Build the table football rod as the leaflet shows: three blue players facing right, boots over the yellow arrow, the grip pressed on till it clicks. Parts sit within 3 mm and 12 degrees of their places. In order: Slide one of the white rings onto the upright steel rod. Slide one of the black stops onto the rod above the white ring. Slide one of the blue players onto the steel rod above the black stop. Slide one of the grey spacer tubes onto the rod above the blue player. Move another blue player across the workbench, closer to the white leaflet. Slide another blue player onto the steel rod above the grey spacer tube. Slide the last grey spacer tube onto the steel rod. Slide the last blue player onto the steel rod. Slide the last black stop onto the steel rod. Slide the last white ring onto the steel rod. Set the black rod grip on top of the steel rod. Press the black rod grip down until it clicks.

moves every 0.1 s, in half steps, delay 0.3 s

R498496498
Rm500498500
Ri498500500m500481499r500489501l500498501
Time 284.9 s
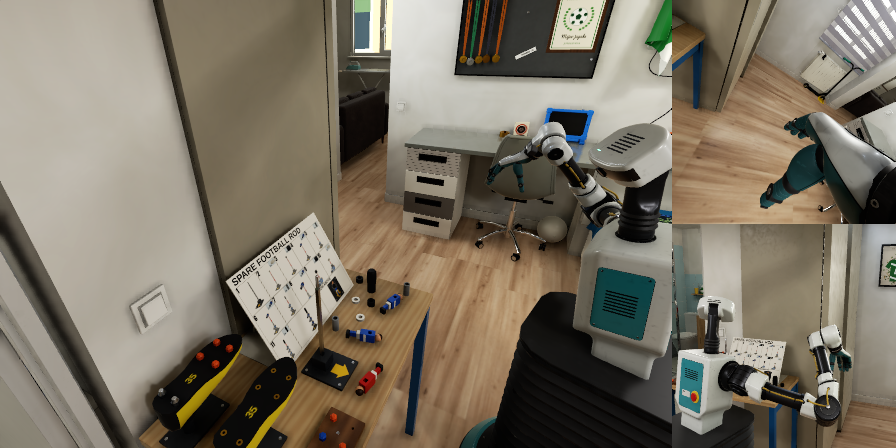C528 R650632556500600500428500570096t515488623i521606624m504606625r487607622l472604602e720642522

Ri496500500m500456485r500458494l502476507
Ri495500500m502446462r502437467l506446496
Rm502460457r503451448l507440468
Ri498500500m502484470l505463455
Rl501490466
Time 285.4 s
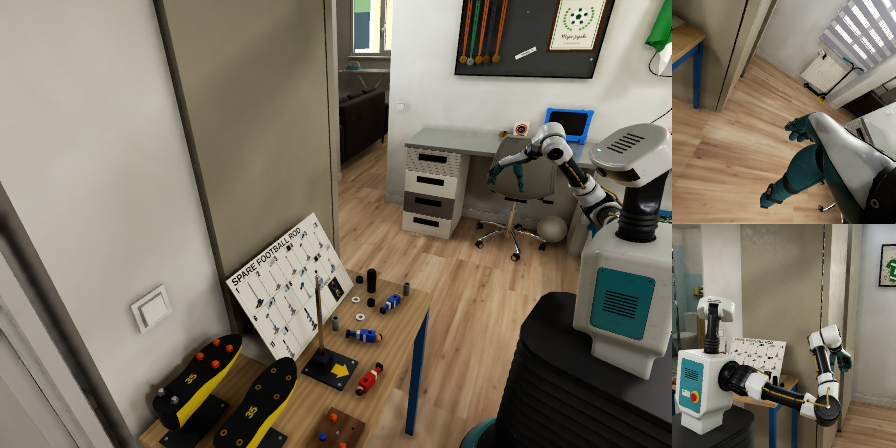C528 R650632556500600500429500570085t515488623i518605624m504571616r487575620l473588608e720642522

Rm500499494l500500486
Rm500500496r500500498l500502495
R498492496m500500497r500501496l500501497
R500482496e502490498
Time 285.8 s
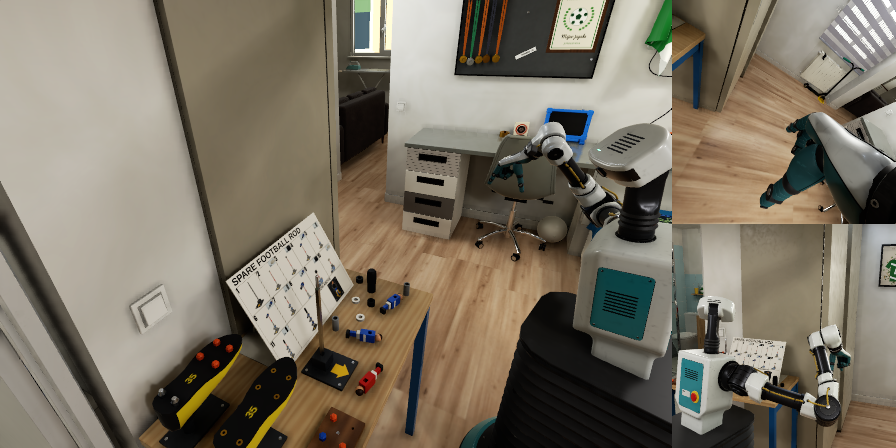C528 R650632556500600500429500570072t515488623i515605624m506544578r490540571l479538564e720642522

R500472496r500500498e498482496
R500460496502500500500r500500499e494474496
R498452496e484472497
R498444496e474470497
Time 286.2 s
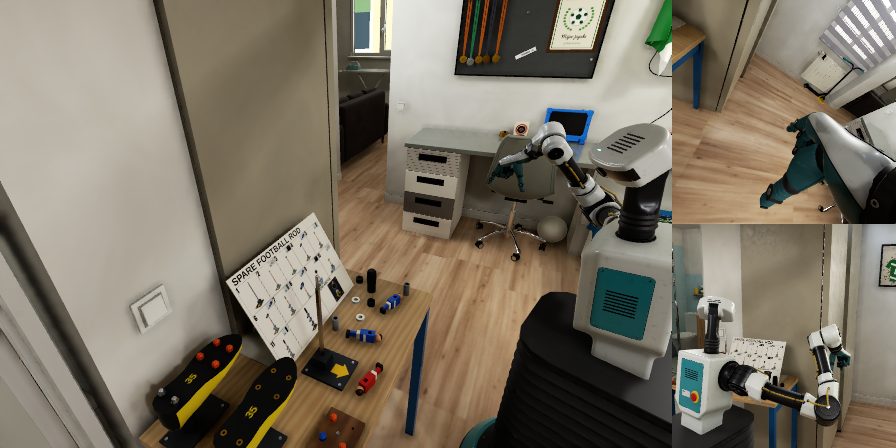C528 R650631556500600500428500570072t515488623i515606624m506544575r490540567l478539560e719642523

R498436498500500500500e464466501
R498432498e460464501
R498440498e472462499
R498446496e482460495
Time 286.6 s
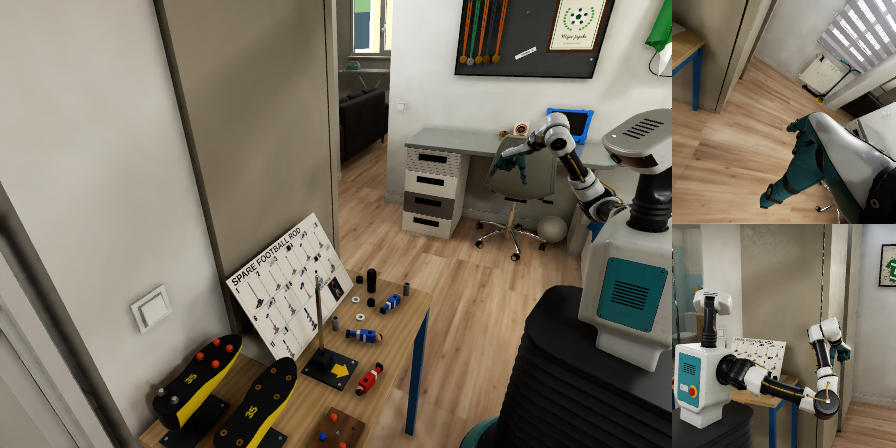C528 R651622556499600501428499570072t515488623i515606624m506544575r490540566l478539560e715637522

R500450496e492460494
R500448496e498454492
R500444496e504450492
R500440494502500502500e506446492
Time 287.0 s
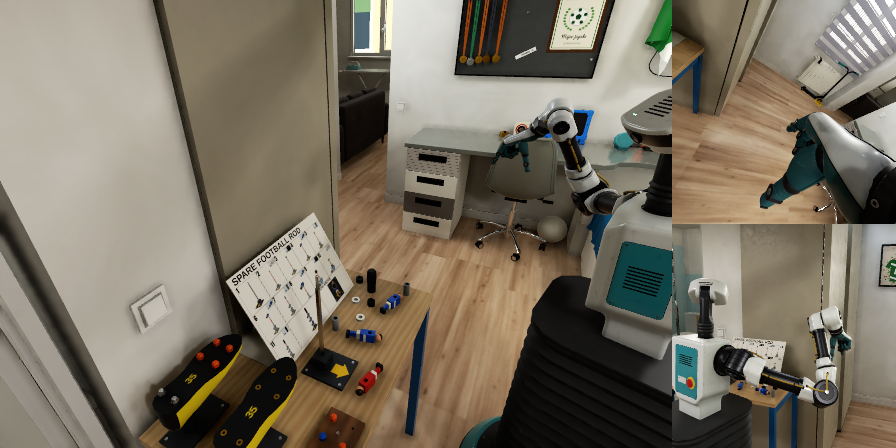C528 R650610555499600500428499570072t515488623i515606624m506544575r490540566l478539560e707628522

R502434494e510442494
R504428492504500502500e512438496
R504428492e512438496
R504430492502500502500e512440496
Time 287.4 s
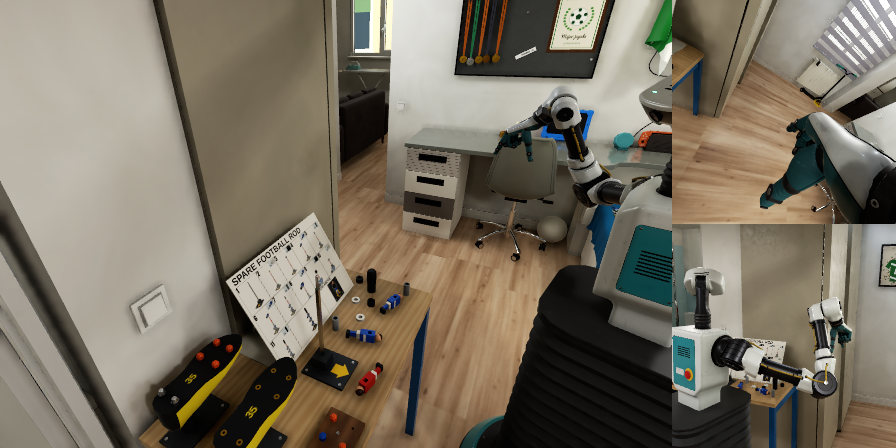C528 R651601555499600501428499570072t515488623i515606624m506544575r490540566l478539560e707621521

R502432494502500502500e512440496
R502434494e512442496
R500436494e512442496
R500438494502500500500e512442496
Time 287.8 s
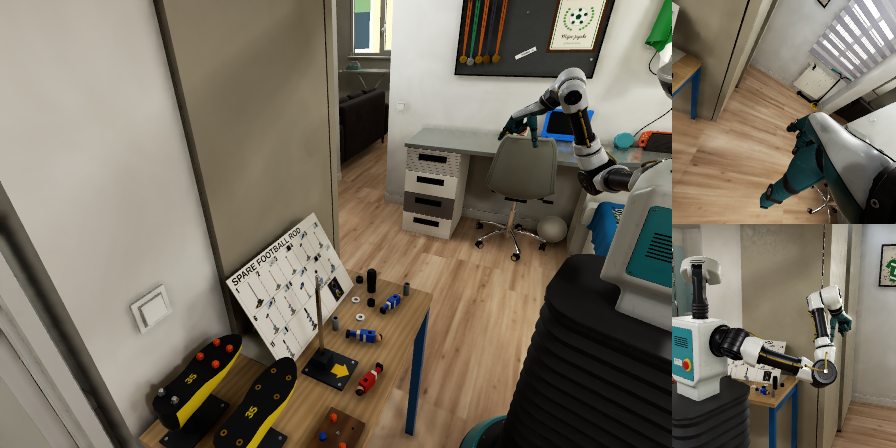C528 R652589554497600502428496570072t515488623i515606624m506544575r490540566l478539560e707610520

R500440494e512444496
R500440496e512444496
R498448496e512448496
R498456496e522450495
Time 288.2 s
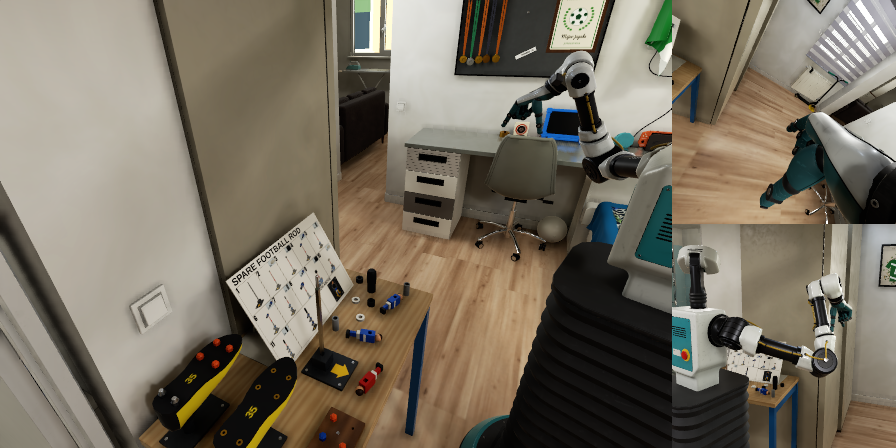C528 R652577554496600503428495570072t515488623i515606624m506544575r490540566l478539560e707599520

R498468496500500500500e522464495
R498480498e518476497
hold
R498494498
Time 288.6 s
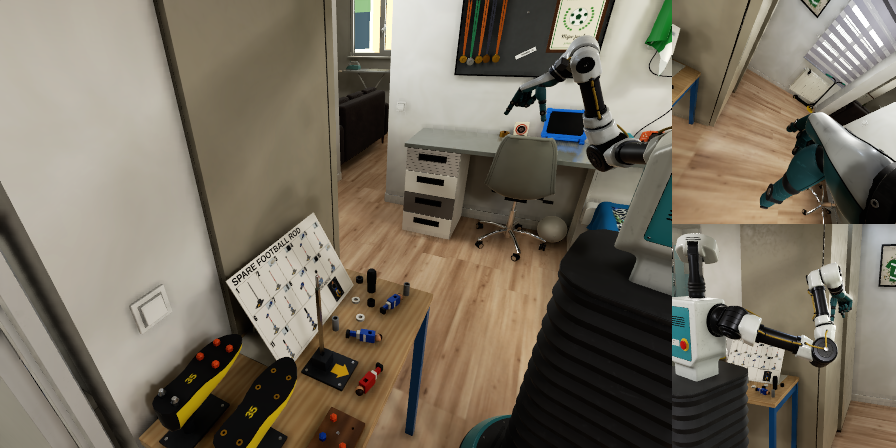C528 R653567554496600504428495570072t515488623i515606624m506544575r490540566l478539560e708590519

hold
hold
hold
hold
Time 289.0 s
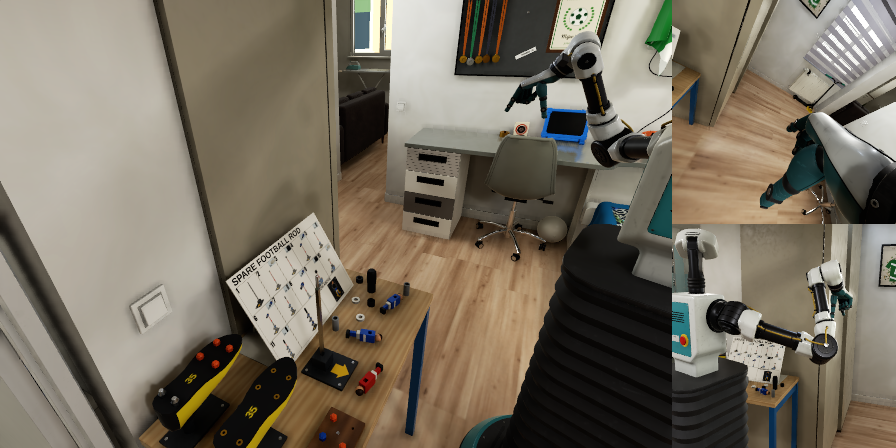C528 R653566554496600504428495570072t515488623i515606624m506544575r490540566l478539560e710587519

B501502504
B504507513
B508513524
B511518535
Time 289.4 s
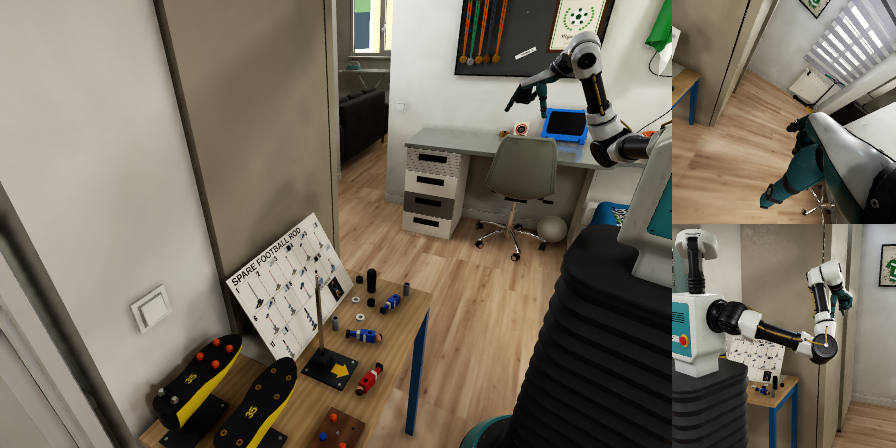C528 R653565554496600504428494569072t515488623i515606624m506544575r490540566l478539560e708587519

B515524545
B517529555
B519534563
B521537570
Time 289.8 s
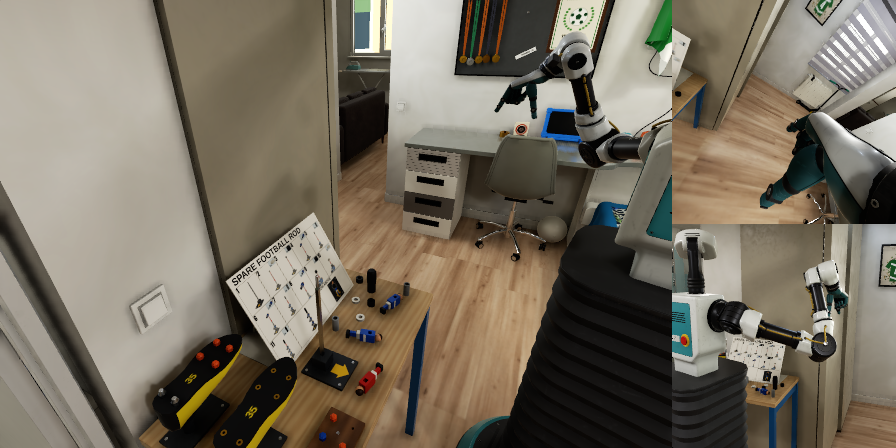C528 R636565550495600504423494564072t515488623i515606624m506544575r490540566l478539560e689587521

B523541575
B524543580
B524545583
B524545584
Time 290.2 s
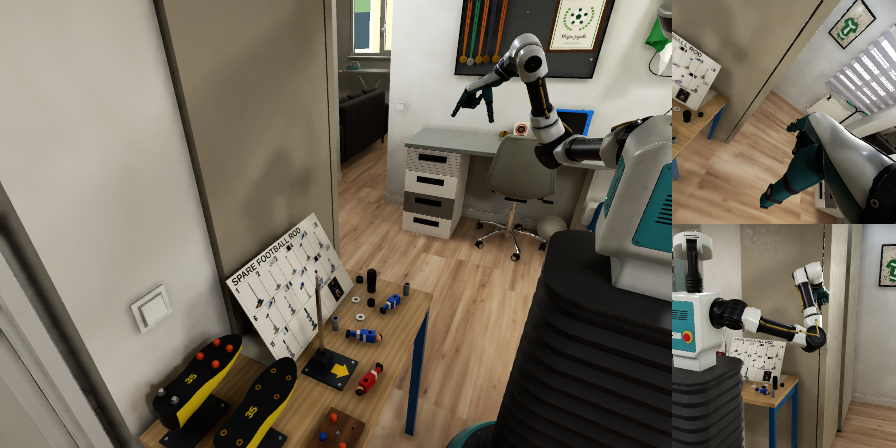C528 R600565540495600503414494551072t515488623i515606624m506544575r490540566l478539560e661587520

B524545583
B524543580
B523542578
B522539573
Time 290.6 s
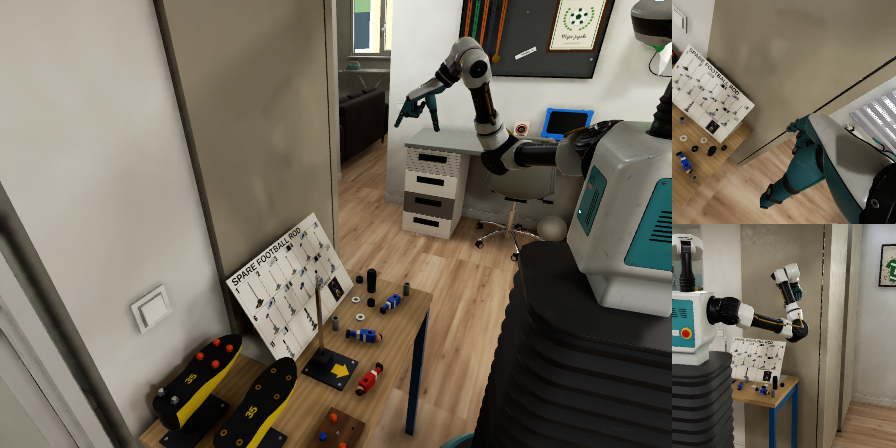C528 R545565511495600501404495526072t515488623i515606624m506544575r490540566l478539560e605587505

R504496498 B520536567
B518531558
B515526549
B512521540
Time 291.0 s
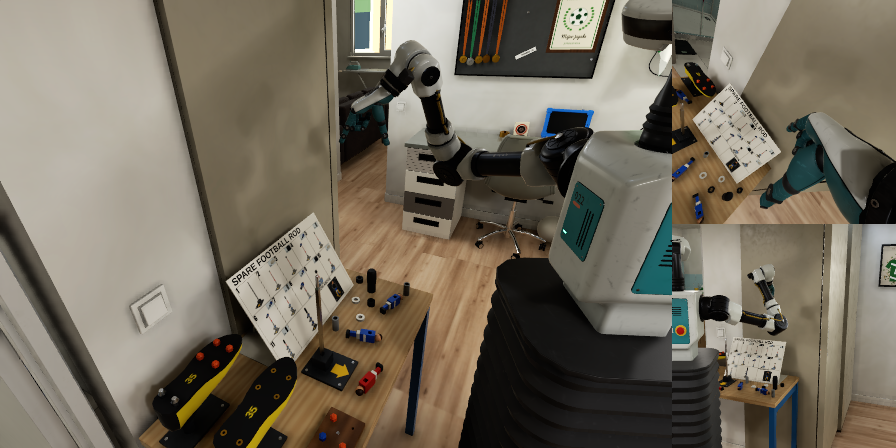C528 R507565476495600500400495505072t515488623i515606624m506544575r490540566l478539560e569587485

B509515529
B506510519
hold
hold
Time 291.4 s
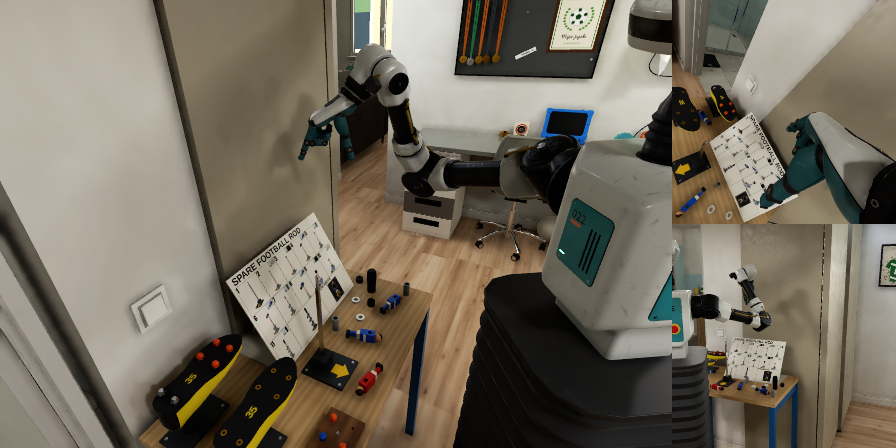C528 R488565451495600500400495492072t515488623i515606624m506544575r490540566l478539560e551586471

hold
hold
hold
hold
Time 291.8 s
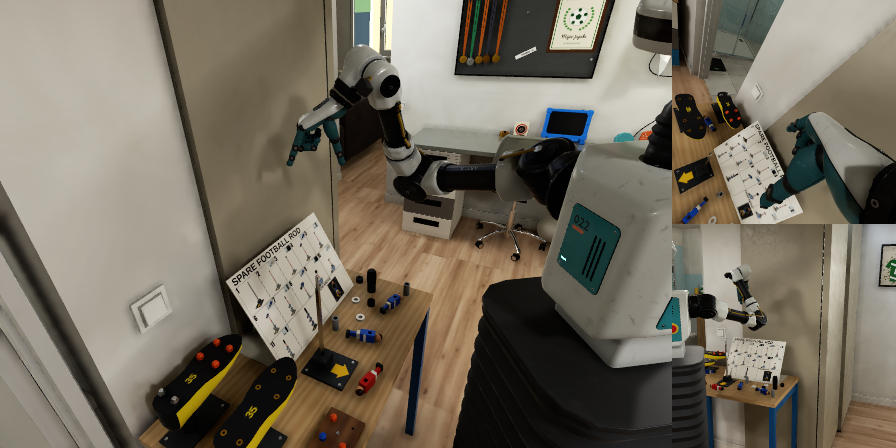C528 R485565447495600499401495489072t515488623i515606624m506544575r490540566l478539560e549587469

hold
hold
hold
R500500500t500501500i500499500
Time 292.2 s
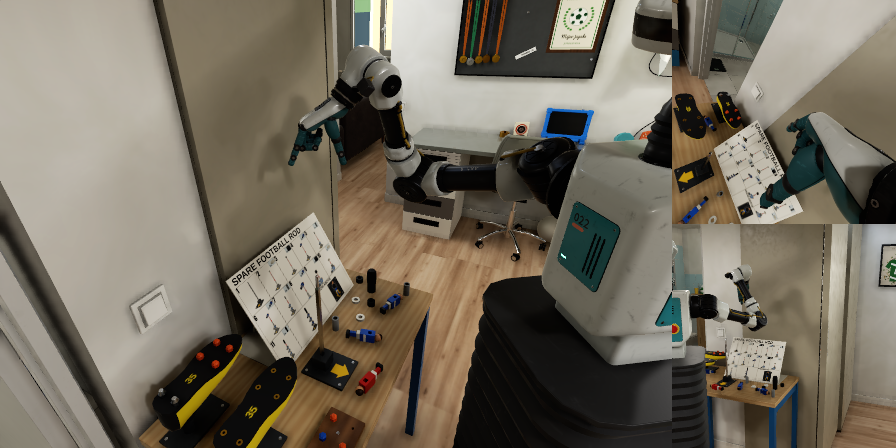C528 R485565447494600499401494489072t515488623i515606624m506544575r490540566l478539560e548587468

R494522502498496498500t500512501i500489501
R486552508498490496500t500512501i500487501
R481588515496484492500t500513499i500485495
R481610521494480490500t500511493i500486487
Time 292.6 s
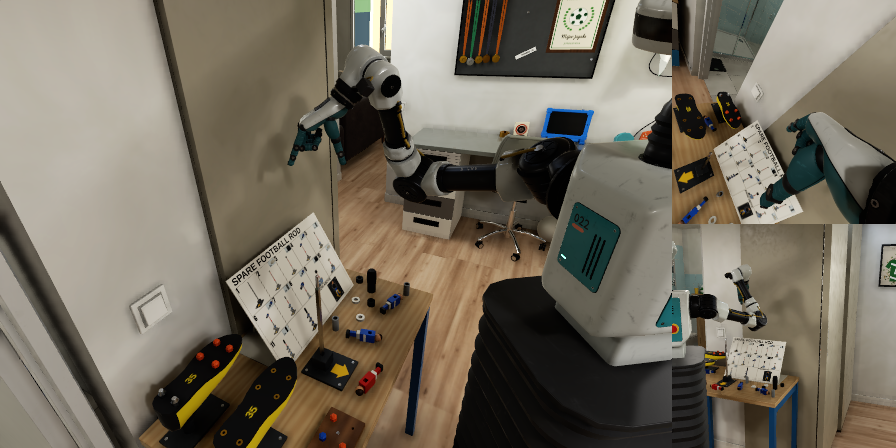C528 R485566447494600499401494489070t515489623i515604624m506544575r490540566l478539560e549587469

R485622526494480488500t500513485i500487483
R489624524494480488500t501511485i501490489
R497624522494480490500t501510489i501497495
R503624522492482492500t500505495i500497499
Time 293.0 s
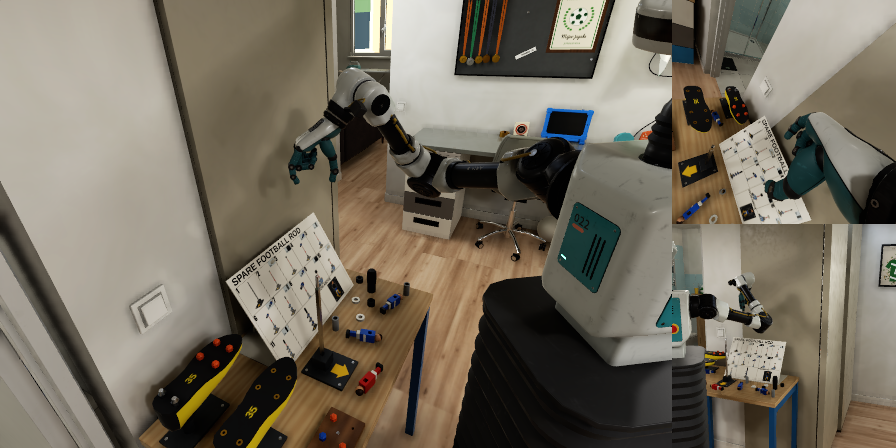C528 R483580450500600497402499481044t515505622i515584619m506544575r490540566l478539560e561587477

R511624524492482494500t500504499i500498500
R517624525492484494500t500503499i500497499m500500499r500500499l501500499
R525622525492484496500t500501500i500499500m500500499r500500499
R531620525494486498500t500502499i500496499
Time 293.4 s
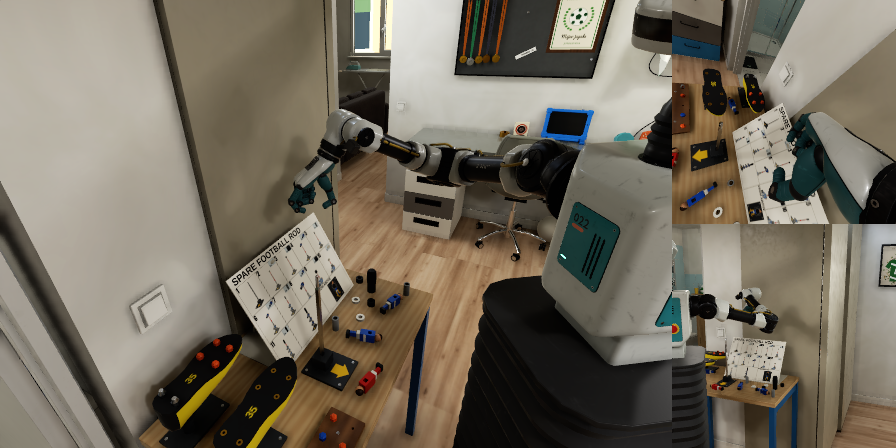C528 R482607456509599493406506467026t516519606i516575608m506544575r490540566l478539560e576583484

R539618525494486500500t500499500i500500501r500500501
R545614522494488500500m500500501
R553612520494490502500
R559612518496492504500i500501500
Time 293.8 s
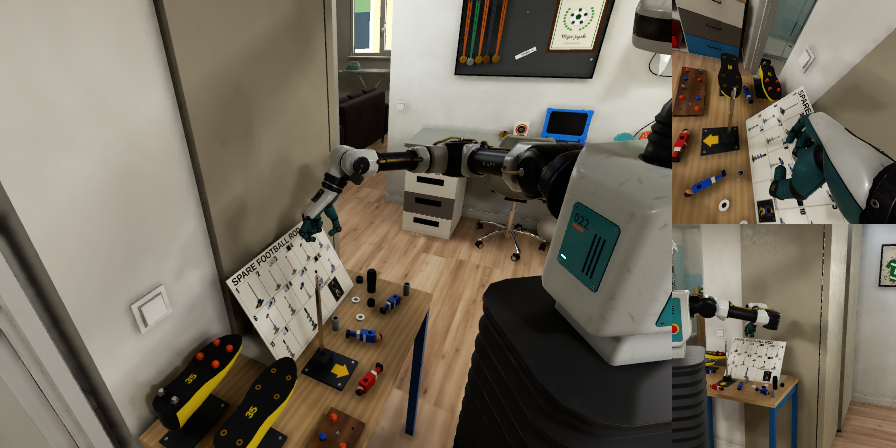C528 R487631461512599489410507457021t516521606i517572607m506544574r490540566l479539559e583578487

R565610518498492504500
R568604514498494504500
R562586510498496504500
R550566506498498504500
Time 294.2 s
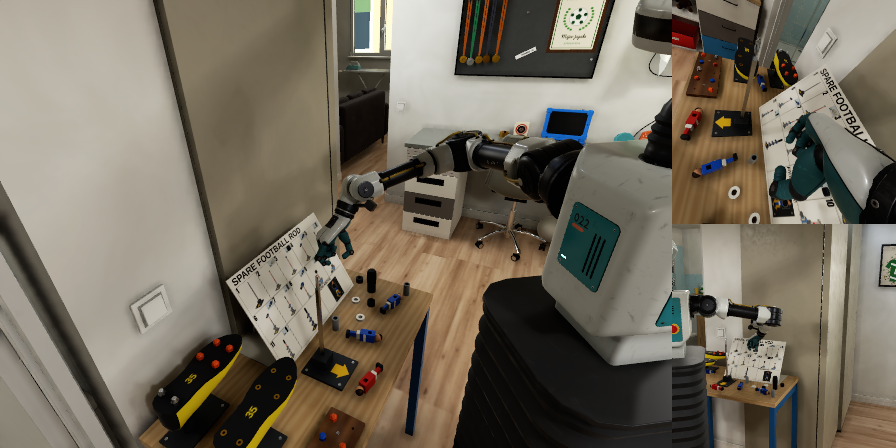C528 R497653465512598486413504450024t516520606i517573608m506544575r490540566l479539559e586575488

R536544503
R524528501500500502500
R514512500
hold
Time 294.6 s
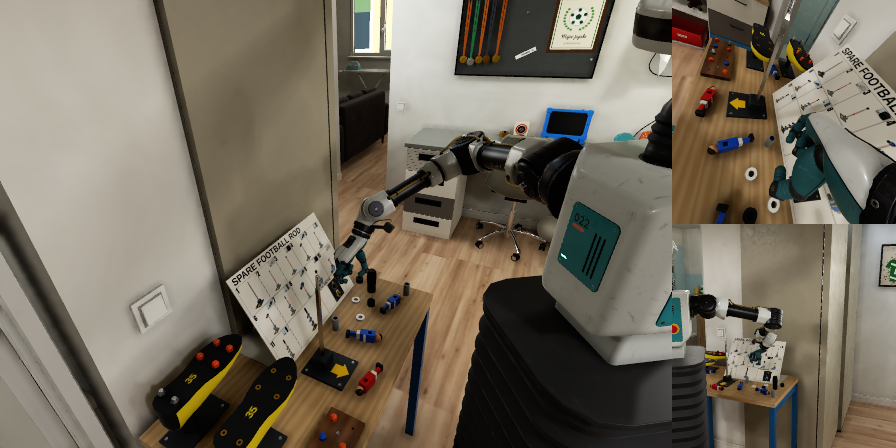C528 R507668467510598485414501448024t516520606i517573608m506544575r490540566l479539559e590578488

hold
hold
hold
hold
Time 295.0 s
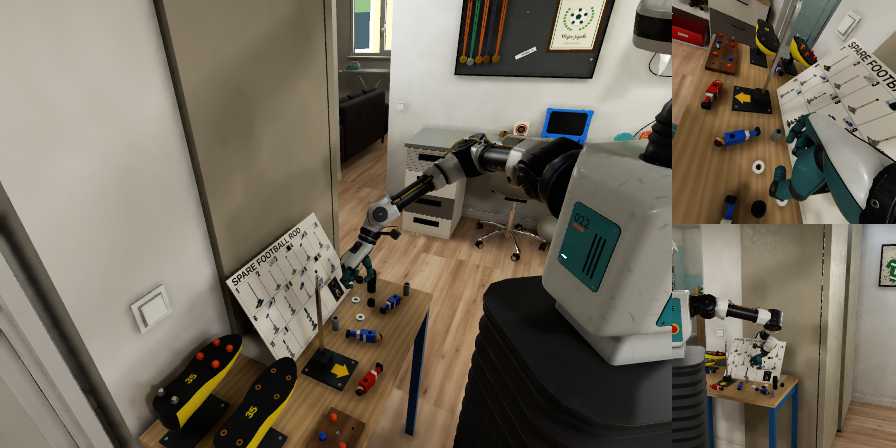C528 R510673468509598485414500448024t516520606i517573608m506544575r490540566l479539559e591579488

R500494496
R500492494
hold
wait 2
R500518500500500502500
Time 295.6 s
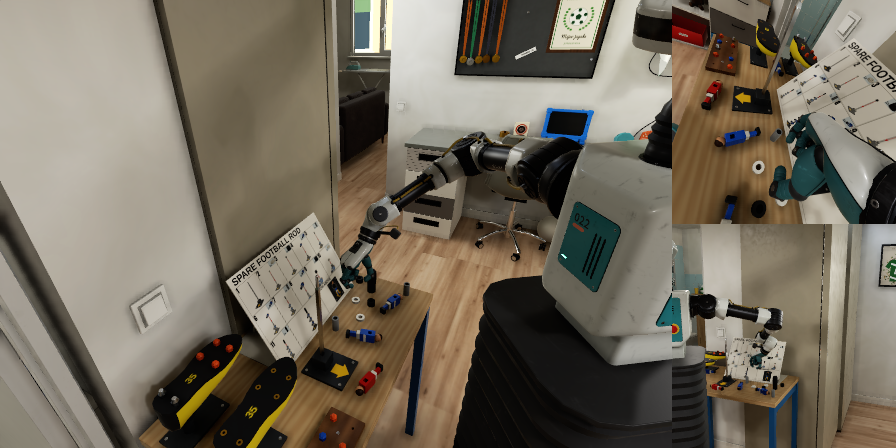C528 R510672467509598485414500448024t516520606i517573608m506544575r490540566l479539559e590578488

R502544504
R502574502
R498588498
R496584490
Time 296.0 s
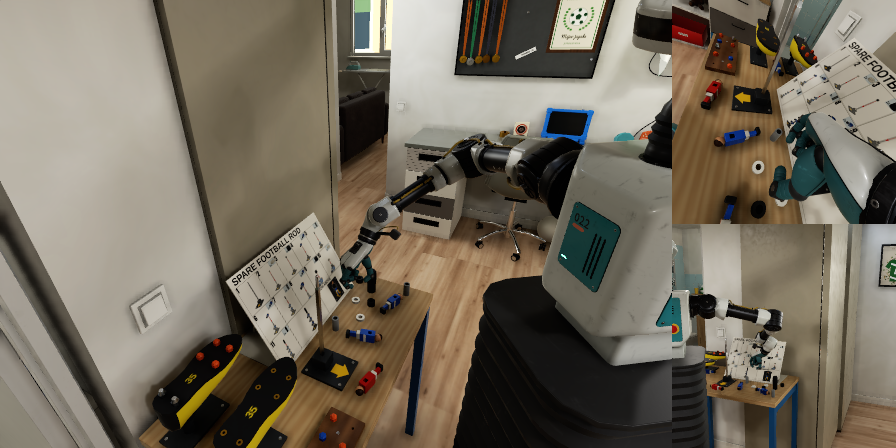C528 R510676468508598485414499448024t516520606i517573608m506544575r490540566l479539559e594586486

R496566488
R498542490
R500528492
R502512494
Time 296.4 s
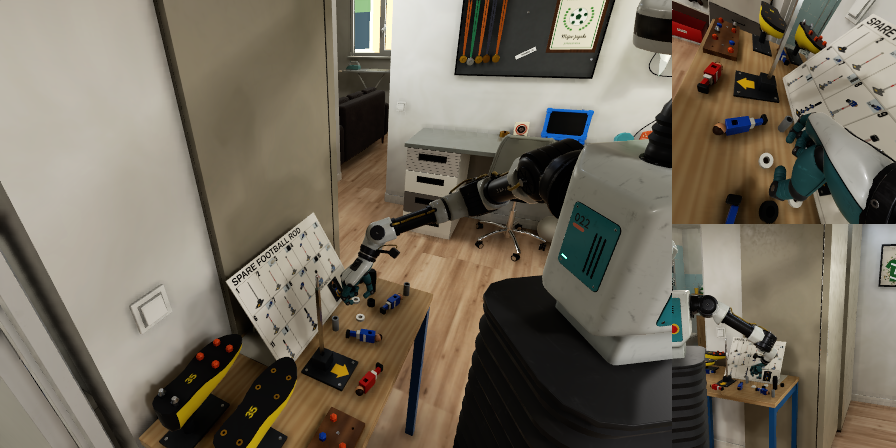C528 R510691467508598484414499448024t516520606i517573608m506544575r490540566l479539559e596608475

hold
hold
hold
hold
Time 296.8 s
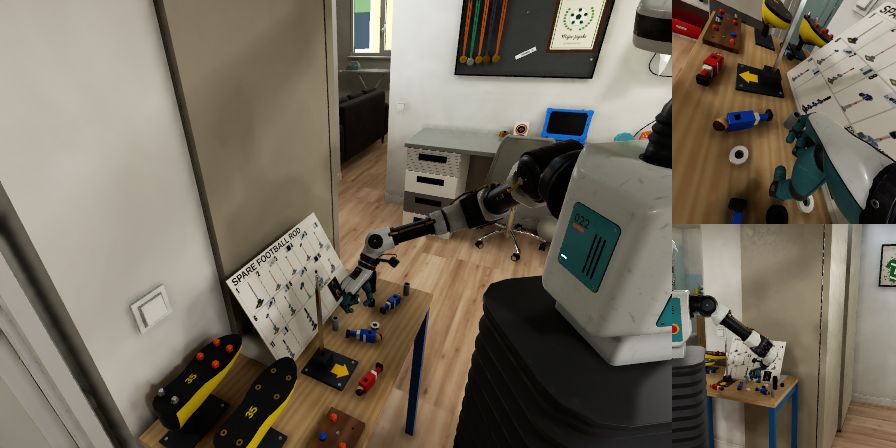C528 R510695466508598485414499448024t516520606i517573608m506544575r490540566l479539559e595612472

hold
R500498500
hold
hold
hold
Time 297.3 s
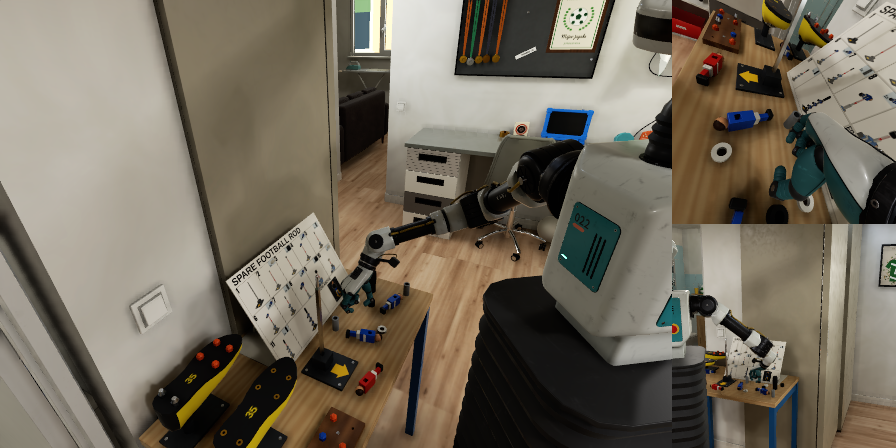C528 R510695466508599485414499448024t516520606i517573608m506544575r490540566l479539559e595612472

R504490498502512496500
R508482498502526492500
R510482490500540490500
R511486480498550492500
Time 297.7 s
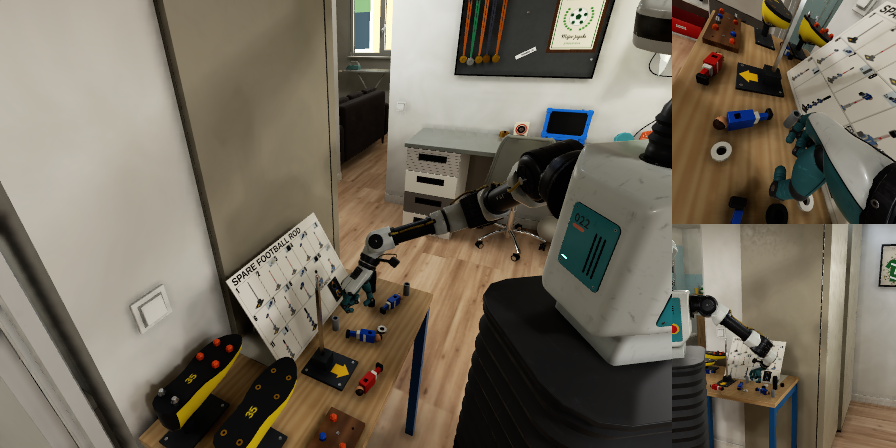C528 R510695467508599485414499448024t516520606i517573608m506544575r490540566l479539559e595612472

R511494472494556494500
R513498470492558498500
R515500470492558500500
R519500471492558500500
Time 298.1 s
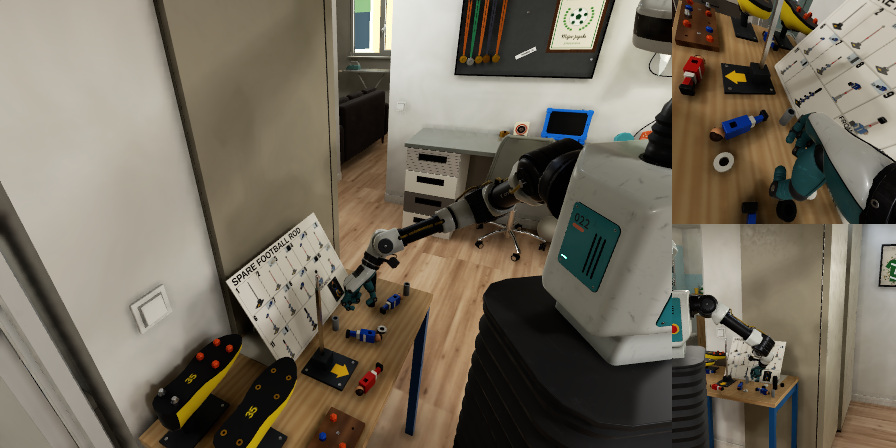C528 R512693465510598483404505473024t516520606i517573608m506544575r490540566l479539559e603609474

R523498473490558502500
R527496475488560504500
R531496477488560506500
R535494477490560508500
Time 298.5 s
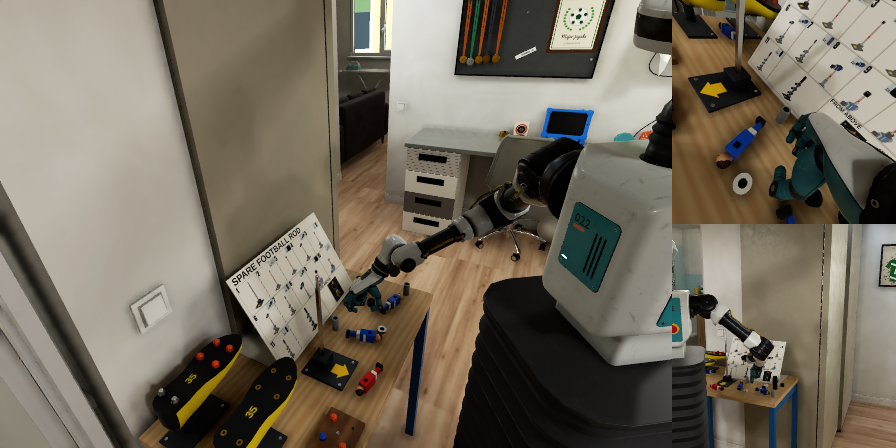C528 R515693459502597475401505510024t516520606i517573608m506544575r490540566l479539559e613613469

R539494477490558510500
R543496479490558512500
R543500479488558514500
R541504481489556516500
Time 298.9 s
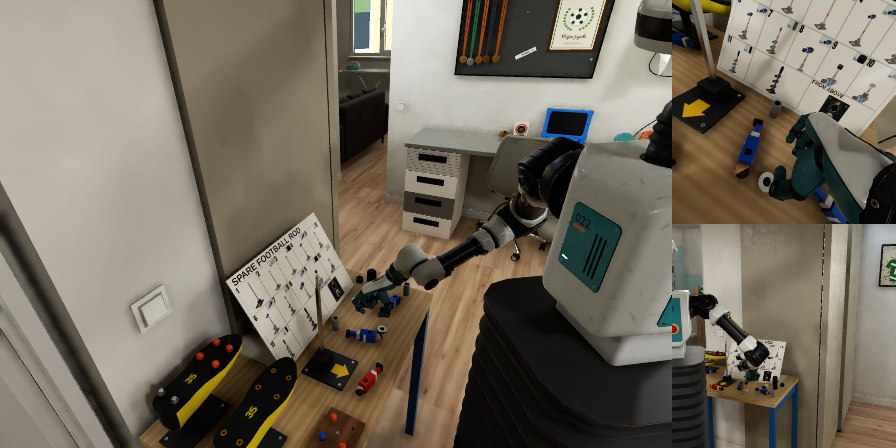C528 R520693456490595470410504542024t516520606i517573608m506544575r490540566l479539559e622616464

R531510483491546516500
R518514487494538514500
R508514490494526510500
R502512494496516506500
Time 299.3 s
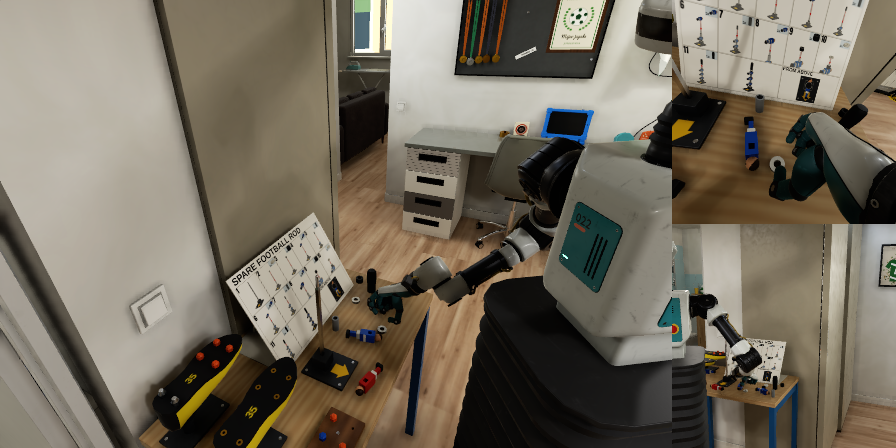C528 R528693452468590471434501575024t516520606i517573608m506544575r490540566l479539559e635620450

R500506496498508502500
hold
hold
hold
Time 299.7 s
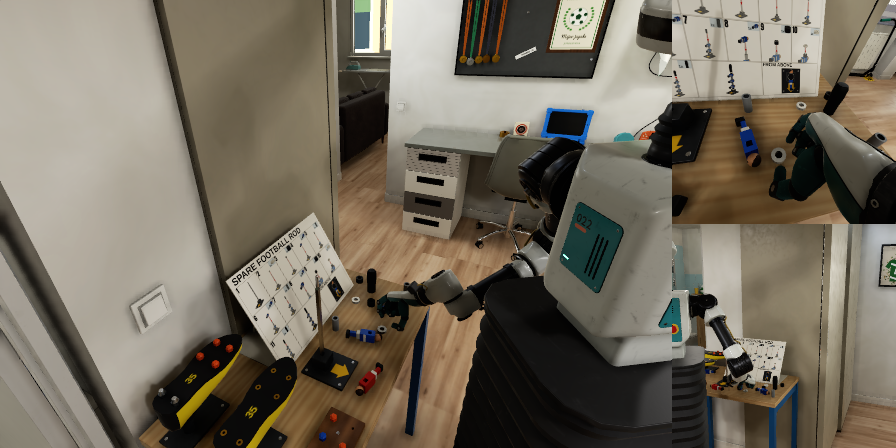C528 R530696450458587474447500585024t516520606i517573608m506544575r490540566l479539559e637623444

hold
R496498498
hold
hold
hold
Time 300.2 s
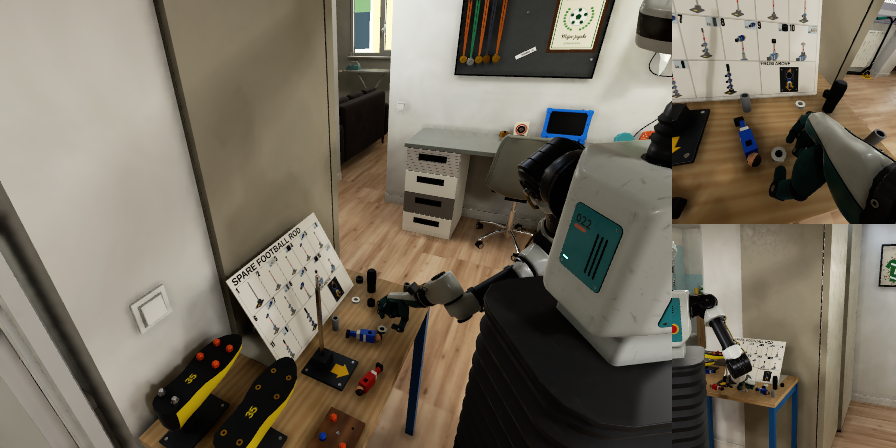C528 R530696450458587474448500585024t516520606i517573608m506544575r490540566l479539559e637623444

R498498498
R496502498
R494506500
R492510500
R494510500
R494510498500500502500
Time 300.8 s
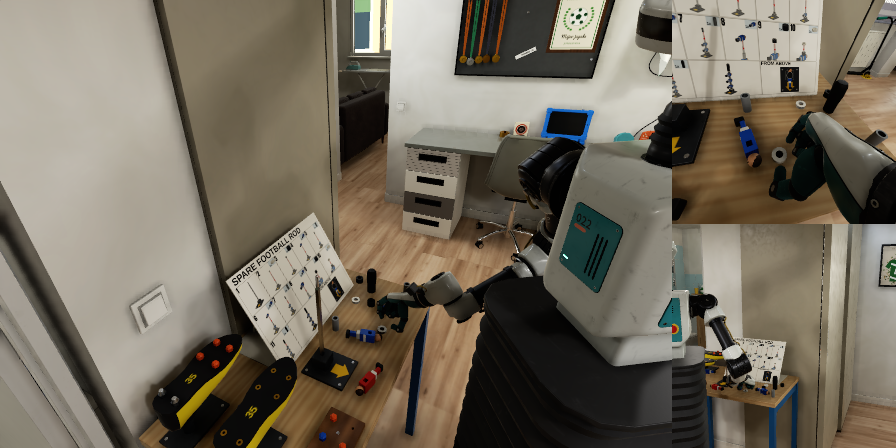C528 R529696450458587474448500585024t516520606i517573608m506544575r490540566l479539559e636624443

R494508498
R494510500
R492510500
R492510500
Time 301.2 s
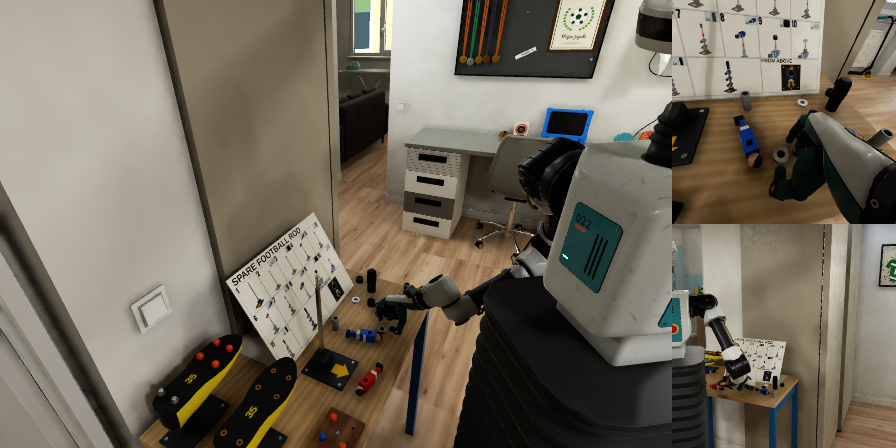C528 R529699451457587474448500585024t516520606i517573608m506544575r490540566l479539559e635625442

R492510500
R494508500
R494510500
R494510500
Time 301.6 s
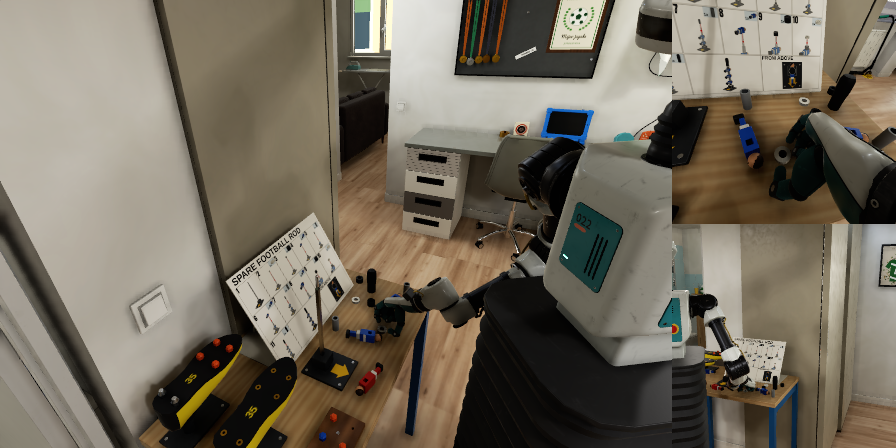C528 R528701451457586474448500585024t516520606i517573608m506544575r490540566l479539559e634627441

R492510500
R494510500
R496510498
R498510498
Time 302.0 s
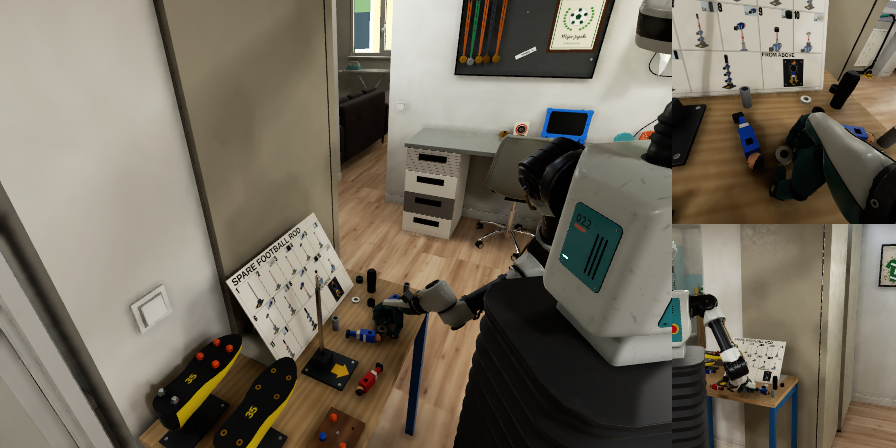C528 R526703451457586474448500585024t516520606i517573608m506544575r490540566l479539559e632628440

R500496498
Rt500500501
hold
hold
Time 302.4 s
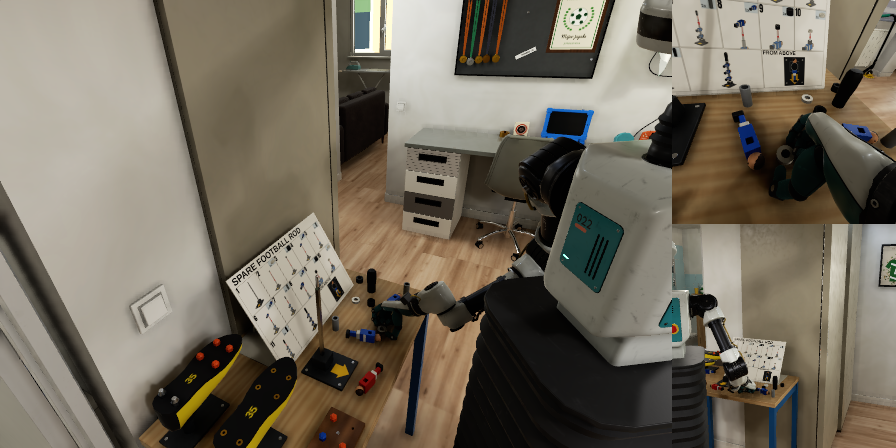C528 R526704451457586474448500585024t517520606i517574607m506544575r490540566l479539559e631629440

R498498498
hold
Rt501505500i501495500
hold
R498500498t500505500i500495500
Ri500495500
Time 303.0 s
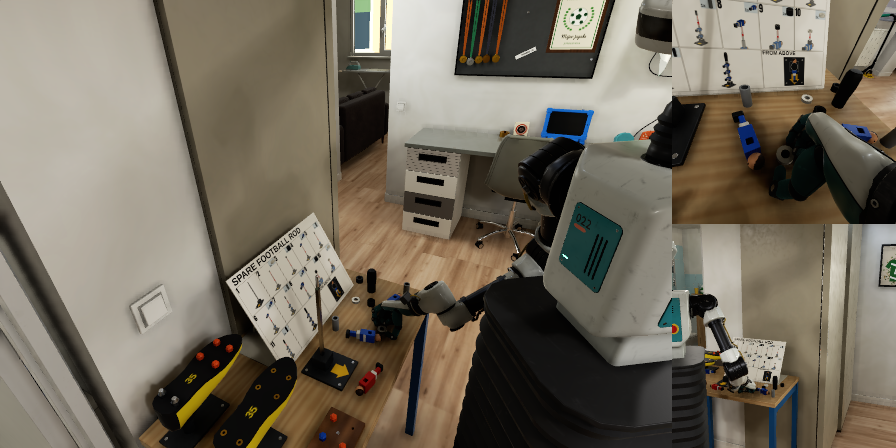C528 R526704451457586474448500585024t517520607i517573608m506544575r490540566l479539559e631629440

Ri500495500
Rt500502500i501495500
Rt500503500i501495500
Rt499500499i500499499m500500499r500500499
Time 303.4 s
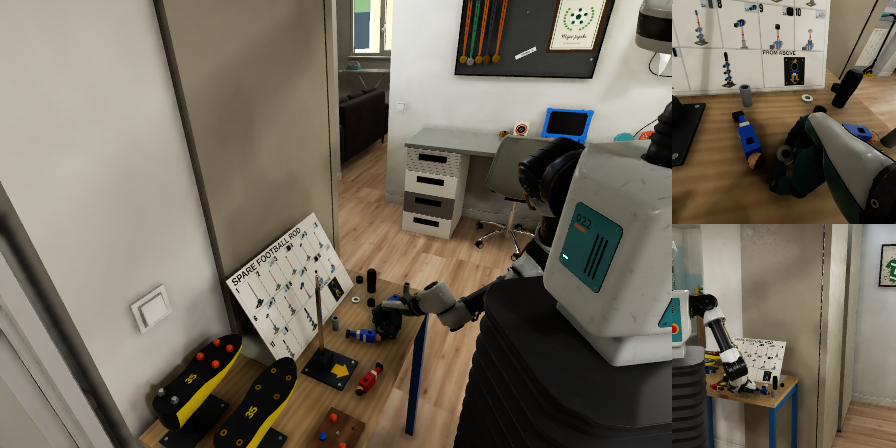C528 R526704451457586474448500585015t517526607i517566608m506544575r490540566l479539559e631629440

Rt499503499i500497498m500500497r500500497l500500498
Rt500502499
Rt500503499m500500497r500500497l500500497
R500500500m500500497r500500497
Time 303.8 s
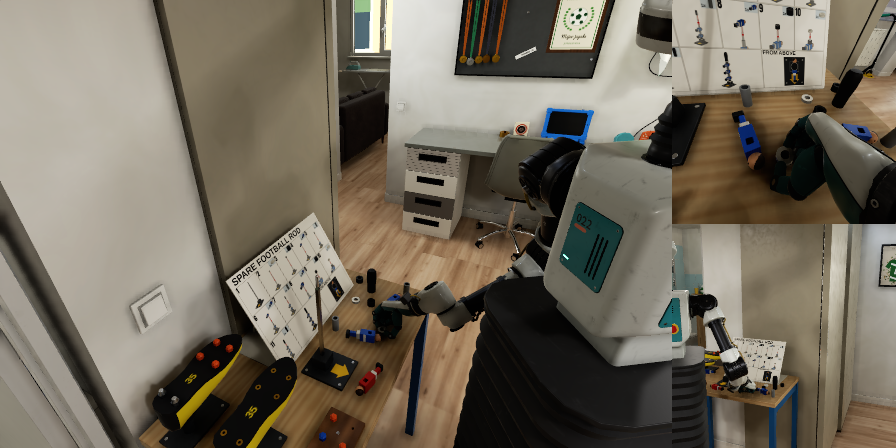C528 R526704451457586474448500585013t518526607i518564608m506544574r490540566l479539559e631629440

Rt500501499m500500497l500501498
Rr500501498
hold
Rm500500499
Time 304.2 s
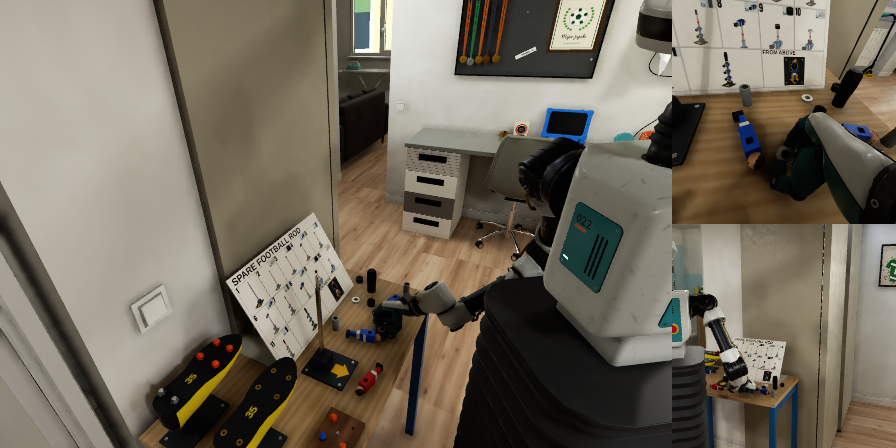C528 R526704451457586474448500585012t518527606i518564608m506544570r490540562l479539556e631629440

Rt499502499l500500499
Ri500496499m500500498r499501499
Rt499503499i501495499r499501498l500500499
R498500498m500501498l500501498
Rr500501498
Rm500500499
R498500498
hold
R498492498
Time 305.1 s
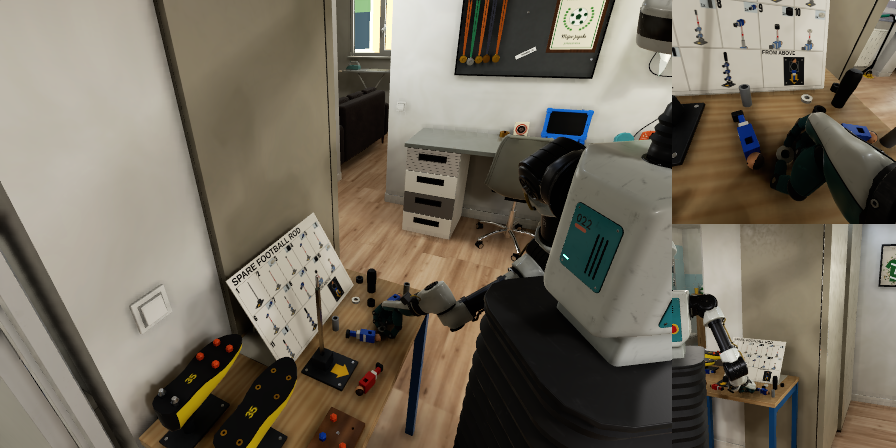C528 R526704451457587474448500585012t518528607i518564608m506545566r490542558l478541553e631629440

R500482500
R504468500t499501499i500495498m500500499
R508458502t499500499i500496498m501500500
R506448502t500500499m500500501r500499501l501499501
R496438502502498502500m500500502r500499502l501499502
R478422493502494502500m500500502
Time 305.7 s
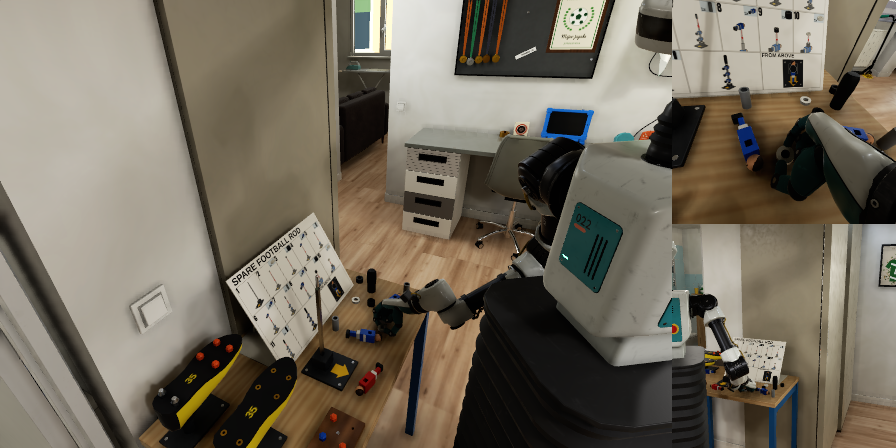C528 R527701452457587474448500585012t517528607i517564608m506544565r490543558l478541552e634626442

R458406485502490502500m500500502
R443398474500488500500
R437396470502488500500
R435398468502486500500
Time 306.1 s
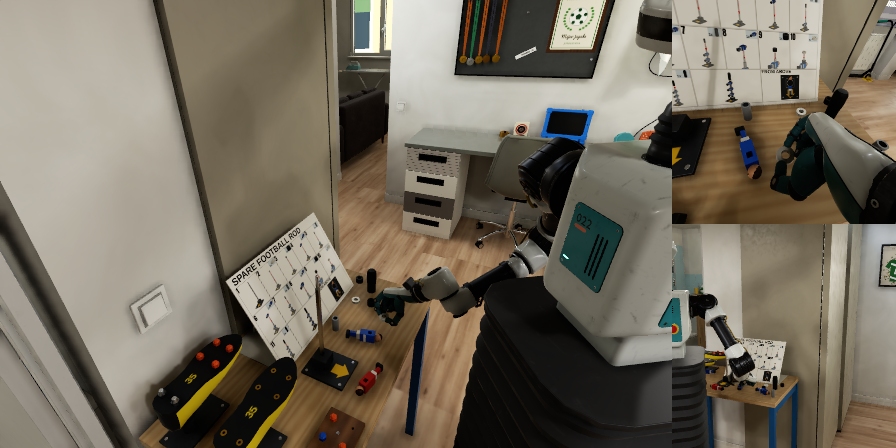C528 R526691452457586474447499585012t517527606i518564608m506544567r490542560l479540554e635622448

R433398468502484500500
R433398466502484500500
R433398466502484498500
R435398466502484498500
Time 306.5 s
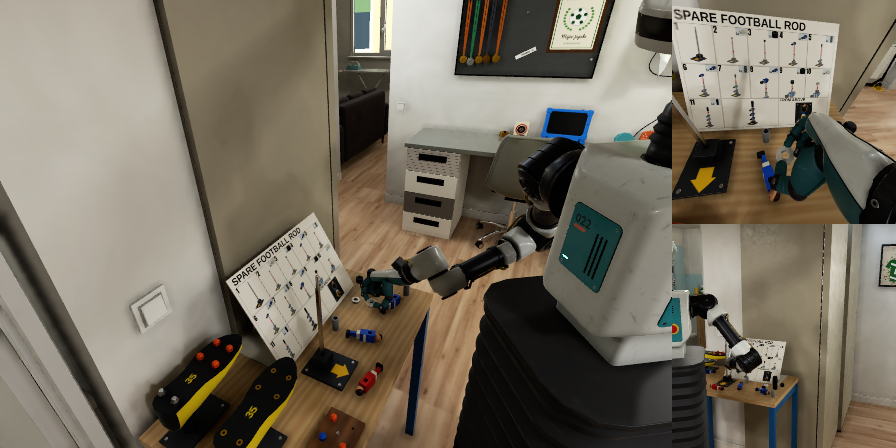C528 R514669447459586471439498579012t518527606i518564608m506544568r490542560l479540554e626619458

R437396466502484498500
R441396466502482500500
R443394464502482500500
R443394462502478500500
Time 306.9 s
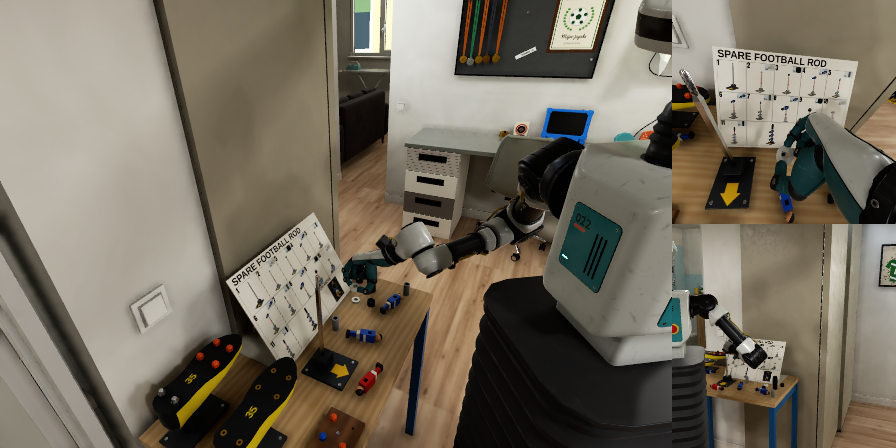C528 R502650441463587467431498572012t518527606i518564608m506544568r490542560l479540554e612619464

R443396460500476500500
R449422458500476500500
R457456455496476498500
R469492459494480498500
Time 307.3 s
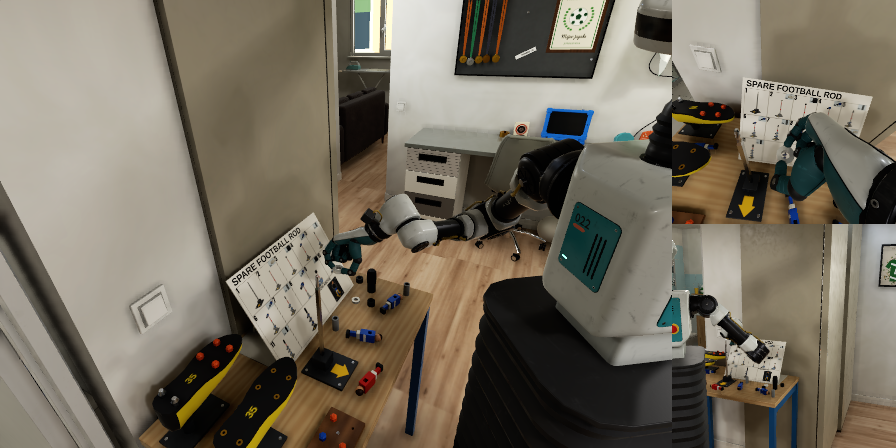C528 R493633435467587464423497564012t518527606i518564608m506544568r490542560l479540554e599618467

R479506467496486500500
R491508482498492500500
R496504490
R500498496
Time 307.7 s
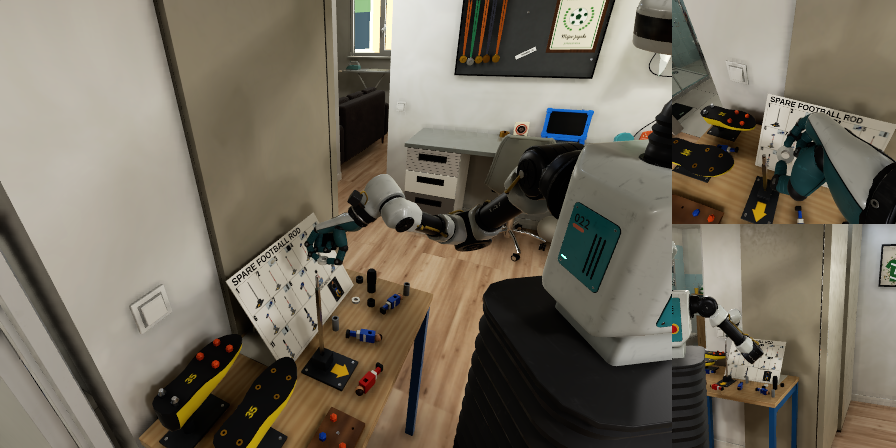C528 R485623427474587458414499551012t518527606i518564608m506544568r490542560l479540554e585624459

hold
hold
hold
hold
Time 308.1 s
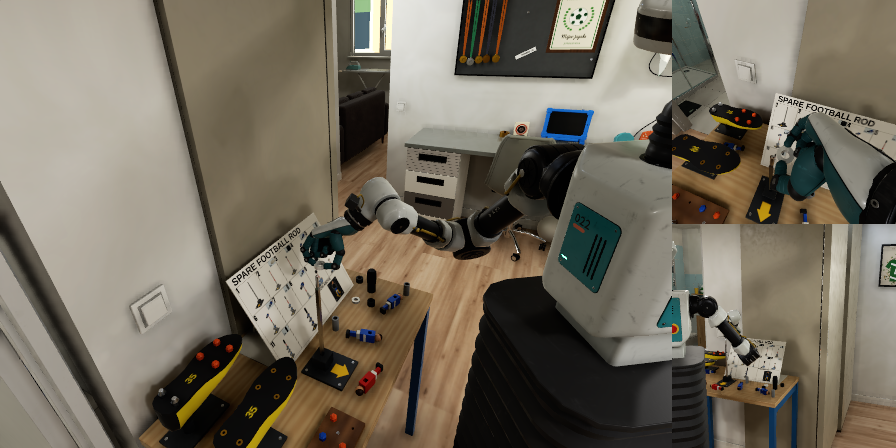C528 R484625425476587456412500548012t518527606i518564608m506544568r490542560l479540554e583626456

R500498496
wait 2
R496502488
R493506480
R489508474
R491508476
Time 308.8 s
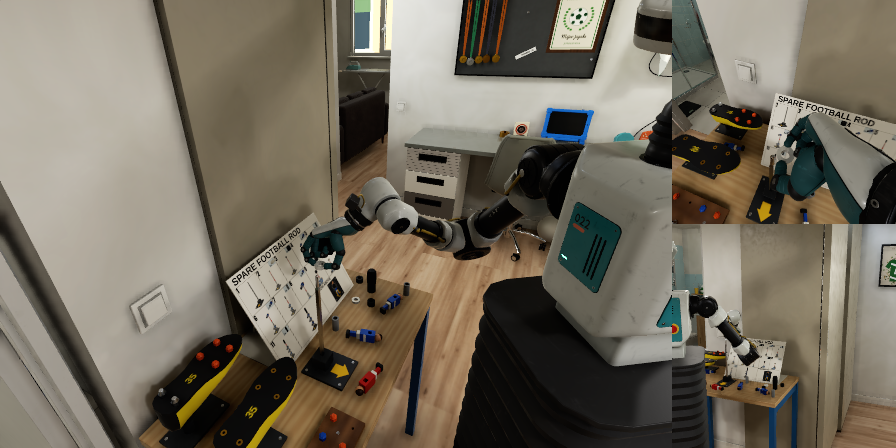C528 R484625425476587456412500548012t518527606i518564608m506544568r490542560l479540554e583627454

R493504482
R496504488
hold
hold
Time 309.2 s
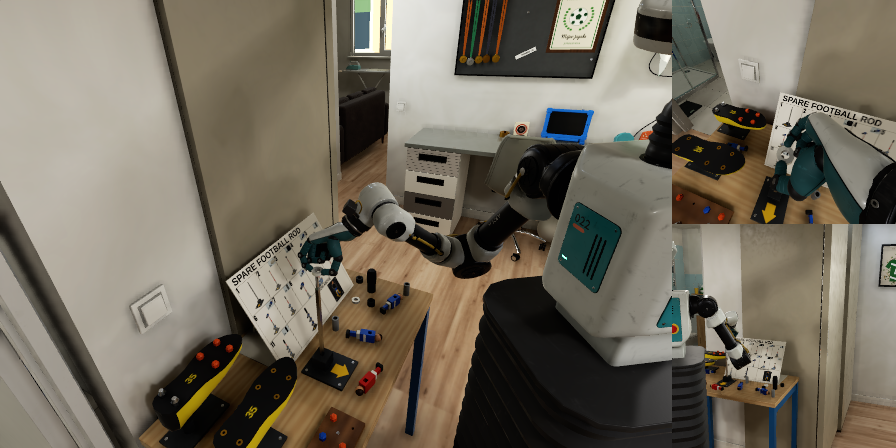C528 R482627421476587456412500548012t518527606i518564608m506544568r490542560l479540554e580633443

R500496496
hold
hold
R500500496
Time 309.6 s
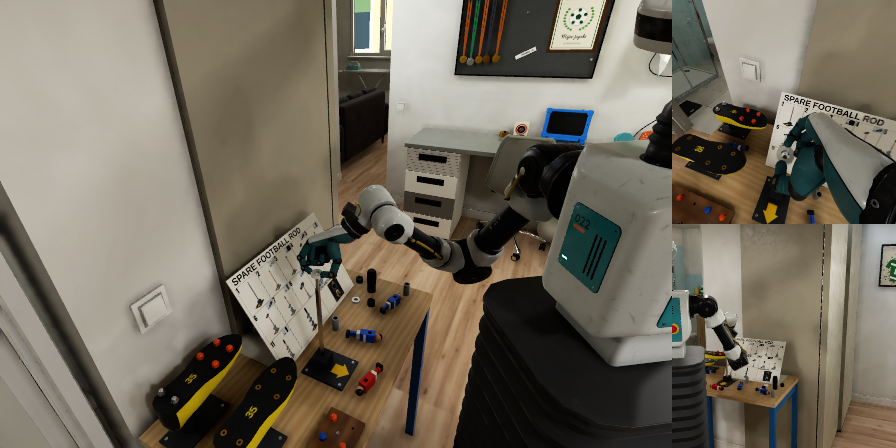C528 R482627420476587456413500548012t518527606i518564608m506544568r490542560l479540554e580634441

R500504498500498500500
R500510498
R498510498
R498510498
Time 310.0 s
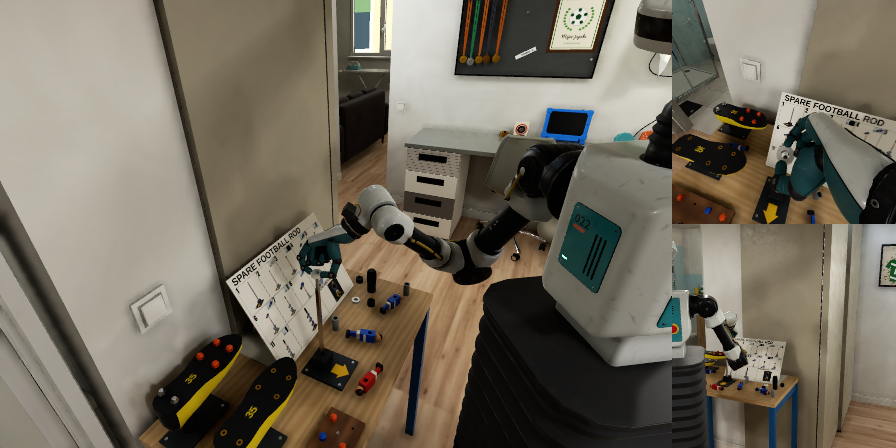C528 R482627420476587456412500548012t518527606i518564608m506544568r490542560l479540554e579634441

R500508496
hold
hold
R500498498
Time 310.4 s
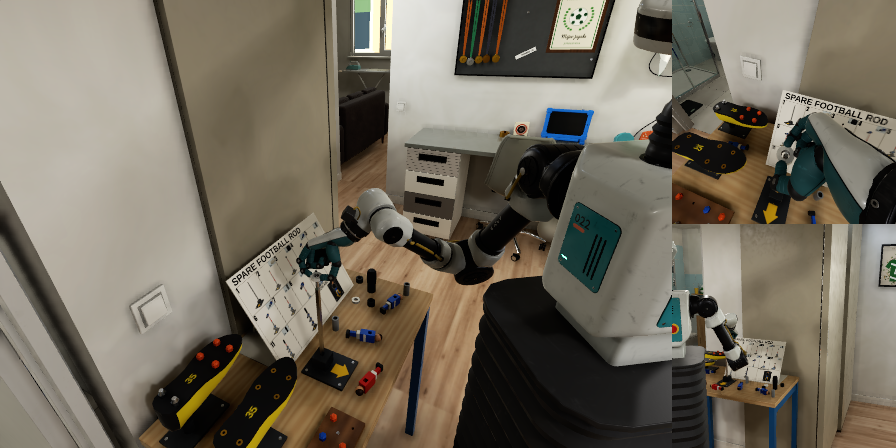C528 R482630420476587456412500548012t518527606i518564608m506544568r490542560l479540554e581635441

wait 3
R500504498494500504500
R500510498490502506500
R502520498
R502528498496500502500
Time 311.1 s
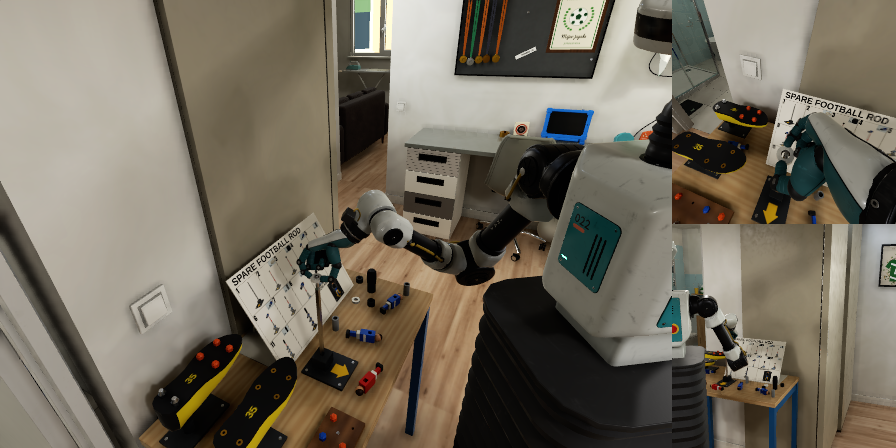C528 R482630420475586455412500548012t518527606i518564608m506544568r490542560l479540554e582635441

R500540496
R500554496
R500576496
R500596498
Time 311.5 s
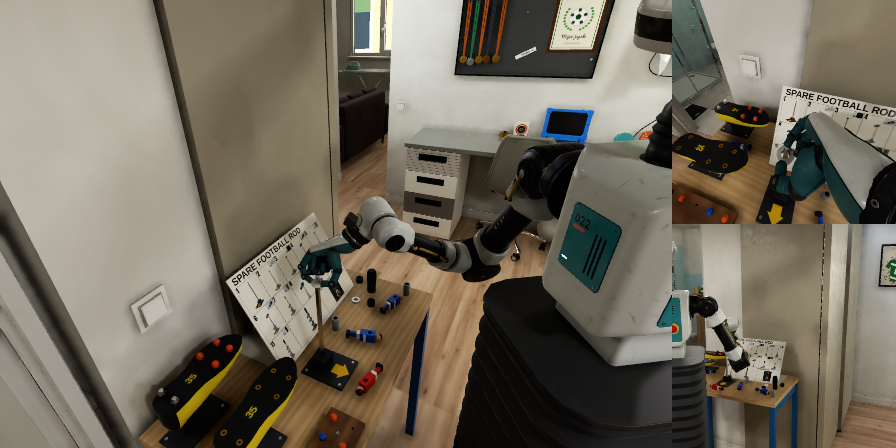C528 R482636420474584452412500548012t518527606i518564608m506544568r490542560l479540554e587635443

R500608498
R500610496
R500610496
R500610496
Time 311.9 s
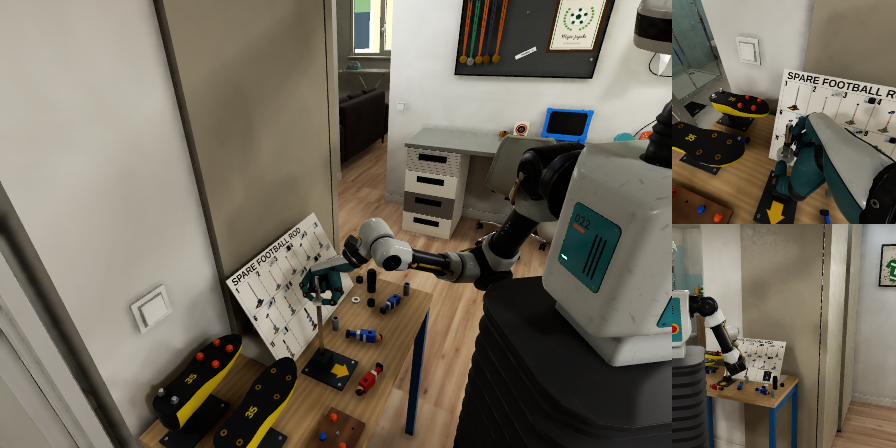C528 R482653420474584452412500548012t518527606i518564608m506544568r490542560l479540554e593638437

R500610498
R500608498t500502500i501496498m500500499
R500594498i501495498m500500498r500500499l500500499
R500574496r500501498l500501499
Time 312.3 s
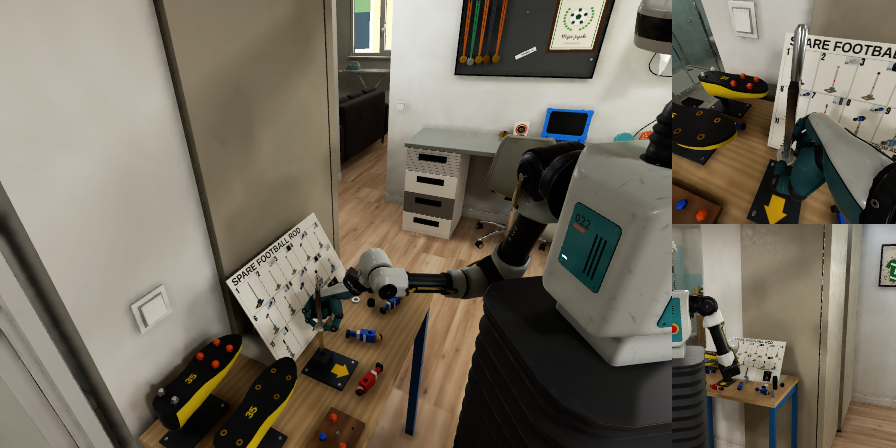C528 R482674420474584452412500548012t517527606i518564608m506544568r490542560l479540554e597640429

R500554496t500502499m500500498
R500536496l500501499
R500522498r500500499
R498512498
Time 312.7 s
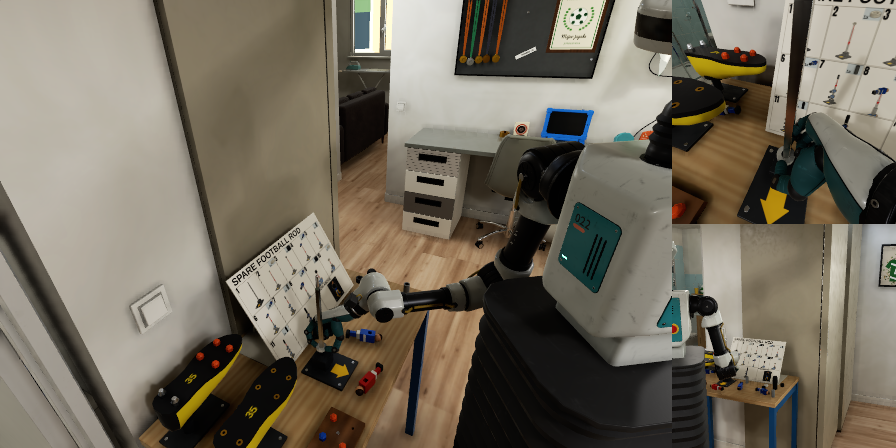C528 R482690420474584452412500548012t517528607i518564608m506544566r490542558l478541553e596642425

hold
R498500496t500500499i500496498
Rm500500501r500500501l501499501
Rm500500502r500499502
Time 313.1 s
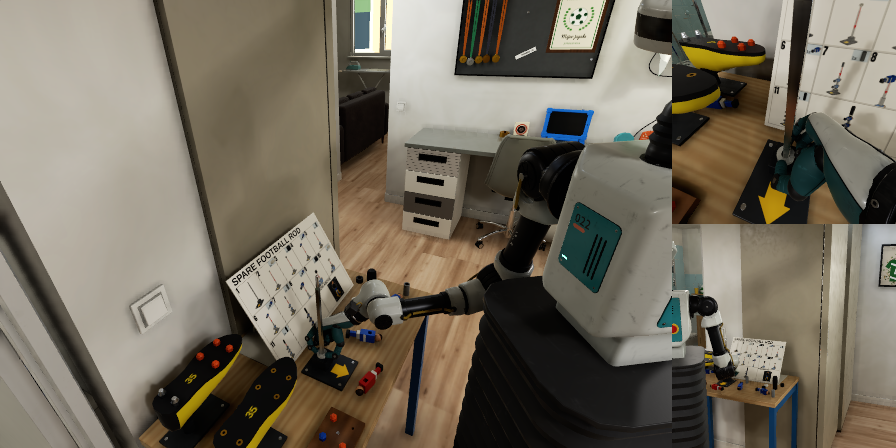C528 R482694420474584452412500548012t517528607i518564608m506544565r490542558l478541552e596642424

R500498498l501499502
Ri500498499r499500500l500500501
Ri500500501m500500499r500501499l500501499
Rt500498500i500502500
Rt499495501i499504500
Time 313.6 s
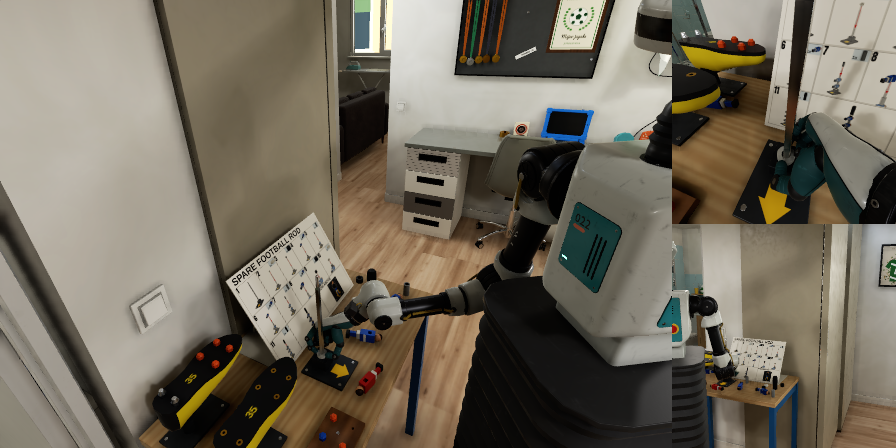C528 R482694420474584452412500548012t517527606i518564608m506544567r490541560l479540554e596642424

Rt499491501i499509499m500500502r500499501l500499501
Rt499494500i499509499m500499505r500500502
R500498498t499495500i499505500m500500506r500501503l501498503
Ri500501501m500500505r500501504l501498503
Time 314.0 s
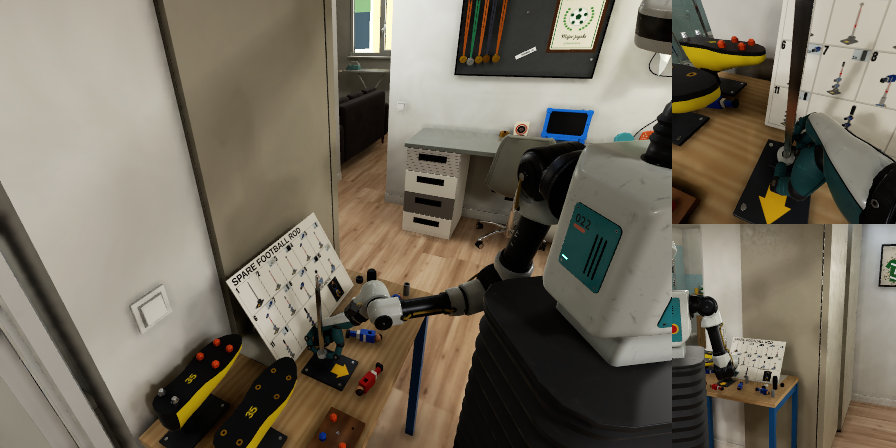C528 R482694420474584452412500548017t517524606i517567608m506544566r490542559l478541553e596642424

Rt500498500m500500503r500500502l501498503
Rt500501500i500499500m500500502r499500502l500500502
Rt500502500r500499501
Rt500502500r500499501l500500501
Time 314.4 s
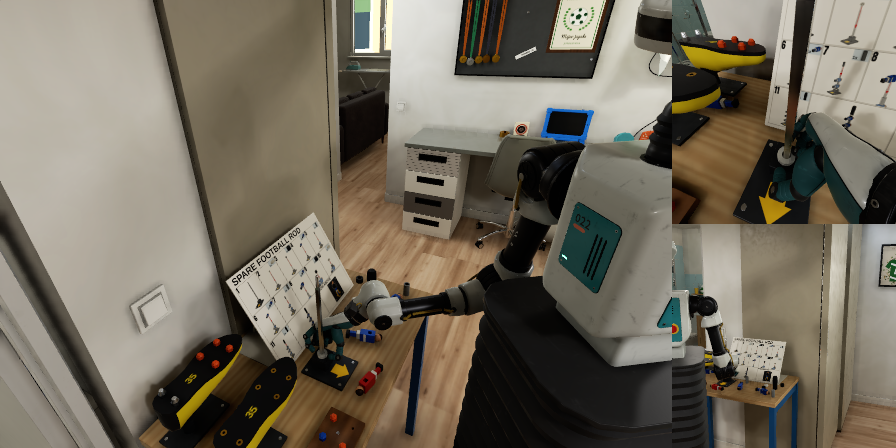C528 R482694420474584452412500548026t516518606i516574608m506543573r490542563l479538557e595642424

Rr500499501l500500502
Rt501502500r500499501
Rr500499501
Rt500502500r500499501
R498496500
Rr500500501
Rt500502499
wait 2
R502480504t500503499
R504464508
R506454510t500501499
R508456508t500499500
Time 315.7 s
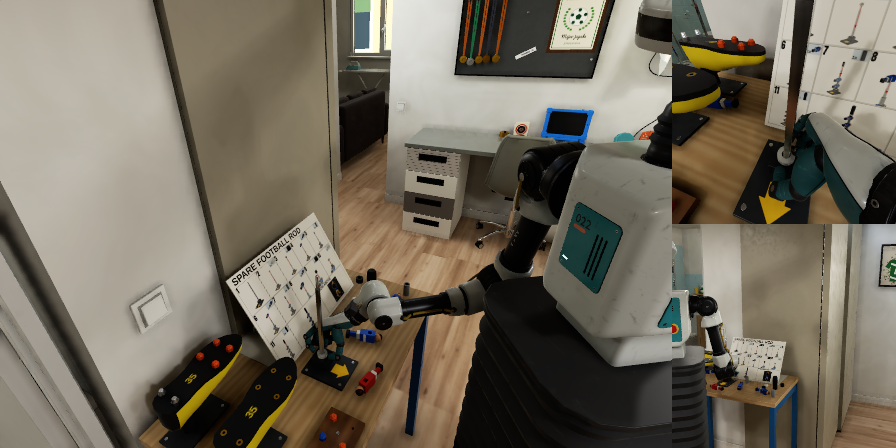C528 R482694420474584452412500548024t517519607i516574608m506544574r490540566l479539560e596642424

R506464506
R504474504
hold
hold
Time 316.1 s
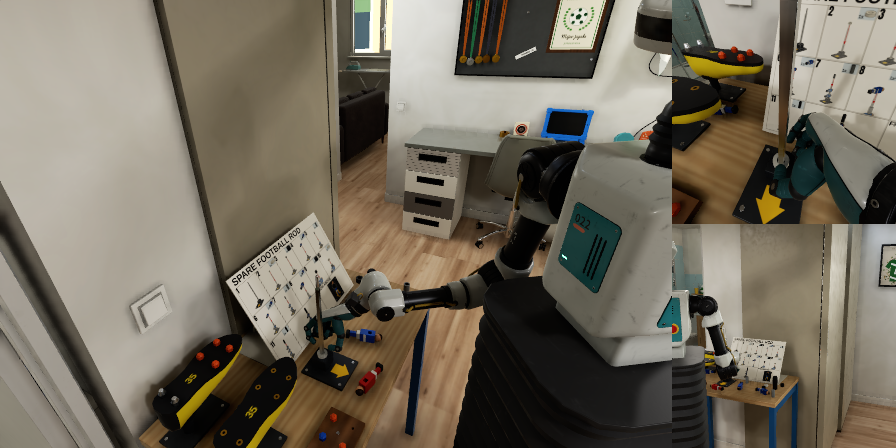C528 R483687422474584452412500548022t517521606i516574608m506544574r490540566l479539560e597641428

R500498498
hold
hold
Rt500499501i500501502
Rt501495509i499507510
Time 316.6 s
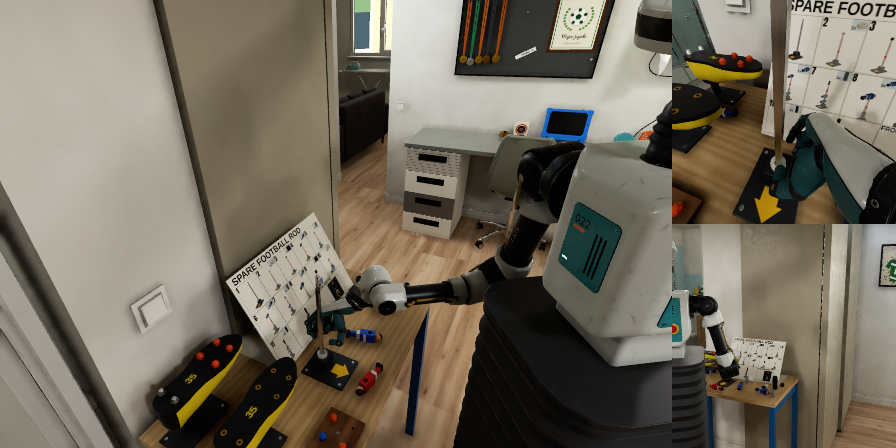C528 R483684423474584452412500548023t517521606i516574608m506544574r490540566l479539560e598640430

Rt501484516i498519516
Rt500474515i499525513
Rt498475508i500519506
Ri501510500
Rt498493499i500504499
Rt499497499i500503499
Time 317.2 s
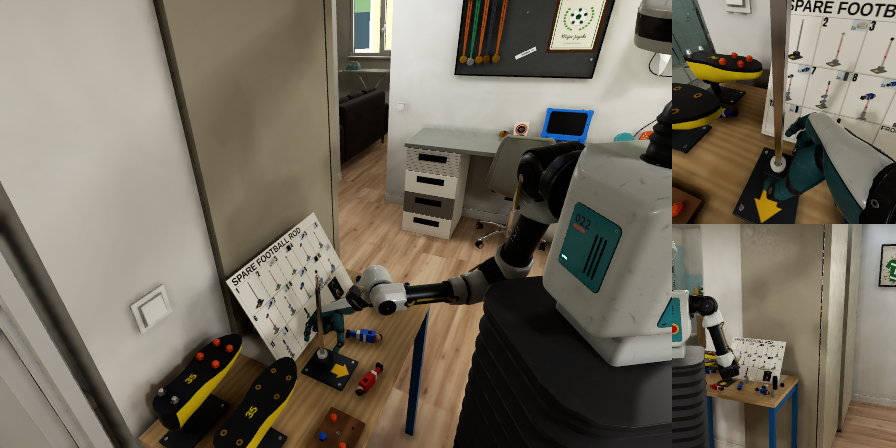C528 R483684423474584452412500548062t517495624i515601625m506544574r490540566l479539560e598640430

hold
hold
R511496524498496500500t500516501i500489501
R522494555498492498500t500517502i500489502
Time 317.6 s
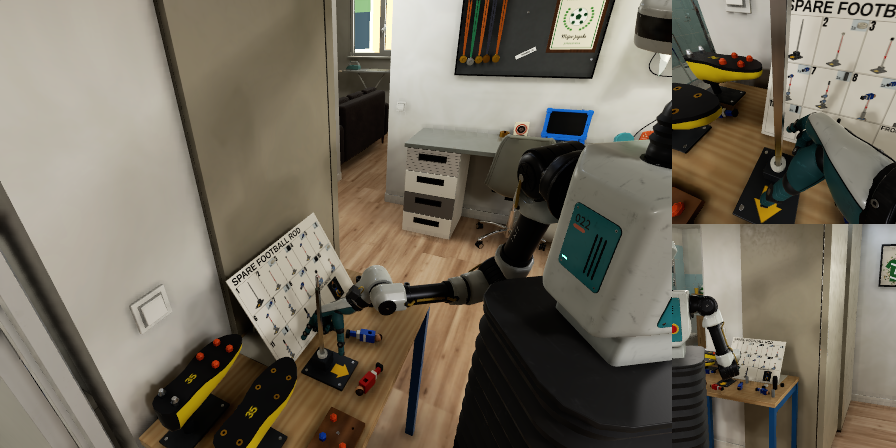C528 R483684423474584452412500548071t515488623i515605624m506544574r490540566l479539560e598640430

R535492591498488496500t500514501i500487501
R542490611496484494500t500512500i500488500
R544486622496482492500t500511500i500489500
R544484622496482490500t500511500i500489500
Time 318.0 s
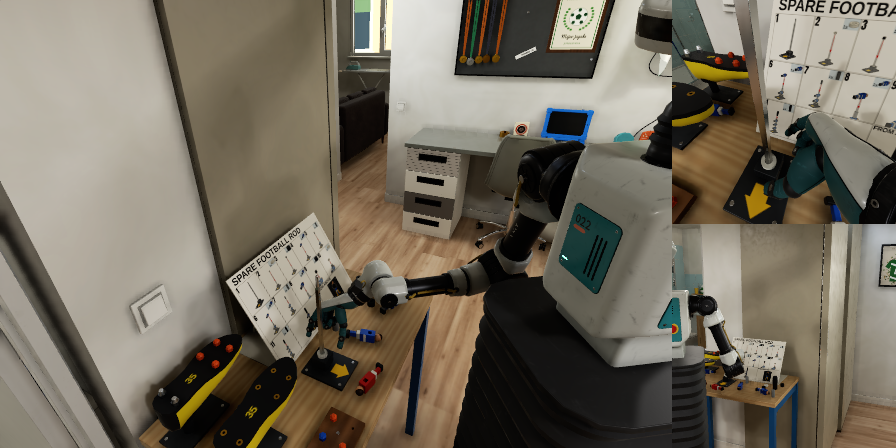C528 R486683429476583450411501545052t515503625i515595625m506544574r490540566l479539560e600638436

R544482620496484488500t500503500i500495500
R546478616498488486500t500502500i500495500
R546474614500490486500t500502500i500496500
R548472610502492486500t500499500i500499500
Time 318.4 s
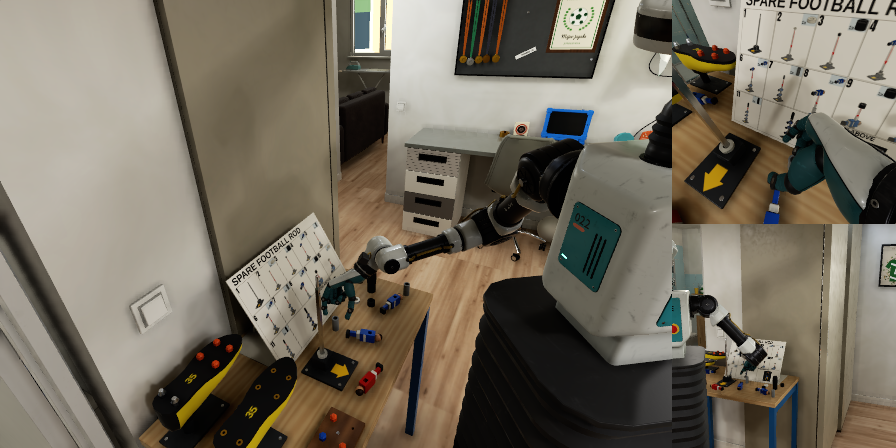C528 R496681455488583446406508533031t515516625i515580626m506544574r490540566l479539560e602615469

R548472612503496484500t501507499i501492499m500500499r500500499l500501499
R550470610505498482500t500502500i500499500m500500501r500499500l500501500
R550470612505500484500t500501500m500500501
R552470612506502486500r500500501
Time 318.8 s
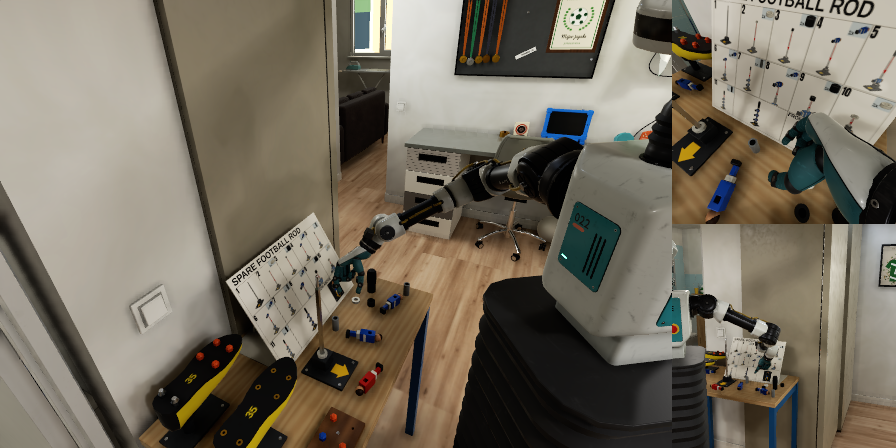C528 R505677477498584446406516528028t515517625i515576625m506544574r490540566l478539559e596589485

R550480614506506494500
R548492612510510502500l501499500
R539526599512516514500
R523558583515520525500
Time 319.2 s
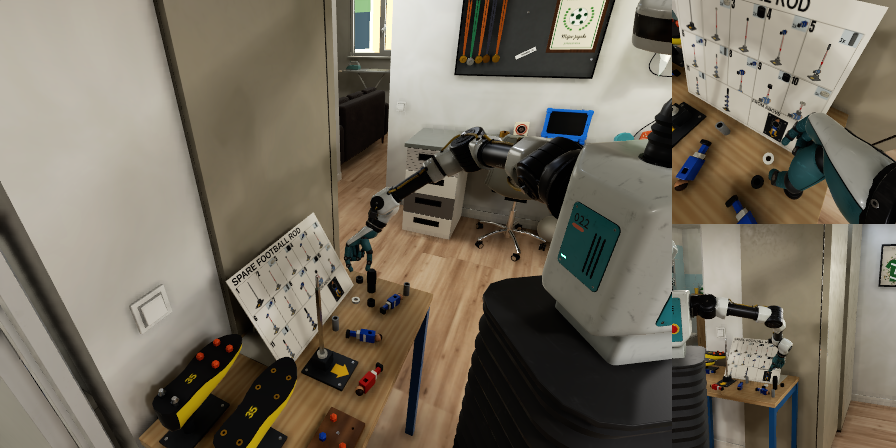C528 R513673496505586449407523530026t515518625i515576626m506544574r490540566l478540560e590575488

R507576544513520526500
R490574510511518522500
R482554489508512514500
R482536485506508510500
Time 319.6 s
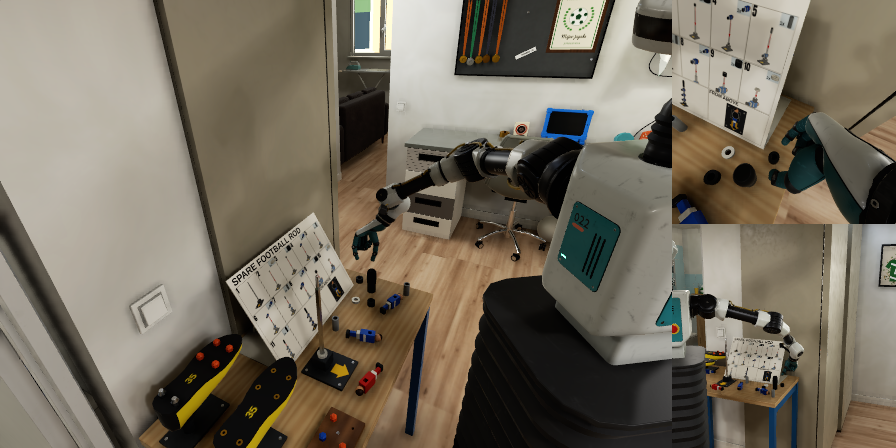C528 R519682517488590457410508543027t515518625i515576626m506544574r490540567l479539560e594588485

R490516490
hold
hold
hold
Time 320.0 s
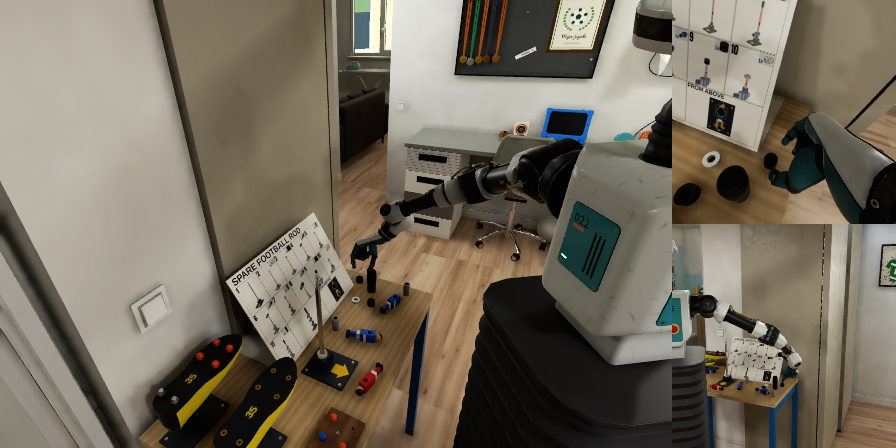C528 R516691516479590461412500548027t515518625i515576626m506544575r490540567l479539560e595599481

hold
hold
R500494494
R500492494
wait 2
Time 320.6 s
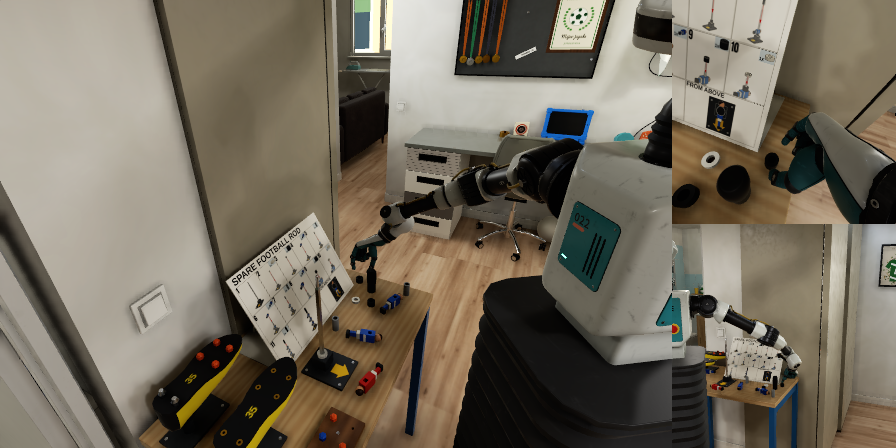C528 R516691516478590462412500548027t515518625i515576626m506544575r490540567l479539560e595599481

hold
R496510494
R494524490
R492534486
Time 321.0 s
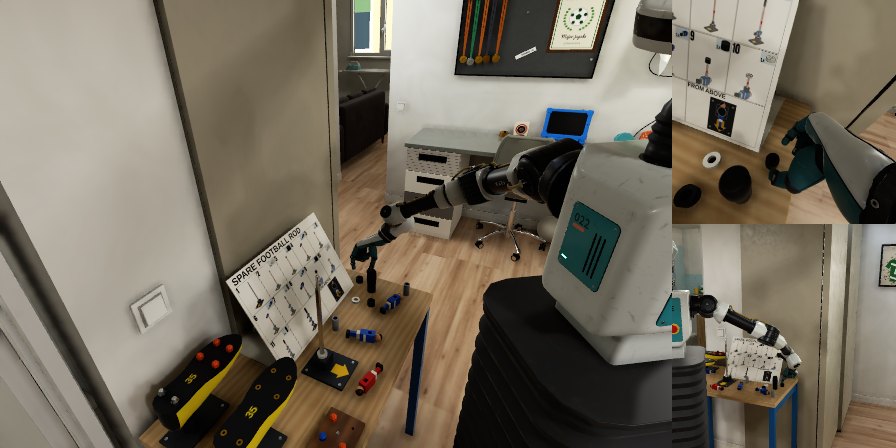C528 R516691515478590462412500548027t515518625i515576626m506544575r490540567l479539560e595598481

R492530488
R494522488
R496514490500500498500
R498506492
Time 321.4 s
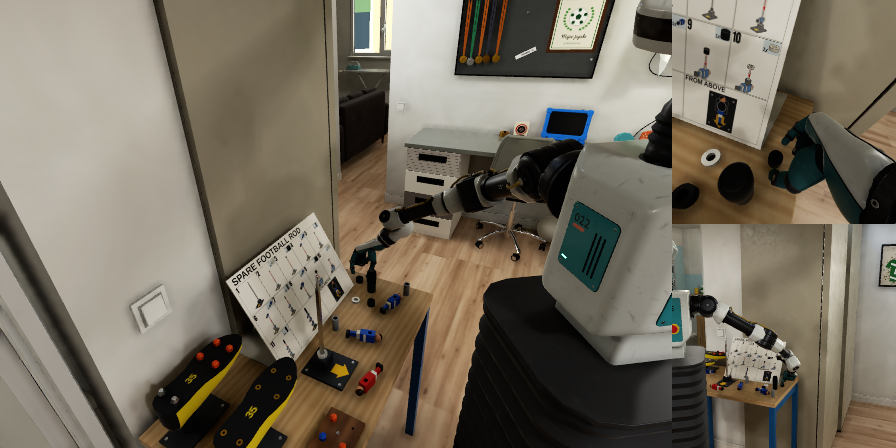C528 R515696514478590461412500548027t515518625i515576626m506544575r490540567l479539560e593603478

hold
hold
hold
hold
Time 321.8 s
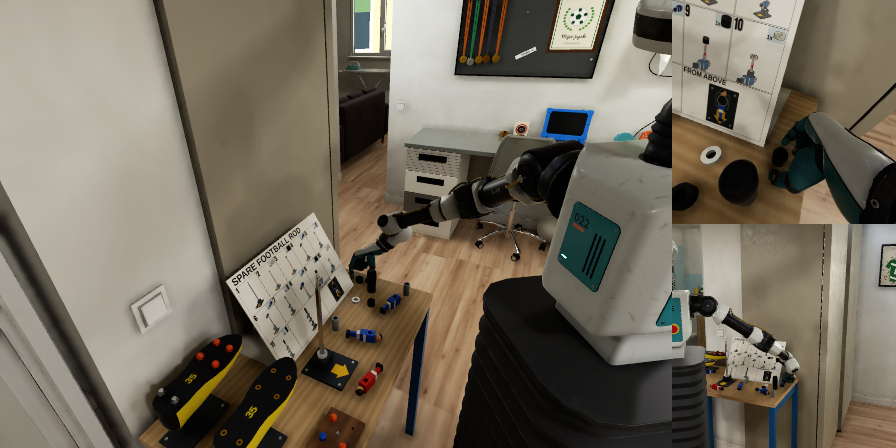C528 R514699513479590461412501548027t515518625i515576626m506544575r490540567l479539560e591607475

Rt500507500i500493500
Rt500513500i500487500
Rt500512500i501487500
Rt500509500i501493500
Rt500504498i501494498m500500499r500500499
Rt500510496i501489496m500500497r500500497l500500498
Rt501515495i502484494
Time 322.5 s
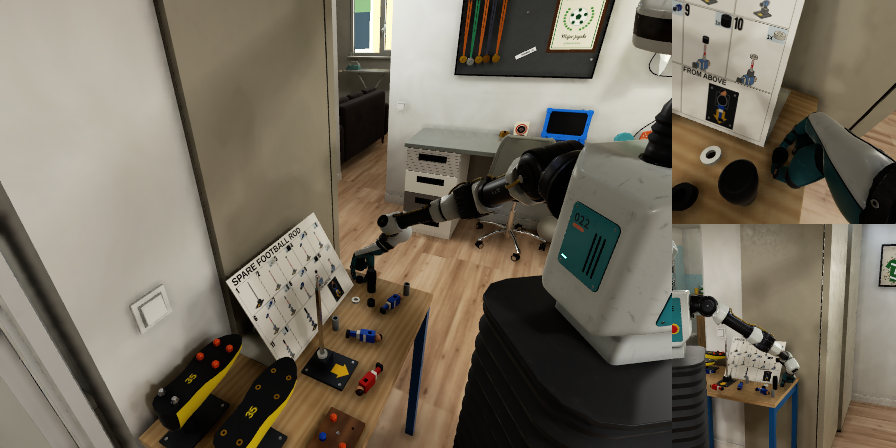C528 R514699513479590461412501548012t515528625i515566626m506544574r490540567l479539560e591607475

Rm500500497r500500497l501500497
Rt501516496i502486496m500500497r500500497
Rm500500497r500500497l501501497
Rm500500497r500500497
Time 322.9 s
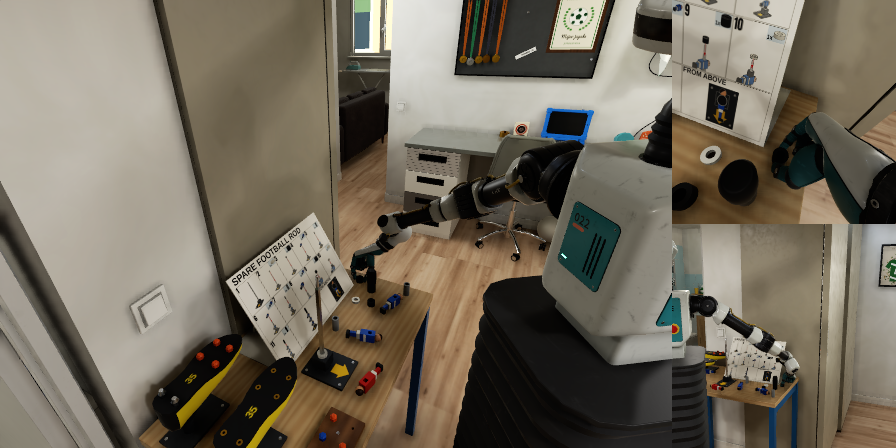C528 R514699513479590461412501548010t515528624i515563625m507544572r490540564l479539558e591607475

hold
R502486498m500500497r500500497l500500498
R502472502
R504448506m500500497r500501498l500500498
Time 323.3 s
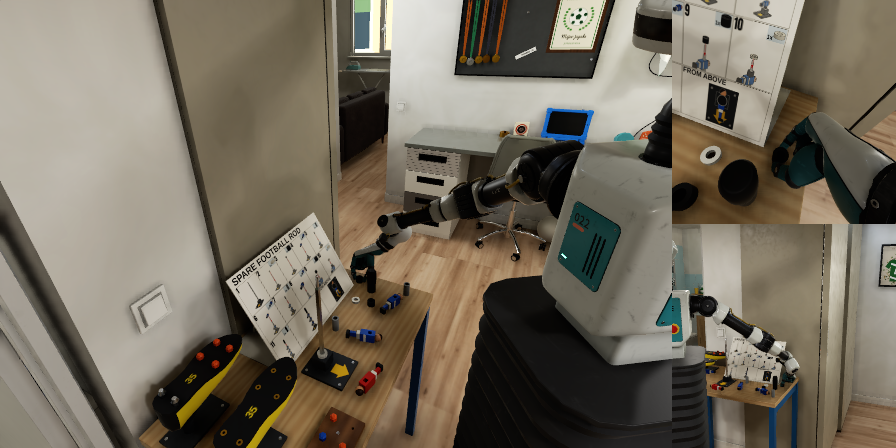C528 R514699513479590461412501548010t516529624i515564625m507544568r490540560l479540555e591607475

R502428508500498500500
R490408500500492498500m500501498r499501499l500501499
R469396481498484494500
R449394454496478492500m500501499r500501499
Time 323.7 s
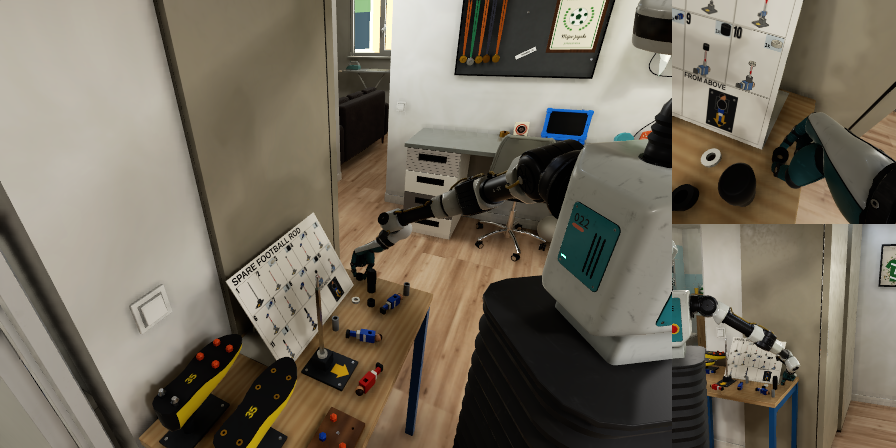C528 R514694514479590461412500548010t516529624i515564625m507544565r491540558l479540552e595600480

R442402432496476492500
R441414416496476492500r500501499l500501499
R439424408494476494500
R437432404494478498500
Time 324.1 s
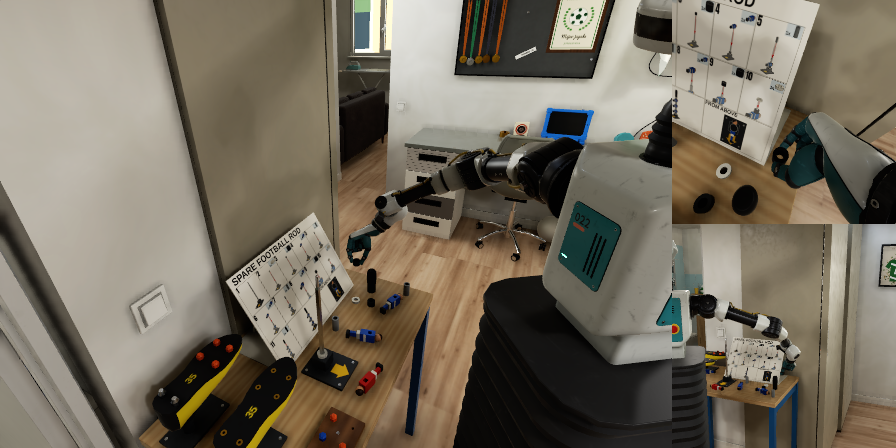C528 R509675510487590458408504539010t516529624i515564625m507545563r490541557l479541552e592581487

R437434404496480502500r500501499
R437432402498482502500
R441430404500484502500
R445428402500486502500
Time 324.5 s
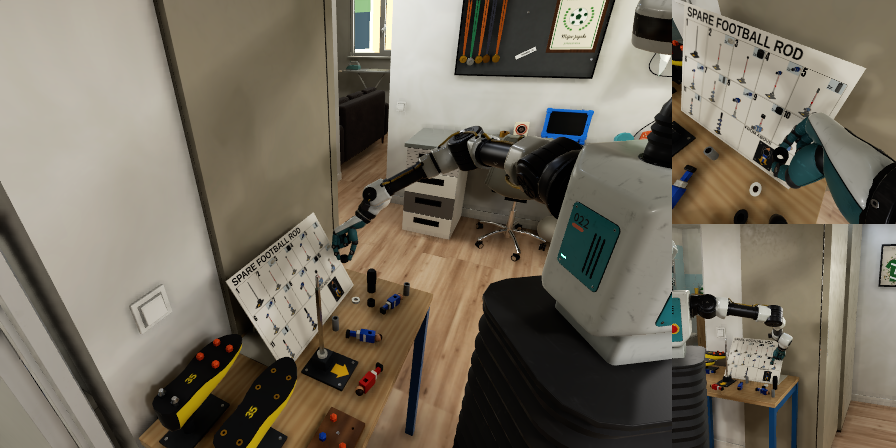C528 R497662493496589454403508524010t516529624i515564625m507545563r490542556l478542551e587573488

R451426402500488502500
R457424401500490502500
R461420399502492502500
R469418399
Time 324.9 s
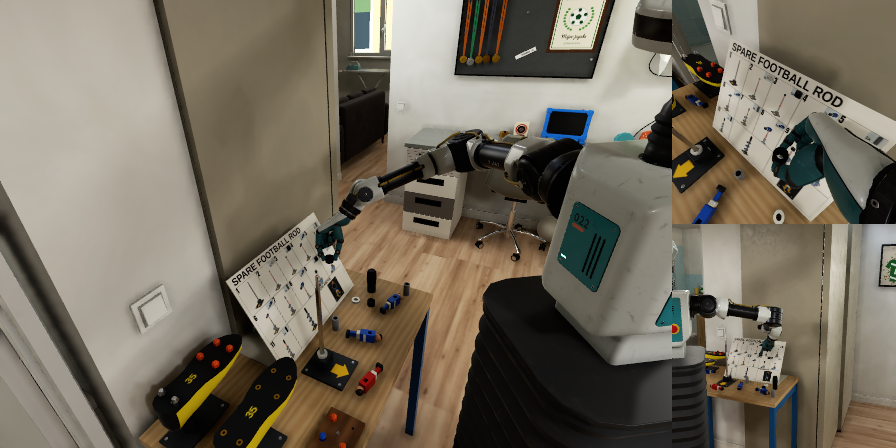C528 R486649475500589454401507514010t516529624i515564625m507545563r490543556l478542551e586578487

R477416397
R485414399500498502500
R493412400
R501418398502500502500
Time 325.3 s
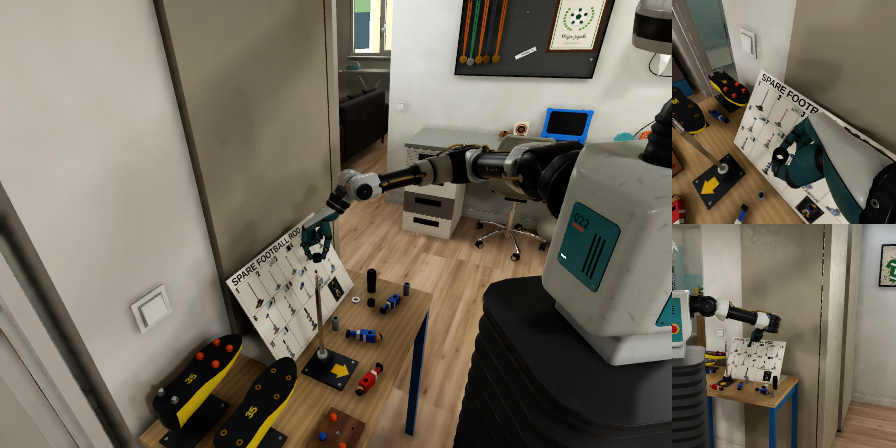C528 R480637458501589455401506509010t516529624i515564625m507545563r490543556l478542551e585586485

R510432392502504504500
R515458398502508506500
R521490415502508506500
R522514441502506504500
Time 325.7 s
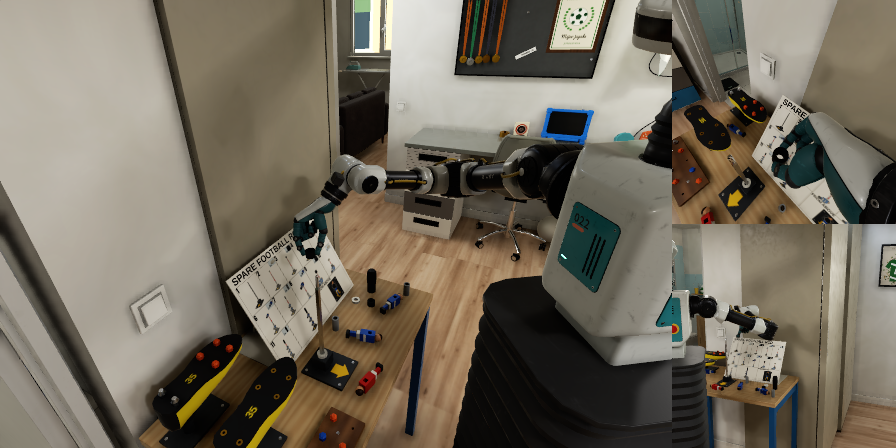C528 R479619438500590456401505509010t516529624i515564625m507545563r490543556l478542551e577600477

R517520463500504504500
R511514478
hold
hold
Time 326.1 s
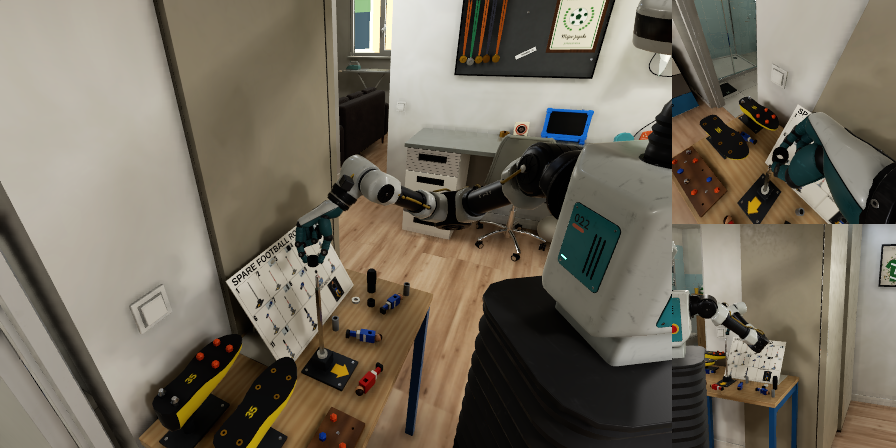C528 R482618423495590457401501514010t516529624i515564625m507545563r490543556l478542551e576615466

R500498498
hold
hold
hold
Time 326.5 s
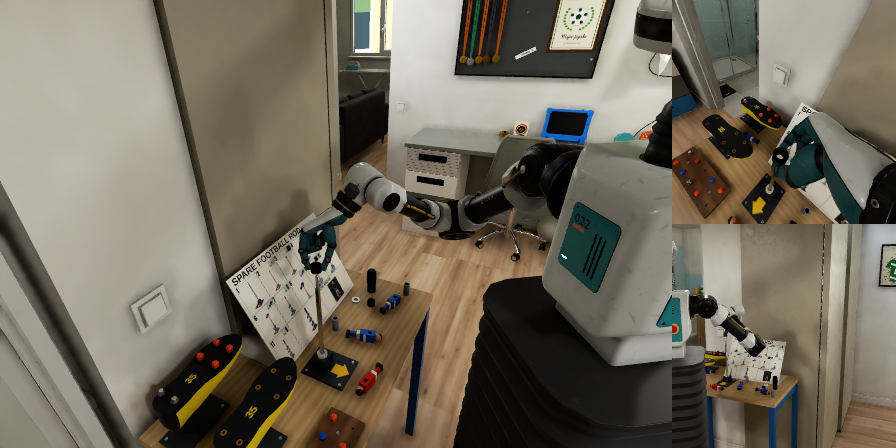C528 R483619422493590456401500515010t516529624i515564625m507545563r490543556l478542551e576617464

hold
R500500496
R500502496
hold
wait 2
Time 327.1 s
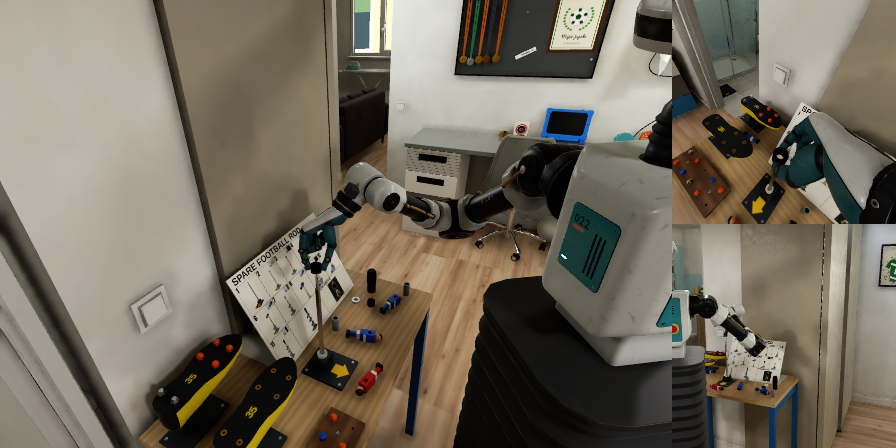C528 R483619422494590456401500515010t516529624i515564625m507545563r490543556l478542551e576617465

hold
R500502498502502500500
R500506498
R500510498
R500510498500500498500
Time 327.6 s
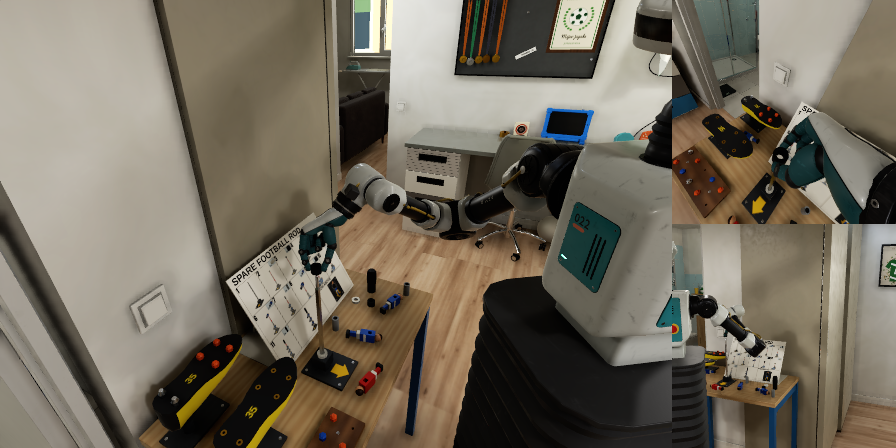C528 R483620422493590457401500515010t516529624i515564625m507545563r490543556l478542551e577617464

R498510498
R498510496
R500510496
R500510496
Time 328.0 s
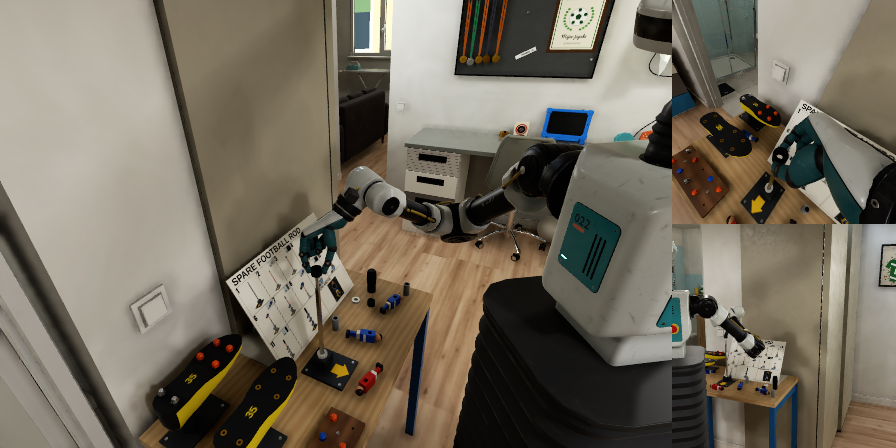C528 R483622422494590457401501516010t516529624i515564625m507545563r490543556l478542551e577618463

R500510498
R500512498
hold
R500504496
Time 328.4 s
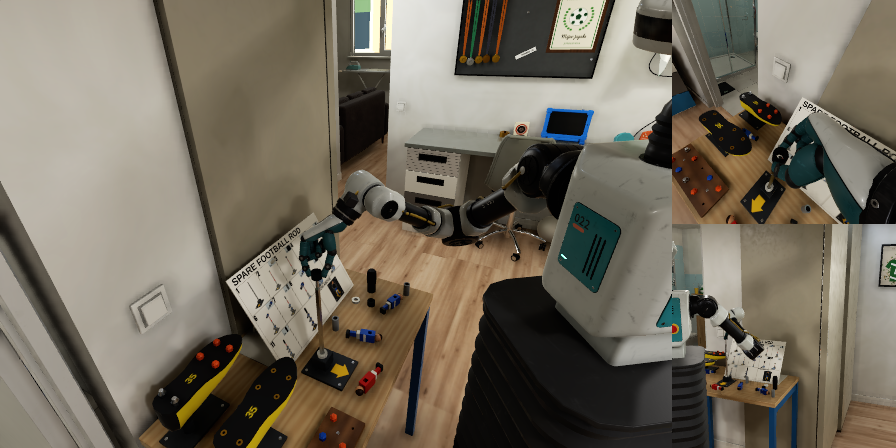C528 R483625422494590457401501516010t516529624i515564625m507545563r490543556l478542551e578620461

hold
hold
hold
R500518498
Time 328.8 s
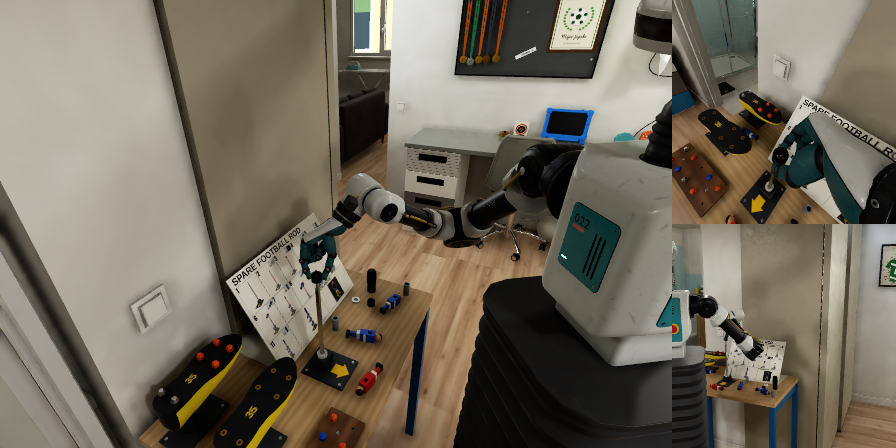C528 R483626422494590457401501516010t516529624i515564625m507545563r490543556l478542551e579621461

R500544498
R502576498
R500596496500498502500
R500610496
R500614496
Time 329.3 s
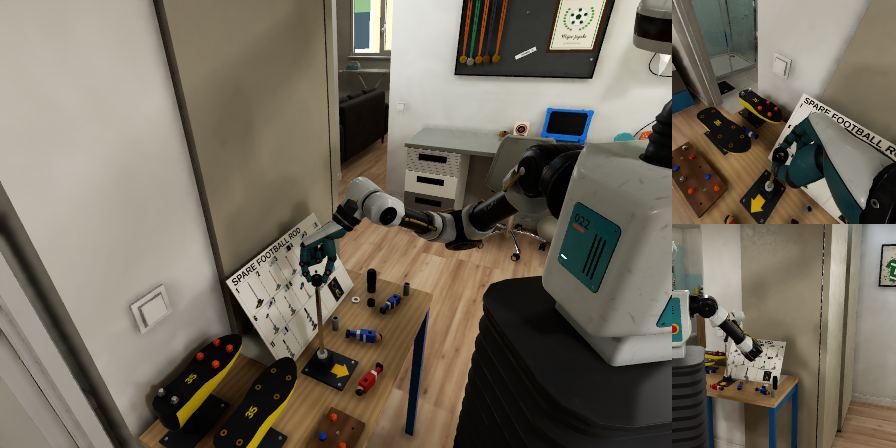C528 R483630422494590457401501516010t516529624i515564625m507545563r490543556l478542551e580623459

R502614498
R500614498
R500616498
R500610498
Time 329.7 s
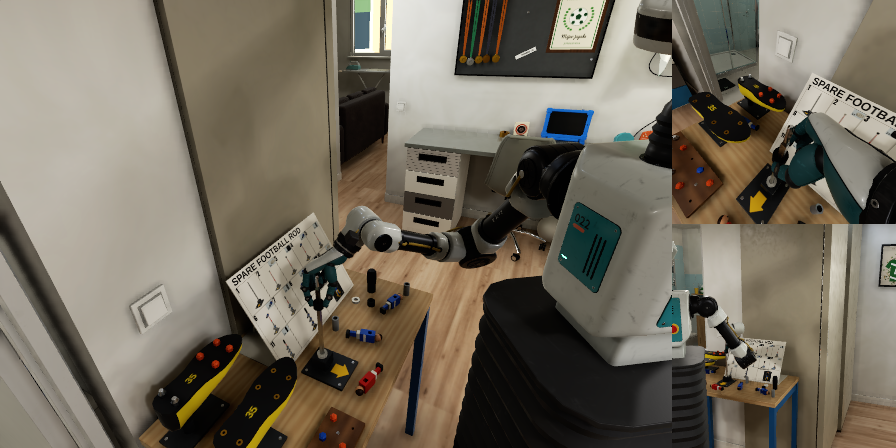C528 R483652422494590457401500515010t516529624i515564625m507545563r490543556l478542551e588632448

R502598498
R500578498
R500556498t500515495i503485495
R500538498
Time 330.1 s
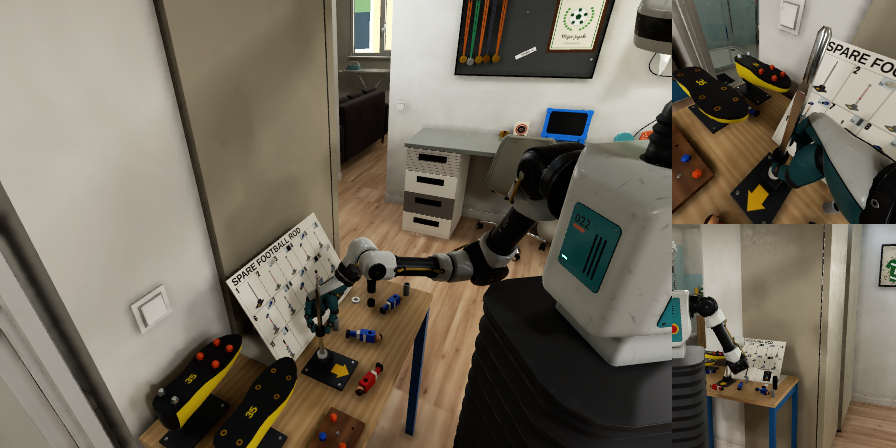C528 R483674422494590457401500515010t516529624i515564625m507545563r490543556l478542551e591637439

R500522498
R500512498
R500504498
hold
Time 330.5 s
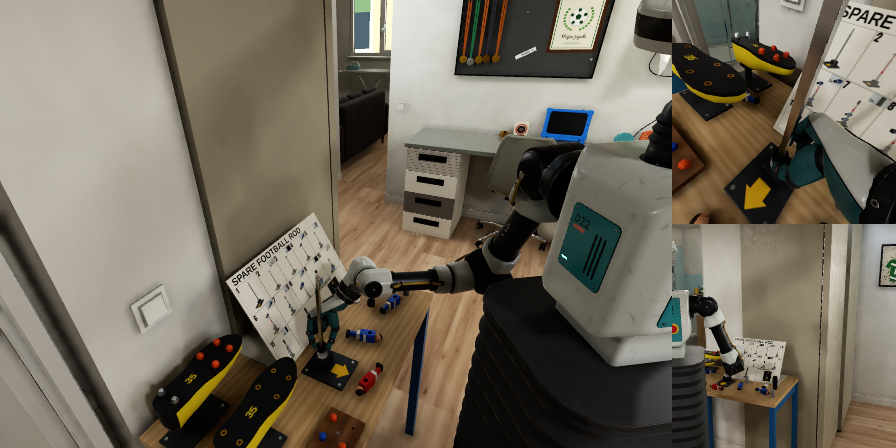C528 R483685422494590457401500515010t515529624i516564625m507545563r490543556l478542551e590638435

hold
hold
hold
hold
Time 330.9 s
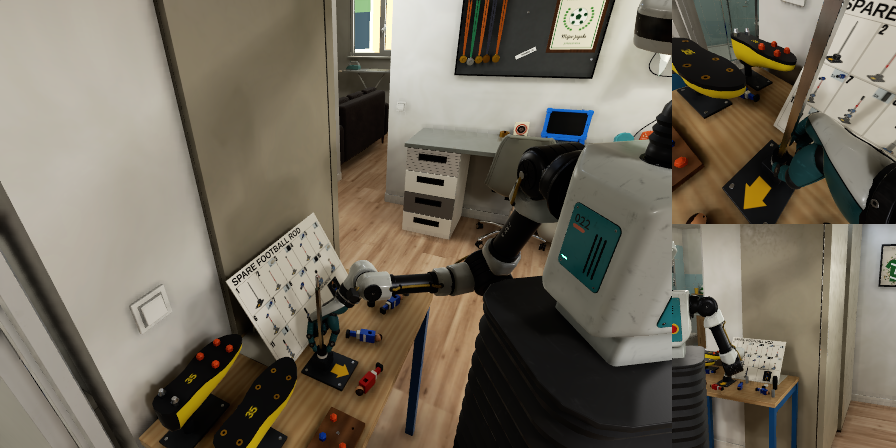C528 R483686422494590457401500515010t515529624i516564625m507545563r490543556l478542551e590638435

R500496500
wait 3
Rt501508498i501493498
Rt500501500i500499500
Rt500498500i500502500
Rt500496500i500504500
Rt500493500i500507500m500499503r500499502l500499501
Rm500498506r500498506l500498505
Ri499504500m500498507r500499505l500499504
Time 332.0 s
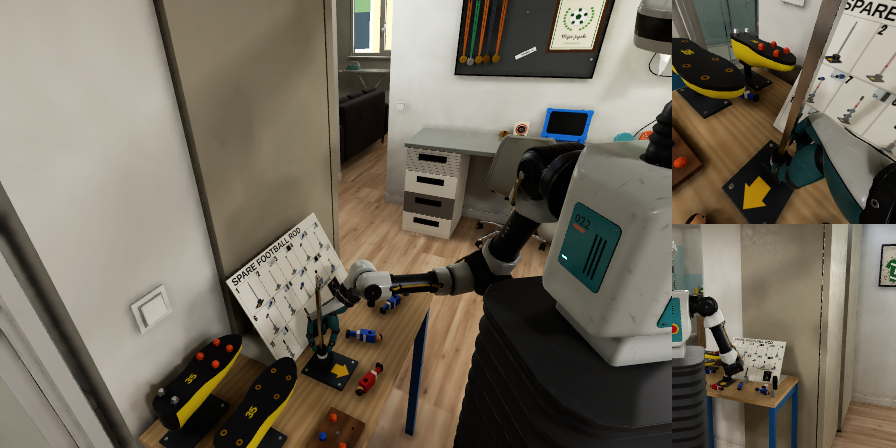C528 R483686422494590457401500515014t515527624i516566625m507545563r490543556l478542551e590638435

Rm499500506r500499503l501498504
Rm499500505r500500502l501499504
Rr500500502l501500504
Rm500500502r500500502
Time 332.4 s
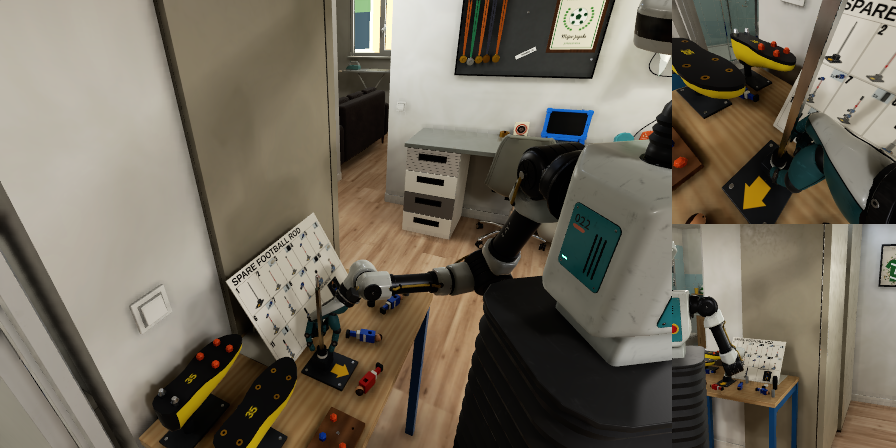C528 R483686422494590457401500515022t515521624i515573626m507543570r490541561l478540555e590638435

Rr500500502
Rr500500502l500500501
R502496500t500499500i500501500r500500502
R504492510
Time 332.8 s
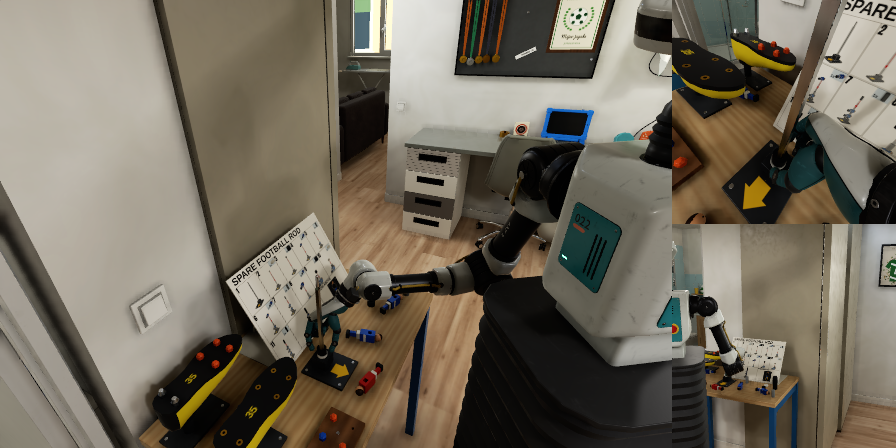C528 R483686422494590457401500515023t515521624i515573625m506543574r490541564l479539559e590638435

R505484526
R507476544
R510472556500504498500
R514480555496518492500
R517494543495534484500
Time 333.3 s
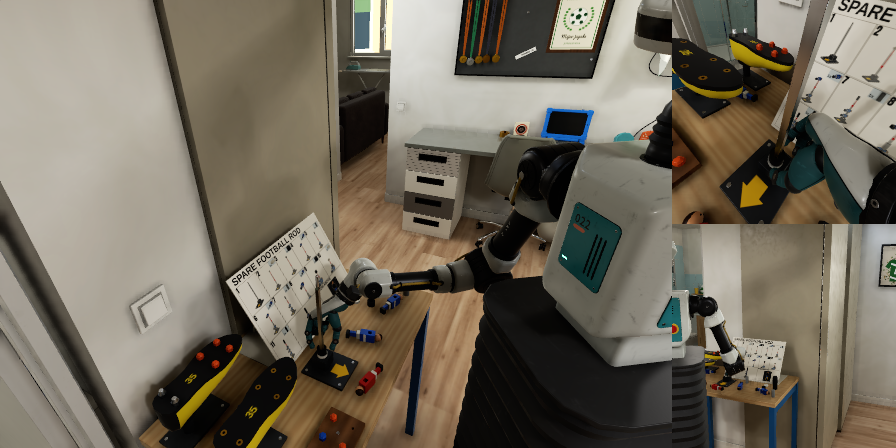C528 R483685424494590457401500515024t515520624i515574626m506543574r490541565l479539560e591637438

R521510523493548478500
R522518505491554476500
R526522491491556476500
R528520487491558476500
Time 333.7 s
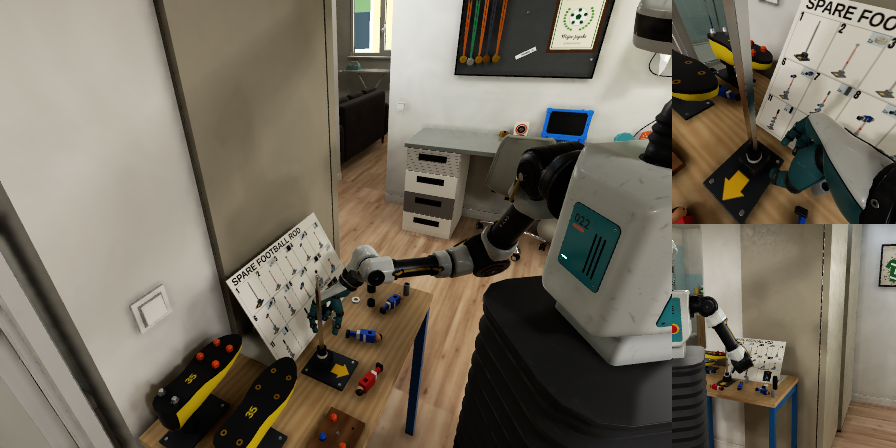C528 R486682435494589456404507529024t515520624i515574626m506543574r490541565l479539560e594634446

R534514489495560478500
R540506493499560480500
R548492502505560480500
R552482510509560480500
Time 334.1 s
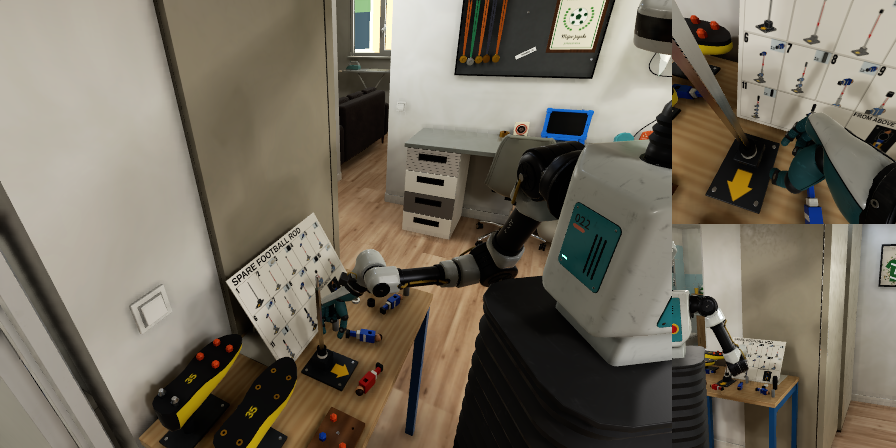C528 R491686434491588453424524560024t515520624i515574626m506543574r490541565l479539560e596638437

R555478522515558480500
R557480530519556479500
R557484534521554477500
R553488534523554475500
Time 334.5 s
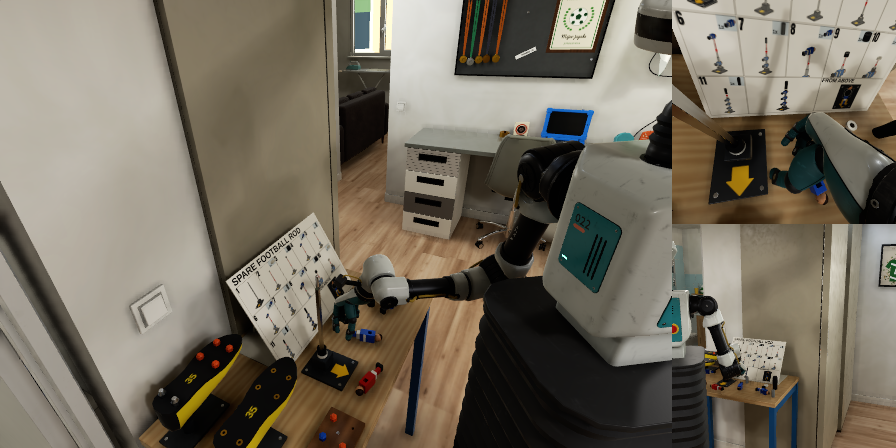C528 R499686435485590459452529583024t515520624i515574626m506543574r490541565l479539560e599640431

R549498528525552475500
R544508515527550475500
R532518501525540477500
R520522489523530481500
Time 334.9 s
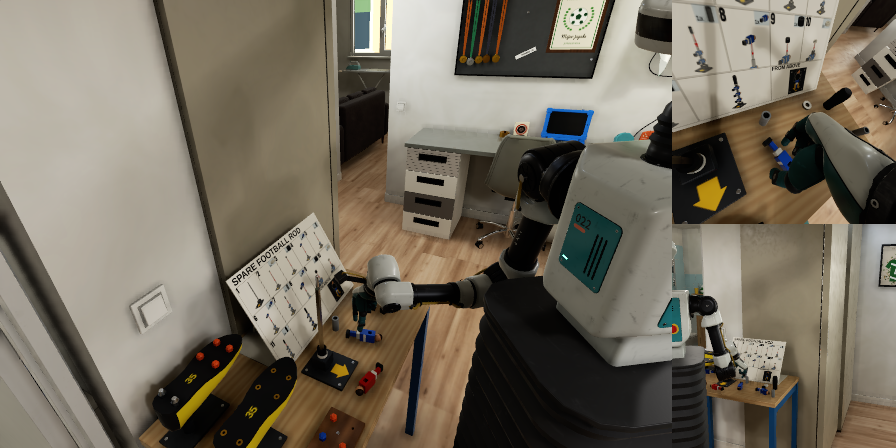C528 R511683443487597479493520598024t515520624i515574626m506543574r490541565l479539560e598642423

R511520484517520485500
R507514484510512490500
R502506490
R502502494502502498500
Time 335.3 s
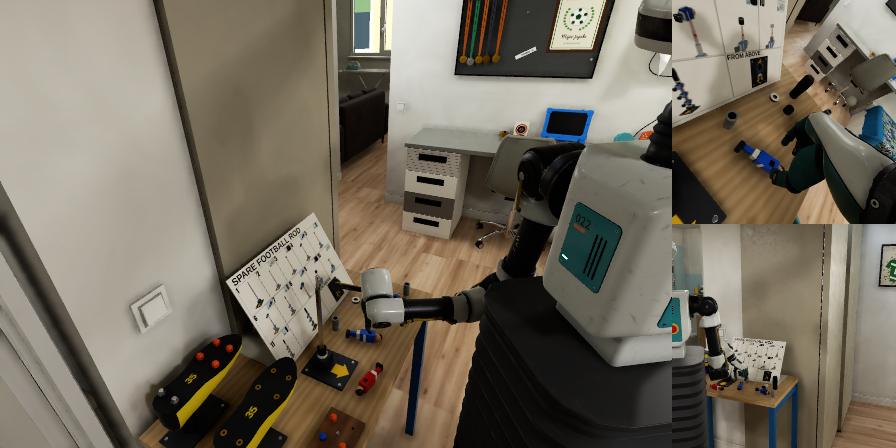C528 R517687444497600497520504598024t515520624i515574626m506543574r490541565l479539560e593643413

R500498498
hold
hold
R500512498
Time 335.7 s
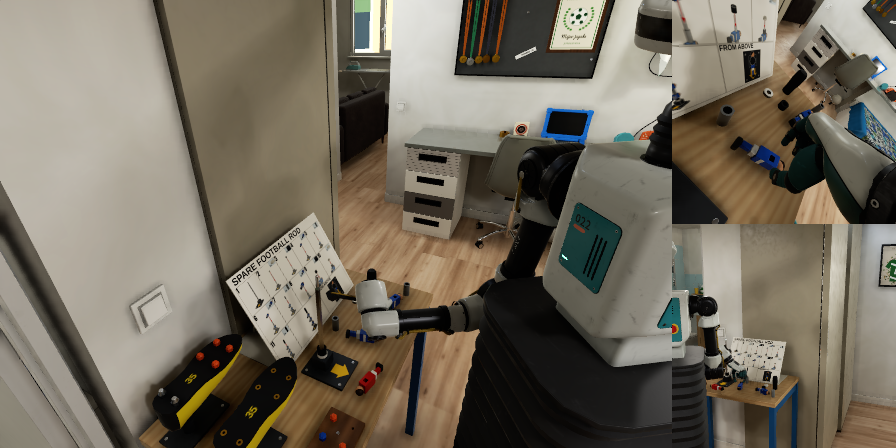C528 R517688443500600500524500597024t515520624i515574626m506543574r490541565l479539560e591643411

R500528498
R500538498
R500536498
R498526498
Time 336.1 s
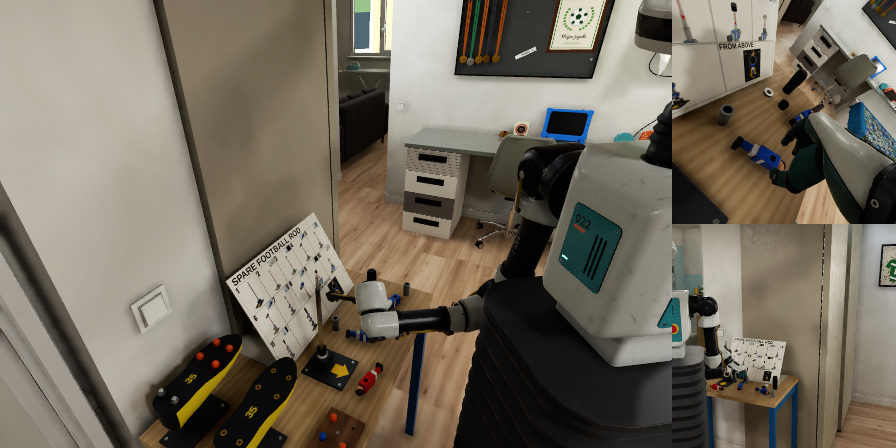C528 R517690443501600500524500597024t515520624i515574626m506543574r490541565l479539560e591643411

R498518498
hold
R500502498
hold
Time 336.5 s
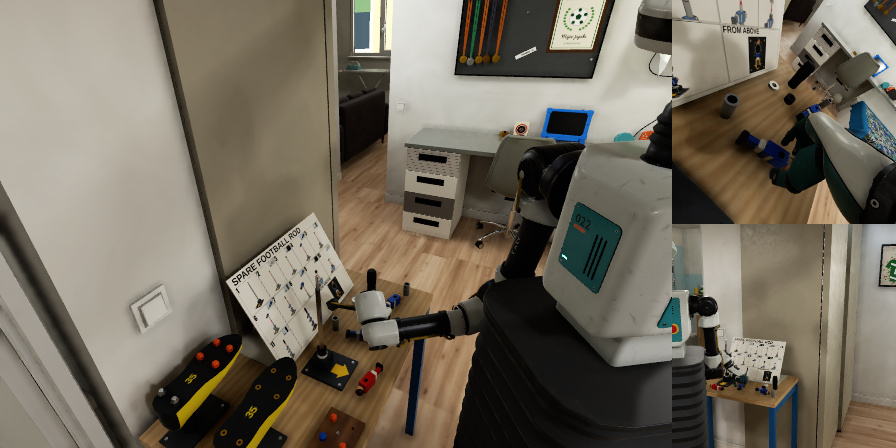C528 R517697443501600500524500597024t515520624i515574626m506543574r490541565l479539560e591643410

hold
Rt500505500i500495500
hold
Rt500505500i500495500
Rt500504500i500495500
Rt500504500i500495500
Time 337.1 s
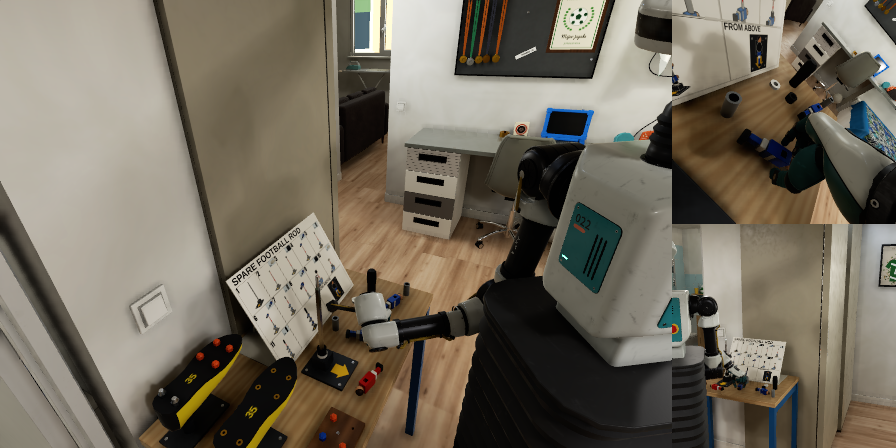C528 R517698443500600500524500597020t515522624i515572626m506543574r490541565l479539560e591643410

Rt500504500i500494500
Rt500504500i500494500
Rt500504500i500494500
Rt500502499i500496499
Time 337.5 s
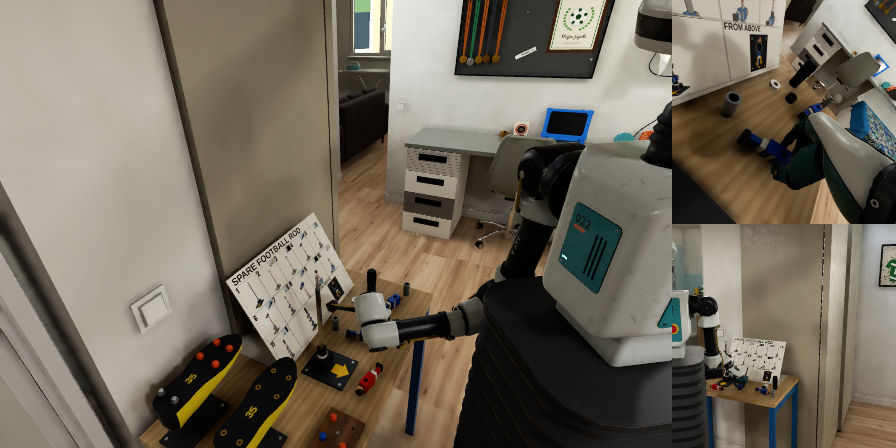C528 R517698443500600500524500597012t515528624i516566626m506543574r490541565l479539560e591643410

Rt501510497i502489496m500500498r500500499l500500498
Rt502518494i503483493m500500497r500500497
Rt502520493i503481493m500500497l501500497
Rt502520493m500500497r500500497
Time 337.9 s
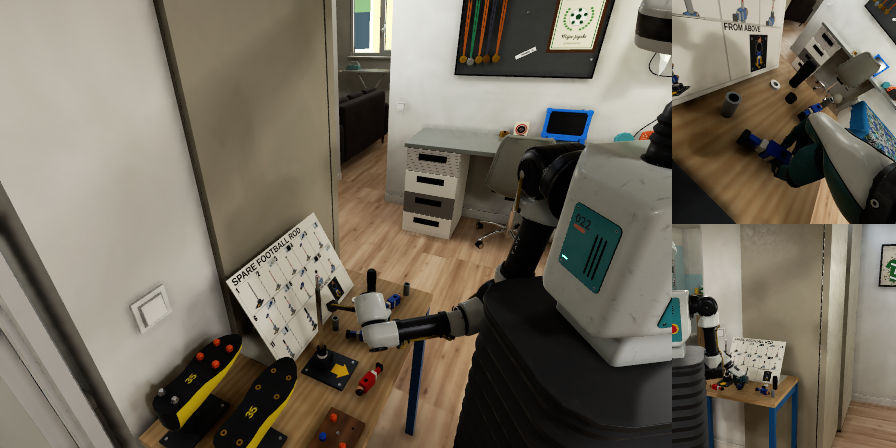C528 R517697443500600500524500597009t515529624i515562626m506543574r490541565l479539560e591643410

Rm500500497r499500497l501501498
Rt502519494m500500497l500500498
Rm500500497r500500497l500500498
hold
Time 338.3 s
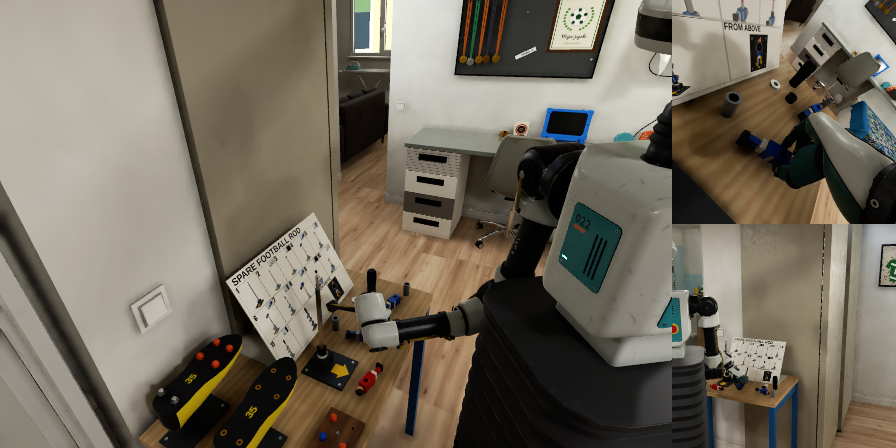C528 R517698443500600500524500597007t515530624i515561625m506544571r491541562l479539557e591643410

R502494498m500500497r500501497l500501498
R504480498
R508460498500498500500m500500497l500501498
R510438504498492500500
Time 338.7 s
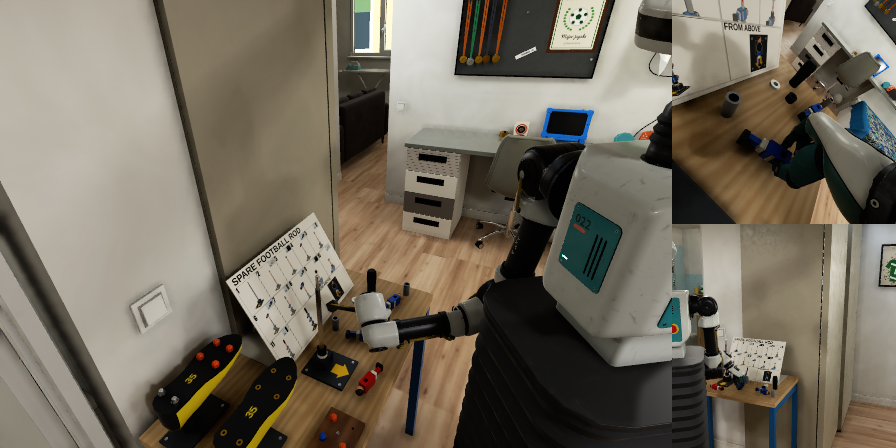C528 R517698443500600500524500597007t515530624i515562625m506544567r490540559l479540554e591643410

R512424512496484500500m500501498r500501499l500501498
R501416526494468500500
R489412534494450498500
R475416529494440496500
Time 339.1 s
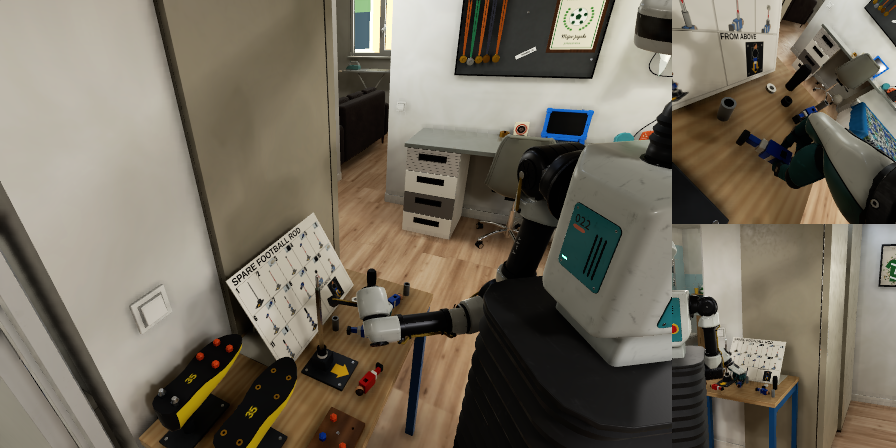C528 R518691443500600499522500598007t515530624i515562625m506544564r490541557l478541552e593643411

R469424515496436496500
R464430499496436496500
R460432489498436494500
R459434483498438494500
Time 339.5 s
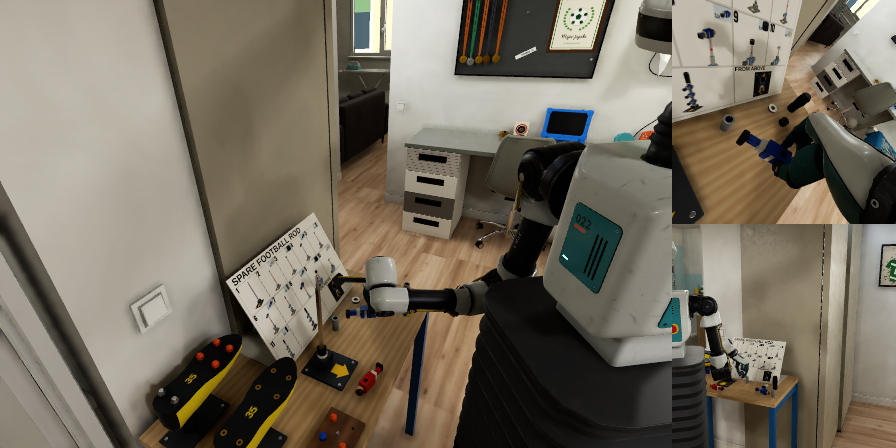C528 R516674449503600495490505599008t515530624i515562625m506545563r490542556l478542551e596642424

R459438479498438492500
R461440479498438492500
R461438477500436492500
R463438475500436492500
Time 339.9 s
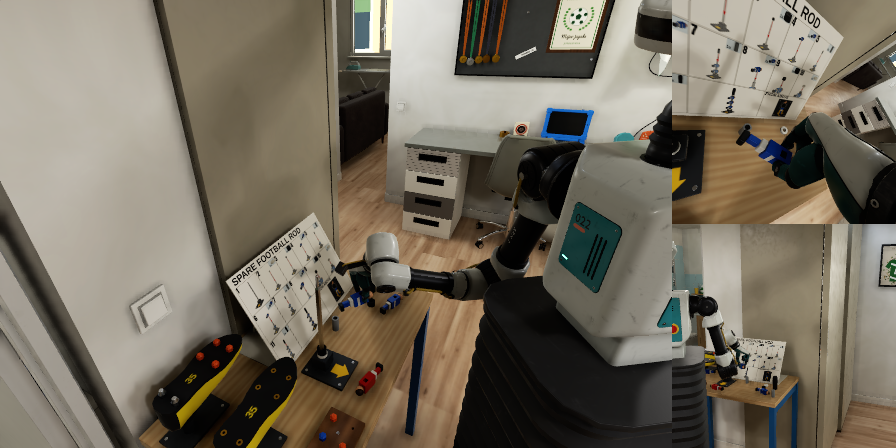C528 R510663447508600496455507589008t515530624i515562625m506545563r490542556l478542551e593641428

R465440473500436492500
R469440475500438490500
R471442477500438490500
R471440479498438492500
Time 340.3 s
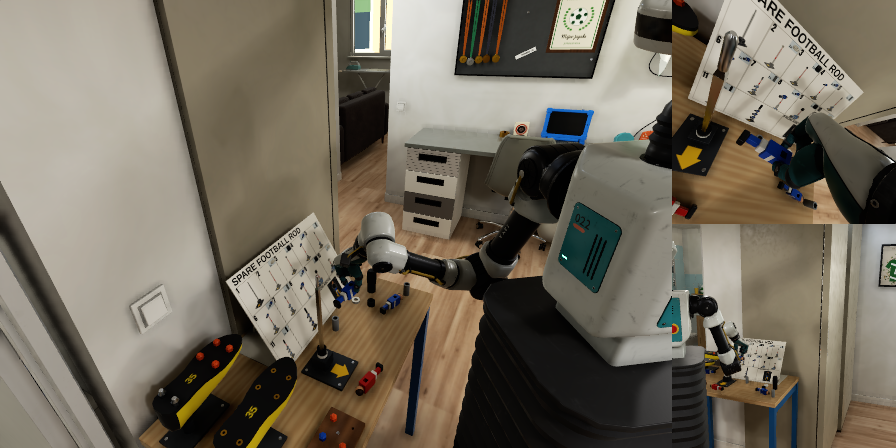C528 R502651443515599501420511559008t515530624i515562625m506545563r490542556l478542551e584638434

R469438481498436492500
R466434485496438494500
R466432487496438494500
R468430489494438496500
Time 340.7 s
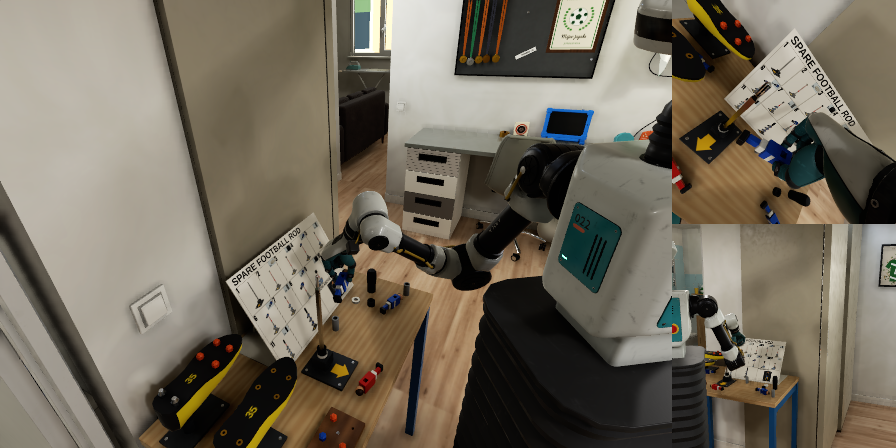C528 R497640439519598508404517522008t515530624i515562625m506545563r490542556l478542551e574633441

R470428487492438498500
R473426479488438502500
R475428471486440506500
R477434461486438508500
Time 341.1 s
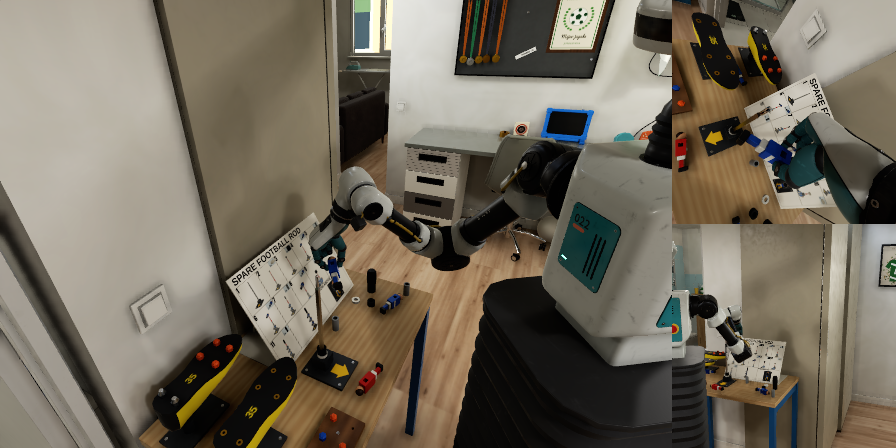C528 R491630438519597513403521486008t515530624i515562625m506545563r490542556l478542551e566626448

R476444453484440509500
R476462443482440511500
R476480441482442511500
R482504447486450510500
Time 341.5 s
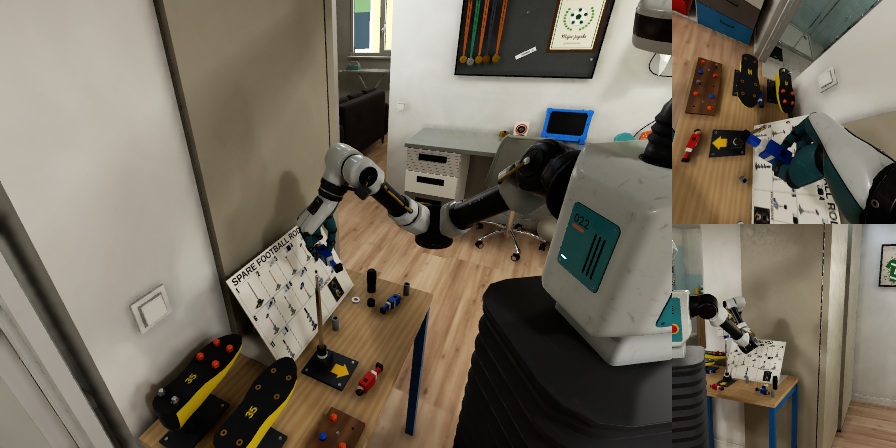C528 R486617434512599512416516448008t515530624i515562625m506545563r490542556l478542551e559615456

R487522458488462508500
R493526472492474504500
R499522482494484502500
R500508490
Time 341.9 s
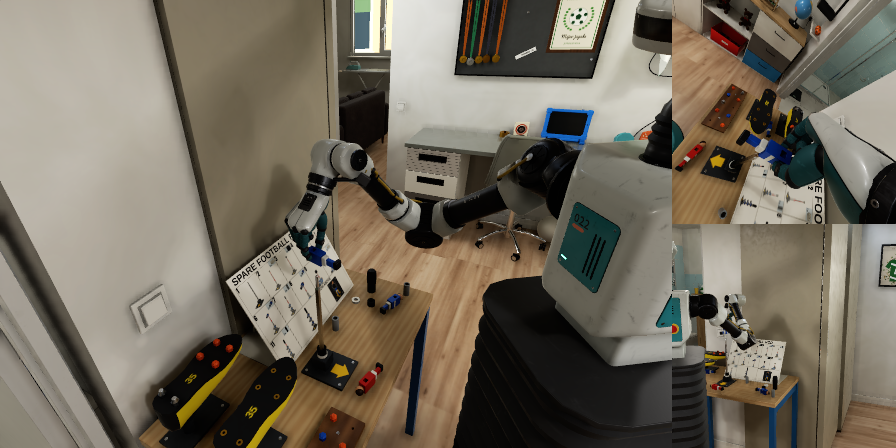C528 R481613422501600503444503417008t515530624i515562625m506545563r490542556l478542551e552614451

hold
R502496496500500502500
R502496498
hold
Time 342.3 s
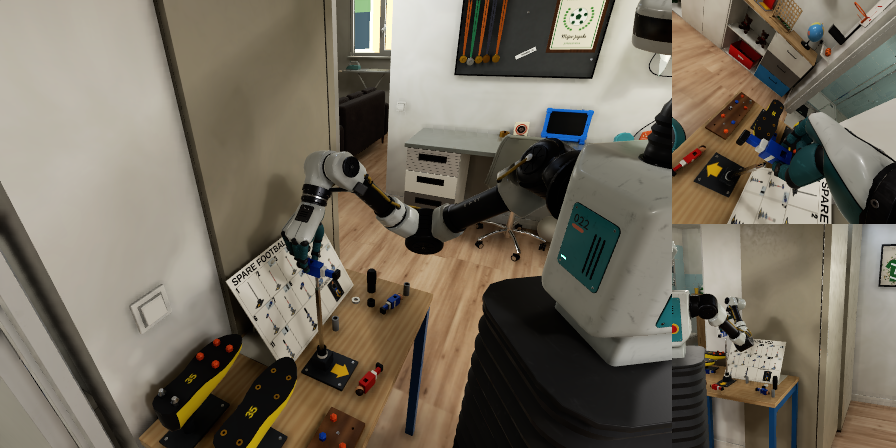C528 R480617419500600500452500412008t515530624i515562625m506545563r490542556l478542551e552616450

hold
hold
hold
Rt501519494r499501499
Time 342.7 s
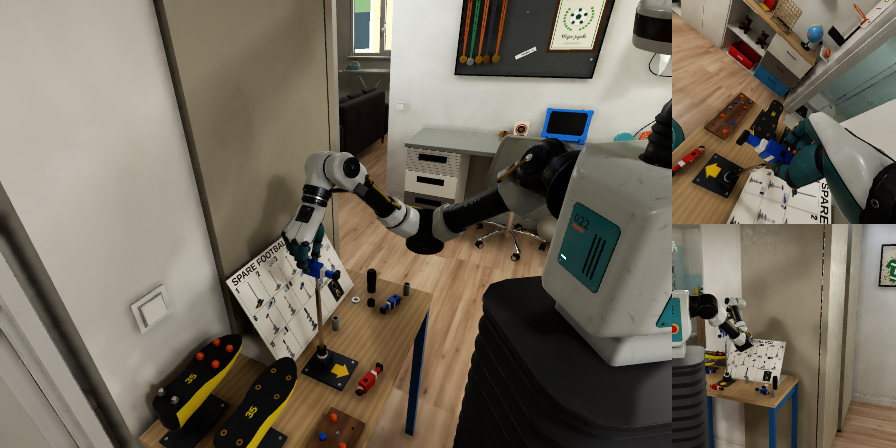C528 R480617419499600500452499412008t515530624i515562625m506545563r490542556l478542551e553616450

hold
hold
R508500500500500496500
R512504504498498494500
R516508507496498492500
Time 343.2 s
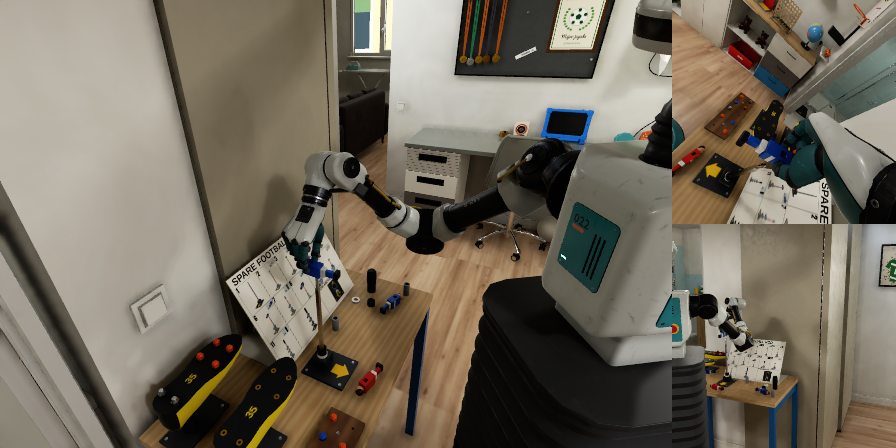C528 R480617419499600500452499412008t514530624i515562625m506545563r489543556l478542551e553616450

R514508508496498494500
R512506504498498494500
R508502502498498496500
R504500498
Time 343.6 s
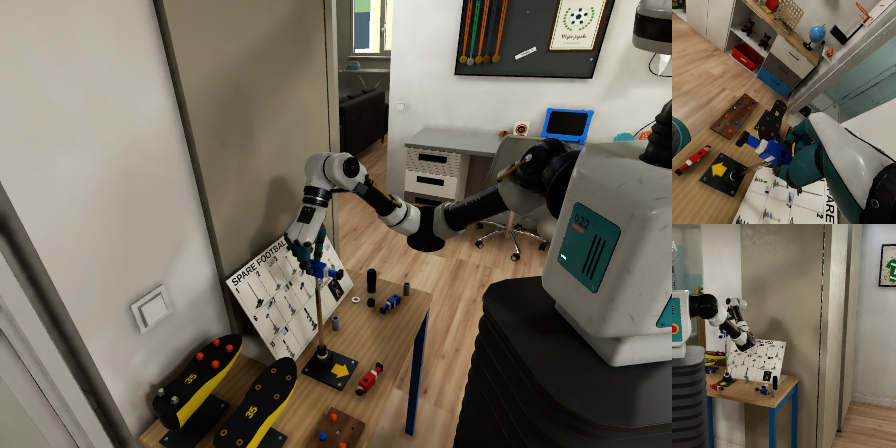C528 R482619421503600498453500412008t514530624i515562625m506545563r489543556l478542551e554615453

hold
hold
hold
R502498498
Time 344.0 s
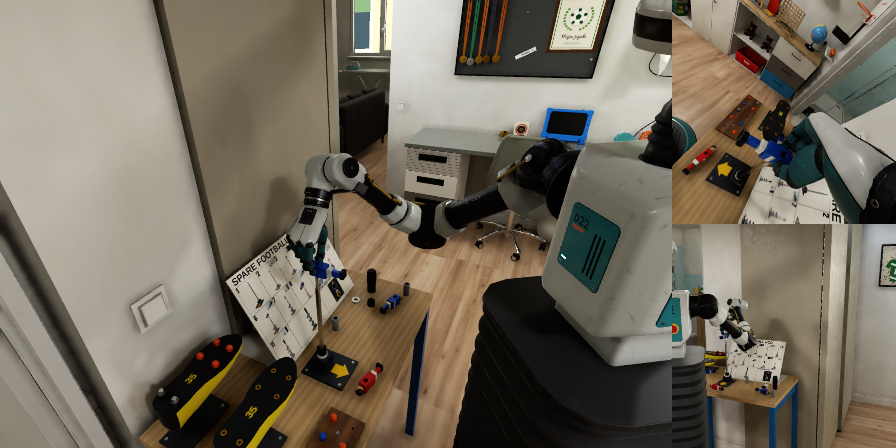C528 R483620421505600497454500411008t514530624i515562625m506545563r489543556l478542551e555615454

R502504498
R502508498
R502510498
R502510496
R500510496
R500510498
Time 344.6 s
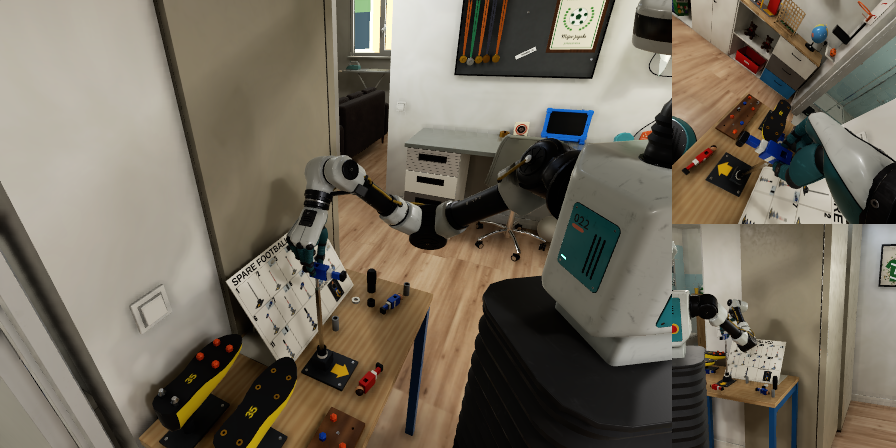C528 R483622421505600497454500411008t514530624i515562625m506545563r489543556l478542551e556615454

R502508498
R502504498
R502500498
hold
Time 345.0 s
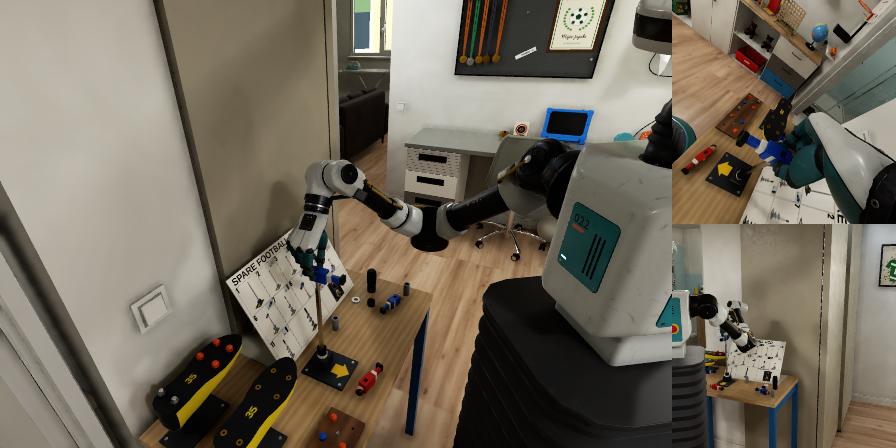C528 R483624421505600497454500411008t514530624i515562625m506545563r489543556l478542551e557616453

hold
R500502498494502490500
R498506500489502478500
R496510500483502469500
R494512500483500467500
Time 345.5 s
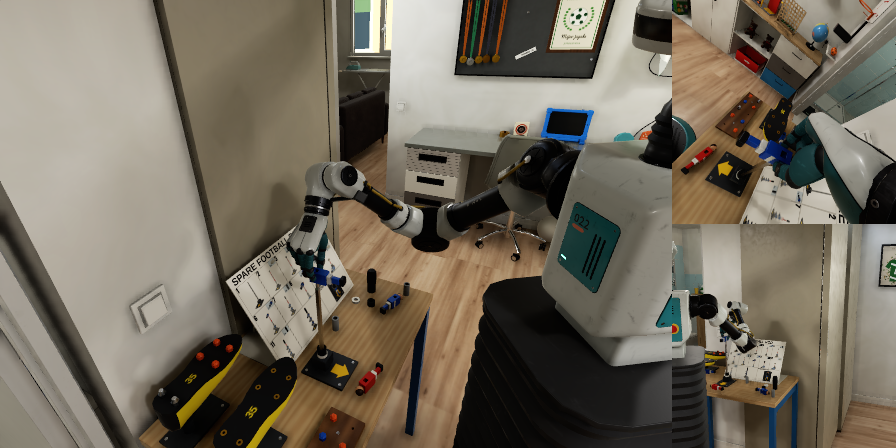C528 R483625421507600496453500412008t514530624i515562625m506545563r489543556l478542551e556617453

R494512500483500467500
R496514500483500469500t504519494
R500518500489500480500
R502528500
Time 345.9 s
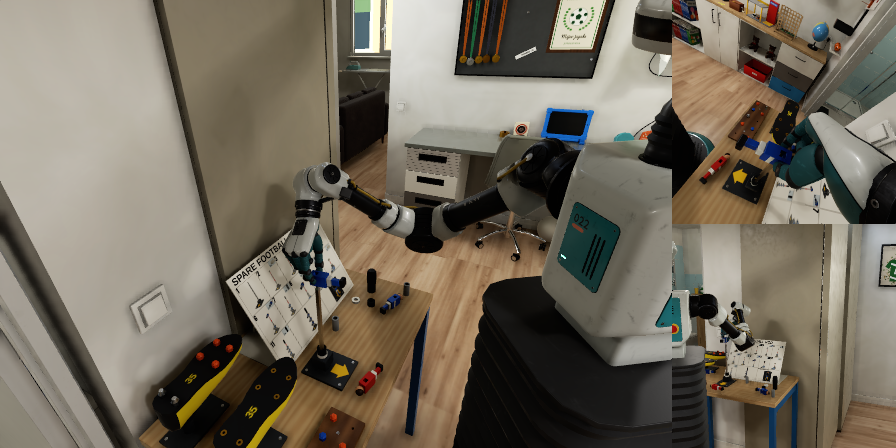C528 R482628421527595486453500412008t514531624i515562625m506545563r489543556l478542551e550615449

R502550498
R504574498
R504592498
R502598498
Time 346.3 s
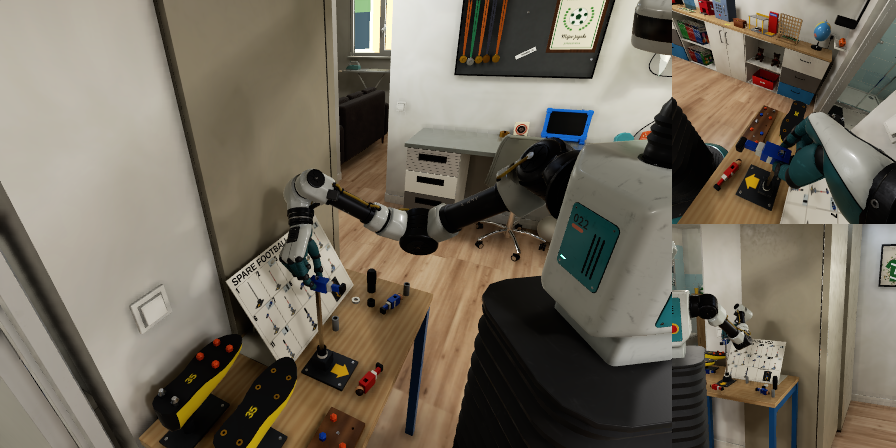C528 R482633422536591481453500412008t515530624i515562625m506545563r489543556l478542551e549615447

R502604498
R502604498
R502604498
R502598498
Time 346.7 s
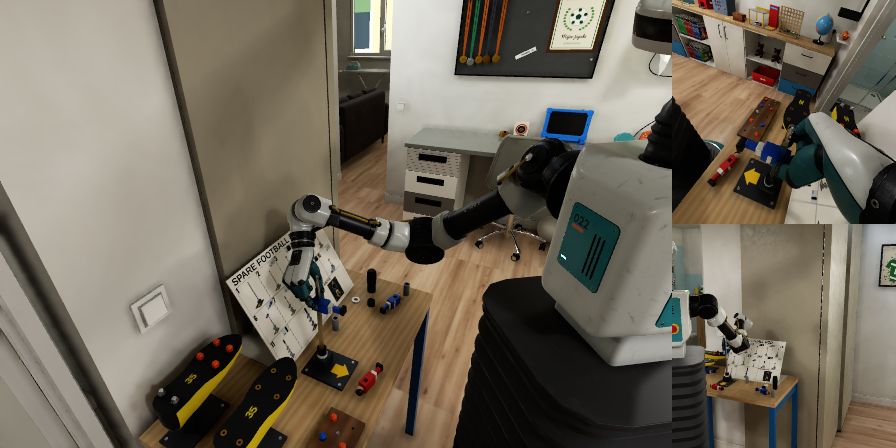C528 R482652422536591481453500412008t515530624i515562625m506545563r489543556l478542551e551620442

R502586498
R502570498
R502550498
R502534498
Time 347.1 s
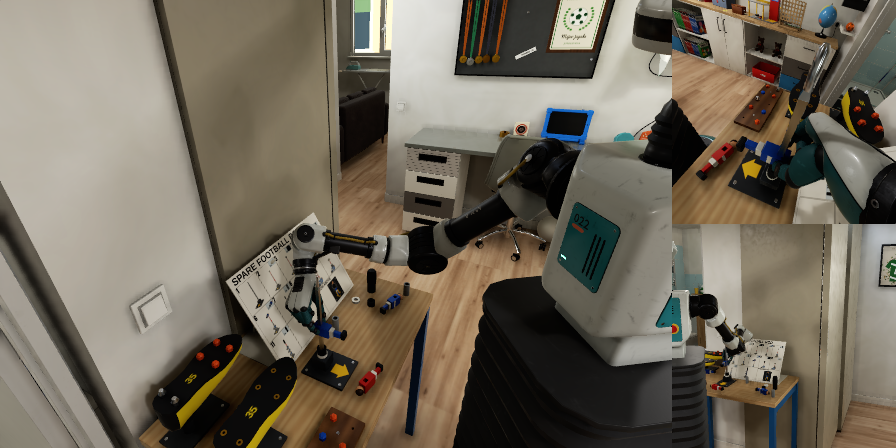C528 R482671422536591481453500412008t515530624i515562625m506545563r489543556l478542551e551623437

R502520498
R502510498
hold
hold
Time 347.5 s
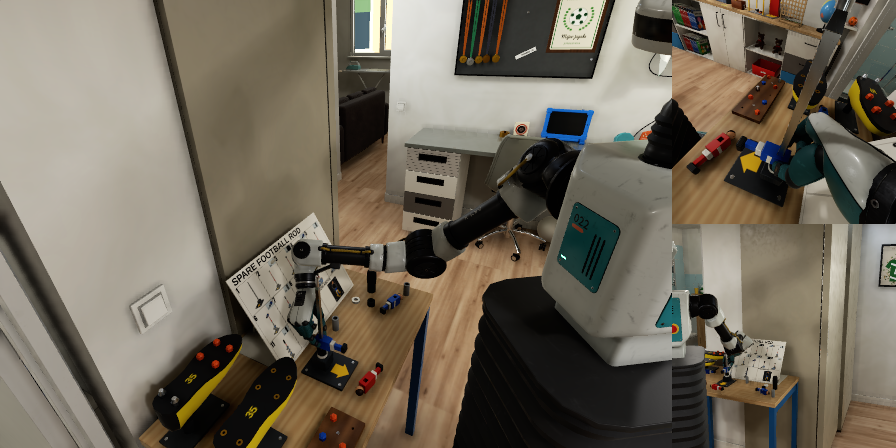C528 R482680422536591481453500412008t515530624i515562625m506545563r489543556l478542551e549623434

R502498498
hold
hold
Rt501510497i502490497
Rt499500500i500500501
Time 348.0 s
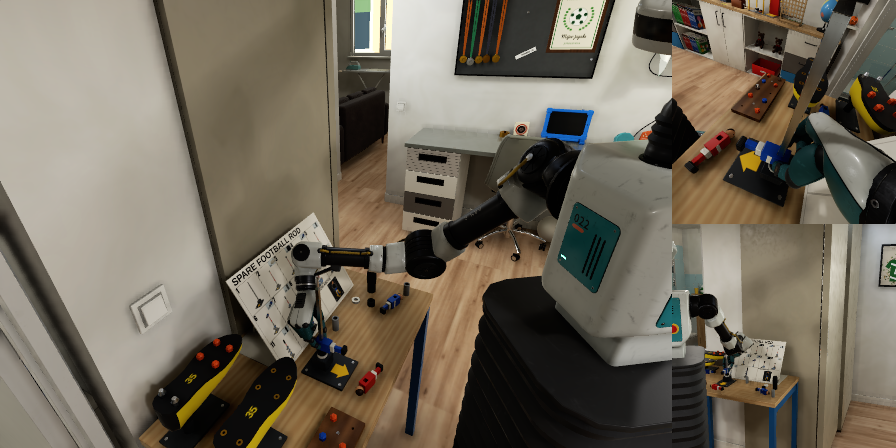C528 R482681422536591481453500412008t515530624i515562625m506545563r489543556l478542551e549623434

Rt500498500i500502500
Rt500496500i499504500
Rt501493500i500508499m500500502r500499502l500499501
Rt500494500m500497504r501497503l501498505
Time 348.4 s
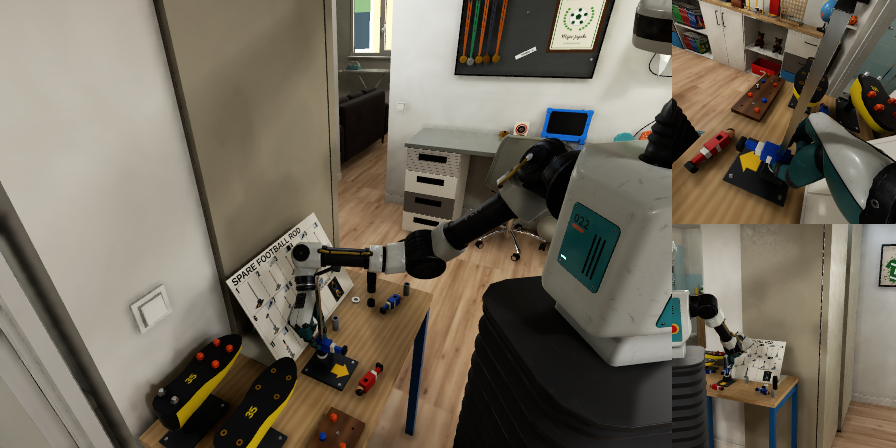C528 R482681422536591481453500412009t515530624i516563626m506545563r489543556l478542551e549623434

Rt500497500i500504500m500499507r500498506l500499504
Rm500500506r500499504l501498504
Rm500501506l501499504
Rm500500502r500500502l501499504
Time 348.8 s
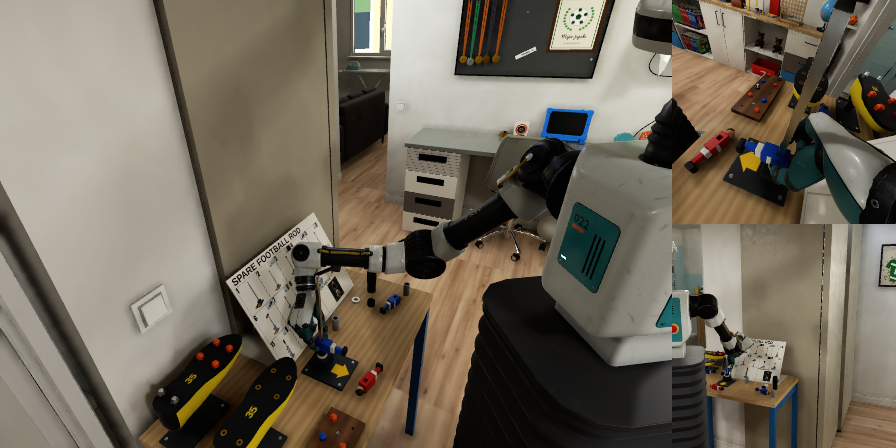C528 R482681422536591481453500412019t515523624i515571625m506543566r490541558l478540553e549623434

Rm500500502r500500502
Rm500500502r500500502
Rr500500502
R502494500t500498500i500502500m500500502r500500502
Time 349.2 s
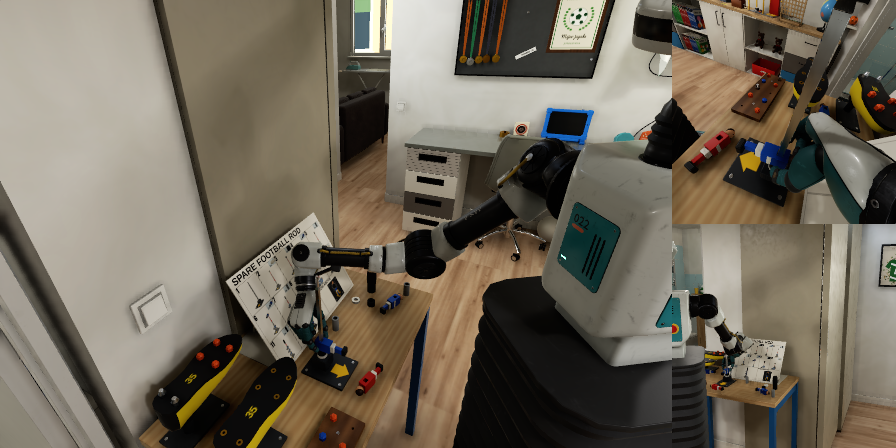C528 R482681422536591481453500412020t515522624i515571626m506543572r490540563l479539559e549623434

R496486502r500500502
R490476506
R480462509
R475452517500504500500
R473444533500520502500
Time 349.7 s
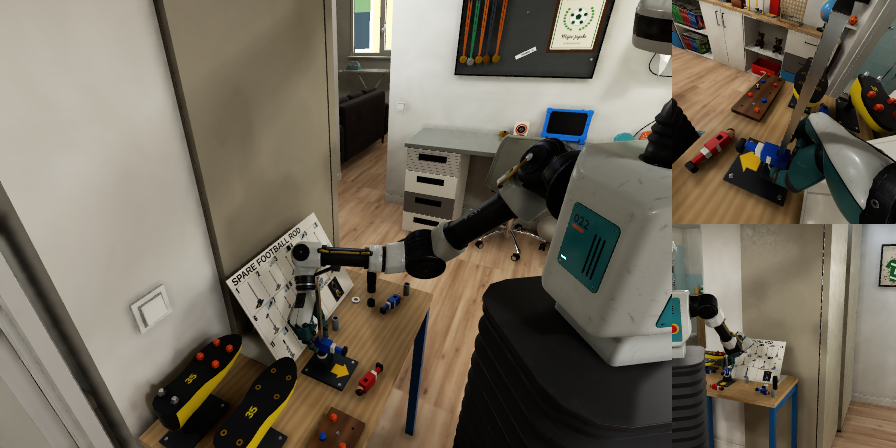C528 R481680422536591481453500412022t515521624i515573626m506543574r490540566l479539559e548622434

R480444549500538504500
R500462560500550502500
R522484561500556500500
R538510557498556498500
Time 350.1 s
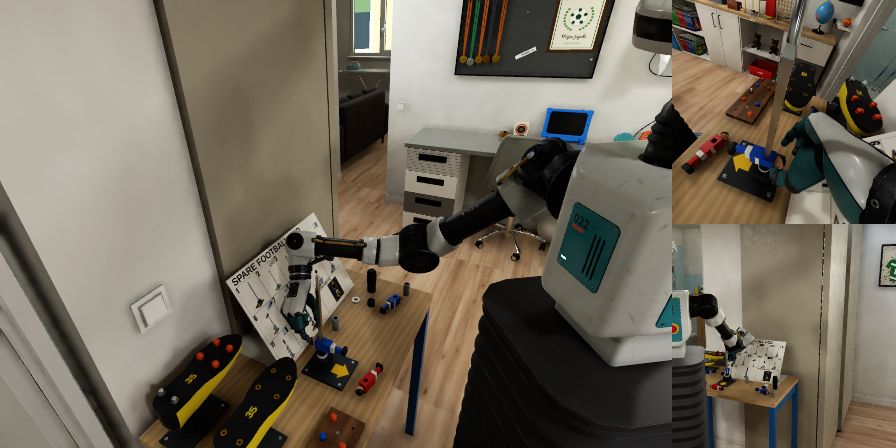C528 R476671426534592478446500416023t515521624i515573626m506543575r490540566l479539559e548619439

R542522553498556500500
R544530551498556498500
R546534552498558498500
R548538554496558498500
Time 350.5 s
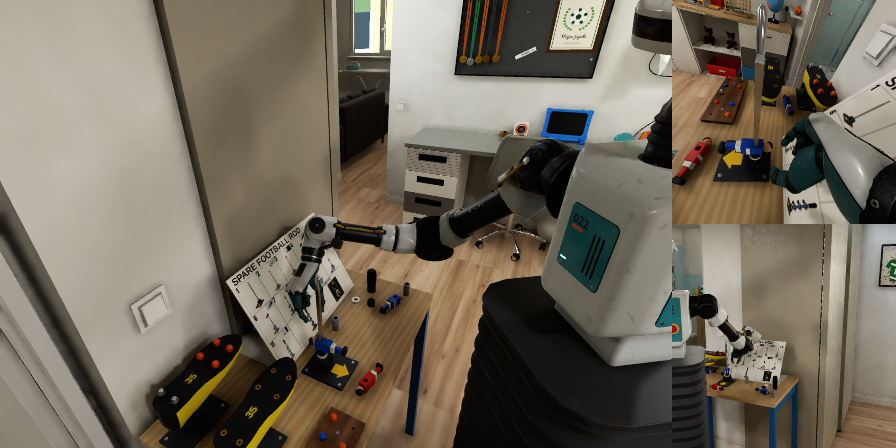C528 R479670438524592468420500439023t515521624i515573626m506543575r490540566l479539559e566621454

R550542556496556500500
R544542549496548500500
R537538537498536500500
R523530525498526500500
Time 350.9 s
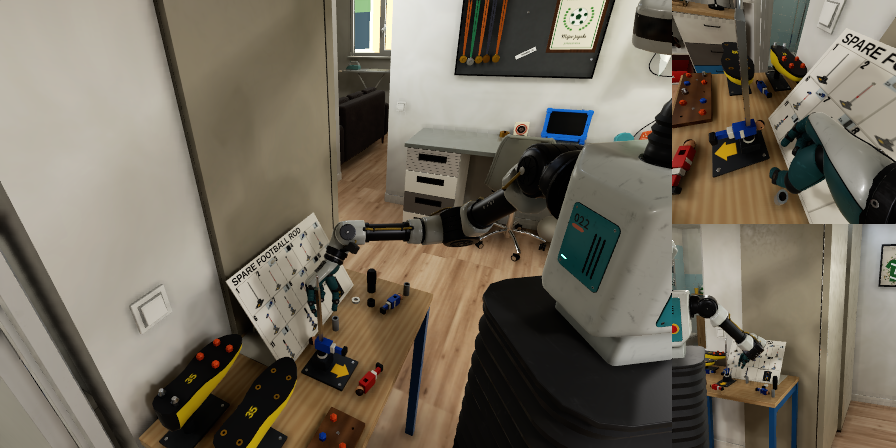C528 R487677448512591459404500473023t515521624i515573626m506543575r490540566l479539559e585618465

R516520515500516500500
R508510506500508500500
hold
hold
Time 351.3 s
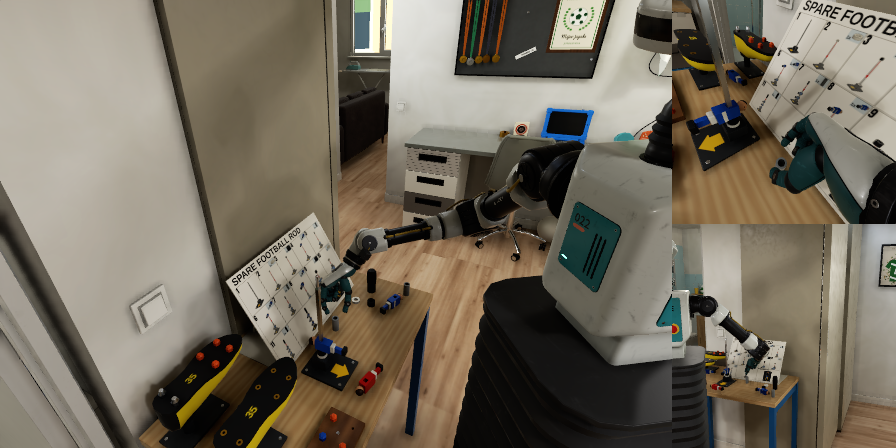C528 R493684455502590456400500496023t515521624i515573626m506543575r490540566l479539559e593617468

hold
R500496498
hold
R498496498
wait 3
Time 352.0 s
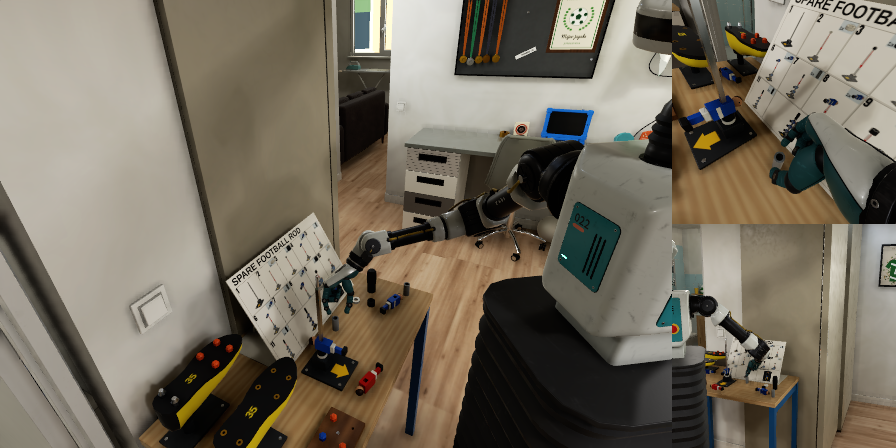C528 R494685456501590456400500498023t515521624i515573626m506543575r490540566l479539559e593617468

R496512498
R492526498
R490538496
R492536496
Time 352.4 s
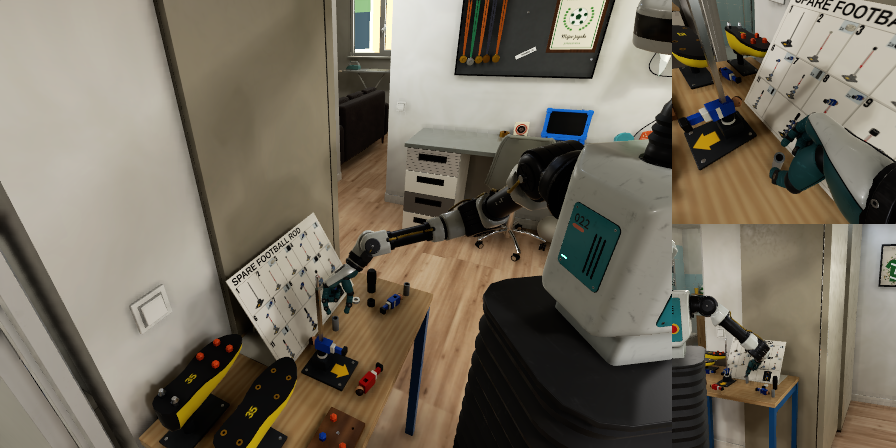C528 R494685456501590456400500498023t515521624i515573626m506543575r490540566l479539559e593617468

R494528496
R496516498
R498506498
hold
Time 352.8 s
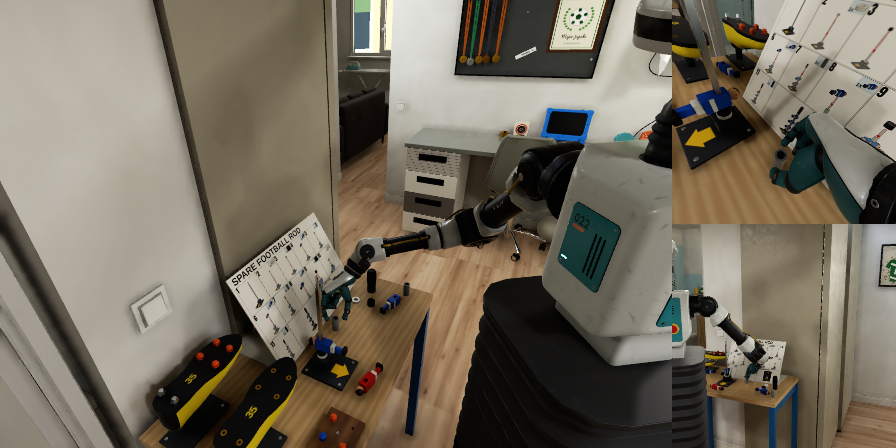C528 R492692455501590456400500498023t515521624i515573626m506543575r490540566l479539559e590622462

R500498498
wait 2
Rt500505501i500494500
hold
Rt500505500i500494500
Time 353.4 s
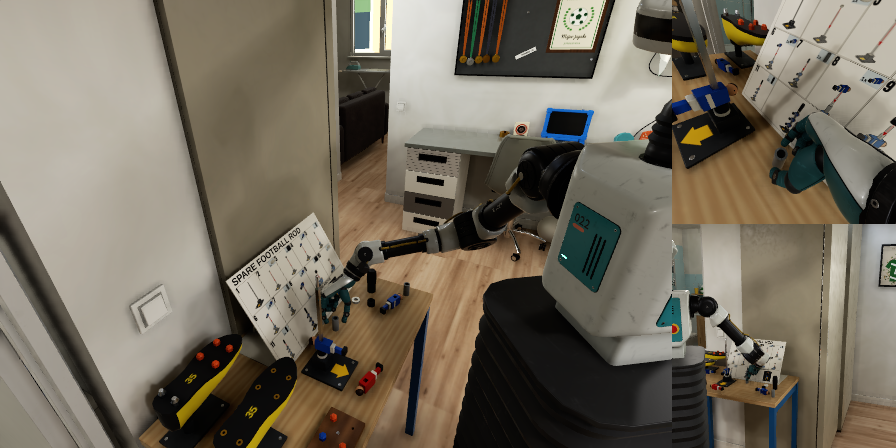C528 R492694455501590456400500498023t515521624i515573626m506543575r490540566l479539559e589623461

Rt500506500i500494500
Rt500506500i500494500
Rt500505500i500494500
Rt500506500i501493500
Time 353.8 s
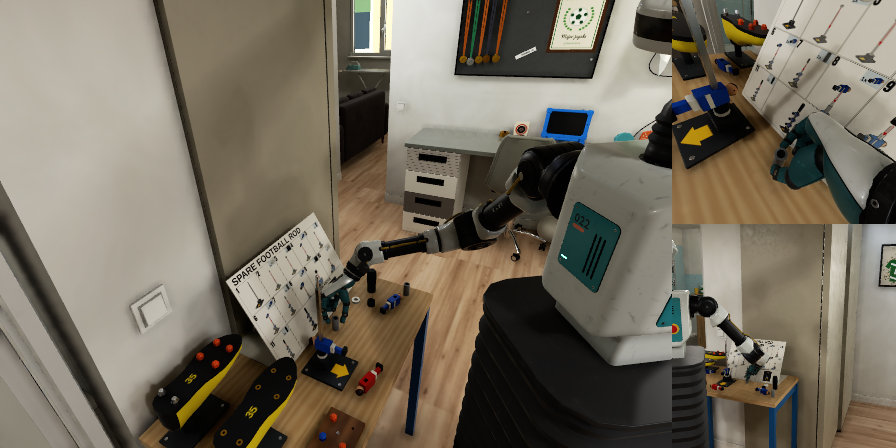C528 R492694455501590456400500498014t515526625i515567626m507543574r490540566l479539559e589623461

Rt500505498i501495498m500500499
Rt500510496i501490496m500500497r500500498l500501498
Rt501515495i502486495r500500497l501500497
Rt501515495i502486495m500500497r500500497l501501497
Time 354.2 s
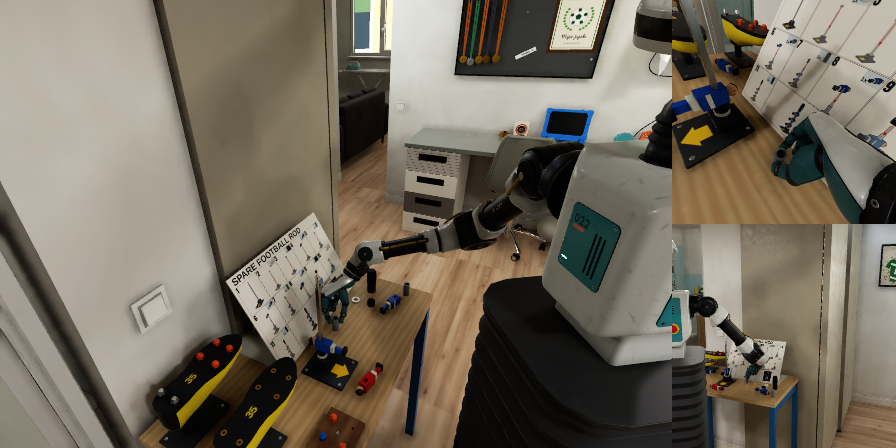C528 R492694455501590456400500498008t515530625i515562627m507543574r490540566l479539559e589623461

Rm500500497r500500497l501501497
Rm500500497r500500497
Rt501514496m500500497r500500497l500500498
hold
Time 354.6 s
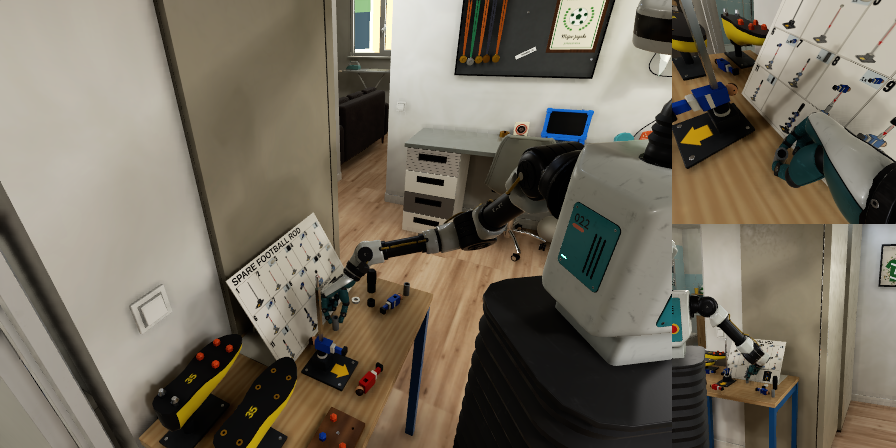C528 R492694455501590456400500498006t515531624i515561625m507544571r490540562l479540556e589623461

R500494498m500500497r500501497l500500498
R500480498
R500462498m500500497r500501498l500501498
R498440498
R494424496m500501498r500501499l500501499
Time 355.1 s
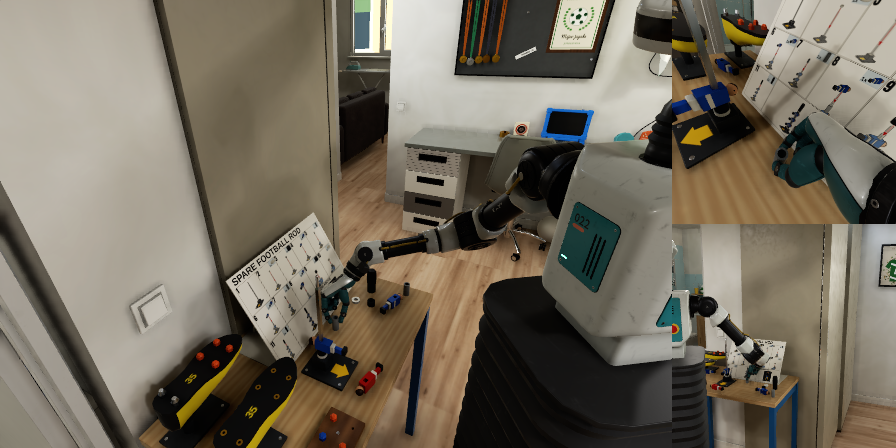C528 R492693455501590456400500498006t515531624i515561625m507544567r490541558l479540553e589622462

R482404489500496500500
R471394481500494498500
R463386475500492498500m500501499r499501499
R463386471500492498500
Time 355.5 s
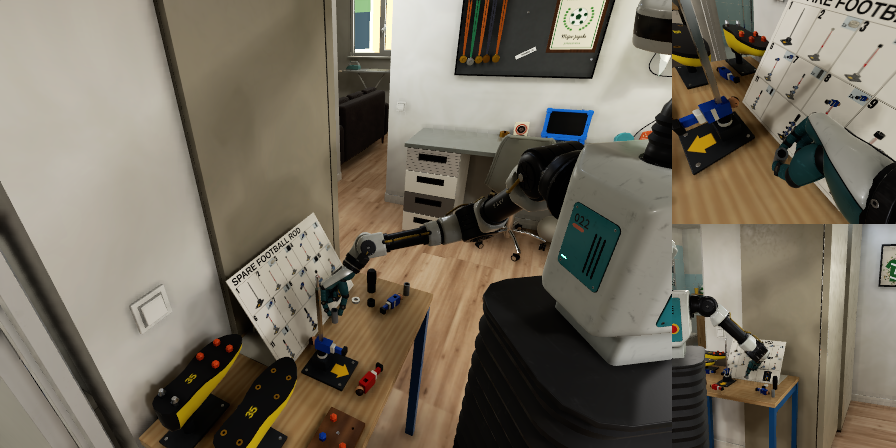C528 R491682455501590456400500498007t515531624i515561625m507544564r490542557l478541551e591616468

R467382469500492500500
R469382467500492500500
R473384465500494500500
R477384463500494500500
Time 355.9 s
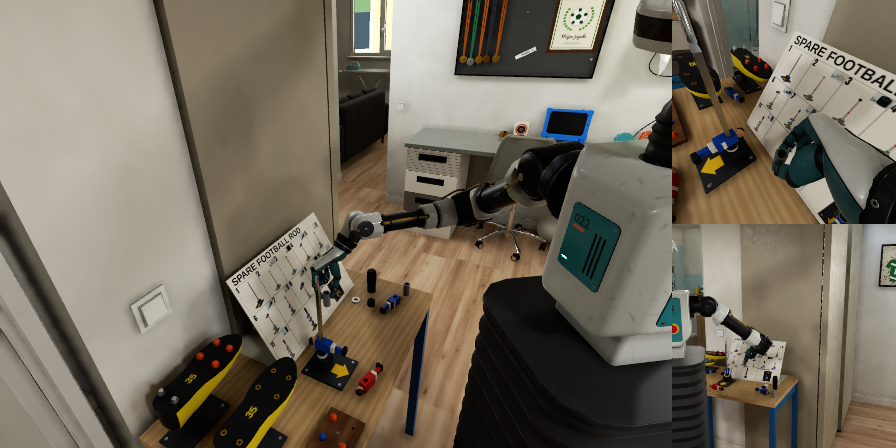C528 R485664452504590457400501493007t515531624i515561625m507545563r490542556l478541551e588610473

R481384461500494500500
R485384461500494500500
R489384458500494500500
R496388452502494502500
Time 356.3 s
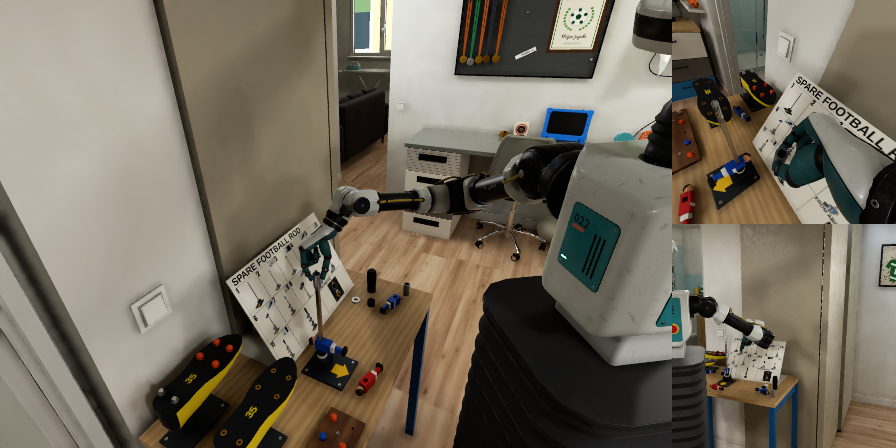C528 R480643446505590457401501489007t515531624i515561625m507546563r490543556l478541551e582604476

R504402436500494502500
R515422424500494502500
R521458425498494500500
R520492435498494500500
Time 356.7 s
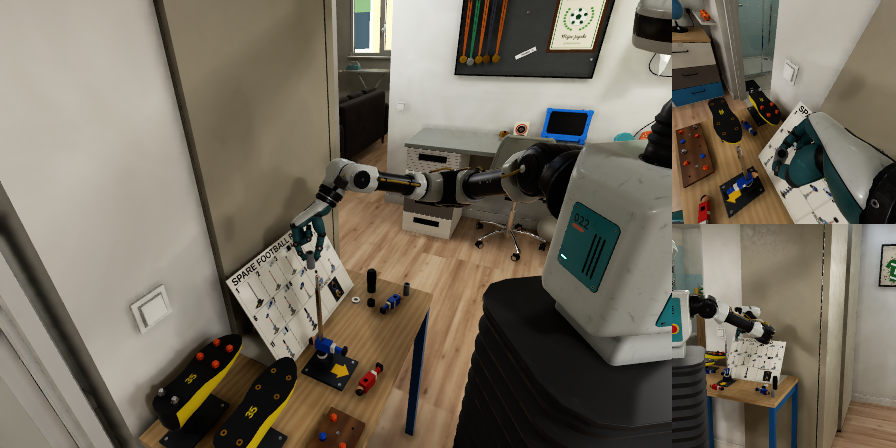C528 R478619437507591458401500485007t515531624i515561625m507546563r490543556l478541551e574599477

R516512454498496498500
R509510472
hold
R502500494
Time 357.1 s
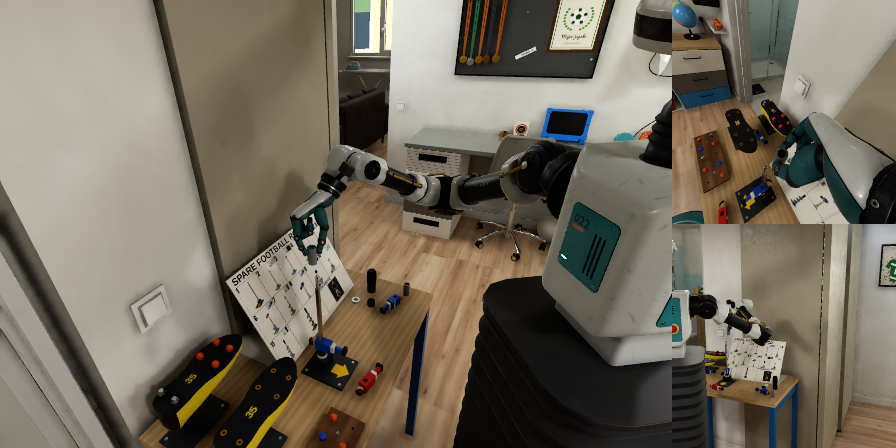C528 R481612424508590458402500481007t515531624i515561625m507546563r490543556l478541551e571605472

hold
hold
hold
R500500498
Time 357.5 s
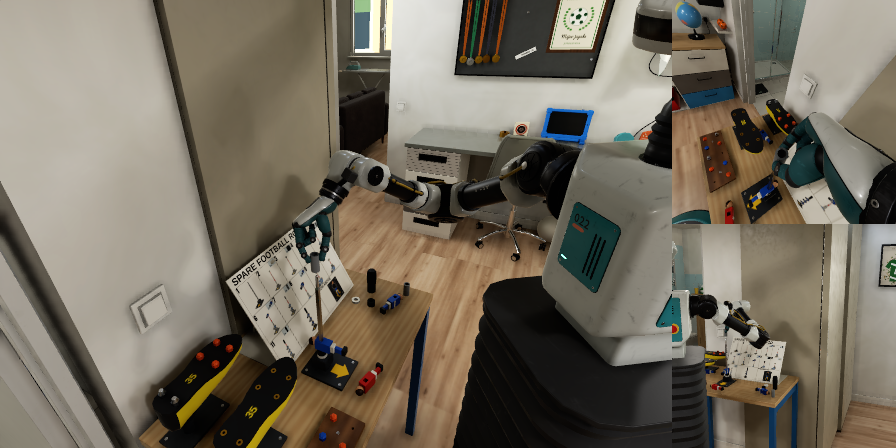C528 R482614422509590457402500481007t515531624i515561625m507546563r490543556l478541551e571607471

R502504496
R502508496
R502510496
R502510496500498500500
R502510496
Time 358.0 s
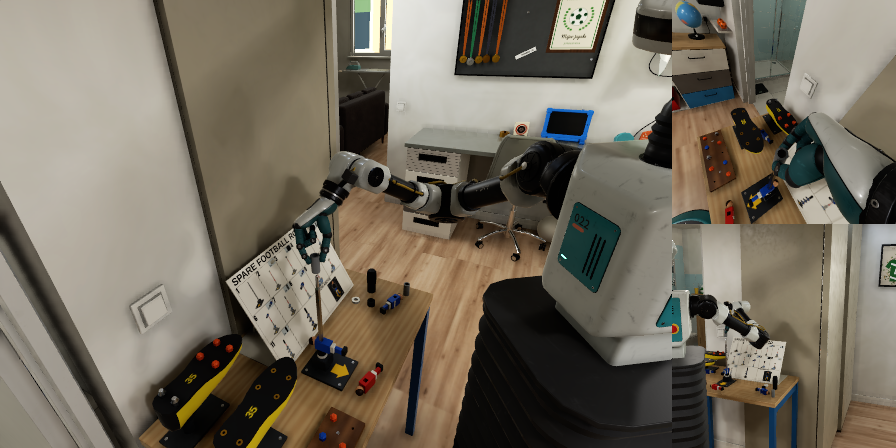C528 R483615422509590457402500481007t515531624i515561625m507546563r490543556l478541551e571607471

R502510496
R500510496
R500512498
R500510498
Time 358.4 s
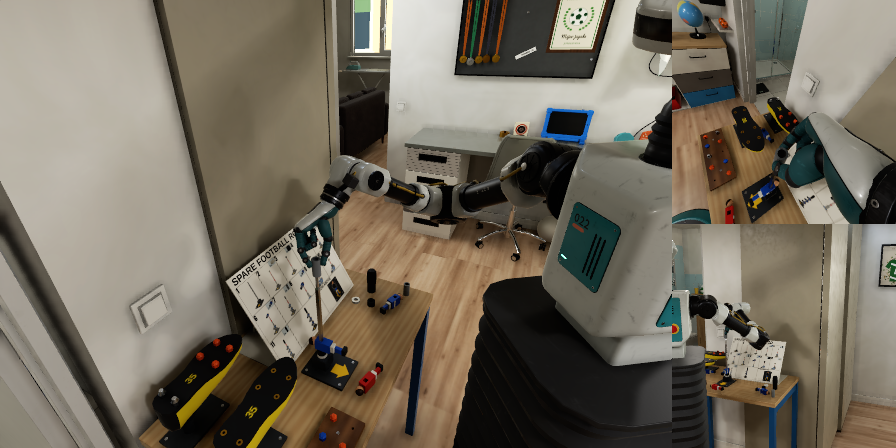C528 R483617422509590457402500480007t515531624i515561625m507546563r490543556l478541551e572608470

R500510498
R500508496
R500506496
hold
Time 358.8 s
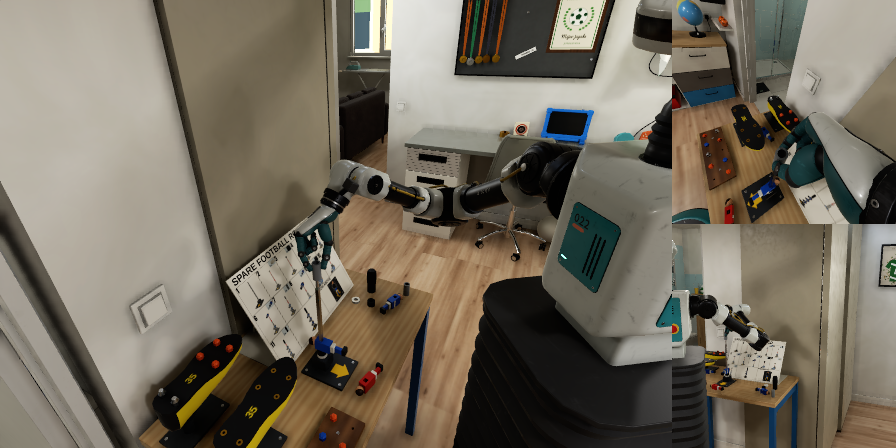C528 R483620422509590457402500480007t515531624i515561625m507546563r490543556l478541551e573609470

hold
hold
R500518498502502498500
R500542498
R502572496
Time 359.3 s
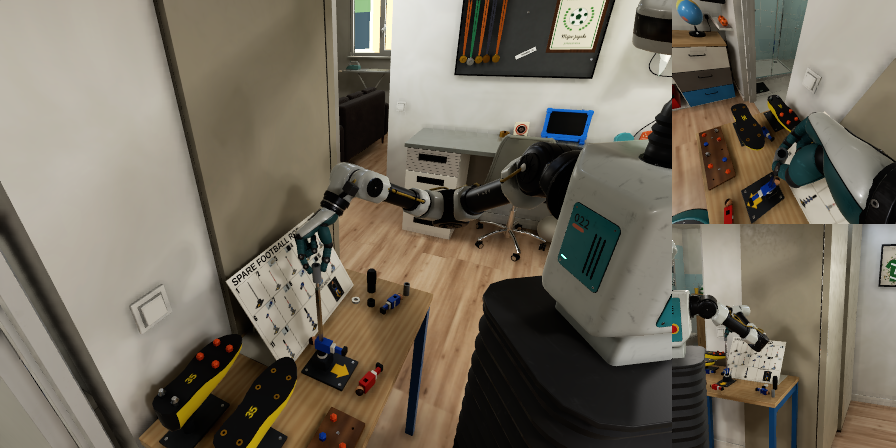C528 R483621422509590457402500480007t515531624i515561625m507546563r490543556l478541551e573610469

R502590498502500500500
R502606498
R500612498
R502614498
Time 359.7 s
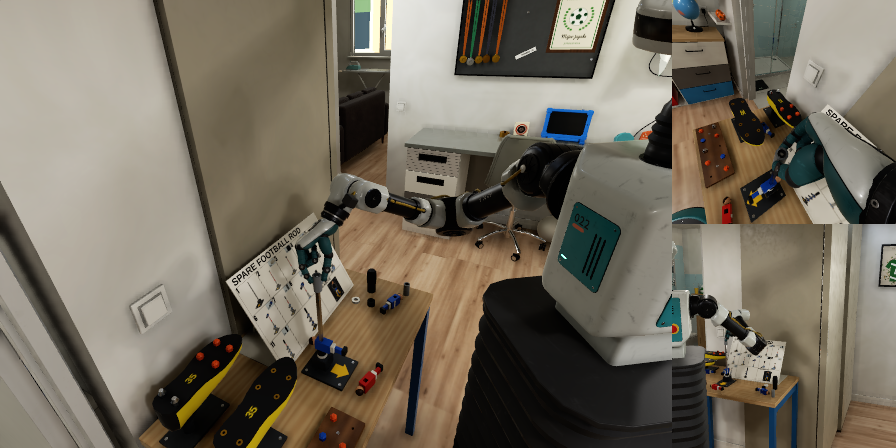C528 R483630422509590458402501481007t515531624i515561625m507546563r490543556l478541551e575615466

R502610498
R502596500
R502578498
R502556500
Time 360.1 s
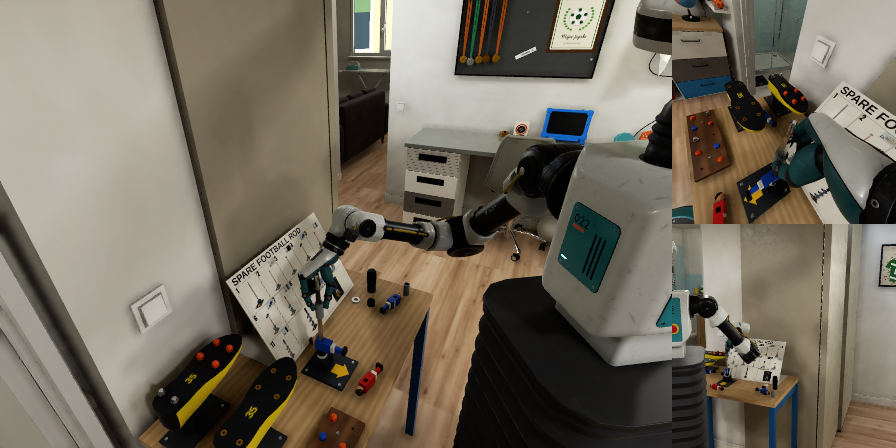C528 R483652422510590458402501481007t515531624i515561625m507546563r490543556l478541551e580625457

R502540498
R502524498
R502512498
R502504500
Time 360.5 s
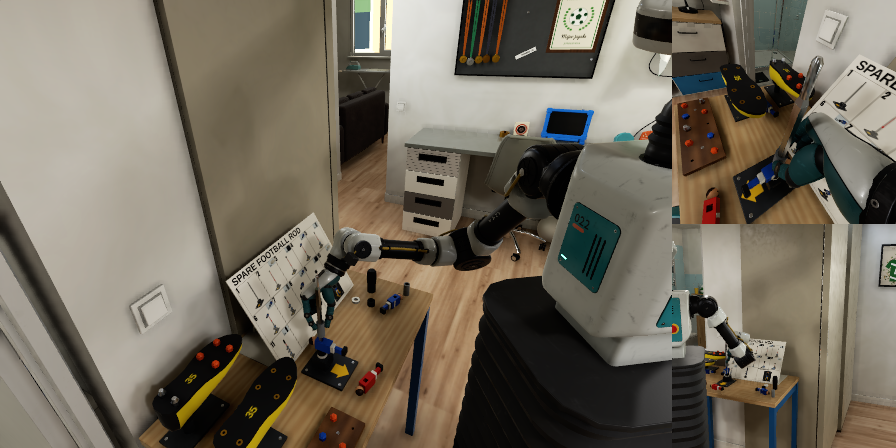C528 R483666422509590458402501481007t515531624i515561625m507546563r490543556l478541551e582630450

hold
hold
hold
Rt501510498i502489497
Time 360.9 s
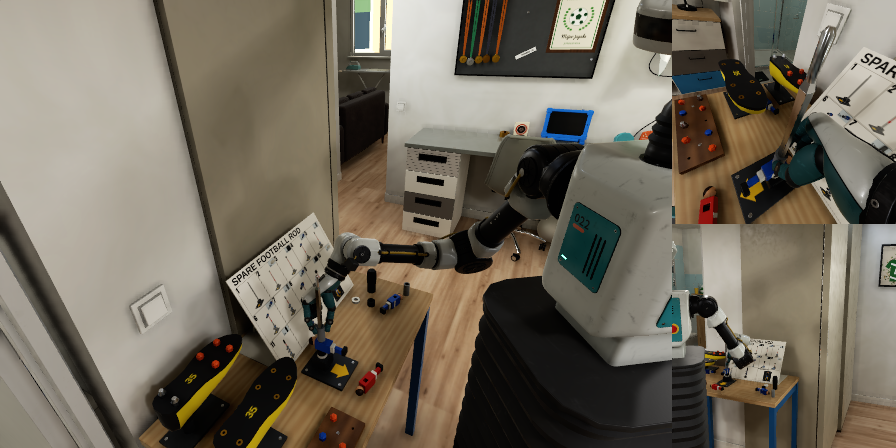C528 R483669422509591459402501481007t515531624i515561625m507546563r490543556l478541551e582631448

Rt500503499i500496499
Rt500499500i500501500
Rt500497500i500503500
Rt500495500i500504500
Rt500493500i500507500m500498504r500499502l500499502
Rt500495500m500499504r500498506l501498505
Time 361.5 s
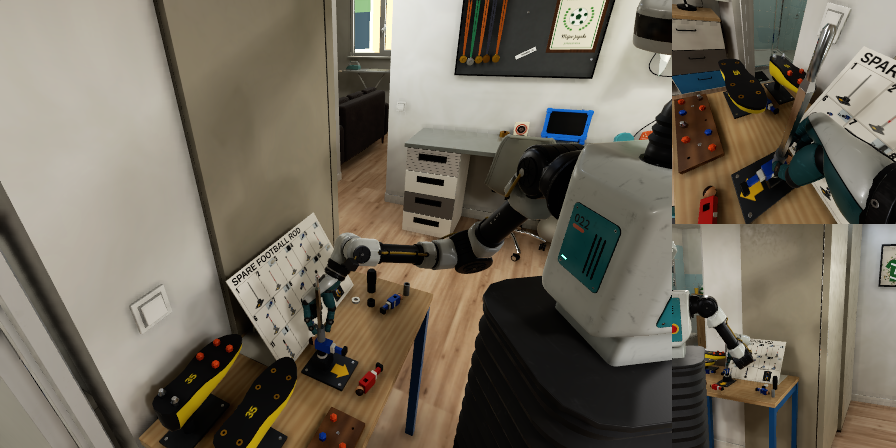C528 R483669422509591459402501481010t515530624i515564626m507546563r490543556l478541551e582631448

Ri500503500m499498507r500500505l500499504
Rm499499507r500500503
Rm500500506r500500502l500500502
Rm500500502r500500502
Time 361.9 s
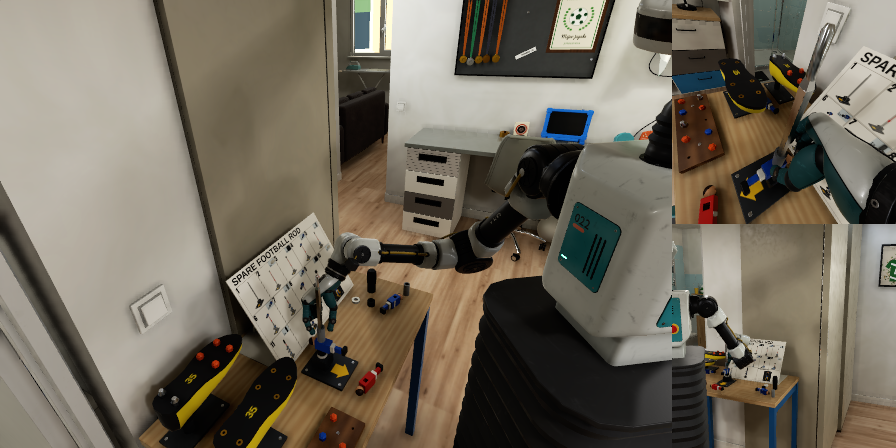C528 R483669422509591459402501481019t515524624i515571626m507544568r490541561l478540555e582631448

Rm500501502r500500502
Rr500500502l501500502
hold
Rr500500502
Rr500499501l500500501
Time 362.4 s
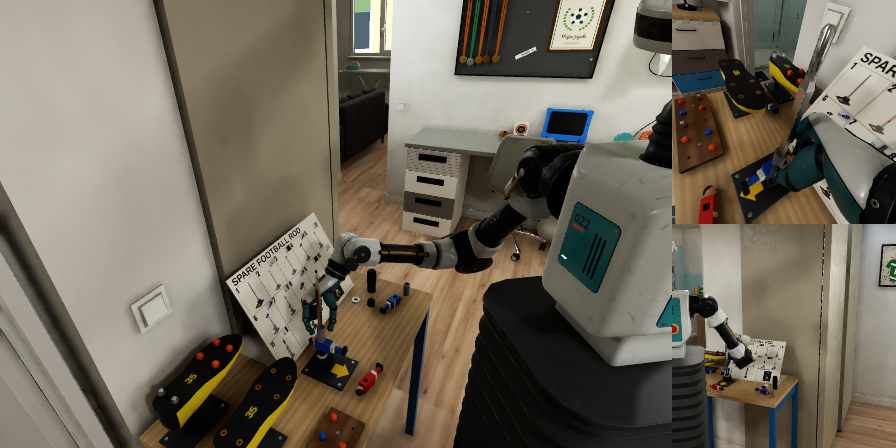C528 R483669422509591459402501481019t515523624i515571626m506544574r490541564l478540558e582631448

R498494504t500499500i500501500
R498490514r500499501
R493482532
R490474548
R478468553498508496500
R458466545494522488500
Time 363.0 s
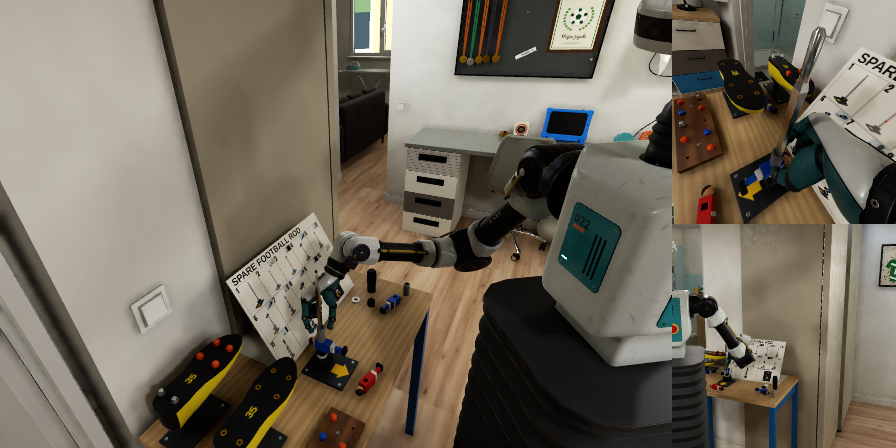C528 R483668425509591459402501481020t515523624i515572626m506544574r490540566l478540559e582629451

R441470522489536480500
R432476496487546476500
R437482476485550471500
R443482466483552471500
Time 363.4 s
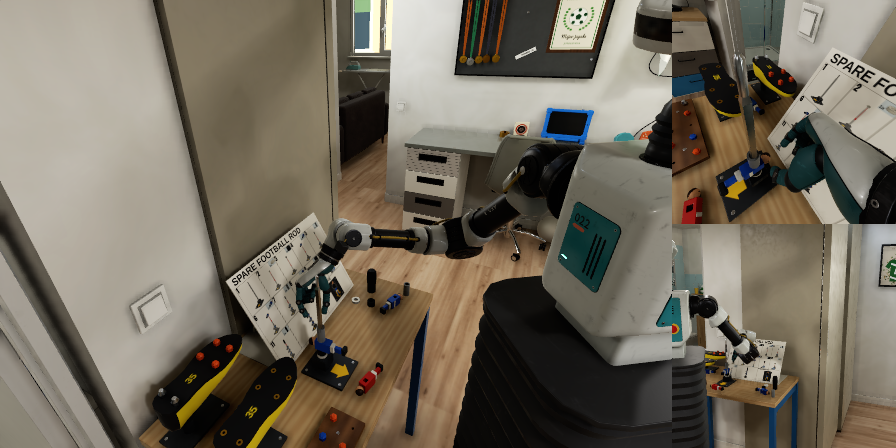C528 R476662433510588454401508493020t515523624i515572626m506544574r490540566l478540559e575625454

R451482460481552471500
R455482454481552471500
R460482449481550469500
R462480445481550469500
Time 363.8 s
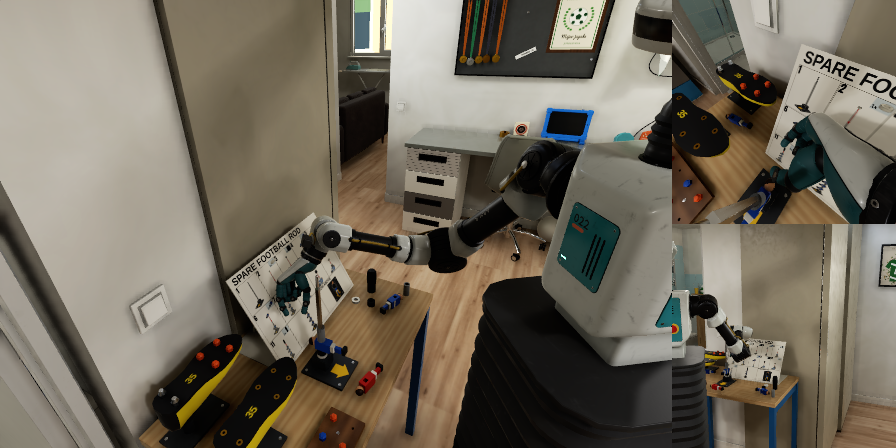C528 R465660429509581443405524520020t515523624i515572626m506544574r490540566l478540559e565627445

R464482441483550469500
R464486437483552469500
R462492431485550467500
R460498427485550465500
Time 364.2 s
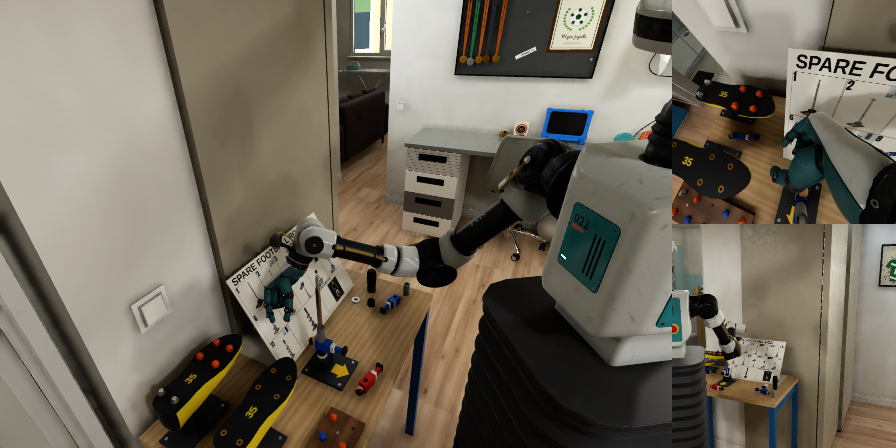C528 R456656417502571430426549547020t515523624i515572626m506544574r490540566l478540559e553627429

R462502431487546470500
R470504443489538476500
R481504459493528482500
R489500472494520488500
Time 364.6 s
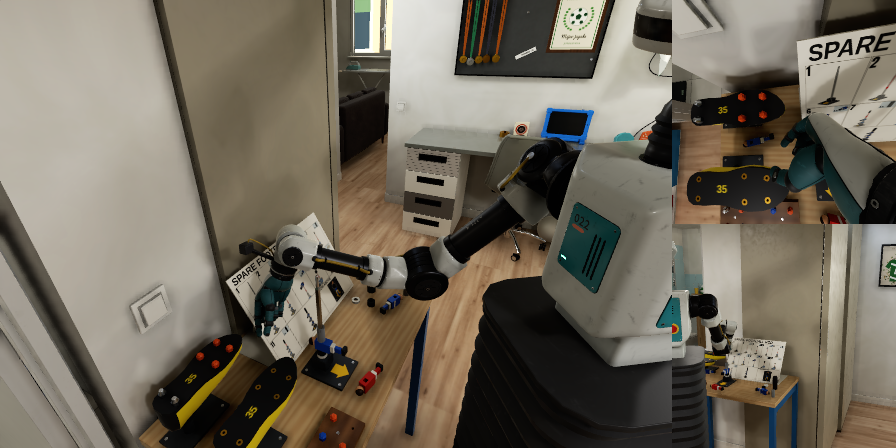C528 R448656404493564423456567560020t515523624i515572626m506544574r490540566l478540559e543623414

R495498482496512492500
hold
hold
hold
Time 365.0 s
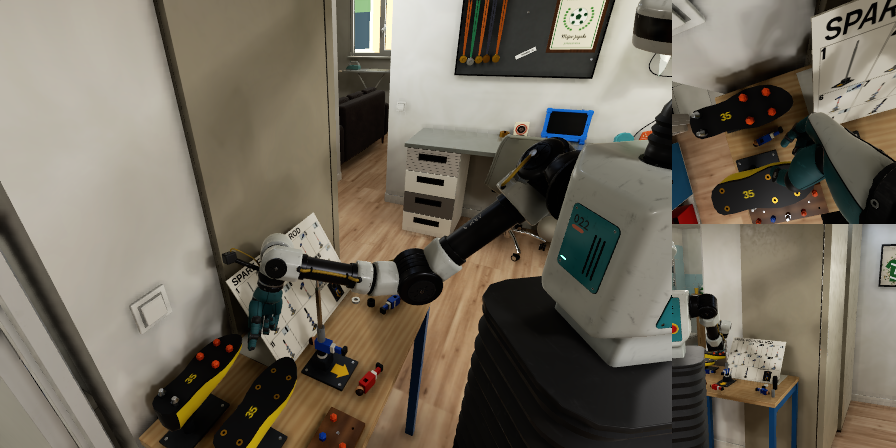C528 R445657398487561422472573562020t515523624i515572626m506544574r490540566l478540559e539620409

hold
hold
hold
hold
R504498498
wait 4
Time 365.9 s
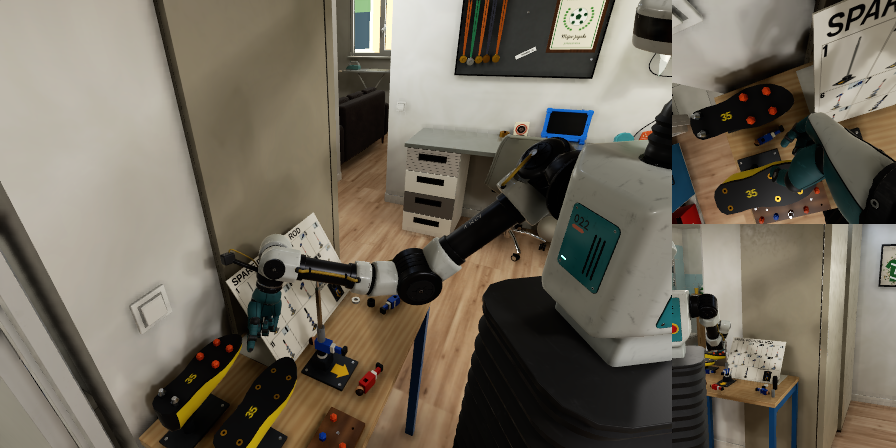C528 R445657398487561422473573562020t515523624i515572626m506544574r490540566l478540559e539619408

R502506498e500510502
R502522498e500526502
R502540498e500542502
R502544498e500548502
R502530498e498540502
R502510498
hold
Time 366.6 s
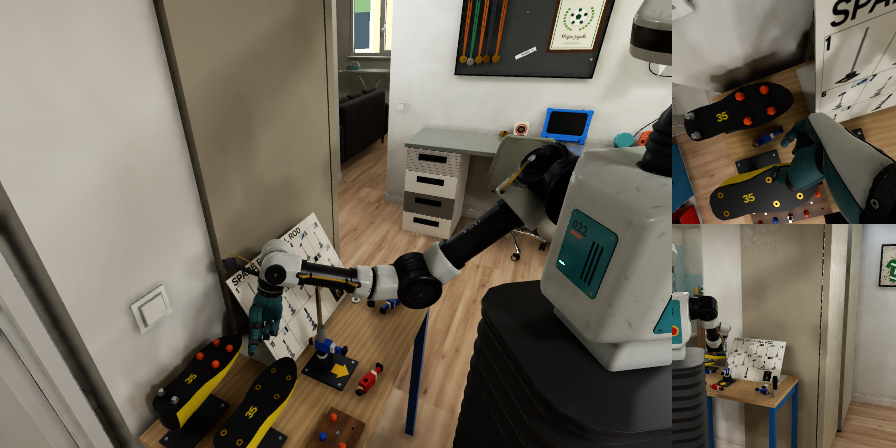C528 R445661398487561422473573562020t515523624i515572626m506544574r490540566l478540559e539623408

hold
R502498500
hold
hold
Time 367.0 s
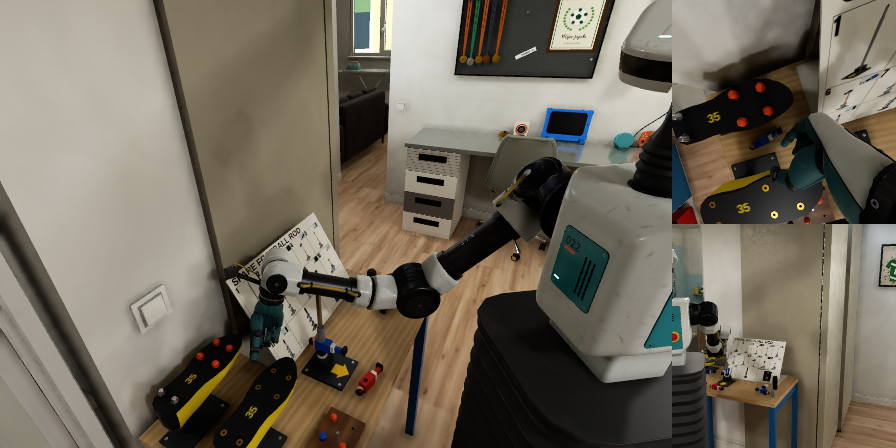C528 R445665398487561422473573562020t515523624i515572626m506544574r490540566l478540559e538629408

R502500500
R500510498502502502500
R492538494502506510500
R484566485503508518500
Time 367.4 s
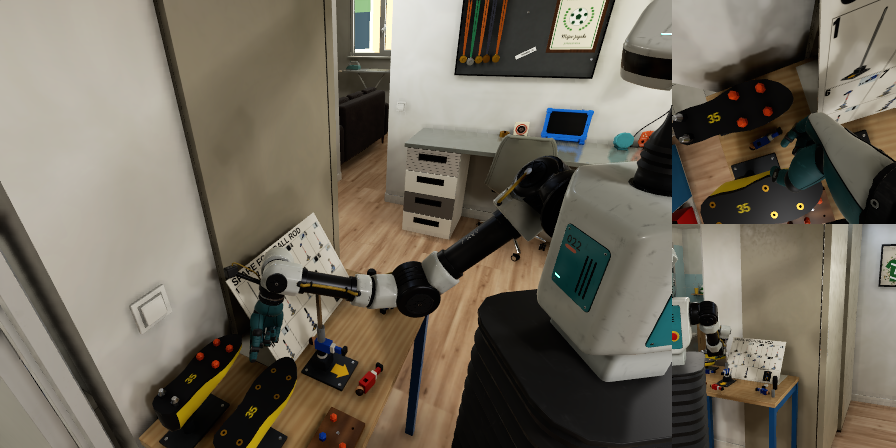C528 R445666398487561422473573562020t515523624i515572626m506544574r490540566l478540559e538628409

R481580479505504526500
R483572477507498530500
R487556480507494528500
R492538486507492520500
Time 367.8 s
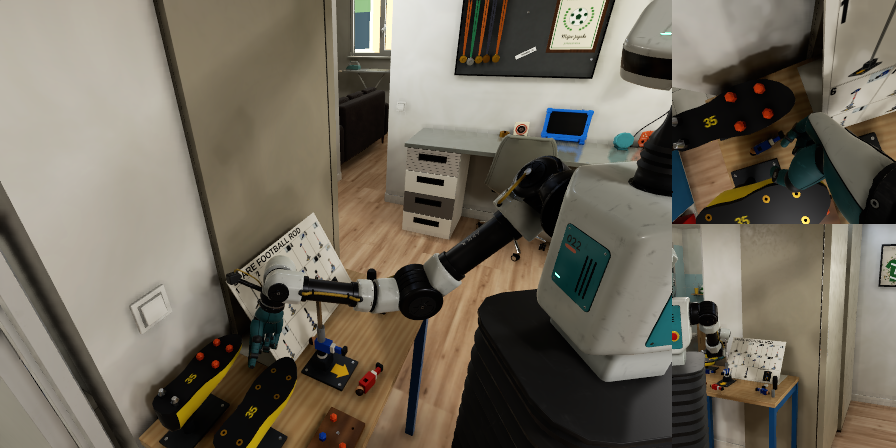C528 R442674397481561423470571564020t515523624i515572626m506544574r490540566l478540559e541631406

R496520492506494514500
R498512494504494508500
hold
hold
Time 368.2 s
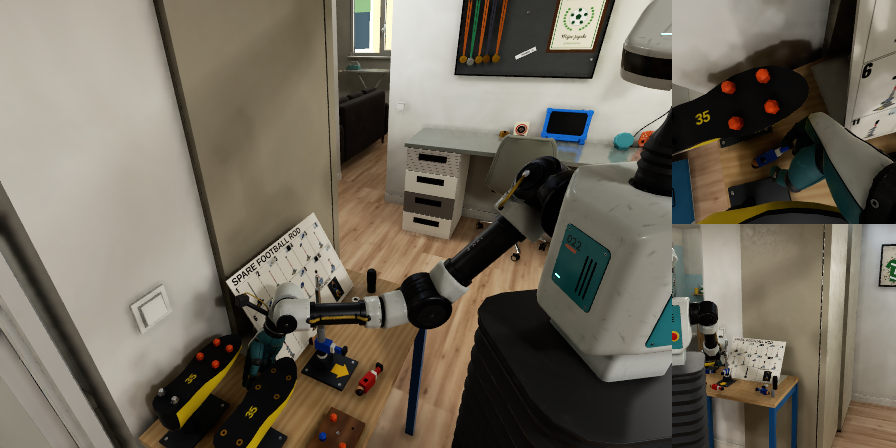C528 R439685394474561425456562565020t515523624i515572626m506544574r490540566l478540559e544633404

hold
R502498498
R502502496500498504500
R500506494502494506500
R500508494504492506500
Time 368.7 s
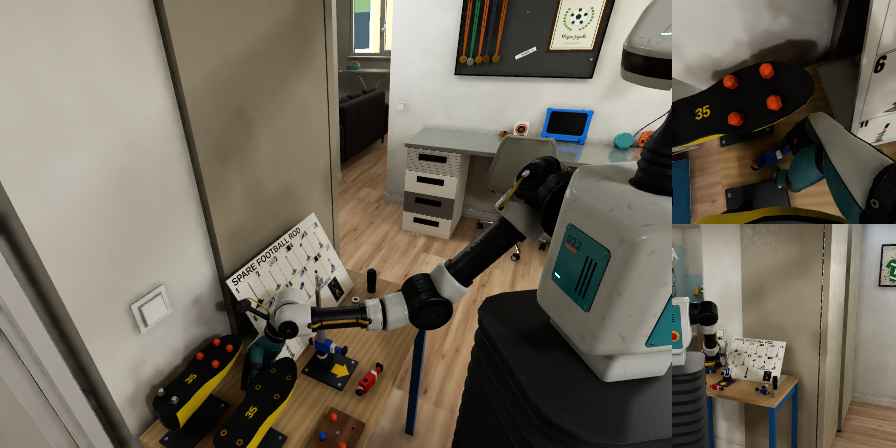C528 R439686393474561425454560565020t515523624i515572626m506544574r490540566l478540559e544633404

R498508494504492506500
R498508494504494508500
R498508494504492508500
R498508494504490508500
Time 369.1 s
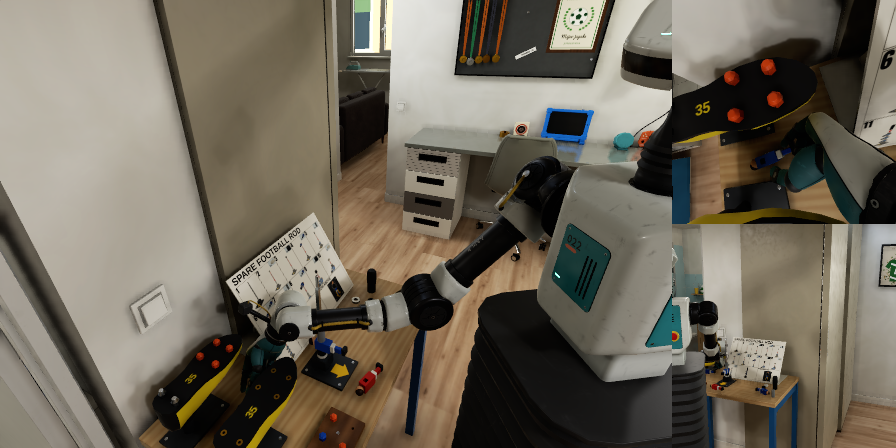C528 R438688393475561425449558564020t515523624i515572626m506544574r490540566l478540559e544633404

R498508496506490508500
R500510496506490508500
R500508496506490508500
R498508496506488508500
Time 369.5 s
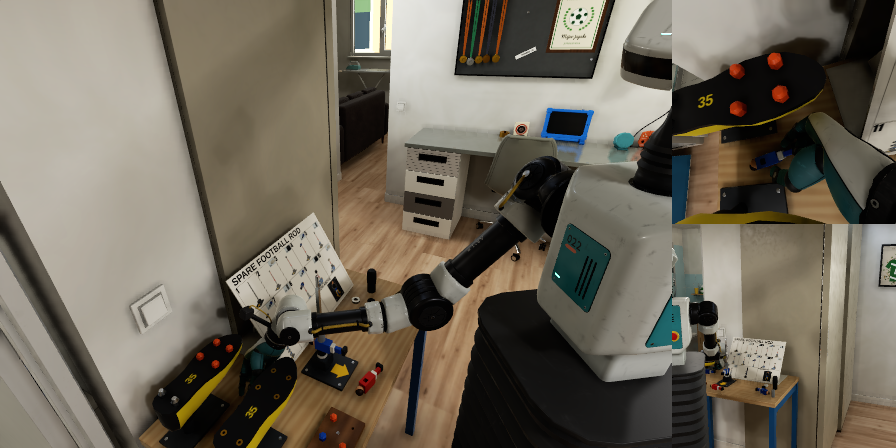C528 R438690392476561425443554562020t515523624i515572626m506544574r490540566l478540559e544633404

R498508496508486510500
R498508496508486510500
R500508494510486510500
R500508494510484512500
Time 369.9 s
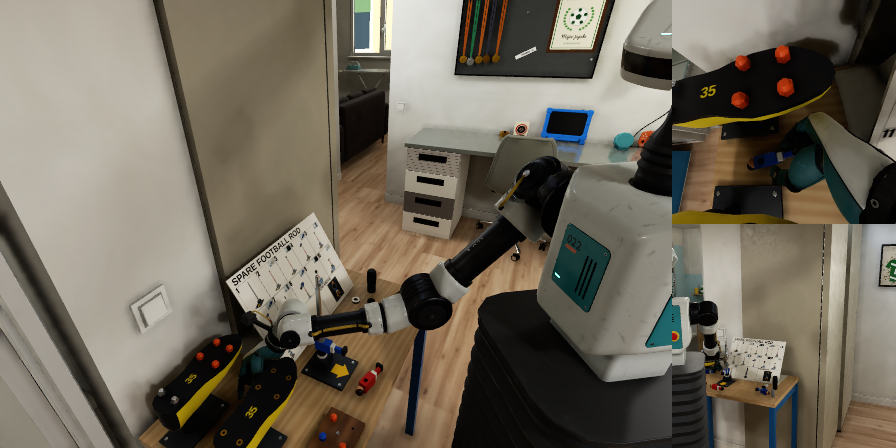C528 R437692391478563426436548560020t515523624i515572626m506544574r490540566l478540559e543632404

R500508494512482512500
R500508496512482512500
R500508496514482512500
R502508496514480514500
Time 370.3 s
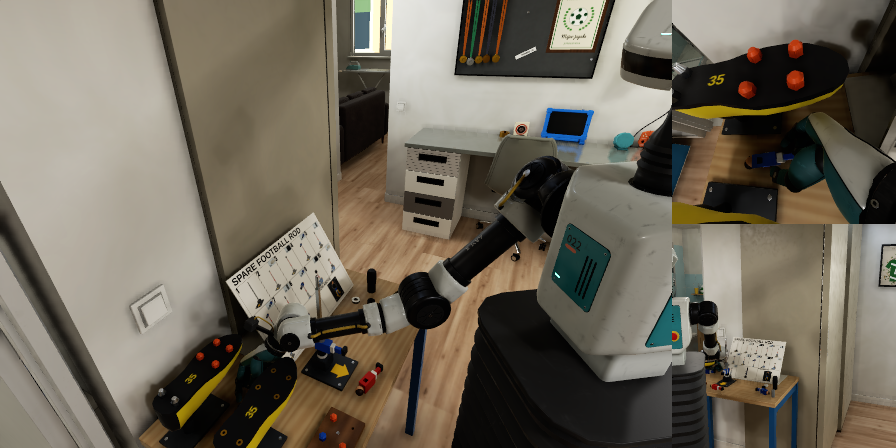C528 R437694391481566427428541556020t515523624i515572626m506544574r490540566l478540559e543632404

R502508494514480514500
R502504496510486510500
hold
R502498498502498500500
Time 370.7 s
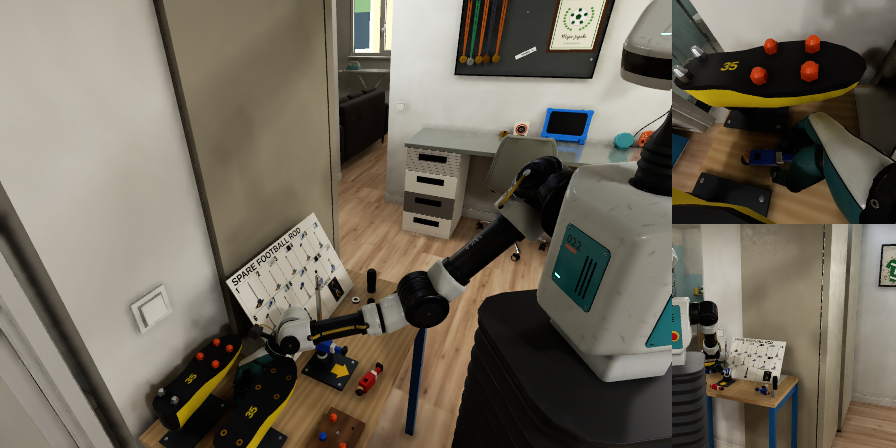C528 R437697390484570431418530549020t515523624i515572626m506544574r490540566l478540559e542631404

R502496498
hold
Rt500505500i500494500
hold
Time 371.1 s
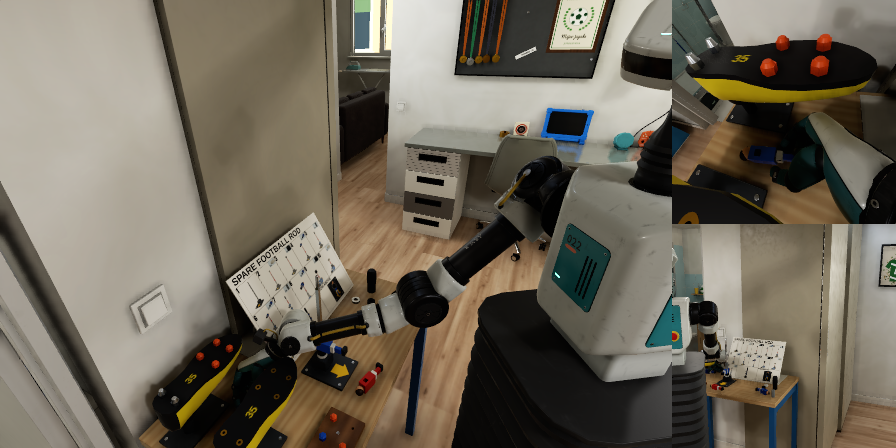C528 R437698390485573433414524545020t515523624i515572626m506544574r490540566l478540559e541631404

Ri500494500
Rt500504500i500494500
Ri500494500
Rt500504500i500493500
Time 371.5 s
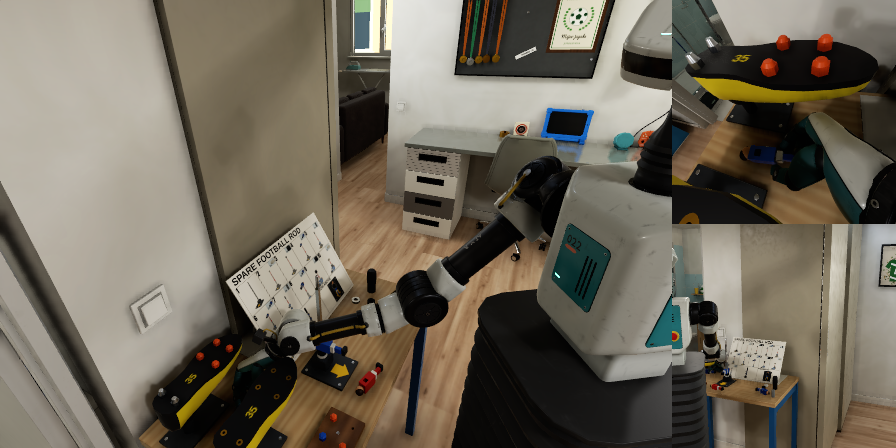C528 R437698390485573433414524545015t515526624i515567626m506544574r490540566l478540559e541631404

Rt500504500i501493500
Rt500502500i501497499
Rt500506498i501493497m500500499r500500499
Rt501514496i502486495m500500497r500500497l501500498
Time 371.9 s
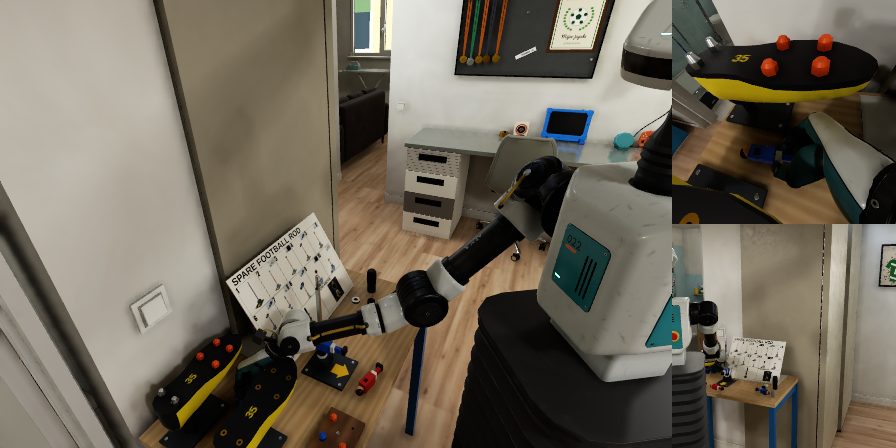C528 R437698390485573433414525545007t515530624i515560626m506544574r490540566l478540559e541631404

Rt502520493i503480492
Rm500500497r500500497l501500497
Rt502520493i504480492m500500497r500500497
Rm500500497r500500497l501500498
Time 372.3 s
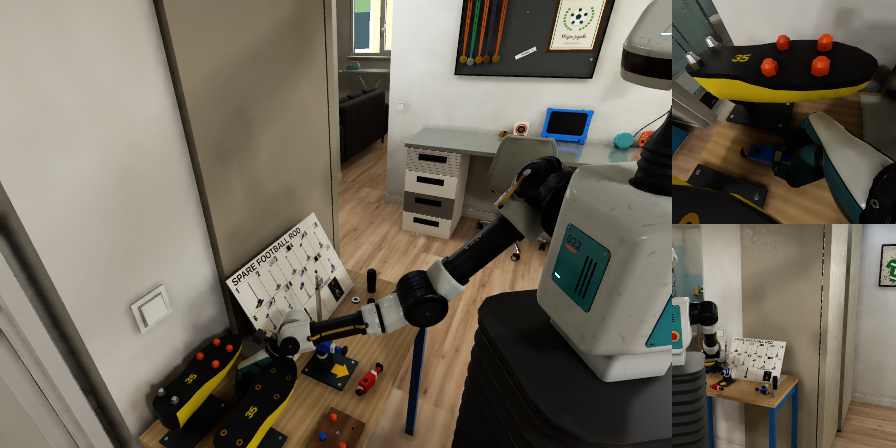C528 R437698390485573433414525545005t515531624i516558625m506544572r490540565l479540558e541631404

Rm500500497r500500497l500500498
hold
Rt506518494i494480491m500500497r500501497l500500498
Rt508517495i494481491m500500497l500501498
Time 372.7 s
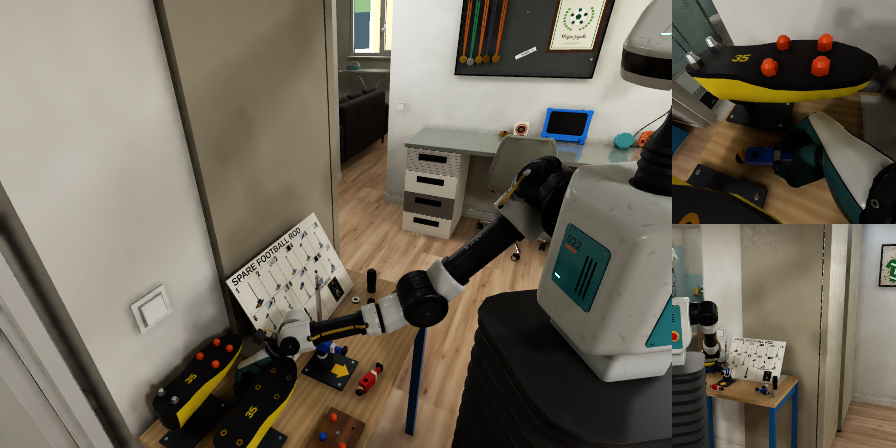C528 R437698390486573433414525545003t515533624i524557626m506544569r490540562l479540556e541631404

Rt509515496i493482492m500500497r500501498l500501498
Rt511514496i492484493m500501497r500501498l500501498
R502492498496506498500t511514496i495485493
R504486500490512492500t508514496i499485494r500501499l500501499
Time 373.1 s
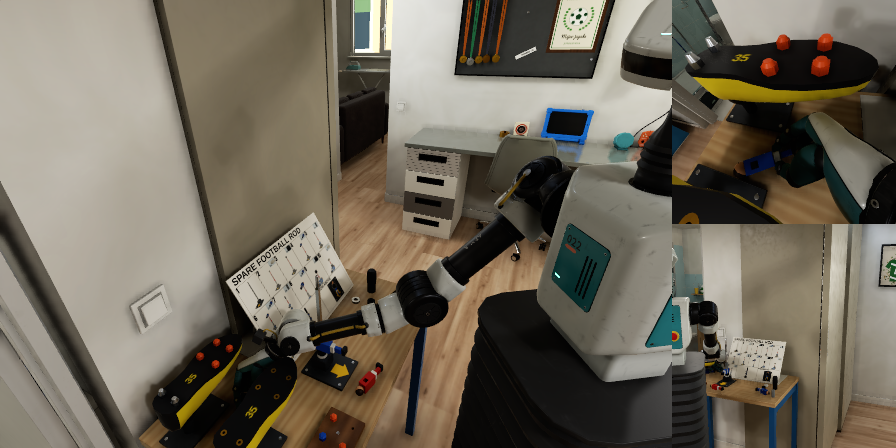C528 R437698390486573433414525545001t512534623i527555625m506544565r490540558l478540553e541631404

R504482502486518488500t502514496i500487495r500502499
R504482504486520486500t498514496i500488496
R504484504486522486500t497513496i502489496
R504484502486522486500
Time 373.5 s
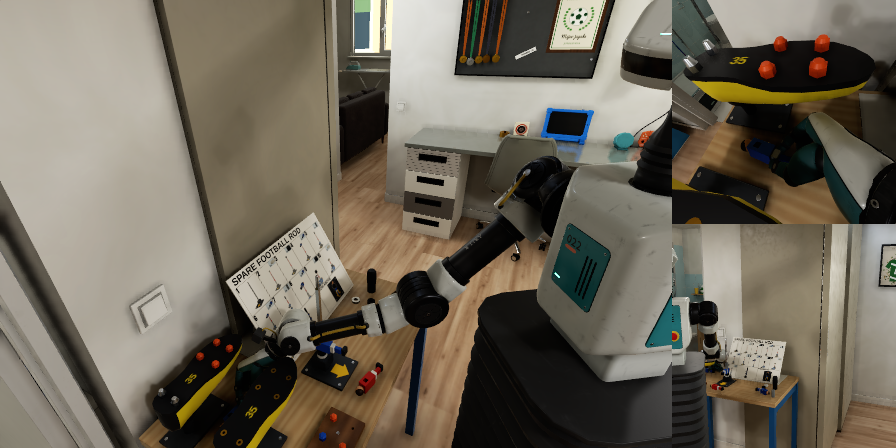C528 R437697390485570431417529548005t522531624i516556625m506545563r490542556l478541551e542632404

R504482502486520488500t498512496i502487495
R504482502488518488500
R504484502492514490500
hold
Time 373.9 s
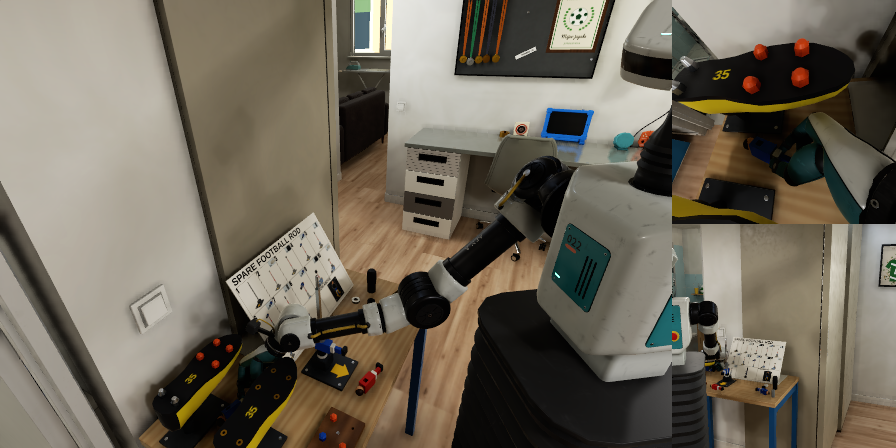C528 R437694391481566427428541556004t520532624i516558626m506545562r490543556l478542551e543632404

Rt498512496
hold
hold
R506490500502504498500
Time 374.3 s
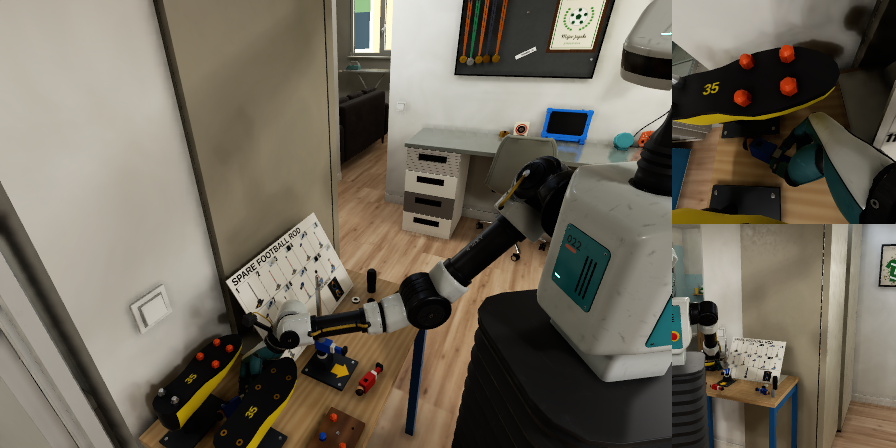C528 R437692391479563426435548559004t520532624i516558626m506545562r490543556l478542551e543633404

R512484502502508492500t498512496
R518474507504512488500
R520466511507514484500
R522460515507512480500
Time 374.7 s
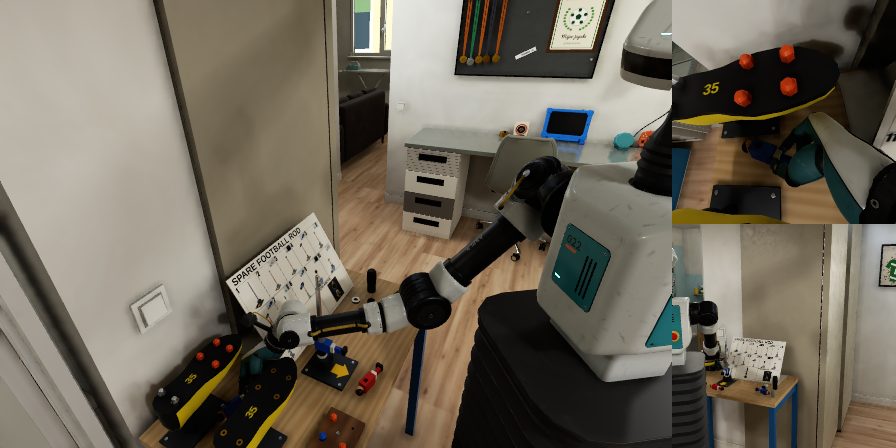C528 R437692391478564426436548560005t519532624i516558626m506545562r490543556l478542551e544633403

R521452519507510480500
R519444525505504480500
R517438527503498480500
R515434525503488480500
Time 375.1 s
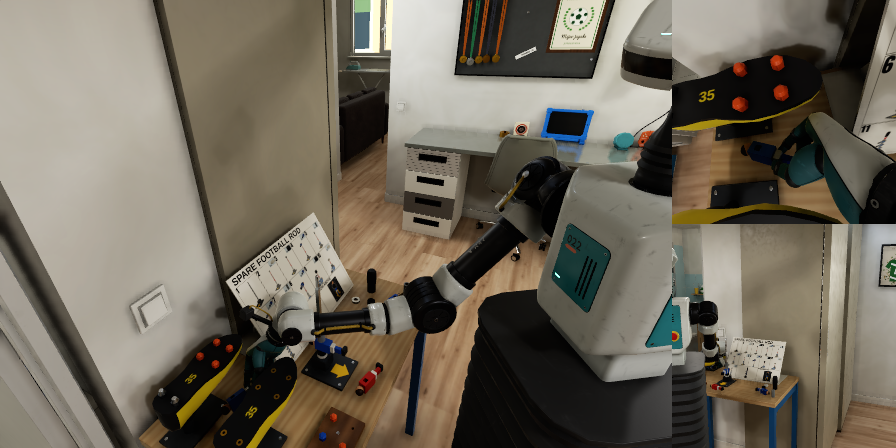C528 R441686394480569430447552567005t517532624i516558626m506545562r490543556l478542551e545634403

R515434519501482482500
R516434515500478486500
R513434516500480490500
R519426533508488500500
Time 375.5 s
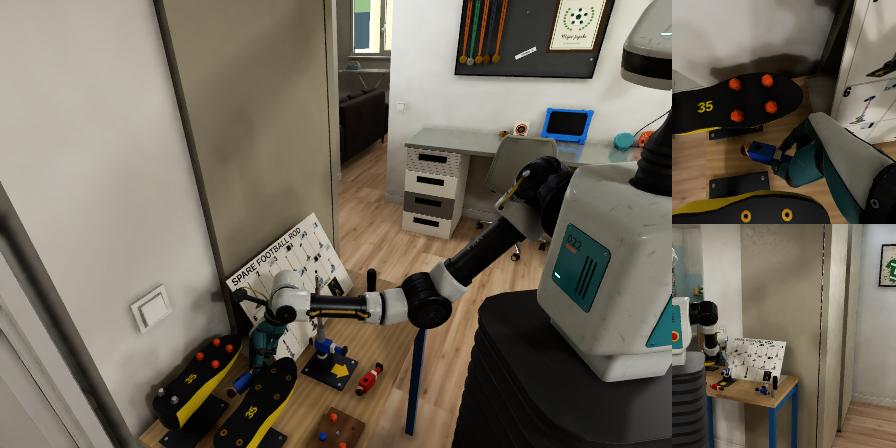C528 R445675399490573432452557567005t517532624i516558626m506545562r490543556l478542551e542631406

R524420557514500512500
R533422577519512523500
R539430591521518525500
R547446600523522525500
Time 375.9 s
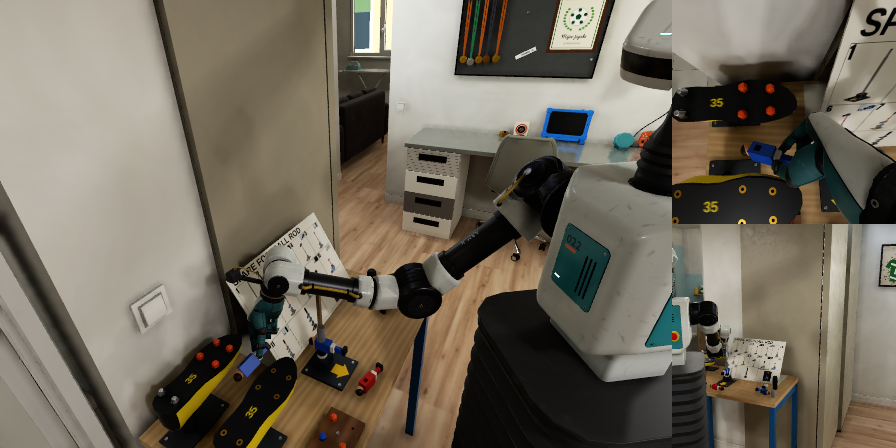C528 R447663404500575434448557564005t517532624i516558626m506545562r490543556l478542551e541631411

R553460600523524525500t499512497
R565486594523528525500
R577506585523532523500
R590530569523534521500
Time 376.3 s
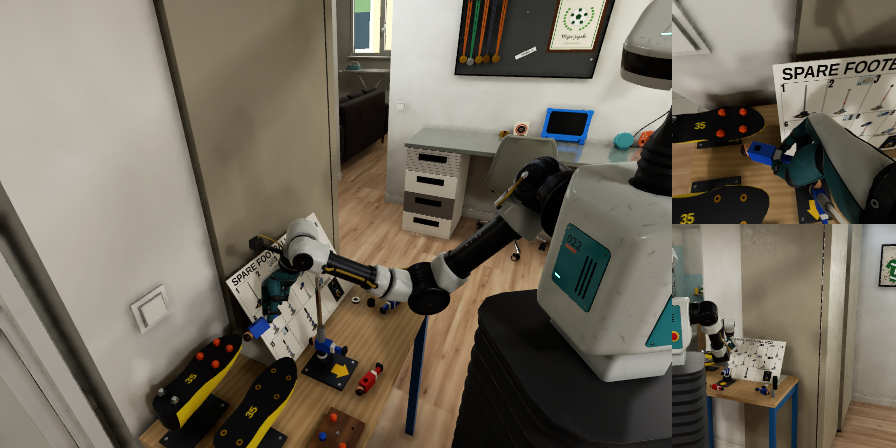C528 R454651422480582446449538577005t517532624i516557626m506545562r490543556l478542551e552638422

R594546553521532521500
R597562539517532517500
R597570531516530515500
R595574523512528512500
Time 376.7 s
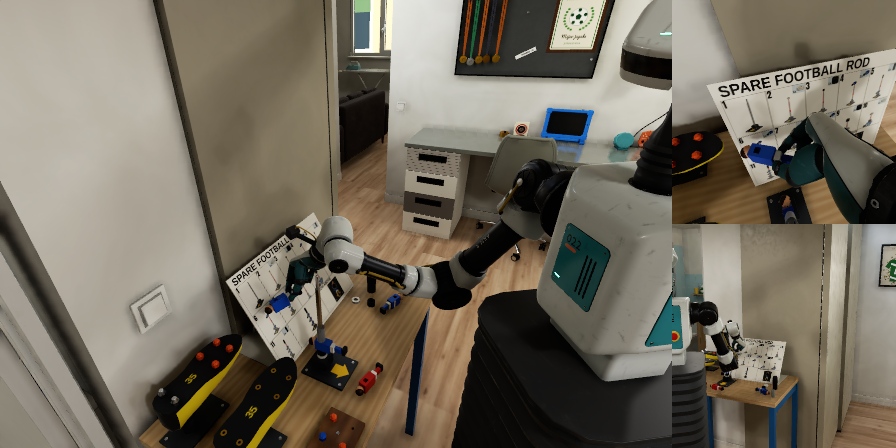C528 R468654439458584465462519591005t515531624i516557626m506545562r490543556l478542551e574646430

R593576521510526510500
R593578519508526508500
R591580519508526508500
R589580517508524506500
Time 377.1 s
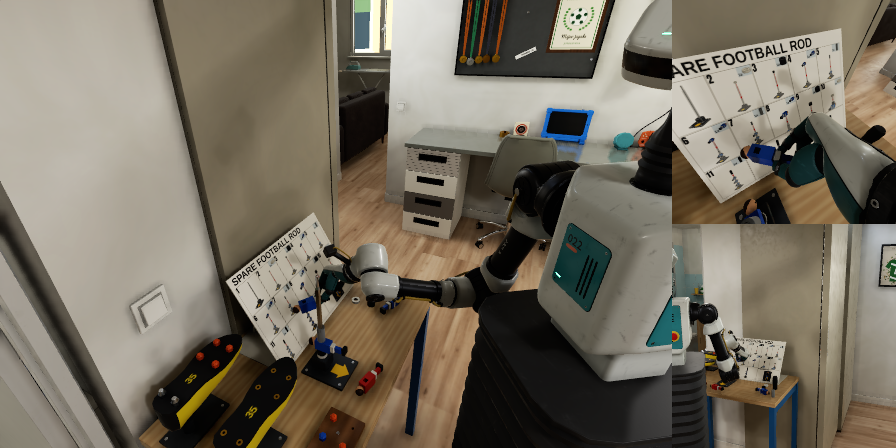C528 R483666445446582481477508597005t515531624i516557626m506545562r490543556l478542551e592649430

R588580515506522506500
R574570510506518504500
R556558508504514504500
R536538505502508502500
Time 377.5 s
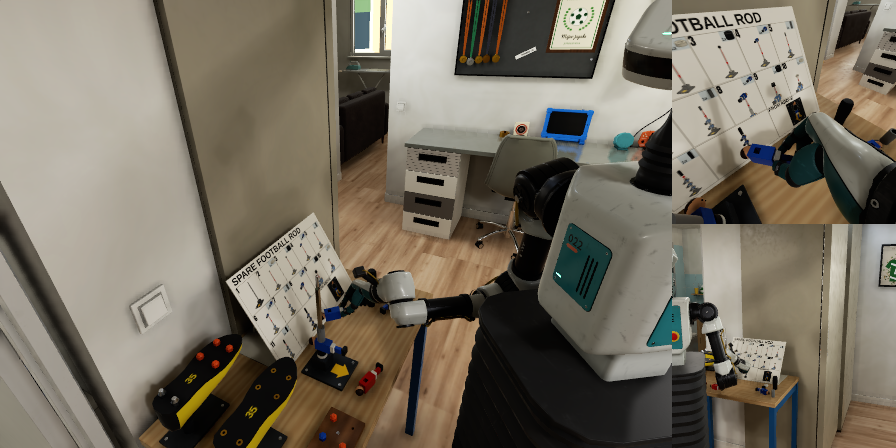C528 R502682450439579496495502600005t515531624i516557626m506545562r490543556l478542551e615648426

R522524503
R512510500500502500500
hold
hold
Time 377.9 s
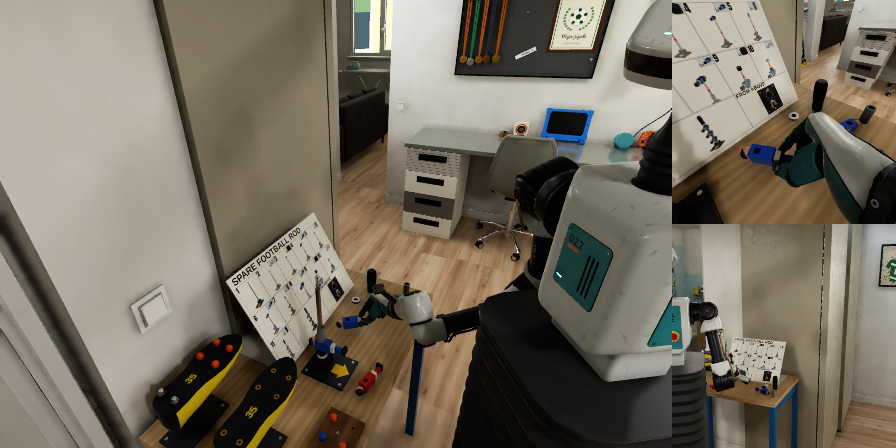C528 R513693453437578502503500600005t515531624i516557626m506545562r490543556l478542551e621646425

R498498498
hold
Rt502513496
R498498498
R496498498
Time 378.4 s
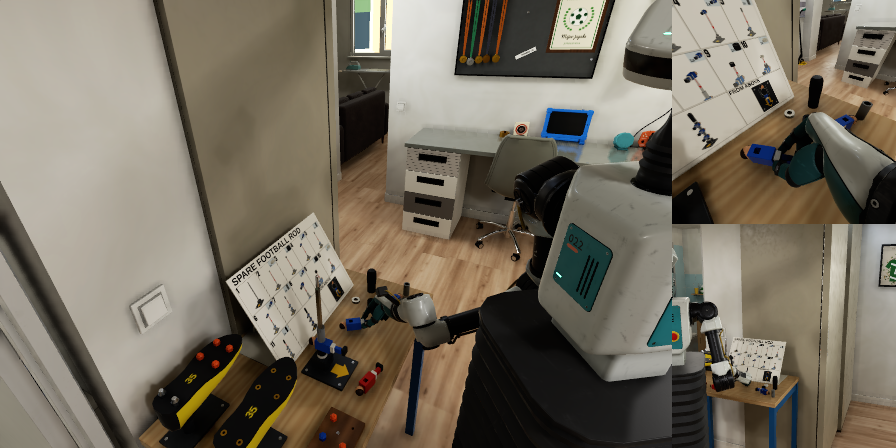C528 R514694453437578503504499600005t515531624i516557626m506545562r490543556l478542551e622646425

R494500498
hold
R498498498
hold
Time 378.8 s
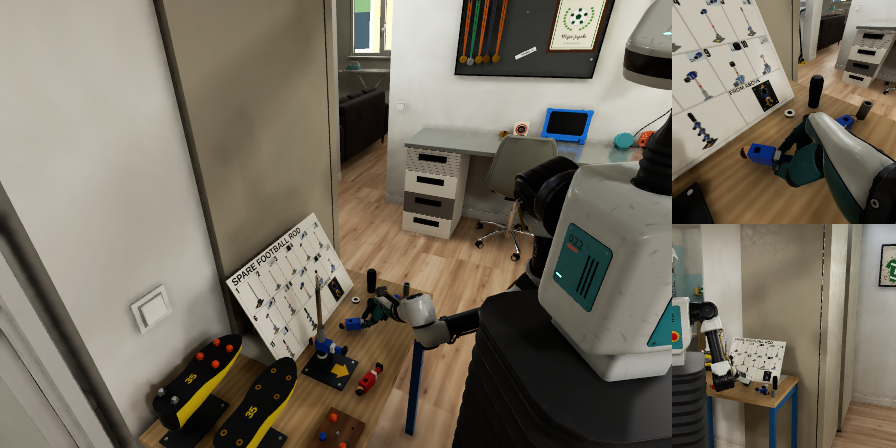C528 R514694453437578503504500600005t515532624i516557626m506545562r490543556l478542551e622646425

hold
R500500500498500502500
R500504502496500506500
R502508504492502510500
R500510504492502512500
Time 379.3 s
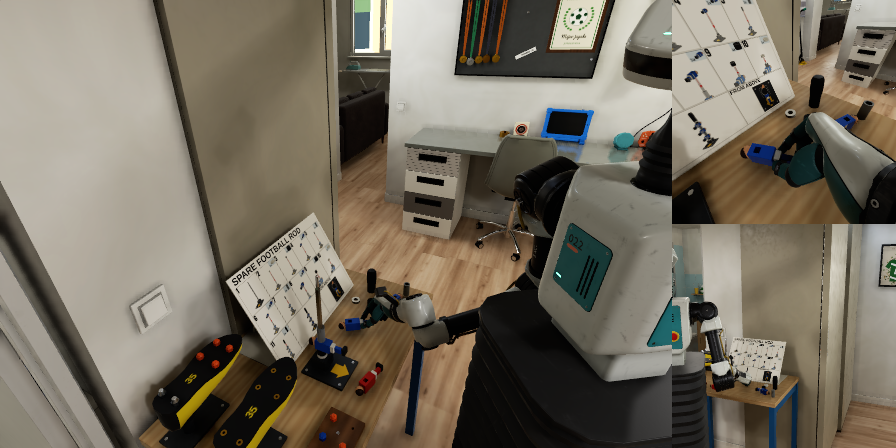C528 R513694453437578502504500600005t515532624i516557626m506545562r490543556l478542551e621647425

R500510506490500514500
R500512504492500512500
R502512502
R500510498
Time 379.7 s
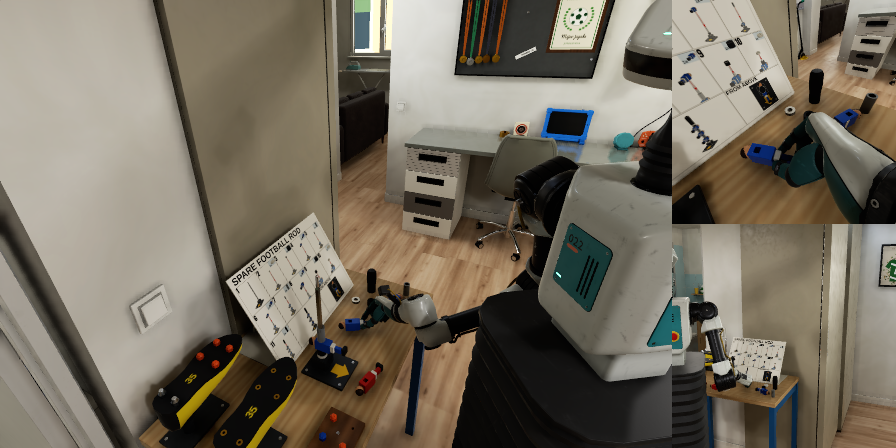C528 R513696454432573499504506600005t515532624i516557626m506545562r490543556l478542551e623645427

R498508498
R498504498
R498498498
hold
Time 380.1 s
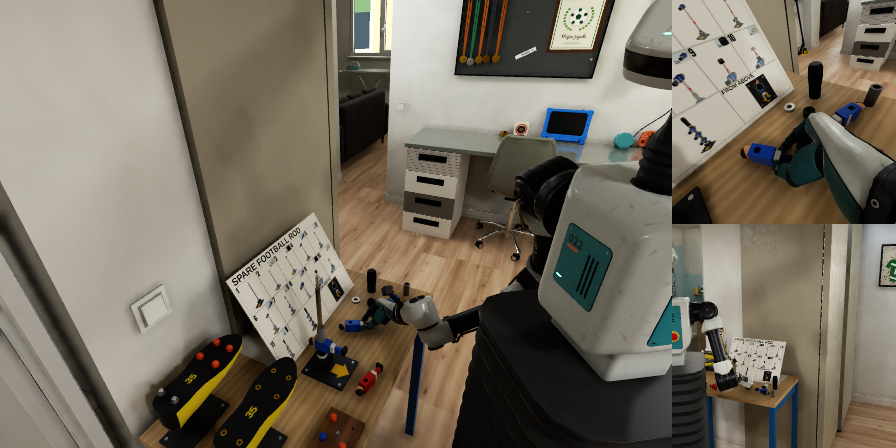C528 R513698454429571497504508600005t515531624i516557626m506545562r490543556l478542551e623645428

hold
hold
hold
hold
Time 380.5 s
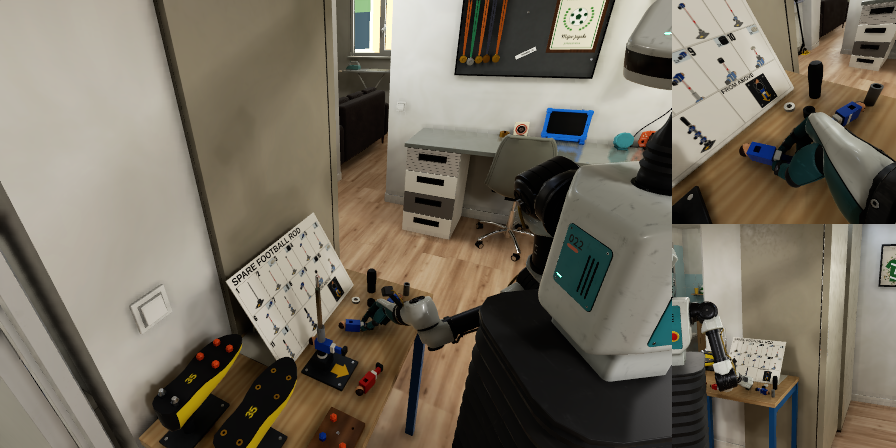C528 R513699454430571497504508600005t516531624i516557626m506545562r490543556l478542551e623645428

Rt501511497i502490496
Rt501504499i501496499
Rt500499500i500501500
Rt500497500i499502500
Rt500496500i499504500
Rt500489500i499513500m500499504r500499504l501498502
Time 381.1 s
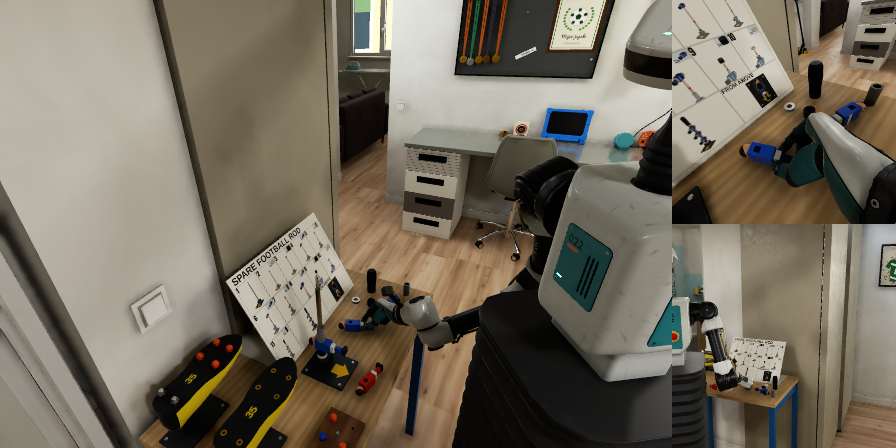C528 R513698454430571497504508600006t516531624i516558626m506545562r490543556l478542551e623645428

Rt499493500l501498503
Rt500497500i500507500m500499508r500497504l501498505
Rt500501500m500500505r500499505l500499504
Rm500501504r500499505
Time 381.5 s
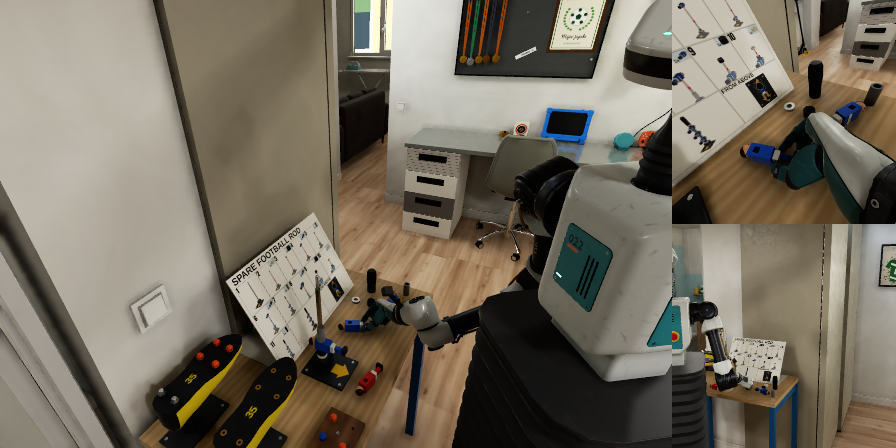C528 R513699454430571497504508600018t516523624i515567626m506544565r490542558l478540552e623645428

Rm500500502l500500502
Rm500500502
Rm500500502r500500502l501500502
Rm500500502
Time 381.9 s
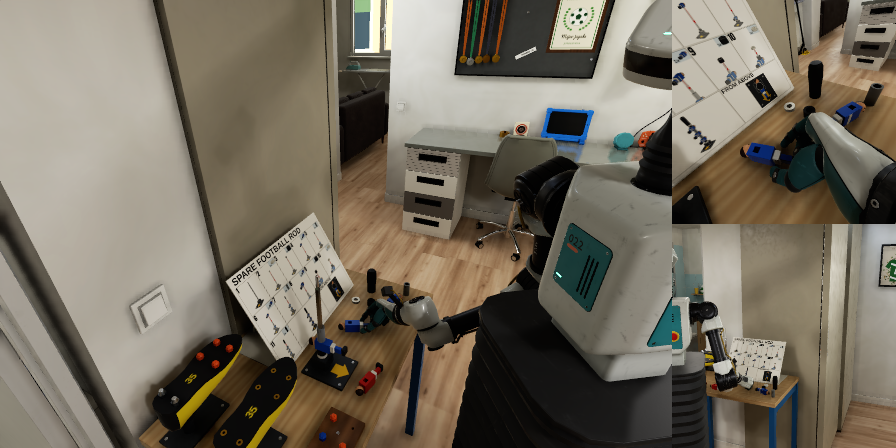C528 R513699454430571497504508600020t515522624i515571626m506544571r490540563l478539557e623645428

hold
Rl500500501
R498494498t500497500i500503500m500500501
R498486498
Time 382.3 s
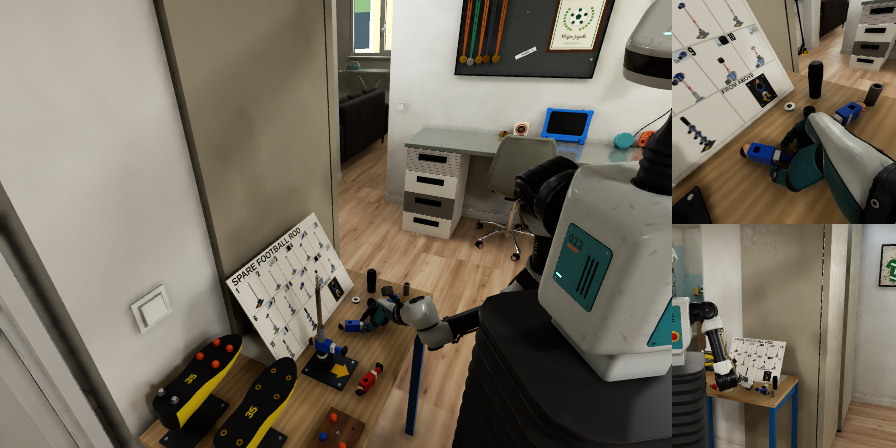C528 R513699454430571497504508600020t515522624i515571626m506544573r491540566l479539559e623645428

R498474498
R500462500
R500456500
R500460498
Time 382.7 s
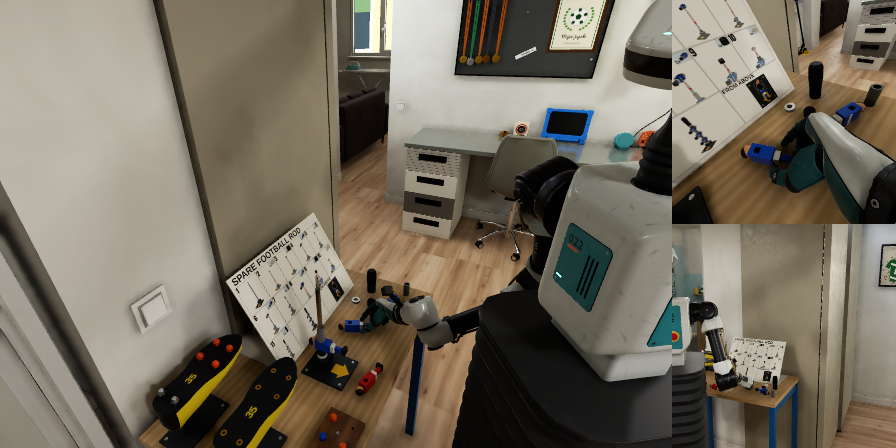C528 R513697454430571497504508600024t515520624i515574626m506544574r491540566l479539560e624645428

R498470498
R498480498
R498486498
hold
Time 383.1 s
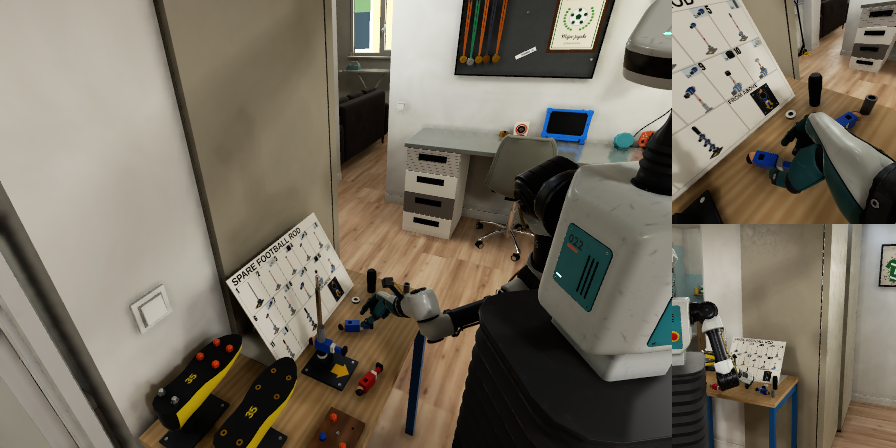C528 R513691454430571497504508600024t515520624i515574626m506544574r491540566l479539560e625644430

hold
hold
R498494498
R498482498e500484504
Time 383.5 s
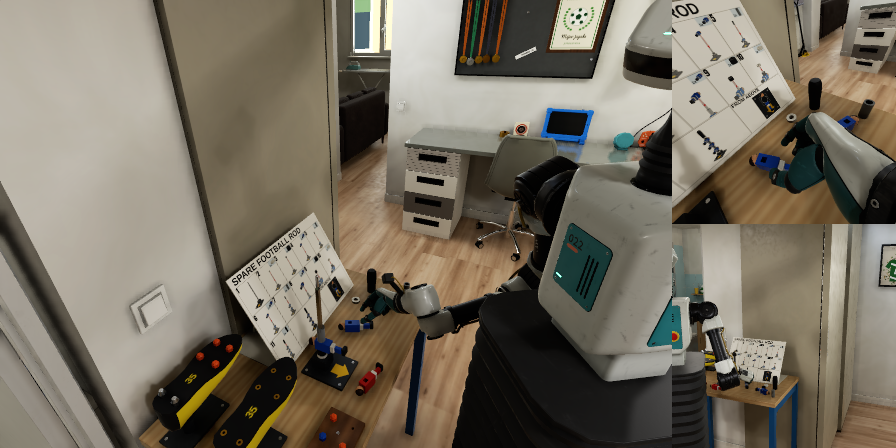C528 R514688454430571497504508600024t515520624i515574626m506544574r491540566l479539560e625643431

R498466498e500468504
R498454498e500454504
R498458498e500454502
R498470498e500466502
R498486498
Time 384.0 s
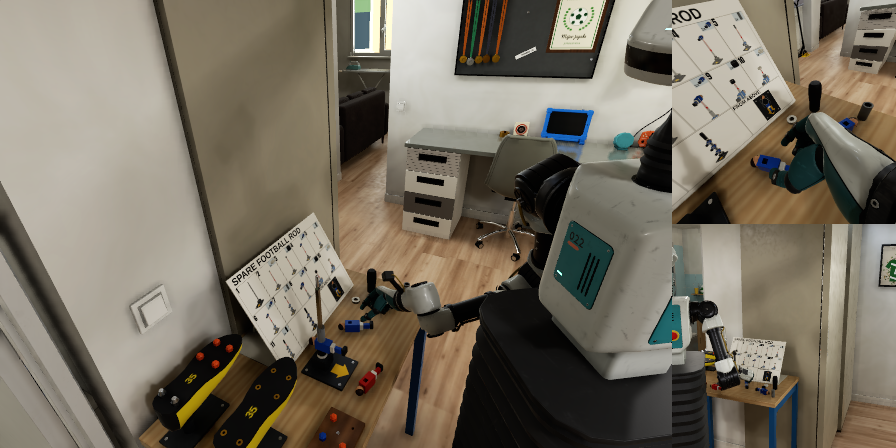C528 R513684454429571497504508600024t515520624i515574626m506544574r491540566l479539560e625639431

hold
hold
hold
hold
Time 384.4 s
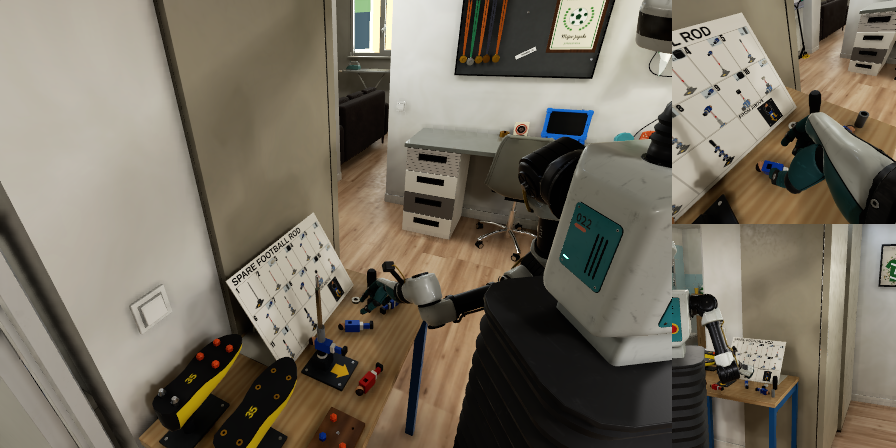C528 R513679454430571497504508600024t515520624i515574626m506544574r491540566l479539560e625635431

R508500508504492490500
R517502521511482480500
R529506533517474469500
R535508539519468463500
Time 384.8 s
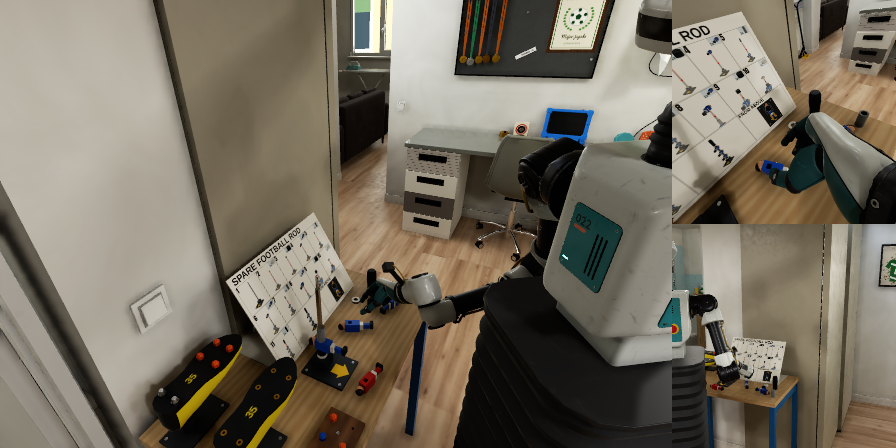C528 R513679454430571497504508600024t515520624i515574626m506544574r491540566l479539560e625635431

R537506543521466459500
R537506543521464457500
R535504541521464457500
R535502539521466457500
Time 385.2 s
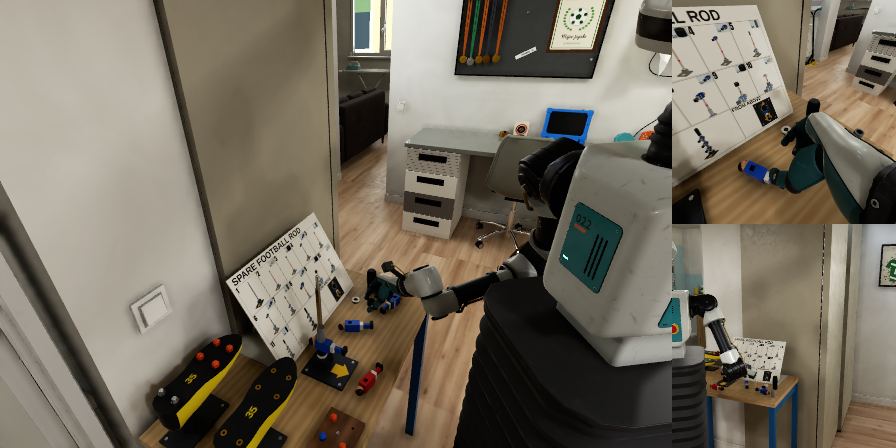C528 R519681460443582494490500600024t515520624i515574626m506544574r491540566l479539560e627630441

R537500539521466457500
R537498537521464457500
R539500535520464455500
R539504533517466457500
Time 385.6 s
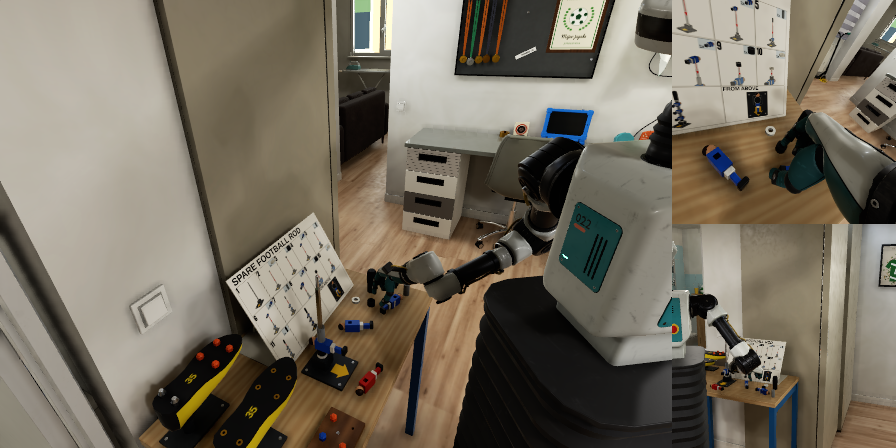C528 R528683469473596498463492593024t515520624i515574626m506544574r491540566l479539560e628618459

R535512531515472462500
R527518527511478470500
R521520521507484480500
R514516514502490488500
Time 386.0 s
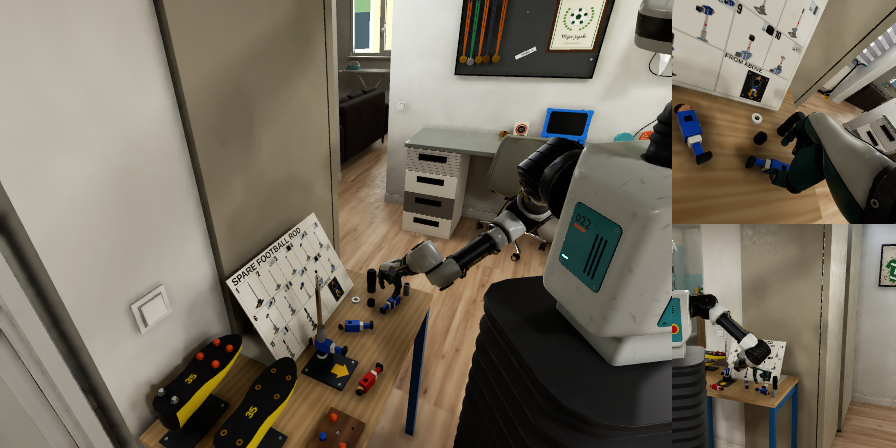C528 R536684476498600506443494582024t515520624i515574626m506544574r491540566l479539560e626610467

R508510508502494494500
hold
R498498498
hold
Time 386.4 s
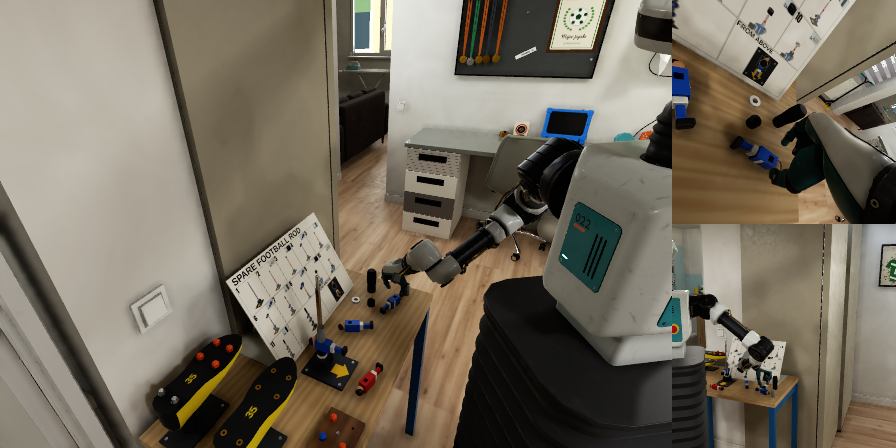C528 R541688481512599511433500574024t515520624i515574626m506544574r491540566l479539560e625607470

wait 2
R498512498
R498528498
R498540496498500498500
R496536496
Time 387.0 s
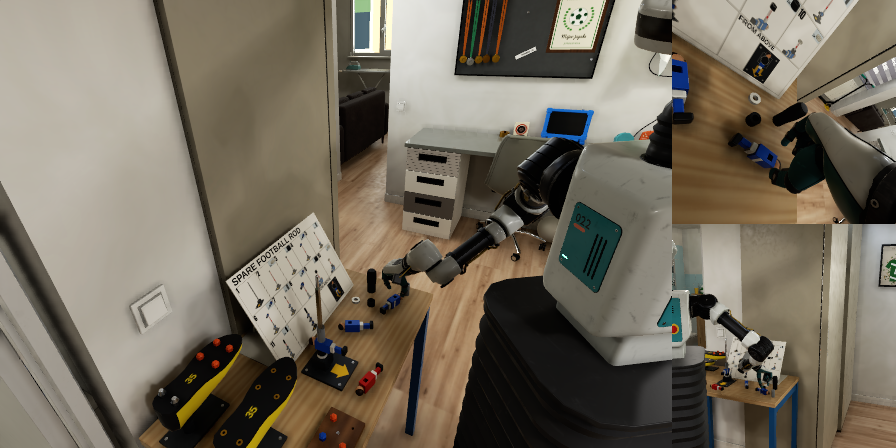C528 R541688481512598512432499574024t515520624i515574626m506544574r491540566l479539560e625608469

R498528496
R498518498
hold
R498502498
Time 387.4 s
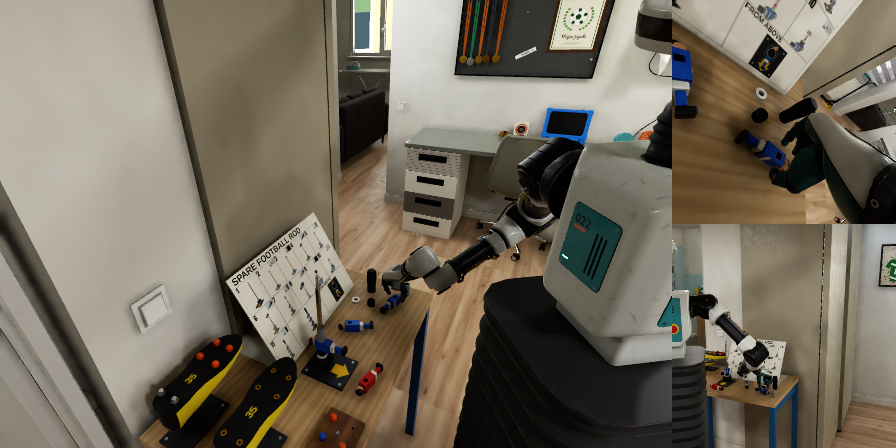C528 R541696481513598511432501573024t515520624i515574626m506544574r491540566l479539560e626616462

hold
hold
hold
Rt500506500i500493500
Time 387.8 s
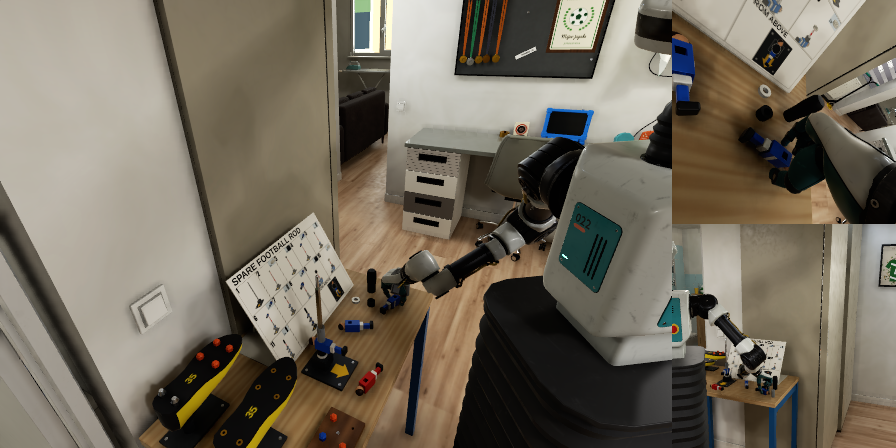C528 R541698481513598511432501573024t515520624i515574626m506544574r491540566l479539560e626617460

hold
Ri500493499
Rt500504500i500493499
Rt500504500i500494500
Rt500504500
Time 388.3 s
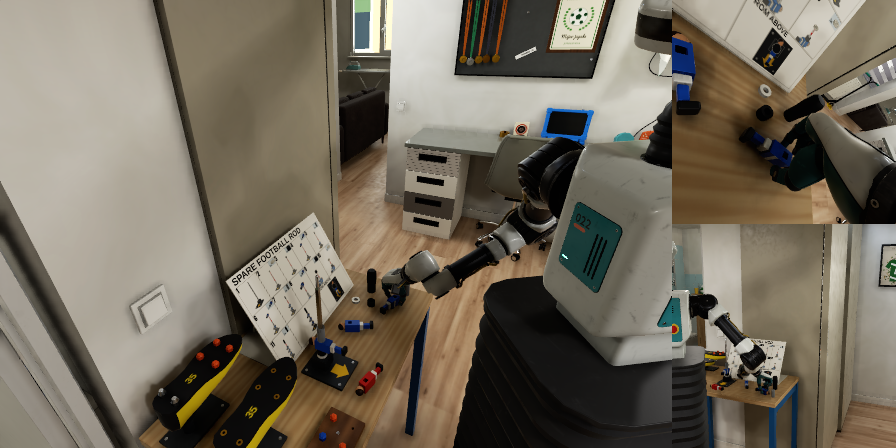C528 R541698481513599511432501574016t515525624i515567626m507544574r491540566l479539560e626617460

Rt499504500i500495500
Rt500504499i501495499
Rt501511497i502488496m500500497r500500497l500501498
Rt502519494i503482493l501500497
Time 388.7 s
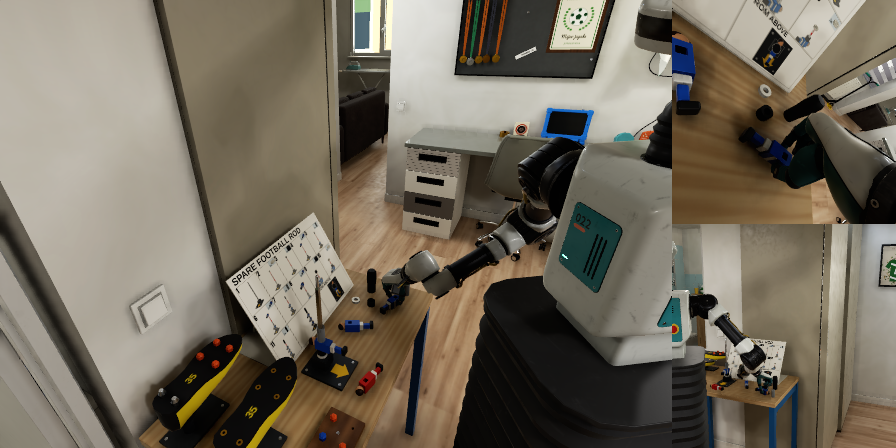C528 R541698481513599511432501573010t515528625i515562626m507544574r491540566l479539560e626617460

Rt502520493i503482492m500500497r500500497l501500497
Rt502521493i503481493m500500497r500500497l501500498
Rm500500497l500500498
Rm500500497r499500497l500500498
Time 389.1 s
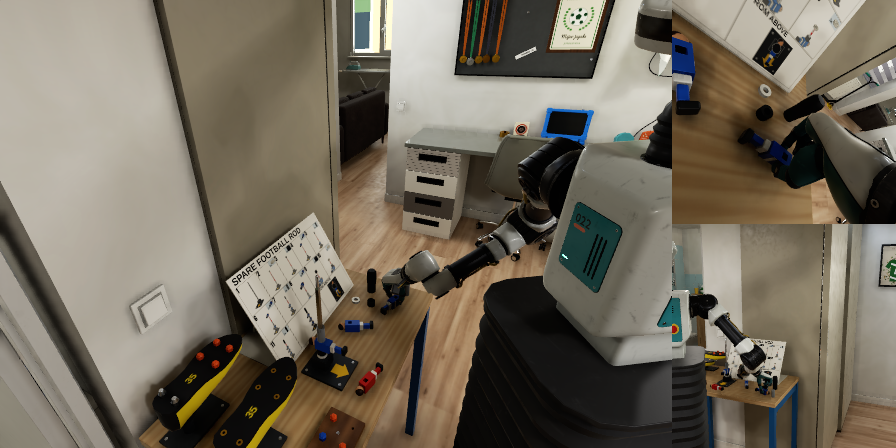C528 R541698481513598511432501573008t515529624i516560625m507544572r491540564l479539557e626617460

Rm500500497r499500497l500500498
R498494498
R498478498m500500497r500501497l500501498
R496458498
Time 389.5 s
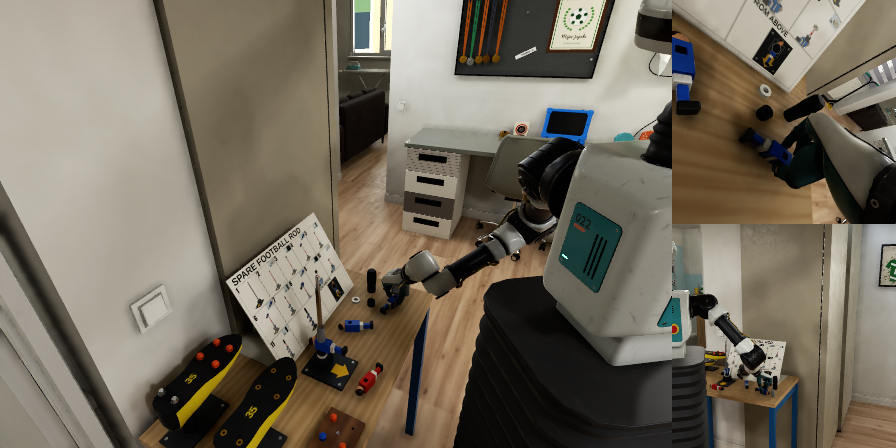C528 R541698481513598511432501574008t515530624i515561625m507544568r490540560l479539555e626617460

R488438494502496500500m500500497l500501498
R474424485502490500500
R449420468500478498500m500501498r500501499l500501499
R426420452500464496500
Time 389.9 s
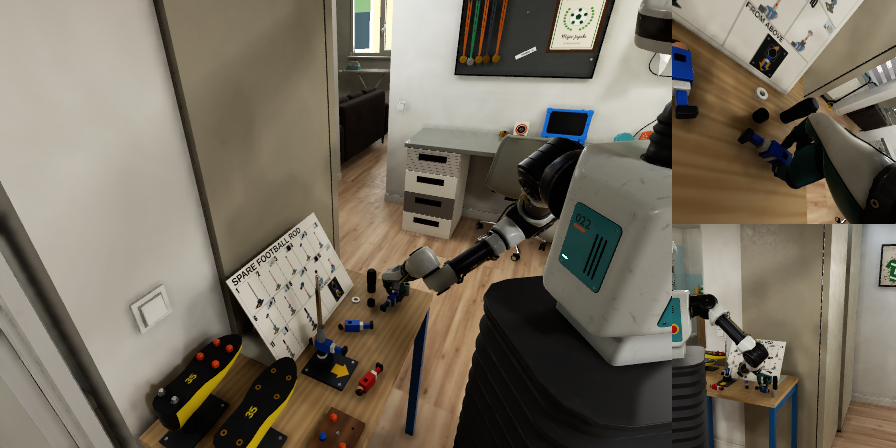C528 R540691481513598512432500573008t515530624i515561625m507544565r490541557l478541552e625612466

R408422441500454496500
R404424439500450496500r500502499
R406424437500448498500
R408422439500446498500
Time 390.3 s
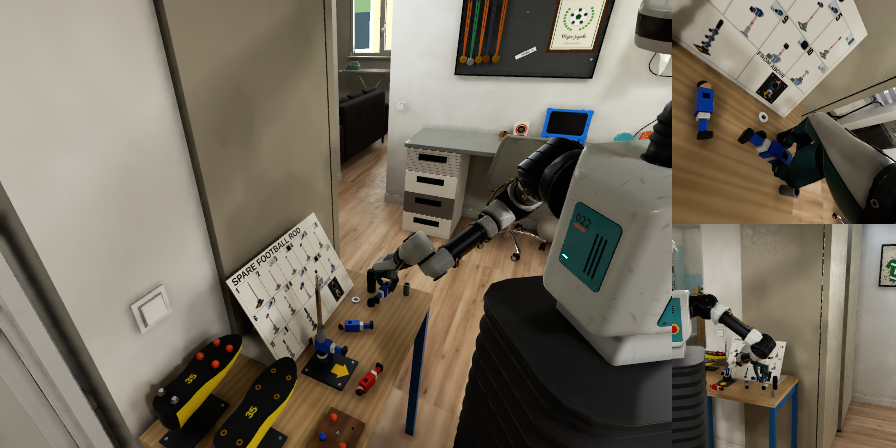C528 R531679475512598514421501561008t515530624i515561625m507545563r490541556l478541551e620606473

R412420439500444498500
R412418439498444498500
R416414439498442498500
R420410441500440500500
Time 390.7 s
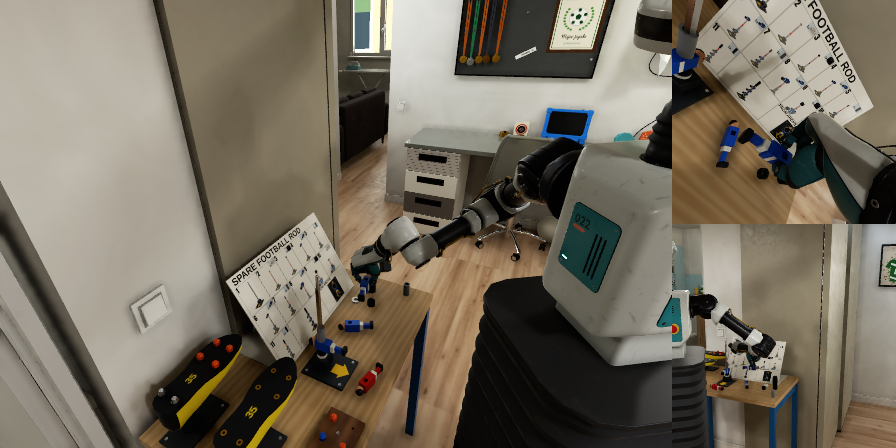C528 R513664464508598518405503531008t515530624i515561625m507545563r490543556l478542551e610608474

R426404440500438500500
R432400440500436500500
R440398438500436500500
R448396438500436502500
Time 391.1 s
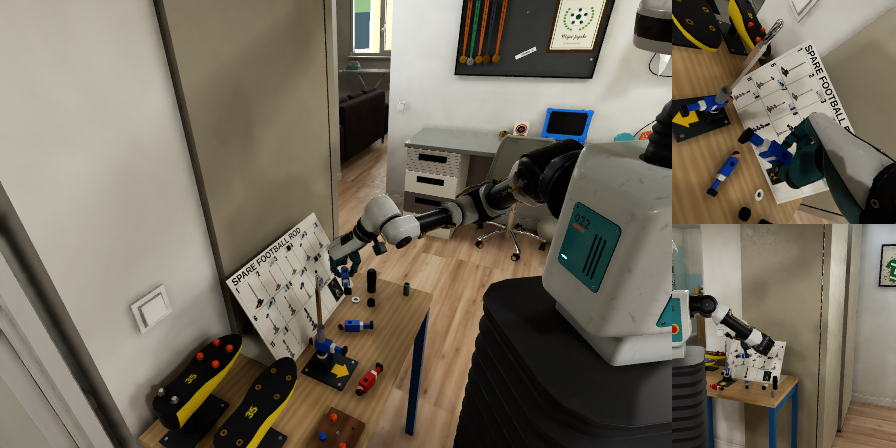C528 R496646452501598519401504488008t515530624i515561625m507545563r490543556l478542551e594610474

R458394435498436502500
R466396431498436502500
R471410421496436502500
R475432413496438502500
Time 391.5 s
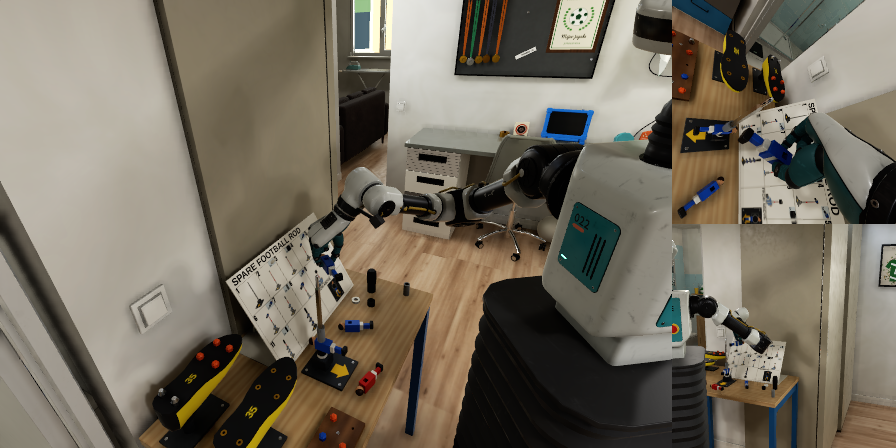C528 R486627441493598518414503449008t515530624i515561625m507545563r490543556l478542551e577611470

R481470419496448500500
R486502434498462500500
R492520454498476498500
R497520470500486500500
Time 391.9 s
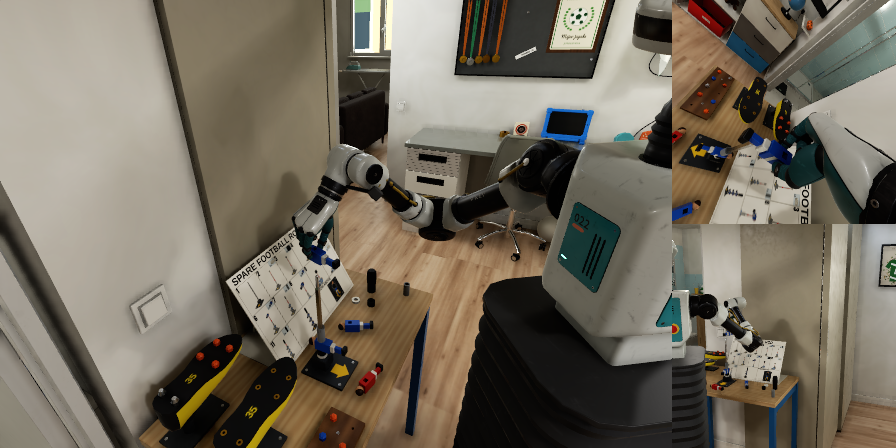C528 R481614426486598512441501419008t515530624i515561625m507545563r490543556l478542551e559615456

R501510484500492500500
hold
hold
hold
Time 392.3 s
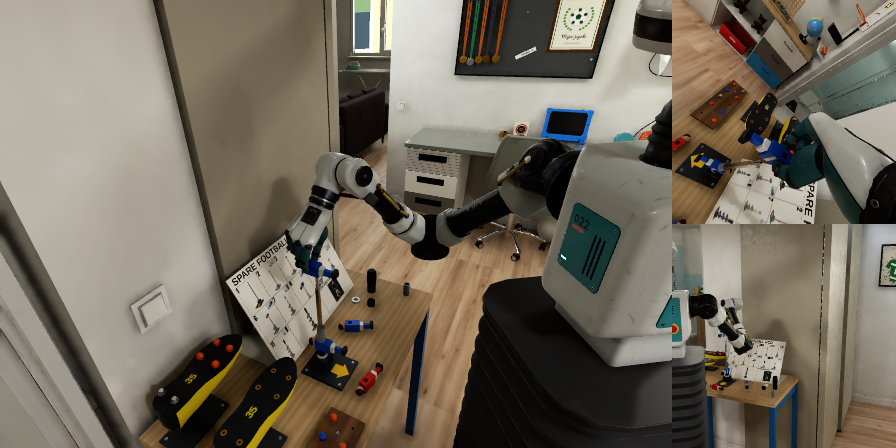C528 R479618419485598509452501412008t515530624i515561625m507545563r490543556l478542551e555620447

hold
hold
R504496498
hold
Rt503520494i504480492
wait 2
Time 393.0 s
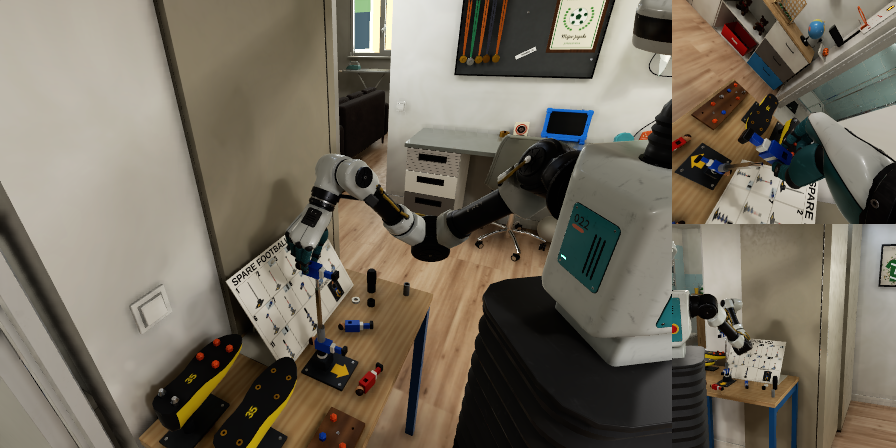C528 R480618419485598509452501412008t515530624i515561625m507545563r490543556l478542551e556620448

R506500500
R512504504498500500500
R516506507
R518506507498502500500
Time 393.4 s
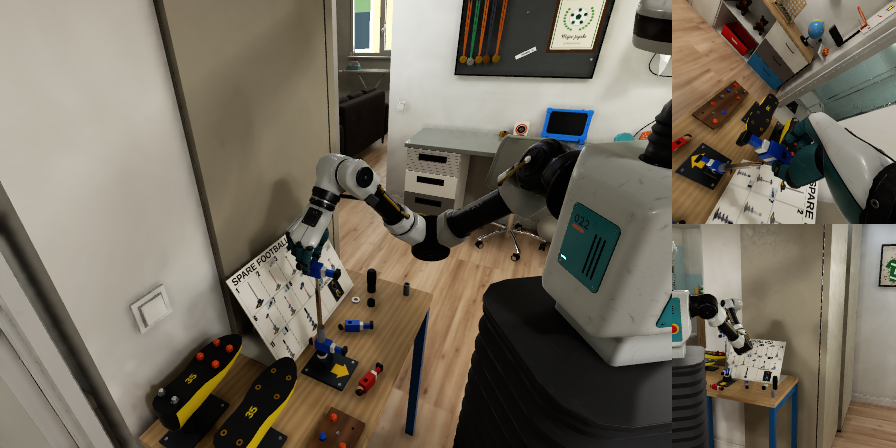C528 R480618419485598509452501412008t515530624i518561626m507545563r490543556l478542551e556620448

R514504504498502500500
R510502502
hold
Rt504520494
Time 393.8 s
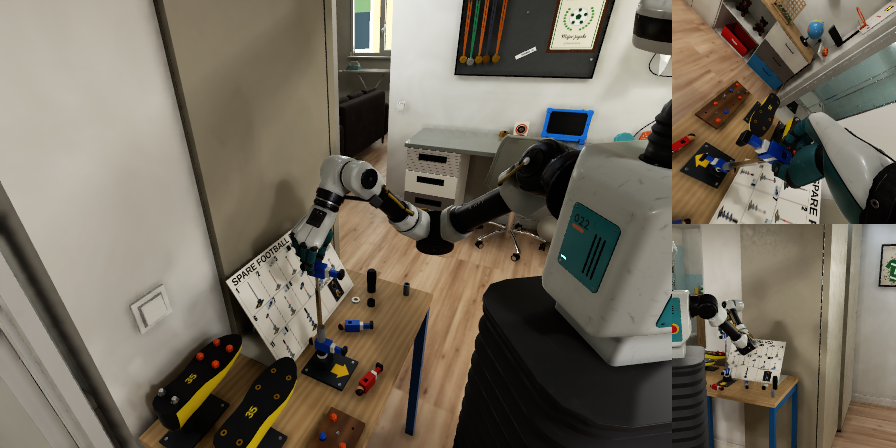C528 R483620421485599508451500413008t515530624i518561626m507545563r490543556l478542551e561619454

hold
hold
R500500498
R500504498
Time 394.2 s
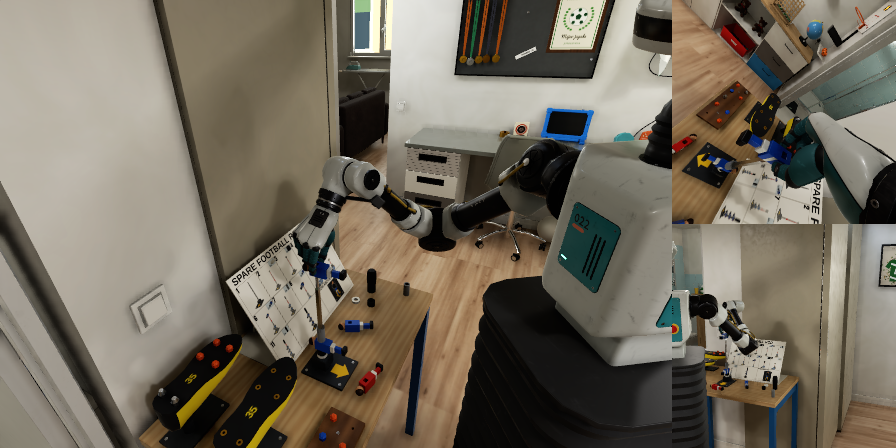C528 R483620421485599508451499413008t516530624i518561626m507545563r490543556l478542551e562618455

R502508498
R502510498
R502510498
R500510498
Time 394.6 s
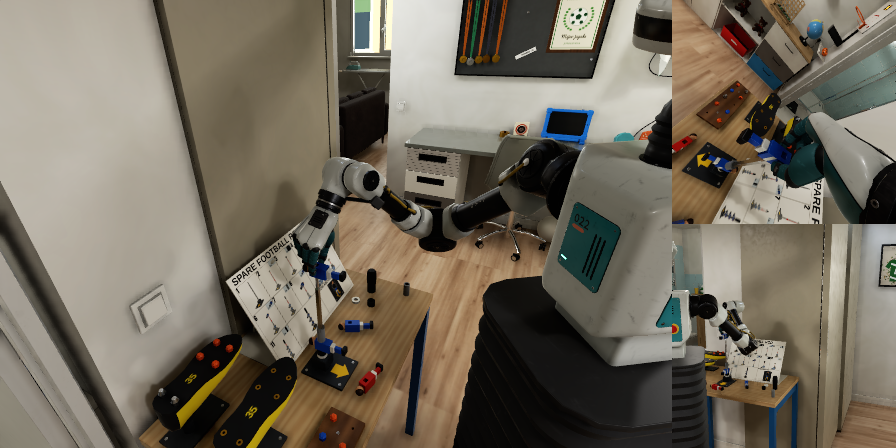C528 R483621421486599508451499413009t517530624i518561626m507545563r490543556l478542551e562619455

R500510496
R500510496
R502508498
R502502498t504520493i501480492
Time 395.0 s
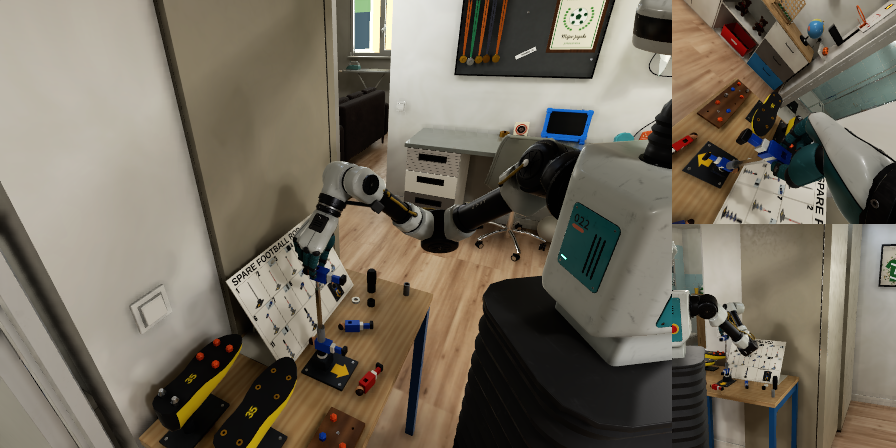C528 R483624421485599508451499413009t517530624i518561626m507545563r490543556l478542551e563620455

hold
hold
R498500498492500486500
R496504498485498473500
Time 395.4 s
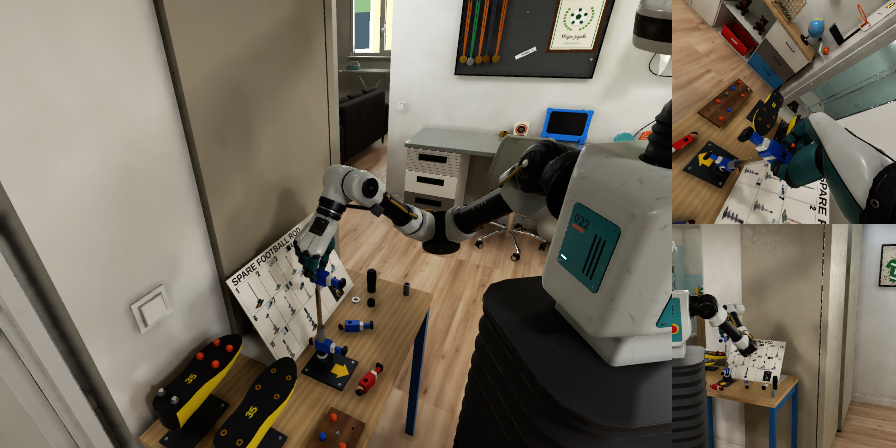C528 R483625421485599508451500413009t518530624i516561625m507545563r490543556l478542551e564620454

R494504500479498465500t500520494
R494502500479500465500
R494500500479500465500
R496502500481500465500
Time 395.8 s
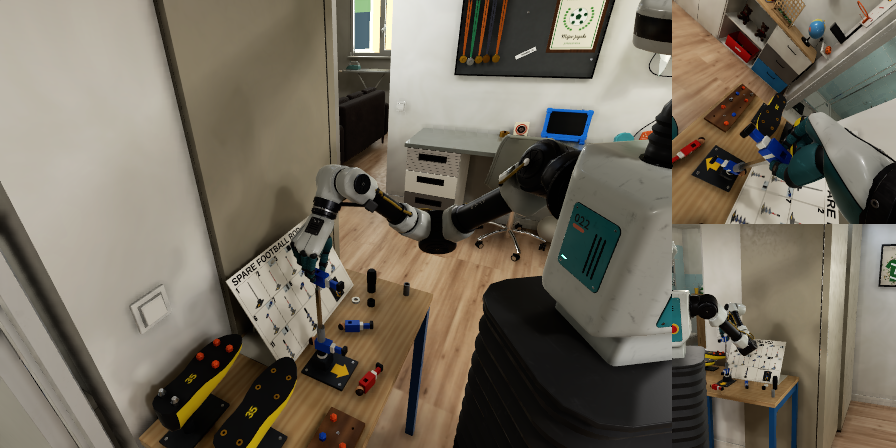C528 R482626421499600500452499412008t519530624i515561625m507545563r490543556l478542551e559618453

R496504500481500465500
R498510500483500467500
R500518500487500480500
R502530498
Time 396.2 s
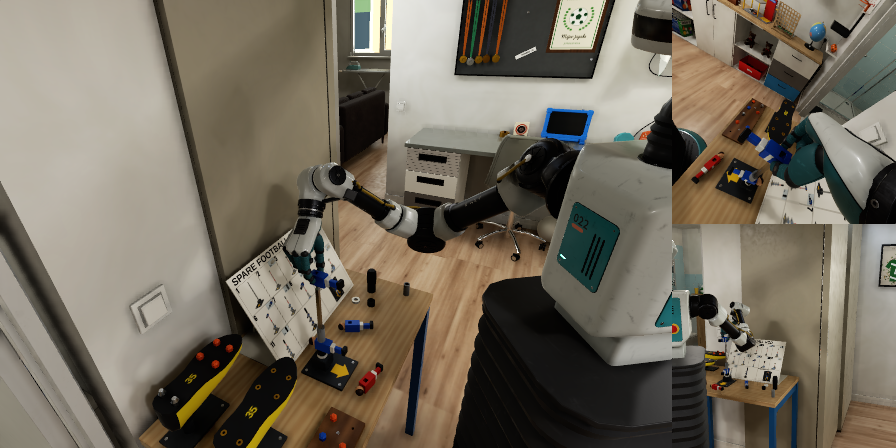C528 R482627421522597487451499413009t518529625i515560625m507545563r490543556l478542551e552615450

R504554498t500520493
R504578498
R504600496
R502606496
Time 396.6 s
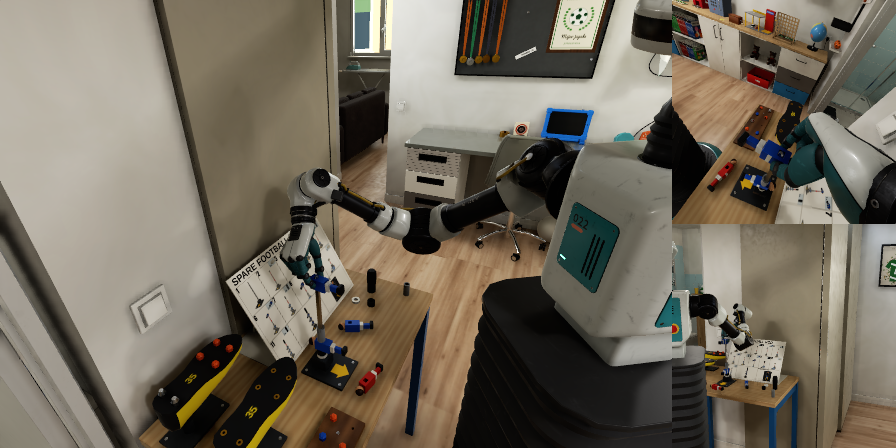C528 R482632421531593481451499413009t517529624i515560625m507545563r490543556l478542551e551616448

R502596496
R502578498
R502554498
R502538498502500500500
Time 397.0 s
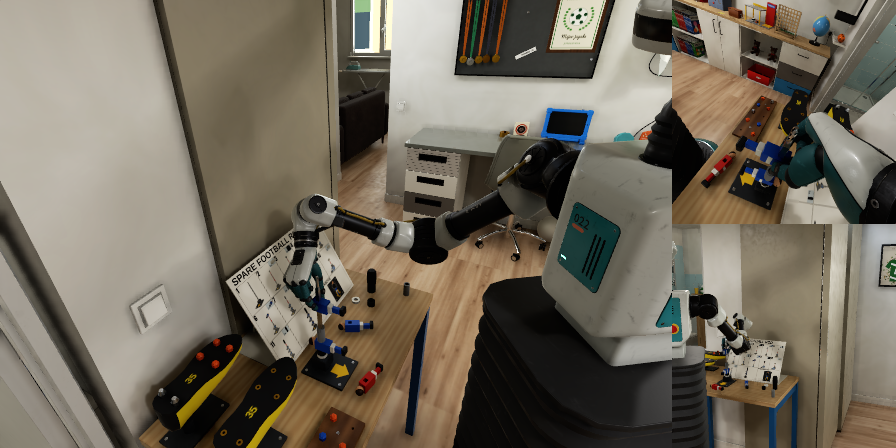C528 R482652421531593481451499413009t516529624i515560625m507545563r490543556l478542551e554621444

R502522496
R502514498
hold
hold
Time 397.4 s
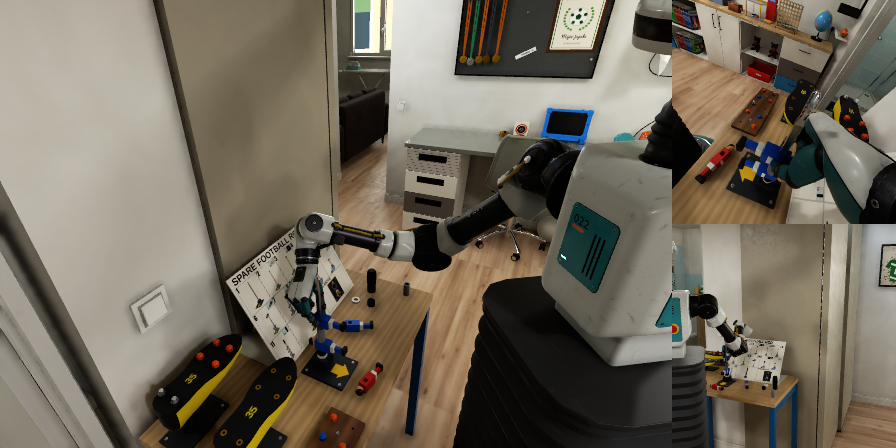C528 R482660421531593482451499413009t516529624i515560625m507545563r490543556l478542551e555623442

hold
Rt502515496i503485495
Rt501505499i501495499
Rt500499500i500501500
Rt500497500i499503500
Rt500495500i499505500
Rt500493500i500509500m500499505r500498504l500499501
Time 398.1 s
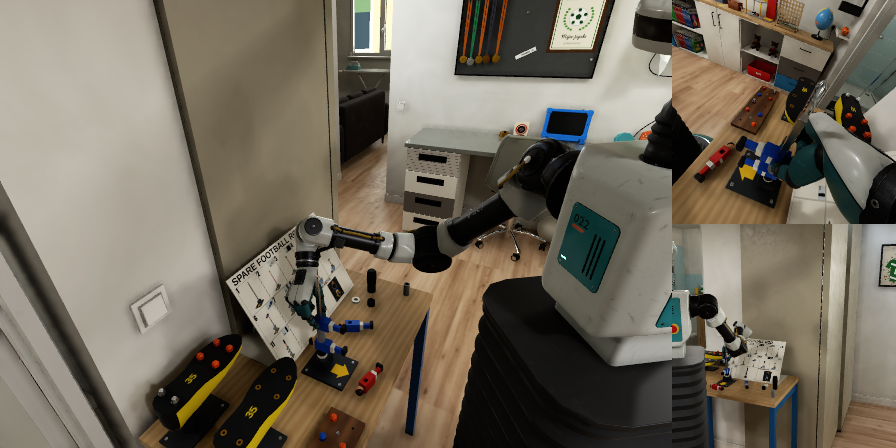C528 R482662421531593482451499413010t516529624i516561626m507545563r490543556l478542551e555623441

Rt500496500i500507500m500499504l501498505
Rt500499500m499499507r500498507l500499504
Rm499499507r500500504l500499503
Rm500500506r500500504l500500502
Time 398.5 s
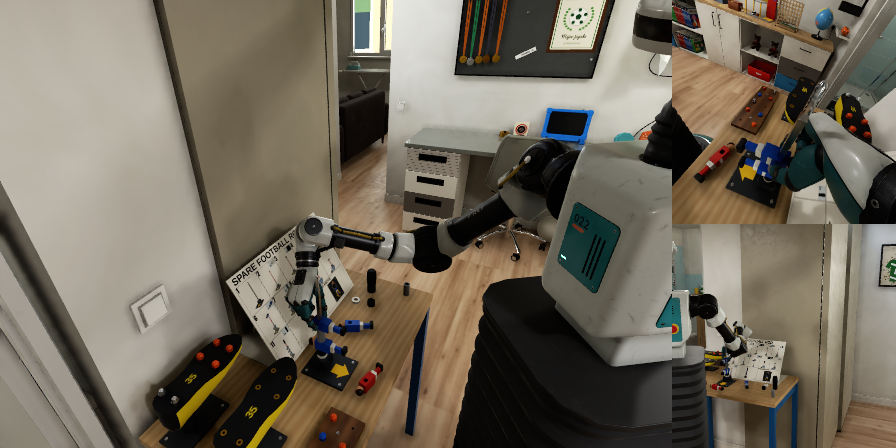C528 R482662421531593482451499413019t515522624i515569626m507544565r490542558l478541552e555623441

Rm500500503
Rm500500502r500500502l501500502
Rr500500502
Rl500500502
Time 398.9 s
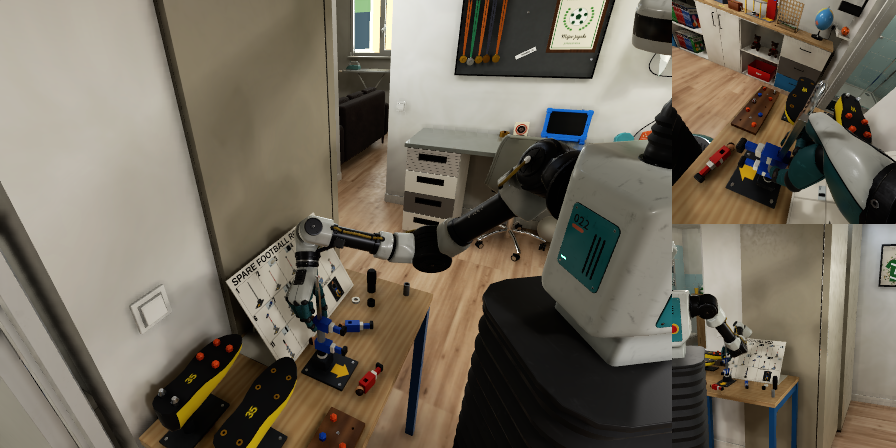C528 R482662421531593482451499413020t515522624i515572626m506543573r490541565l478540557e555623441

Rr500499501
hold
R500492500t500498500i500502500
R494482502
R484468509
R473454517
R475446541
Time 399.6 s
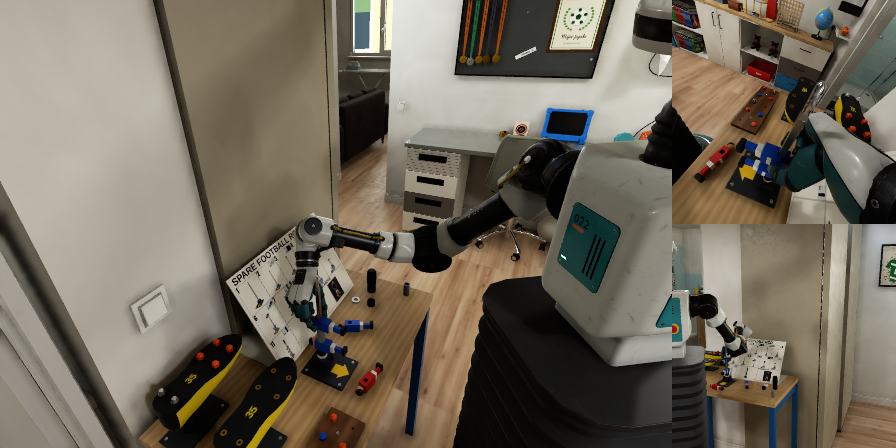C528 R482661421531593482451499413022t515521624i515573626m506543574r490540566l478540559e554623441

R481444575500502498500
R503454604500502494500
R528468617498502492500
R552488610498502492500
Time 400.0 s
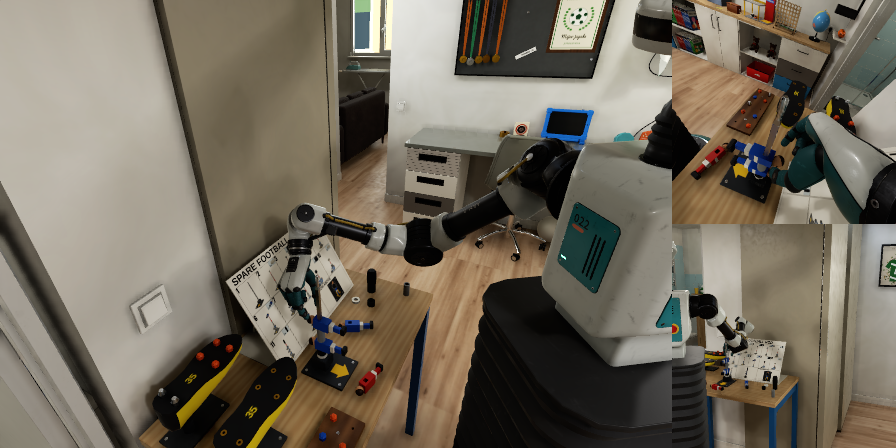C528 R477652429531593482451500413023t515521624i515573626m506543574r490540566l478540559e548617444

R573504602498502492500
R585522591496502492500
R591532585496502494500
R593540577496504496500
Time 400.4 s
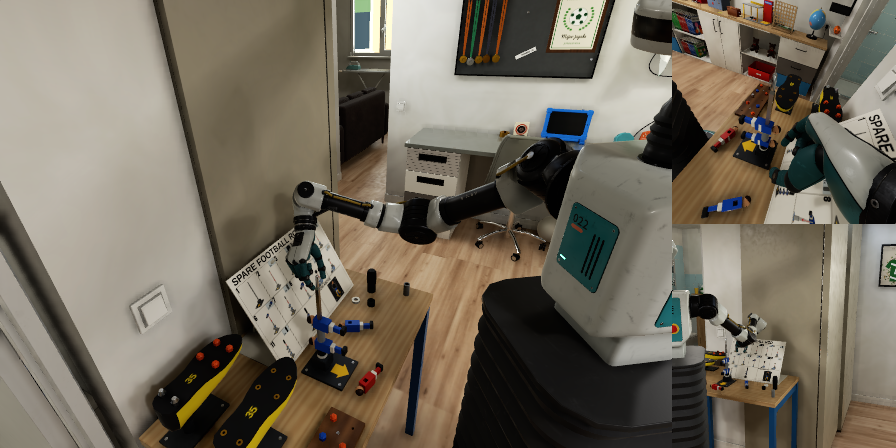C528 R484649450536591480450501414023t515521624i515573626m506543574r490540566l478540559e552609457

R596544573496506498500
R598548571496508498500
R598548569498510500500
R600548567498512500500
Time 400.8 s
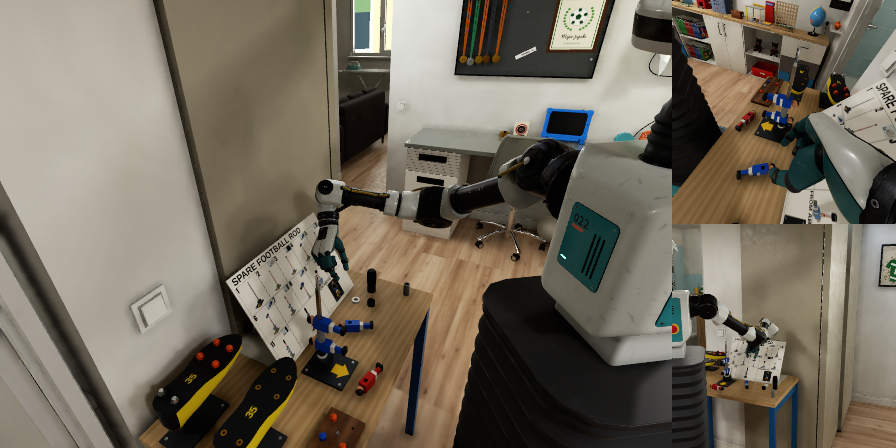C528 R502657466538589477448500415023t515521624i515573626m506543574r490540566l478540559e566606469

R602548563500512500500
R604546561500512500500
R606546560500512500500
R606546556500512500500
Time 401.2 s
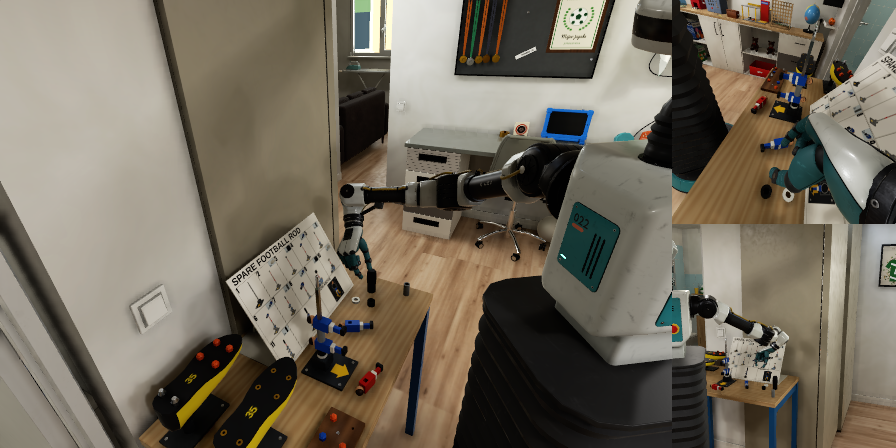C528 R520667479537589473442499419023t515521624i515573626m506543574r490540566l478540559e580599478

R608550548502512500500
R601548537504512500500
R581544525502510500500
R558532512502506502500
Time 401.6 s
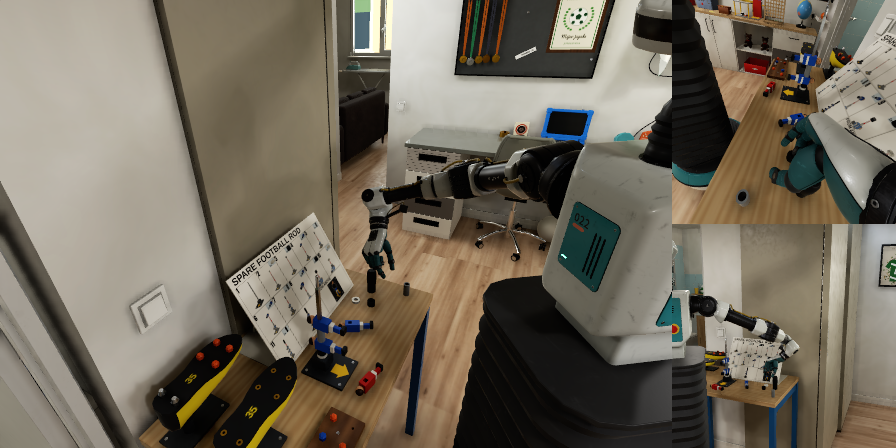C528 R540677491534589470435499424023t515521624i515573626m506543574r490540566l478540559e589594483

R538524503502504502500
R524512499502502500500
hold
hold
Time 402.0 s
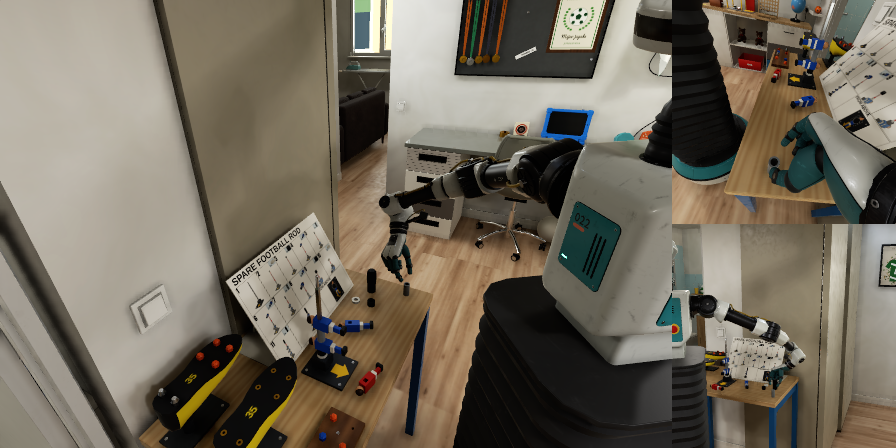C528 R553684495532590469432499427023t515521624i515573626m506543574r490540566l478540559e594593483

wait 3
R498494496
R498494494
hold
hold
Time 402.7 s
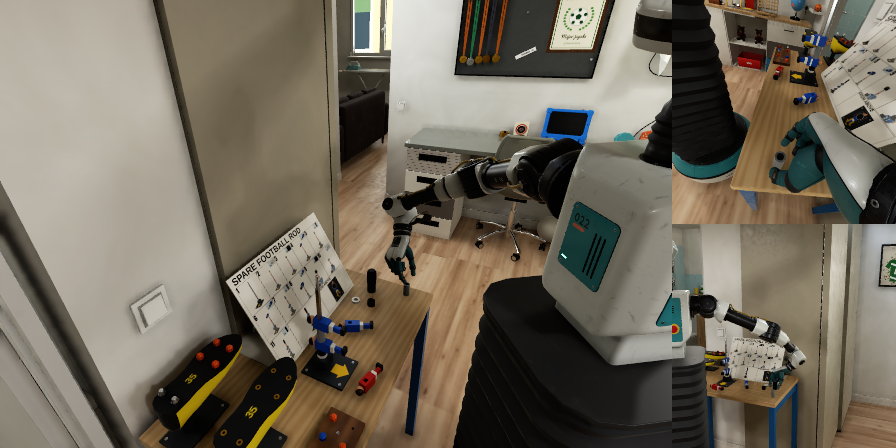C528 R554685495532590469431499427023t515521624i515573626m506543574r490540566l478540559e595594483

hold
R498508496
R494524494
R494534490
R494530490502500500500
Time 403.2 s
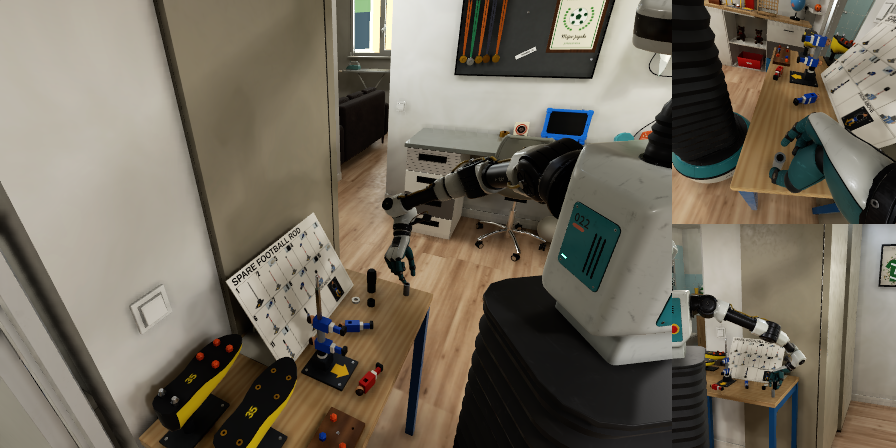C528 R554685495532590469431500427023t515521624i515573626m506543574r490540566l478540559e594594483

R496522492
R496514494
R498506494
hold
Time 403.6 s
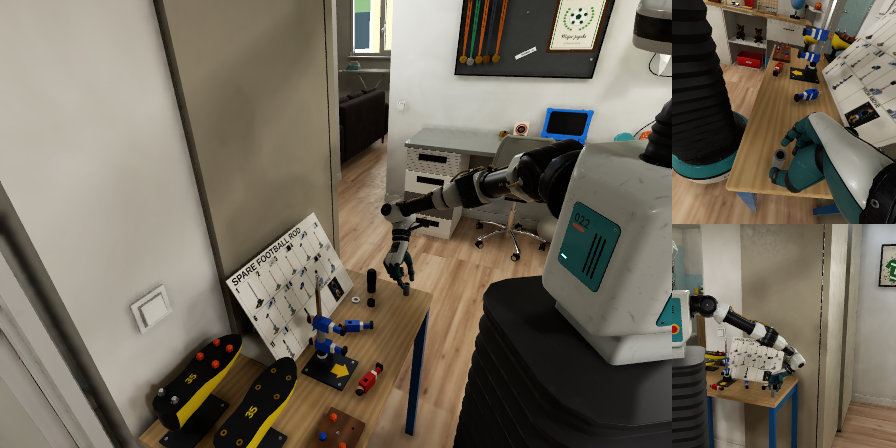C528 R552692494531590470431500428023t515521624i515573626m506543574r490540566l478540559e592602479

hold
hold
hold
hold
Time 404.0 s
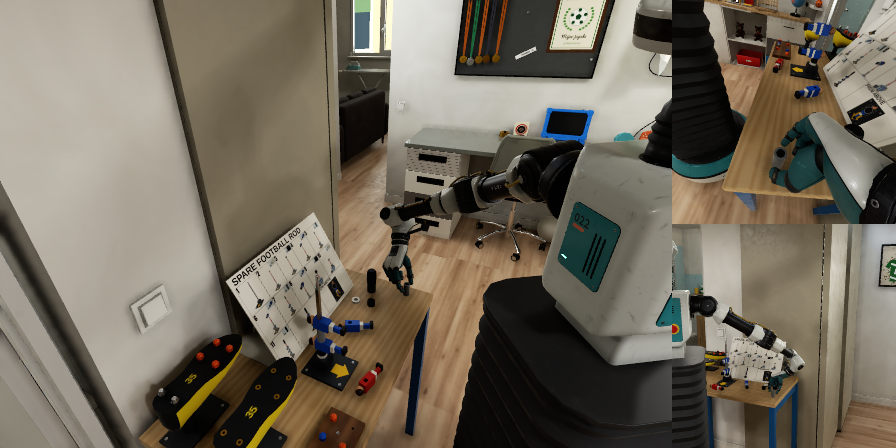C528 R552694493531590470431500428023t515521624i515573626m506543574r490540566l478540559e591604478

R500494498
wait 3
Rt500506500i500494500
hold
Ri500494500
Rt500504500i500494500
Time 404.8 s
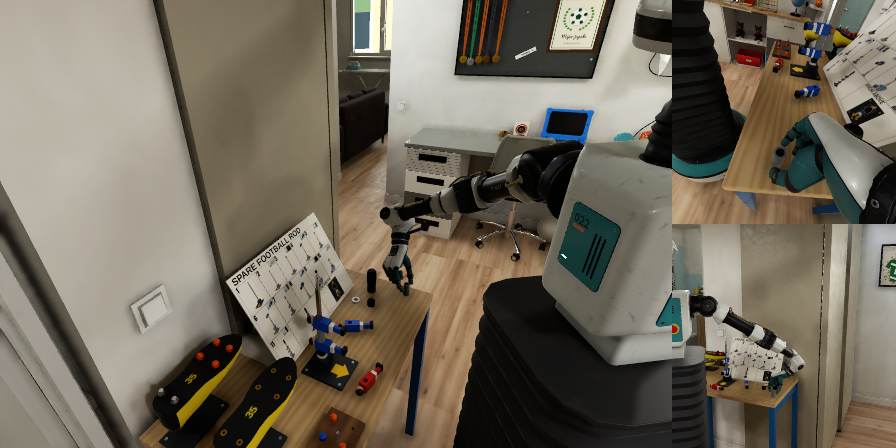C528 R552694494531590470431500428023t515521624i515573626m506543574r490540566l478540559e590604478

Rt500504500i500494500
Rt499504500i500493500
Rt499504500i500493500
Rt500502500
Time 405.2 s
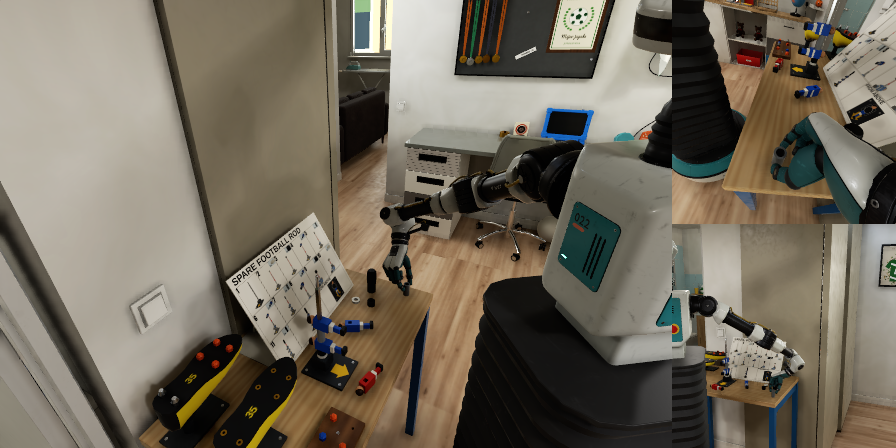C528 R552694494531590470431500428012t516527625i515565626m506543574r490540566l478540559e590604478

Rt501505499i501494498m500500499r500500499
Rt501511497i502489496m500500497r500500497l501500498
Rt501516495i502486494
Rm500500497r500500497l501500497
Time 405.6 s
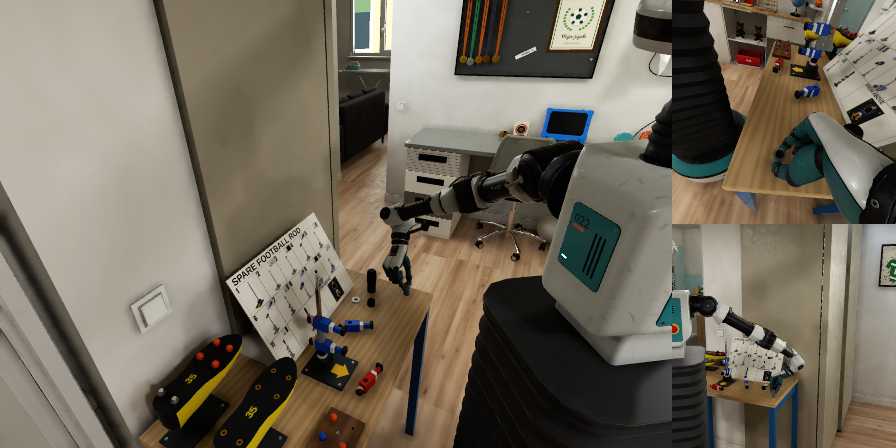C528 R552694494531590470431500428008t515529625i515561627m506543574r490540566l478540559e590604478

Rt501517495i502485495m500500497r500500497
Rt502516495i503484495m500500497l500500498
R502494496m500500497r500500497l500500498
hold
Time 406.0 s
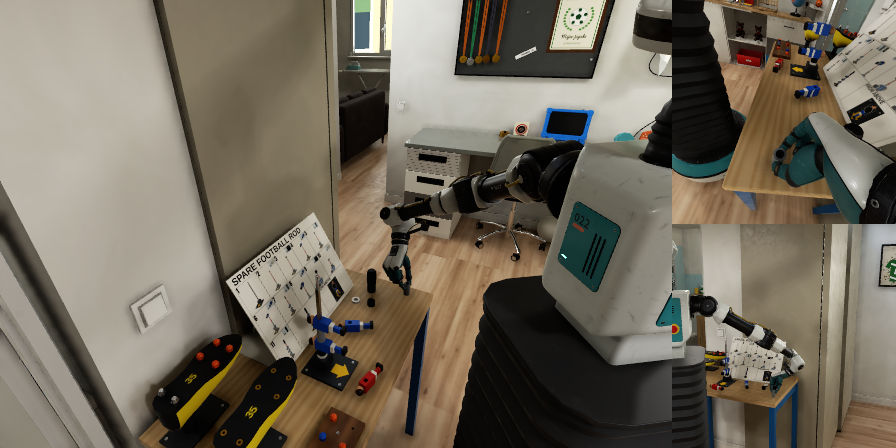C528 R552694494531590470431500428006t515531624i516560626m506544570r491540562l479540556e590604478

Rm500500497r500500497l500501498
R500486496
R500472496m500500497r499501498l500501498
R498452496
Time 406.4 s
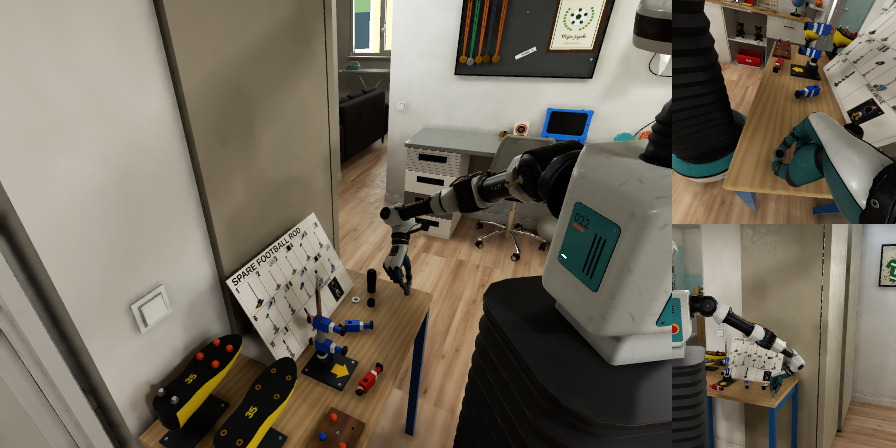C528 R552694494531590470431500428006t515531624i516560626m506544567r491540559l479540554e591604478

R496436496
R476424489500500498500m500501498r500501499l500501499
R445420478498498496500
R415418467496498496500
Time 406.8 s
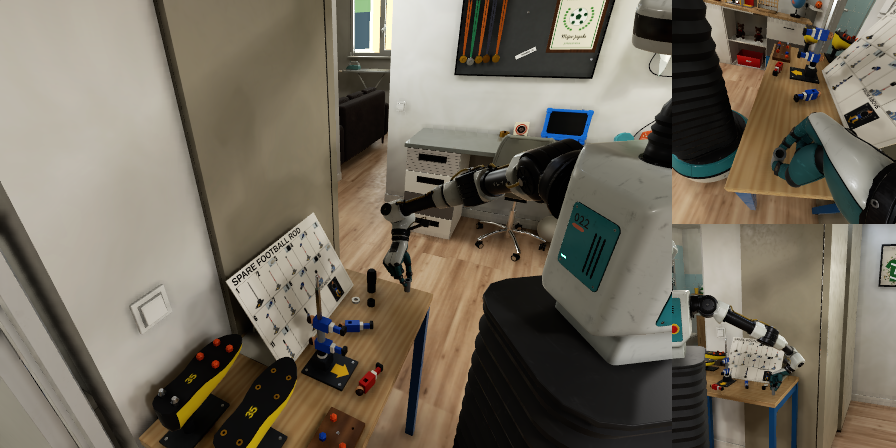C528 R552687494532590470431500427006t515531624i516560626m506544564r490541557l478541552e594595482

R403420459496498498500r500502499
R403422455498498498500
R408422449
R410420445
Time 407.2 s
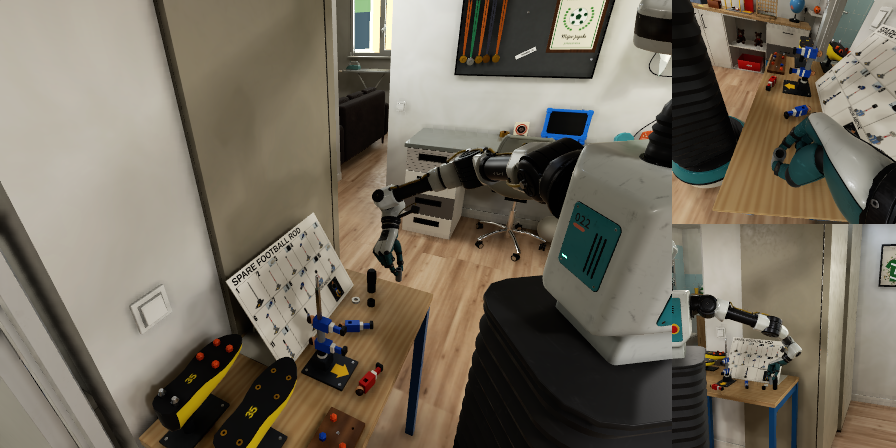C528 R539672489534589469432500427006t515531624i516560626m506545563r490542556l478542551e591586486

R414420441500500500500
R418420439
R422418437
R424416433502502500500
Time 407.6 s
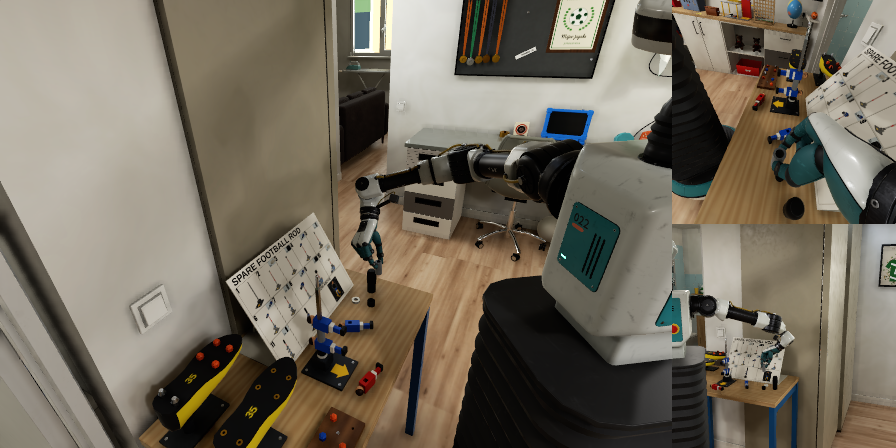C528 R521658479535589469433501426006t515531624i516560626m506545563r490543556l478542551e586584486

R428414432
R434414430502504500500
R438412426502506500500t503515495
R440412424502506502500
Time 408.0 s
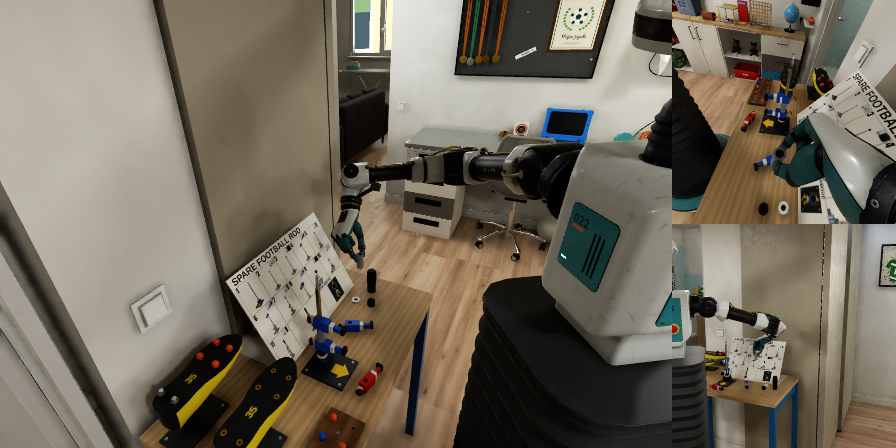C528 R507643468535589470432502426006t515531624i516560626m506545563r490543556l478542551e581587484

R443410420502506502500
R447416416500506502500
R451420410502508502500
R453434402500508502500
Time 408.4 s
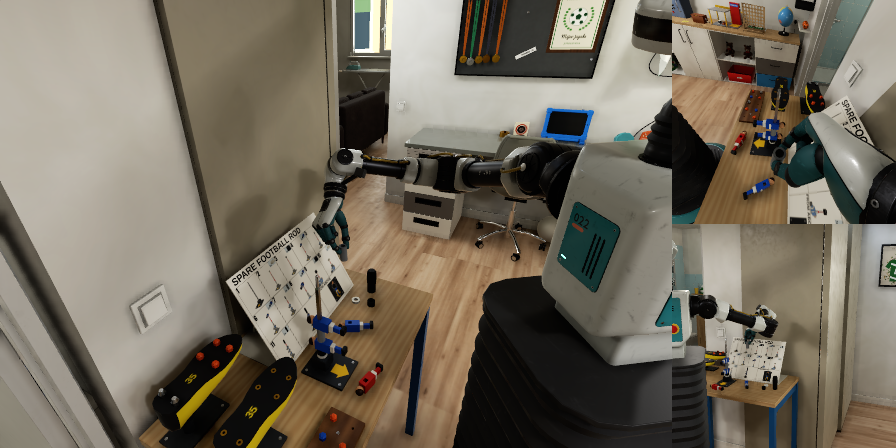C528 R496629455534589470430502428006t516531624i516560626m506545563r490543556l478542551e576590481

R456452392500508502500
R463472397498506502500
R473490413498506502500
R484500437
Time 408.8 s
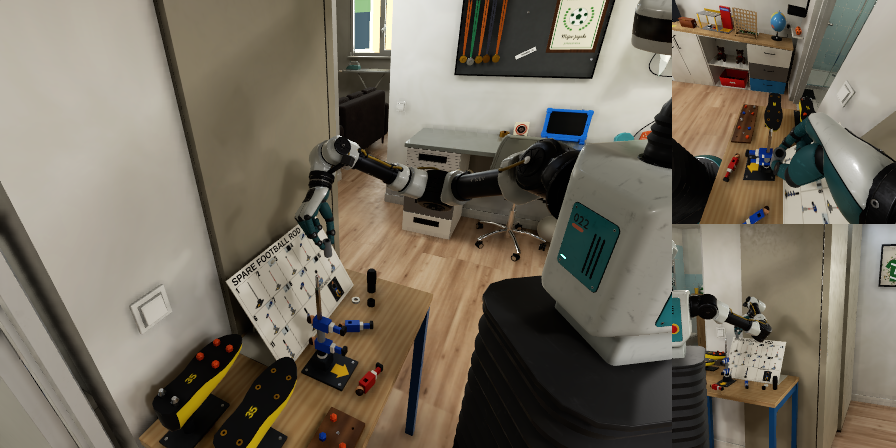C528 R486614436531590469426502432006t517531624i516560626m506545563r490543556l478542551e561601470

R491504462
R497500480
R500498490500500502500
hold
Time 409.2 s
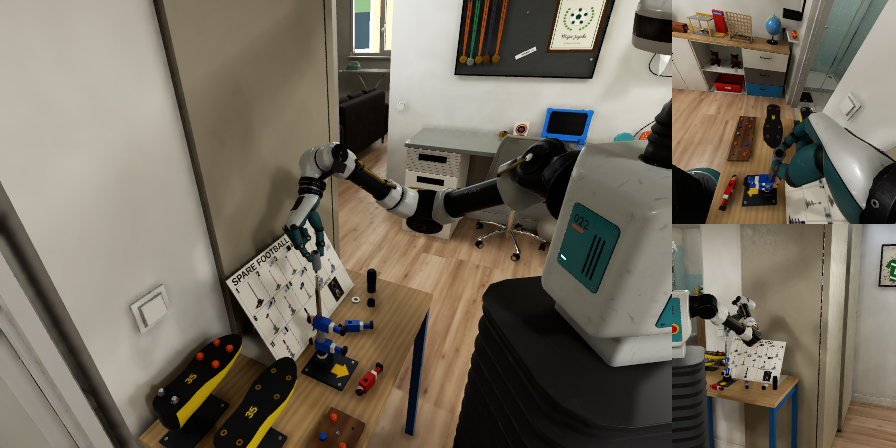C528 R481614423529590467425501434006t517531624i516560626m506545563r490543556l478542551e554608460

hold
hold
hold
hold
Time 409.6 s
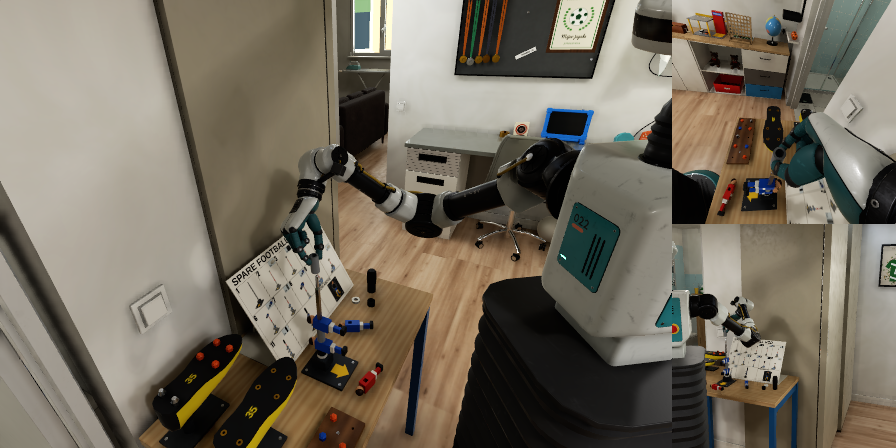C528 R481614422529590467425500434006t517531624i516560626m506545563r490543556l478542551e554609459

R504500500
hold
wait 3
R504500498
R506506498
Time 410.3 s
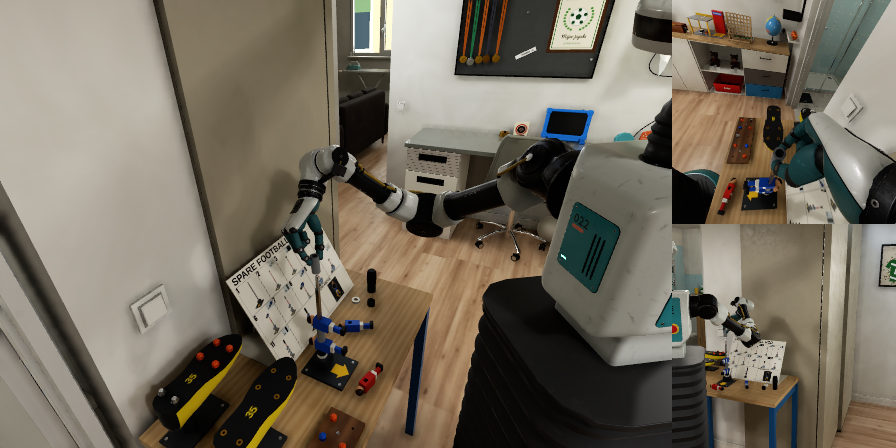C528 R481614422529590467425500434006t517531624i516560626m506545563r490543556l478542551e555609459

R506510498
R504510498
R504510498
R502510498
R502510498
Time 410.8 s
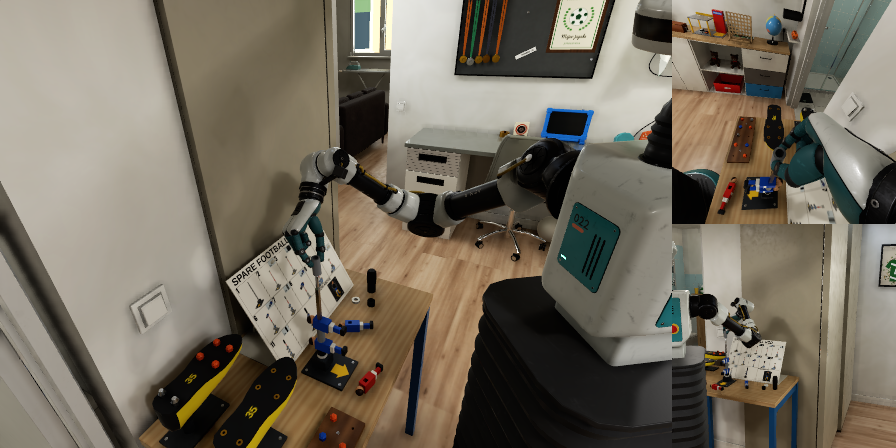C528 R482616422529590467425500434006t517531624i516560626m506545563r490543556l478542551e556610460

R502510498
R502510496t501514496
R502510496
R502508496
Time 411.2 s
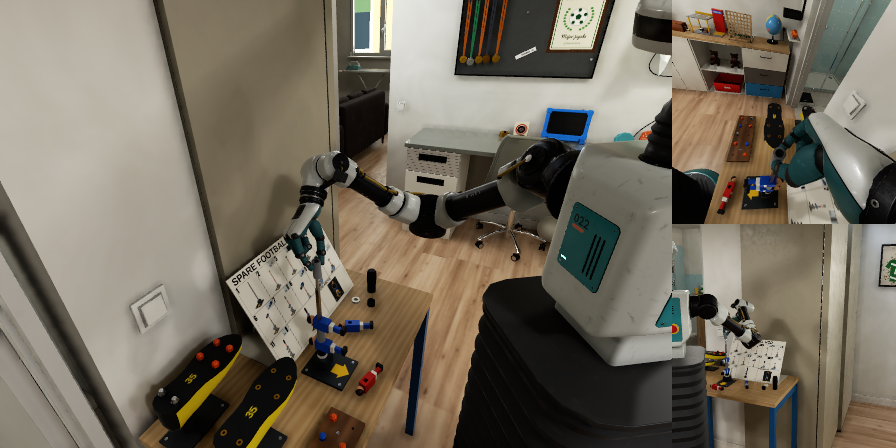C528 R482619422529590467425500434006t517531624i516560626m506545563r490543556l478542551e557611460

R502504498
hold
hold
R502514498
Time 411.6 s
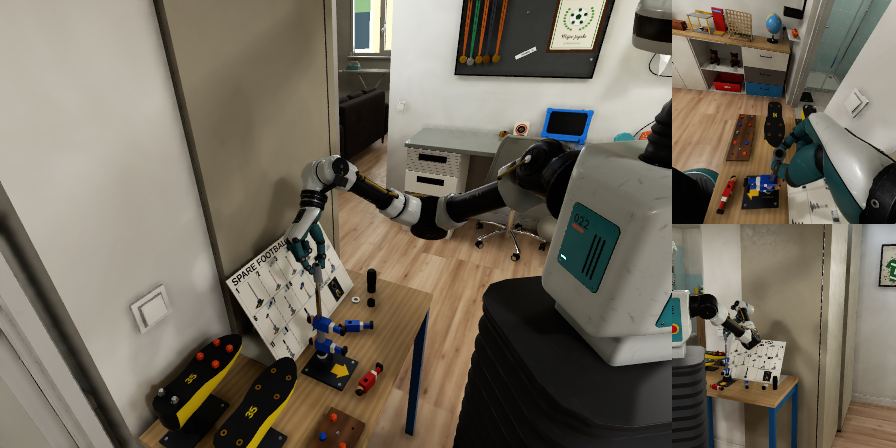C528 R482621422529590467425500434007t517531624i516560626m506545563r490543556l478542551e558612459

R502532498500500502500
R502554498
R502566498
R500580498
R502586498
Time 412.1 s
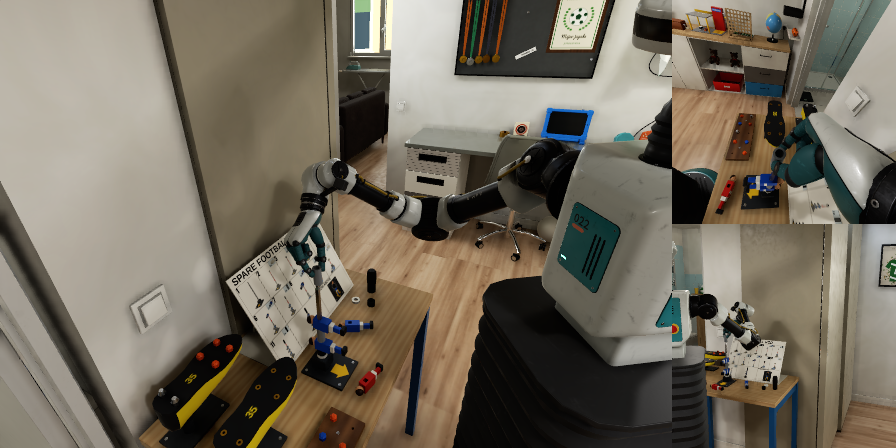C528 R482625422528590467425500434007t517531624i516560626m506545563r490543556l478542551e559614459

R502576498
R502562498
R502542498
R502530498
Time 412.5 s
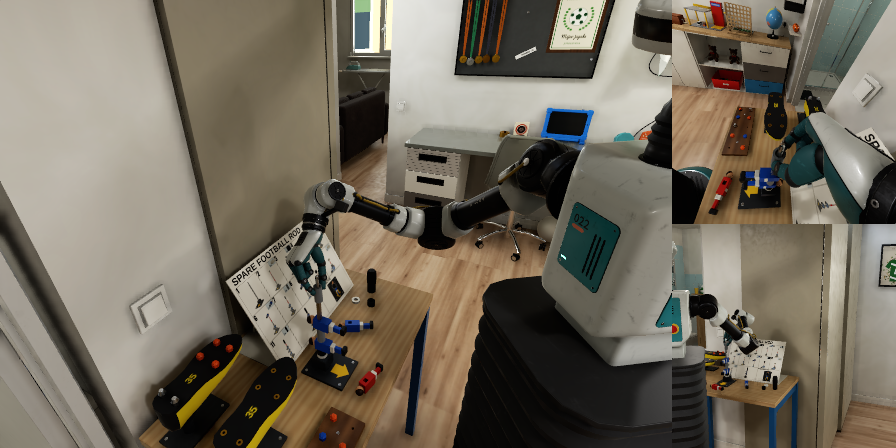C528 R482638422528590467425499434007t516531624i516560626m506545563r490543556l478542551e562618455

R502516498
R502510498
R502504498
hold
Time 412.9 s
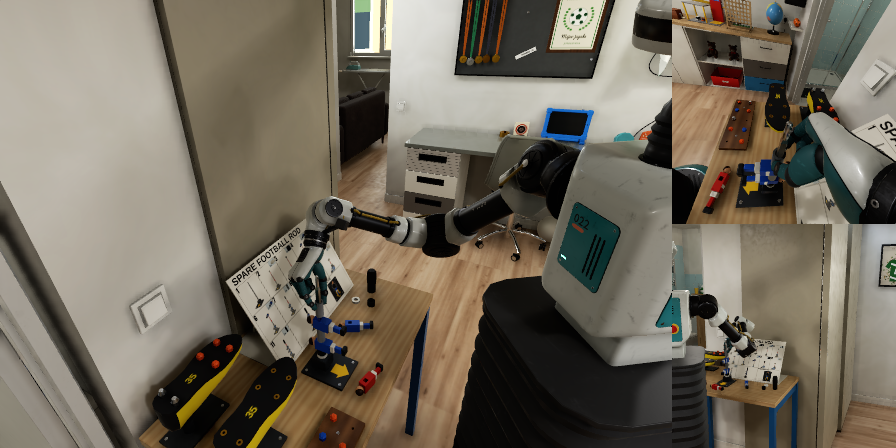C528 R482648422528590467425499434007t516531624i516560626m506545563r490543556l478542551e563621452

hold
hold
Rt501508498i501492497
Rt500499500i500499500
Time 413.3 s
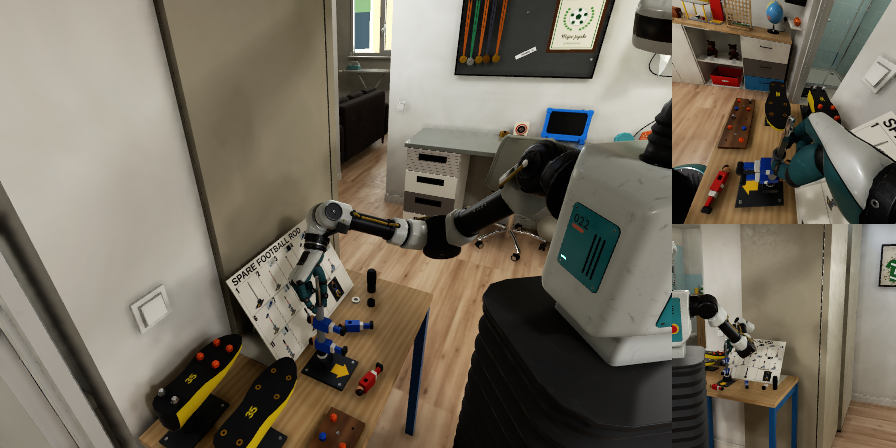C528 R482650422528590467425499434007t516531624i516560626m506545563r490543556l478542551e564622452

Rt500498500i500502500
Rt500496500i500504500
Rt500491500i500511499m500500502r500499502l500499501
Rt499493500i499510499m500497504r500497503l501498505
Rt499498500i499506500m500498508r500498506l500499503
Ri499501500m500499507r500499504l501498503
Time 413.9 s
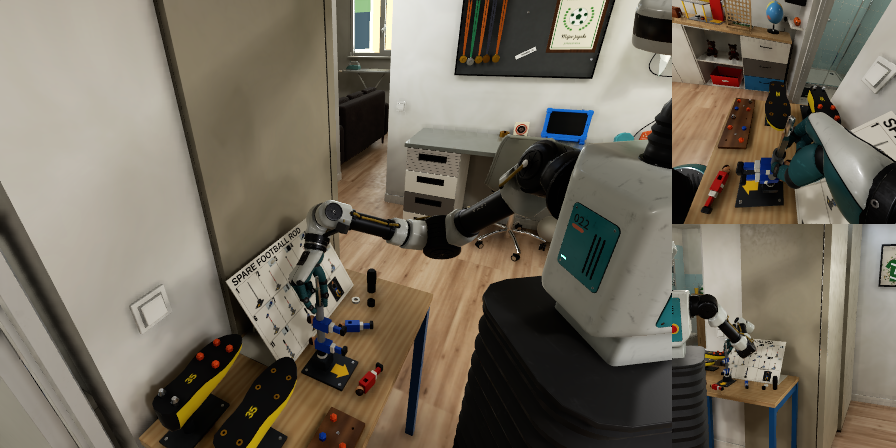C528 R482650422528590467425499434012t516527624i516563626m506545563r490543556l478542551e564622452

Rm500501506l501498503
Ri500499500m500501504r500500502
Rr500500502l500500502
Rr500500502l500500502
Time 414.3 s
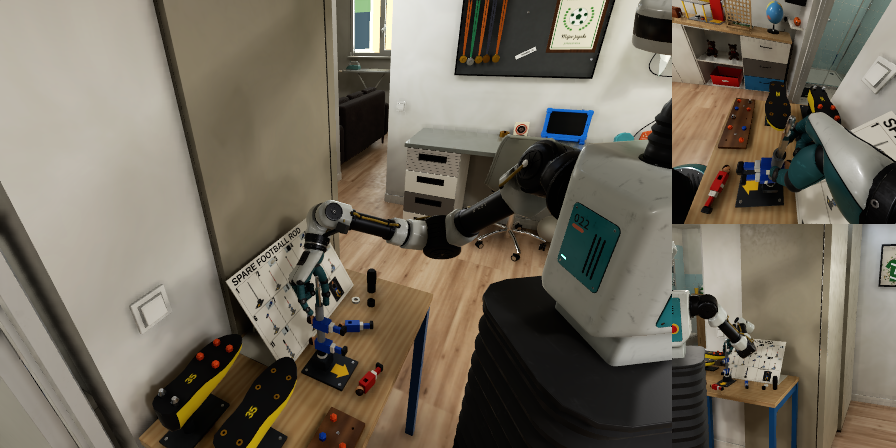C528 R482650422528590467425499434019t515523624i515571626m506542570r490540561l478540555e564622452

Rr500500502
R500496500t500496500i500503500r500500502
R492490510r500500502l500501501
R479482521t500497500
R467472535
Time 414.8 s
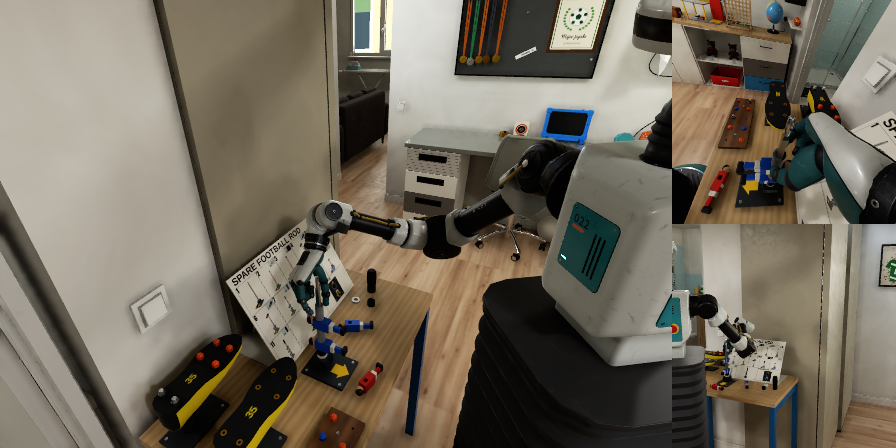C528 R482650422528590467425499434019t515523624i515571626m506543574r490540564l479538559e564622452

R466474547500496500500
R496494562504478506500
R534524571510460512500
R562558570511448518500
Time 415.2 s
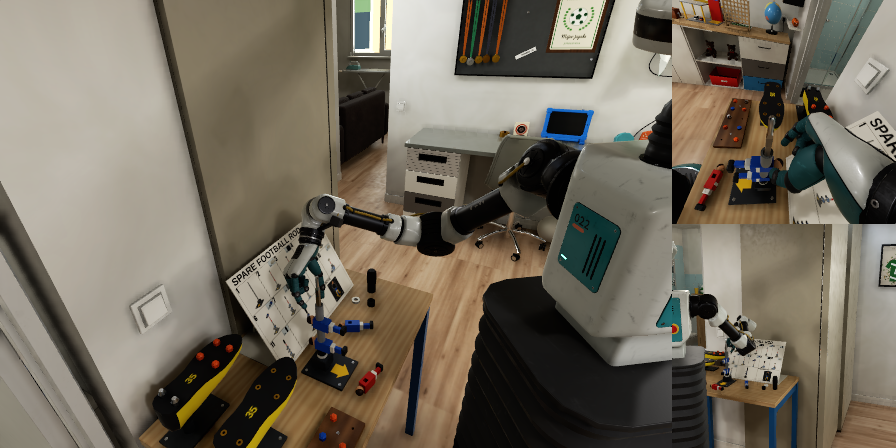C528 R477647428528590467425499434024t515520624i515574626m506543574r490540566l479539560e558618452

R568580558509444518500
R568596548509442516500
R563602540509442516500
R561606536507444516500
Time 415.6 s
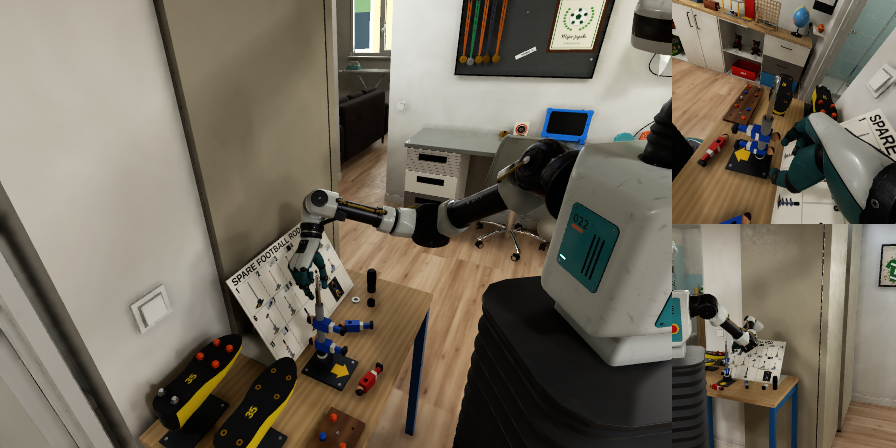C528 R483654441527594479444498417024t515520624i515574626m506543574r490540566l479539560e558615456

R559604534506448514500
R553590528506458512500
R541570517506470508500
R530548511504480506500
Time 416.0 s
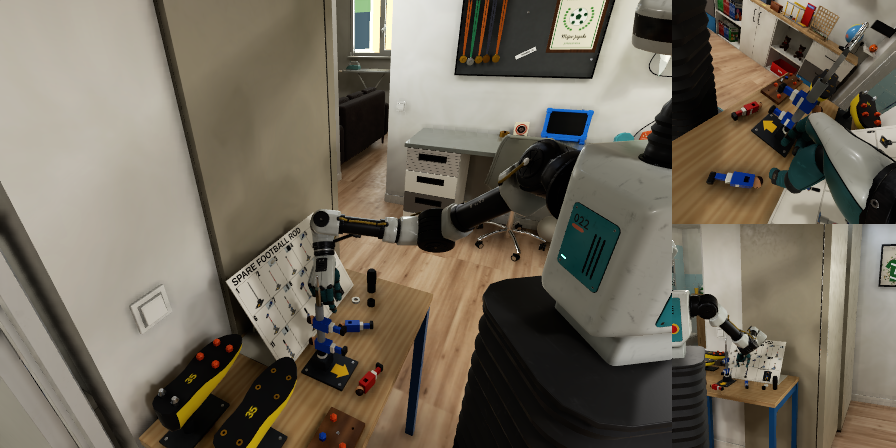C528 R496676450522597494481498402024t515520624i515574626m506543574r490540566l479539560e561619453

R518530505502488504500
R510514502
R504502498502498502500
hold
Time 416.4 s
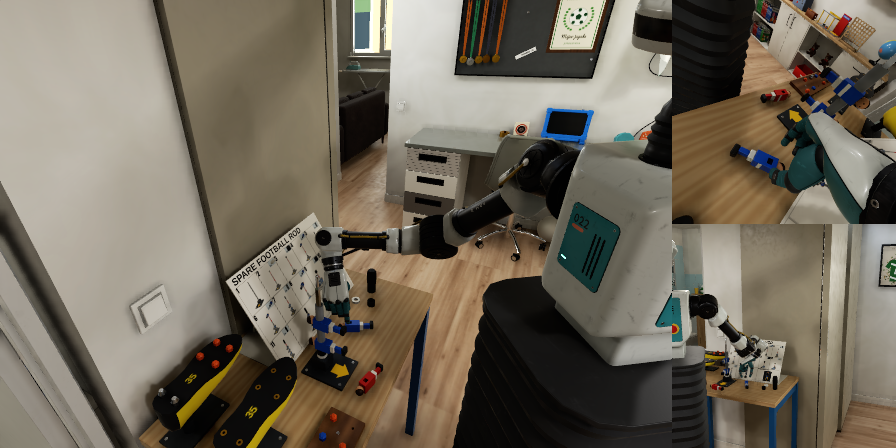C528 R502688453518598499497499400024t515520624i515574626m506543574r490540566l479539560e562622451

hold
R502496498500500500500
R502504498
R502518498
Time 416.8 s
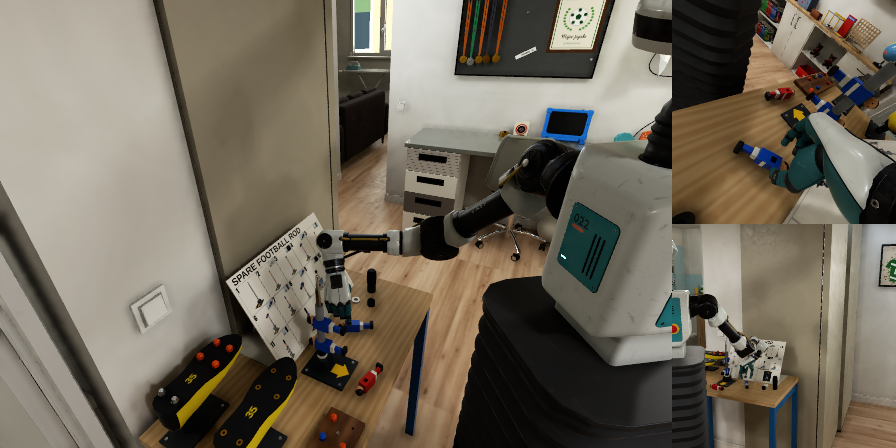C528 R502689454517598500498500400024t515520624i515574626m506543574r490540566l479539560e562622451

R502532498
R502536498
R502530498
R502520500
R502510498
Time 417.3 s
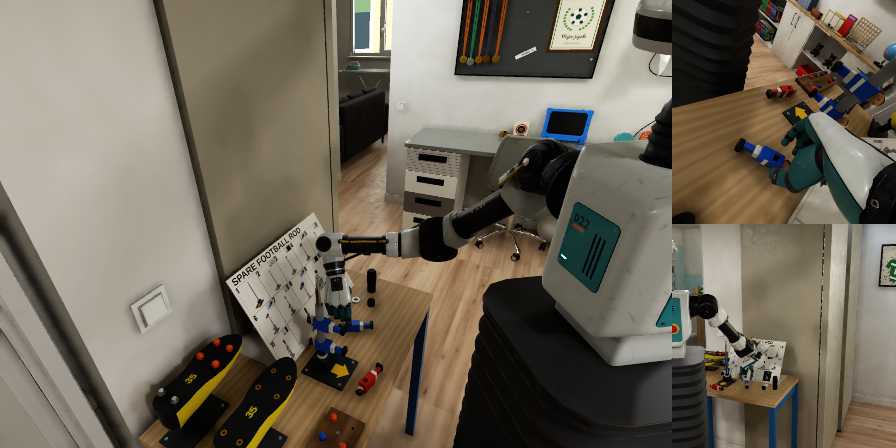C528 R502693454518598499498500400024t515520624i515574626m506543574r490540566l479539560e559622448

hold
R502498498
hold
hold
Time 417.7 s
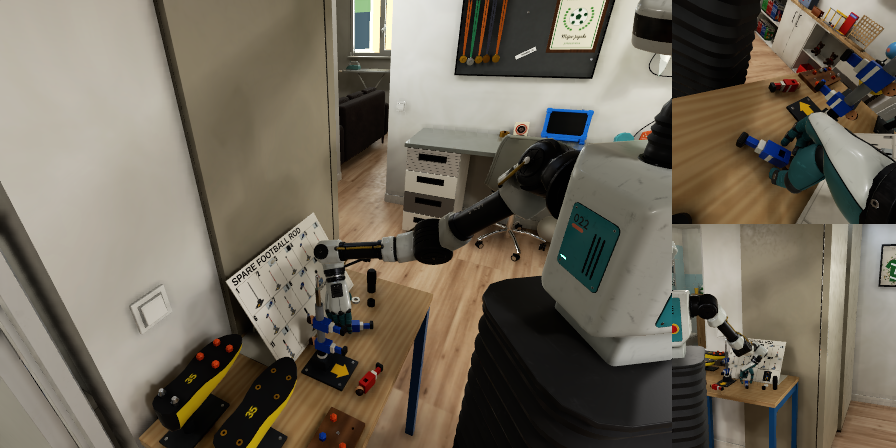C528 R502697454518598499498500400024t515520624i515574626m506543574r490540566l479539560e557622446

hold
hold
hold
R502494498
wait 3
Rt500506500i500494500
hold
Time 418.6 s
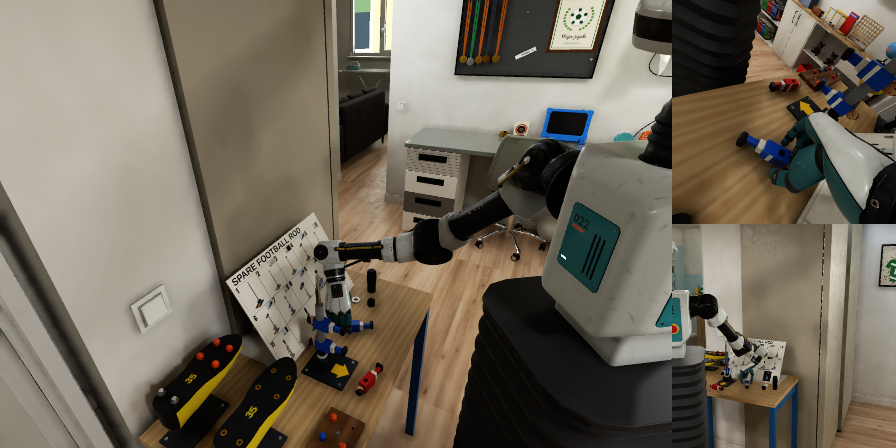C528 R502697454517598500498500400024t515520624i515574626m506543574r490540566l479539560e557622446

Rt500506500i500494500
Rt500505500i500494500
Rt500504500i500494500
Rt500504500i500494500
Rt499505500i500493500
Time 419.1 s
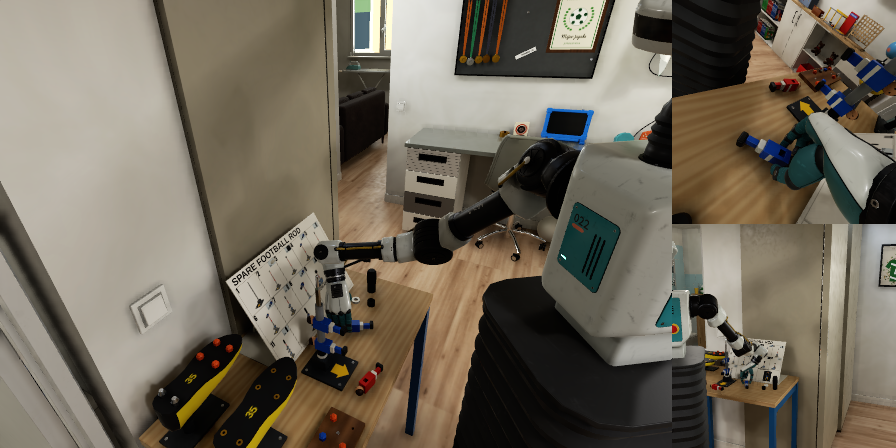C528 R502697454517598500498500400013t515527625i516567626m506543574r490540566l479539560e557622446

Rt500504499i501494498
Rt501512496i502488495m500500498r500500498l500500498
Rt502519493i503482492m500500497r500500497l501500497
Rt502521493i503481493m500500497
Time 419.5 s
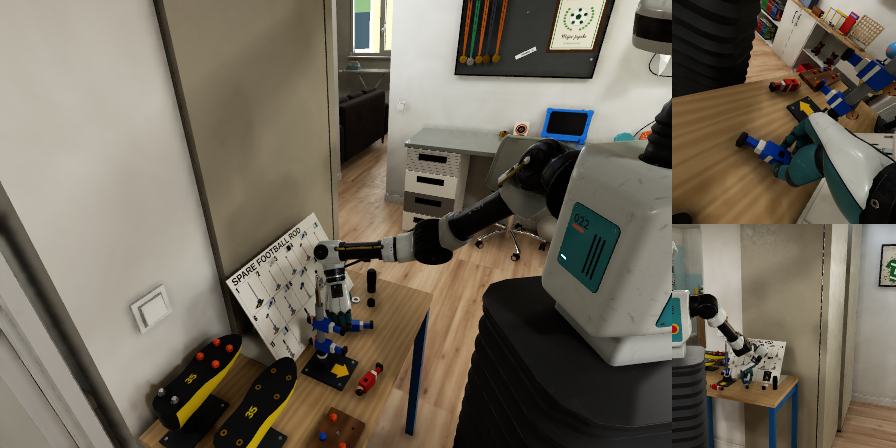C528 R502697454517598500498500400009t515529625i515562626m506543574r490540566l479539560e557622446

Rm500500497r500500497l501501497
Rm500500497r500500497
Rm500500497l500500498
Rm500500497r500500497l500500498
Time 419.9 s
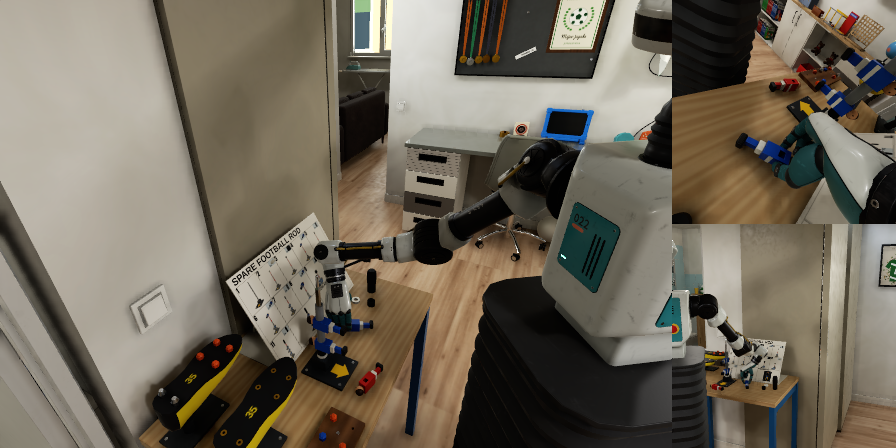C528 R502697454517598500498500400008t515530624i516561625m507544571r490540563l479540556e557622446

hold
R502488498m500500497r500501497l500501498
R502474498
R500452498500502500500m500500497l500501498
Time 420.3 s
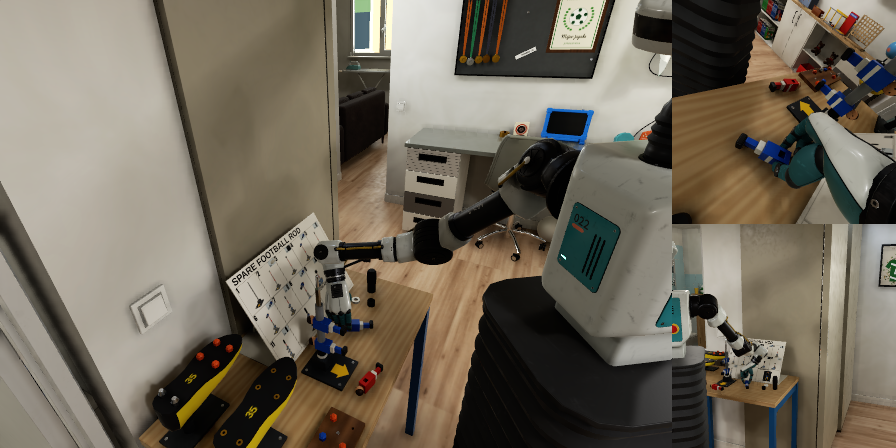C528 R502697454517598500498500400008t515530624i516561625m507544567r491540560l479540554e557622446

R498432498m500501498r499501499
R486412494500504500500
R472396489500508498500
R457386481498512498500m500500499r500501499
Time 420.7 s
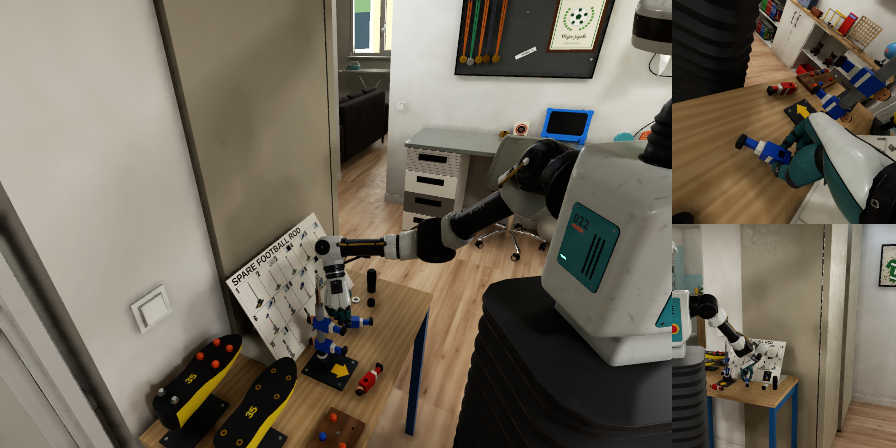C528 R502690454517598500497500400008t515530624i516561625m507544564r490541557l479541551e561622450

R453384476498514498500
R451382474500514500500
R457384473500516500500
R459382471500516502500
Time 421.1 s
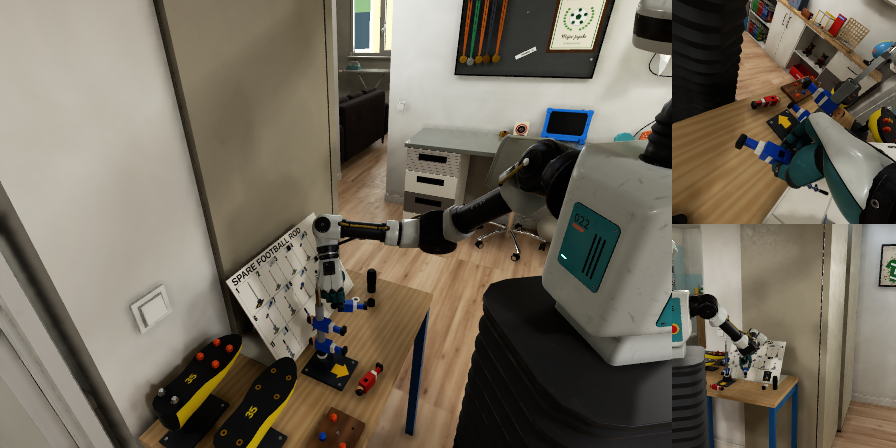C528 R496673452518598498492500400008t515530624i516561625m507545563r490542556l478541551e562619454

R461382467498518502500
R465382465498518502500
R469380463500520500500
R473380459500520502500
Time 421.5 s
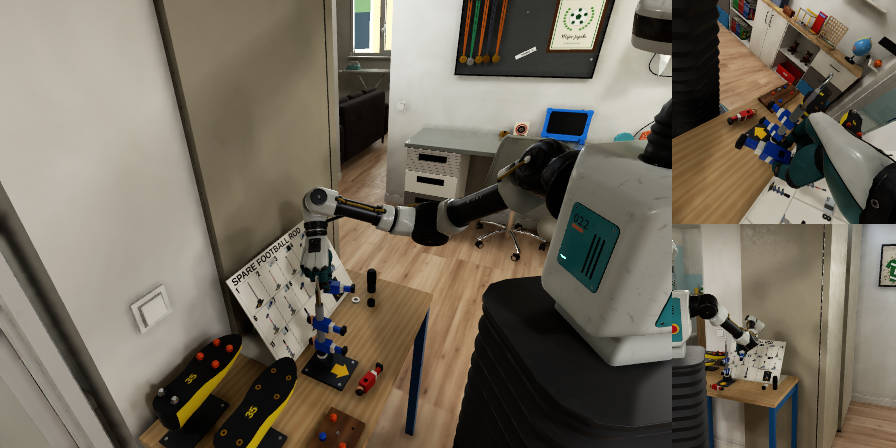C528 R487652447517598497482500402008t515530624i516561625m507545562r490542556l478541551e558614456

R477382455500520502500
R482390443498522502500
R488402426498524500500
R495436418500522500500
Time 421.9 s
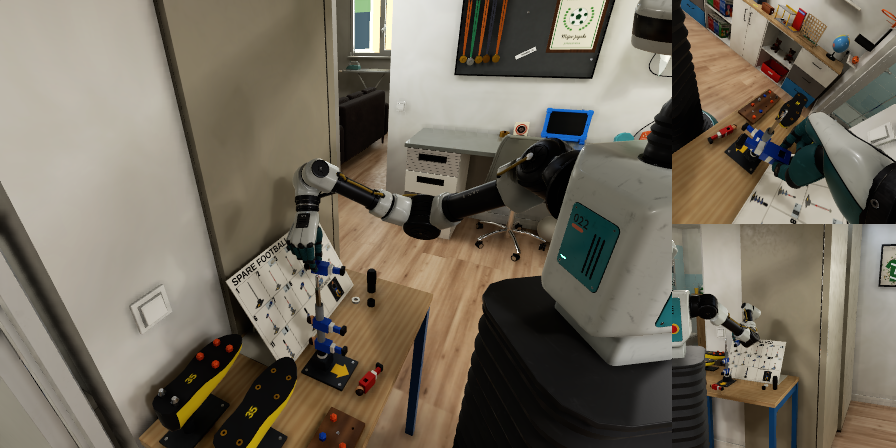C528 R481627439515599494468499405008t515530624i516561625m507545562r490542556l478541551e551608457

R499476424500518498500
R502508442500512498500t503520493r500501499
R503518460500508498500
R503514478
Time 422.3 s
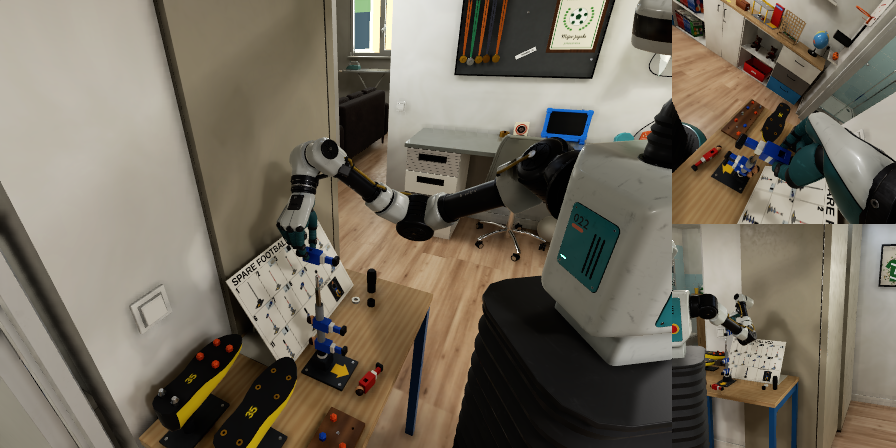C528 R479614425514599492455499411008t515530624i516561625m507545562r490542556l478541551e547609452

R502506490
hold
hold
hold
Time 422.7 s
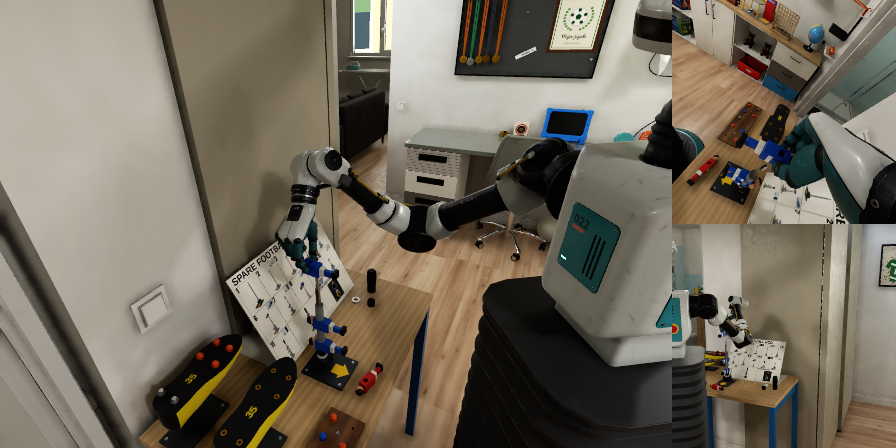C528 R479617420515599491452500412008t515531624i516562625m507545562r490543556l478541551e547613448

R508500500498498496500
R514504504498498492500
R518508507498498490500
R516508507498498492500
R512506504496498494500
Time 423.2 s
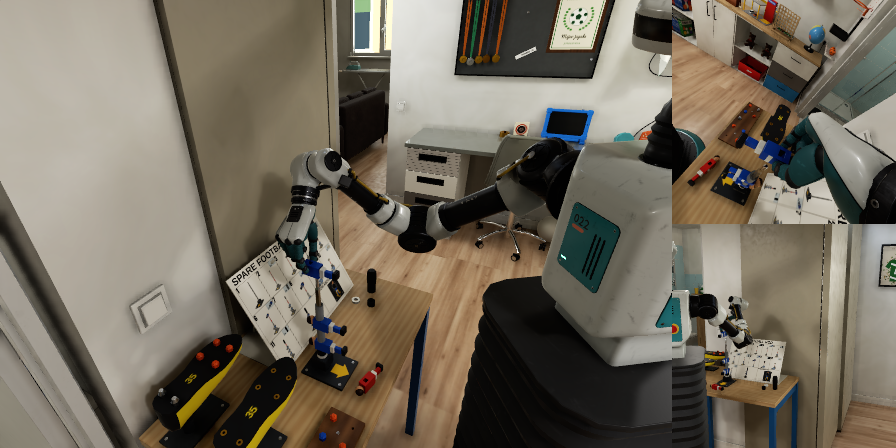C528 R480618420517598491453500412008t515531624i516562625m507545562r490543556l478541551e548613448

R510502502
R506498500
hold
hold
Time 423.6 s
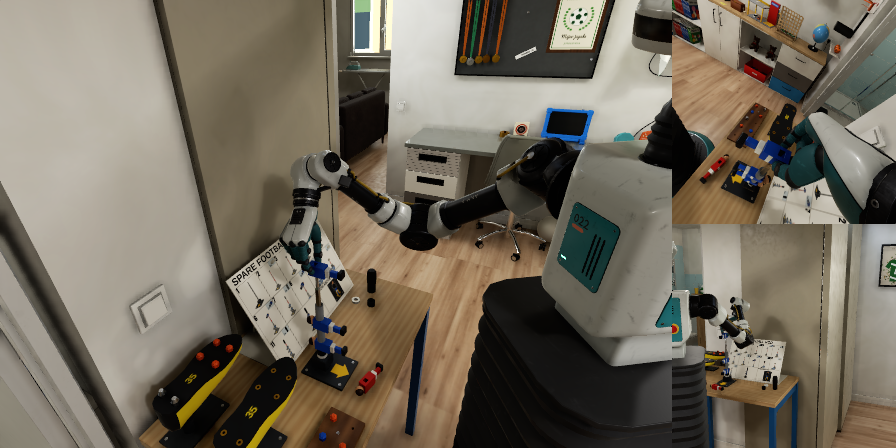C528 R482620421522597489454501411008t515531624i516562625m507545562r490543556l478541551e549613450

hold
R502502498
R502506498
R502510498
R502510498
R502510498
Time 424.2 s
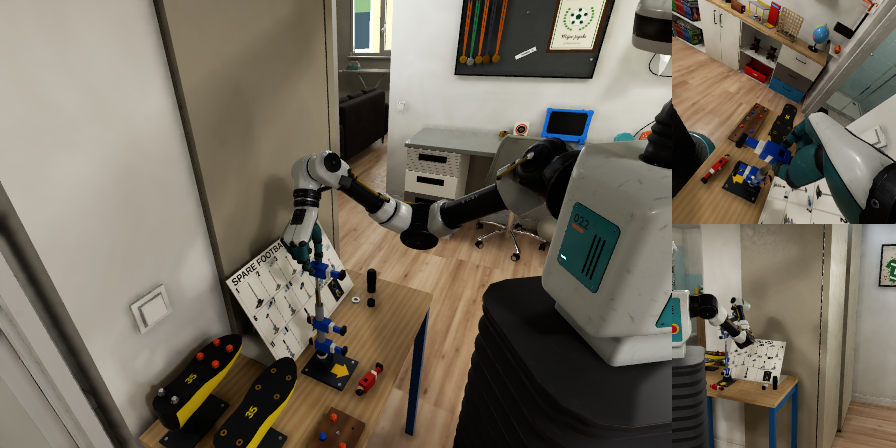C528 R482621421522597489454500411008t515531624i516562625m507545562r490543556l478541551e550613451

R502510498
R502508498
R502506498
R502502498
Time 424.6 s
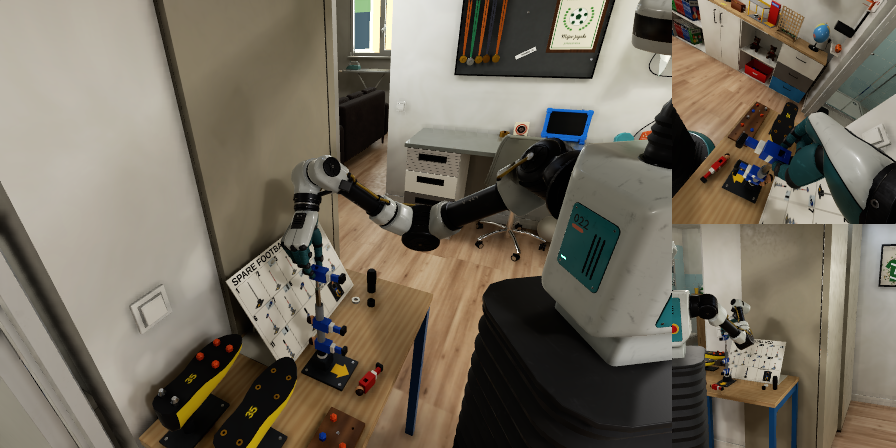C528 R482623422522597489454501411008t515531624i516562625m507545562r490543556l478541551e550614450

hold
hold
hold
R502502498494500490500
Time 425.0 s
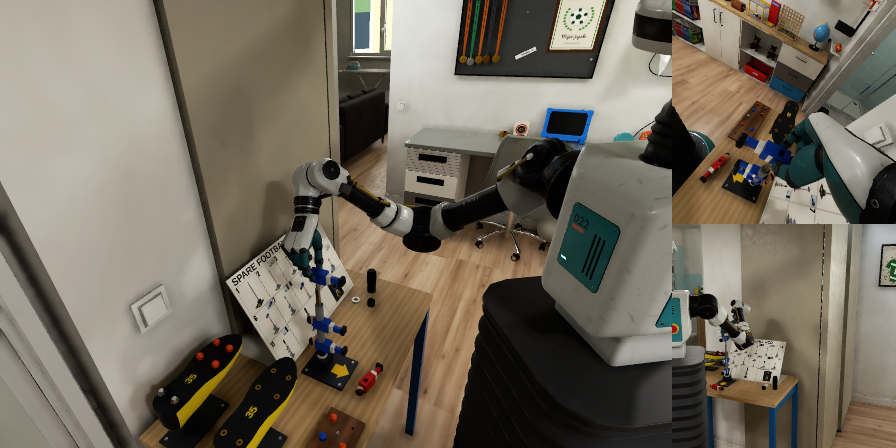C528 R482625422522597489454500411008t515531624i516562625m507545562r490543556l478541551e551614450

R500508498491500480500
R500518498491500482500
R500524498
R502534498
R504540498
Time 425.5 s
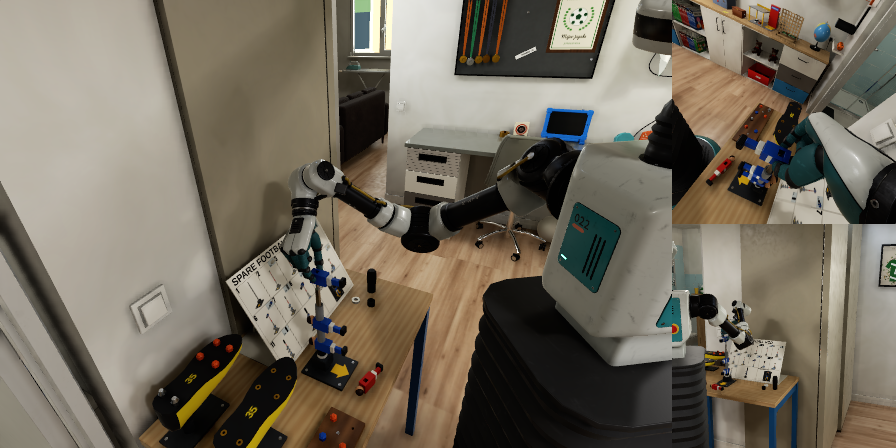C528 R482626422530594485454501411008t515531624i516562625m507545562r490543556l478541551e549614448

R504550498
R504552498
R502546498
R504534498
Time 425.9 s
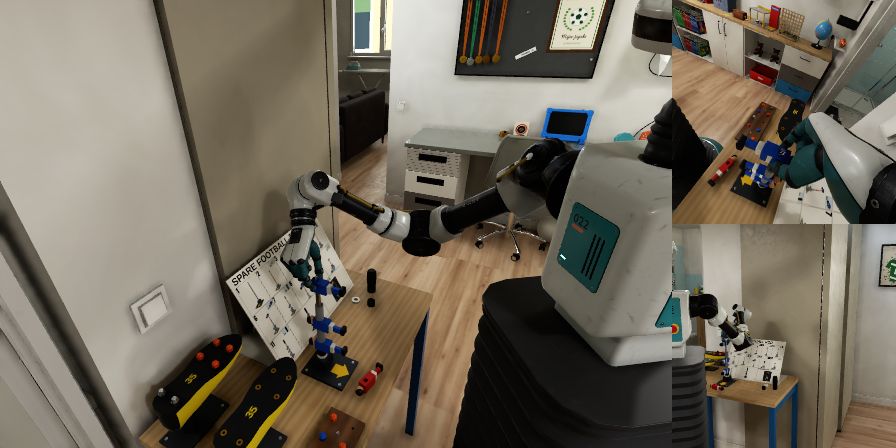C528 R482633422531594484454501411008t515531624i515562625m507545562r490543556l478541551e550616447

R502520498
R504510498
hold
hold
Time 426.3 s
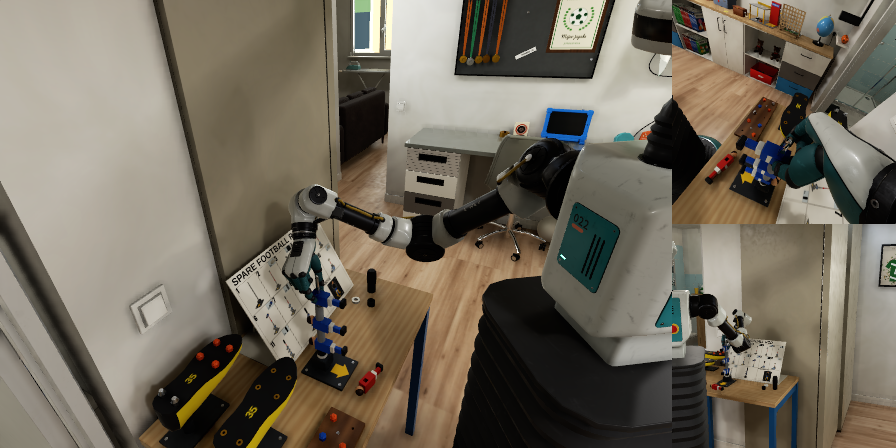C528 R482642422531594484454501411008t515531624i515562625m507545562r490543556l478541551e552619445

R502496498
hold
hold
Rt501509498i501490497
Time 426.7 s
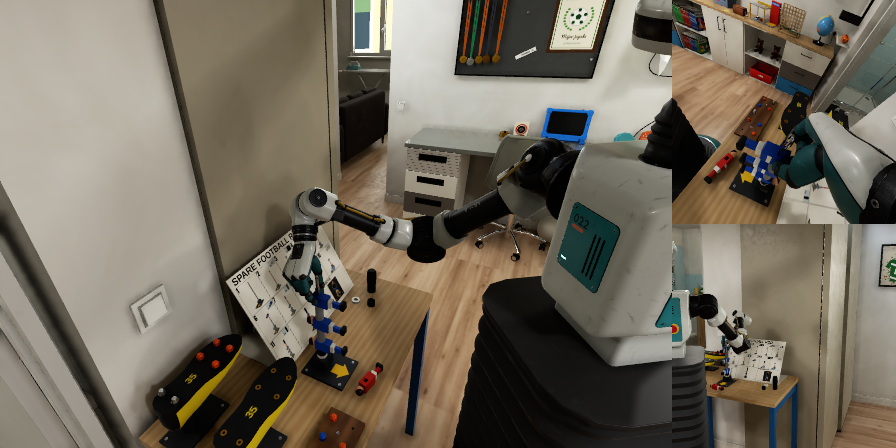C528 R482643422531594484454500411008t515531624i515562625m507545562r490543556l478541551e552619445

Rt500501500i500499500
Rt500498500i500502500
Rt500496500i500504500
Rt500493500i500508500m500500502r500499502l500499502
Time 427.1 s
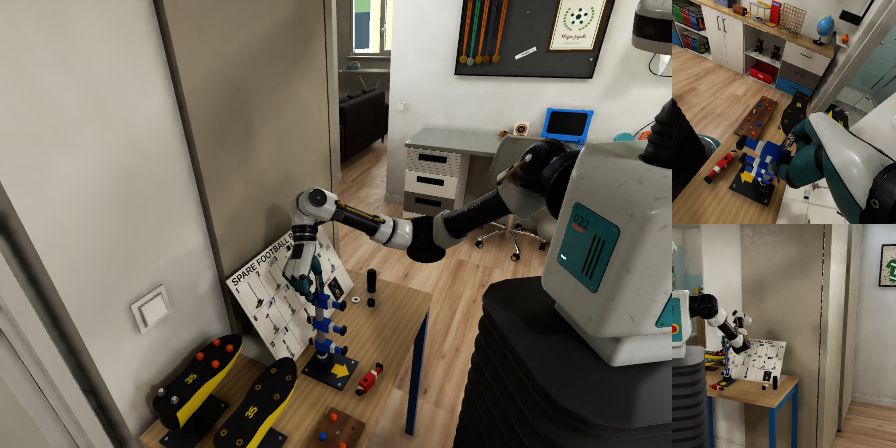C528 R482643422531594485454501411009t515530624i515562626m507545562r490543556l478541551e552619445

Rt500493500i500507500m500499507r500496503l501497503
Rt500497500m500498508r500498506l500498505
Ri500501500m499499507r500499504
Rm499500505r500500503l500500502
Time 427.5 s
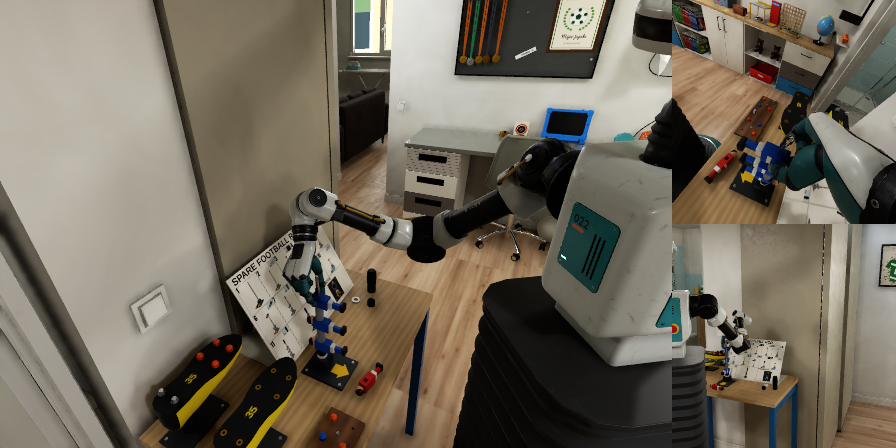C528 R482643422531594485454501411018t515524624i515569626m507545564r490542557l478541552e552619445

Rm500500502r500500502l501500502
Rm500501502r500500502
Rr500500502
Rr500500502l500500502
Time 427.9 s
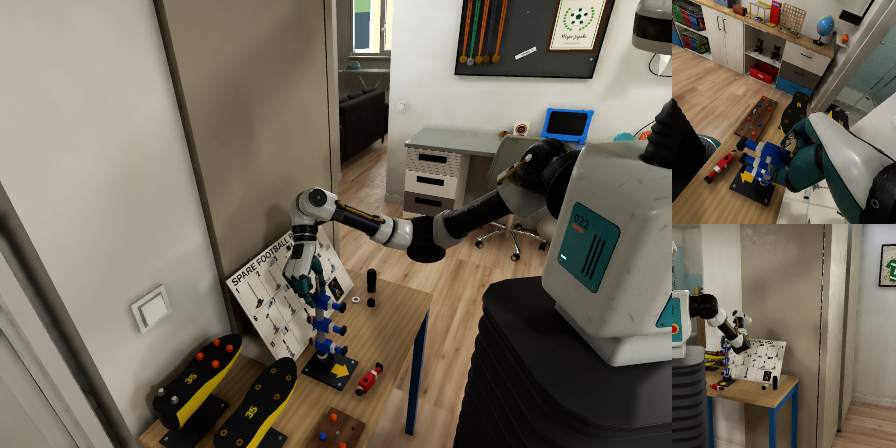C528 R482643422531594484454501411020t515523624i515571626m506543573r490540563l479539557e552619445

R502496498t500495500i500504499m500500501r500500502
R494486502r500500502
R486472508i500504500
R471454517502502502500
R463446527504506506500
R456452551507512516500
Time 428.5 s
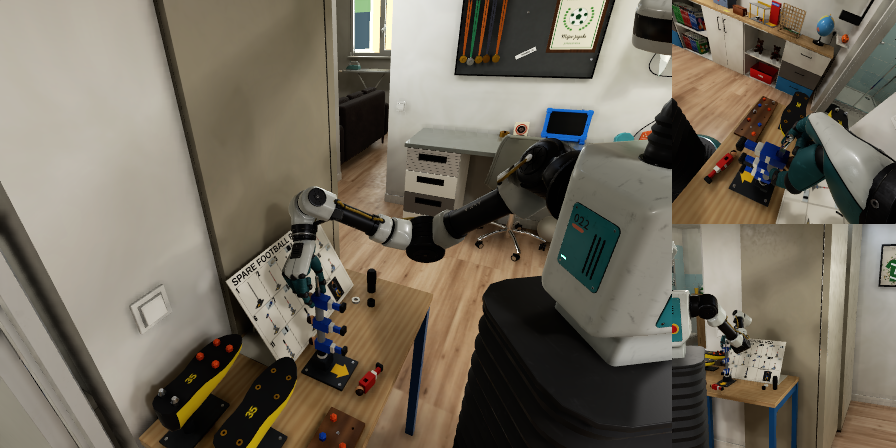C528 R481641422531594484454501411026t515518624i515575625m506544574r490540566l479539559e551618445

R461472575511518524500
R489508590511518526500
R521542591509516520500
R547568584506510514500
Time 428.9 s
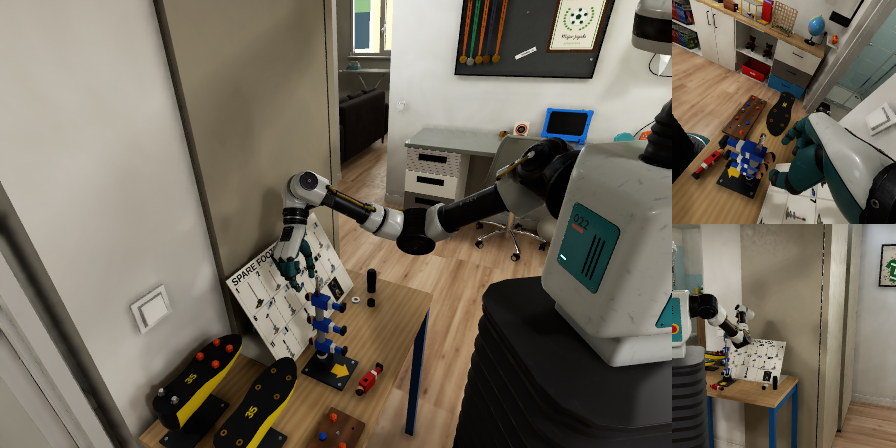C528 R472633431522597486448500415027t515518624i515576626m506544574r490540566l479539559e547612448

R558574574504508510500
R564578566504506508500
R568578560504506508500
R572578556
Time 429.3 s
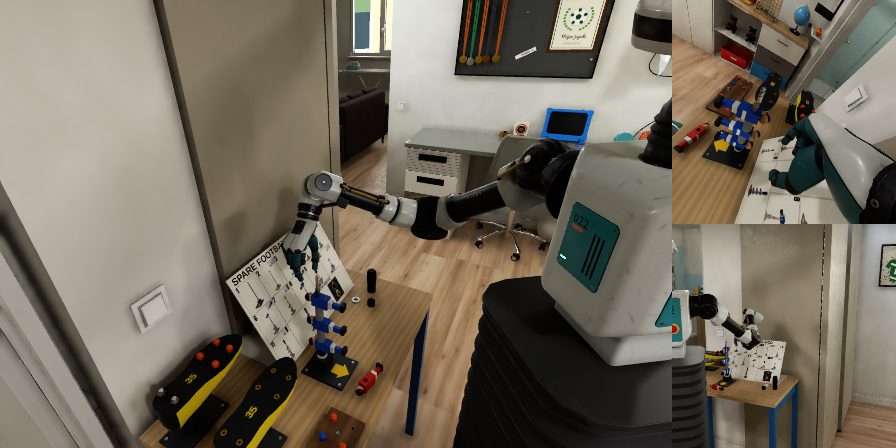C528 R477642446511599489442498419027t515518624i515576626m506544574r490540566l479539559e558612459

R574578554502504504500
R576578555504506504500
R578578553506508504500
R578574551506508504500
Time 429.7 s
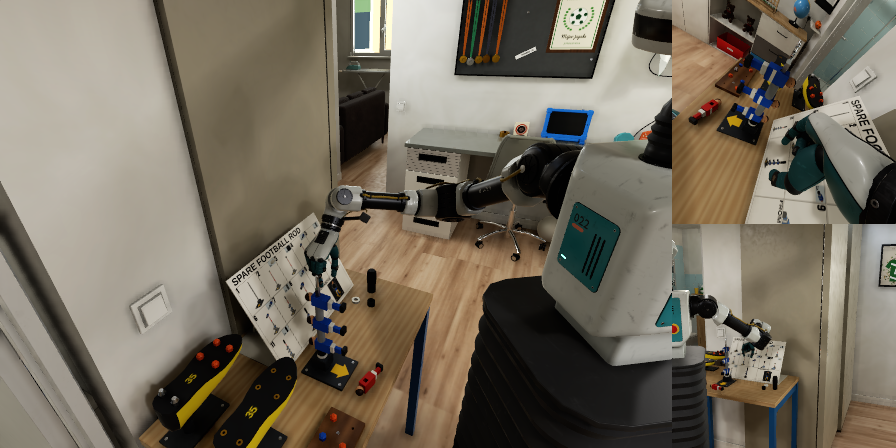C528 R491660460506599491439496421027t515518624i515576626m506544574r490540566l479539559e579605474

R578572549506506504500
R582572551508508504500
R580570551508508502500
R571560542508508502500
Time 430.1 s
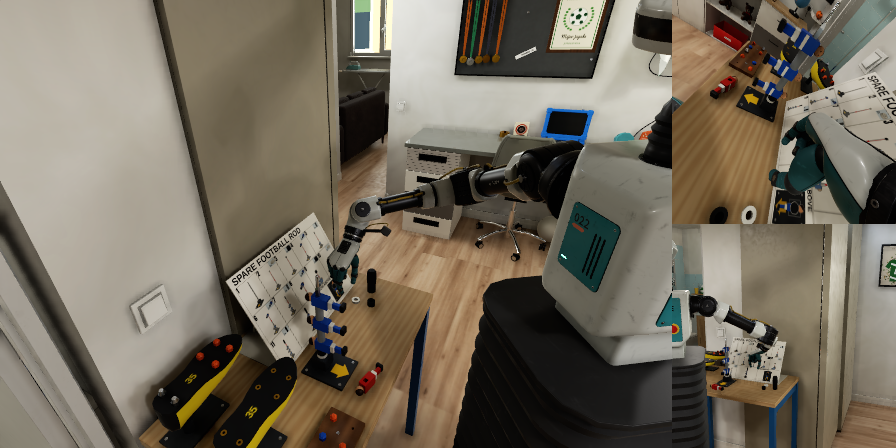C528 R503673469503600494436497424027t515518624i515576626m506544574r490540566l479539559e588599480

R555546532506506502500
R537530521506504502500
R524516513
R512506504
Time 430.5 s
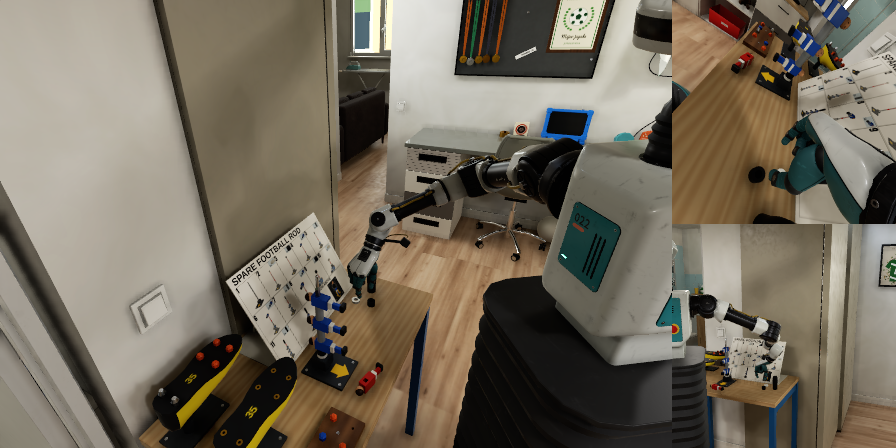C528 R519687479500600499431499427027t515518624i515576626m506544574r490540566l479539559e596592484

hold
R500498498
hold
hold
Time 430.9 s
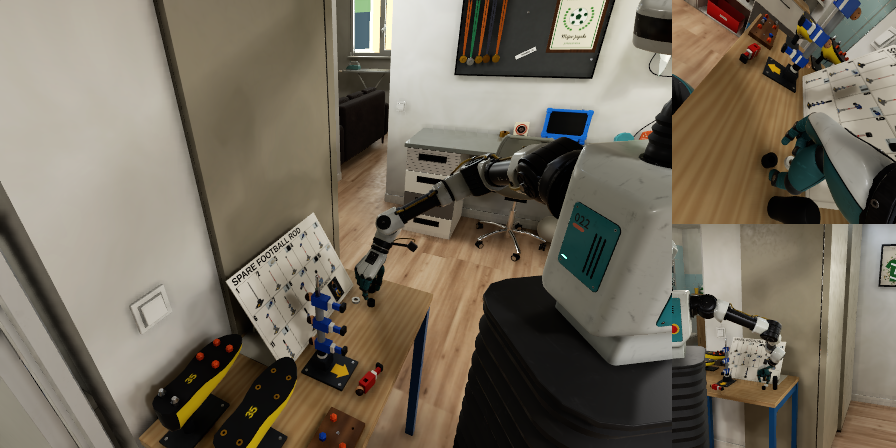C528 R522690481500600500431500428027t515518624i515576626m506544574r490540566l479539559e597592484

hold
hold
R498496496
hold
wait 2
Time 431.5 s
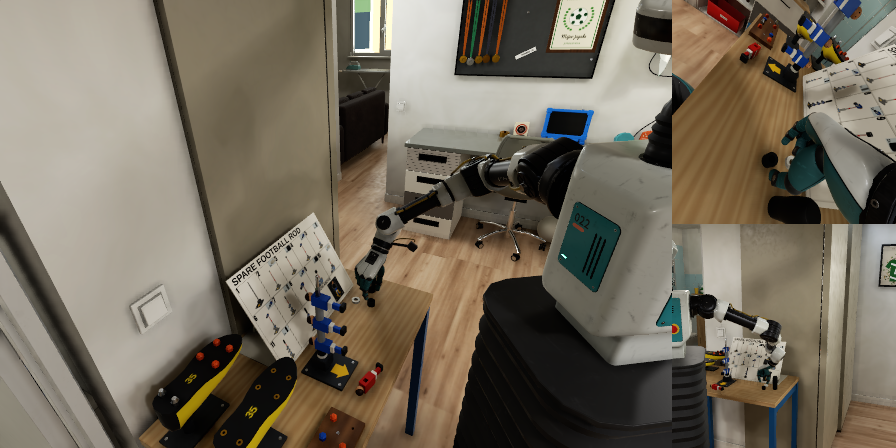C528 R522690481500600500431500428027t515518624i515576626m506544574r490540566l479539559e597592484

R498512498
R498528500
R498538498
R498534498
R498526498
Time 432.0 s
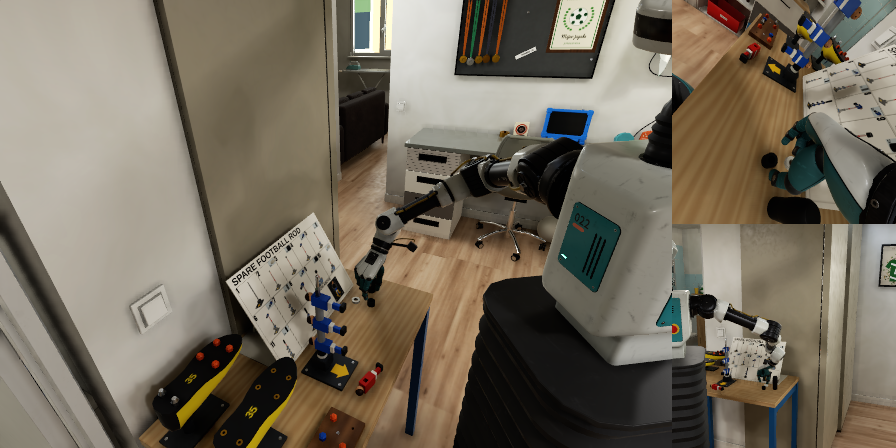C528 R522690481500600500431500428027t515518624i515576626m506544574r490540566l479539559e597593483

R500518498
hold
R500500498
hold
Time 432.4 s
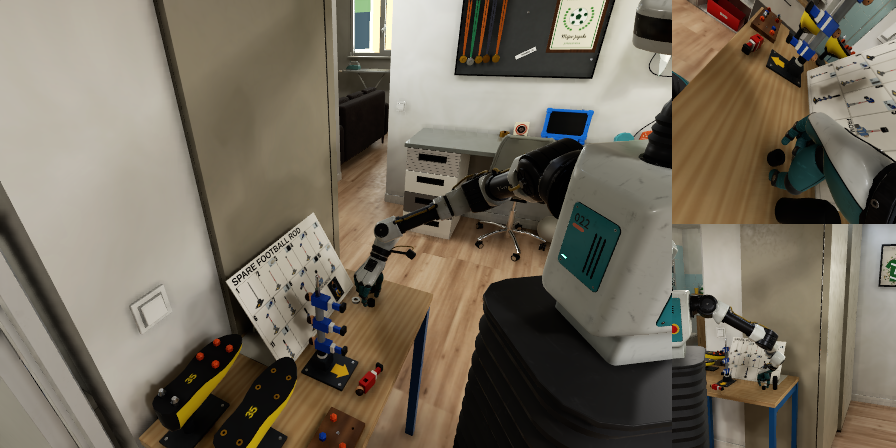C528 R521698481500600500431500428027t515518624i515576626m506544574r490540566l479539559e597604477

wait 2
Rt500513500i500488500
hold
Rt500512500i500487500
Rt500500499i500497499
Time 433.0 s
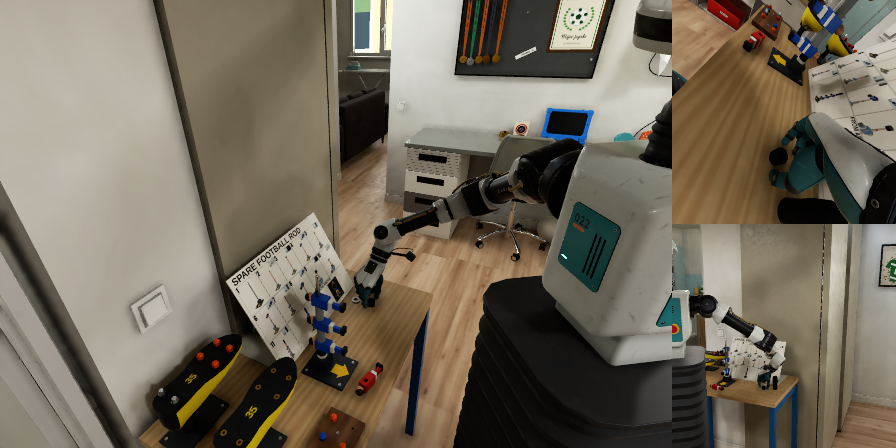C528 R521699481500600500431500428027t515518624i515576626m506544574r490540566l479539559e597605477

Rt501505498i501492497m500500499r500500499l500500499
Rt501512497i502488496m500500497r500500497l501500497
Rt502516496i502487496
Rm500500497r500500497l501501497
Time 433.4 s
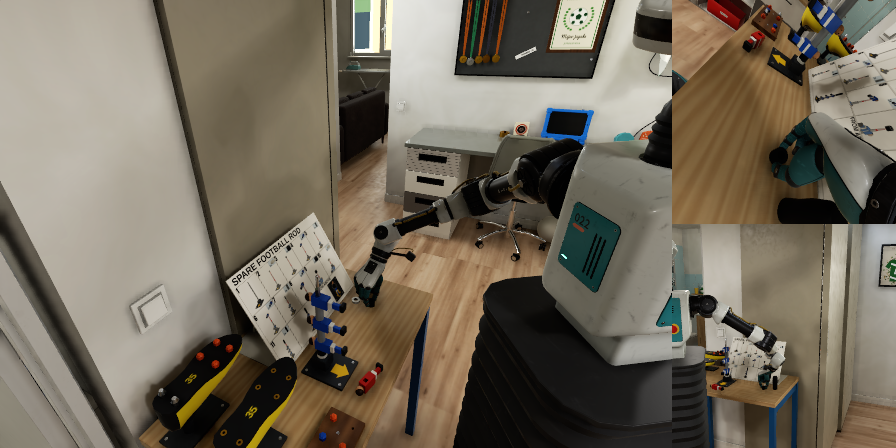C528 R521699481500600500431500428011t515528625i515565626m506544574r490540566l479539559e597605477

Ri502486496m500500497r500500497l501501497
Rm500500497
Rm500500497r500500497l500500498
hold
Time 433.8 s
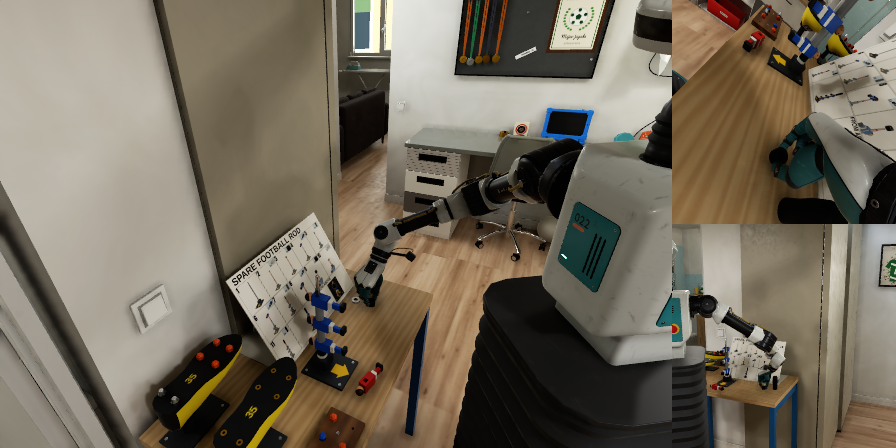C528 R521699481500600500431500428009t515529624i516563625m506544571r491540562l479539556e597605477

Rm500500497r499501497l500500498
R500494498
R500480498m500500497l500501499
R498460498
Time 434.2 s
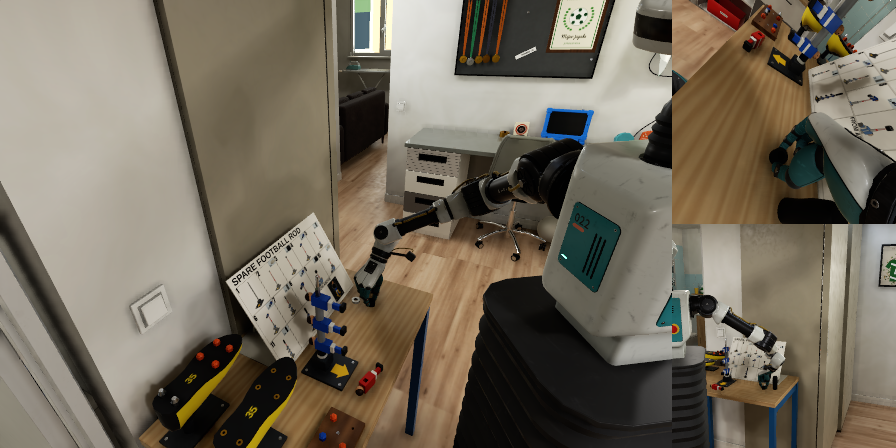C528 R521699481500600500431500428009t515529624i516563625m507544568r491540559l479540553e597605477

R492436496m500501498r500501499l500501499
R480422489
R457410477498498498500
R435406462498496496500m500500499r500501499l500501500
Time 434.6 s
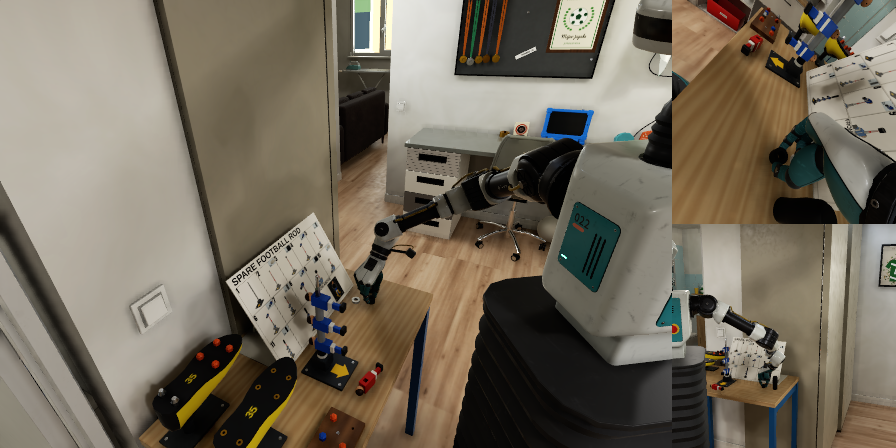C528 R521694481500600500431500428009t515529624i516563625m507544564r490541557l479541552e598601479

R424404451498496496500
R422404447498498496500
R428404446
R432402442
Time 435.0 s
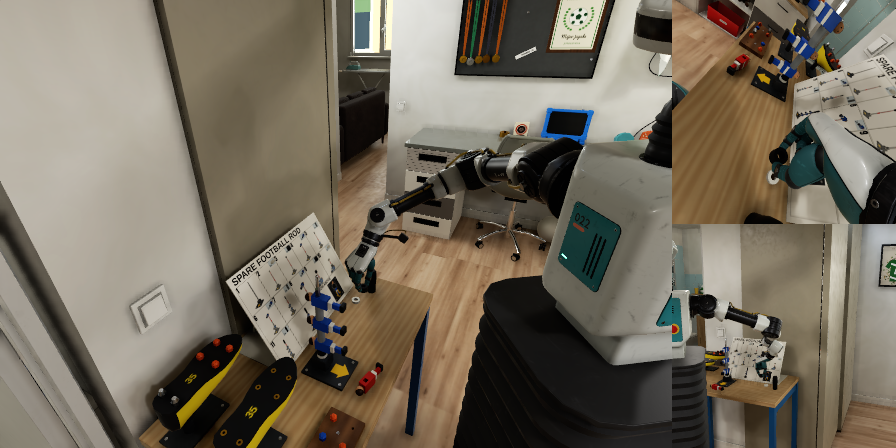C528 R510676475502600499432501426010t515529624i516563625m507545563r490542556l478542551e592587485

R438400438
R442400436
R448398434502502500500
R452396432502504500500
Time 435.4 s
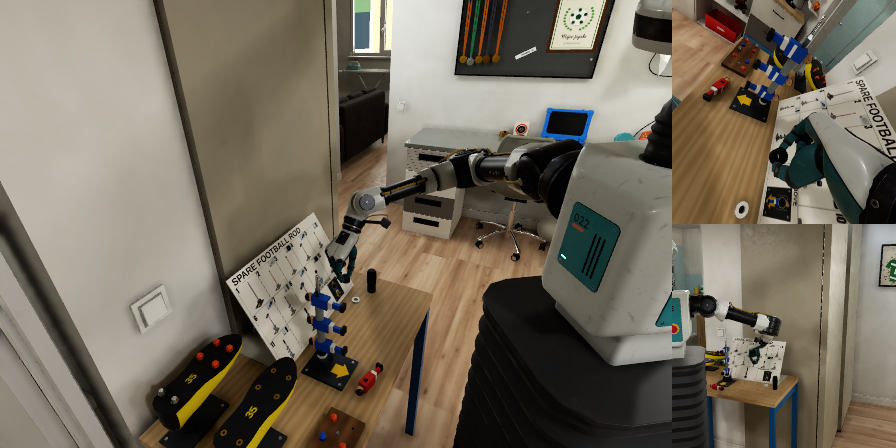C528 R497658465503600499433501426010t515529624i516563625m507545563r490542556l478542551e587588485

R458396431502504500500
R462394427502506502500
R468396425502506504500
R475398421502508504500
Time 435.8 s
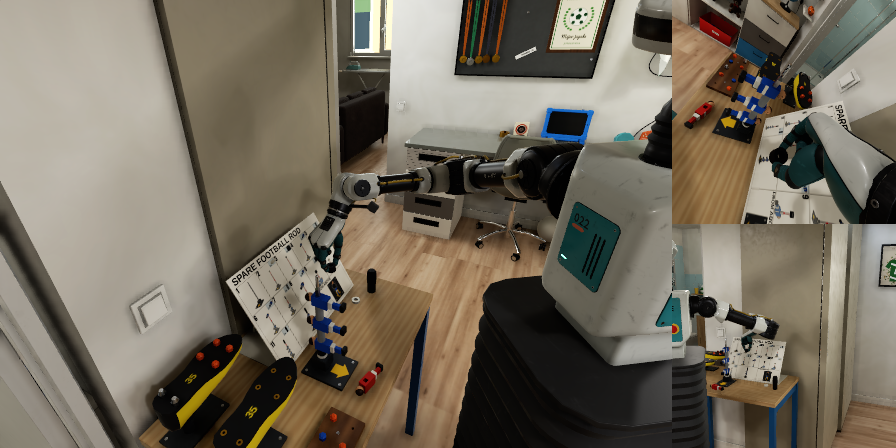C528 R489641454503600500431502427010t515529624i516563625m507545563r490542556l478542551e583592482

R481412409502508504500
R485430401500508502500
R493466408500508502500
R498498426500506500500
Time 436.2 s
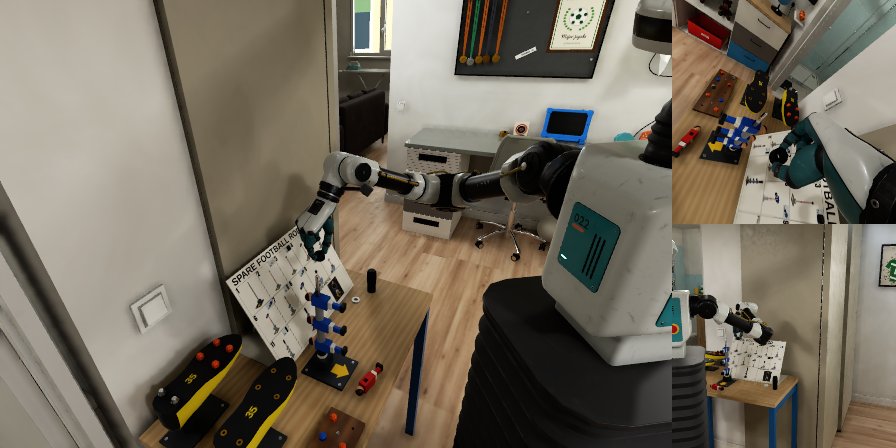C528 R483622440501600501428501430010t515529624i516563625m507545563r490542556l478542551e573601475

R504516448500504500500
R505514466
R505506484
hold
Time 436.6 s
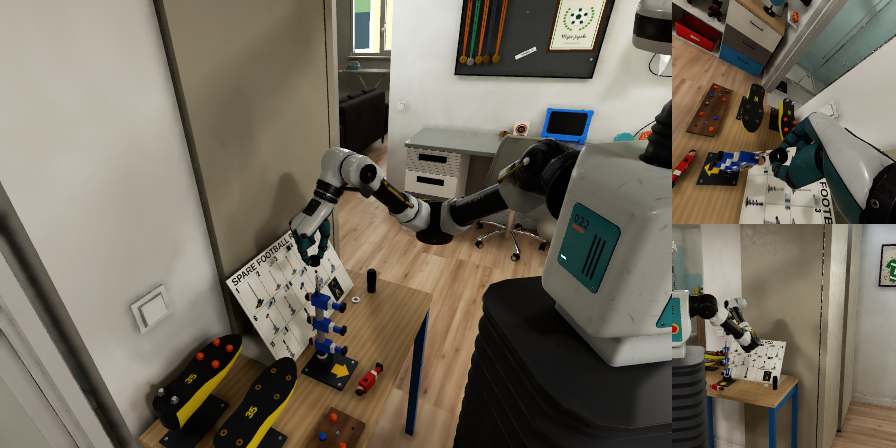C528 R482618423500600501425500434010t515529624i516563625m507545563r490542556l478542551e560617455

R502498498500500500500
hold
hold
hold
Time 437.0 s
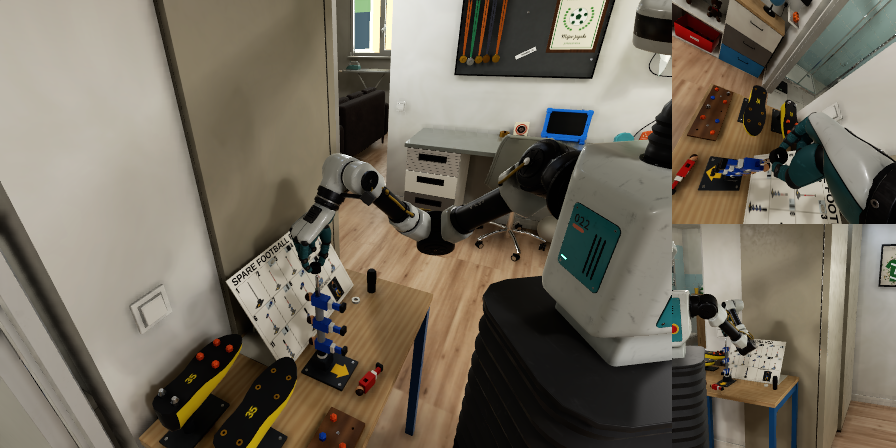C528 R482619422500600500425500434010t515529624i516563625m507545563r490542556l478542551e560619453

hold
hold
R502498498
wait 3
R502500496
R502504496
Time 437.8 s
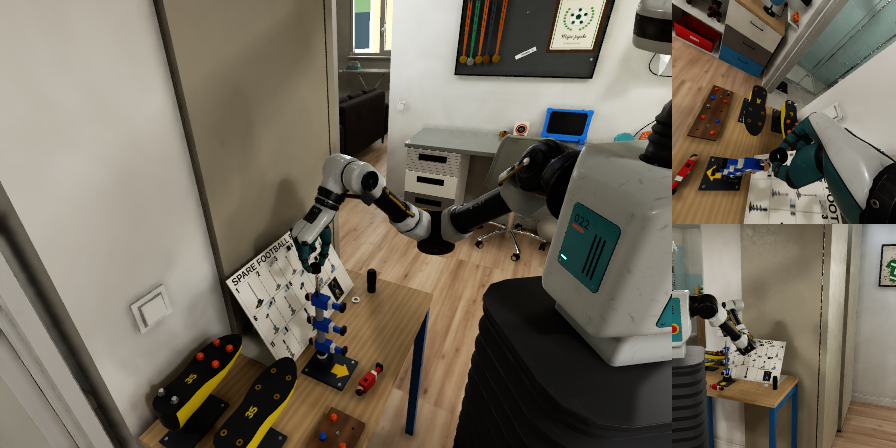C528 R482619422500600500425500434010t515529624i516563625m507545563r490542556l478542551e560619453

R502508496498500498500
R502510496
R502510498
R502510498
R502510498
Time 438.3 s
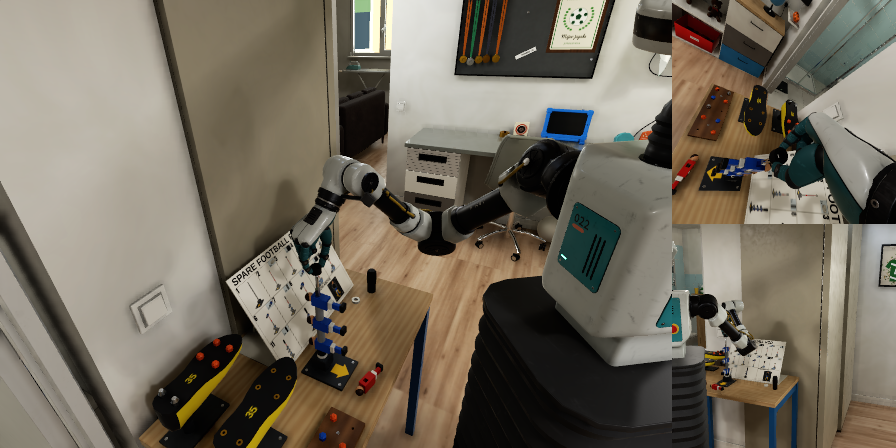C528 R483620421501600500425500434010t515529624i516563625m507545563r490542556l478542551e561620453

R502510496
R502510496
R500510496
R500510498
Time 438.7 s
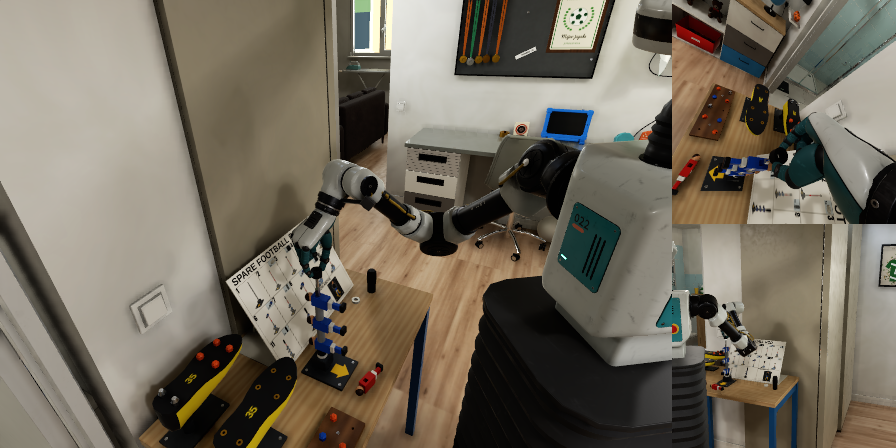C528 R483623421501600499425500434010t515529624i516563625m507545563r490542556l478542551e562621453

R500508498
hold
hold
R502496496
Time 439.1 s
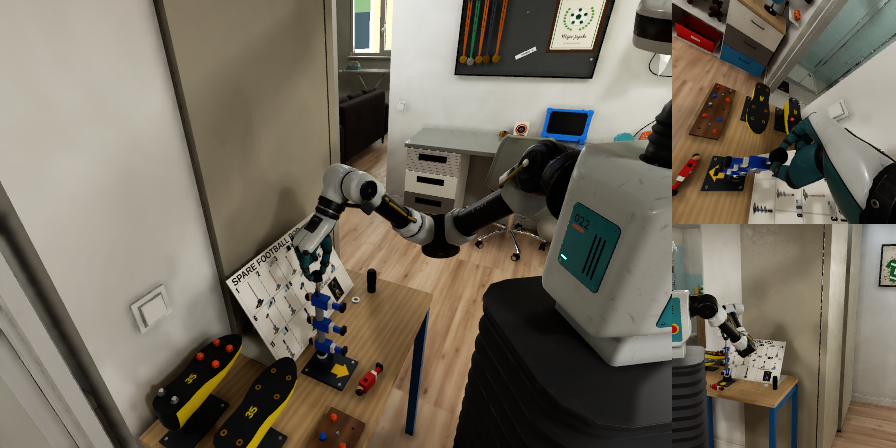C528 R483625421501600499425500434010t515529624i516563625m507545563r490542556l478542551e563622452

hold
R500498498496500498500
R498502500486498490500
R496506502477498481500
R496504504473500475500
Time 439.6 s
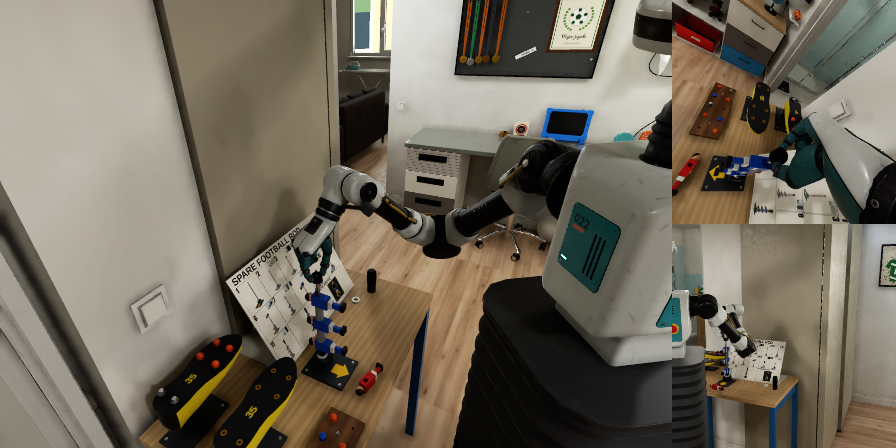C528 R483626421501600499425500434010t515529624i516563625m507545563r490542556l478542551e564622452

R496506504473500477500
R498516502482500485500
R502526498
R504532496
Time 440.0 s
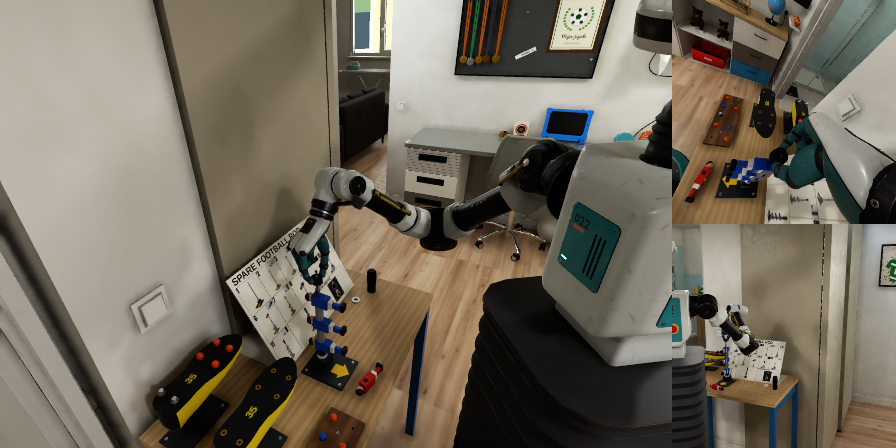C528 R482627422515597483425500434010t515529624i516563625m507545563r490542556l478542551e562617456

R502528496
R502526496
R502520496
R502514496t503515495i502487496r500501499
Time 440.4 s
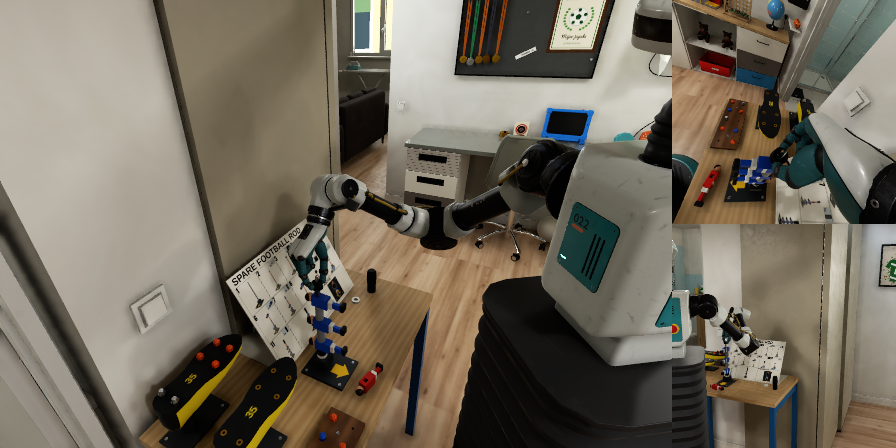C528 R482632422517596480425500434010t515529624i516563625m507545563r490542556l478542551e563618456

R500506498
hold
hold
R502498496
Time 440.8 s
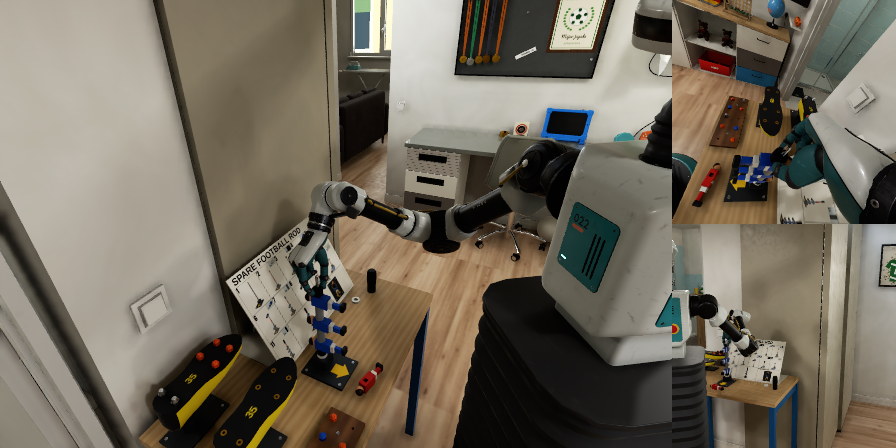C528 R482636422518596480425500434009t515530624i516563625m507545563r490543556l478542551e564620455

hold
Rt502513496i502488496
Rt501506499i501494499
Rt500499500i500501500
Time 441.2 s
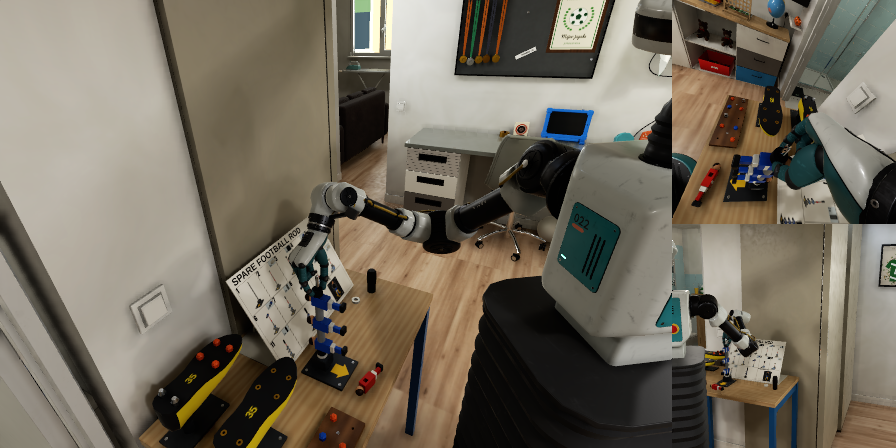C528 R482636422517596480425500434009t515530624i516563625m507545563r490543556l478542551e564620455

Rt500498500i500503500
Rt500496500i500504500
Rt500493500i500508500m500499504r500499502l500499501
Ri499506500m500498507r500498506l501498505
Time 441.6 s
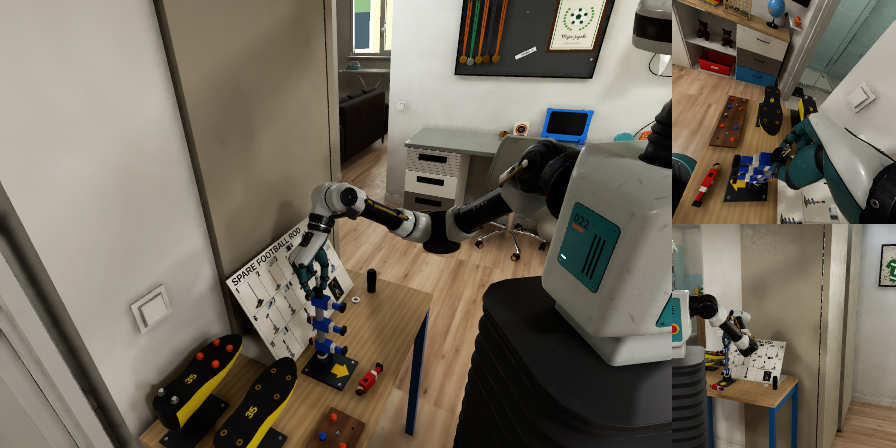C528 R482637421517596480425500434012t515528624i516565625m507545563r490543556l478542551e564620455

Rm500499508r500499505l500499503
Rm500500506r500499503l501499505
Rm500501504r500498504l501499504
Rm500500502
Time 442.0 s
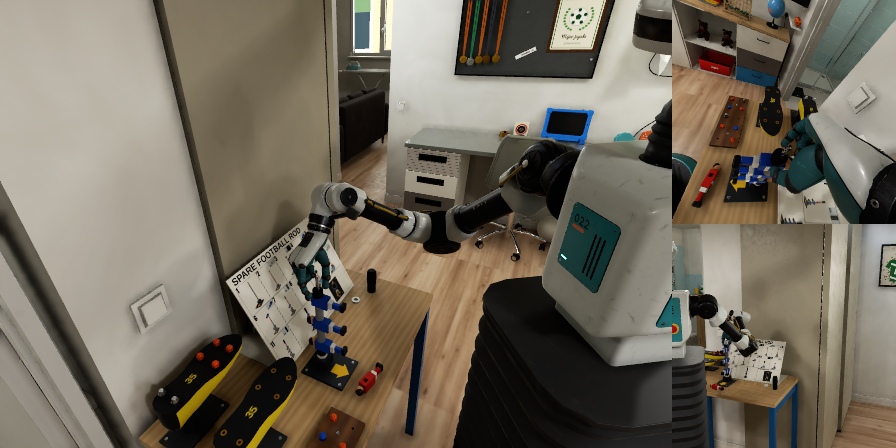C528 R482637421517596480425500434021t515521624i515572625m507543569r490541560l478540555e564620455

Rm500500502l500500502
Rr500500502l500500501
hold
R498494502r500501501
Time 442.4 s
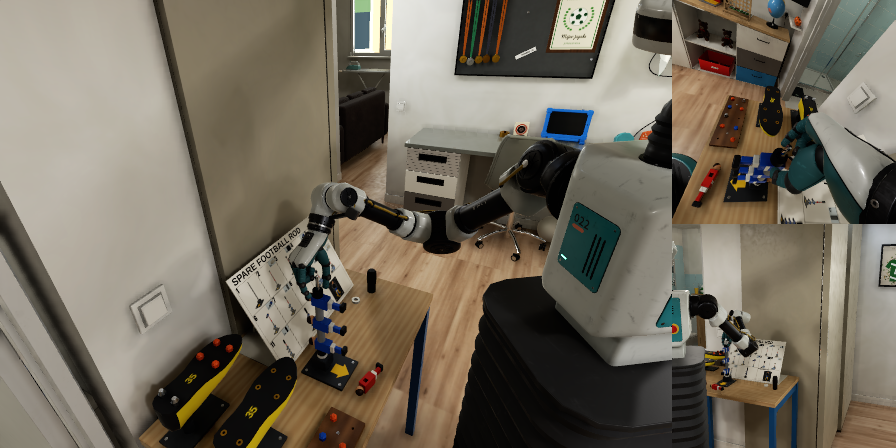C528 R482637421517596480425500434022t515521624i515573625m507543574r490539565l479539559e564620455

R487486516
R475478527
R469474533
R471476531
R479482523
R487486516
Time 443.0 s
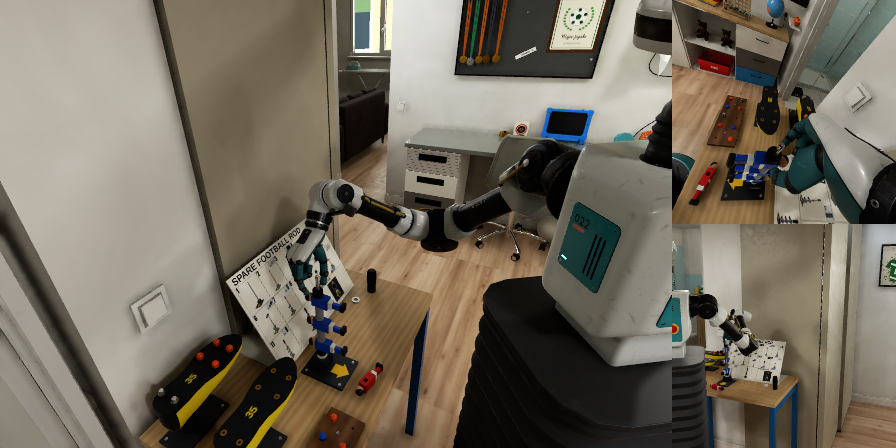C528 R479634425517596480425500434022t515521624i515573625m507543574r490540566l479539559e561617455

hold
hold
hold
Ri500501500
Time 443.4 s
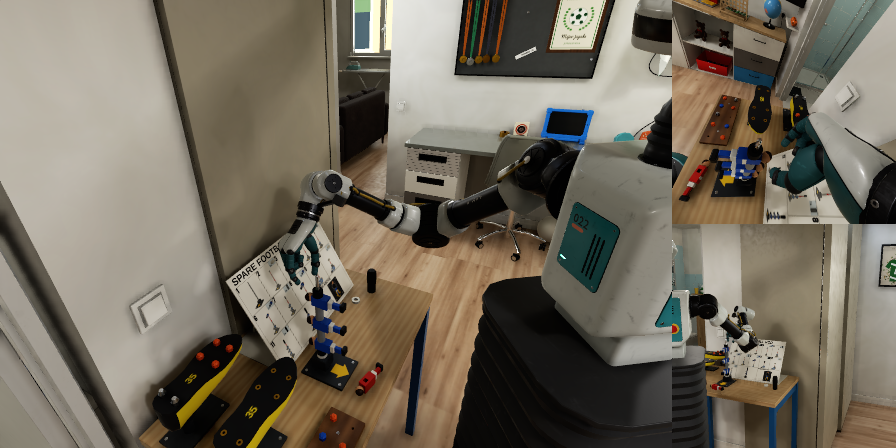C528 R475632429518596480425500434022t515521624i515573625m507543574r490540566l479539559e557615455

Rt500495501i500507501
Rt500484502i500518501
Rt500474500i500526499
Rt500474498i500524497
hold
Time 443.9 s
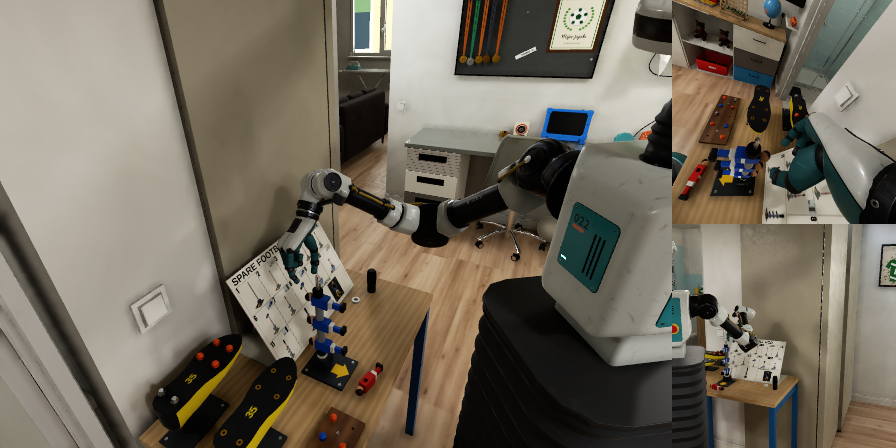C528 R475631430517596480425500434028t515518625i515578626m507543574r490540566l479539559e557615456

Rt500492498
Ri501502500
hold
hold
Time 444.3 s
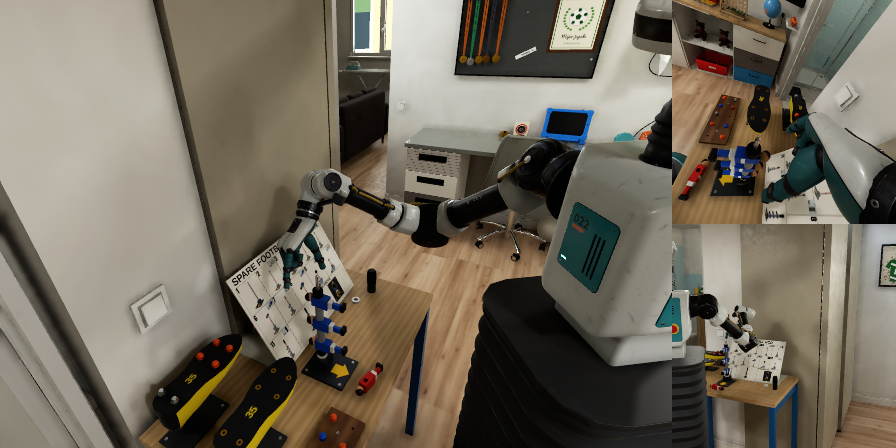C528 R475631430517596480425500434070t515489623i515605624m507543574r490540566l479539559e557615456

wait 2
R502506504502514496500t500506501i499497501
R500518512504528494500t500516501i499488502
R501532522506544490500t500517497
R503538528506554488500t500514492i500487497
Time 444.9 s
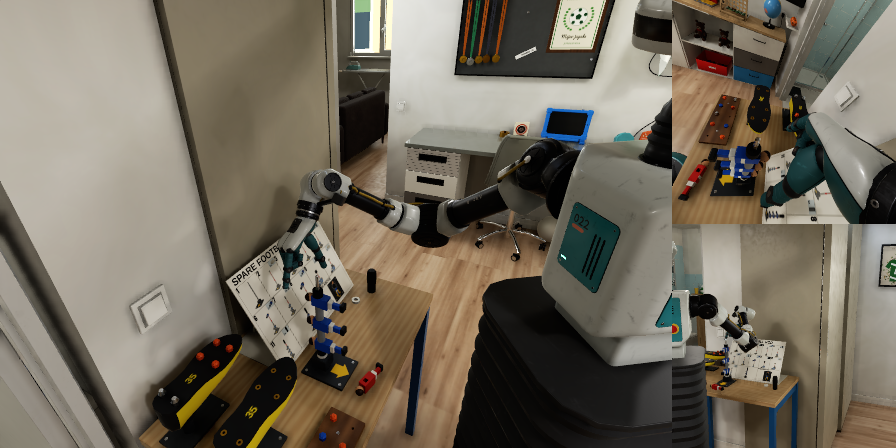C528 R475631430517596480425500434072t515488623i516606624m507543574r490540566l479539559e557615455

R507542530506562488500t501513484i500490492
R509542532508564488500i501487483
R511544534508564490500t501509491i501489486
R513544534506562490500t500504496i501491491
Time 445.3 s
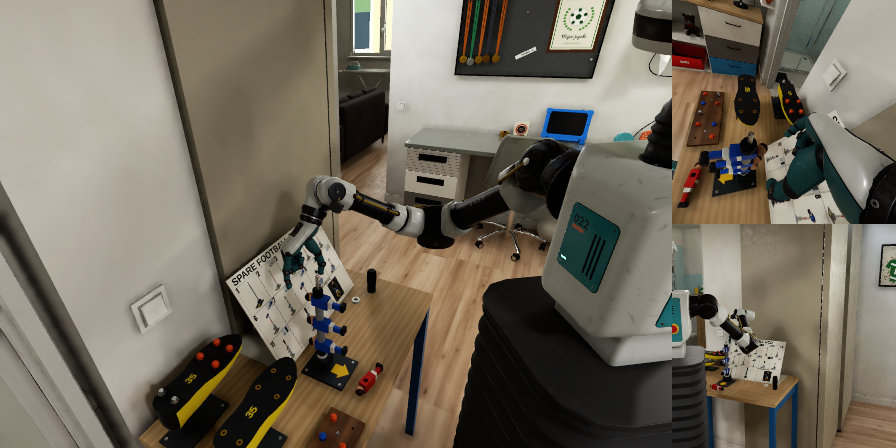C528 R475637433518596478411506454046t515507620i515592625m507543574r490540566l479539559e562617456

R517546537504562492500t501504499i501497498
R519544539504562492500t500501499i500499499
R523544539506562494500t500503500i500497499m500500499
R527546539506564494500t499500500i500499500m499500500
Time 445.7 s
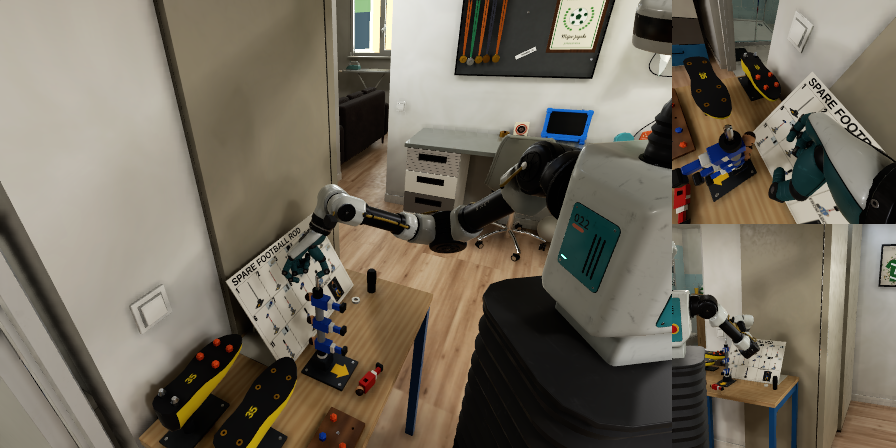C528 R476646440515596475401514494026t516518607i516576608m507543574r490540566l479539559e569621456

R531546539506564496500t500502499i501496499m500500499
R535546539506564498500t500499500i500501500m500500501
R537546541506564500500i500501500
R541546539506564502500
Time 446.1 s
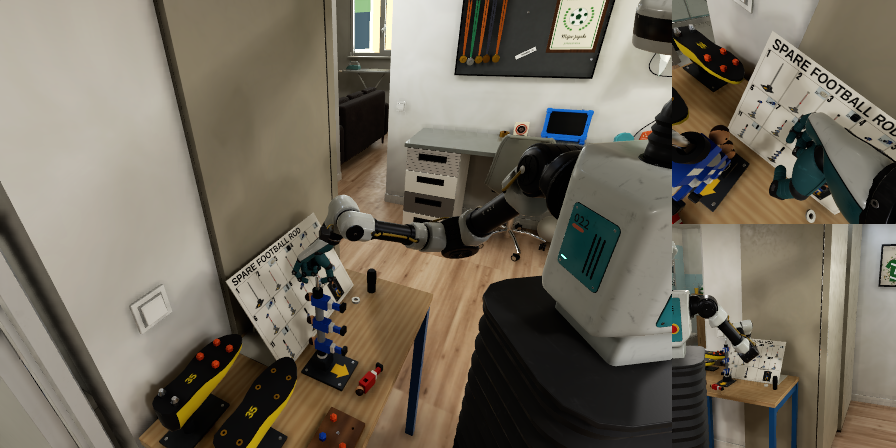C528 R481656449508596473410518540023t516521606i517573607m506543574r490540566l479539559e579626454

R543546541506562504500
R545548542508562506500
R545550544508562508500
R545552546508562510500
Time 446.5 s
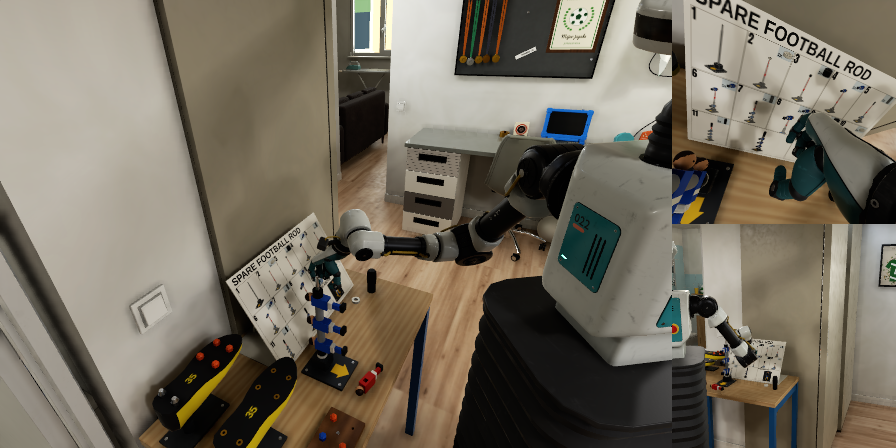C528 R486664456498597475431517570023t516520606i517573607m506543574r490540566l479539559e585629452

R544556548510562512500
R546560548510562512500
R544564549512562514500
R544568549512560514500
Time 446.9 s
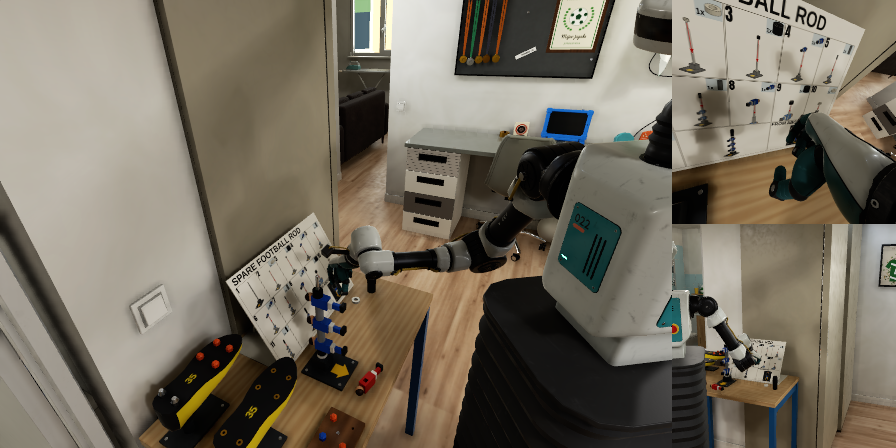C528 R495675466482597484468509594023t516520606i517573607m506543574r490540566l479539559e594633448

R538564547510552512500
R529554539506538510500
R519538529504526506500
R513526518502516504500
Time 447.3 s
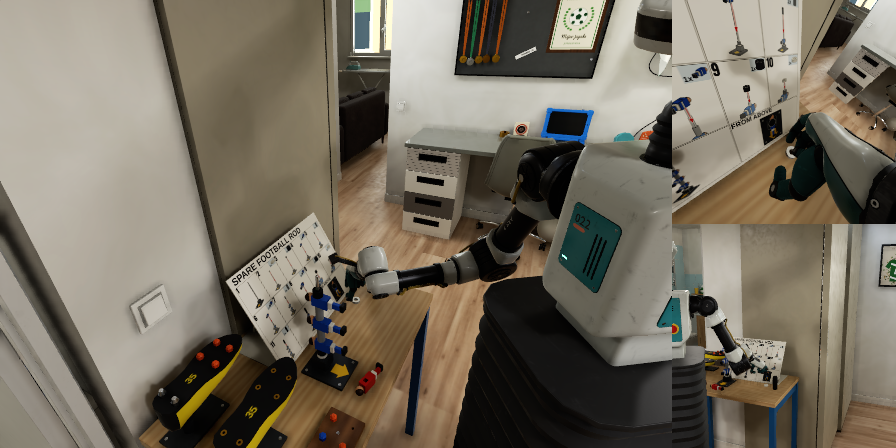C528 R503688477470596501507502600023t516520606i517573607m506543574r490540566l479539559e596636442

R508510508502510502500
hold
hold
hold
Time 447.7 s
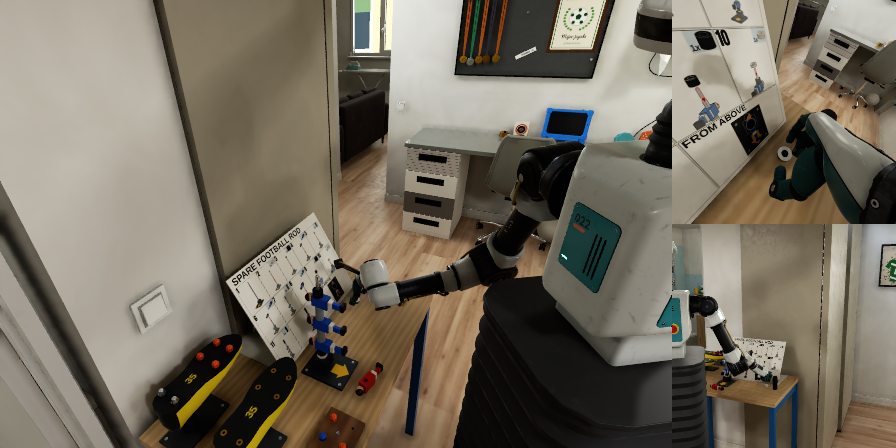C528 R506695482467594507522500597023t516520606i517573607m506543574r490540566l479539559e595636441

hold
hold
R498498500
hold
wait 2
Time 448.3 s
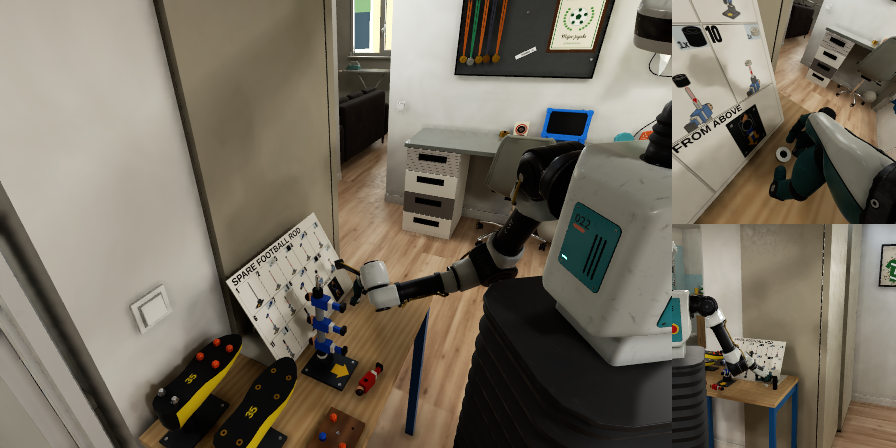C528 R507696483467594508524500597023t516520606i517573607m506543574r490540566l479539559e595636441

hold
R500500500
R502506500
R502510502
R502510502
R502508502
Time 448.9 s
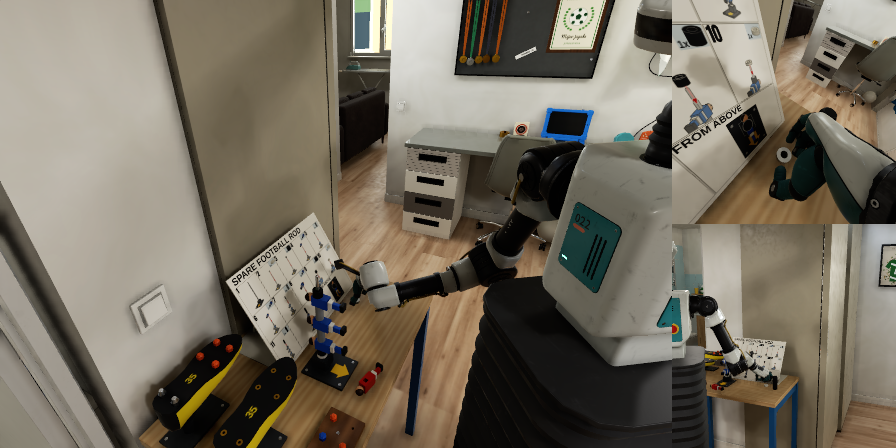C528 R507696483467594508524500597023t516520606i517573607m506543574r490540566l479539559e595636441

R502508502500498500500
R502508502
R502510504
R504510504
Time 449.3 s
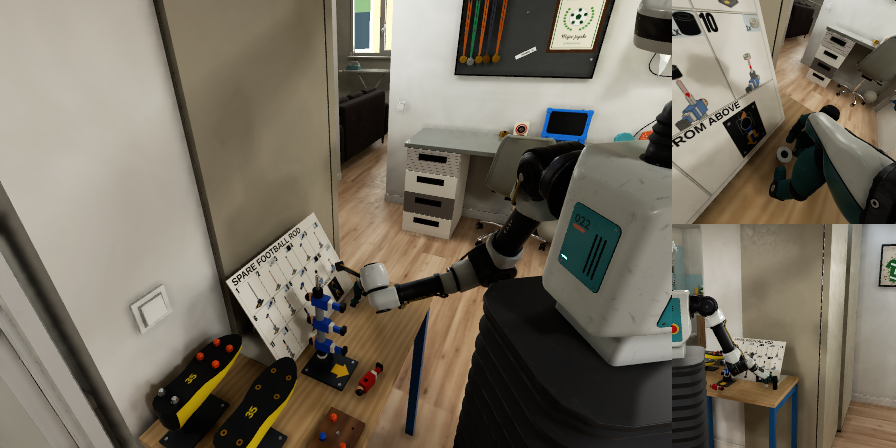C528 R507699484467594508524500597023t516520606i517573607m506543574r490540566l479539559e595637440

R502510502
R502508502
R502508502
R504508502
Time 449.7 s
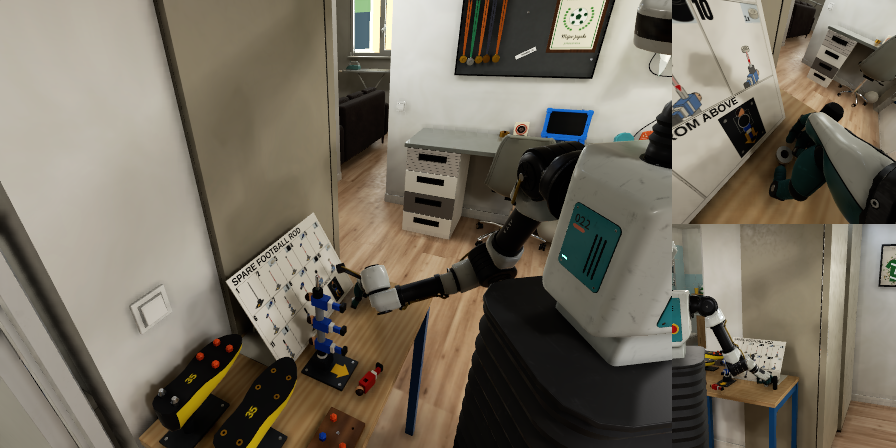C528 R508701485467594508523500597023t516520606i517573607m506543574r490540566l479539559e595637440

R502508502
R500510502
R500510500
R500510498
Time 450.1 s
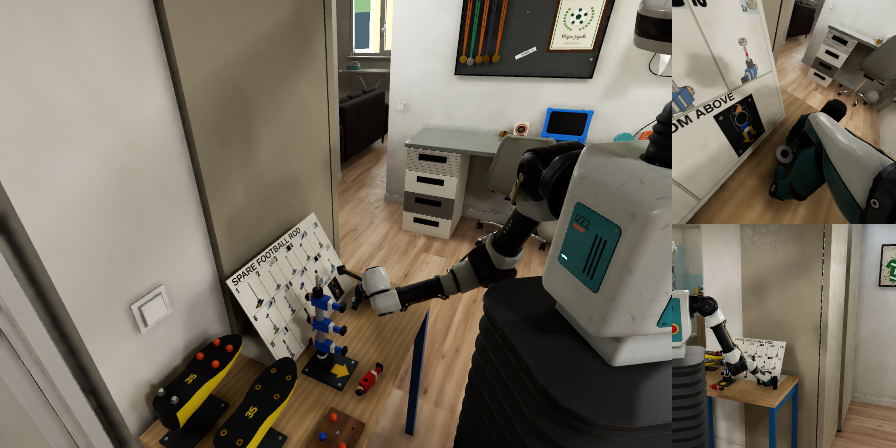C528 R508703486467594508523500597023t516520606i517573607m506543574r490540566l479539559e594637440

R500496498
hold
Rt500500501
hold
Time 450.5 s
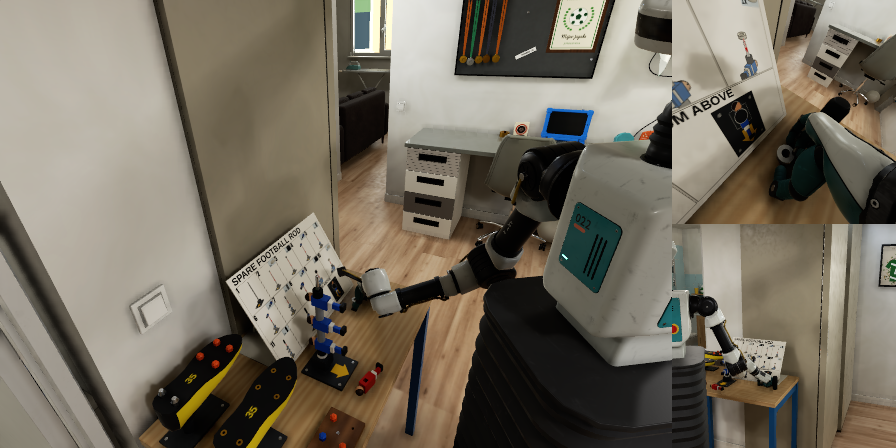C528 R508704486467594508523500597023t516520606i517573607m506543574r490540566l479539559e594637440

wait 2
Rt501505500i500496501
R500498498
Ri501495500
Rt500502500i501495500
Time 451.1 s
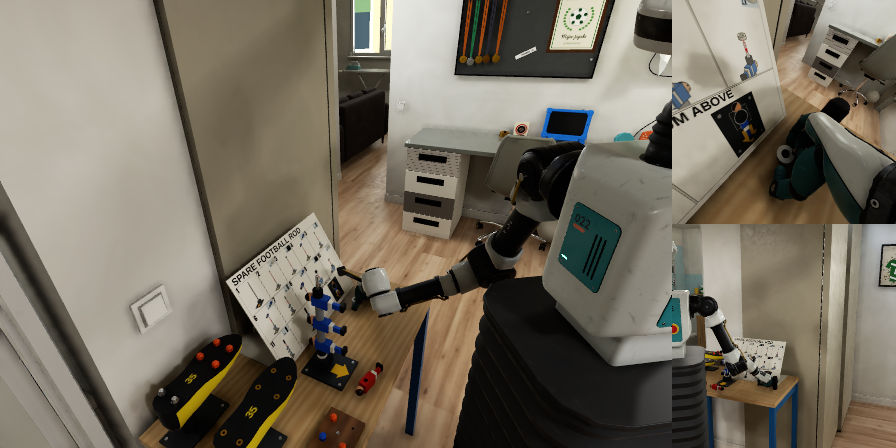C528 R508704486467594508523500597023t516520607i517573607m506543574r490540566l479539559e594637440

R500498498i501495500
R500500498t500502500i500495500
Rt500503500i500495500
Rt500499500i500499500
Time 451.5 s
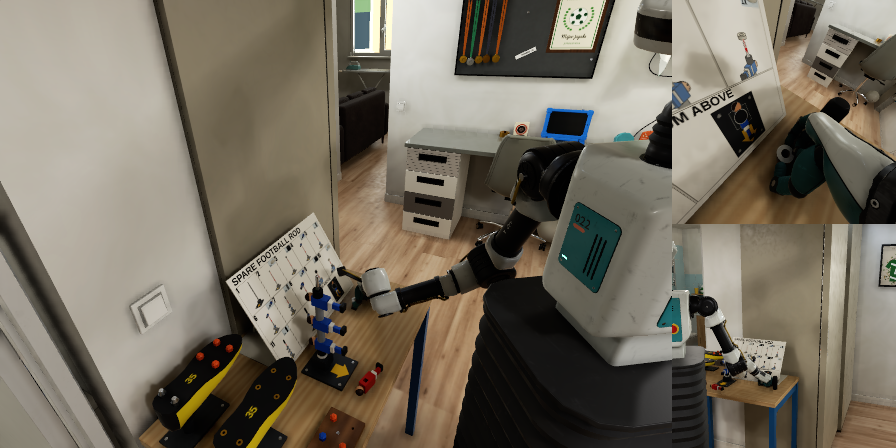C528 R508704486467594508523500597015t517525607i517568608m506543574r490540566l479539559e594637440

Rt500502499i501498498m500500498r500500499l500500499
Rt500503499i501497498m500500497r500500497l500500497
Rt500504499i501496499m500500497
R500500498i500495499m500500497r500500497l501501497
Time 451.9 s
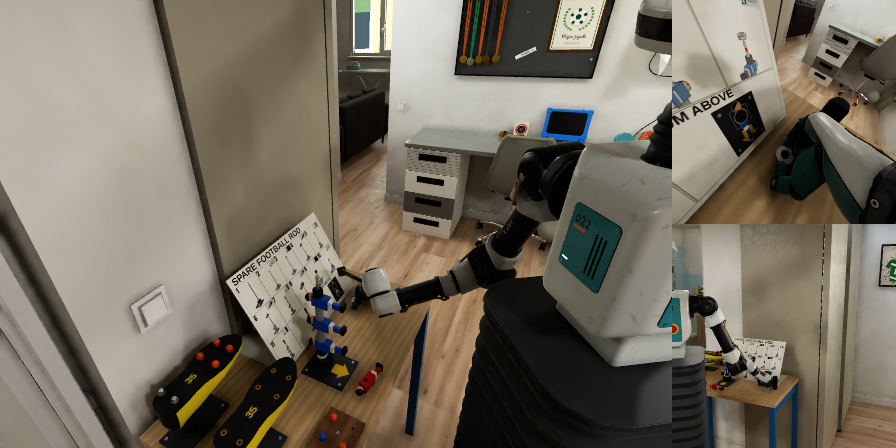C528 R508704486467594508523500597013t518526607i518564608m506543574r490540566l479539559e594637440

Rm500500497r500500497
Rm500500497l501501498
Ri501495498m500500497r500500497l500500498
hold
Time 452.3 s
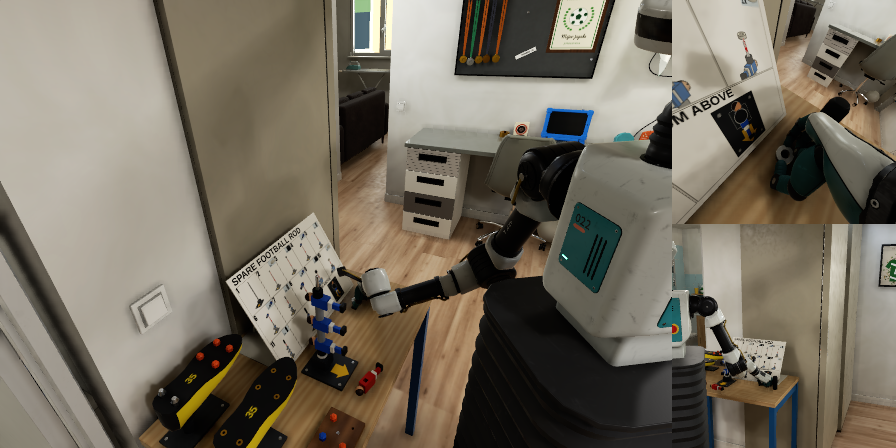C528 R508704486467594508523500597011t518527606i518564608m506543570r490540562l479540556e594637440

Rm500500497r499501498l500501498
hold
hold
Rt499502499m500501499r500502499
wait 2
R500490498
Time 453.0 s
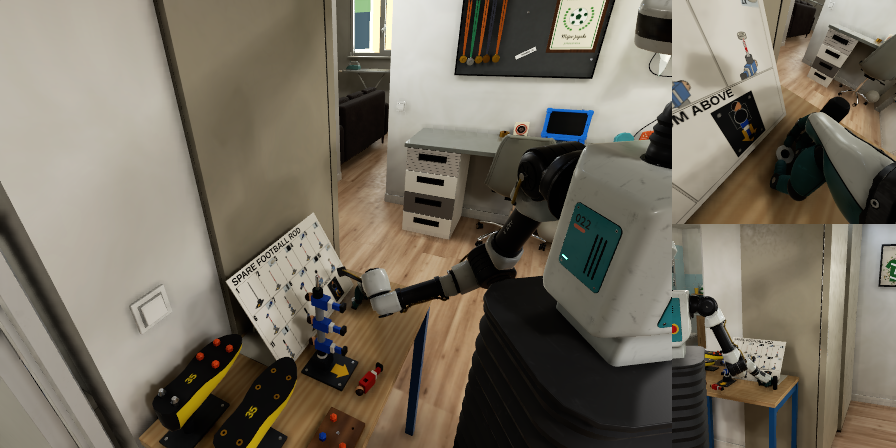C528 R508704486467594508523500597012t518528607i518564608m506544564r490542557l479541552e594637440

R500478494
R496464490
R496454486t499501499i501496499m500500501r500500501l500499501
R491444480500496500500m500500502r500499502
R485434471500492500500m500500503l500499502
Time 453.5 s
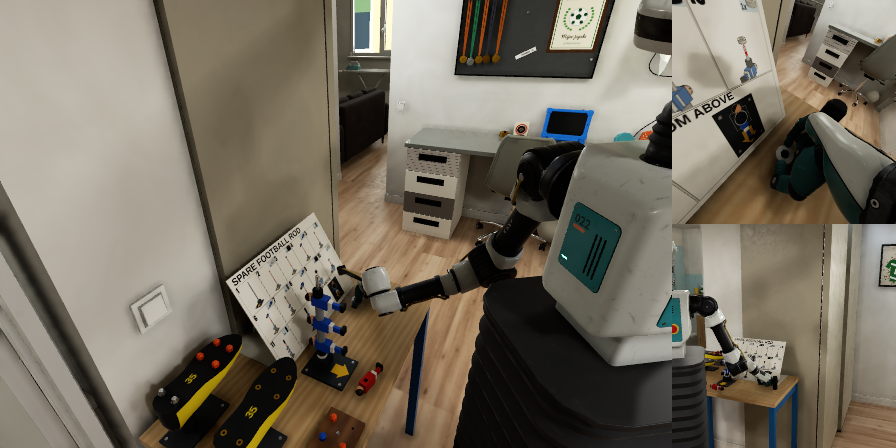C528 R508702485467594508523500597012t518528607i518564608m506544564r490542557l479541552e595637441

R473422457500484500500i500496498r500499502
R466410447502478500500
R460402439502472500500
R460400437500470500500
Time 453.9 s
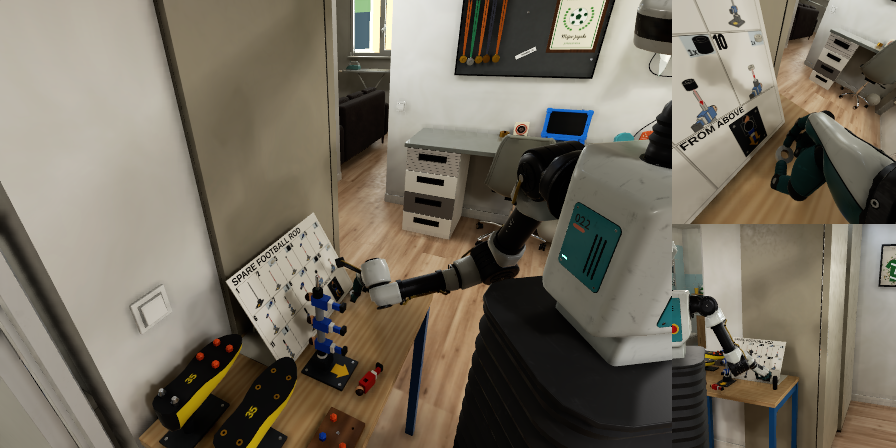C528 R506690480466594506519500598012t517528607i518564609m506544567r490541560l478540554e597636442

R462400437500468498500
R464400437500466498500
R464400435500464500500
R466400435500464500500
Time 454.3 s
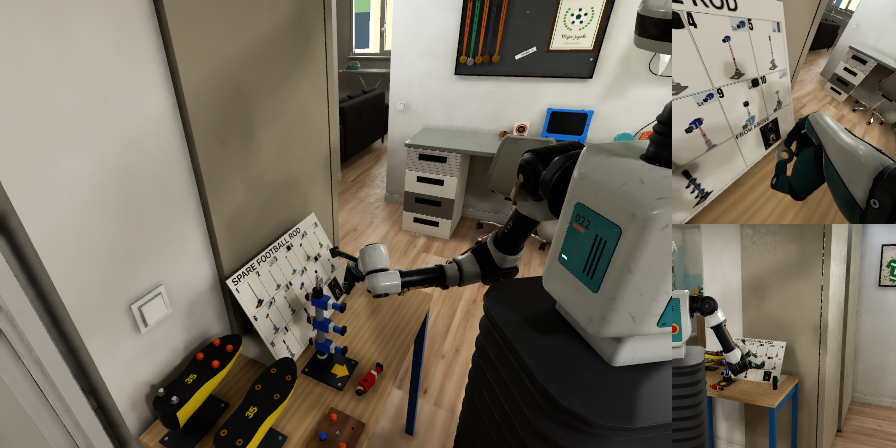C528 R498672469466594500500499600012t517527607i517564608m506544567r490541560l478540554e595636442

R468398433500464500500
R470398433500464500500
R472398433500462502500
R474400433500462502500
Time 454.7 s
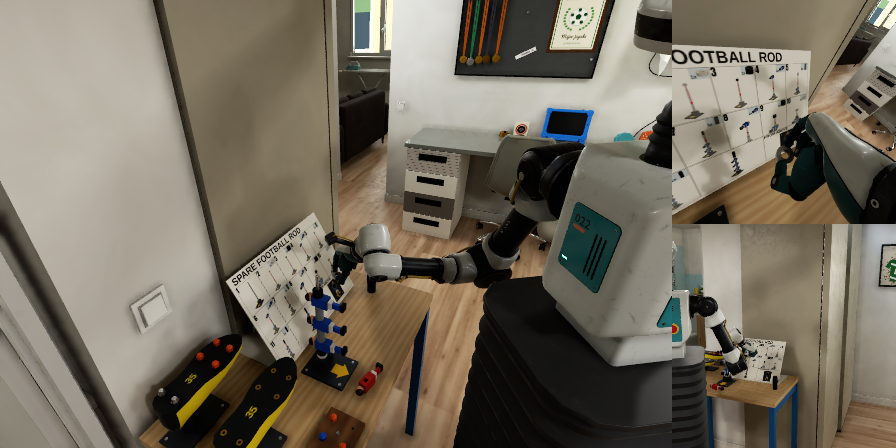C528 R492653456467594493476499597012t517527607i517564608m506544567r490541560l478540554e589637439

R478400431500460502500
R478404427500458502500
R477414417500454502500
R477432411500452500500
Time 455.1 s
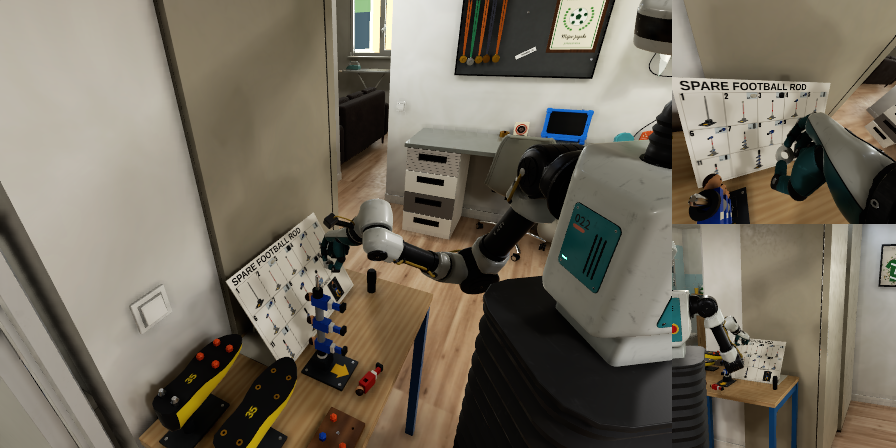C528 R487634443469594485453499588012t517527607i517564608m506544567r490541560l478540554e579637434

R479466415500456498500
R484500433500466498500
R490516454498478498500
R497516472498488498500
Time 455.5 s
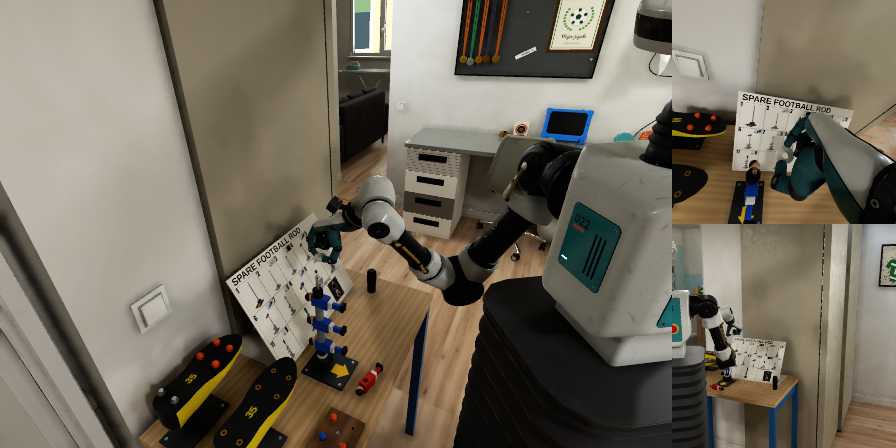C528 R484622430474594477432498573012t517527607i517564608m506544567r490541560l478540554e569637425

R500508486
hold
R500498496
hold
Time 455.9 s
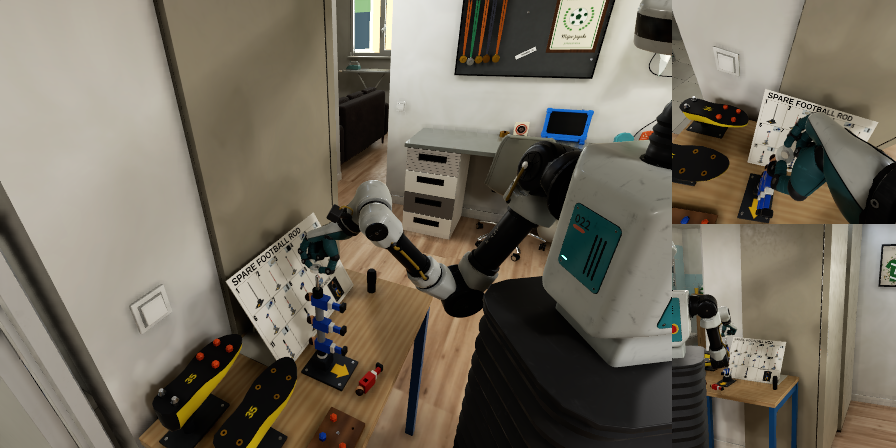C528 R482624422479594473422500563012t517527607i517564608m506544567r490541560l478540554e567637417

hold
R502500498
R502504496
R502508496
R502510496
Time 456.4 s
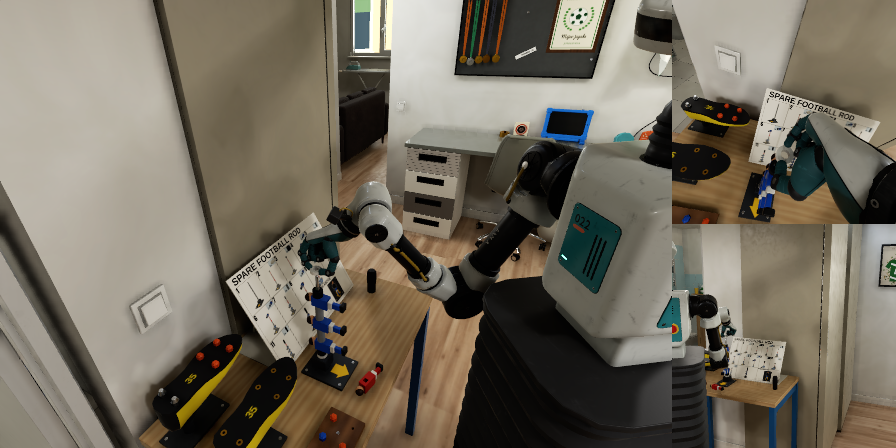C528 R482625421479594473422500563012t517527607i517564608m506544567r490541560l478540554e567638416

R502510498
R500510498
R500510498500498502500
R500512498
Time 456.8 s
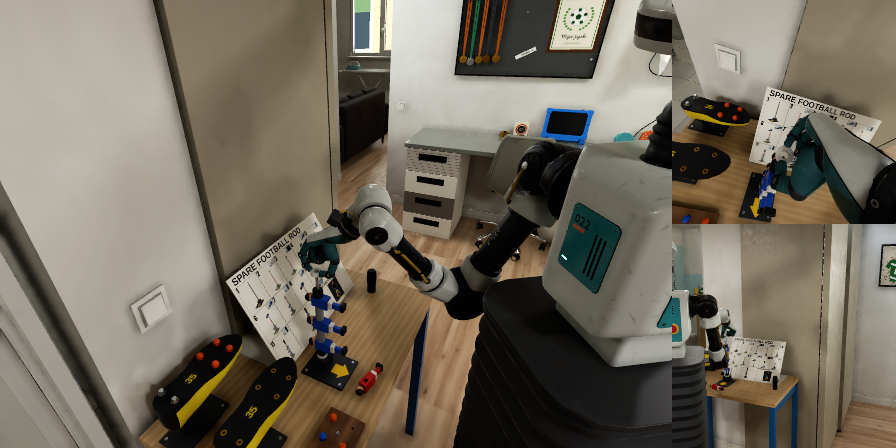C528 R482627421479594473422500563012t517527607i517564608m506544567r490541560l478540554e569638415

R502512498
R502508496
hold
hold
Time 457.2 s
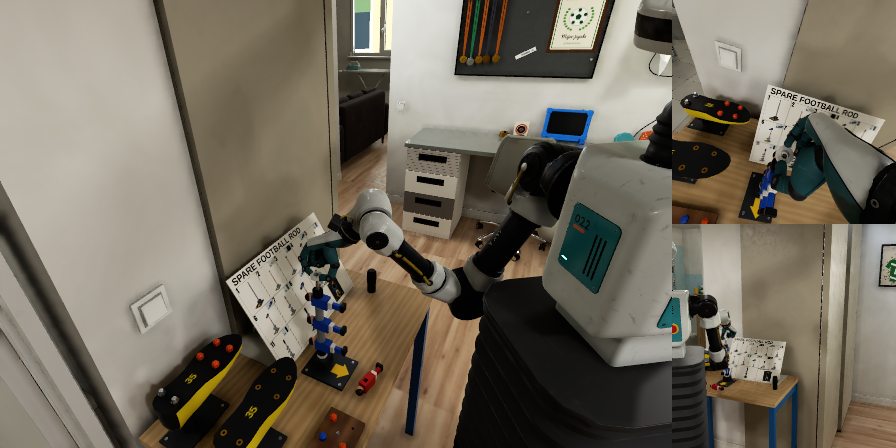C528 R482629421478594473422500562012t517527607i517564608m506544567r490541560l478540554e571639416

R500498498
hold
hold
R500502500492502506500
R500506500486502512500
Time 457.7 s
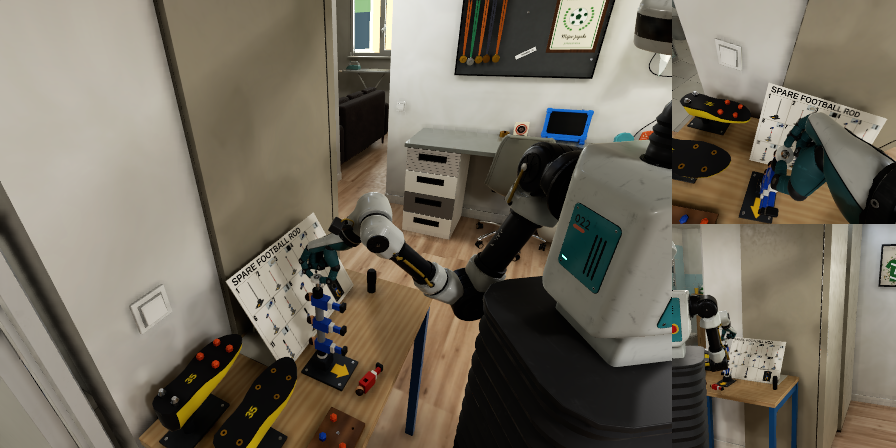C528 R482631421478594473422500562012t517527607i517564608m506544567r490541560l478540554e572639416

R502516500486502512500
R504520498
R502522496
R502520496
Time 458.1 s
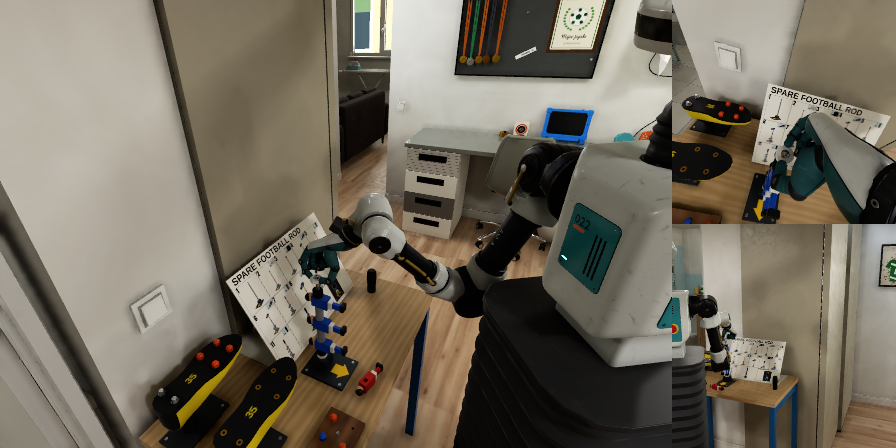C528 R482631421475592469422500563012t517527607i517564608m506544567r490541560l478540554e575640420

R500516496
R500512498
R500506498
R500502498
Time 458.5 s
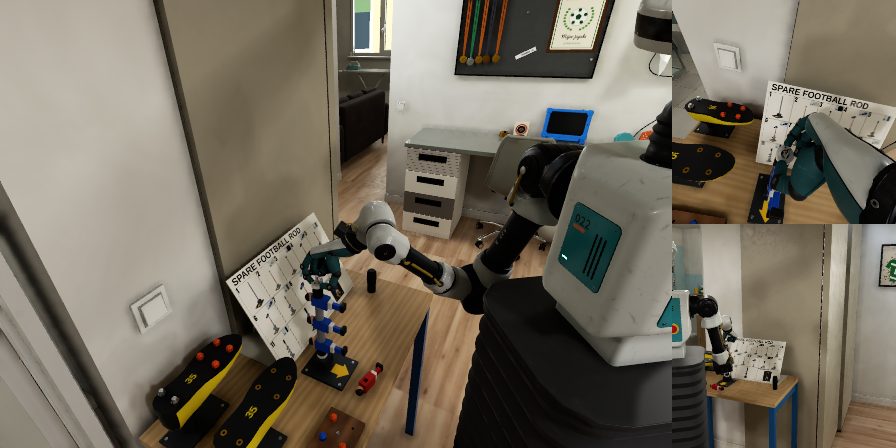C528 R482635421472590466422500563012t517527607i517564608m506544567r490541560l478540554e579640422

R500500498
hold
hold
Rt499500499i500498499
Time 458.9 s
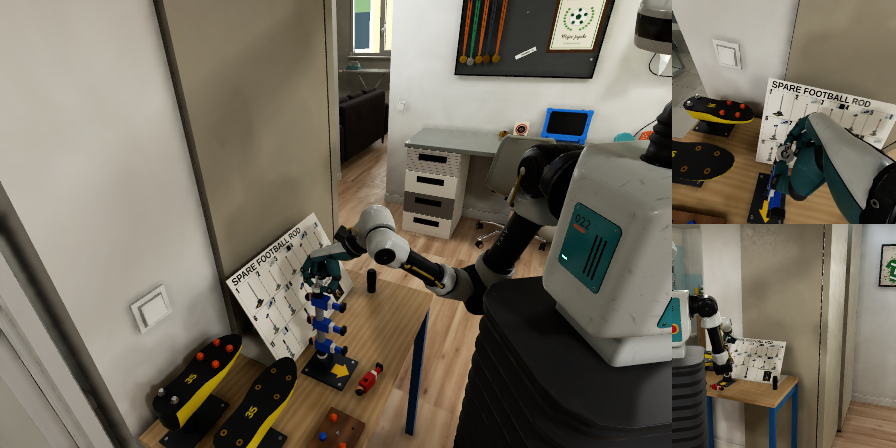C528 R482638421472590466422500563012t517527607i517564608m506544567r490541560l478540554e581641421

Rt499500500i500499500
Rt500498500i500502500
Rt500496501i499504500
Rt500492501i499510500m500500501r500500501l500500501
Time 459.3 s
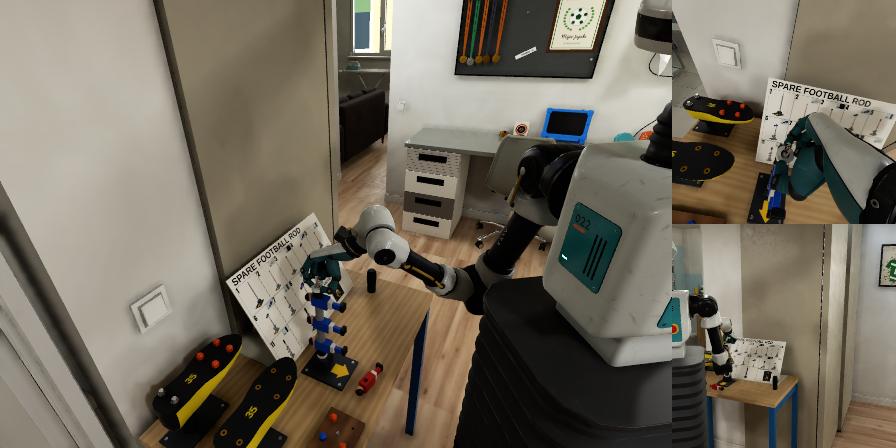C528 R482638421472590466422500563012t517527607i517564608m506544567r490541560l478540554e581641421

Rt499494500i499508499m500499504r500500502l500500502
Rt500498499m500499505r500500503
Ri500501500m500500504l500500502
Rm500500503r500500502
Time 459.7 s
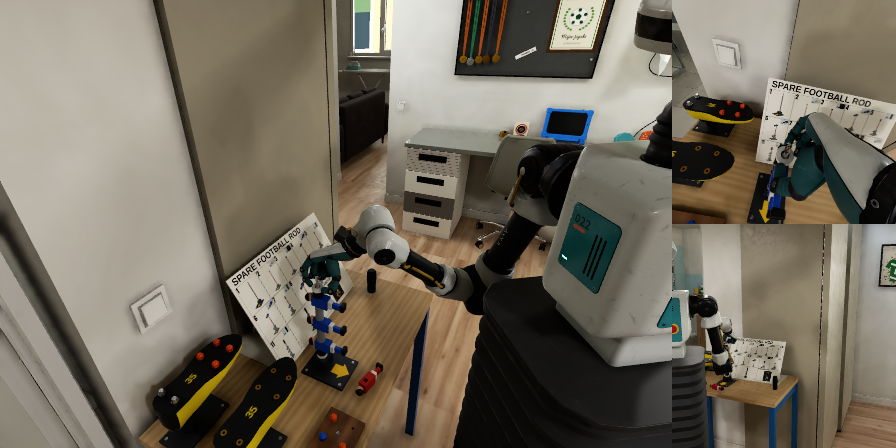C528 R482638421472590466422500563022t517521608i517572608m506544568r490541561l478540555e581641421

Ri500499500r500500502l500500502
hold
Rr500500502l501500501
Rr500499501
Rl501499501
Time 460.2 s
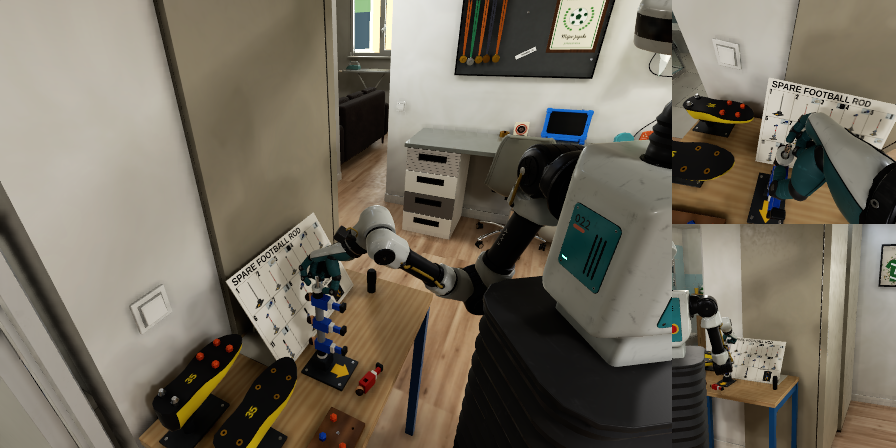C528 R482638421472590466422500563023t517520607i516573608m506543574r490541566l478540559e581641421

hold
R502498498
R502498496
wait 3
R504480502
R508464506
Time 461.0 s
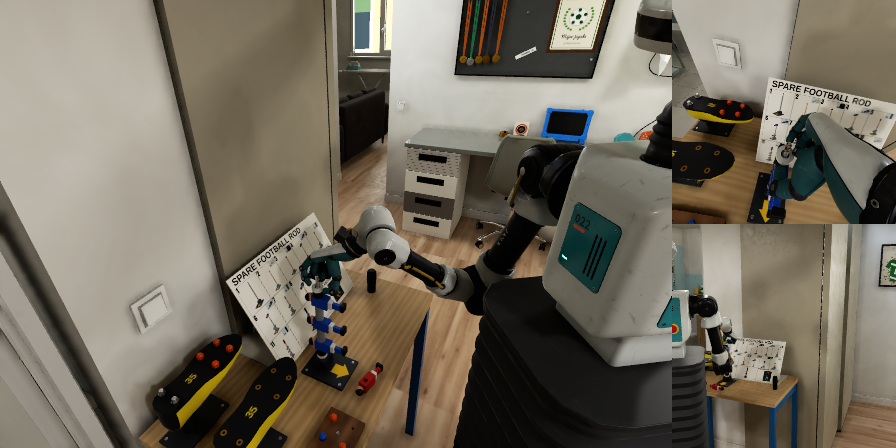C528 R482638421472590466422500563023t517521606i516573608m506543574r490540566l479539559e581641421

R510452508
R510456508
R506464504
R504472502
hold
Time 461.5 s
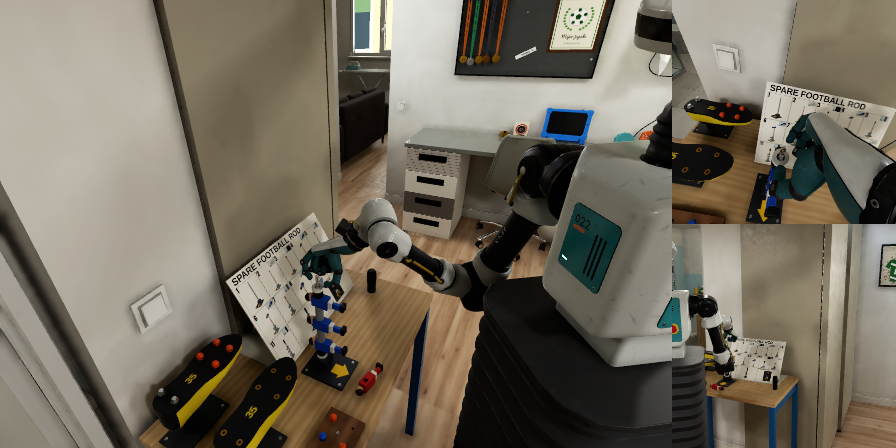C528 R483632422472590466422500563023t517521606i516573608m506543574r490540566l479539559e578639426

hold
hold
hold
Rt500498504i499503506
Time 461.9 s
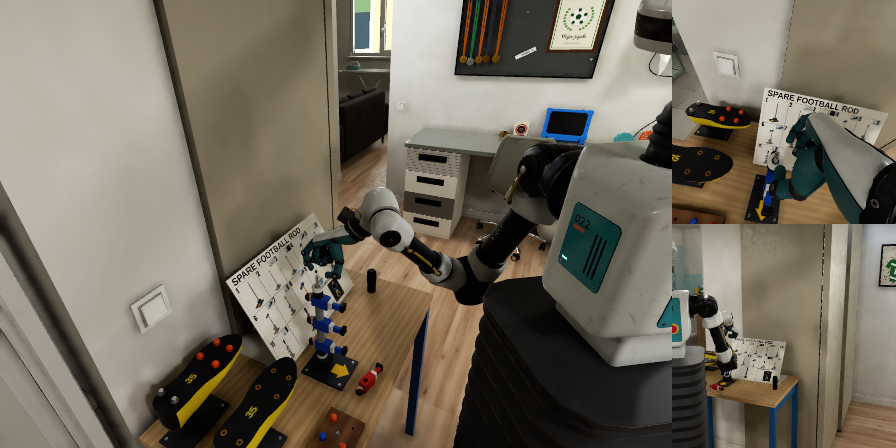C528 R484628423472590466422500563023t517521606i516573608m506543574r490540566l479539559e577638428

Rt502490513i498513514
Rt500479517i498525516
Rt499472511i500526508
Rt500479504
Rt498489499i501506499
Rt498496499
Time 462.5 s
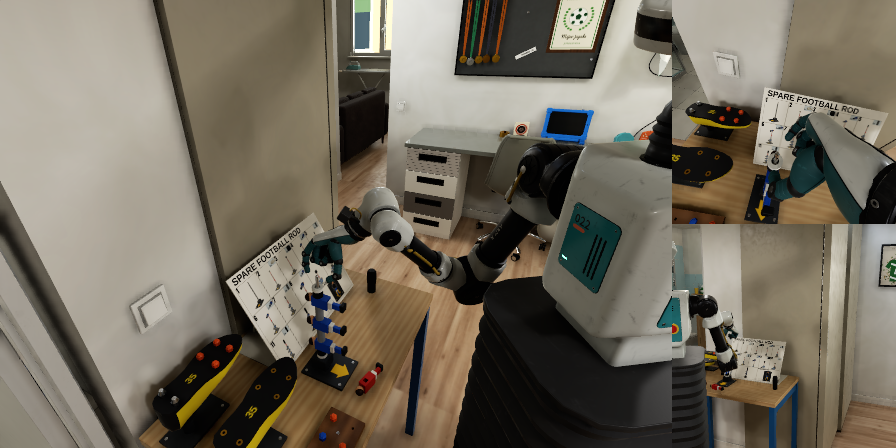C528 R484628423472590466422500563042t518510620i514589623m506543574r490540566l479539559e577638428

hold
hold
R511496518510492494500t500505502i500495502
R521500539520484489500t500512502i500489502
R518516551529472483500i500489501
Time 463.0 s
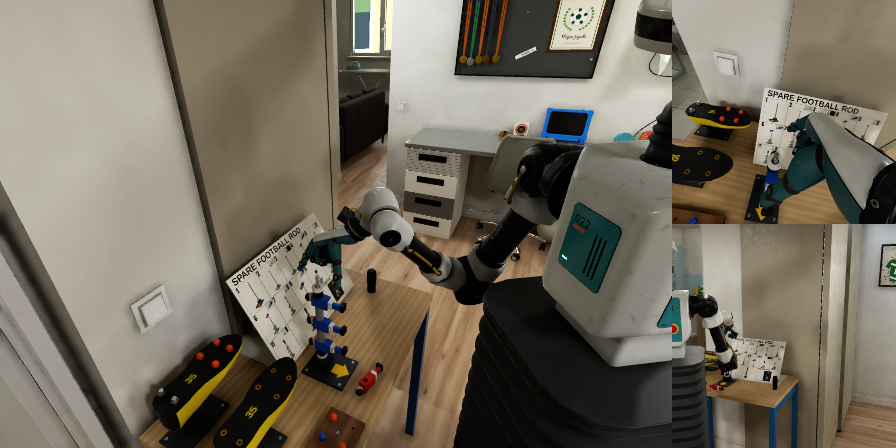C528 R484628423472590466422500563072t515488623i515606624m506543574r490540566l479539559e577638428

R506538548529464481500t500512500i500488500
R488562546525456479500t500509499i500490499
R474578545521450479500t500509499i500488500
R472584553513446478500t500511500i500488500
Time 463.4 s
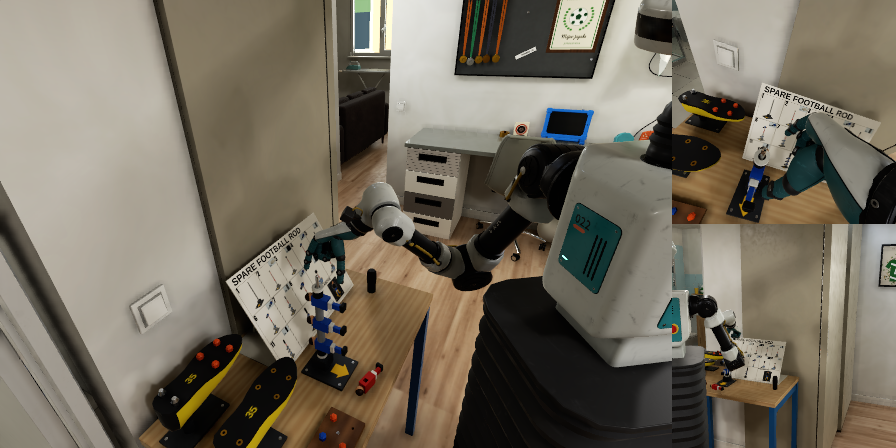C528 R487630431483596476415498553054t515499625i515593626m506543574r490540566l479539559e579633443

R478580567505444480500t500510500i500494500
R491570584499444484500t500504500i500496500
R505562596494444488500t500502500
R521552601492446492500t500499500i500499500
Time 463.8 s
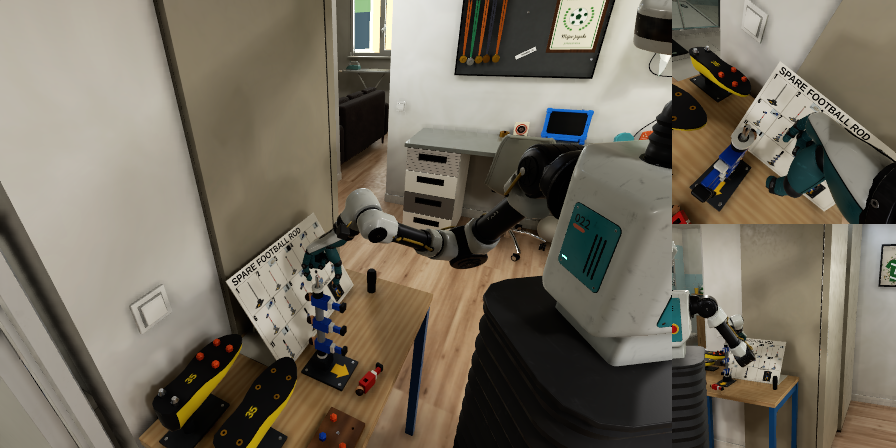C528 R484643439501599485404505527037t515510624i515580625m506543574r490540566l479539559e580628452

R533544603490448496500t500507499i501492499m500500499r500500499l500500499
R545536602490452500500t500502500i500499500m500500501r499500500l500500501
R555532600490452504500t500507499i500495499m500500499r500500499l500500499
R563528596492454506500t500498500i500504500m500500501r500500501l500500501
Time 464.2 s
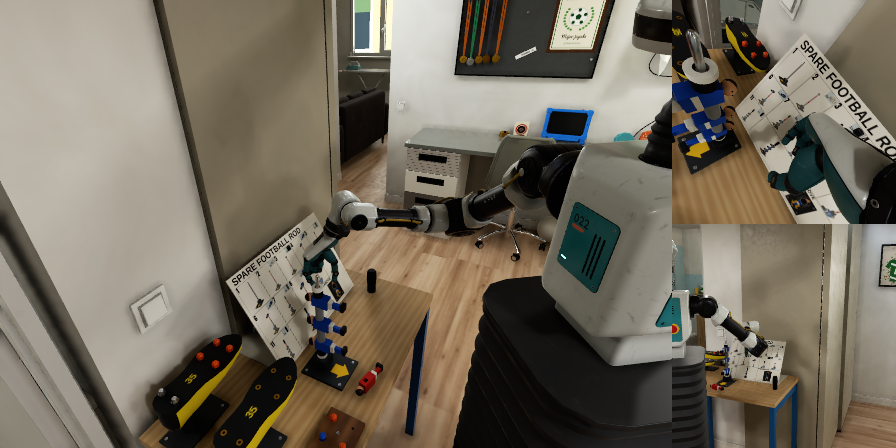C528 R485656457517598486402515490030t515515624i515577625m506543574r490540566l479539559e581614469

R569524594494456510500
R575518591496460510500i500504501
R581516587496460512500
R588520575496464512500
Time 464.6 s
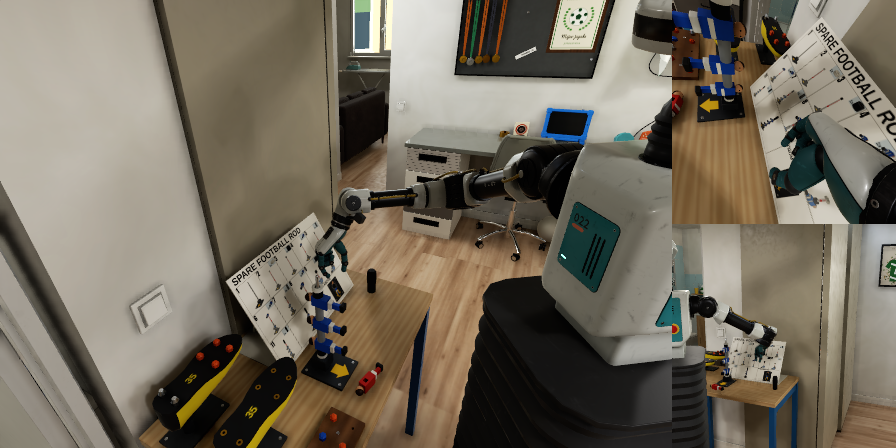C528 R496664479520597486411512456024t515519624i515574625m506543574r490540566l479539559e583598480

R590528563496468512500
R579536543498476510500
R559538522498482506500
R540532507500490504500
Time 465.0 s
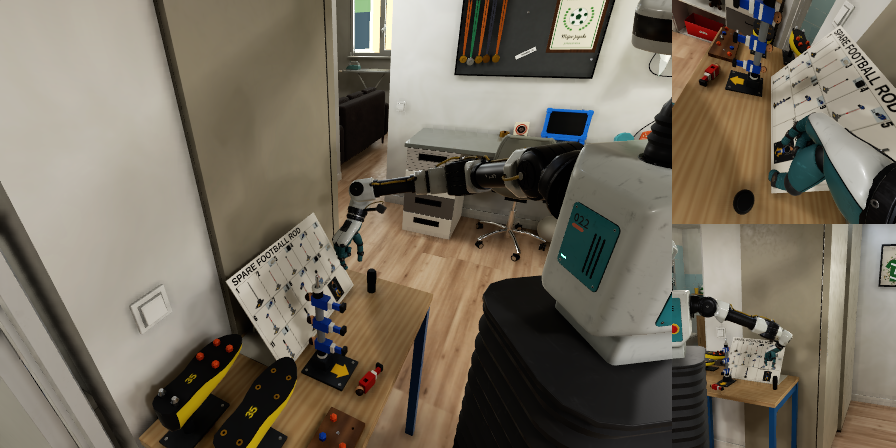C528 R511669495516598487424504436028t515517624i515577626m506543575r490540566l479539560e585591483

R522518501
hold
R504498498500498500500
hold
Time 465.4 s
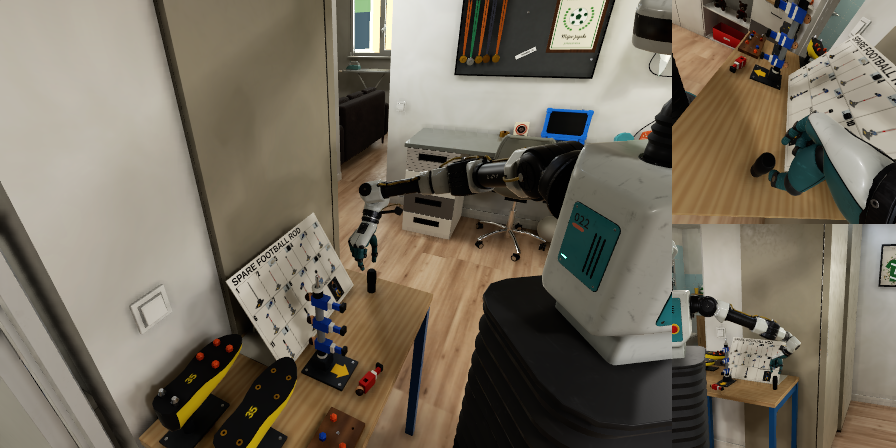C528 R521676500513598487430500428028t515517624i515576626m506543575r490540566l479539560e587593483

hold
hold
hold
hold
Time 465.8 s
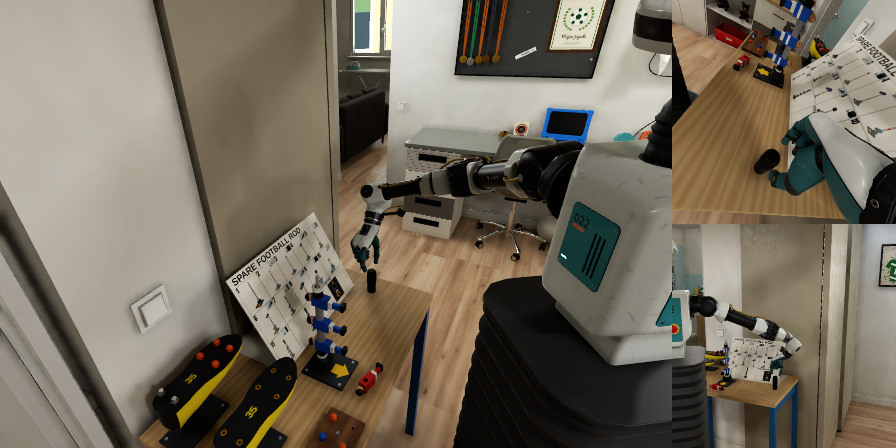C528 R522677501513598488431500428028t515517624i515576626m506543575r490540566l479539560e586594482

R502494494
hold
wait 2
R502510494
R504524494502502500500
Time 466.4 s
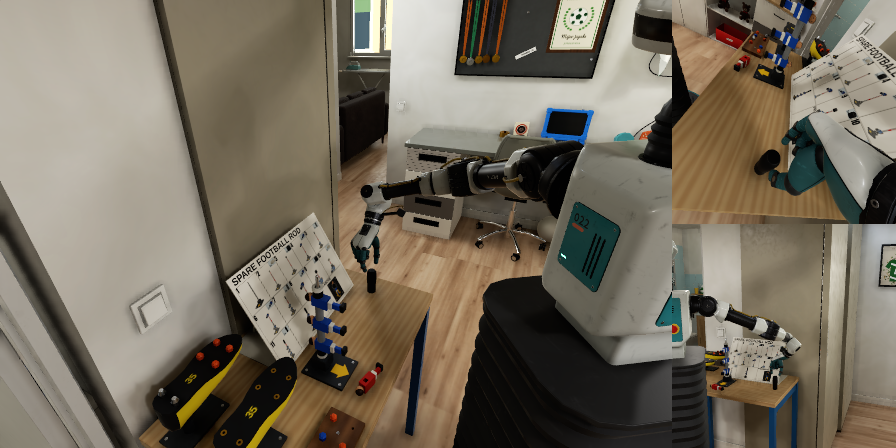C528 R522676500513598488431500427028t515517624i515576626m506543575r490540566l479539560e587593483

R506536490
R506534492
R504526492
R502516494
hold
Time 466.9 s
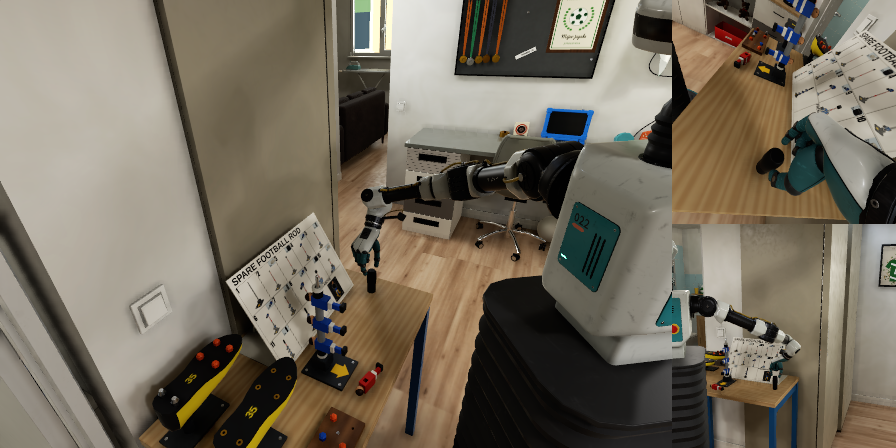C528 R523682500513598488431500428028t515517624i515576626m506543575r490540566l479539560e586598480

hold
R502496498
hold
hold
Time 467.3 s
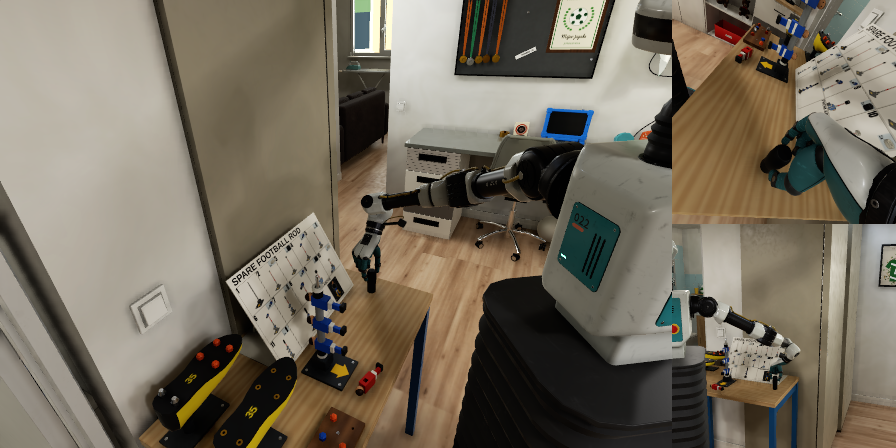C528 R523685499513598488431500428028t515517624i515576626m506543575r490540566l479539560e585600479

Rt500512501i500488500
hold
Rt500512500i500488500
Rt500503499i500495499
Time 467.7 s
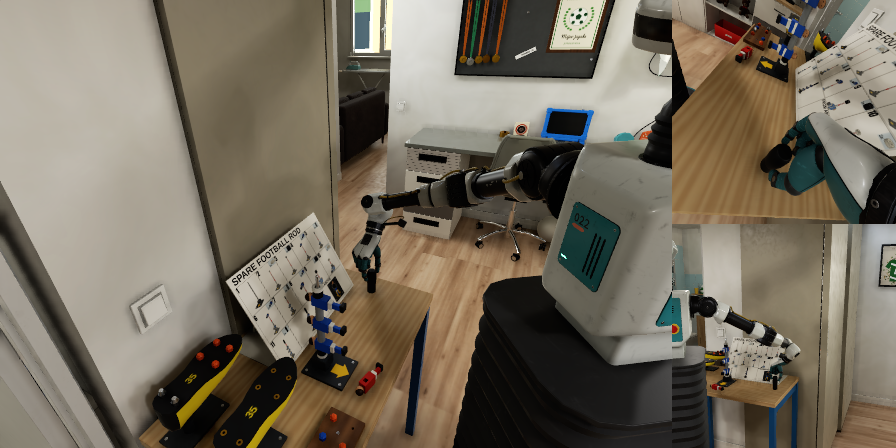C528 R523685500513598488431500428024t515519624i515574626m506543575r490540566l479539560e585600479

Rt501511497i502486496m500500497r500500498l500500498
Rt501520493i503479492r500500497l501500497
Rt502524492i503477492m500500497r500500497
Rt502526492m500500497r500500497l501501497
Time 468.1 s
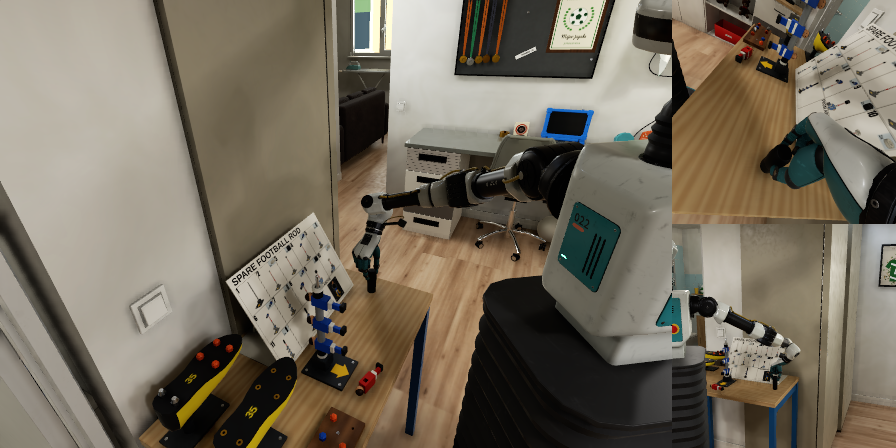C528 R523685500513598488431500428017t515524625i515568626m506543575r490540566l479539560e585600479

Rm500500497r500500497
Ri504477492m500500497r500500497l500500498
Rt502525492m500500497r500500497l500500498
R502492496
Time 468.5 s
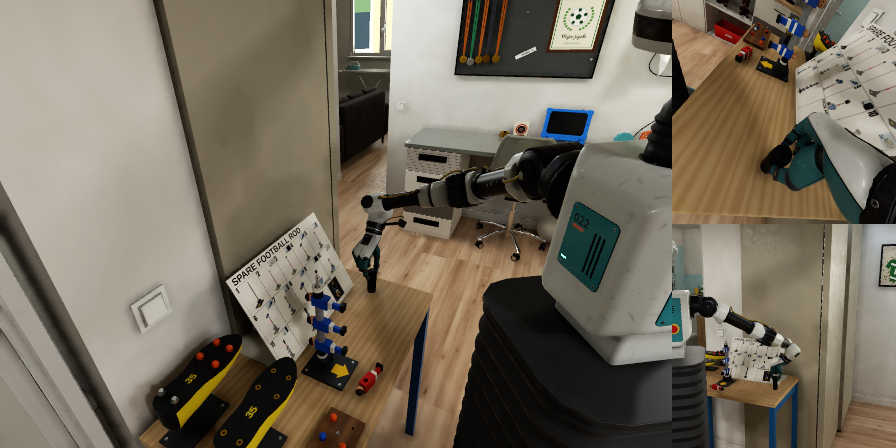C528 R523685500513598488431500428015t515525624i515566625m507544570r490540562l479540556e585600479

R502478496m500500497r500501497l500501498
R500458496
R494436494t502524493m500500497l500501498
R484422487m500501498r500501499
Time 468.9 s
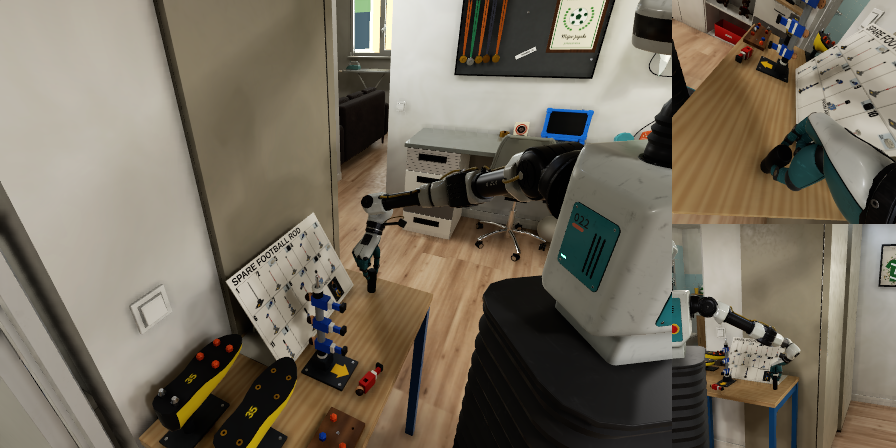C528 R523685499513598488431500428015t515525624i515567625m507544567r490540559l479540554e585600479

R463412475498498498500
R439408460498498496500
R424410447498498496500m500501499r499501499l500501499
R424412439
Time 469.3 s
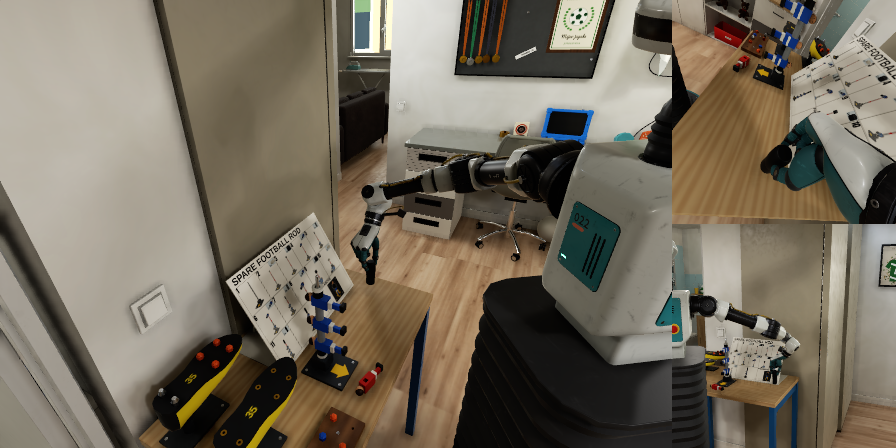C528 R520672498513598488431501428016t515525624i515566625m507544563r490541557l478541552e588587485

R428414434
R432414432
R436416428
R440416426
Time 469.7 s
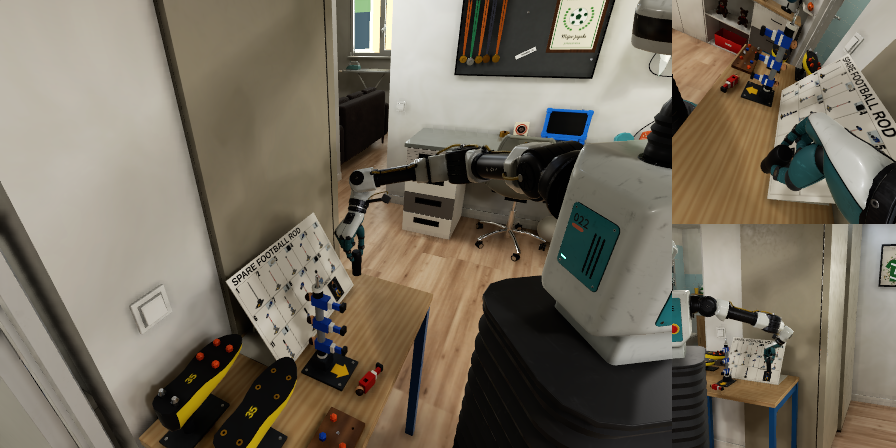C528 R508658489515598488432501427016t515525624i515566625m507545563r490542556l478542551e585585485

R443414422500502500500
R447414422
R451414418502504500500
R455414416502504502500
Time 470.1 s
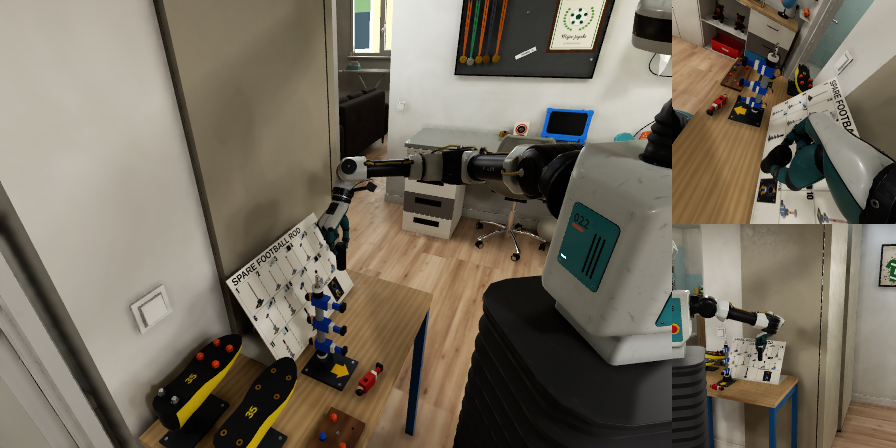C528 R494640474515598488431502427016t515525624i515566625m507545562r490542556l478542551e579586484

R459412415502504502500
R461412413500506502500
R467416409500506502500
R471420403500506502500
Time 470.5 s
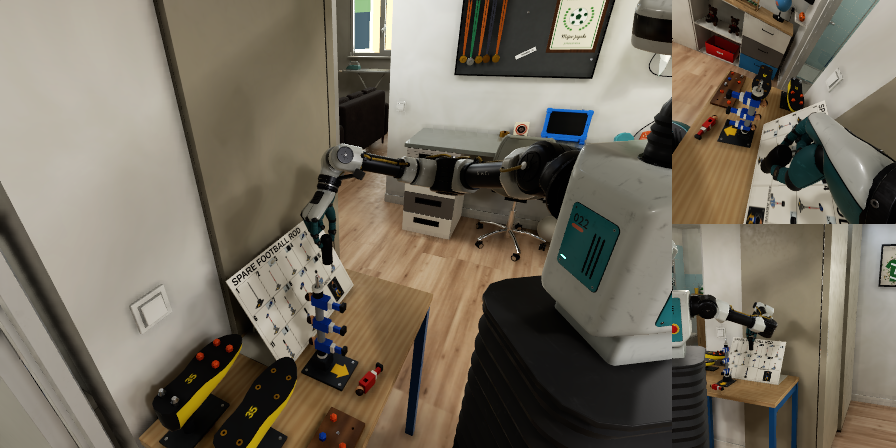C528 R486626461514598489430502429016t515525624i515566625m507545562r490542556l478542551e574591480

R477432397502506502500
R482444393500506502500
R489464402
R497482420498502500500
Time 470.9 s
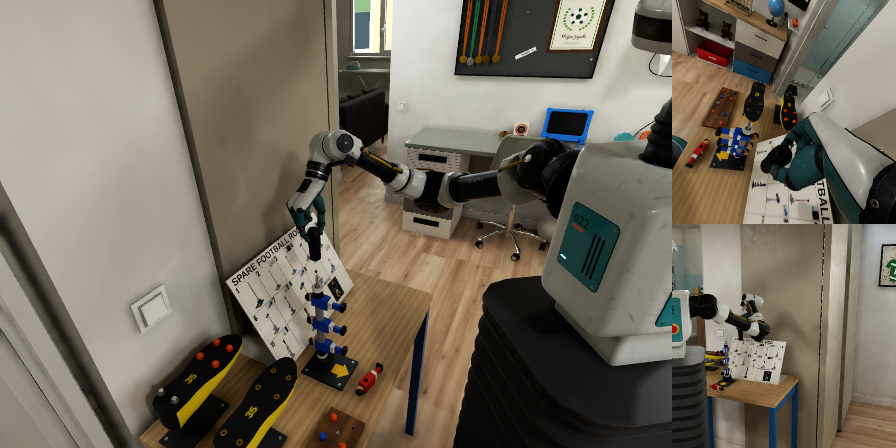C528 R480611444513599488427501432016t515525624i515566625m507545562r490542556l478542551e562599472

R502494444498502500500
R503496464
R505496482
hold
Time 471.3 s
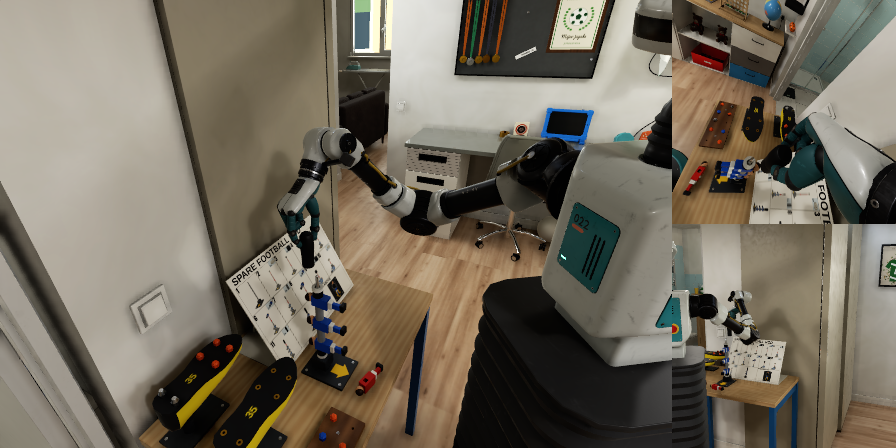C528 R478605426512599488425501433016t515525624i515566625m507545562r490542556l478542551e551607458

hold
hold
hold
hold
R502498498
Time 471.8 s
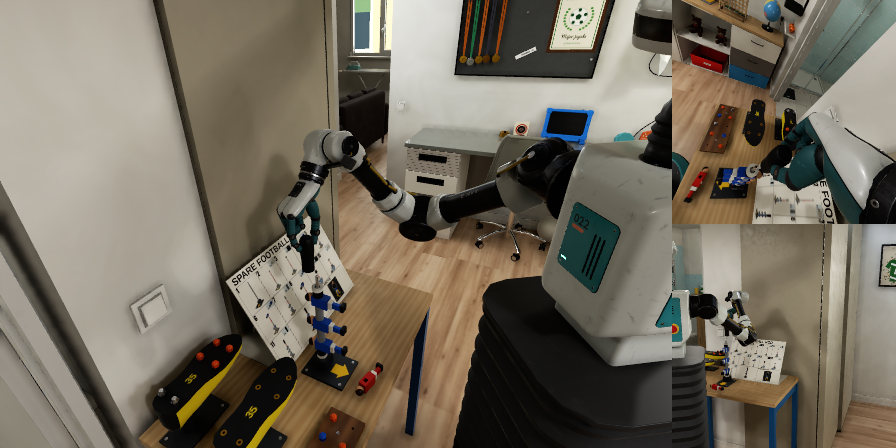C528 R478605423512598487425500434016t515525624i515566625m507545562r490542556l478542551e549609455

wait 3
R510500494
R518504491500500498500
R522508487
R520506489500500496500
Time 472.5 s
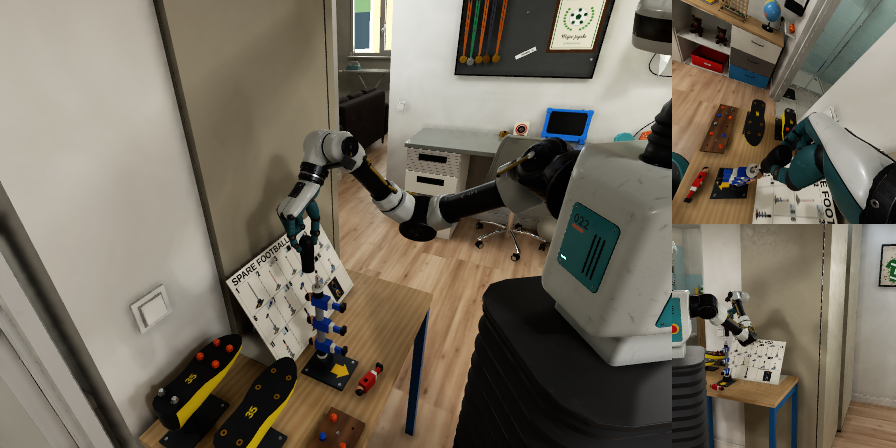C528 R478606423512598487425500434016t515525624i515566625m507545562r490542556l478542551e550609455

R516504491
R510500492
R506498494
hold
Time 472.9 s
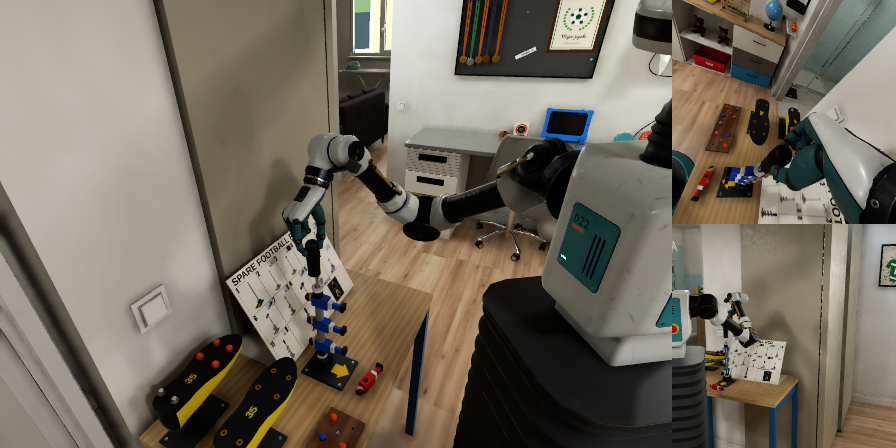C528 R482608422514598487425502434016t515525624i515566625m507545562r490542556l478542551e552610456

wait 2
R502500498
R502504498
R502508498
R500510498
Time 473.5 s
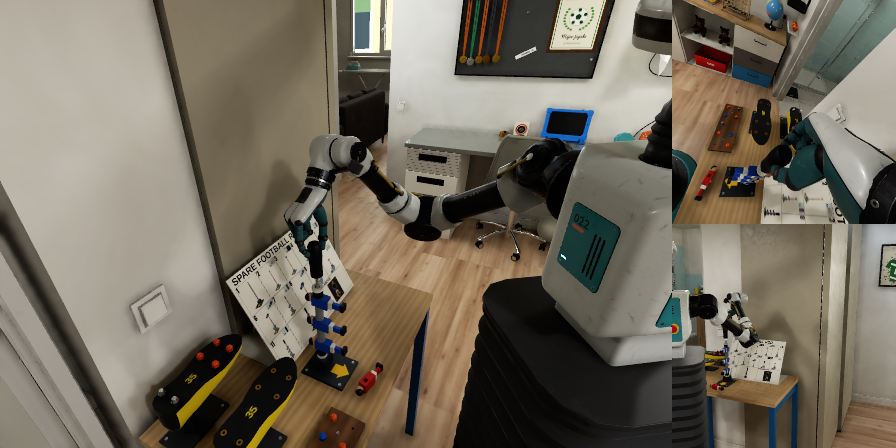C528 R482608421514598487425502434016t515525624i515566625m507545562r490542556l478542551e553610457

R500510496
R500510496
R502508498502502500500
R502510498
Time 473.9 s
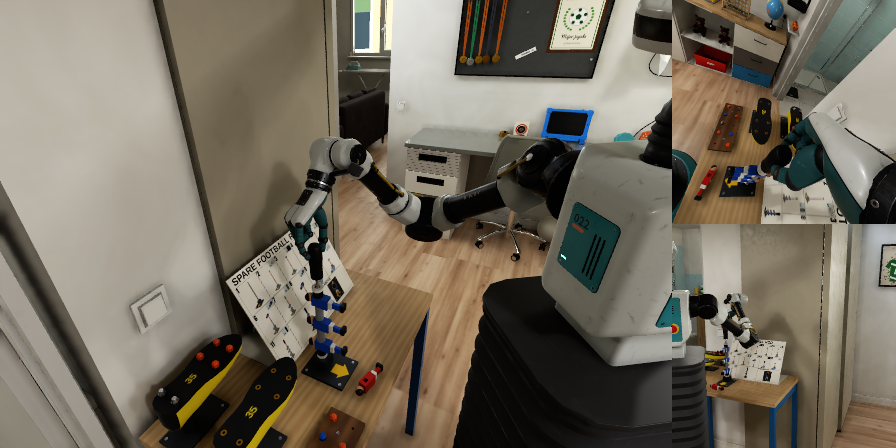C528 R482610421514598487425502434016t515525624i515566625m507545562r490542556l478542551e554611456

R502510498
R502510496
R502510498
R500508498
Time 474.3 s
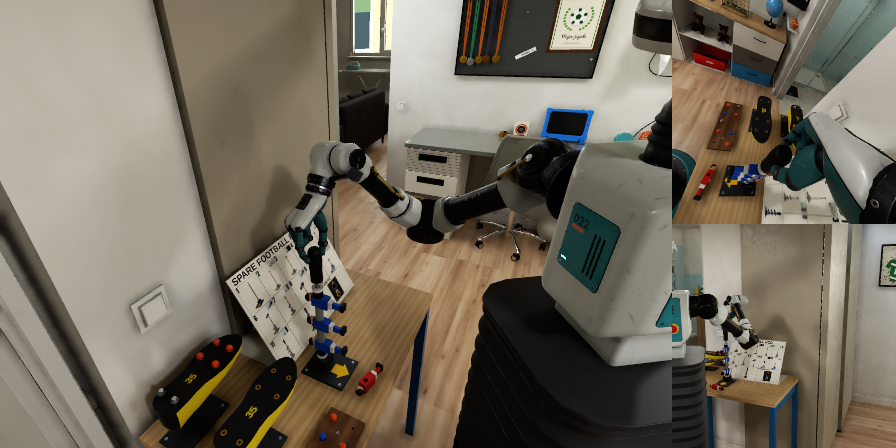C528 R482612421514598488424502434016t515525624i515566625m507545562r490542556l478542551e555613456

R500504498
hold
hold
hold
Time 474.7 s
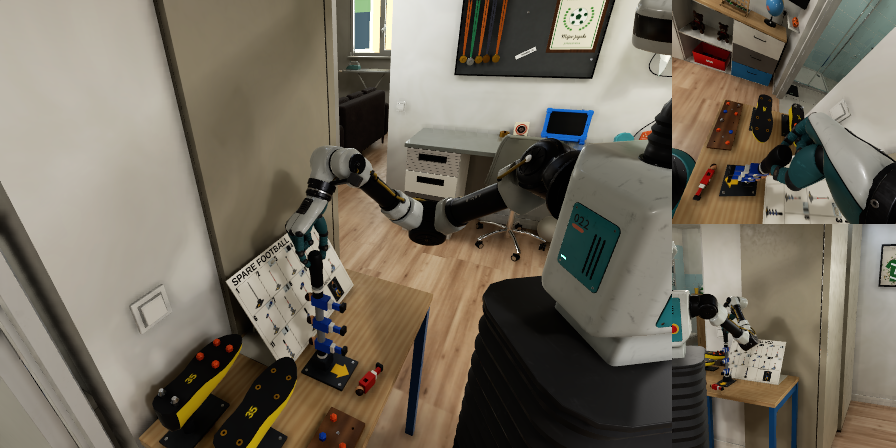C528 R482615421514598488424503434016t515525624i515566625m507545562r490542556l478542551e556614456

Rt501514497i502487497
Rt500501500i500499500
Rt500498500i500502500
Rt500496500i500504500
Rt500492500i500509500m500499502r500499502l500499501
Rt500491500i500510500m500498506r500500504l500498504
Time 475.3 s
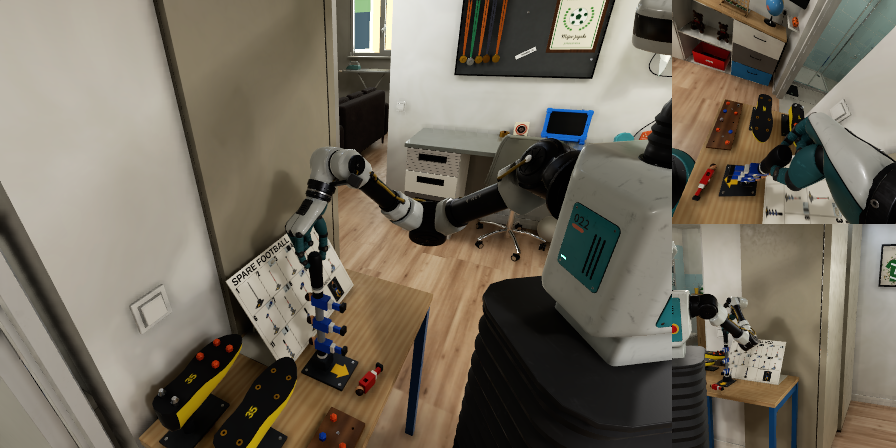C528 R482615421514598488424503434019t515523625i515568626m507545562r490542556l478542551e556614456

R502498498t500495500i500506500m500498507r500499503l501498506
Rm500499507r500499506l501499504
Rm499500506
Rr500500504l500500502
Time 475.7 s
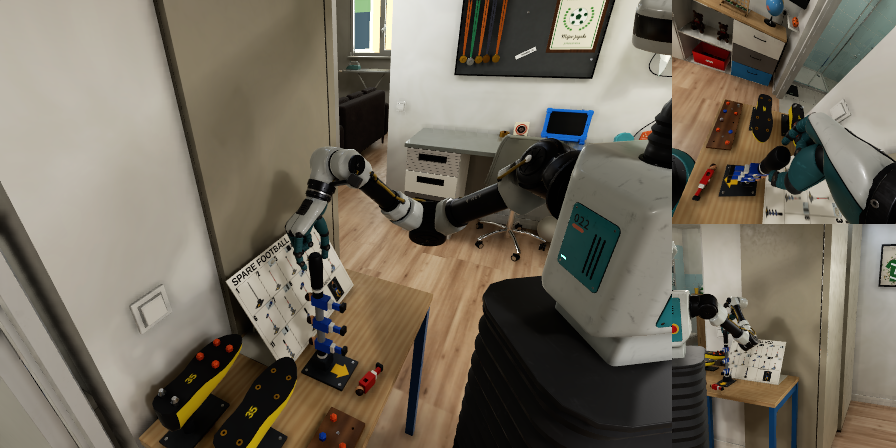C528 R482615421514598488424502434031t514515625i515578626m507543568r490541559l478540554e556614456

Rr500500502
Rr500500502l500500502
hold
hold
R510492494
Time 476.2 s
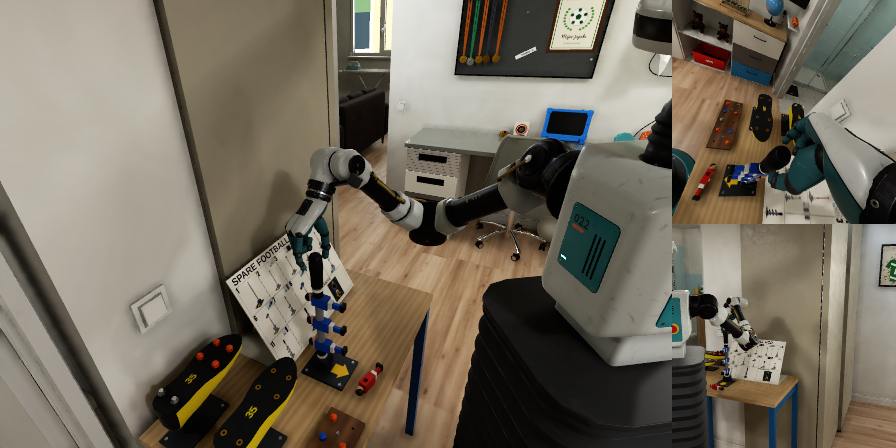C528 R482615421514598488424502434031t514515625i515578626m506543574r490540566l478540559e556614456

R516490493l501499501
R524490493
R526494493
R522496493
R516496495
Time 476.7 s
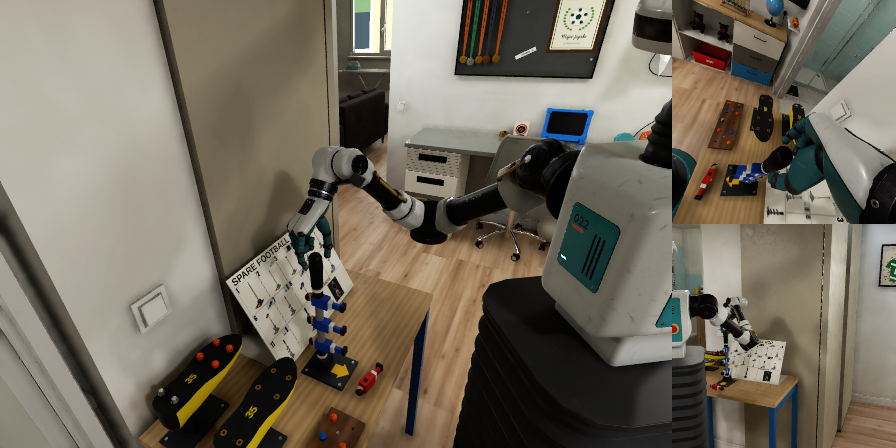C528 R484614421514598488424503435031t514515625i515578626m506543574r490540566l479539559e558613458

hold
R504496496
hold
hold
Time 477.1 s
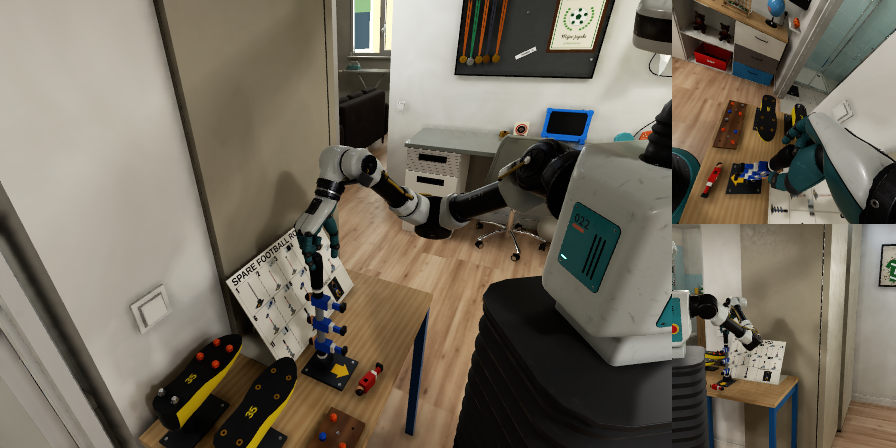C528 R487614420514598488424502435031t514515625i515578626m506543574r490540566l479539560e560612461

hold
R500500498
R500504498
R502506498
R502506498
R502506498
R500506496
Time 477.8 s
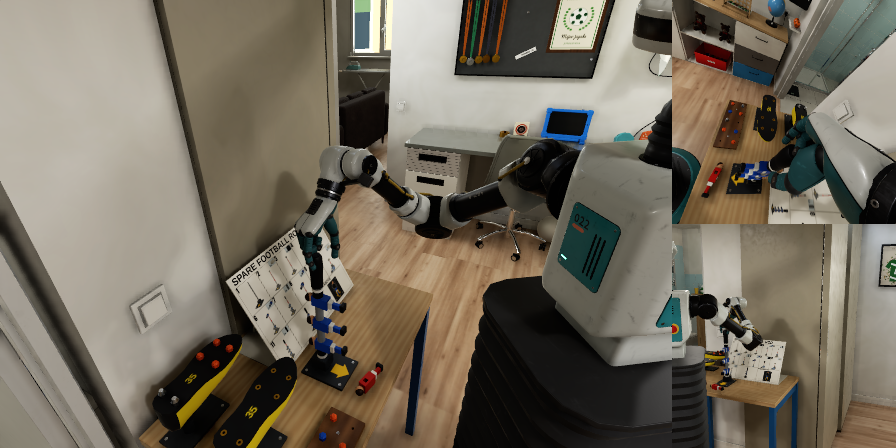C528 R488615420514598488424502435031t514515625i515578626m506543574r490540566l479539560e561612461

R500508496
R502508498
R502510498
R502514500m501501502
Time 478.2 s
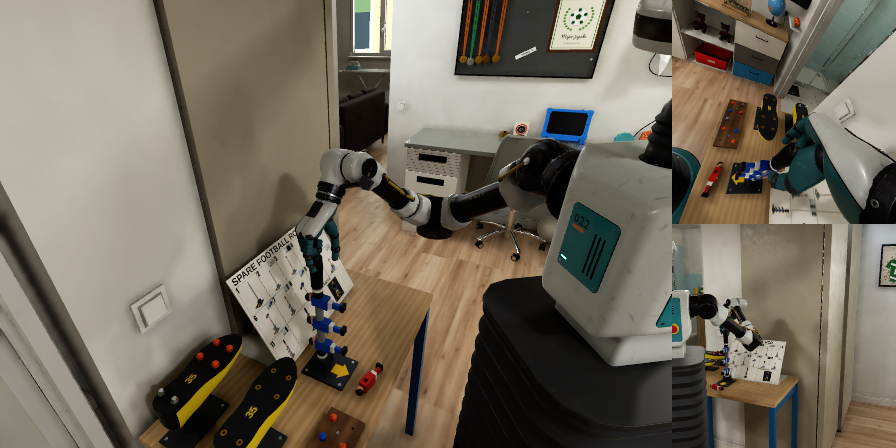C528 R488616420514598488425502434031t514515625i515578626m506543573r490540566l479539560e562613461

R502516498
R502520500500500496500
R502522500m500500503
R502526500
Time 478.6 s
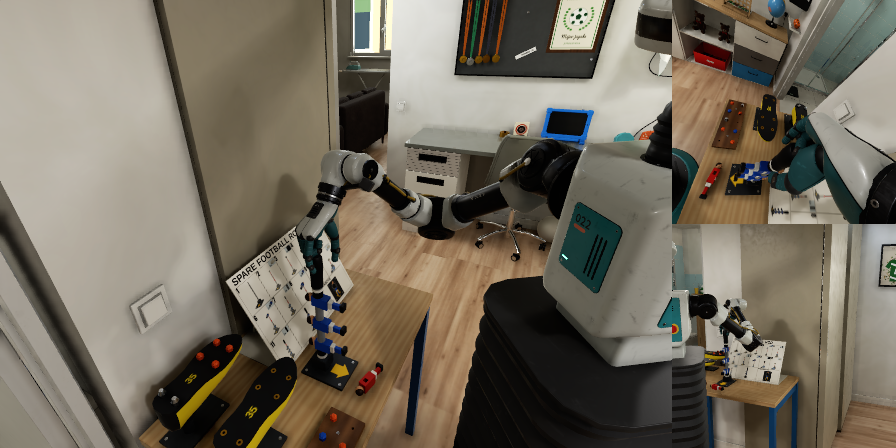C528 R487617420512598487425501434031t514515625i515578626m506543573r490540566l479539560e562613461

R502528500
R502532500
R496500498500500498500m499500505
R496498498500500498500
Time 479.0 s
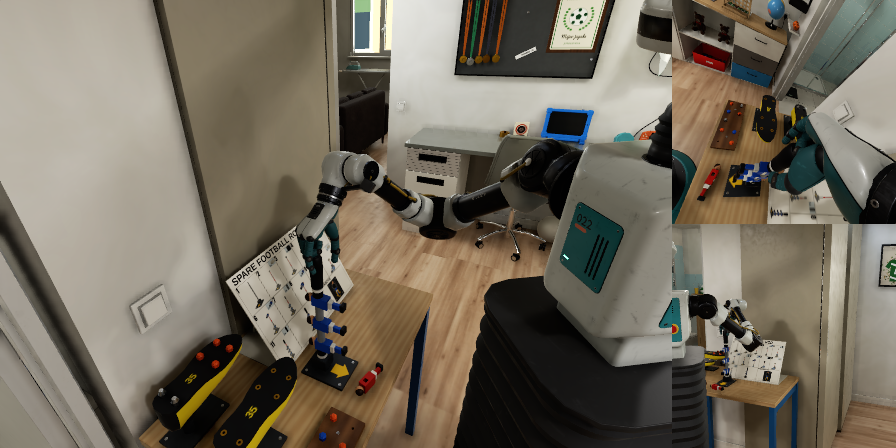C528 R487617420511599487425500434031t514515625i515578626m507543572r490540566l479539560e563613461

R496500498
Rm500501501
hold
Rm500501501
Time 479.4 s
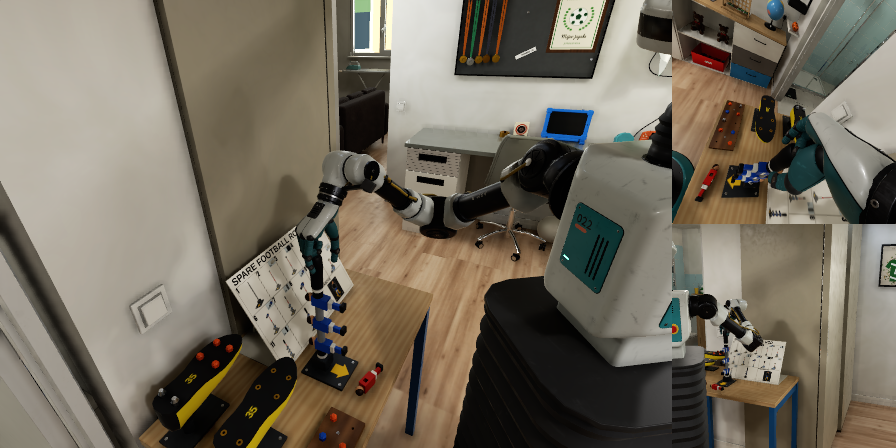C528 R487617420510599487425499434031t514515625i515578626m506543575r490540566l479539560e563613462

R500492496m500501501
R500476496
R500454496
R500432498m500500499
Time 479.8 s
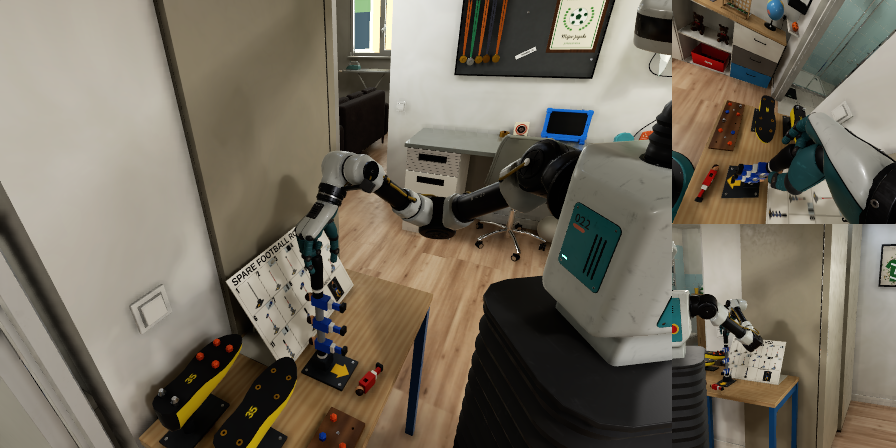C528 R487617420510599487425499434031t514515625i515578626m506543575r490540566l479539560e563613462

R506426506
R515434523
R523448539
R528456547
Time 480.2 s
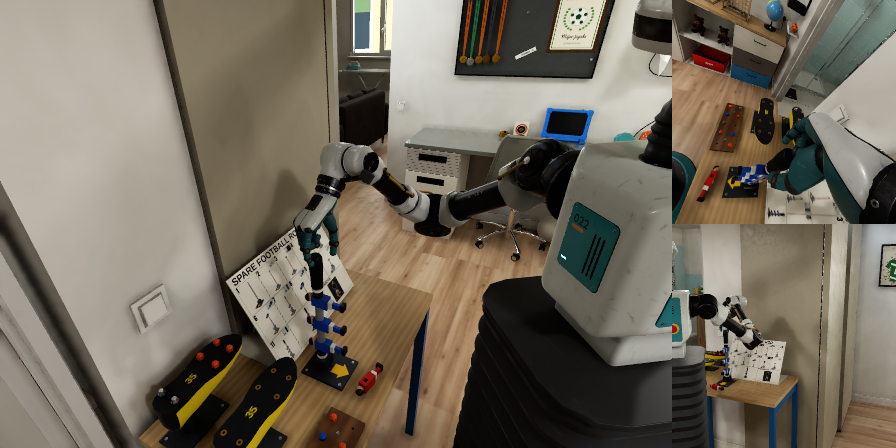C528 R487608420511599487425500434031t514515625i515578626m506544575r490540566l479539560e558608463

R529462545
R527464541
R521468533
R515474525
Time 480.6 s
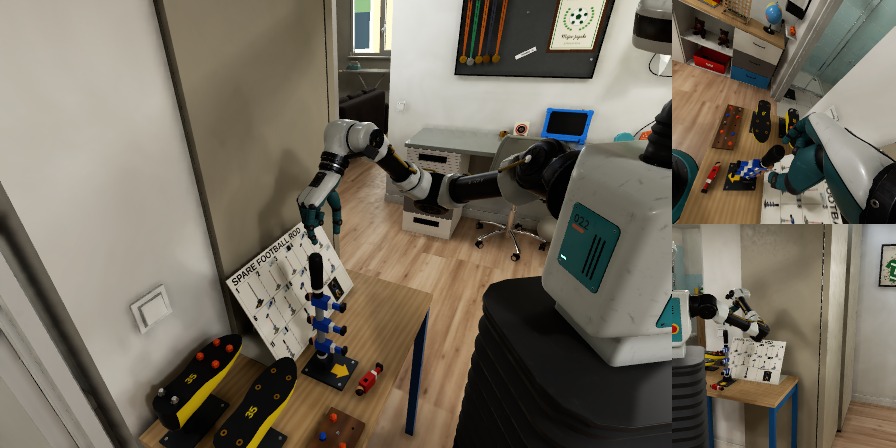C528 R491599427511599487425500434031t514515625i515578626m506544575r490540566l479539560e566592477

R510482514
R506488508
R502492504
hold
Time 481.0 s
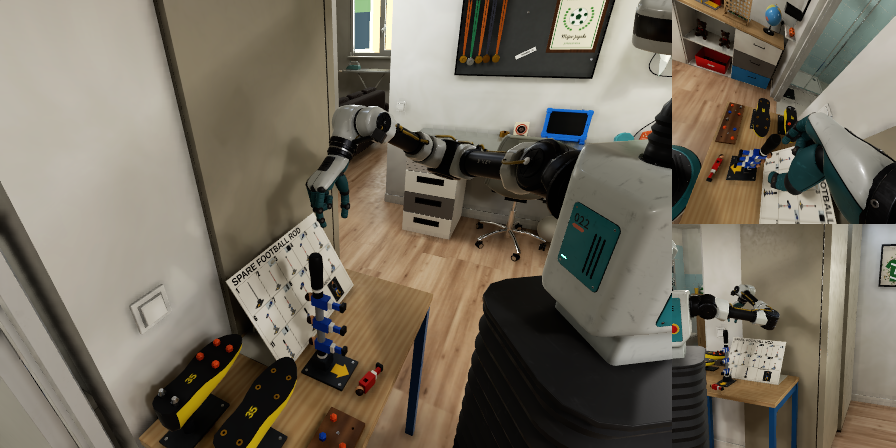C528 R494594434511599487425500434031t514515625i515578626m506544575r490540566l479539560e574578485

hold
hold
hold
hold
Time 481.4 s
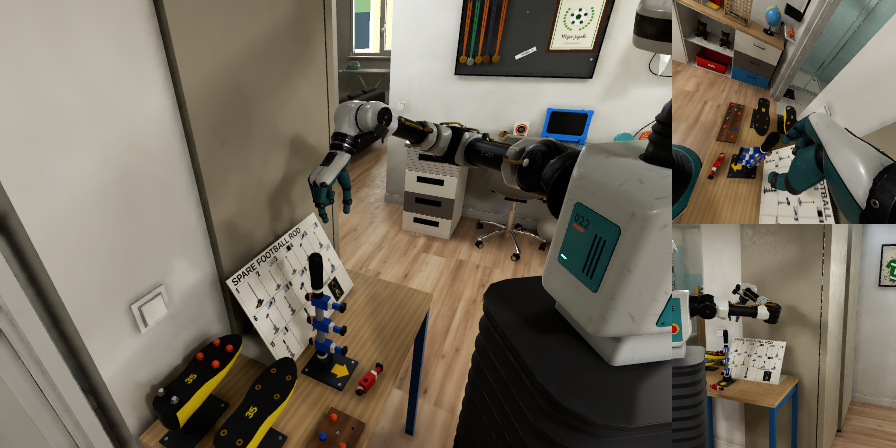C528 R495593435511599487425500434031t514515625i515578626m506544575r490540566l479539560e577572487

R496498496
hold
hold
hold
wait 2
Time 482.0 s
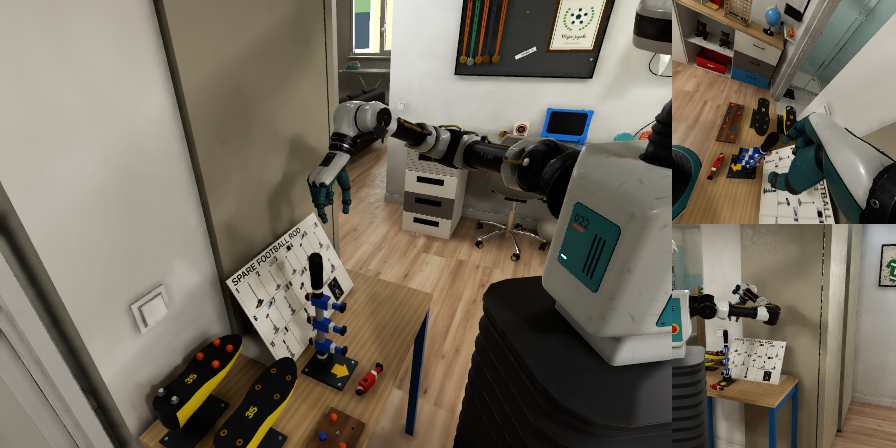C528 R495593435511599487425500434031t514515625i515578626m506544575r490540566l479539560e576574486

hold
hold
hold
hold
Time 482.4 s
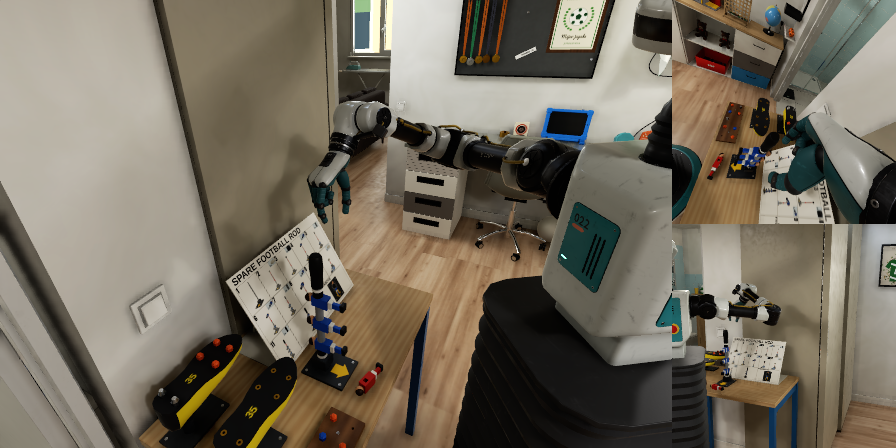C528 R495593435511599487425500434031t514515625i515578626m506544575r490540566l479539560e576574486

hold
hold
hold
hold
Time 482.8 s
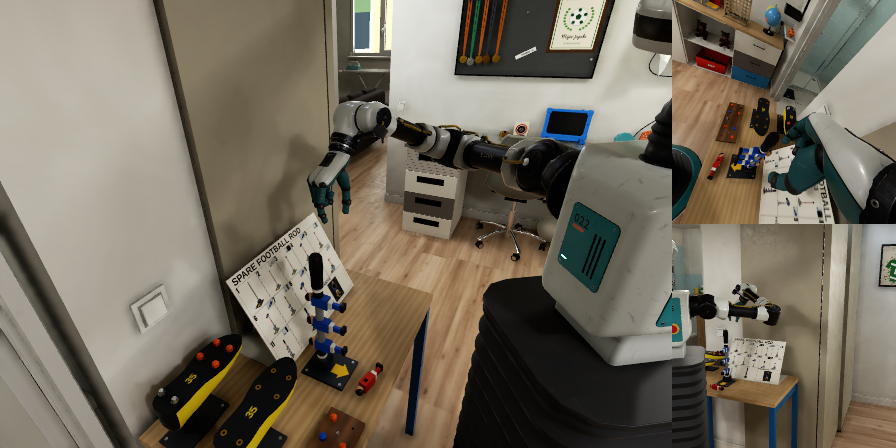C528 R495593435511599487425500434031t514515625i515578626m506544575r490540566l479539560e576574486

done
